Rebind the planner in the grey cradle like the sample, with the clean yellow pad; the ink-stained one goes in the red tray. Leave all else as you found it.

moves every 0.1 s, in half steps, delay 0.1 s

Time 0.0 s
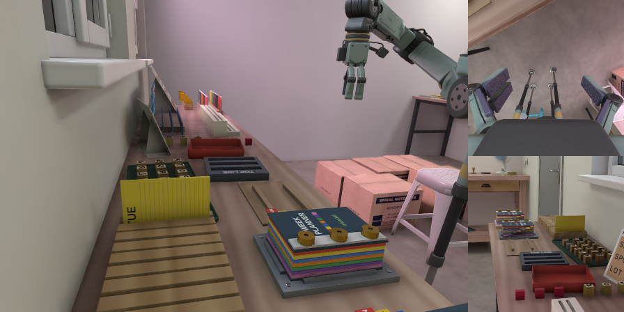C517 R587521475500600500519500598120e656481528

hold
B504498500
B515494500
B530489500
B543484499
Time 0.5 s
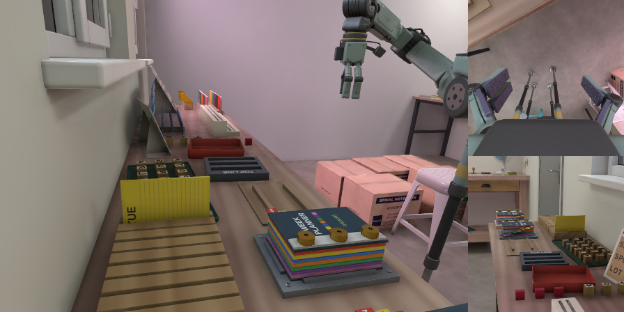C517 R584520477500600500519500598120e654481530

B550481499
B552480499
B548481500
B538485500
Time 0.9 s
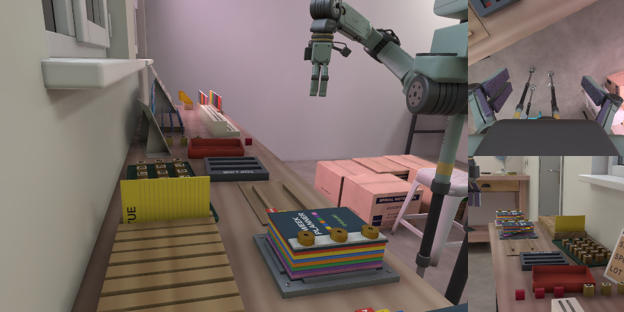C517 R564521490500600500519500598120e636481541

B526490500
B511496499
hold
hold
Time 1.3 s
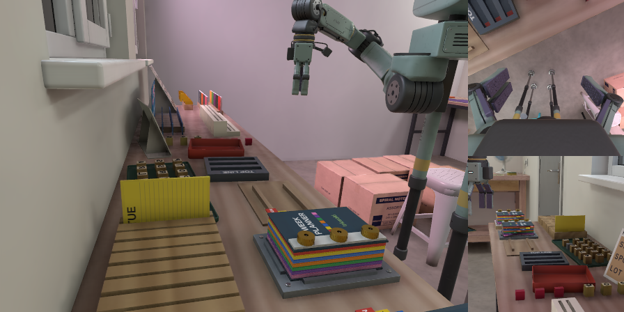C517 R555521495500600500519500598120e624481549

hold
hold
hold
R498500483500510500470
R496502463500520500500
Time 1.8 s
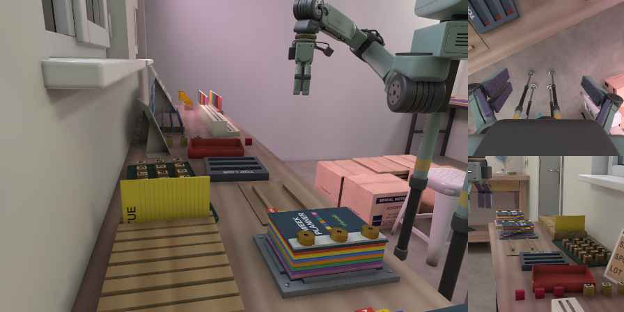C517 R556521495500600500519500598120e625481548

R494504439500534500500e463472484
R493504420500546500500e442476481
R491504403500554500500e418484478
R489504395500558500500e399496475
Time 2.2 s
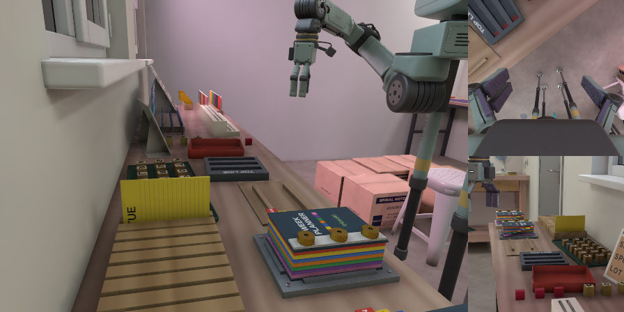C517 R554521483500600501543499590119e617475545

R489506395497558501500e394502467
R490506393497560501500e392504459
R489504395497560501500e394506448
R490504393499560502500e392510438
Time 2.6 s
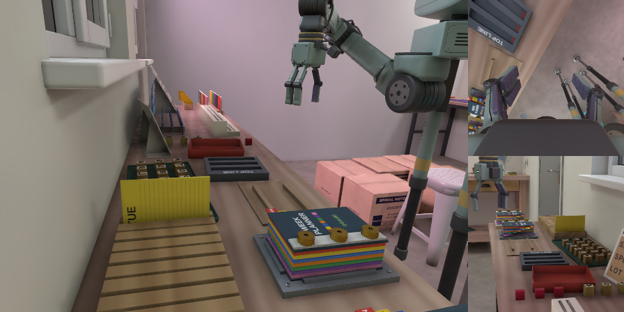C517 R551523460500600501577499564090e594474538

R489504395499560502500e396512432
R490504393497562501500e400516422
R489506395497562501500e410516416
R488506396497560501500e424510411
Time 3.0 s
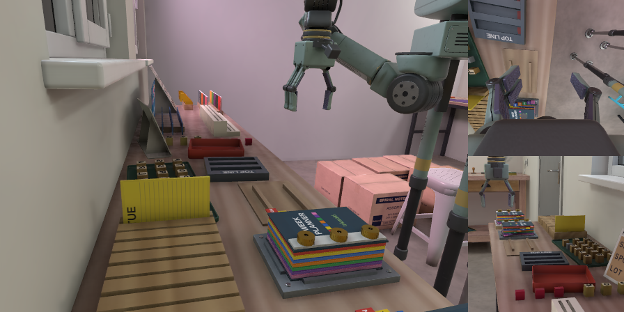C517 R549523436500600501597500523090e571476522

R488506392497560501500e433504404
R488506392500560500500e439508401
R490504393499562502500e446514398
R490504393499562502500e456510399
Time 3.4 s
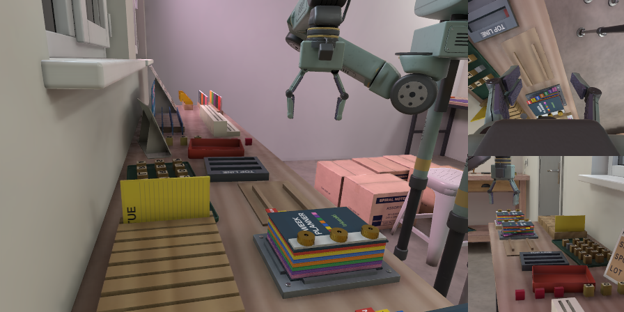C517 R546525413500600501598500479090e555477501

R489504395497560501500e472498401
R487506394497560501500e475506398
R487506394499560502500e482506398
R487506394499560502500e494496398
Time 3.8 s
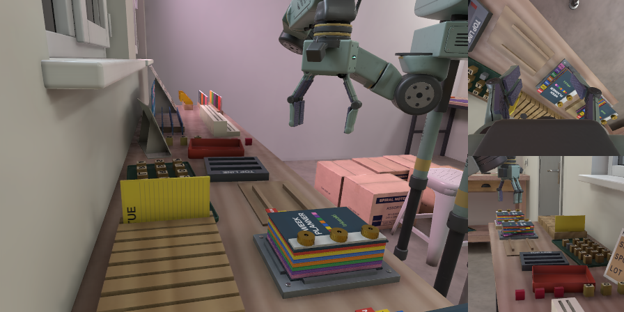C517 R544526390501600500578500438090e547479478

R488504396499560502500e504494401
R488504396497562501500e500516399
R487504405497556501500e503520407
R489506418499548502500e511510416
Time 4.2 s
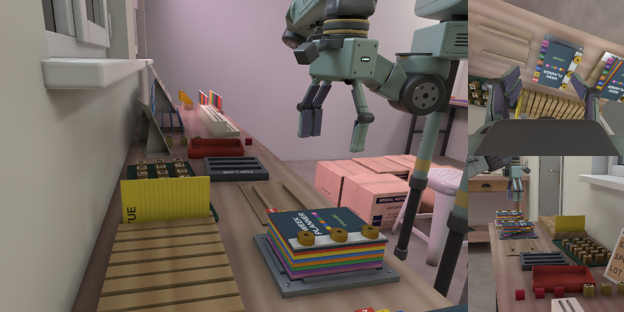C517 R541527367501600501543500410090e546480455

R493502440499534502500
R494500467497520501500
R493500484497510501500
hold
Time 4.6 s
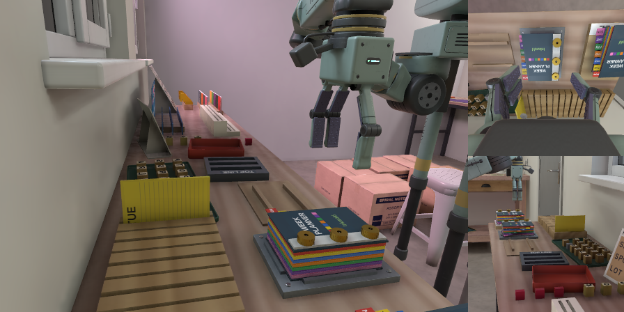C517 R540528353501600501518500402090e548481441

hold
hold
hold
hold
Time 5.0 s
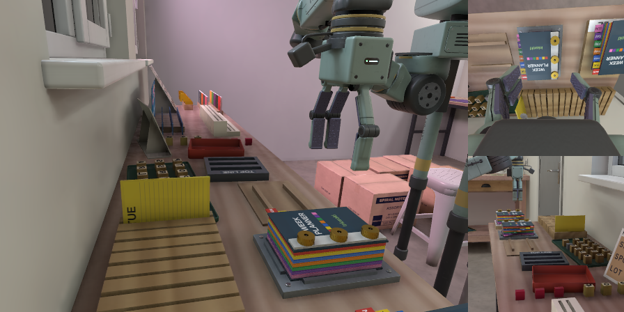C517 R539528352500600500516500401090e548481441

hold
R500512496500530500460
R500524491500560500460
R500532488500578500460
R499534486500586500460
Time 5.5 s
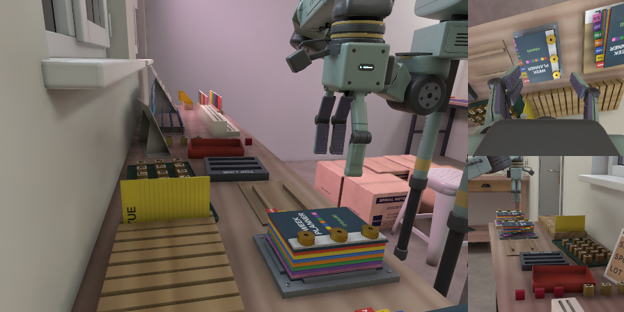C517 R539530351500600500494500400085e549481440

R499536486500590500460e495520488
R499538486500592500464e493528489
R499540486500594500500e498518487
R499536486499590502500e502504488
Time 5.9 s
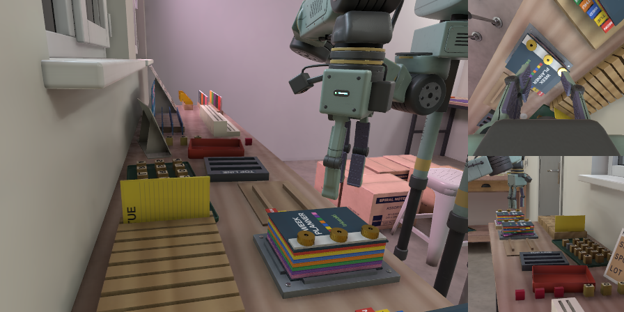C517 R539538348500600500433500426051e548484438

R500528488499574502500
R500520493500554500500
R500510496500530500500
R501504498500510500500
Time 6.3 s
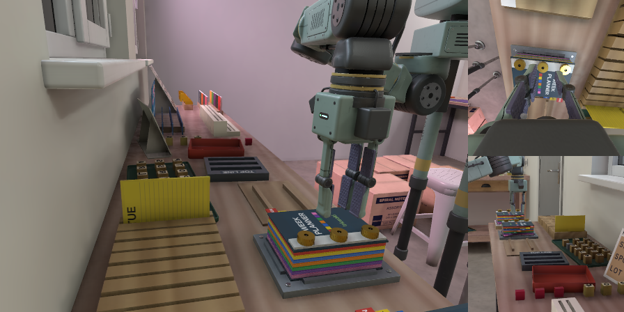C517 R539545346500600500404500473033e549485436

hold
hold
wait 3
R502500501
R504502500
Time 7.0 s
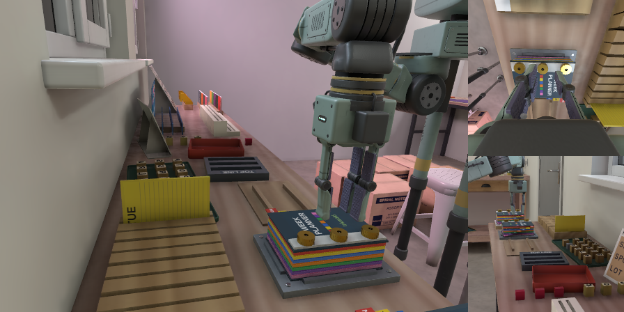C517 R539545346500600500403500477033e549485435

R504502500
R504504500
R504506500
R503508499
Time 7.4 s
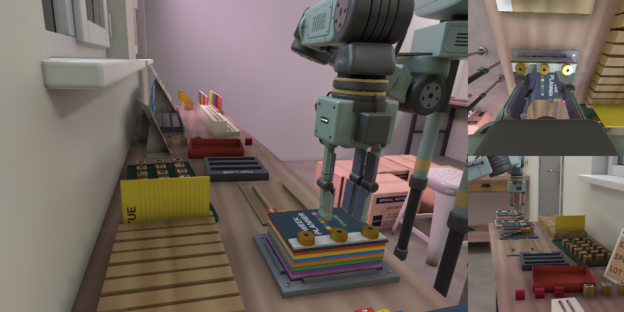C517 R540546346499600500403500477033e549485436

R500510500
R500510500
R500510500
R500510500
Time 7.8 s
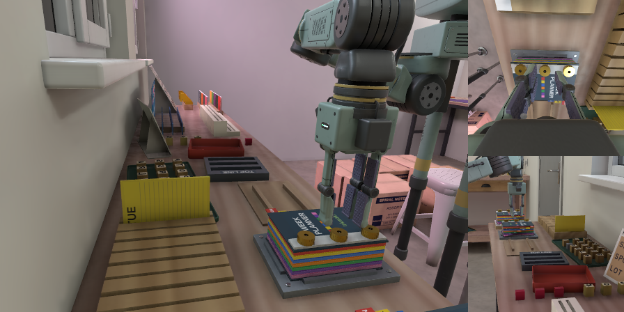C517 R540548346500600500403500477033e548486436

R500512500
R500510500
R500510500
R500510500
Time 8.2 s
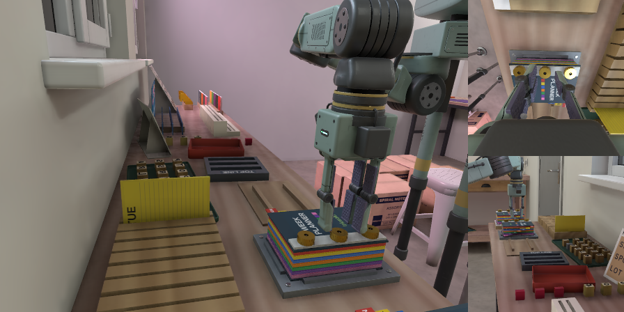C517 R540550346500600500403500477033e548487436

R500512500
R500510500
R500510500
R500510500
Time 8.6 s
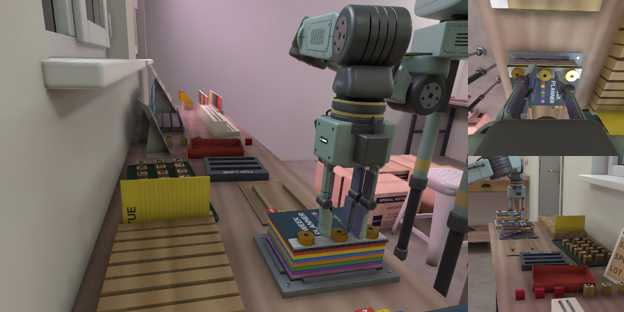C517 R540552346500600500403500477033e548488436

R500510500
R500510500
R500510500
R500500500
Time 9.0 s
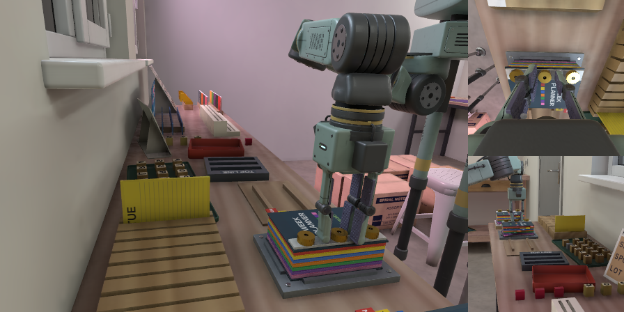C517 R540554346500600500403500477033e547489436

hold
hold
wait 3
R500500500500498500467
R500500500500494500500
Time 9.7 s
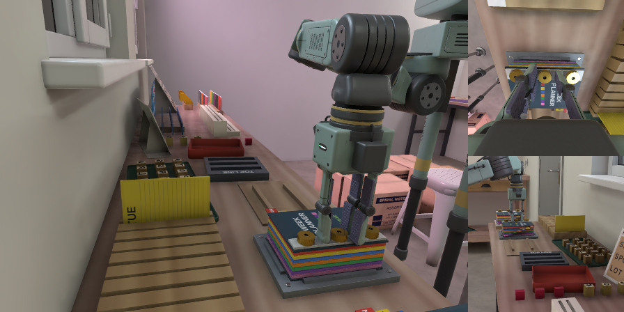C517 R540554346500600500403500477033e547489436

R500504500500486500500
R500508500500476500500
R500510500500462500500
R498512499500450500500
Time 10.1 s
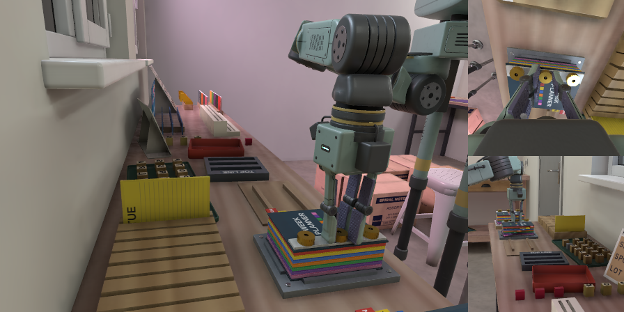C517 R540555346500600500407500463022e547489436

R498512499500436500500
R497512501500424500500
R496512500500414500500
R496512500499406502500
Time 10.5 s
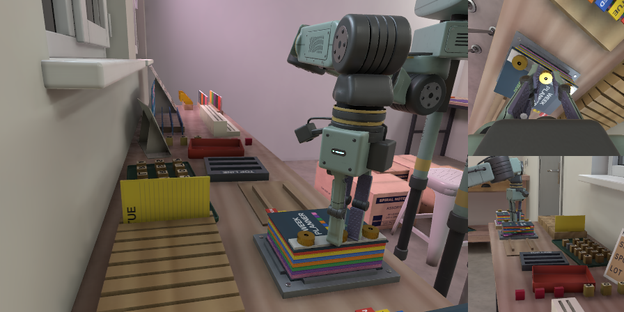C517 R541555346500600500435500424021e547491436

R496512500499396502500
R496512500499392502500
R494512499499390502500
R494512499499390502500
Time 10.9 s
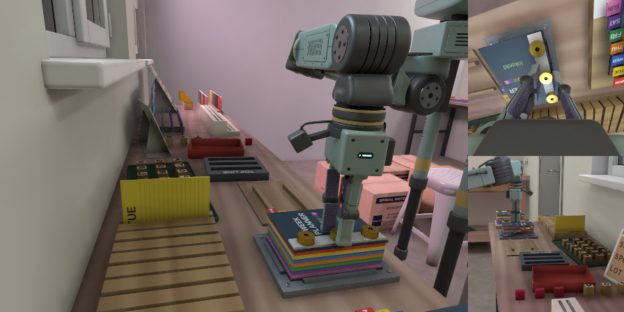C517 R541555346500600500506500400021e546494436

R495512497500392500500
R495512497500390500500
R495512497497392501500
R495512497498392499500
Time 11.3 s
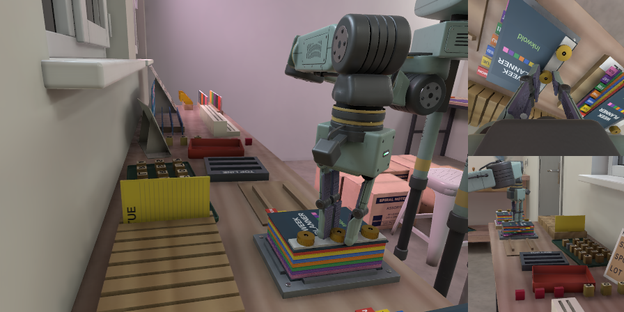C517 R541555346500600500576500435021e545497436

R496512495500388500500
R498512496500392500500
R498512496498392499500
R498512496498390499500
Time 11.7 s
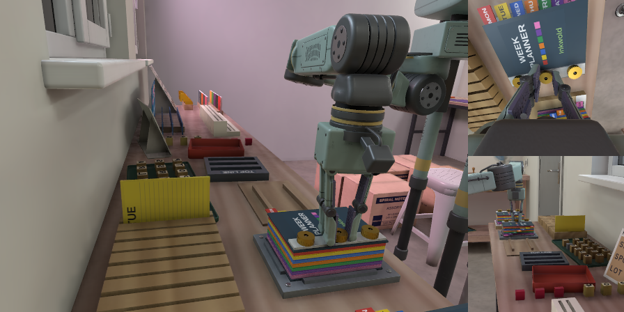C517 R540555346500600501599500511021e545499436

R499512497500390500500
R499512497500388500500
R500512496500390500500
R500510496500390500500
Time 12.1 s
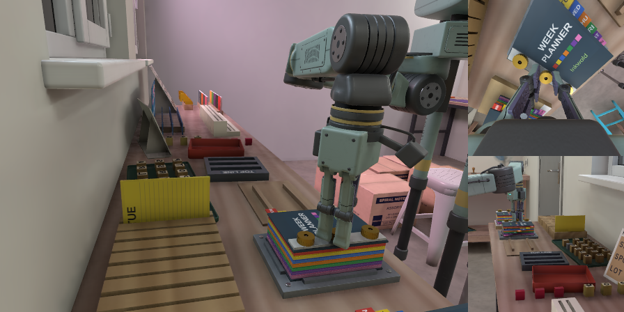C517 R540554346500600500560500580021e544501436

R501508498500392500500
R501508498500390500500
R501506498500388500500
R501504498500388500500
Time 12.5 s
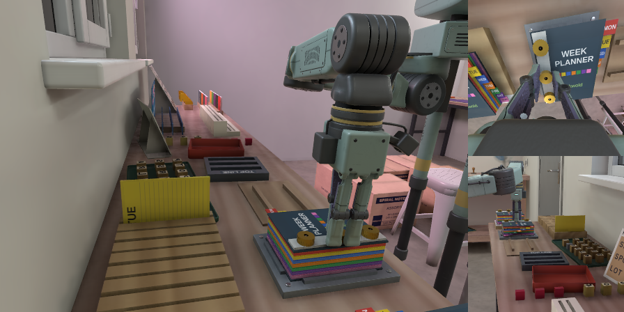C517 R540554346500600500483500599021e544502435

R501504498500390500500
R502502501500390500500
R500500500500392500500
R500500500500398500500
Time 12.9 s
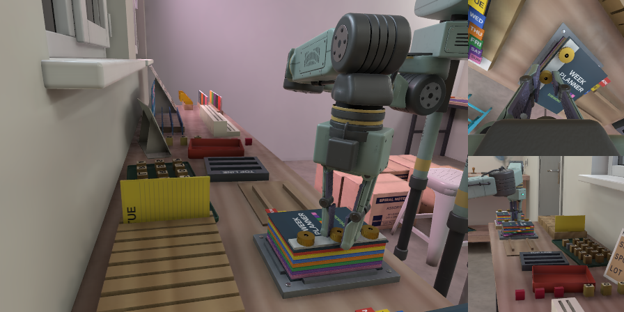C517 R540554345500600500417500555021e544504435

R500500500500436500500
R499500502
hold
hold
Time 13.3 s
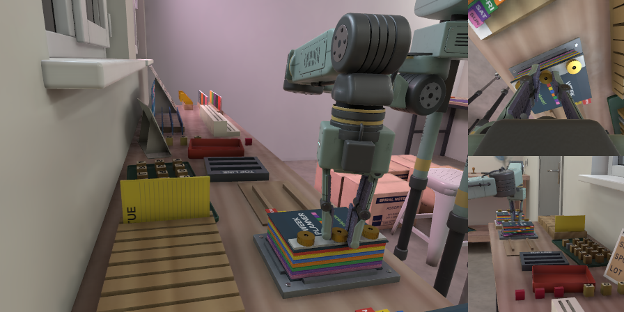C517 R540554345500600500402500520021e544504435

R499500502502512501510
R499500502502532501509
R499500502500564500500e499506502
R499498502500594500500
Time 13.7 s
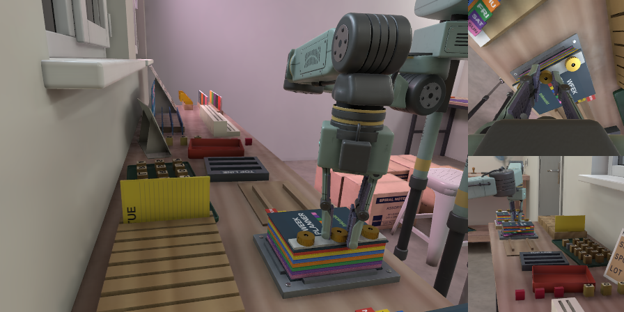C517 R540554345500600500406500535021e544504435

R499498502500606500500
R500500500500608500500
R500502500500608500500
R500500500500608500500
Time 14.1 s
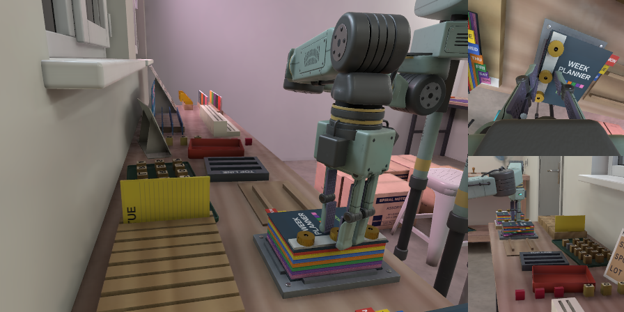C517 R540554346500600500459500591030e544504435

R501500498500608500500
R501500498500608500500
R500500500498608499500
R500500500498610499500
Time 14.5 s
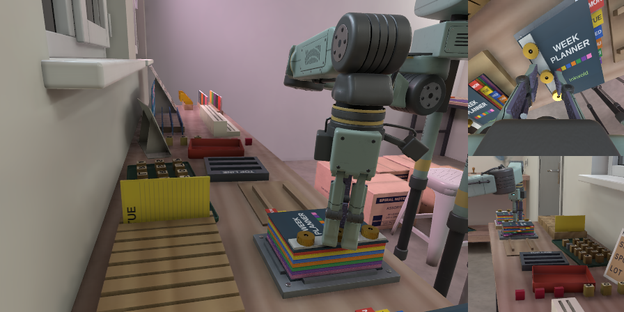C517 R540554345500600500538500593030e544502435

R499500502500610500500
R500500500500608500500
R500498500500608500500
R500500500500608500500
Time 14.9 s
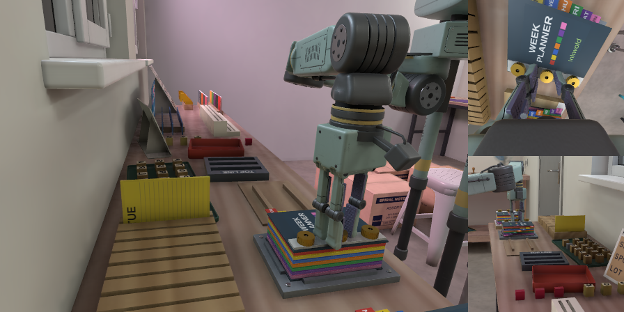C517 R540554346500600500594500535030e544500436

R500500500500606500500
R500500500500608500500
R500498500498610499500
R500500500498608499500e500494504
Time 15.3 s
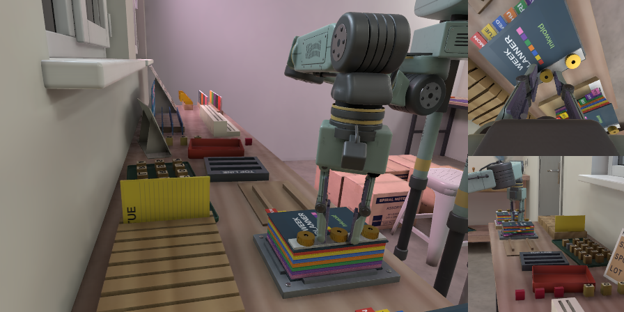C517 R540554346500600500590500457030e545497436

R500500500500610500500
R500500500500606500500
R500500500500608500500
R500500500500610500500
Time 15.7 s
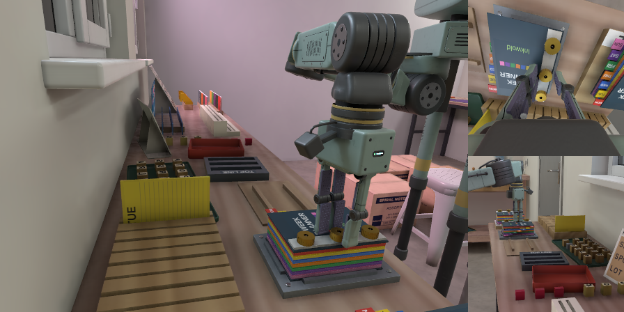C517 R540554346500600499530500405030e545495436

R501500498500610500500
R500500500500606500500
R500500500500608500500
R502500501500608500500
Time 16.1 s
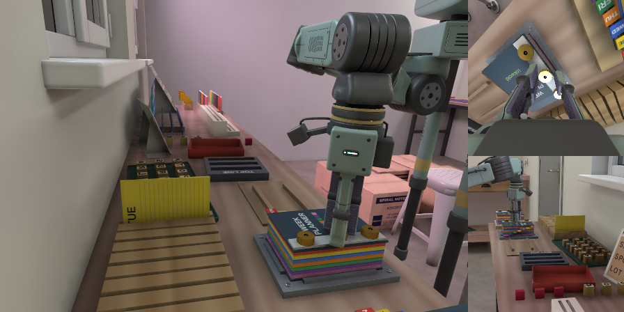C517 R540554346499600500452500412030e546492436

R500500500500610500500
R500498500498600499500
R500500500498562499500
R500500500500524500500
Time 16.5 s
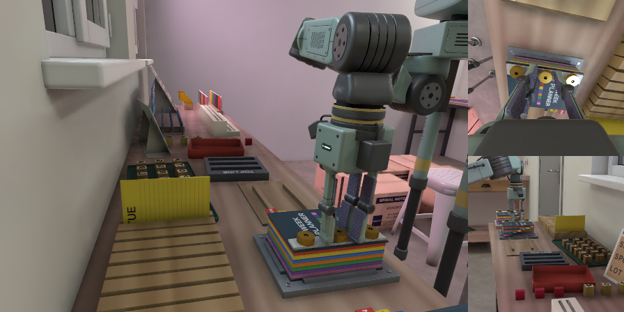C517 R540554346499600500405499469030e548488436

hold
hold
R499500502500486500489
R500500500500466500500
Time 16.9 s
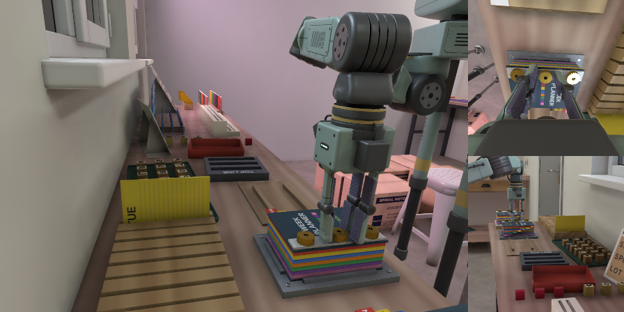C517 R540554346499600500404499473030e548487435

R500500500500436500500
R500500500500408500500
R500500500500394500500
R500500500500392500500
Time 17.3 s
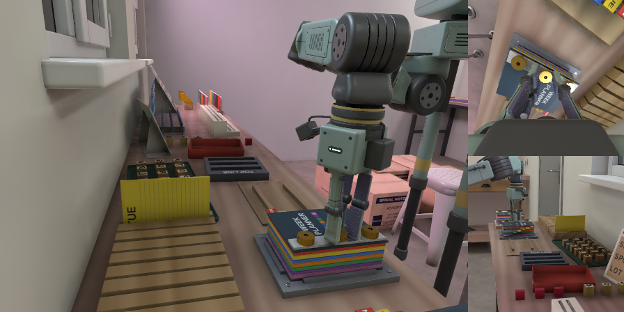C517 R540554346500600500432500427022e547489436

R500500500500392500497
R500500500500392500500
R500500500500390500500
R500500500500394500500
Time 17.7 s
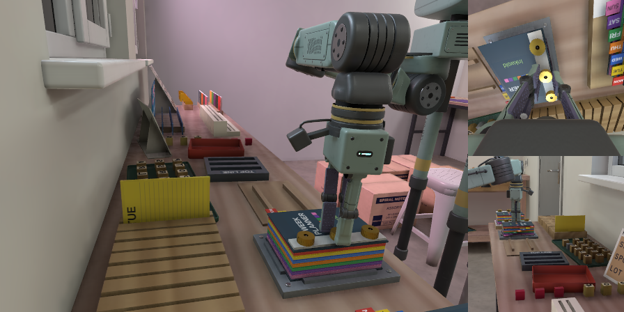C517 R540554346500600500507500400022e546493436

R500500500500392500500
R498500499500392500500
R498500499500390500500
R498500499500392500500
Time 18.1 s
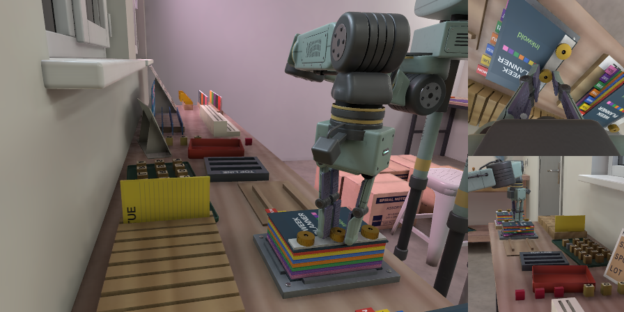C517 R540554346500600500578500437022e545496436

R498500499500394500500
R498500499499390502500
R498500499497392501500
R498500499500394500500
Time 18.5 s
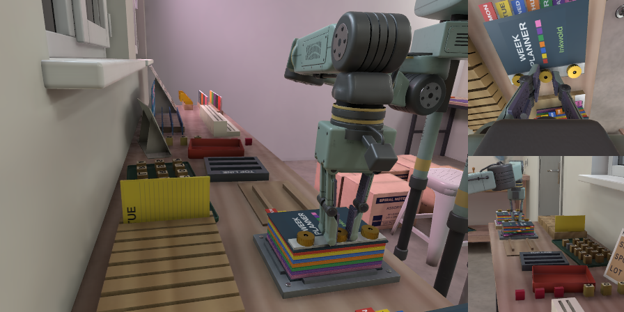C517 R540554346500600500599500512022e545499435

R498500499500390500500
R498500499500392500500
R498500499500392500500
R498500499500394500500
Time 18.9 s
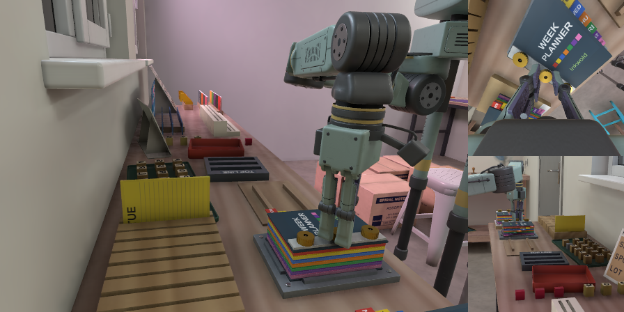C517 R540554346500600501559499581022e544501435

R498500499500392500500
R498500499500390500500
R498500499500392500500
R498500499500390500500
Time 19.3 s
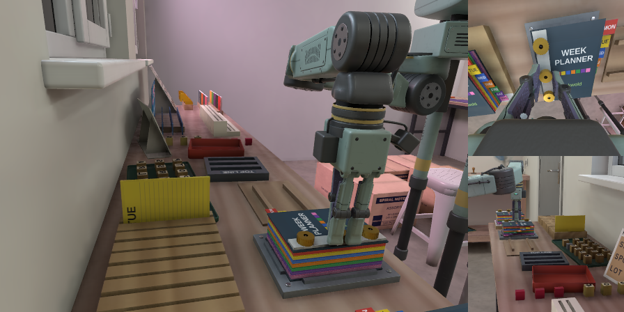C517 R540554346500600501483499598022e544502435

R498500499500390500500
R499500497500392500500
R499500497500392500500
R498500499498400499500
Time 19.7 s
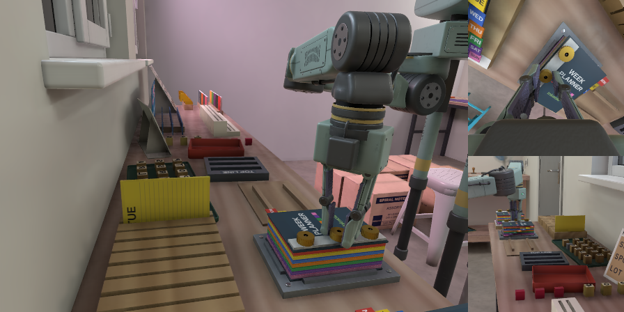C517 R540554346500600501416499554022e544503435

R500500500498436499500e498508499
R501500498500476500500
hold
hold
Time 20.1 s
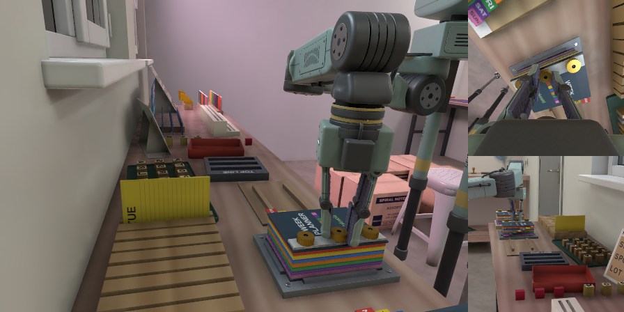C517 R540554346500600501402500519022e544505435

R500500500500514500509
R500500500500532500500
R500500500500564500500
R501500498499592502500
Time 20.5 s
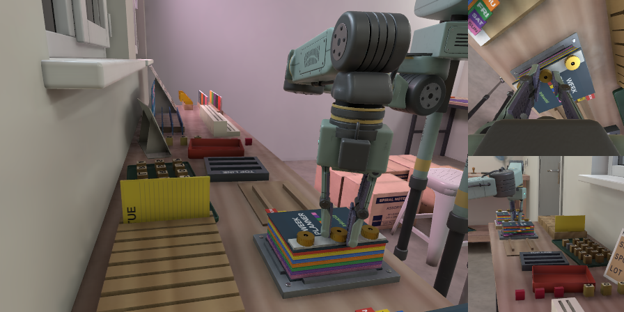C517 R540554346500600501406500535022e544504435

R501500498499606502500
R500500500500608500500
R499500502500612500500e500498500
R499500502500608500500
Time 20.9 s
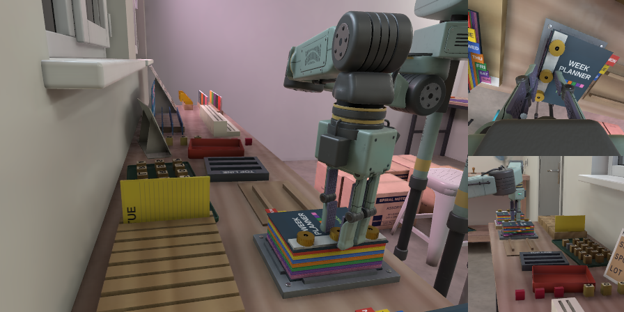C517 R540554346500600500460499592031e544503435

R500500500498606499500
R500500500498608499500
R500498500500608500500
R500500500501610498500
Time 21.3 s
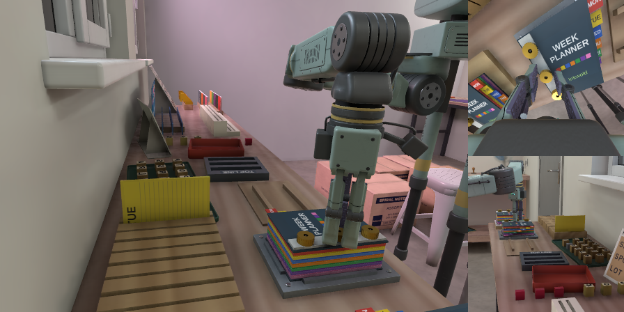C517 R540554346500600500538500593031e544502436

R500500500500610500500
R500500500500610500500
R500500500500606500500
R500500500500606500500
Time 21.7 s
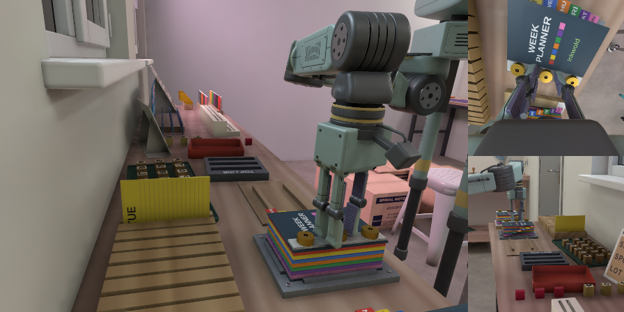C517 R540554346500600500593500536031e545500436

R500500500500610500500e500498500
R500500500500612500500
R500500500500610500500
R500500500500606500500
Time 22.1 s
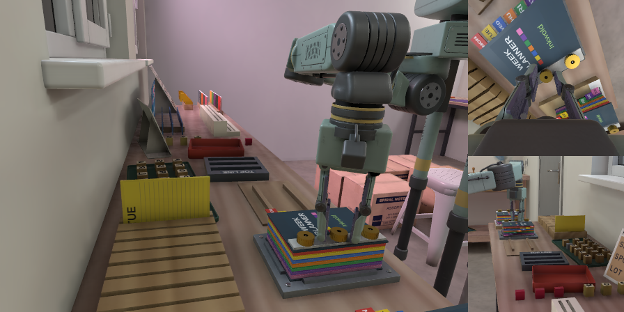C517 R540554346500600500590500456031e545498436

R500500500500608500500
R500500500500610500500
R500500500500610500500
R500500500500608500500
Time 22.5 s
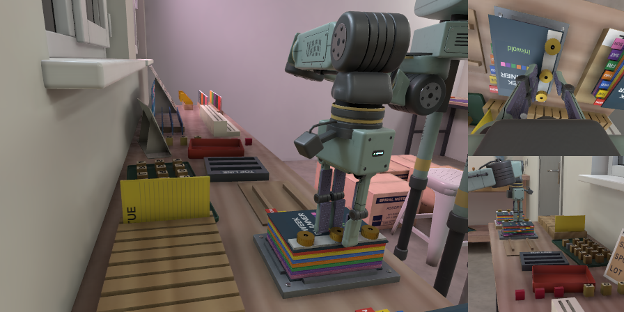C517 R540554346500600500530500405031e545496436

R500500500500610500500
R500500500500608500500
R500500500500608500500
R500498500500608500500
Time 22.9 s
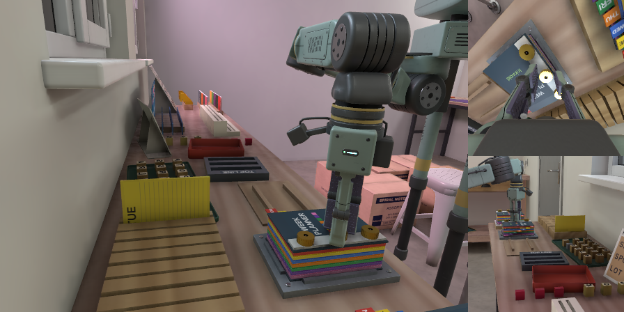C517 R540554346500600500452500413031e546492436

R500500500500610500500
R500500500500602500500
R500500500500566500500
hold
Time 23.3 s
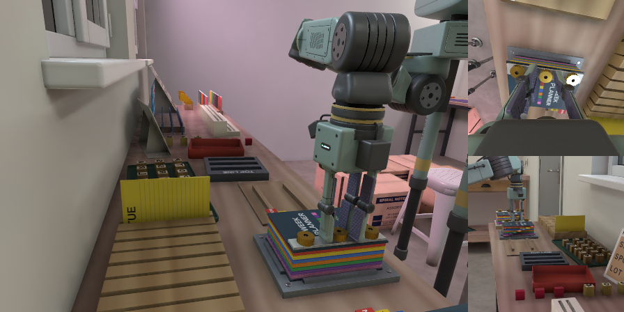C517 R540554346500600500405500470031e547488436

hold
hold
R500500500500486500488
R500500500500468500500
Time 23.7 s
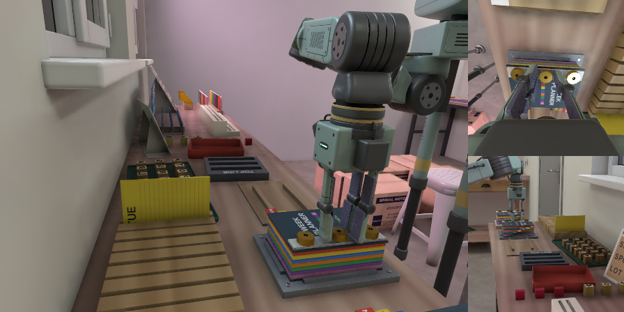C517 R540554346500600500404500472031e548488436

R500500500500438500500
R500500500500408500500
R500500500500394500500
R500500500500392500500
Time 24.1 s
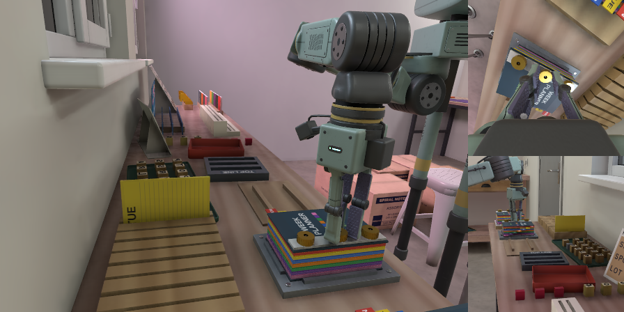C517 R540554346500600500432500427022e547490436

R500500500500392500500
R499500502500390500500
R499500502500390500500
R499500502500392500500
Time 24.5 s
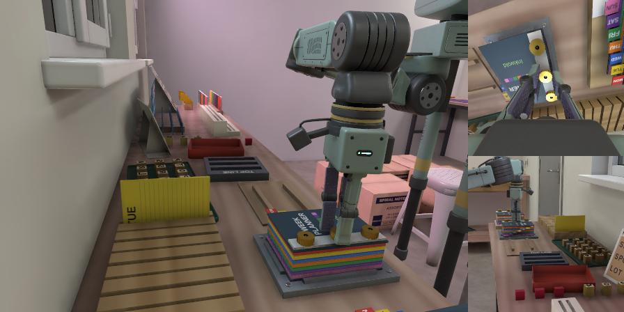C517 R540554345500600500506500400022e546494436

R499500502500392500500
R499500502500392500500
R499500502500394500500
R499500502500392500500
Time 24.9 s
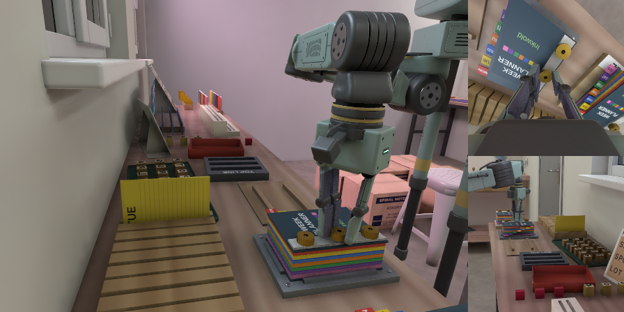C517 R540554346500600500577500436022e545496436

R499500502500392500500
R499500502500392500500
R497500501500392500500
R497500501500390500500
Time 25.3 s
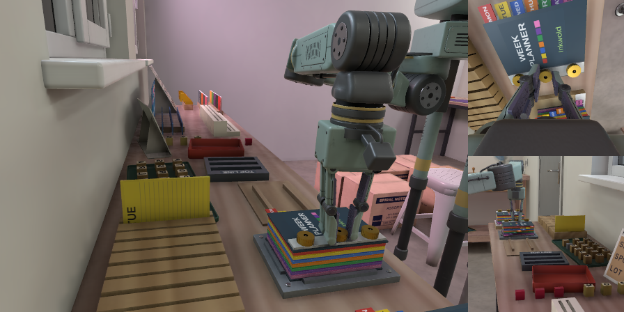C517 R541554346500600500599500511022e545499436

R497500501500392500500
R497500501500392500500
R497500501500390500500
R498500499500392500500
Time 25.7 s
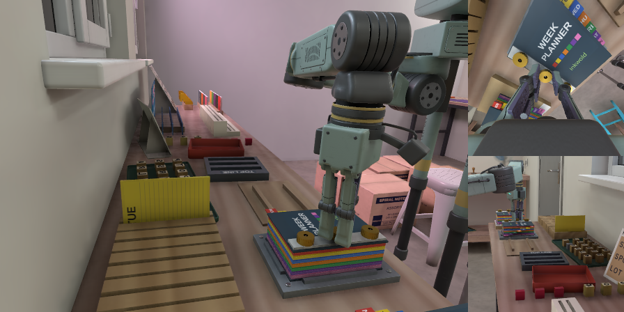C517 R540554346500600500560499580022e544501435

R498500499500392500500
R498500499500392500500
R498500499500390500500
R498500499500392500500
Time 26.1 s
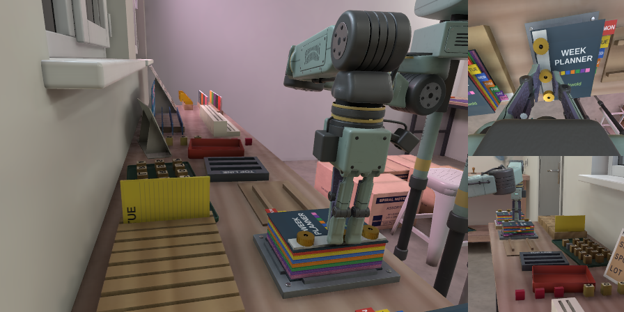C517 R540554346500600501482499598022e544502435

R498500499500392500500
R500500500500390500500
R500500500500390500500
R500500500500400500500
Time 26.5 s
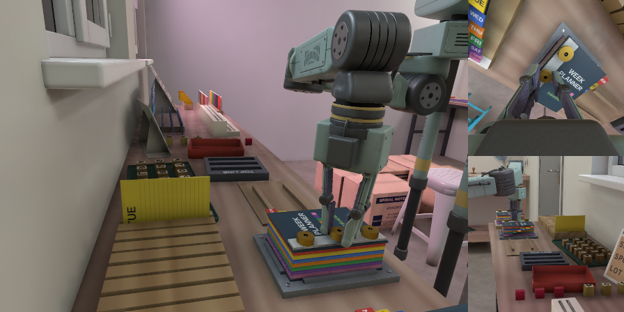C517 R540554346500600500416499555022e544504435

R500500500500438500500
R500500500500476500500
hold
hold
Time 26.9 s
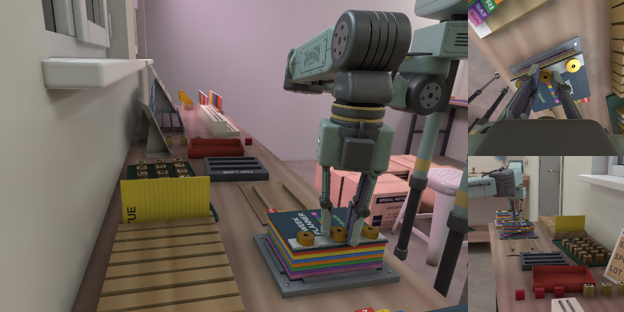C517 R540554346500600500402500519022e544504435

R500500500500514500510
R500500500500532500509e500504500
R500500500500564500500
R500500500500594500500
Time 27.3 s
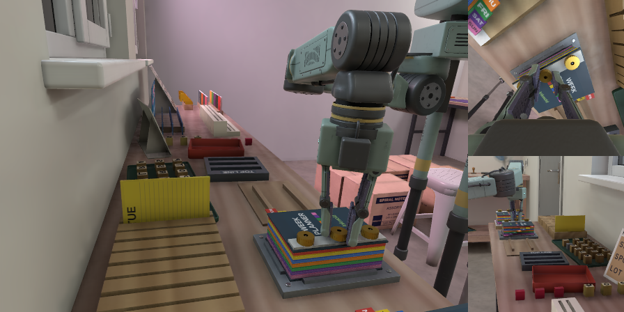C517 R540554346500600500407500536022e544504435

R500500500500604500500
R500500500500608500500
R500500500500610500500
R500500500500610500500
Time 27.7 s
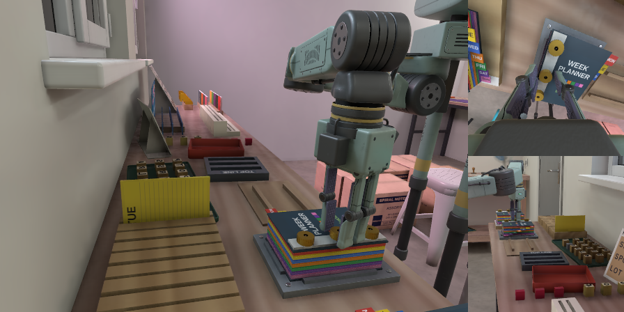C517 R540554346500600501460499591031e544503435

R500500500500608500500e499502502
R500500500500608500500
R500500500500608500500
R500500500500608500500
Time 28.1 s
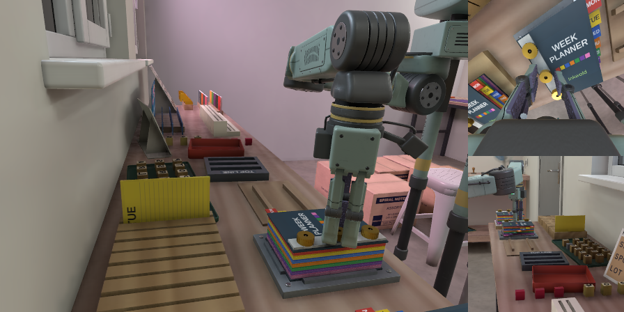C517 R540554346500600501539499592031e544503435

R500498500500608500500
R500500500500610500500
R500500500500610500500
R500500500500610500500
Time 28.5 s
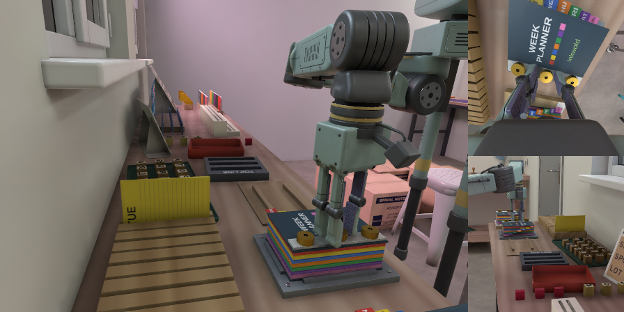C517 R540554346500600500594499535031e544501435

R500500500500608500500
R500500500500608500500
R500500500500610500500
R500500500500608500500
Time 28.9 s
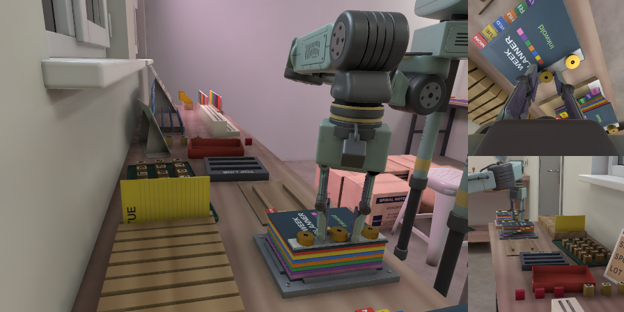C517 R540554346500600500590500456031e545498436

R500500500500608500500
R500500500500608500500
R500500500500610500500
R500500500500610500500
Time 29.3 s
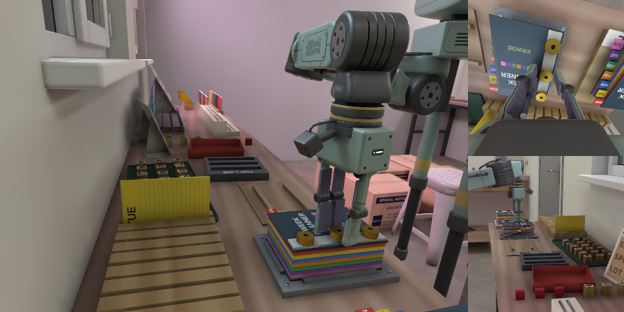C517 R540554346500600500530500404031e545495436

R500500500500608500500
R500500500500608500500
R500500500500608500500
R500498500500608500500e504490498
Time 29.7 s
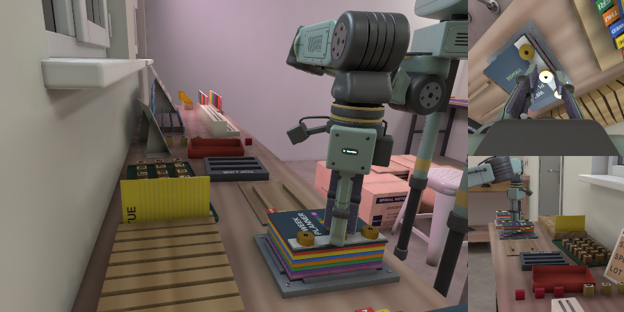C517 R540554346500600500451500413031e546492436

R500500500500610500500
R500500500500604500500
R501500498500562500500
R500500500500522500500
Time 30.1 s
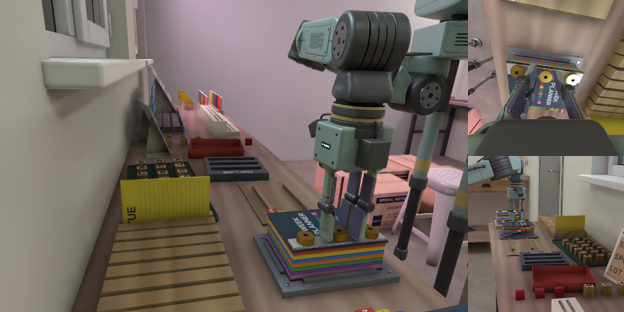C517 R540554346499600500405499470031e547489436

hold
hold
R500500500500486500488
R500500500500468500500
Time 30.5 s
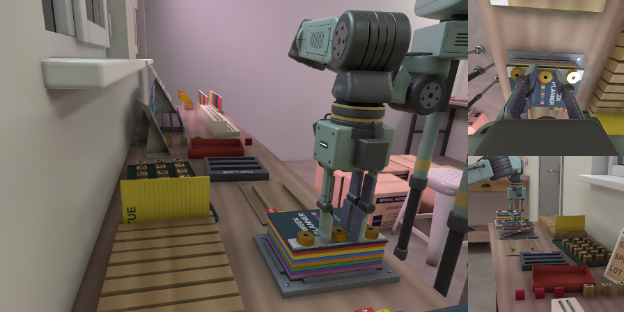C517 R540554346499600500404499473031e547489436

R500500500500436500500
R500500500500408500500
R500500500500396500500
R500500500500392500500
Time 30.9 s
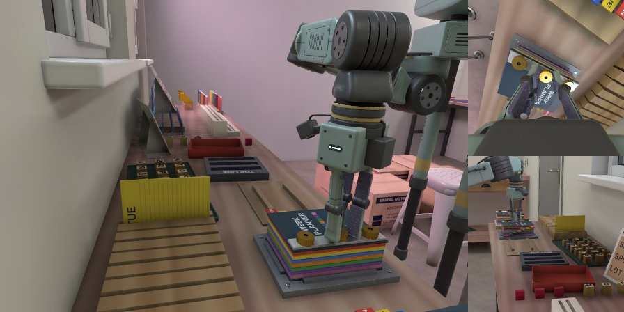C517 R540554346500600500431500428022e547491436

R500500500500392500500
R500500500500392500500
R500500500500394500500
R500500500500394500500
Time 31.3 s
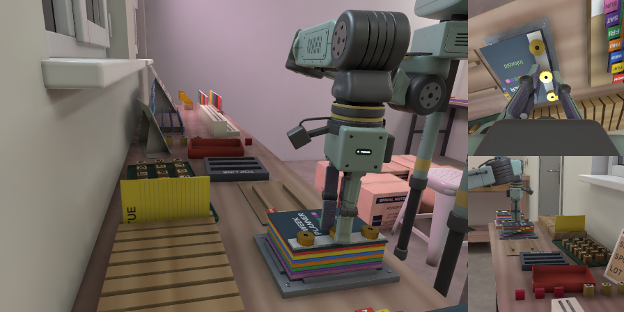C517 R540553346500600500504500400022e546494436

R500500500500394500500
R500500500500394500500
R500500500500396500500
R500500500500392500500
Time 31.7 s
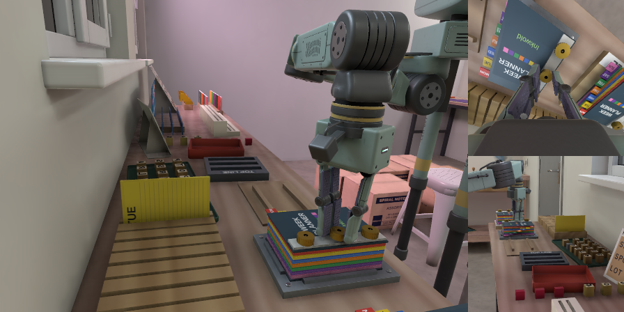C517 R540553346500600500574500433022e545497436

R500500500500392500500
R500500500500392500500
R500500500500394500500
R500500500500394500500
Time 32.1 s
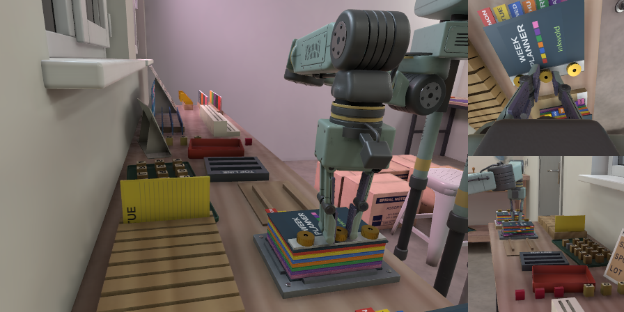C517 R540553346500600500600500507022e545499436

R500500500500394500500
R500500500500392500500
R500500500500392500500
R500500500500392500500
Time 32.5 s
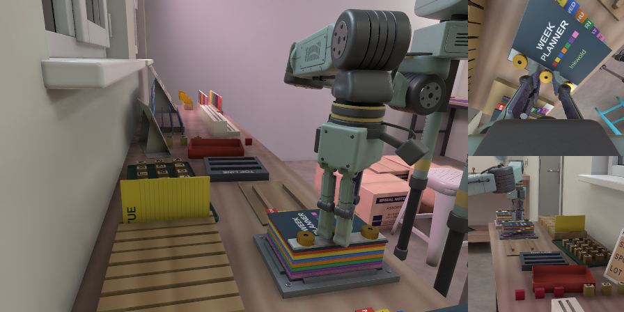C517 R540553346500600500565500576022e544501435

R500500500500390500500
R500500500500394500500
R500500500500392500500
R500500500500392500500
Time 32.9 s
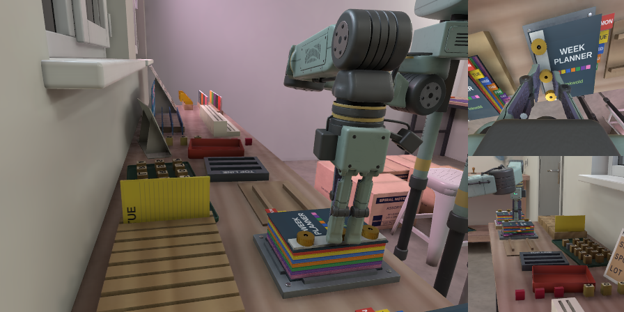C517 R540553346500600501491499600022e544502435

R500500500500392500500
R500500500500394500500
R500500500500392500500
R500500500500398500500
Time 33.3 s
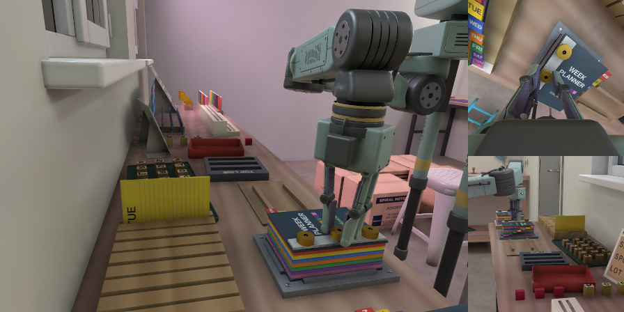C517 R540553346500600500422499563022e544503435

R500498500500424500500
R500496500500458500500
R500494500500482500500
hold
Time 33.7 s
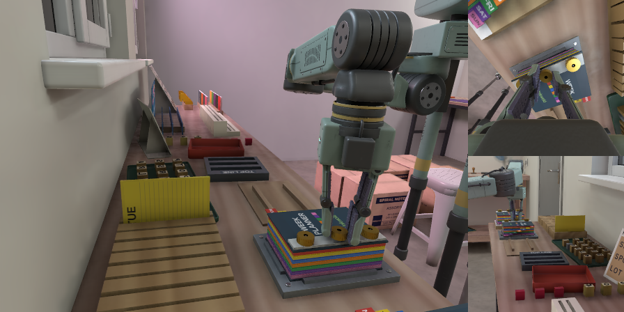C517 R540553346500600500402500519022e544504435

hold
hold
R500500500
hold
hold
hold
R500500500
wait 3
R500498500500514500510
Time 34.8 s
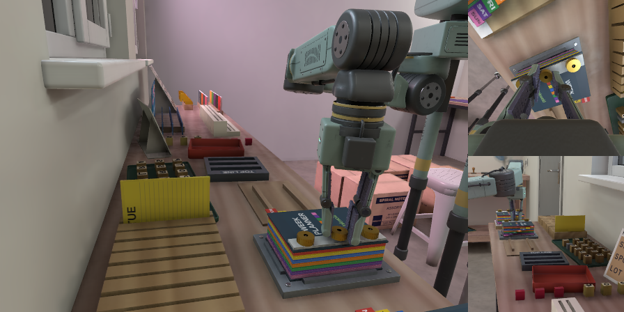C517 R540553346500600500402500519022e544504435

R500496500500532500508
R500496500500562500500
R500500500500590500500
R499500502500602500500
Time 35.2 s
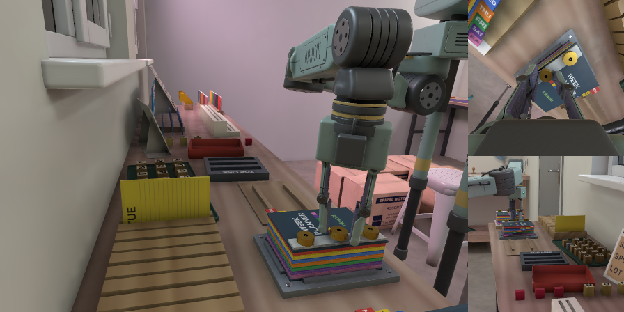C517 R540553346500600500414500552030e544503435

R499500502500604500500
R500500500500604500500
R500502500500608500500
R500502500500608500500
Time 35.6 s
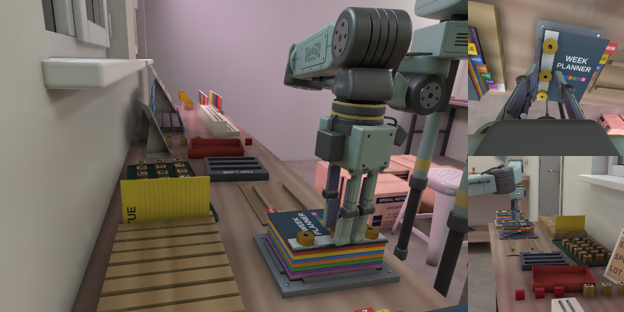C517 R540553346500600501475499597030e544502435

R500500500500608500500
R500500500498604499500
R500500500498606499500
R500500500500606500500
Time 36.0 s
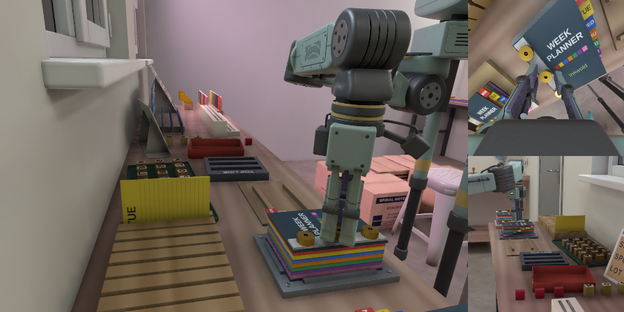C517 R540553346500600500552500585030e544500436

R500500500500606500500
R500502500500606500500e500498500
R500502500500606500500
R500502500500606500500
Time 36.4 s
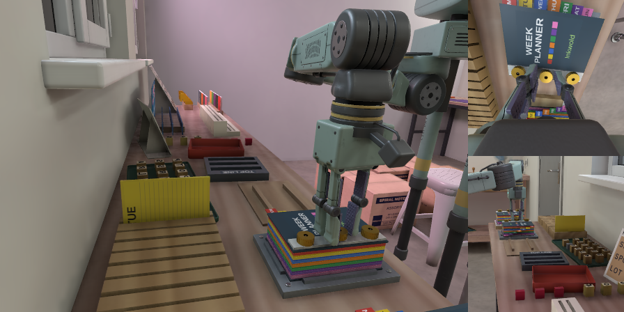C517 R540553346500600500598500522030e545498436

R500500500500598500500
R500498500500562500500
R500500500
hold
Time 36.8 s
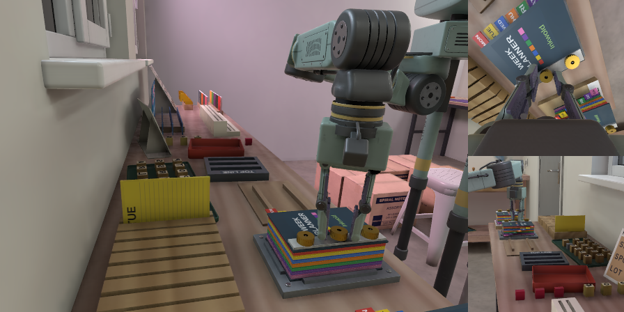C517 R540553346500600500594500466030e545496436

hold
R500500500500486500489
R500500500500468500500
R500500500500438500500
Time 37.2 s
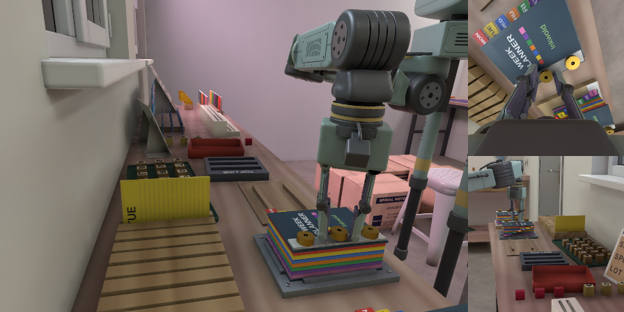C517 R540553346500600500596500473029e545497436

R500500500500412500500
R500500500500400500500
R500500500500398500500
R500500500500398500500
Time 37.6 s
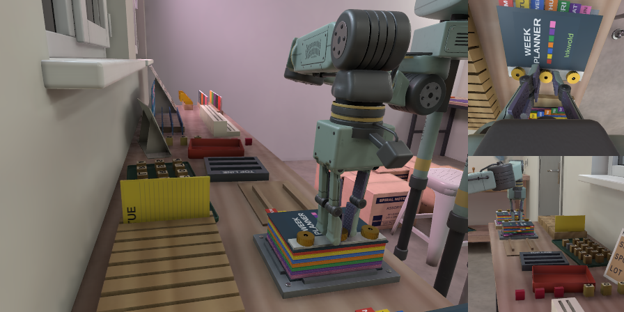C517 R540553346500600500593500536022e545498436

R500500500500396500500
R500500500500398500500
R500500500500398500500
R500500500500394500500
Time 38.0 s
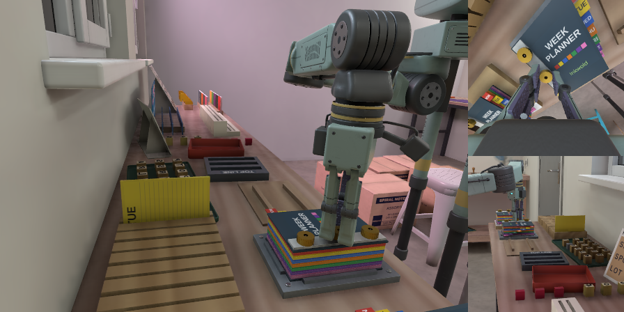C517 R540553346500600500542500591022e544500436

R500500500500396500500
R500500500500396500500
R500500500500396500500
R500500500500396500500
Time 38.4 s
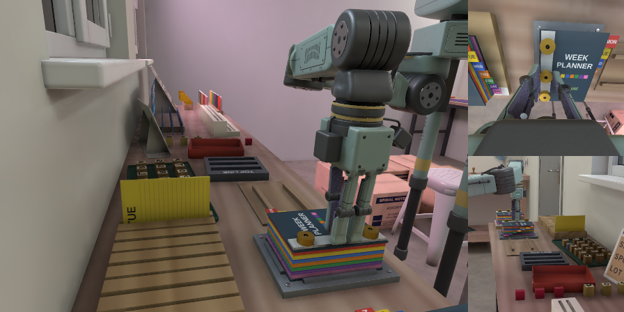C517 R540553346500600500465500594022e544502435

R500500500500398500500
R500500500500398500500
R499500502500402500500
R499496502500430500500
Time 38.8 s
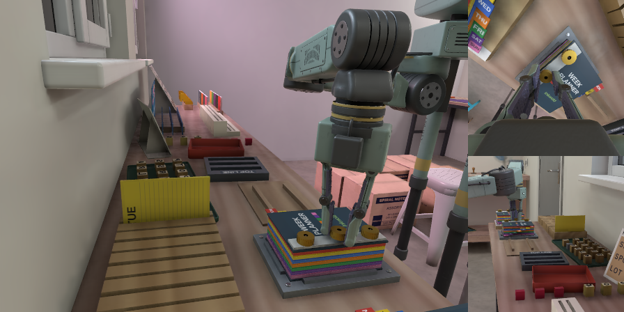C517 R540553346500600500410500543022e544503435

R499494502500458500500
R499494502500482500500
hold
R500496500
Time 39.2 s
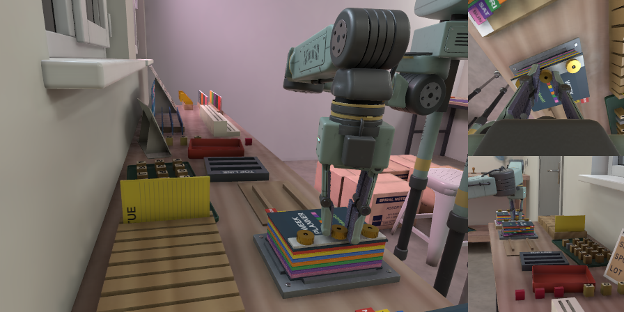C517 R540553346500600500401500517022e544504435

hold
R500500500
hold
hold
hold
R500500500
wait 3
R500498500500502500510
R499496502500512500508
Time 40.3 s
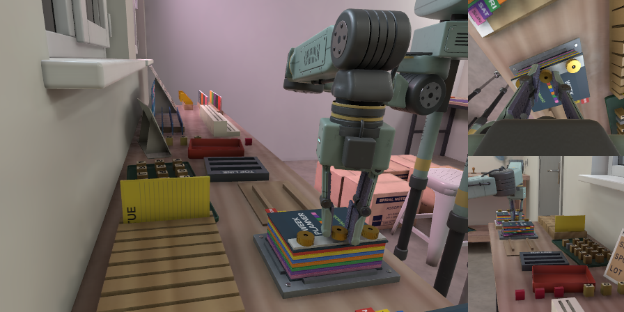C517 R540553346500600500401500517022e544504435

R499494502500530500500
R500498500500562500500
R501502498500590500500
R500502500500602500500
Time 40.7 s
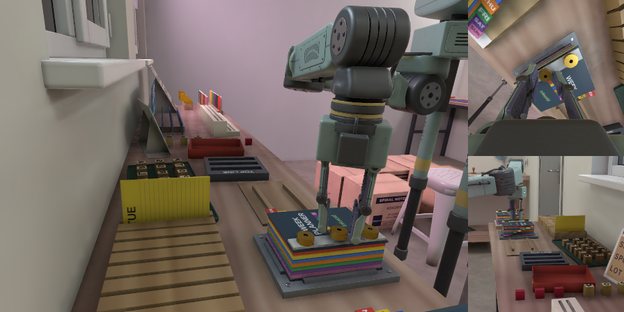C517 R540553346500600500409500541030e544503435

R500500500500606500500
R500500500500606500500
R500500500500608500500
R500500500500606500500
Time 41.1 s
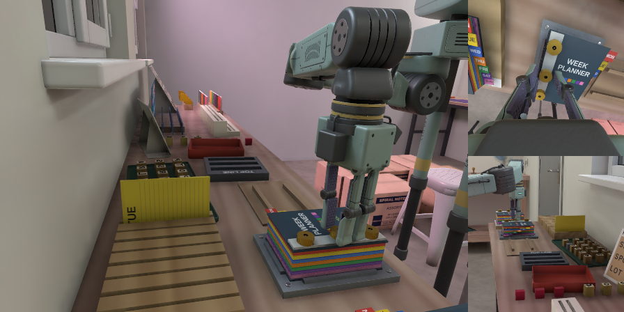C517 R540553346500600500464500593030e544501435

R500502500500608500500
R500502500500606500500
R500500500500606500500
R500500500498606499500
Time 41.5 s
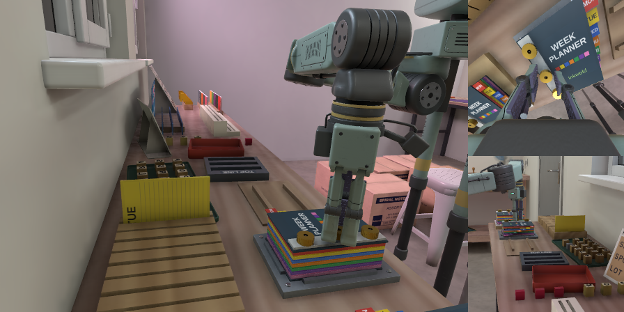C517 R540553346500600500541500591030e545499435

R500500500498606499500
R500500500500604500500
R500500500500604500500
R500502500500606500500
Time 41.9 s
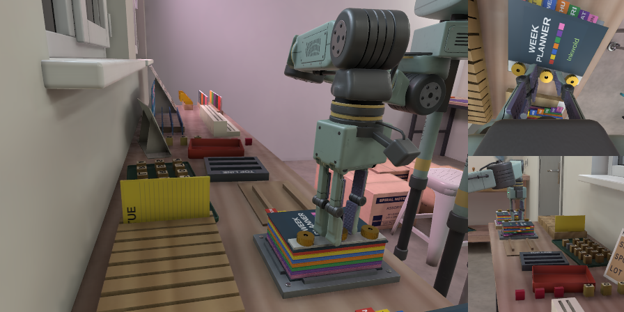C517 R540553346500600500594500534030e545497436

R500502500500598500500
R500500500500562500500
hold
R500500500
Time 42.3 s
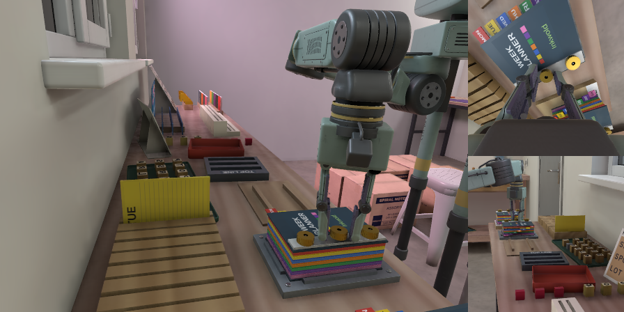C517 R540553346500600500595500470030e546494436

hold
R500500500500498500489
R500500500500488500500
R500500500500470500500
R500500500500440500500
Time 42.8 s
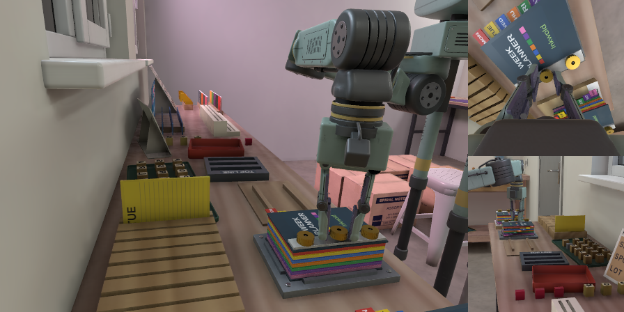C517 R540553346500600500596500472025e546494436

R500500500500412500500
R500500500500400500500
R500500500500396500500
R500500500500400500500
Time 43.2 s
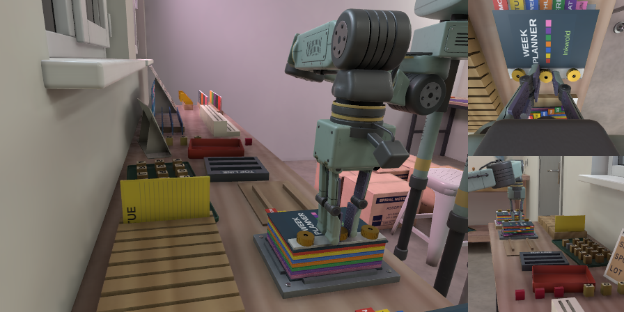C517 R540553346500600500595500530022e545497436

R500500500500400500500
R500500500500398500500
R500500500500398500500
R500500500500400500500
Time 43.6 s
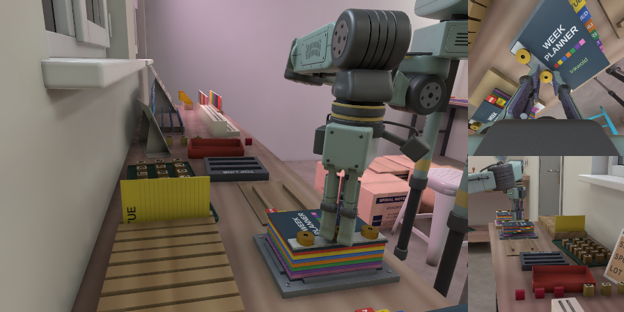C517 R540553346500600500548500588022e545499436

R500500500500398500500
R498500499500396500500
R498500499500398500500
R498500499500398500500
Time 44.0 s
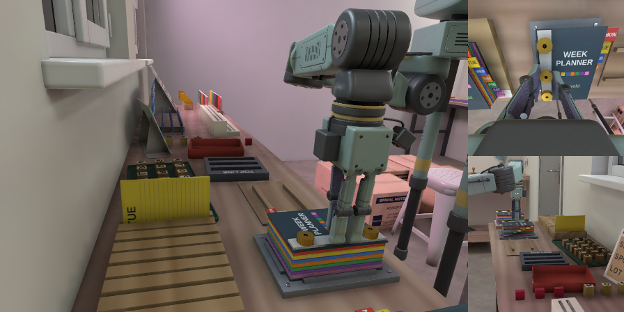C517 R540553346500600500474500597022e544501435

R498500499500398500500
R498500499500398500500
R498500499499402502500
R500496500499430502500
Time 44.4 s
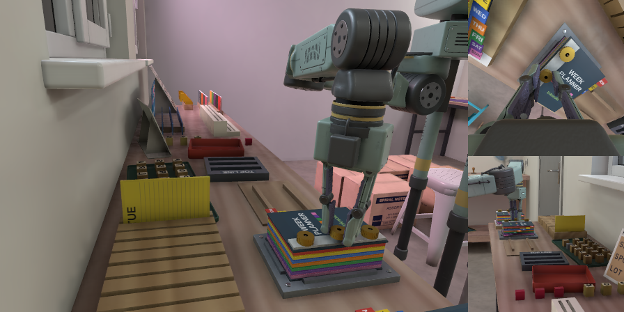C517 R540553346500600500414500551022e544502435

R498494499500460500500
R498494499500482500500
hold
hold
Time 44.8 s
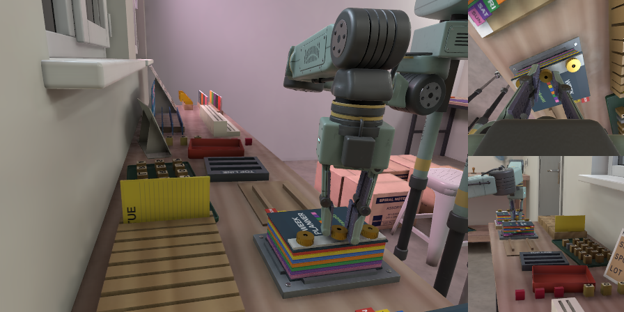C517 R540553346500600500402500518022e544503435

R500500500500500500500
hold
hold
hold
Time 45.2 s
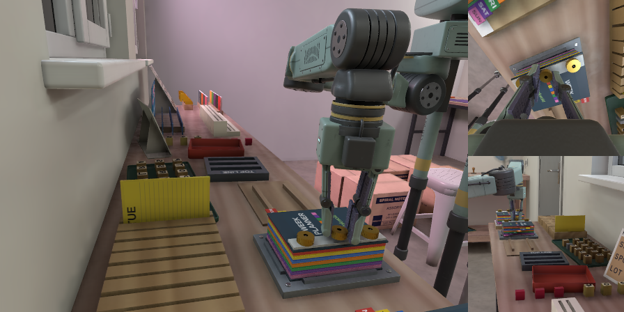C517 R540553346500600500402500517022e544503435

R500500500
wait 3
R500500500500502500508
R500498500500514500500
R500494500499530502500
R500496500499562502500
R500500500500590500500
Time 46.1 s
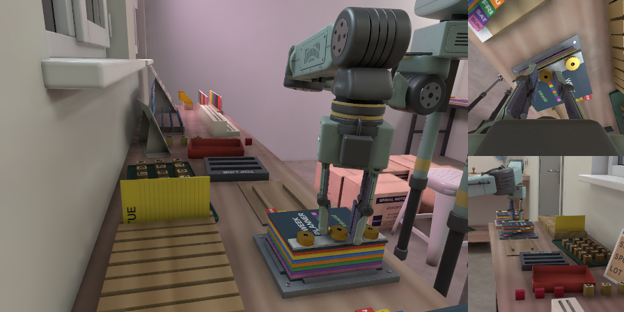C517 R540553346500600500404500529030e544502435

R500502500501602498500
R500500500500604500500
R500500500500608500500
R500500500500606500500
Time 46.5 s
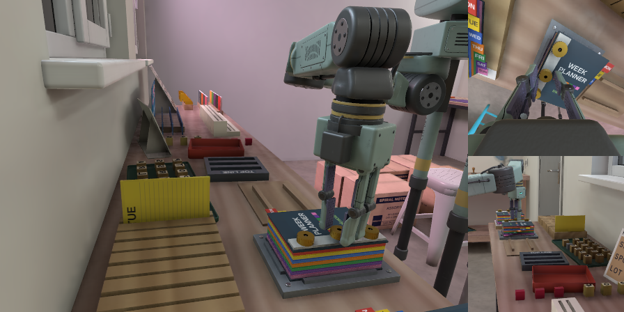C517 R540553346500600500447500585030e544500435

R500502500500608500500
R500500500500604500500
R500500500500604500500
R500502500500608500500
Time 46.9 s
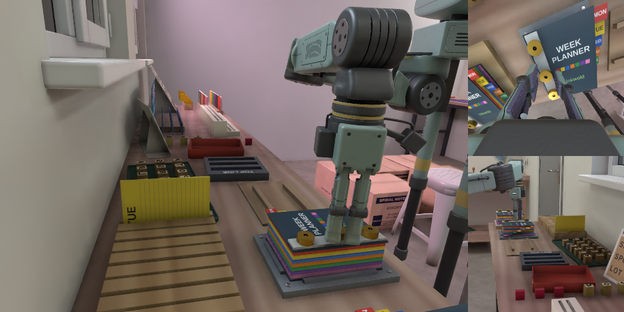C517 R540553346500600500523500597030e545498435

R500502500498604499500
R500500500498604499500
R500500500500606500500
R500500500500606500500
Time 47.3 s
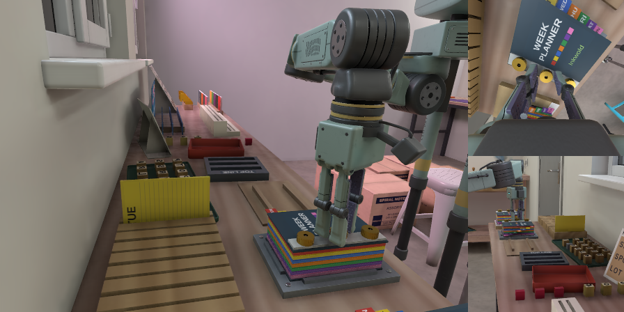C517 R540553346500600500586500551030e545496436

R500500500500606500500
R500500500500598500500
R500500500500560500500
R500500500500522500500
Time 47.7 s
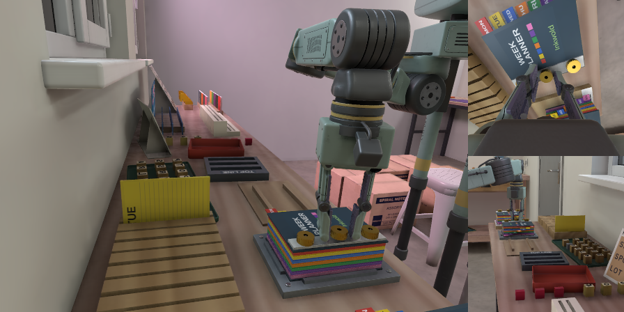C517 R540553346500600500597500476030e546493436

hold
hold
R500500500500486500489
R500500500500468500500
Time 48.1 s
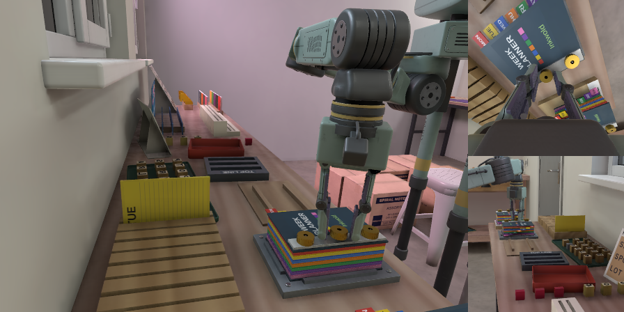C517 R540553346500600500594500467030e546493436

R500500500500438500500
R500500500500412500500
R500500500500400500500
R500500500500398500500
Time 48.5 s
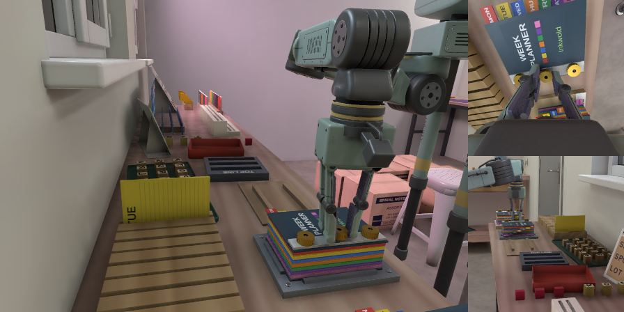C517 R540553346500600500600500509022e545495436

R500500500500396500500
R500500500500398500500
R500500500500396500500
R500500500500398500500
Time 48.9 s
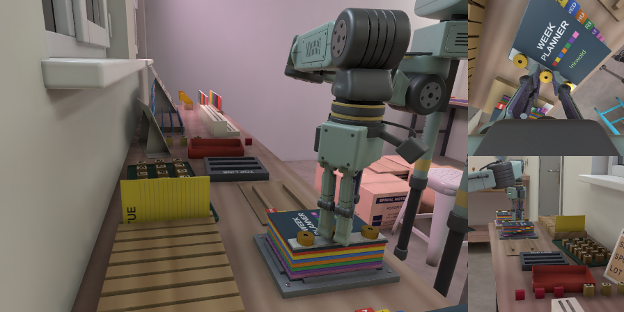C517 R540553346500600500565500576022e545497436

R500500500500398500500
R500500500500396500500
R500500500500396500500
R500500500500398500500
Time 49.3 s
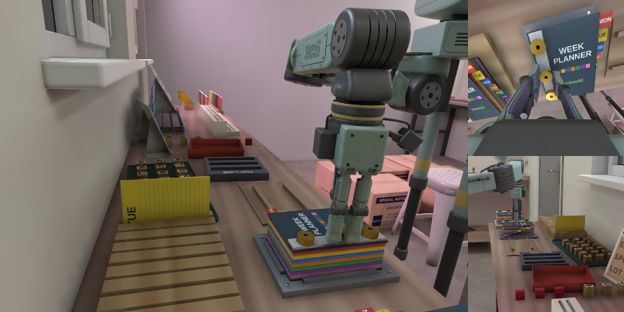C517 R540553346500600500493500600022e545500436

R500500500500396500500
R500500500500398500500
R500500500500398500500
R500500500500402500500
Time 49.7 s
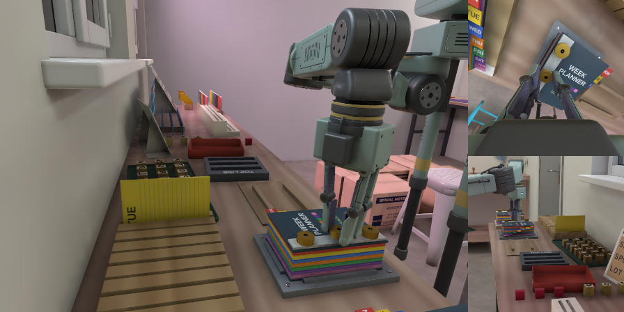C517 R540553346500600500426500567022e544501435

R500496500499428502500
R500494500499458502500
R500496500500482500500
hold
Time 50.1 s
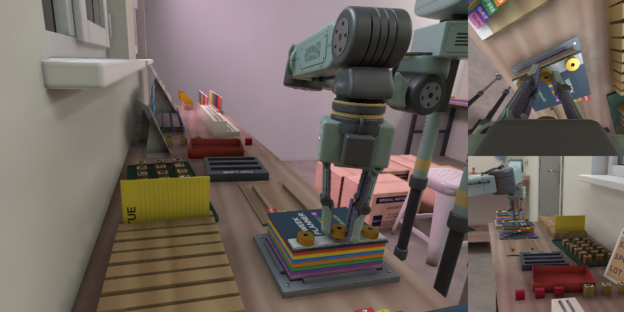C517 R540552346499600500402499519022e544502436

hold
hold
R500486500500504500500
R499474502500508500500
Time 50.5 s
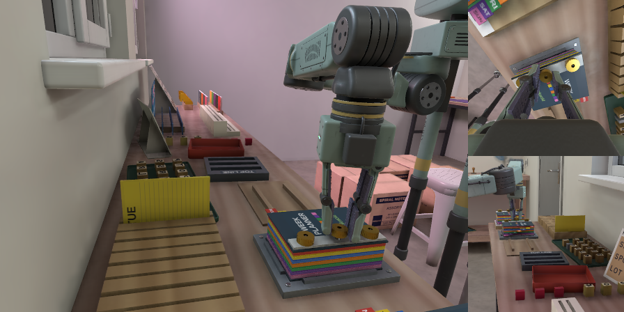C517 R540552346500600500402500517022e544502435

R498474515500516500500
R493482533500524500500
R488492558500530500500
R485500579500536500500
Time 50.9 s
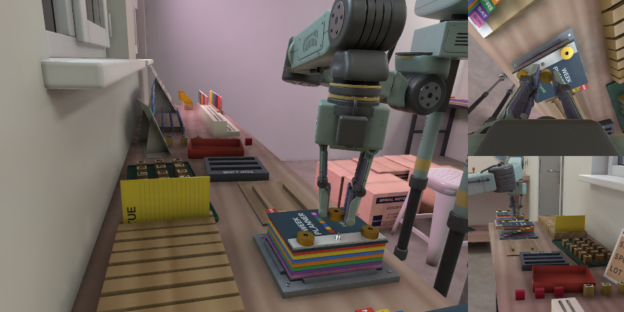C517 R539547351500600500405500531022e544499439

R483506594500542500500
R483506598501544498500
R480506604501548498500
R481506602501546498500
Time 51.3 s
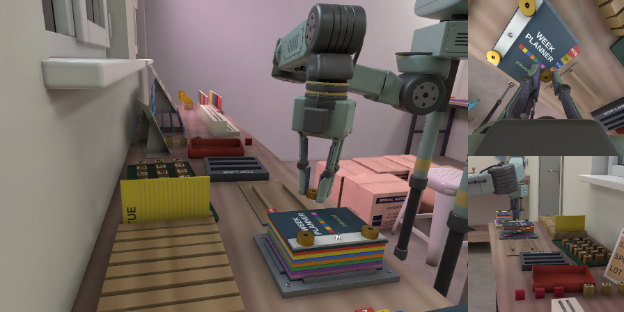C517 R536548371499600500419500559022e540499458

R480506604501548498500e502508600
R481506597501546498500
R482512591501544498500
R487522575501542498500
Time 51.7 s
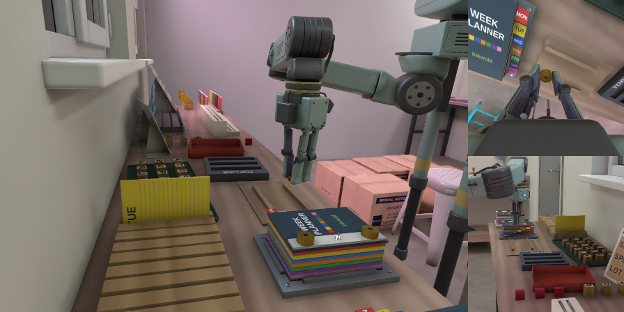C517 R532550393500600499445500583022e541500480

R490544550503540499500
R495562525502536501500
R497566510500530500500
R500560504500524500500
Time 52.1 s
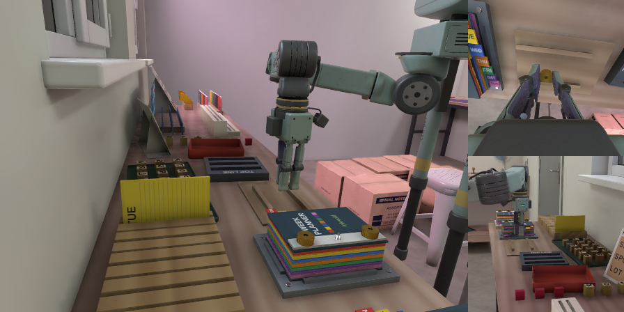C517 R531560402500600500470500596022e543503491

R500544500500514500500
R501528498
R500514500
R500504500500500500500
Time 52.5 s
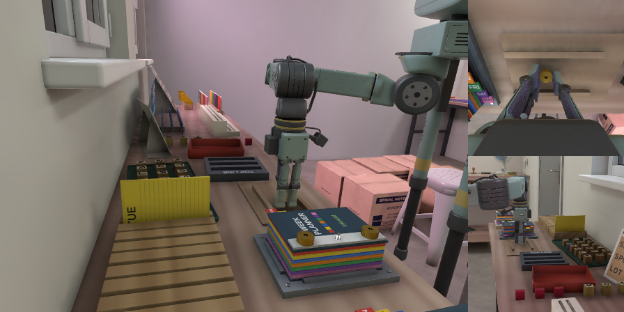C517 R531569402500600500479500598022e543508492

hold
R500500500
R500500500500500500511
hold
hold
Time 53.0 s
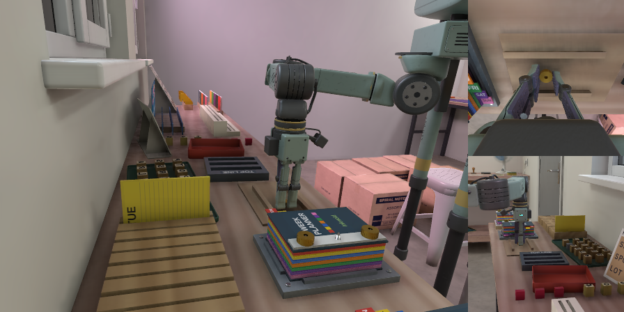C517 R531569402500600500479500598026e543508492

hold
hold
hold
R500486500500508500500
R500468500500522500500
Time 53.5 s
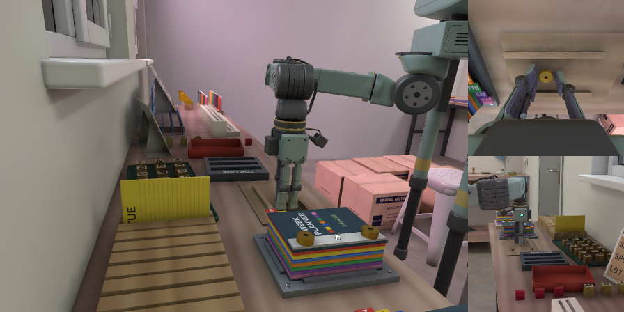C517 R531569402500600500480500598033e543508492

R500452500500552500500
R500442500500584500500
R500440500500600500500
R499444497500602500500
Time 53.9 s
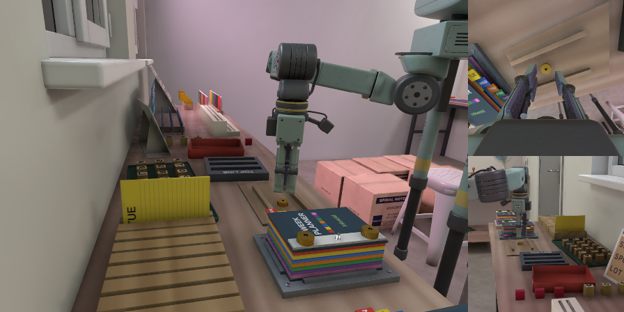C517 R531558402500600500526500597033e543502492

R500454488501602498500
R500466479501600498500
R498478467500602500500
R499486458500602500500
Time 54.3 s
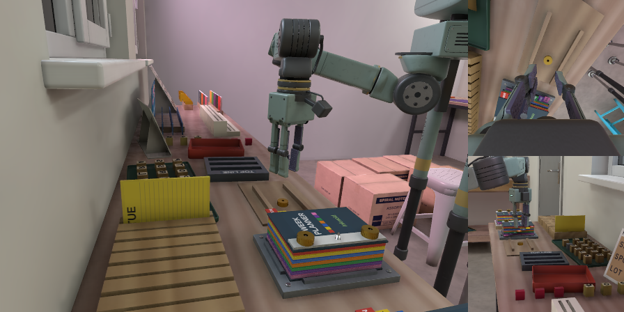C517 R530549399500600500586500551033e545492489

R498494451500600500500
R499498446499600502500
R498500443499602502500e496490447
R498500443500602500500e490512448
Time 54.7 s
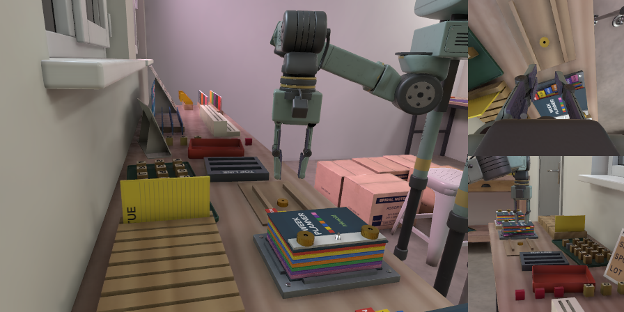C517 R530547388500600500598500478033e544486478

R497502445498602499500e493508448
R498500443499602502500e501492445
R500498444499600502500e503492446
R500500444499600502500e499510446
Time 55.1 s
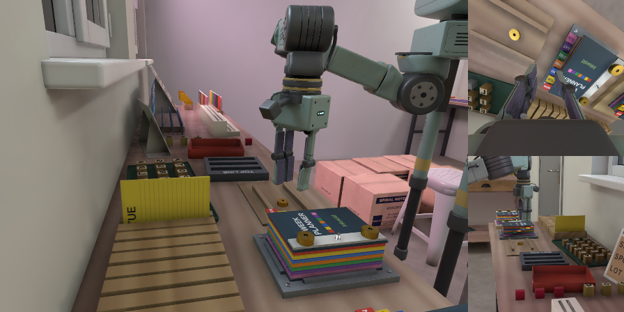C517 R529547376500600500555500417033e543486466

R497502445500602500500e500510447
R497500445500600500500
R498498443499602502500
R500500444499602502500
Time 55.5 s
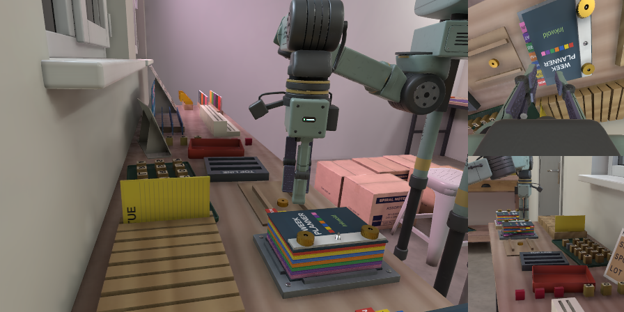C517 R528547364500600501482501402033e544486454

R499500446500600500500
R498500443500602500500
R498500443499600502500
R499500446499598502500
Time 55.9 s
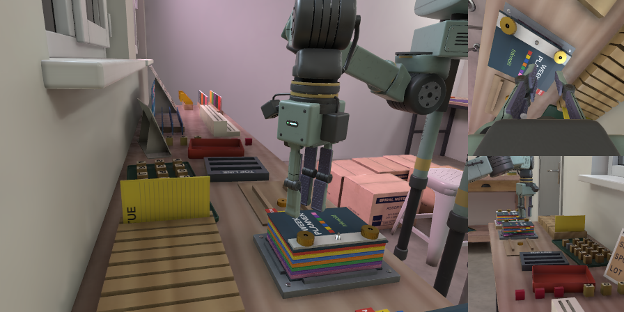C517 R528548351501600501419501441033e547485441

R500500456499580502500
R498500471499554502500
R499500486497528501500
R500500496498510499500
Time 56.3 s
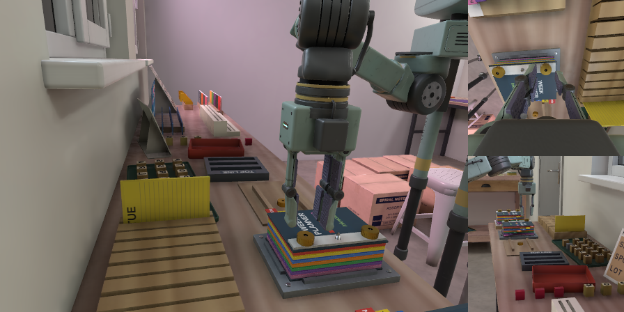C517 R528548343500600500401500489033e551485431

hold
hold
R500500500
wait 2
R500514500
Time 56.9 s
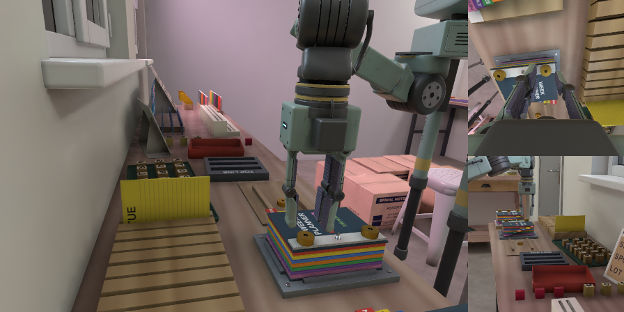C517 R528548343500600500400500491033e551485430

R500530500
R498534499
R498526499
R500514500
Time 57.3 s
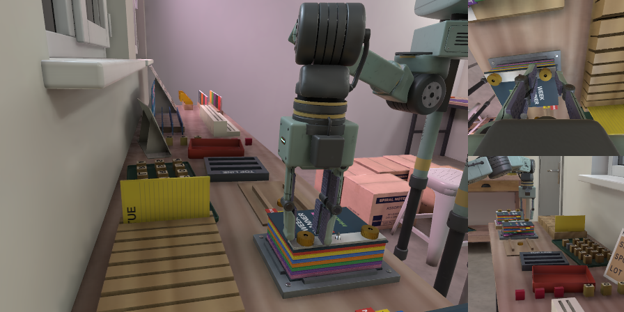C517 R527553343500600500400500491033e550487430

hold
R500500500
R500500500
R500500500500500500467
R500500500500498500500
R500500500500494500500
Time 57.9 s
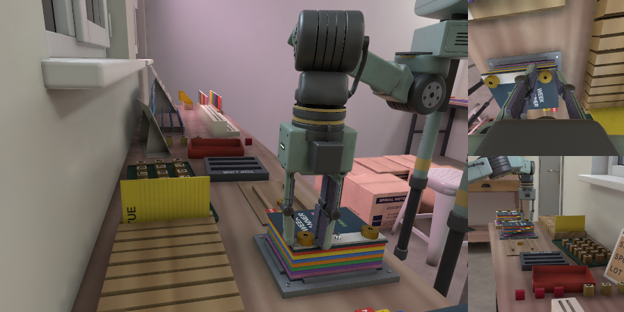C517 R527554343500600500400500491033e550487430

R500506500500486500500
R498510499500476500500
R498512499500462500500
R498512499500450500500
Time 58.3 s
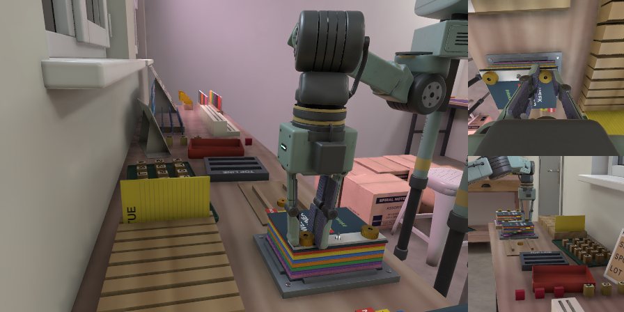C517 R527554343500600500402500480022e549488430

R500512500500436500500
R497512501500422500500
R497510501500412500500
R497510501500406500500
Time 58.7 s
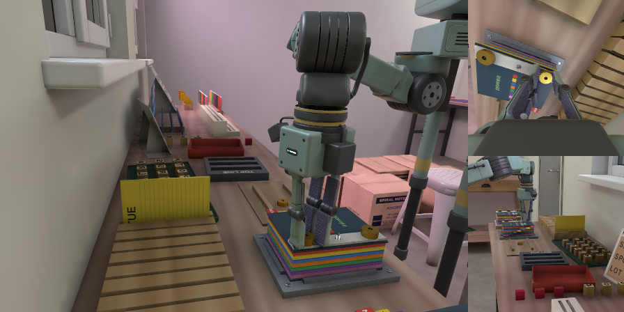C517 R528555343500600500420500440022e549490431

R496510500500398500500
R496510500499392502500
R496512500499390502500
R496512500499390502500
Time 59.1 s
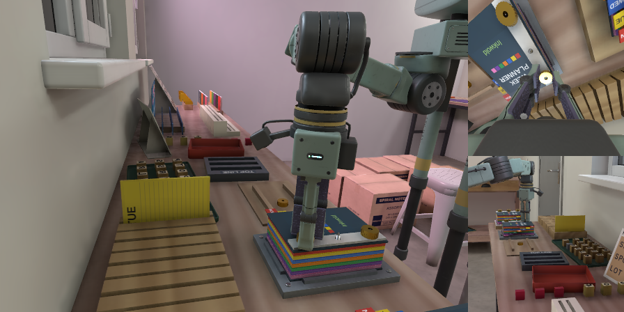C517 R528555343500600500481500402021e548493431

R496510500499390502500
R496510500502390501500
R497512498502390501500
R497512498500388500500
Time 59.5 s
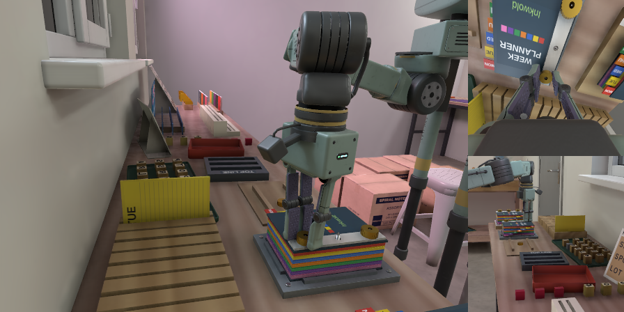C517 R528555343500600500557500418021e547495431

R497512498500390500500
R497512498500390500500
R497512498500392500500
R497512498500390500500
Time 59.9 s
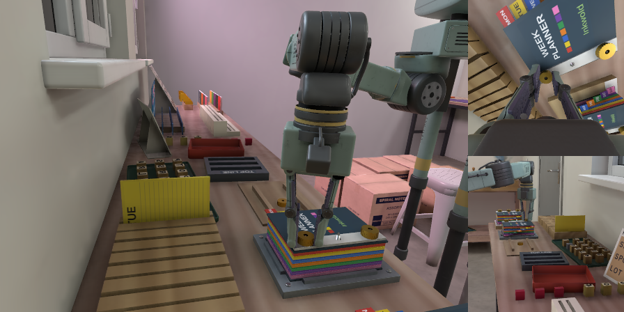C517 R528555343500600501599500485021e547497431

R497512498500390500500
R497512498500392500500
R499510497500390500500
R499510497500392500500
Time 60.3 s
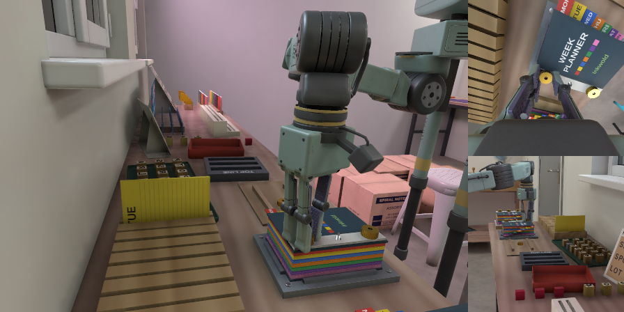C517 R528554343500600500579500562021e546499431

R498508499500390500500
R498508499500392500500
R498506499500390500500
R498504499500392500500
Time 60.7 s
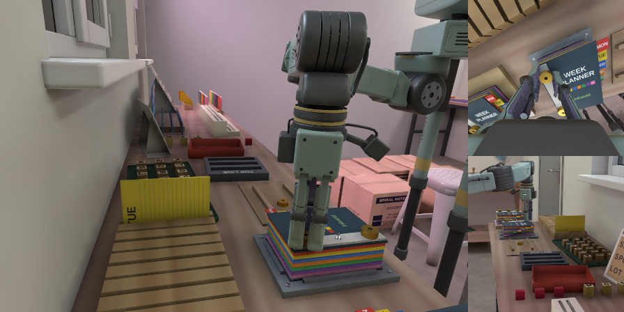C517 R527554343500600500510500600021e546500431

R498504499500392500500
R500502500500392500500
R500500500500390500500
R500500500500400500500
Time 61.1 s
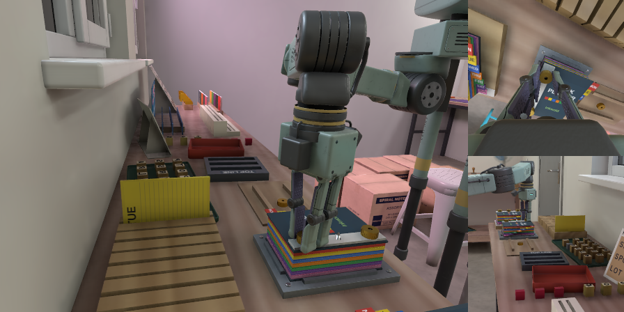C517 R528554343500600500435500576021e546502431

R499498502500436500500
hold
hold
R497498501500500500500
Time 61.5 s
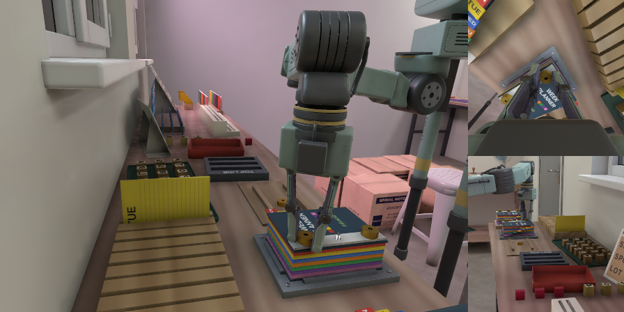C517 R528554343500600500407500537021e546502431

hold
hold
R500500500500500500500
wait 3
R499500502500516500510
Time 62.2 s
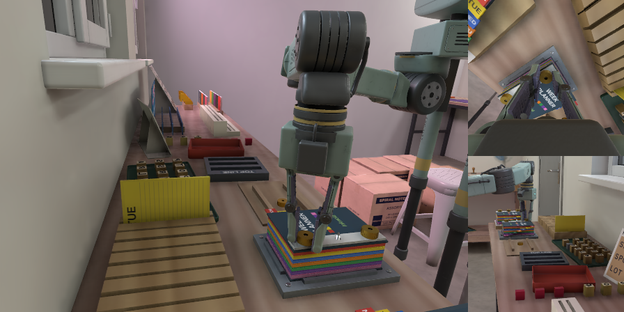C517 R528554343500600500407500536021e546502431

R497498501500534500509
R497498501500564500500
R500500500500592500500
R502502501500606500500
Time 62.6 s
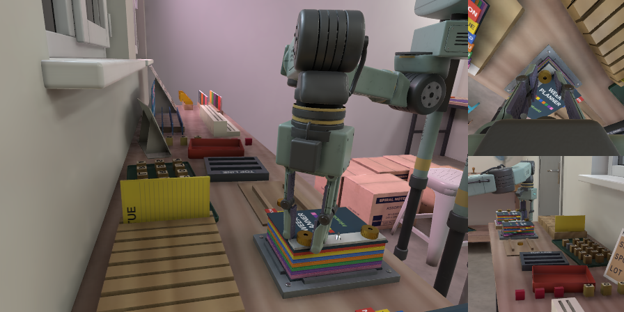C517 R527554343500600500419500559030e546502431

R500500500500606500500
R500500500500608500500
R501500498500610500500
R501500498500610500500
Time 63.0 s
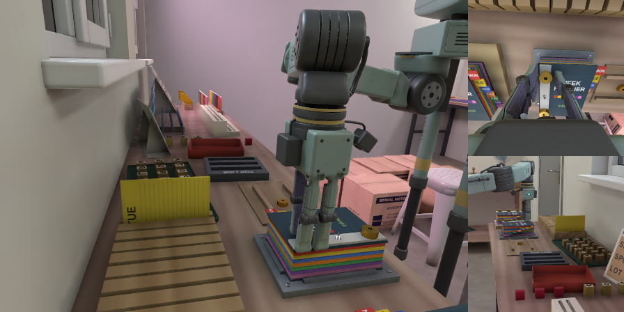C517 R527554343500600500485500599030e546500431

R500500500500608500500
R499500502498608499500
R500500500498608499500
R500500500500608500500
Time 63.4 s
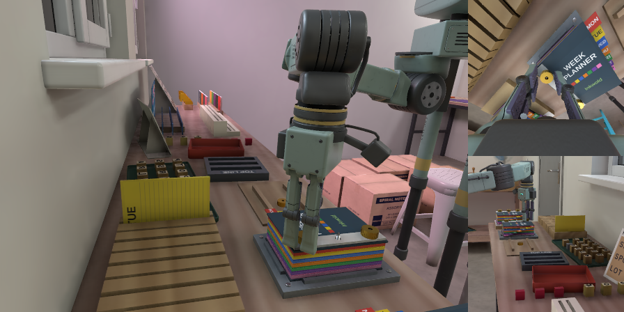C517 R527554343500600500562500578030e546499431

R500500500500610500500
R500500500500608500500
R500498500500610500500
R500500500500606500500
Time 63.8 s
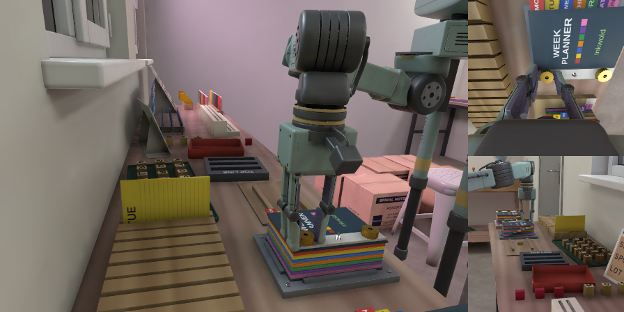C517 R527554343500600500600500508030e547497431

R500500500500608500500
R500500500500608500500
R500500500500608500500
R500500500500606500500
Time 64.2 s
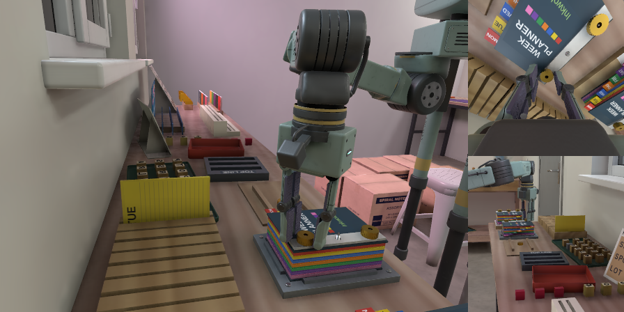C517 R527554343500600500574500433030e547495431

R500500500500610500500
R500500500500610500500
R501498498500608500500
R501498498500606500500
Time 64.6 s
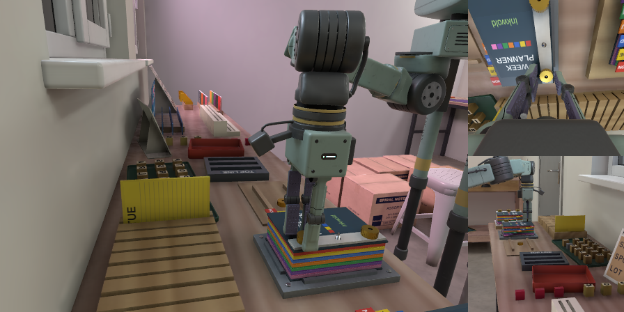C517 R527554343500600500503500400030e548493431

R500500500500606500500
R500500500500610500500
R500500500500610500500
R500500500500608500500
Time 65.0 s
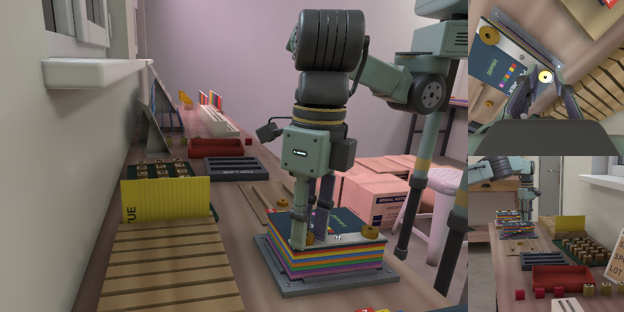C517 R527554343500600500429500429030e549490430

R499500502500600500500
R500500500500564500500
R500500500500522500500
hold
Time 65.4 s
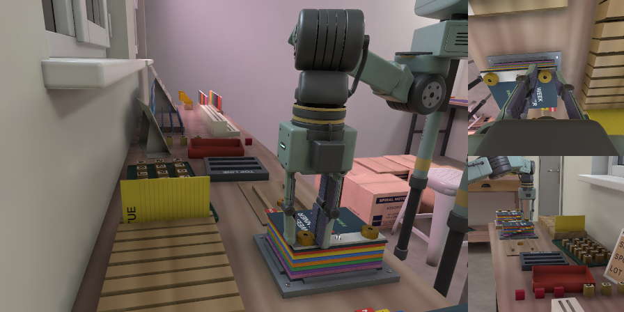C517 R527554343500600500401500488030e550487430

hold
R500500500500486500489
R500500500500468500500
R500500500500436500500
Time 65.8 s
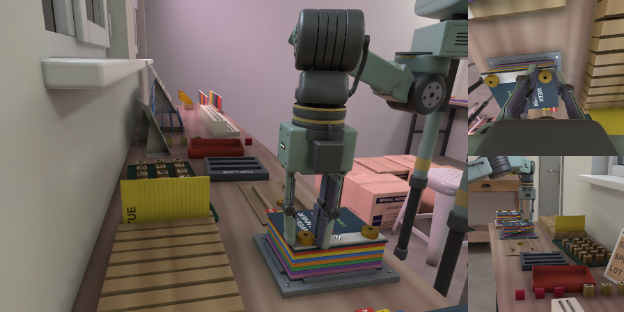C517 R527554343500600500401500486030e550487430

R500500500500408500500
R497500501499394502500
R497500501499390502500
R497500501500390500497
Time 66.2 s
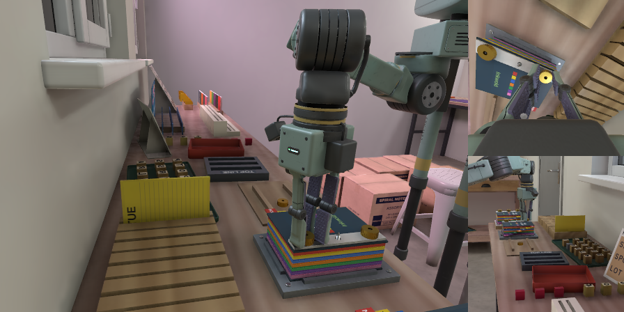C517 R528554343500600500427500432022e549490431

R497500501500392500500
R497500501499394502500
R497500501499390502500
R496500500499390502500
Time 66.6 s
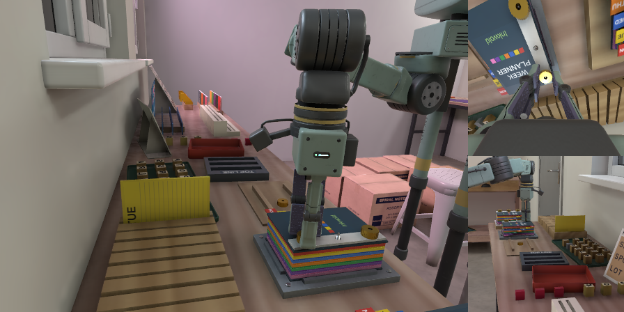C517 R528554343500600500499500400022e548493431

R496500500499392502500
R496500500499392502500
R496500500499392502500
R496500500499390502500
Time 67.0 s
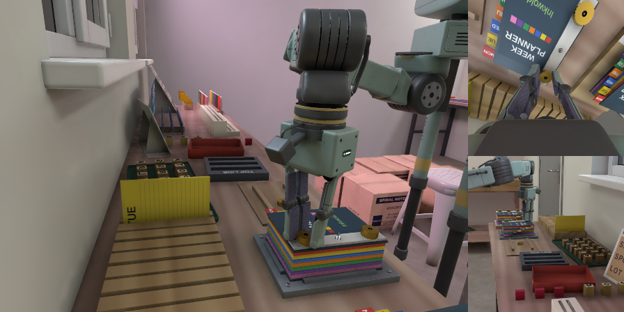C517 R528554343500600500572500430022e547495431

R497500498499390502500
R497500498499392502500
R497500498500394500500
R497500498500392500500
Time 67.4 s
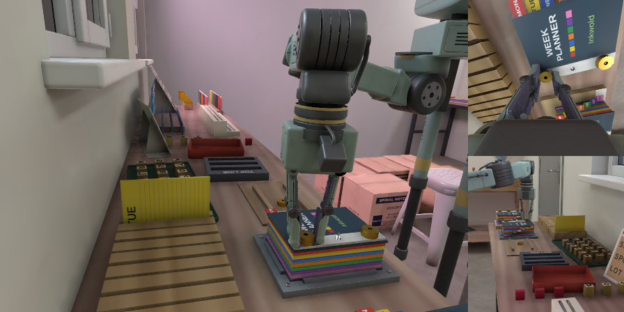C517 R528554343500600500600500505022e547497431

R497500498499392502500
R497500498499392502500
R497500498499394502500
R497500498498390499500
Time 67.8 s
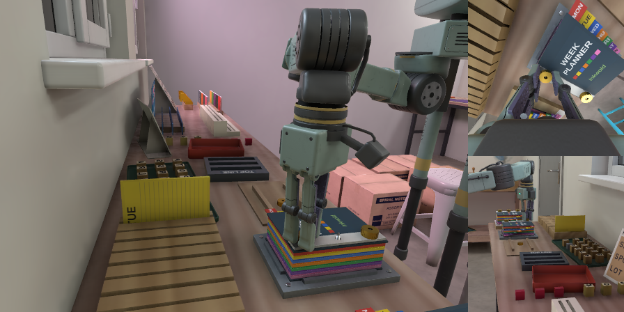C517 R528554343500600501566500575022e546499431

R498500499498392499500
R498500499499392502500
R498500499499392502500
R498500499500392500500
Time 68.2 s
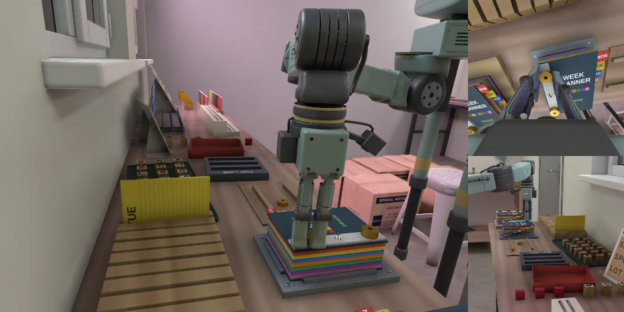C517 R528554343500600500490500600022e546501431

R498500499500394500500
R498500499500390500500
R498500499499396502500
R498500499499436502500
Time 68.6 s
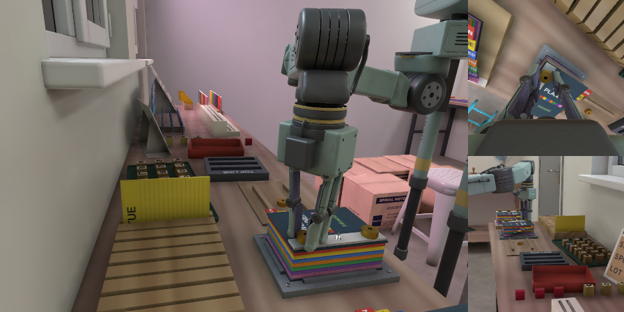C517 R527554343500600500421500562022e546502431

R498500499500478500500
hold
hold
R499500502500514500509
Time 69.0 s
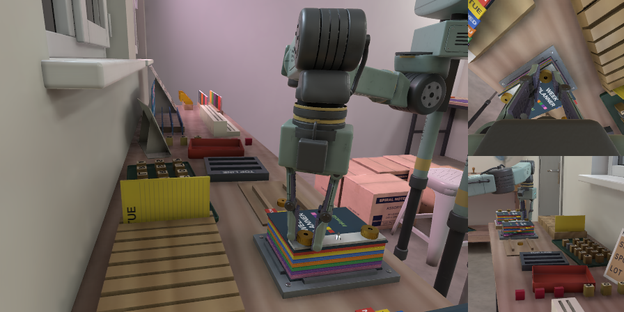C517 R528554343500600500407500536022e546502431

R497500501500534500500
R500500500500566500500
R503500499500592500500
R501500498500606500500
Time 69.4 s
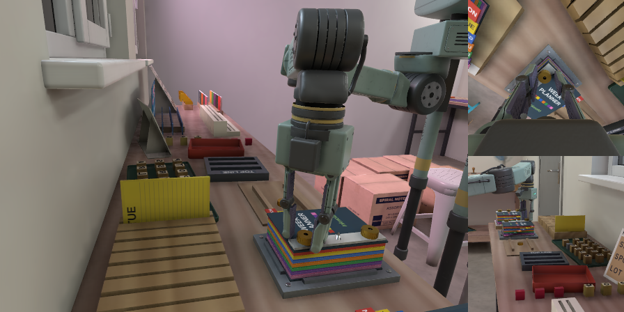C517 R527554343500600500419500559031e546502431

R500500500500608500500
R500500500500606500500
R500500500500606500500
R500500500500608500500
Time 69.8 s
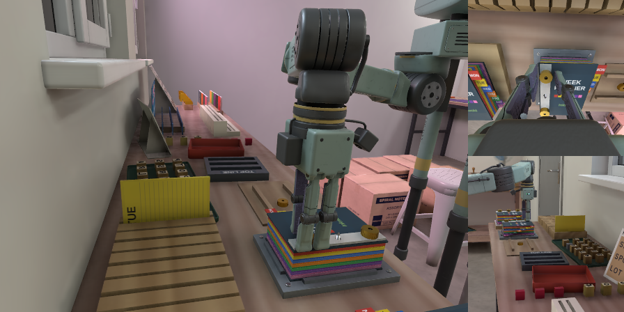C517 R527554343500600500486500599031e546500431

R500500500500610500500
R500500500500610500500
R500500500500608500500
R502500501500610500500
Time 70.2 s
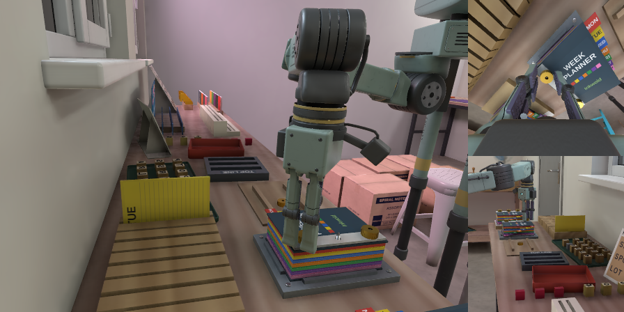C517 R527554343500600500562500579031e546499431

R502500501500608500500
R500500500500608500500
R500500500500608500500
R500500500500610500500
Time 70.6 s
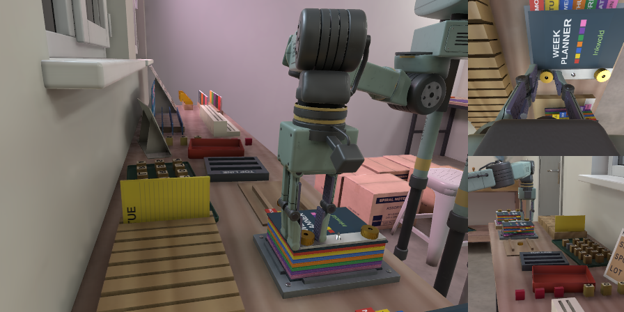C517 R527554343500600500600500509031e547497431

R500500500500610500500
R500500500500608500500
R500498500500608500500
R500500500500608500500
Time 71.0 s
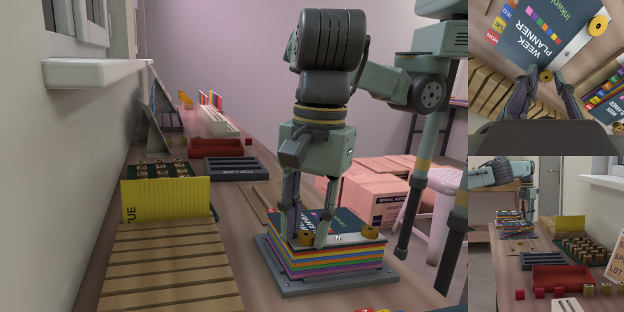C517 R527554343500600500575500433031e547495431

R500500500500608500500
R500500500500606500500
R500500500500608500500
R501500498500610500500
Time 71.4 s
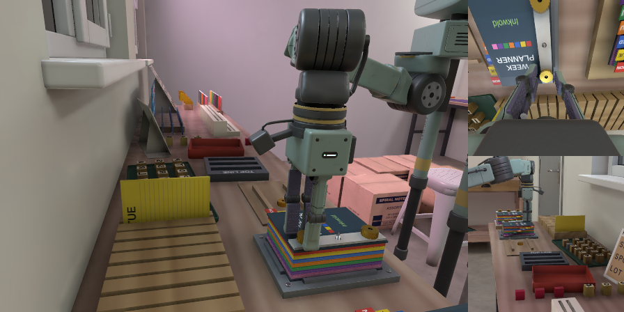C517 R527554343500600500504500400031e548492431

R500500500500610500500
R500498500500610500500
R500500500500610500500
R500500500500608500500
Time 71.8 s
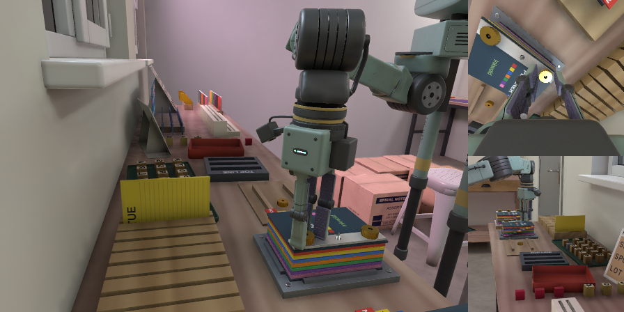C517 R527554343500600500429500429031e549490431

R500500500500600500500
R500498500500562500500
R502500501500524500500
hold
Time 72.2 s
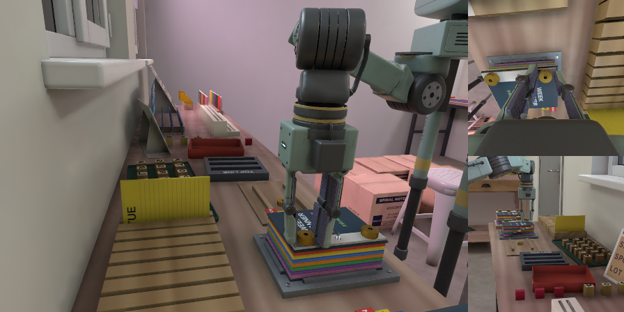C517 R527554343500600500401500489031e550487430

hold
R498500499500486500488
R498500499500468500500
R500500500500436500500
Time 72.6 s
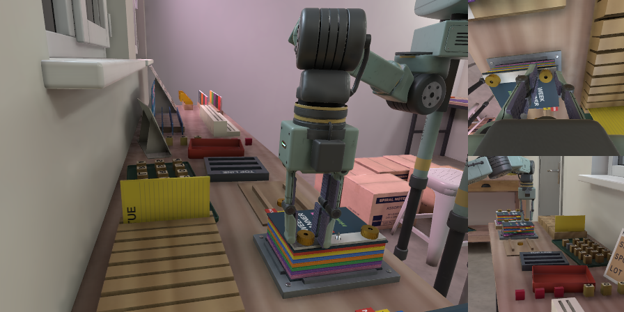C517 R527554343500600500401500487030e550487430

R500500500500406500500
R500500500500396500500
R500500500500392500500
R499500502500392500500
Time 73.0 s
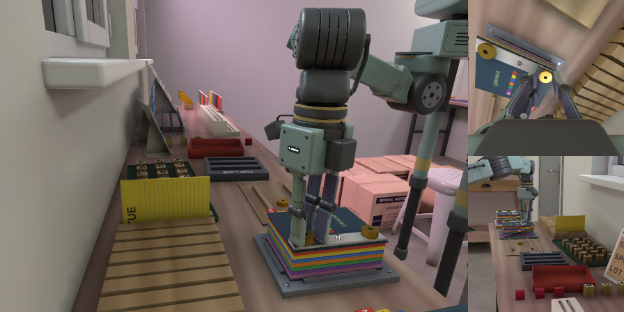C517 R528554343500600500427500432022e549490431

R499500502500390500500
R499500502500392500500
R499500502499392502500
R499500502499392502500
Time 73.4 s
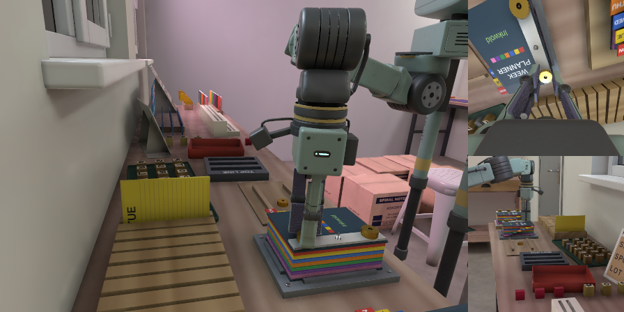C517 R528554343500600500499500400022e548493431

R497500501500392500500
R497500501500394500500
R497500501500392500500
R497500501499392502500
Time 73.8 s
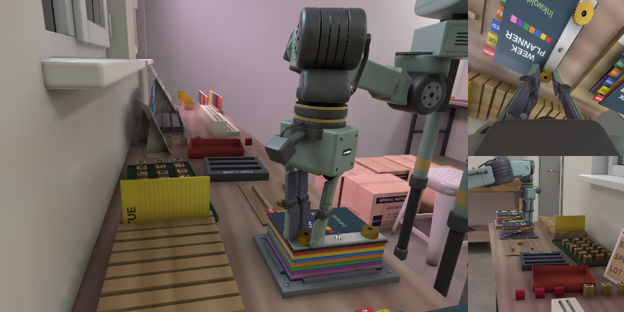C517 R528554343500600500572500431022e547495431

R497500501499392502500
R497500501499390502500
R497500501500390500500
R498500499500392500500
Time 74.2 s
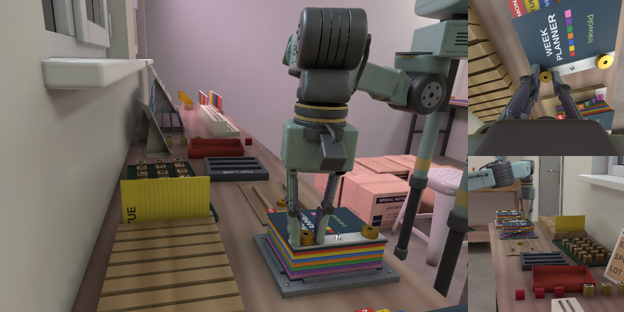C517 R528554343500600500600500505022e547497431

R498500499499394502500
R498500499499390502500
R498500499500388500500
R498500499500390500500
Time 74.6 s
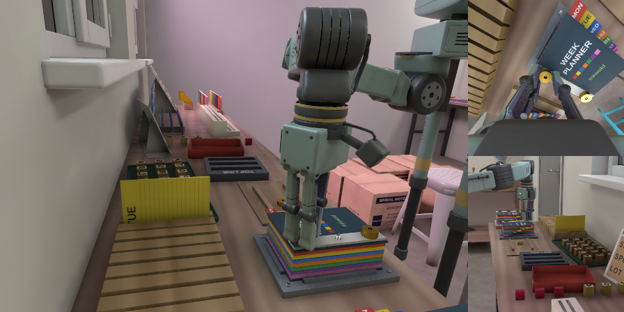C517 R528554343500600500565500576022e546499431

R498500499500394500500
R498500499500392500500
R498500499500392500500
R499500497500392500500
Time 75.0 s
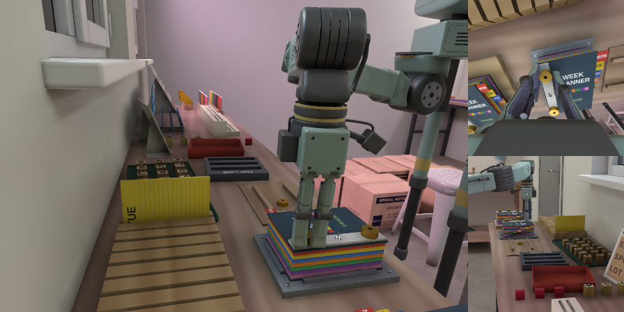C517 R528554343500600500489500599022e546500431

R498500499499392502500
R500500500499390502500
R500500500500400500500
R500500500500438500500
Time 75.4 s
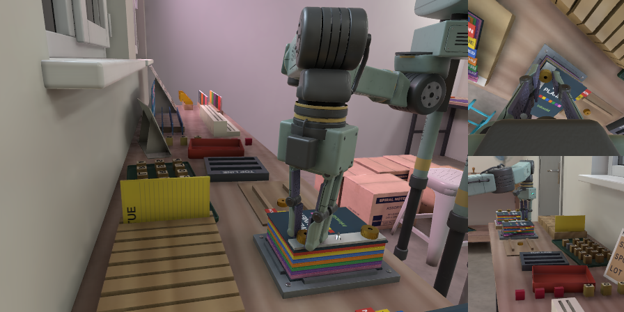C517 R528553343499600500420500560022e546502431

R500500500500476500500
hold
hold
R500500500500514500510
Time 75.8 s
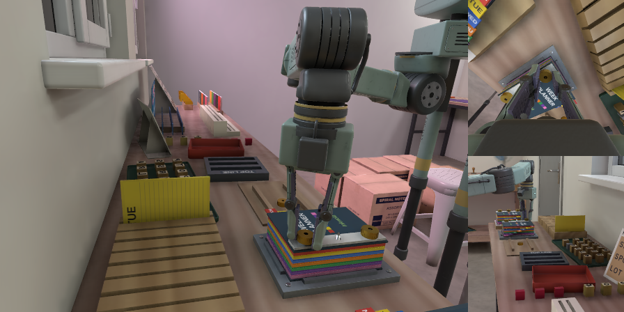C517 R528553343500600500406500535022e546502431

R500500500500532500509
R500500500500564500500
R500500500500594500500
R500500500500606500500
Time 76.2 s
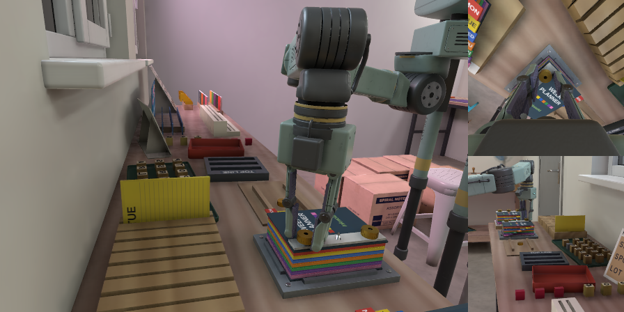C517 R527553343500600500419500558031e546502431

R500500500500608500500
R500502500498606499500
R500500500498608499500
R500500500500610500500
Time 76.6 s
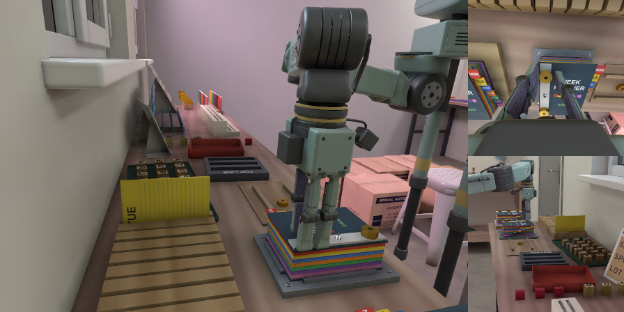C517 R528554343500600500485500599031e546500431

R501498498500610500500
R500500500500608500500
R499500502500608500500
R500500500500610500500
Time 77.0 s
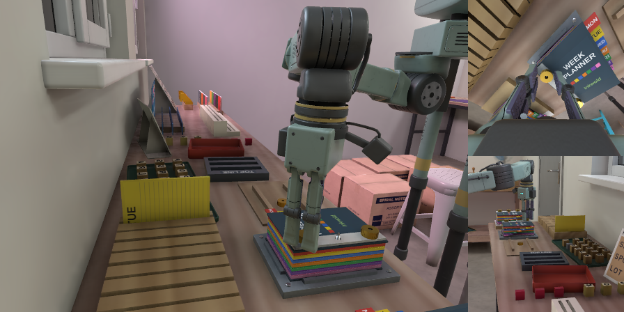C517 R527553343499600500561500579031e546499431

R501500498498610499500
R500500500498608499500
R499500502500606500500
R500500500500606500500
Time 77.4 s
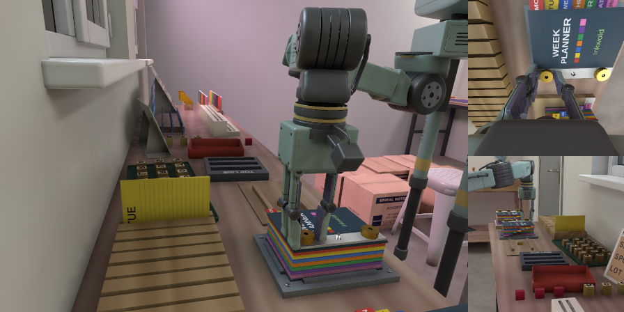C517 R527554343500600500600500509031e547497431

R501500498500610500500
R500500500500610500500
R500500500500608500500
R500500500500610500500
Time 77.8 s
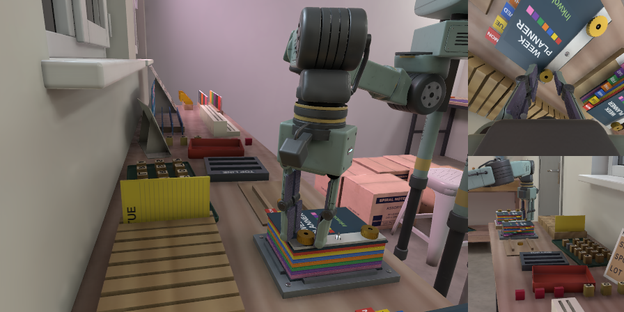C517 R527554343500600500575500434031e547495431

R500500500500608500500
R500500500500608500500
R500500500500608500500
R501498498500610500500
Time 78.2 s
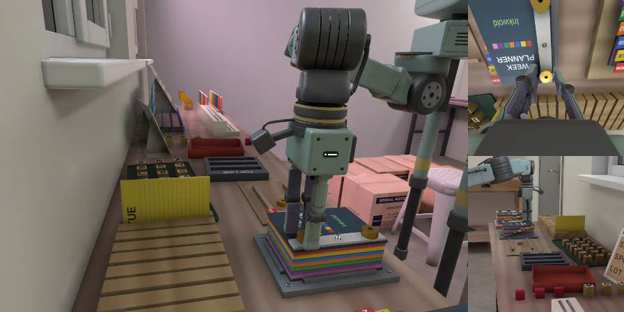C517 R527554343500600500504500400031e548493431

R500500500500608500500
R500500500500608500500
R500500500500606500500
R500500500500606500500
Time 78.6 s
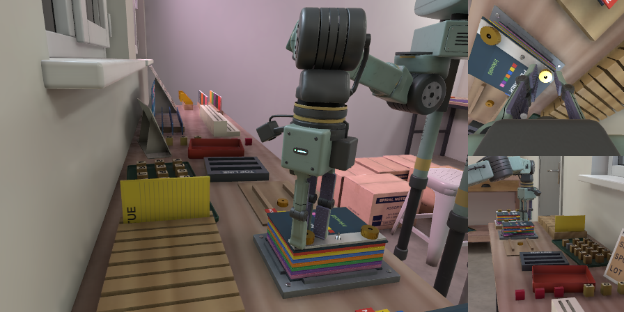C517 R527554343500600500429500429031e549490431

R500500500500600500500
R500498500500562500500
R500500500500524500500
hold
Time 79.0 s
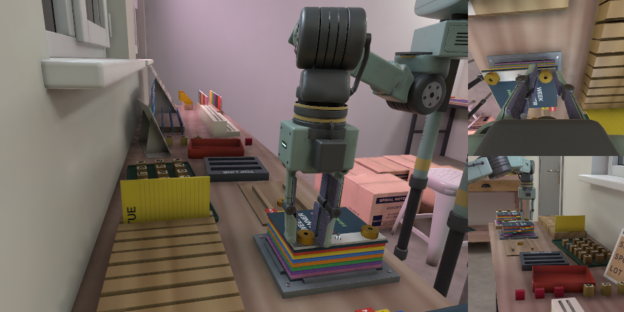C517 R528553343500600500401500488031e550487430

hold
R500500500500486500488
R500500500500468500500
R499500502500436500500
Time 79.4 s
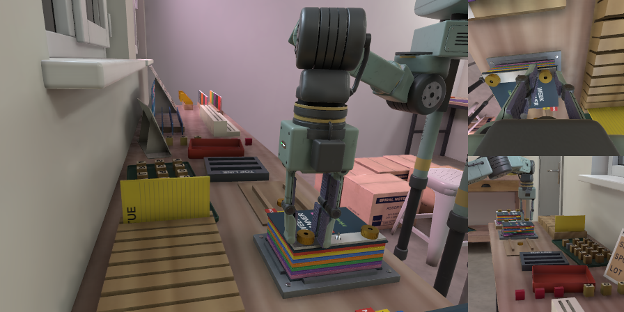C517 R528554343500600500401500486030e550487430

R499500502500406500500
R500500500500394500500
R500500500500394500500
R500500500500394500500
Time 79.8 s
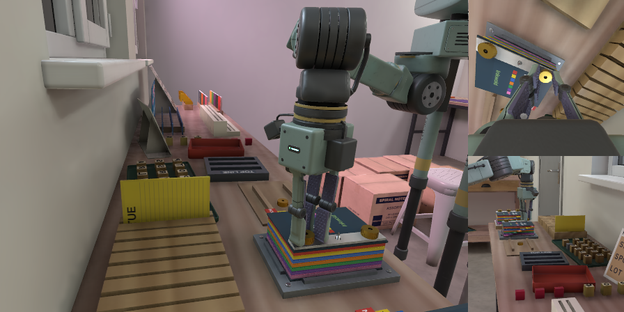C517 R528554343500600500428500431022e549490431

R500500500500390500500
R499500502500390500500
R499500502500392500500
R499500502500392500500
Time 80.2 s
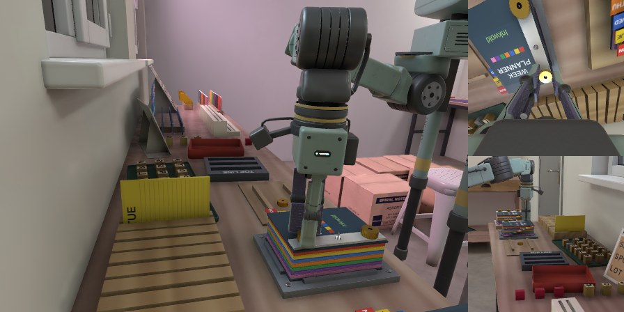C517 R528553343500600500500500400022e548493431

R499500502500390500500
R497500501500392500500
R497500501500392500500
R497500501500390500500
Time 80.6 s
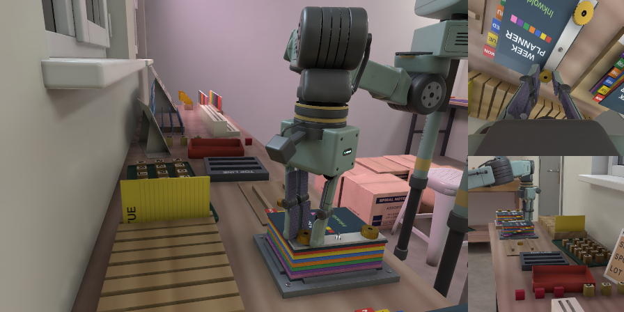C517 R528553343500600500572500431022e547495431

R497500501500392500500
R497500501499392502500
R497500501499392502500
R497500501500392500500
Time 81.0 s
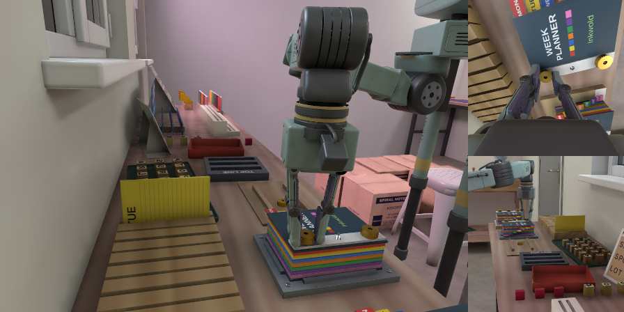C517 R528553343500600500600500505022e547497431

R498500499500392500500
R498500499500390500500
R498500499500390500500
R498500499500392500500
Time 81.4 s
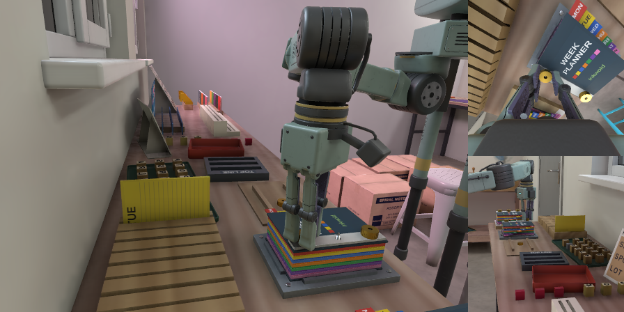C517 R528553343500600500565500576022e546499431

R498500499500390500500
R498500499500392500500
R498500499500392500500
R498500499500390500500
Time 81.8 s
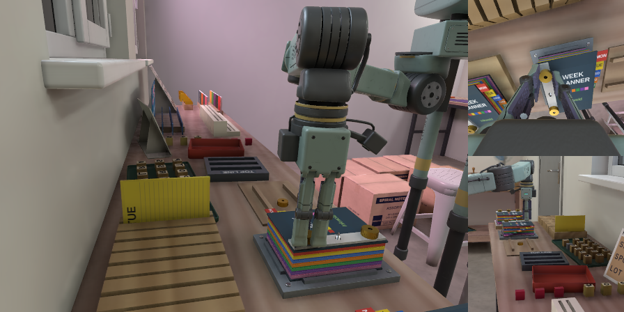C517 R528553343500600500490500599022e546500431

R499500497500390500500
R499500497500392500500
R501500498500398500500
R500500500500436500500
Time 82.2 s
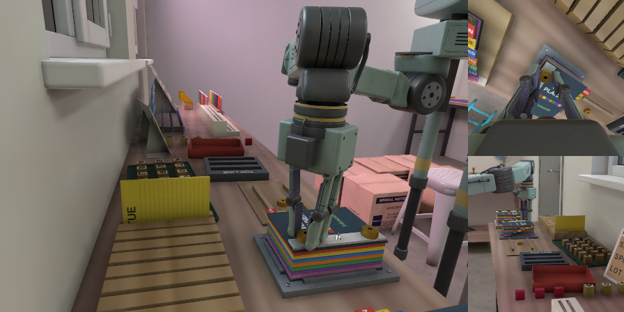C517 R528553343500600500421500561022e546502431

hold
R500500500500496500500
hold
hold
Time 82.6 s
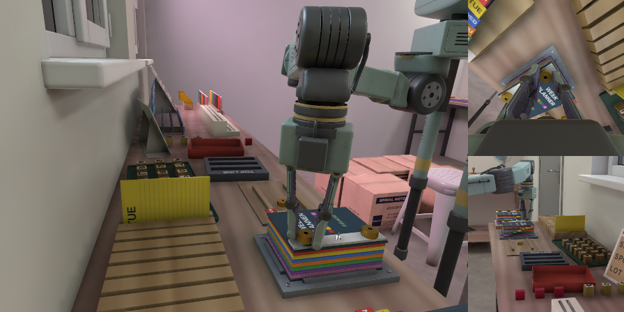C517 R528553343500600500407500536022e546502431

R500500500500514500510
R500500500500532500509
R500500500500564500500
R501500498500592500500
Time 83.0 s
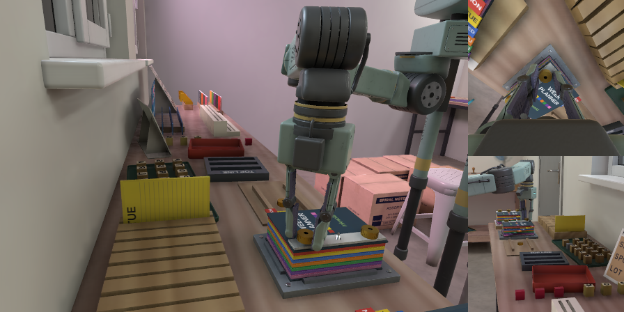C517 R527553343500600500414500551030e546502431

R500500500500606500500
R500500500500606500500
R500500500500608500500
R500500500500608500500
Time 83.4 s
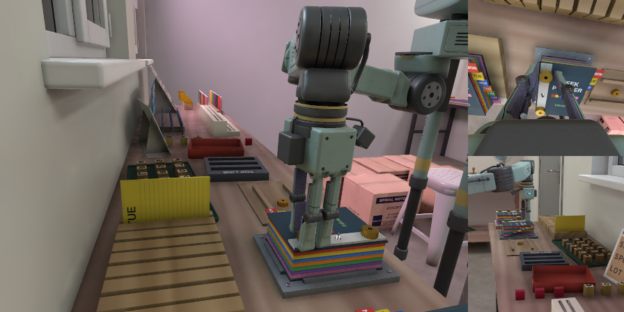C517 R528553343500600500476500597031e546501431

R500500500500608500500
R500500500500608500500
R500500500500608500500
R500500500499610502500
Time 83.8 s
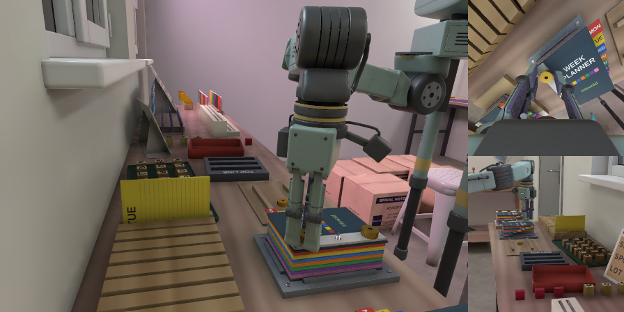C517 R528553343500600500553500585031e546499431

R500500500500608500500
R500500500500606500500
R500500500500608500500
R500500500500610500500
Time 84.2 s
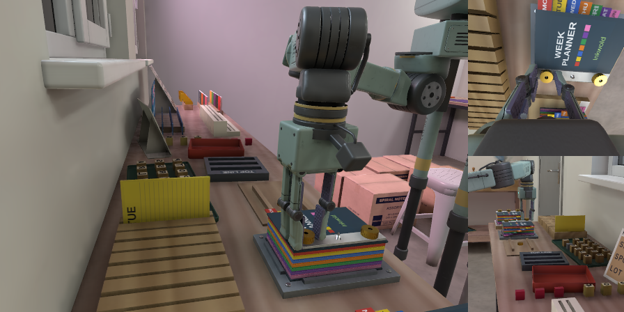C517 R527553343500600501598500519031e547497431

R500500500500608500500
R500500500500610500500
R500500500499608502500
R500498500499608502500
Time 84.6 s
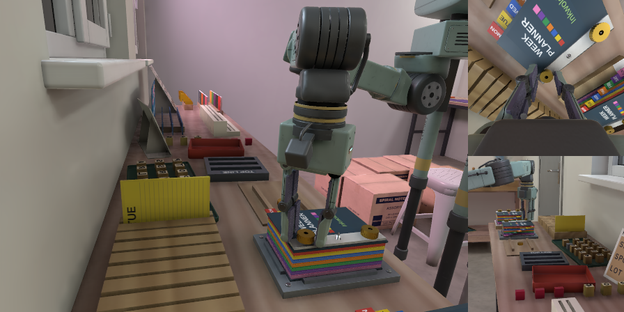C517 R527553343500600500581500442031e547495431

R500500500500610500500
R500500500498608499500
R500500500500606500500
R500500500500608500500
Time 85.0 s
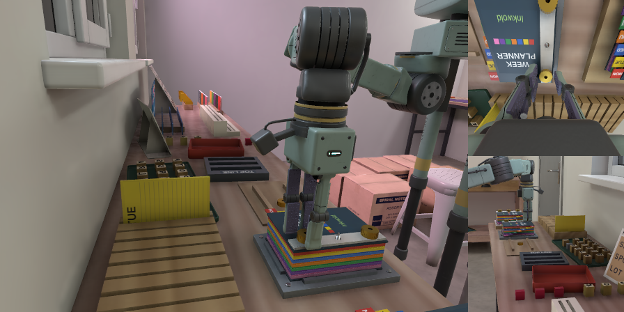C517 R527553343500600500514500401031e548493431

R501500498500610500500
R500500500500608500500
R500498500500606500500
R500500500500606500500
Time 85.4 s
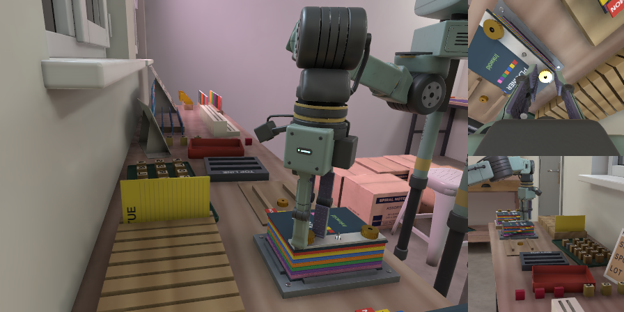C517 R527553343500600500437500422031e549490431

R500500500500608500500
R500500500500602500500
R500498500500564500500
hold
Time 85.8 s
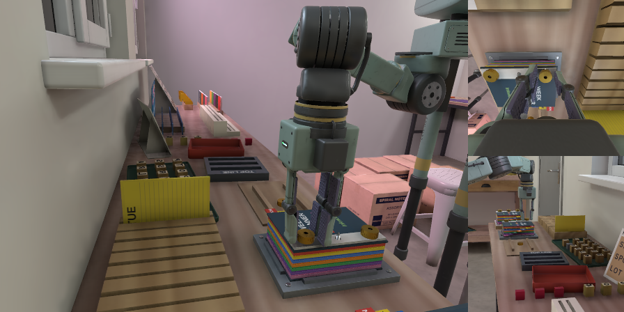C517 R528553343500600500401500486031e550487430

R500500500500504500500
hold
hold
R500500500500486500488
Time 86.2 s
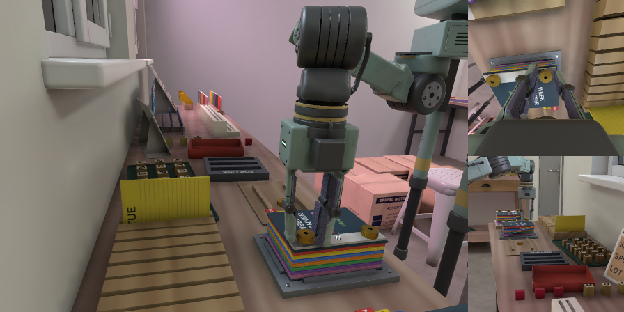C517 R528553343500600500400500490031e550487430

R500500500500468500500
R499502502500436500500
R499502502500406500500
R500502500500396500500
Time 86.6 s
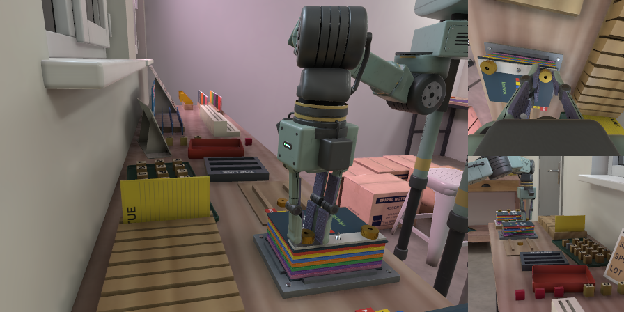C517 R528553343500600500410500456022e550488430

R500502500500394500500
R500502500500392500500
R500502500500390500500
R499502502500392500500
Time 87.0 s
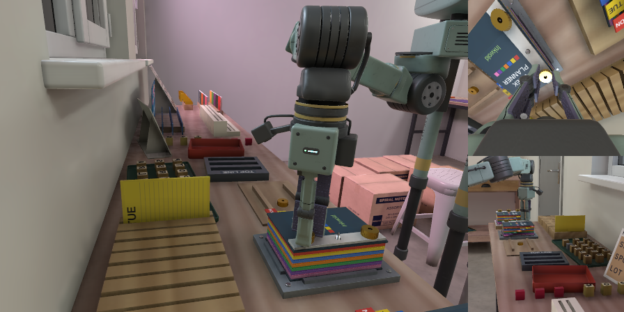C517 R528553343500600500469500405022e548491431

R499502502500392500500
R499502502500394500500
R499502502500390500500
R497502501500390500500
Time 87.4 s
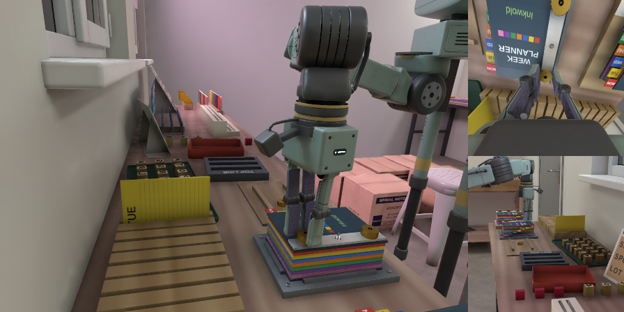C517 R528553343500600500548500412022e547494431

R497502501502392501500
R497502501500392500500
R497502501500390500500
R497502501499392502500
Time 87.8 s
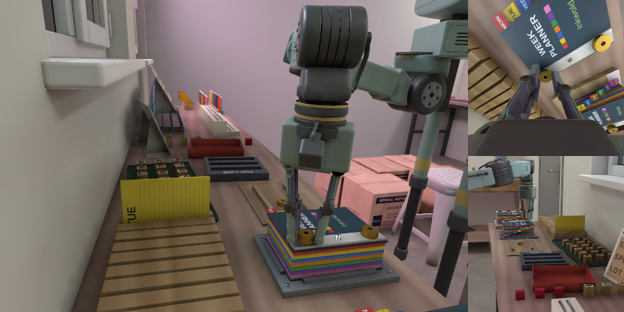C517 R528553343500600500597500475022e547496431

R497500501499392502500
R497500501500390500500
R498500499500390500500
R498500499499392502500
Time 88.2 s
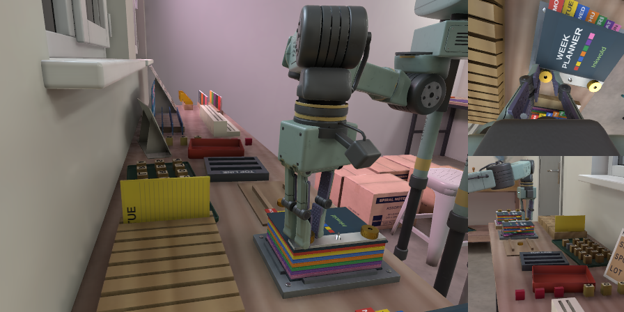C517 R528553343500600500585500553022e546498431

R498500499500392500500
R498500499500390500500
R498500499500390500500
R498500499500392500500
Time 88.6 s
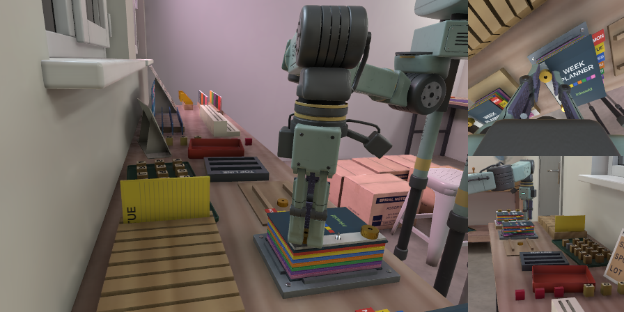C517 R528553343500600500519500598022e546500431

R498500499499394502500
R498500499499390502500
R499500497500392500500
R499500497500392500500
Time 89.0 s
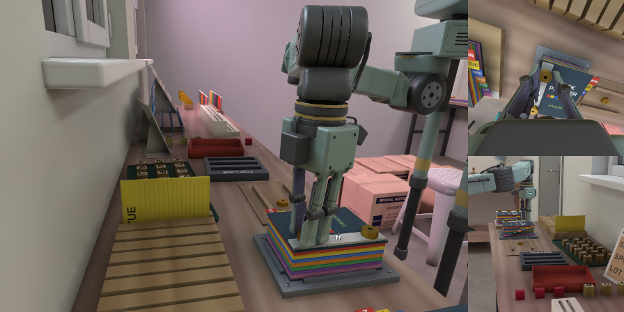C517 R528553343500600500442500582022e546501431

R499500497500398500500
R500500500500434500500
hold
hold
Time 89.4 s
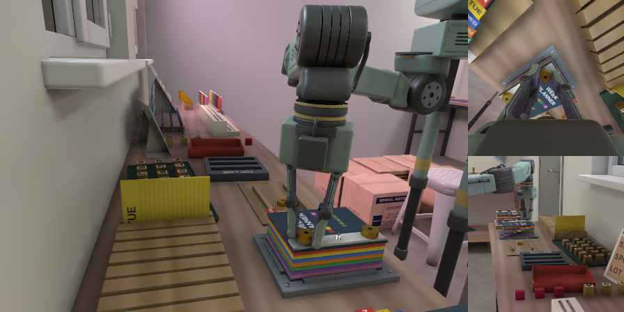C517 R528553343500600500407500536022e546502431

hold
R501502498500512500510
R500502500500532500509
R500500500500564500500
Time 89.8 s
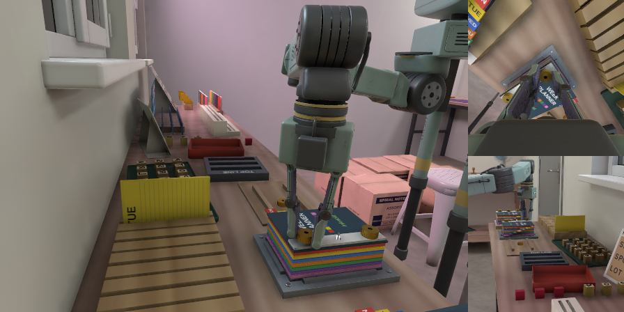C517 R528553343500600500409500542023e546502431

R500500500500594500500
R501500498498606499500
R500500500500612500500
R499500502500612500500
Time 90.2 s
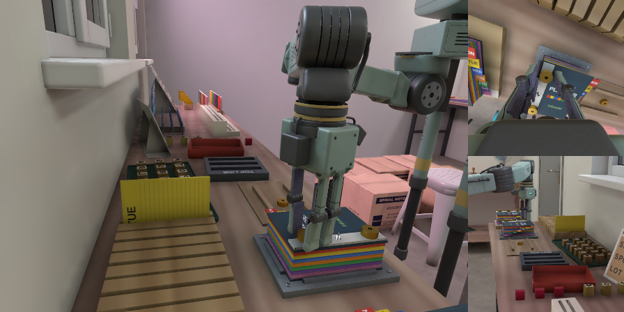C517 R528553343500600500458500591031e546501431

R500500500500608500500
R500500500500608500500
R501498498500610500500
R500500500500612500500
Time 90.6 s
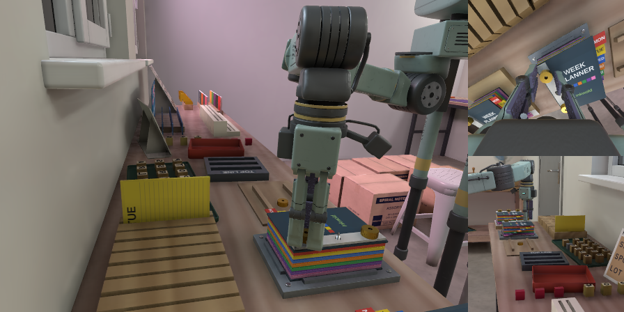C517 R528553343500600500538500593031e546499431

R500500500500612500500
R500500500500610500500
R500500500500610500500
R500500500500610500500
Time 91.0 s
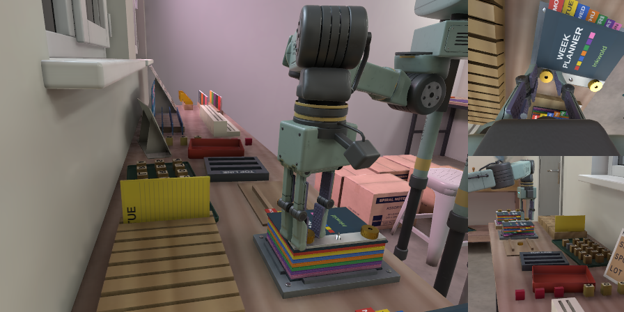C517 R528553343500600500594500534031e547498431

R500500500500610500500
R500500500500612500500
R500500500500610500500
R500500500499610502500
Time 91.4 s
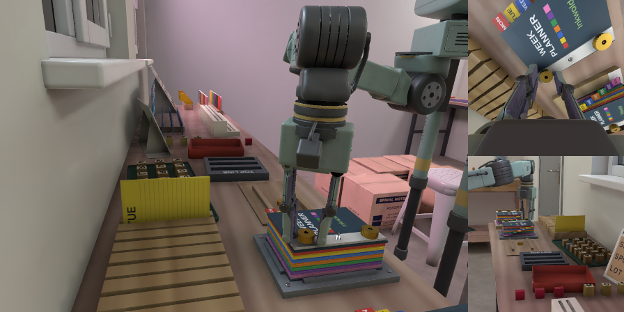C517 R528553343500600500589500454031e547496431

R500500500499602502500
R500500500500566500500
hold
hold
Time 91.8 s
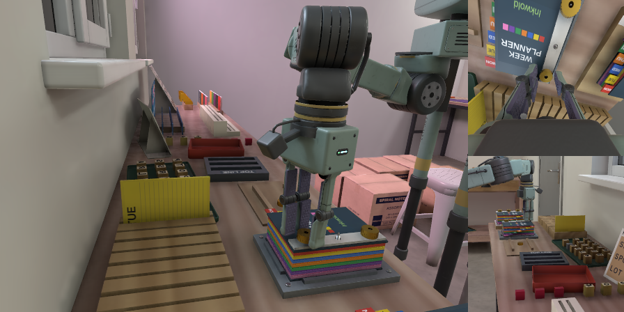C517 R528553343500600500547500412031e548494431

hold
R500500500500486500488
R500500500500468500500
R500500500500436500500
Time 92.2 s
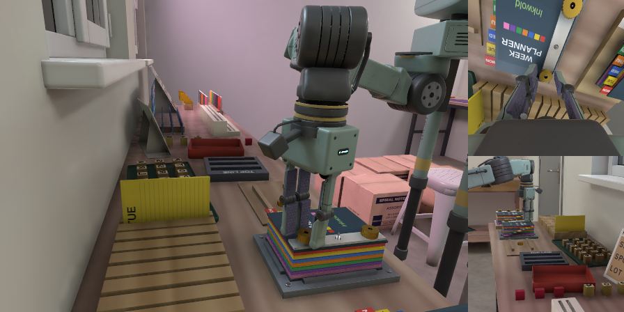C517 R528553343500600500554500416030e548494431

R500500500500408500500
R500500500500396500500
R498500499500392500500
R498500499500392500500
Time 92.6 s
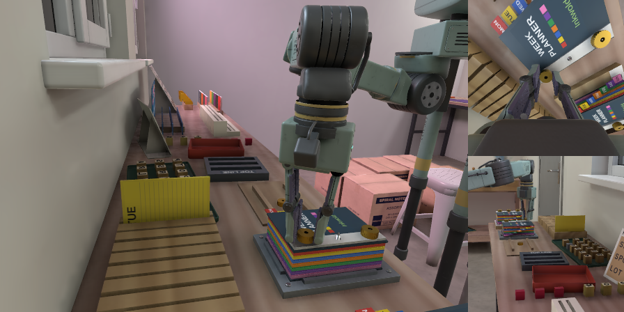C517 R528553343500600500595500468022e547495431

R498500499500390500500
R498500499500390500500
R498500499500392500500
R500500500500392500500
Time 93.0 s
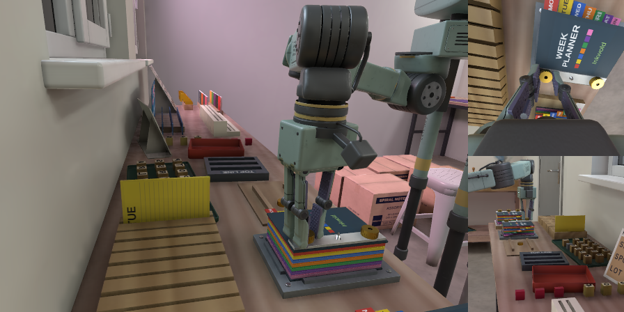C517 R528553343500600500588500547022e547498431

R500500500500390500500
R500500500500390500500
R500500500500390500500
R500500500500392500500
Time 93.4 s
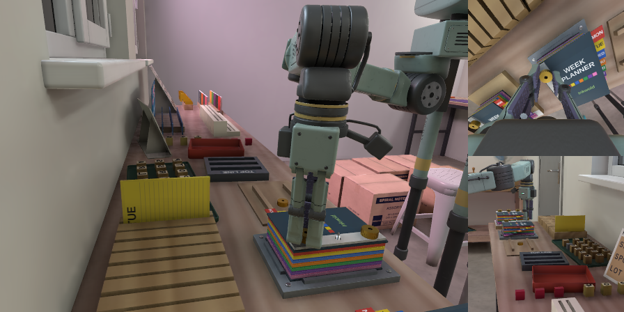C517 R528553343500600500527500596022e546499431

R500500500500390500500
R500500500500390500500
R500500500500392500500
R500500500500392500500
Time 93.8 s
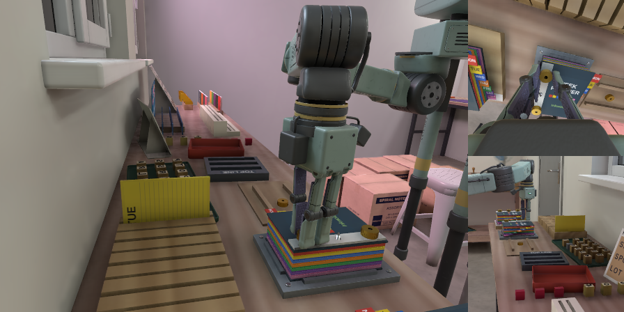C517 R528553343500600500448500586022e546501431

R500500500500396500500
R500496500500428500500
R500494500500456500500
R500496500500482500500
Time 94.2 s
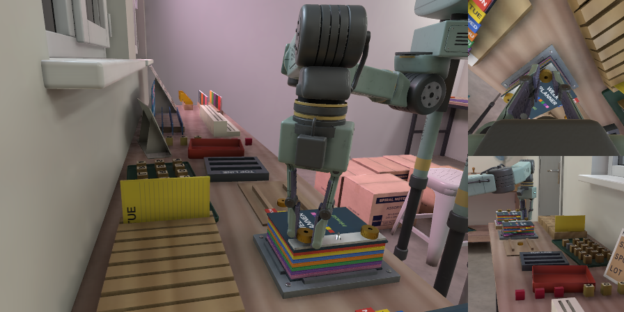C517 R528553343500600500407500538022e546502431

hold
R500500500500500500500
hold
R500498500
R500486500500504500500
R501474503500508500500
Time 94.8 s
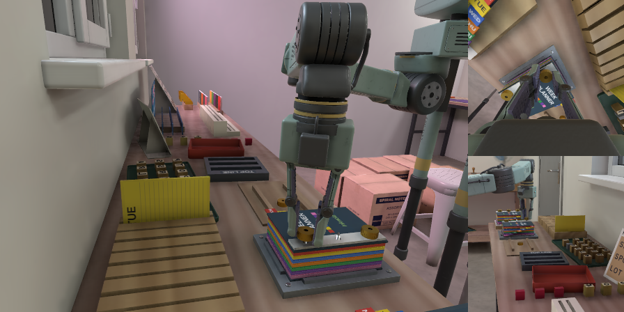C517 R528552343500600500406500533022e546501431

R501474514500514500500
R503484532500522500500
R507494557500530500500
R508502578500538500500
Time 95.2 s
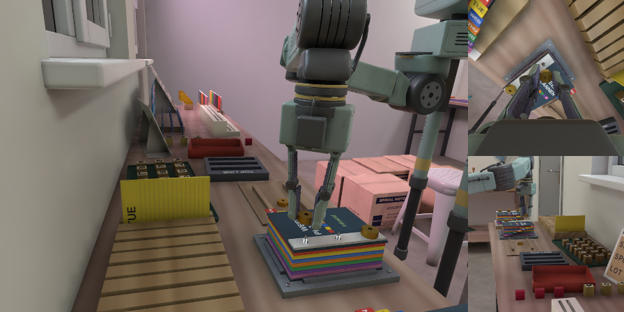C517 R528548348500600499411500546022e545499434

R509506593501542498500
R512506599501546498500
R511508601501546498500
R511508601501548498500e494504600
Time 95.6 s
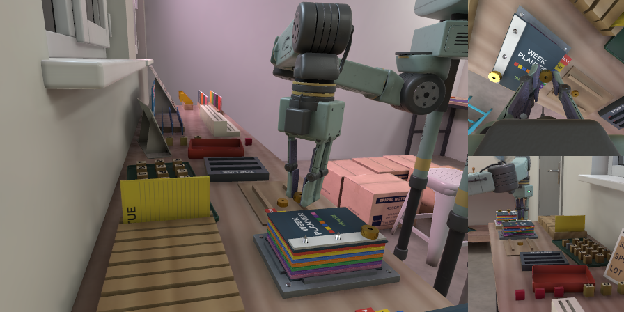C517 R531549368499600499430500572022e540498455

R511514589502546497500
R509524577502544497500
R504544549501540498500
R501564526500538500500
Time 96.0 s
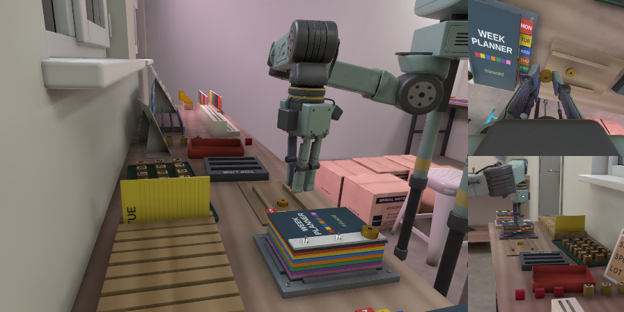C517 R533553386500600500458500591022e540499474

R501568510501532498500
R501560503501524498500
R500542500500514500500
R500528500
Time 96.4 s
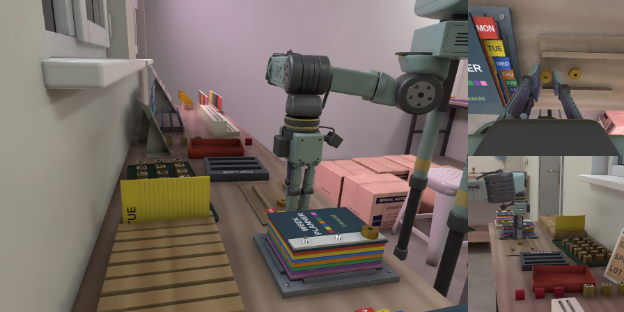C517 R533566388500600500478500598022e540504478

R500514500
hold
hold
R500500500500500500511
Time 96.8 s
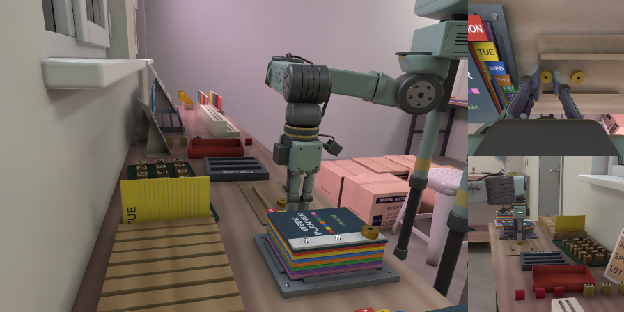C517 R533569388500600500479500598022e540506478

hold
hold
hold
hold
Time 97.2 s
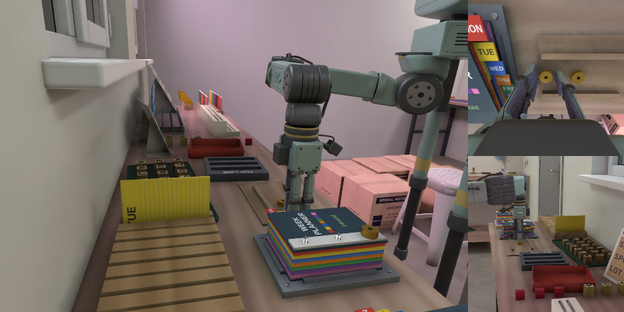C517 R533569388500600500479500598033e540506478

hold
R500486500500508500500
R500470500500522500500
R500456500500554500500
R500450500500584500500
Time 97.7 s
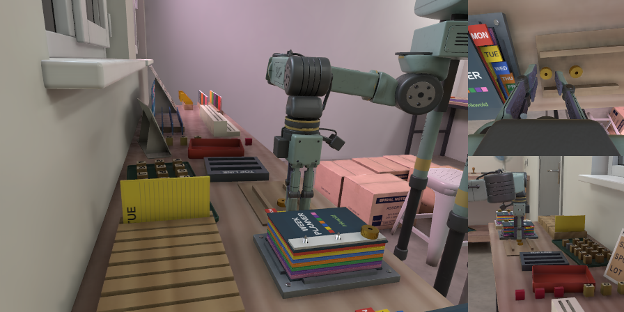C517 R533565388500600500491500600033e540504478

R500448500500600500500
R500450500500602500500
R503456495500602500500
R506462490500602500500
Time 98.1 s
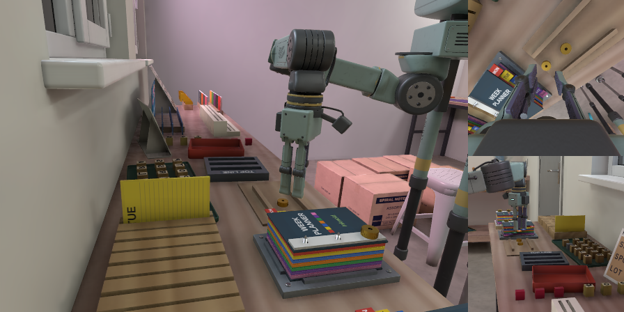C517 R533554388500600500560500580033e541496478

R510470483500604500500
R511480476500604500500
R516490468500602500500
R520494461498602499500e499494462
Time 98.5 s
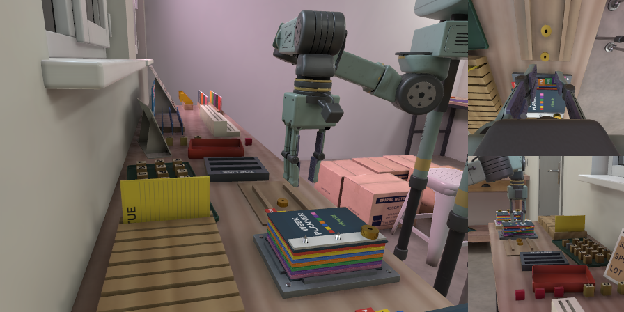C517 R536548383499600500599501514033e543487474

R521498459498602499500e495510460
R521502459500604500500e501498459
R520500456500604500500e500500456
R521498455500604500500e499506458
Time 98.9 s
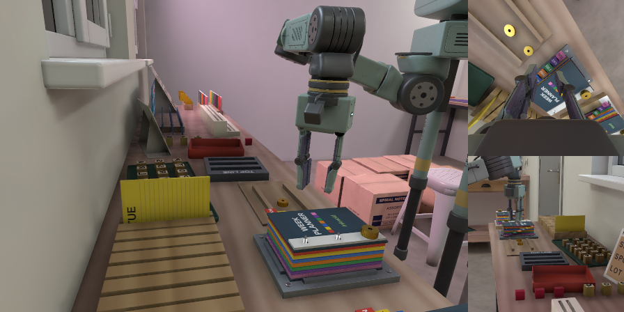C517 R540548374500600500581500442033e543486466

R522502457500604500500e503498458
R521500459500602500500e508488461
R523498456499604502500e504504456
R522500457500602500500e505506459
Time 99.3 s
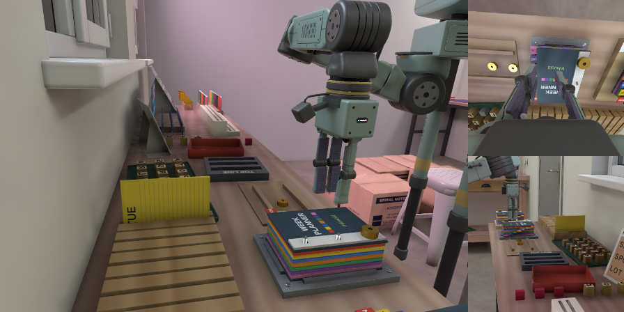C517 R544547365500600500517500401033e544485456

R522502457498602499500e509492459
R520498456499602502500e509498459
R522498457500602500500e508508458
R521502459500600500500e511500460
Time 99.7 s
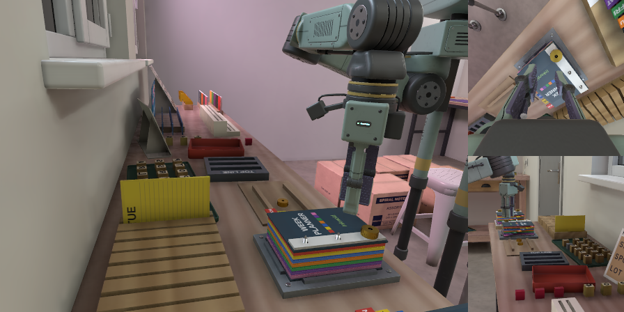C517 R549547355500600500444500417033e545486447

R517500466500584500500e513488468
R513500473499564502500e511490476
R505500487500534500500
R502500497
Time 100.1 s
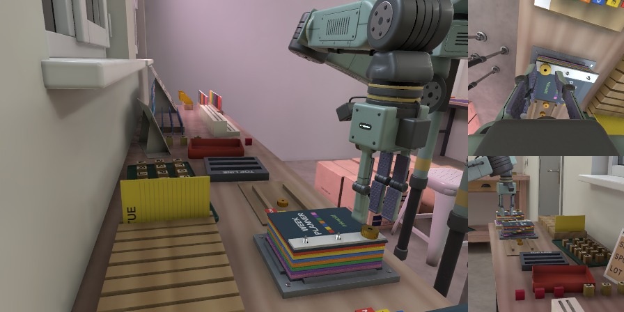C517 R552548348500600500409500460033e548485439

hold
hold
hold
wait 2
R500516500
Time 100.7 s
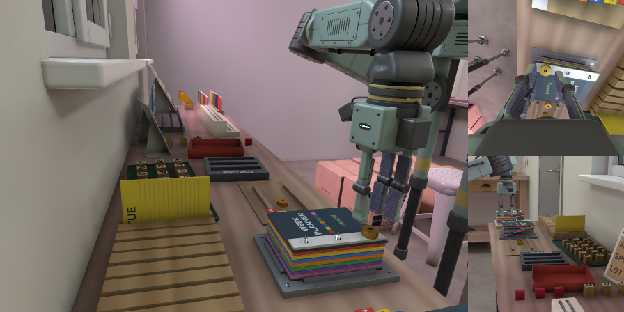C517 R553547348500600500408500461033e548485438

R498530499
R498534499
R500526500
R502514501
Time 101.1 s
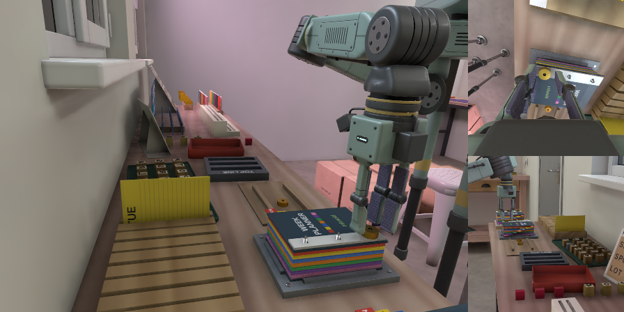C517 R552552348500600501408500461033e547487438

hold
hold
hold
R500500500499498502467
R500500500499494502500
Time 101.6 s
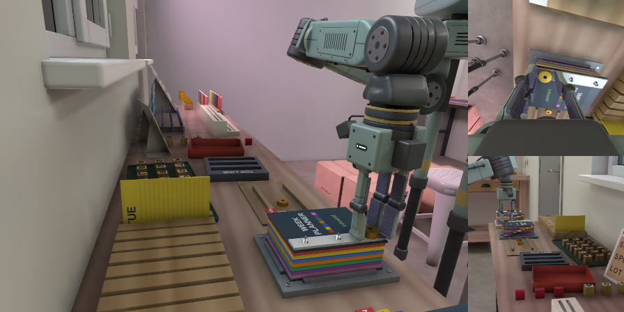C517 R553554348500600500408500461033e547488438

R500504500500486500500
R500510500501476498500
R497512501500464500500
R497512501500452500500
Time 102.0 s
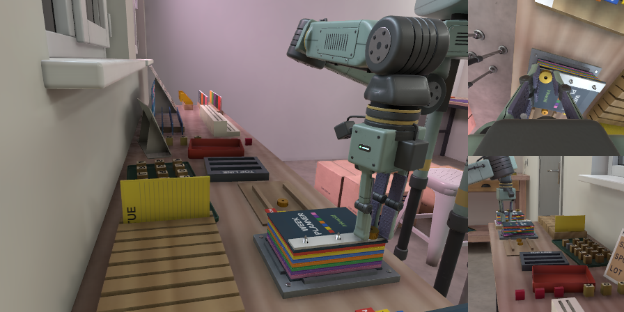C517 R553554348500600500413500451022e547488438

R496512500500436500500
R496512500500424500500
R496512500500414500500
R496512500500406500500
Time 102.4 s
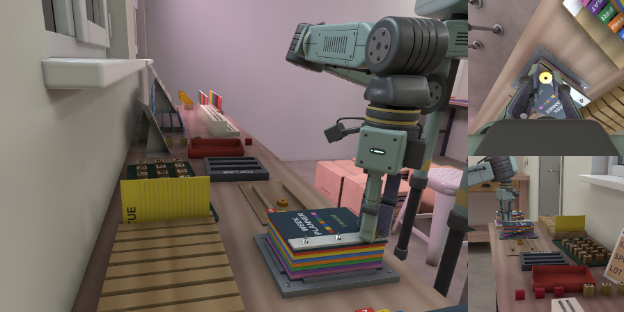C517 R553554348500600500442500419021e546491438

R496512500500400500500
R496512500499396502500
R496512500499390502500
R496512500500392500500
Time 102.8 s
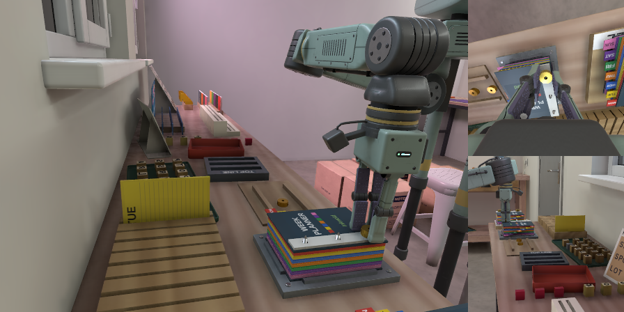C517 R553554348500600500512500401021e545494438

R494512499500390500500
R494512499500390500500
R494512499500392500500
R494512499500392500500
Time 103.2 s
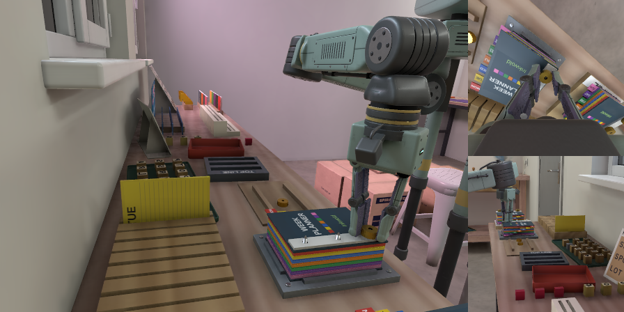C517 R553554349500600500580500440021e544497438

R495512497500388500500
R495512497500392500500
R497512498500392500500
R497512498500390500500
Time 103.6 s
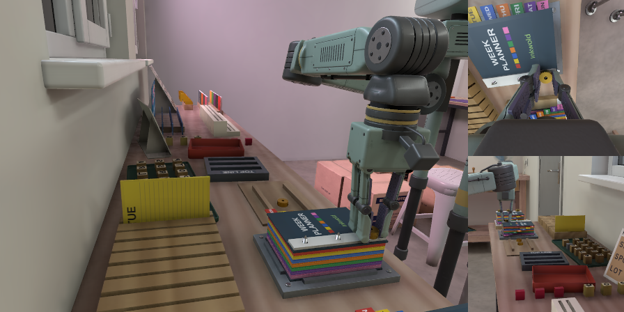C517 R553554349500600500599500516021e544499438

R497512498500390500500
R497512498500392500500
R497512498500390500500
R497510498500390500500e497522501
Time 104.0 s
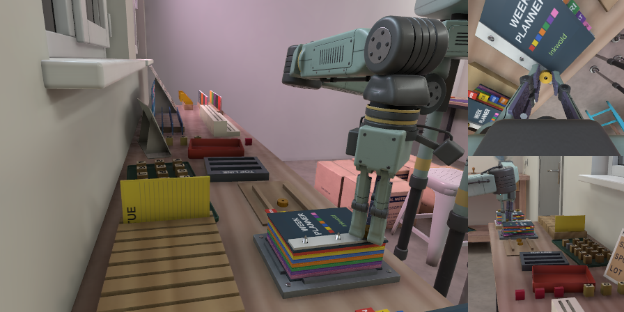C517 R553554349500600500557500582021e543502438

R497510498500392500500
R497508498500390500500
R498506499500390500500
R498506499500392500500
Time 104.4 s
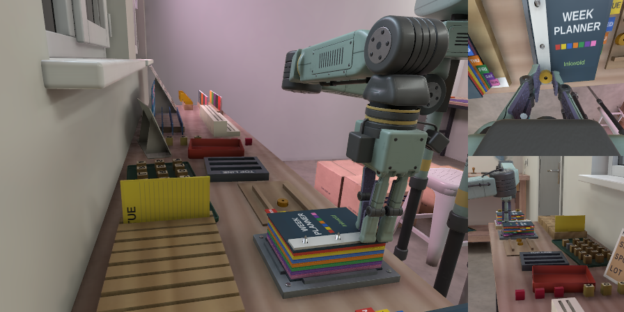C517 R553554348500600500479500598021e543504437

R498504499500390500500
R497502501500392500500
R497502501500392500500
R497500501500398500500
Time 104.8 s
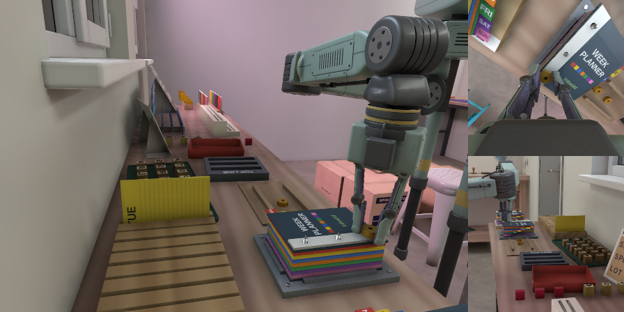C517 R553554348500600500415500552021e543505437

R497500501500438500500
R497500501500476500500
R497500501500496500500
hold
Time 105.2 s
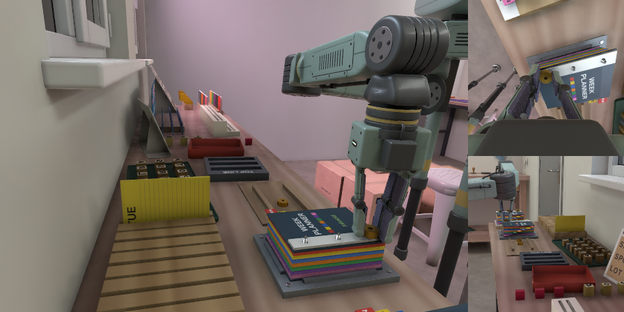C517 R553554348500600500400500506021e543506437

R500500500
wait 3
R497500501500514500510
R497500501500532500509
R497500501500564500500
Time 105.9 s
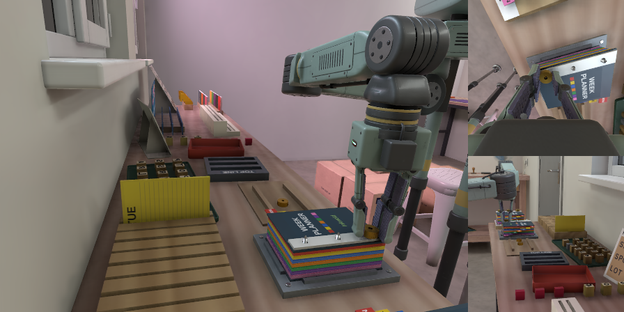C517 R553554348500600500400500510022e543506437

R500500500500592500500
R500500500500602500500
R500500500500606500500
R500500500500608500500
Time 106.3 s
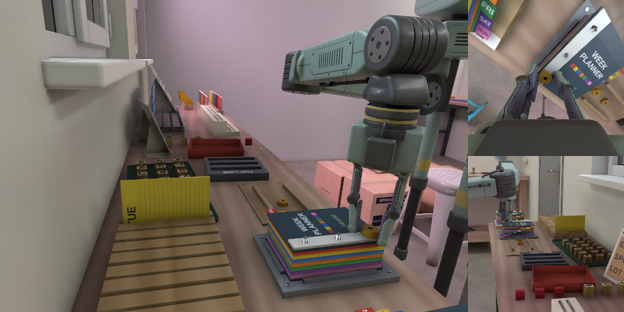C517 R553554348500600500424500565030e543504437

R500500500500608500500
R500500500498606499500
R500500500498608499500
R500500500500608500500e501496498
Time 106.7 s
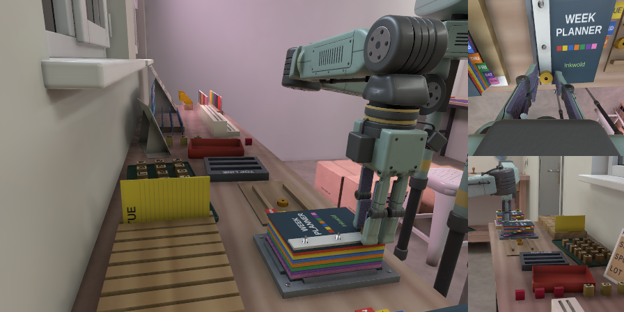C517 R552554348500600500495500600030e543502438

R500500500500608500500
R500500500500608500500
R500498500500608500500
R501500498500610500500
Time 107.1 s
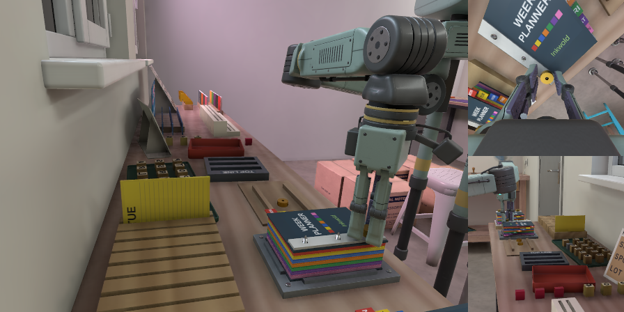C517 R552554348500600500569500573030e543500438

R500500500500608500500
R500500500500608500500
R500500500500606500500
R500500500500606500500
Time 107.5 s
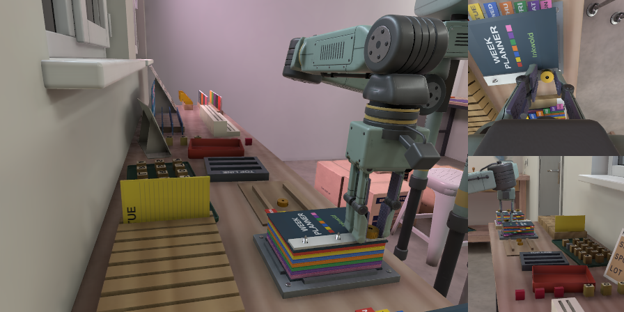C517 R552554348500600500600500499030e544497438

R500500500498608499500
R500500500498608499500
R499500502500610500500e503488499
R500500500500610500500
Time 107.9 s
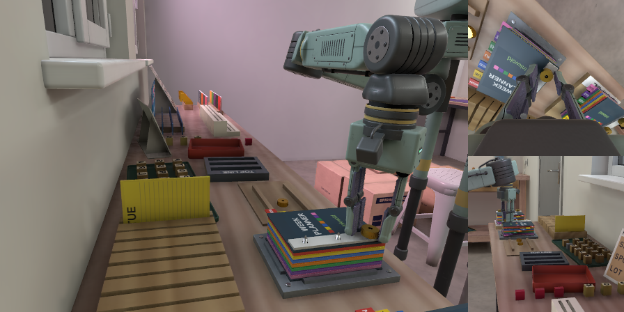C517 R552554348500600500569500428030e545494439

R501500498500608500500
R500498500500608500500
R500498500500606500500
R500500500500608500500
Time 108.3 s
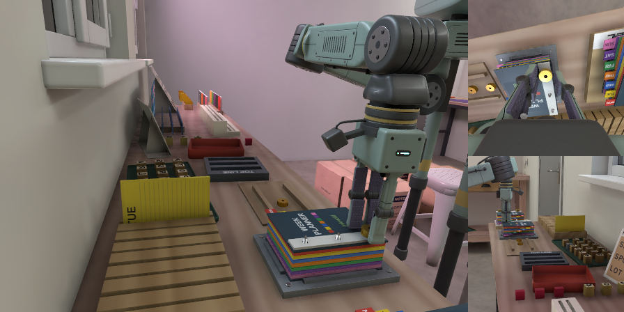C517 R552554348500600500494500400030e546490438

R500500500500610500500
R500500500500606500500
R500500500500602500500
R500500500500564500500
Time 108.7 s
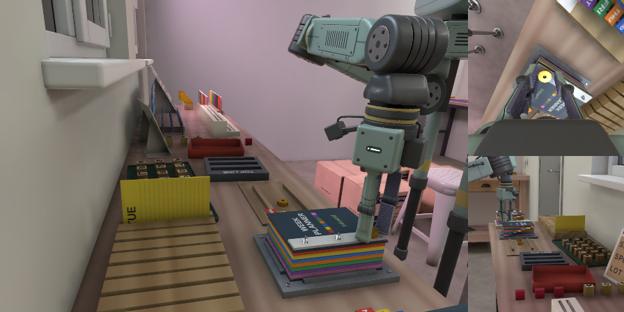C517 R552554348500600500424500435030e548485438

hold
hold
hold
R500500500500486500489
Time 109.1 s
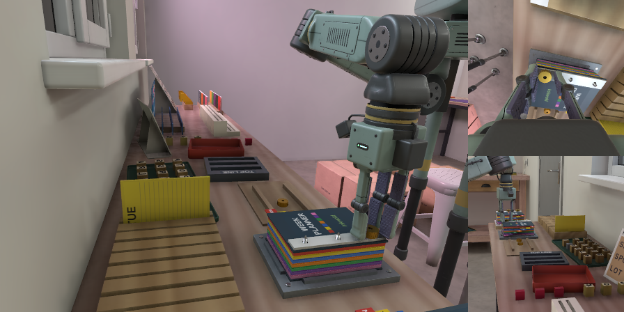C517 R552554348500600500409500459030e549483438

R500500500500468500500
R500500500500438500500
R500500500500408500500
R497500501500396500500
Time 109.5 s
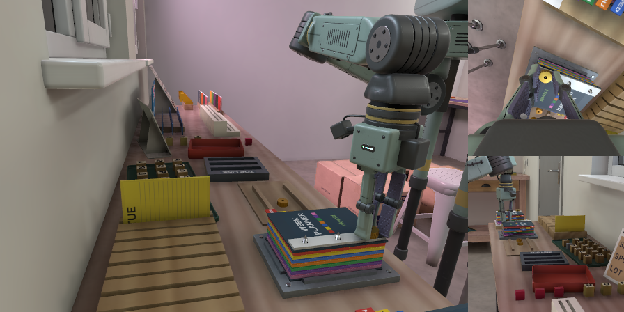C517 R553554348500600500422500437022e548485438

R497500501500390500500
R497500501500390500500
R497500501500394500500
R496500500500392500500
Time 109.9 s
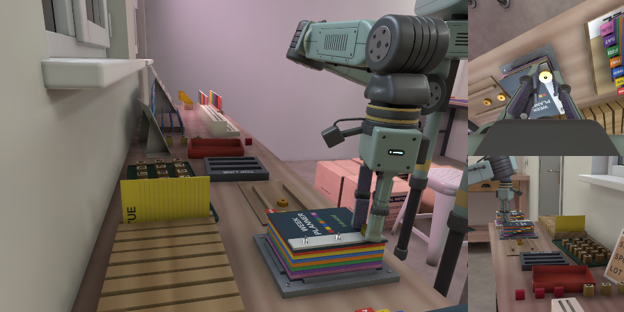C517 R553554348500600500490500400022e546489438

R496500500499390502500
R496500500499392502500
R496500500499390502500
R496500500500392500500
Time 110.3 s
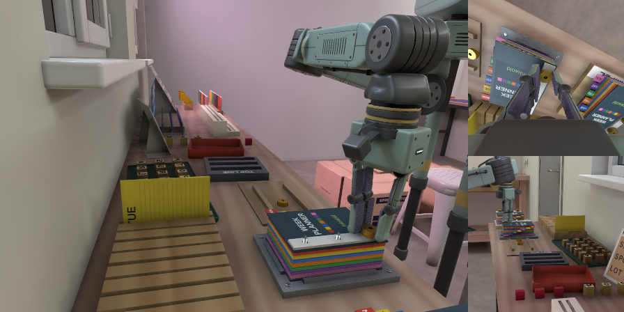C517 R553554348500600500566500425022e545493438

R496500500500392500500
R496500500499394502500
R496500500499390502500
R496500500499394502500e496520500
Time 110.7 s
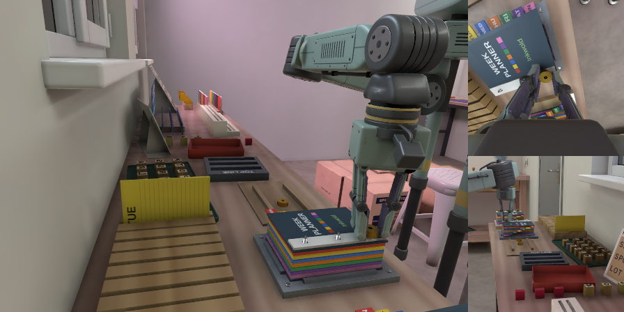C517 R553554348500600500600500496022e544497438

R496500500499394502500
R497500498500392500500
R497500498500390500500
R497500498499394502500
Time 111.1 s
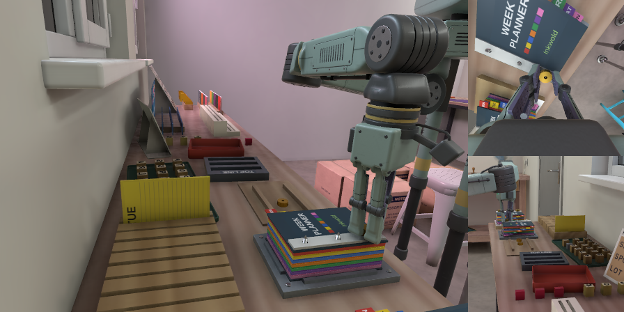C517 R553554349500600500572500570022e544500438

R496500500499392502500
R497500498500394500500
R497500498500390500500
R497500498499392502500
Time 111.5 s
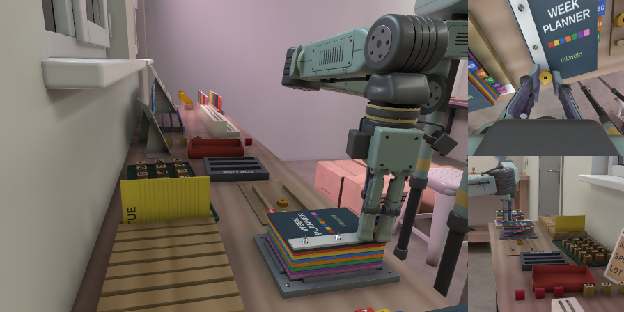C517 R553554349500600500500500600022e543502438

R497500498499392502500
R498500499500392500500
R498500499500392500500
R498500499500394500500
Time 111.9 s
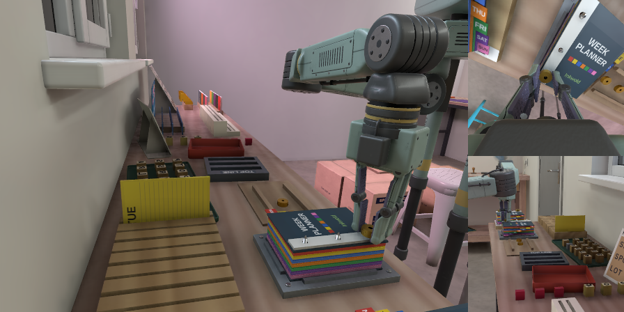C517 R553554348500600500427500568022e543504437

R497500501499398502500
R497500501499436502500
R497500501500478500500
hold
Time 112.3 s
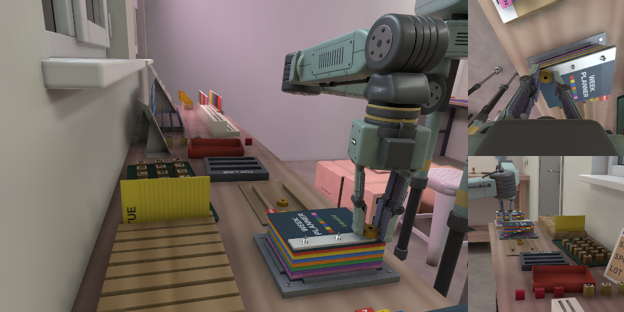C517 R553554348500600500400500508022e543505437

hold
R500500500500500500500
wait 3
R497500501500514500509
R497500501500534500500
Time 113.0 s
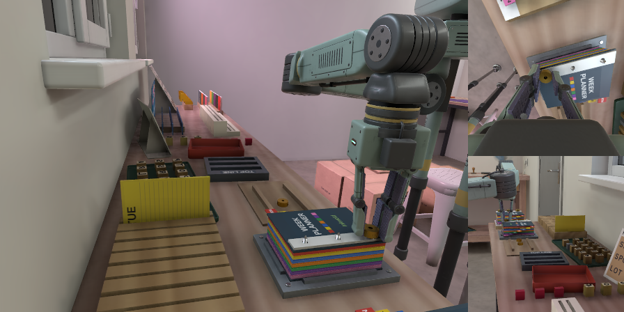C517 R553554348500600500400500506022e543505437

R497500501500564500500
R500500500500592500500
R500500500500604500500
R500500500500608500500
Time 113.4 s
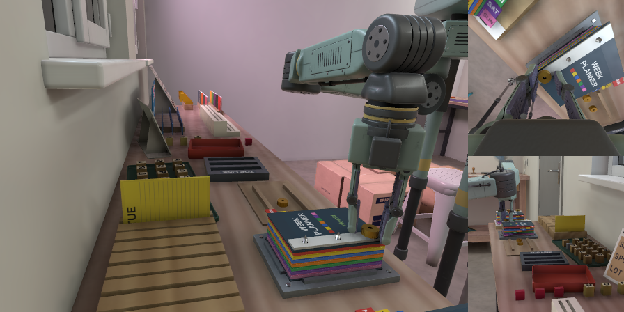C517 R552554348500600500413500549031e543504438

R503500499500608500500
R503500499500608500500
R500500500500608500500
R499500502500610500500
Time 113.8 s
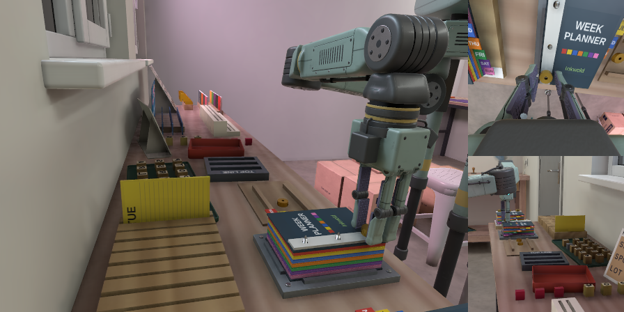C517 R553554348500600500475500597031e543502438

R500500500500608500500e501496498
R501500498500608500500
R501500498498608499500
R500498500498608499500
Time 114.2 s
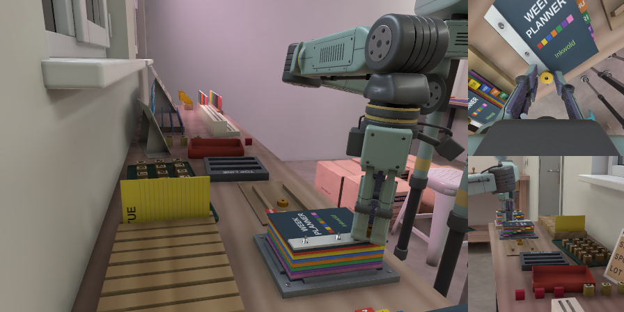C517 R553554348500600500554500584031e544500438

R499500502500606500500
R500500500500608500500
R500500500500606500500
R500500500500608500500
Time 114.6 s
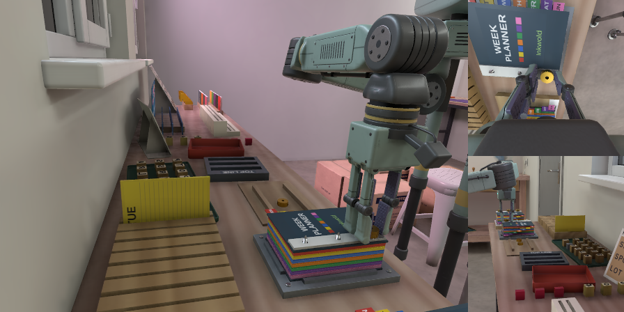C517 R553554348500600500598500519031e544497438

R500500500500610500500
R500500500500610500500
R500500500500610500500
R501500498498608499500
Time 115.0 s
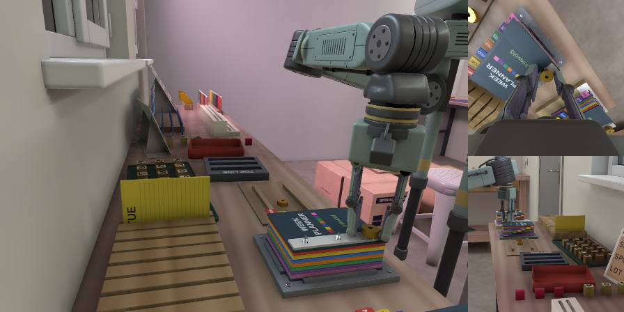C517 R552554348499600500581501442031e545493438

R500500500500608500500
R499500502500608500500
R500498500500610500500
R500498500500608500500
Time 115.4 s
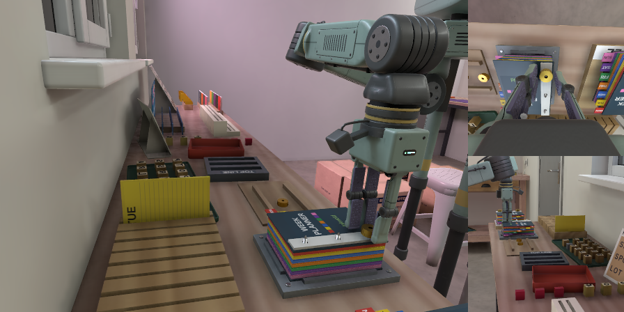C517 R553554348500600500513500401031e546489438

R501500498500610500500
R502500501500608500500
R500500500500606500500e506484501
R500500500500600500500
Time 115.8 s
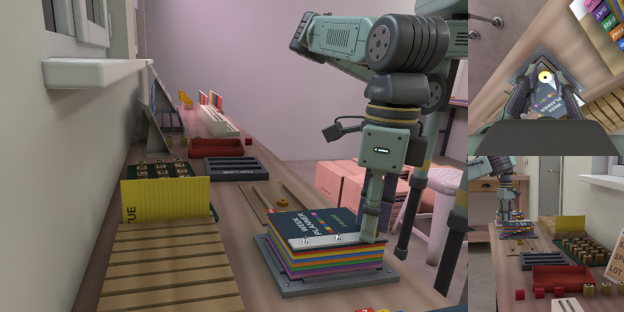C517 R553554348500600500438500422031e548484438

R500500500500564500500
R500500500500522500500
hold
hold
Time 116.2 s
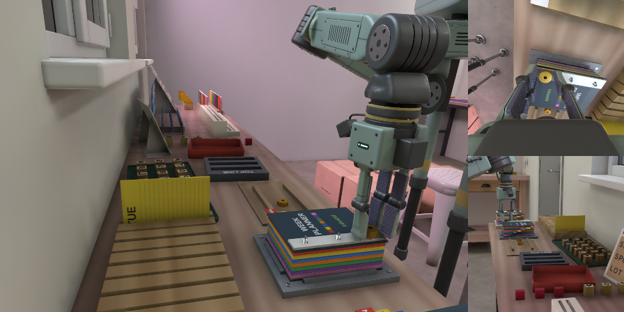C517 R553554348500600500408500460031e549482438

R500500500500486500488
R500498500500468500500
R500500500500436500500
R500500500500408500500
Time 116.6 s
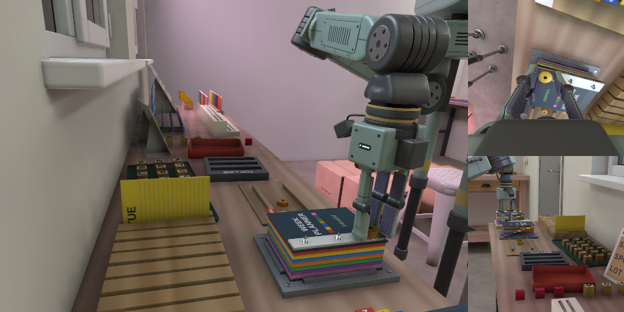C517 R553554348500600500413500450026e549482438

R499500502500396500500
R497500501500394500500
R497500501500394500500
R497500501500394500500
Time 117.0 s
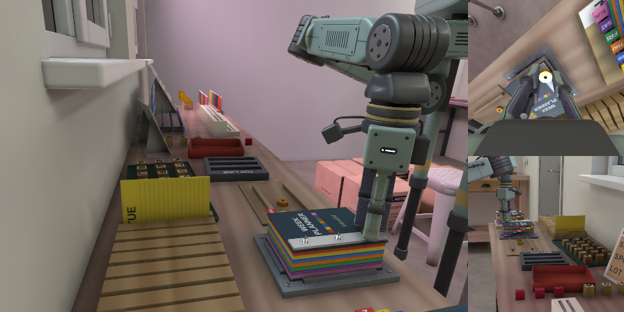C517 R553554348500600500470500405022e547487438

R497500501500392500500
R497500501499392502500
R497500501499394502500
R497500501500394500500
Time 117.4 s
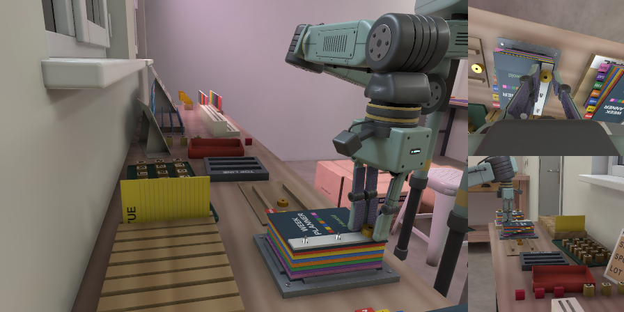C517 R553554348500600500549500413022e546491438

R496500500500392500500
R496500500500392500500
R496500500499392502500
R497500498499392502500
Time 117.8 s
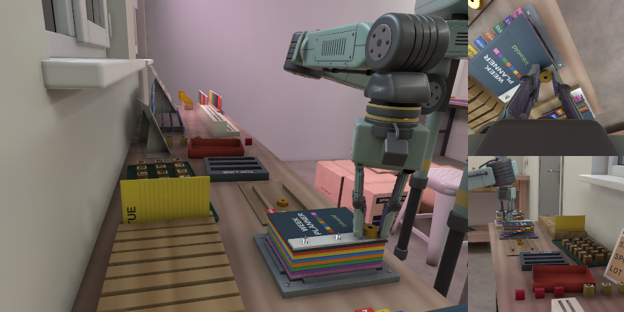C517 R553554348500600500597500475022e545495438

R497500498499392502500
R497500498500392500500
R497500498500390500500
R497500498499394502500
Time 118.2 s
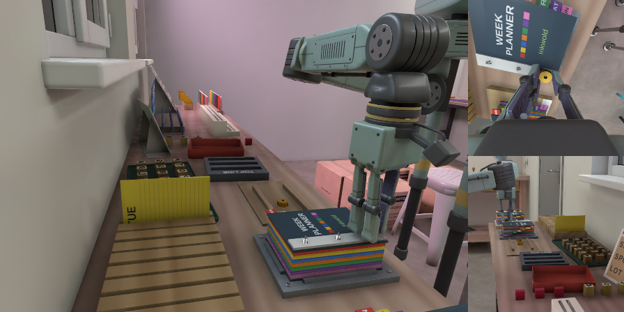C517 R553554348500600500585500553022e544498438

R497500498499394502500
R497500498500392500500
R497500498500390500500
R498500499500390500500
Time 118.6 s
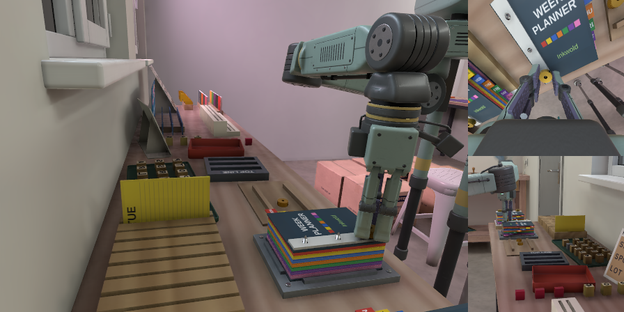C517 R553554349500600500521500598022e544500438

R498500499499392502500
R498500499499394502500
R498500499500394500500
R498500499500392500500
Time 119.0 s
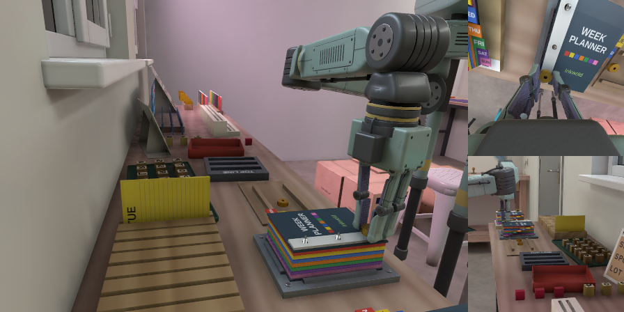C517 R553554348500600500443500582022e543502438

R498500499500392500500
R498500499500398500500
R498500499500438500500
R500500500500478500500
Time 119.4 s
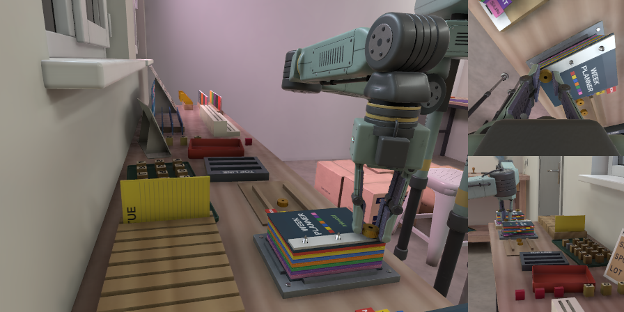C517 R553553348500600500402500518022e543504437

hold
hold
R500500500500514500510e499508502
R500500500500532500509
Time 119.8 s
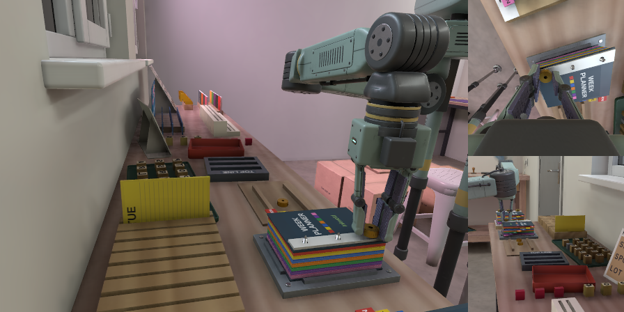C517 R553553348500600500400500508022e543504437

R500500500500562500500
R500500500500592500500
R500500500500604500500
R500500500500608500500
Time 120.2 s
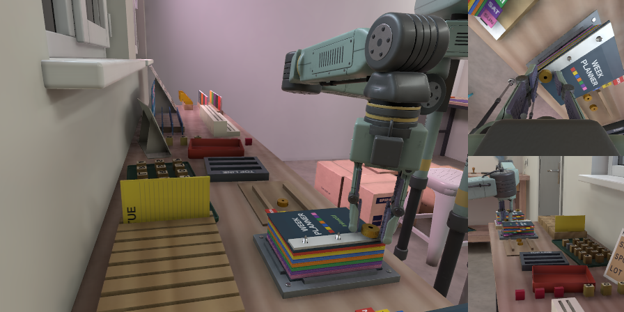C517 R553554348500600500414500550031e543504437

R500500500500606500500
R500500500498610499500
R500500500498610499500
R500500500500608500500
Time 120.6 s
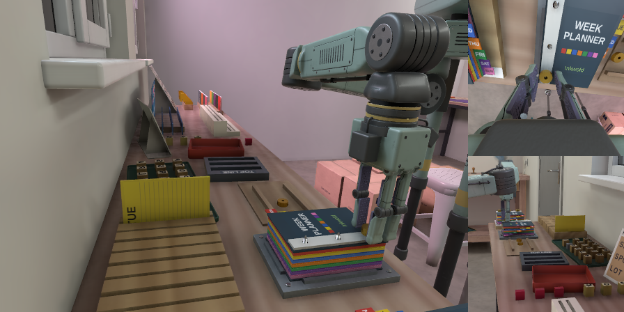C517 R553554348500600500476500597031e543502438

R500500500500608500500
R500500500500608500500
R500500500500606500500e501496498
R500500500500606500500
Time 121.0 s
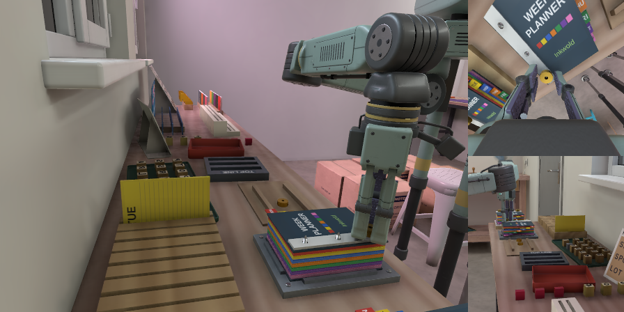C517 R553554348500600500554500584031e544499438

R500500500498608499500
R500500500500610500500
R500500500500608500500
R501500498500606500500
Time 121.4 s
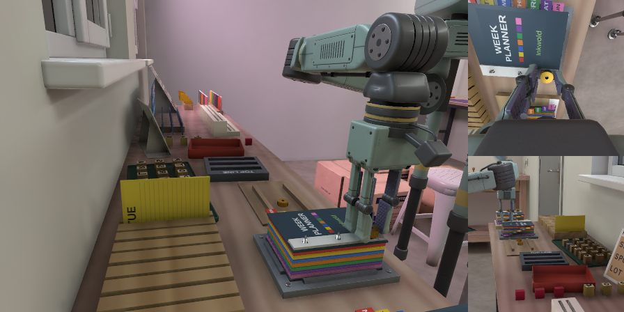C517 R553554348500600500598500518031e544497438

R500500500500606500500
R500500500498608499500
R500500500498610499500
R500500500500608500500
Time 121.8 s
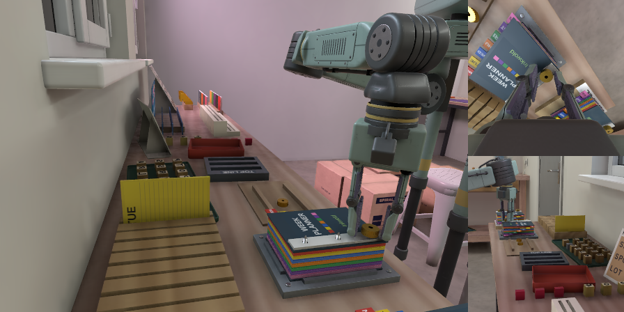C517 R553554348500600500582500442031e545494438

R500500500500606500500
R500498500500608500500
R500500500500606500500
R500500500500608500500
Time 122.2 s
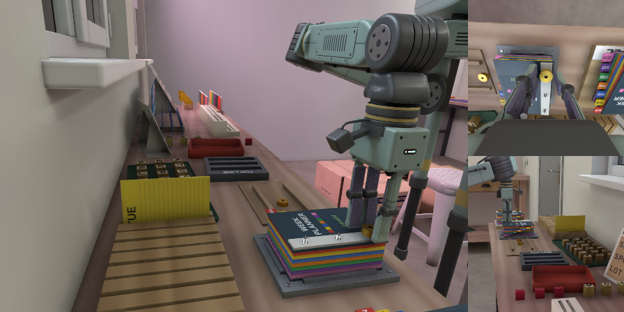C517 R553554348500600500514500401031e546489438

R500500500500606500500
R500500500500608500500
R500500500500608500500
R500500500500602500500
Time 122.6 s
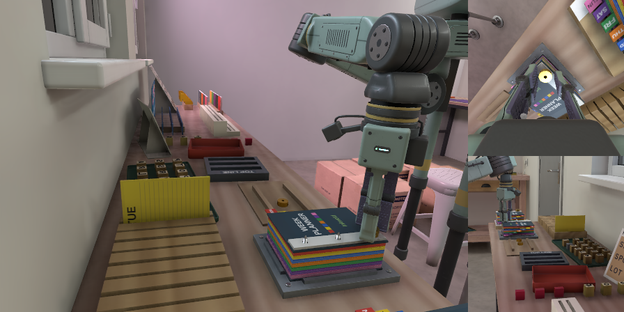C517 R553554348500600500439500421031e548485438

R500498500498562499500
hold
hold
R500500500500500500500
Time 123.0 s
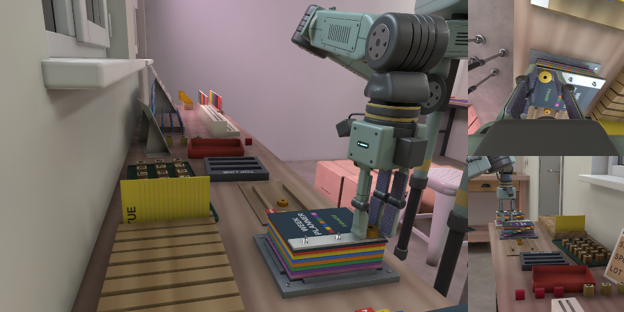C517 R553553348500600500409500459031e549481438

hold
R500500500500498500488
R500500500500486500500
R500500500500470500500
R500500500502438501500
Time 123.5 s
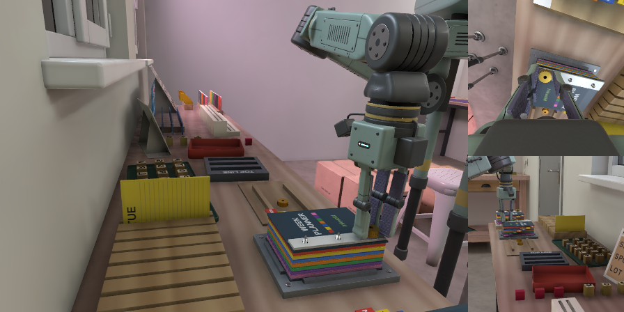C517 R553553348500600500412500453023e549482438

R500500500502408501500
R500500500500396500500
R499500502500392500500
R499500502500390500500
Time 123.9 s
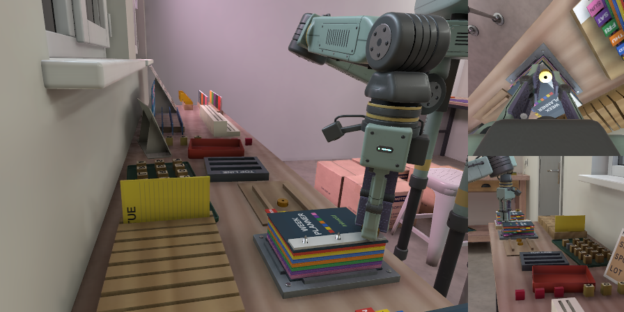C517 R553553348500600500461500408022e548485438

R497500501500392500500
R497500501500392500500
R497500501500394500500
R497500501499392502500
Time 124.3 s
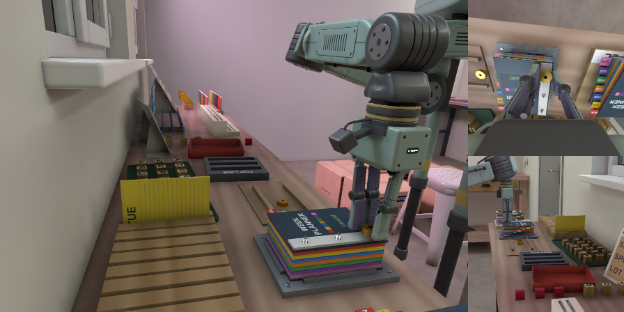C517 R553553348500600500539500408022e546490438

R497500501499392502500
R497500501500392500500
R496500500500392500500
R496500500499392502500
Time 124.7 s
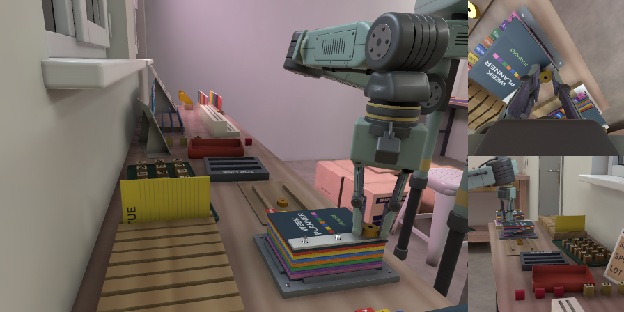C517 R553553348501600500594499465022e545494438

R497500498499394502500
R497500498499390502500
R497500498499392502500
R496500500499392502500
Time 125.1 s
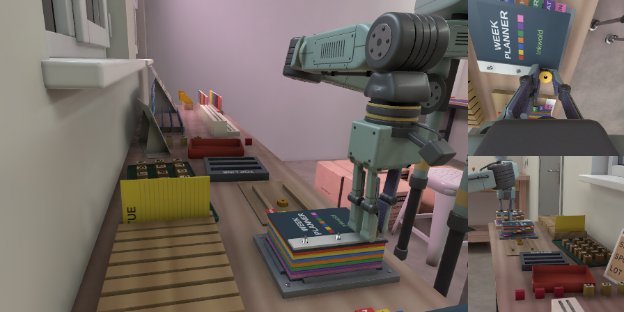C517 R553553348500600500590500544022e544497438

R497500498499392502500
R497500498499392502500e498518496
R497500498499394502500
R497500498499394502500
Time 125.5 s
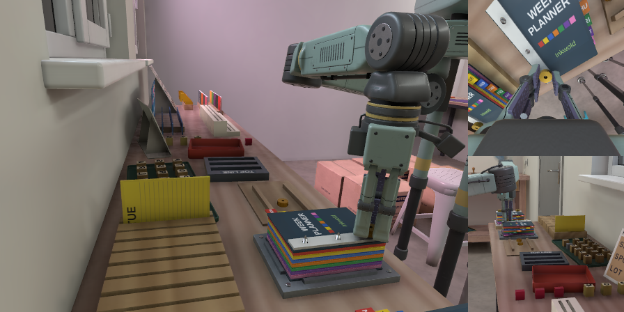C517 R553553349500600500530500595022e544500438

R497500498499392502500
R497500498500394500500
R498500499500390500500
R498500499499392502500
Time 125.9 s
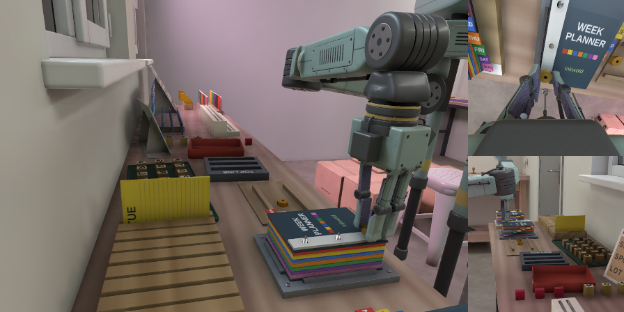C517 R553553349500600501452500588022e543503437

R498500499499392502500
R498500499500392500500
R498500499500398500500
R498500499500438500500
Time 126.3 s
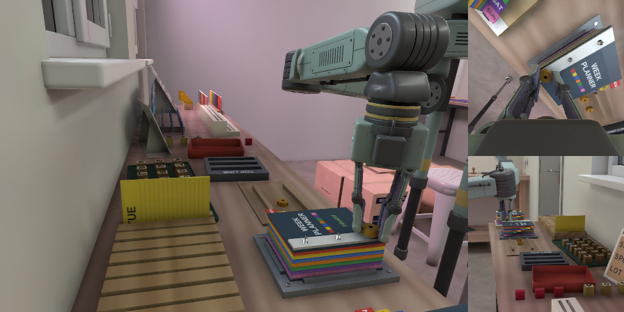C517 R553553348500600500403500526022e543504437

R498500499500478500500
hold
hold
R500500500500514500510
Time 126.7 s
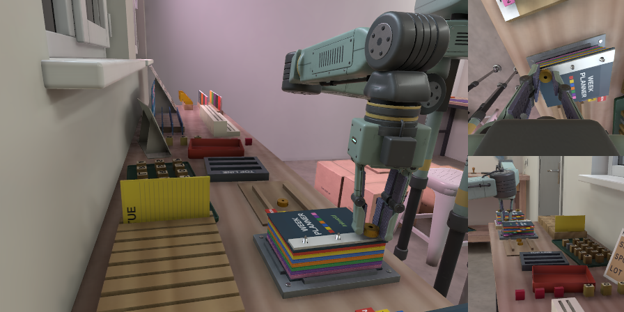C517 R553553348500600500400500507022e543505437

R500500500500534500509
R500500500500566500500
R500500500500594500500e500500500
R500500500500604500500
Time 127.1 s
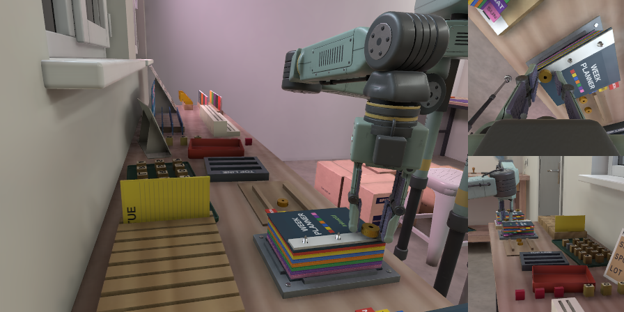C517 R553553348500600500409500542031e543504437

R501502498500608500500
R500500500500608500500
R502500501500606500500
R500500500500610500500
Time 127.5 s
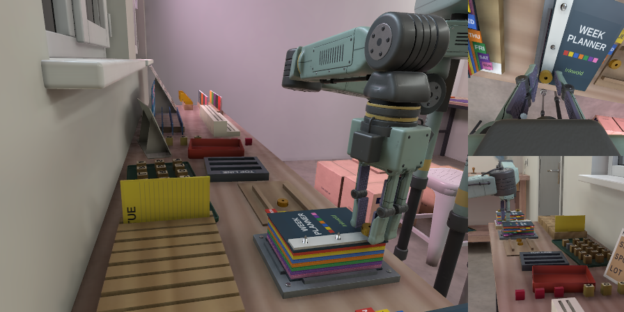C517 R553553348500600500467500594031e543503437

R500500500500608500500
R500500500500606500500
R500500500500608500500
R500500500498610499500
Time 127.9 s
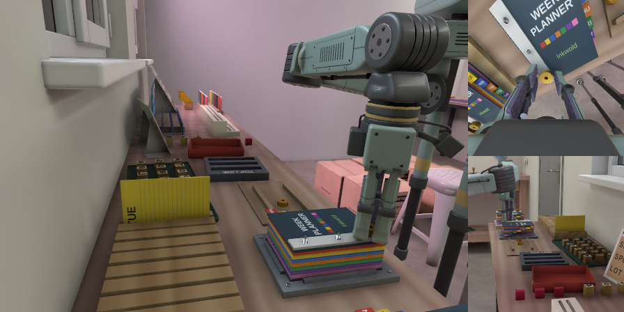C517 R553553348500600500546500589031e544500438

R500500500499606502500
R500500500500608500500e502492501
R503500499500608500500
R500500500500608500500
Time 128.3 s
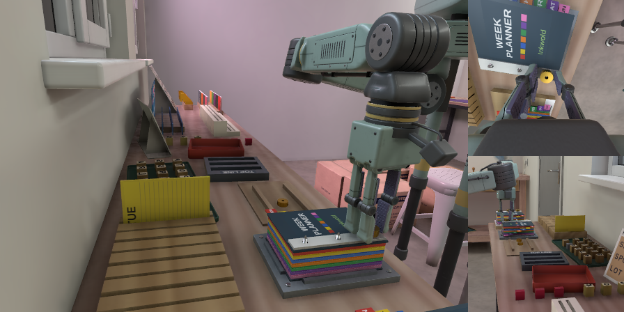C517 R553554348500600500596500528031e544498438

R500498500500608500500
R500500500498606499500
R500500500498608499500
R500500500500610500500
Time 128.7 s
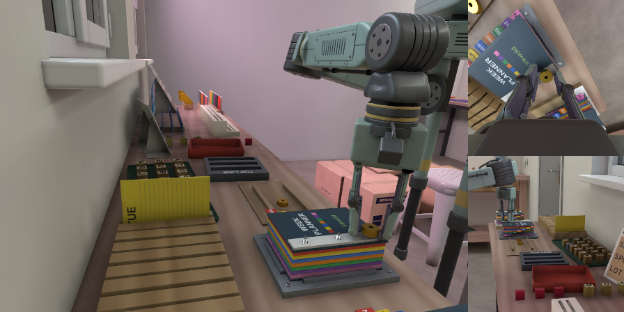C517 R553553348500600500587500450031e545495438

R500500500500608500500
R500500500500608500500
R500500500500606500500
R500500500500608500500e505486496
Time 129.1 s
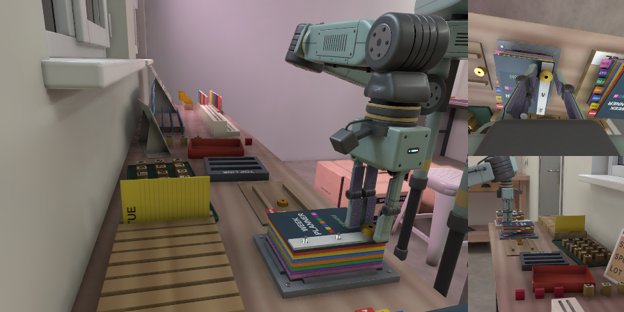C517 R553554348500600500523500403031e546490439

R500498500500606500500
R500500500500610500500
R500500500500606500500
R500500500500606500500
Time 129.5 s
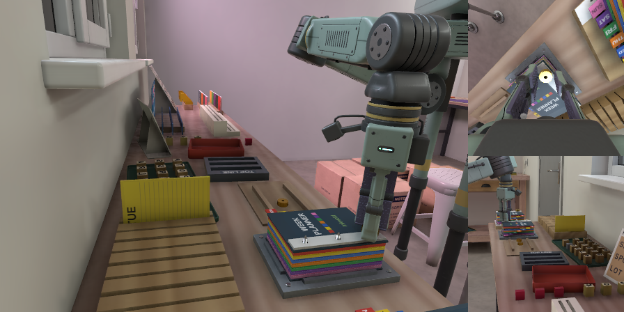C517 R553553348499600500445500416031e547486438

R500500500498600499500
R500500500500562500500
R499500502500524500500
hold
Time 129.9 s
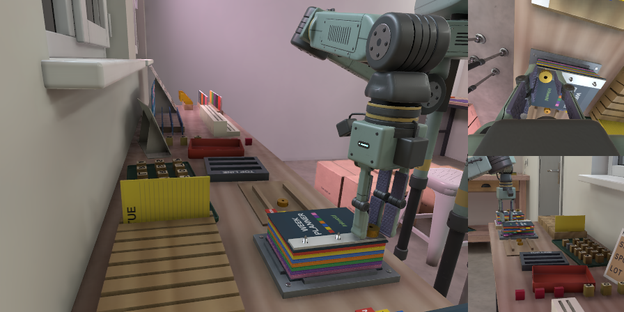C517 R553553348500600500408500460031e549482438

hold
R500498500500486500488
R500500500500468500500
R500500500500436500500
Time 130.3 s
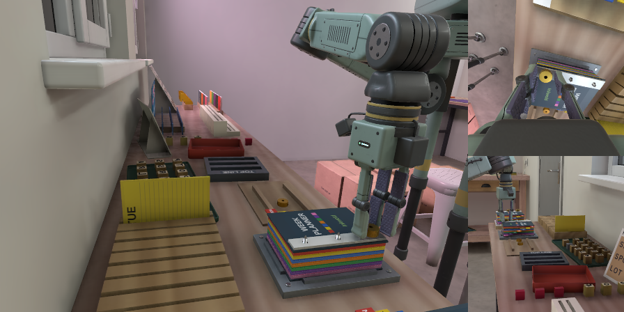C517 R553553348500600500411500454030e549482438

R500500500500408500500
R501500498500394500500
R500500500500392500500
R500500500500390500500
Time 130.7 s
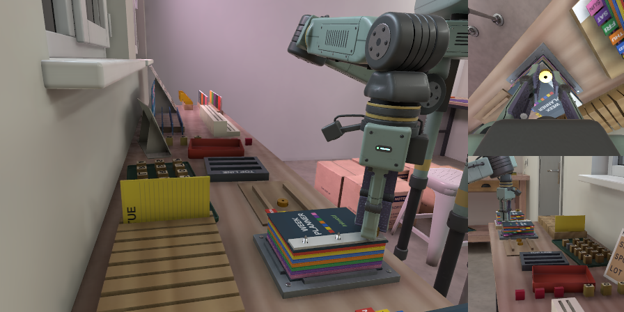C517 R553553348500600500459500409022e547486438

R500500500500390500500
R500500500500390500500
R500500500502392501500
R500500500500392500500
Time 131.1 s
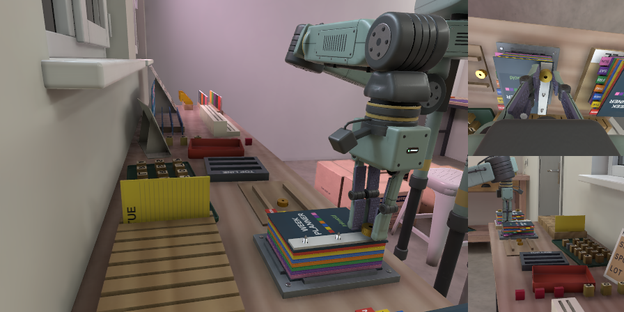C517 R553553348500600500539500408022e546491438

R499500502500390500500
R499500502499392502500
R499500502500392500500
R499500502500392500500
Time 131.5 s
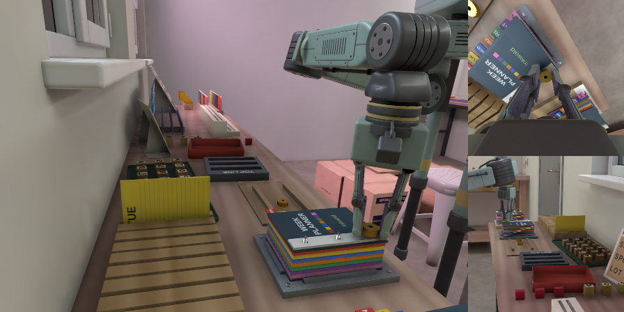C517 R553553348500600500594500465022e545494438

R497500501500392500500
R497500501500392500500
R498500499499394502500
R498500499499392502500
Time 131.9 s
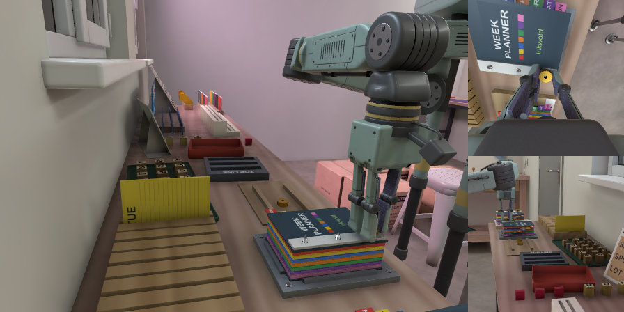C517 R553553348500600500590500543022e544498438

R498500499500390500500
R498500499500392500500
R498500499499392502500
R497500498499392502500
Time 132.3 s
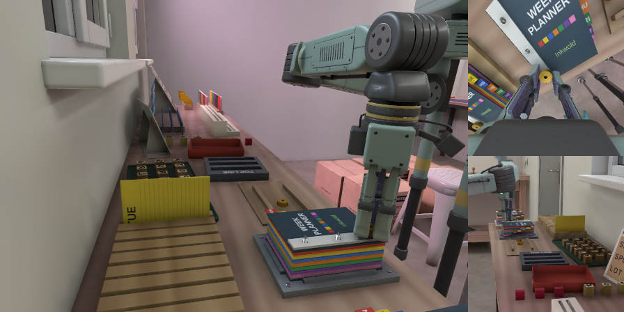C517 R553553349500600500530500595022e543500438

R497500498500392500500
R498500499500394500500
R499500497499392502500
R499500497499390502500
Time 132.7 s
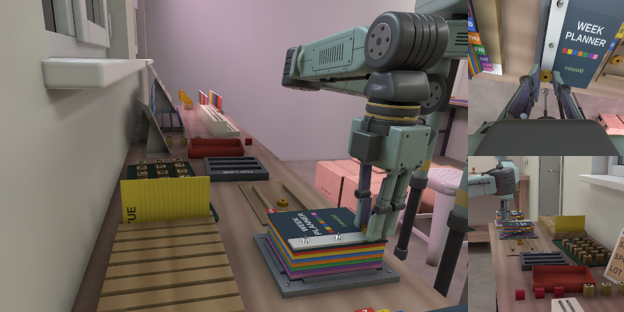C517 R553553349500600500452500588022e543502438

R499500497500390500500e499516497
R499500497500390500500
R499500497500398500500
R501500498500436500500
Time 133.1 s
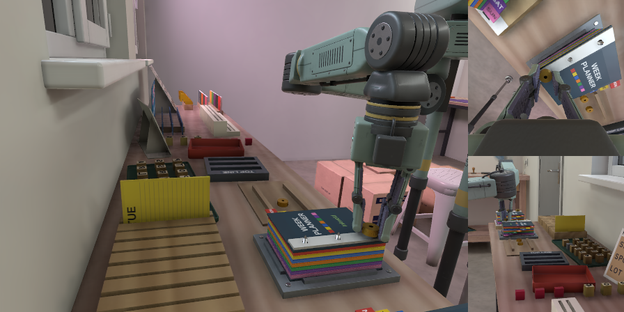C517 R553553349500600500403500525022e543505437

R501500498500478500500
hold
hold
R500500500497514501509
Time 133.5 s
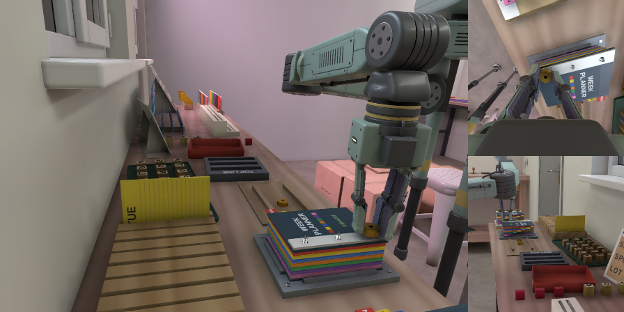C517 R553553348500600501400500507022e543505437

R500500500497532501500
R501500498500564500500
R501500498501594498500
R500500500500610500500
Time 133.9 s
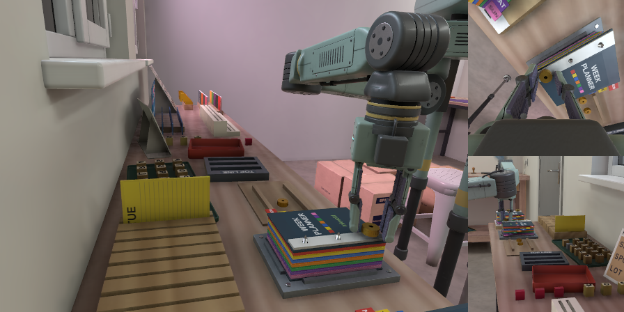C517 R553553348500600500409500541031e543505437

R499500502500610500500
R500500500500612500500
R500500500500612500500
R500500500500608500500e500498500
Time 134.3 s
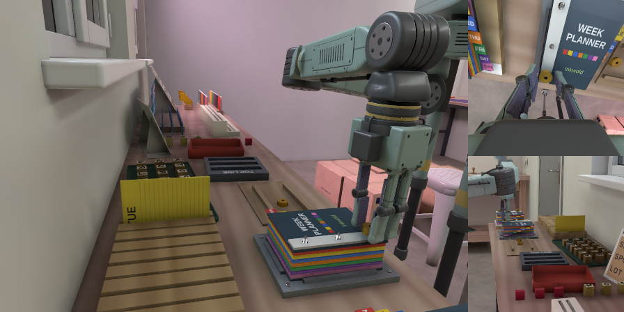C517 R553553348500600500469500595031e543502438

R500500500500610500500
R500500500498610499500
R500500500500610500500
R500500500500610500500
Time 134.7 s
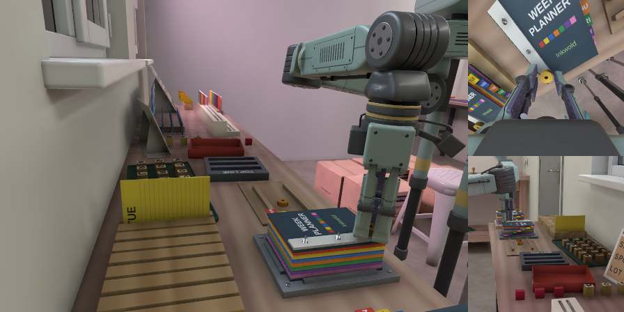C517 R553553348500600500549500587031e543501438

R501500498500608500500
R500498500500608500500
R500500500500610500500
R500500500498610499500
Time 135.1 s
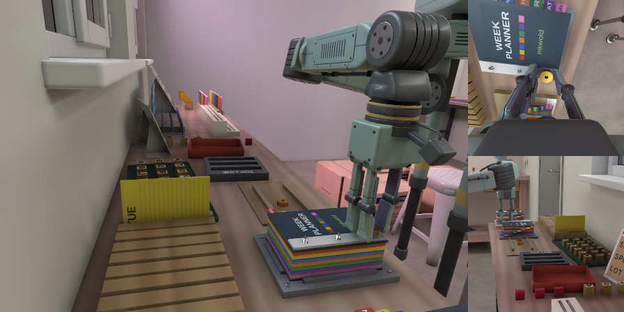C517 R553553348500600500597500523031e544498438

R500500500498608499500
R499500502500610500500
R500500500500602500500
R500500500500566500500
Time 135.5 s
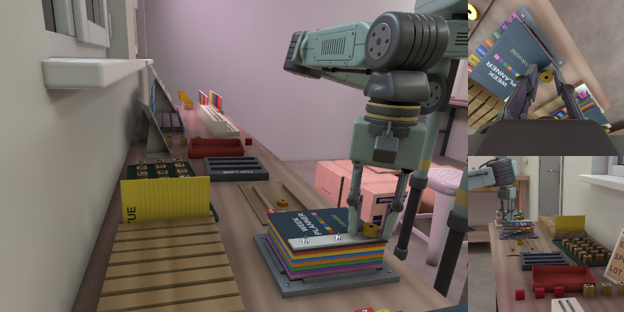C517 R553553348500600500584500445031e545494438

R500500500500524500500
R500500500500504500500
hold
R500500500500498500488
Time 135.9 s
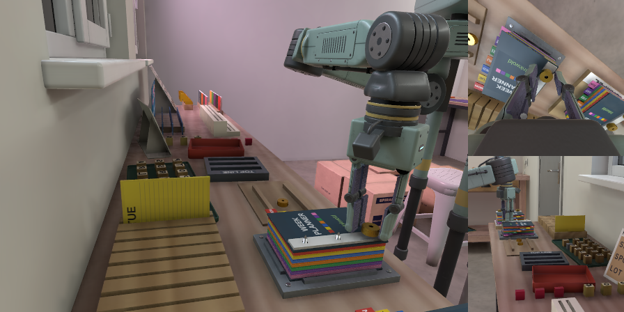C517 R553553348500600500571500429031e545493438

R500500500500486500500
R500500500500468500500
R500500500500436500500
R499500502500408500500
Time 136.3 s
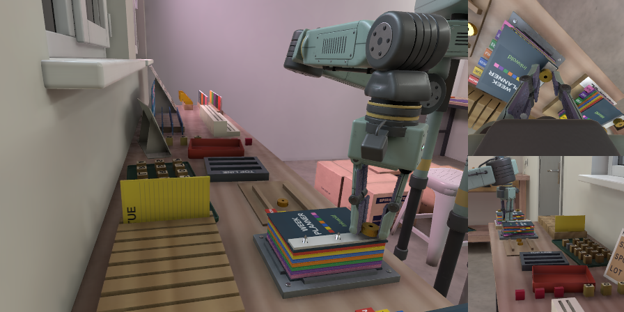C517 R553553348500600500582500443022e545493438

R499500502502396501500
R499500502502392501500
R497500501500392500500
R498500499500392500500
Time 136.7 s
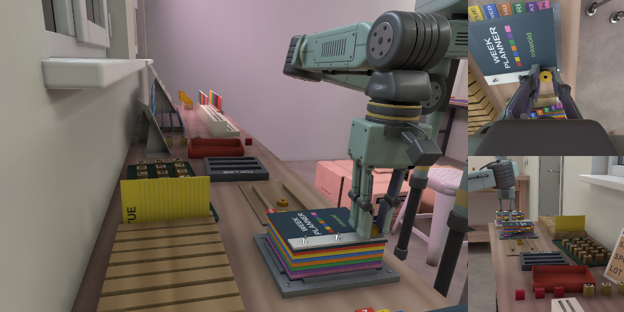C517 R553553348500600500598500518022e544496438

R498500499500390500500
R498500499500390500500
R498500499499390502500
R498500499499392502500
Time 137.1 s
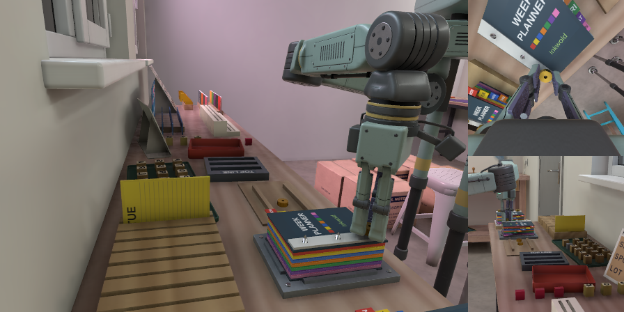C517 R553553349500600500554499584022e544499438

R498500499500392500500e497520501
R498500499500390500500
R499500497500390500500
R499500497500392500500
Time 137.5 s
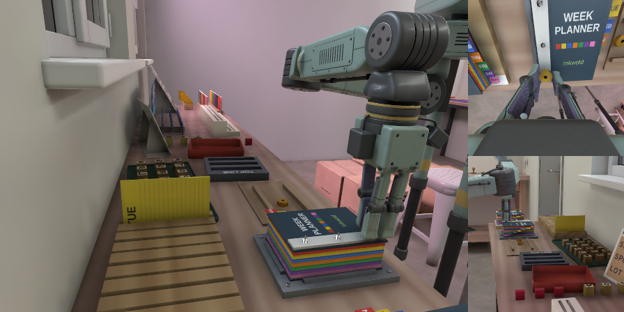C517 R553553349500600500476500597022e543503438

R499500497500392500500
R498500499497392501500
R501500498497390501500
R501498498500398500500
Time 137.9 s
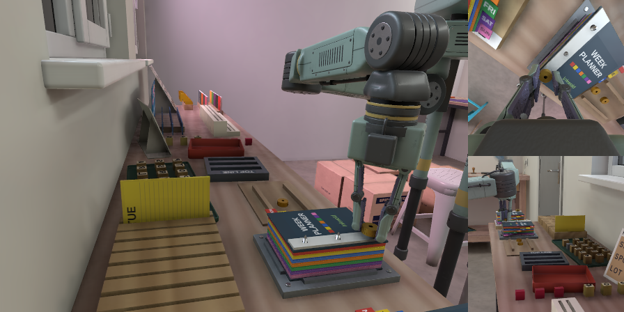C517 R553553349500600500413500548022e543504437

R501496498502428501500
R500494500500458500500
R500496500500480500500
R500498500
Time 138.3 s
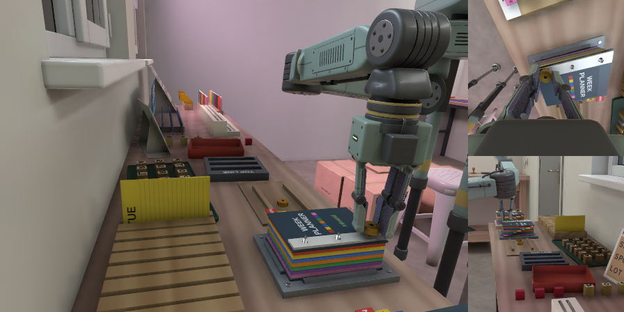C517 R553552348500600500400500503022e543505437

R500500500500500500500
hold
R500498500
R500486500500504500500
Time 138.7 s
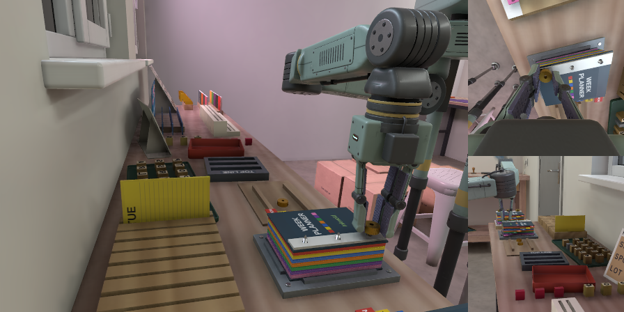C517 R553552348500600500400500503022e543505437

R499474502500508500500
R493474517500516500500
R486484536500522500500
R477494561500530500500
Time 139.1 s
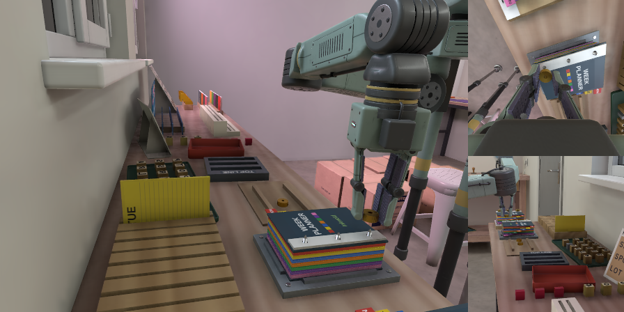C517 R552548351500600500401500511022e543503438

R468500581500536500500
R461504593501540498500
R459506601501544498500
R459506603501544498500e493512602
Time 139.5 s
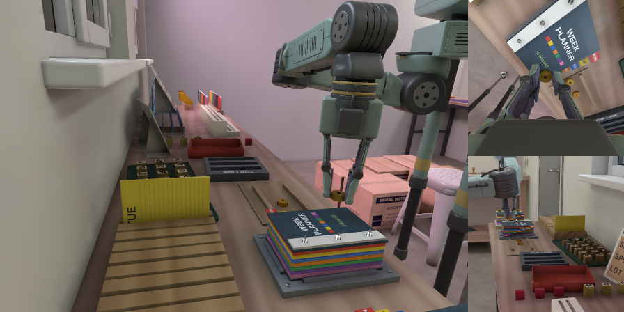C517 R545548369500600500408500538022e540502455

R460504602501544498500e502492605
R459504601502544501500e512472604
R459504601502544501500e518476598
R459504601501544498500
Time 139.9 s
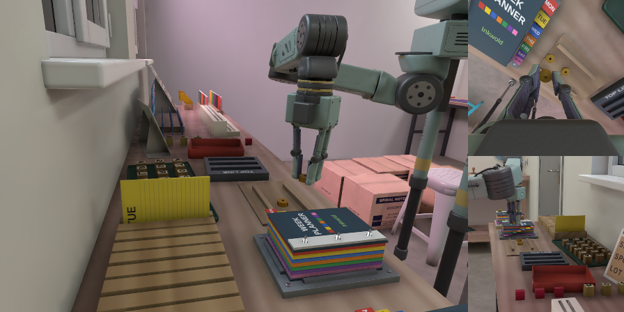C517 R536549391499600500425500566022e540501478

R460506599501544498500
R464510592500542500500
R468516581502540501500
R477538556503540499500
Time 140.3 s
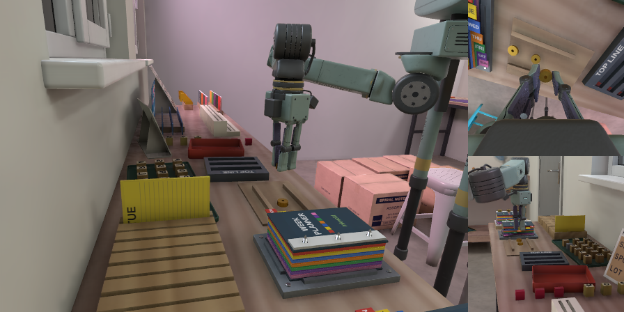C517 R529551412500600499450501587022e546500498

R488558530501536498500
R495566513500530500500
R497564505499526502500
R500548500
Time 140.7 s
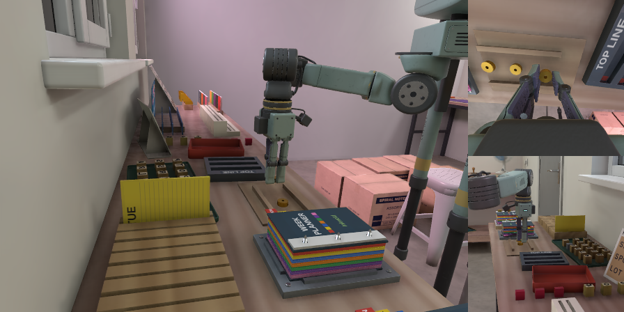C517 R526563418500600500474500597022e548505505

R501532498500504500500
R501516498
hold
hold
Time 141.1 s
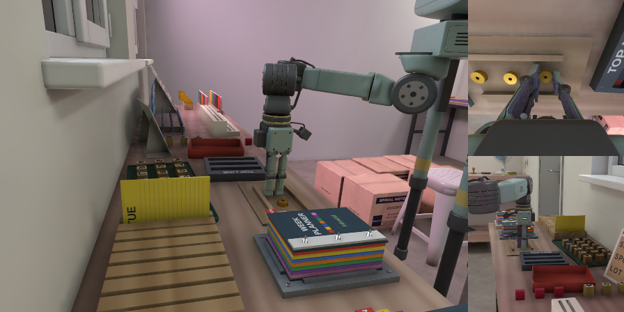C517 R526569418500600500478500598022e548508506

R499500502500500500511
hold
R500500500
hold
hold
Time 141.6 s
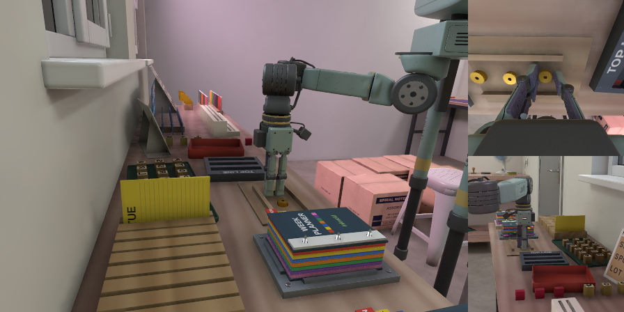C517 R526569418500600500478500598033e548508506

hold
R500482500500500500540
R500464500500500500540
R500442500500500500540
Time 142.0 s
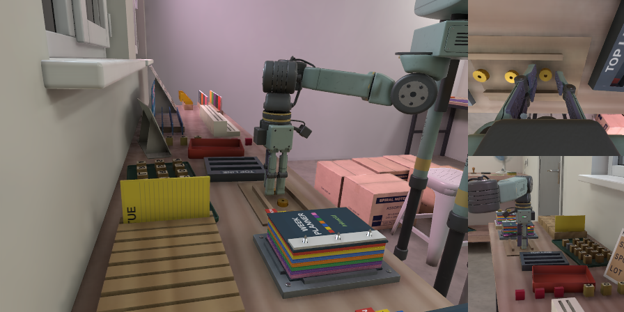C517 R526566418500600500478500598037e548508506

R500430496500500500540
R505436480500500500540
R509452457500500500540
R515476430500500500540
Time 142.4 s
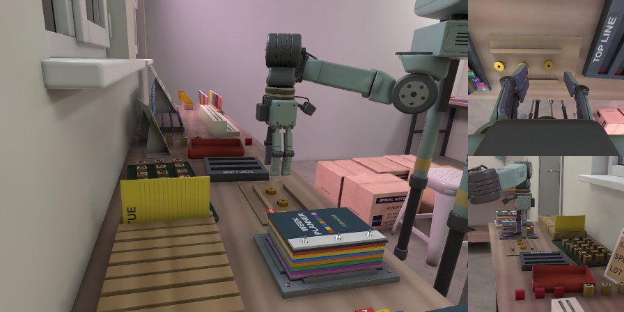C517 R527553415500600500478500598070e548501504

R518492409500500500540
R521500399500500500537
R521502395500500500500
R520504396
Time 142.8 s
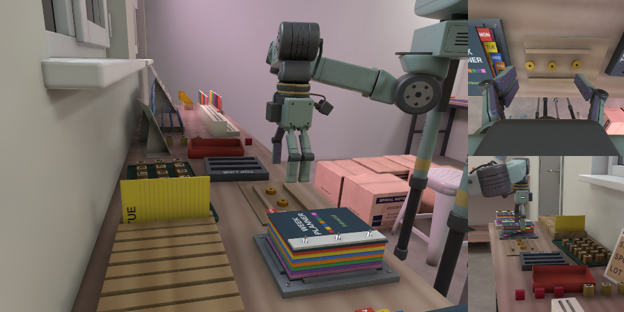C517 R530551395500600500478500598105e543498487

R521504395
R520504396
R522504397
R518504409
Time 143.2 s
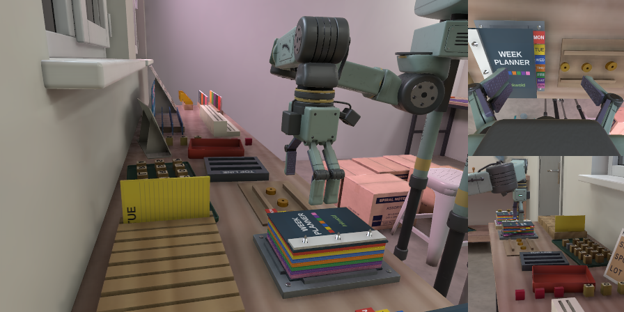C517 R535552372500600500478500598120e540497464

R515502421
R512502442
R507502467
R502502485
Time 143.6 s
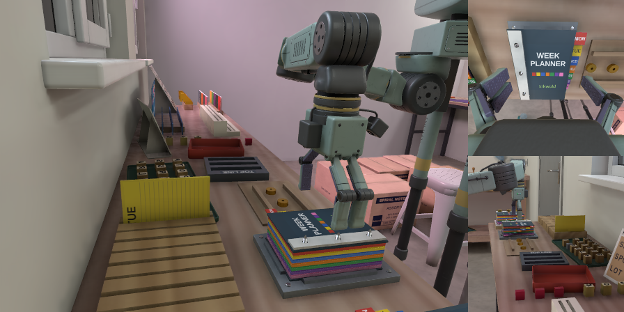C517 R538552357500600500478500598120e542498448

hold
hold
hold
hold
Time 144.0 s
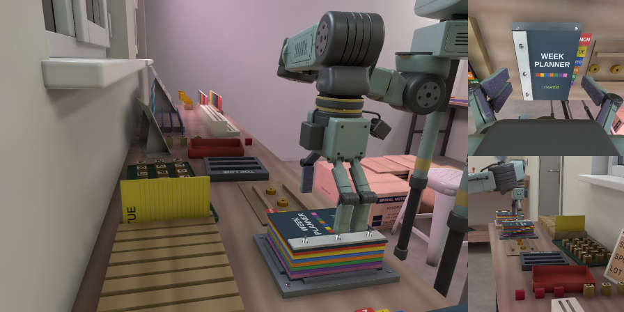C517 R538552356500600500478500598120e542498446

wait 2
R500510500
R500522500
R500530500500502500500
R500532500
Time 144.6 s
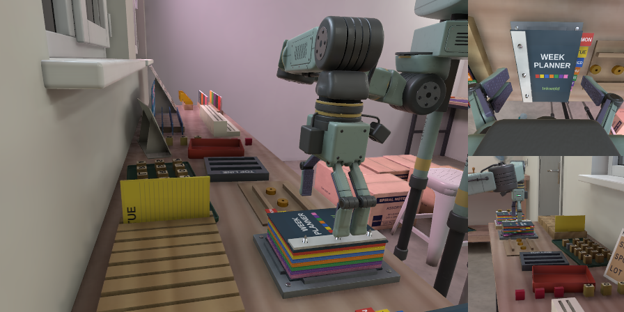C517 R538555356500600500478500598120e542499446

R500528500
R500520500
R503510499
hold
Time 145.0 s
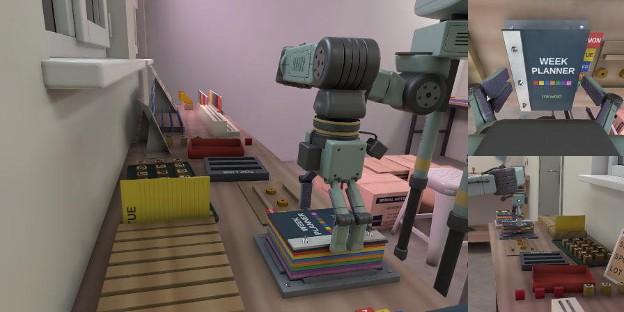C517 R538560356500600500479500598120e541502446

R500500500
hold
R498500499500500500487
R500500500
hold
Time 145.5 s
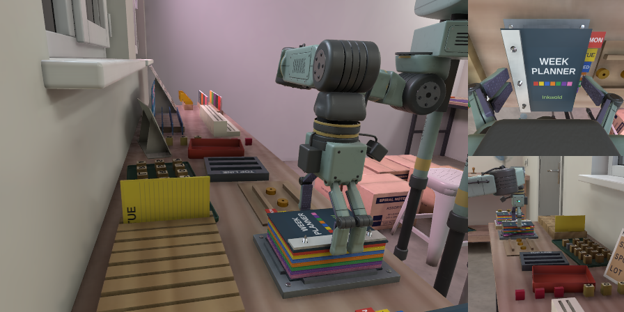C517 R538561356500600500479500598120e541502446

hold
hold
hold
hold
hold
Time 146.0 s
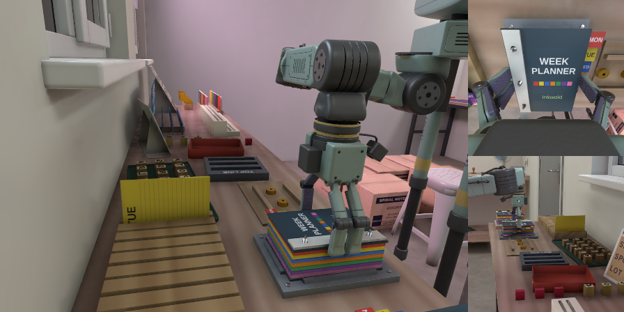C517 R538561356500600500479500598110e541502446

R500486500
R500470500
R498458503
R499456511
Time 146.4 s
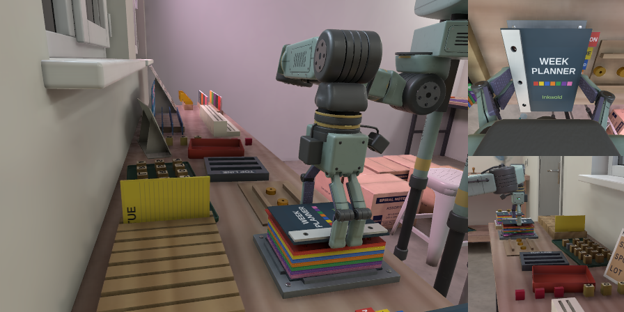C517 R538557356500600500479500598110e541500446

R496468528
R494482547
R488492569
R484498588
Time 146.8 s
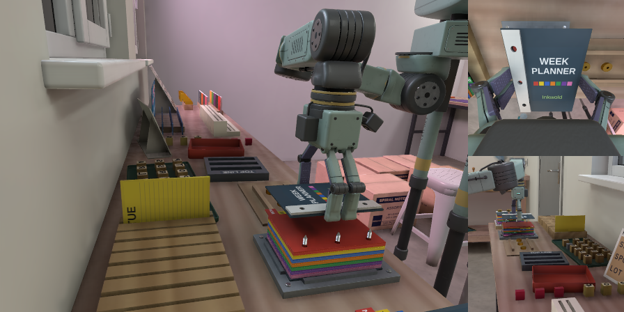C517 R537551363499600499479500598110e541497452

R484500597
R483502598
R481510597e504512590
R482520596501498498500e507522592
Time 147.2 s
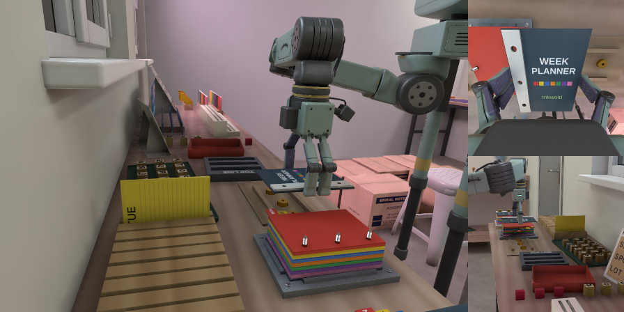C517 R534551384499600499479501598110e540497472

R482532591
R481544586
R483550573
R486552561
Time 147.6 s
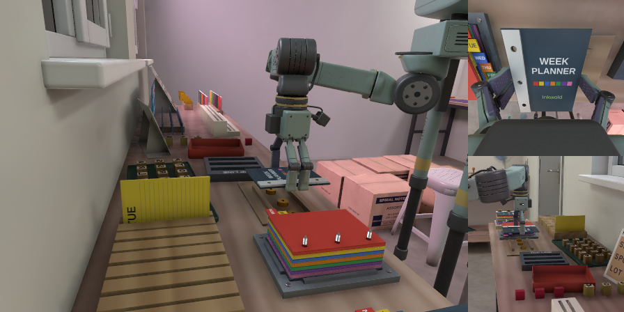C517 R530559404500600499478501598110e543502491

R493548537
R496542516
R498534503502500501500
R500524500
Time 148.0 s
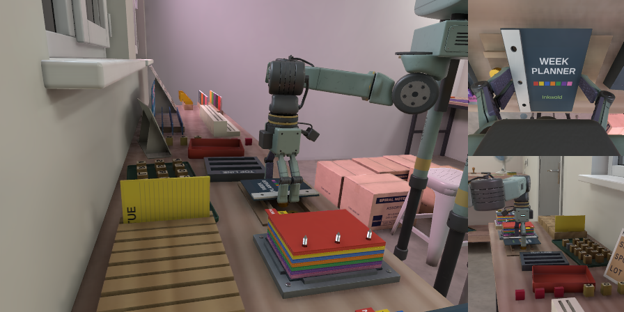C517 R528569411500600500478500598110e545507499

R501512498
hold
hold
R500500500500500500510
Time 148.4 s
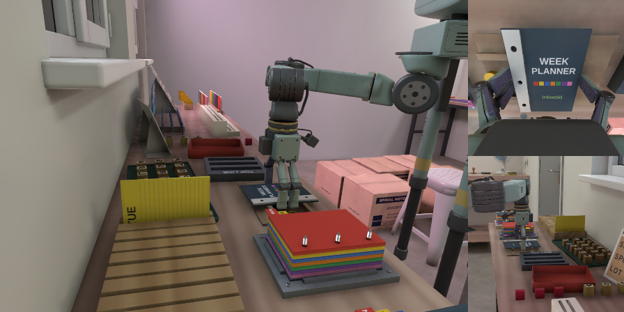C517 R529571410500600500478500598110e545509499

R500500500500500500507
hold
hold
hold
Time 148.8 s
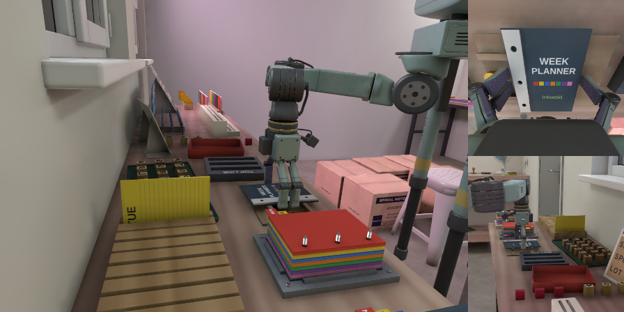C517 R529571410500600500478500598117e545509499

hold
R500484500
R500464500
R500440500
R500426496
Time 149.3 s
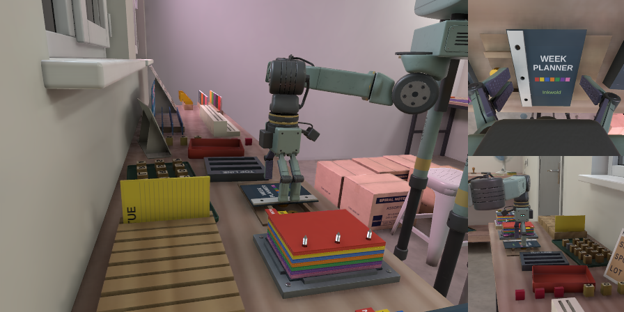C517 R529566410500600500478500598117e545507499

R502432480
R508450461
R513472434
R516490412
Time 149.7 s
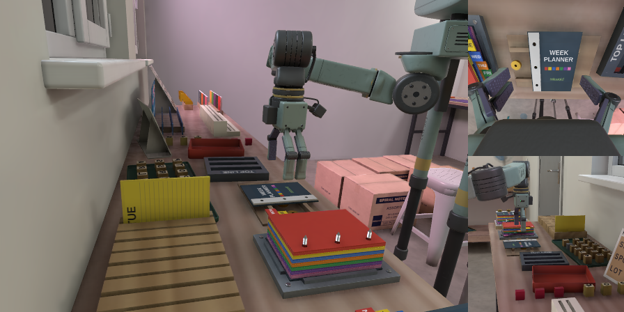C517 R529553404500600500478500598117e545500495

R518500400
R521500395
R521500395
R517500397
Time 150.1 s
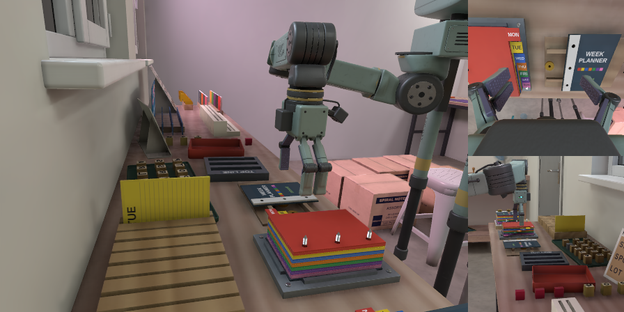C517 R533552382500600500478500598117e540498475

R517502397
R518502404
R516510424
R510518446
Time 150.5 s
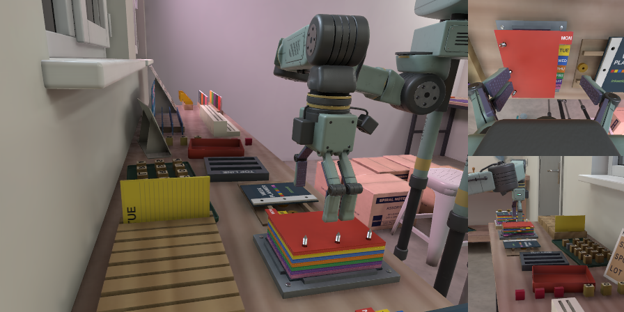C517 R537553361500600501478499598117e541498453

R504524472
R501524489
R499516497
hold
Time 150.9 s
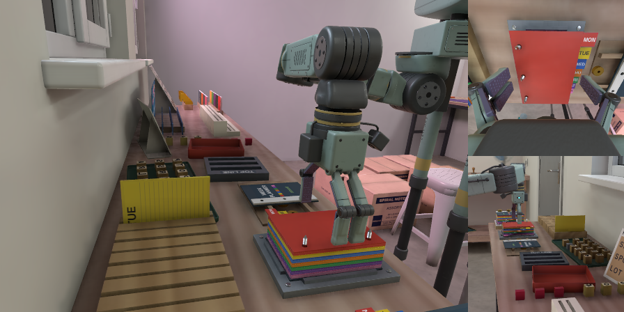C517 R538557356500600500478500598117e541500446

hold
hold
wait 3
R502508501
R501516503
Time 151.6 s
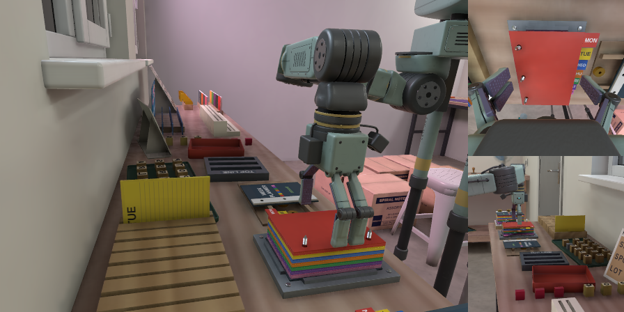C517 R538558356500600500478500598117e541500446

R501516503
R500512500
R500510500
R500508500
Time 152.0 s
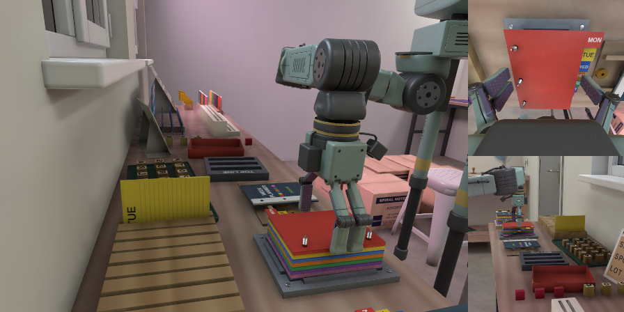C517 R538561356500600500478500598117e541502446

R500504500
hold
hold
R500500500500500500489
hold
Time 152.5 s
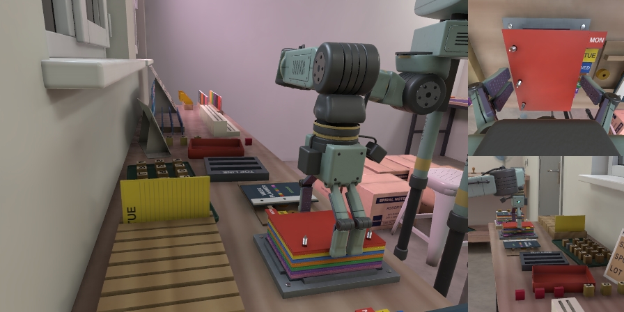C517 R538562356500600500478500598117e541502446

hold
hold
hold
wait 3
R500490500
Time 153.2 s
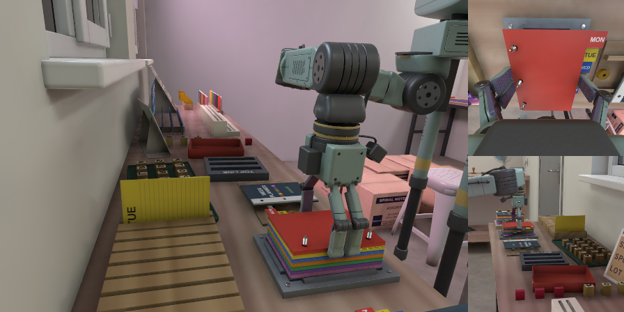C517 R538562356500600500478500598107e541502446

R500476500
R500466500
R500464500
R500470500
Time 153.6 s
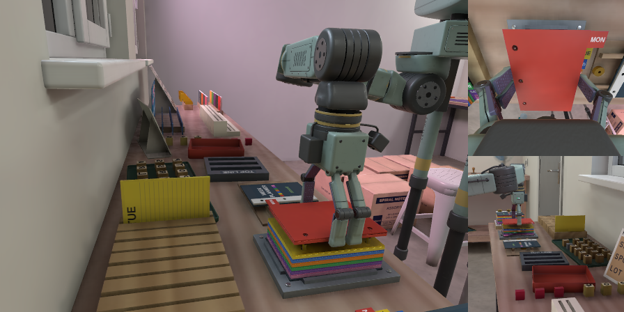C517 R538556356500600500478500598107e541500446

R500478500
R500488500
hold
hold
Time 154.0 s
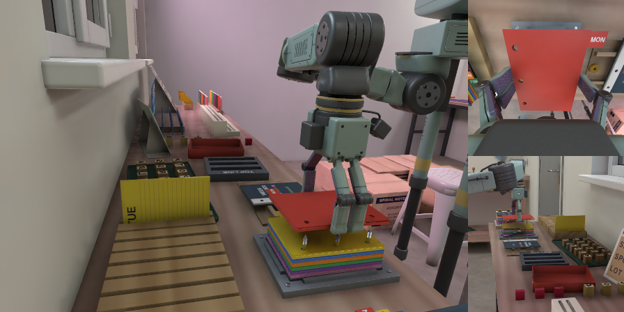C517 R538552356500600500478500598107e542498446

hold
R501510498500502500500
R501520498500504500500
R502522501
R500520500
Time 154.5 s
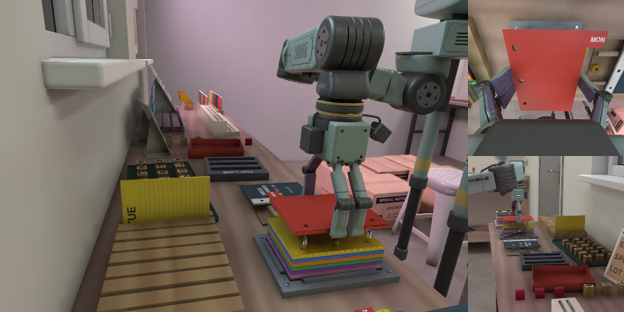C517 R538555356500600500480500598107e542499446

R500520500
R500520500
R500520500
R500516500
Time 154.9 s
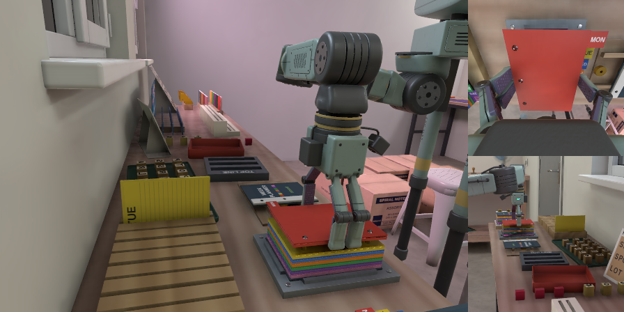C517 R538559356500600500480500598107e541501446

R500510500
hold
hold
R500500500
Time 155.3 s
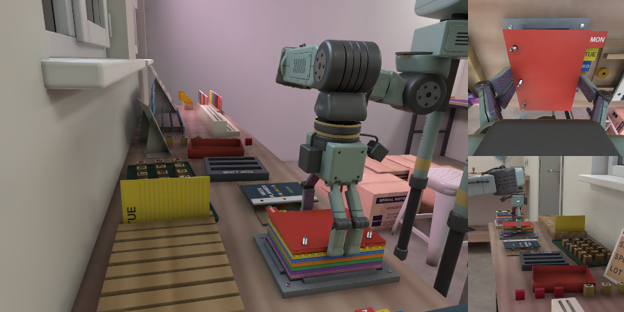C517 R538561356500600500480500598107e541502446

hold
hold
hold
R500500500500500500507
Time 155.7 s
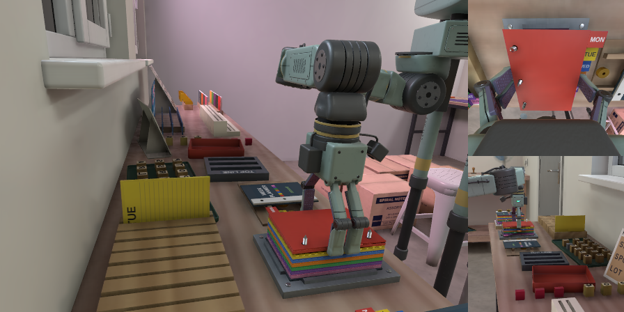C517 R538561356500600500480500598107e541502446

hold
hold
hold
hold
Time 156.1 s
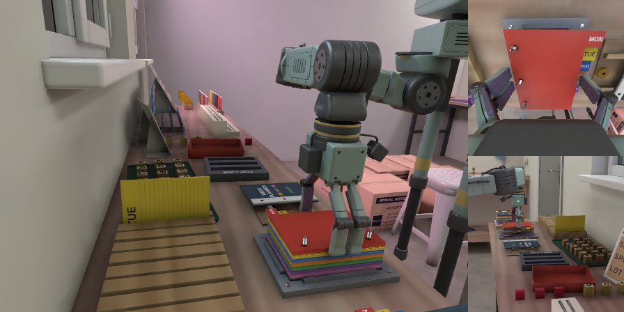C517 R538561356500600500480500598114e541502446

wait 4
R500504500
R500506500
hold
hold
hold
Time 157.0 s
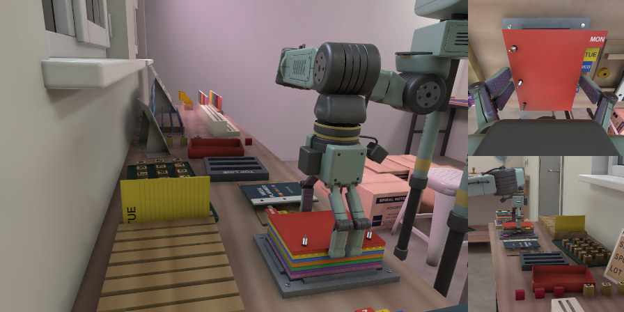C517 R538562356500600500480500598114e541502446

R500500500500502500492
hold
hold
hold
hold
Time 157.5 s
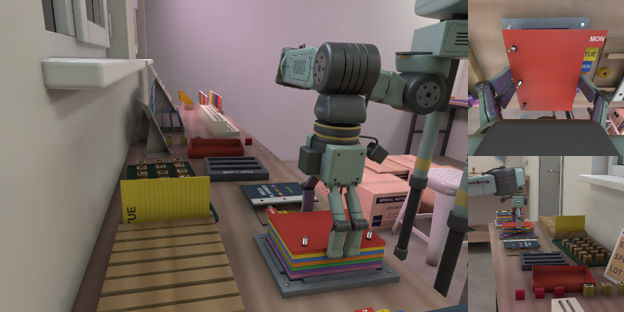C517 R538562356500600500481500598107e541502446

hold
R500490500
R500478500
R500466500
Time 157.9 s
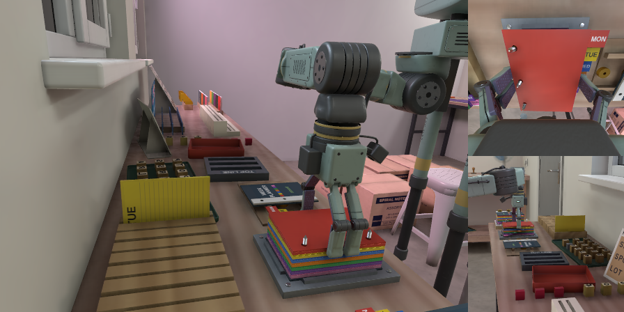C517 R538561356500600500481500598107e541502446

R500462500
R500468500
R500480500
R500490500
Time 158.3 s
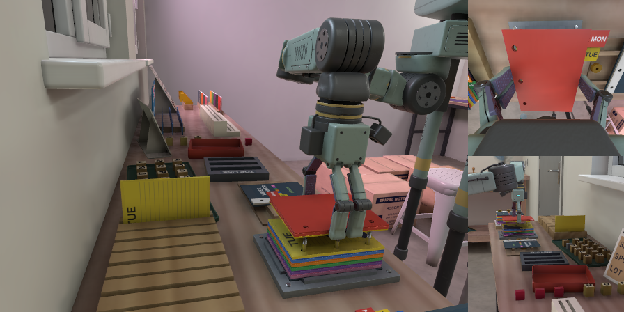C517 R538554356500600500481500598107e542498446

hold
hold
hold
R497500514
R494500531
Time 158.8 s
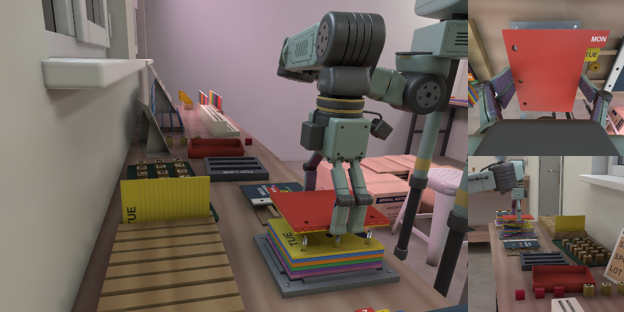C517 R538553356500600500481500598107e542498446

R490498554
R488498574
R484500588
R483500594
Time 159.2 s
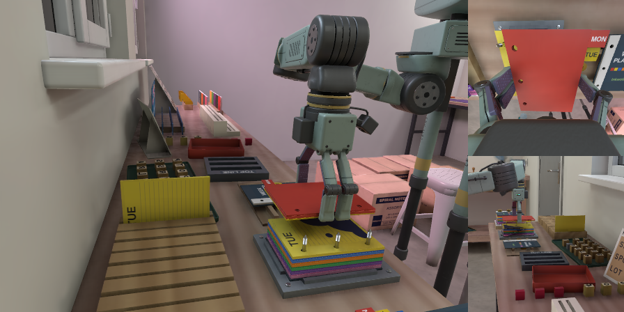C517 R536552367500600500481500598107e540497457

R482500600
R483500598
R484504588
R486510573
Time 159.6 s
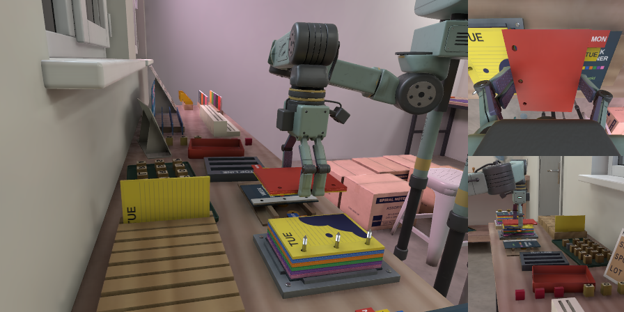C517 R533552388499600500481500598107e541497478

R491528552
R495546529
R498556512
R499558506
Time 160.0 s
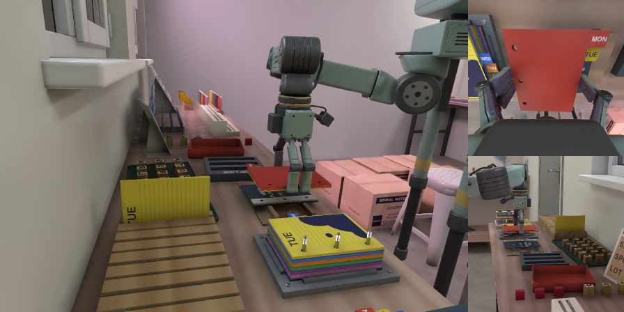C517 R531558400500600500480500598107e543501490

R500544500
R500528500
R501512498
hold
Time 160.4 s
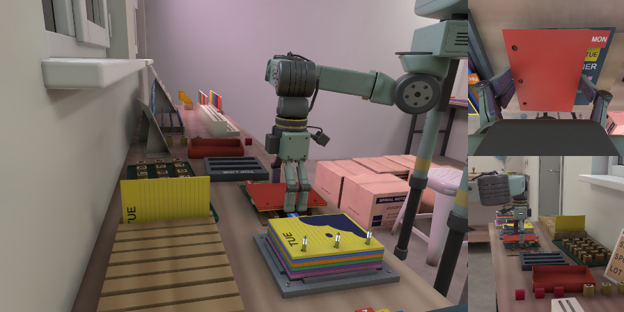C517 R531568401500600500481500598107e542505490

hold
hold
R500500500500500500507
hold
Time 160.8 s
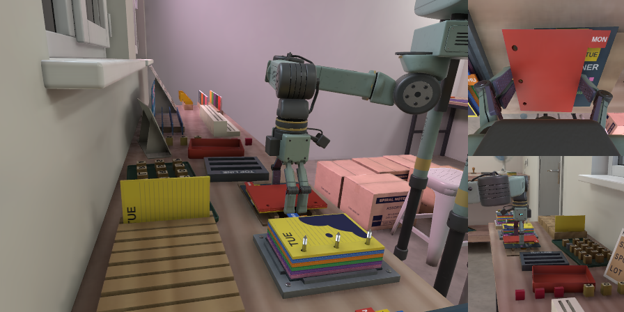C517 R531568400500600500481500598107e542505490

hold
hold
hold
hold
R500484500
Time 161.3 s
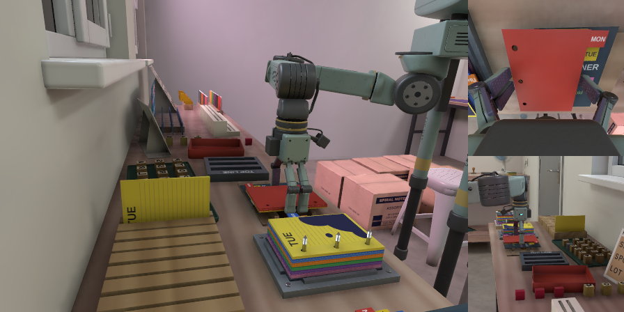C517 R531569400500600500481500598114e542505490

R500464500
R501444498
R502434492
R504444472
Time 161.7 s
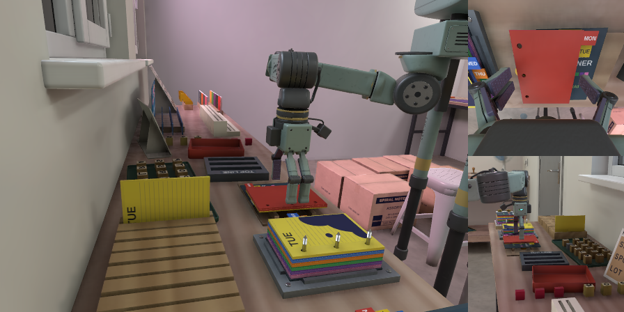C517 R531561400500600500481500598114e543502490

R508462449
R513482425
R515494405
R518500400
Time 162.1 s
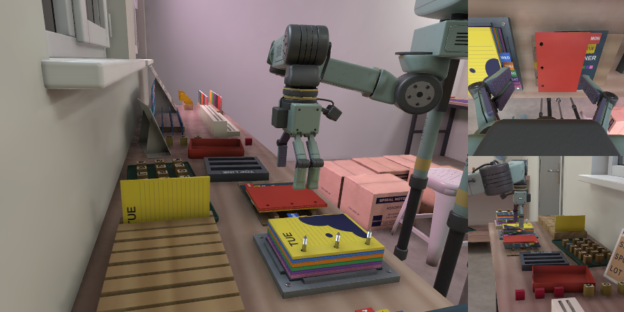C517 R533552390500600500480500598114e541497479

R520500396
R519500398
R516502408
R511512428
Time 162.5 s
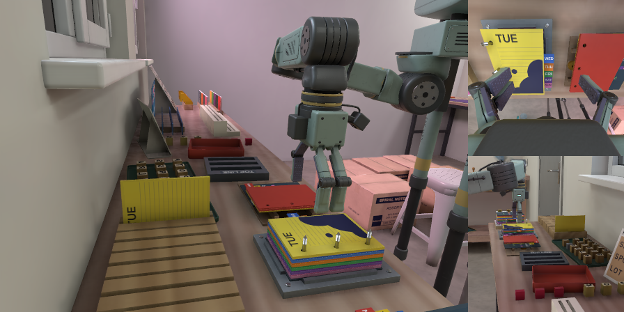C517 R536552368500600501481499598114e540497457

R507522451
R503532474
R501540489
R501538498
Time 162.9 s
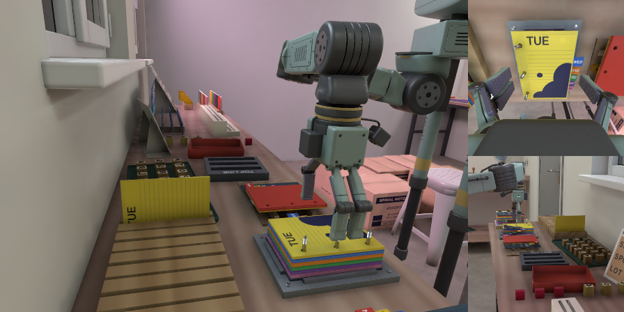C517 R538556356500600501481499598114e542499446

R500528500
R499516502
hold
hold
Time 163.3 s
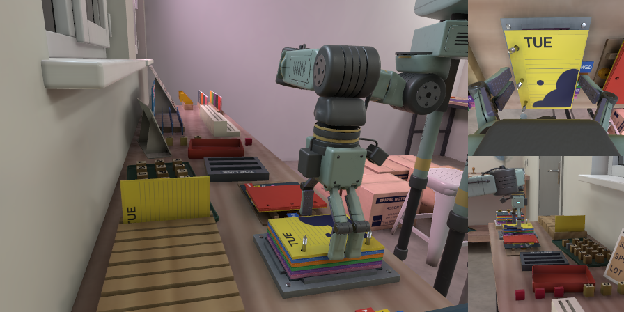C517 R538563356500600500481500598114e541502446

hold
R500498500498500499491
hold
R500500500500500500500
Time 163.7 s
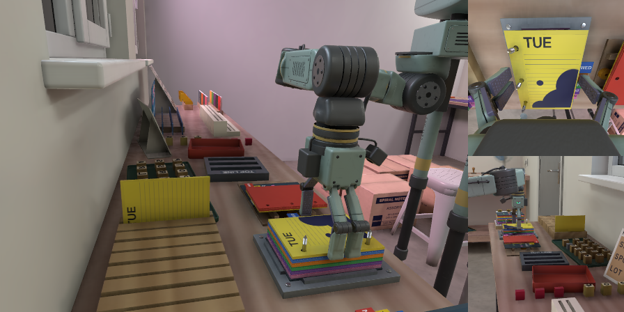C517 R538563356500600500480500598112e541502446

hold
hold
hold
hold
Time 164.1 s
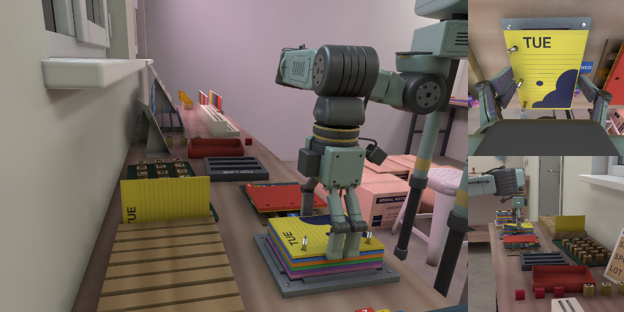C517 R538562356500600500480500598107e541502446

hold
R500488500
R500474500
R500460500
R500456500
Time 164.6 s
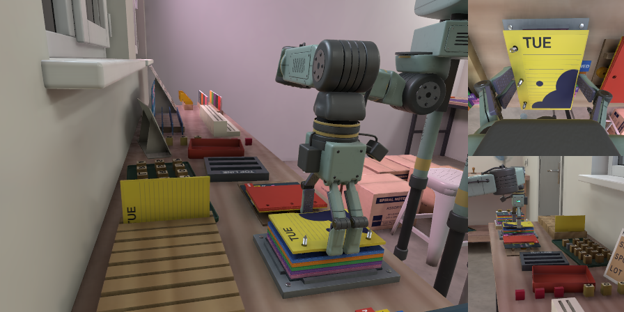C517 R538560356500600500481500598106e541501446

R500464500
R501474498
R501486498
hold
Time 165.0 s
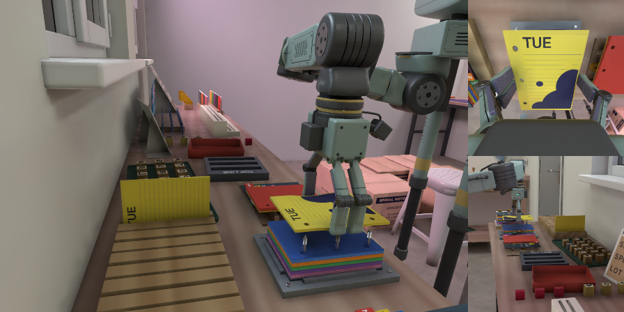C517 R538552356500600500481500598106e542497446

hold
hold
R493500517
R486500536498500499500
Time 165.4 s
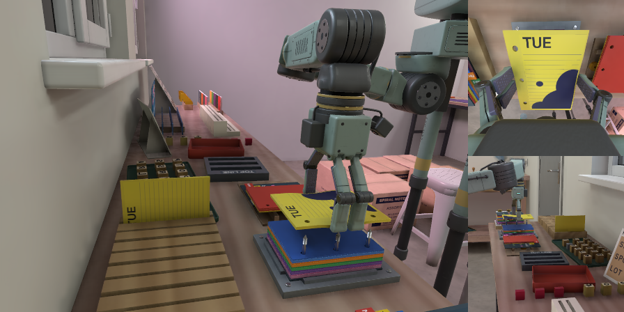C517 R538552356500600500480500598106e542497446

R479500562497502498500
R473500579496502500500
R468500592496502500500
R467500598497502498500
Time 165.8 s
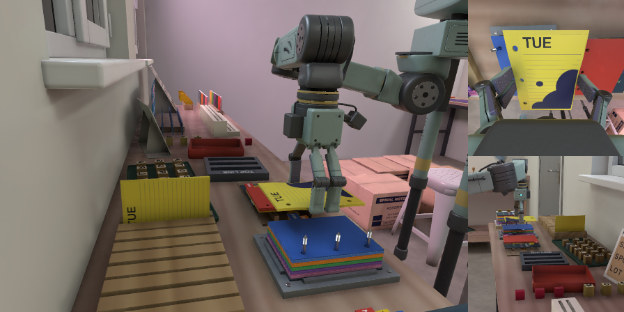C517 R533552371500600497481503598106e540497460

R465502602495504497500
R465502602495504497500
R465500602497502498500
R465500602496502500500
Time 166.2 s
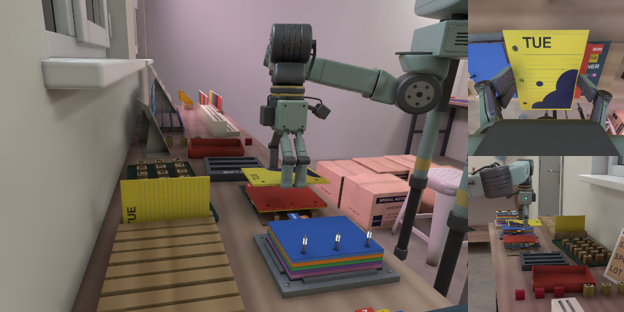C517 R526552393501600492484508598106e541499483

R464500604496504500500
R465500602497504498500
R465500602497504498500
R465502602497502498500
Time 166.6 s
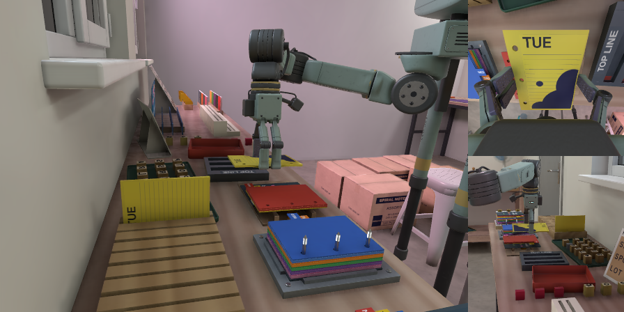C517 R518552416502599489486512598106e548502504

R466500600496502500500
R463500601496504500500
R465500602496504500500
R464502604497502498500
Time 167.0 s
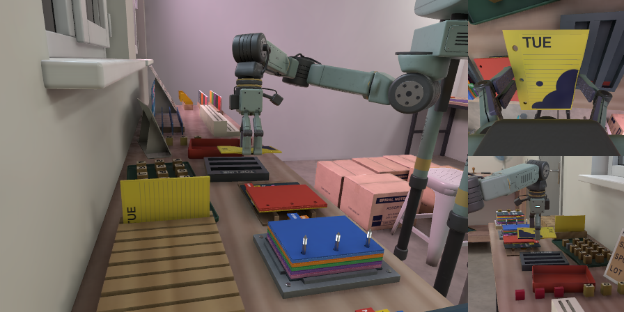C517 R511552438502599484489516598106e558506520

R465500602496502500500
R465500602496504500500
R465500602496504500500
R463500601496504500500
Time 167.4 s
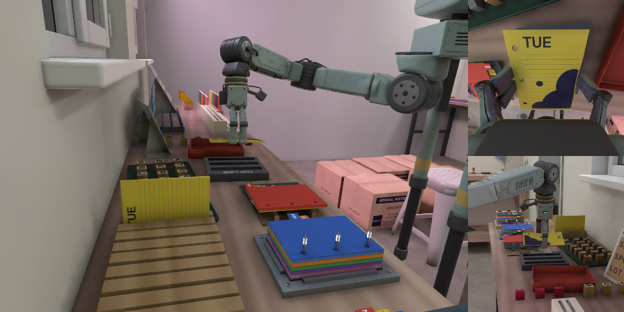C517 R504552461502598480491520598106e567509531

R465500602496504500500
R465500602496504500500
R467500598496502500500
R466502600496502500500
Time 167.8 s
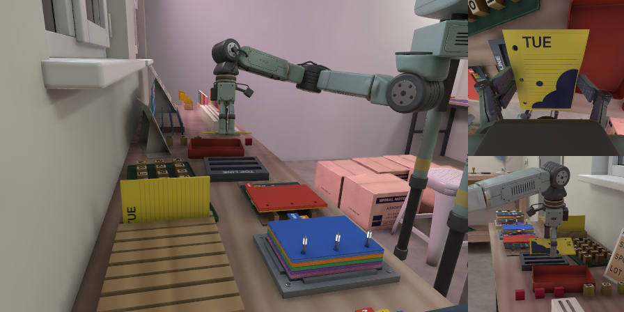C517 R496552483502597476493524597106e574512537

R469508586497502501500
R476516567497502501500
R485536542500502500500
R493554521
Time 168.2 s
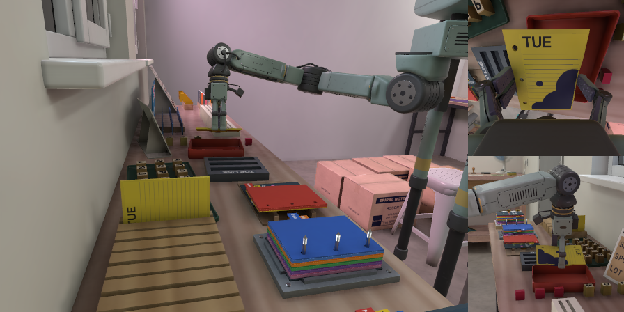C517 R491555500502596472494528596106e575513538

R497556505
R498546499
R501536498
R501526498
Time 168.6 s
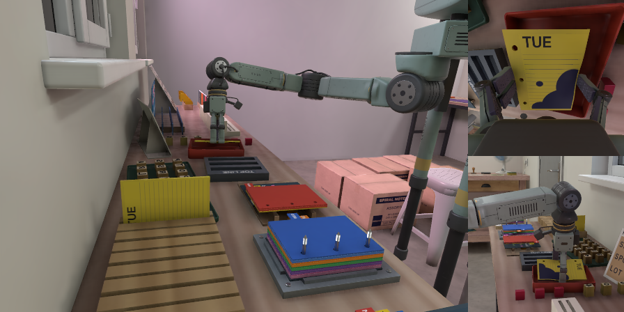C517 R490566502502596473495527596106e576519538

R500514500
hold
hold
hold
R500498500500500500504
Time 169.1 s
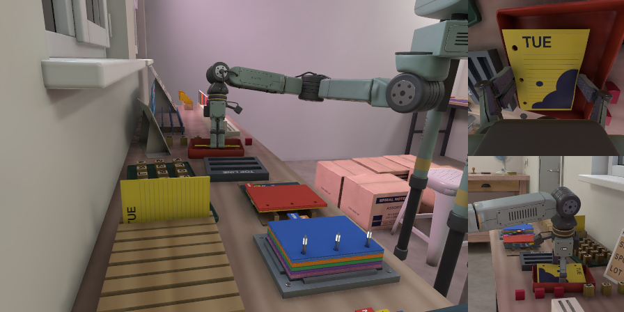C517 R490569502502596473495527596106e576521539

hold
hold
hold
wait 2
R500484500
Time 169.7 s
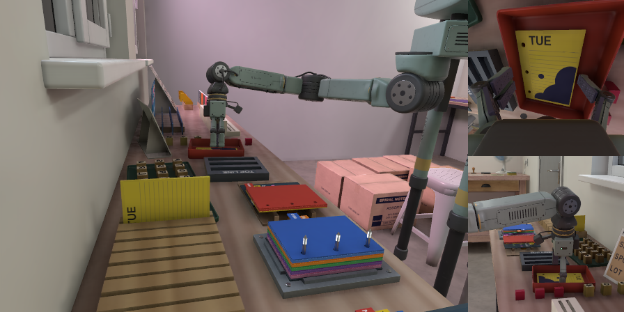C517 R490568502502596473495527596110e576520539

R500466500
R500450500
R499446497
R499452497
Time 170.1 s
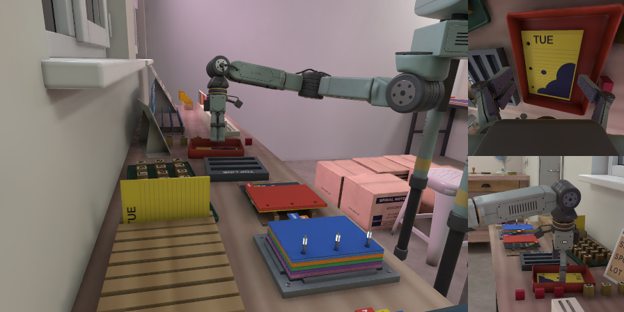C517 R490562502502596473495527596110e576517539

R500468500
R499484502
hold
hold
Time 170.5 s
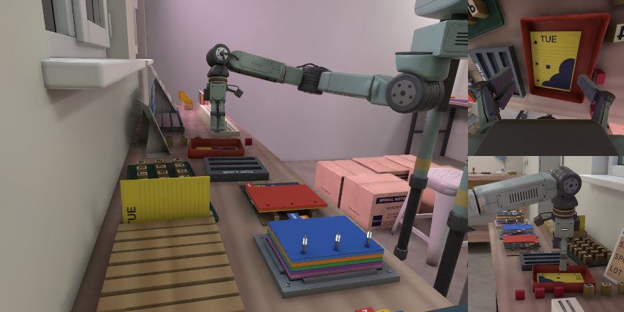C517 R490555502502596473495527596110e575513538

hold
R500484500500500500475
R501466498501500503500
R500448488502498504500
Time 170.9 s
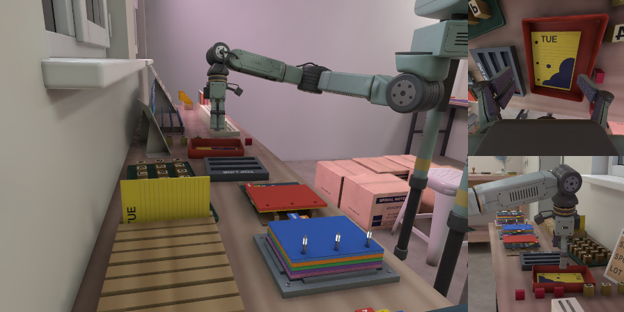C517 R490552502501596473495527596106e575513538

R498438476504498505500
R495444449506498506500
R492460426506496506500
R490476409506496506500
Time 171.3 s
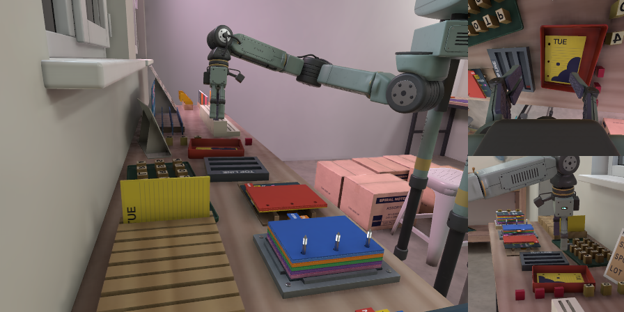C517 R489540493498597477492523597085e574506536

R490488404503498506500
R490492400503498506500
R491492398506496506500
R490492397505496507500
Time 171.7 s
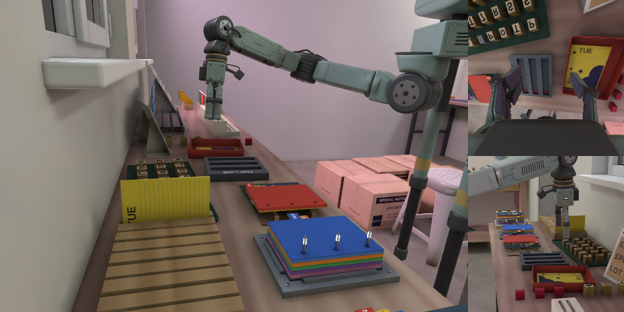C517 R487537473494598481489519598085e566502529

R489492399503498506500
R490492400503498506500
R490492400503498506500
R490492397503498506500
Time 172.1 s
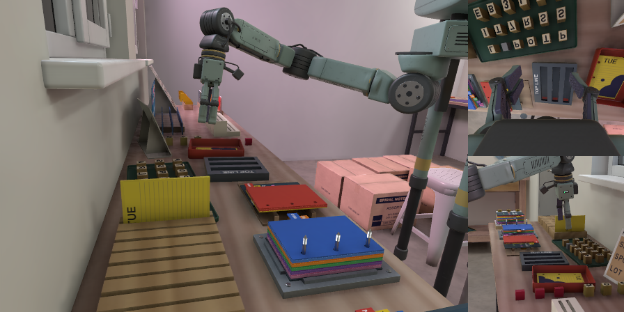C517 R484536450490598484486514598085e558499519

R489490399505498507500
R490490400505496507500
R490492400503496506500
R490492400503498506500
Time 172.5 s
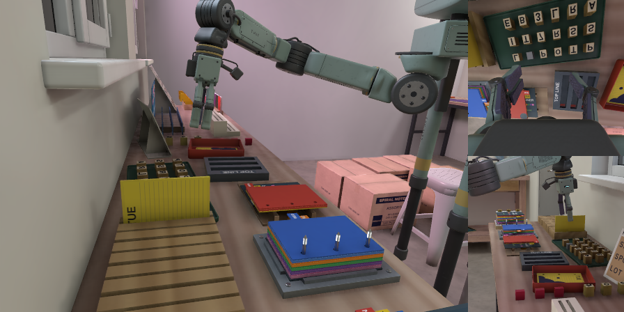C517 R481534428486598488483510598085e549495504

R490492400503498506500
R490492400505496507500
R491490398505496507500
R490492397503498506500
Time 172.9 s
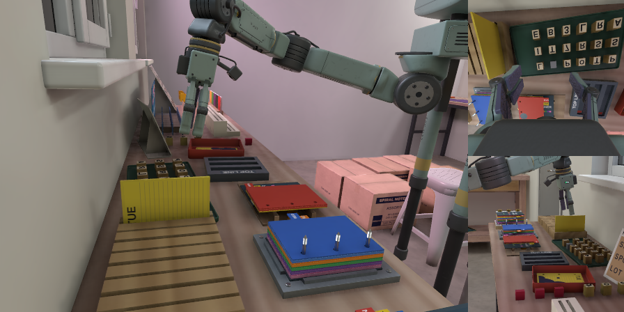C517 R479532406482598491481506598085e544492485

R489492402502498508500
R491492412502498508500
R493492424503498506500
R495496449502498504500
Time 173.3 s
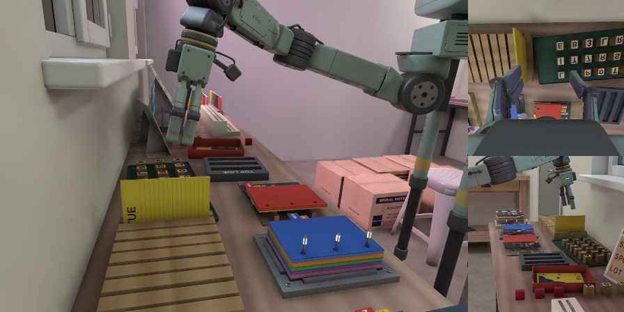C517 R477530386477597493479502598085e542490464

R497498468
R496498486
R498500496499500502500
R500500500
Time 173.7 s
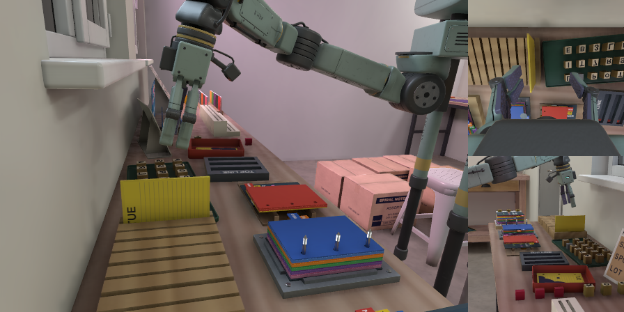C517 R476530380476597494479501598085e542490454

hold
hold
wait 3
R503510486500500500460
R507520472502500501460
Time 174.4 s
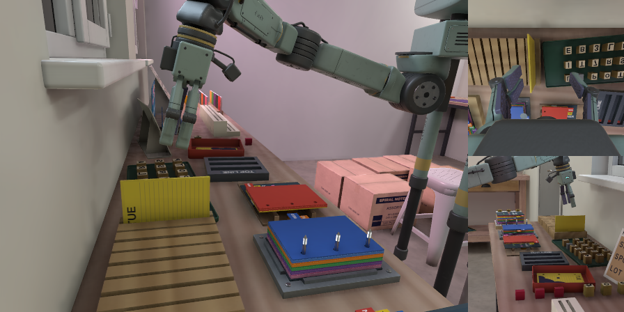C517 R476530380476597494479501598085e542490455

R508532458502500501460
R508536454500502500460
R505540464500502500460
R496542479500500500461
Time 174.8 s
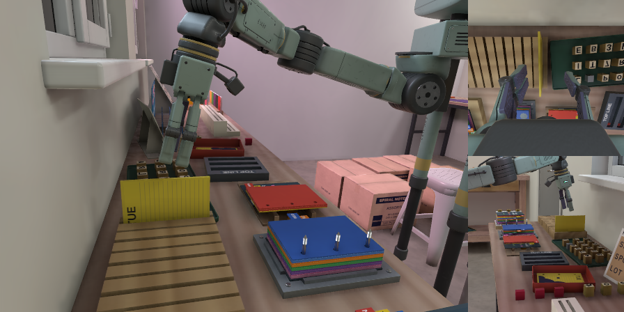C517 R477536372476597494479501598063e543493448

R491542492
R491542495
R492536498
R492526498
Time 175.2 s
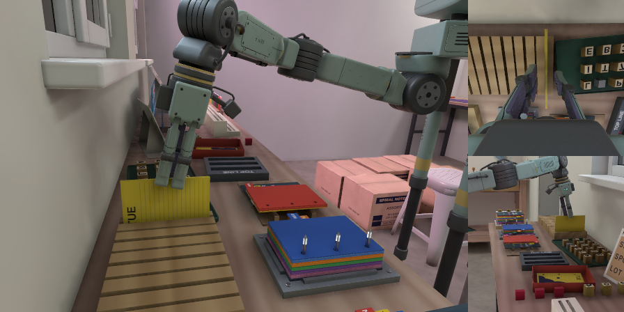C517 R476545369476597494479500598027e542497445

R496514500
hold
hold
hold
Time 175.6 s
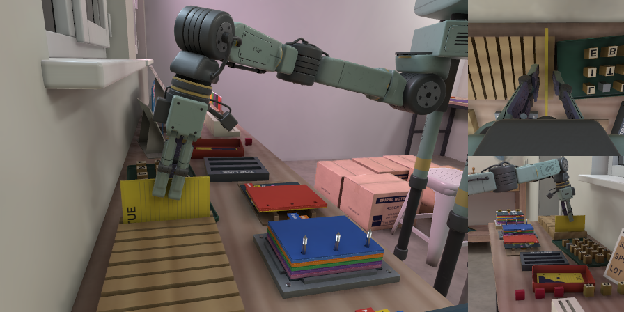C517 R475549368476597494479500598024e542499445

R500500500500500500475
hold
hold
hold
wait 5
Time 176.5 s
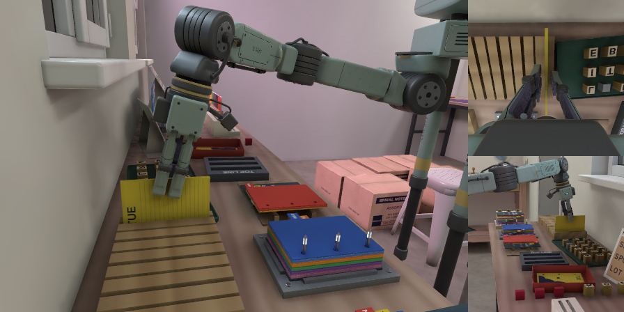C517 R475549368476597494479500598013e542499445

hold
hold
hold
hold
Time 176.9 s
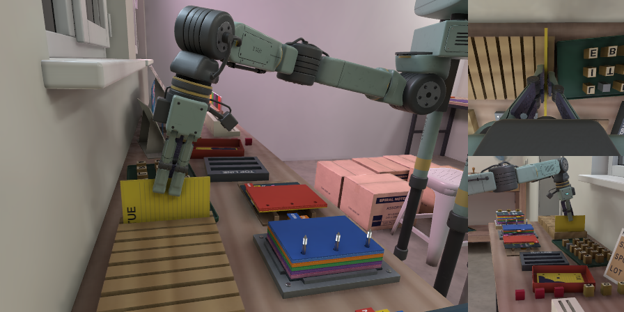C517 R475549368476597494479500598004e542499445

hold
hold
hold
R500482500
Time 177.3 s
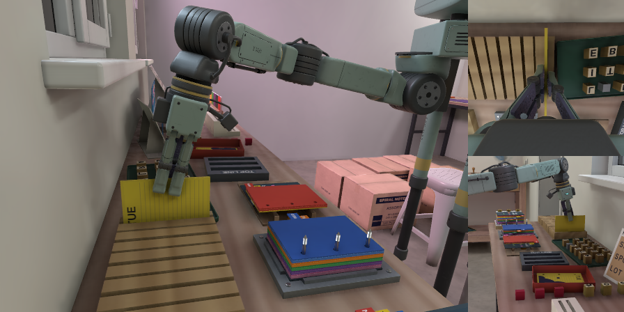C517 R475549368476597494479500598004e542499445

R500464500
R501446498496500500500
R503440499488500498500
R509442500476502493500
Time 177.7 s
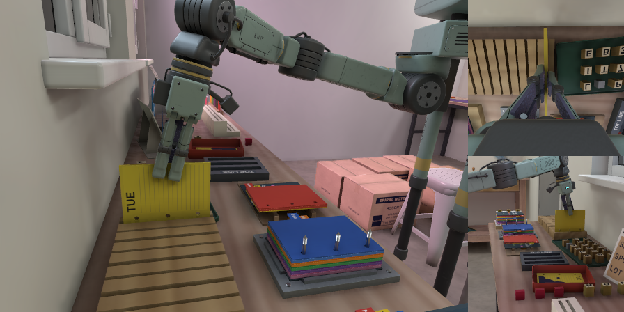C517 R475540368476597492479503598004e542496445

R522454501466502492500
R549470503459500491500e483520610
R577488507456500489500e484544629
R595502508451500488500
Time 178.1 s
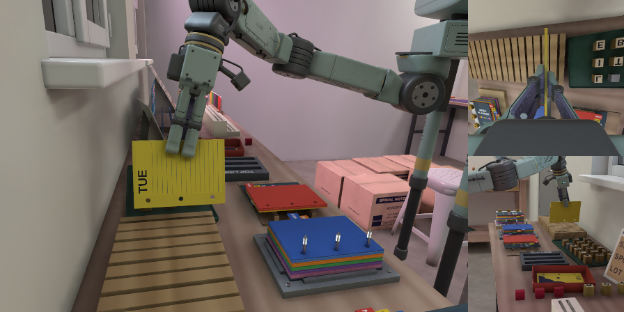C517 R483532369481593467481529594004e540496460

R603508508447498488500
R608516504443498486500
R606520501444500484500
R603528497444500484500
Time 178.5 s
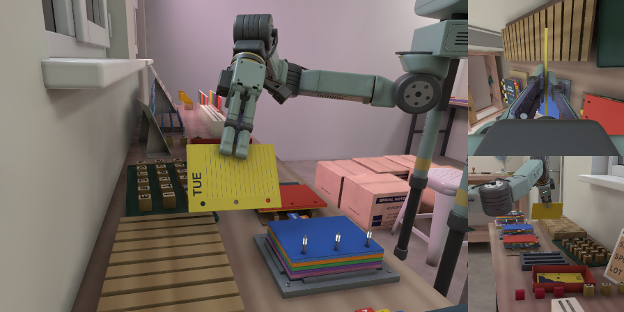C517 R505534370487574434485564575004e541511488

R600532495444498484500
R597536491443498486500
R591536490445500487500
R578534492450500490500
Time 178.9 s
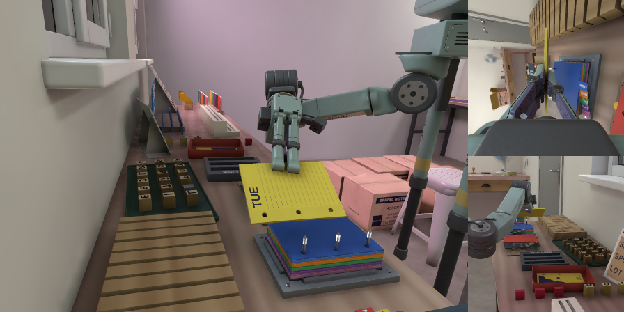C517 R526541368492542410492590543004e551540505

R561530494460498493500
R537528496477498496500
R514526496
R503518499
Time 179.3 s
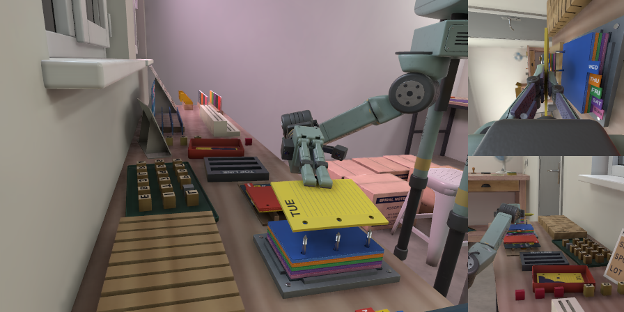C517 R537547367494519402496598520004e566565508

R500506500
hold
hold
hold
hold
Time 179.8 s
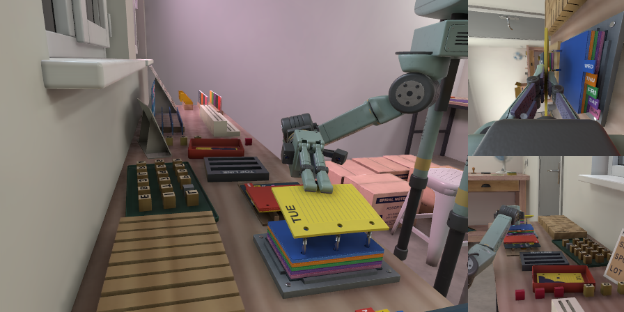C517 R537548367494520402496598520004e567566508

hold
R502508501
R502518504
R501522503
R500520500
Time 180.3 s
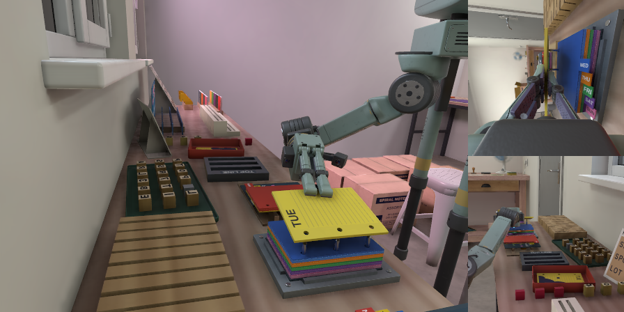C517 R537551367494520402496598520004e568567508

R500520500e511514497
R500520500
R501520498
R501518498
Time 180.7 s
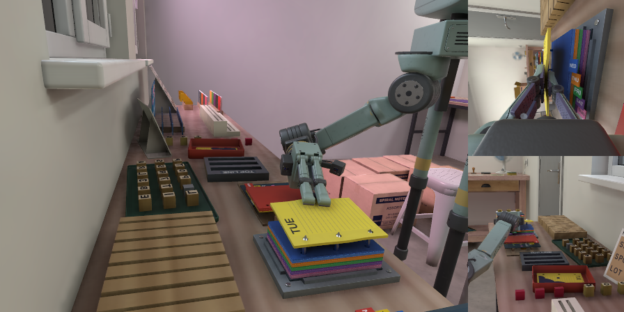C517 R537555367494520402496598520004e570569508

hold
R502504497
hold
hold
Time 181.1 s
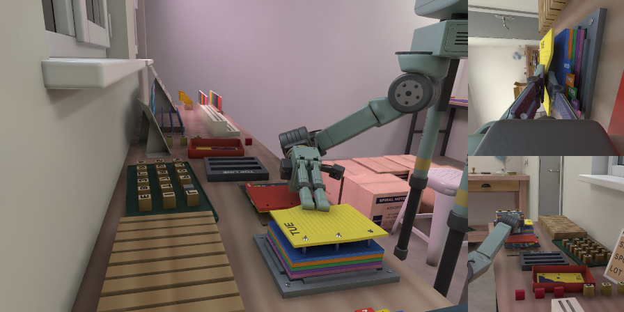C517 R537557367494520402496598520004e571570508

R502500497500500500510
R501500498500500500506
R501500498
hold
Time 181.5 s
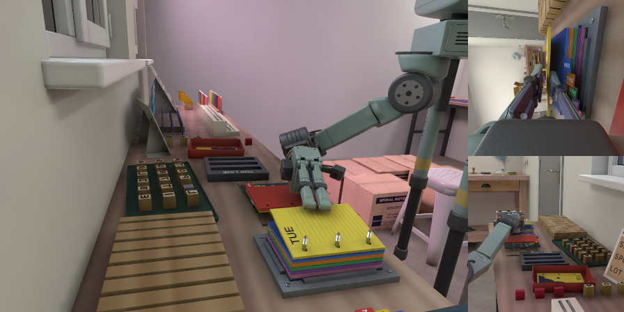C517 R537557367494520402496598520012e571570508

hold
hold
R499500513
R500500528
R501498542
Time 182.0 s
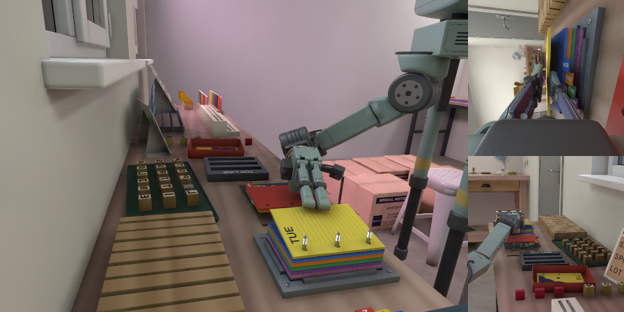C517 R537557369494520402496598520012e572570509

R504496546
R501488538
R502478524
R500476512
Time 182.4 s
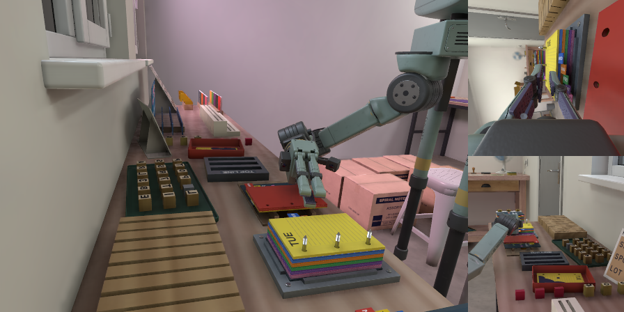C517 R538555377494520402496598520012e577570516

R500478504
hold
R500496500
hold
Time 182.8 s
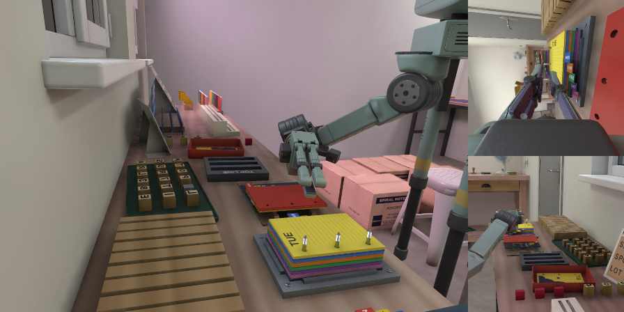C517 R538552378494520402496598520012e576567517

hold
R497496510521498500540
R493492521542494499540
R491488527551492499540
R490490529553492500540
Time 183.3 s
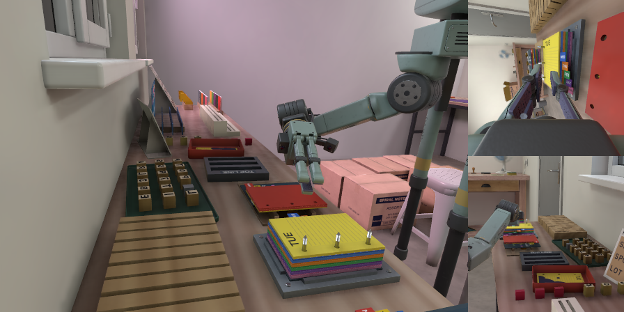C517 R537551381497539408496592539019e569557519

R490492529555492501540
R490496529555490501540
R489500531555490501540
R489504531554492503540
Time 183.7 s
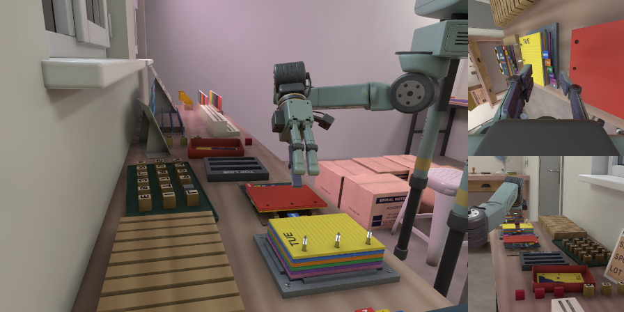C517 R535549388503573431492569572053e555529516

R489506531555492504540
R491512532557492505540
R490516529554492506538
R489518531553490507500
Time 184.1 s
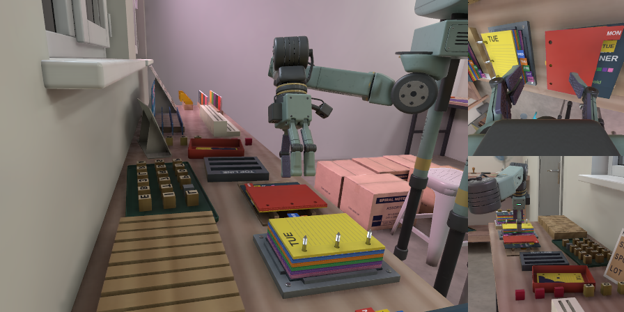C517 R533551395504594466486534593089e548507505

R489516528549492507500
R492514523540494507500
R496508511523496504500
hold
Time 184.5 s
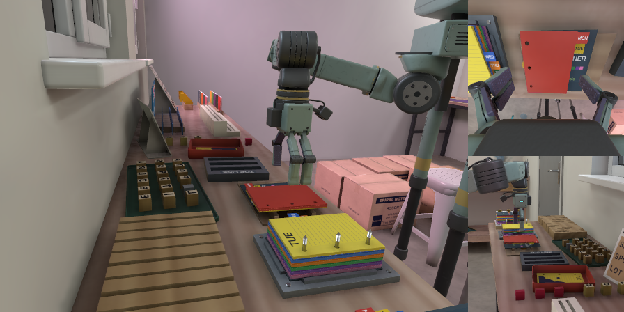C517 R531554400501600499479501598114e544495491

hold
R500500500
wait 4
R500512500
R500526500500502500500
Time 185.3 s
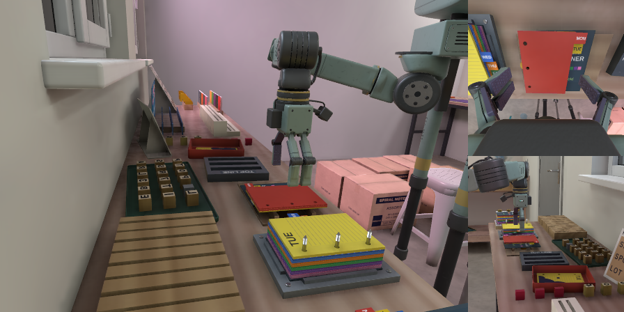C517 R531554401500600500479500598114e544494490

R500536500500504500500
R500542500
R500542500
R500536500
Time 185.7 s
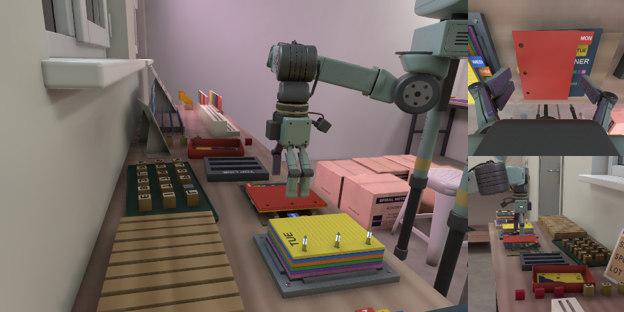C517 R531562401500600500481500598114e543497490

R500528500
R500520500
R500512500
hold
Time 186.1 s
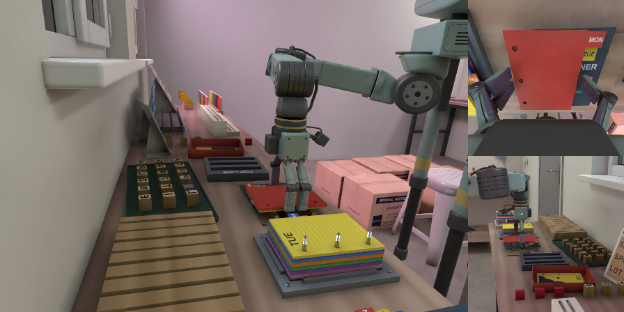C517 R531568401500600500481500598114e543500490

hold
hold
R500498500500502500492
hold
R500500500
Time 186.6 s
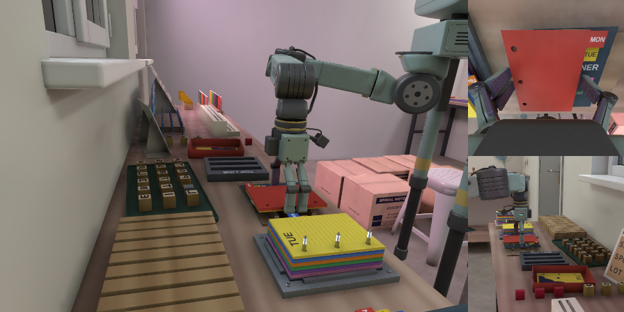C517 R531568401500600500481500598113e543501490

hold
hold
hold
hold
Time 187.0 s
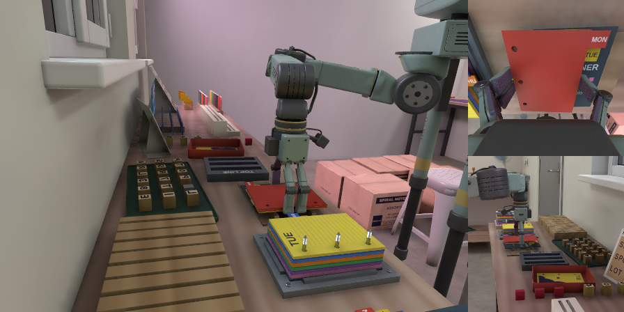C517 R531569401500600500482500598107e543501490

hold
R500484500
R500466500
R500446500
R501436498
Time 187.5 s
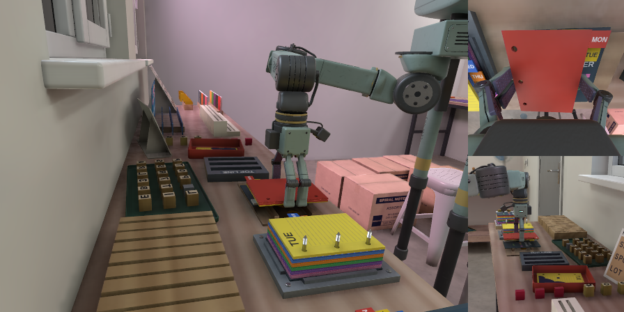C517 R531564401500600500482500598107e543499490

R501434489
R504446477
R508466454
R513484434
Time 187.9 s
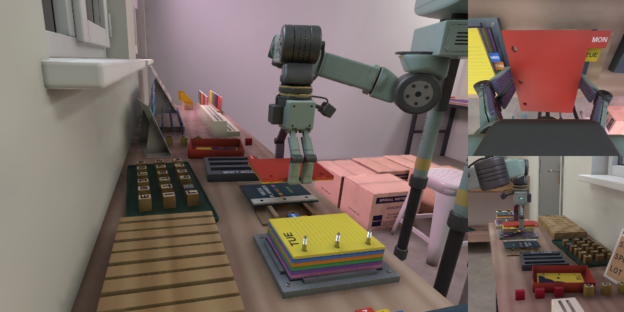C517 R531551397500600500482500598107e544493488

R516496415
R518500404
R518500400
R517500402499498502500
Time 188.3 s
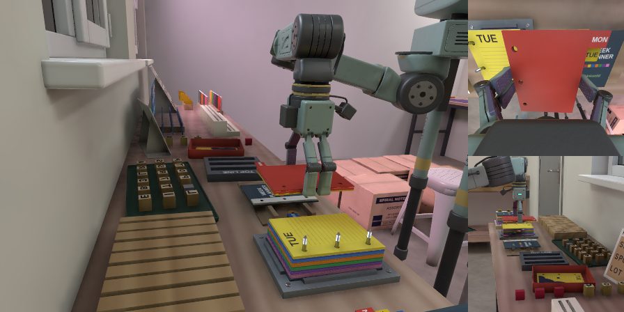C517 R535550378501600500482500598107e541492470

R517500410
R514502418
R509510443
R506516465
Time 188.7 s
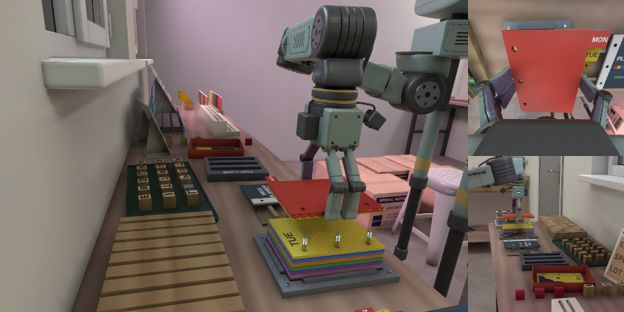C517 R538550359500600500481500598107e542492451

R502522485
R500524496
R500524500
R500520500
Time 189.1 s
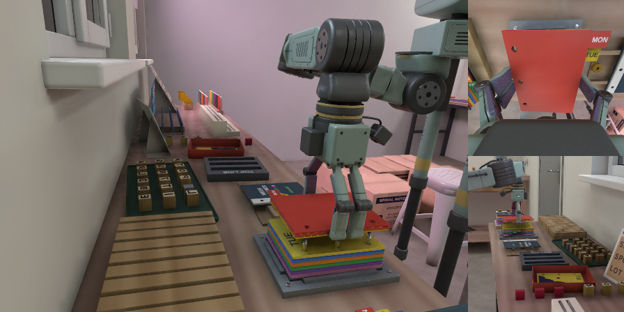C517 R538555356500600500481500598107e542495446

R500520500
R500520500
R500520500
R500516500
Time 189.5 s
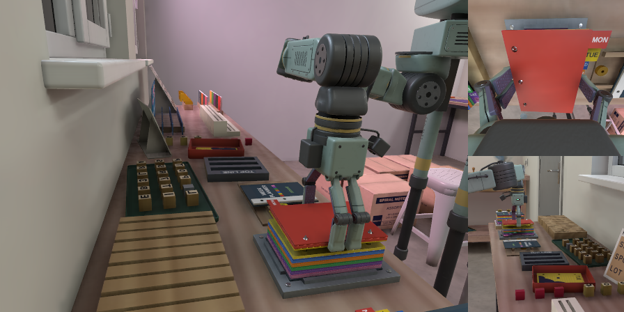C517 R538560356500600500481500598107e542497446

R499510502
hold
R500500500
hold
R500500500500500500512
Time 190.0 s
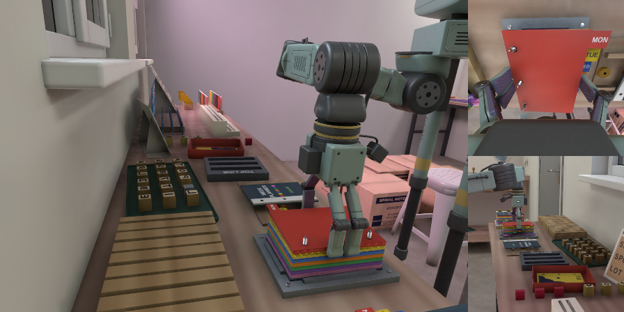C517 R538561356500600500481500598107e542498446

hold
hold
hold
hold
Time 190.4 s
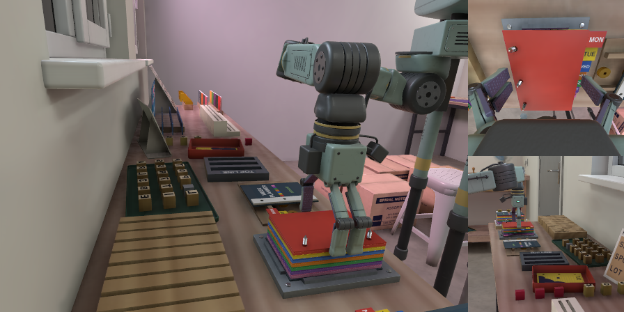C517 R538561356500600500481500598119e542498446

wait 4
R500482500
R500466500
R498458508
R496464519
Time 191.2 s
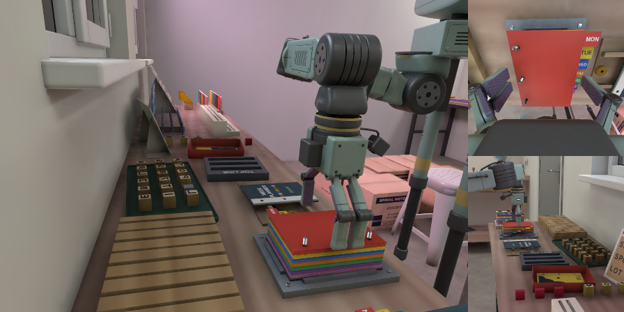C517 R538558356500600500481500598119e542496446

R494478543
R490490566
R484498588
R483500598
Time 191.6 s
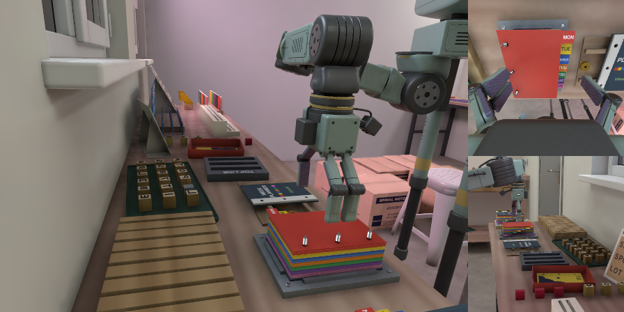C517 R537552365500600500481500598119e541493455

R481504606501498498500
R482510605
R482518605
R481526602
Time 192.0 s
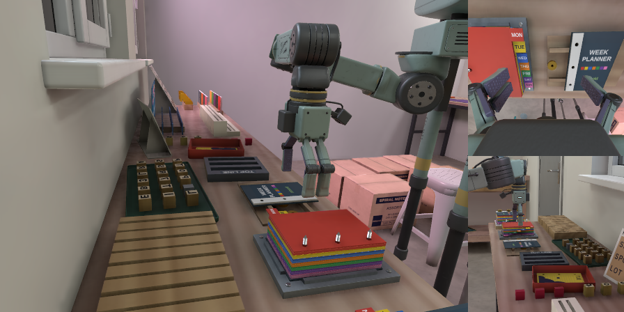C517 R533553387500600499480501598119e542493477

R482530589
R484530572
R488524553
R491514532502498501500
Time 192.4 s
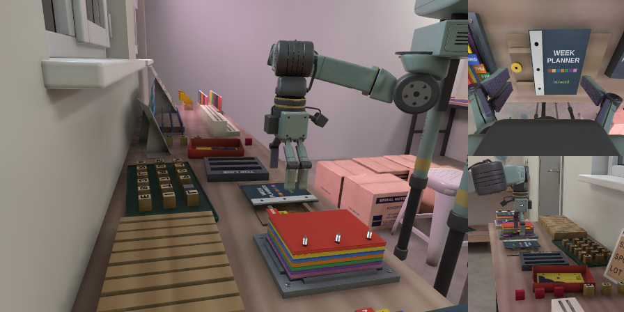C517 R530559406500600499480501598119e546497496

R497508514
hold
R500500500
hold
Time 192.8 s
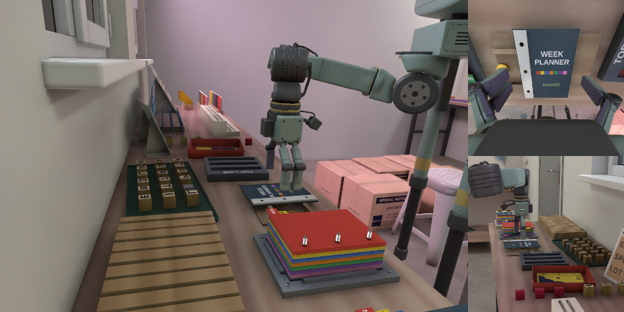C517 R529561411500600500479500598119e547498499

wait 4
R498512499
R498526499
R498536499
R500538500
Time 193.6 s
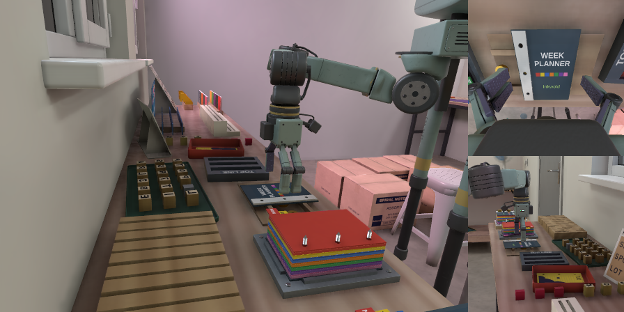C517 R529564410500600500479500598119e546499499

R500532500
R500524500
hold
R500504500
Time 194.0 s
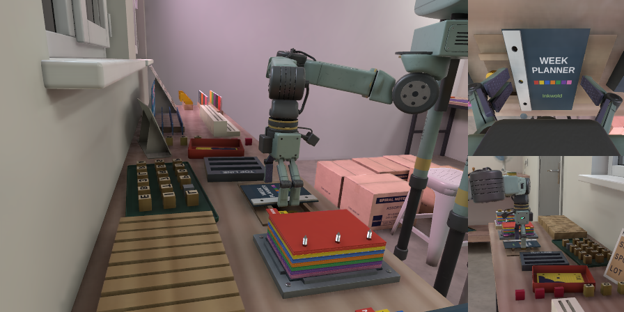C517 R529571410500600500479500598119e546502499

hold
hold
R500500500500500500488
hold
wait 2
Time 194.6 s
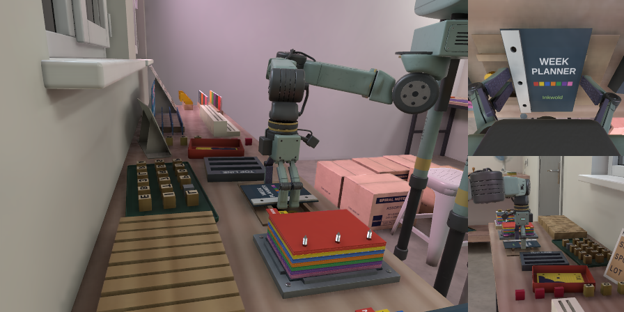C517 R529571410500600500479500598115e546502499

hold
hold
hold
hold
R500484500
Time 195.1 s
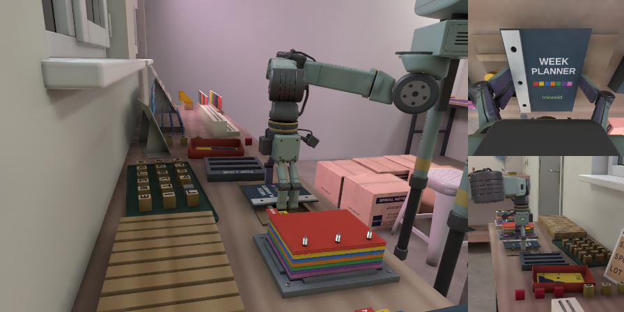C517 R529571410500600500479500598110e546502499

R501468498
R504452484
R509442464
R515440442
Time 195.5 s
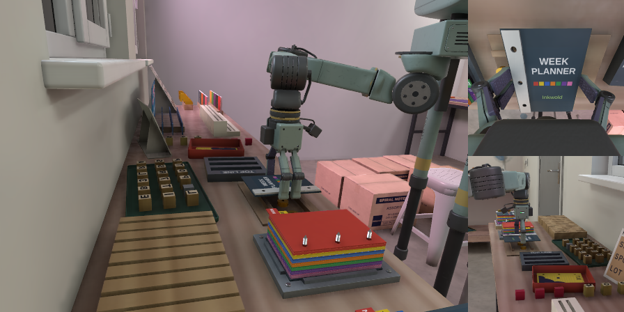C517 R529563408500600500479500598110e546499498

R518446425500502500500
R518456411
R519468403
R517480402
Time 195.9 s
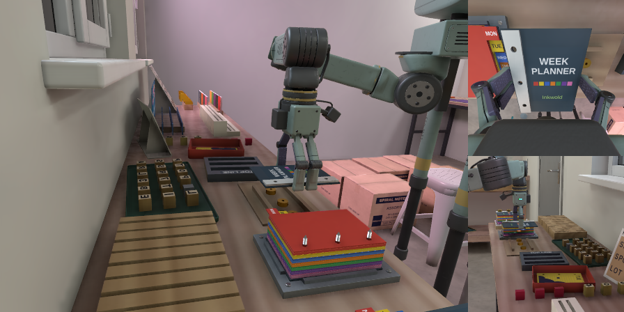C517 R533553391500600500480500598110e543493483

R518492400
R516498399498502499500
R516500403
R515502414
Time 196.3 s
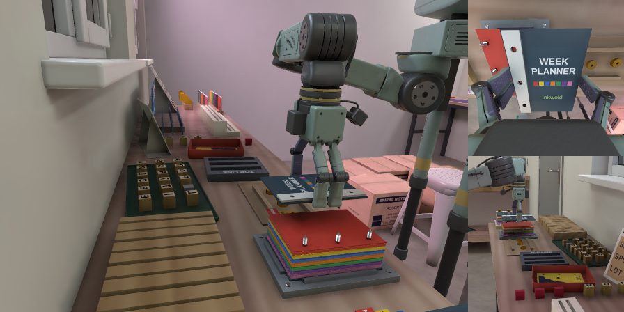C517 R536551369501600501481500598110e541492462

R511506433
R506514457
R502522480
R501526494
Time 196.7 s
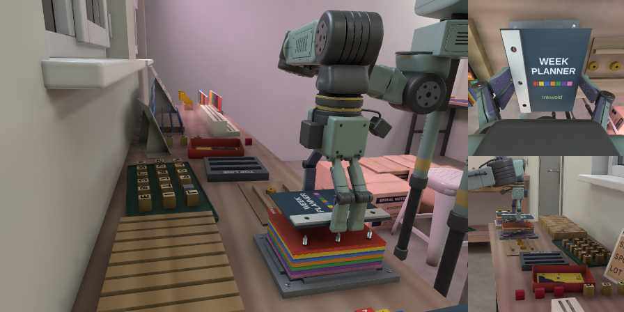C517 R538553356501600500481500598110e543494447

R501524498
R500522500
R499520502
R500518500
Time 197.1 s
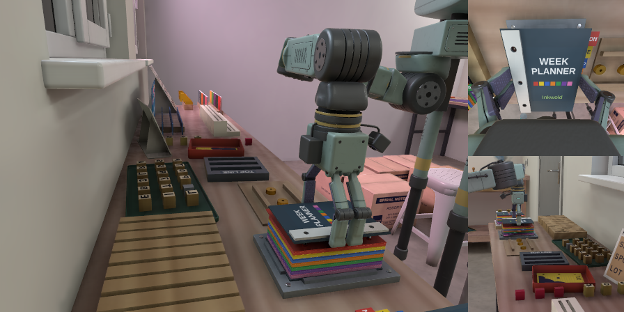C517 R538558356500600500481500598110e542497446

R500516500
R500510500
hold
R500500500
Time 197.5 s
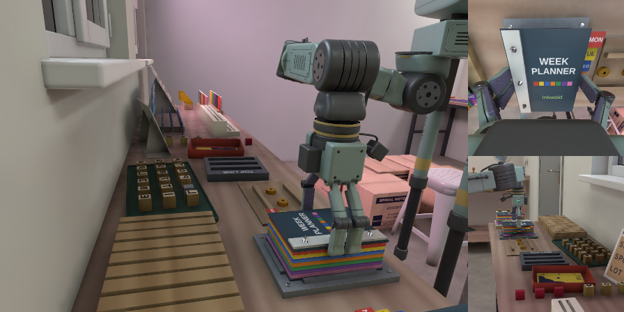C517 R538561356500600500481500598110e542498446

hold
R500500500500500500510
R500500500500500500507
hold
hold
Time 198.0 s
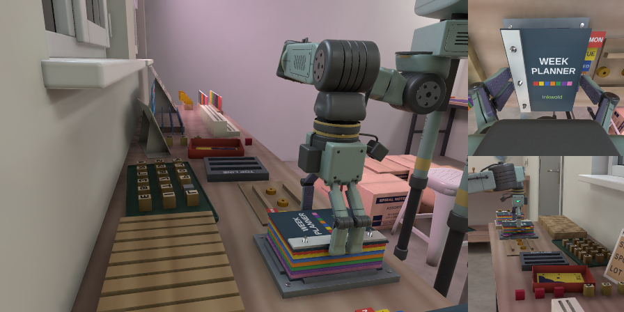C517 R538561356500600500481500598117e542498446

R500498500
R500486500
R499472502
R500460504
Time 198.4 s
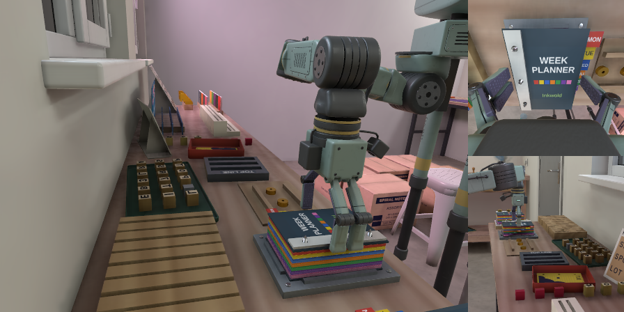C517 R538559356500600500481500598117e542498446

R499456511
R497464526
R494478538
R494490535
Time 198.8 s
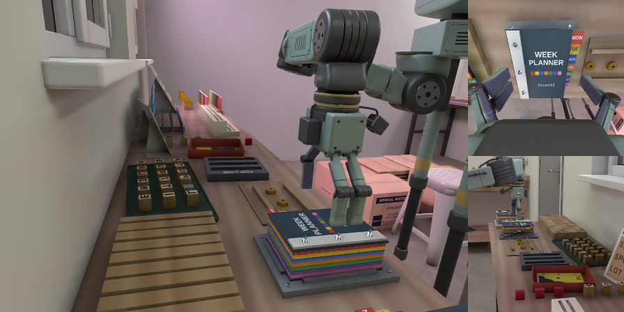C517 R538551360500600500481500598117e542493449

R495498525
R498500512
hold
hold
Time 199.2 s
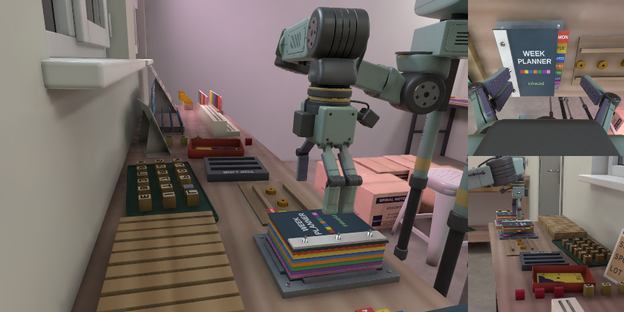C517 R537550365500600500481500598117e542493455

hold
R497500517500500500460
R493500537500500500460
R488500562500500500460
R485500583500500500460
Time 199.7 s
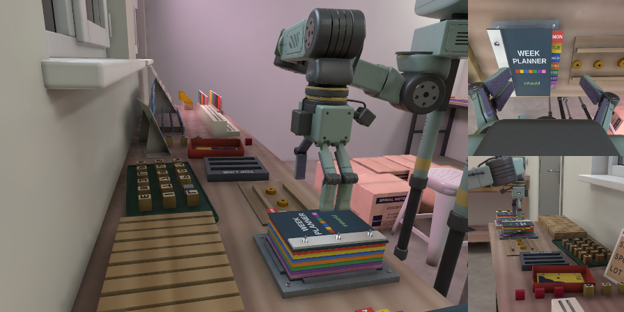C517 R536550368500600500481500598113e541492459

R484500597500500500460
R484500601500500500460
R482506596501500498460
R484514585503500499460
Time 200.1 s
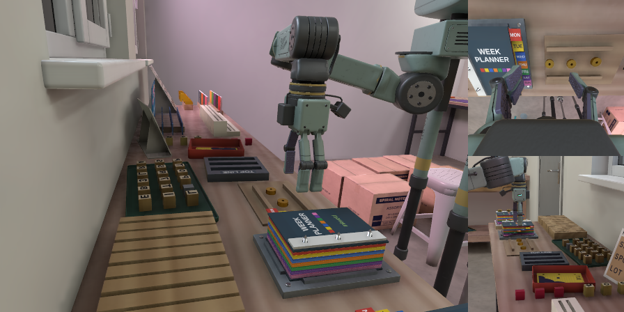C517 R533550388500600499481501598080e542492479

R489532560503500499463
R495548534
R498546512
R498534503
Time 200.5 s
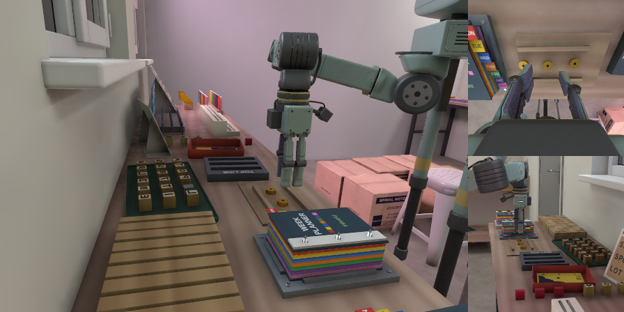C517 R531556402500600500481500598043e544495491

R500516500
R500506500
hold
hold
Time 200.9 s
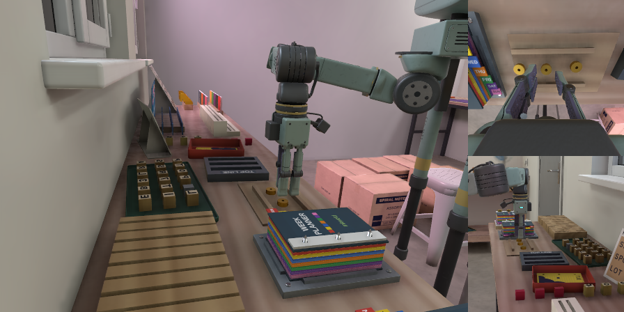C517 R531561402500600500481500598034e544498491

hold
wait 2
R500510500
R500520500
R500528500
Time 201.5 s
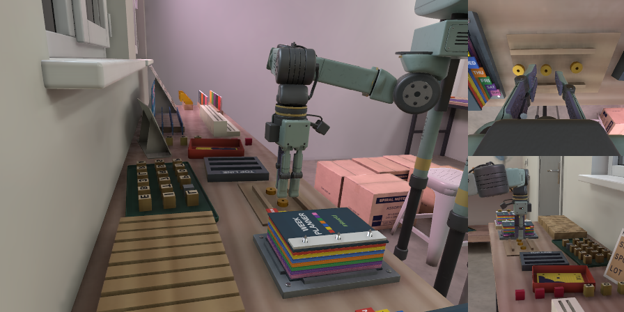C517 R531562402500600500481500598034e544498491

R500530500
R498526499
R500518500
R500508500
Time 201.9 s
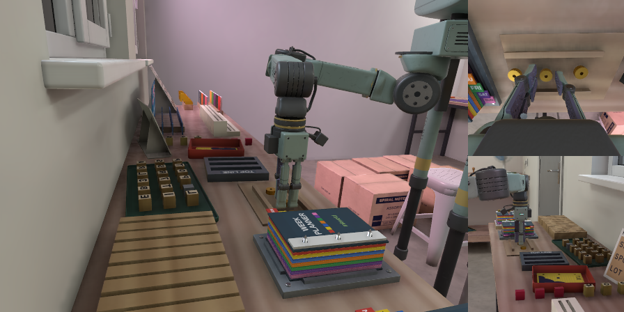C517 R530568402500600500481500598034e543501491

hold
hold
R500500500500500500486
hold
hold
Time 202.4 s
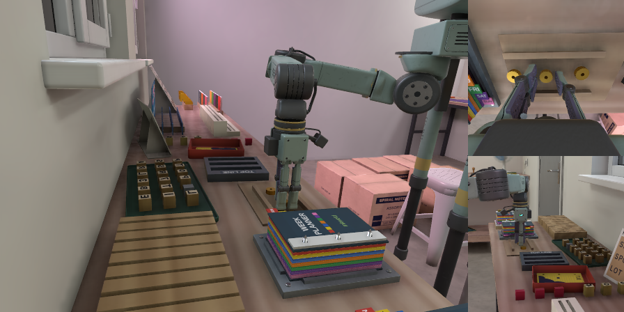C517 R531569402500600500481500598033e543501491

hold
hold
hold
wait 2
R500484500500498500500
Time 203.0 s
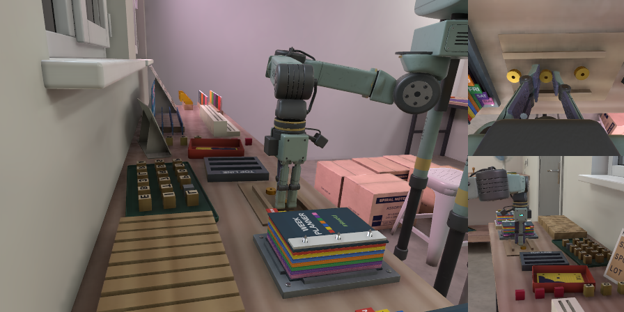C517 R531569402500600500481500598022e543501491

R500462500500492500500
R499436502500480500500
R500420500500470500500
R501416489500462500500
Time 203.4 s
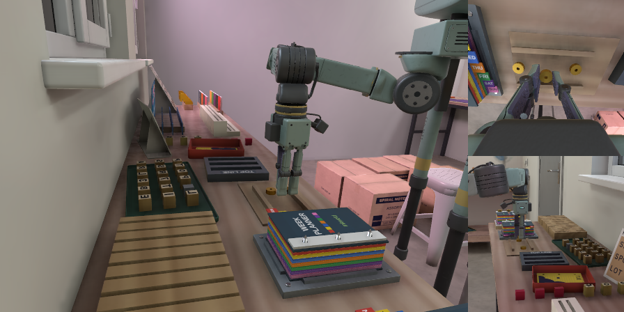C517 R530559402500600500471500596022e544498492

R504428477500458500500
R509454452500456500500
R515476426500456500500
R517490406500454500500
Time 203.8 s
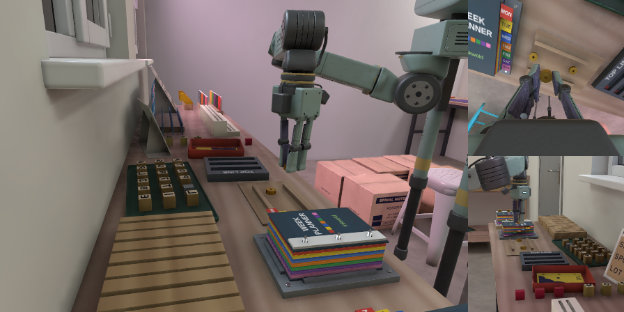C517 R532546395500600500442500581022e544493486

R519496398500452500500
R520498392500452500500
R519498394499452502500
R518498395499452502500
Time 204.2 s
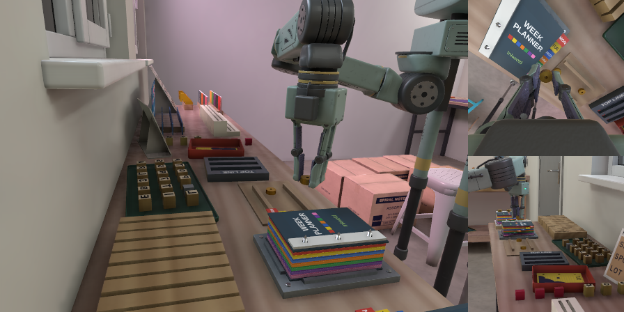C517 R536545372501600501417500556022e541494464

R518498395499452502500
R518498404499456502500
R516502424497466501500
R508516449497478501500
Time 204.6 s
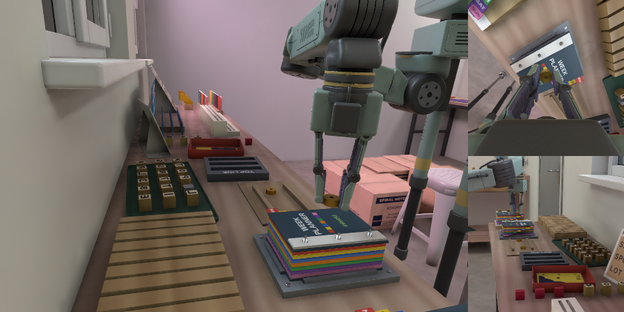C517 R539544351500600501403500525022e543495442

R502528471500488500500
R500530491500496500500
R501526498
R499524502
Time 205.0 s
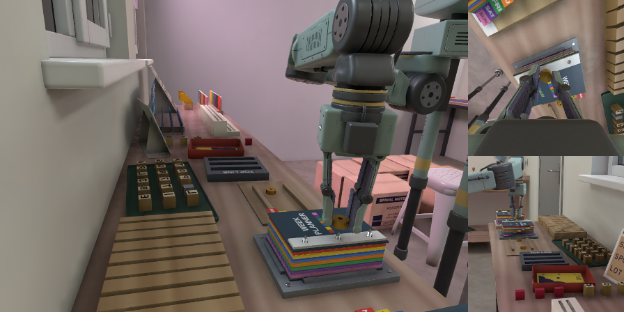C517 R540549346500600501401500517022e545498435

R500520500
hold
R500502500
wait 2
R500502500500512500500
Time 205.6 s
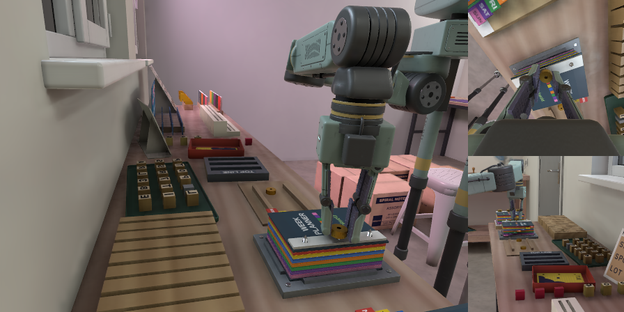C517 R540552346500600500402500517022e544500435

R500502500500532500500
R498500499499564502500
R498498499499592502500
R497498501500606500500
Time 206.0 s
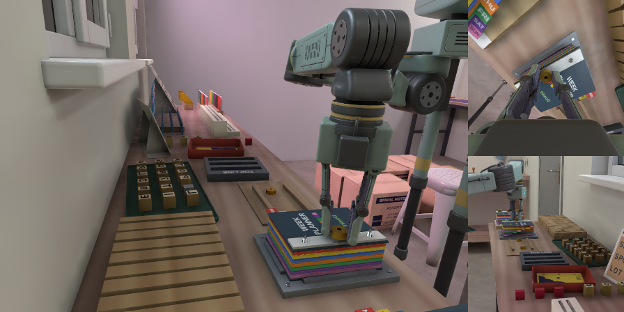C517 R540553346500600500409500542022e545499435

R497498501500610500500
R498498499500610500500
R498498499500608500500
R498498499499610502500
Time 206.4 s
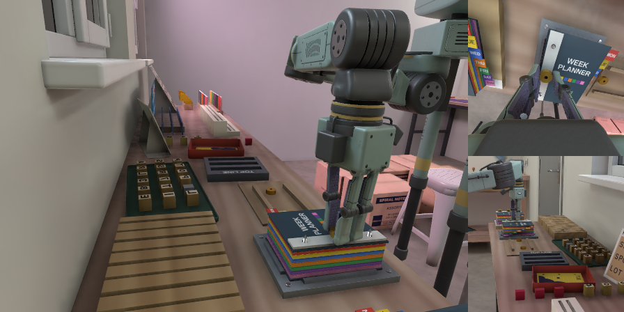C517 R540553346501600500467500594022e545497436

R498498499499610502500
R498498499500610500500
R498498499500610500500
R498498499500610500500
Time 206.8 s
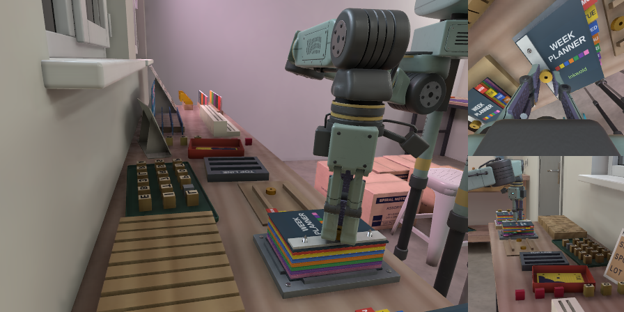C517 R540553346500600500546500589022e545494436

R498498499500612500500
R498498499500612500500
R498498499500608500500
R498498499500608500500e508476498
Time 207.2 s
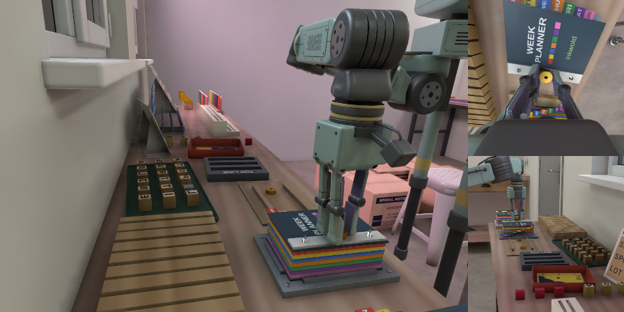C517 R540553346501600500597499526022e546491436

R498498499502610501500
R498498499502608501500
R498498499499610502500
R498498499499610502500e503490502
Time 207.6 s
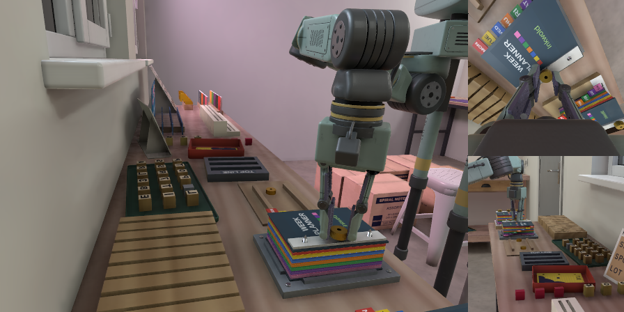C517 R540553346501600500585500448022e548487435

R498498499500612500500e500500500
R498498499500610500500
R498498499500610500500e500500500
R498498499500610500500e498506499
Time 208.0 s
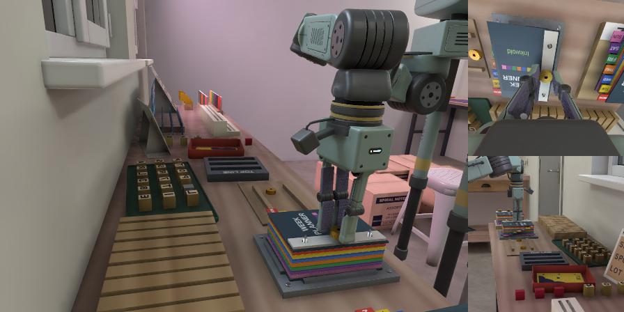C517 R540553346501600500520500402022e548485436

R498500499500608500500
R498500499502608501500e501498498
R498500499502610501500e498504499
R498500499500612500500
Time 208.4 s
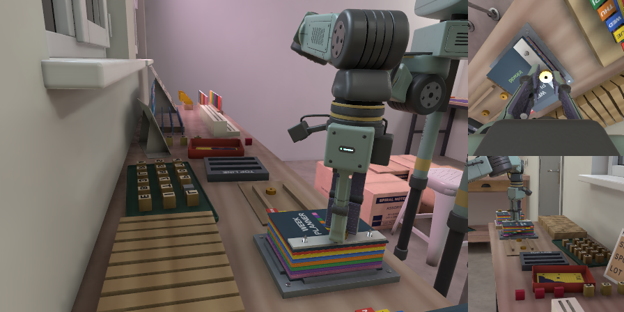C517 R540553346500600500443500418022e548485435

R498500499500602500500
R498500499500562500500
hold
R498500499499504502500
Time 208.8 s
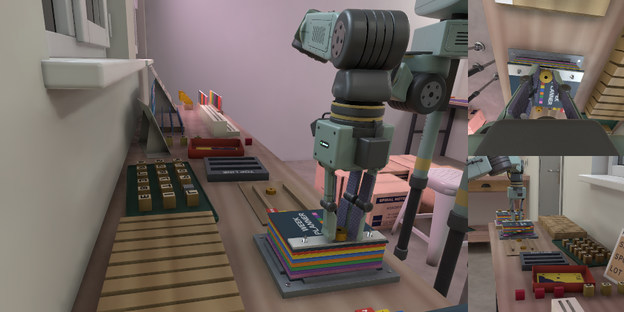C517 R540553346500600500404500472022e549484435

hold
hold
R498500499500486500508
R498500499500466500500
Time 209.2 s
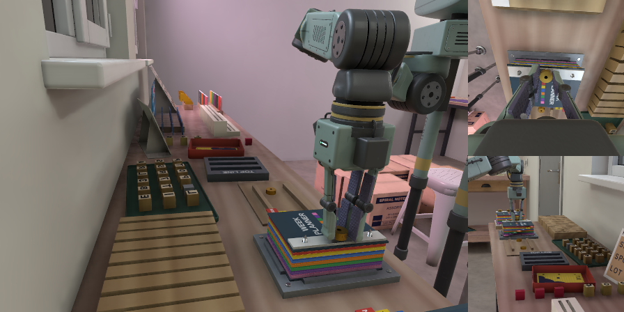C517 R540553346500600500403500475022e549483435

R498500499500434500500
R499500502500406500500
R500500500500396500500
R500500500500394500500
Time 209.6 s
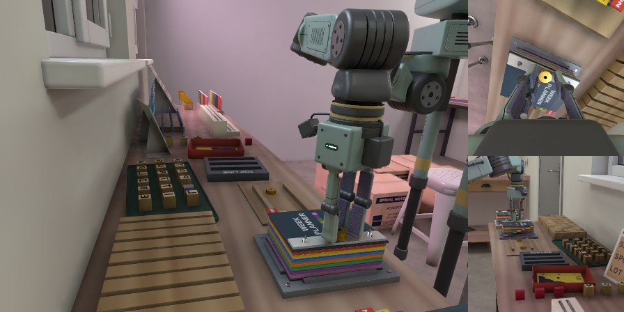C517 R540553346500600500425500434030e548486435

R500500500500390500500
R500500500499390502500
R500500500500390500500
R500500500500392500500
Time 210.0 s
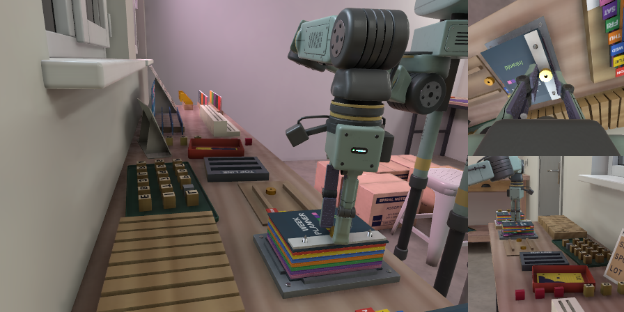C517 R540553346500600500495500400030e547490436

R500500500500394500500
R502500501500392500500
R500500500500390500500
R500502500500392500500
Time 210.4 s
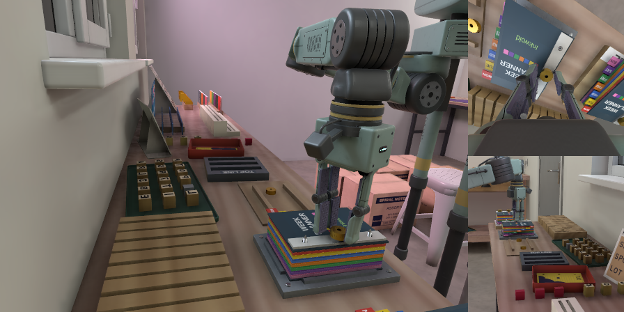C517 R540553346500600500569500428030e546493436

R500500500500392500500
R500500500500394500500
R500500500500394500500
R500500500500392500500
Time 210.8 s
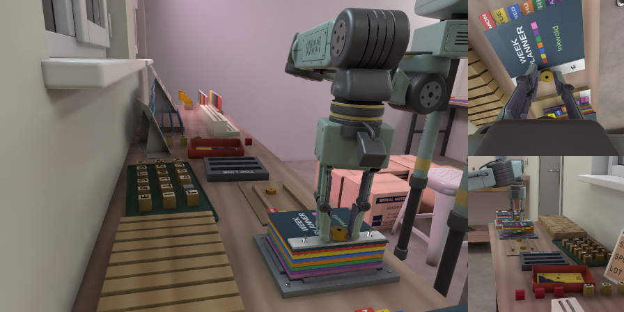C517 R540553346500600500600500500030e545496436

R500500500500392500500
R500500500500390500500
R500500500500392500500
R500500500500392500500
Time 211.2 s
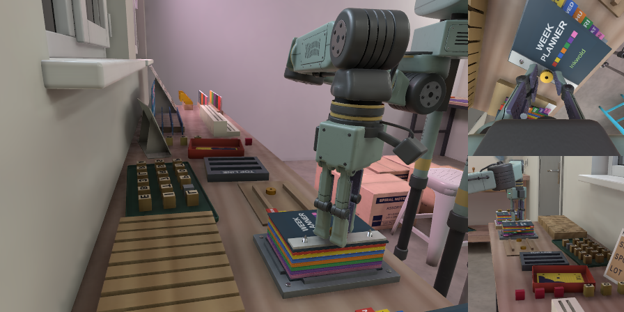C517 R540553346500600500568500573030e545498436

R500500500500390500500
R500500500500392500500
R500500500500392500500
R500500500500394500500
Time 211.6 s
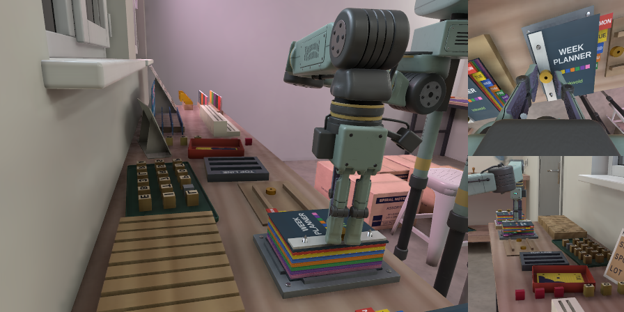C517 R540553346500600500494500600030e544500436

R500500500500390500500
R500500500500390500500
R500500500500390500500
R500500500500398500500
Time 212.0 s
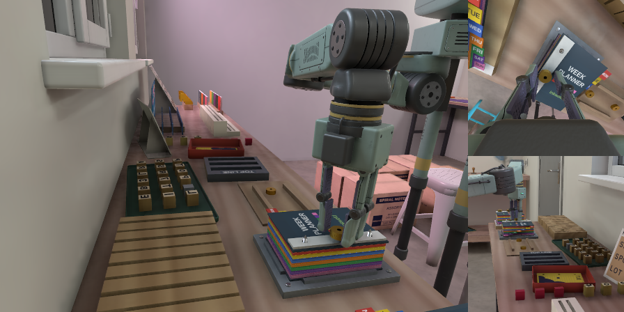C517 R540553346500600500424500565030e544502435

R500500500500436500500
hold
hold
hold
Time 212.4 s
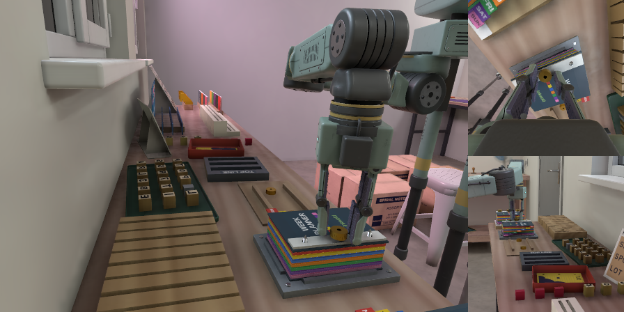C517 R540553346500600500402500521030e544503435

R500502500500514500489
R500500500500532500500
R500500500500564500500
R500500500500592500500
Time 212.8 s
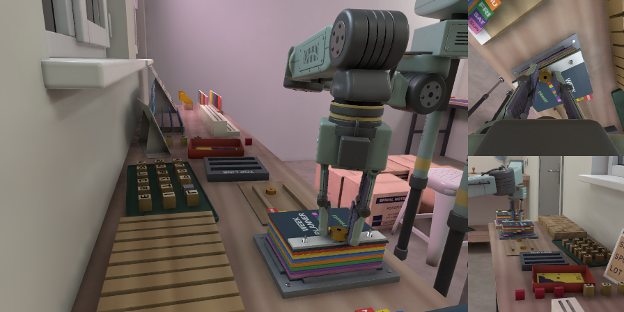C517 R540553346500600500405500532024e544503435

R498500499500604500500
R498500499500608500500e500500500
R498500499499608502500
R498500499499608502500
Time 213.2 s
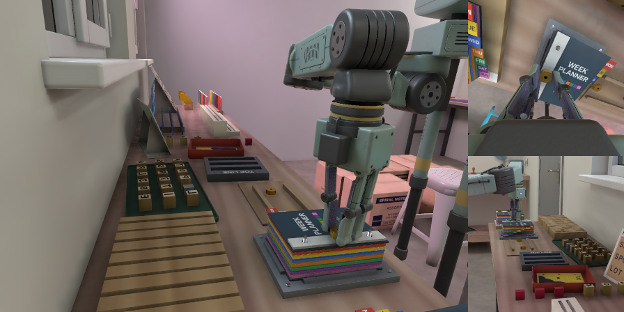C517 R540553346501600500452500588022e544502435

R498500499500610500500
R498500499500608500500
R498500499500610500500
R498500499500610500500
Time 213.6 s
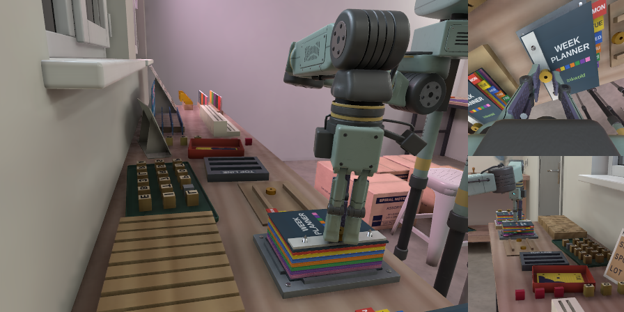C517 R540553346500600500530500595022e544500436

R498500499500608500500
R497500501502608501500
R497500501502608501500
R497500501500606500500
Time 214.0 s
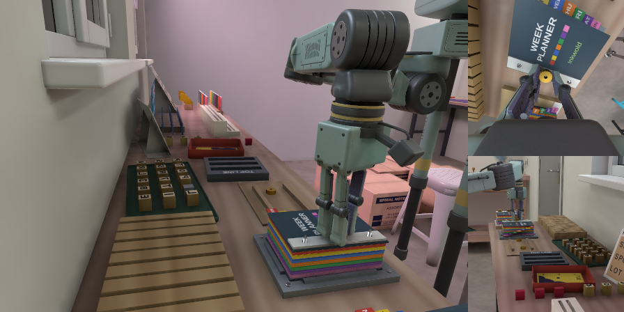C517 R540553346500600500590500543022e545498436

R497500501499606502500
R497500501500610500500
R497500501500610500500
R497500501502610501500
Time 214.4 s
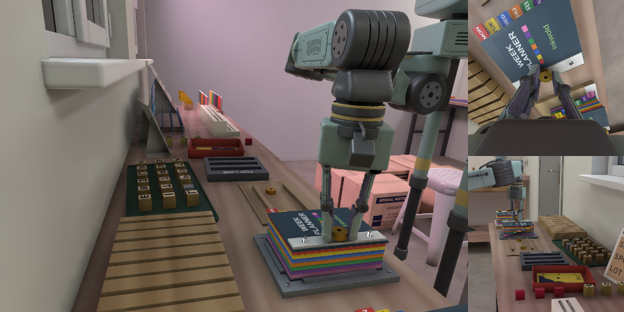C517 R540553346500600500594500465022e545495436

R497500501502608501500
R497500501500610500500
R499500502500608500500
R499500502502608501500
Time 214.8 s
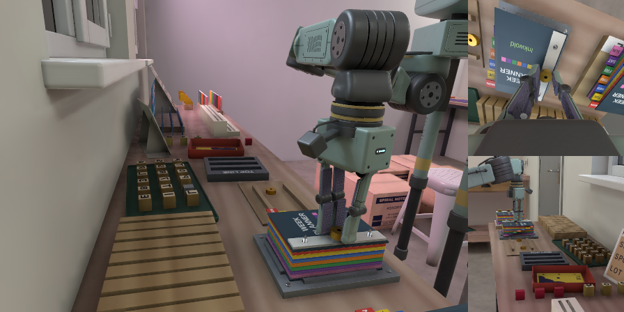C517 R540553346500600500538500408022e546492436

R499500502502610501500
R499500502500608500500
R499500502500608500500
R500500500500606500500
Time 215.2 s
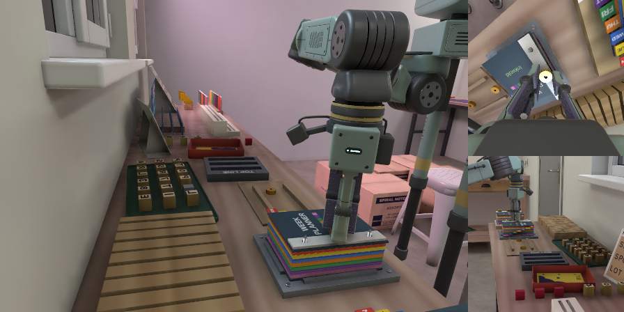C517 R540553346500600500459500409022e547488436

R500500500500610500500
R500500500500600500500
R500500500502562501500e504496498
hold
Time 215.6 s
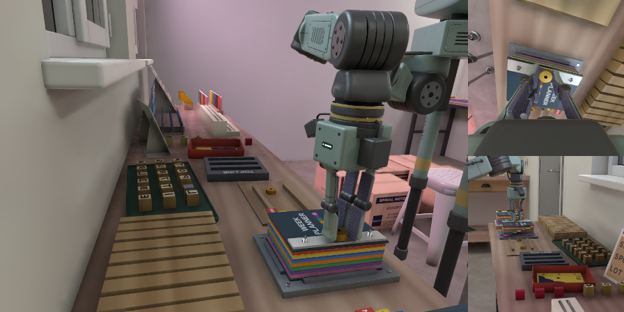C517 R540553346500600500407500464022e549484436

R500500500500504500500
hold
hold
R500500500500486500509
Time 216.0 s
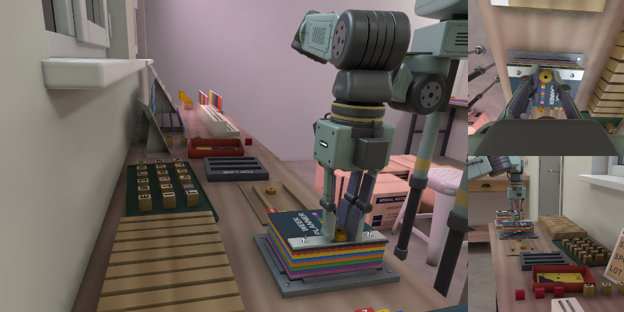C517 R540553346500600500403500475022e549484435

R500500500500468500500
R500500500500436500500
R498500499500408500500
R500500500500394500500
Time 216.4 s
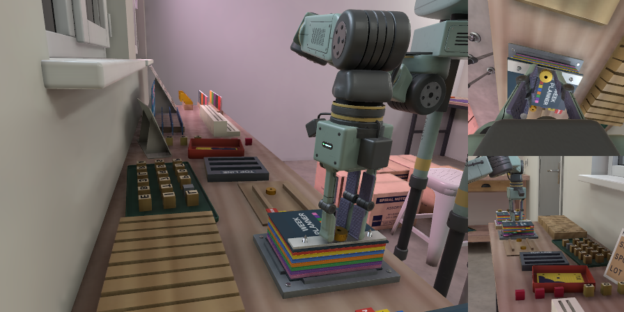C517 R540553346500600500413500451031e548486436

R500500500500392500500
R500500500500392500500
R500500500500392500500
R500500500500392500500
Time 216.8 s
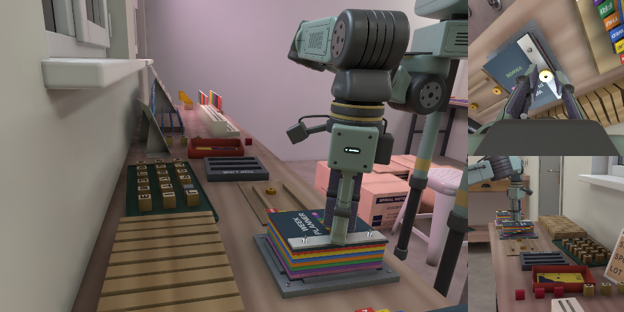C517 R540553346500600500475500403031e547490436

R500500500500390500500
R500502500500392500500
R500500500500394500500
R500500500500394500500
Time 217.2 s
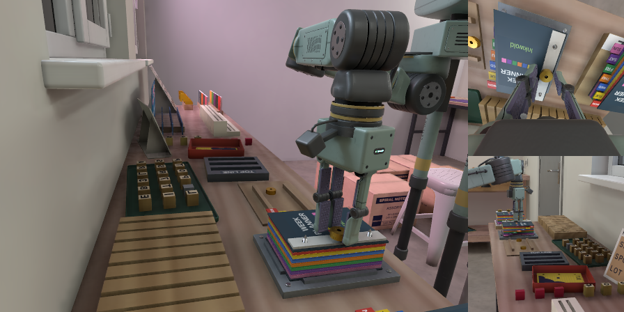C517 R540553346500600500554500416031e546493436

R500500500500390500500
R500500500500390500500
R500500500500392500500
R500500500500392500500
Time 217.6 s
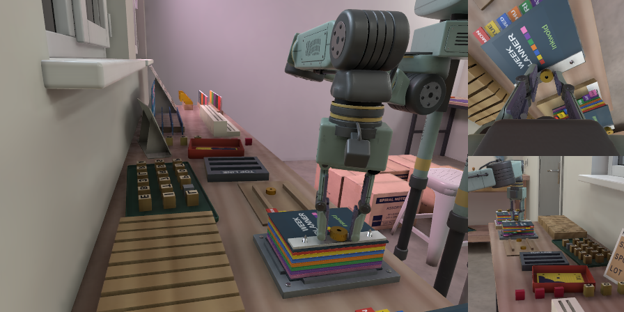C517 R540553346500600500598500480031e545496436

R500500500500390500500
R500500500500392500500
R500500500500392500500
R500500500500392500500
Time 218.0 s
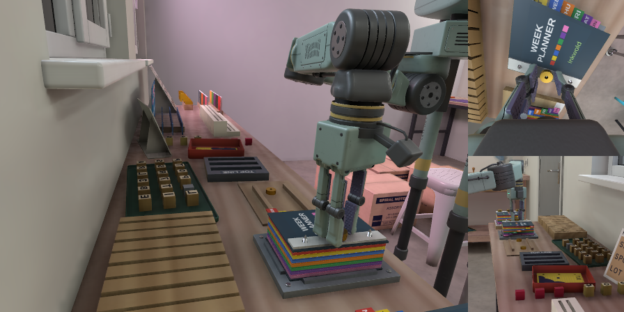C517 R540553346500600500582500558031e545499436

R500500500500392500500
R500500500500390500500
R500500500500392500500
R500500500500392500500
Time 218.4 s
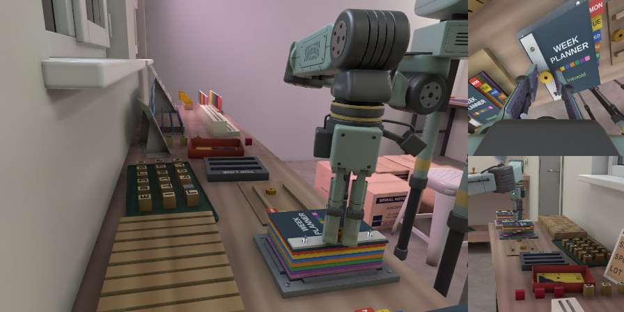C517 R540553346500600500514500599031e544501436

R500502500500392500500
R500502500500390500500
R500500500500394500500
R500498500500392500500
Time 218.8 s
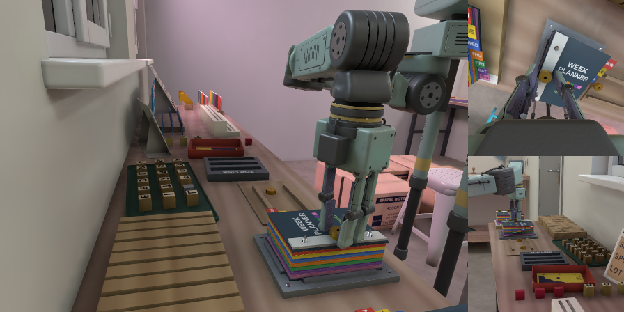C517 R540554346500600500438500578031e544502435

R500500500500398500500
R500500500500436500500
R500500500500476500500
R500500500500496500500
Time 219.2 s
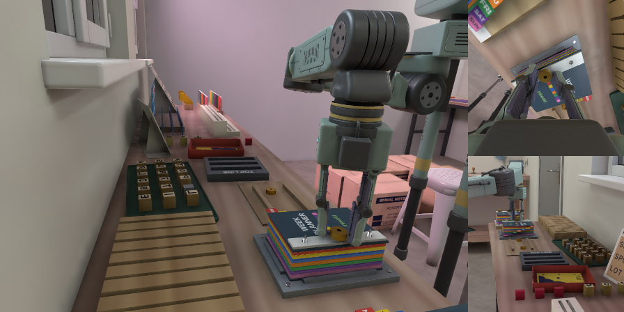C517 R540553346500600500403500523031e544503435

hold
R500500500500502500488
R500500500500514500500
R500500500500532500500
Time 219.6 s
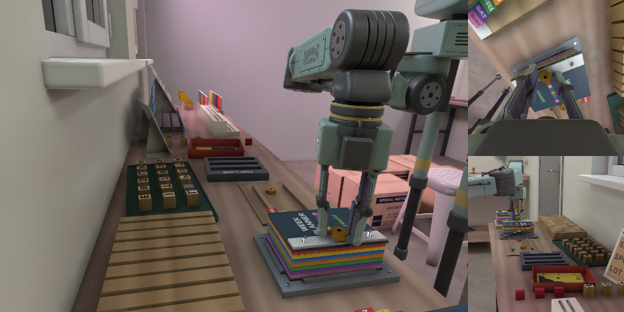C517 R540553346500600500403500522028e544503435

R500500500500562500500
R500500500500592500500
R500500500500606500500
R500500500500608500500
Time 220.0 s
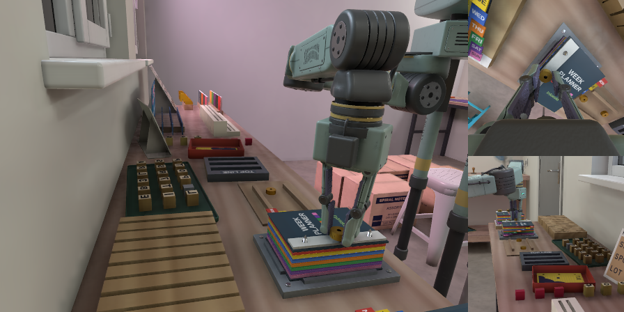C517 R540553346500600500427500568022e544502436

R498500499500610500500
R498500499500610500500e500500500
R498500499500608500500
R498500499500608500500
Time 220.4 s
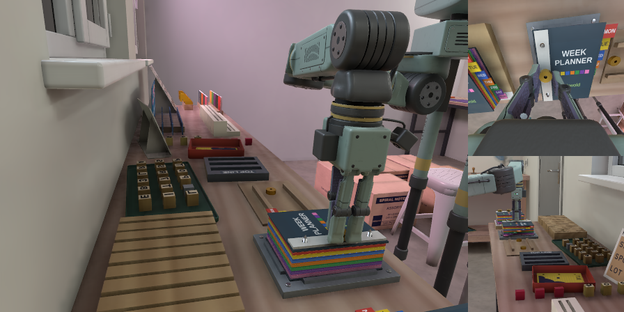C517 R540553346500600500500500600022e544501436

R498500499500610500500
R498500499500610500500
R498500499502608501500
R498500499502606501500
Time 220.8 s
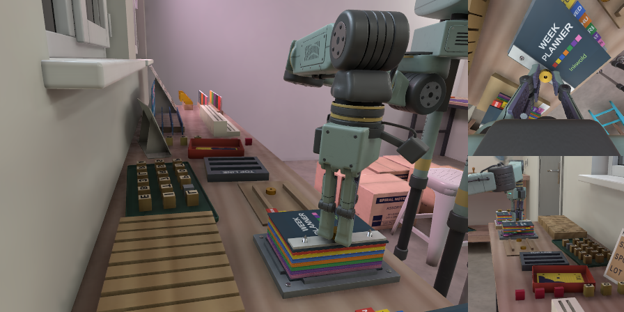C517 R540553346501600500573500568022e544500436

R497500501500608500500
R497500501500608500500
R497500501500608500500
R497500501502608501500
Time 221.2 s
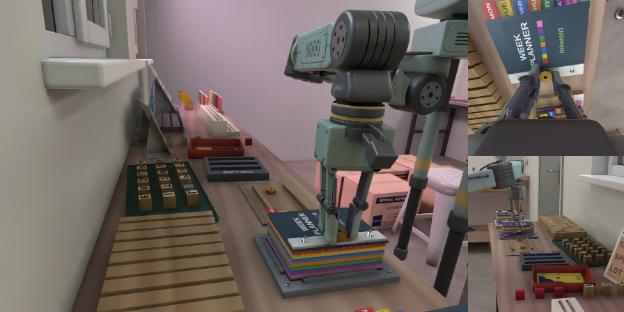C517 R540553346501600500600499495022e545497436

R497500501502610501500
R497500501502608501500
R497500501500610500500
R497500501500606500500
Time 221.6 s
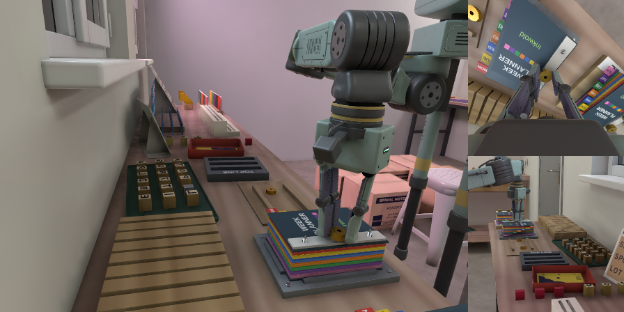C517 R540553346501600500565500424022e546494436

R497500501502610501500
R499500502502608501500
R499500502502608501500
R499500502502608501500
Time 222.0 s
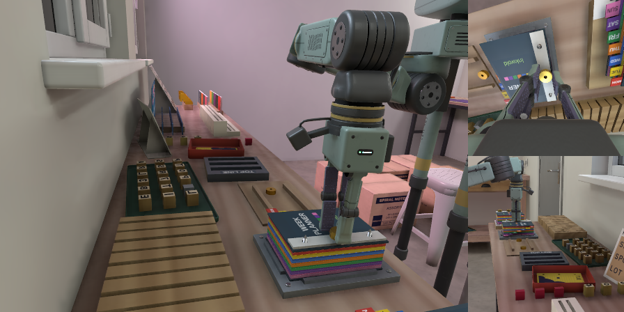C517 R540554346500600500489500401022e546491436

R499500502500608500500
R499500502500608500500
R499500502500608500500
R500500500502600501500e506488497
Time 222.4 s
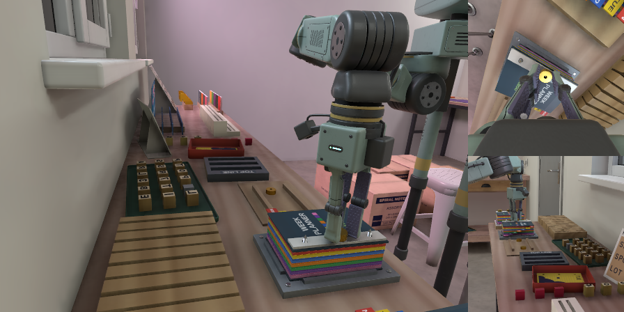C517 R540554346500600499420500440022e548487436

R500500500502562501500
R500500500500522500500
hold
hold
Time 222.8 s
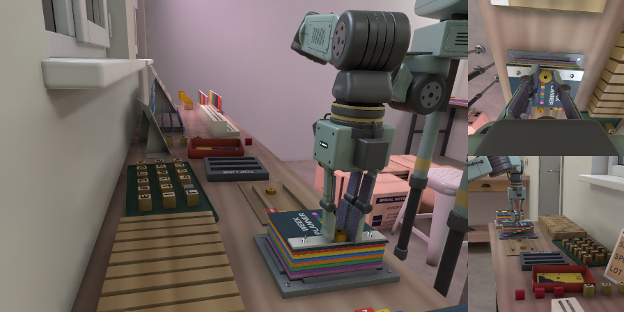C517 R540554346500600500403500474022e549485435

R500500500500486500510
R500500500500468500509
R500500500500436500500
R500500500500408500500
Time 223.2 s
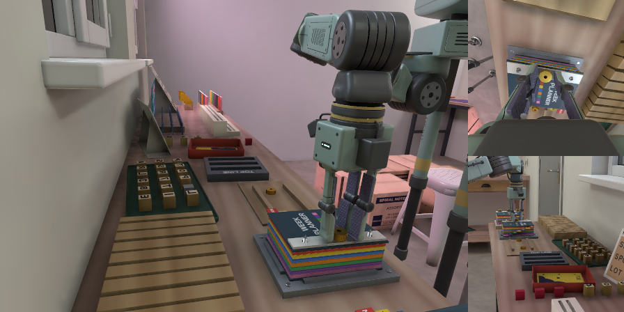C517 R540554346500600500409500458031e548486436

R500500500500394500500
R500502500500394500500
R500500500500392500500
R500500500500392500500
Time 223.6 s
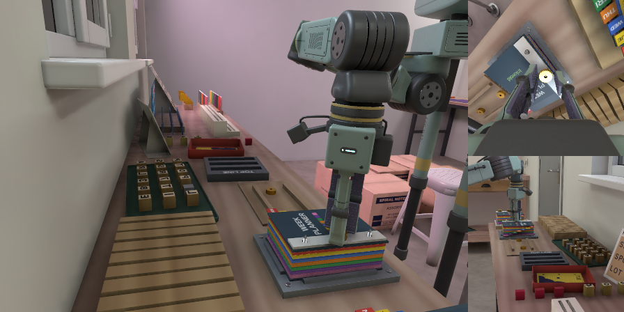C517 R540554346500600500465500406031e547489436

R500500500500390500500
R500502500500392500500
R500500500500394500500
R500500500500392500500
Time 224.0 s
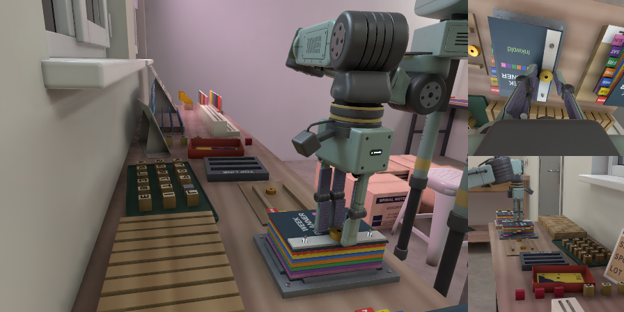C517 R540554346500600500545500411031e546493436

R500500500500392500500
R500500500500390500500
R500500500499390502500
R500500500500392500500
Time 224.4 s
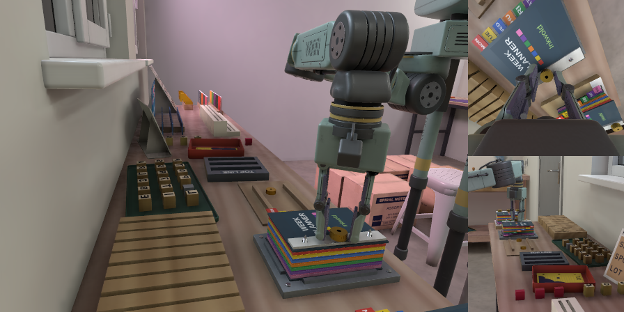C517 R540554346500600500596500471031e545496436

R500500500500392500500
R500500500500392500500
R500500500500392500500
R500500500500392500500
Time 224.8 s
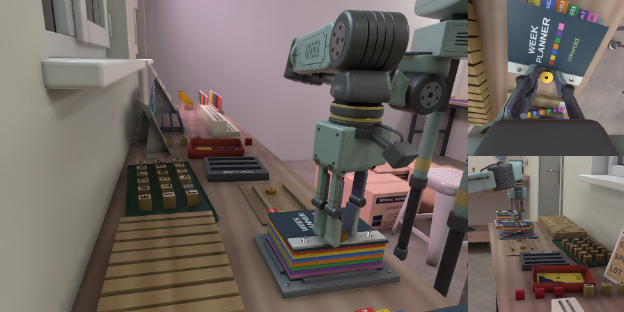C517 R540553346500600500587500549031e545498436

R500500500500392500500
R500500500500394500500
R500500500500392500500
R500500500500390500500
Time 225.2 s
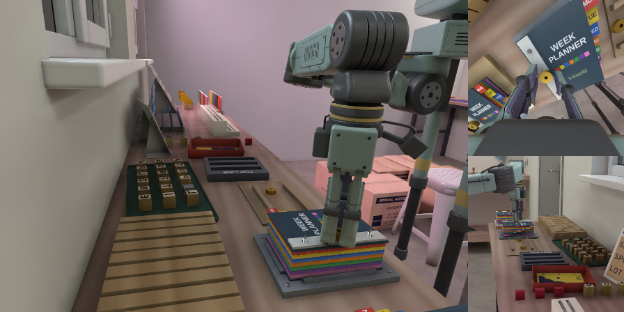C517 R540554346500600500524500597031e544500436

R500500500500392500500
R500500500500392500500
R500500500500394500500
R500500500500392500500
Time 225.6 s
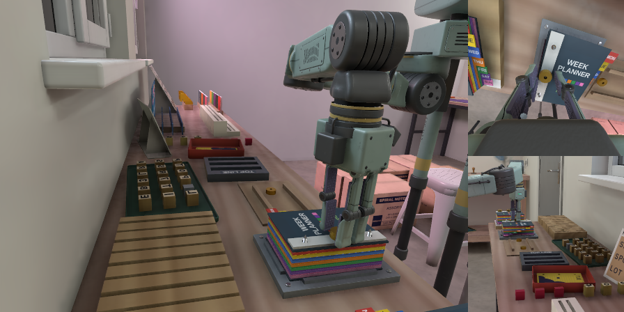C517 R540554346500600500446500584031e544502435

R501500498500390500500
R500500500500398500500
R500502500500436500500
hold
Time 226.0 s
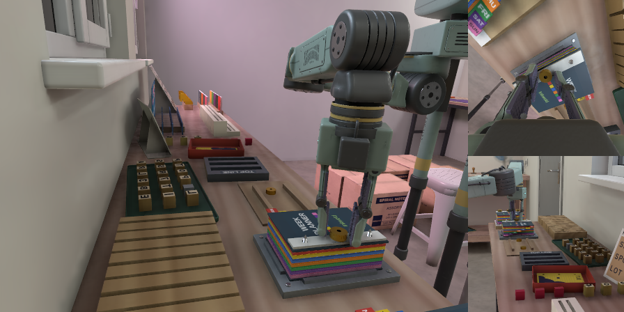C517 R540553346500600500403500525031e544503435

R500500500
hold
R500500500500502500488
R500500500500514500500
R500500500500530500500
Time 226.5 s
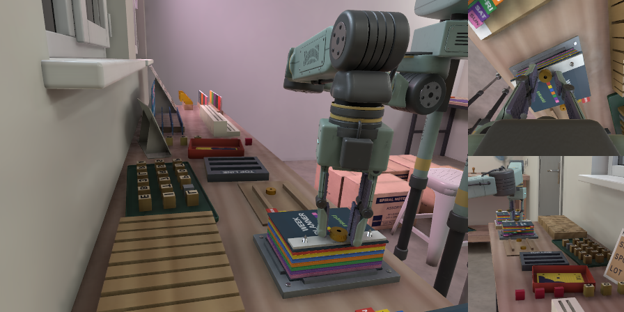C517 R540554346500600500402500521031e544503435

R500500500500562500500
R500500500500592500500
R500500500500604500500
R500500500500608500500
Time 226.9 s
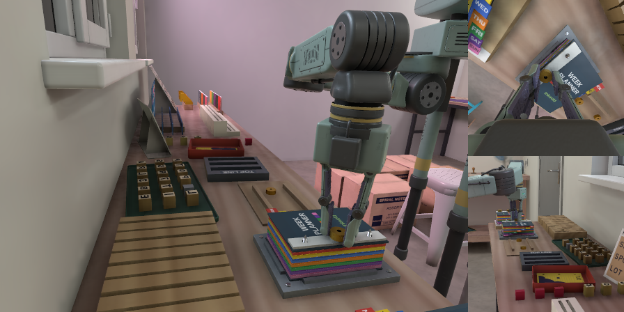C517 R540554346500600500421500561022e544503435

R500500500500610500500e500498500
R500500500500608500500
R498500499500608500500
R498500499500610500500
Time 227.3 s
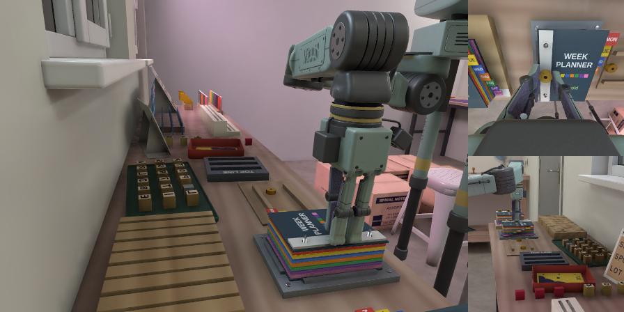C517 R540554346500600500489500599022e544502436

R498500499500608500500
R498500499500610500500
R498500499502610501500
R498500499502610501500
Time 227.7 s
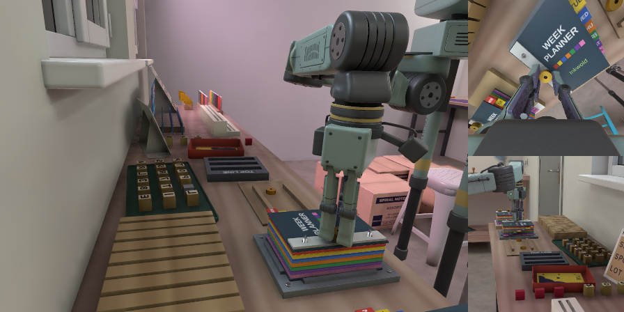C517 R540554346501600500565500576022e544500436

R498500499500608500500
R498500499500608500500
R498500499500608500500
R497500501499608502500
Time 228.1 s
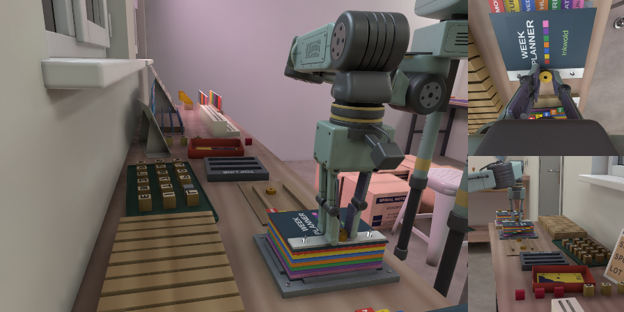C517 R540554346501600500600499505022e545497436

R497500501500608500500e501492503
R497500501500610500500
R497500501502610501500
R497500501502608501500
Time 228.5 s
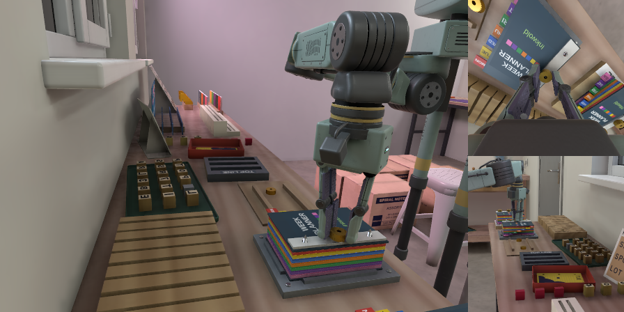C517 R540554346501600500572499431022e545495436

R497500501502608501500
R497500501500608500500
R497500501500608500500
R497500501502610501500
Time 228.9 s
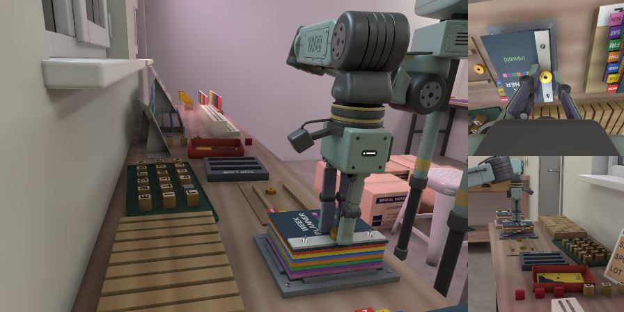C517 R540554346500600500500500400022e546492436

R499500502502610501500
R499500502502610501500
R499500502500608500500
R499500502500600500500
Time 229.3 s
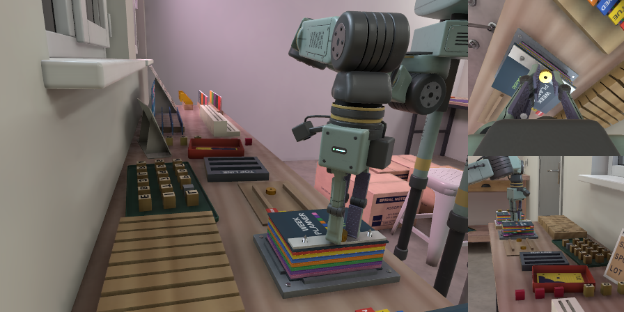C517 R540554346500600500427500432022e548487436

R499500502500562500500
R500500500502522501500
hold
hold
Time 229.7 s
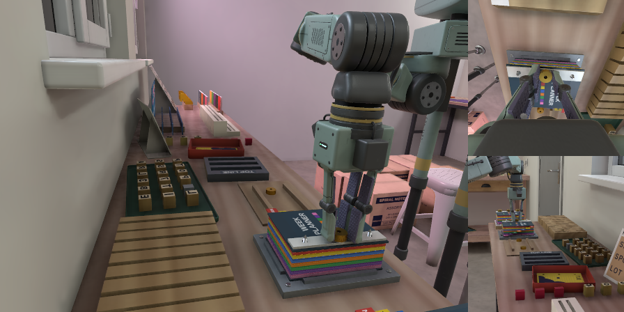C517 R540554346500600500404500474022e549485435

R499500502500486500509
R499500502500468500500
R500500500500438500500
R501500498500408500500
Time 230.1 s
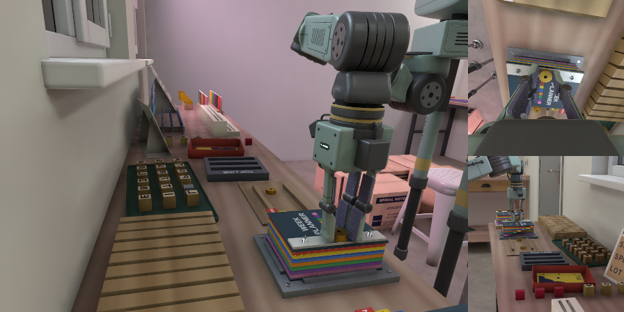C517 R540554346500600500407500463027e548485436

R500500500500396500500
R500500500500392500500
R500500500500392500500
R500502500500394500500
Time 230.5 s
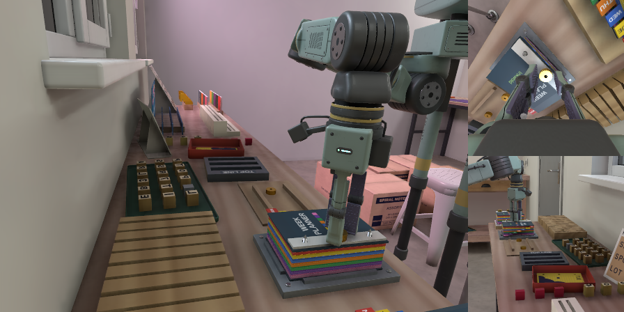C517 R540554346500600500457500410031e547489436

R500500500500394500500
R500500500500394500500
R500500500500392500500
R500500500500390500500
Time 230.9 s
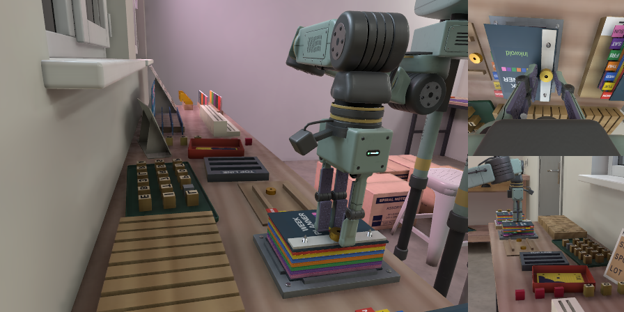C517 R540554346500600500535500406031e546493436

R500500500500392500500
R500500500500392500500
R500500500500392500500
R500500500500392500500
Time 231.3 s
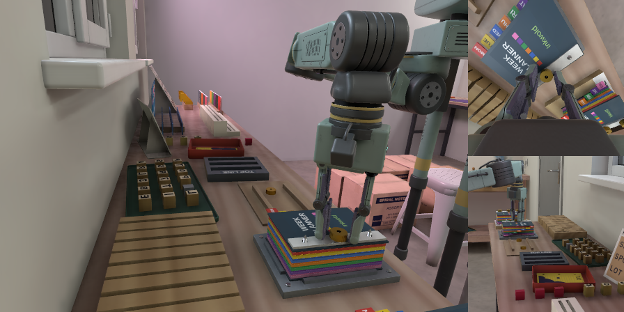C517 R540554346500600500592500461031e545496436

R500500500500390500500
R500500500500392500500
R500500500500392500500
R500500500500394500500
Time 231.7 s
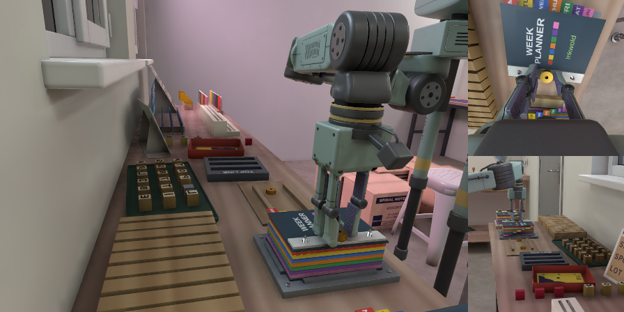C517 R540554346500600500591500541031e545498436

R500502500500392500500
R500502500500390500500
R500500500500392500500
R500498500500392500500
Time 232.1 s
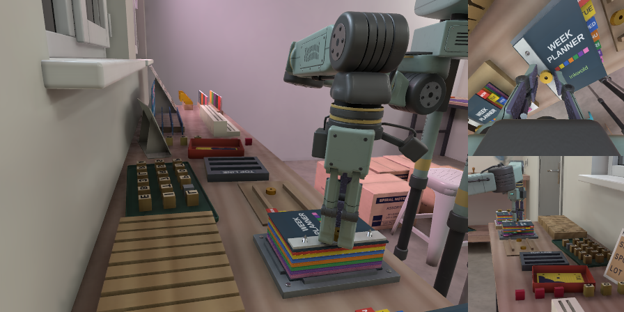C517 R540554346500600500534500594031e544500436

R500500500500390500500
R500502500500390500500
R500500500500392500500
R500498500500392500500
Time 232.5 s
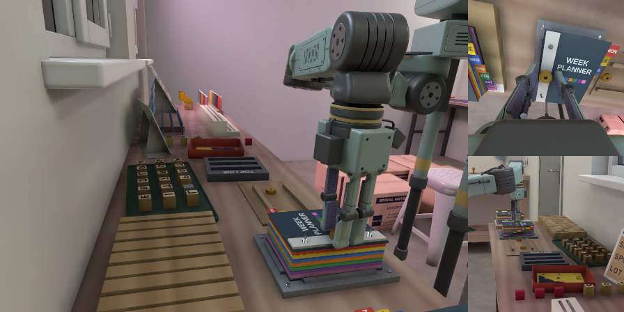C517 R540554346500600500455500589031e544502436

R501500498500392500500
R501500498500400500500
R500500500500438500500
R499500502500478500500
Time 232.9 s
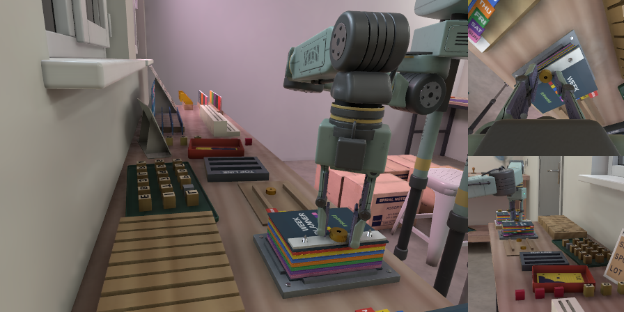C517 R540554346500600500405500530031e544503435

hold
hold
R500500500500514500488
R500500500500532500500
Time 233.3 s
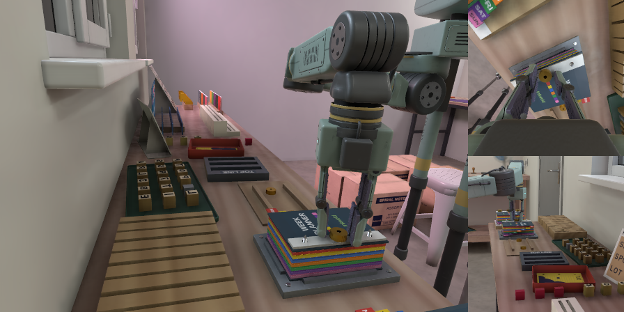C517 R540554346500600500402500521031e544503435

R500500500500564500500
R500500500500592500500e500500500
R500500500500606500500
R500500500500606500500
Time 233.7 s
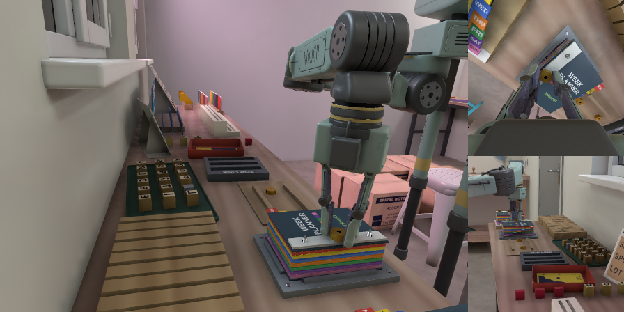C517 R540554346500600500421500562022e544503435

R500500500500608500500
R500500500500610500500
R500500500500608500500
R498500499500610500500
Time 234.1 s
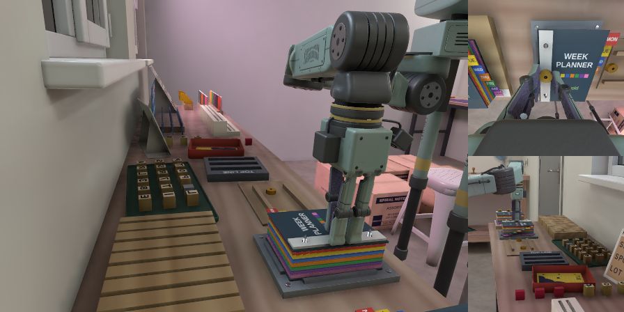C517 R540554346500600500489500599022e544502436

R498500499500610500500
R498500499500608500500
R498500499500610500500
R498500499500610500500
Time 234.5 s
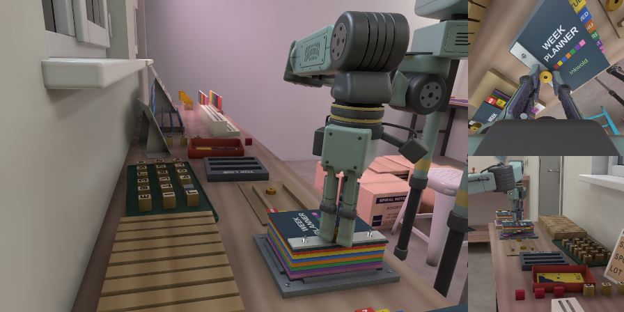C517 R540554346500600500565500576022e544499436

R498500499500606500500e501496498
R498500499500606500500
R498500499500610500500
R498500499500610500500
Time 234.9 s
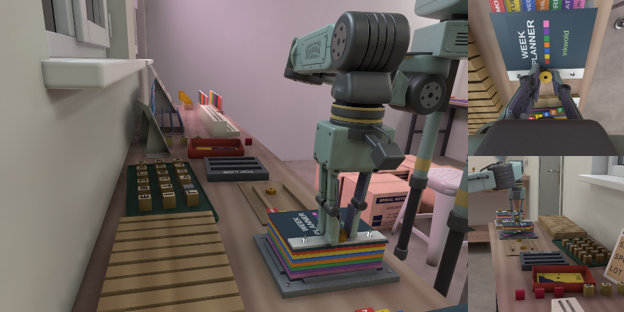C517 R540554346500600500600500506022e545498436

R498500499500610500500
R497500501500610500500
R497500501500610500500
R497500501500610500500
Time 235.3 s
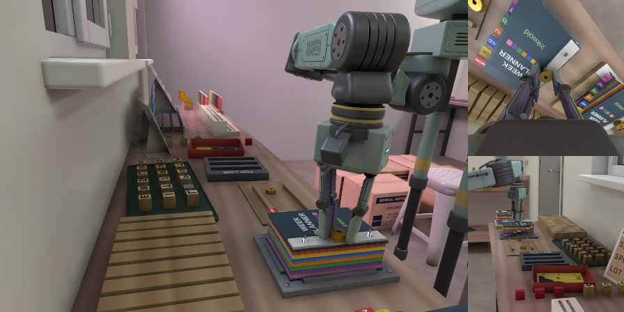C517 R540554346500600500572500431022e545495436

R497500501500610500500
R497502501502608501507
R499500502502610501500
R500500500500610500500
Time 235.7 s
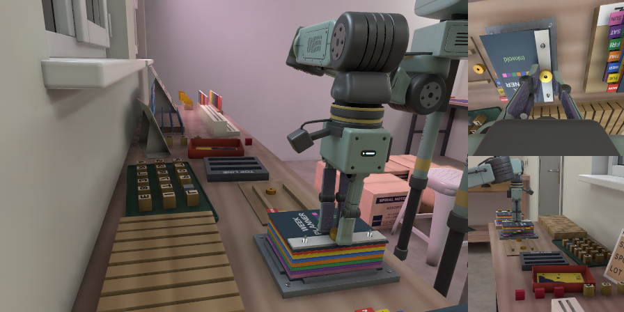C517 R540554346500600500500500400022e546492436

R500500500500608500500
R500500500500610500500
R500500500500610500500
R500500500500602500500e504490498
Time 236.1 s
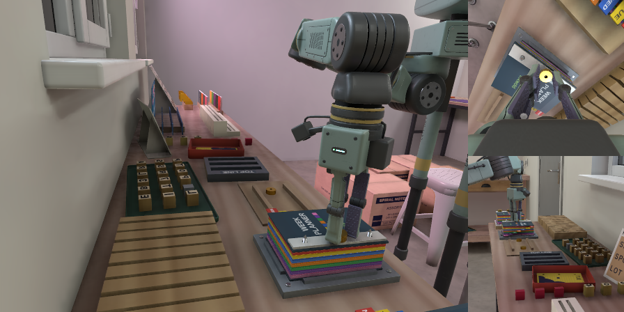C517 R540554346500600500427500431022e548488436

R498500499500566500505
R500500500500522500500
hold
hold
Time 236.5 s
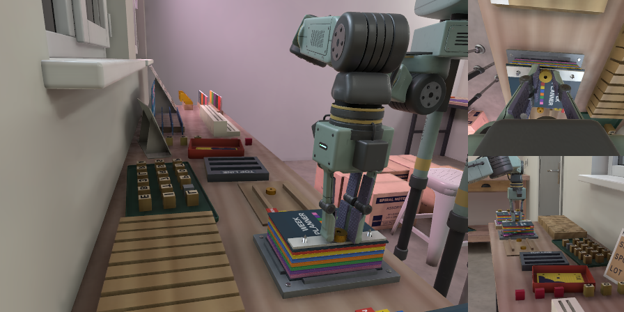C517 R540554346500600500404500473022e548486436

hold
hold
R500500500500488500510
R500500500500470500509
R500500500500436500500
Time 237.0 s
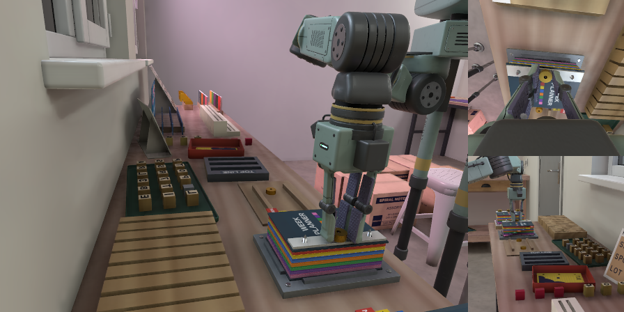C517 R540554346500600500405500467026e548486436

R500500500500410500500
R500500500500398500500
R500500500500394500500
R500502500500394500500
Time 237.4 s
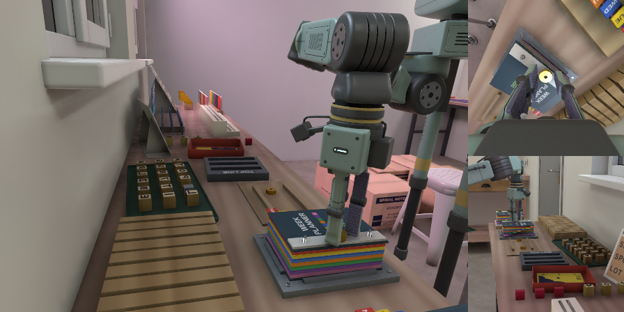C517 R540554346500600500446500416031e547489436

R500500500500392500500
R500500500500394500500
R500500500500394500500
R500500500500394500500
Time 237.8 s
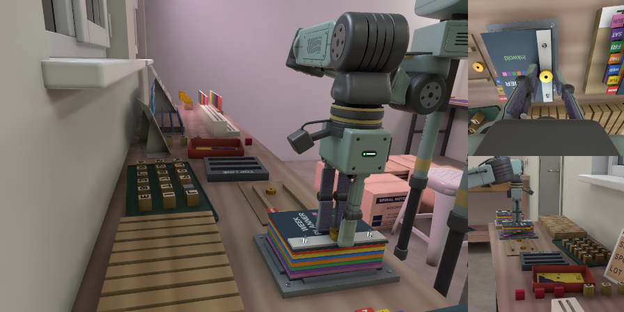C517 R540554346500600500522500403031e546493436

R500500500500394500500
R500500500500394500500
R500500500500396500500
R500500500500394500500
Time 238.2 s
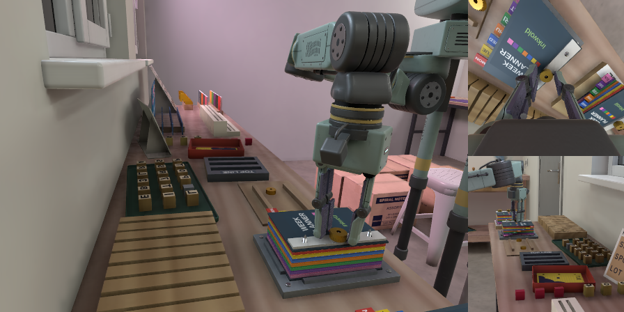C517 R540554346500600500585500448031e545496436

R500500500500394500500
R500500500500394500500
R500500500500392500500
R500500500500392500500
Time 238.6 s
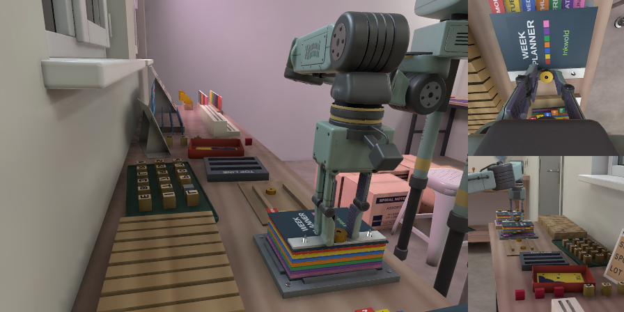C517 R540554346500600500597500524031e545498436

R500502500500392500500
R500502500500394500500
R500500500500402500500
R500498500500438500500
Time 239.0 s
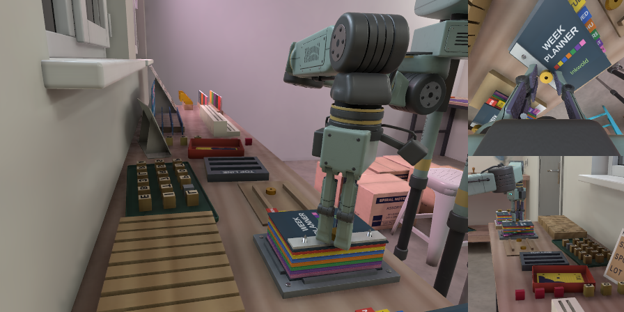C517 R540554346500600500551500586031e544500436

R500500500500478500500
hold
hold
R500500500500514500469
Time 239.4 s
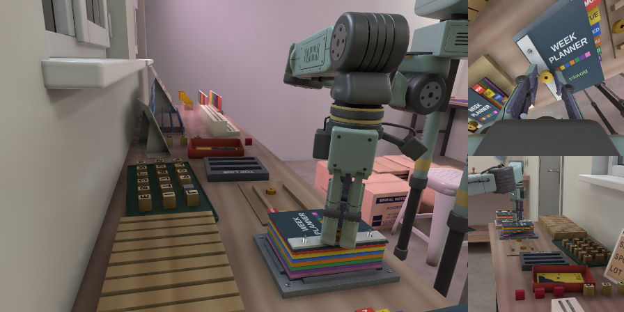C517 R540554346500600500534500594031e544501436

R500500500500532500500
R500500500500562500500
R501500498500592500500
R498502499500606500500
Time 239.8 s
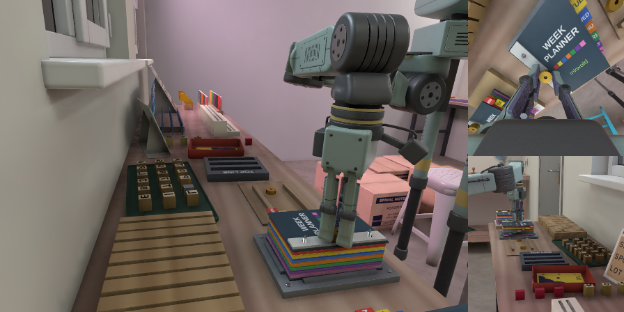C517 R540554346500600500563500578022e544500436

R497502501500610500500
R497504501500610500500
R497506501500606500500
R497506501500576500500
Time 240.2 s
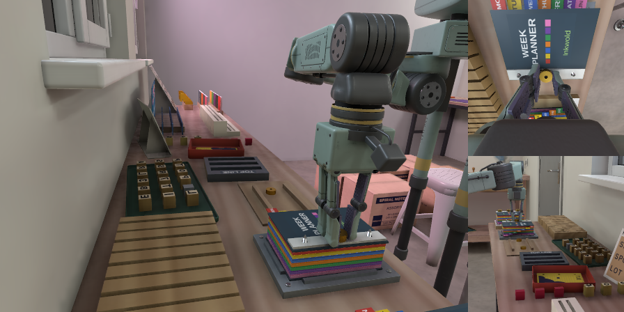C517 R540554346500600500600500508022e545498436

R499508502500548500500
R499508502500538500500
R499508502500534500500e498506499
R499508502500534500500
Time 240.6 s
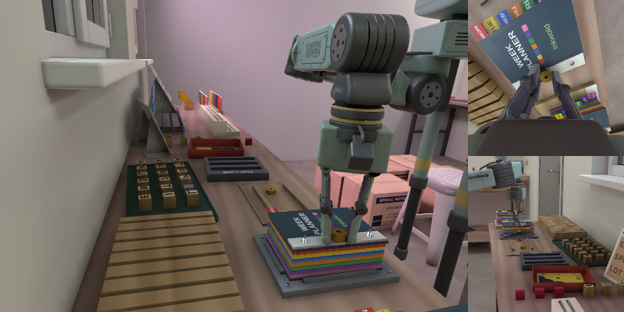C517 R540554346500600500596500472021e545497436

R499508502500534500500
R499510502500532500500
R499510502500530500500
R499510502501528498500
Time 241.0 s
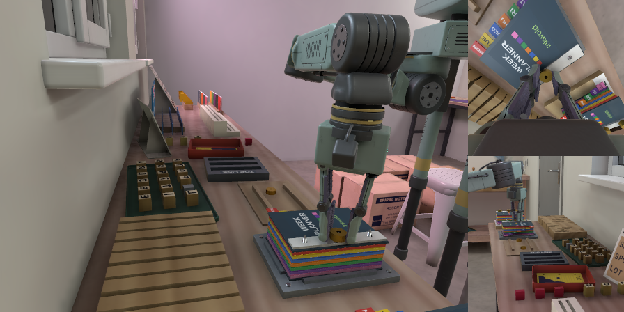C517 R540554346500600499587500451021e545497436

R500508500501528498500
R500508500501528498500
R500508500500528500500
R499508502500528500500
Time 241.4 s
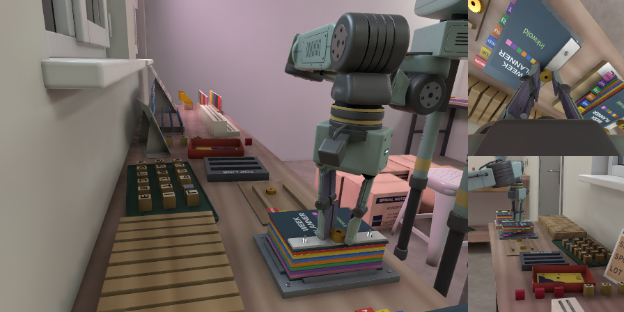C517 R540554346500600500576500435021e545496436

R499508502500526500500
R500508500501526498500
R500500500500494500500
hold
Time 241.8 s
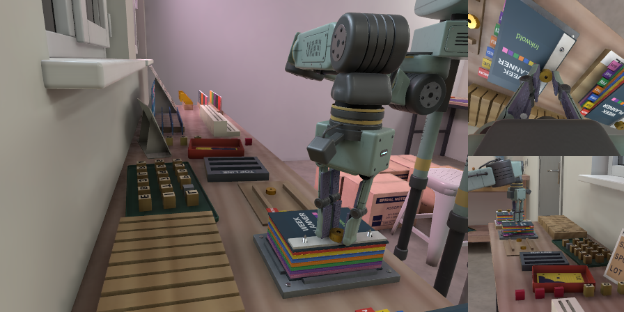C517 R540554346500600500565500424021e545495436

hold
hold
hold
R500500500500498500512
hold
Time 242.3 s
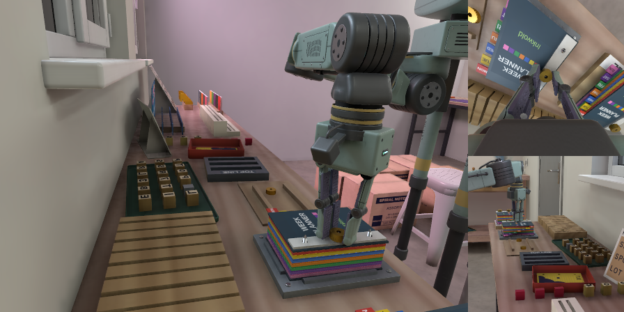C517 R540554346500600500570500428021e545495436

hold
hold
hold
hold
R500486500500496500500
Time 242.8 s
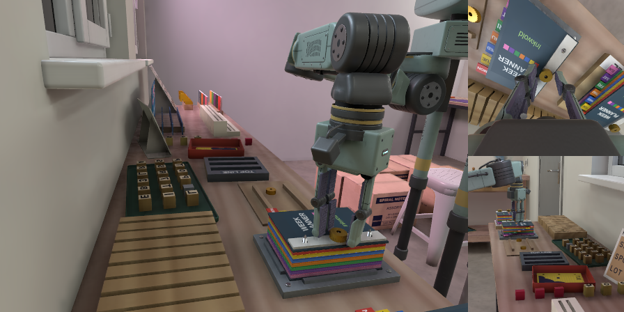C517 R540554346500600500570500429033e545495436

R499472502500490500500
R499466506500468500500
R497472517500444500500
R492486539500426500500
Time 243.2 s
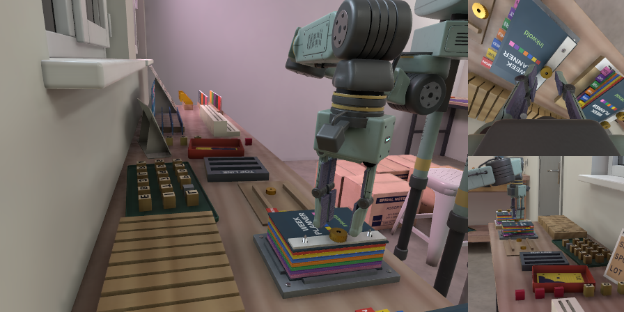C517 R540549346500600500578500437033e546494437

R489498560500416500500
R487504571500408500500
R487506575501402498500
R486506577503398499500
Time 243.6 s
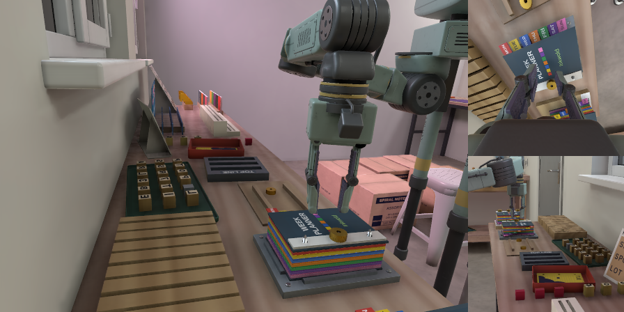C517 R538548358500600499600500493033e542494448

R485506574502400501500
R485506574500402500500
R485506574501400498500
R489514567503400499500
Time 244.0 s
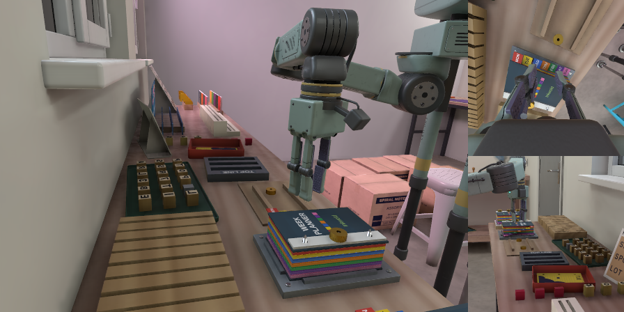C517 R535549374500600499577501564033e540498465

R491522557502400501500
R493538537500404500500
R494548522500410500500
R499546511503430499500
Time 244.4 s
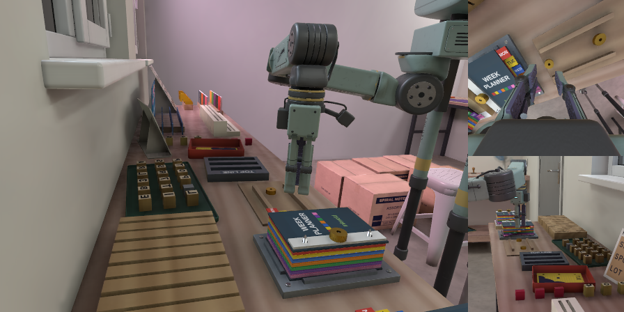C517 R533554387500600499515501599033e540504476

R501530503502458501500
R500514500500480500500
R500504500500494500500
hold
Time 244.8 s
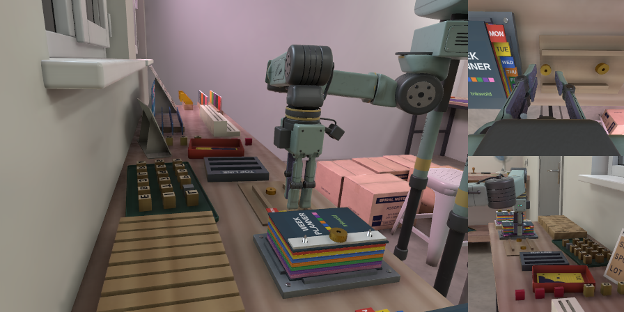C517 R533561388500600500478500598033e539508478

hold
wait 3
R500510500
R501520498e499518502
R501528498
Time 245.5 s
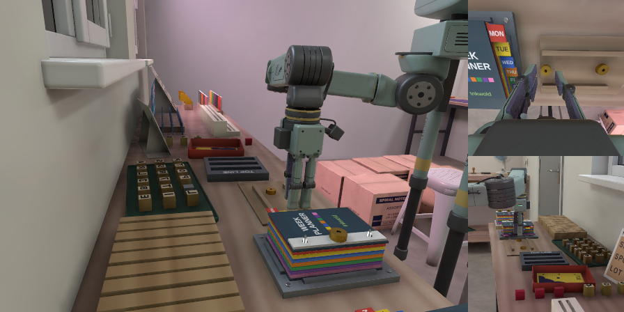C517 R533562388500600500478500597033e539509478

R500530500
R500526500
R500520500
hold
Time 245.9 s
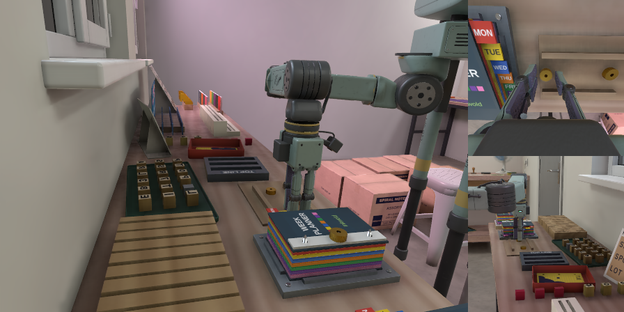C517 R533568388500600500478500598033e539513478

hold
hold
R500500500500500500486
hold
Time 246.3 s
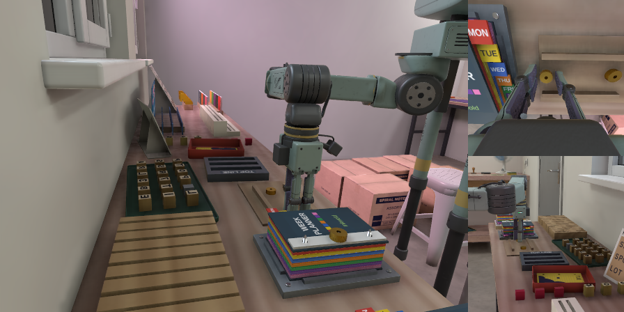C517 R533569388500600500478500598033e539513478

hold
hold
hold
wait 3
R500484500500496500500
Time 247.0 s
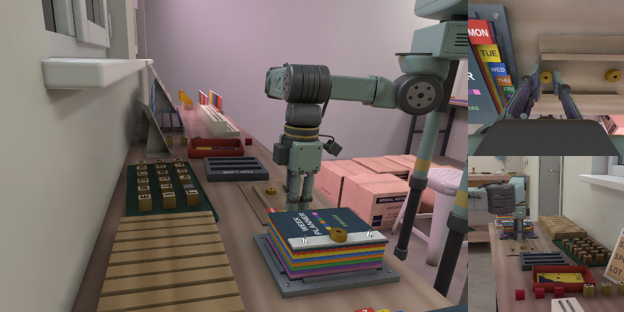C517 R533569388500600500478500598022e539513478

R500462500500492500500
R500436500500480500500
R499420497500468500500
R499416490500460500500
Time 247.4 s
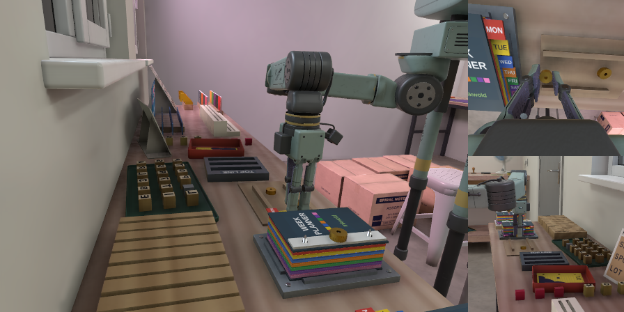C517 R533561388500600500470500596022e539509477

R499428478500458500500e502454471
R496452451500456500500e504450449
R492476426500456500500e503466423
R489492406500454500500e503490403
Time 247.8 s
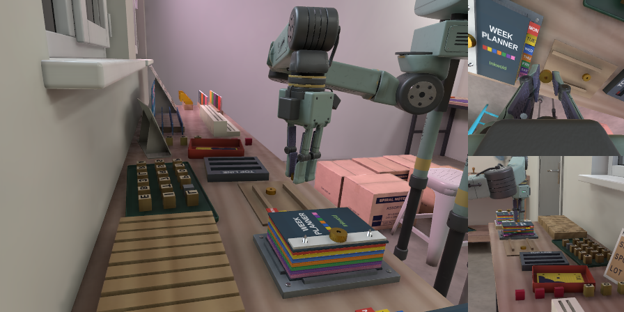C517 R532546382500600500442500582022e540499471

R488494396500452500500e507502391
R489496395499452502500
R488498396499452502500
R489500406499458502500
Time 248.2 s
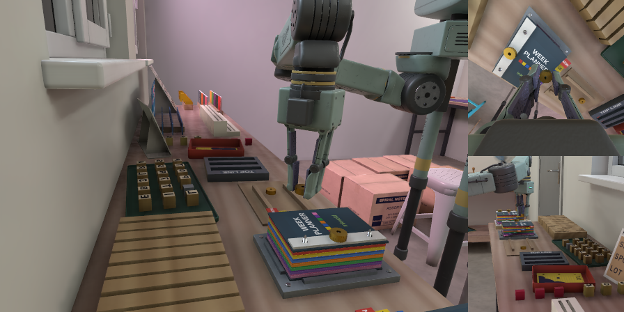C517 R530544361501600500417500556022e541498448

R492504422499464502500
R494516450499476502500
R496528475499490502500
R496532491497496501500
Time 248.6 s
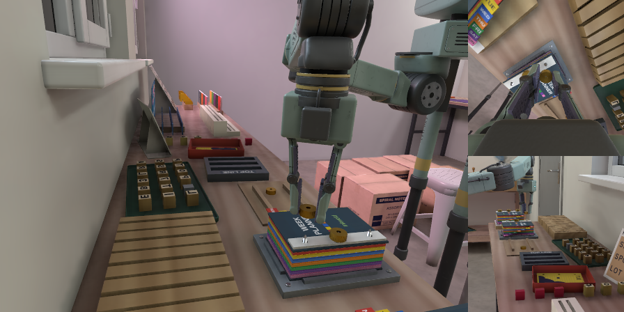C517 R528545344501600501405500532022e546499431

R499528497
R500524500499500502500
R500518500
R499510502
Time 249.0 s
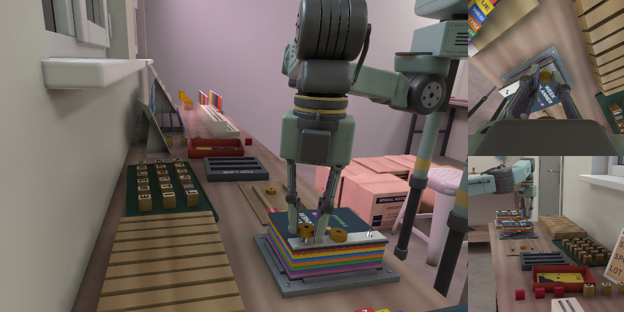C517 R528552343500600500405500530022e546502430

hold
hold
hold
R500500500500514500500
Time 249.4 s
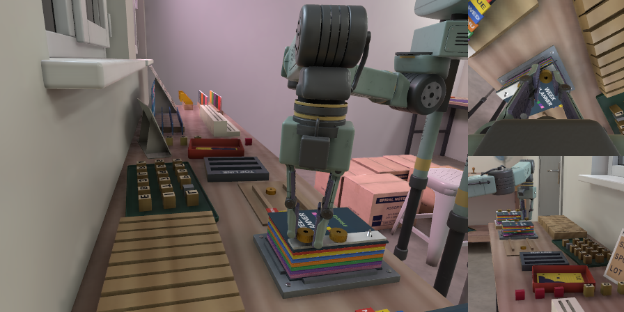C517 R527553343500600500405500531022e546503431

R500500500500532500500
R500500500500564500500
R500498500500594500500
R500498500500606500500
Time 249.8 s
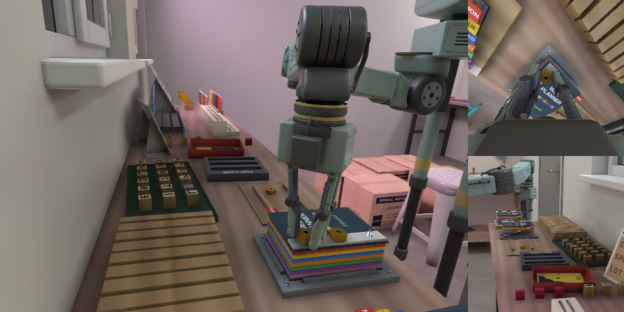C517 R528553343500600500422500562022e546503431

R500498500500608500500
R500498500500608500500
R501498498500610500500
R501498498500610500500
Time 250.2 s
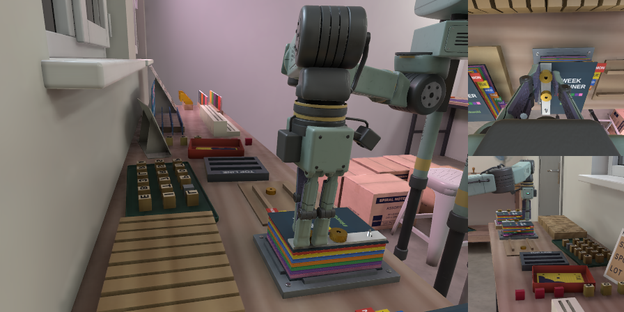C517 R527553343500600500491500600022e546502431

R501498498500610500500
R500498500500610500500
R500498500500610500500
R500498500500610500500
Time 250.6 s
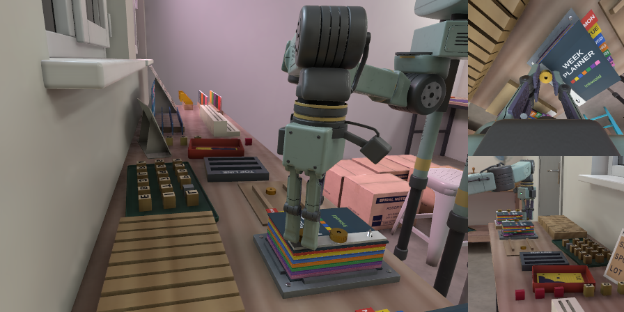C517 R528553343500600500566500575022e546500431

R498498499500610500500
R498498499500610500500
R498498499500608500500
R498498499500610500500
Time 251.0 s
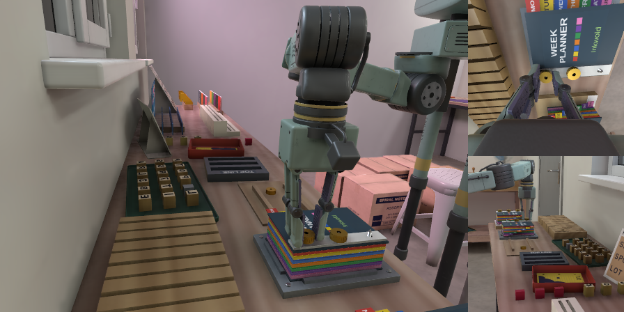C517 R528553343500600500600500502022e546499431

R498498499499610502500e500498500
R498498499499608502500
R498498499500612500500
R498500499500610500500
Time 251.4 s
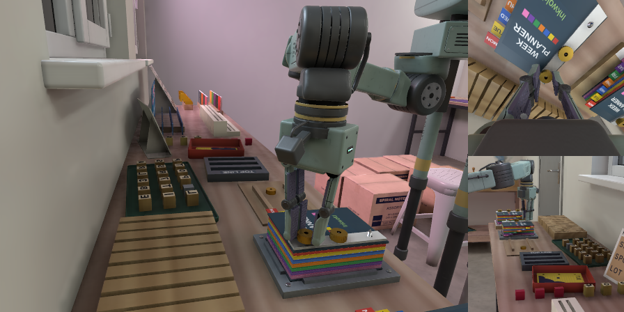C517 R528553343500600500570500429022e547498431

R498500499500610500500
R496500500500610500500
R497500501502610501500
R497500501501610503500
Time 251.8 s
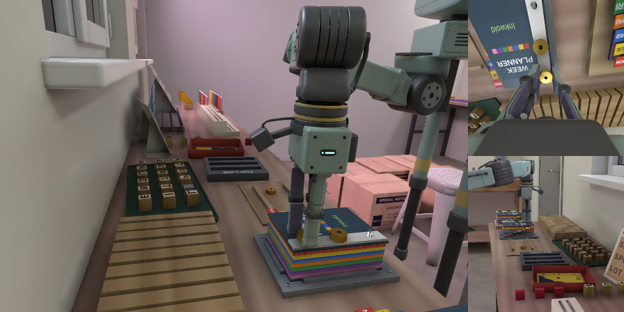C517 R528553343501600500495500400022e547496431

R497500501499610502500
R497500501500608500500
R497500501500610500500
R497500501502610501500
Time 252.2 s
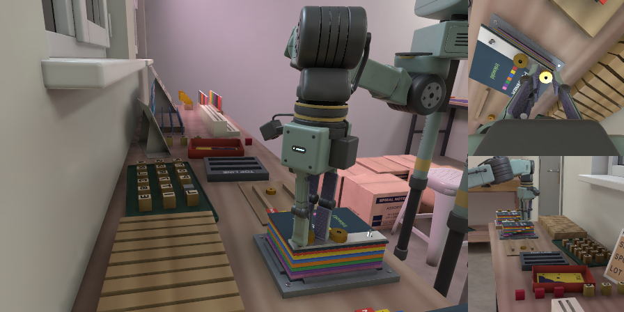C517 R528553343500600500424500435022e548493431

R497500501500602500500
R497500501500562500500
R499500502500522500500
hold
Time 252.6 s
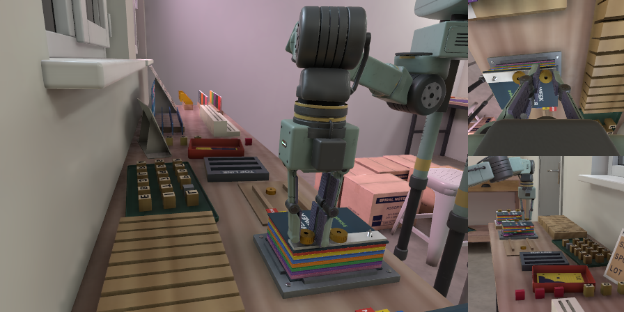C517 R528553343500600500401500489022e548491431

hold
R499500502502486501509
R499500502502468501500
R499500502500436500500
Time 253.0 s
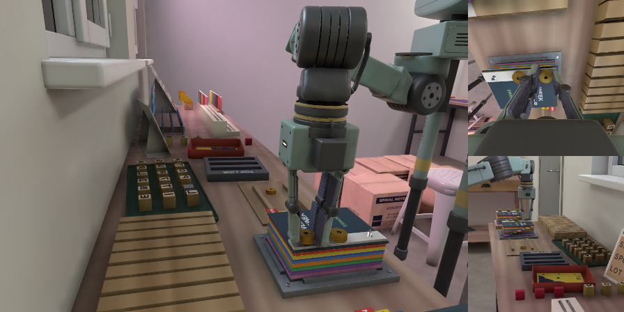C517 R528553343500600500401500483024e548491431

R500500500500406500500
R500500500500394500500
R501500498500394500500
R500500500500392500500
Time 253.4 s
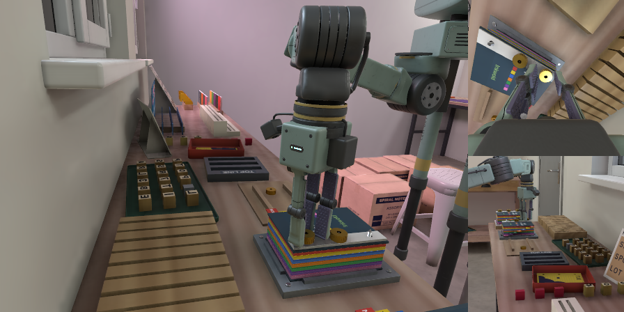C517 R528553343500600500435500424031e548493431

R500502500500390500500
R500502500500390500500
R500500500500392500500
R500498500500390500500
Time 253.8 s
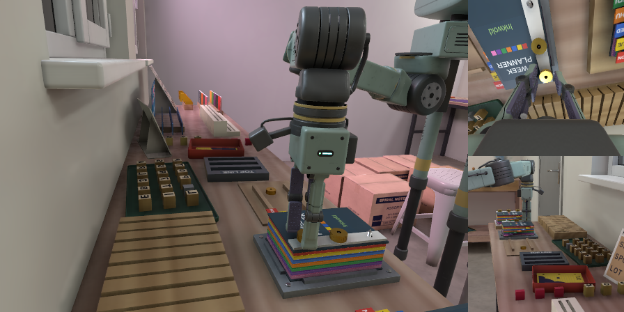C517 R527553343500600500510500401031e547496431

R500500500499392502500
R500502500500390500500
R500500500500390500500
R500500500500390500500
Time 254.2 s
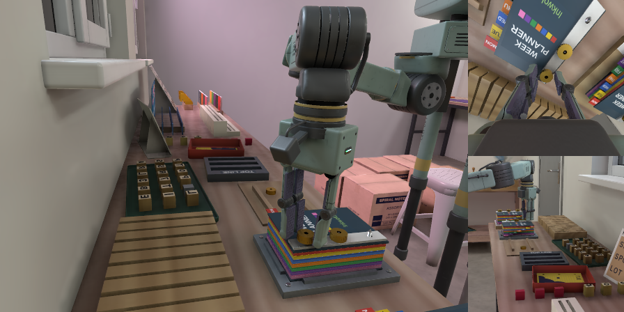C517 R528553343500600500579500439031e547497431

R500500500500390500500
R500500500500392500500
R500500500500392500500
R500500500500392500500
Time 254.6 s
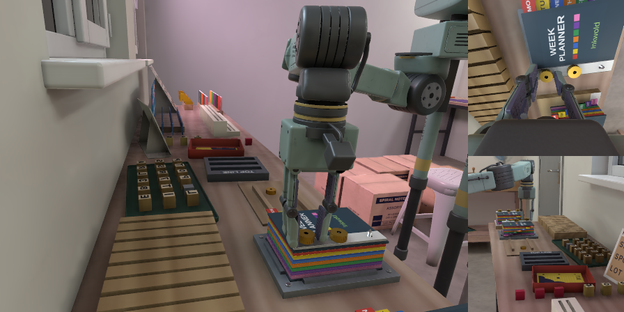C517 R528553343500600500599500517031e546499431

R500500500500392500500
R500500500500392500500
R500500500500392500500
R500500500500390500500
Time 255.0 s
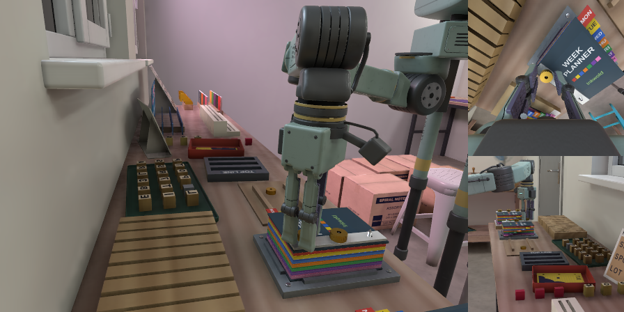C517 R528553343500600500556500583031e546501431

R500500500500390500500
R500500500500390500500
R500500500500390500500
R500500500500390500500
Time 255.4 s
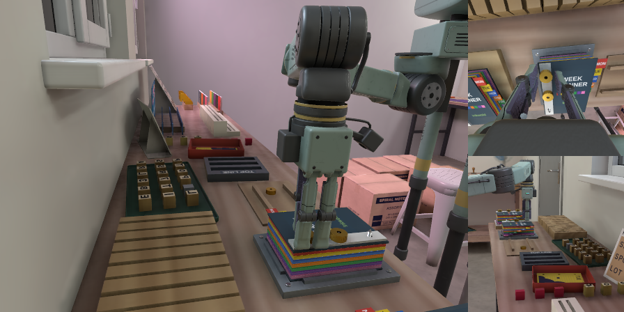C517 R528553343500600500478500598031e546502431

R500500500500390500500
R500500500500392500500
R500500500500398500500
R500500500500434500500
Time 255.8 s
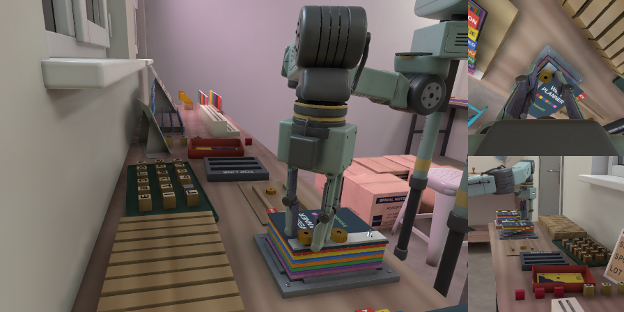C517 R528553343500600500414500552031e546503431

hold
hold
hold
R500500500500514500488
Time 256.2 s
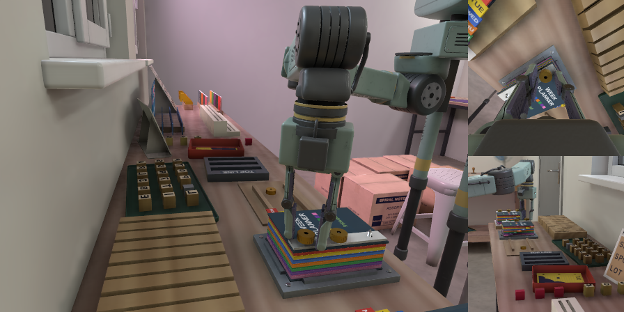C517 R528553343500600500406500534031e546503431

R500500500500532500500
R500500500500564500500
R500500500500592500500
R498500499500606500500
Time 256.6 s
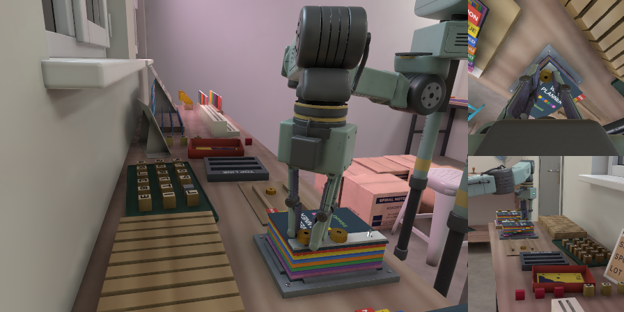C517 R528553343500600500423500564022e546503431

R498500499500608500500
R498500499500608500500
R498500499500610500500
R498500499500610500500
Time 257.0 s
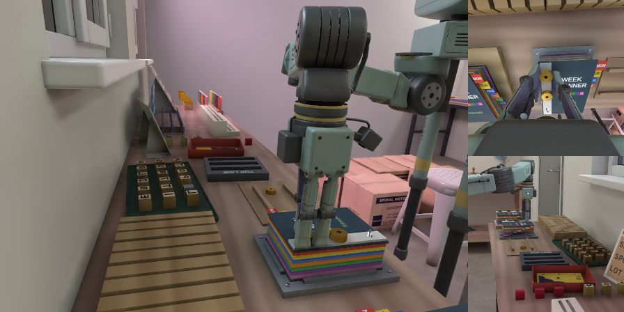C517 R528553343501600500494500600022e546502431

R498500499500610500500
R498500499500608500500e499500497
R498500499502610501500
R498500499502610501500
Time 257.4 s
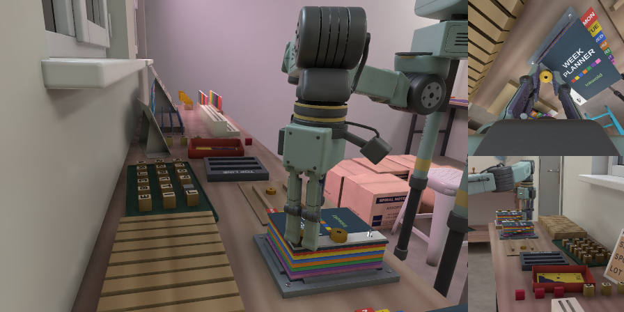C517 R528553343501600500569500573022e546501431

R497500501500608500500
R497500501500610500500
R500500500500610500500
R500500500500610500500
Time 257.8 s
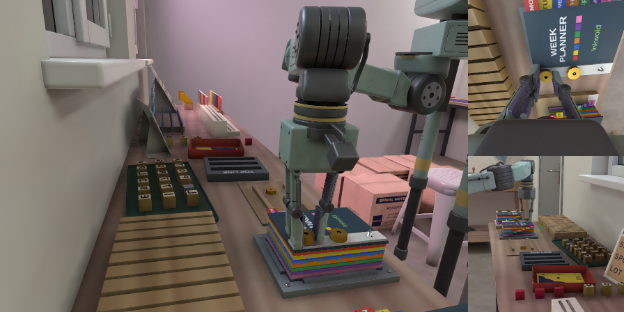C517 R528553343500600500600500501022e546499431

R500500500500610500500
R500500500500610500500
R500500500500608500500
R500500500500608500500
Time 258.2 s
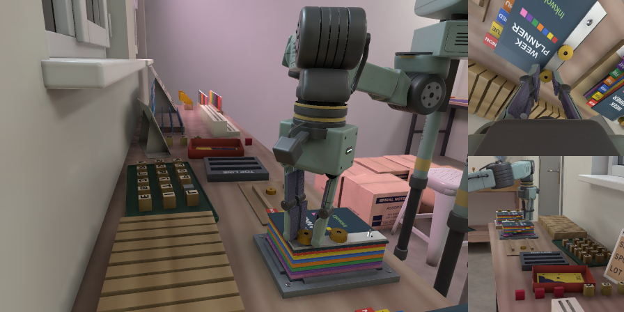C517 R528553343500600500568500427022e547498431

R500500500500608500500
R500500500500610500500
R500500500500610500500
R500500500500608500500
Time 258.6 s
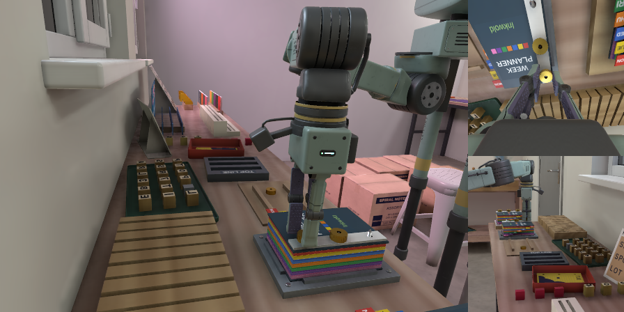C517 R528553343500600500494500400022e547495431

R500500500501608498500
R500500500501610498500
R500500500500608500500
R500500500500610500500
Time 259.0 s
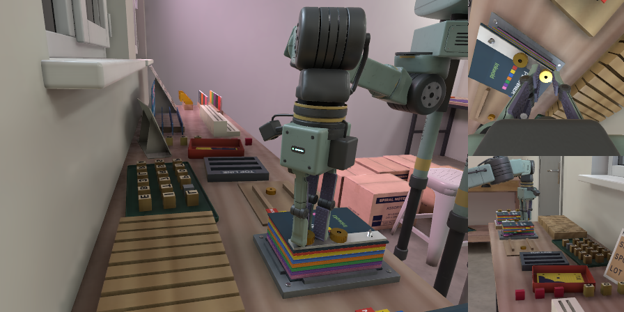C517 R528553343500600500423500436022e548493431

R498500499500600500500
R498500499500566500500
hold
R498500499500504500500
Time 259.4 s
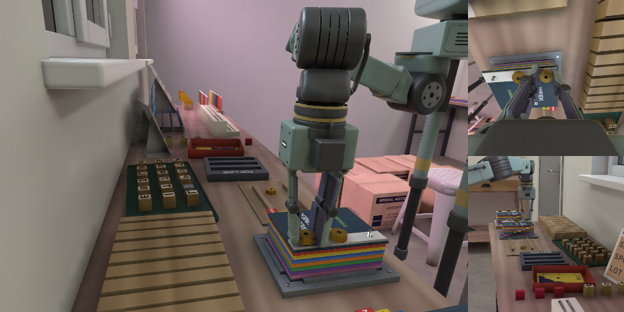C517 R528553343500600500401500489022e548491431

hold
R498500499500498500510
R498500499500486500509
R498500499500468500500
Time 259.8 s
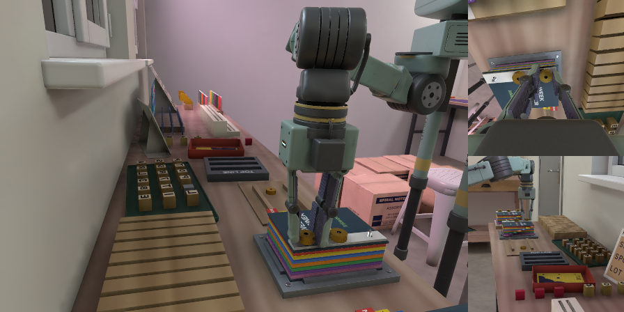C517 R528553343500600500401500489023e548491431

R501500498500436500500
R503500499500408500500
R500500500500392500500
R499500502500390500500
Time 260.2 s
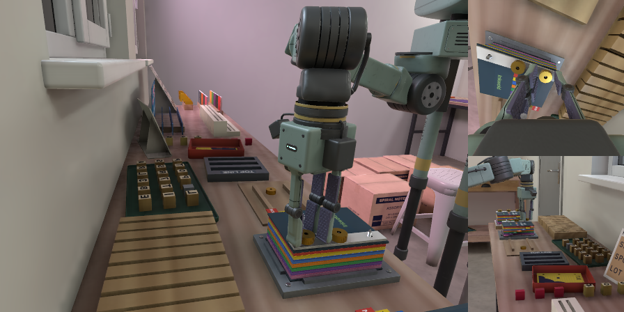C517 R528553343500600500421500439031e548492431

R500500500500392500500
R500500500500392500500
R500500500500390500500
R500500500499390502500
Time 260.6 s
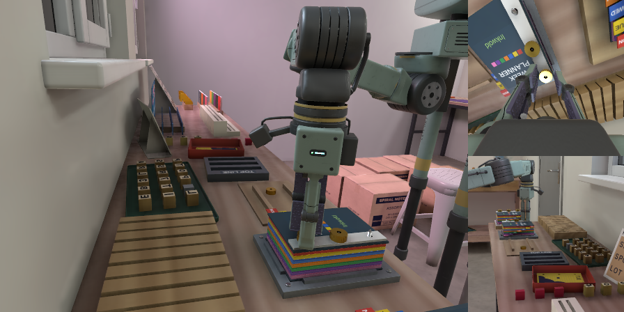C517 R528553343500600500490500400031e547495431

R500500500500394500500
R500500500500390500500
R500502500500390500500
R500500500500392500500
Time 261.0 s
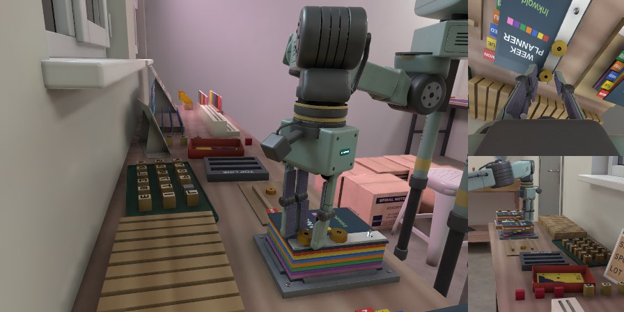C517 R528553343500600500565500424031e547497431

R500500500500390500500
R500500500500390500500
R500500500500392500500
R500500500500392500500
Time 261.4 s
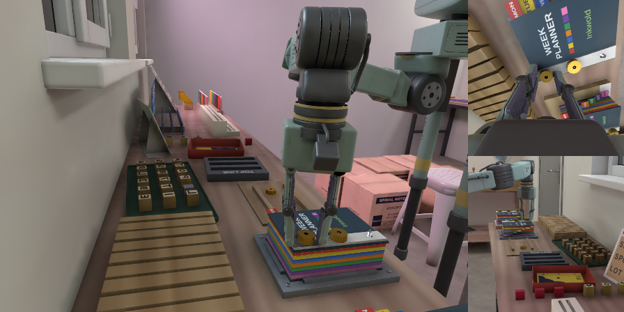C517 R528553343500600500600500496031e546499431

R500500500500392500500
R500500500500392500500
R500500500500392500500
R502500501500390500500
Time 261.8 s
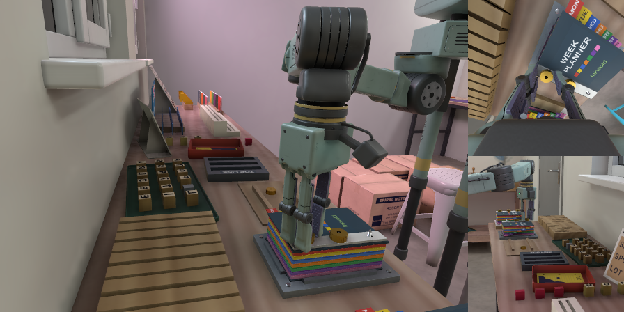C517 R528553343500600500572500570031e546500431

R500500500500390500500
R499500502500392500500
R500500500500390500500
R500500500500394500500
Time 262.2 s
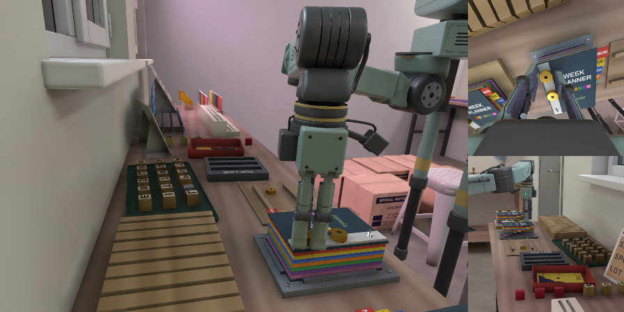C517 R528553343500600500497500600031e546501431

R500500500500394500500
R500500500500390500500
R500500500500390500500
R500500500500398500500
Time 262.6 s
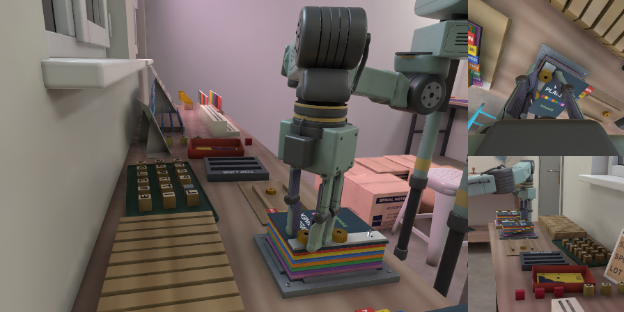C517 R528553343500600500426500567031e546502431

R500500500500436500500
hold
hold
hold
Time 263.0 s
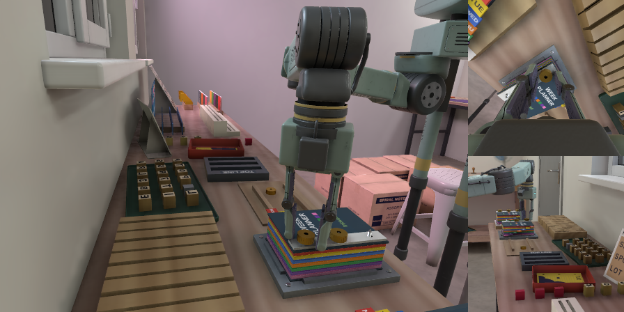C517 R528553343500600500406500534031e546503431

R500500500500514500488
R500500500500532500500
R500500500500564500500
R500500500500592500500
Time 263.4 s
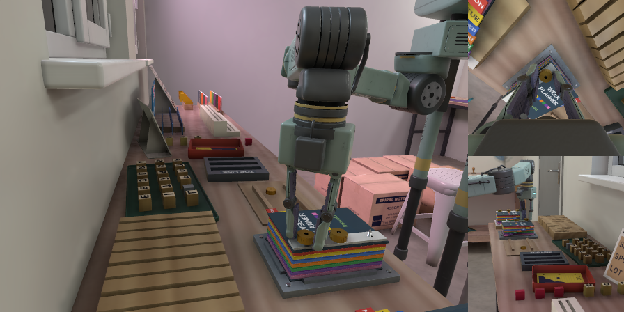C517 R528553343500600500413500550024e546503431

R500500500500604500500
R500500500500610500500
R500500500500608500500e499502497
R500500500500608500500
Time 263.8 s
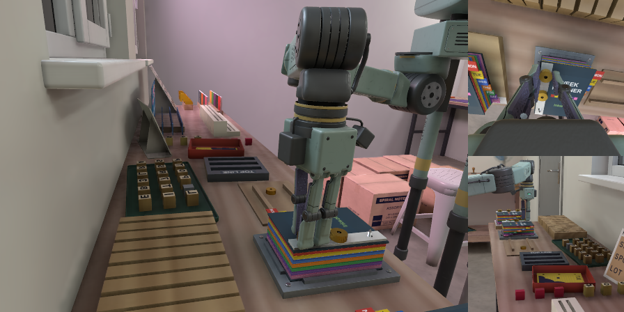C517 R528553343500600500474500597022e546502431

R500500500500610500500
R500500500500610500500
R500500500500610500500
R498500499500610500500
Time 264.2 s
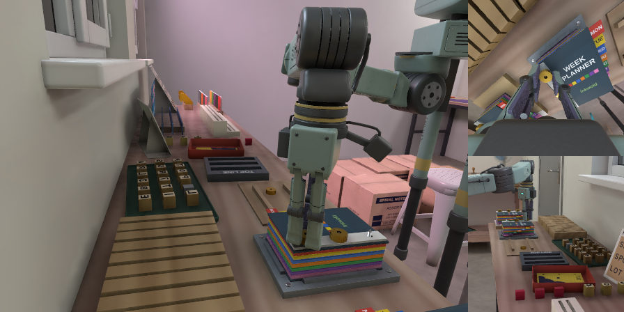C517 R528553343500600500552500585022e546501431

R498500499500608500500
R498500499500608500500
R500500500500610500500
R499500502500608500500
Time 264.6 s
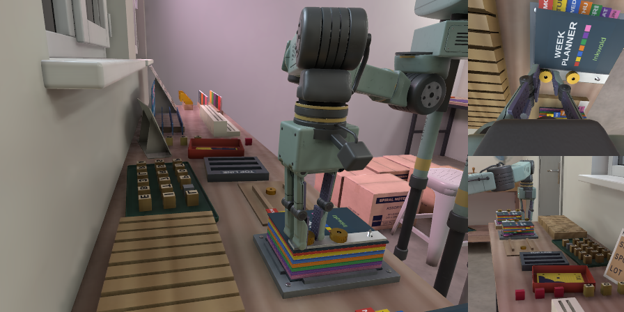C517 R528553343500600500598500520022e546500431

R499500502500610500500
R499500502500610500500
R499500502500610500500
R500500500501610498500
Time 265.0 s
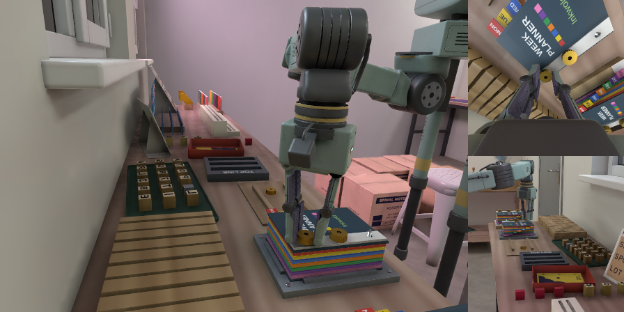C517 R528554343500600499582500442022e546498431

R500500500501608498500
R499500502500610500500
R499500502500608500500
R499500502500610500500
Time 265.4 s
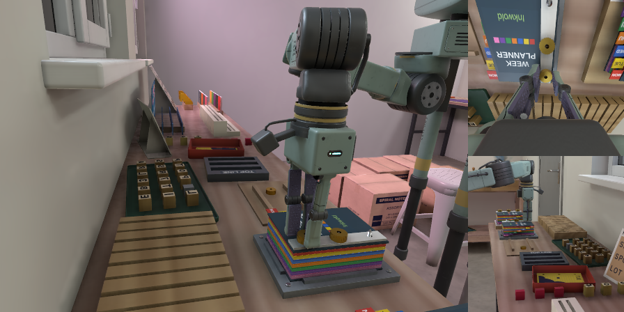C517 R528554343500600499515499401022e547496431

R500500500501610498500
R500500500501610498500
R500500500502608501500
R500500500502606501500
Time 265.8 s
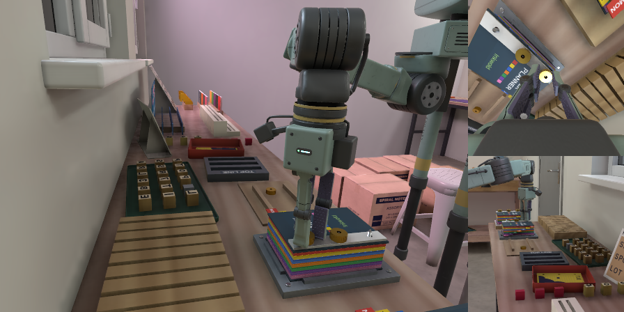C517 R528554343500600500437500422022e547494431

R500500500500608500500e502496501
R500500500500602500500
R500500500500562500500
R500500500500524500500
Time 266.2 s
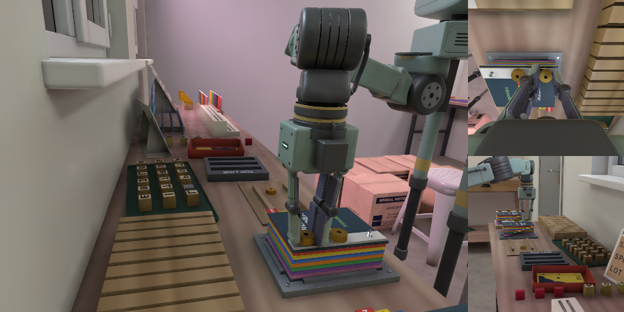C517 R528554343500600500401500485022e548492431

hold
R500500500500500500500
R500500500500498500509
R500500500500486500500
R500500500500470500500
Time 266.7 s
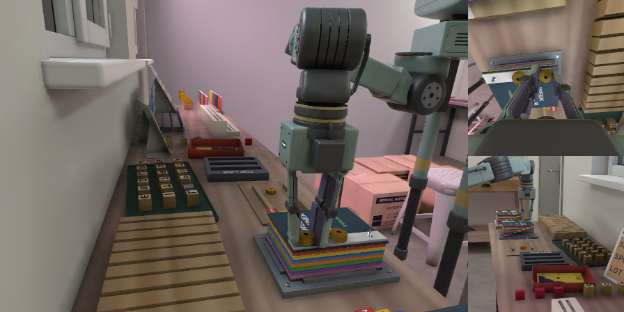C517 R528554343500600500401500489022e548492431

R500500500500438500500
R500500500500408500500
R500500500500392500500
R500500500500392500500
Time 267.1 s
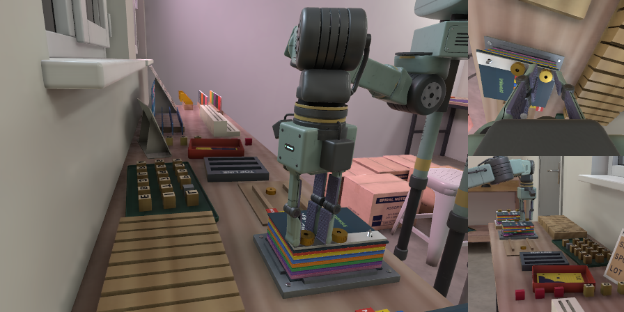C517 R528554343500600500415500447031e548493431

R500500500500390500500
R500500500500392500500
R500502500500392500500
R500500500500392500500
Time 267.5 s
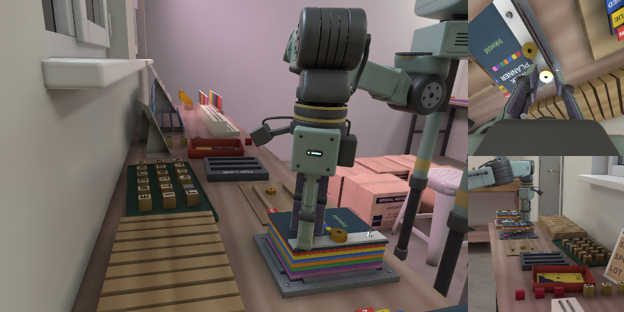C517 R528554343500600500480500402031e547496431

R500500500500392500500
R500500500500390500500
R500500500500392500500
R500500500500392500500
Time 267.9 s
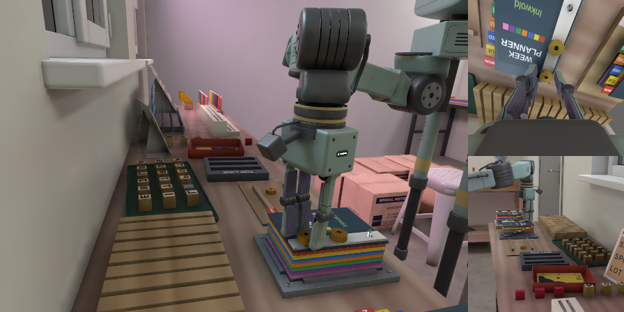C517 R528554343500600500557500418031e547498431

R500500500500390500500
R500500500500392500500
R500500500500392500500
R500500500500392500500
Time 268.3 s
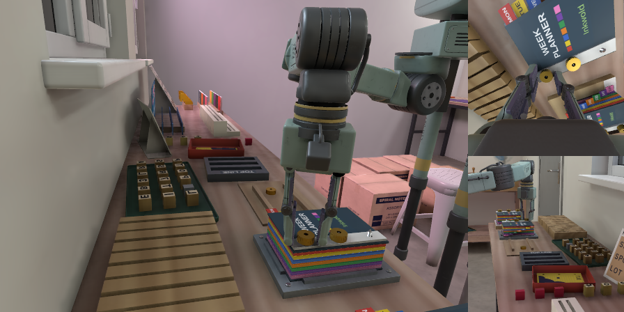C517 R528554343500600500599500486031e546499431

R500500500500392500500
R500500500500392500500
R500500500500390500500
R500500500500392500500
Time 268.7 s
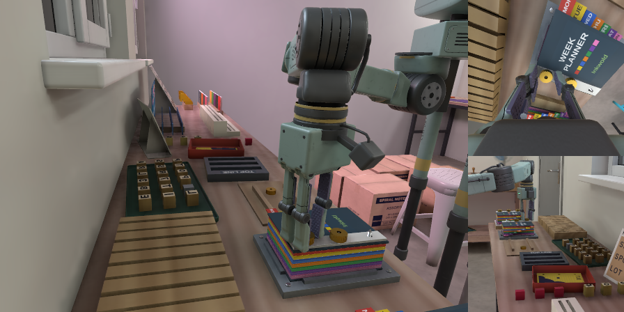C517 R528554343500600500578500562031e546501431

R500500500500390500500
R500502500500392500500
R500502500500390500500
R500500500500394500500
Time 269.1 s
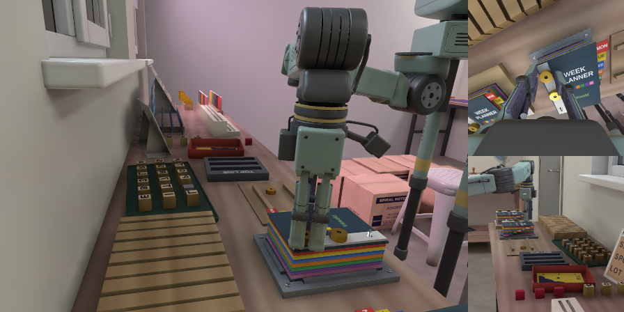C517 R528554343500600500507500600031e546502431

R500498500500392500500
R500500500500390500500
R500500500500390500500
R500500500500400500500
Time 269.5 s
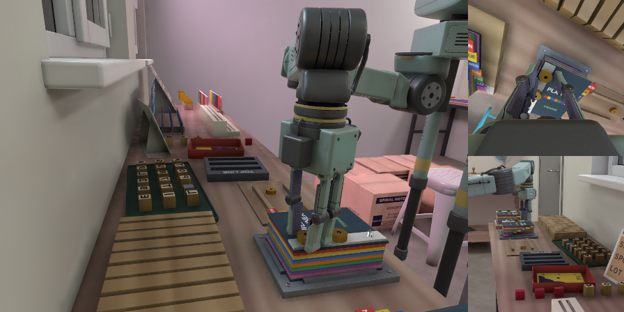C517 R528554343500600500432500574031e546503431

R500500500500436500500
R500500500500478500500
hold
hold
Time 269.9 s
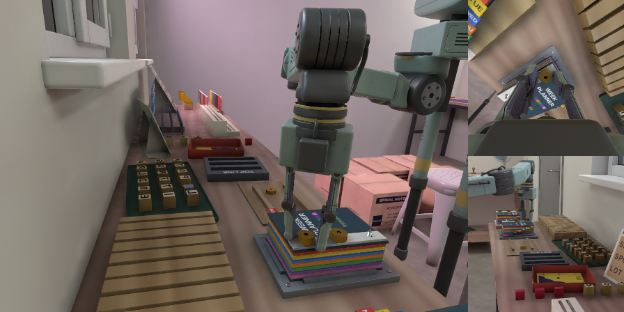C517 R528554343500600500406500534031e546503431

R500500500500514500488
R500500500500532500500
R500500500500564500500
R500500500500594500500
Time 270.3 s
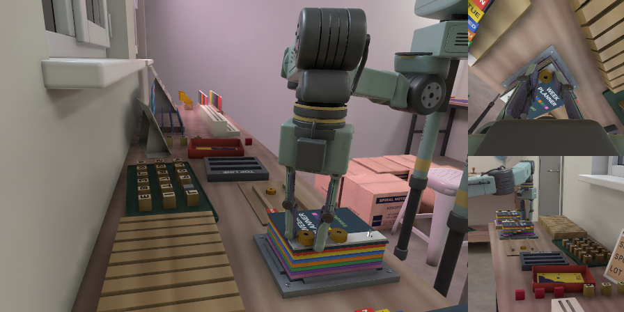C517 R528554343500600500410500544026e546503431

R500500500500606500500
R500500500500606500500
R500500500500608500500
R500500500500608500500
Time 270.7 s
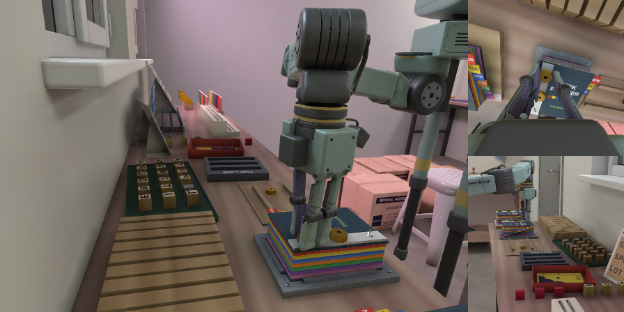C517 R528554343500600500465500594022e546502431

R500500500500610500500
R500500500500608500500e499502497
R498500499500610500500
R498500499500606500500
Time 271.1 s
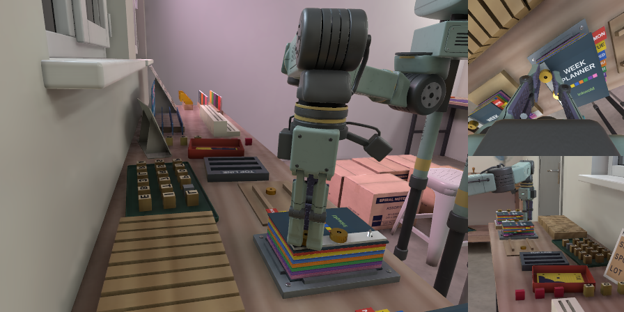C517 R528554343500600500544500590022e546501431

R498500499500608500500
R498500499500610500500
R498500499500610500500
R498500499500610500500
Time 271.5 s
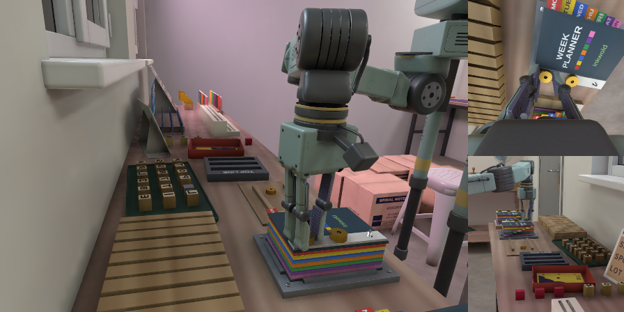C517 R528554343500600500595500531022e546500431

R498500499500608500500
R497500501500610500500
R497500501500610500500
R499500502500610500500
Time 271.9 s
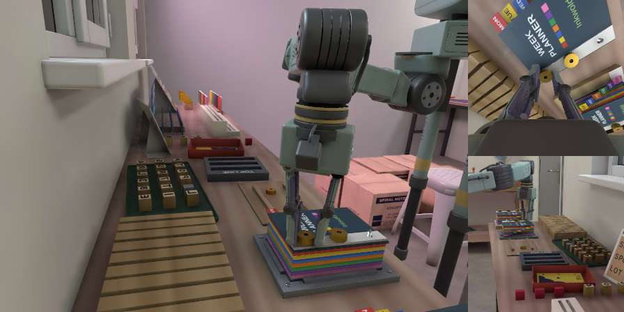C517 R528554343500600500587500451022e546499431

R499500502500608500500
R499500502500608500500
R499500502500610500500
R499500502501610498500
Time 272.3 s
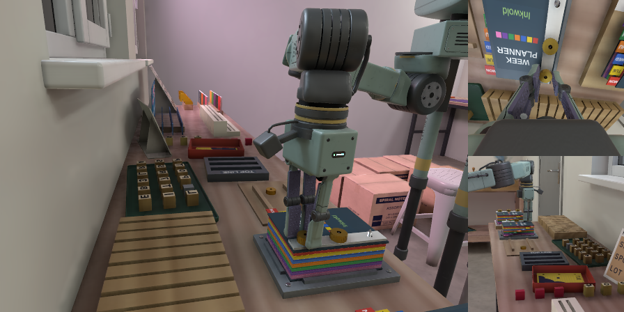C517 R528554343500600500525500403022e547497431

R499500502501608498500
R499500502500608500500
R501500503502610501500
R502500501502610501500
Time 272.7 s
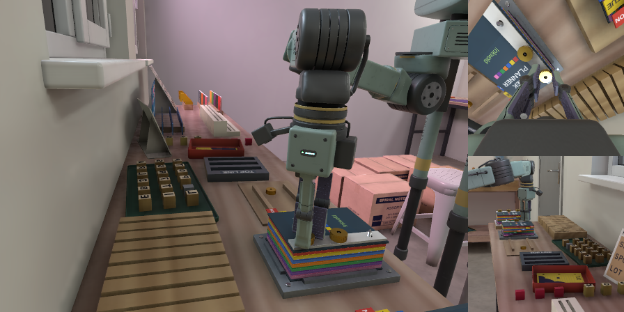C517 R528554343500600500446500416022e547495431

R502500501501608498500
R502500501501602498500
R502500501500564500500
R502500501500520500500
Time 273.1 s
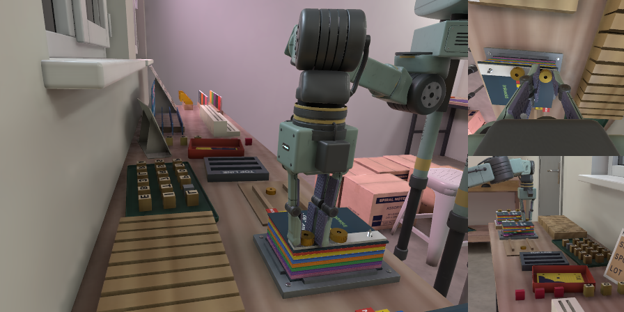C517 R528554343500600500402500481022e548492431

R500500500500504500500
hold
R500500500500498500510
R500500500500486500509
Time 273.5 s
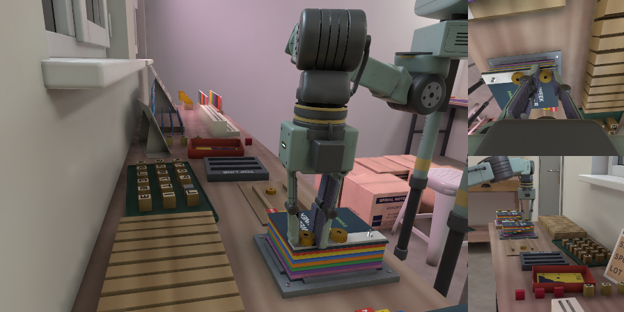C517 R528554343500600500401500490022e548492431

R502500501500468500500
R500500500500436500500
R500500500500408500500
R500500500500394500500
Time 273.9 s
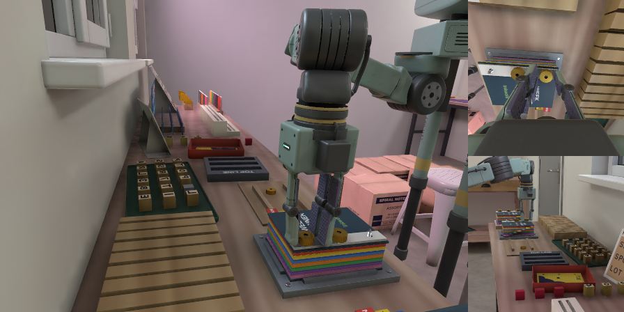C517 R528554343500600500407500464031e548492431

R500500500500394500500
R500500500500392500500
R500500500500390500500
R500500500500394500500
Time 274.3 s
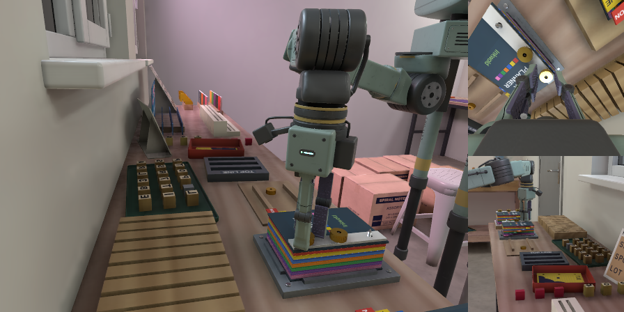C517 R528554343500600500461500408031e547495431

R500500500500394500500
R500500500500392500500
R500502500500390500500
R500500500500392500500
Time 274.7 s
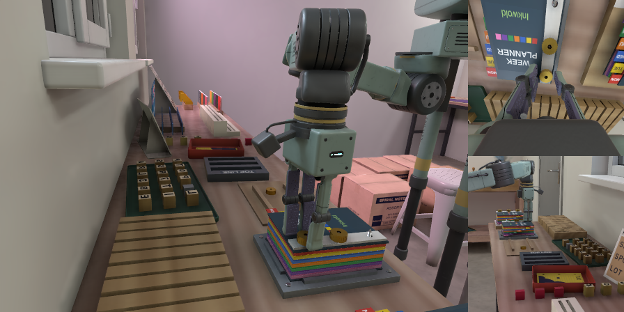C517 R528554343500600500540500408031e547497431

R500500500499390502500
R500500500499390502500
R500500500500390500500
R500500500500394500500
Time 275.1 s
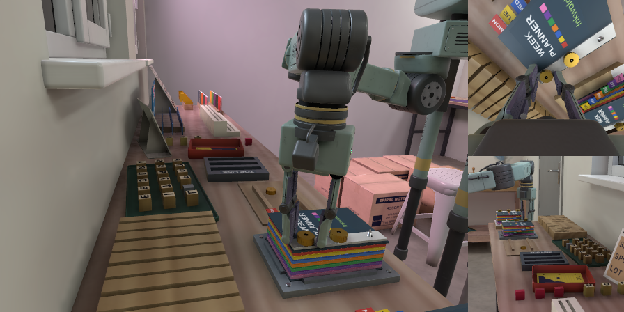C517 R528554343500600500594500467031e546499431

R500500500500394500500
R500500500500390500500
R500500500500392500500
R500500500500390500500
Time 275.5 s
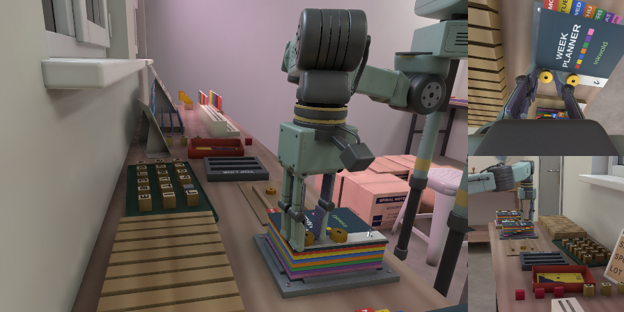C517 R528554343500600500589500545031e546500431

R500500500500390500500
R500500500500392500500
R500500500500390500500
R500500500500390500500
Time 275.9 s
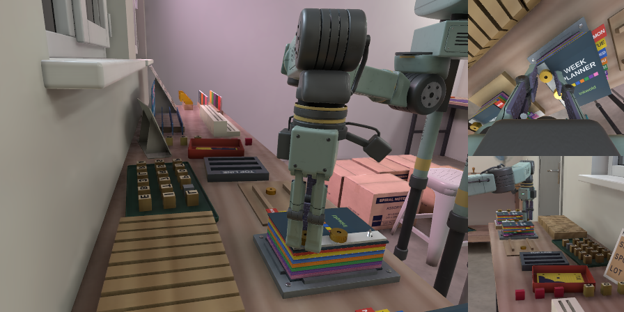C517 R528554343500600500528500596031e546502431

R500500500500390500500
R500500500500392500500
R500500500500392500500
R500500500499390502500
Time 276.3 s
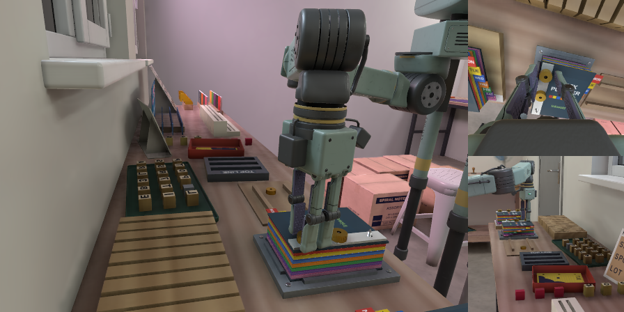C517 R528554343501600500449500586031e546503431

R500500500499398502500
R500500500500438500500
R500500500500476500500
hold
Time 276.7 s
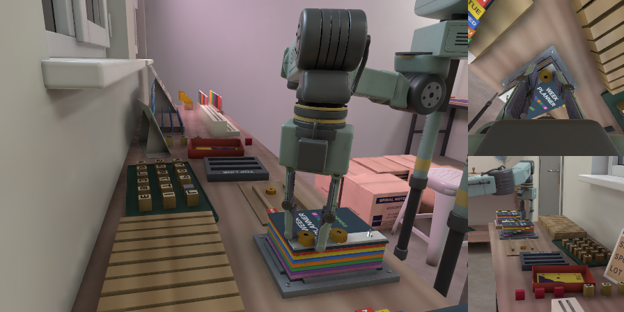C517 R528554343500600500406500535031e546503431

R500500500
R500500500500504500488
R500500500500514500500
R500500500500530500500
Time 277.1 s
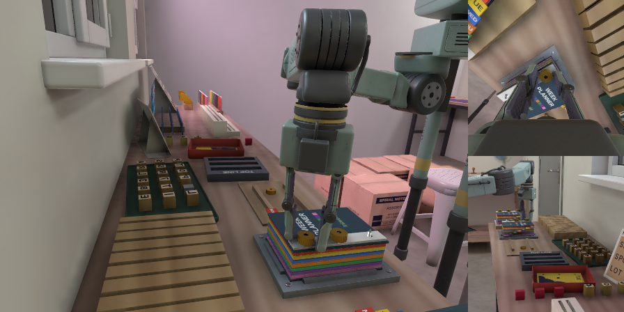C517 R528554343500600500406500534029e545503431

R500500500500564500500
R500500500501592498500
R500500500501604498500
R500500500500608500500
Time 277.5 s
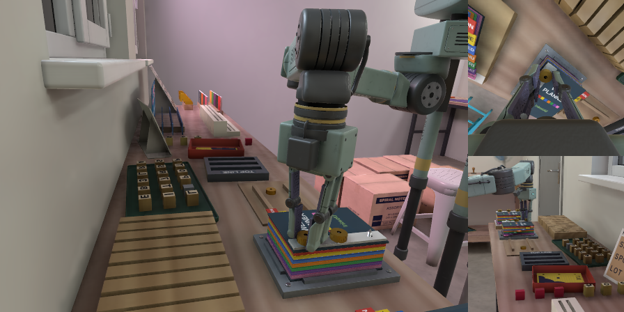C517 R528554343500600500430500572022e546503431

R500500500500610500500e499504502
R500500500500608500500
R500500500500608500500
R498500499500608500500
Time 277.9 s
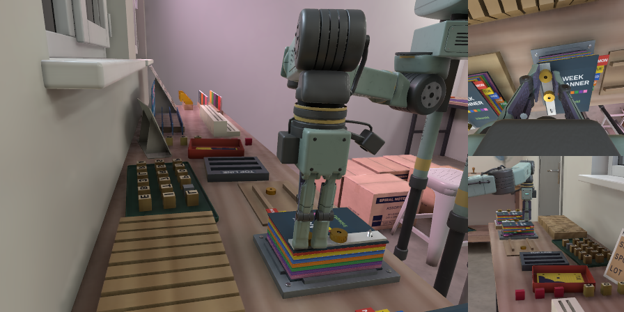C517 R528554343500600500504500600022e546503431

R498500499500610500500
R498500499502610501500
R498500499502610501500
R498500499500608500500
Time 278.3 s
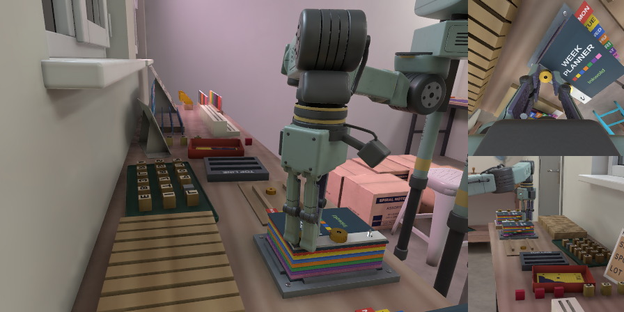C517 R528554343500600500575500566022e546501431

R498500499500608500500
R498500499500610500500
R498500499500612500500
R497500501500610500500
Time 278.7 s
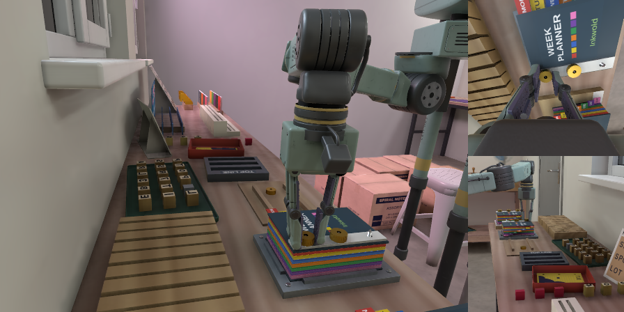C517 R528554343500600500600500490022e546500431

R499500502500608500500
R499500502500608500500
R499500502500608500500
R499500502502610501500
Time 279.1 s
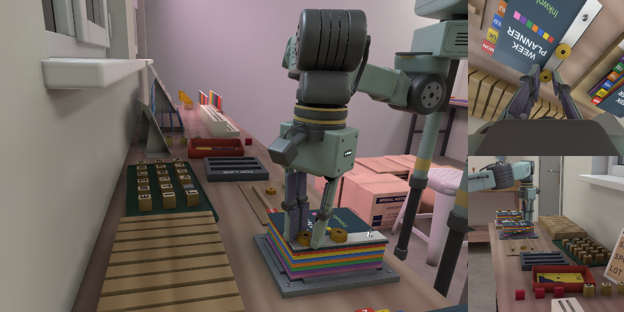C517 R528554343500600500561500421022e546498431

R499500502502608501500
R499500502500606500500
R499500502500610500500
R499500502500610500500
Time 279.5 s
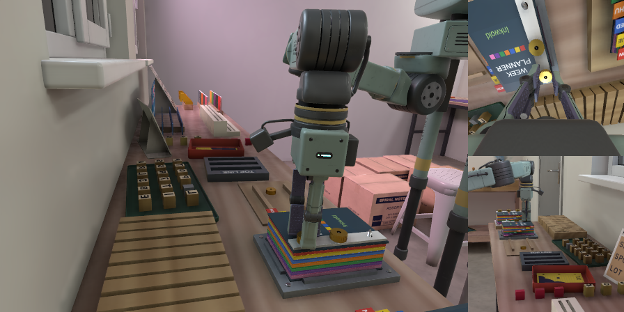C517 R528554343500600500484500401022e547496431

R500500500500608500500
R500500500501606498500
R502500501501608498500
R502500501500602500500
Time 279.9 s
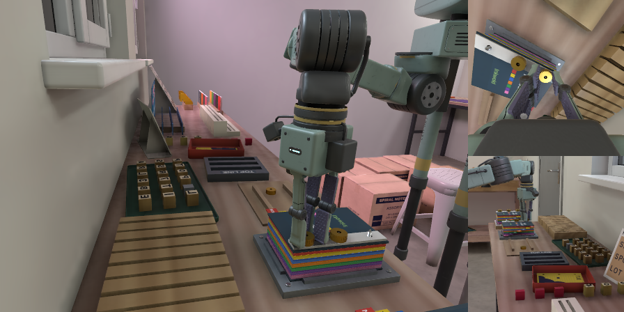C517 R528554343500600500417500444022e548493431

R502500501500564500500e500498500
hold
hold
hold
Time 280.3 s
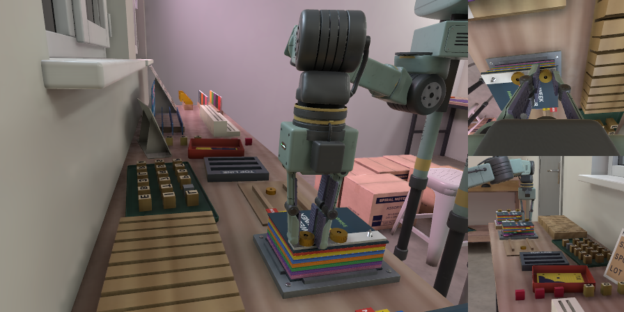C517 R528554343500600500401500489022e548492431

R500500500500486500510
R500500500500468500509
R500500500500440500500
R500500500500414500500
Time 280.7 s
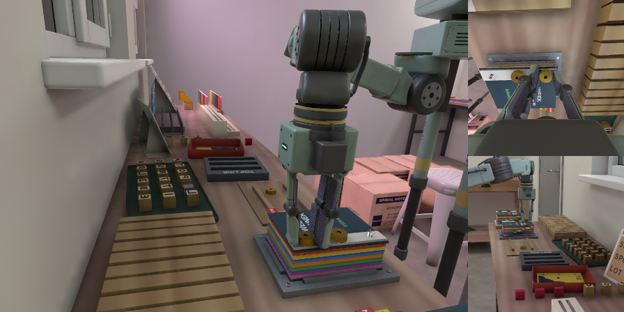C517 R528554343500600500402500478029e548493431

R500500500500402500500
R500500500500398500500
R500500500500400500500
R500500500502398501500
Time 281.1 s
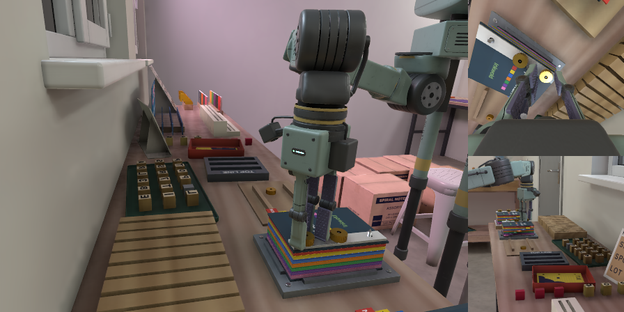C517 R528554343500600500439500421031e547495431

R500500500500400500500
R500500500500398500500
R497500501499400502500
R500500500500398500500
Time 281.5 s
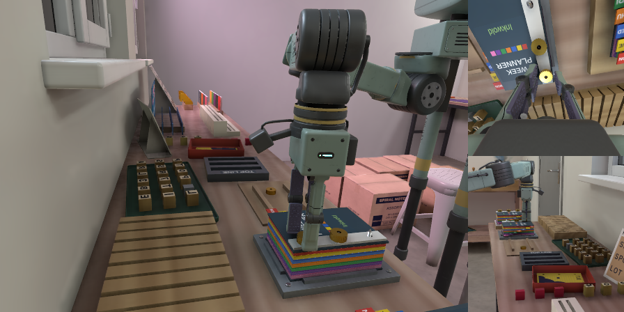C517 R528554343500600500510500400031e547497431

R500500500500398500500
R501500498500406500500
R500500500500442500500
hold
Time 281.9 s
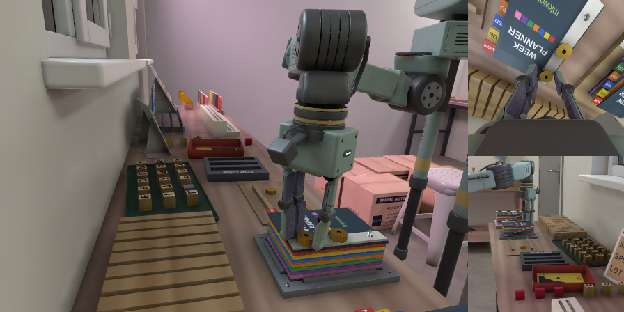C517 R528554343500600500575500433031e546499431

R500500500500496500500
hold
hold
R500502500500514500469
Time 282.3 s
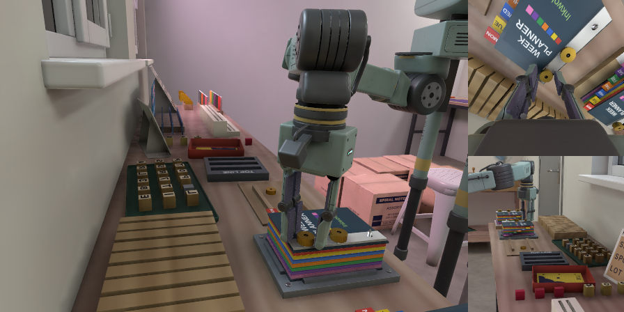C517 R528554343500600500581500441031e546499431

R500502500500528500500
R500500500500548500500
R500500500500564500500
R497500501500568500500
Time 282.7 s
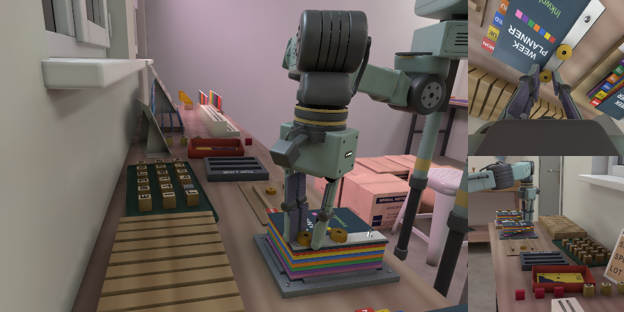C517 R528554343500600500567500426022e546498431

R497502501500564500500
R499504502500564500500
R499506502500560500500
R499508502500560500500
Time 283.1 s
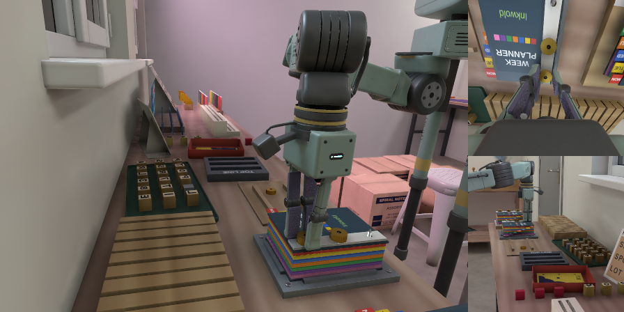C517 R528554343500600500524500403021e547497431

R499508502500560500500
R499508502500560500500
R499508502500558500500
R499508502500558500500
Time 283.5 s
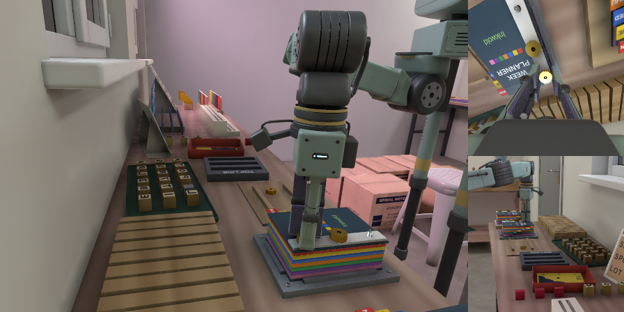C517 R528554343500600500479500402021e547496431

R500508500500558500500
R500508500500546500500
R500508500500530500500
R499508502500522500500
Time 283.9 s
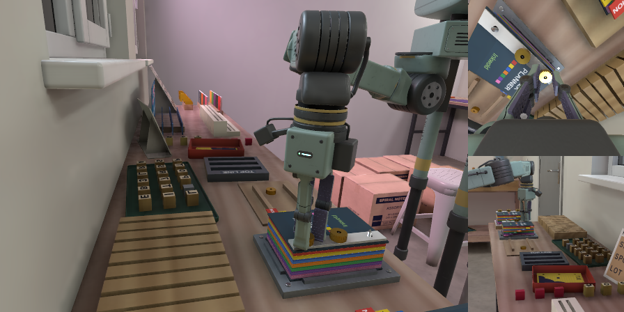C517 R528554343500600500444500417021e547495431

R500508500500520500500
R500508500500520500500
R500508500500520500500
R500508500500520500500
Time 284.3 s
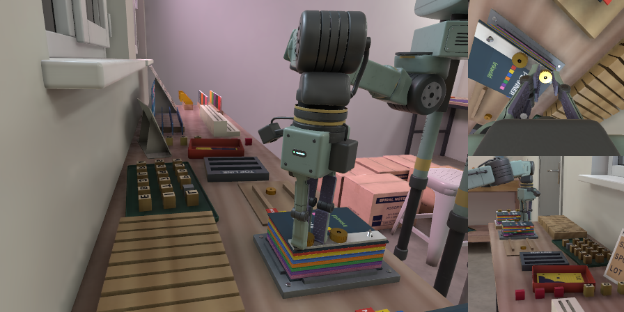C517 R528554343500600500432500427021e547494431

R500508500500520500500
R500508500500520500500
R500508500500520500500
R500508500500520500500
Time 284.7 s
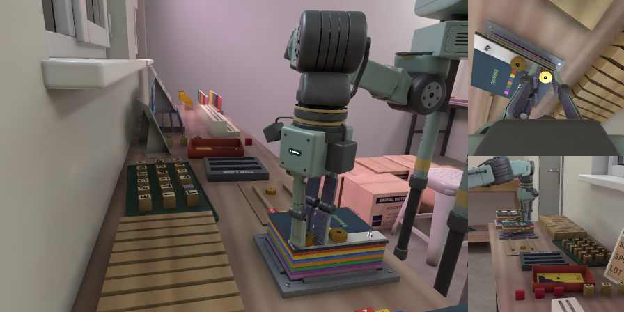C517 R528554343500600500422500438021e547494431

R500508500500524500500
R500508500500538500500
R500508500500552500500
R500508500500558500500e498504499
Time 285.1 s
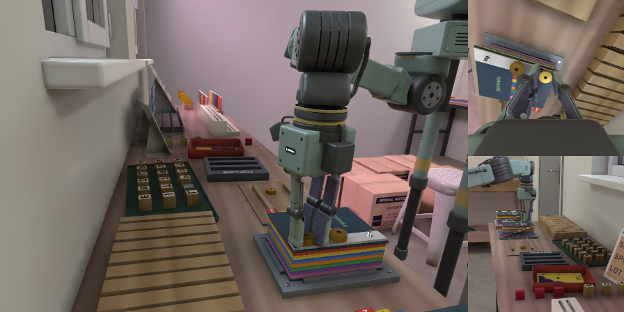C517 R528554343500600500411500455021e548493431

R500508500500558500500
R500508500500536500500
hold
hold
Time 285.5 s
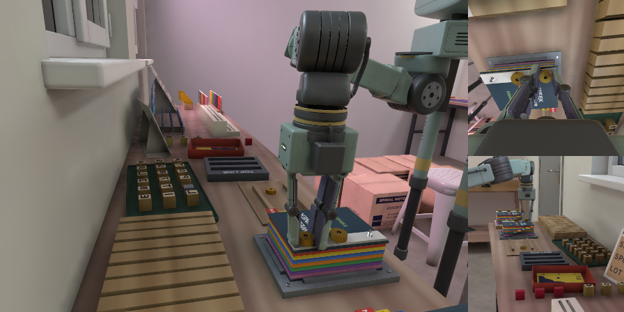C517 R527554343500600500401500490021e548493431

R500502500500500500500
hold
hold
hold
R500500500
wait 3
R500500500500500500512
hold
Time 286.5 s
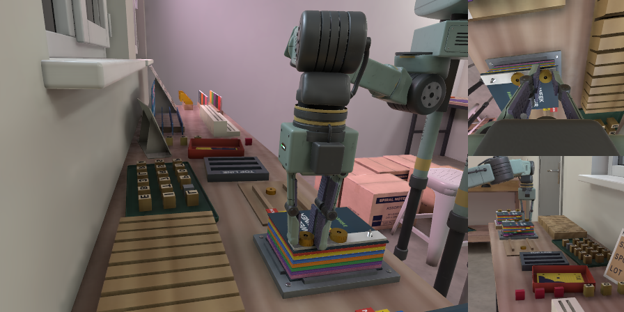C517 R528554343500600500400500490021e548493431

hold
hold
hold
hold
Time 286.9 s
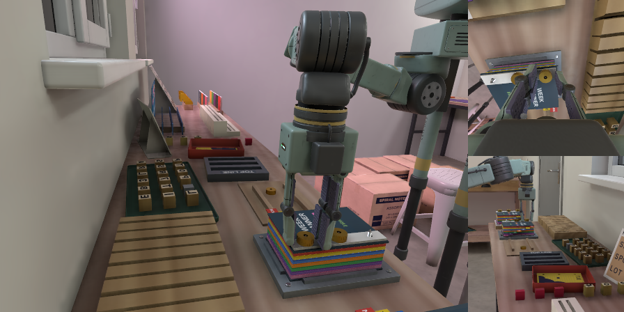C517 R527554343500600500400500490033e548493431

R500488500
R500474500500494500500
R501466505500466500500
R501468514501434498500
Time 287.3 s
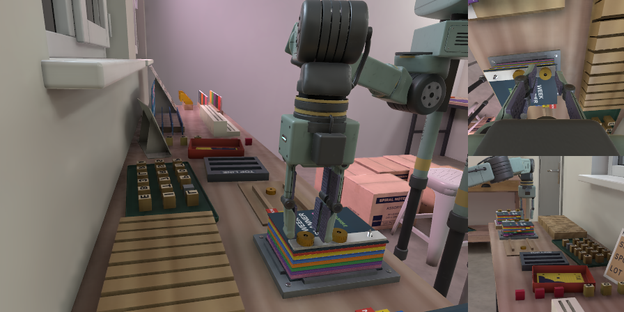C517 R528551343499600500401499486033e548492431

R498482536501412498500
R497494554500406500500
R496502567500398500500
R498502568500396500500
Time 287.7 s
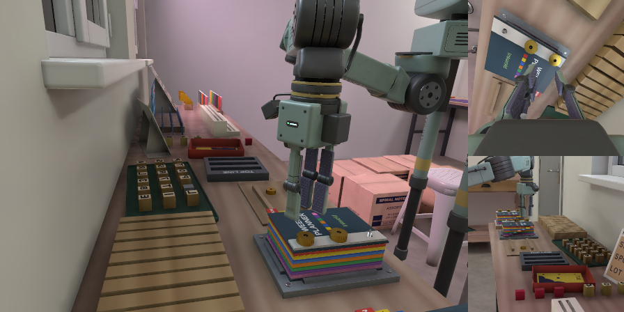C517 R527547352500600500430500428033e546490439

R498504568500394500500
R497504570501394498500
R497504570501394498500
R498502568500394500500
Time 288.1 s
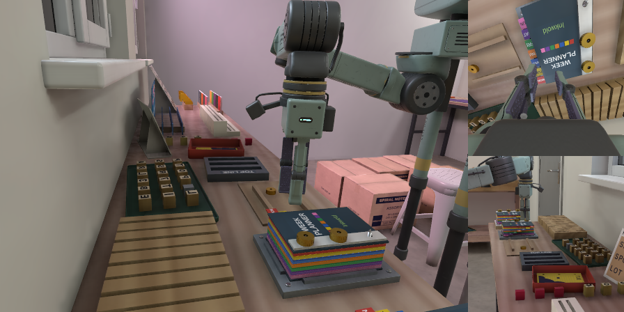C517 R527548367500600500502500400033e542492454

R498502568502392501500
R496502567503396499500
R496504567501396498500e497526563
R497504570501394498500e499530566
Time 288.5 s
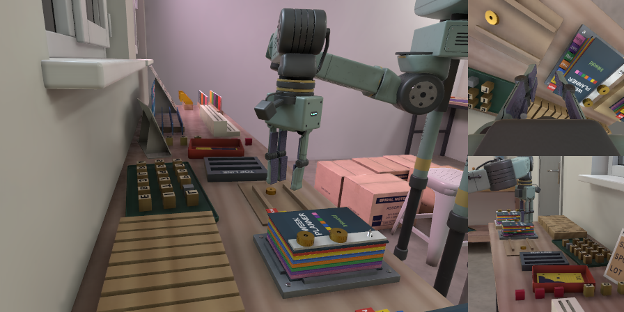C517 R527548382500600500573500431033e541495469

R497504570500392500500
R498502568502394501500
R499502566502396501500
R497504565501396498500
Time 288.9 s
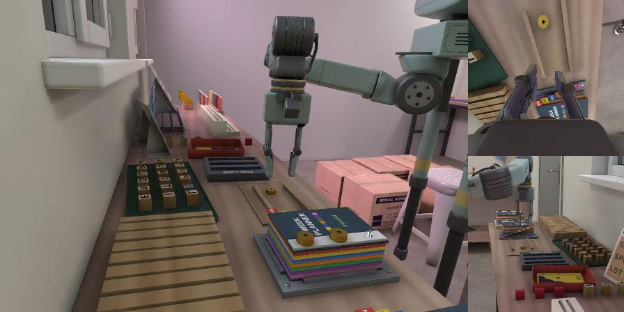C517 R527549397499600500600501504033e541500484

R495504569501394498500
R496504567502392501500e522494563
R498510561502392501500e521496556
R499520550501396498500e515520543
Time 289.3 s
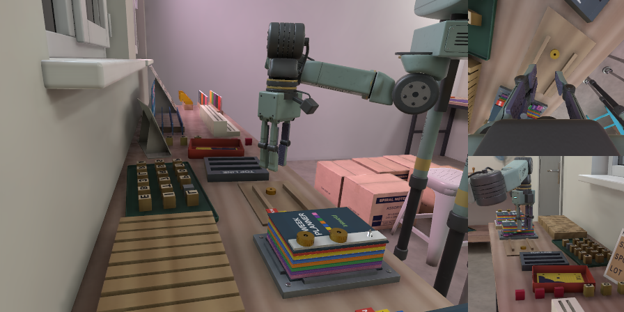C517 R526550411499600500567501574033e545503497

R499538534501394498500
R499546518500400500500
R500542507502420501500
R501530503502448501500
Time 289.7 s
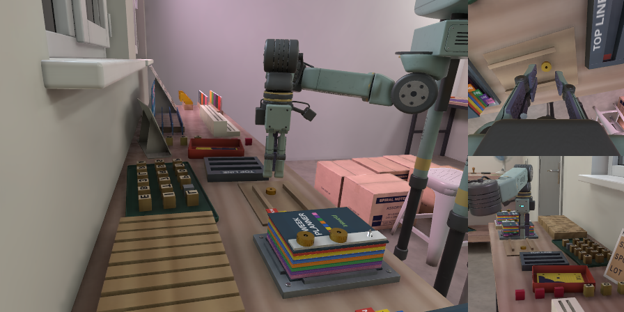C517 R526558418500600500498500600033e548509505

R500516500500474500500
R500506500500492500500
hold
hold
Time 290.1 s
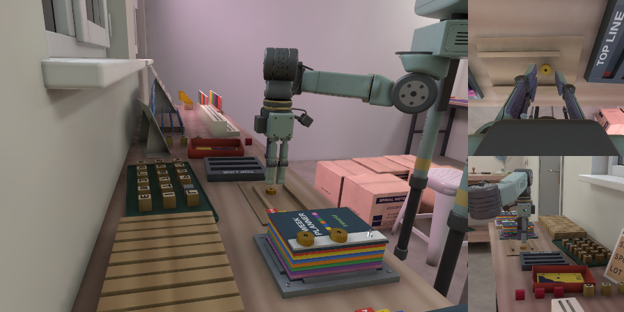C517 R526561418500600500480500598033e548512505

hold
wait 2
R498510499
R498520499
R498528499
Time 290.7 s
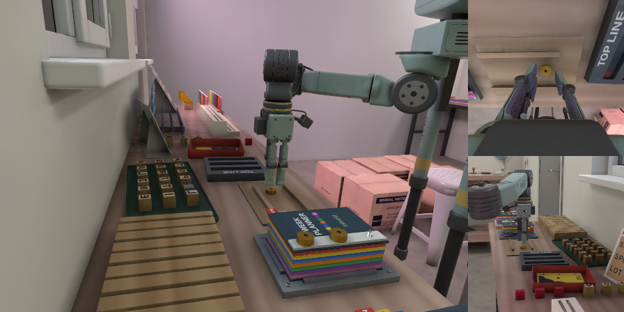C517 R526563418500600500480500598033e547512505

R500530500
R500524500
R500518500
hold
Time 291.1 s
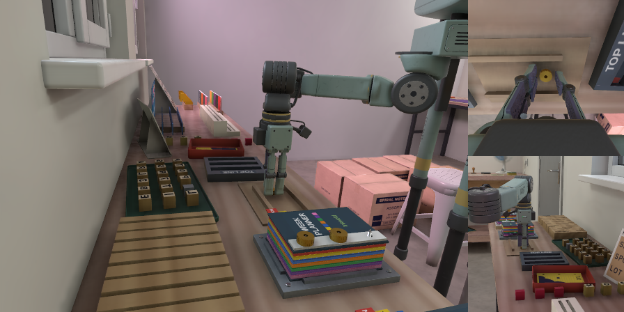C517 R526568418500600500480500598033e548515505

hold
R500500500
hold
R500500500500500500486
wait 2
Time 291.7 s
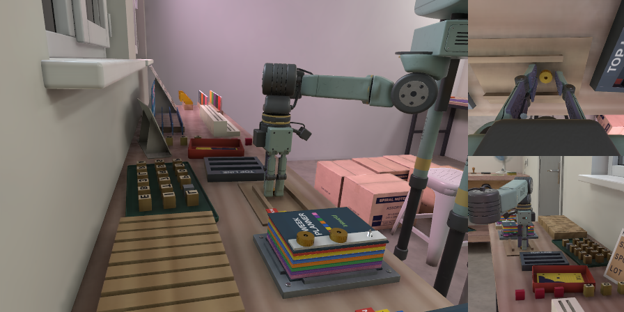C517 R526569418500600500480500598032e548515505

hold
hold
hold
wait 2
R500484500500498500500
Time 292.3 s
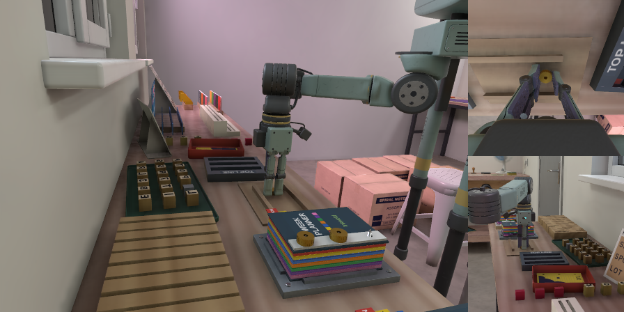C517 R526569418500600500480500598022e548515505

R500466500500494500500
R500440500500482500500
R501422498500472500500
R502418492500466500500e501438489
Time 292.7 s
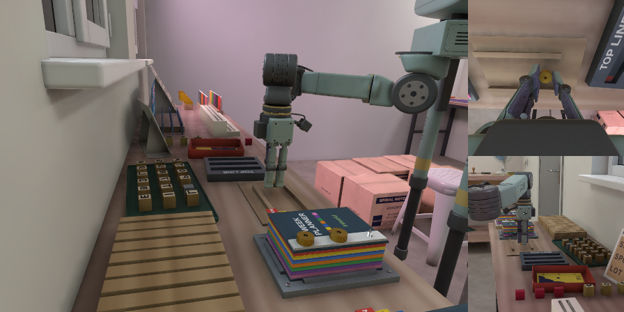C517 R526562418500600500474500597022e548512505

R505428482500464500500e501434482
R515450462501464498500
R524472442501462498500
R531490421500460500500
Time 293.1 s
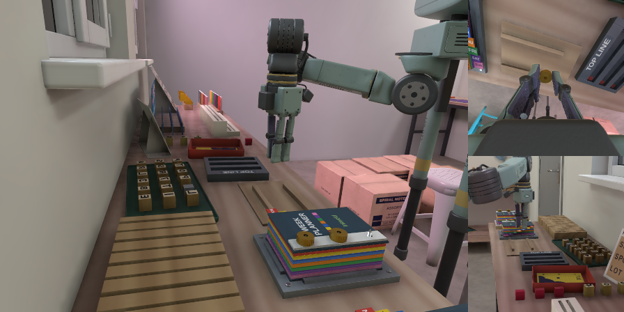C517 R527546414500600500450500586022e547500500

R536496408500458500500
R537498406500458500500
R541498404500456500500
R539498403500456500500
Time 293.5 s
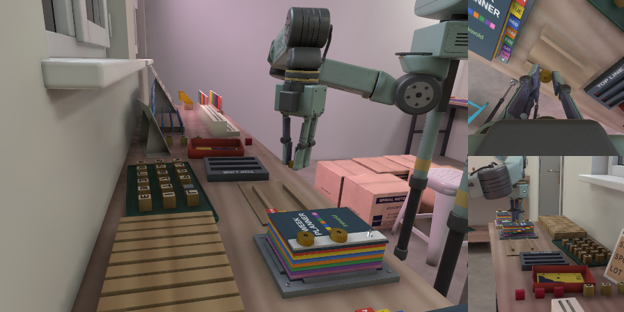C517 R534545395500600501426500567022e542499483

R540498401497456501500
R538498405497458501500
R538498405498458499500
R538498405500458500500
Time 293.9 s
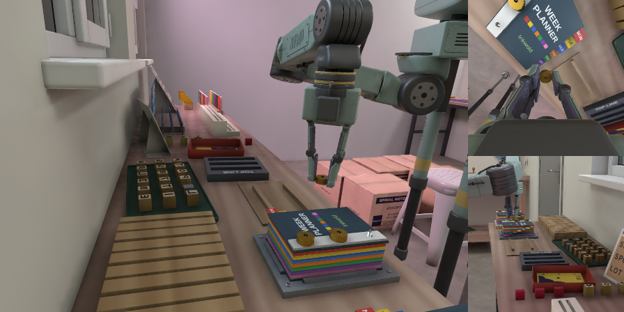C517 R543545374500600500408500539022e540499462

R539498407499458502500
R532498419497464501500
R525502436497470501500
R516516461498482499500
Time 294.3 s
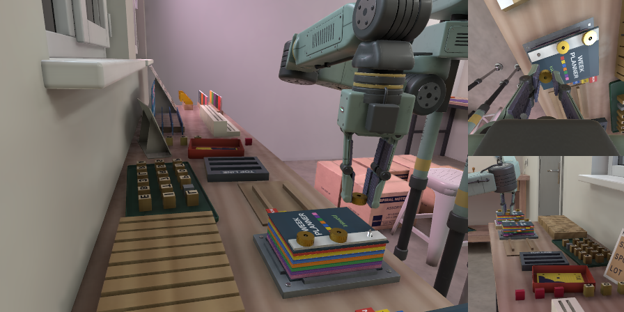C517 R551544354500600501400500509022e543499442

R509528480498492499500
R501530494
R500526500
R499522502499500502500
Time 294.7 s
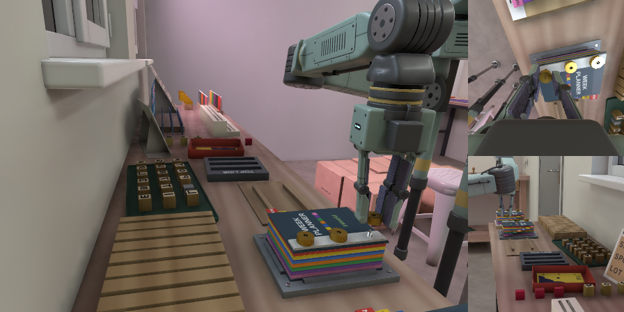C517 R553549348501600500400501500022e544501437

R500516500
R500510500500500500500
hold
R500500500
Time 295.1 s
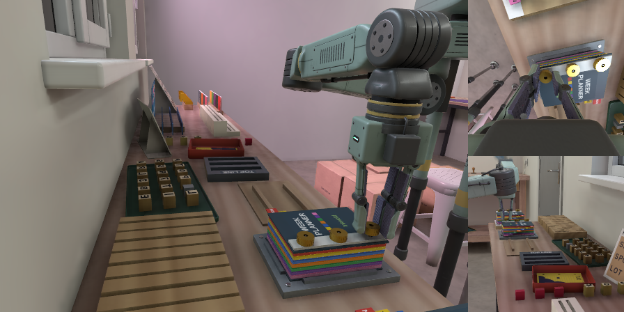C517 R553553348500600500400500500022e543503437

hold
R500498500500502500500
R500498500500514500500
R500498500500530500500
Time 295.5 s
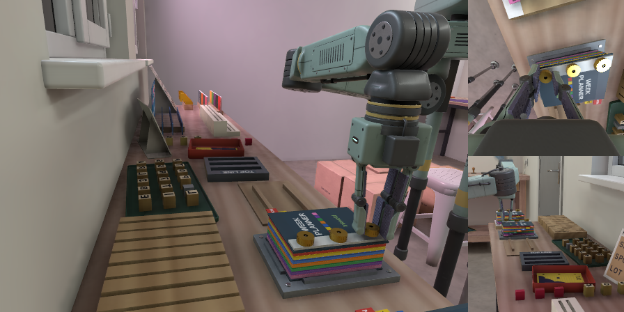C517 R553553348500600500400500501022e543503437

R500498500500564500500
R500498500500592500500
R501498498500606500500
R501498498500610500500
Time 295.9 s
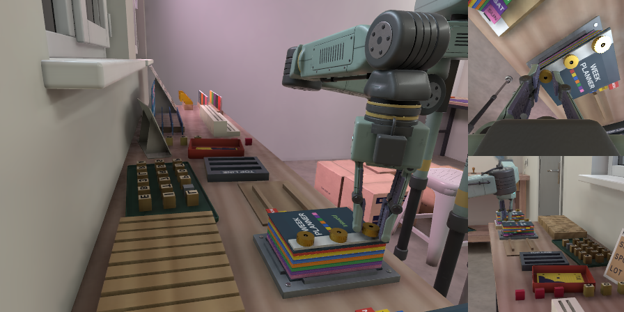C517 R553553348500600500410500544022e544502437

R501498498500610500500
R501498498500612500500
R501498498500610500500
R501498498498610499500e500494500
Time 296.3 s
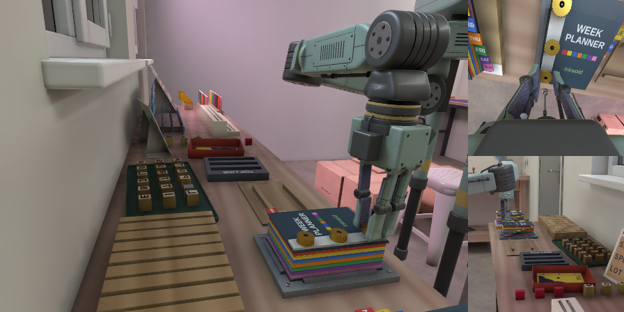C517 R553553348500600501471499596022e544499438

R501498498498610499500
R502498497500608500500
R500500496500610500500
R500500496499610502500
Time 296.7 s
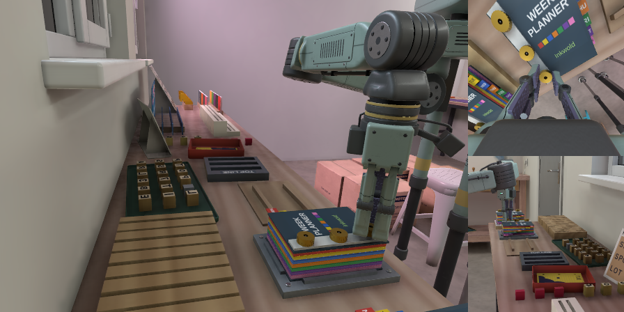C517 R553553348501600501550499587022e544497438

R499500497499608502500
R499500497499610502500
R499500497498610499500
R498500499498612499500
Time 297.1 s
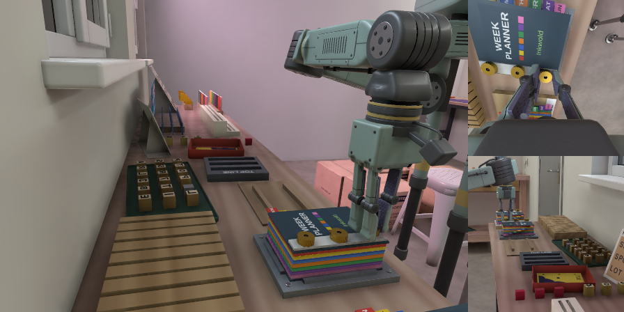C517 R553553348500600501597500523022e545493438

R497500498500610500500
R498500496500608500500
R498500496499610502500
R499500497501610503500
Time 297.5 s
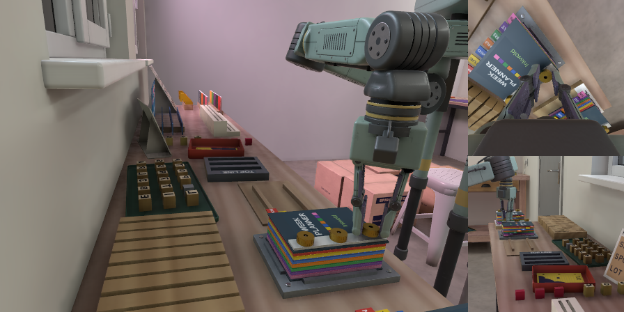C517 R553553348501600500583499445022e546489438

R498500499502612501500
R498500499500612500500e500500500
R498500499499608502500
R498500499500610500500e503494499
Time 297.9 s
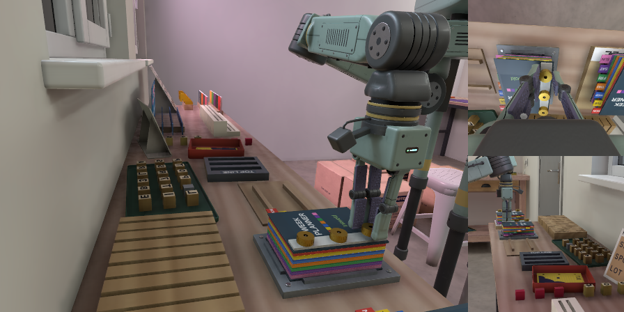C517 R553553348501600500516500401022e547486438

R500500500500610500500e498508496
R501500498500610500500
R501500498500610500500e504492498
R501500498500600500500
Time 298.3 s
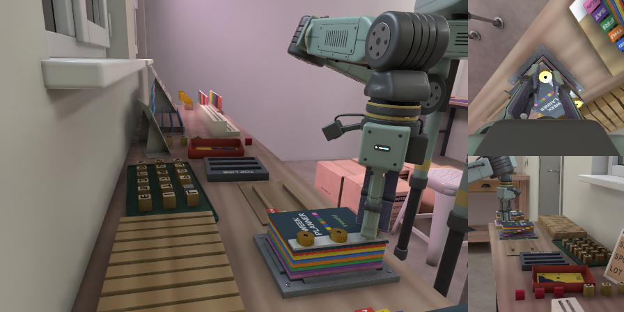C517 R553553348500600500438500422022e547486438

R501500498500564500500
R501500498500524500500
hold
hold
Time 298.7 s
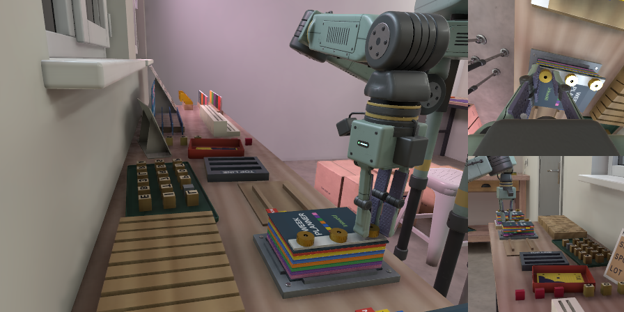C517 R553553348500600500408500460022e548484438

R501500498500484500509
R501500498500466500500
R501500498500436500500
R500500500500406500500
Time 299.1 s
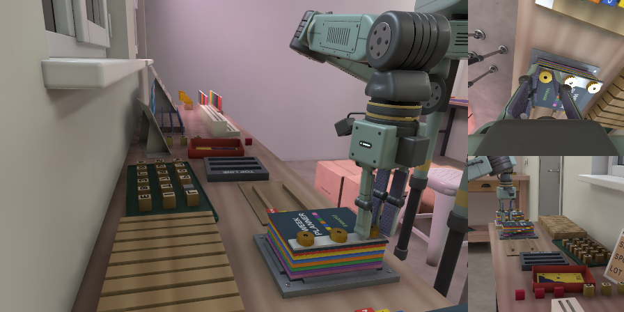C517 R553553348500600500413500450027e548484438

R499500502500394500500
R500502500500394500500
R500502500500392500500
R500500500500390500500
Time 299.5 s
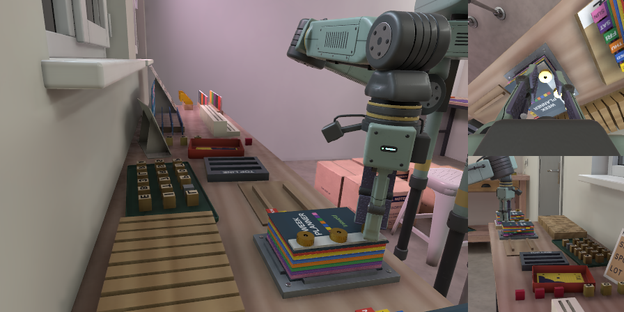C517 R553553348500600500470500405031e547489438

R500500500500392500500
R500500500500390500500
R500500500500392500500
R500500500500392500500
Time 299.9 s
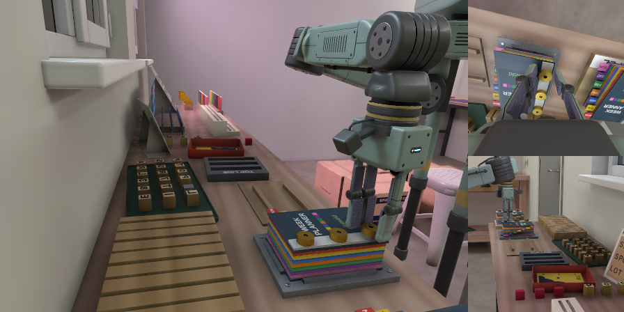C517 R553553348500600500549500413031e545493438

R502500501500390500500
R500500500500392500500
R500500500500390500500
R500502500500392500500
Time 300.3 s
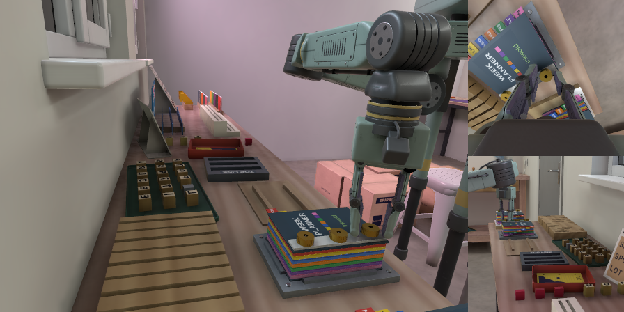C517 R553553348500600500597500475031e544496438

R500500500500390500500
R500498500500394500500
R500500500500392500500
R500502500500392500500
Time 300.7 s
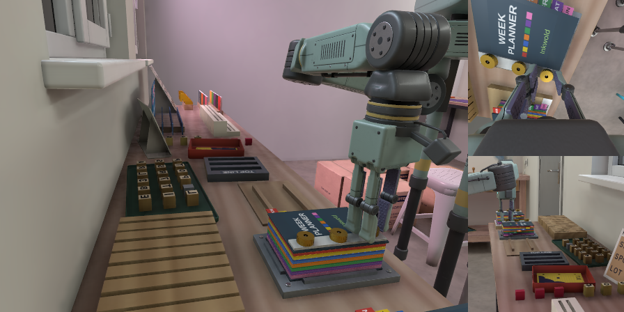C517 R553553348500600500585500553031e544499438

R500500500500390500500
R500500500500392500500
R500500500500392500500
R500500500500392500500
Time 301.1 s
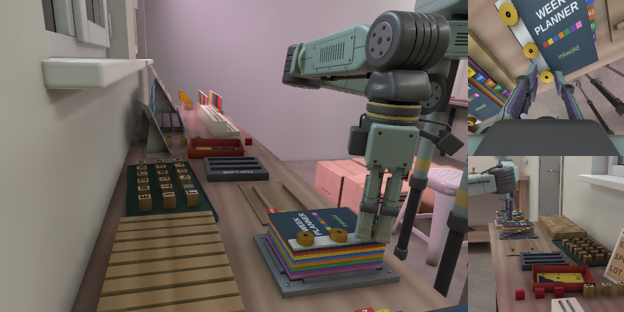C517 R553553348500600500520500598031e543501438

R500500500500390500500e498516499
R500500500500392500500
R500500500500390500500
R500500500500394500500
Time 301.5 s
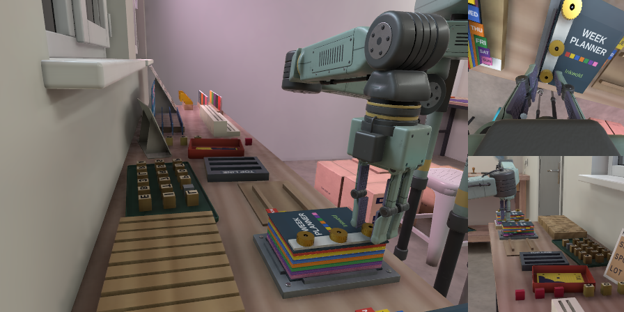C517 R553553348500600500442500581031e543504437

R500500500500394500500
R500500500500398500500
R500500500500436500500
R500500500500478500500
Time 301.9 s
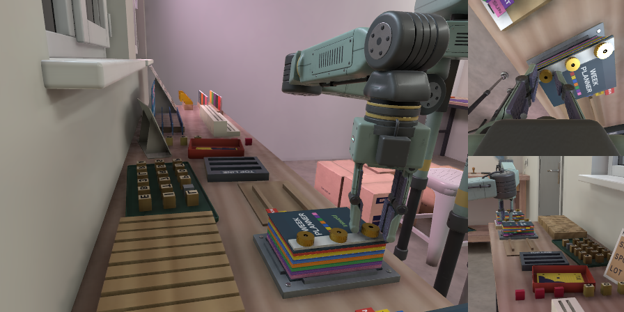C517 R553553348500600500401500515031e543505437

hold
hold
R500500500500514500488
R500500500500534500500
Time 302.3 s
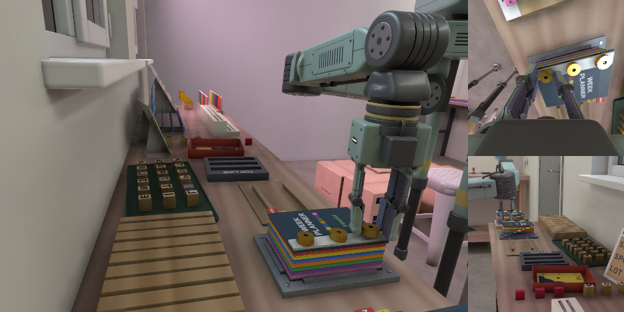C517 R553553348500600500400500506031e543506437

R500500500500564500500
R500500500500592500500
R500500500500604500500e500498500
R500500500500608500500
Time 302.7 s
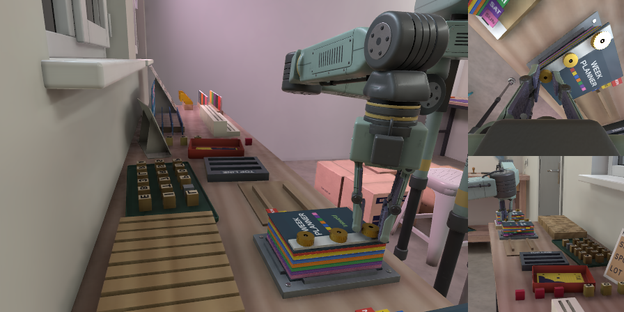C517 R553553348500600500413500549022e543504437

R500500500500610500500
R501500498500610500500
R501500498500606500500
R501500498500606500500
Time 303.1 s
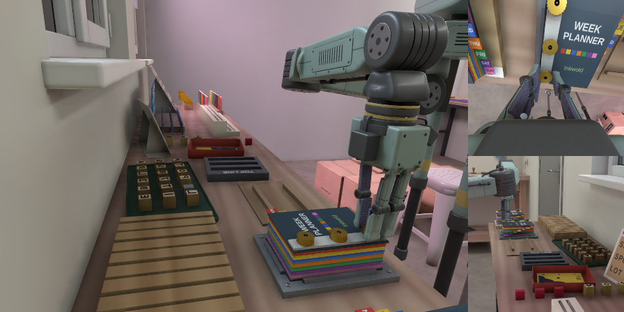C517 R553553348500600500476500597022e543503438

R501500498500608500500
R501500498500610500500
R499500497500608500500
R499500497500610500500e501496498
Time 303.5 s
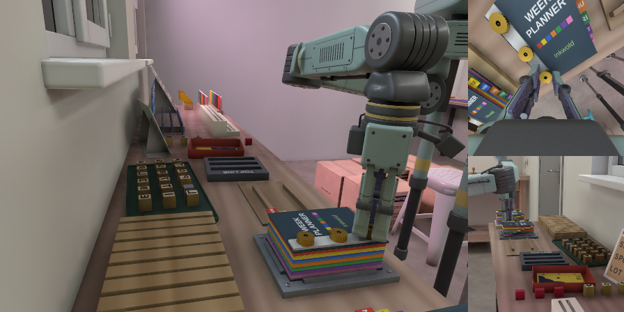C517 R553553349500600500553500585022e544501438

R499500497500610500500
R499500497499610502500
R499500497499608502500
R499500497500608500500
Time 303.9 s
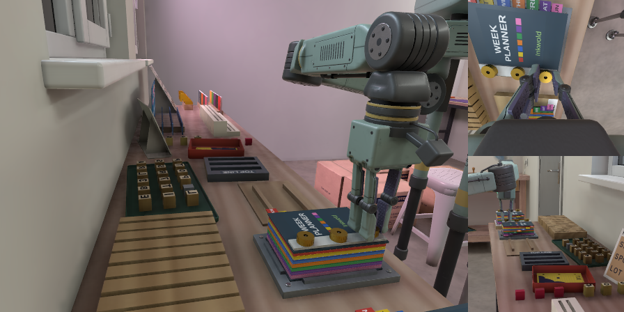C517 R553553349500600500598500519022e544499438

R497500498500610500500
R497500498499610502500
R497500498499608502500
R498500499500610500500
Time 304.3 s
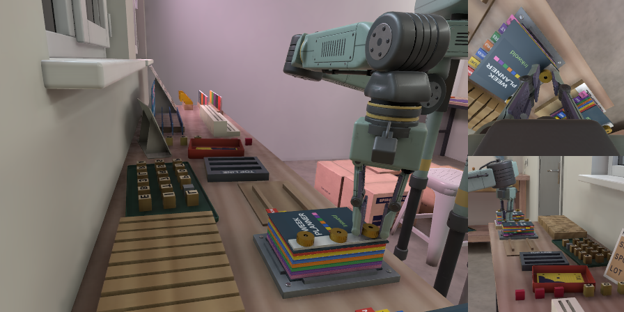C517 R553553348500600500582500442022e545495438

R498500499500608500500
R498500499500608500500
R498500499502608501500
R498500499502610501500
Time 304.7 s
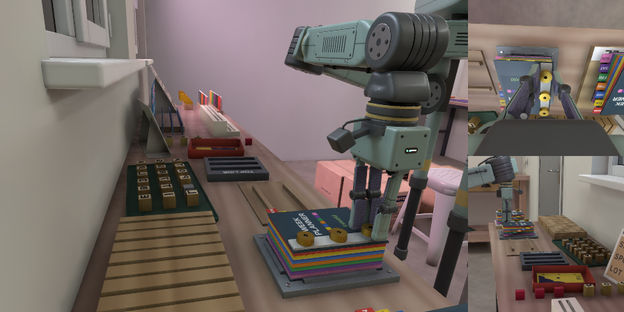C517 R553553348501600500514500401022e545491438

R497500501500608500500e504484500
R497500501500606500500
R500500500502608501500
R500500500502602501500
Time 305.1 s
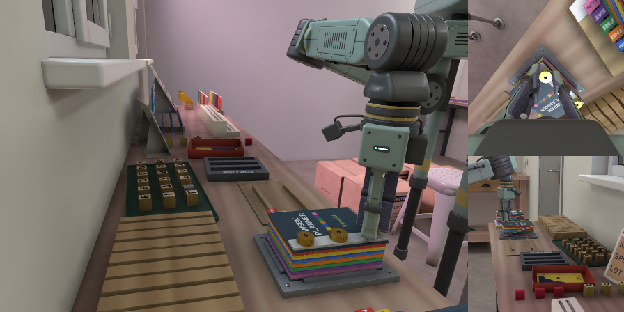C517 R553553348501600500438500422022e547487438

R500500500500564500500
R500500500500522500500
hold
hold
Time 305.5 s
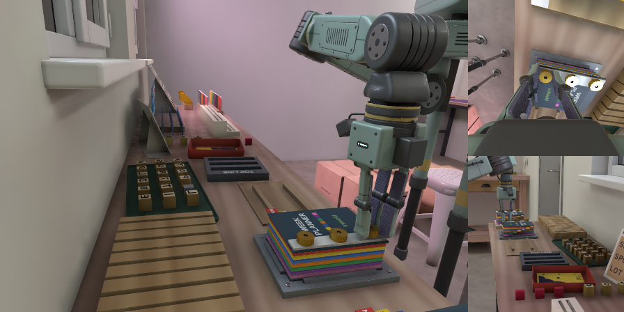C517 R553553348501600500408501460022e548484438

R500500500500486500509
R500500500500468500500
R500500500500436500500
R500500500500408500500
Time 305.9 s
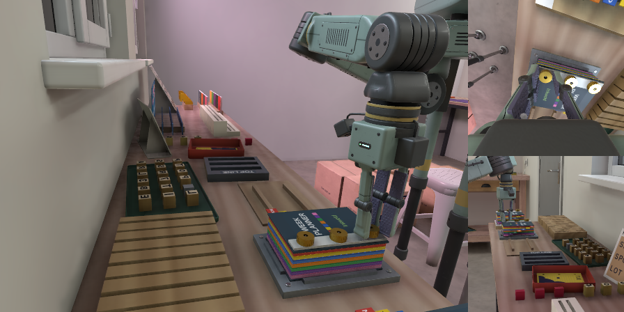C517 R553553348501600500413501450028e548485438

R500500500499396502500
R500500500500394500500
R500500500500392500500
R500500500500392500500
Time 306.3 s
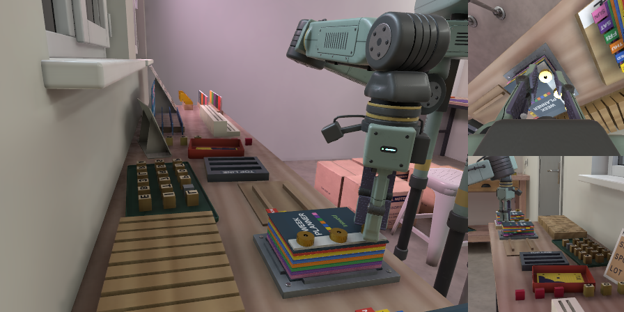C517 R553553348500600500470500405031e546489438

R500500500500390500500
R500500500500392500500
R500502500500392500500
R500500500500392500500
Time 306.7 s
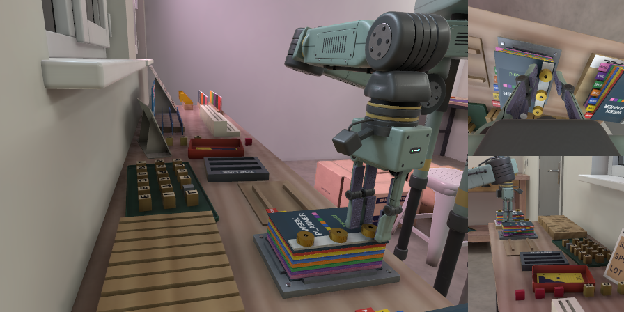C517 R553553348500600500549500413031e545493438

R500500500500392500500
R500500500498392499500
R502500501500390500500
R500500500500392500500
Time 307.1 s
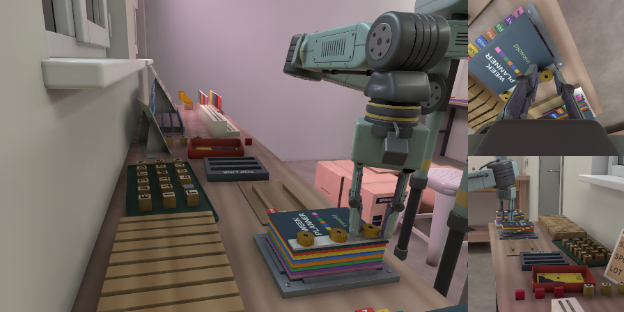C517 R553553348500600500597500475031e544496438

R500500500500392500500e497522498
R500500500500390500500
R500502500500390500500
R501500498500394500500
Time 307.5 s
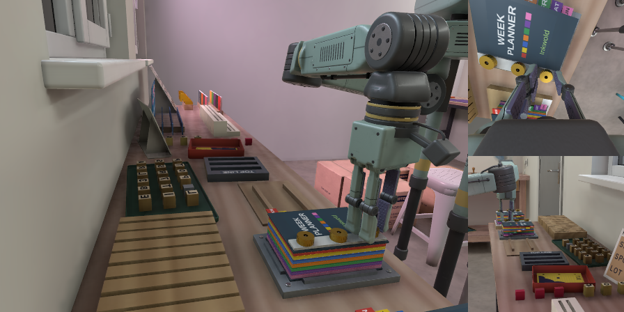C517 R553553348500600500584500554031e544500438

R500500500500394500500
R500500500500392500500
R499500502500390500500
R500500500500392500500
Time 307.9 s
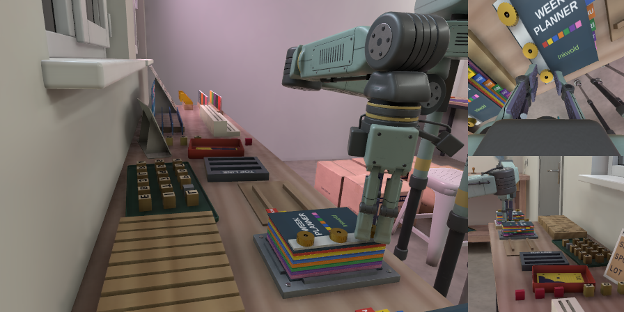C517 R553553348500600500520500598031e543502437

R500500500500390500500
R500500500500390500500
R500500500500392500500
R500500500500392500500
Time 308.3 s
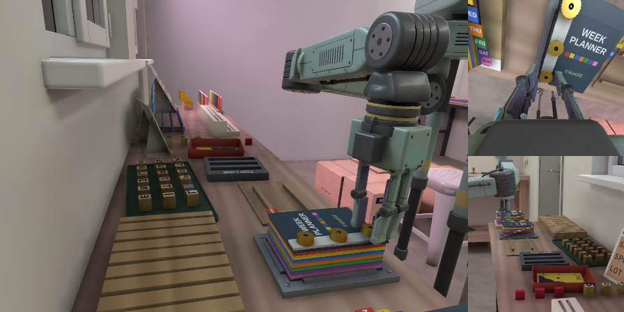C517 R553553348500600500443500582031e543504437

R500500500500394500500
R500500500500400500500
R500500500500436500500
R500500500500476500500
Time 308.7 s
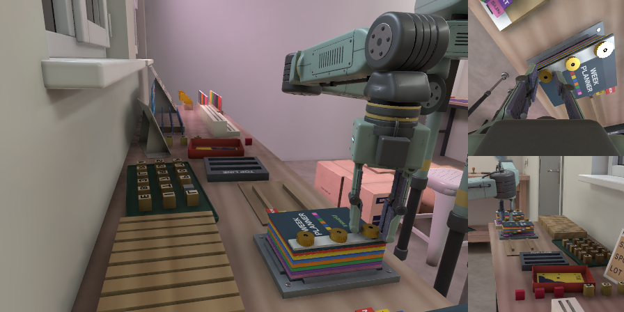C517 R553553348500600500401500517031e543505437

hold
hold
R500500500500514500488
R500500500500532500500
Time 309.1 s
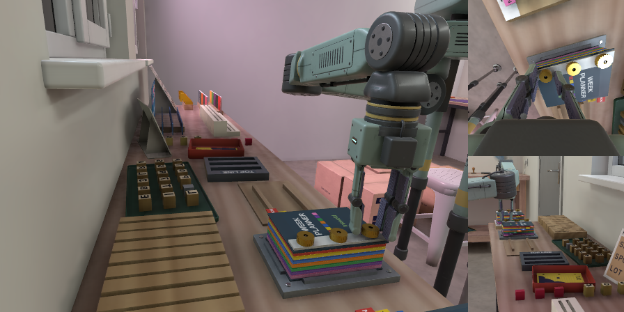C517 R553553348500600500400500507031e543506437

R500500500500564500500
R500500500500592500500e500500500
R500500500500608500500
R500500500500608500500
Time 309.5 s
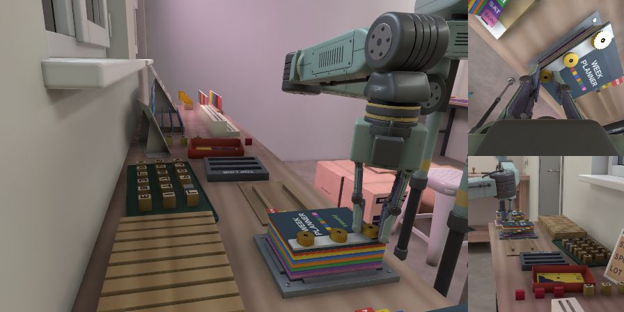C517 R553553348500600500413500550022e543505437

R500500500500608500500
R501500498500606500500
R501500498500608500500
R499500497500608500500
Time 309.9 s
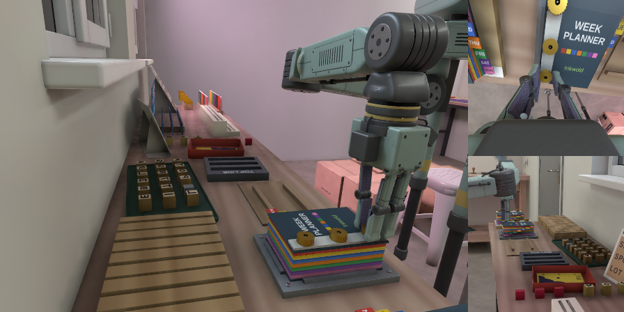C517 R553553348500600500476500597022e543503437

R499500497500610500500e501494498
R499500497500608500500
R499500497500608500500
R498500499500608500500
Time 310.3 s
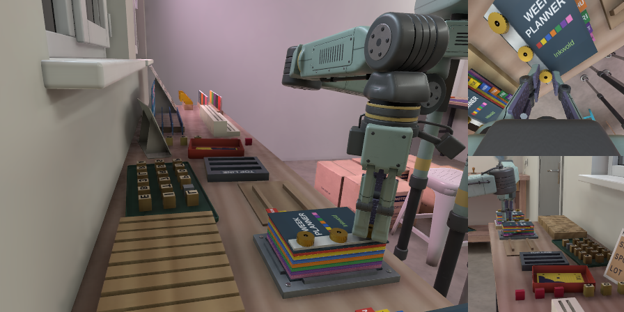C517 R553553348500600500554500584022e543501438

R498500499500608500500
R499500497500608500500
R499500497500608500500
R499500497500610500500
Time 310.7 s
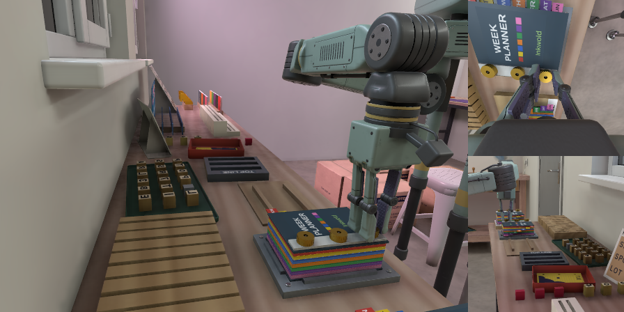C517 R553553348501600500598499520022e544499438

R498500499500608500500e502490501
R498500499502608501500
R498500499502608501500
R498500499499608502500
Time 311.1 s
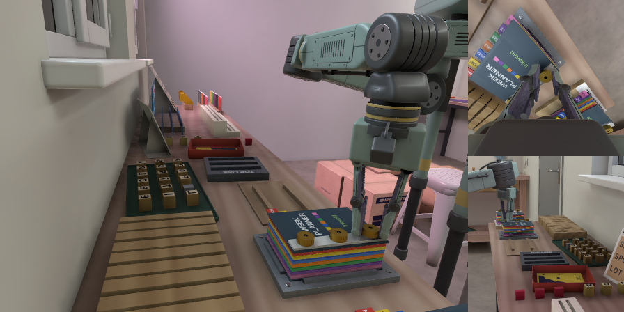C517 R553553348501600500581500442022e544496438

R498500499499610502500
R498500499500608500500
R498500499500608500500
R498500499502606501500e505486499
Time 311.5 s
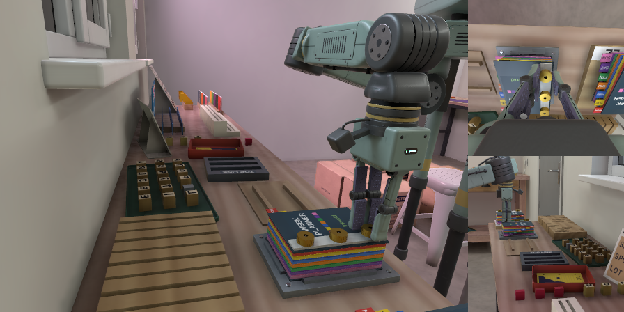C517 R553554348500600500513500401022e545492438

R498500499502608501500
R498500499500606500500
R500500500500608500500
R500500500500602500500
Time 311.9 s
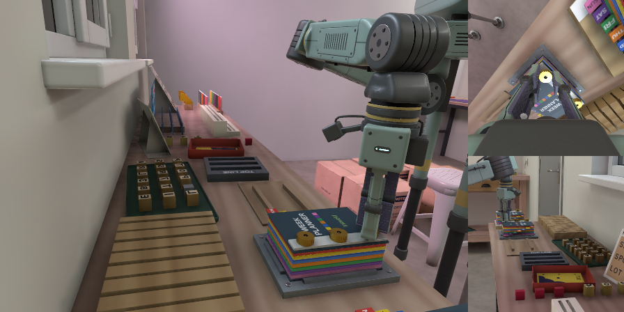C517 R553554348500600500438500421022e547488438

R500500500500562500500
hold
R500500500500504500500
hold
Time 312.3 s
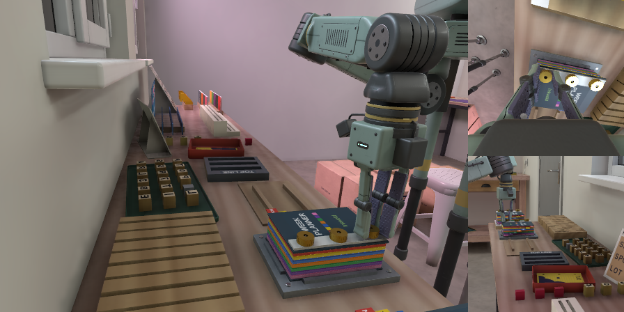C517 R553554348500600500408500460022e548485438

hold
R500500500500486500509
R500500500500468500500
R500500500500436500500
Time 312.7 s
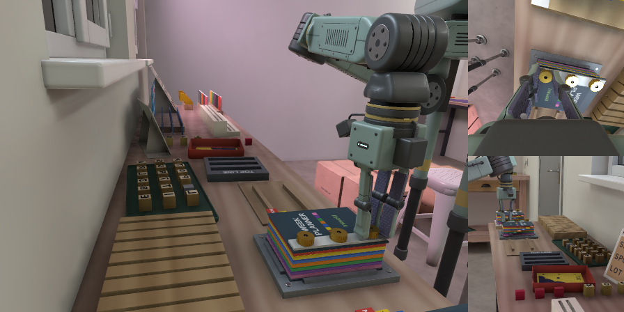C517 R553554348500600500410500457023e548485438

R500500500500406500500
R500500500500396500500
R500500500500392500500
R500500500500390500500
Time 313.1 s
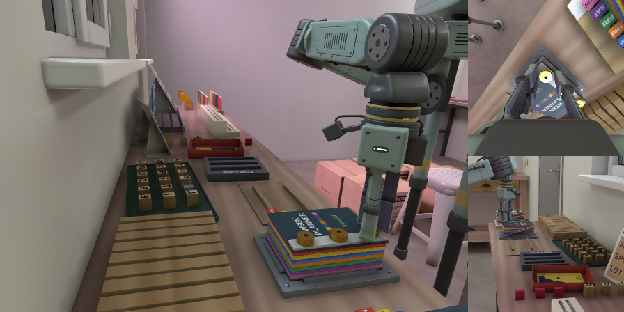C517 R553554348500600500451500413031e546489438

R500502500500392500500
R500500500500392500500
R500500500500392500500
R500500500497390501500
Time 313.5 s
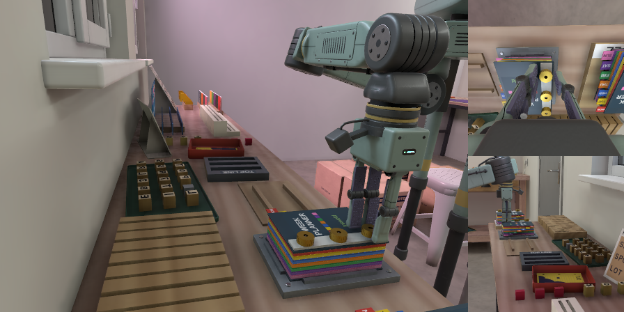C517 R553554348500600501529500404031e545493438

R500500500498390499500
R500500500500392500500
R501500498500392500500
R500502500500390500500
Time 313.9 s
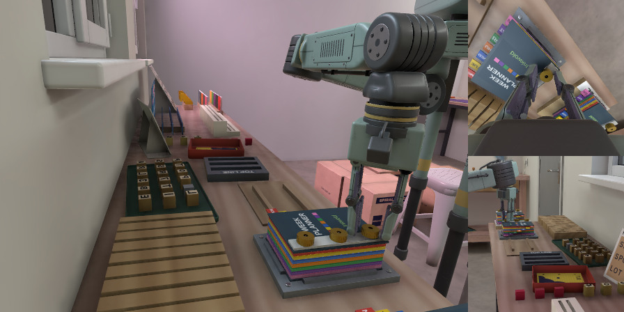C517 R553553348500600500590500456031e544496438

R500500500500394500500
R500500500500392500500
R500500500500394500500
R500500500500392500500
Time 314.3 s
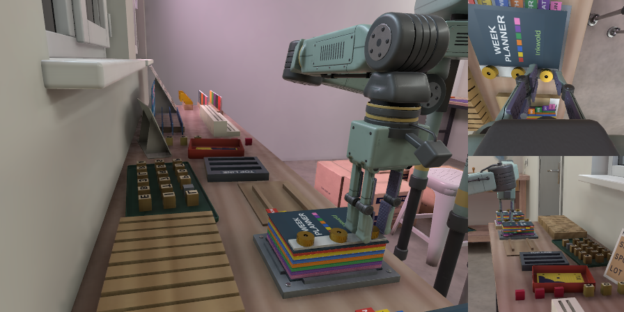C517 R553554348500600500593500536031e544499438

R500500500500392500500
R500500500500392500500
R500500500498392499500
R500500500498392499500
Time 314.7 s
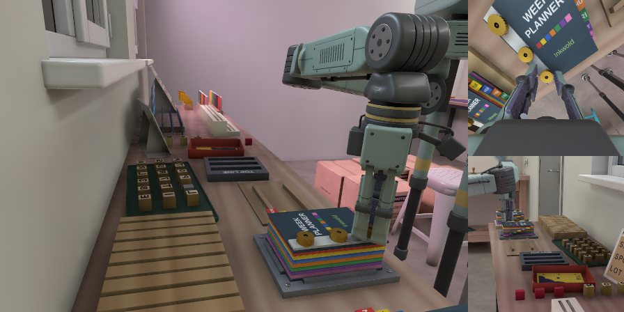C517 R553554348500600500539500592031e544501437

R500500500500392500500
R500500500499390502500e498514499
R500500500500390500500
R499502502500394500500
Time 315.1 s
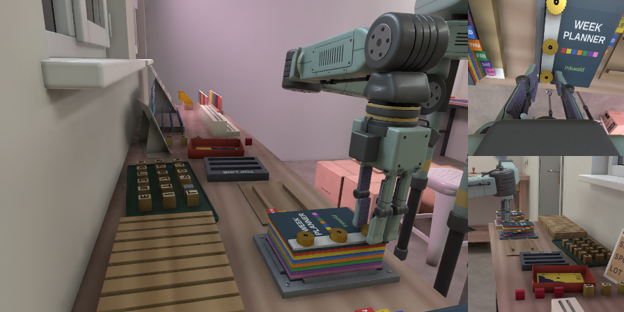C517 R553553348500600500459500591031e543504437

R500500500500392500500
R500500500500392500500
R501500498500398500500
R500500500500436500500
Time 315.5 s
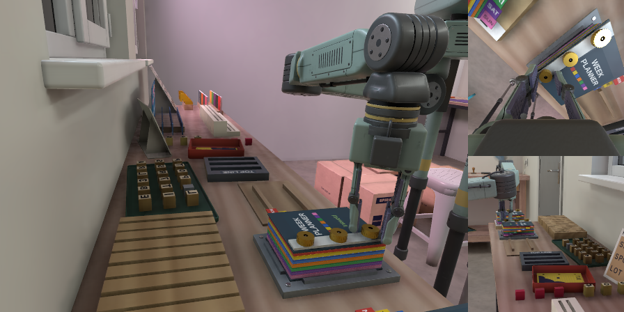C517 R553554348500600500406500534031e543506437

R500500500500476500500
hold
hold
R500500500500514500488
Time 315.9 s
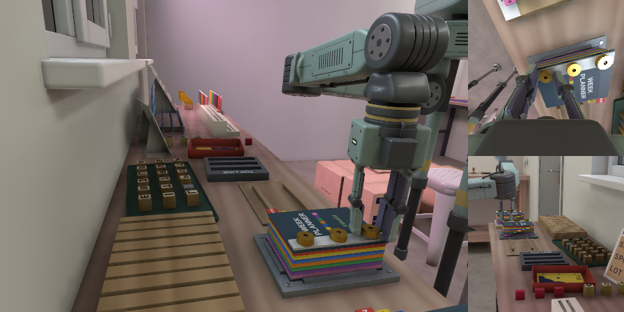C517 R553554348500600500400500506031e543506437

R500500500500532500500
R500500500500564500500
R500500500500592500500
R500500500500606500500e500498500
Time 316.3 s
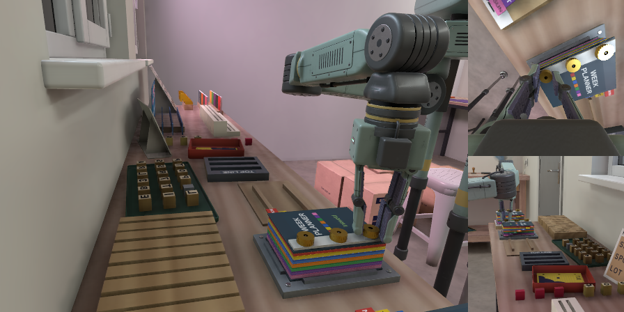C517 R553554348500600500405500531022e543505437

R500500500500608500500
R500500500500608500500
R500500500500608500500
R500500500500608500500
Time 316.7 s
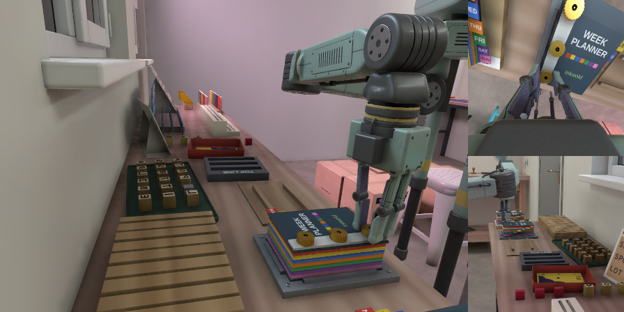C517 R553554348500600500457500590022e543504437

R500500500502608501500
R501500498502608501500
R501500498500610500500e501496498
R501500498500608500500
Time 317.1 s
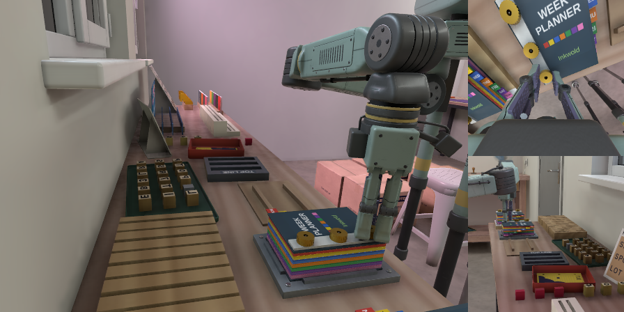C517 R553554348500600500535500594022e543502437

R501500498500606500500
R501500498500606500500
R499500497500610500500
R499500497500608500500
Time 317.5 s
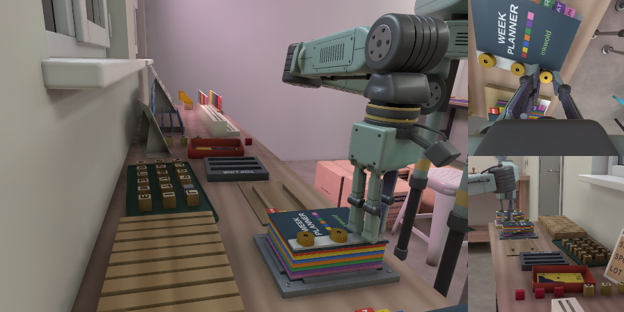C517 R553554349500600500592500539022e544500438

R499500497500608500500
R499500497500610500500
R499500497499608502500
R499500497499610502500
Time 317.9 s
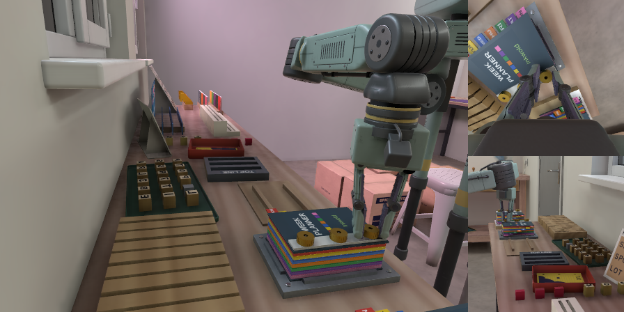C517 R553554349501600501592500460022e544497438

R499500497499610502500e502490501
R498500499500610500500
R497500498500608500500
R498500499500608500500
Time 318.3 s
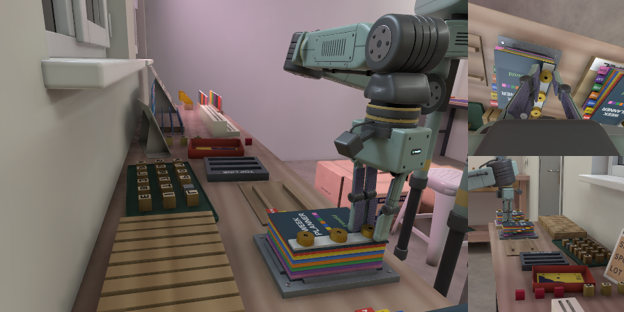C517 R553554348501600500534500406022e545494438

R498500499499608502500
R498500499502610501500
R498500499502610501500
R498500499500610500500
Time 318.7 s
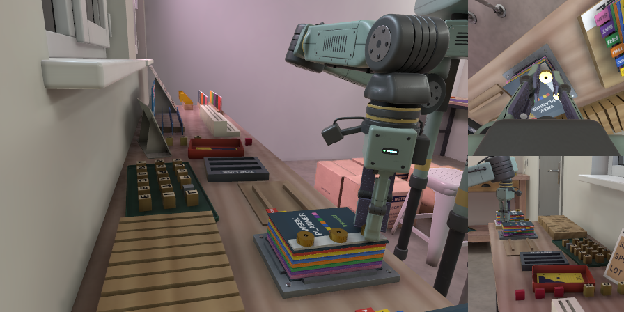C517 R553554348501600500456500410022e546490438

R498500499500602500500
R498500499500564500500
R498500499502522501500
hold
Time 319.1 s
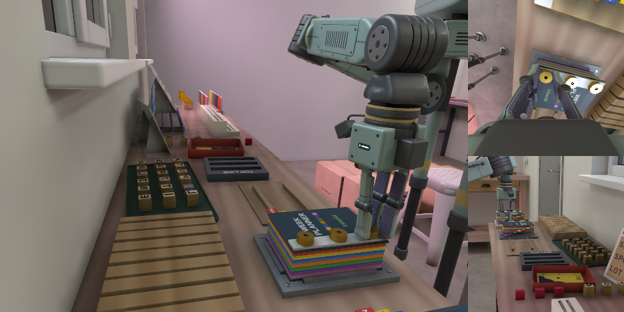C517 R553554348501600500409500458022e547486438

R498500499500500500500
R497500501500498500510
R497500501500486500509
R500500500500468500500
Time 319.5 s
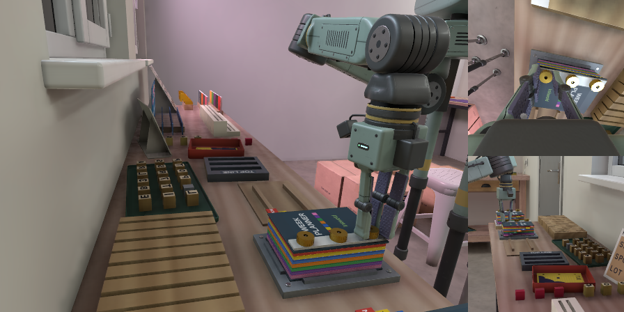C517 R553554348500600500408501460022e548486438

R500500500500436500500
R500500500500408500500
R500500500498394499500
R500500500498392499500
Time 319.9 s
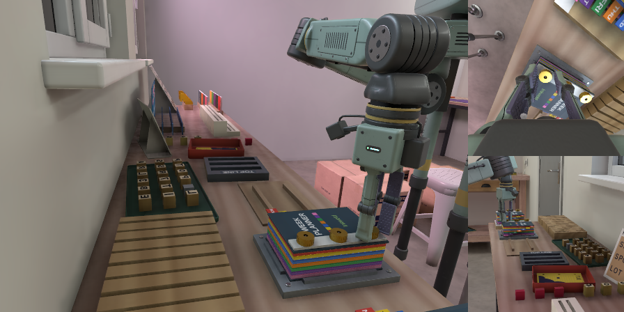C517 R553554348500600501435501424031e547488438

R502500501500390500500
R500500500499390502500
R500500500500392500500
R500500500500390500500
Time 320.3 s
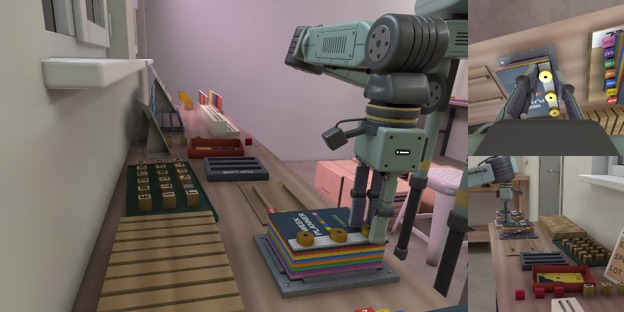C517 R553554348500600500510500400031e545492438

R501500498500390500500e495524501
R502500501500390500500
R500500500500392500500
R500500500500390500500
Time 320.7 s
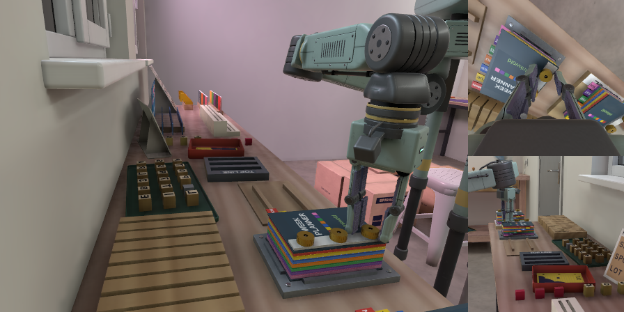C517 R553554348500600500579500439031e544497438

R500500500500390500500
R500500500500394500500
R500502500500392500500
R500502500500392500500
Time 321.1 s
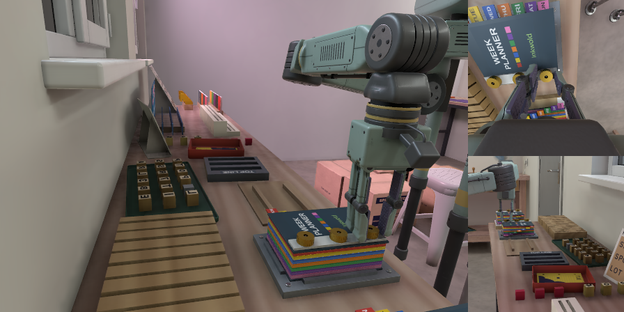C517 R553554348500600500599500516031e544499438

R500500500500390500500
R500498500500392500500
R500500500500394500500
R500502500500392500500
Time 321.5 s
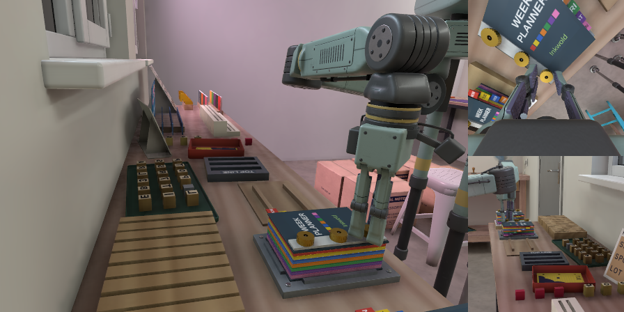C517 R553554348500600500557500582031e543501437

R500500500500390500500
R500500500500390500500
R502500501500394500500
R502500501500392500500
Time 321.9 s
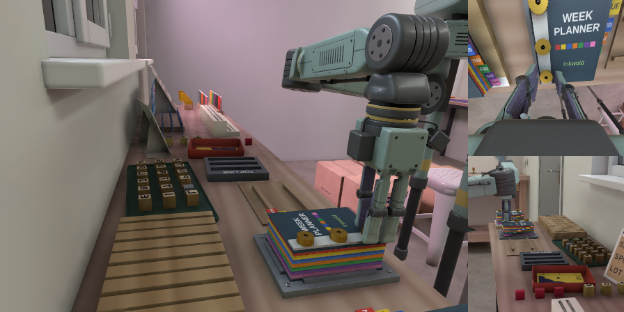C517 R553554348500600500479500598031e543503437

R500500500500394500500e499514497
R498500499500392500500
R498500499500390500500
R500500500500400500500
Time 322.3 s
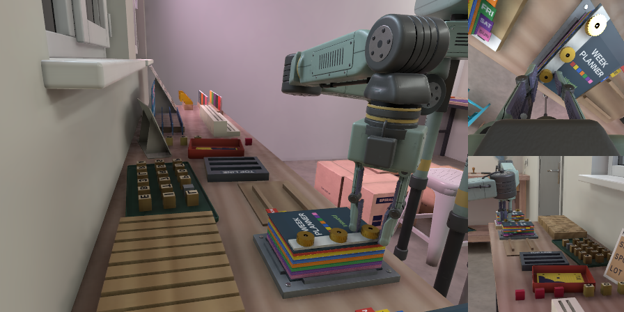C517 R553554348500600500414500551031e543506437

R502500501500438500500
hold
hold
R500500500500500500500
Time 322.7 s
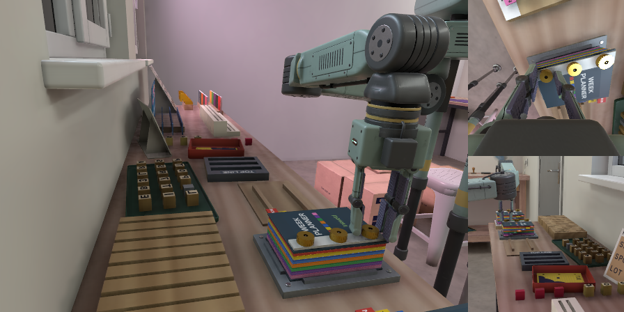C517 R553554348500600500400500506031e543506437

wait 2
R500500500500514500488
R500500500500532500500
R500500500500564500500
R500500500500592500500
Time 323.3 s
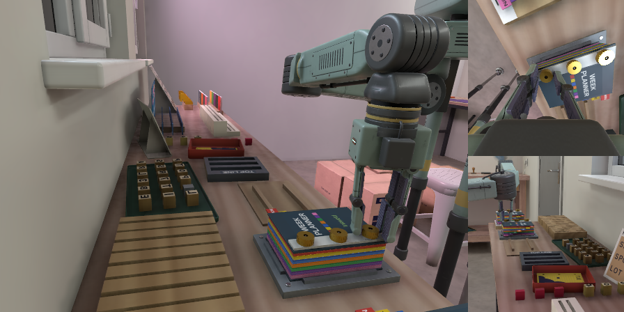C517 R553554348500600500401500517025e543506437

R500500500500604500500
R500500500500608500500e500498500
R500500500500608500500
R500500500500610500500
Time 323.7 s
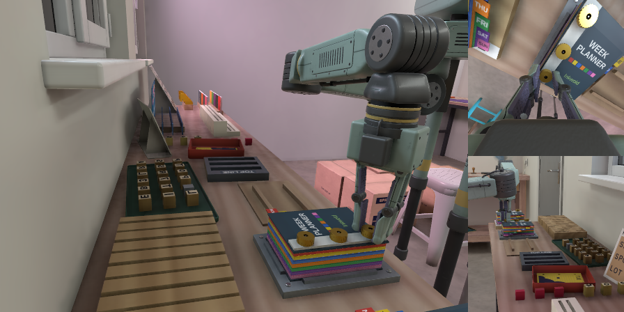C517 R553554348500600500438500579022e543505437

R500500500500610500500
R500500500500608500500
R498500499500608500500
R498500499500610500500
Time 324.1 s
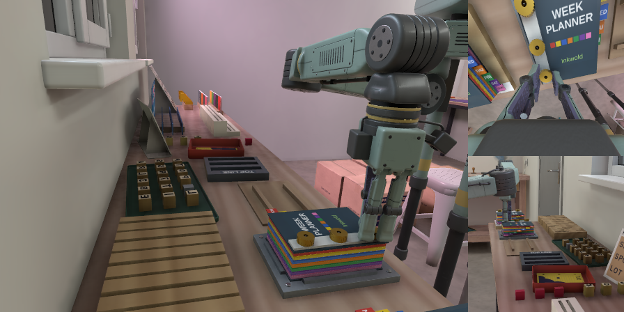C517 R553554348500600500514500599022e543503438

R498500499500608500500
R498500499500610500500
R500500500500610500500e501494498
R500500500500610500500
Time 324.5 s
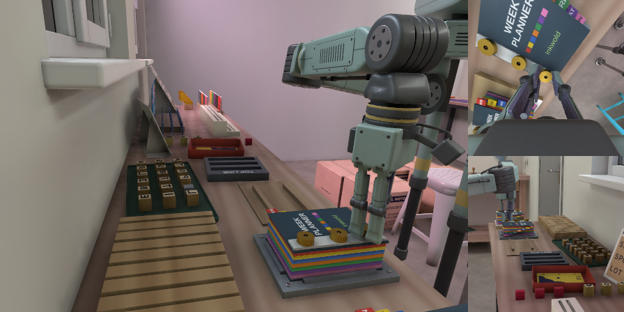C517 R553554348500600500582500558022e544500438

R500500500500608500500
R500500500500606500500
R500500500500606500500
R500500500500608500500
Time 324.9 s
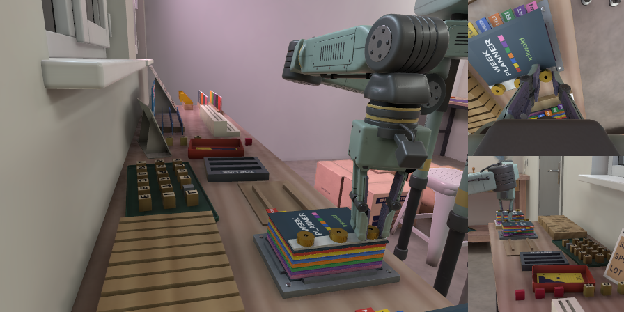C517 R553554348500600500598500479022e544498438

R500500500500608500500
R500500500501608498500
R500500500501608498500
R500500500502610501500e504488498
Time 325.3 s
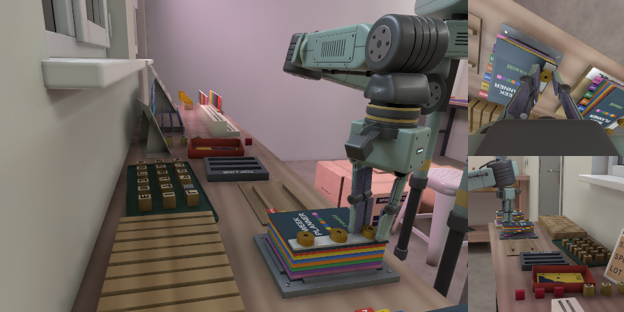C517 R553554348500600500553499415022e545495438

R500500500502606501500
R500500500500610500500
R500500500500608500500
R500500500500608500500
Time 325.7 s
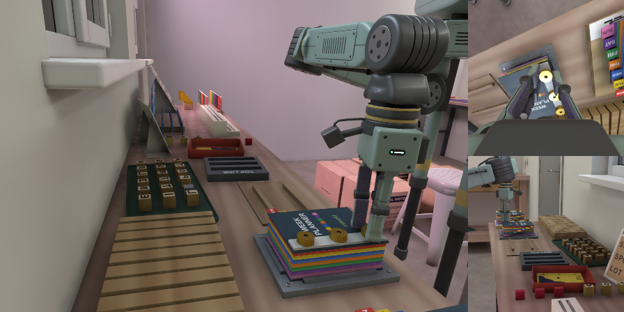C517 R553554348500600500475500403022e545492438

R501500498500610500500
R501500498500602500500
R501500498500566500500
hold
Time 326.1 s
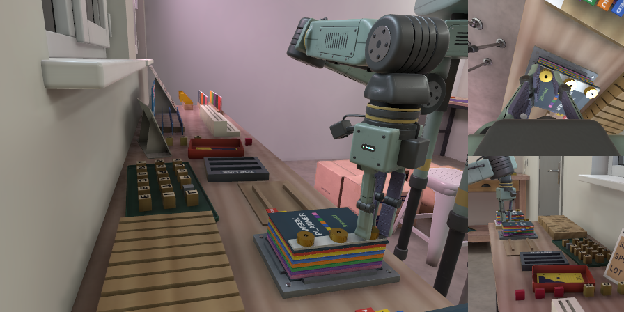C517 R553554349500600500414500449022e547487438

hold
hold
R501500498498488499510
R501500498498468499508
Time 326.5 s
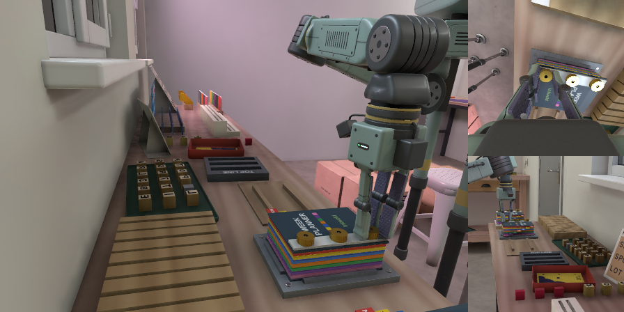C517 R553554349500600500409500459022e547486438

R500500500500440500500
R499500502500414500500
R497500501500402500500
R500502500500402500500
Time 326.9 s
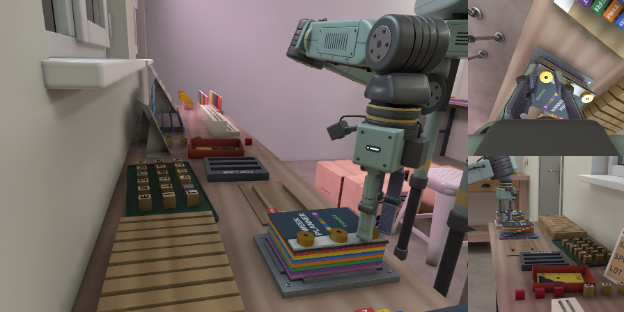C517 R553554348500600500433500426030e546489438

R500502500500402500500
R500500500500400500500
R500500500500402500500
R500500500500408500500
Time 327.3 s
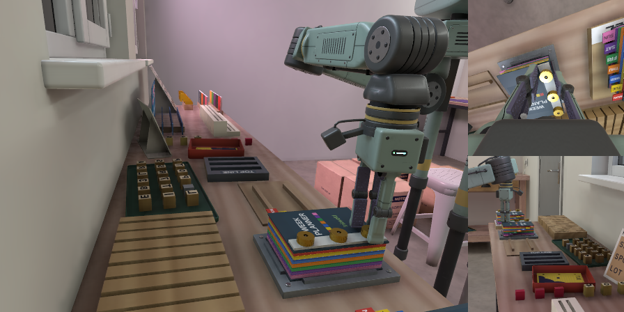C517 R553554348500600500500500400030e545492438

R500500500500444500500
R500500500500478500500
hold
hold
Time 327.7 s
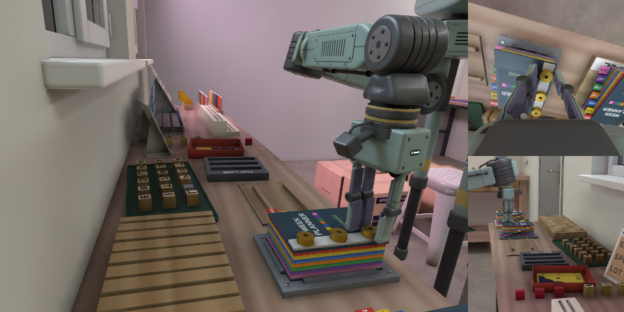C517 R553554348500600500544500410030e545494438

R500500500500514500470
R500500500500528500500
R500500500500542500500e500500504
R500500500500552500500
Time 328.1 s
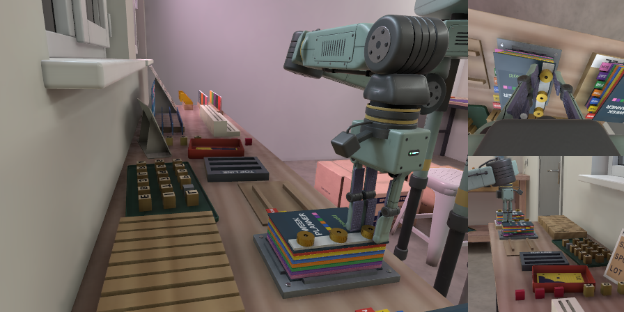C517 R553554348500600500535500406024e545494438

R499502502500558500500
R499504502500558500500
R499504502500558500500
R499506502502556501500
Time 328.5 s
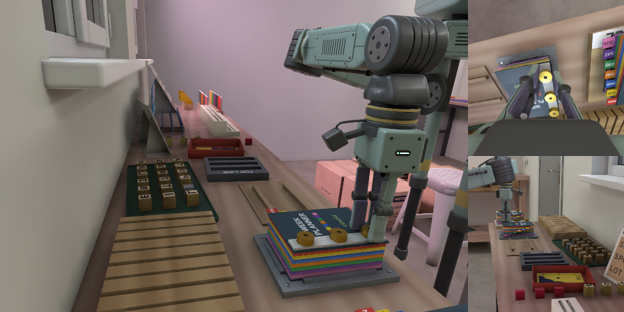C517 R553554348500600500495500400022e545493438

R499506502502542501500
R499506502500528500500
R499508502501522498500
R499508502501522498500
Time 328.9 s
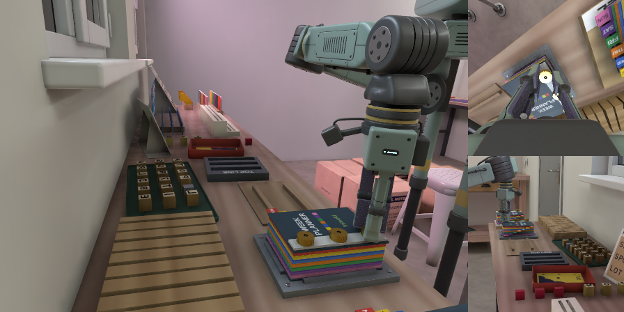C517 R553554348500600500464500407021e546491438

R501508503500520500500
R501508503500520500500
R501508503502520501500
R499508502503522499500
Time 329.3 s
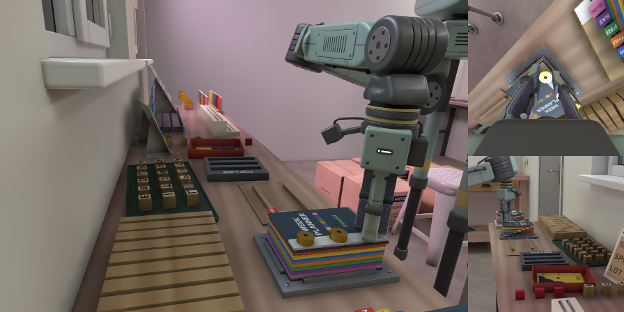C517 R553554348500600499451500413021e546490439

R499508502501520498500
R501508503500520500500
R501508503500520500500
R501508503500520500500
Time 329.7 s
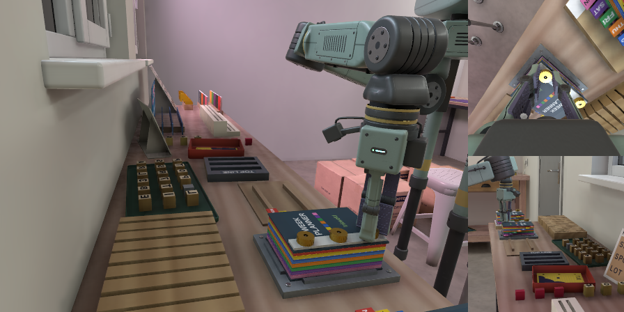C517 R553554348500600500439500421021e546489438

R501508503501522498500
R501508503501520498500
R502508501502520501500
R502508501502520501500
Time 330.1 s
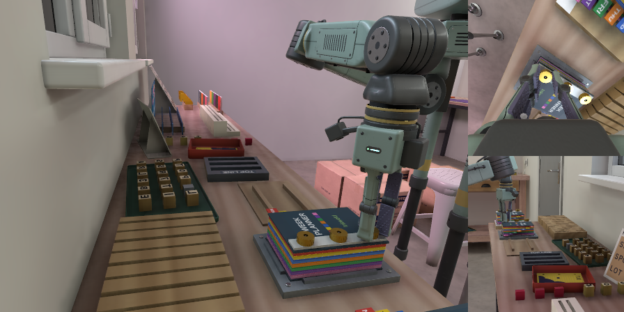C517 R553554348500600499428500430021e546489439

R501508503501520498500
R501508503501524498500
R501508503501538498500
R502508501500548500500e500500500
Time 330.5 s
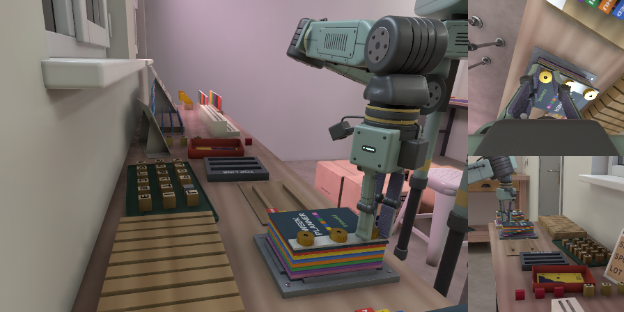C517 R553554348500600500419500442021e547488439

R502508501500532500500
R500508500501514498500
hold
hold
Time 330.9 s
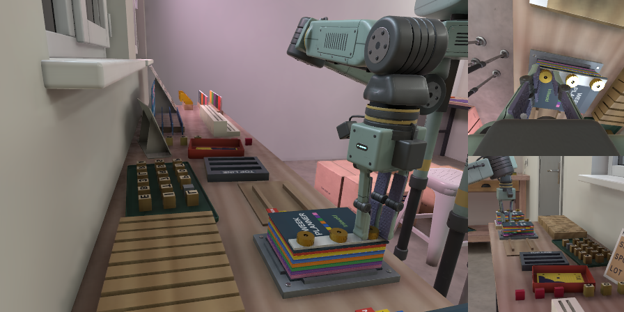C517 R553554348500600500408500462021e547487439

R500500500500500500500
hold
hold
hold
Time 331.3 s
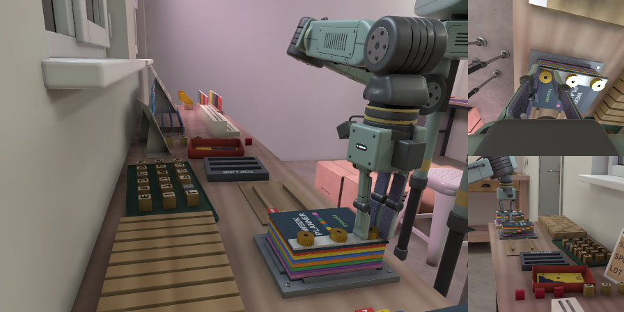C517 R553554348500600500407500462021e547487439

R500500500500500500512
hold
hold
hold
hold
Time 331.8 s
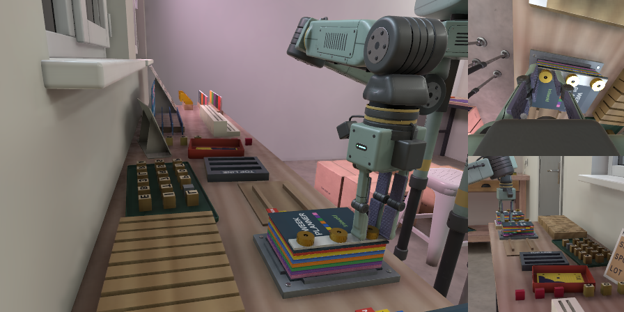C517 R553554348500600500407500462032e547487439

hold
R500488500500500500517
R502470501
R502450504
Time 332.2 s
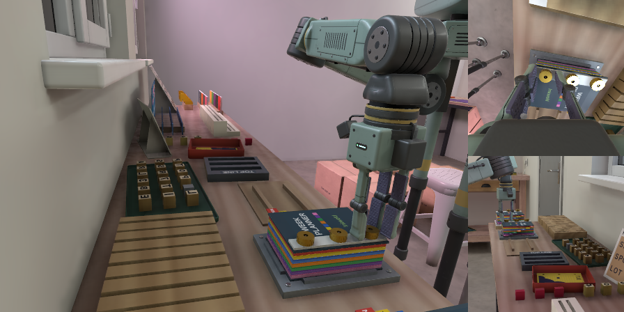C517 R553553348500600500407500462034e547487439

R504436509
R511428525
R519428543
R523434552e496484544
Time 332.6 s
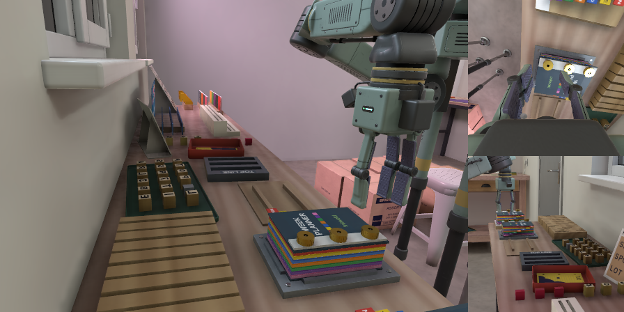C517 R554540351500600499407500462050e549480442

R523444552e491498541
R517460542e496496532
R510474527503500499500
R505490512
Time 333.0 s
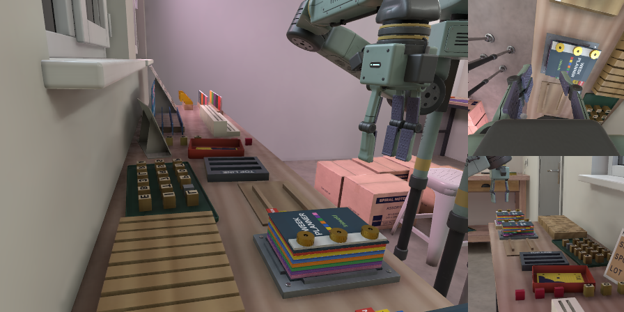C517 R559528362500600499407499462050e548477451

hold
R500500500
hold
hold
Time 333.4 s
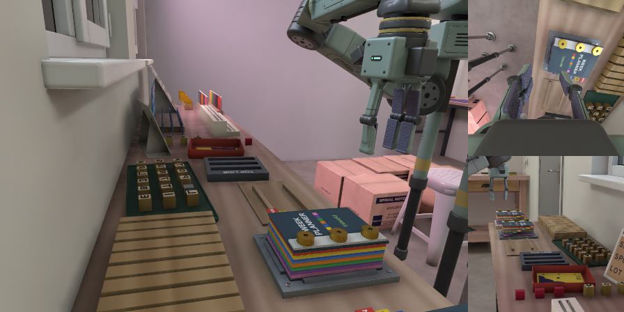C517 R559526363500600500407500462050e548476452

hold
hold
hold
hold
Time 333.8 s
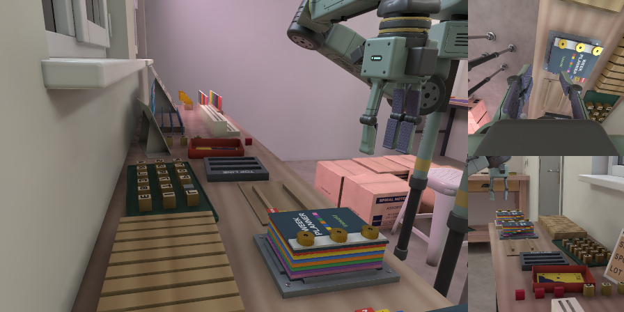C517 R559526363500600500407500462050e548476452

hold
hold
hold
hold
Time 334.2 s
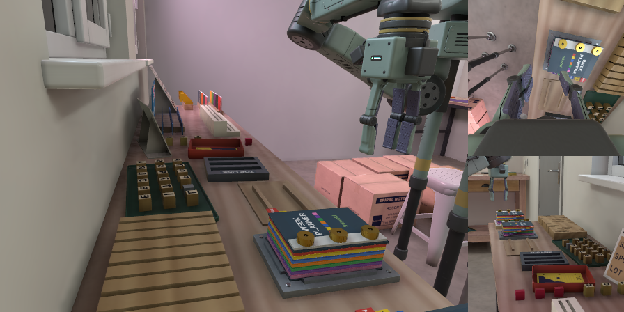C517 R559526363500600500407500462050e548476452

done
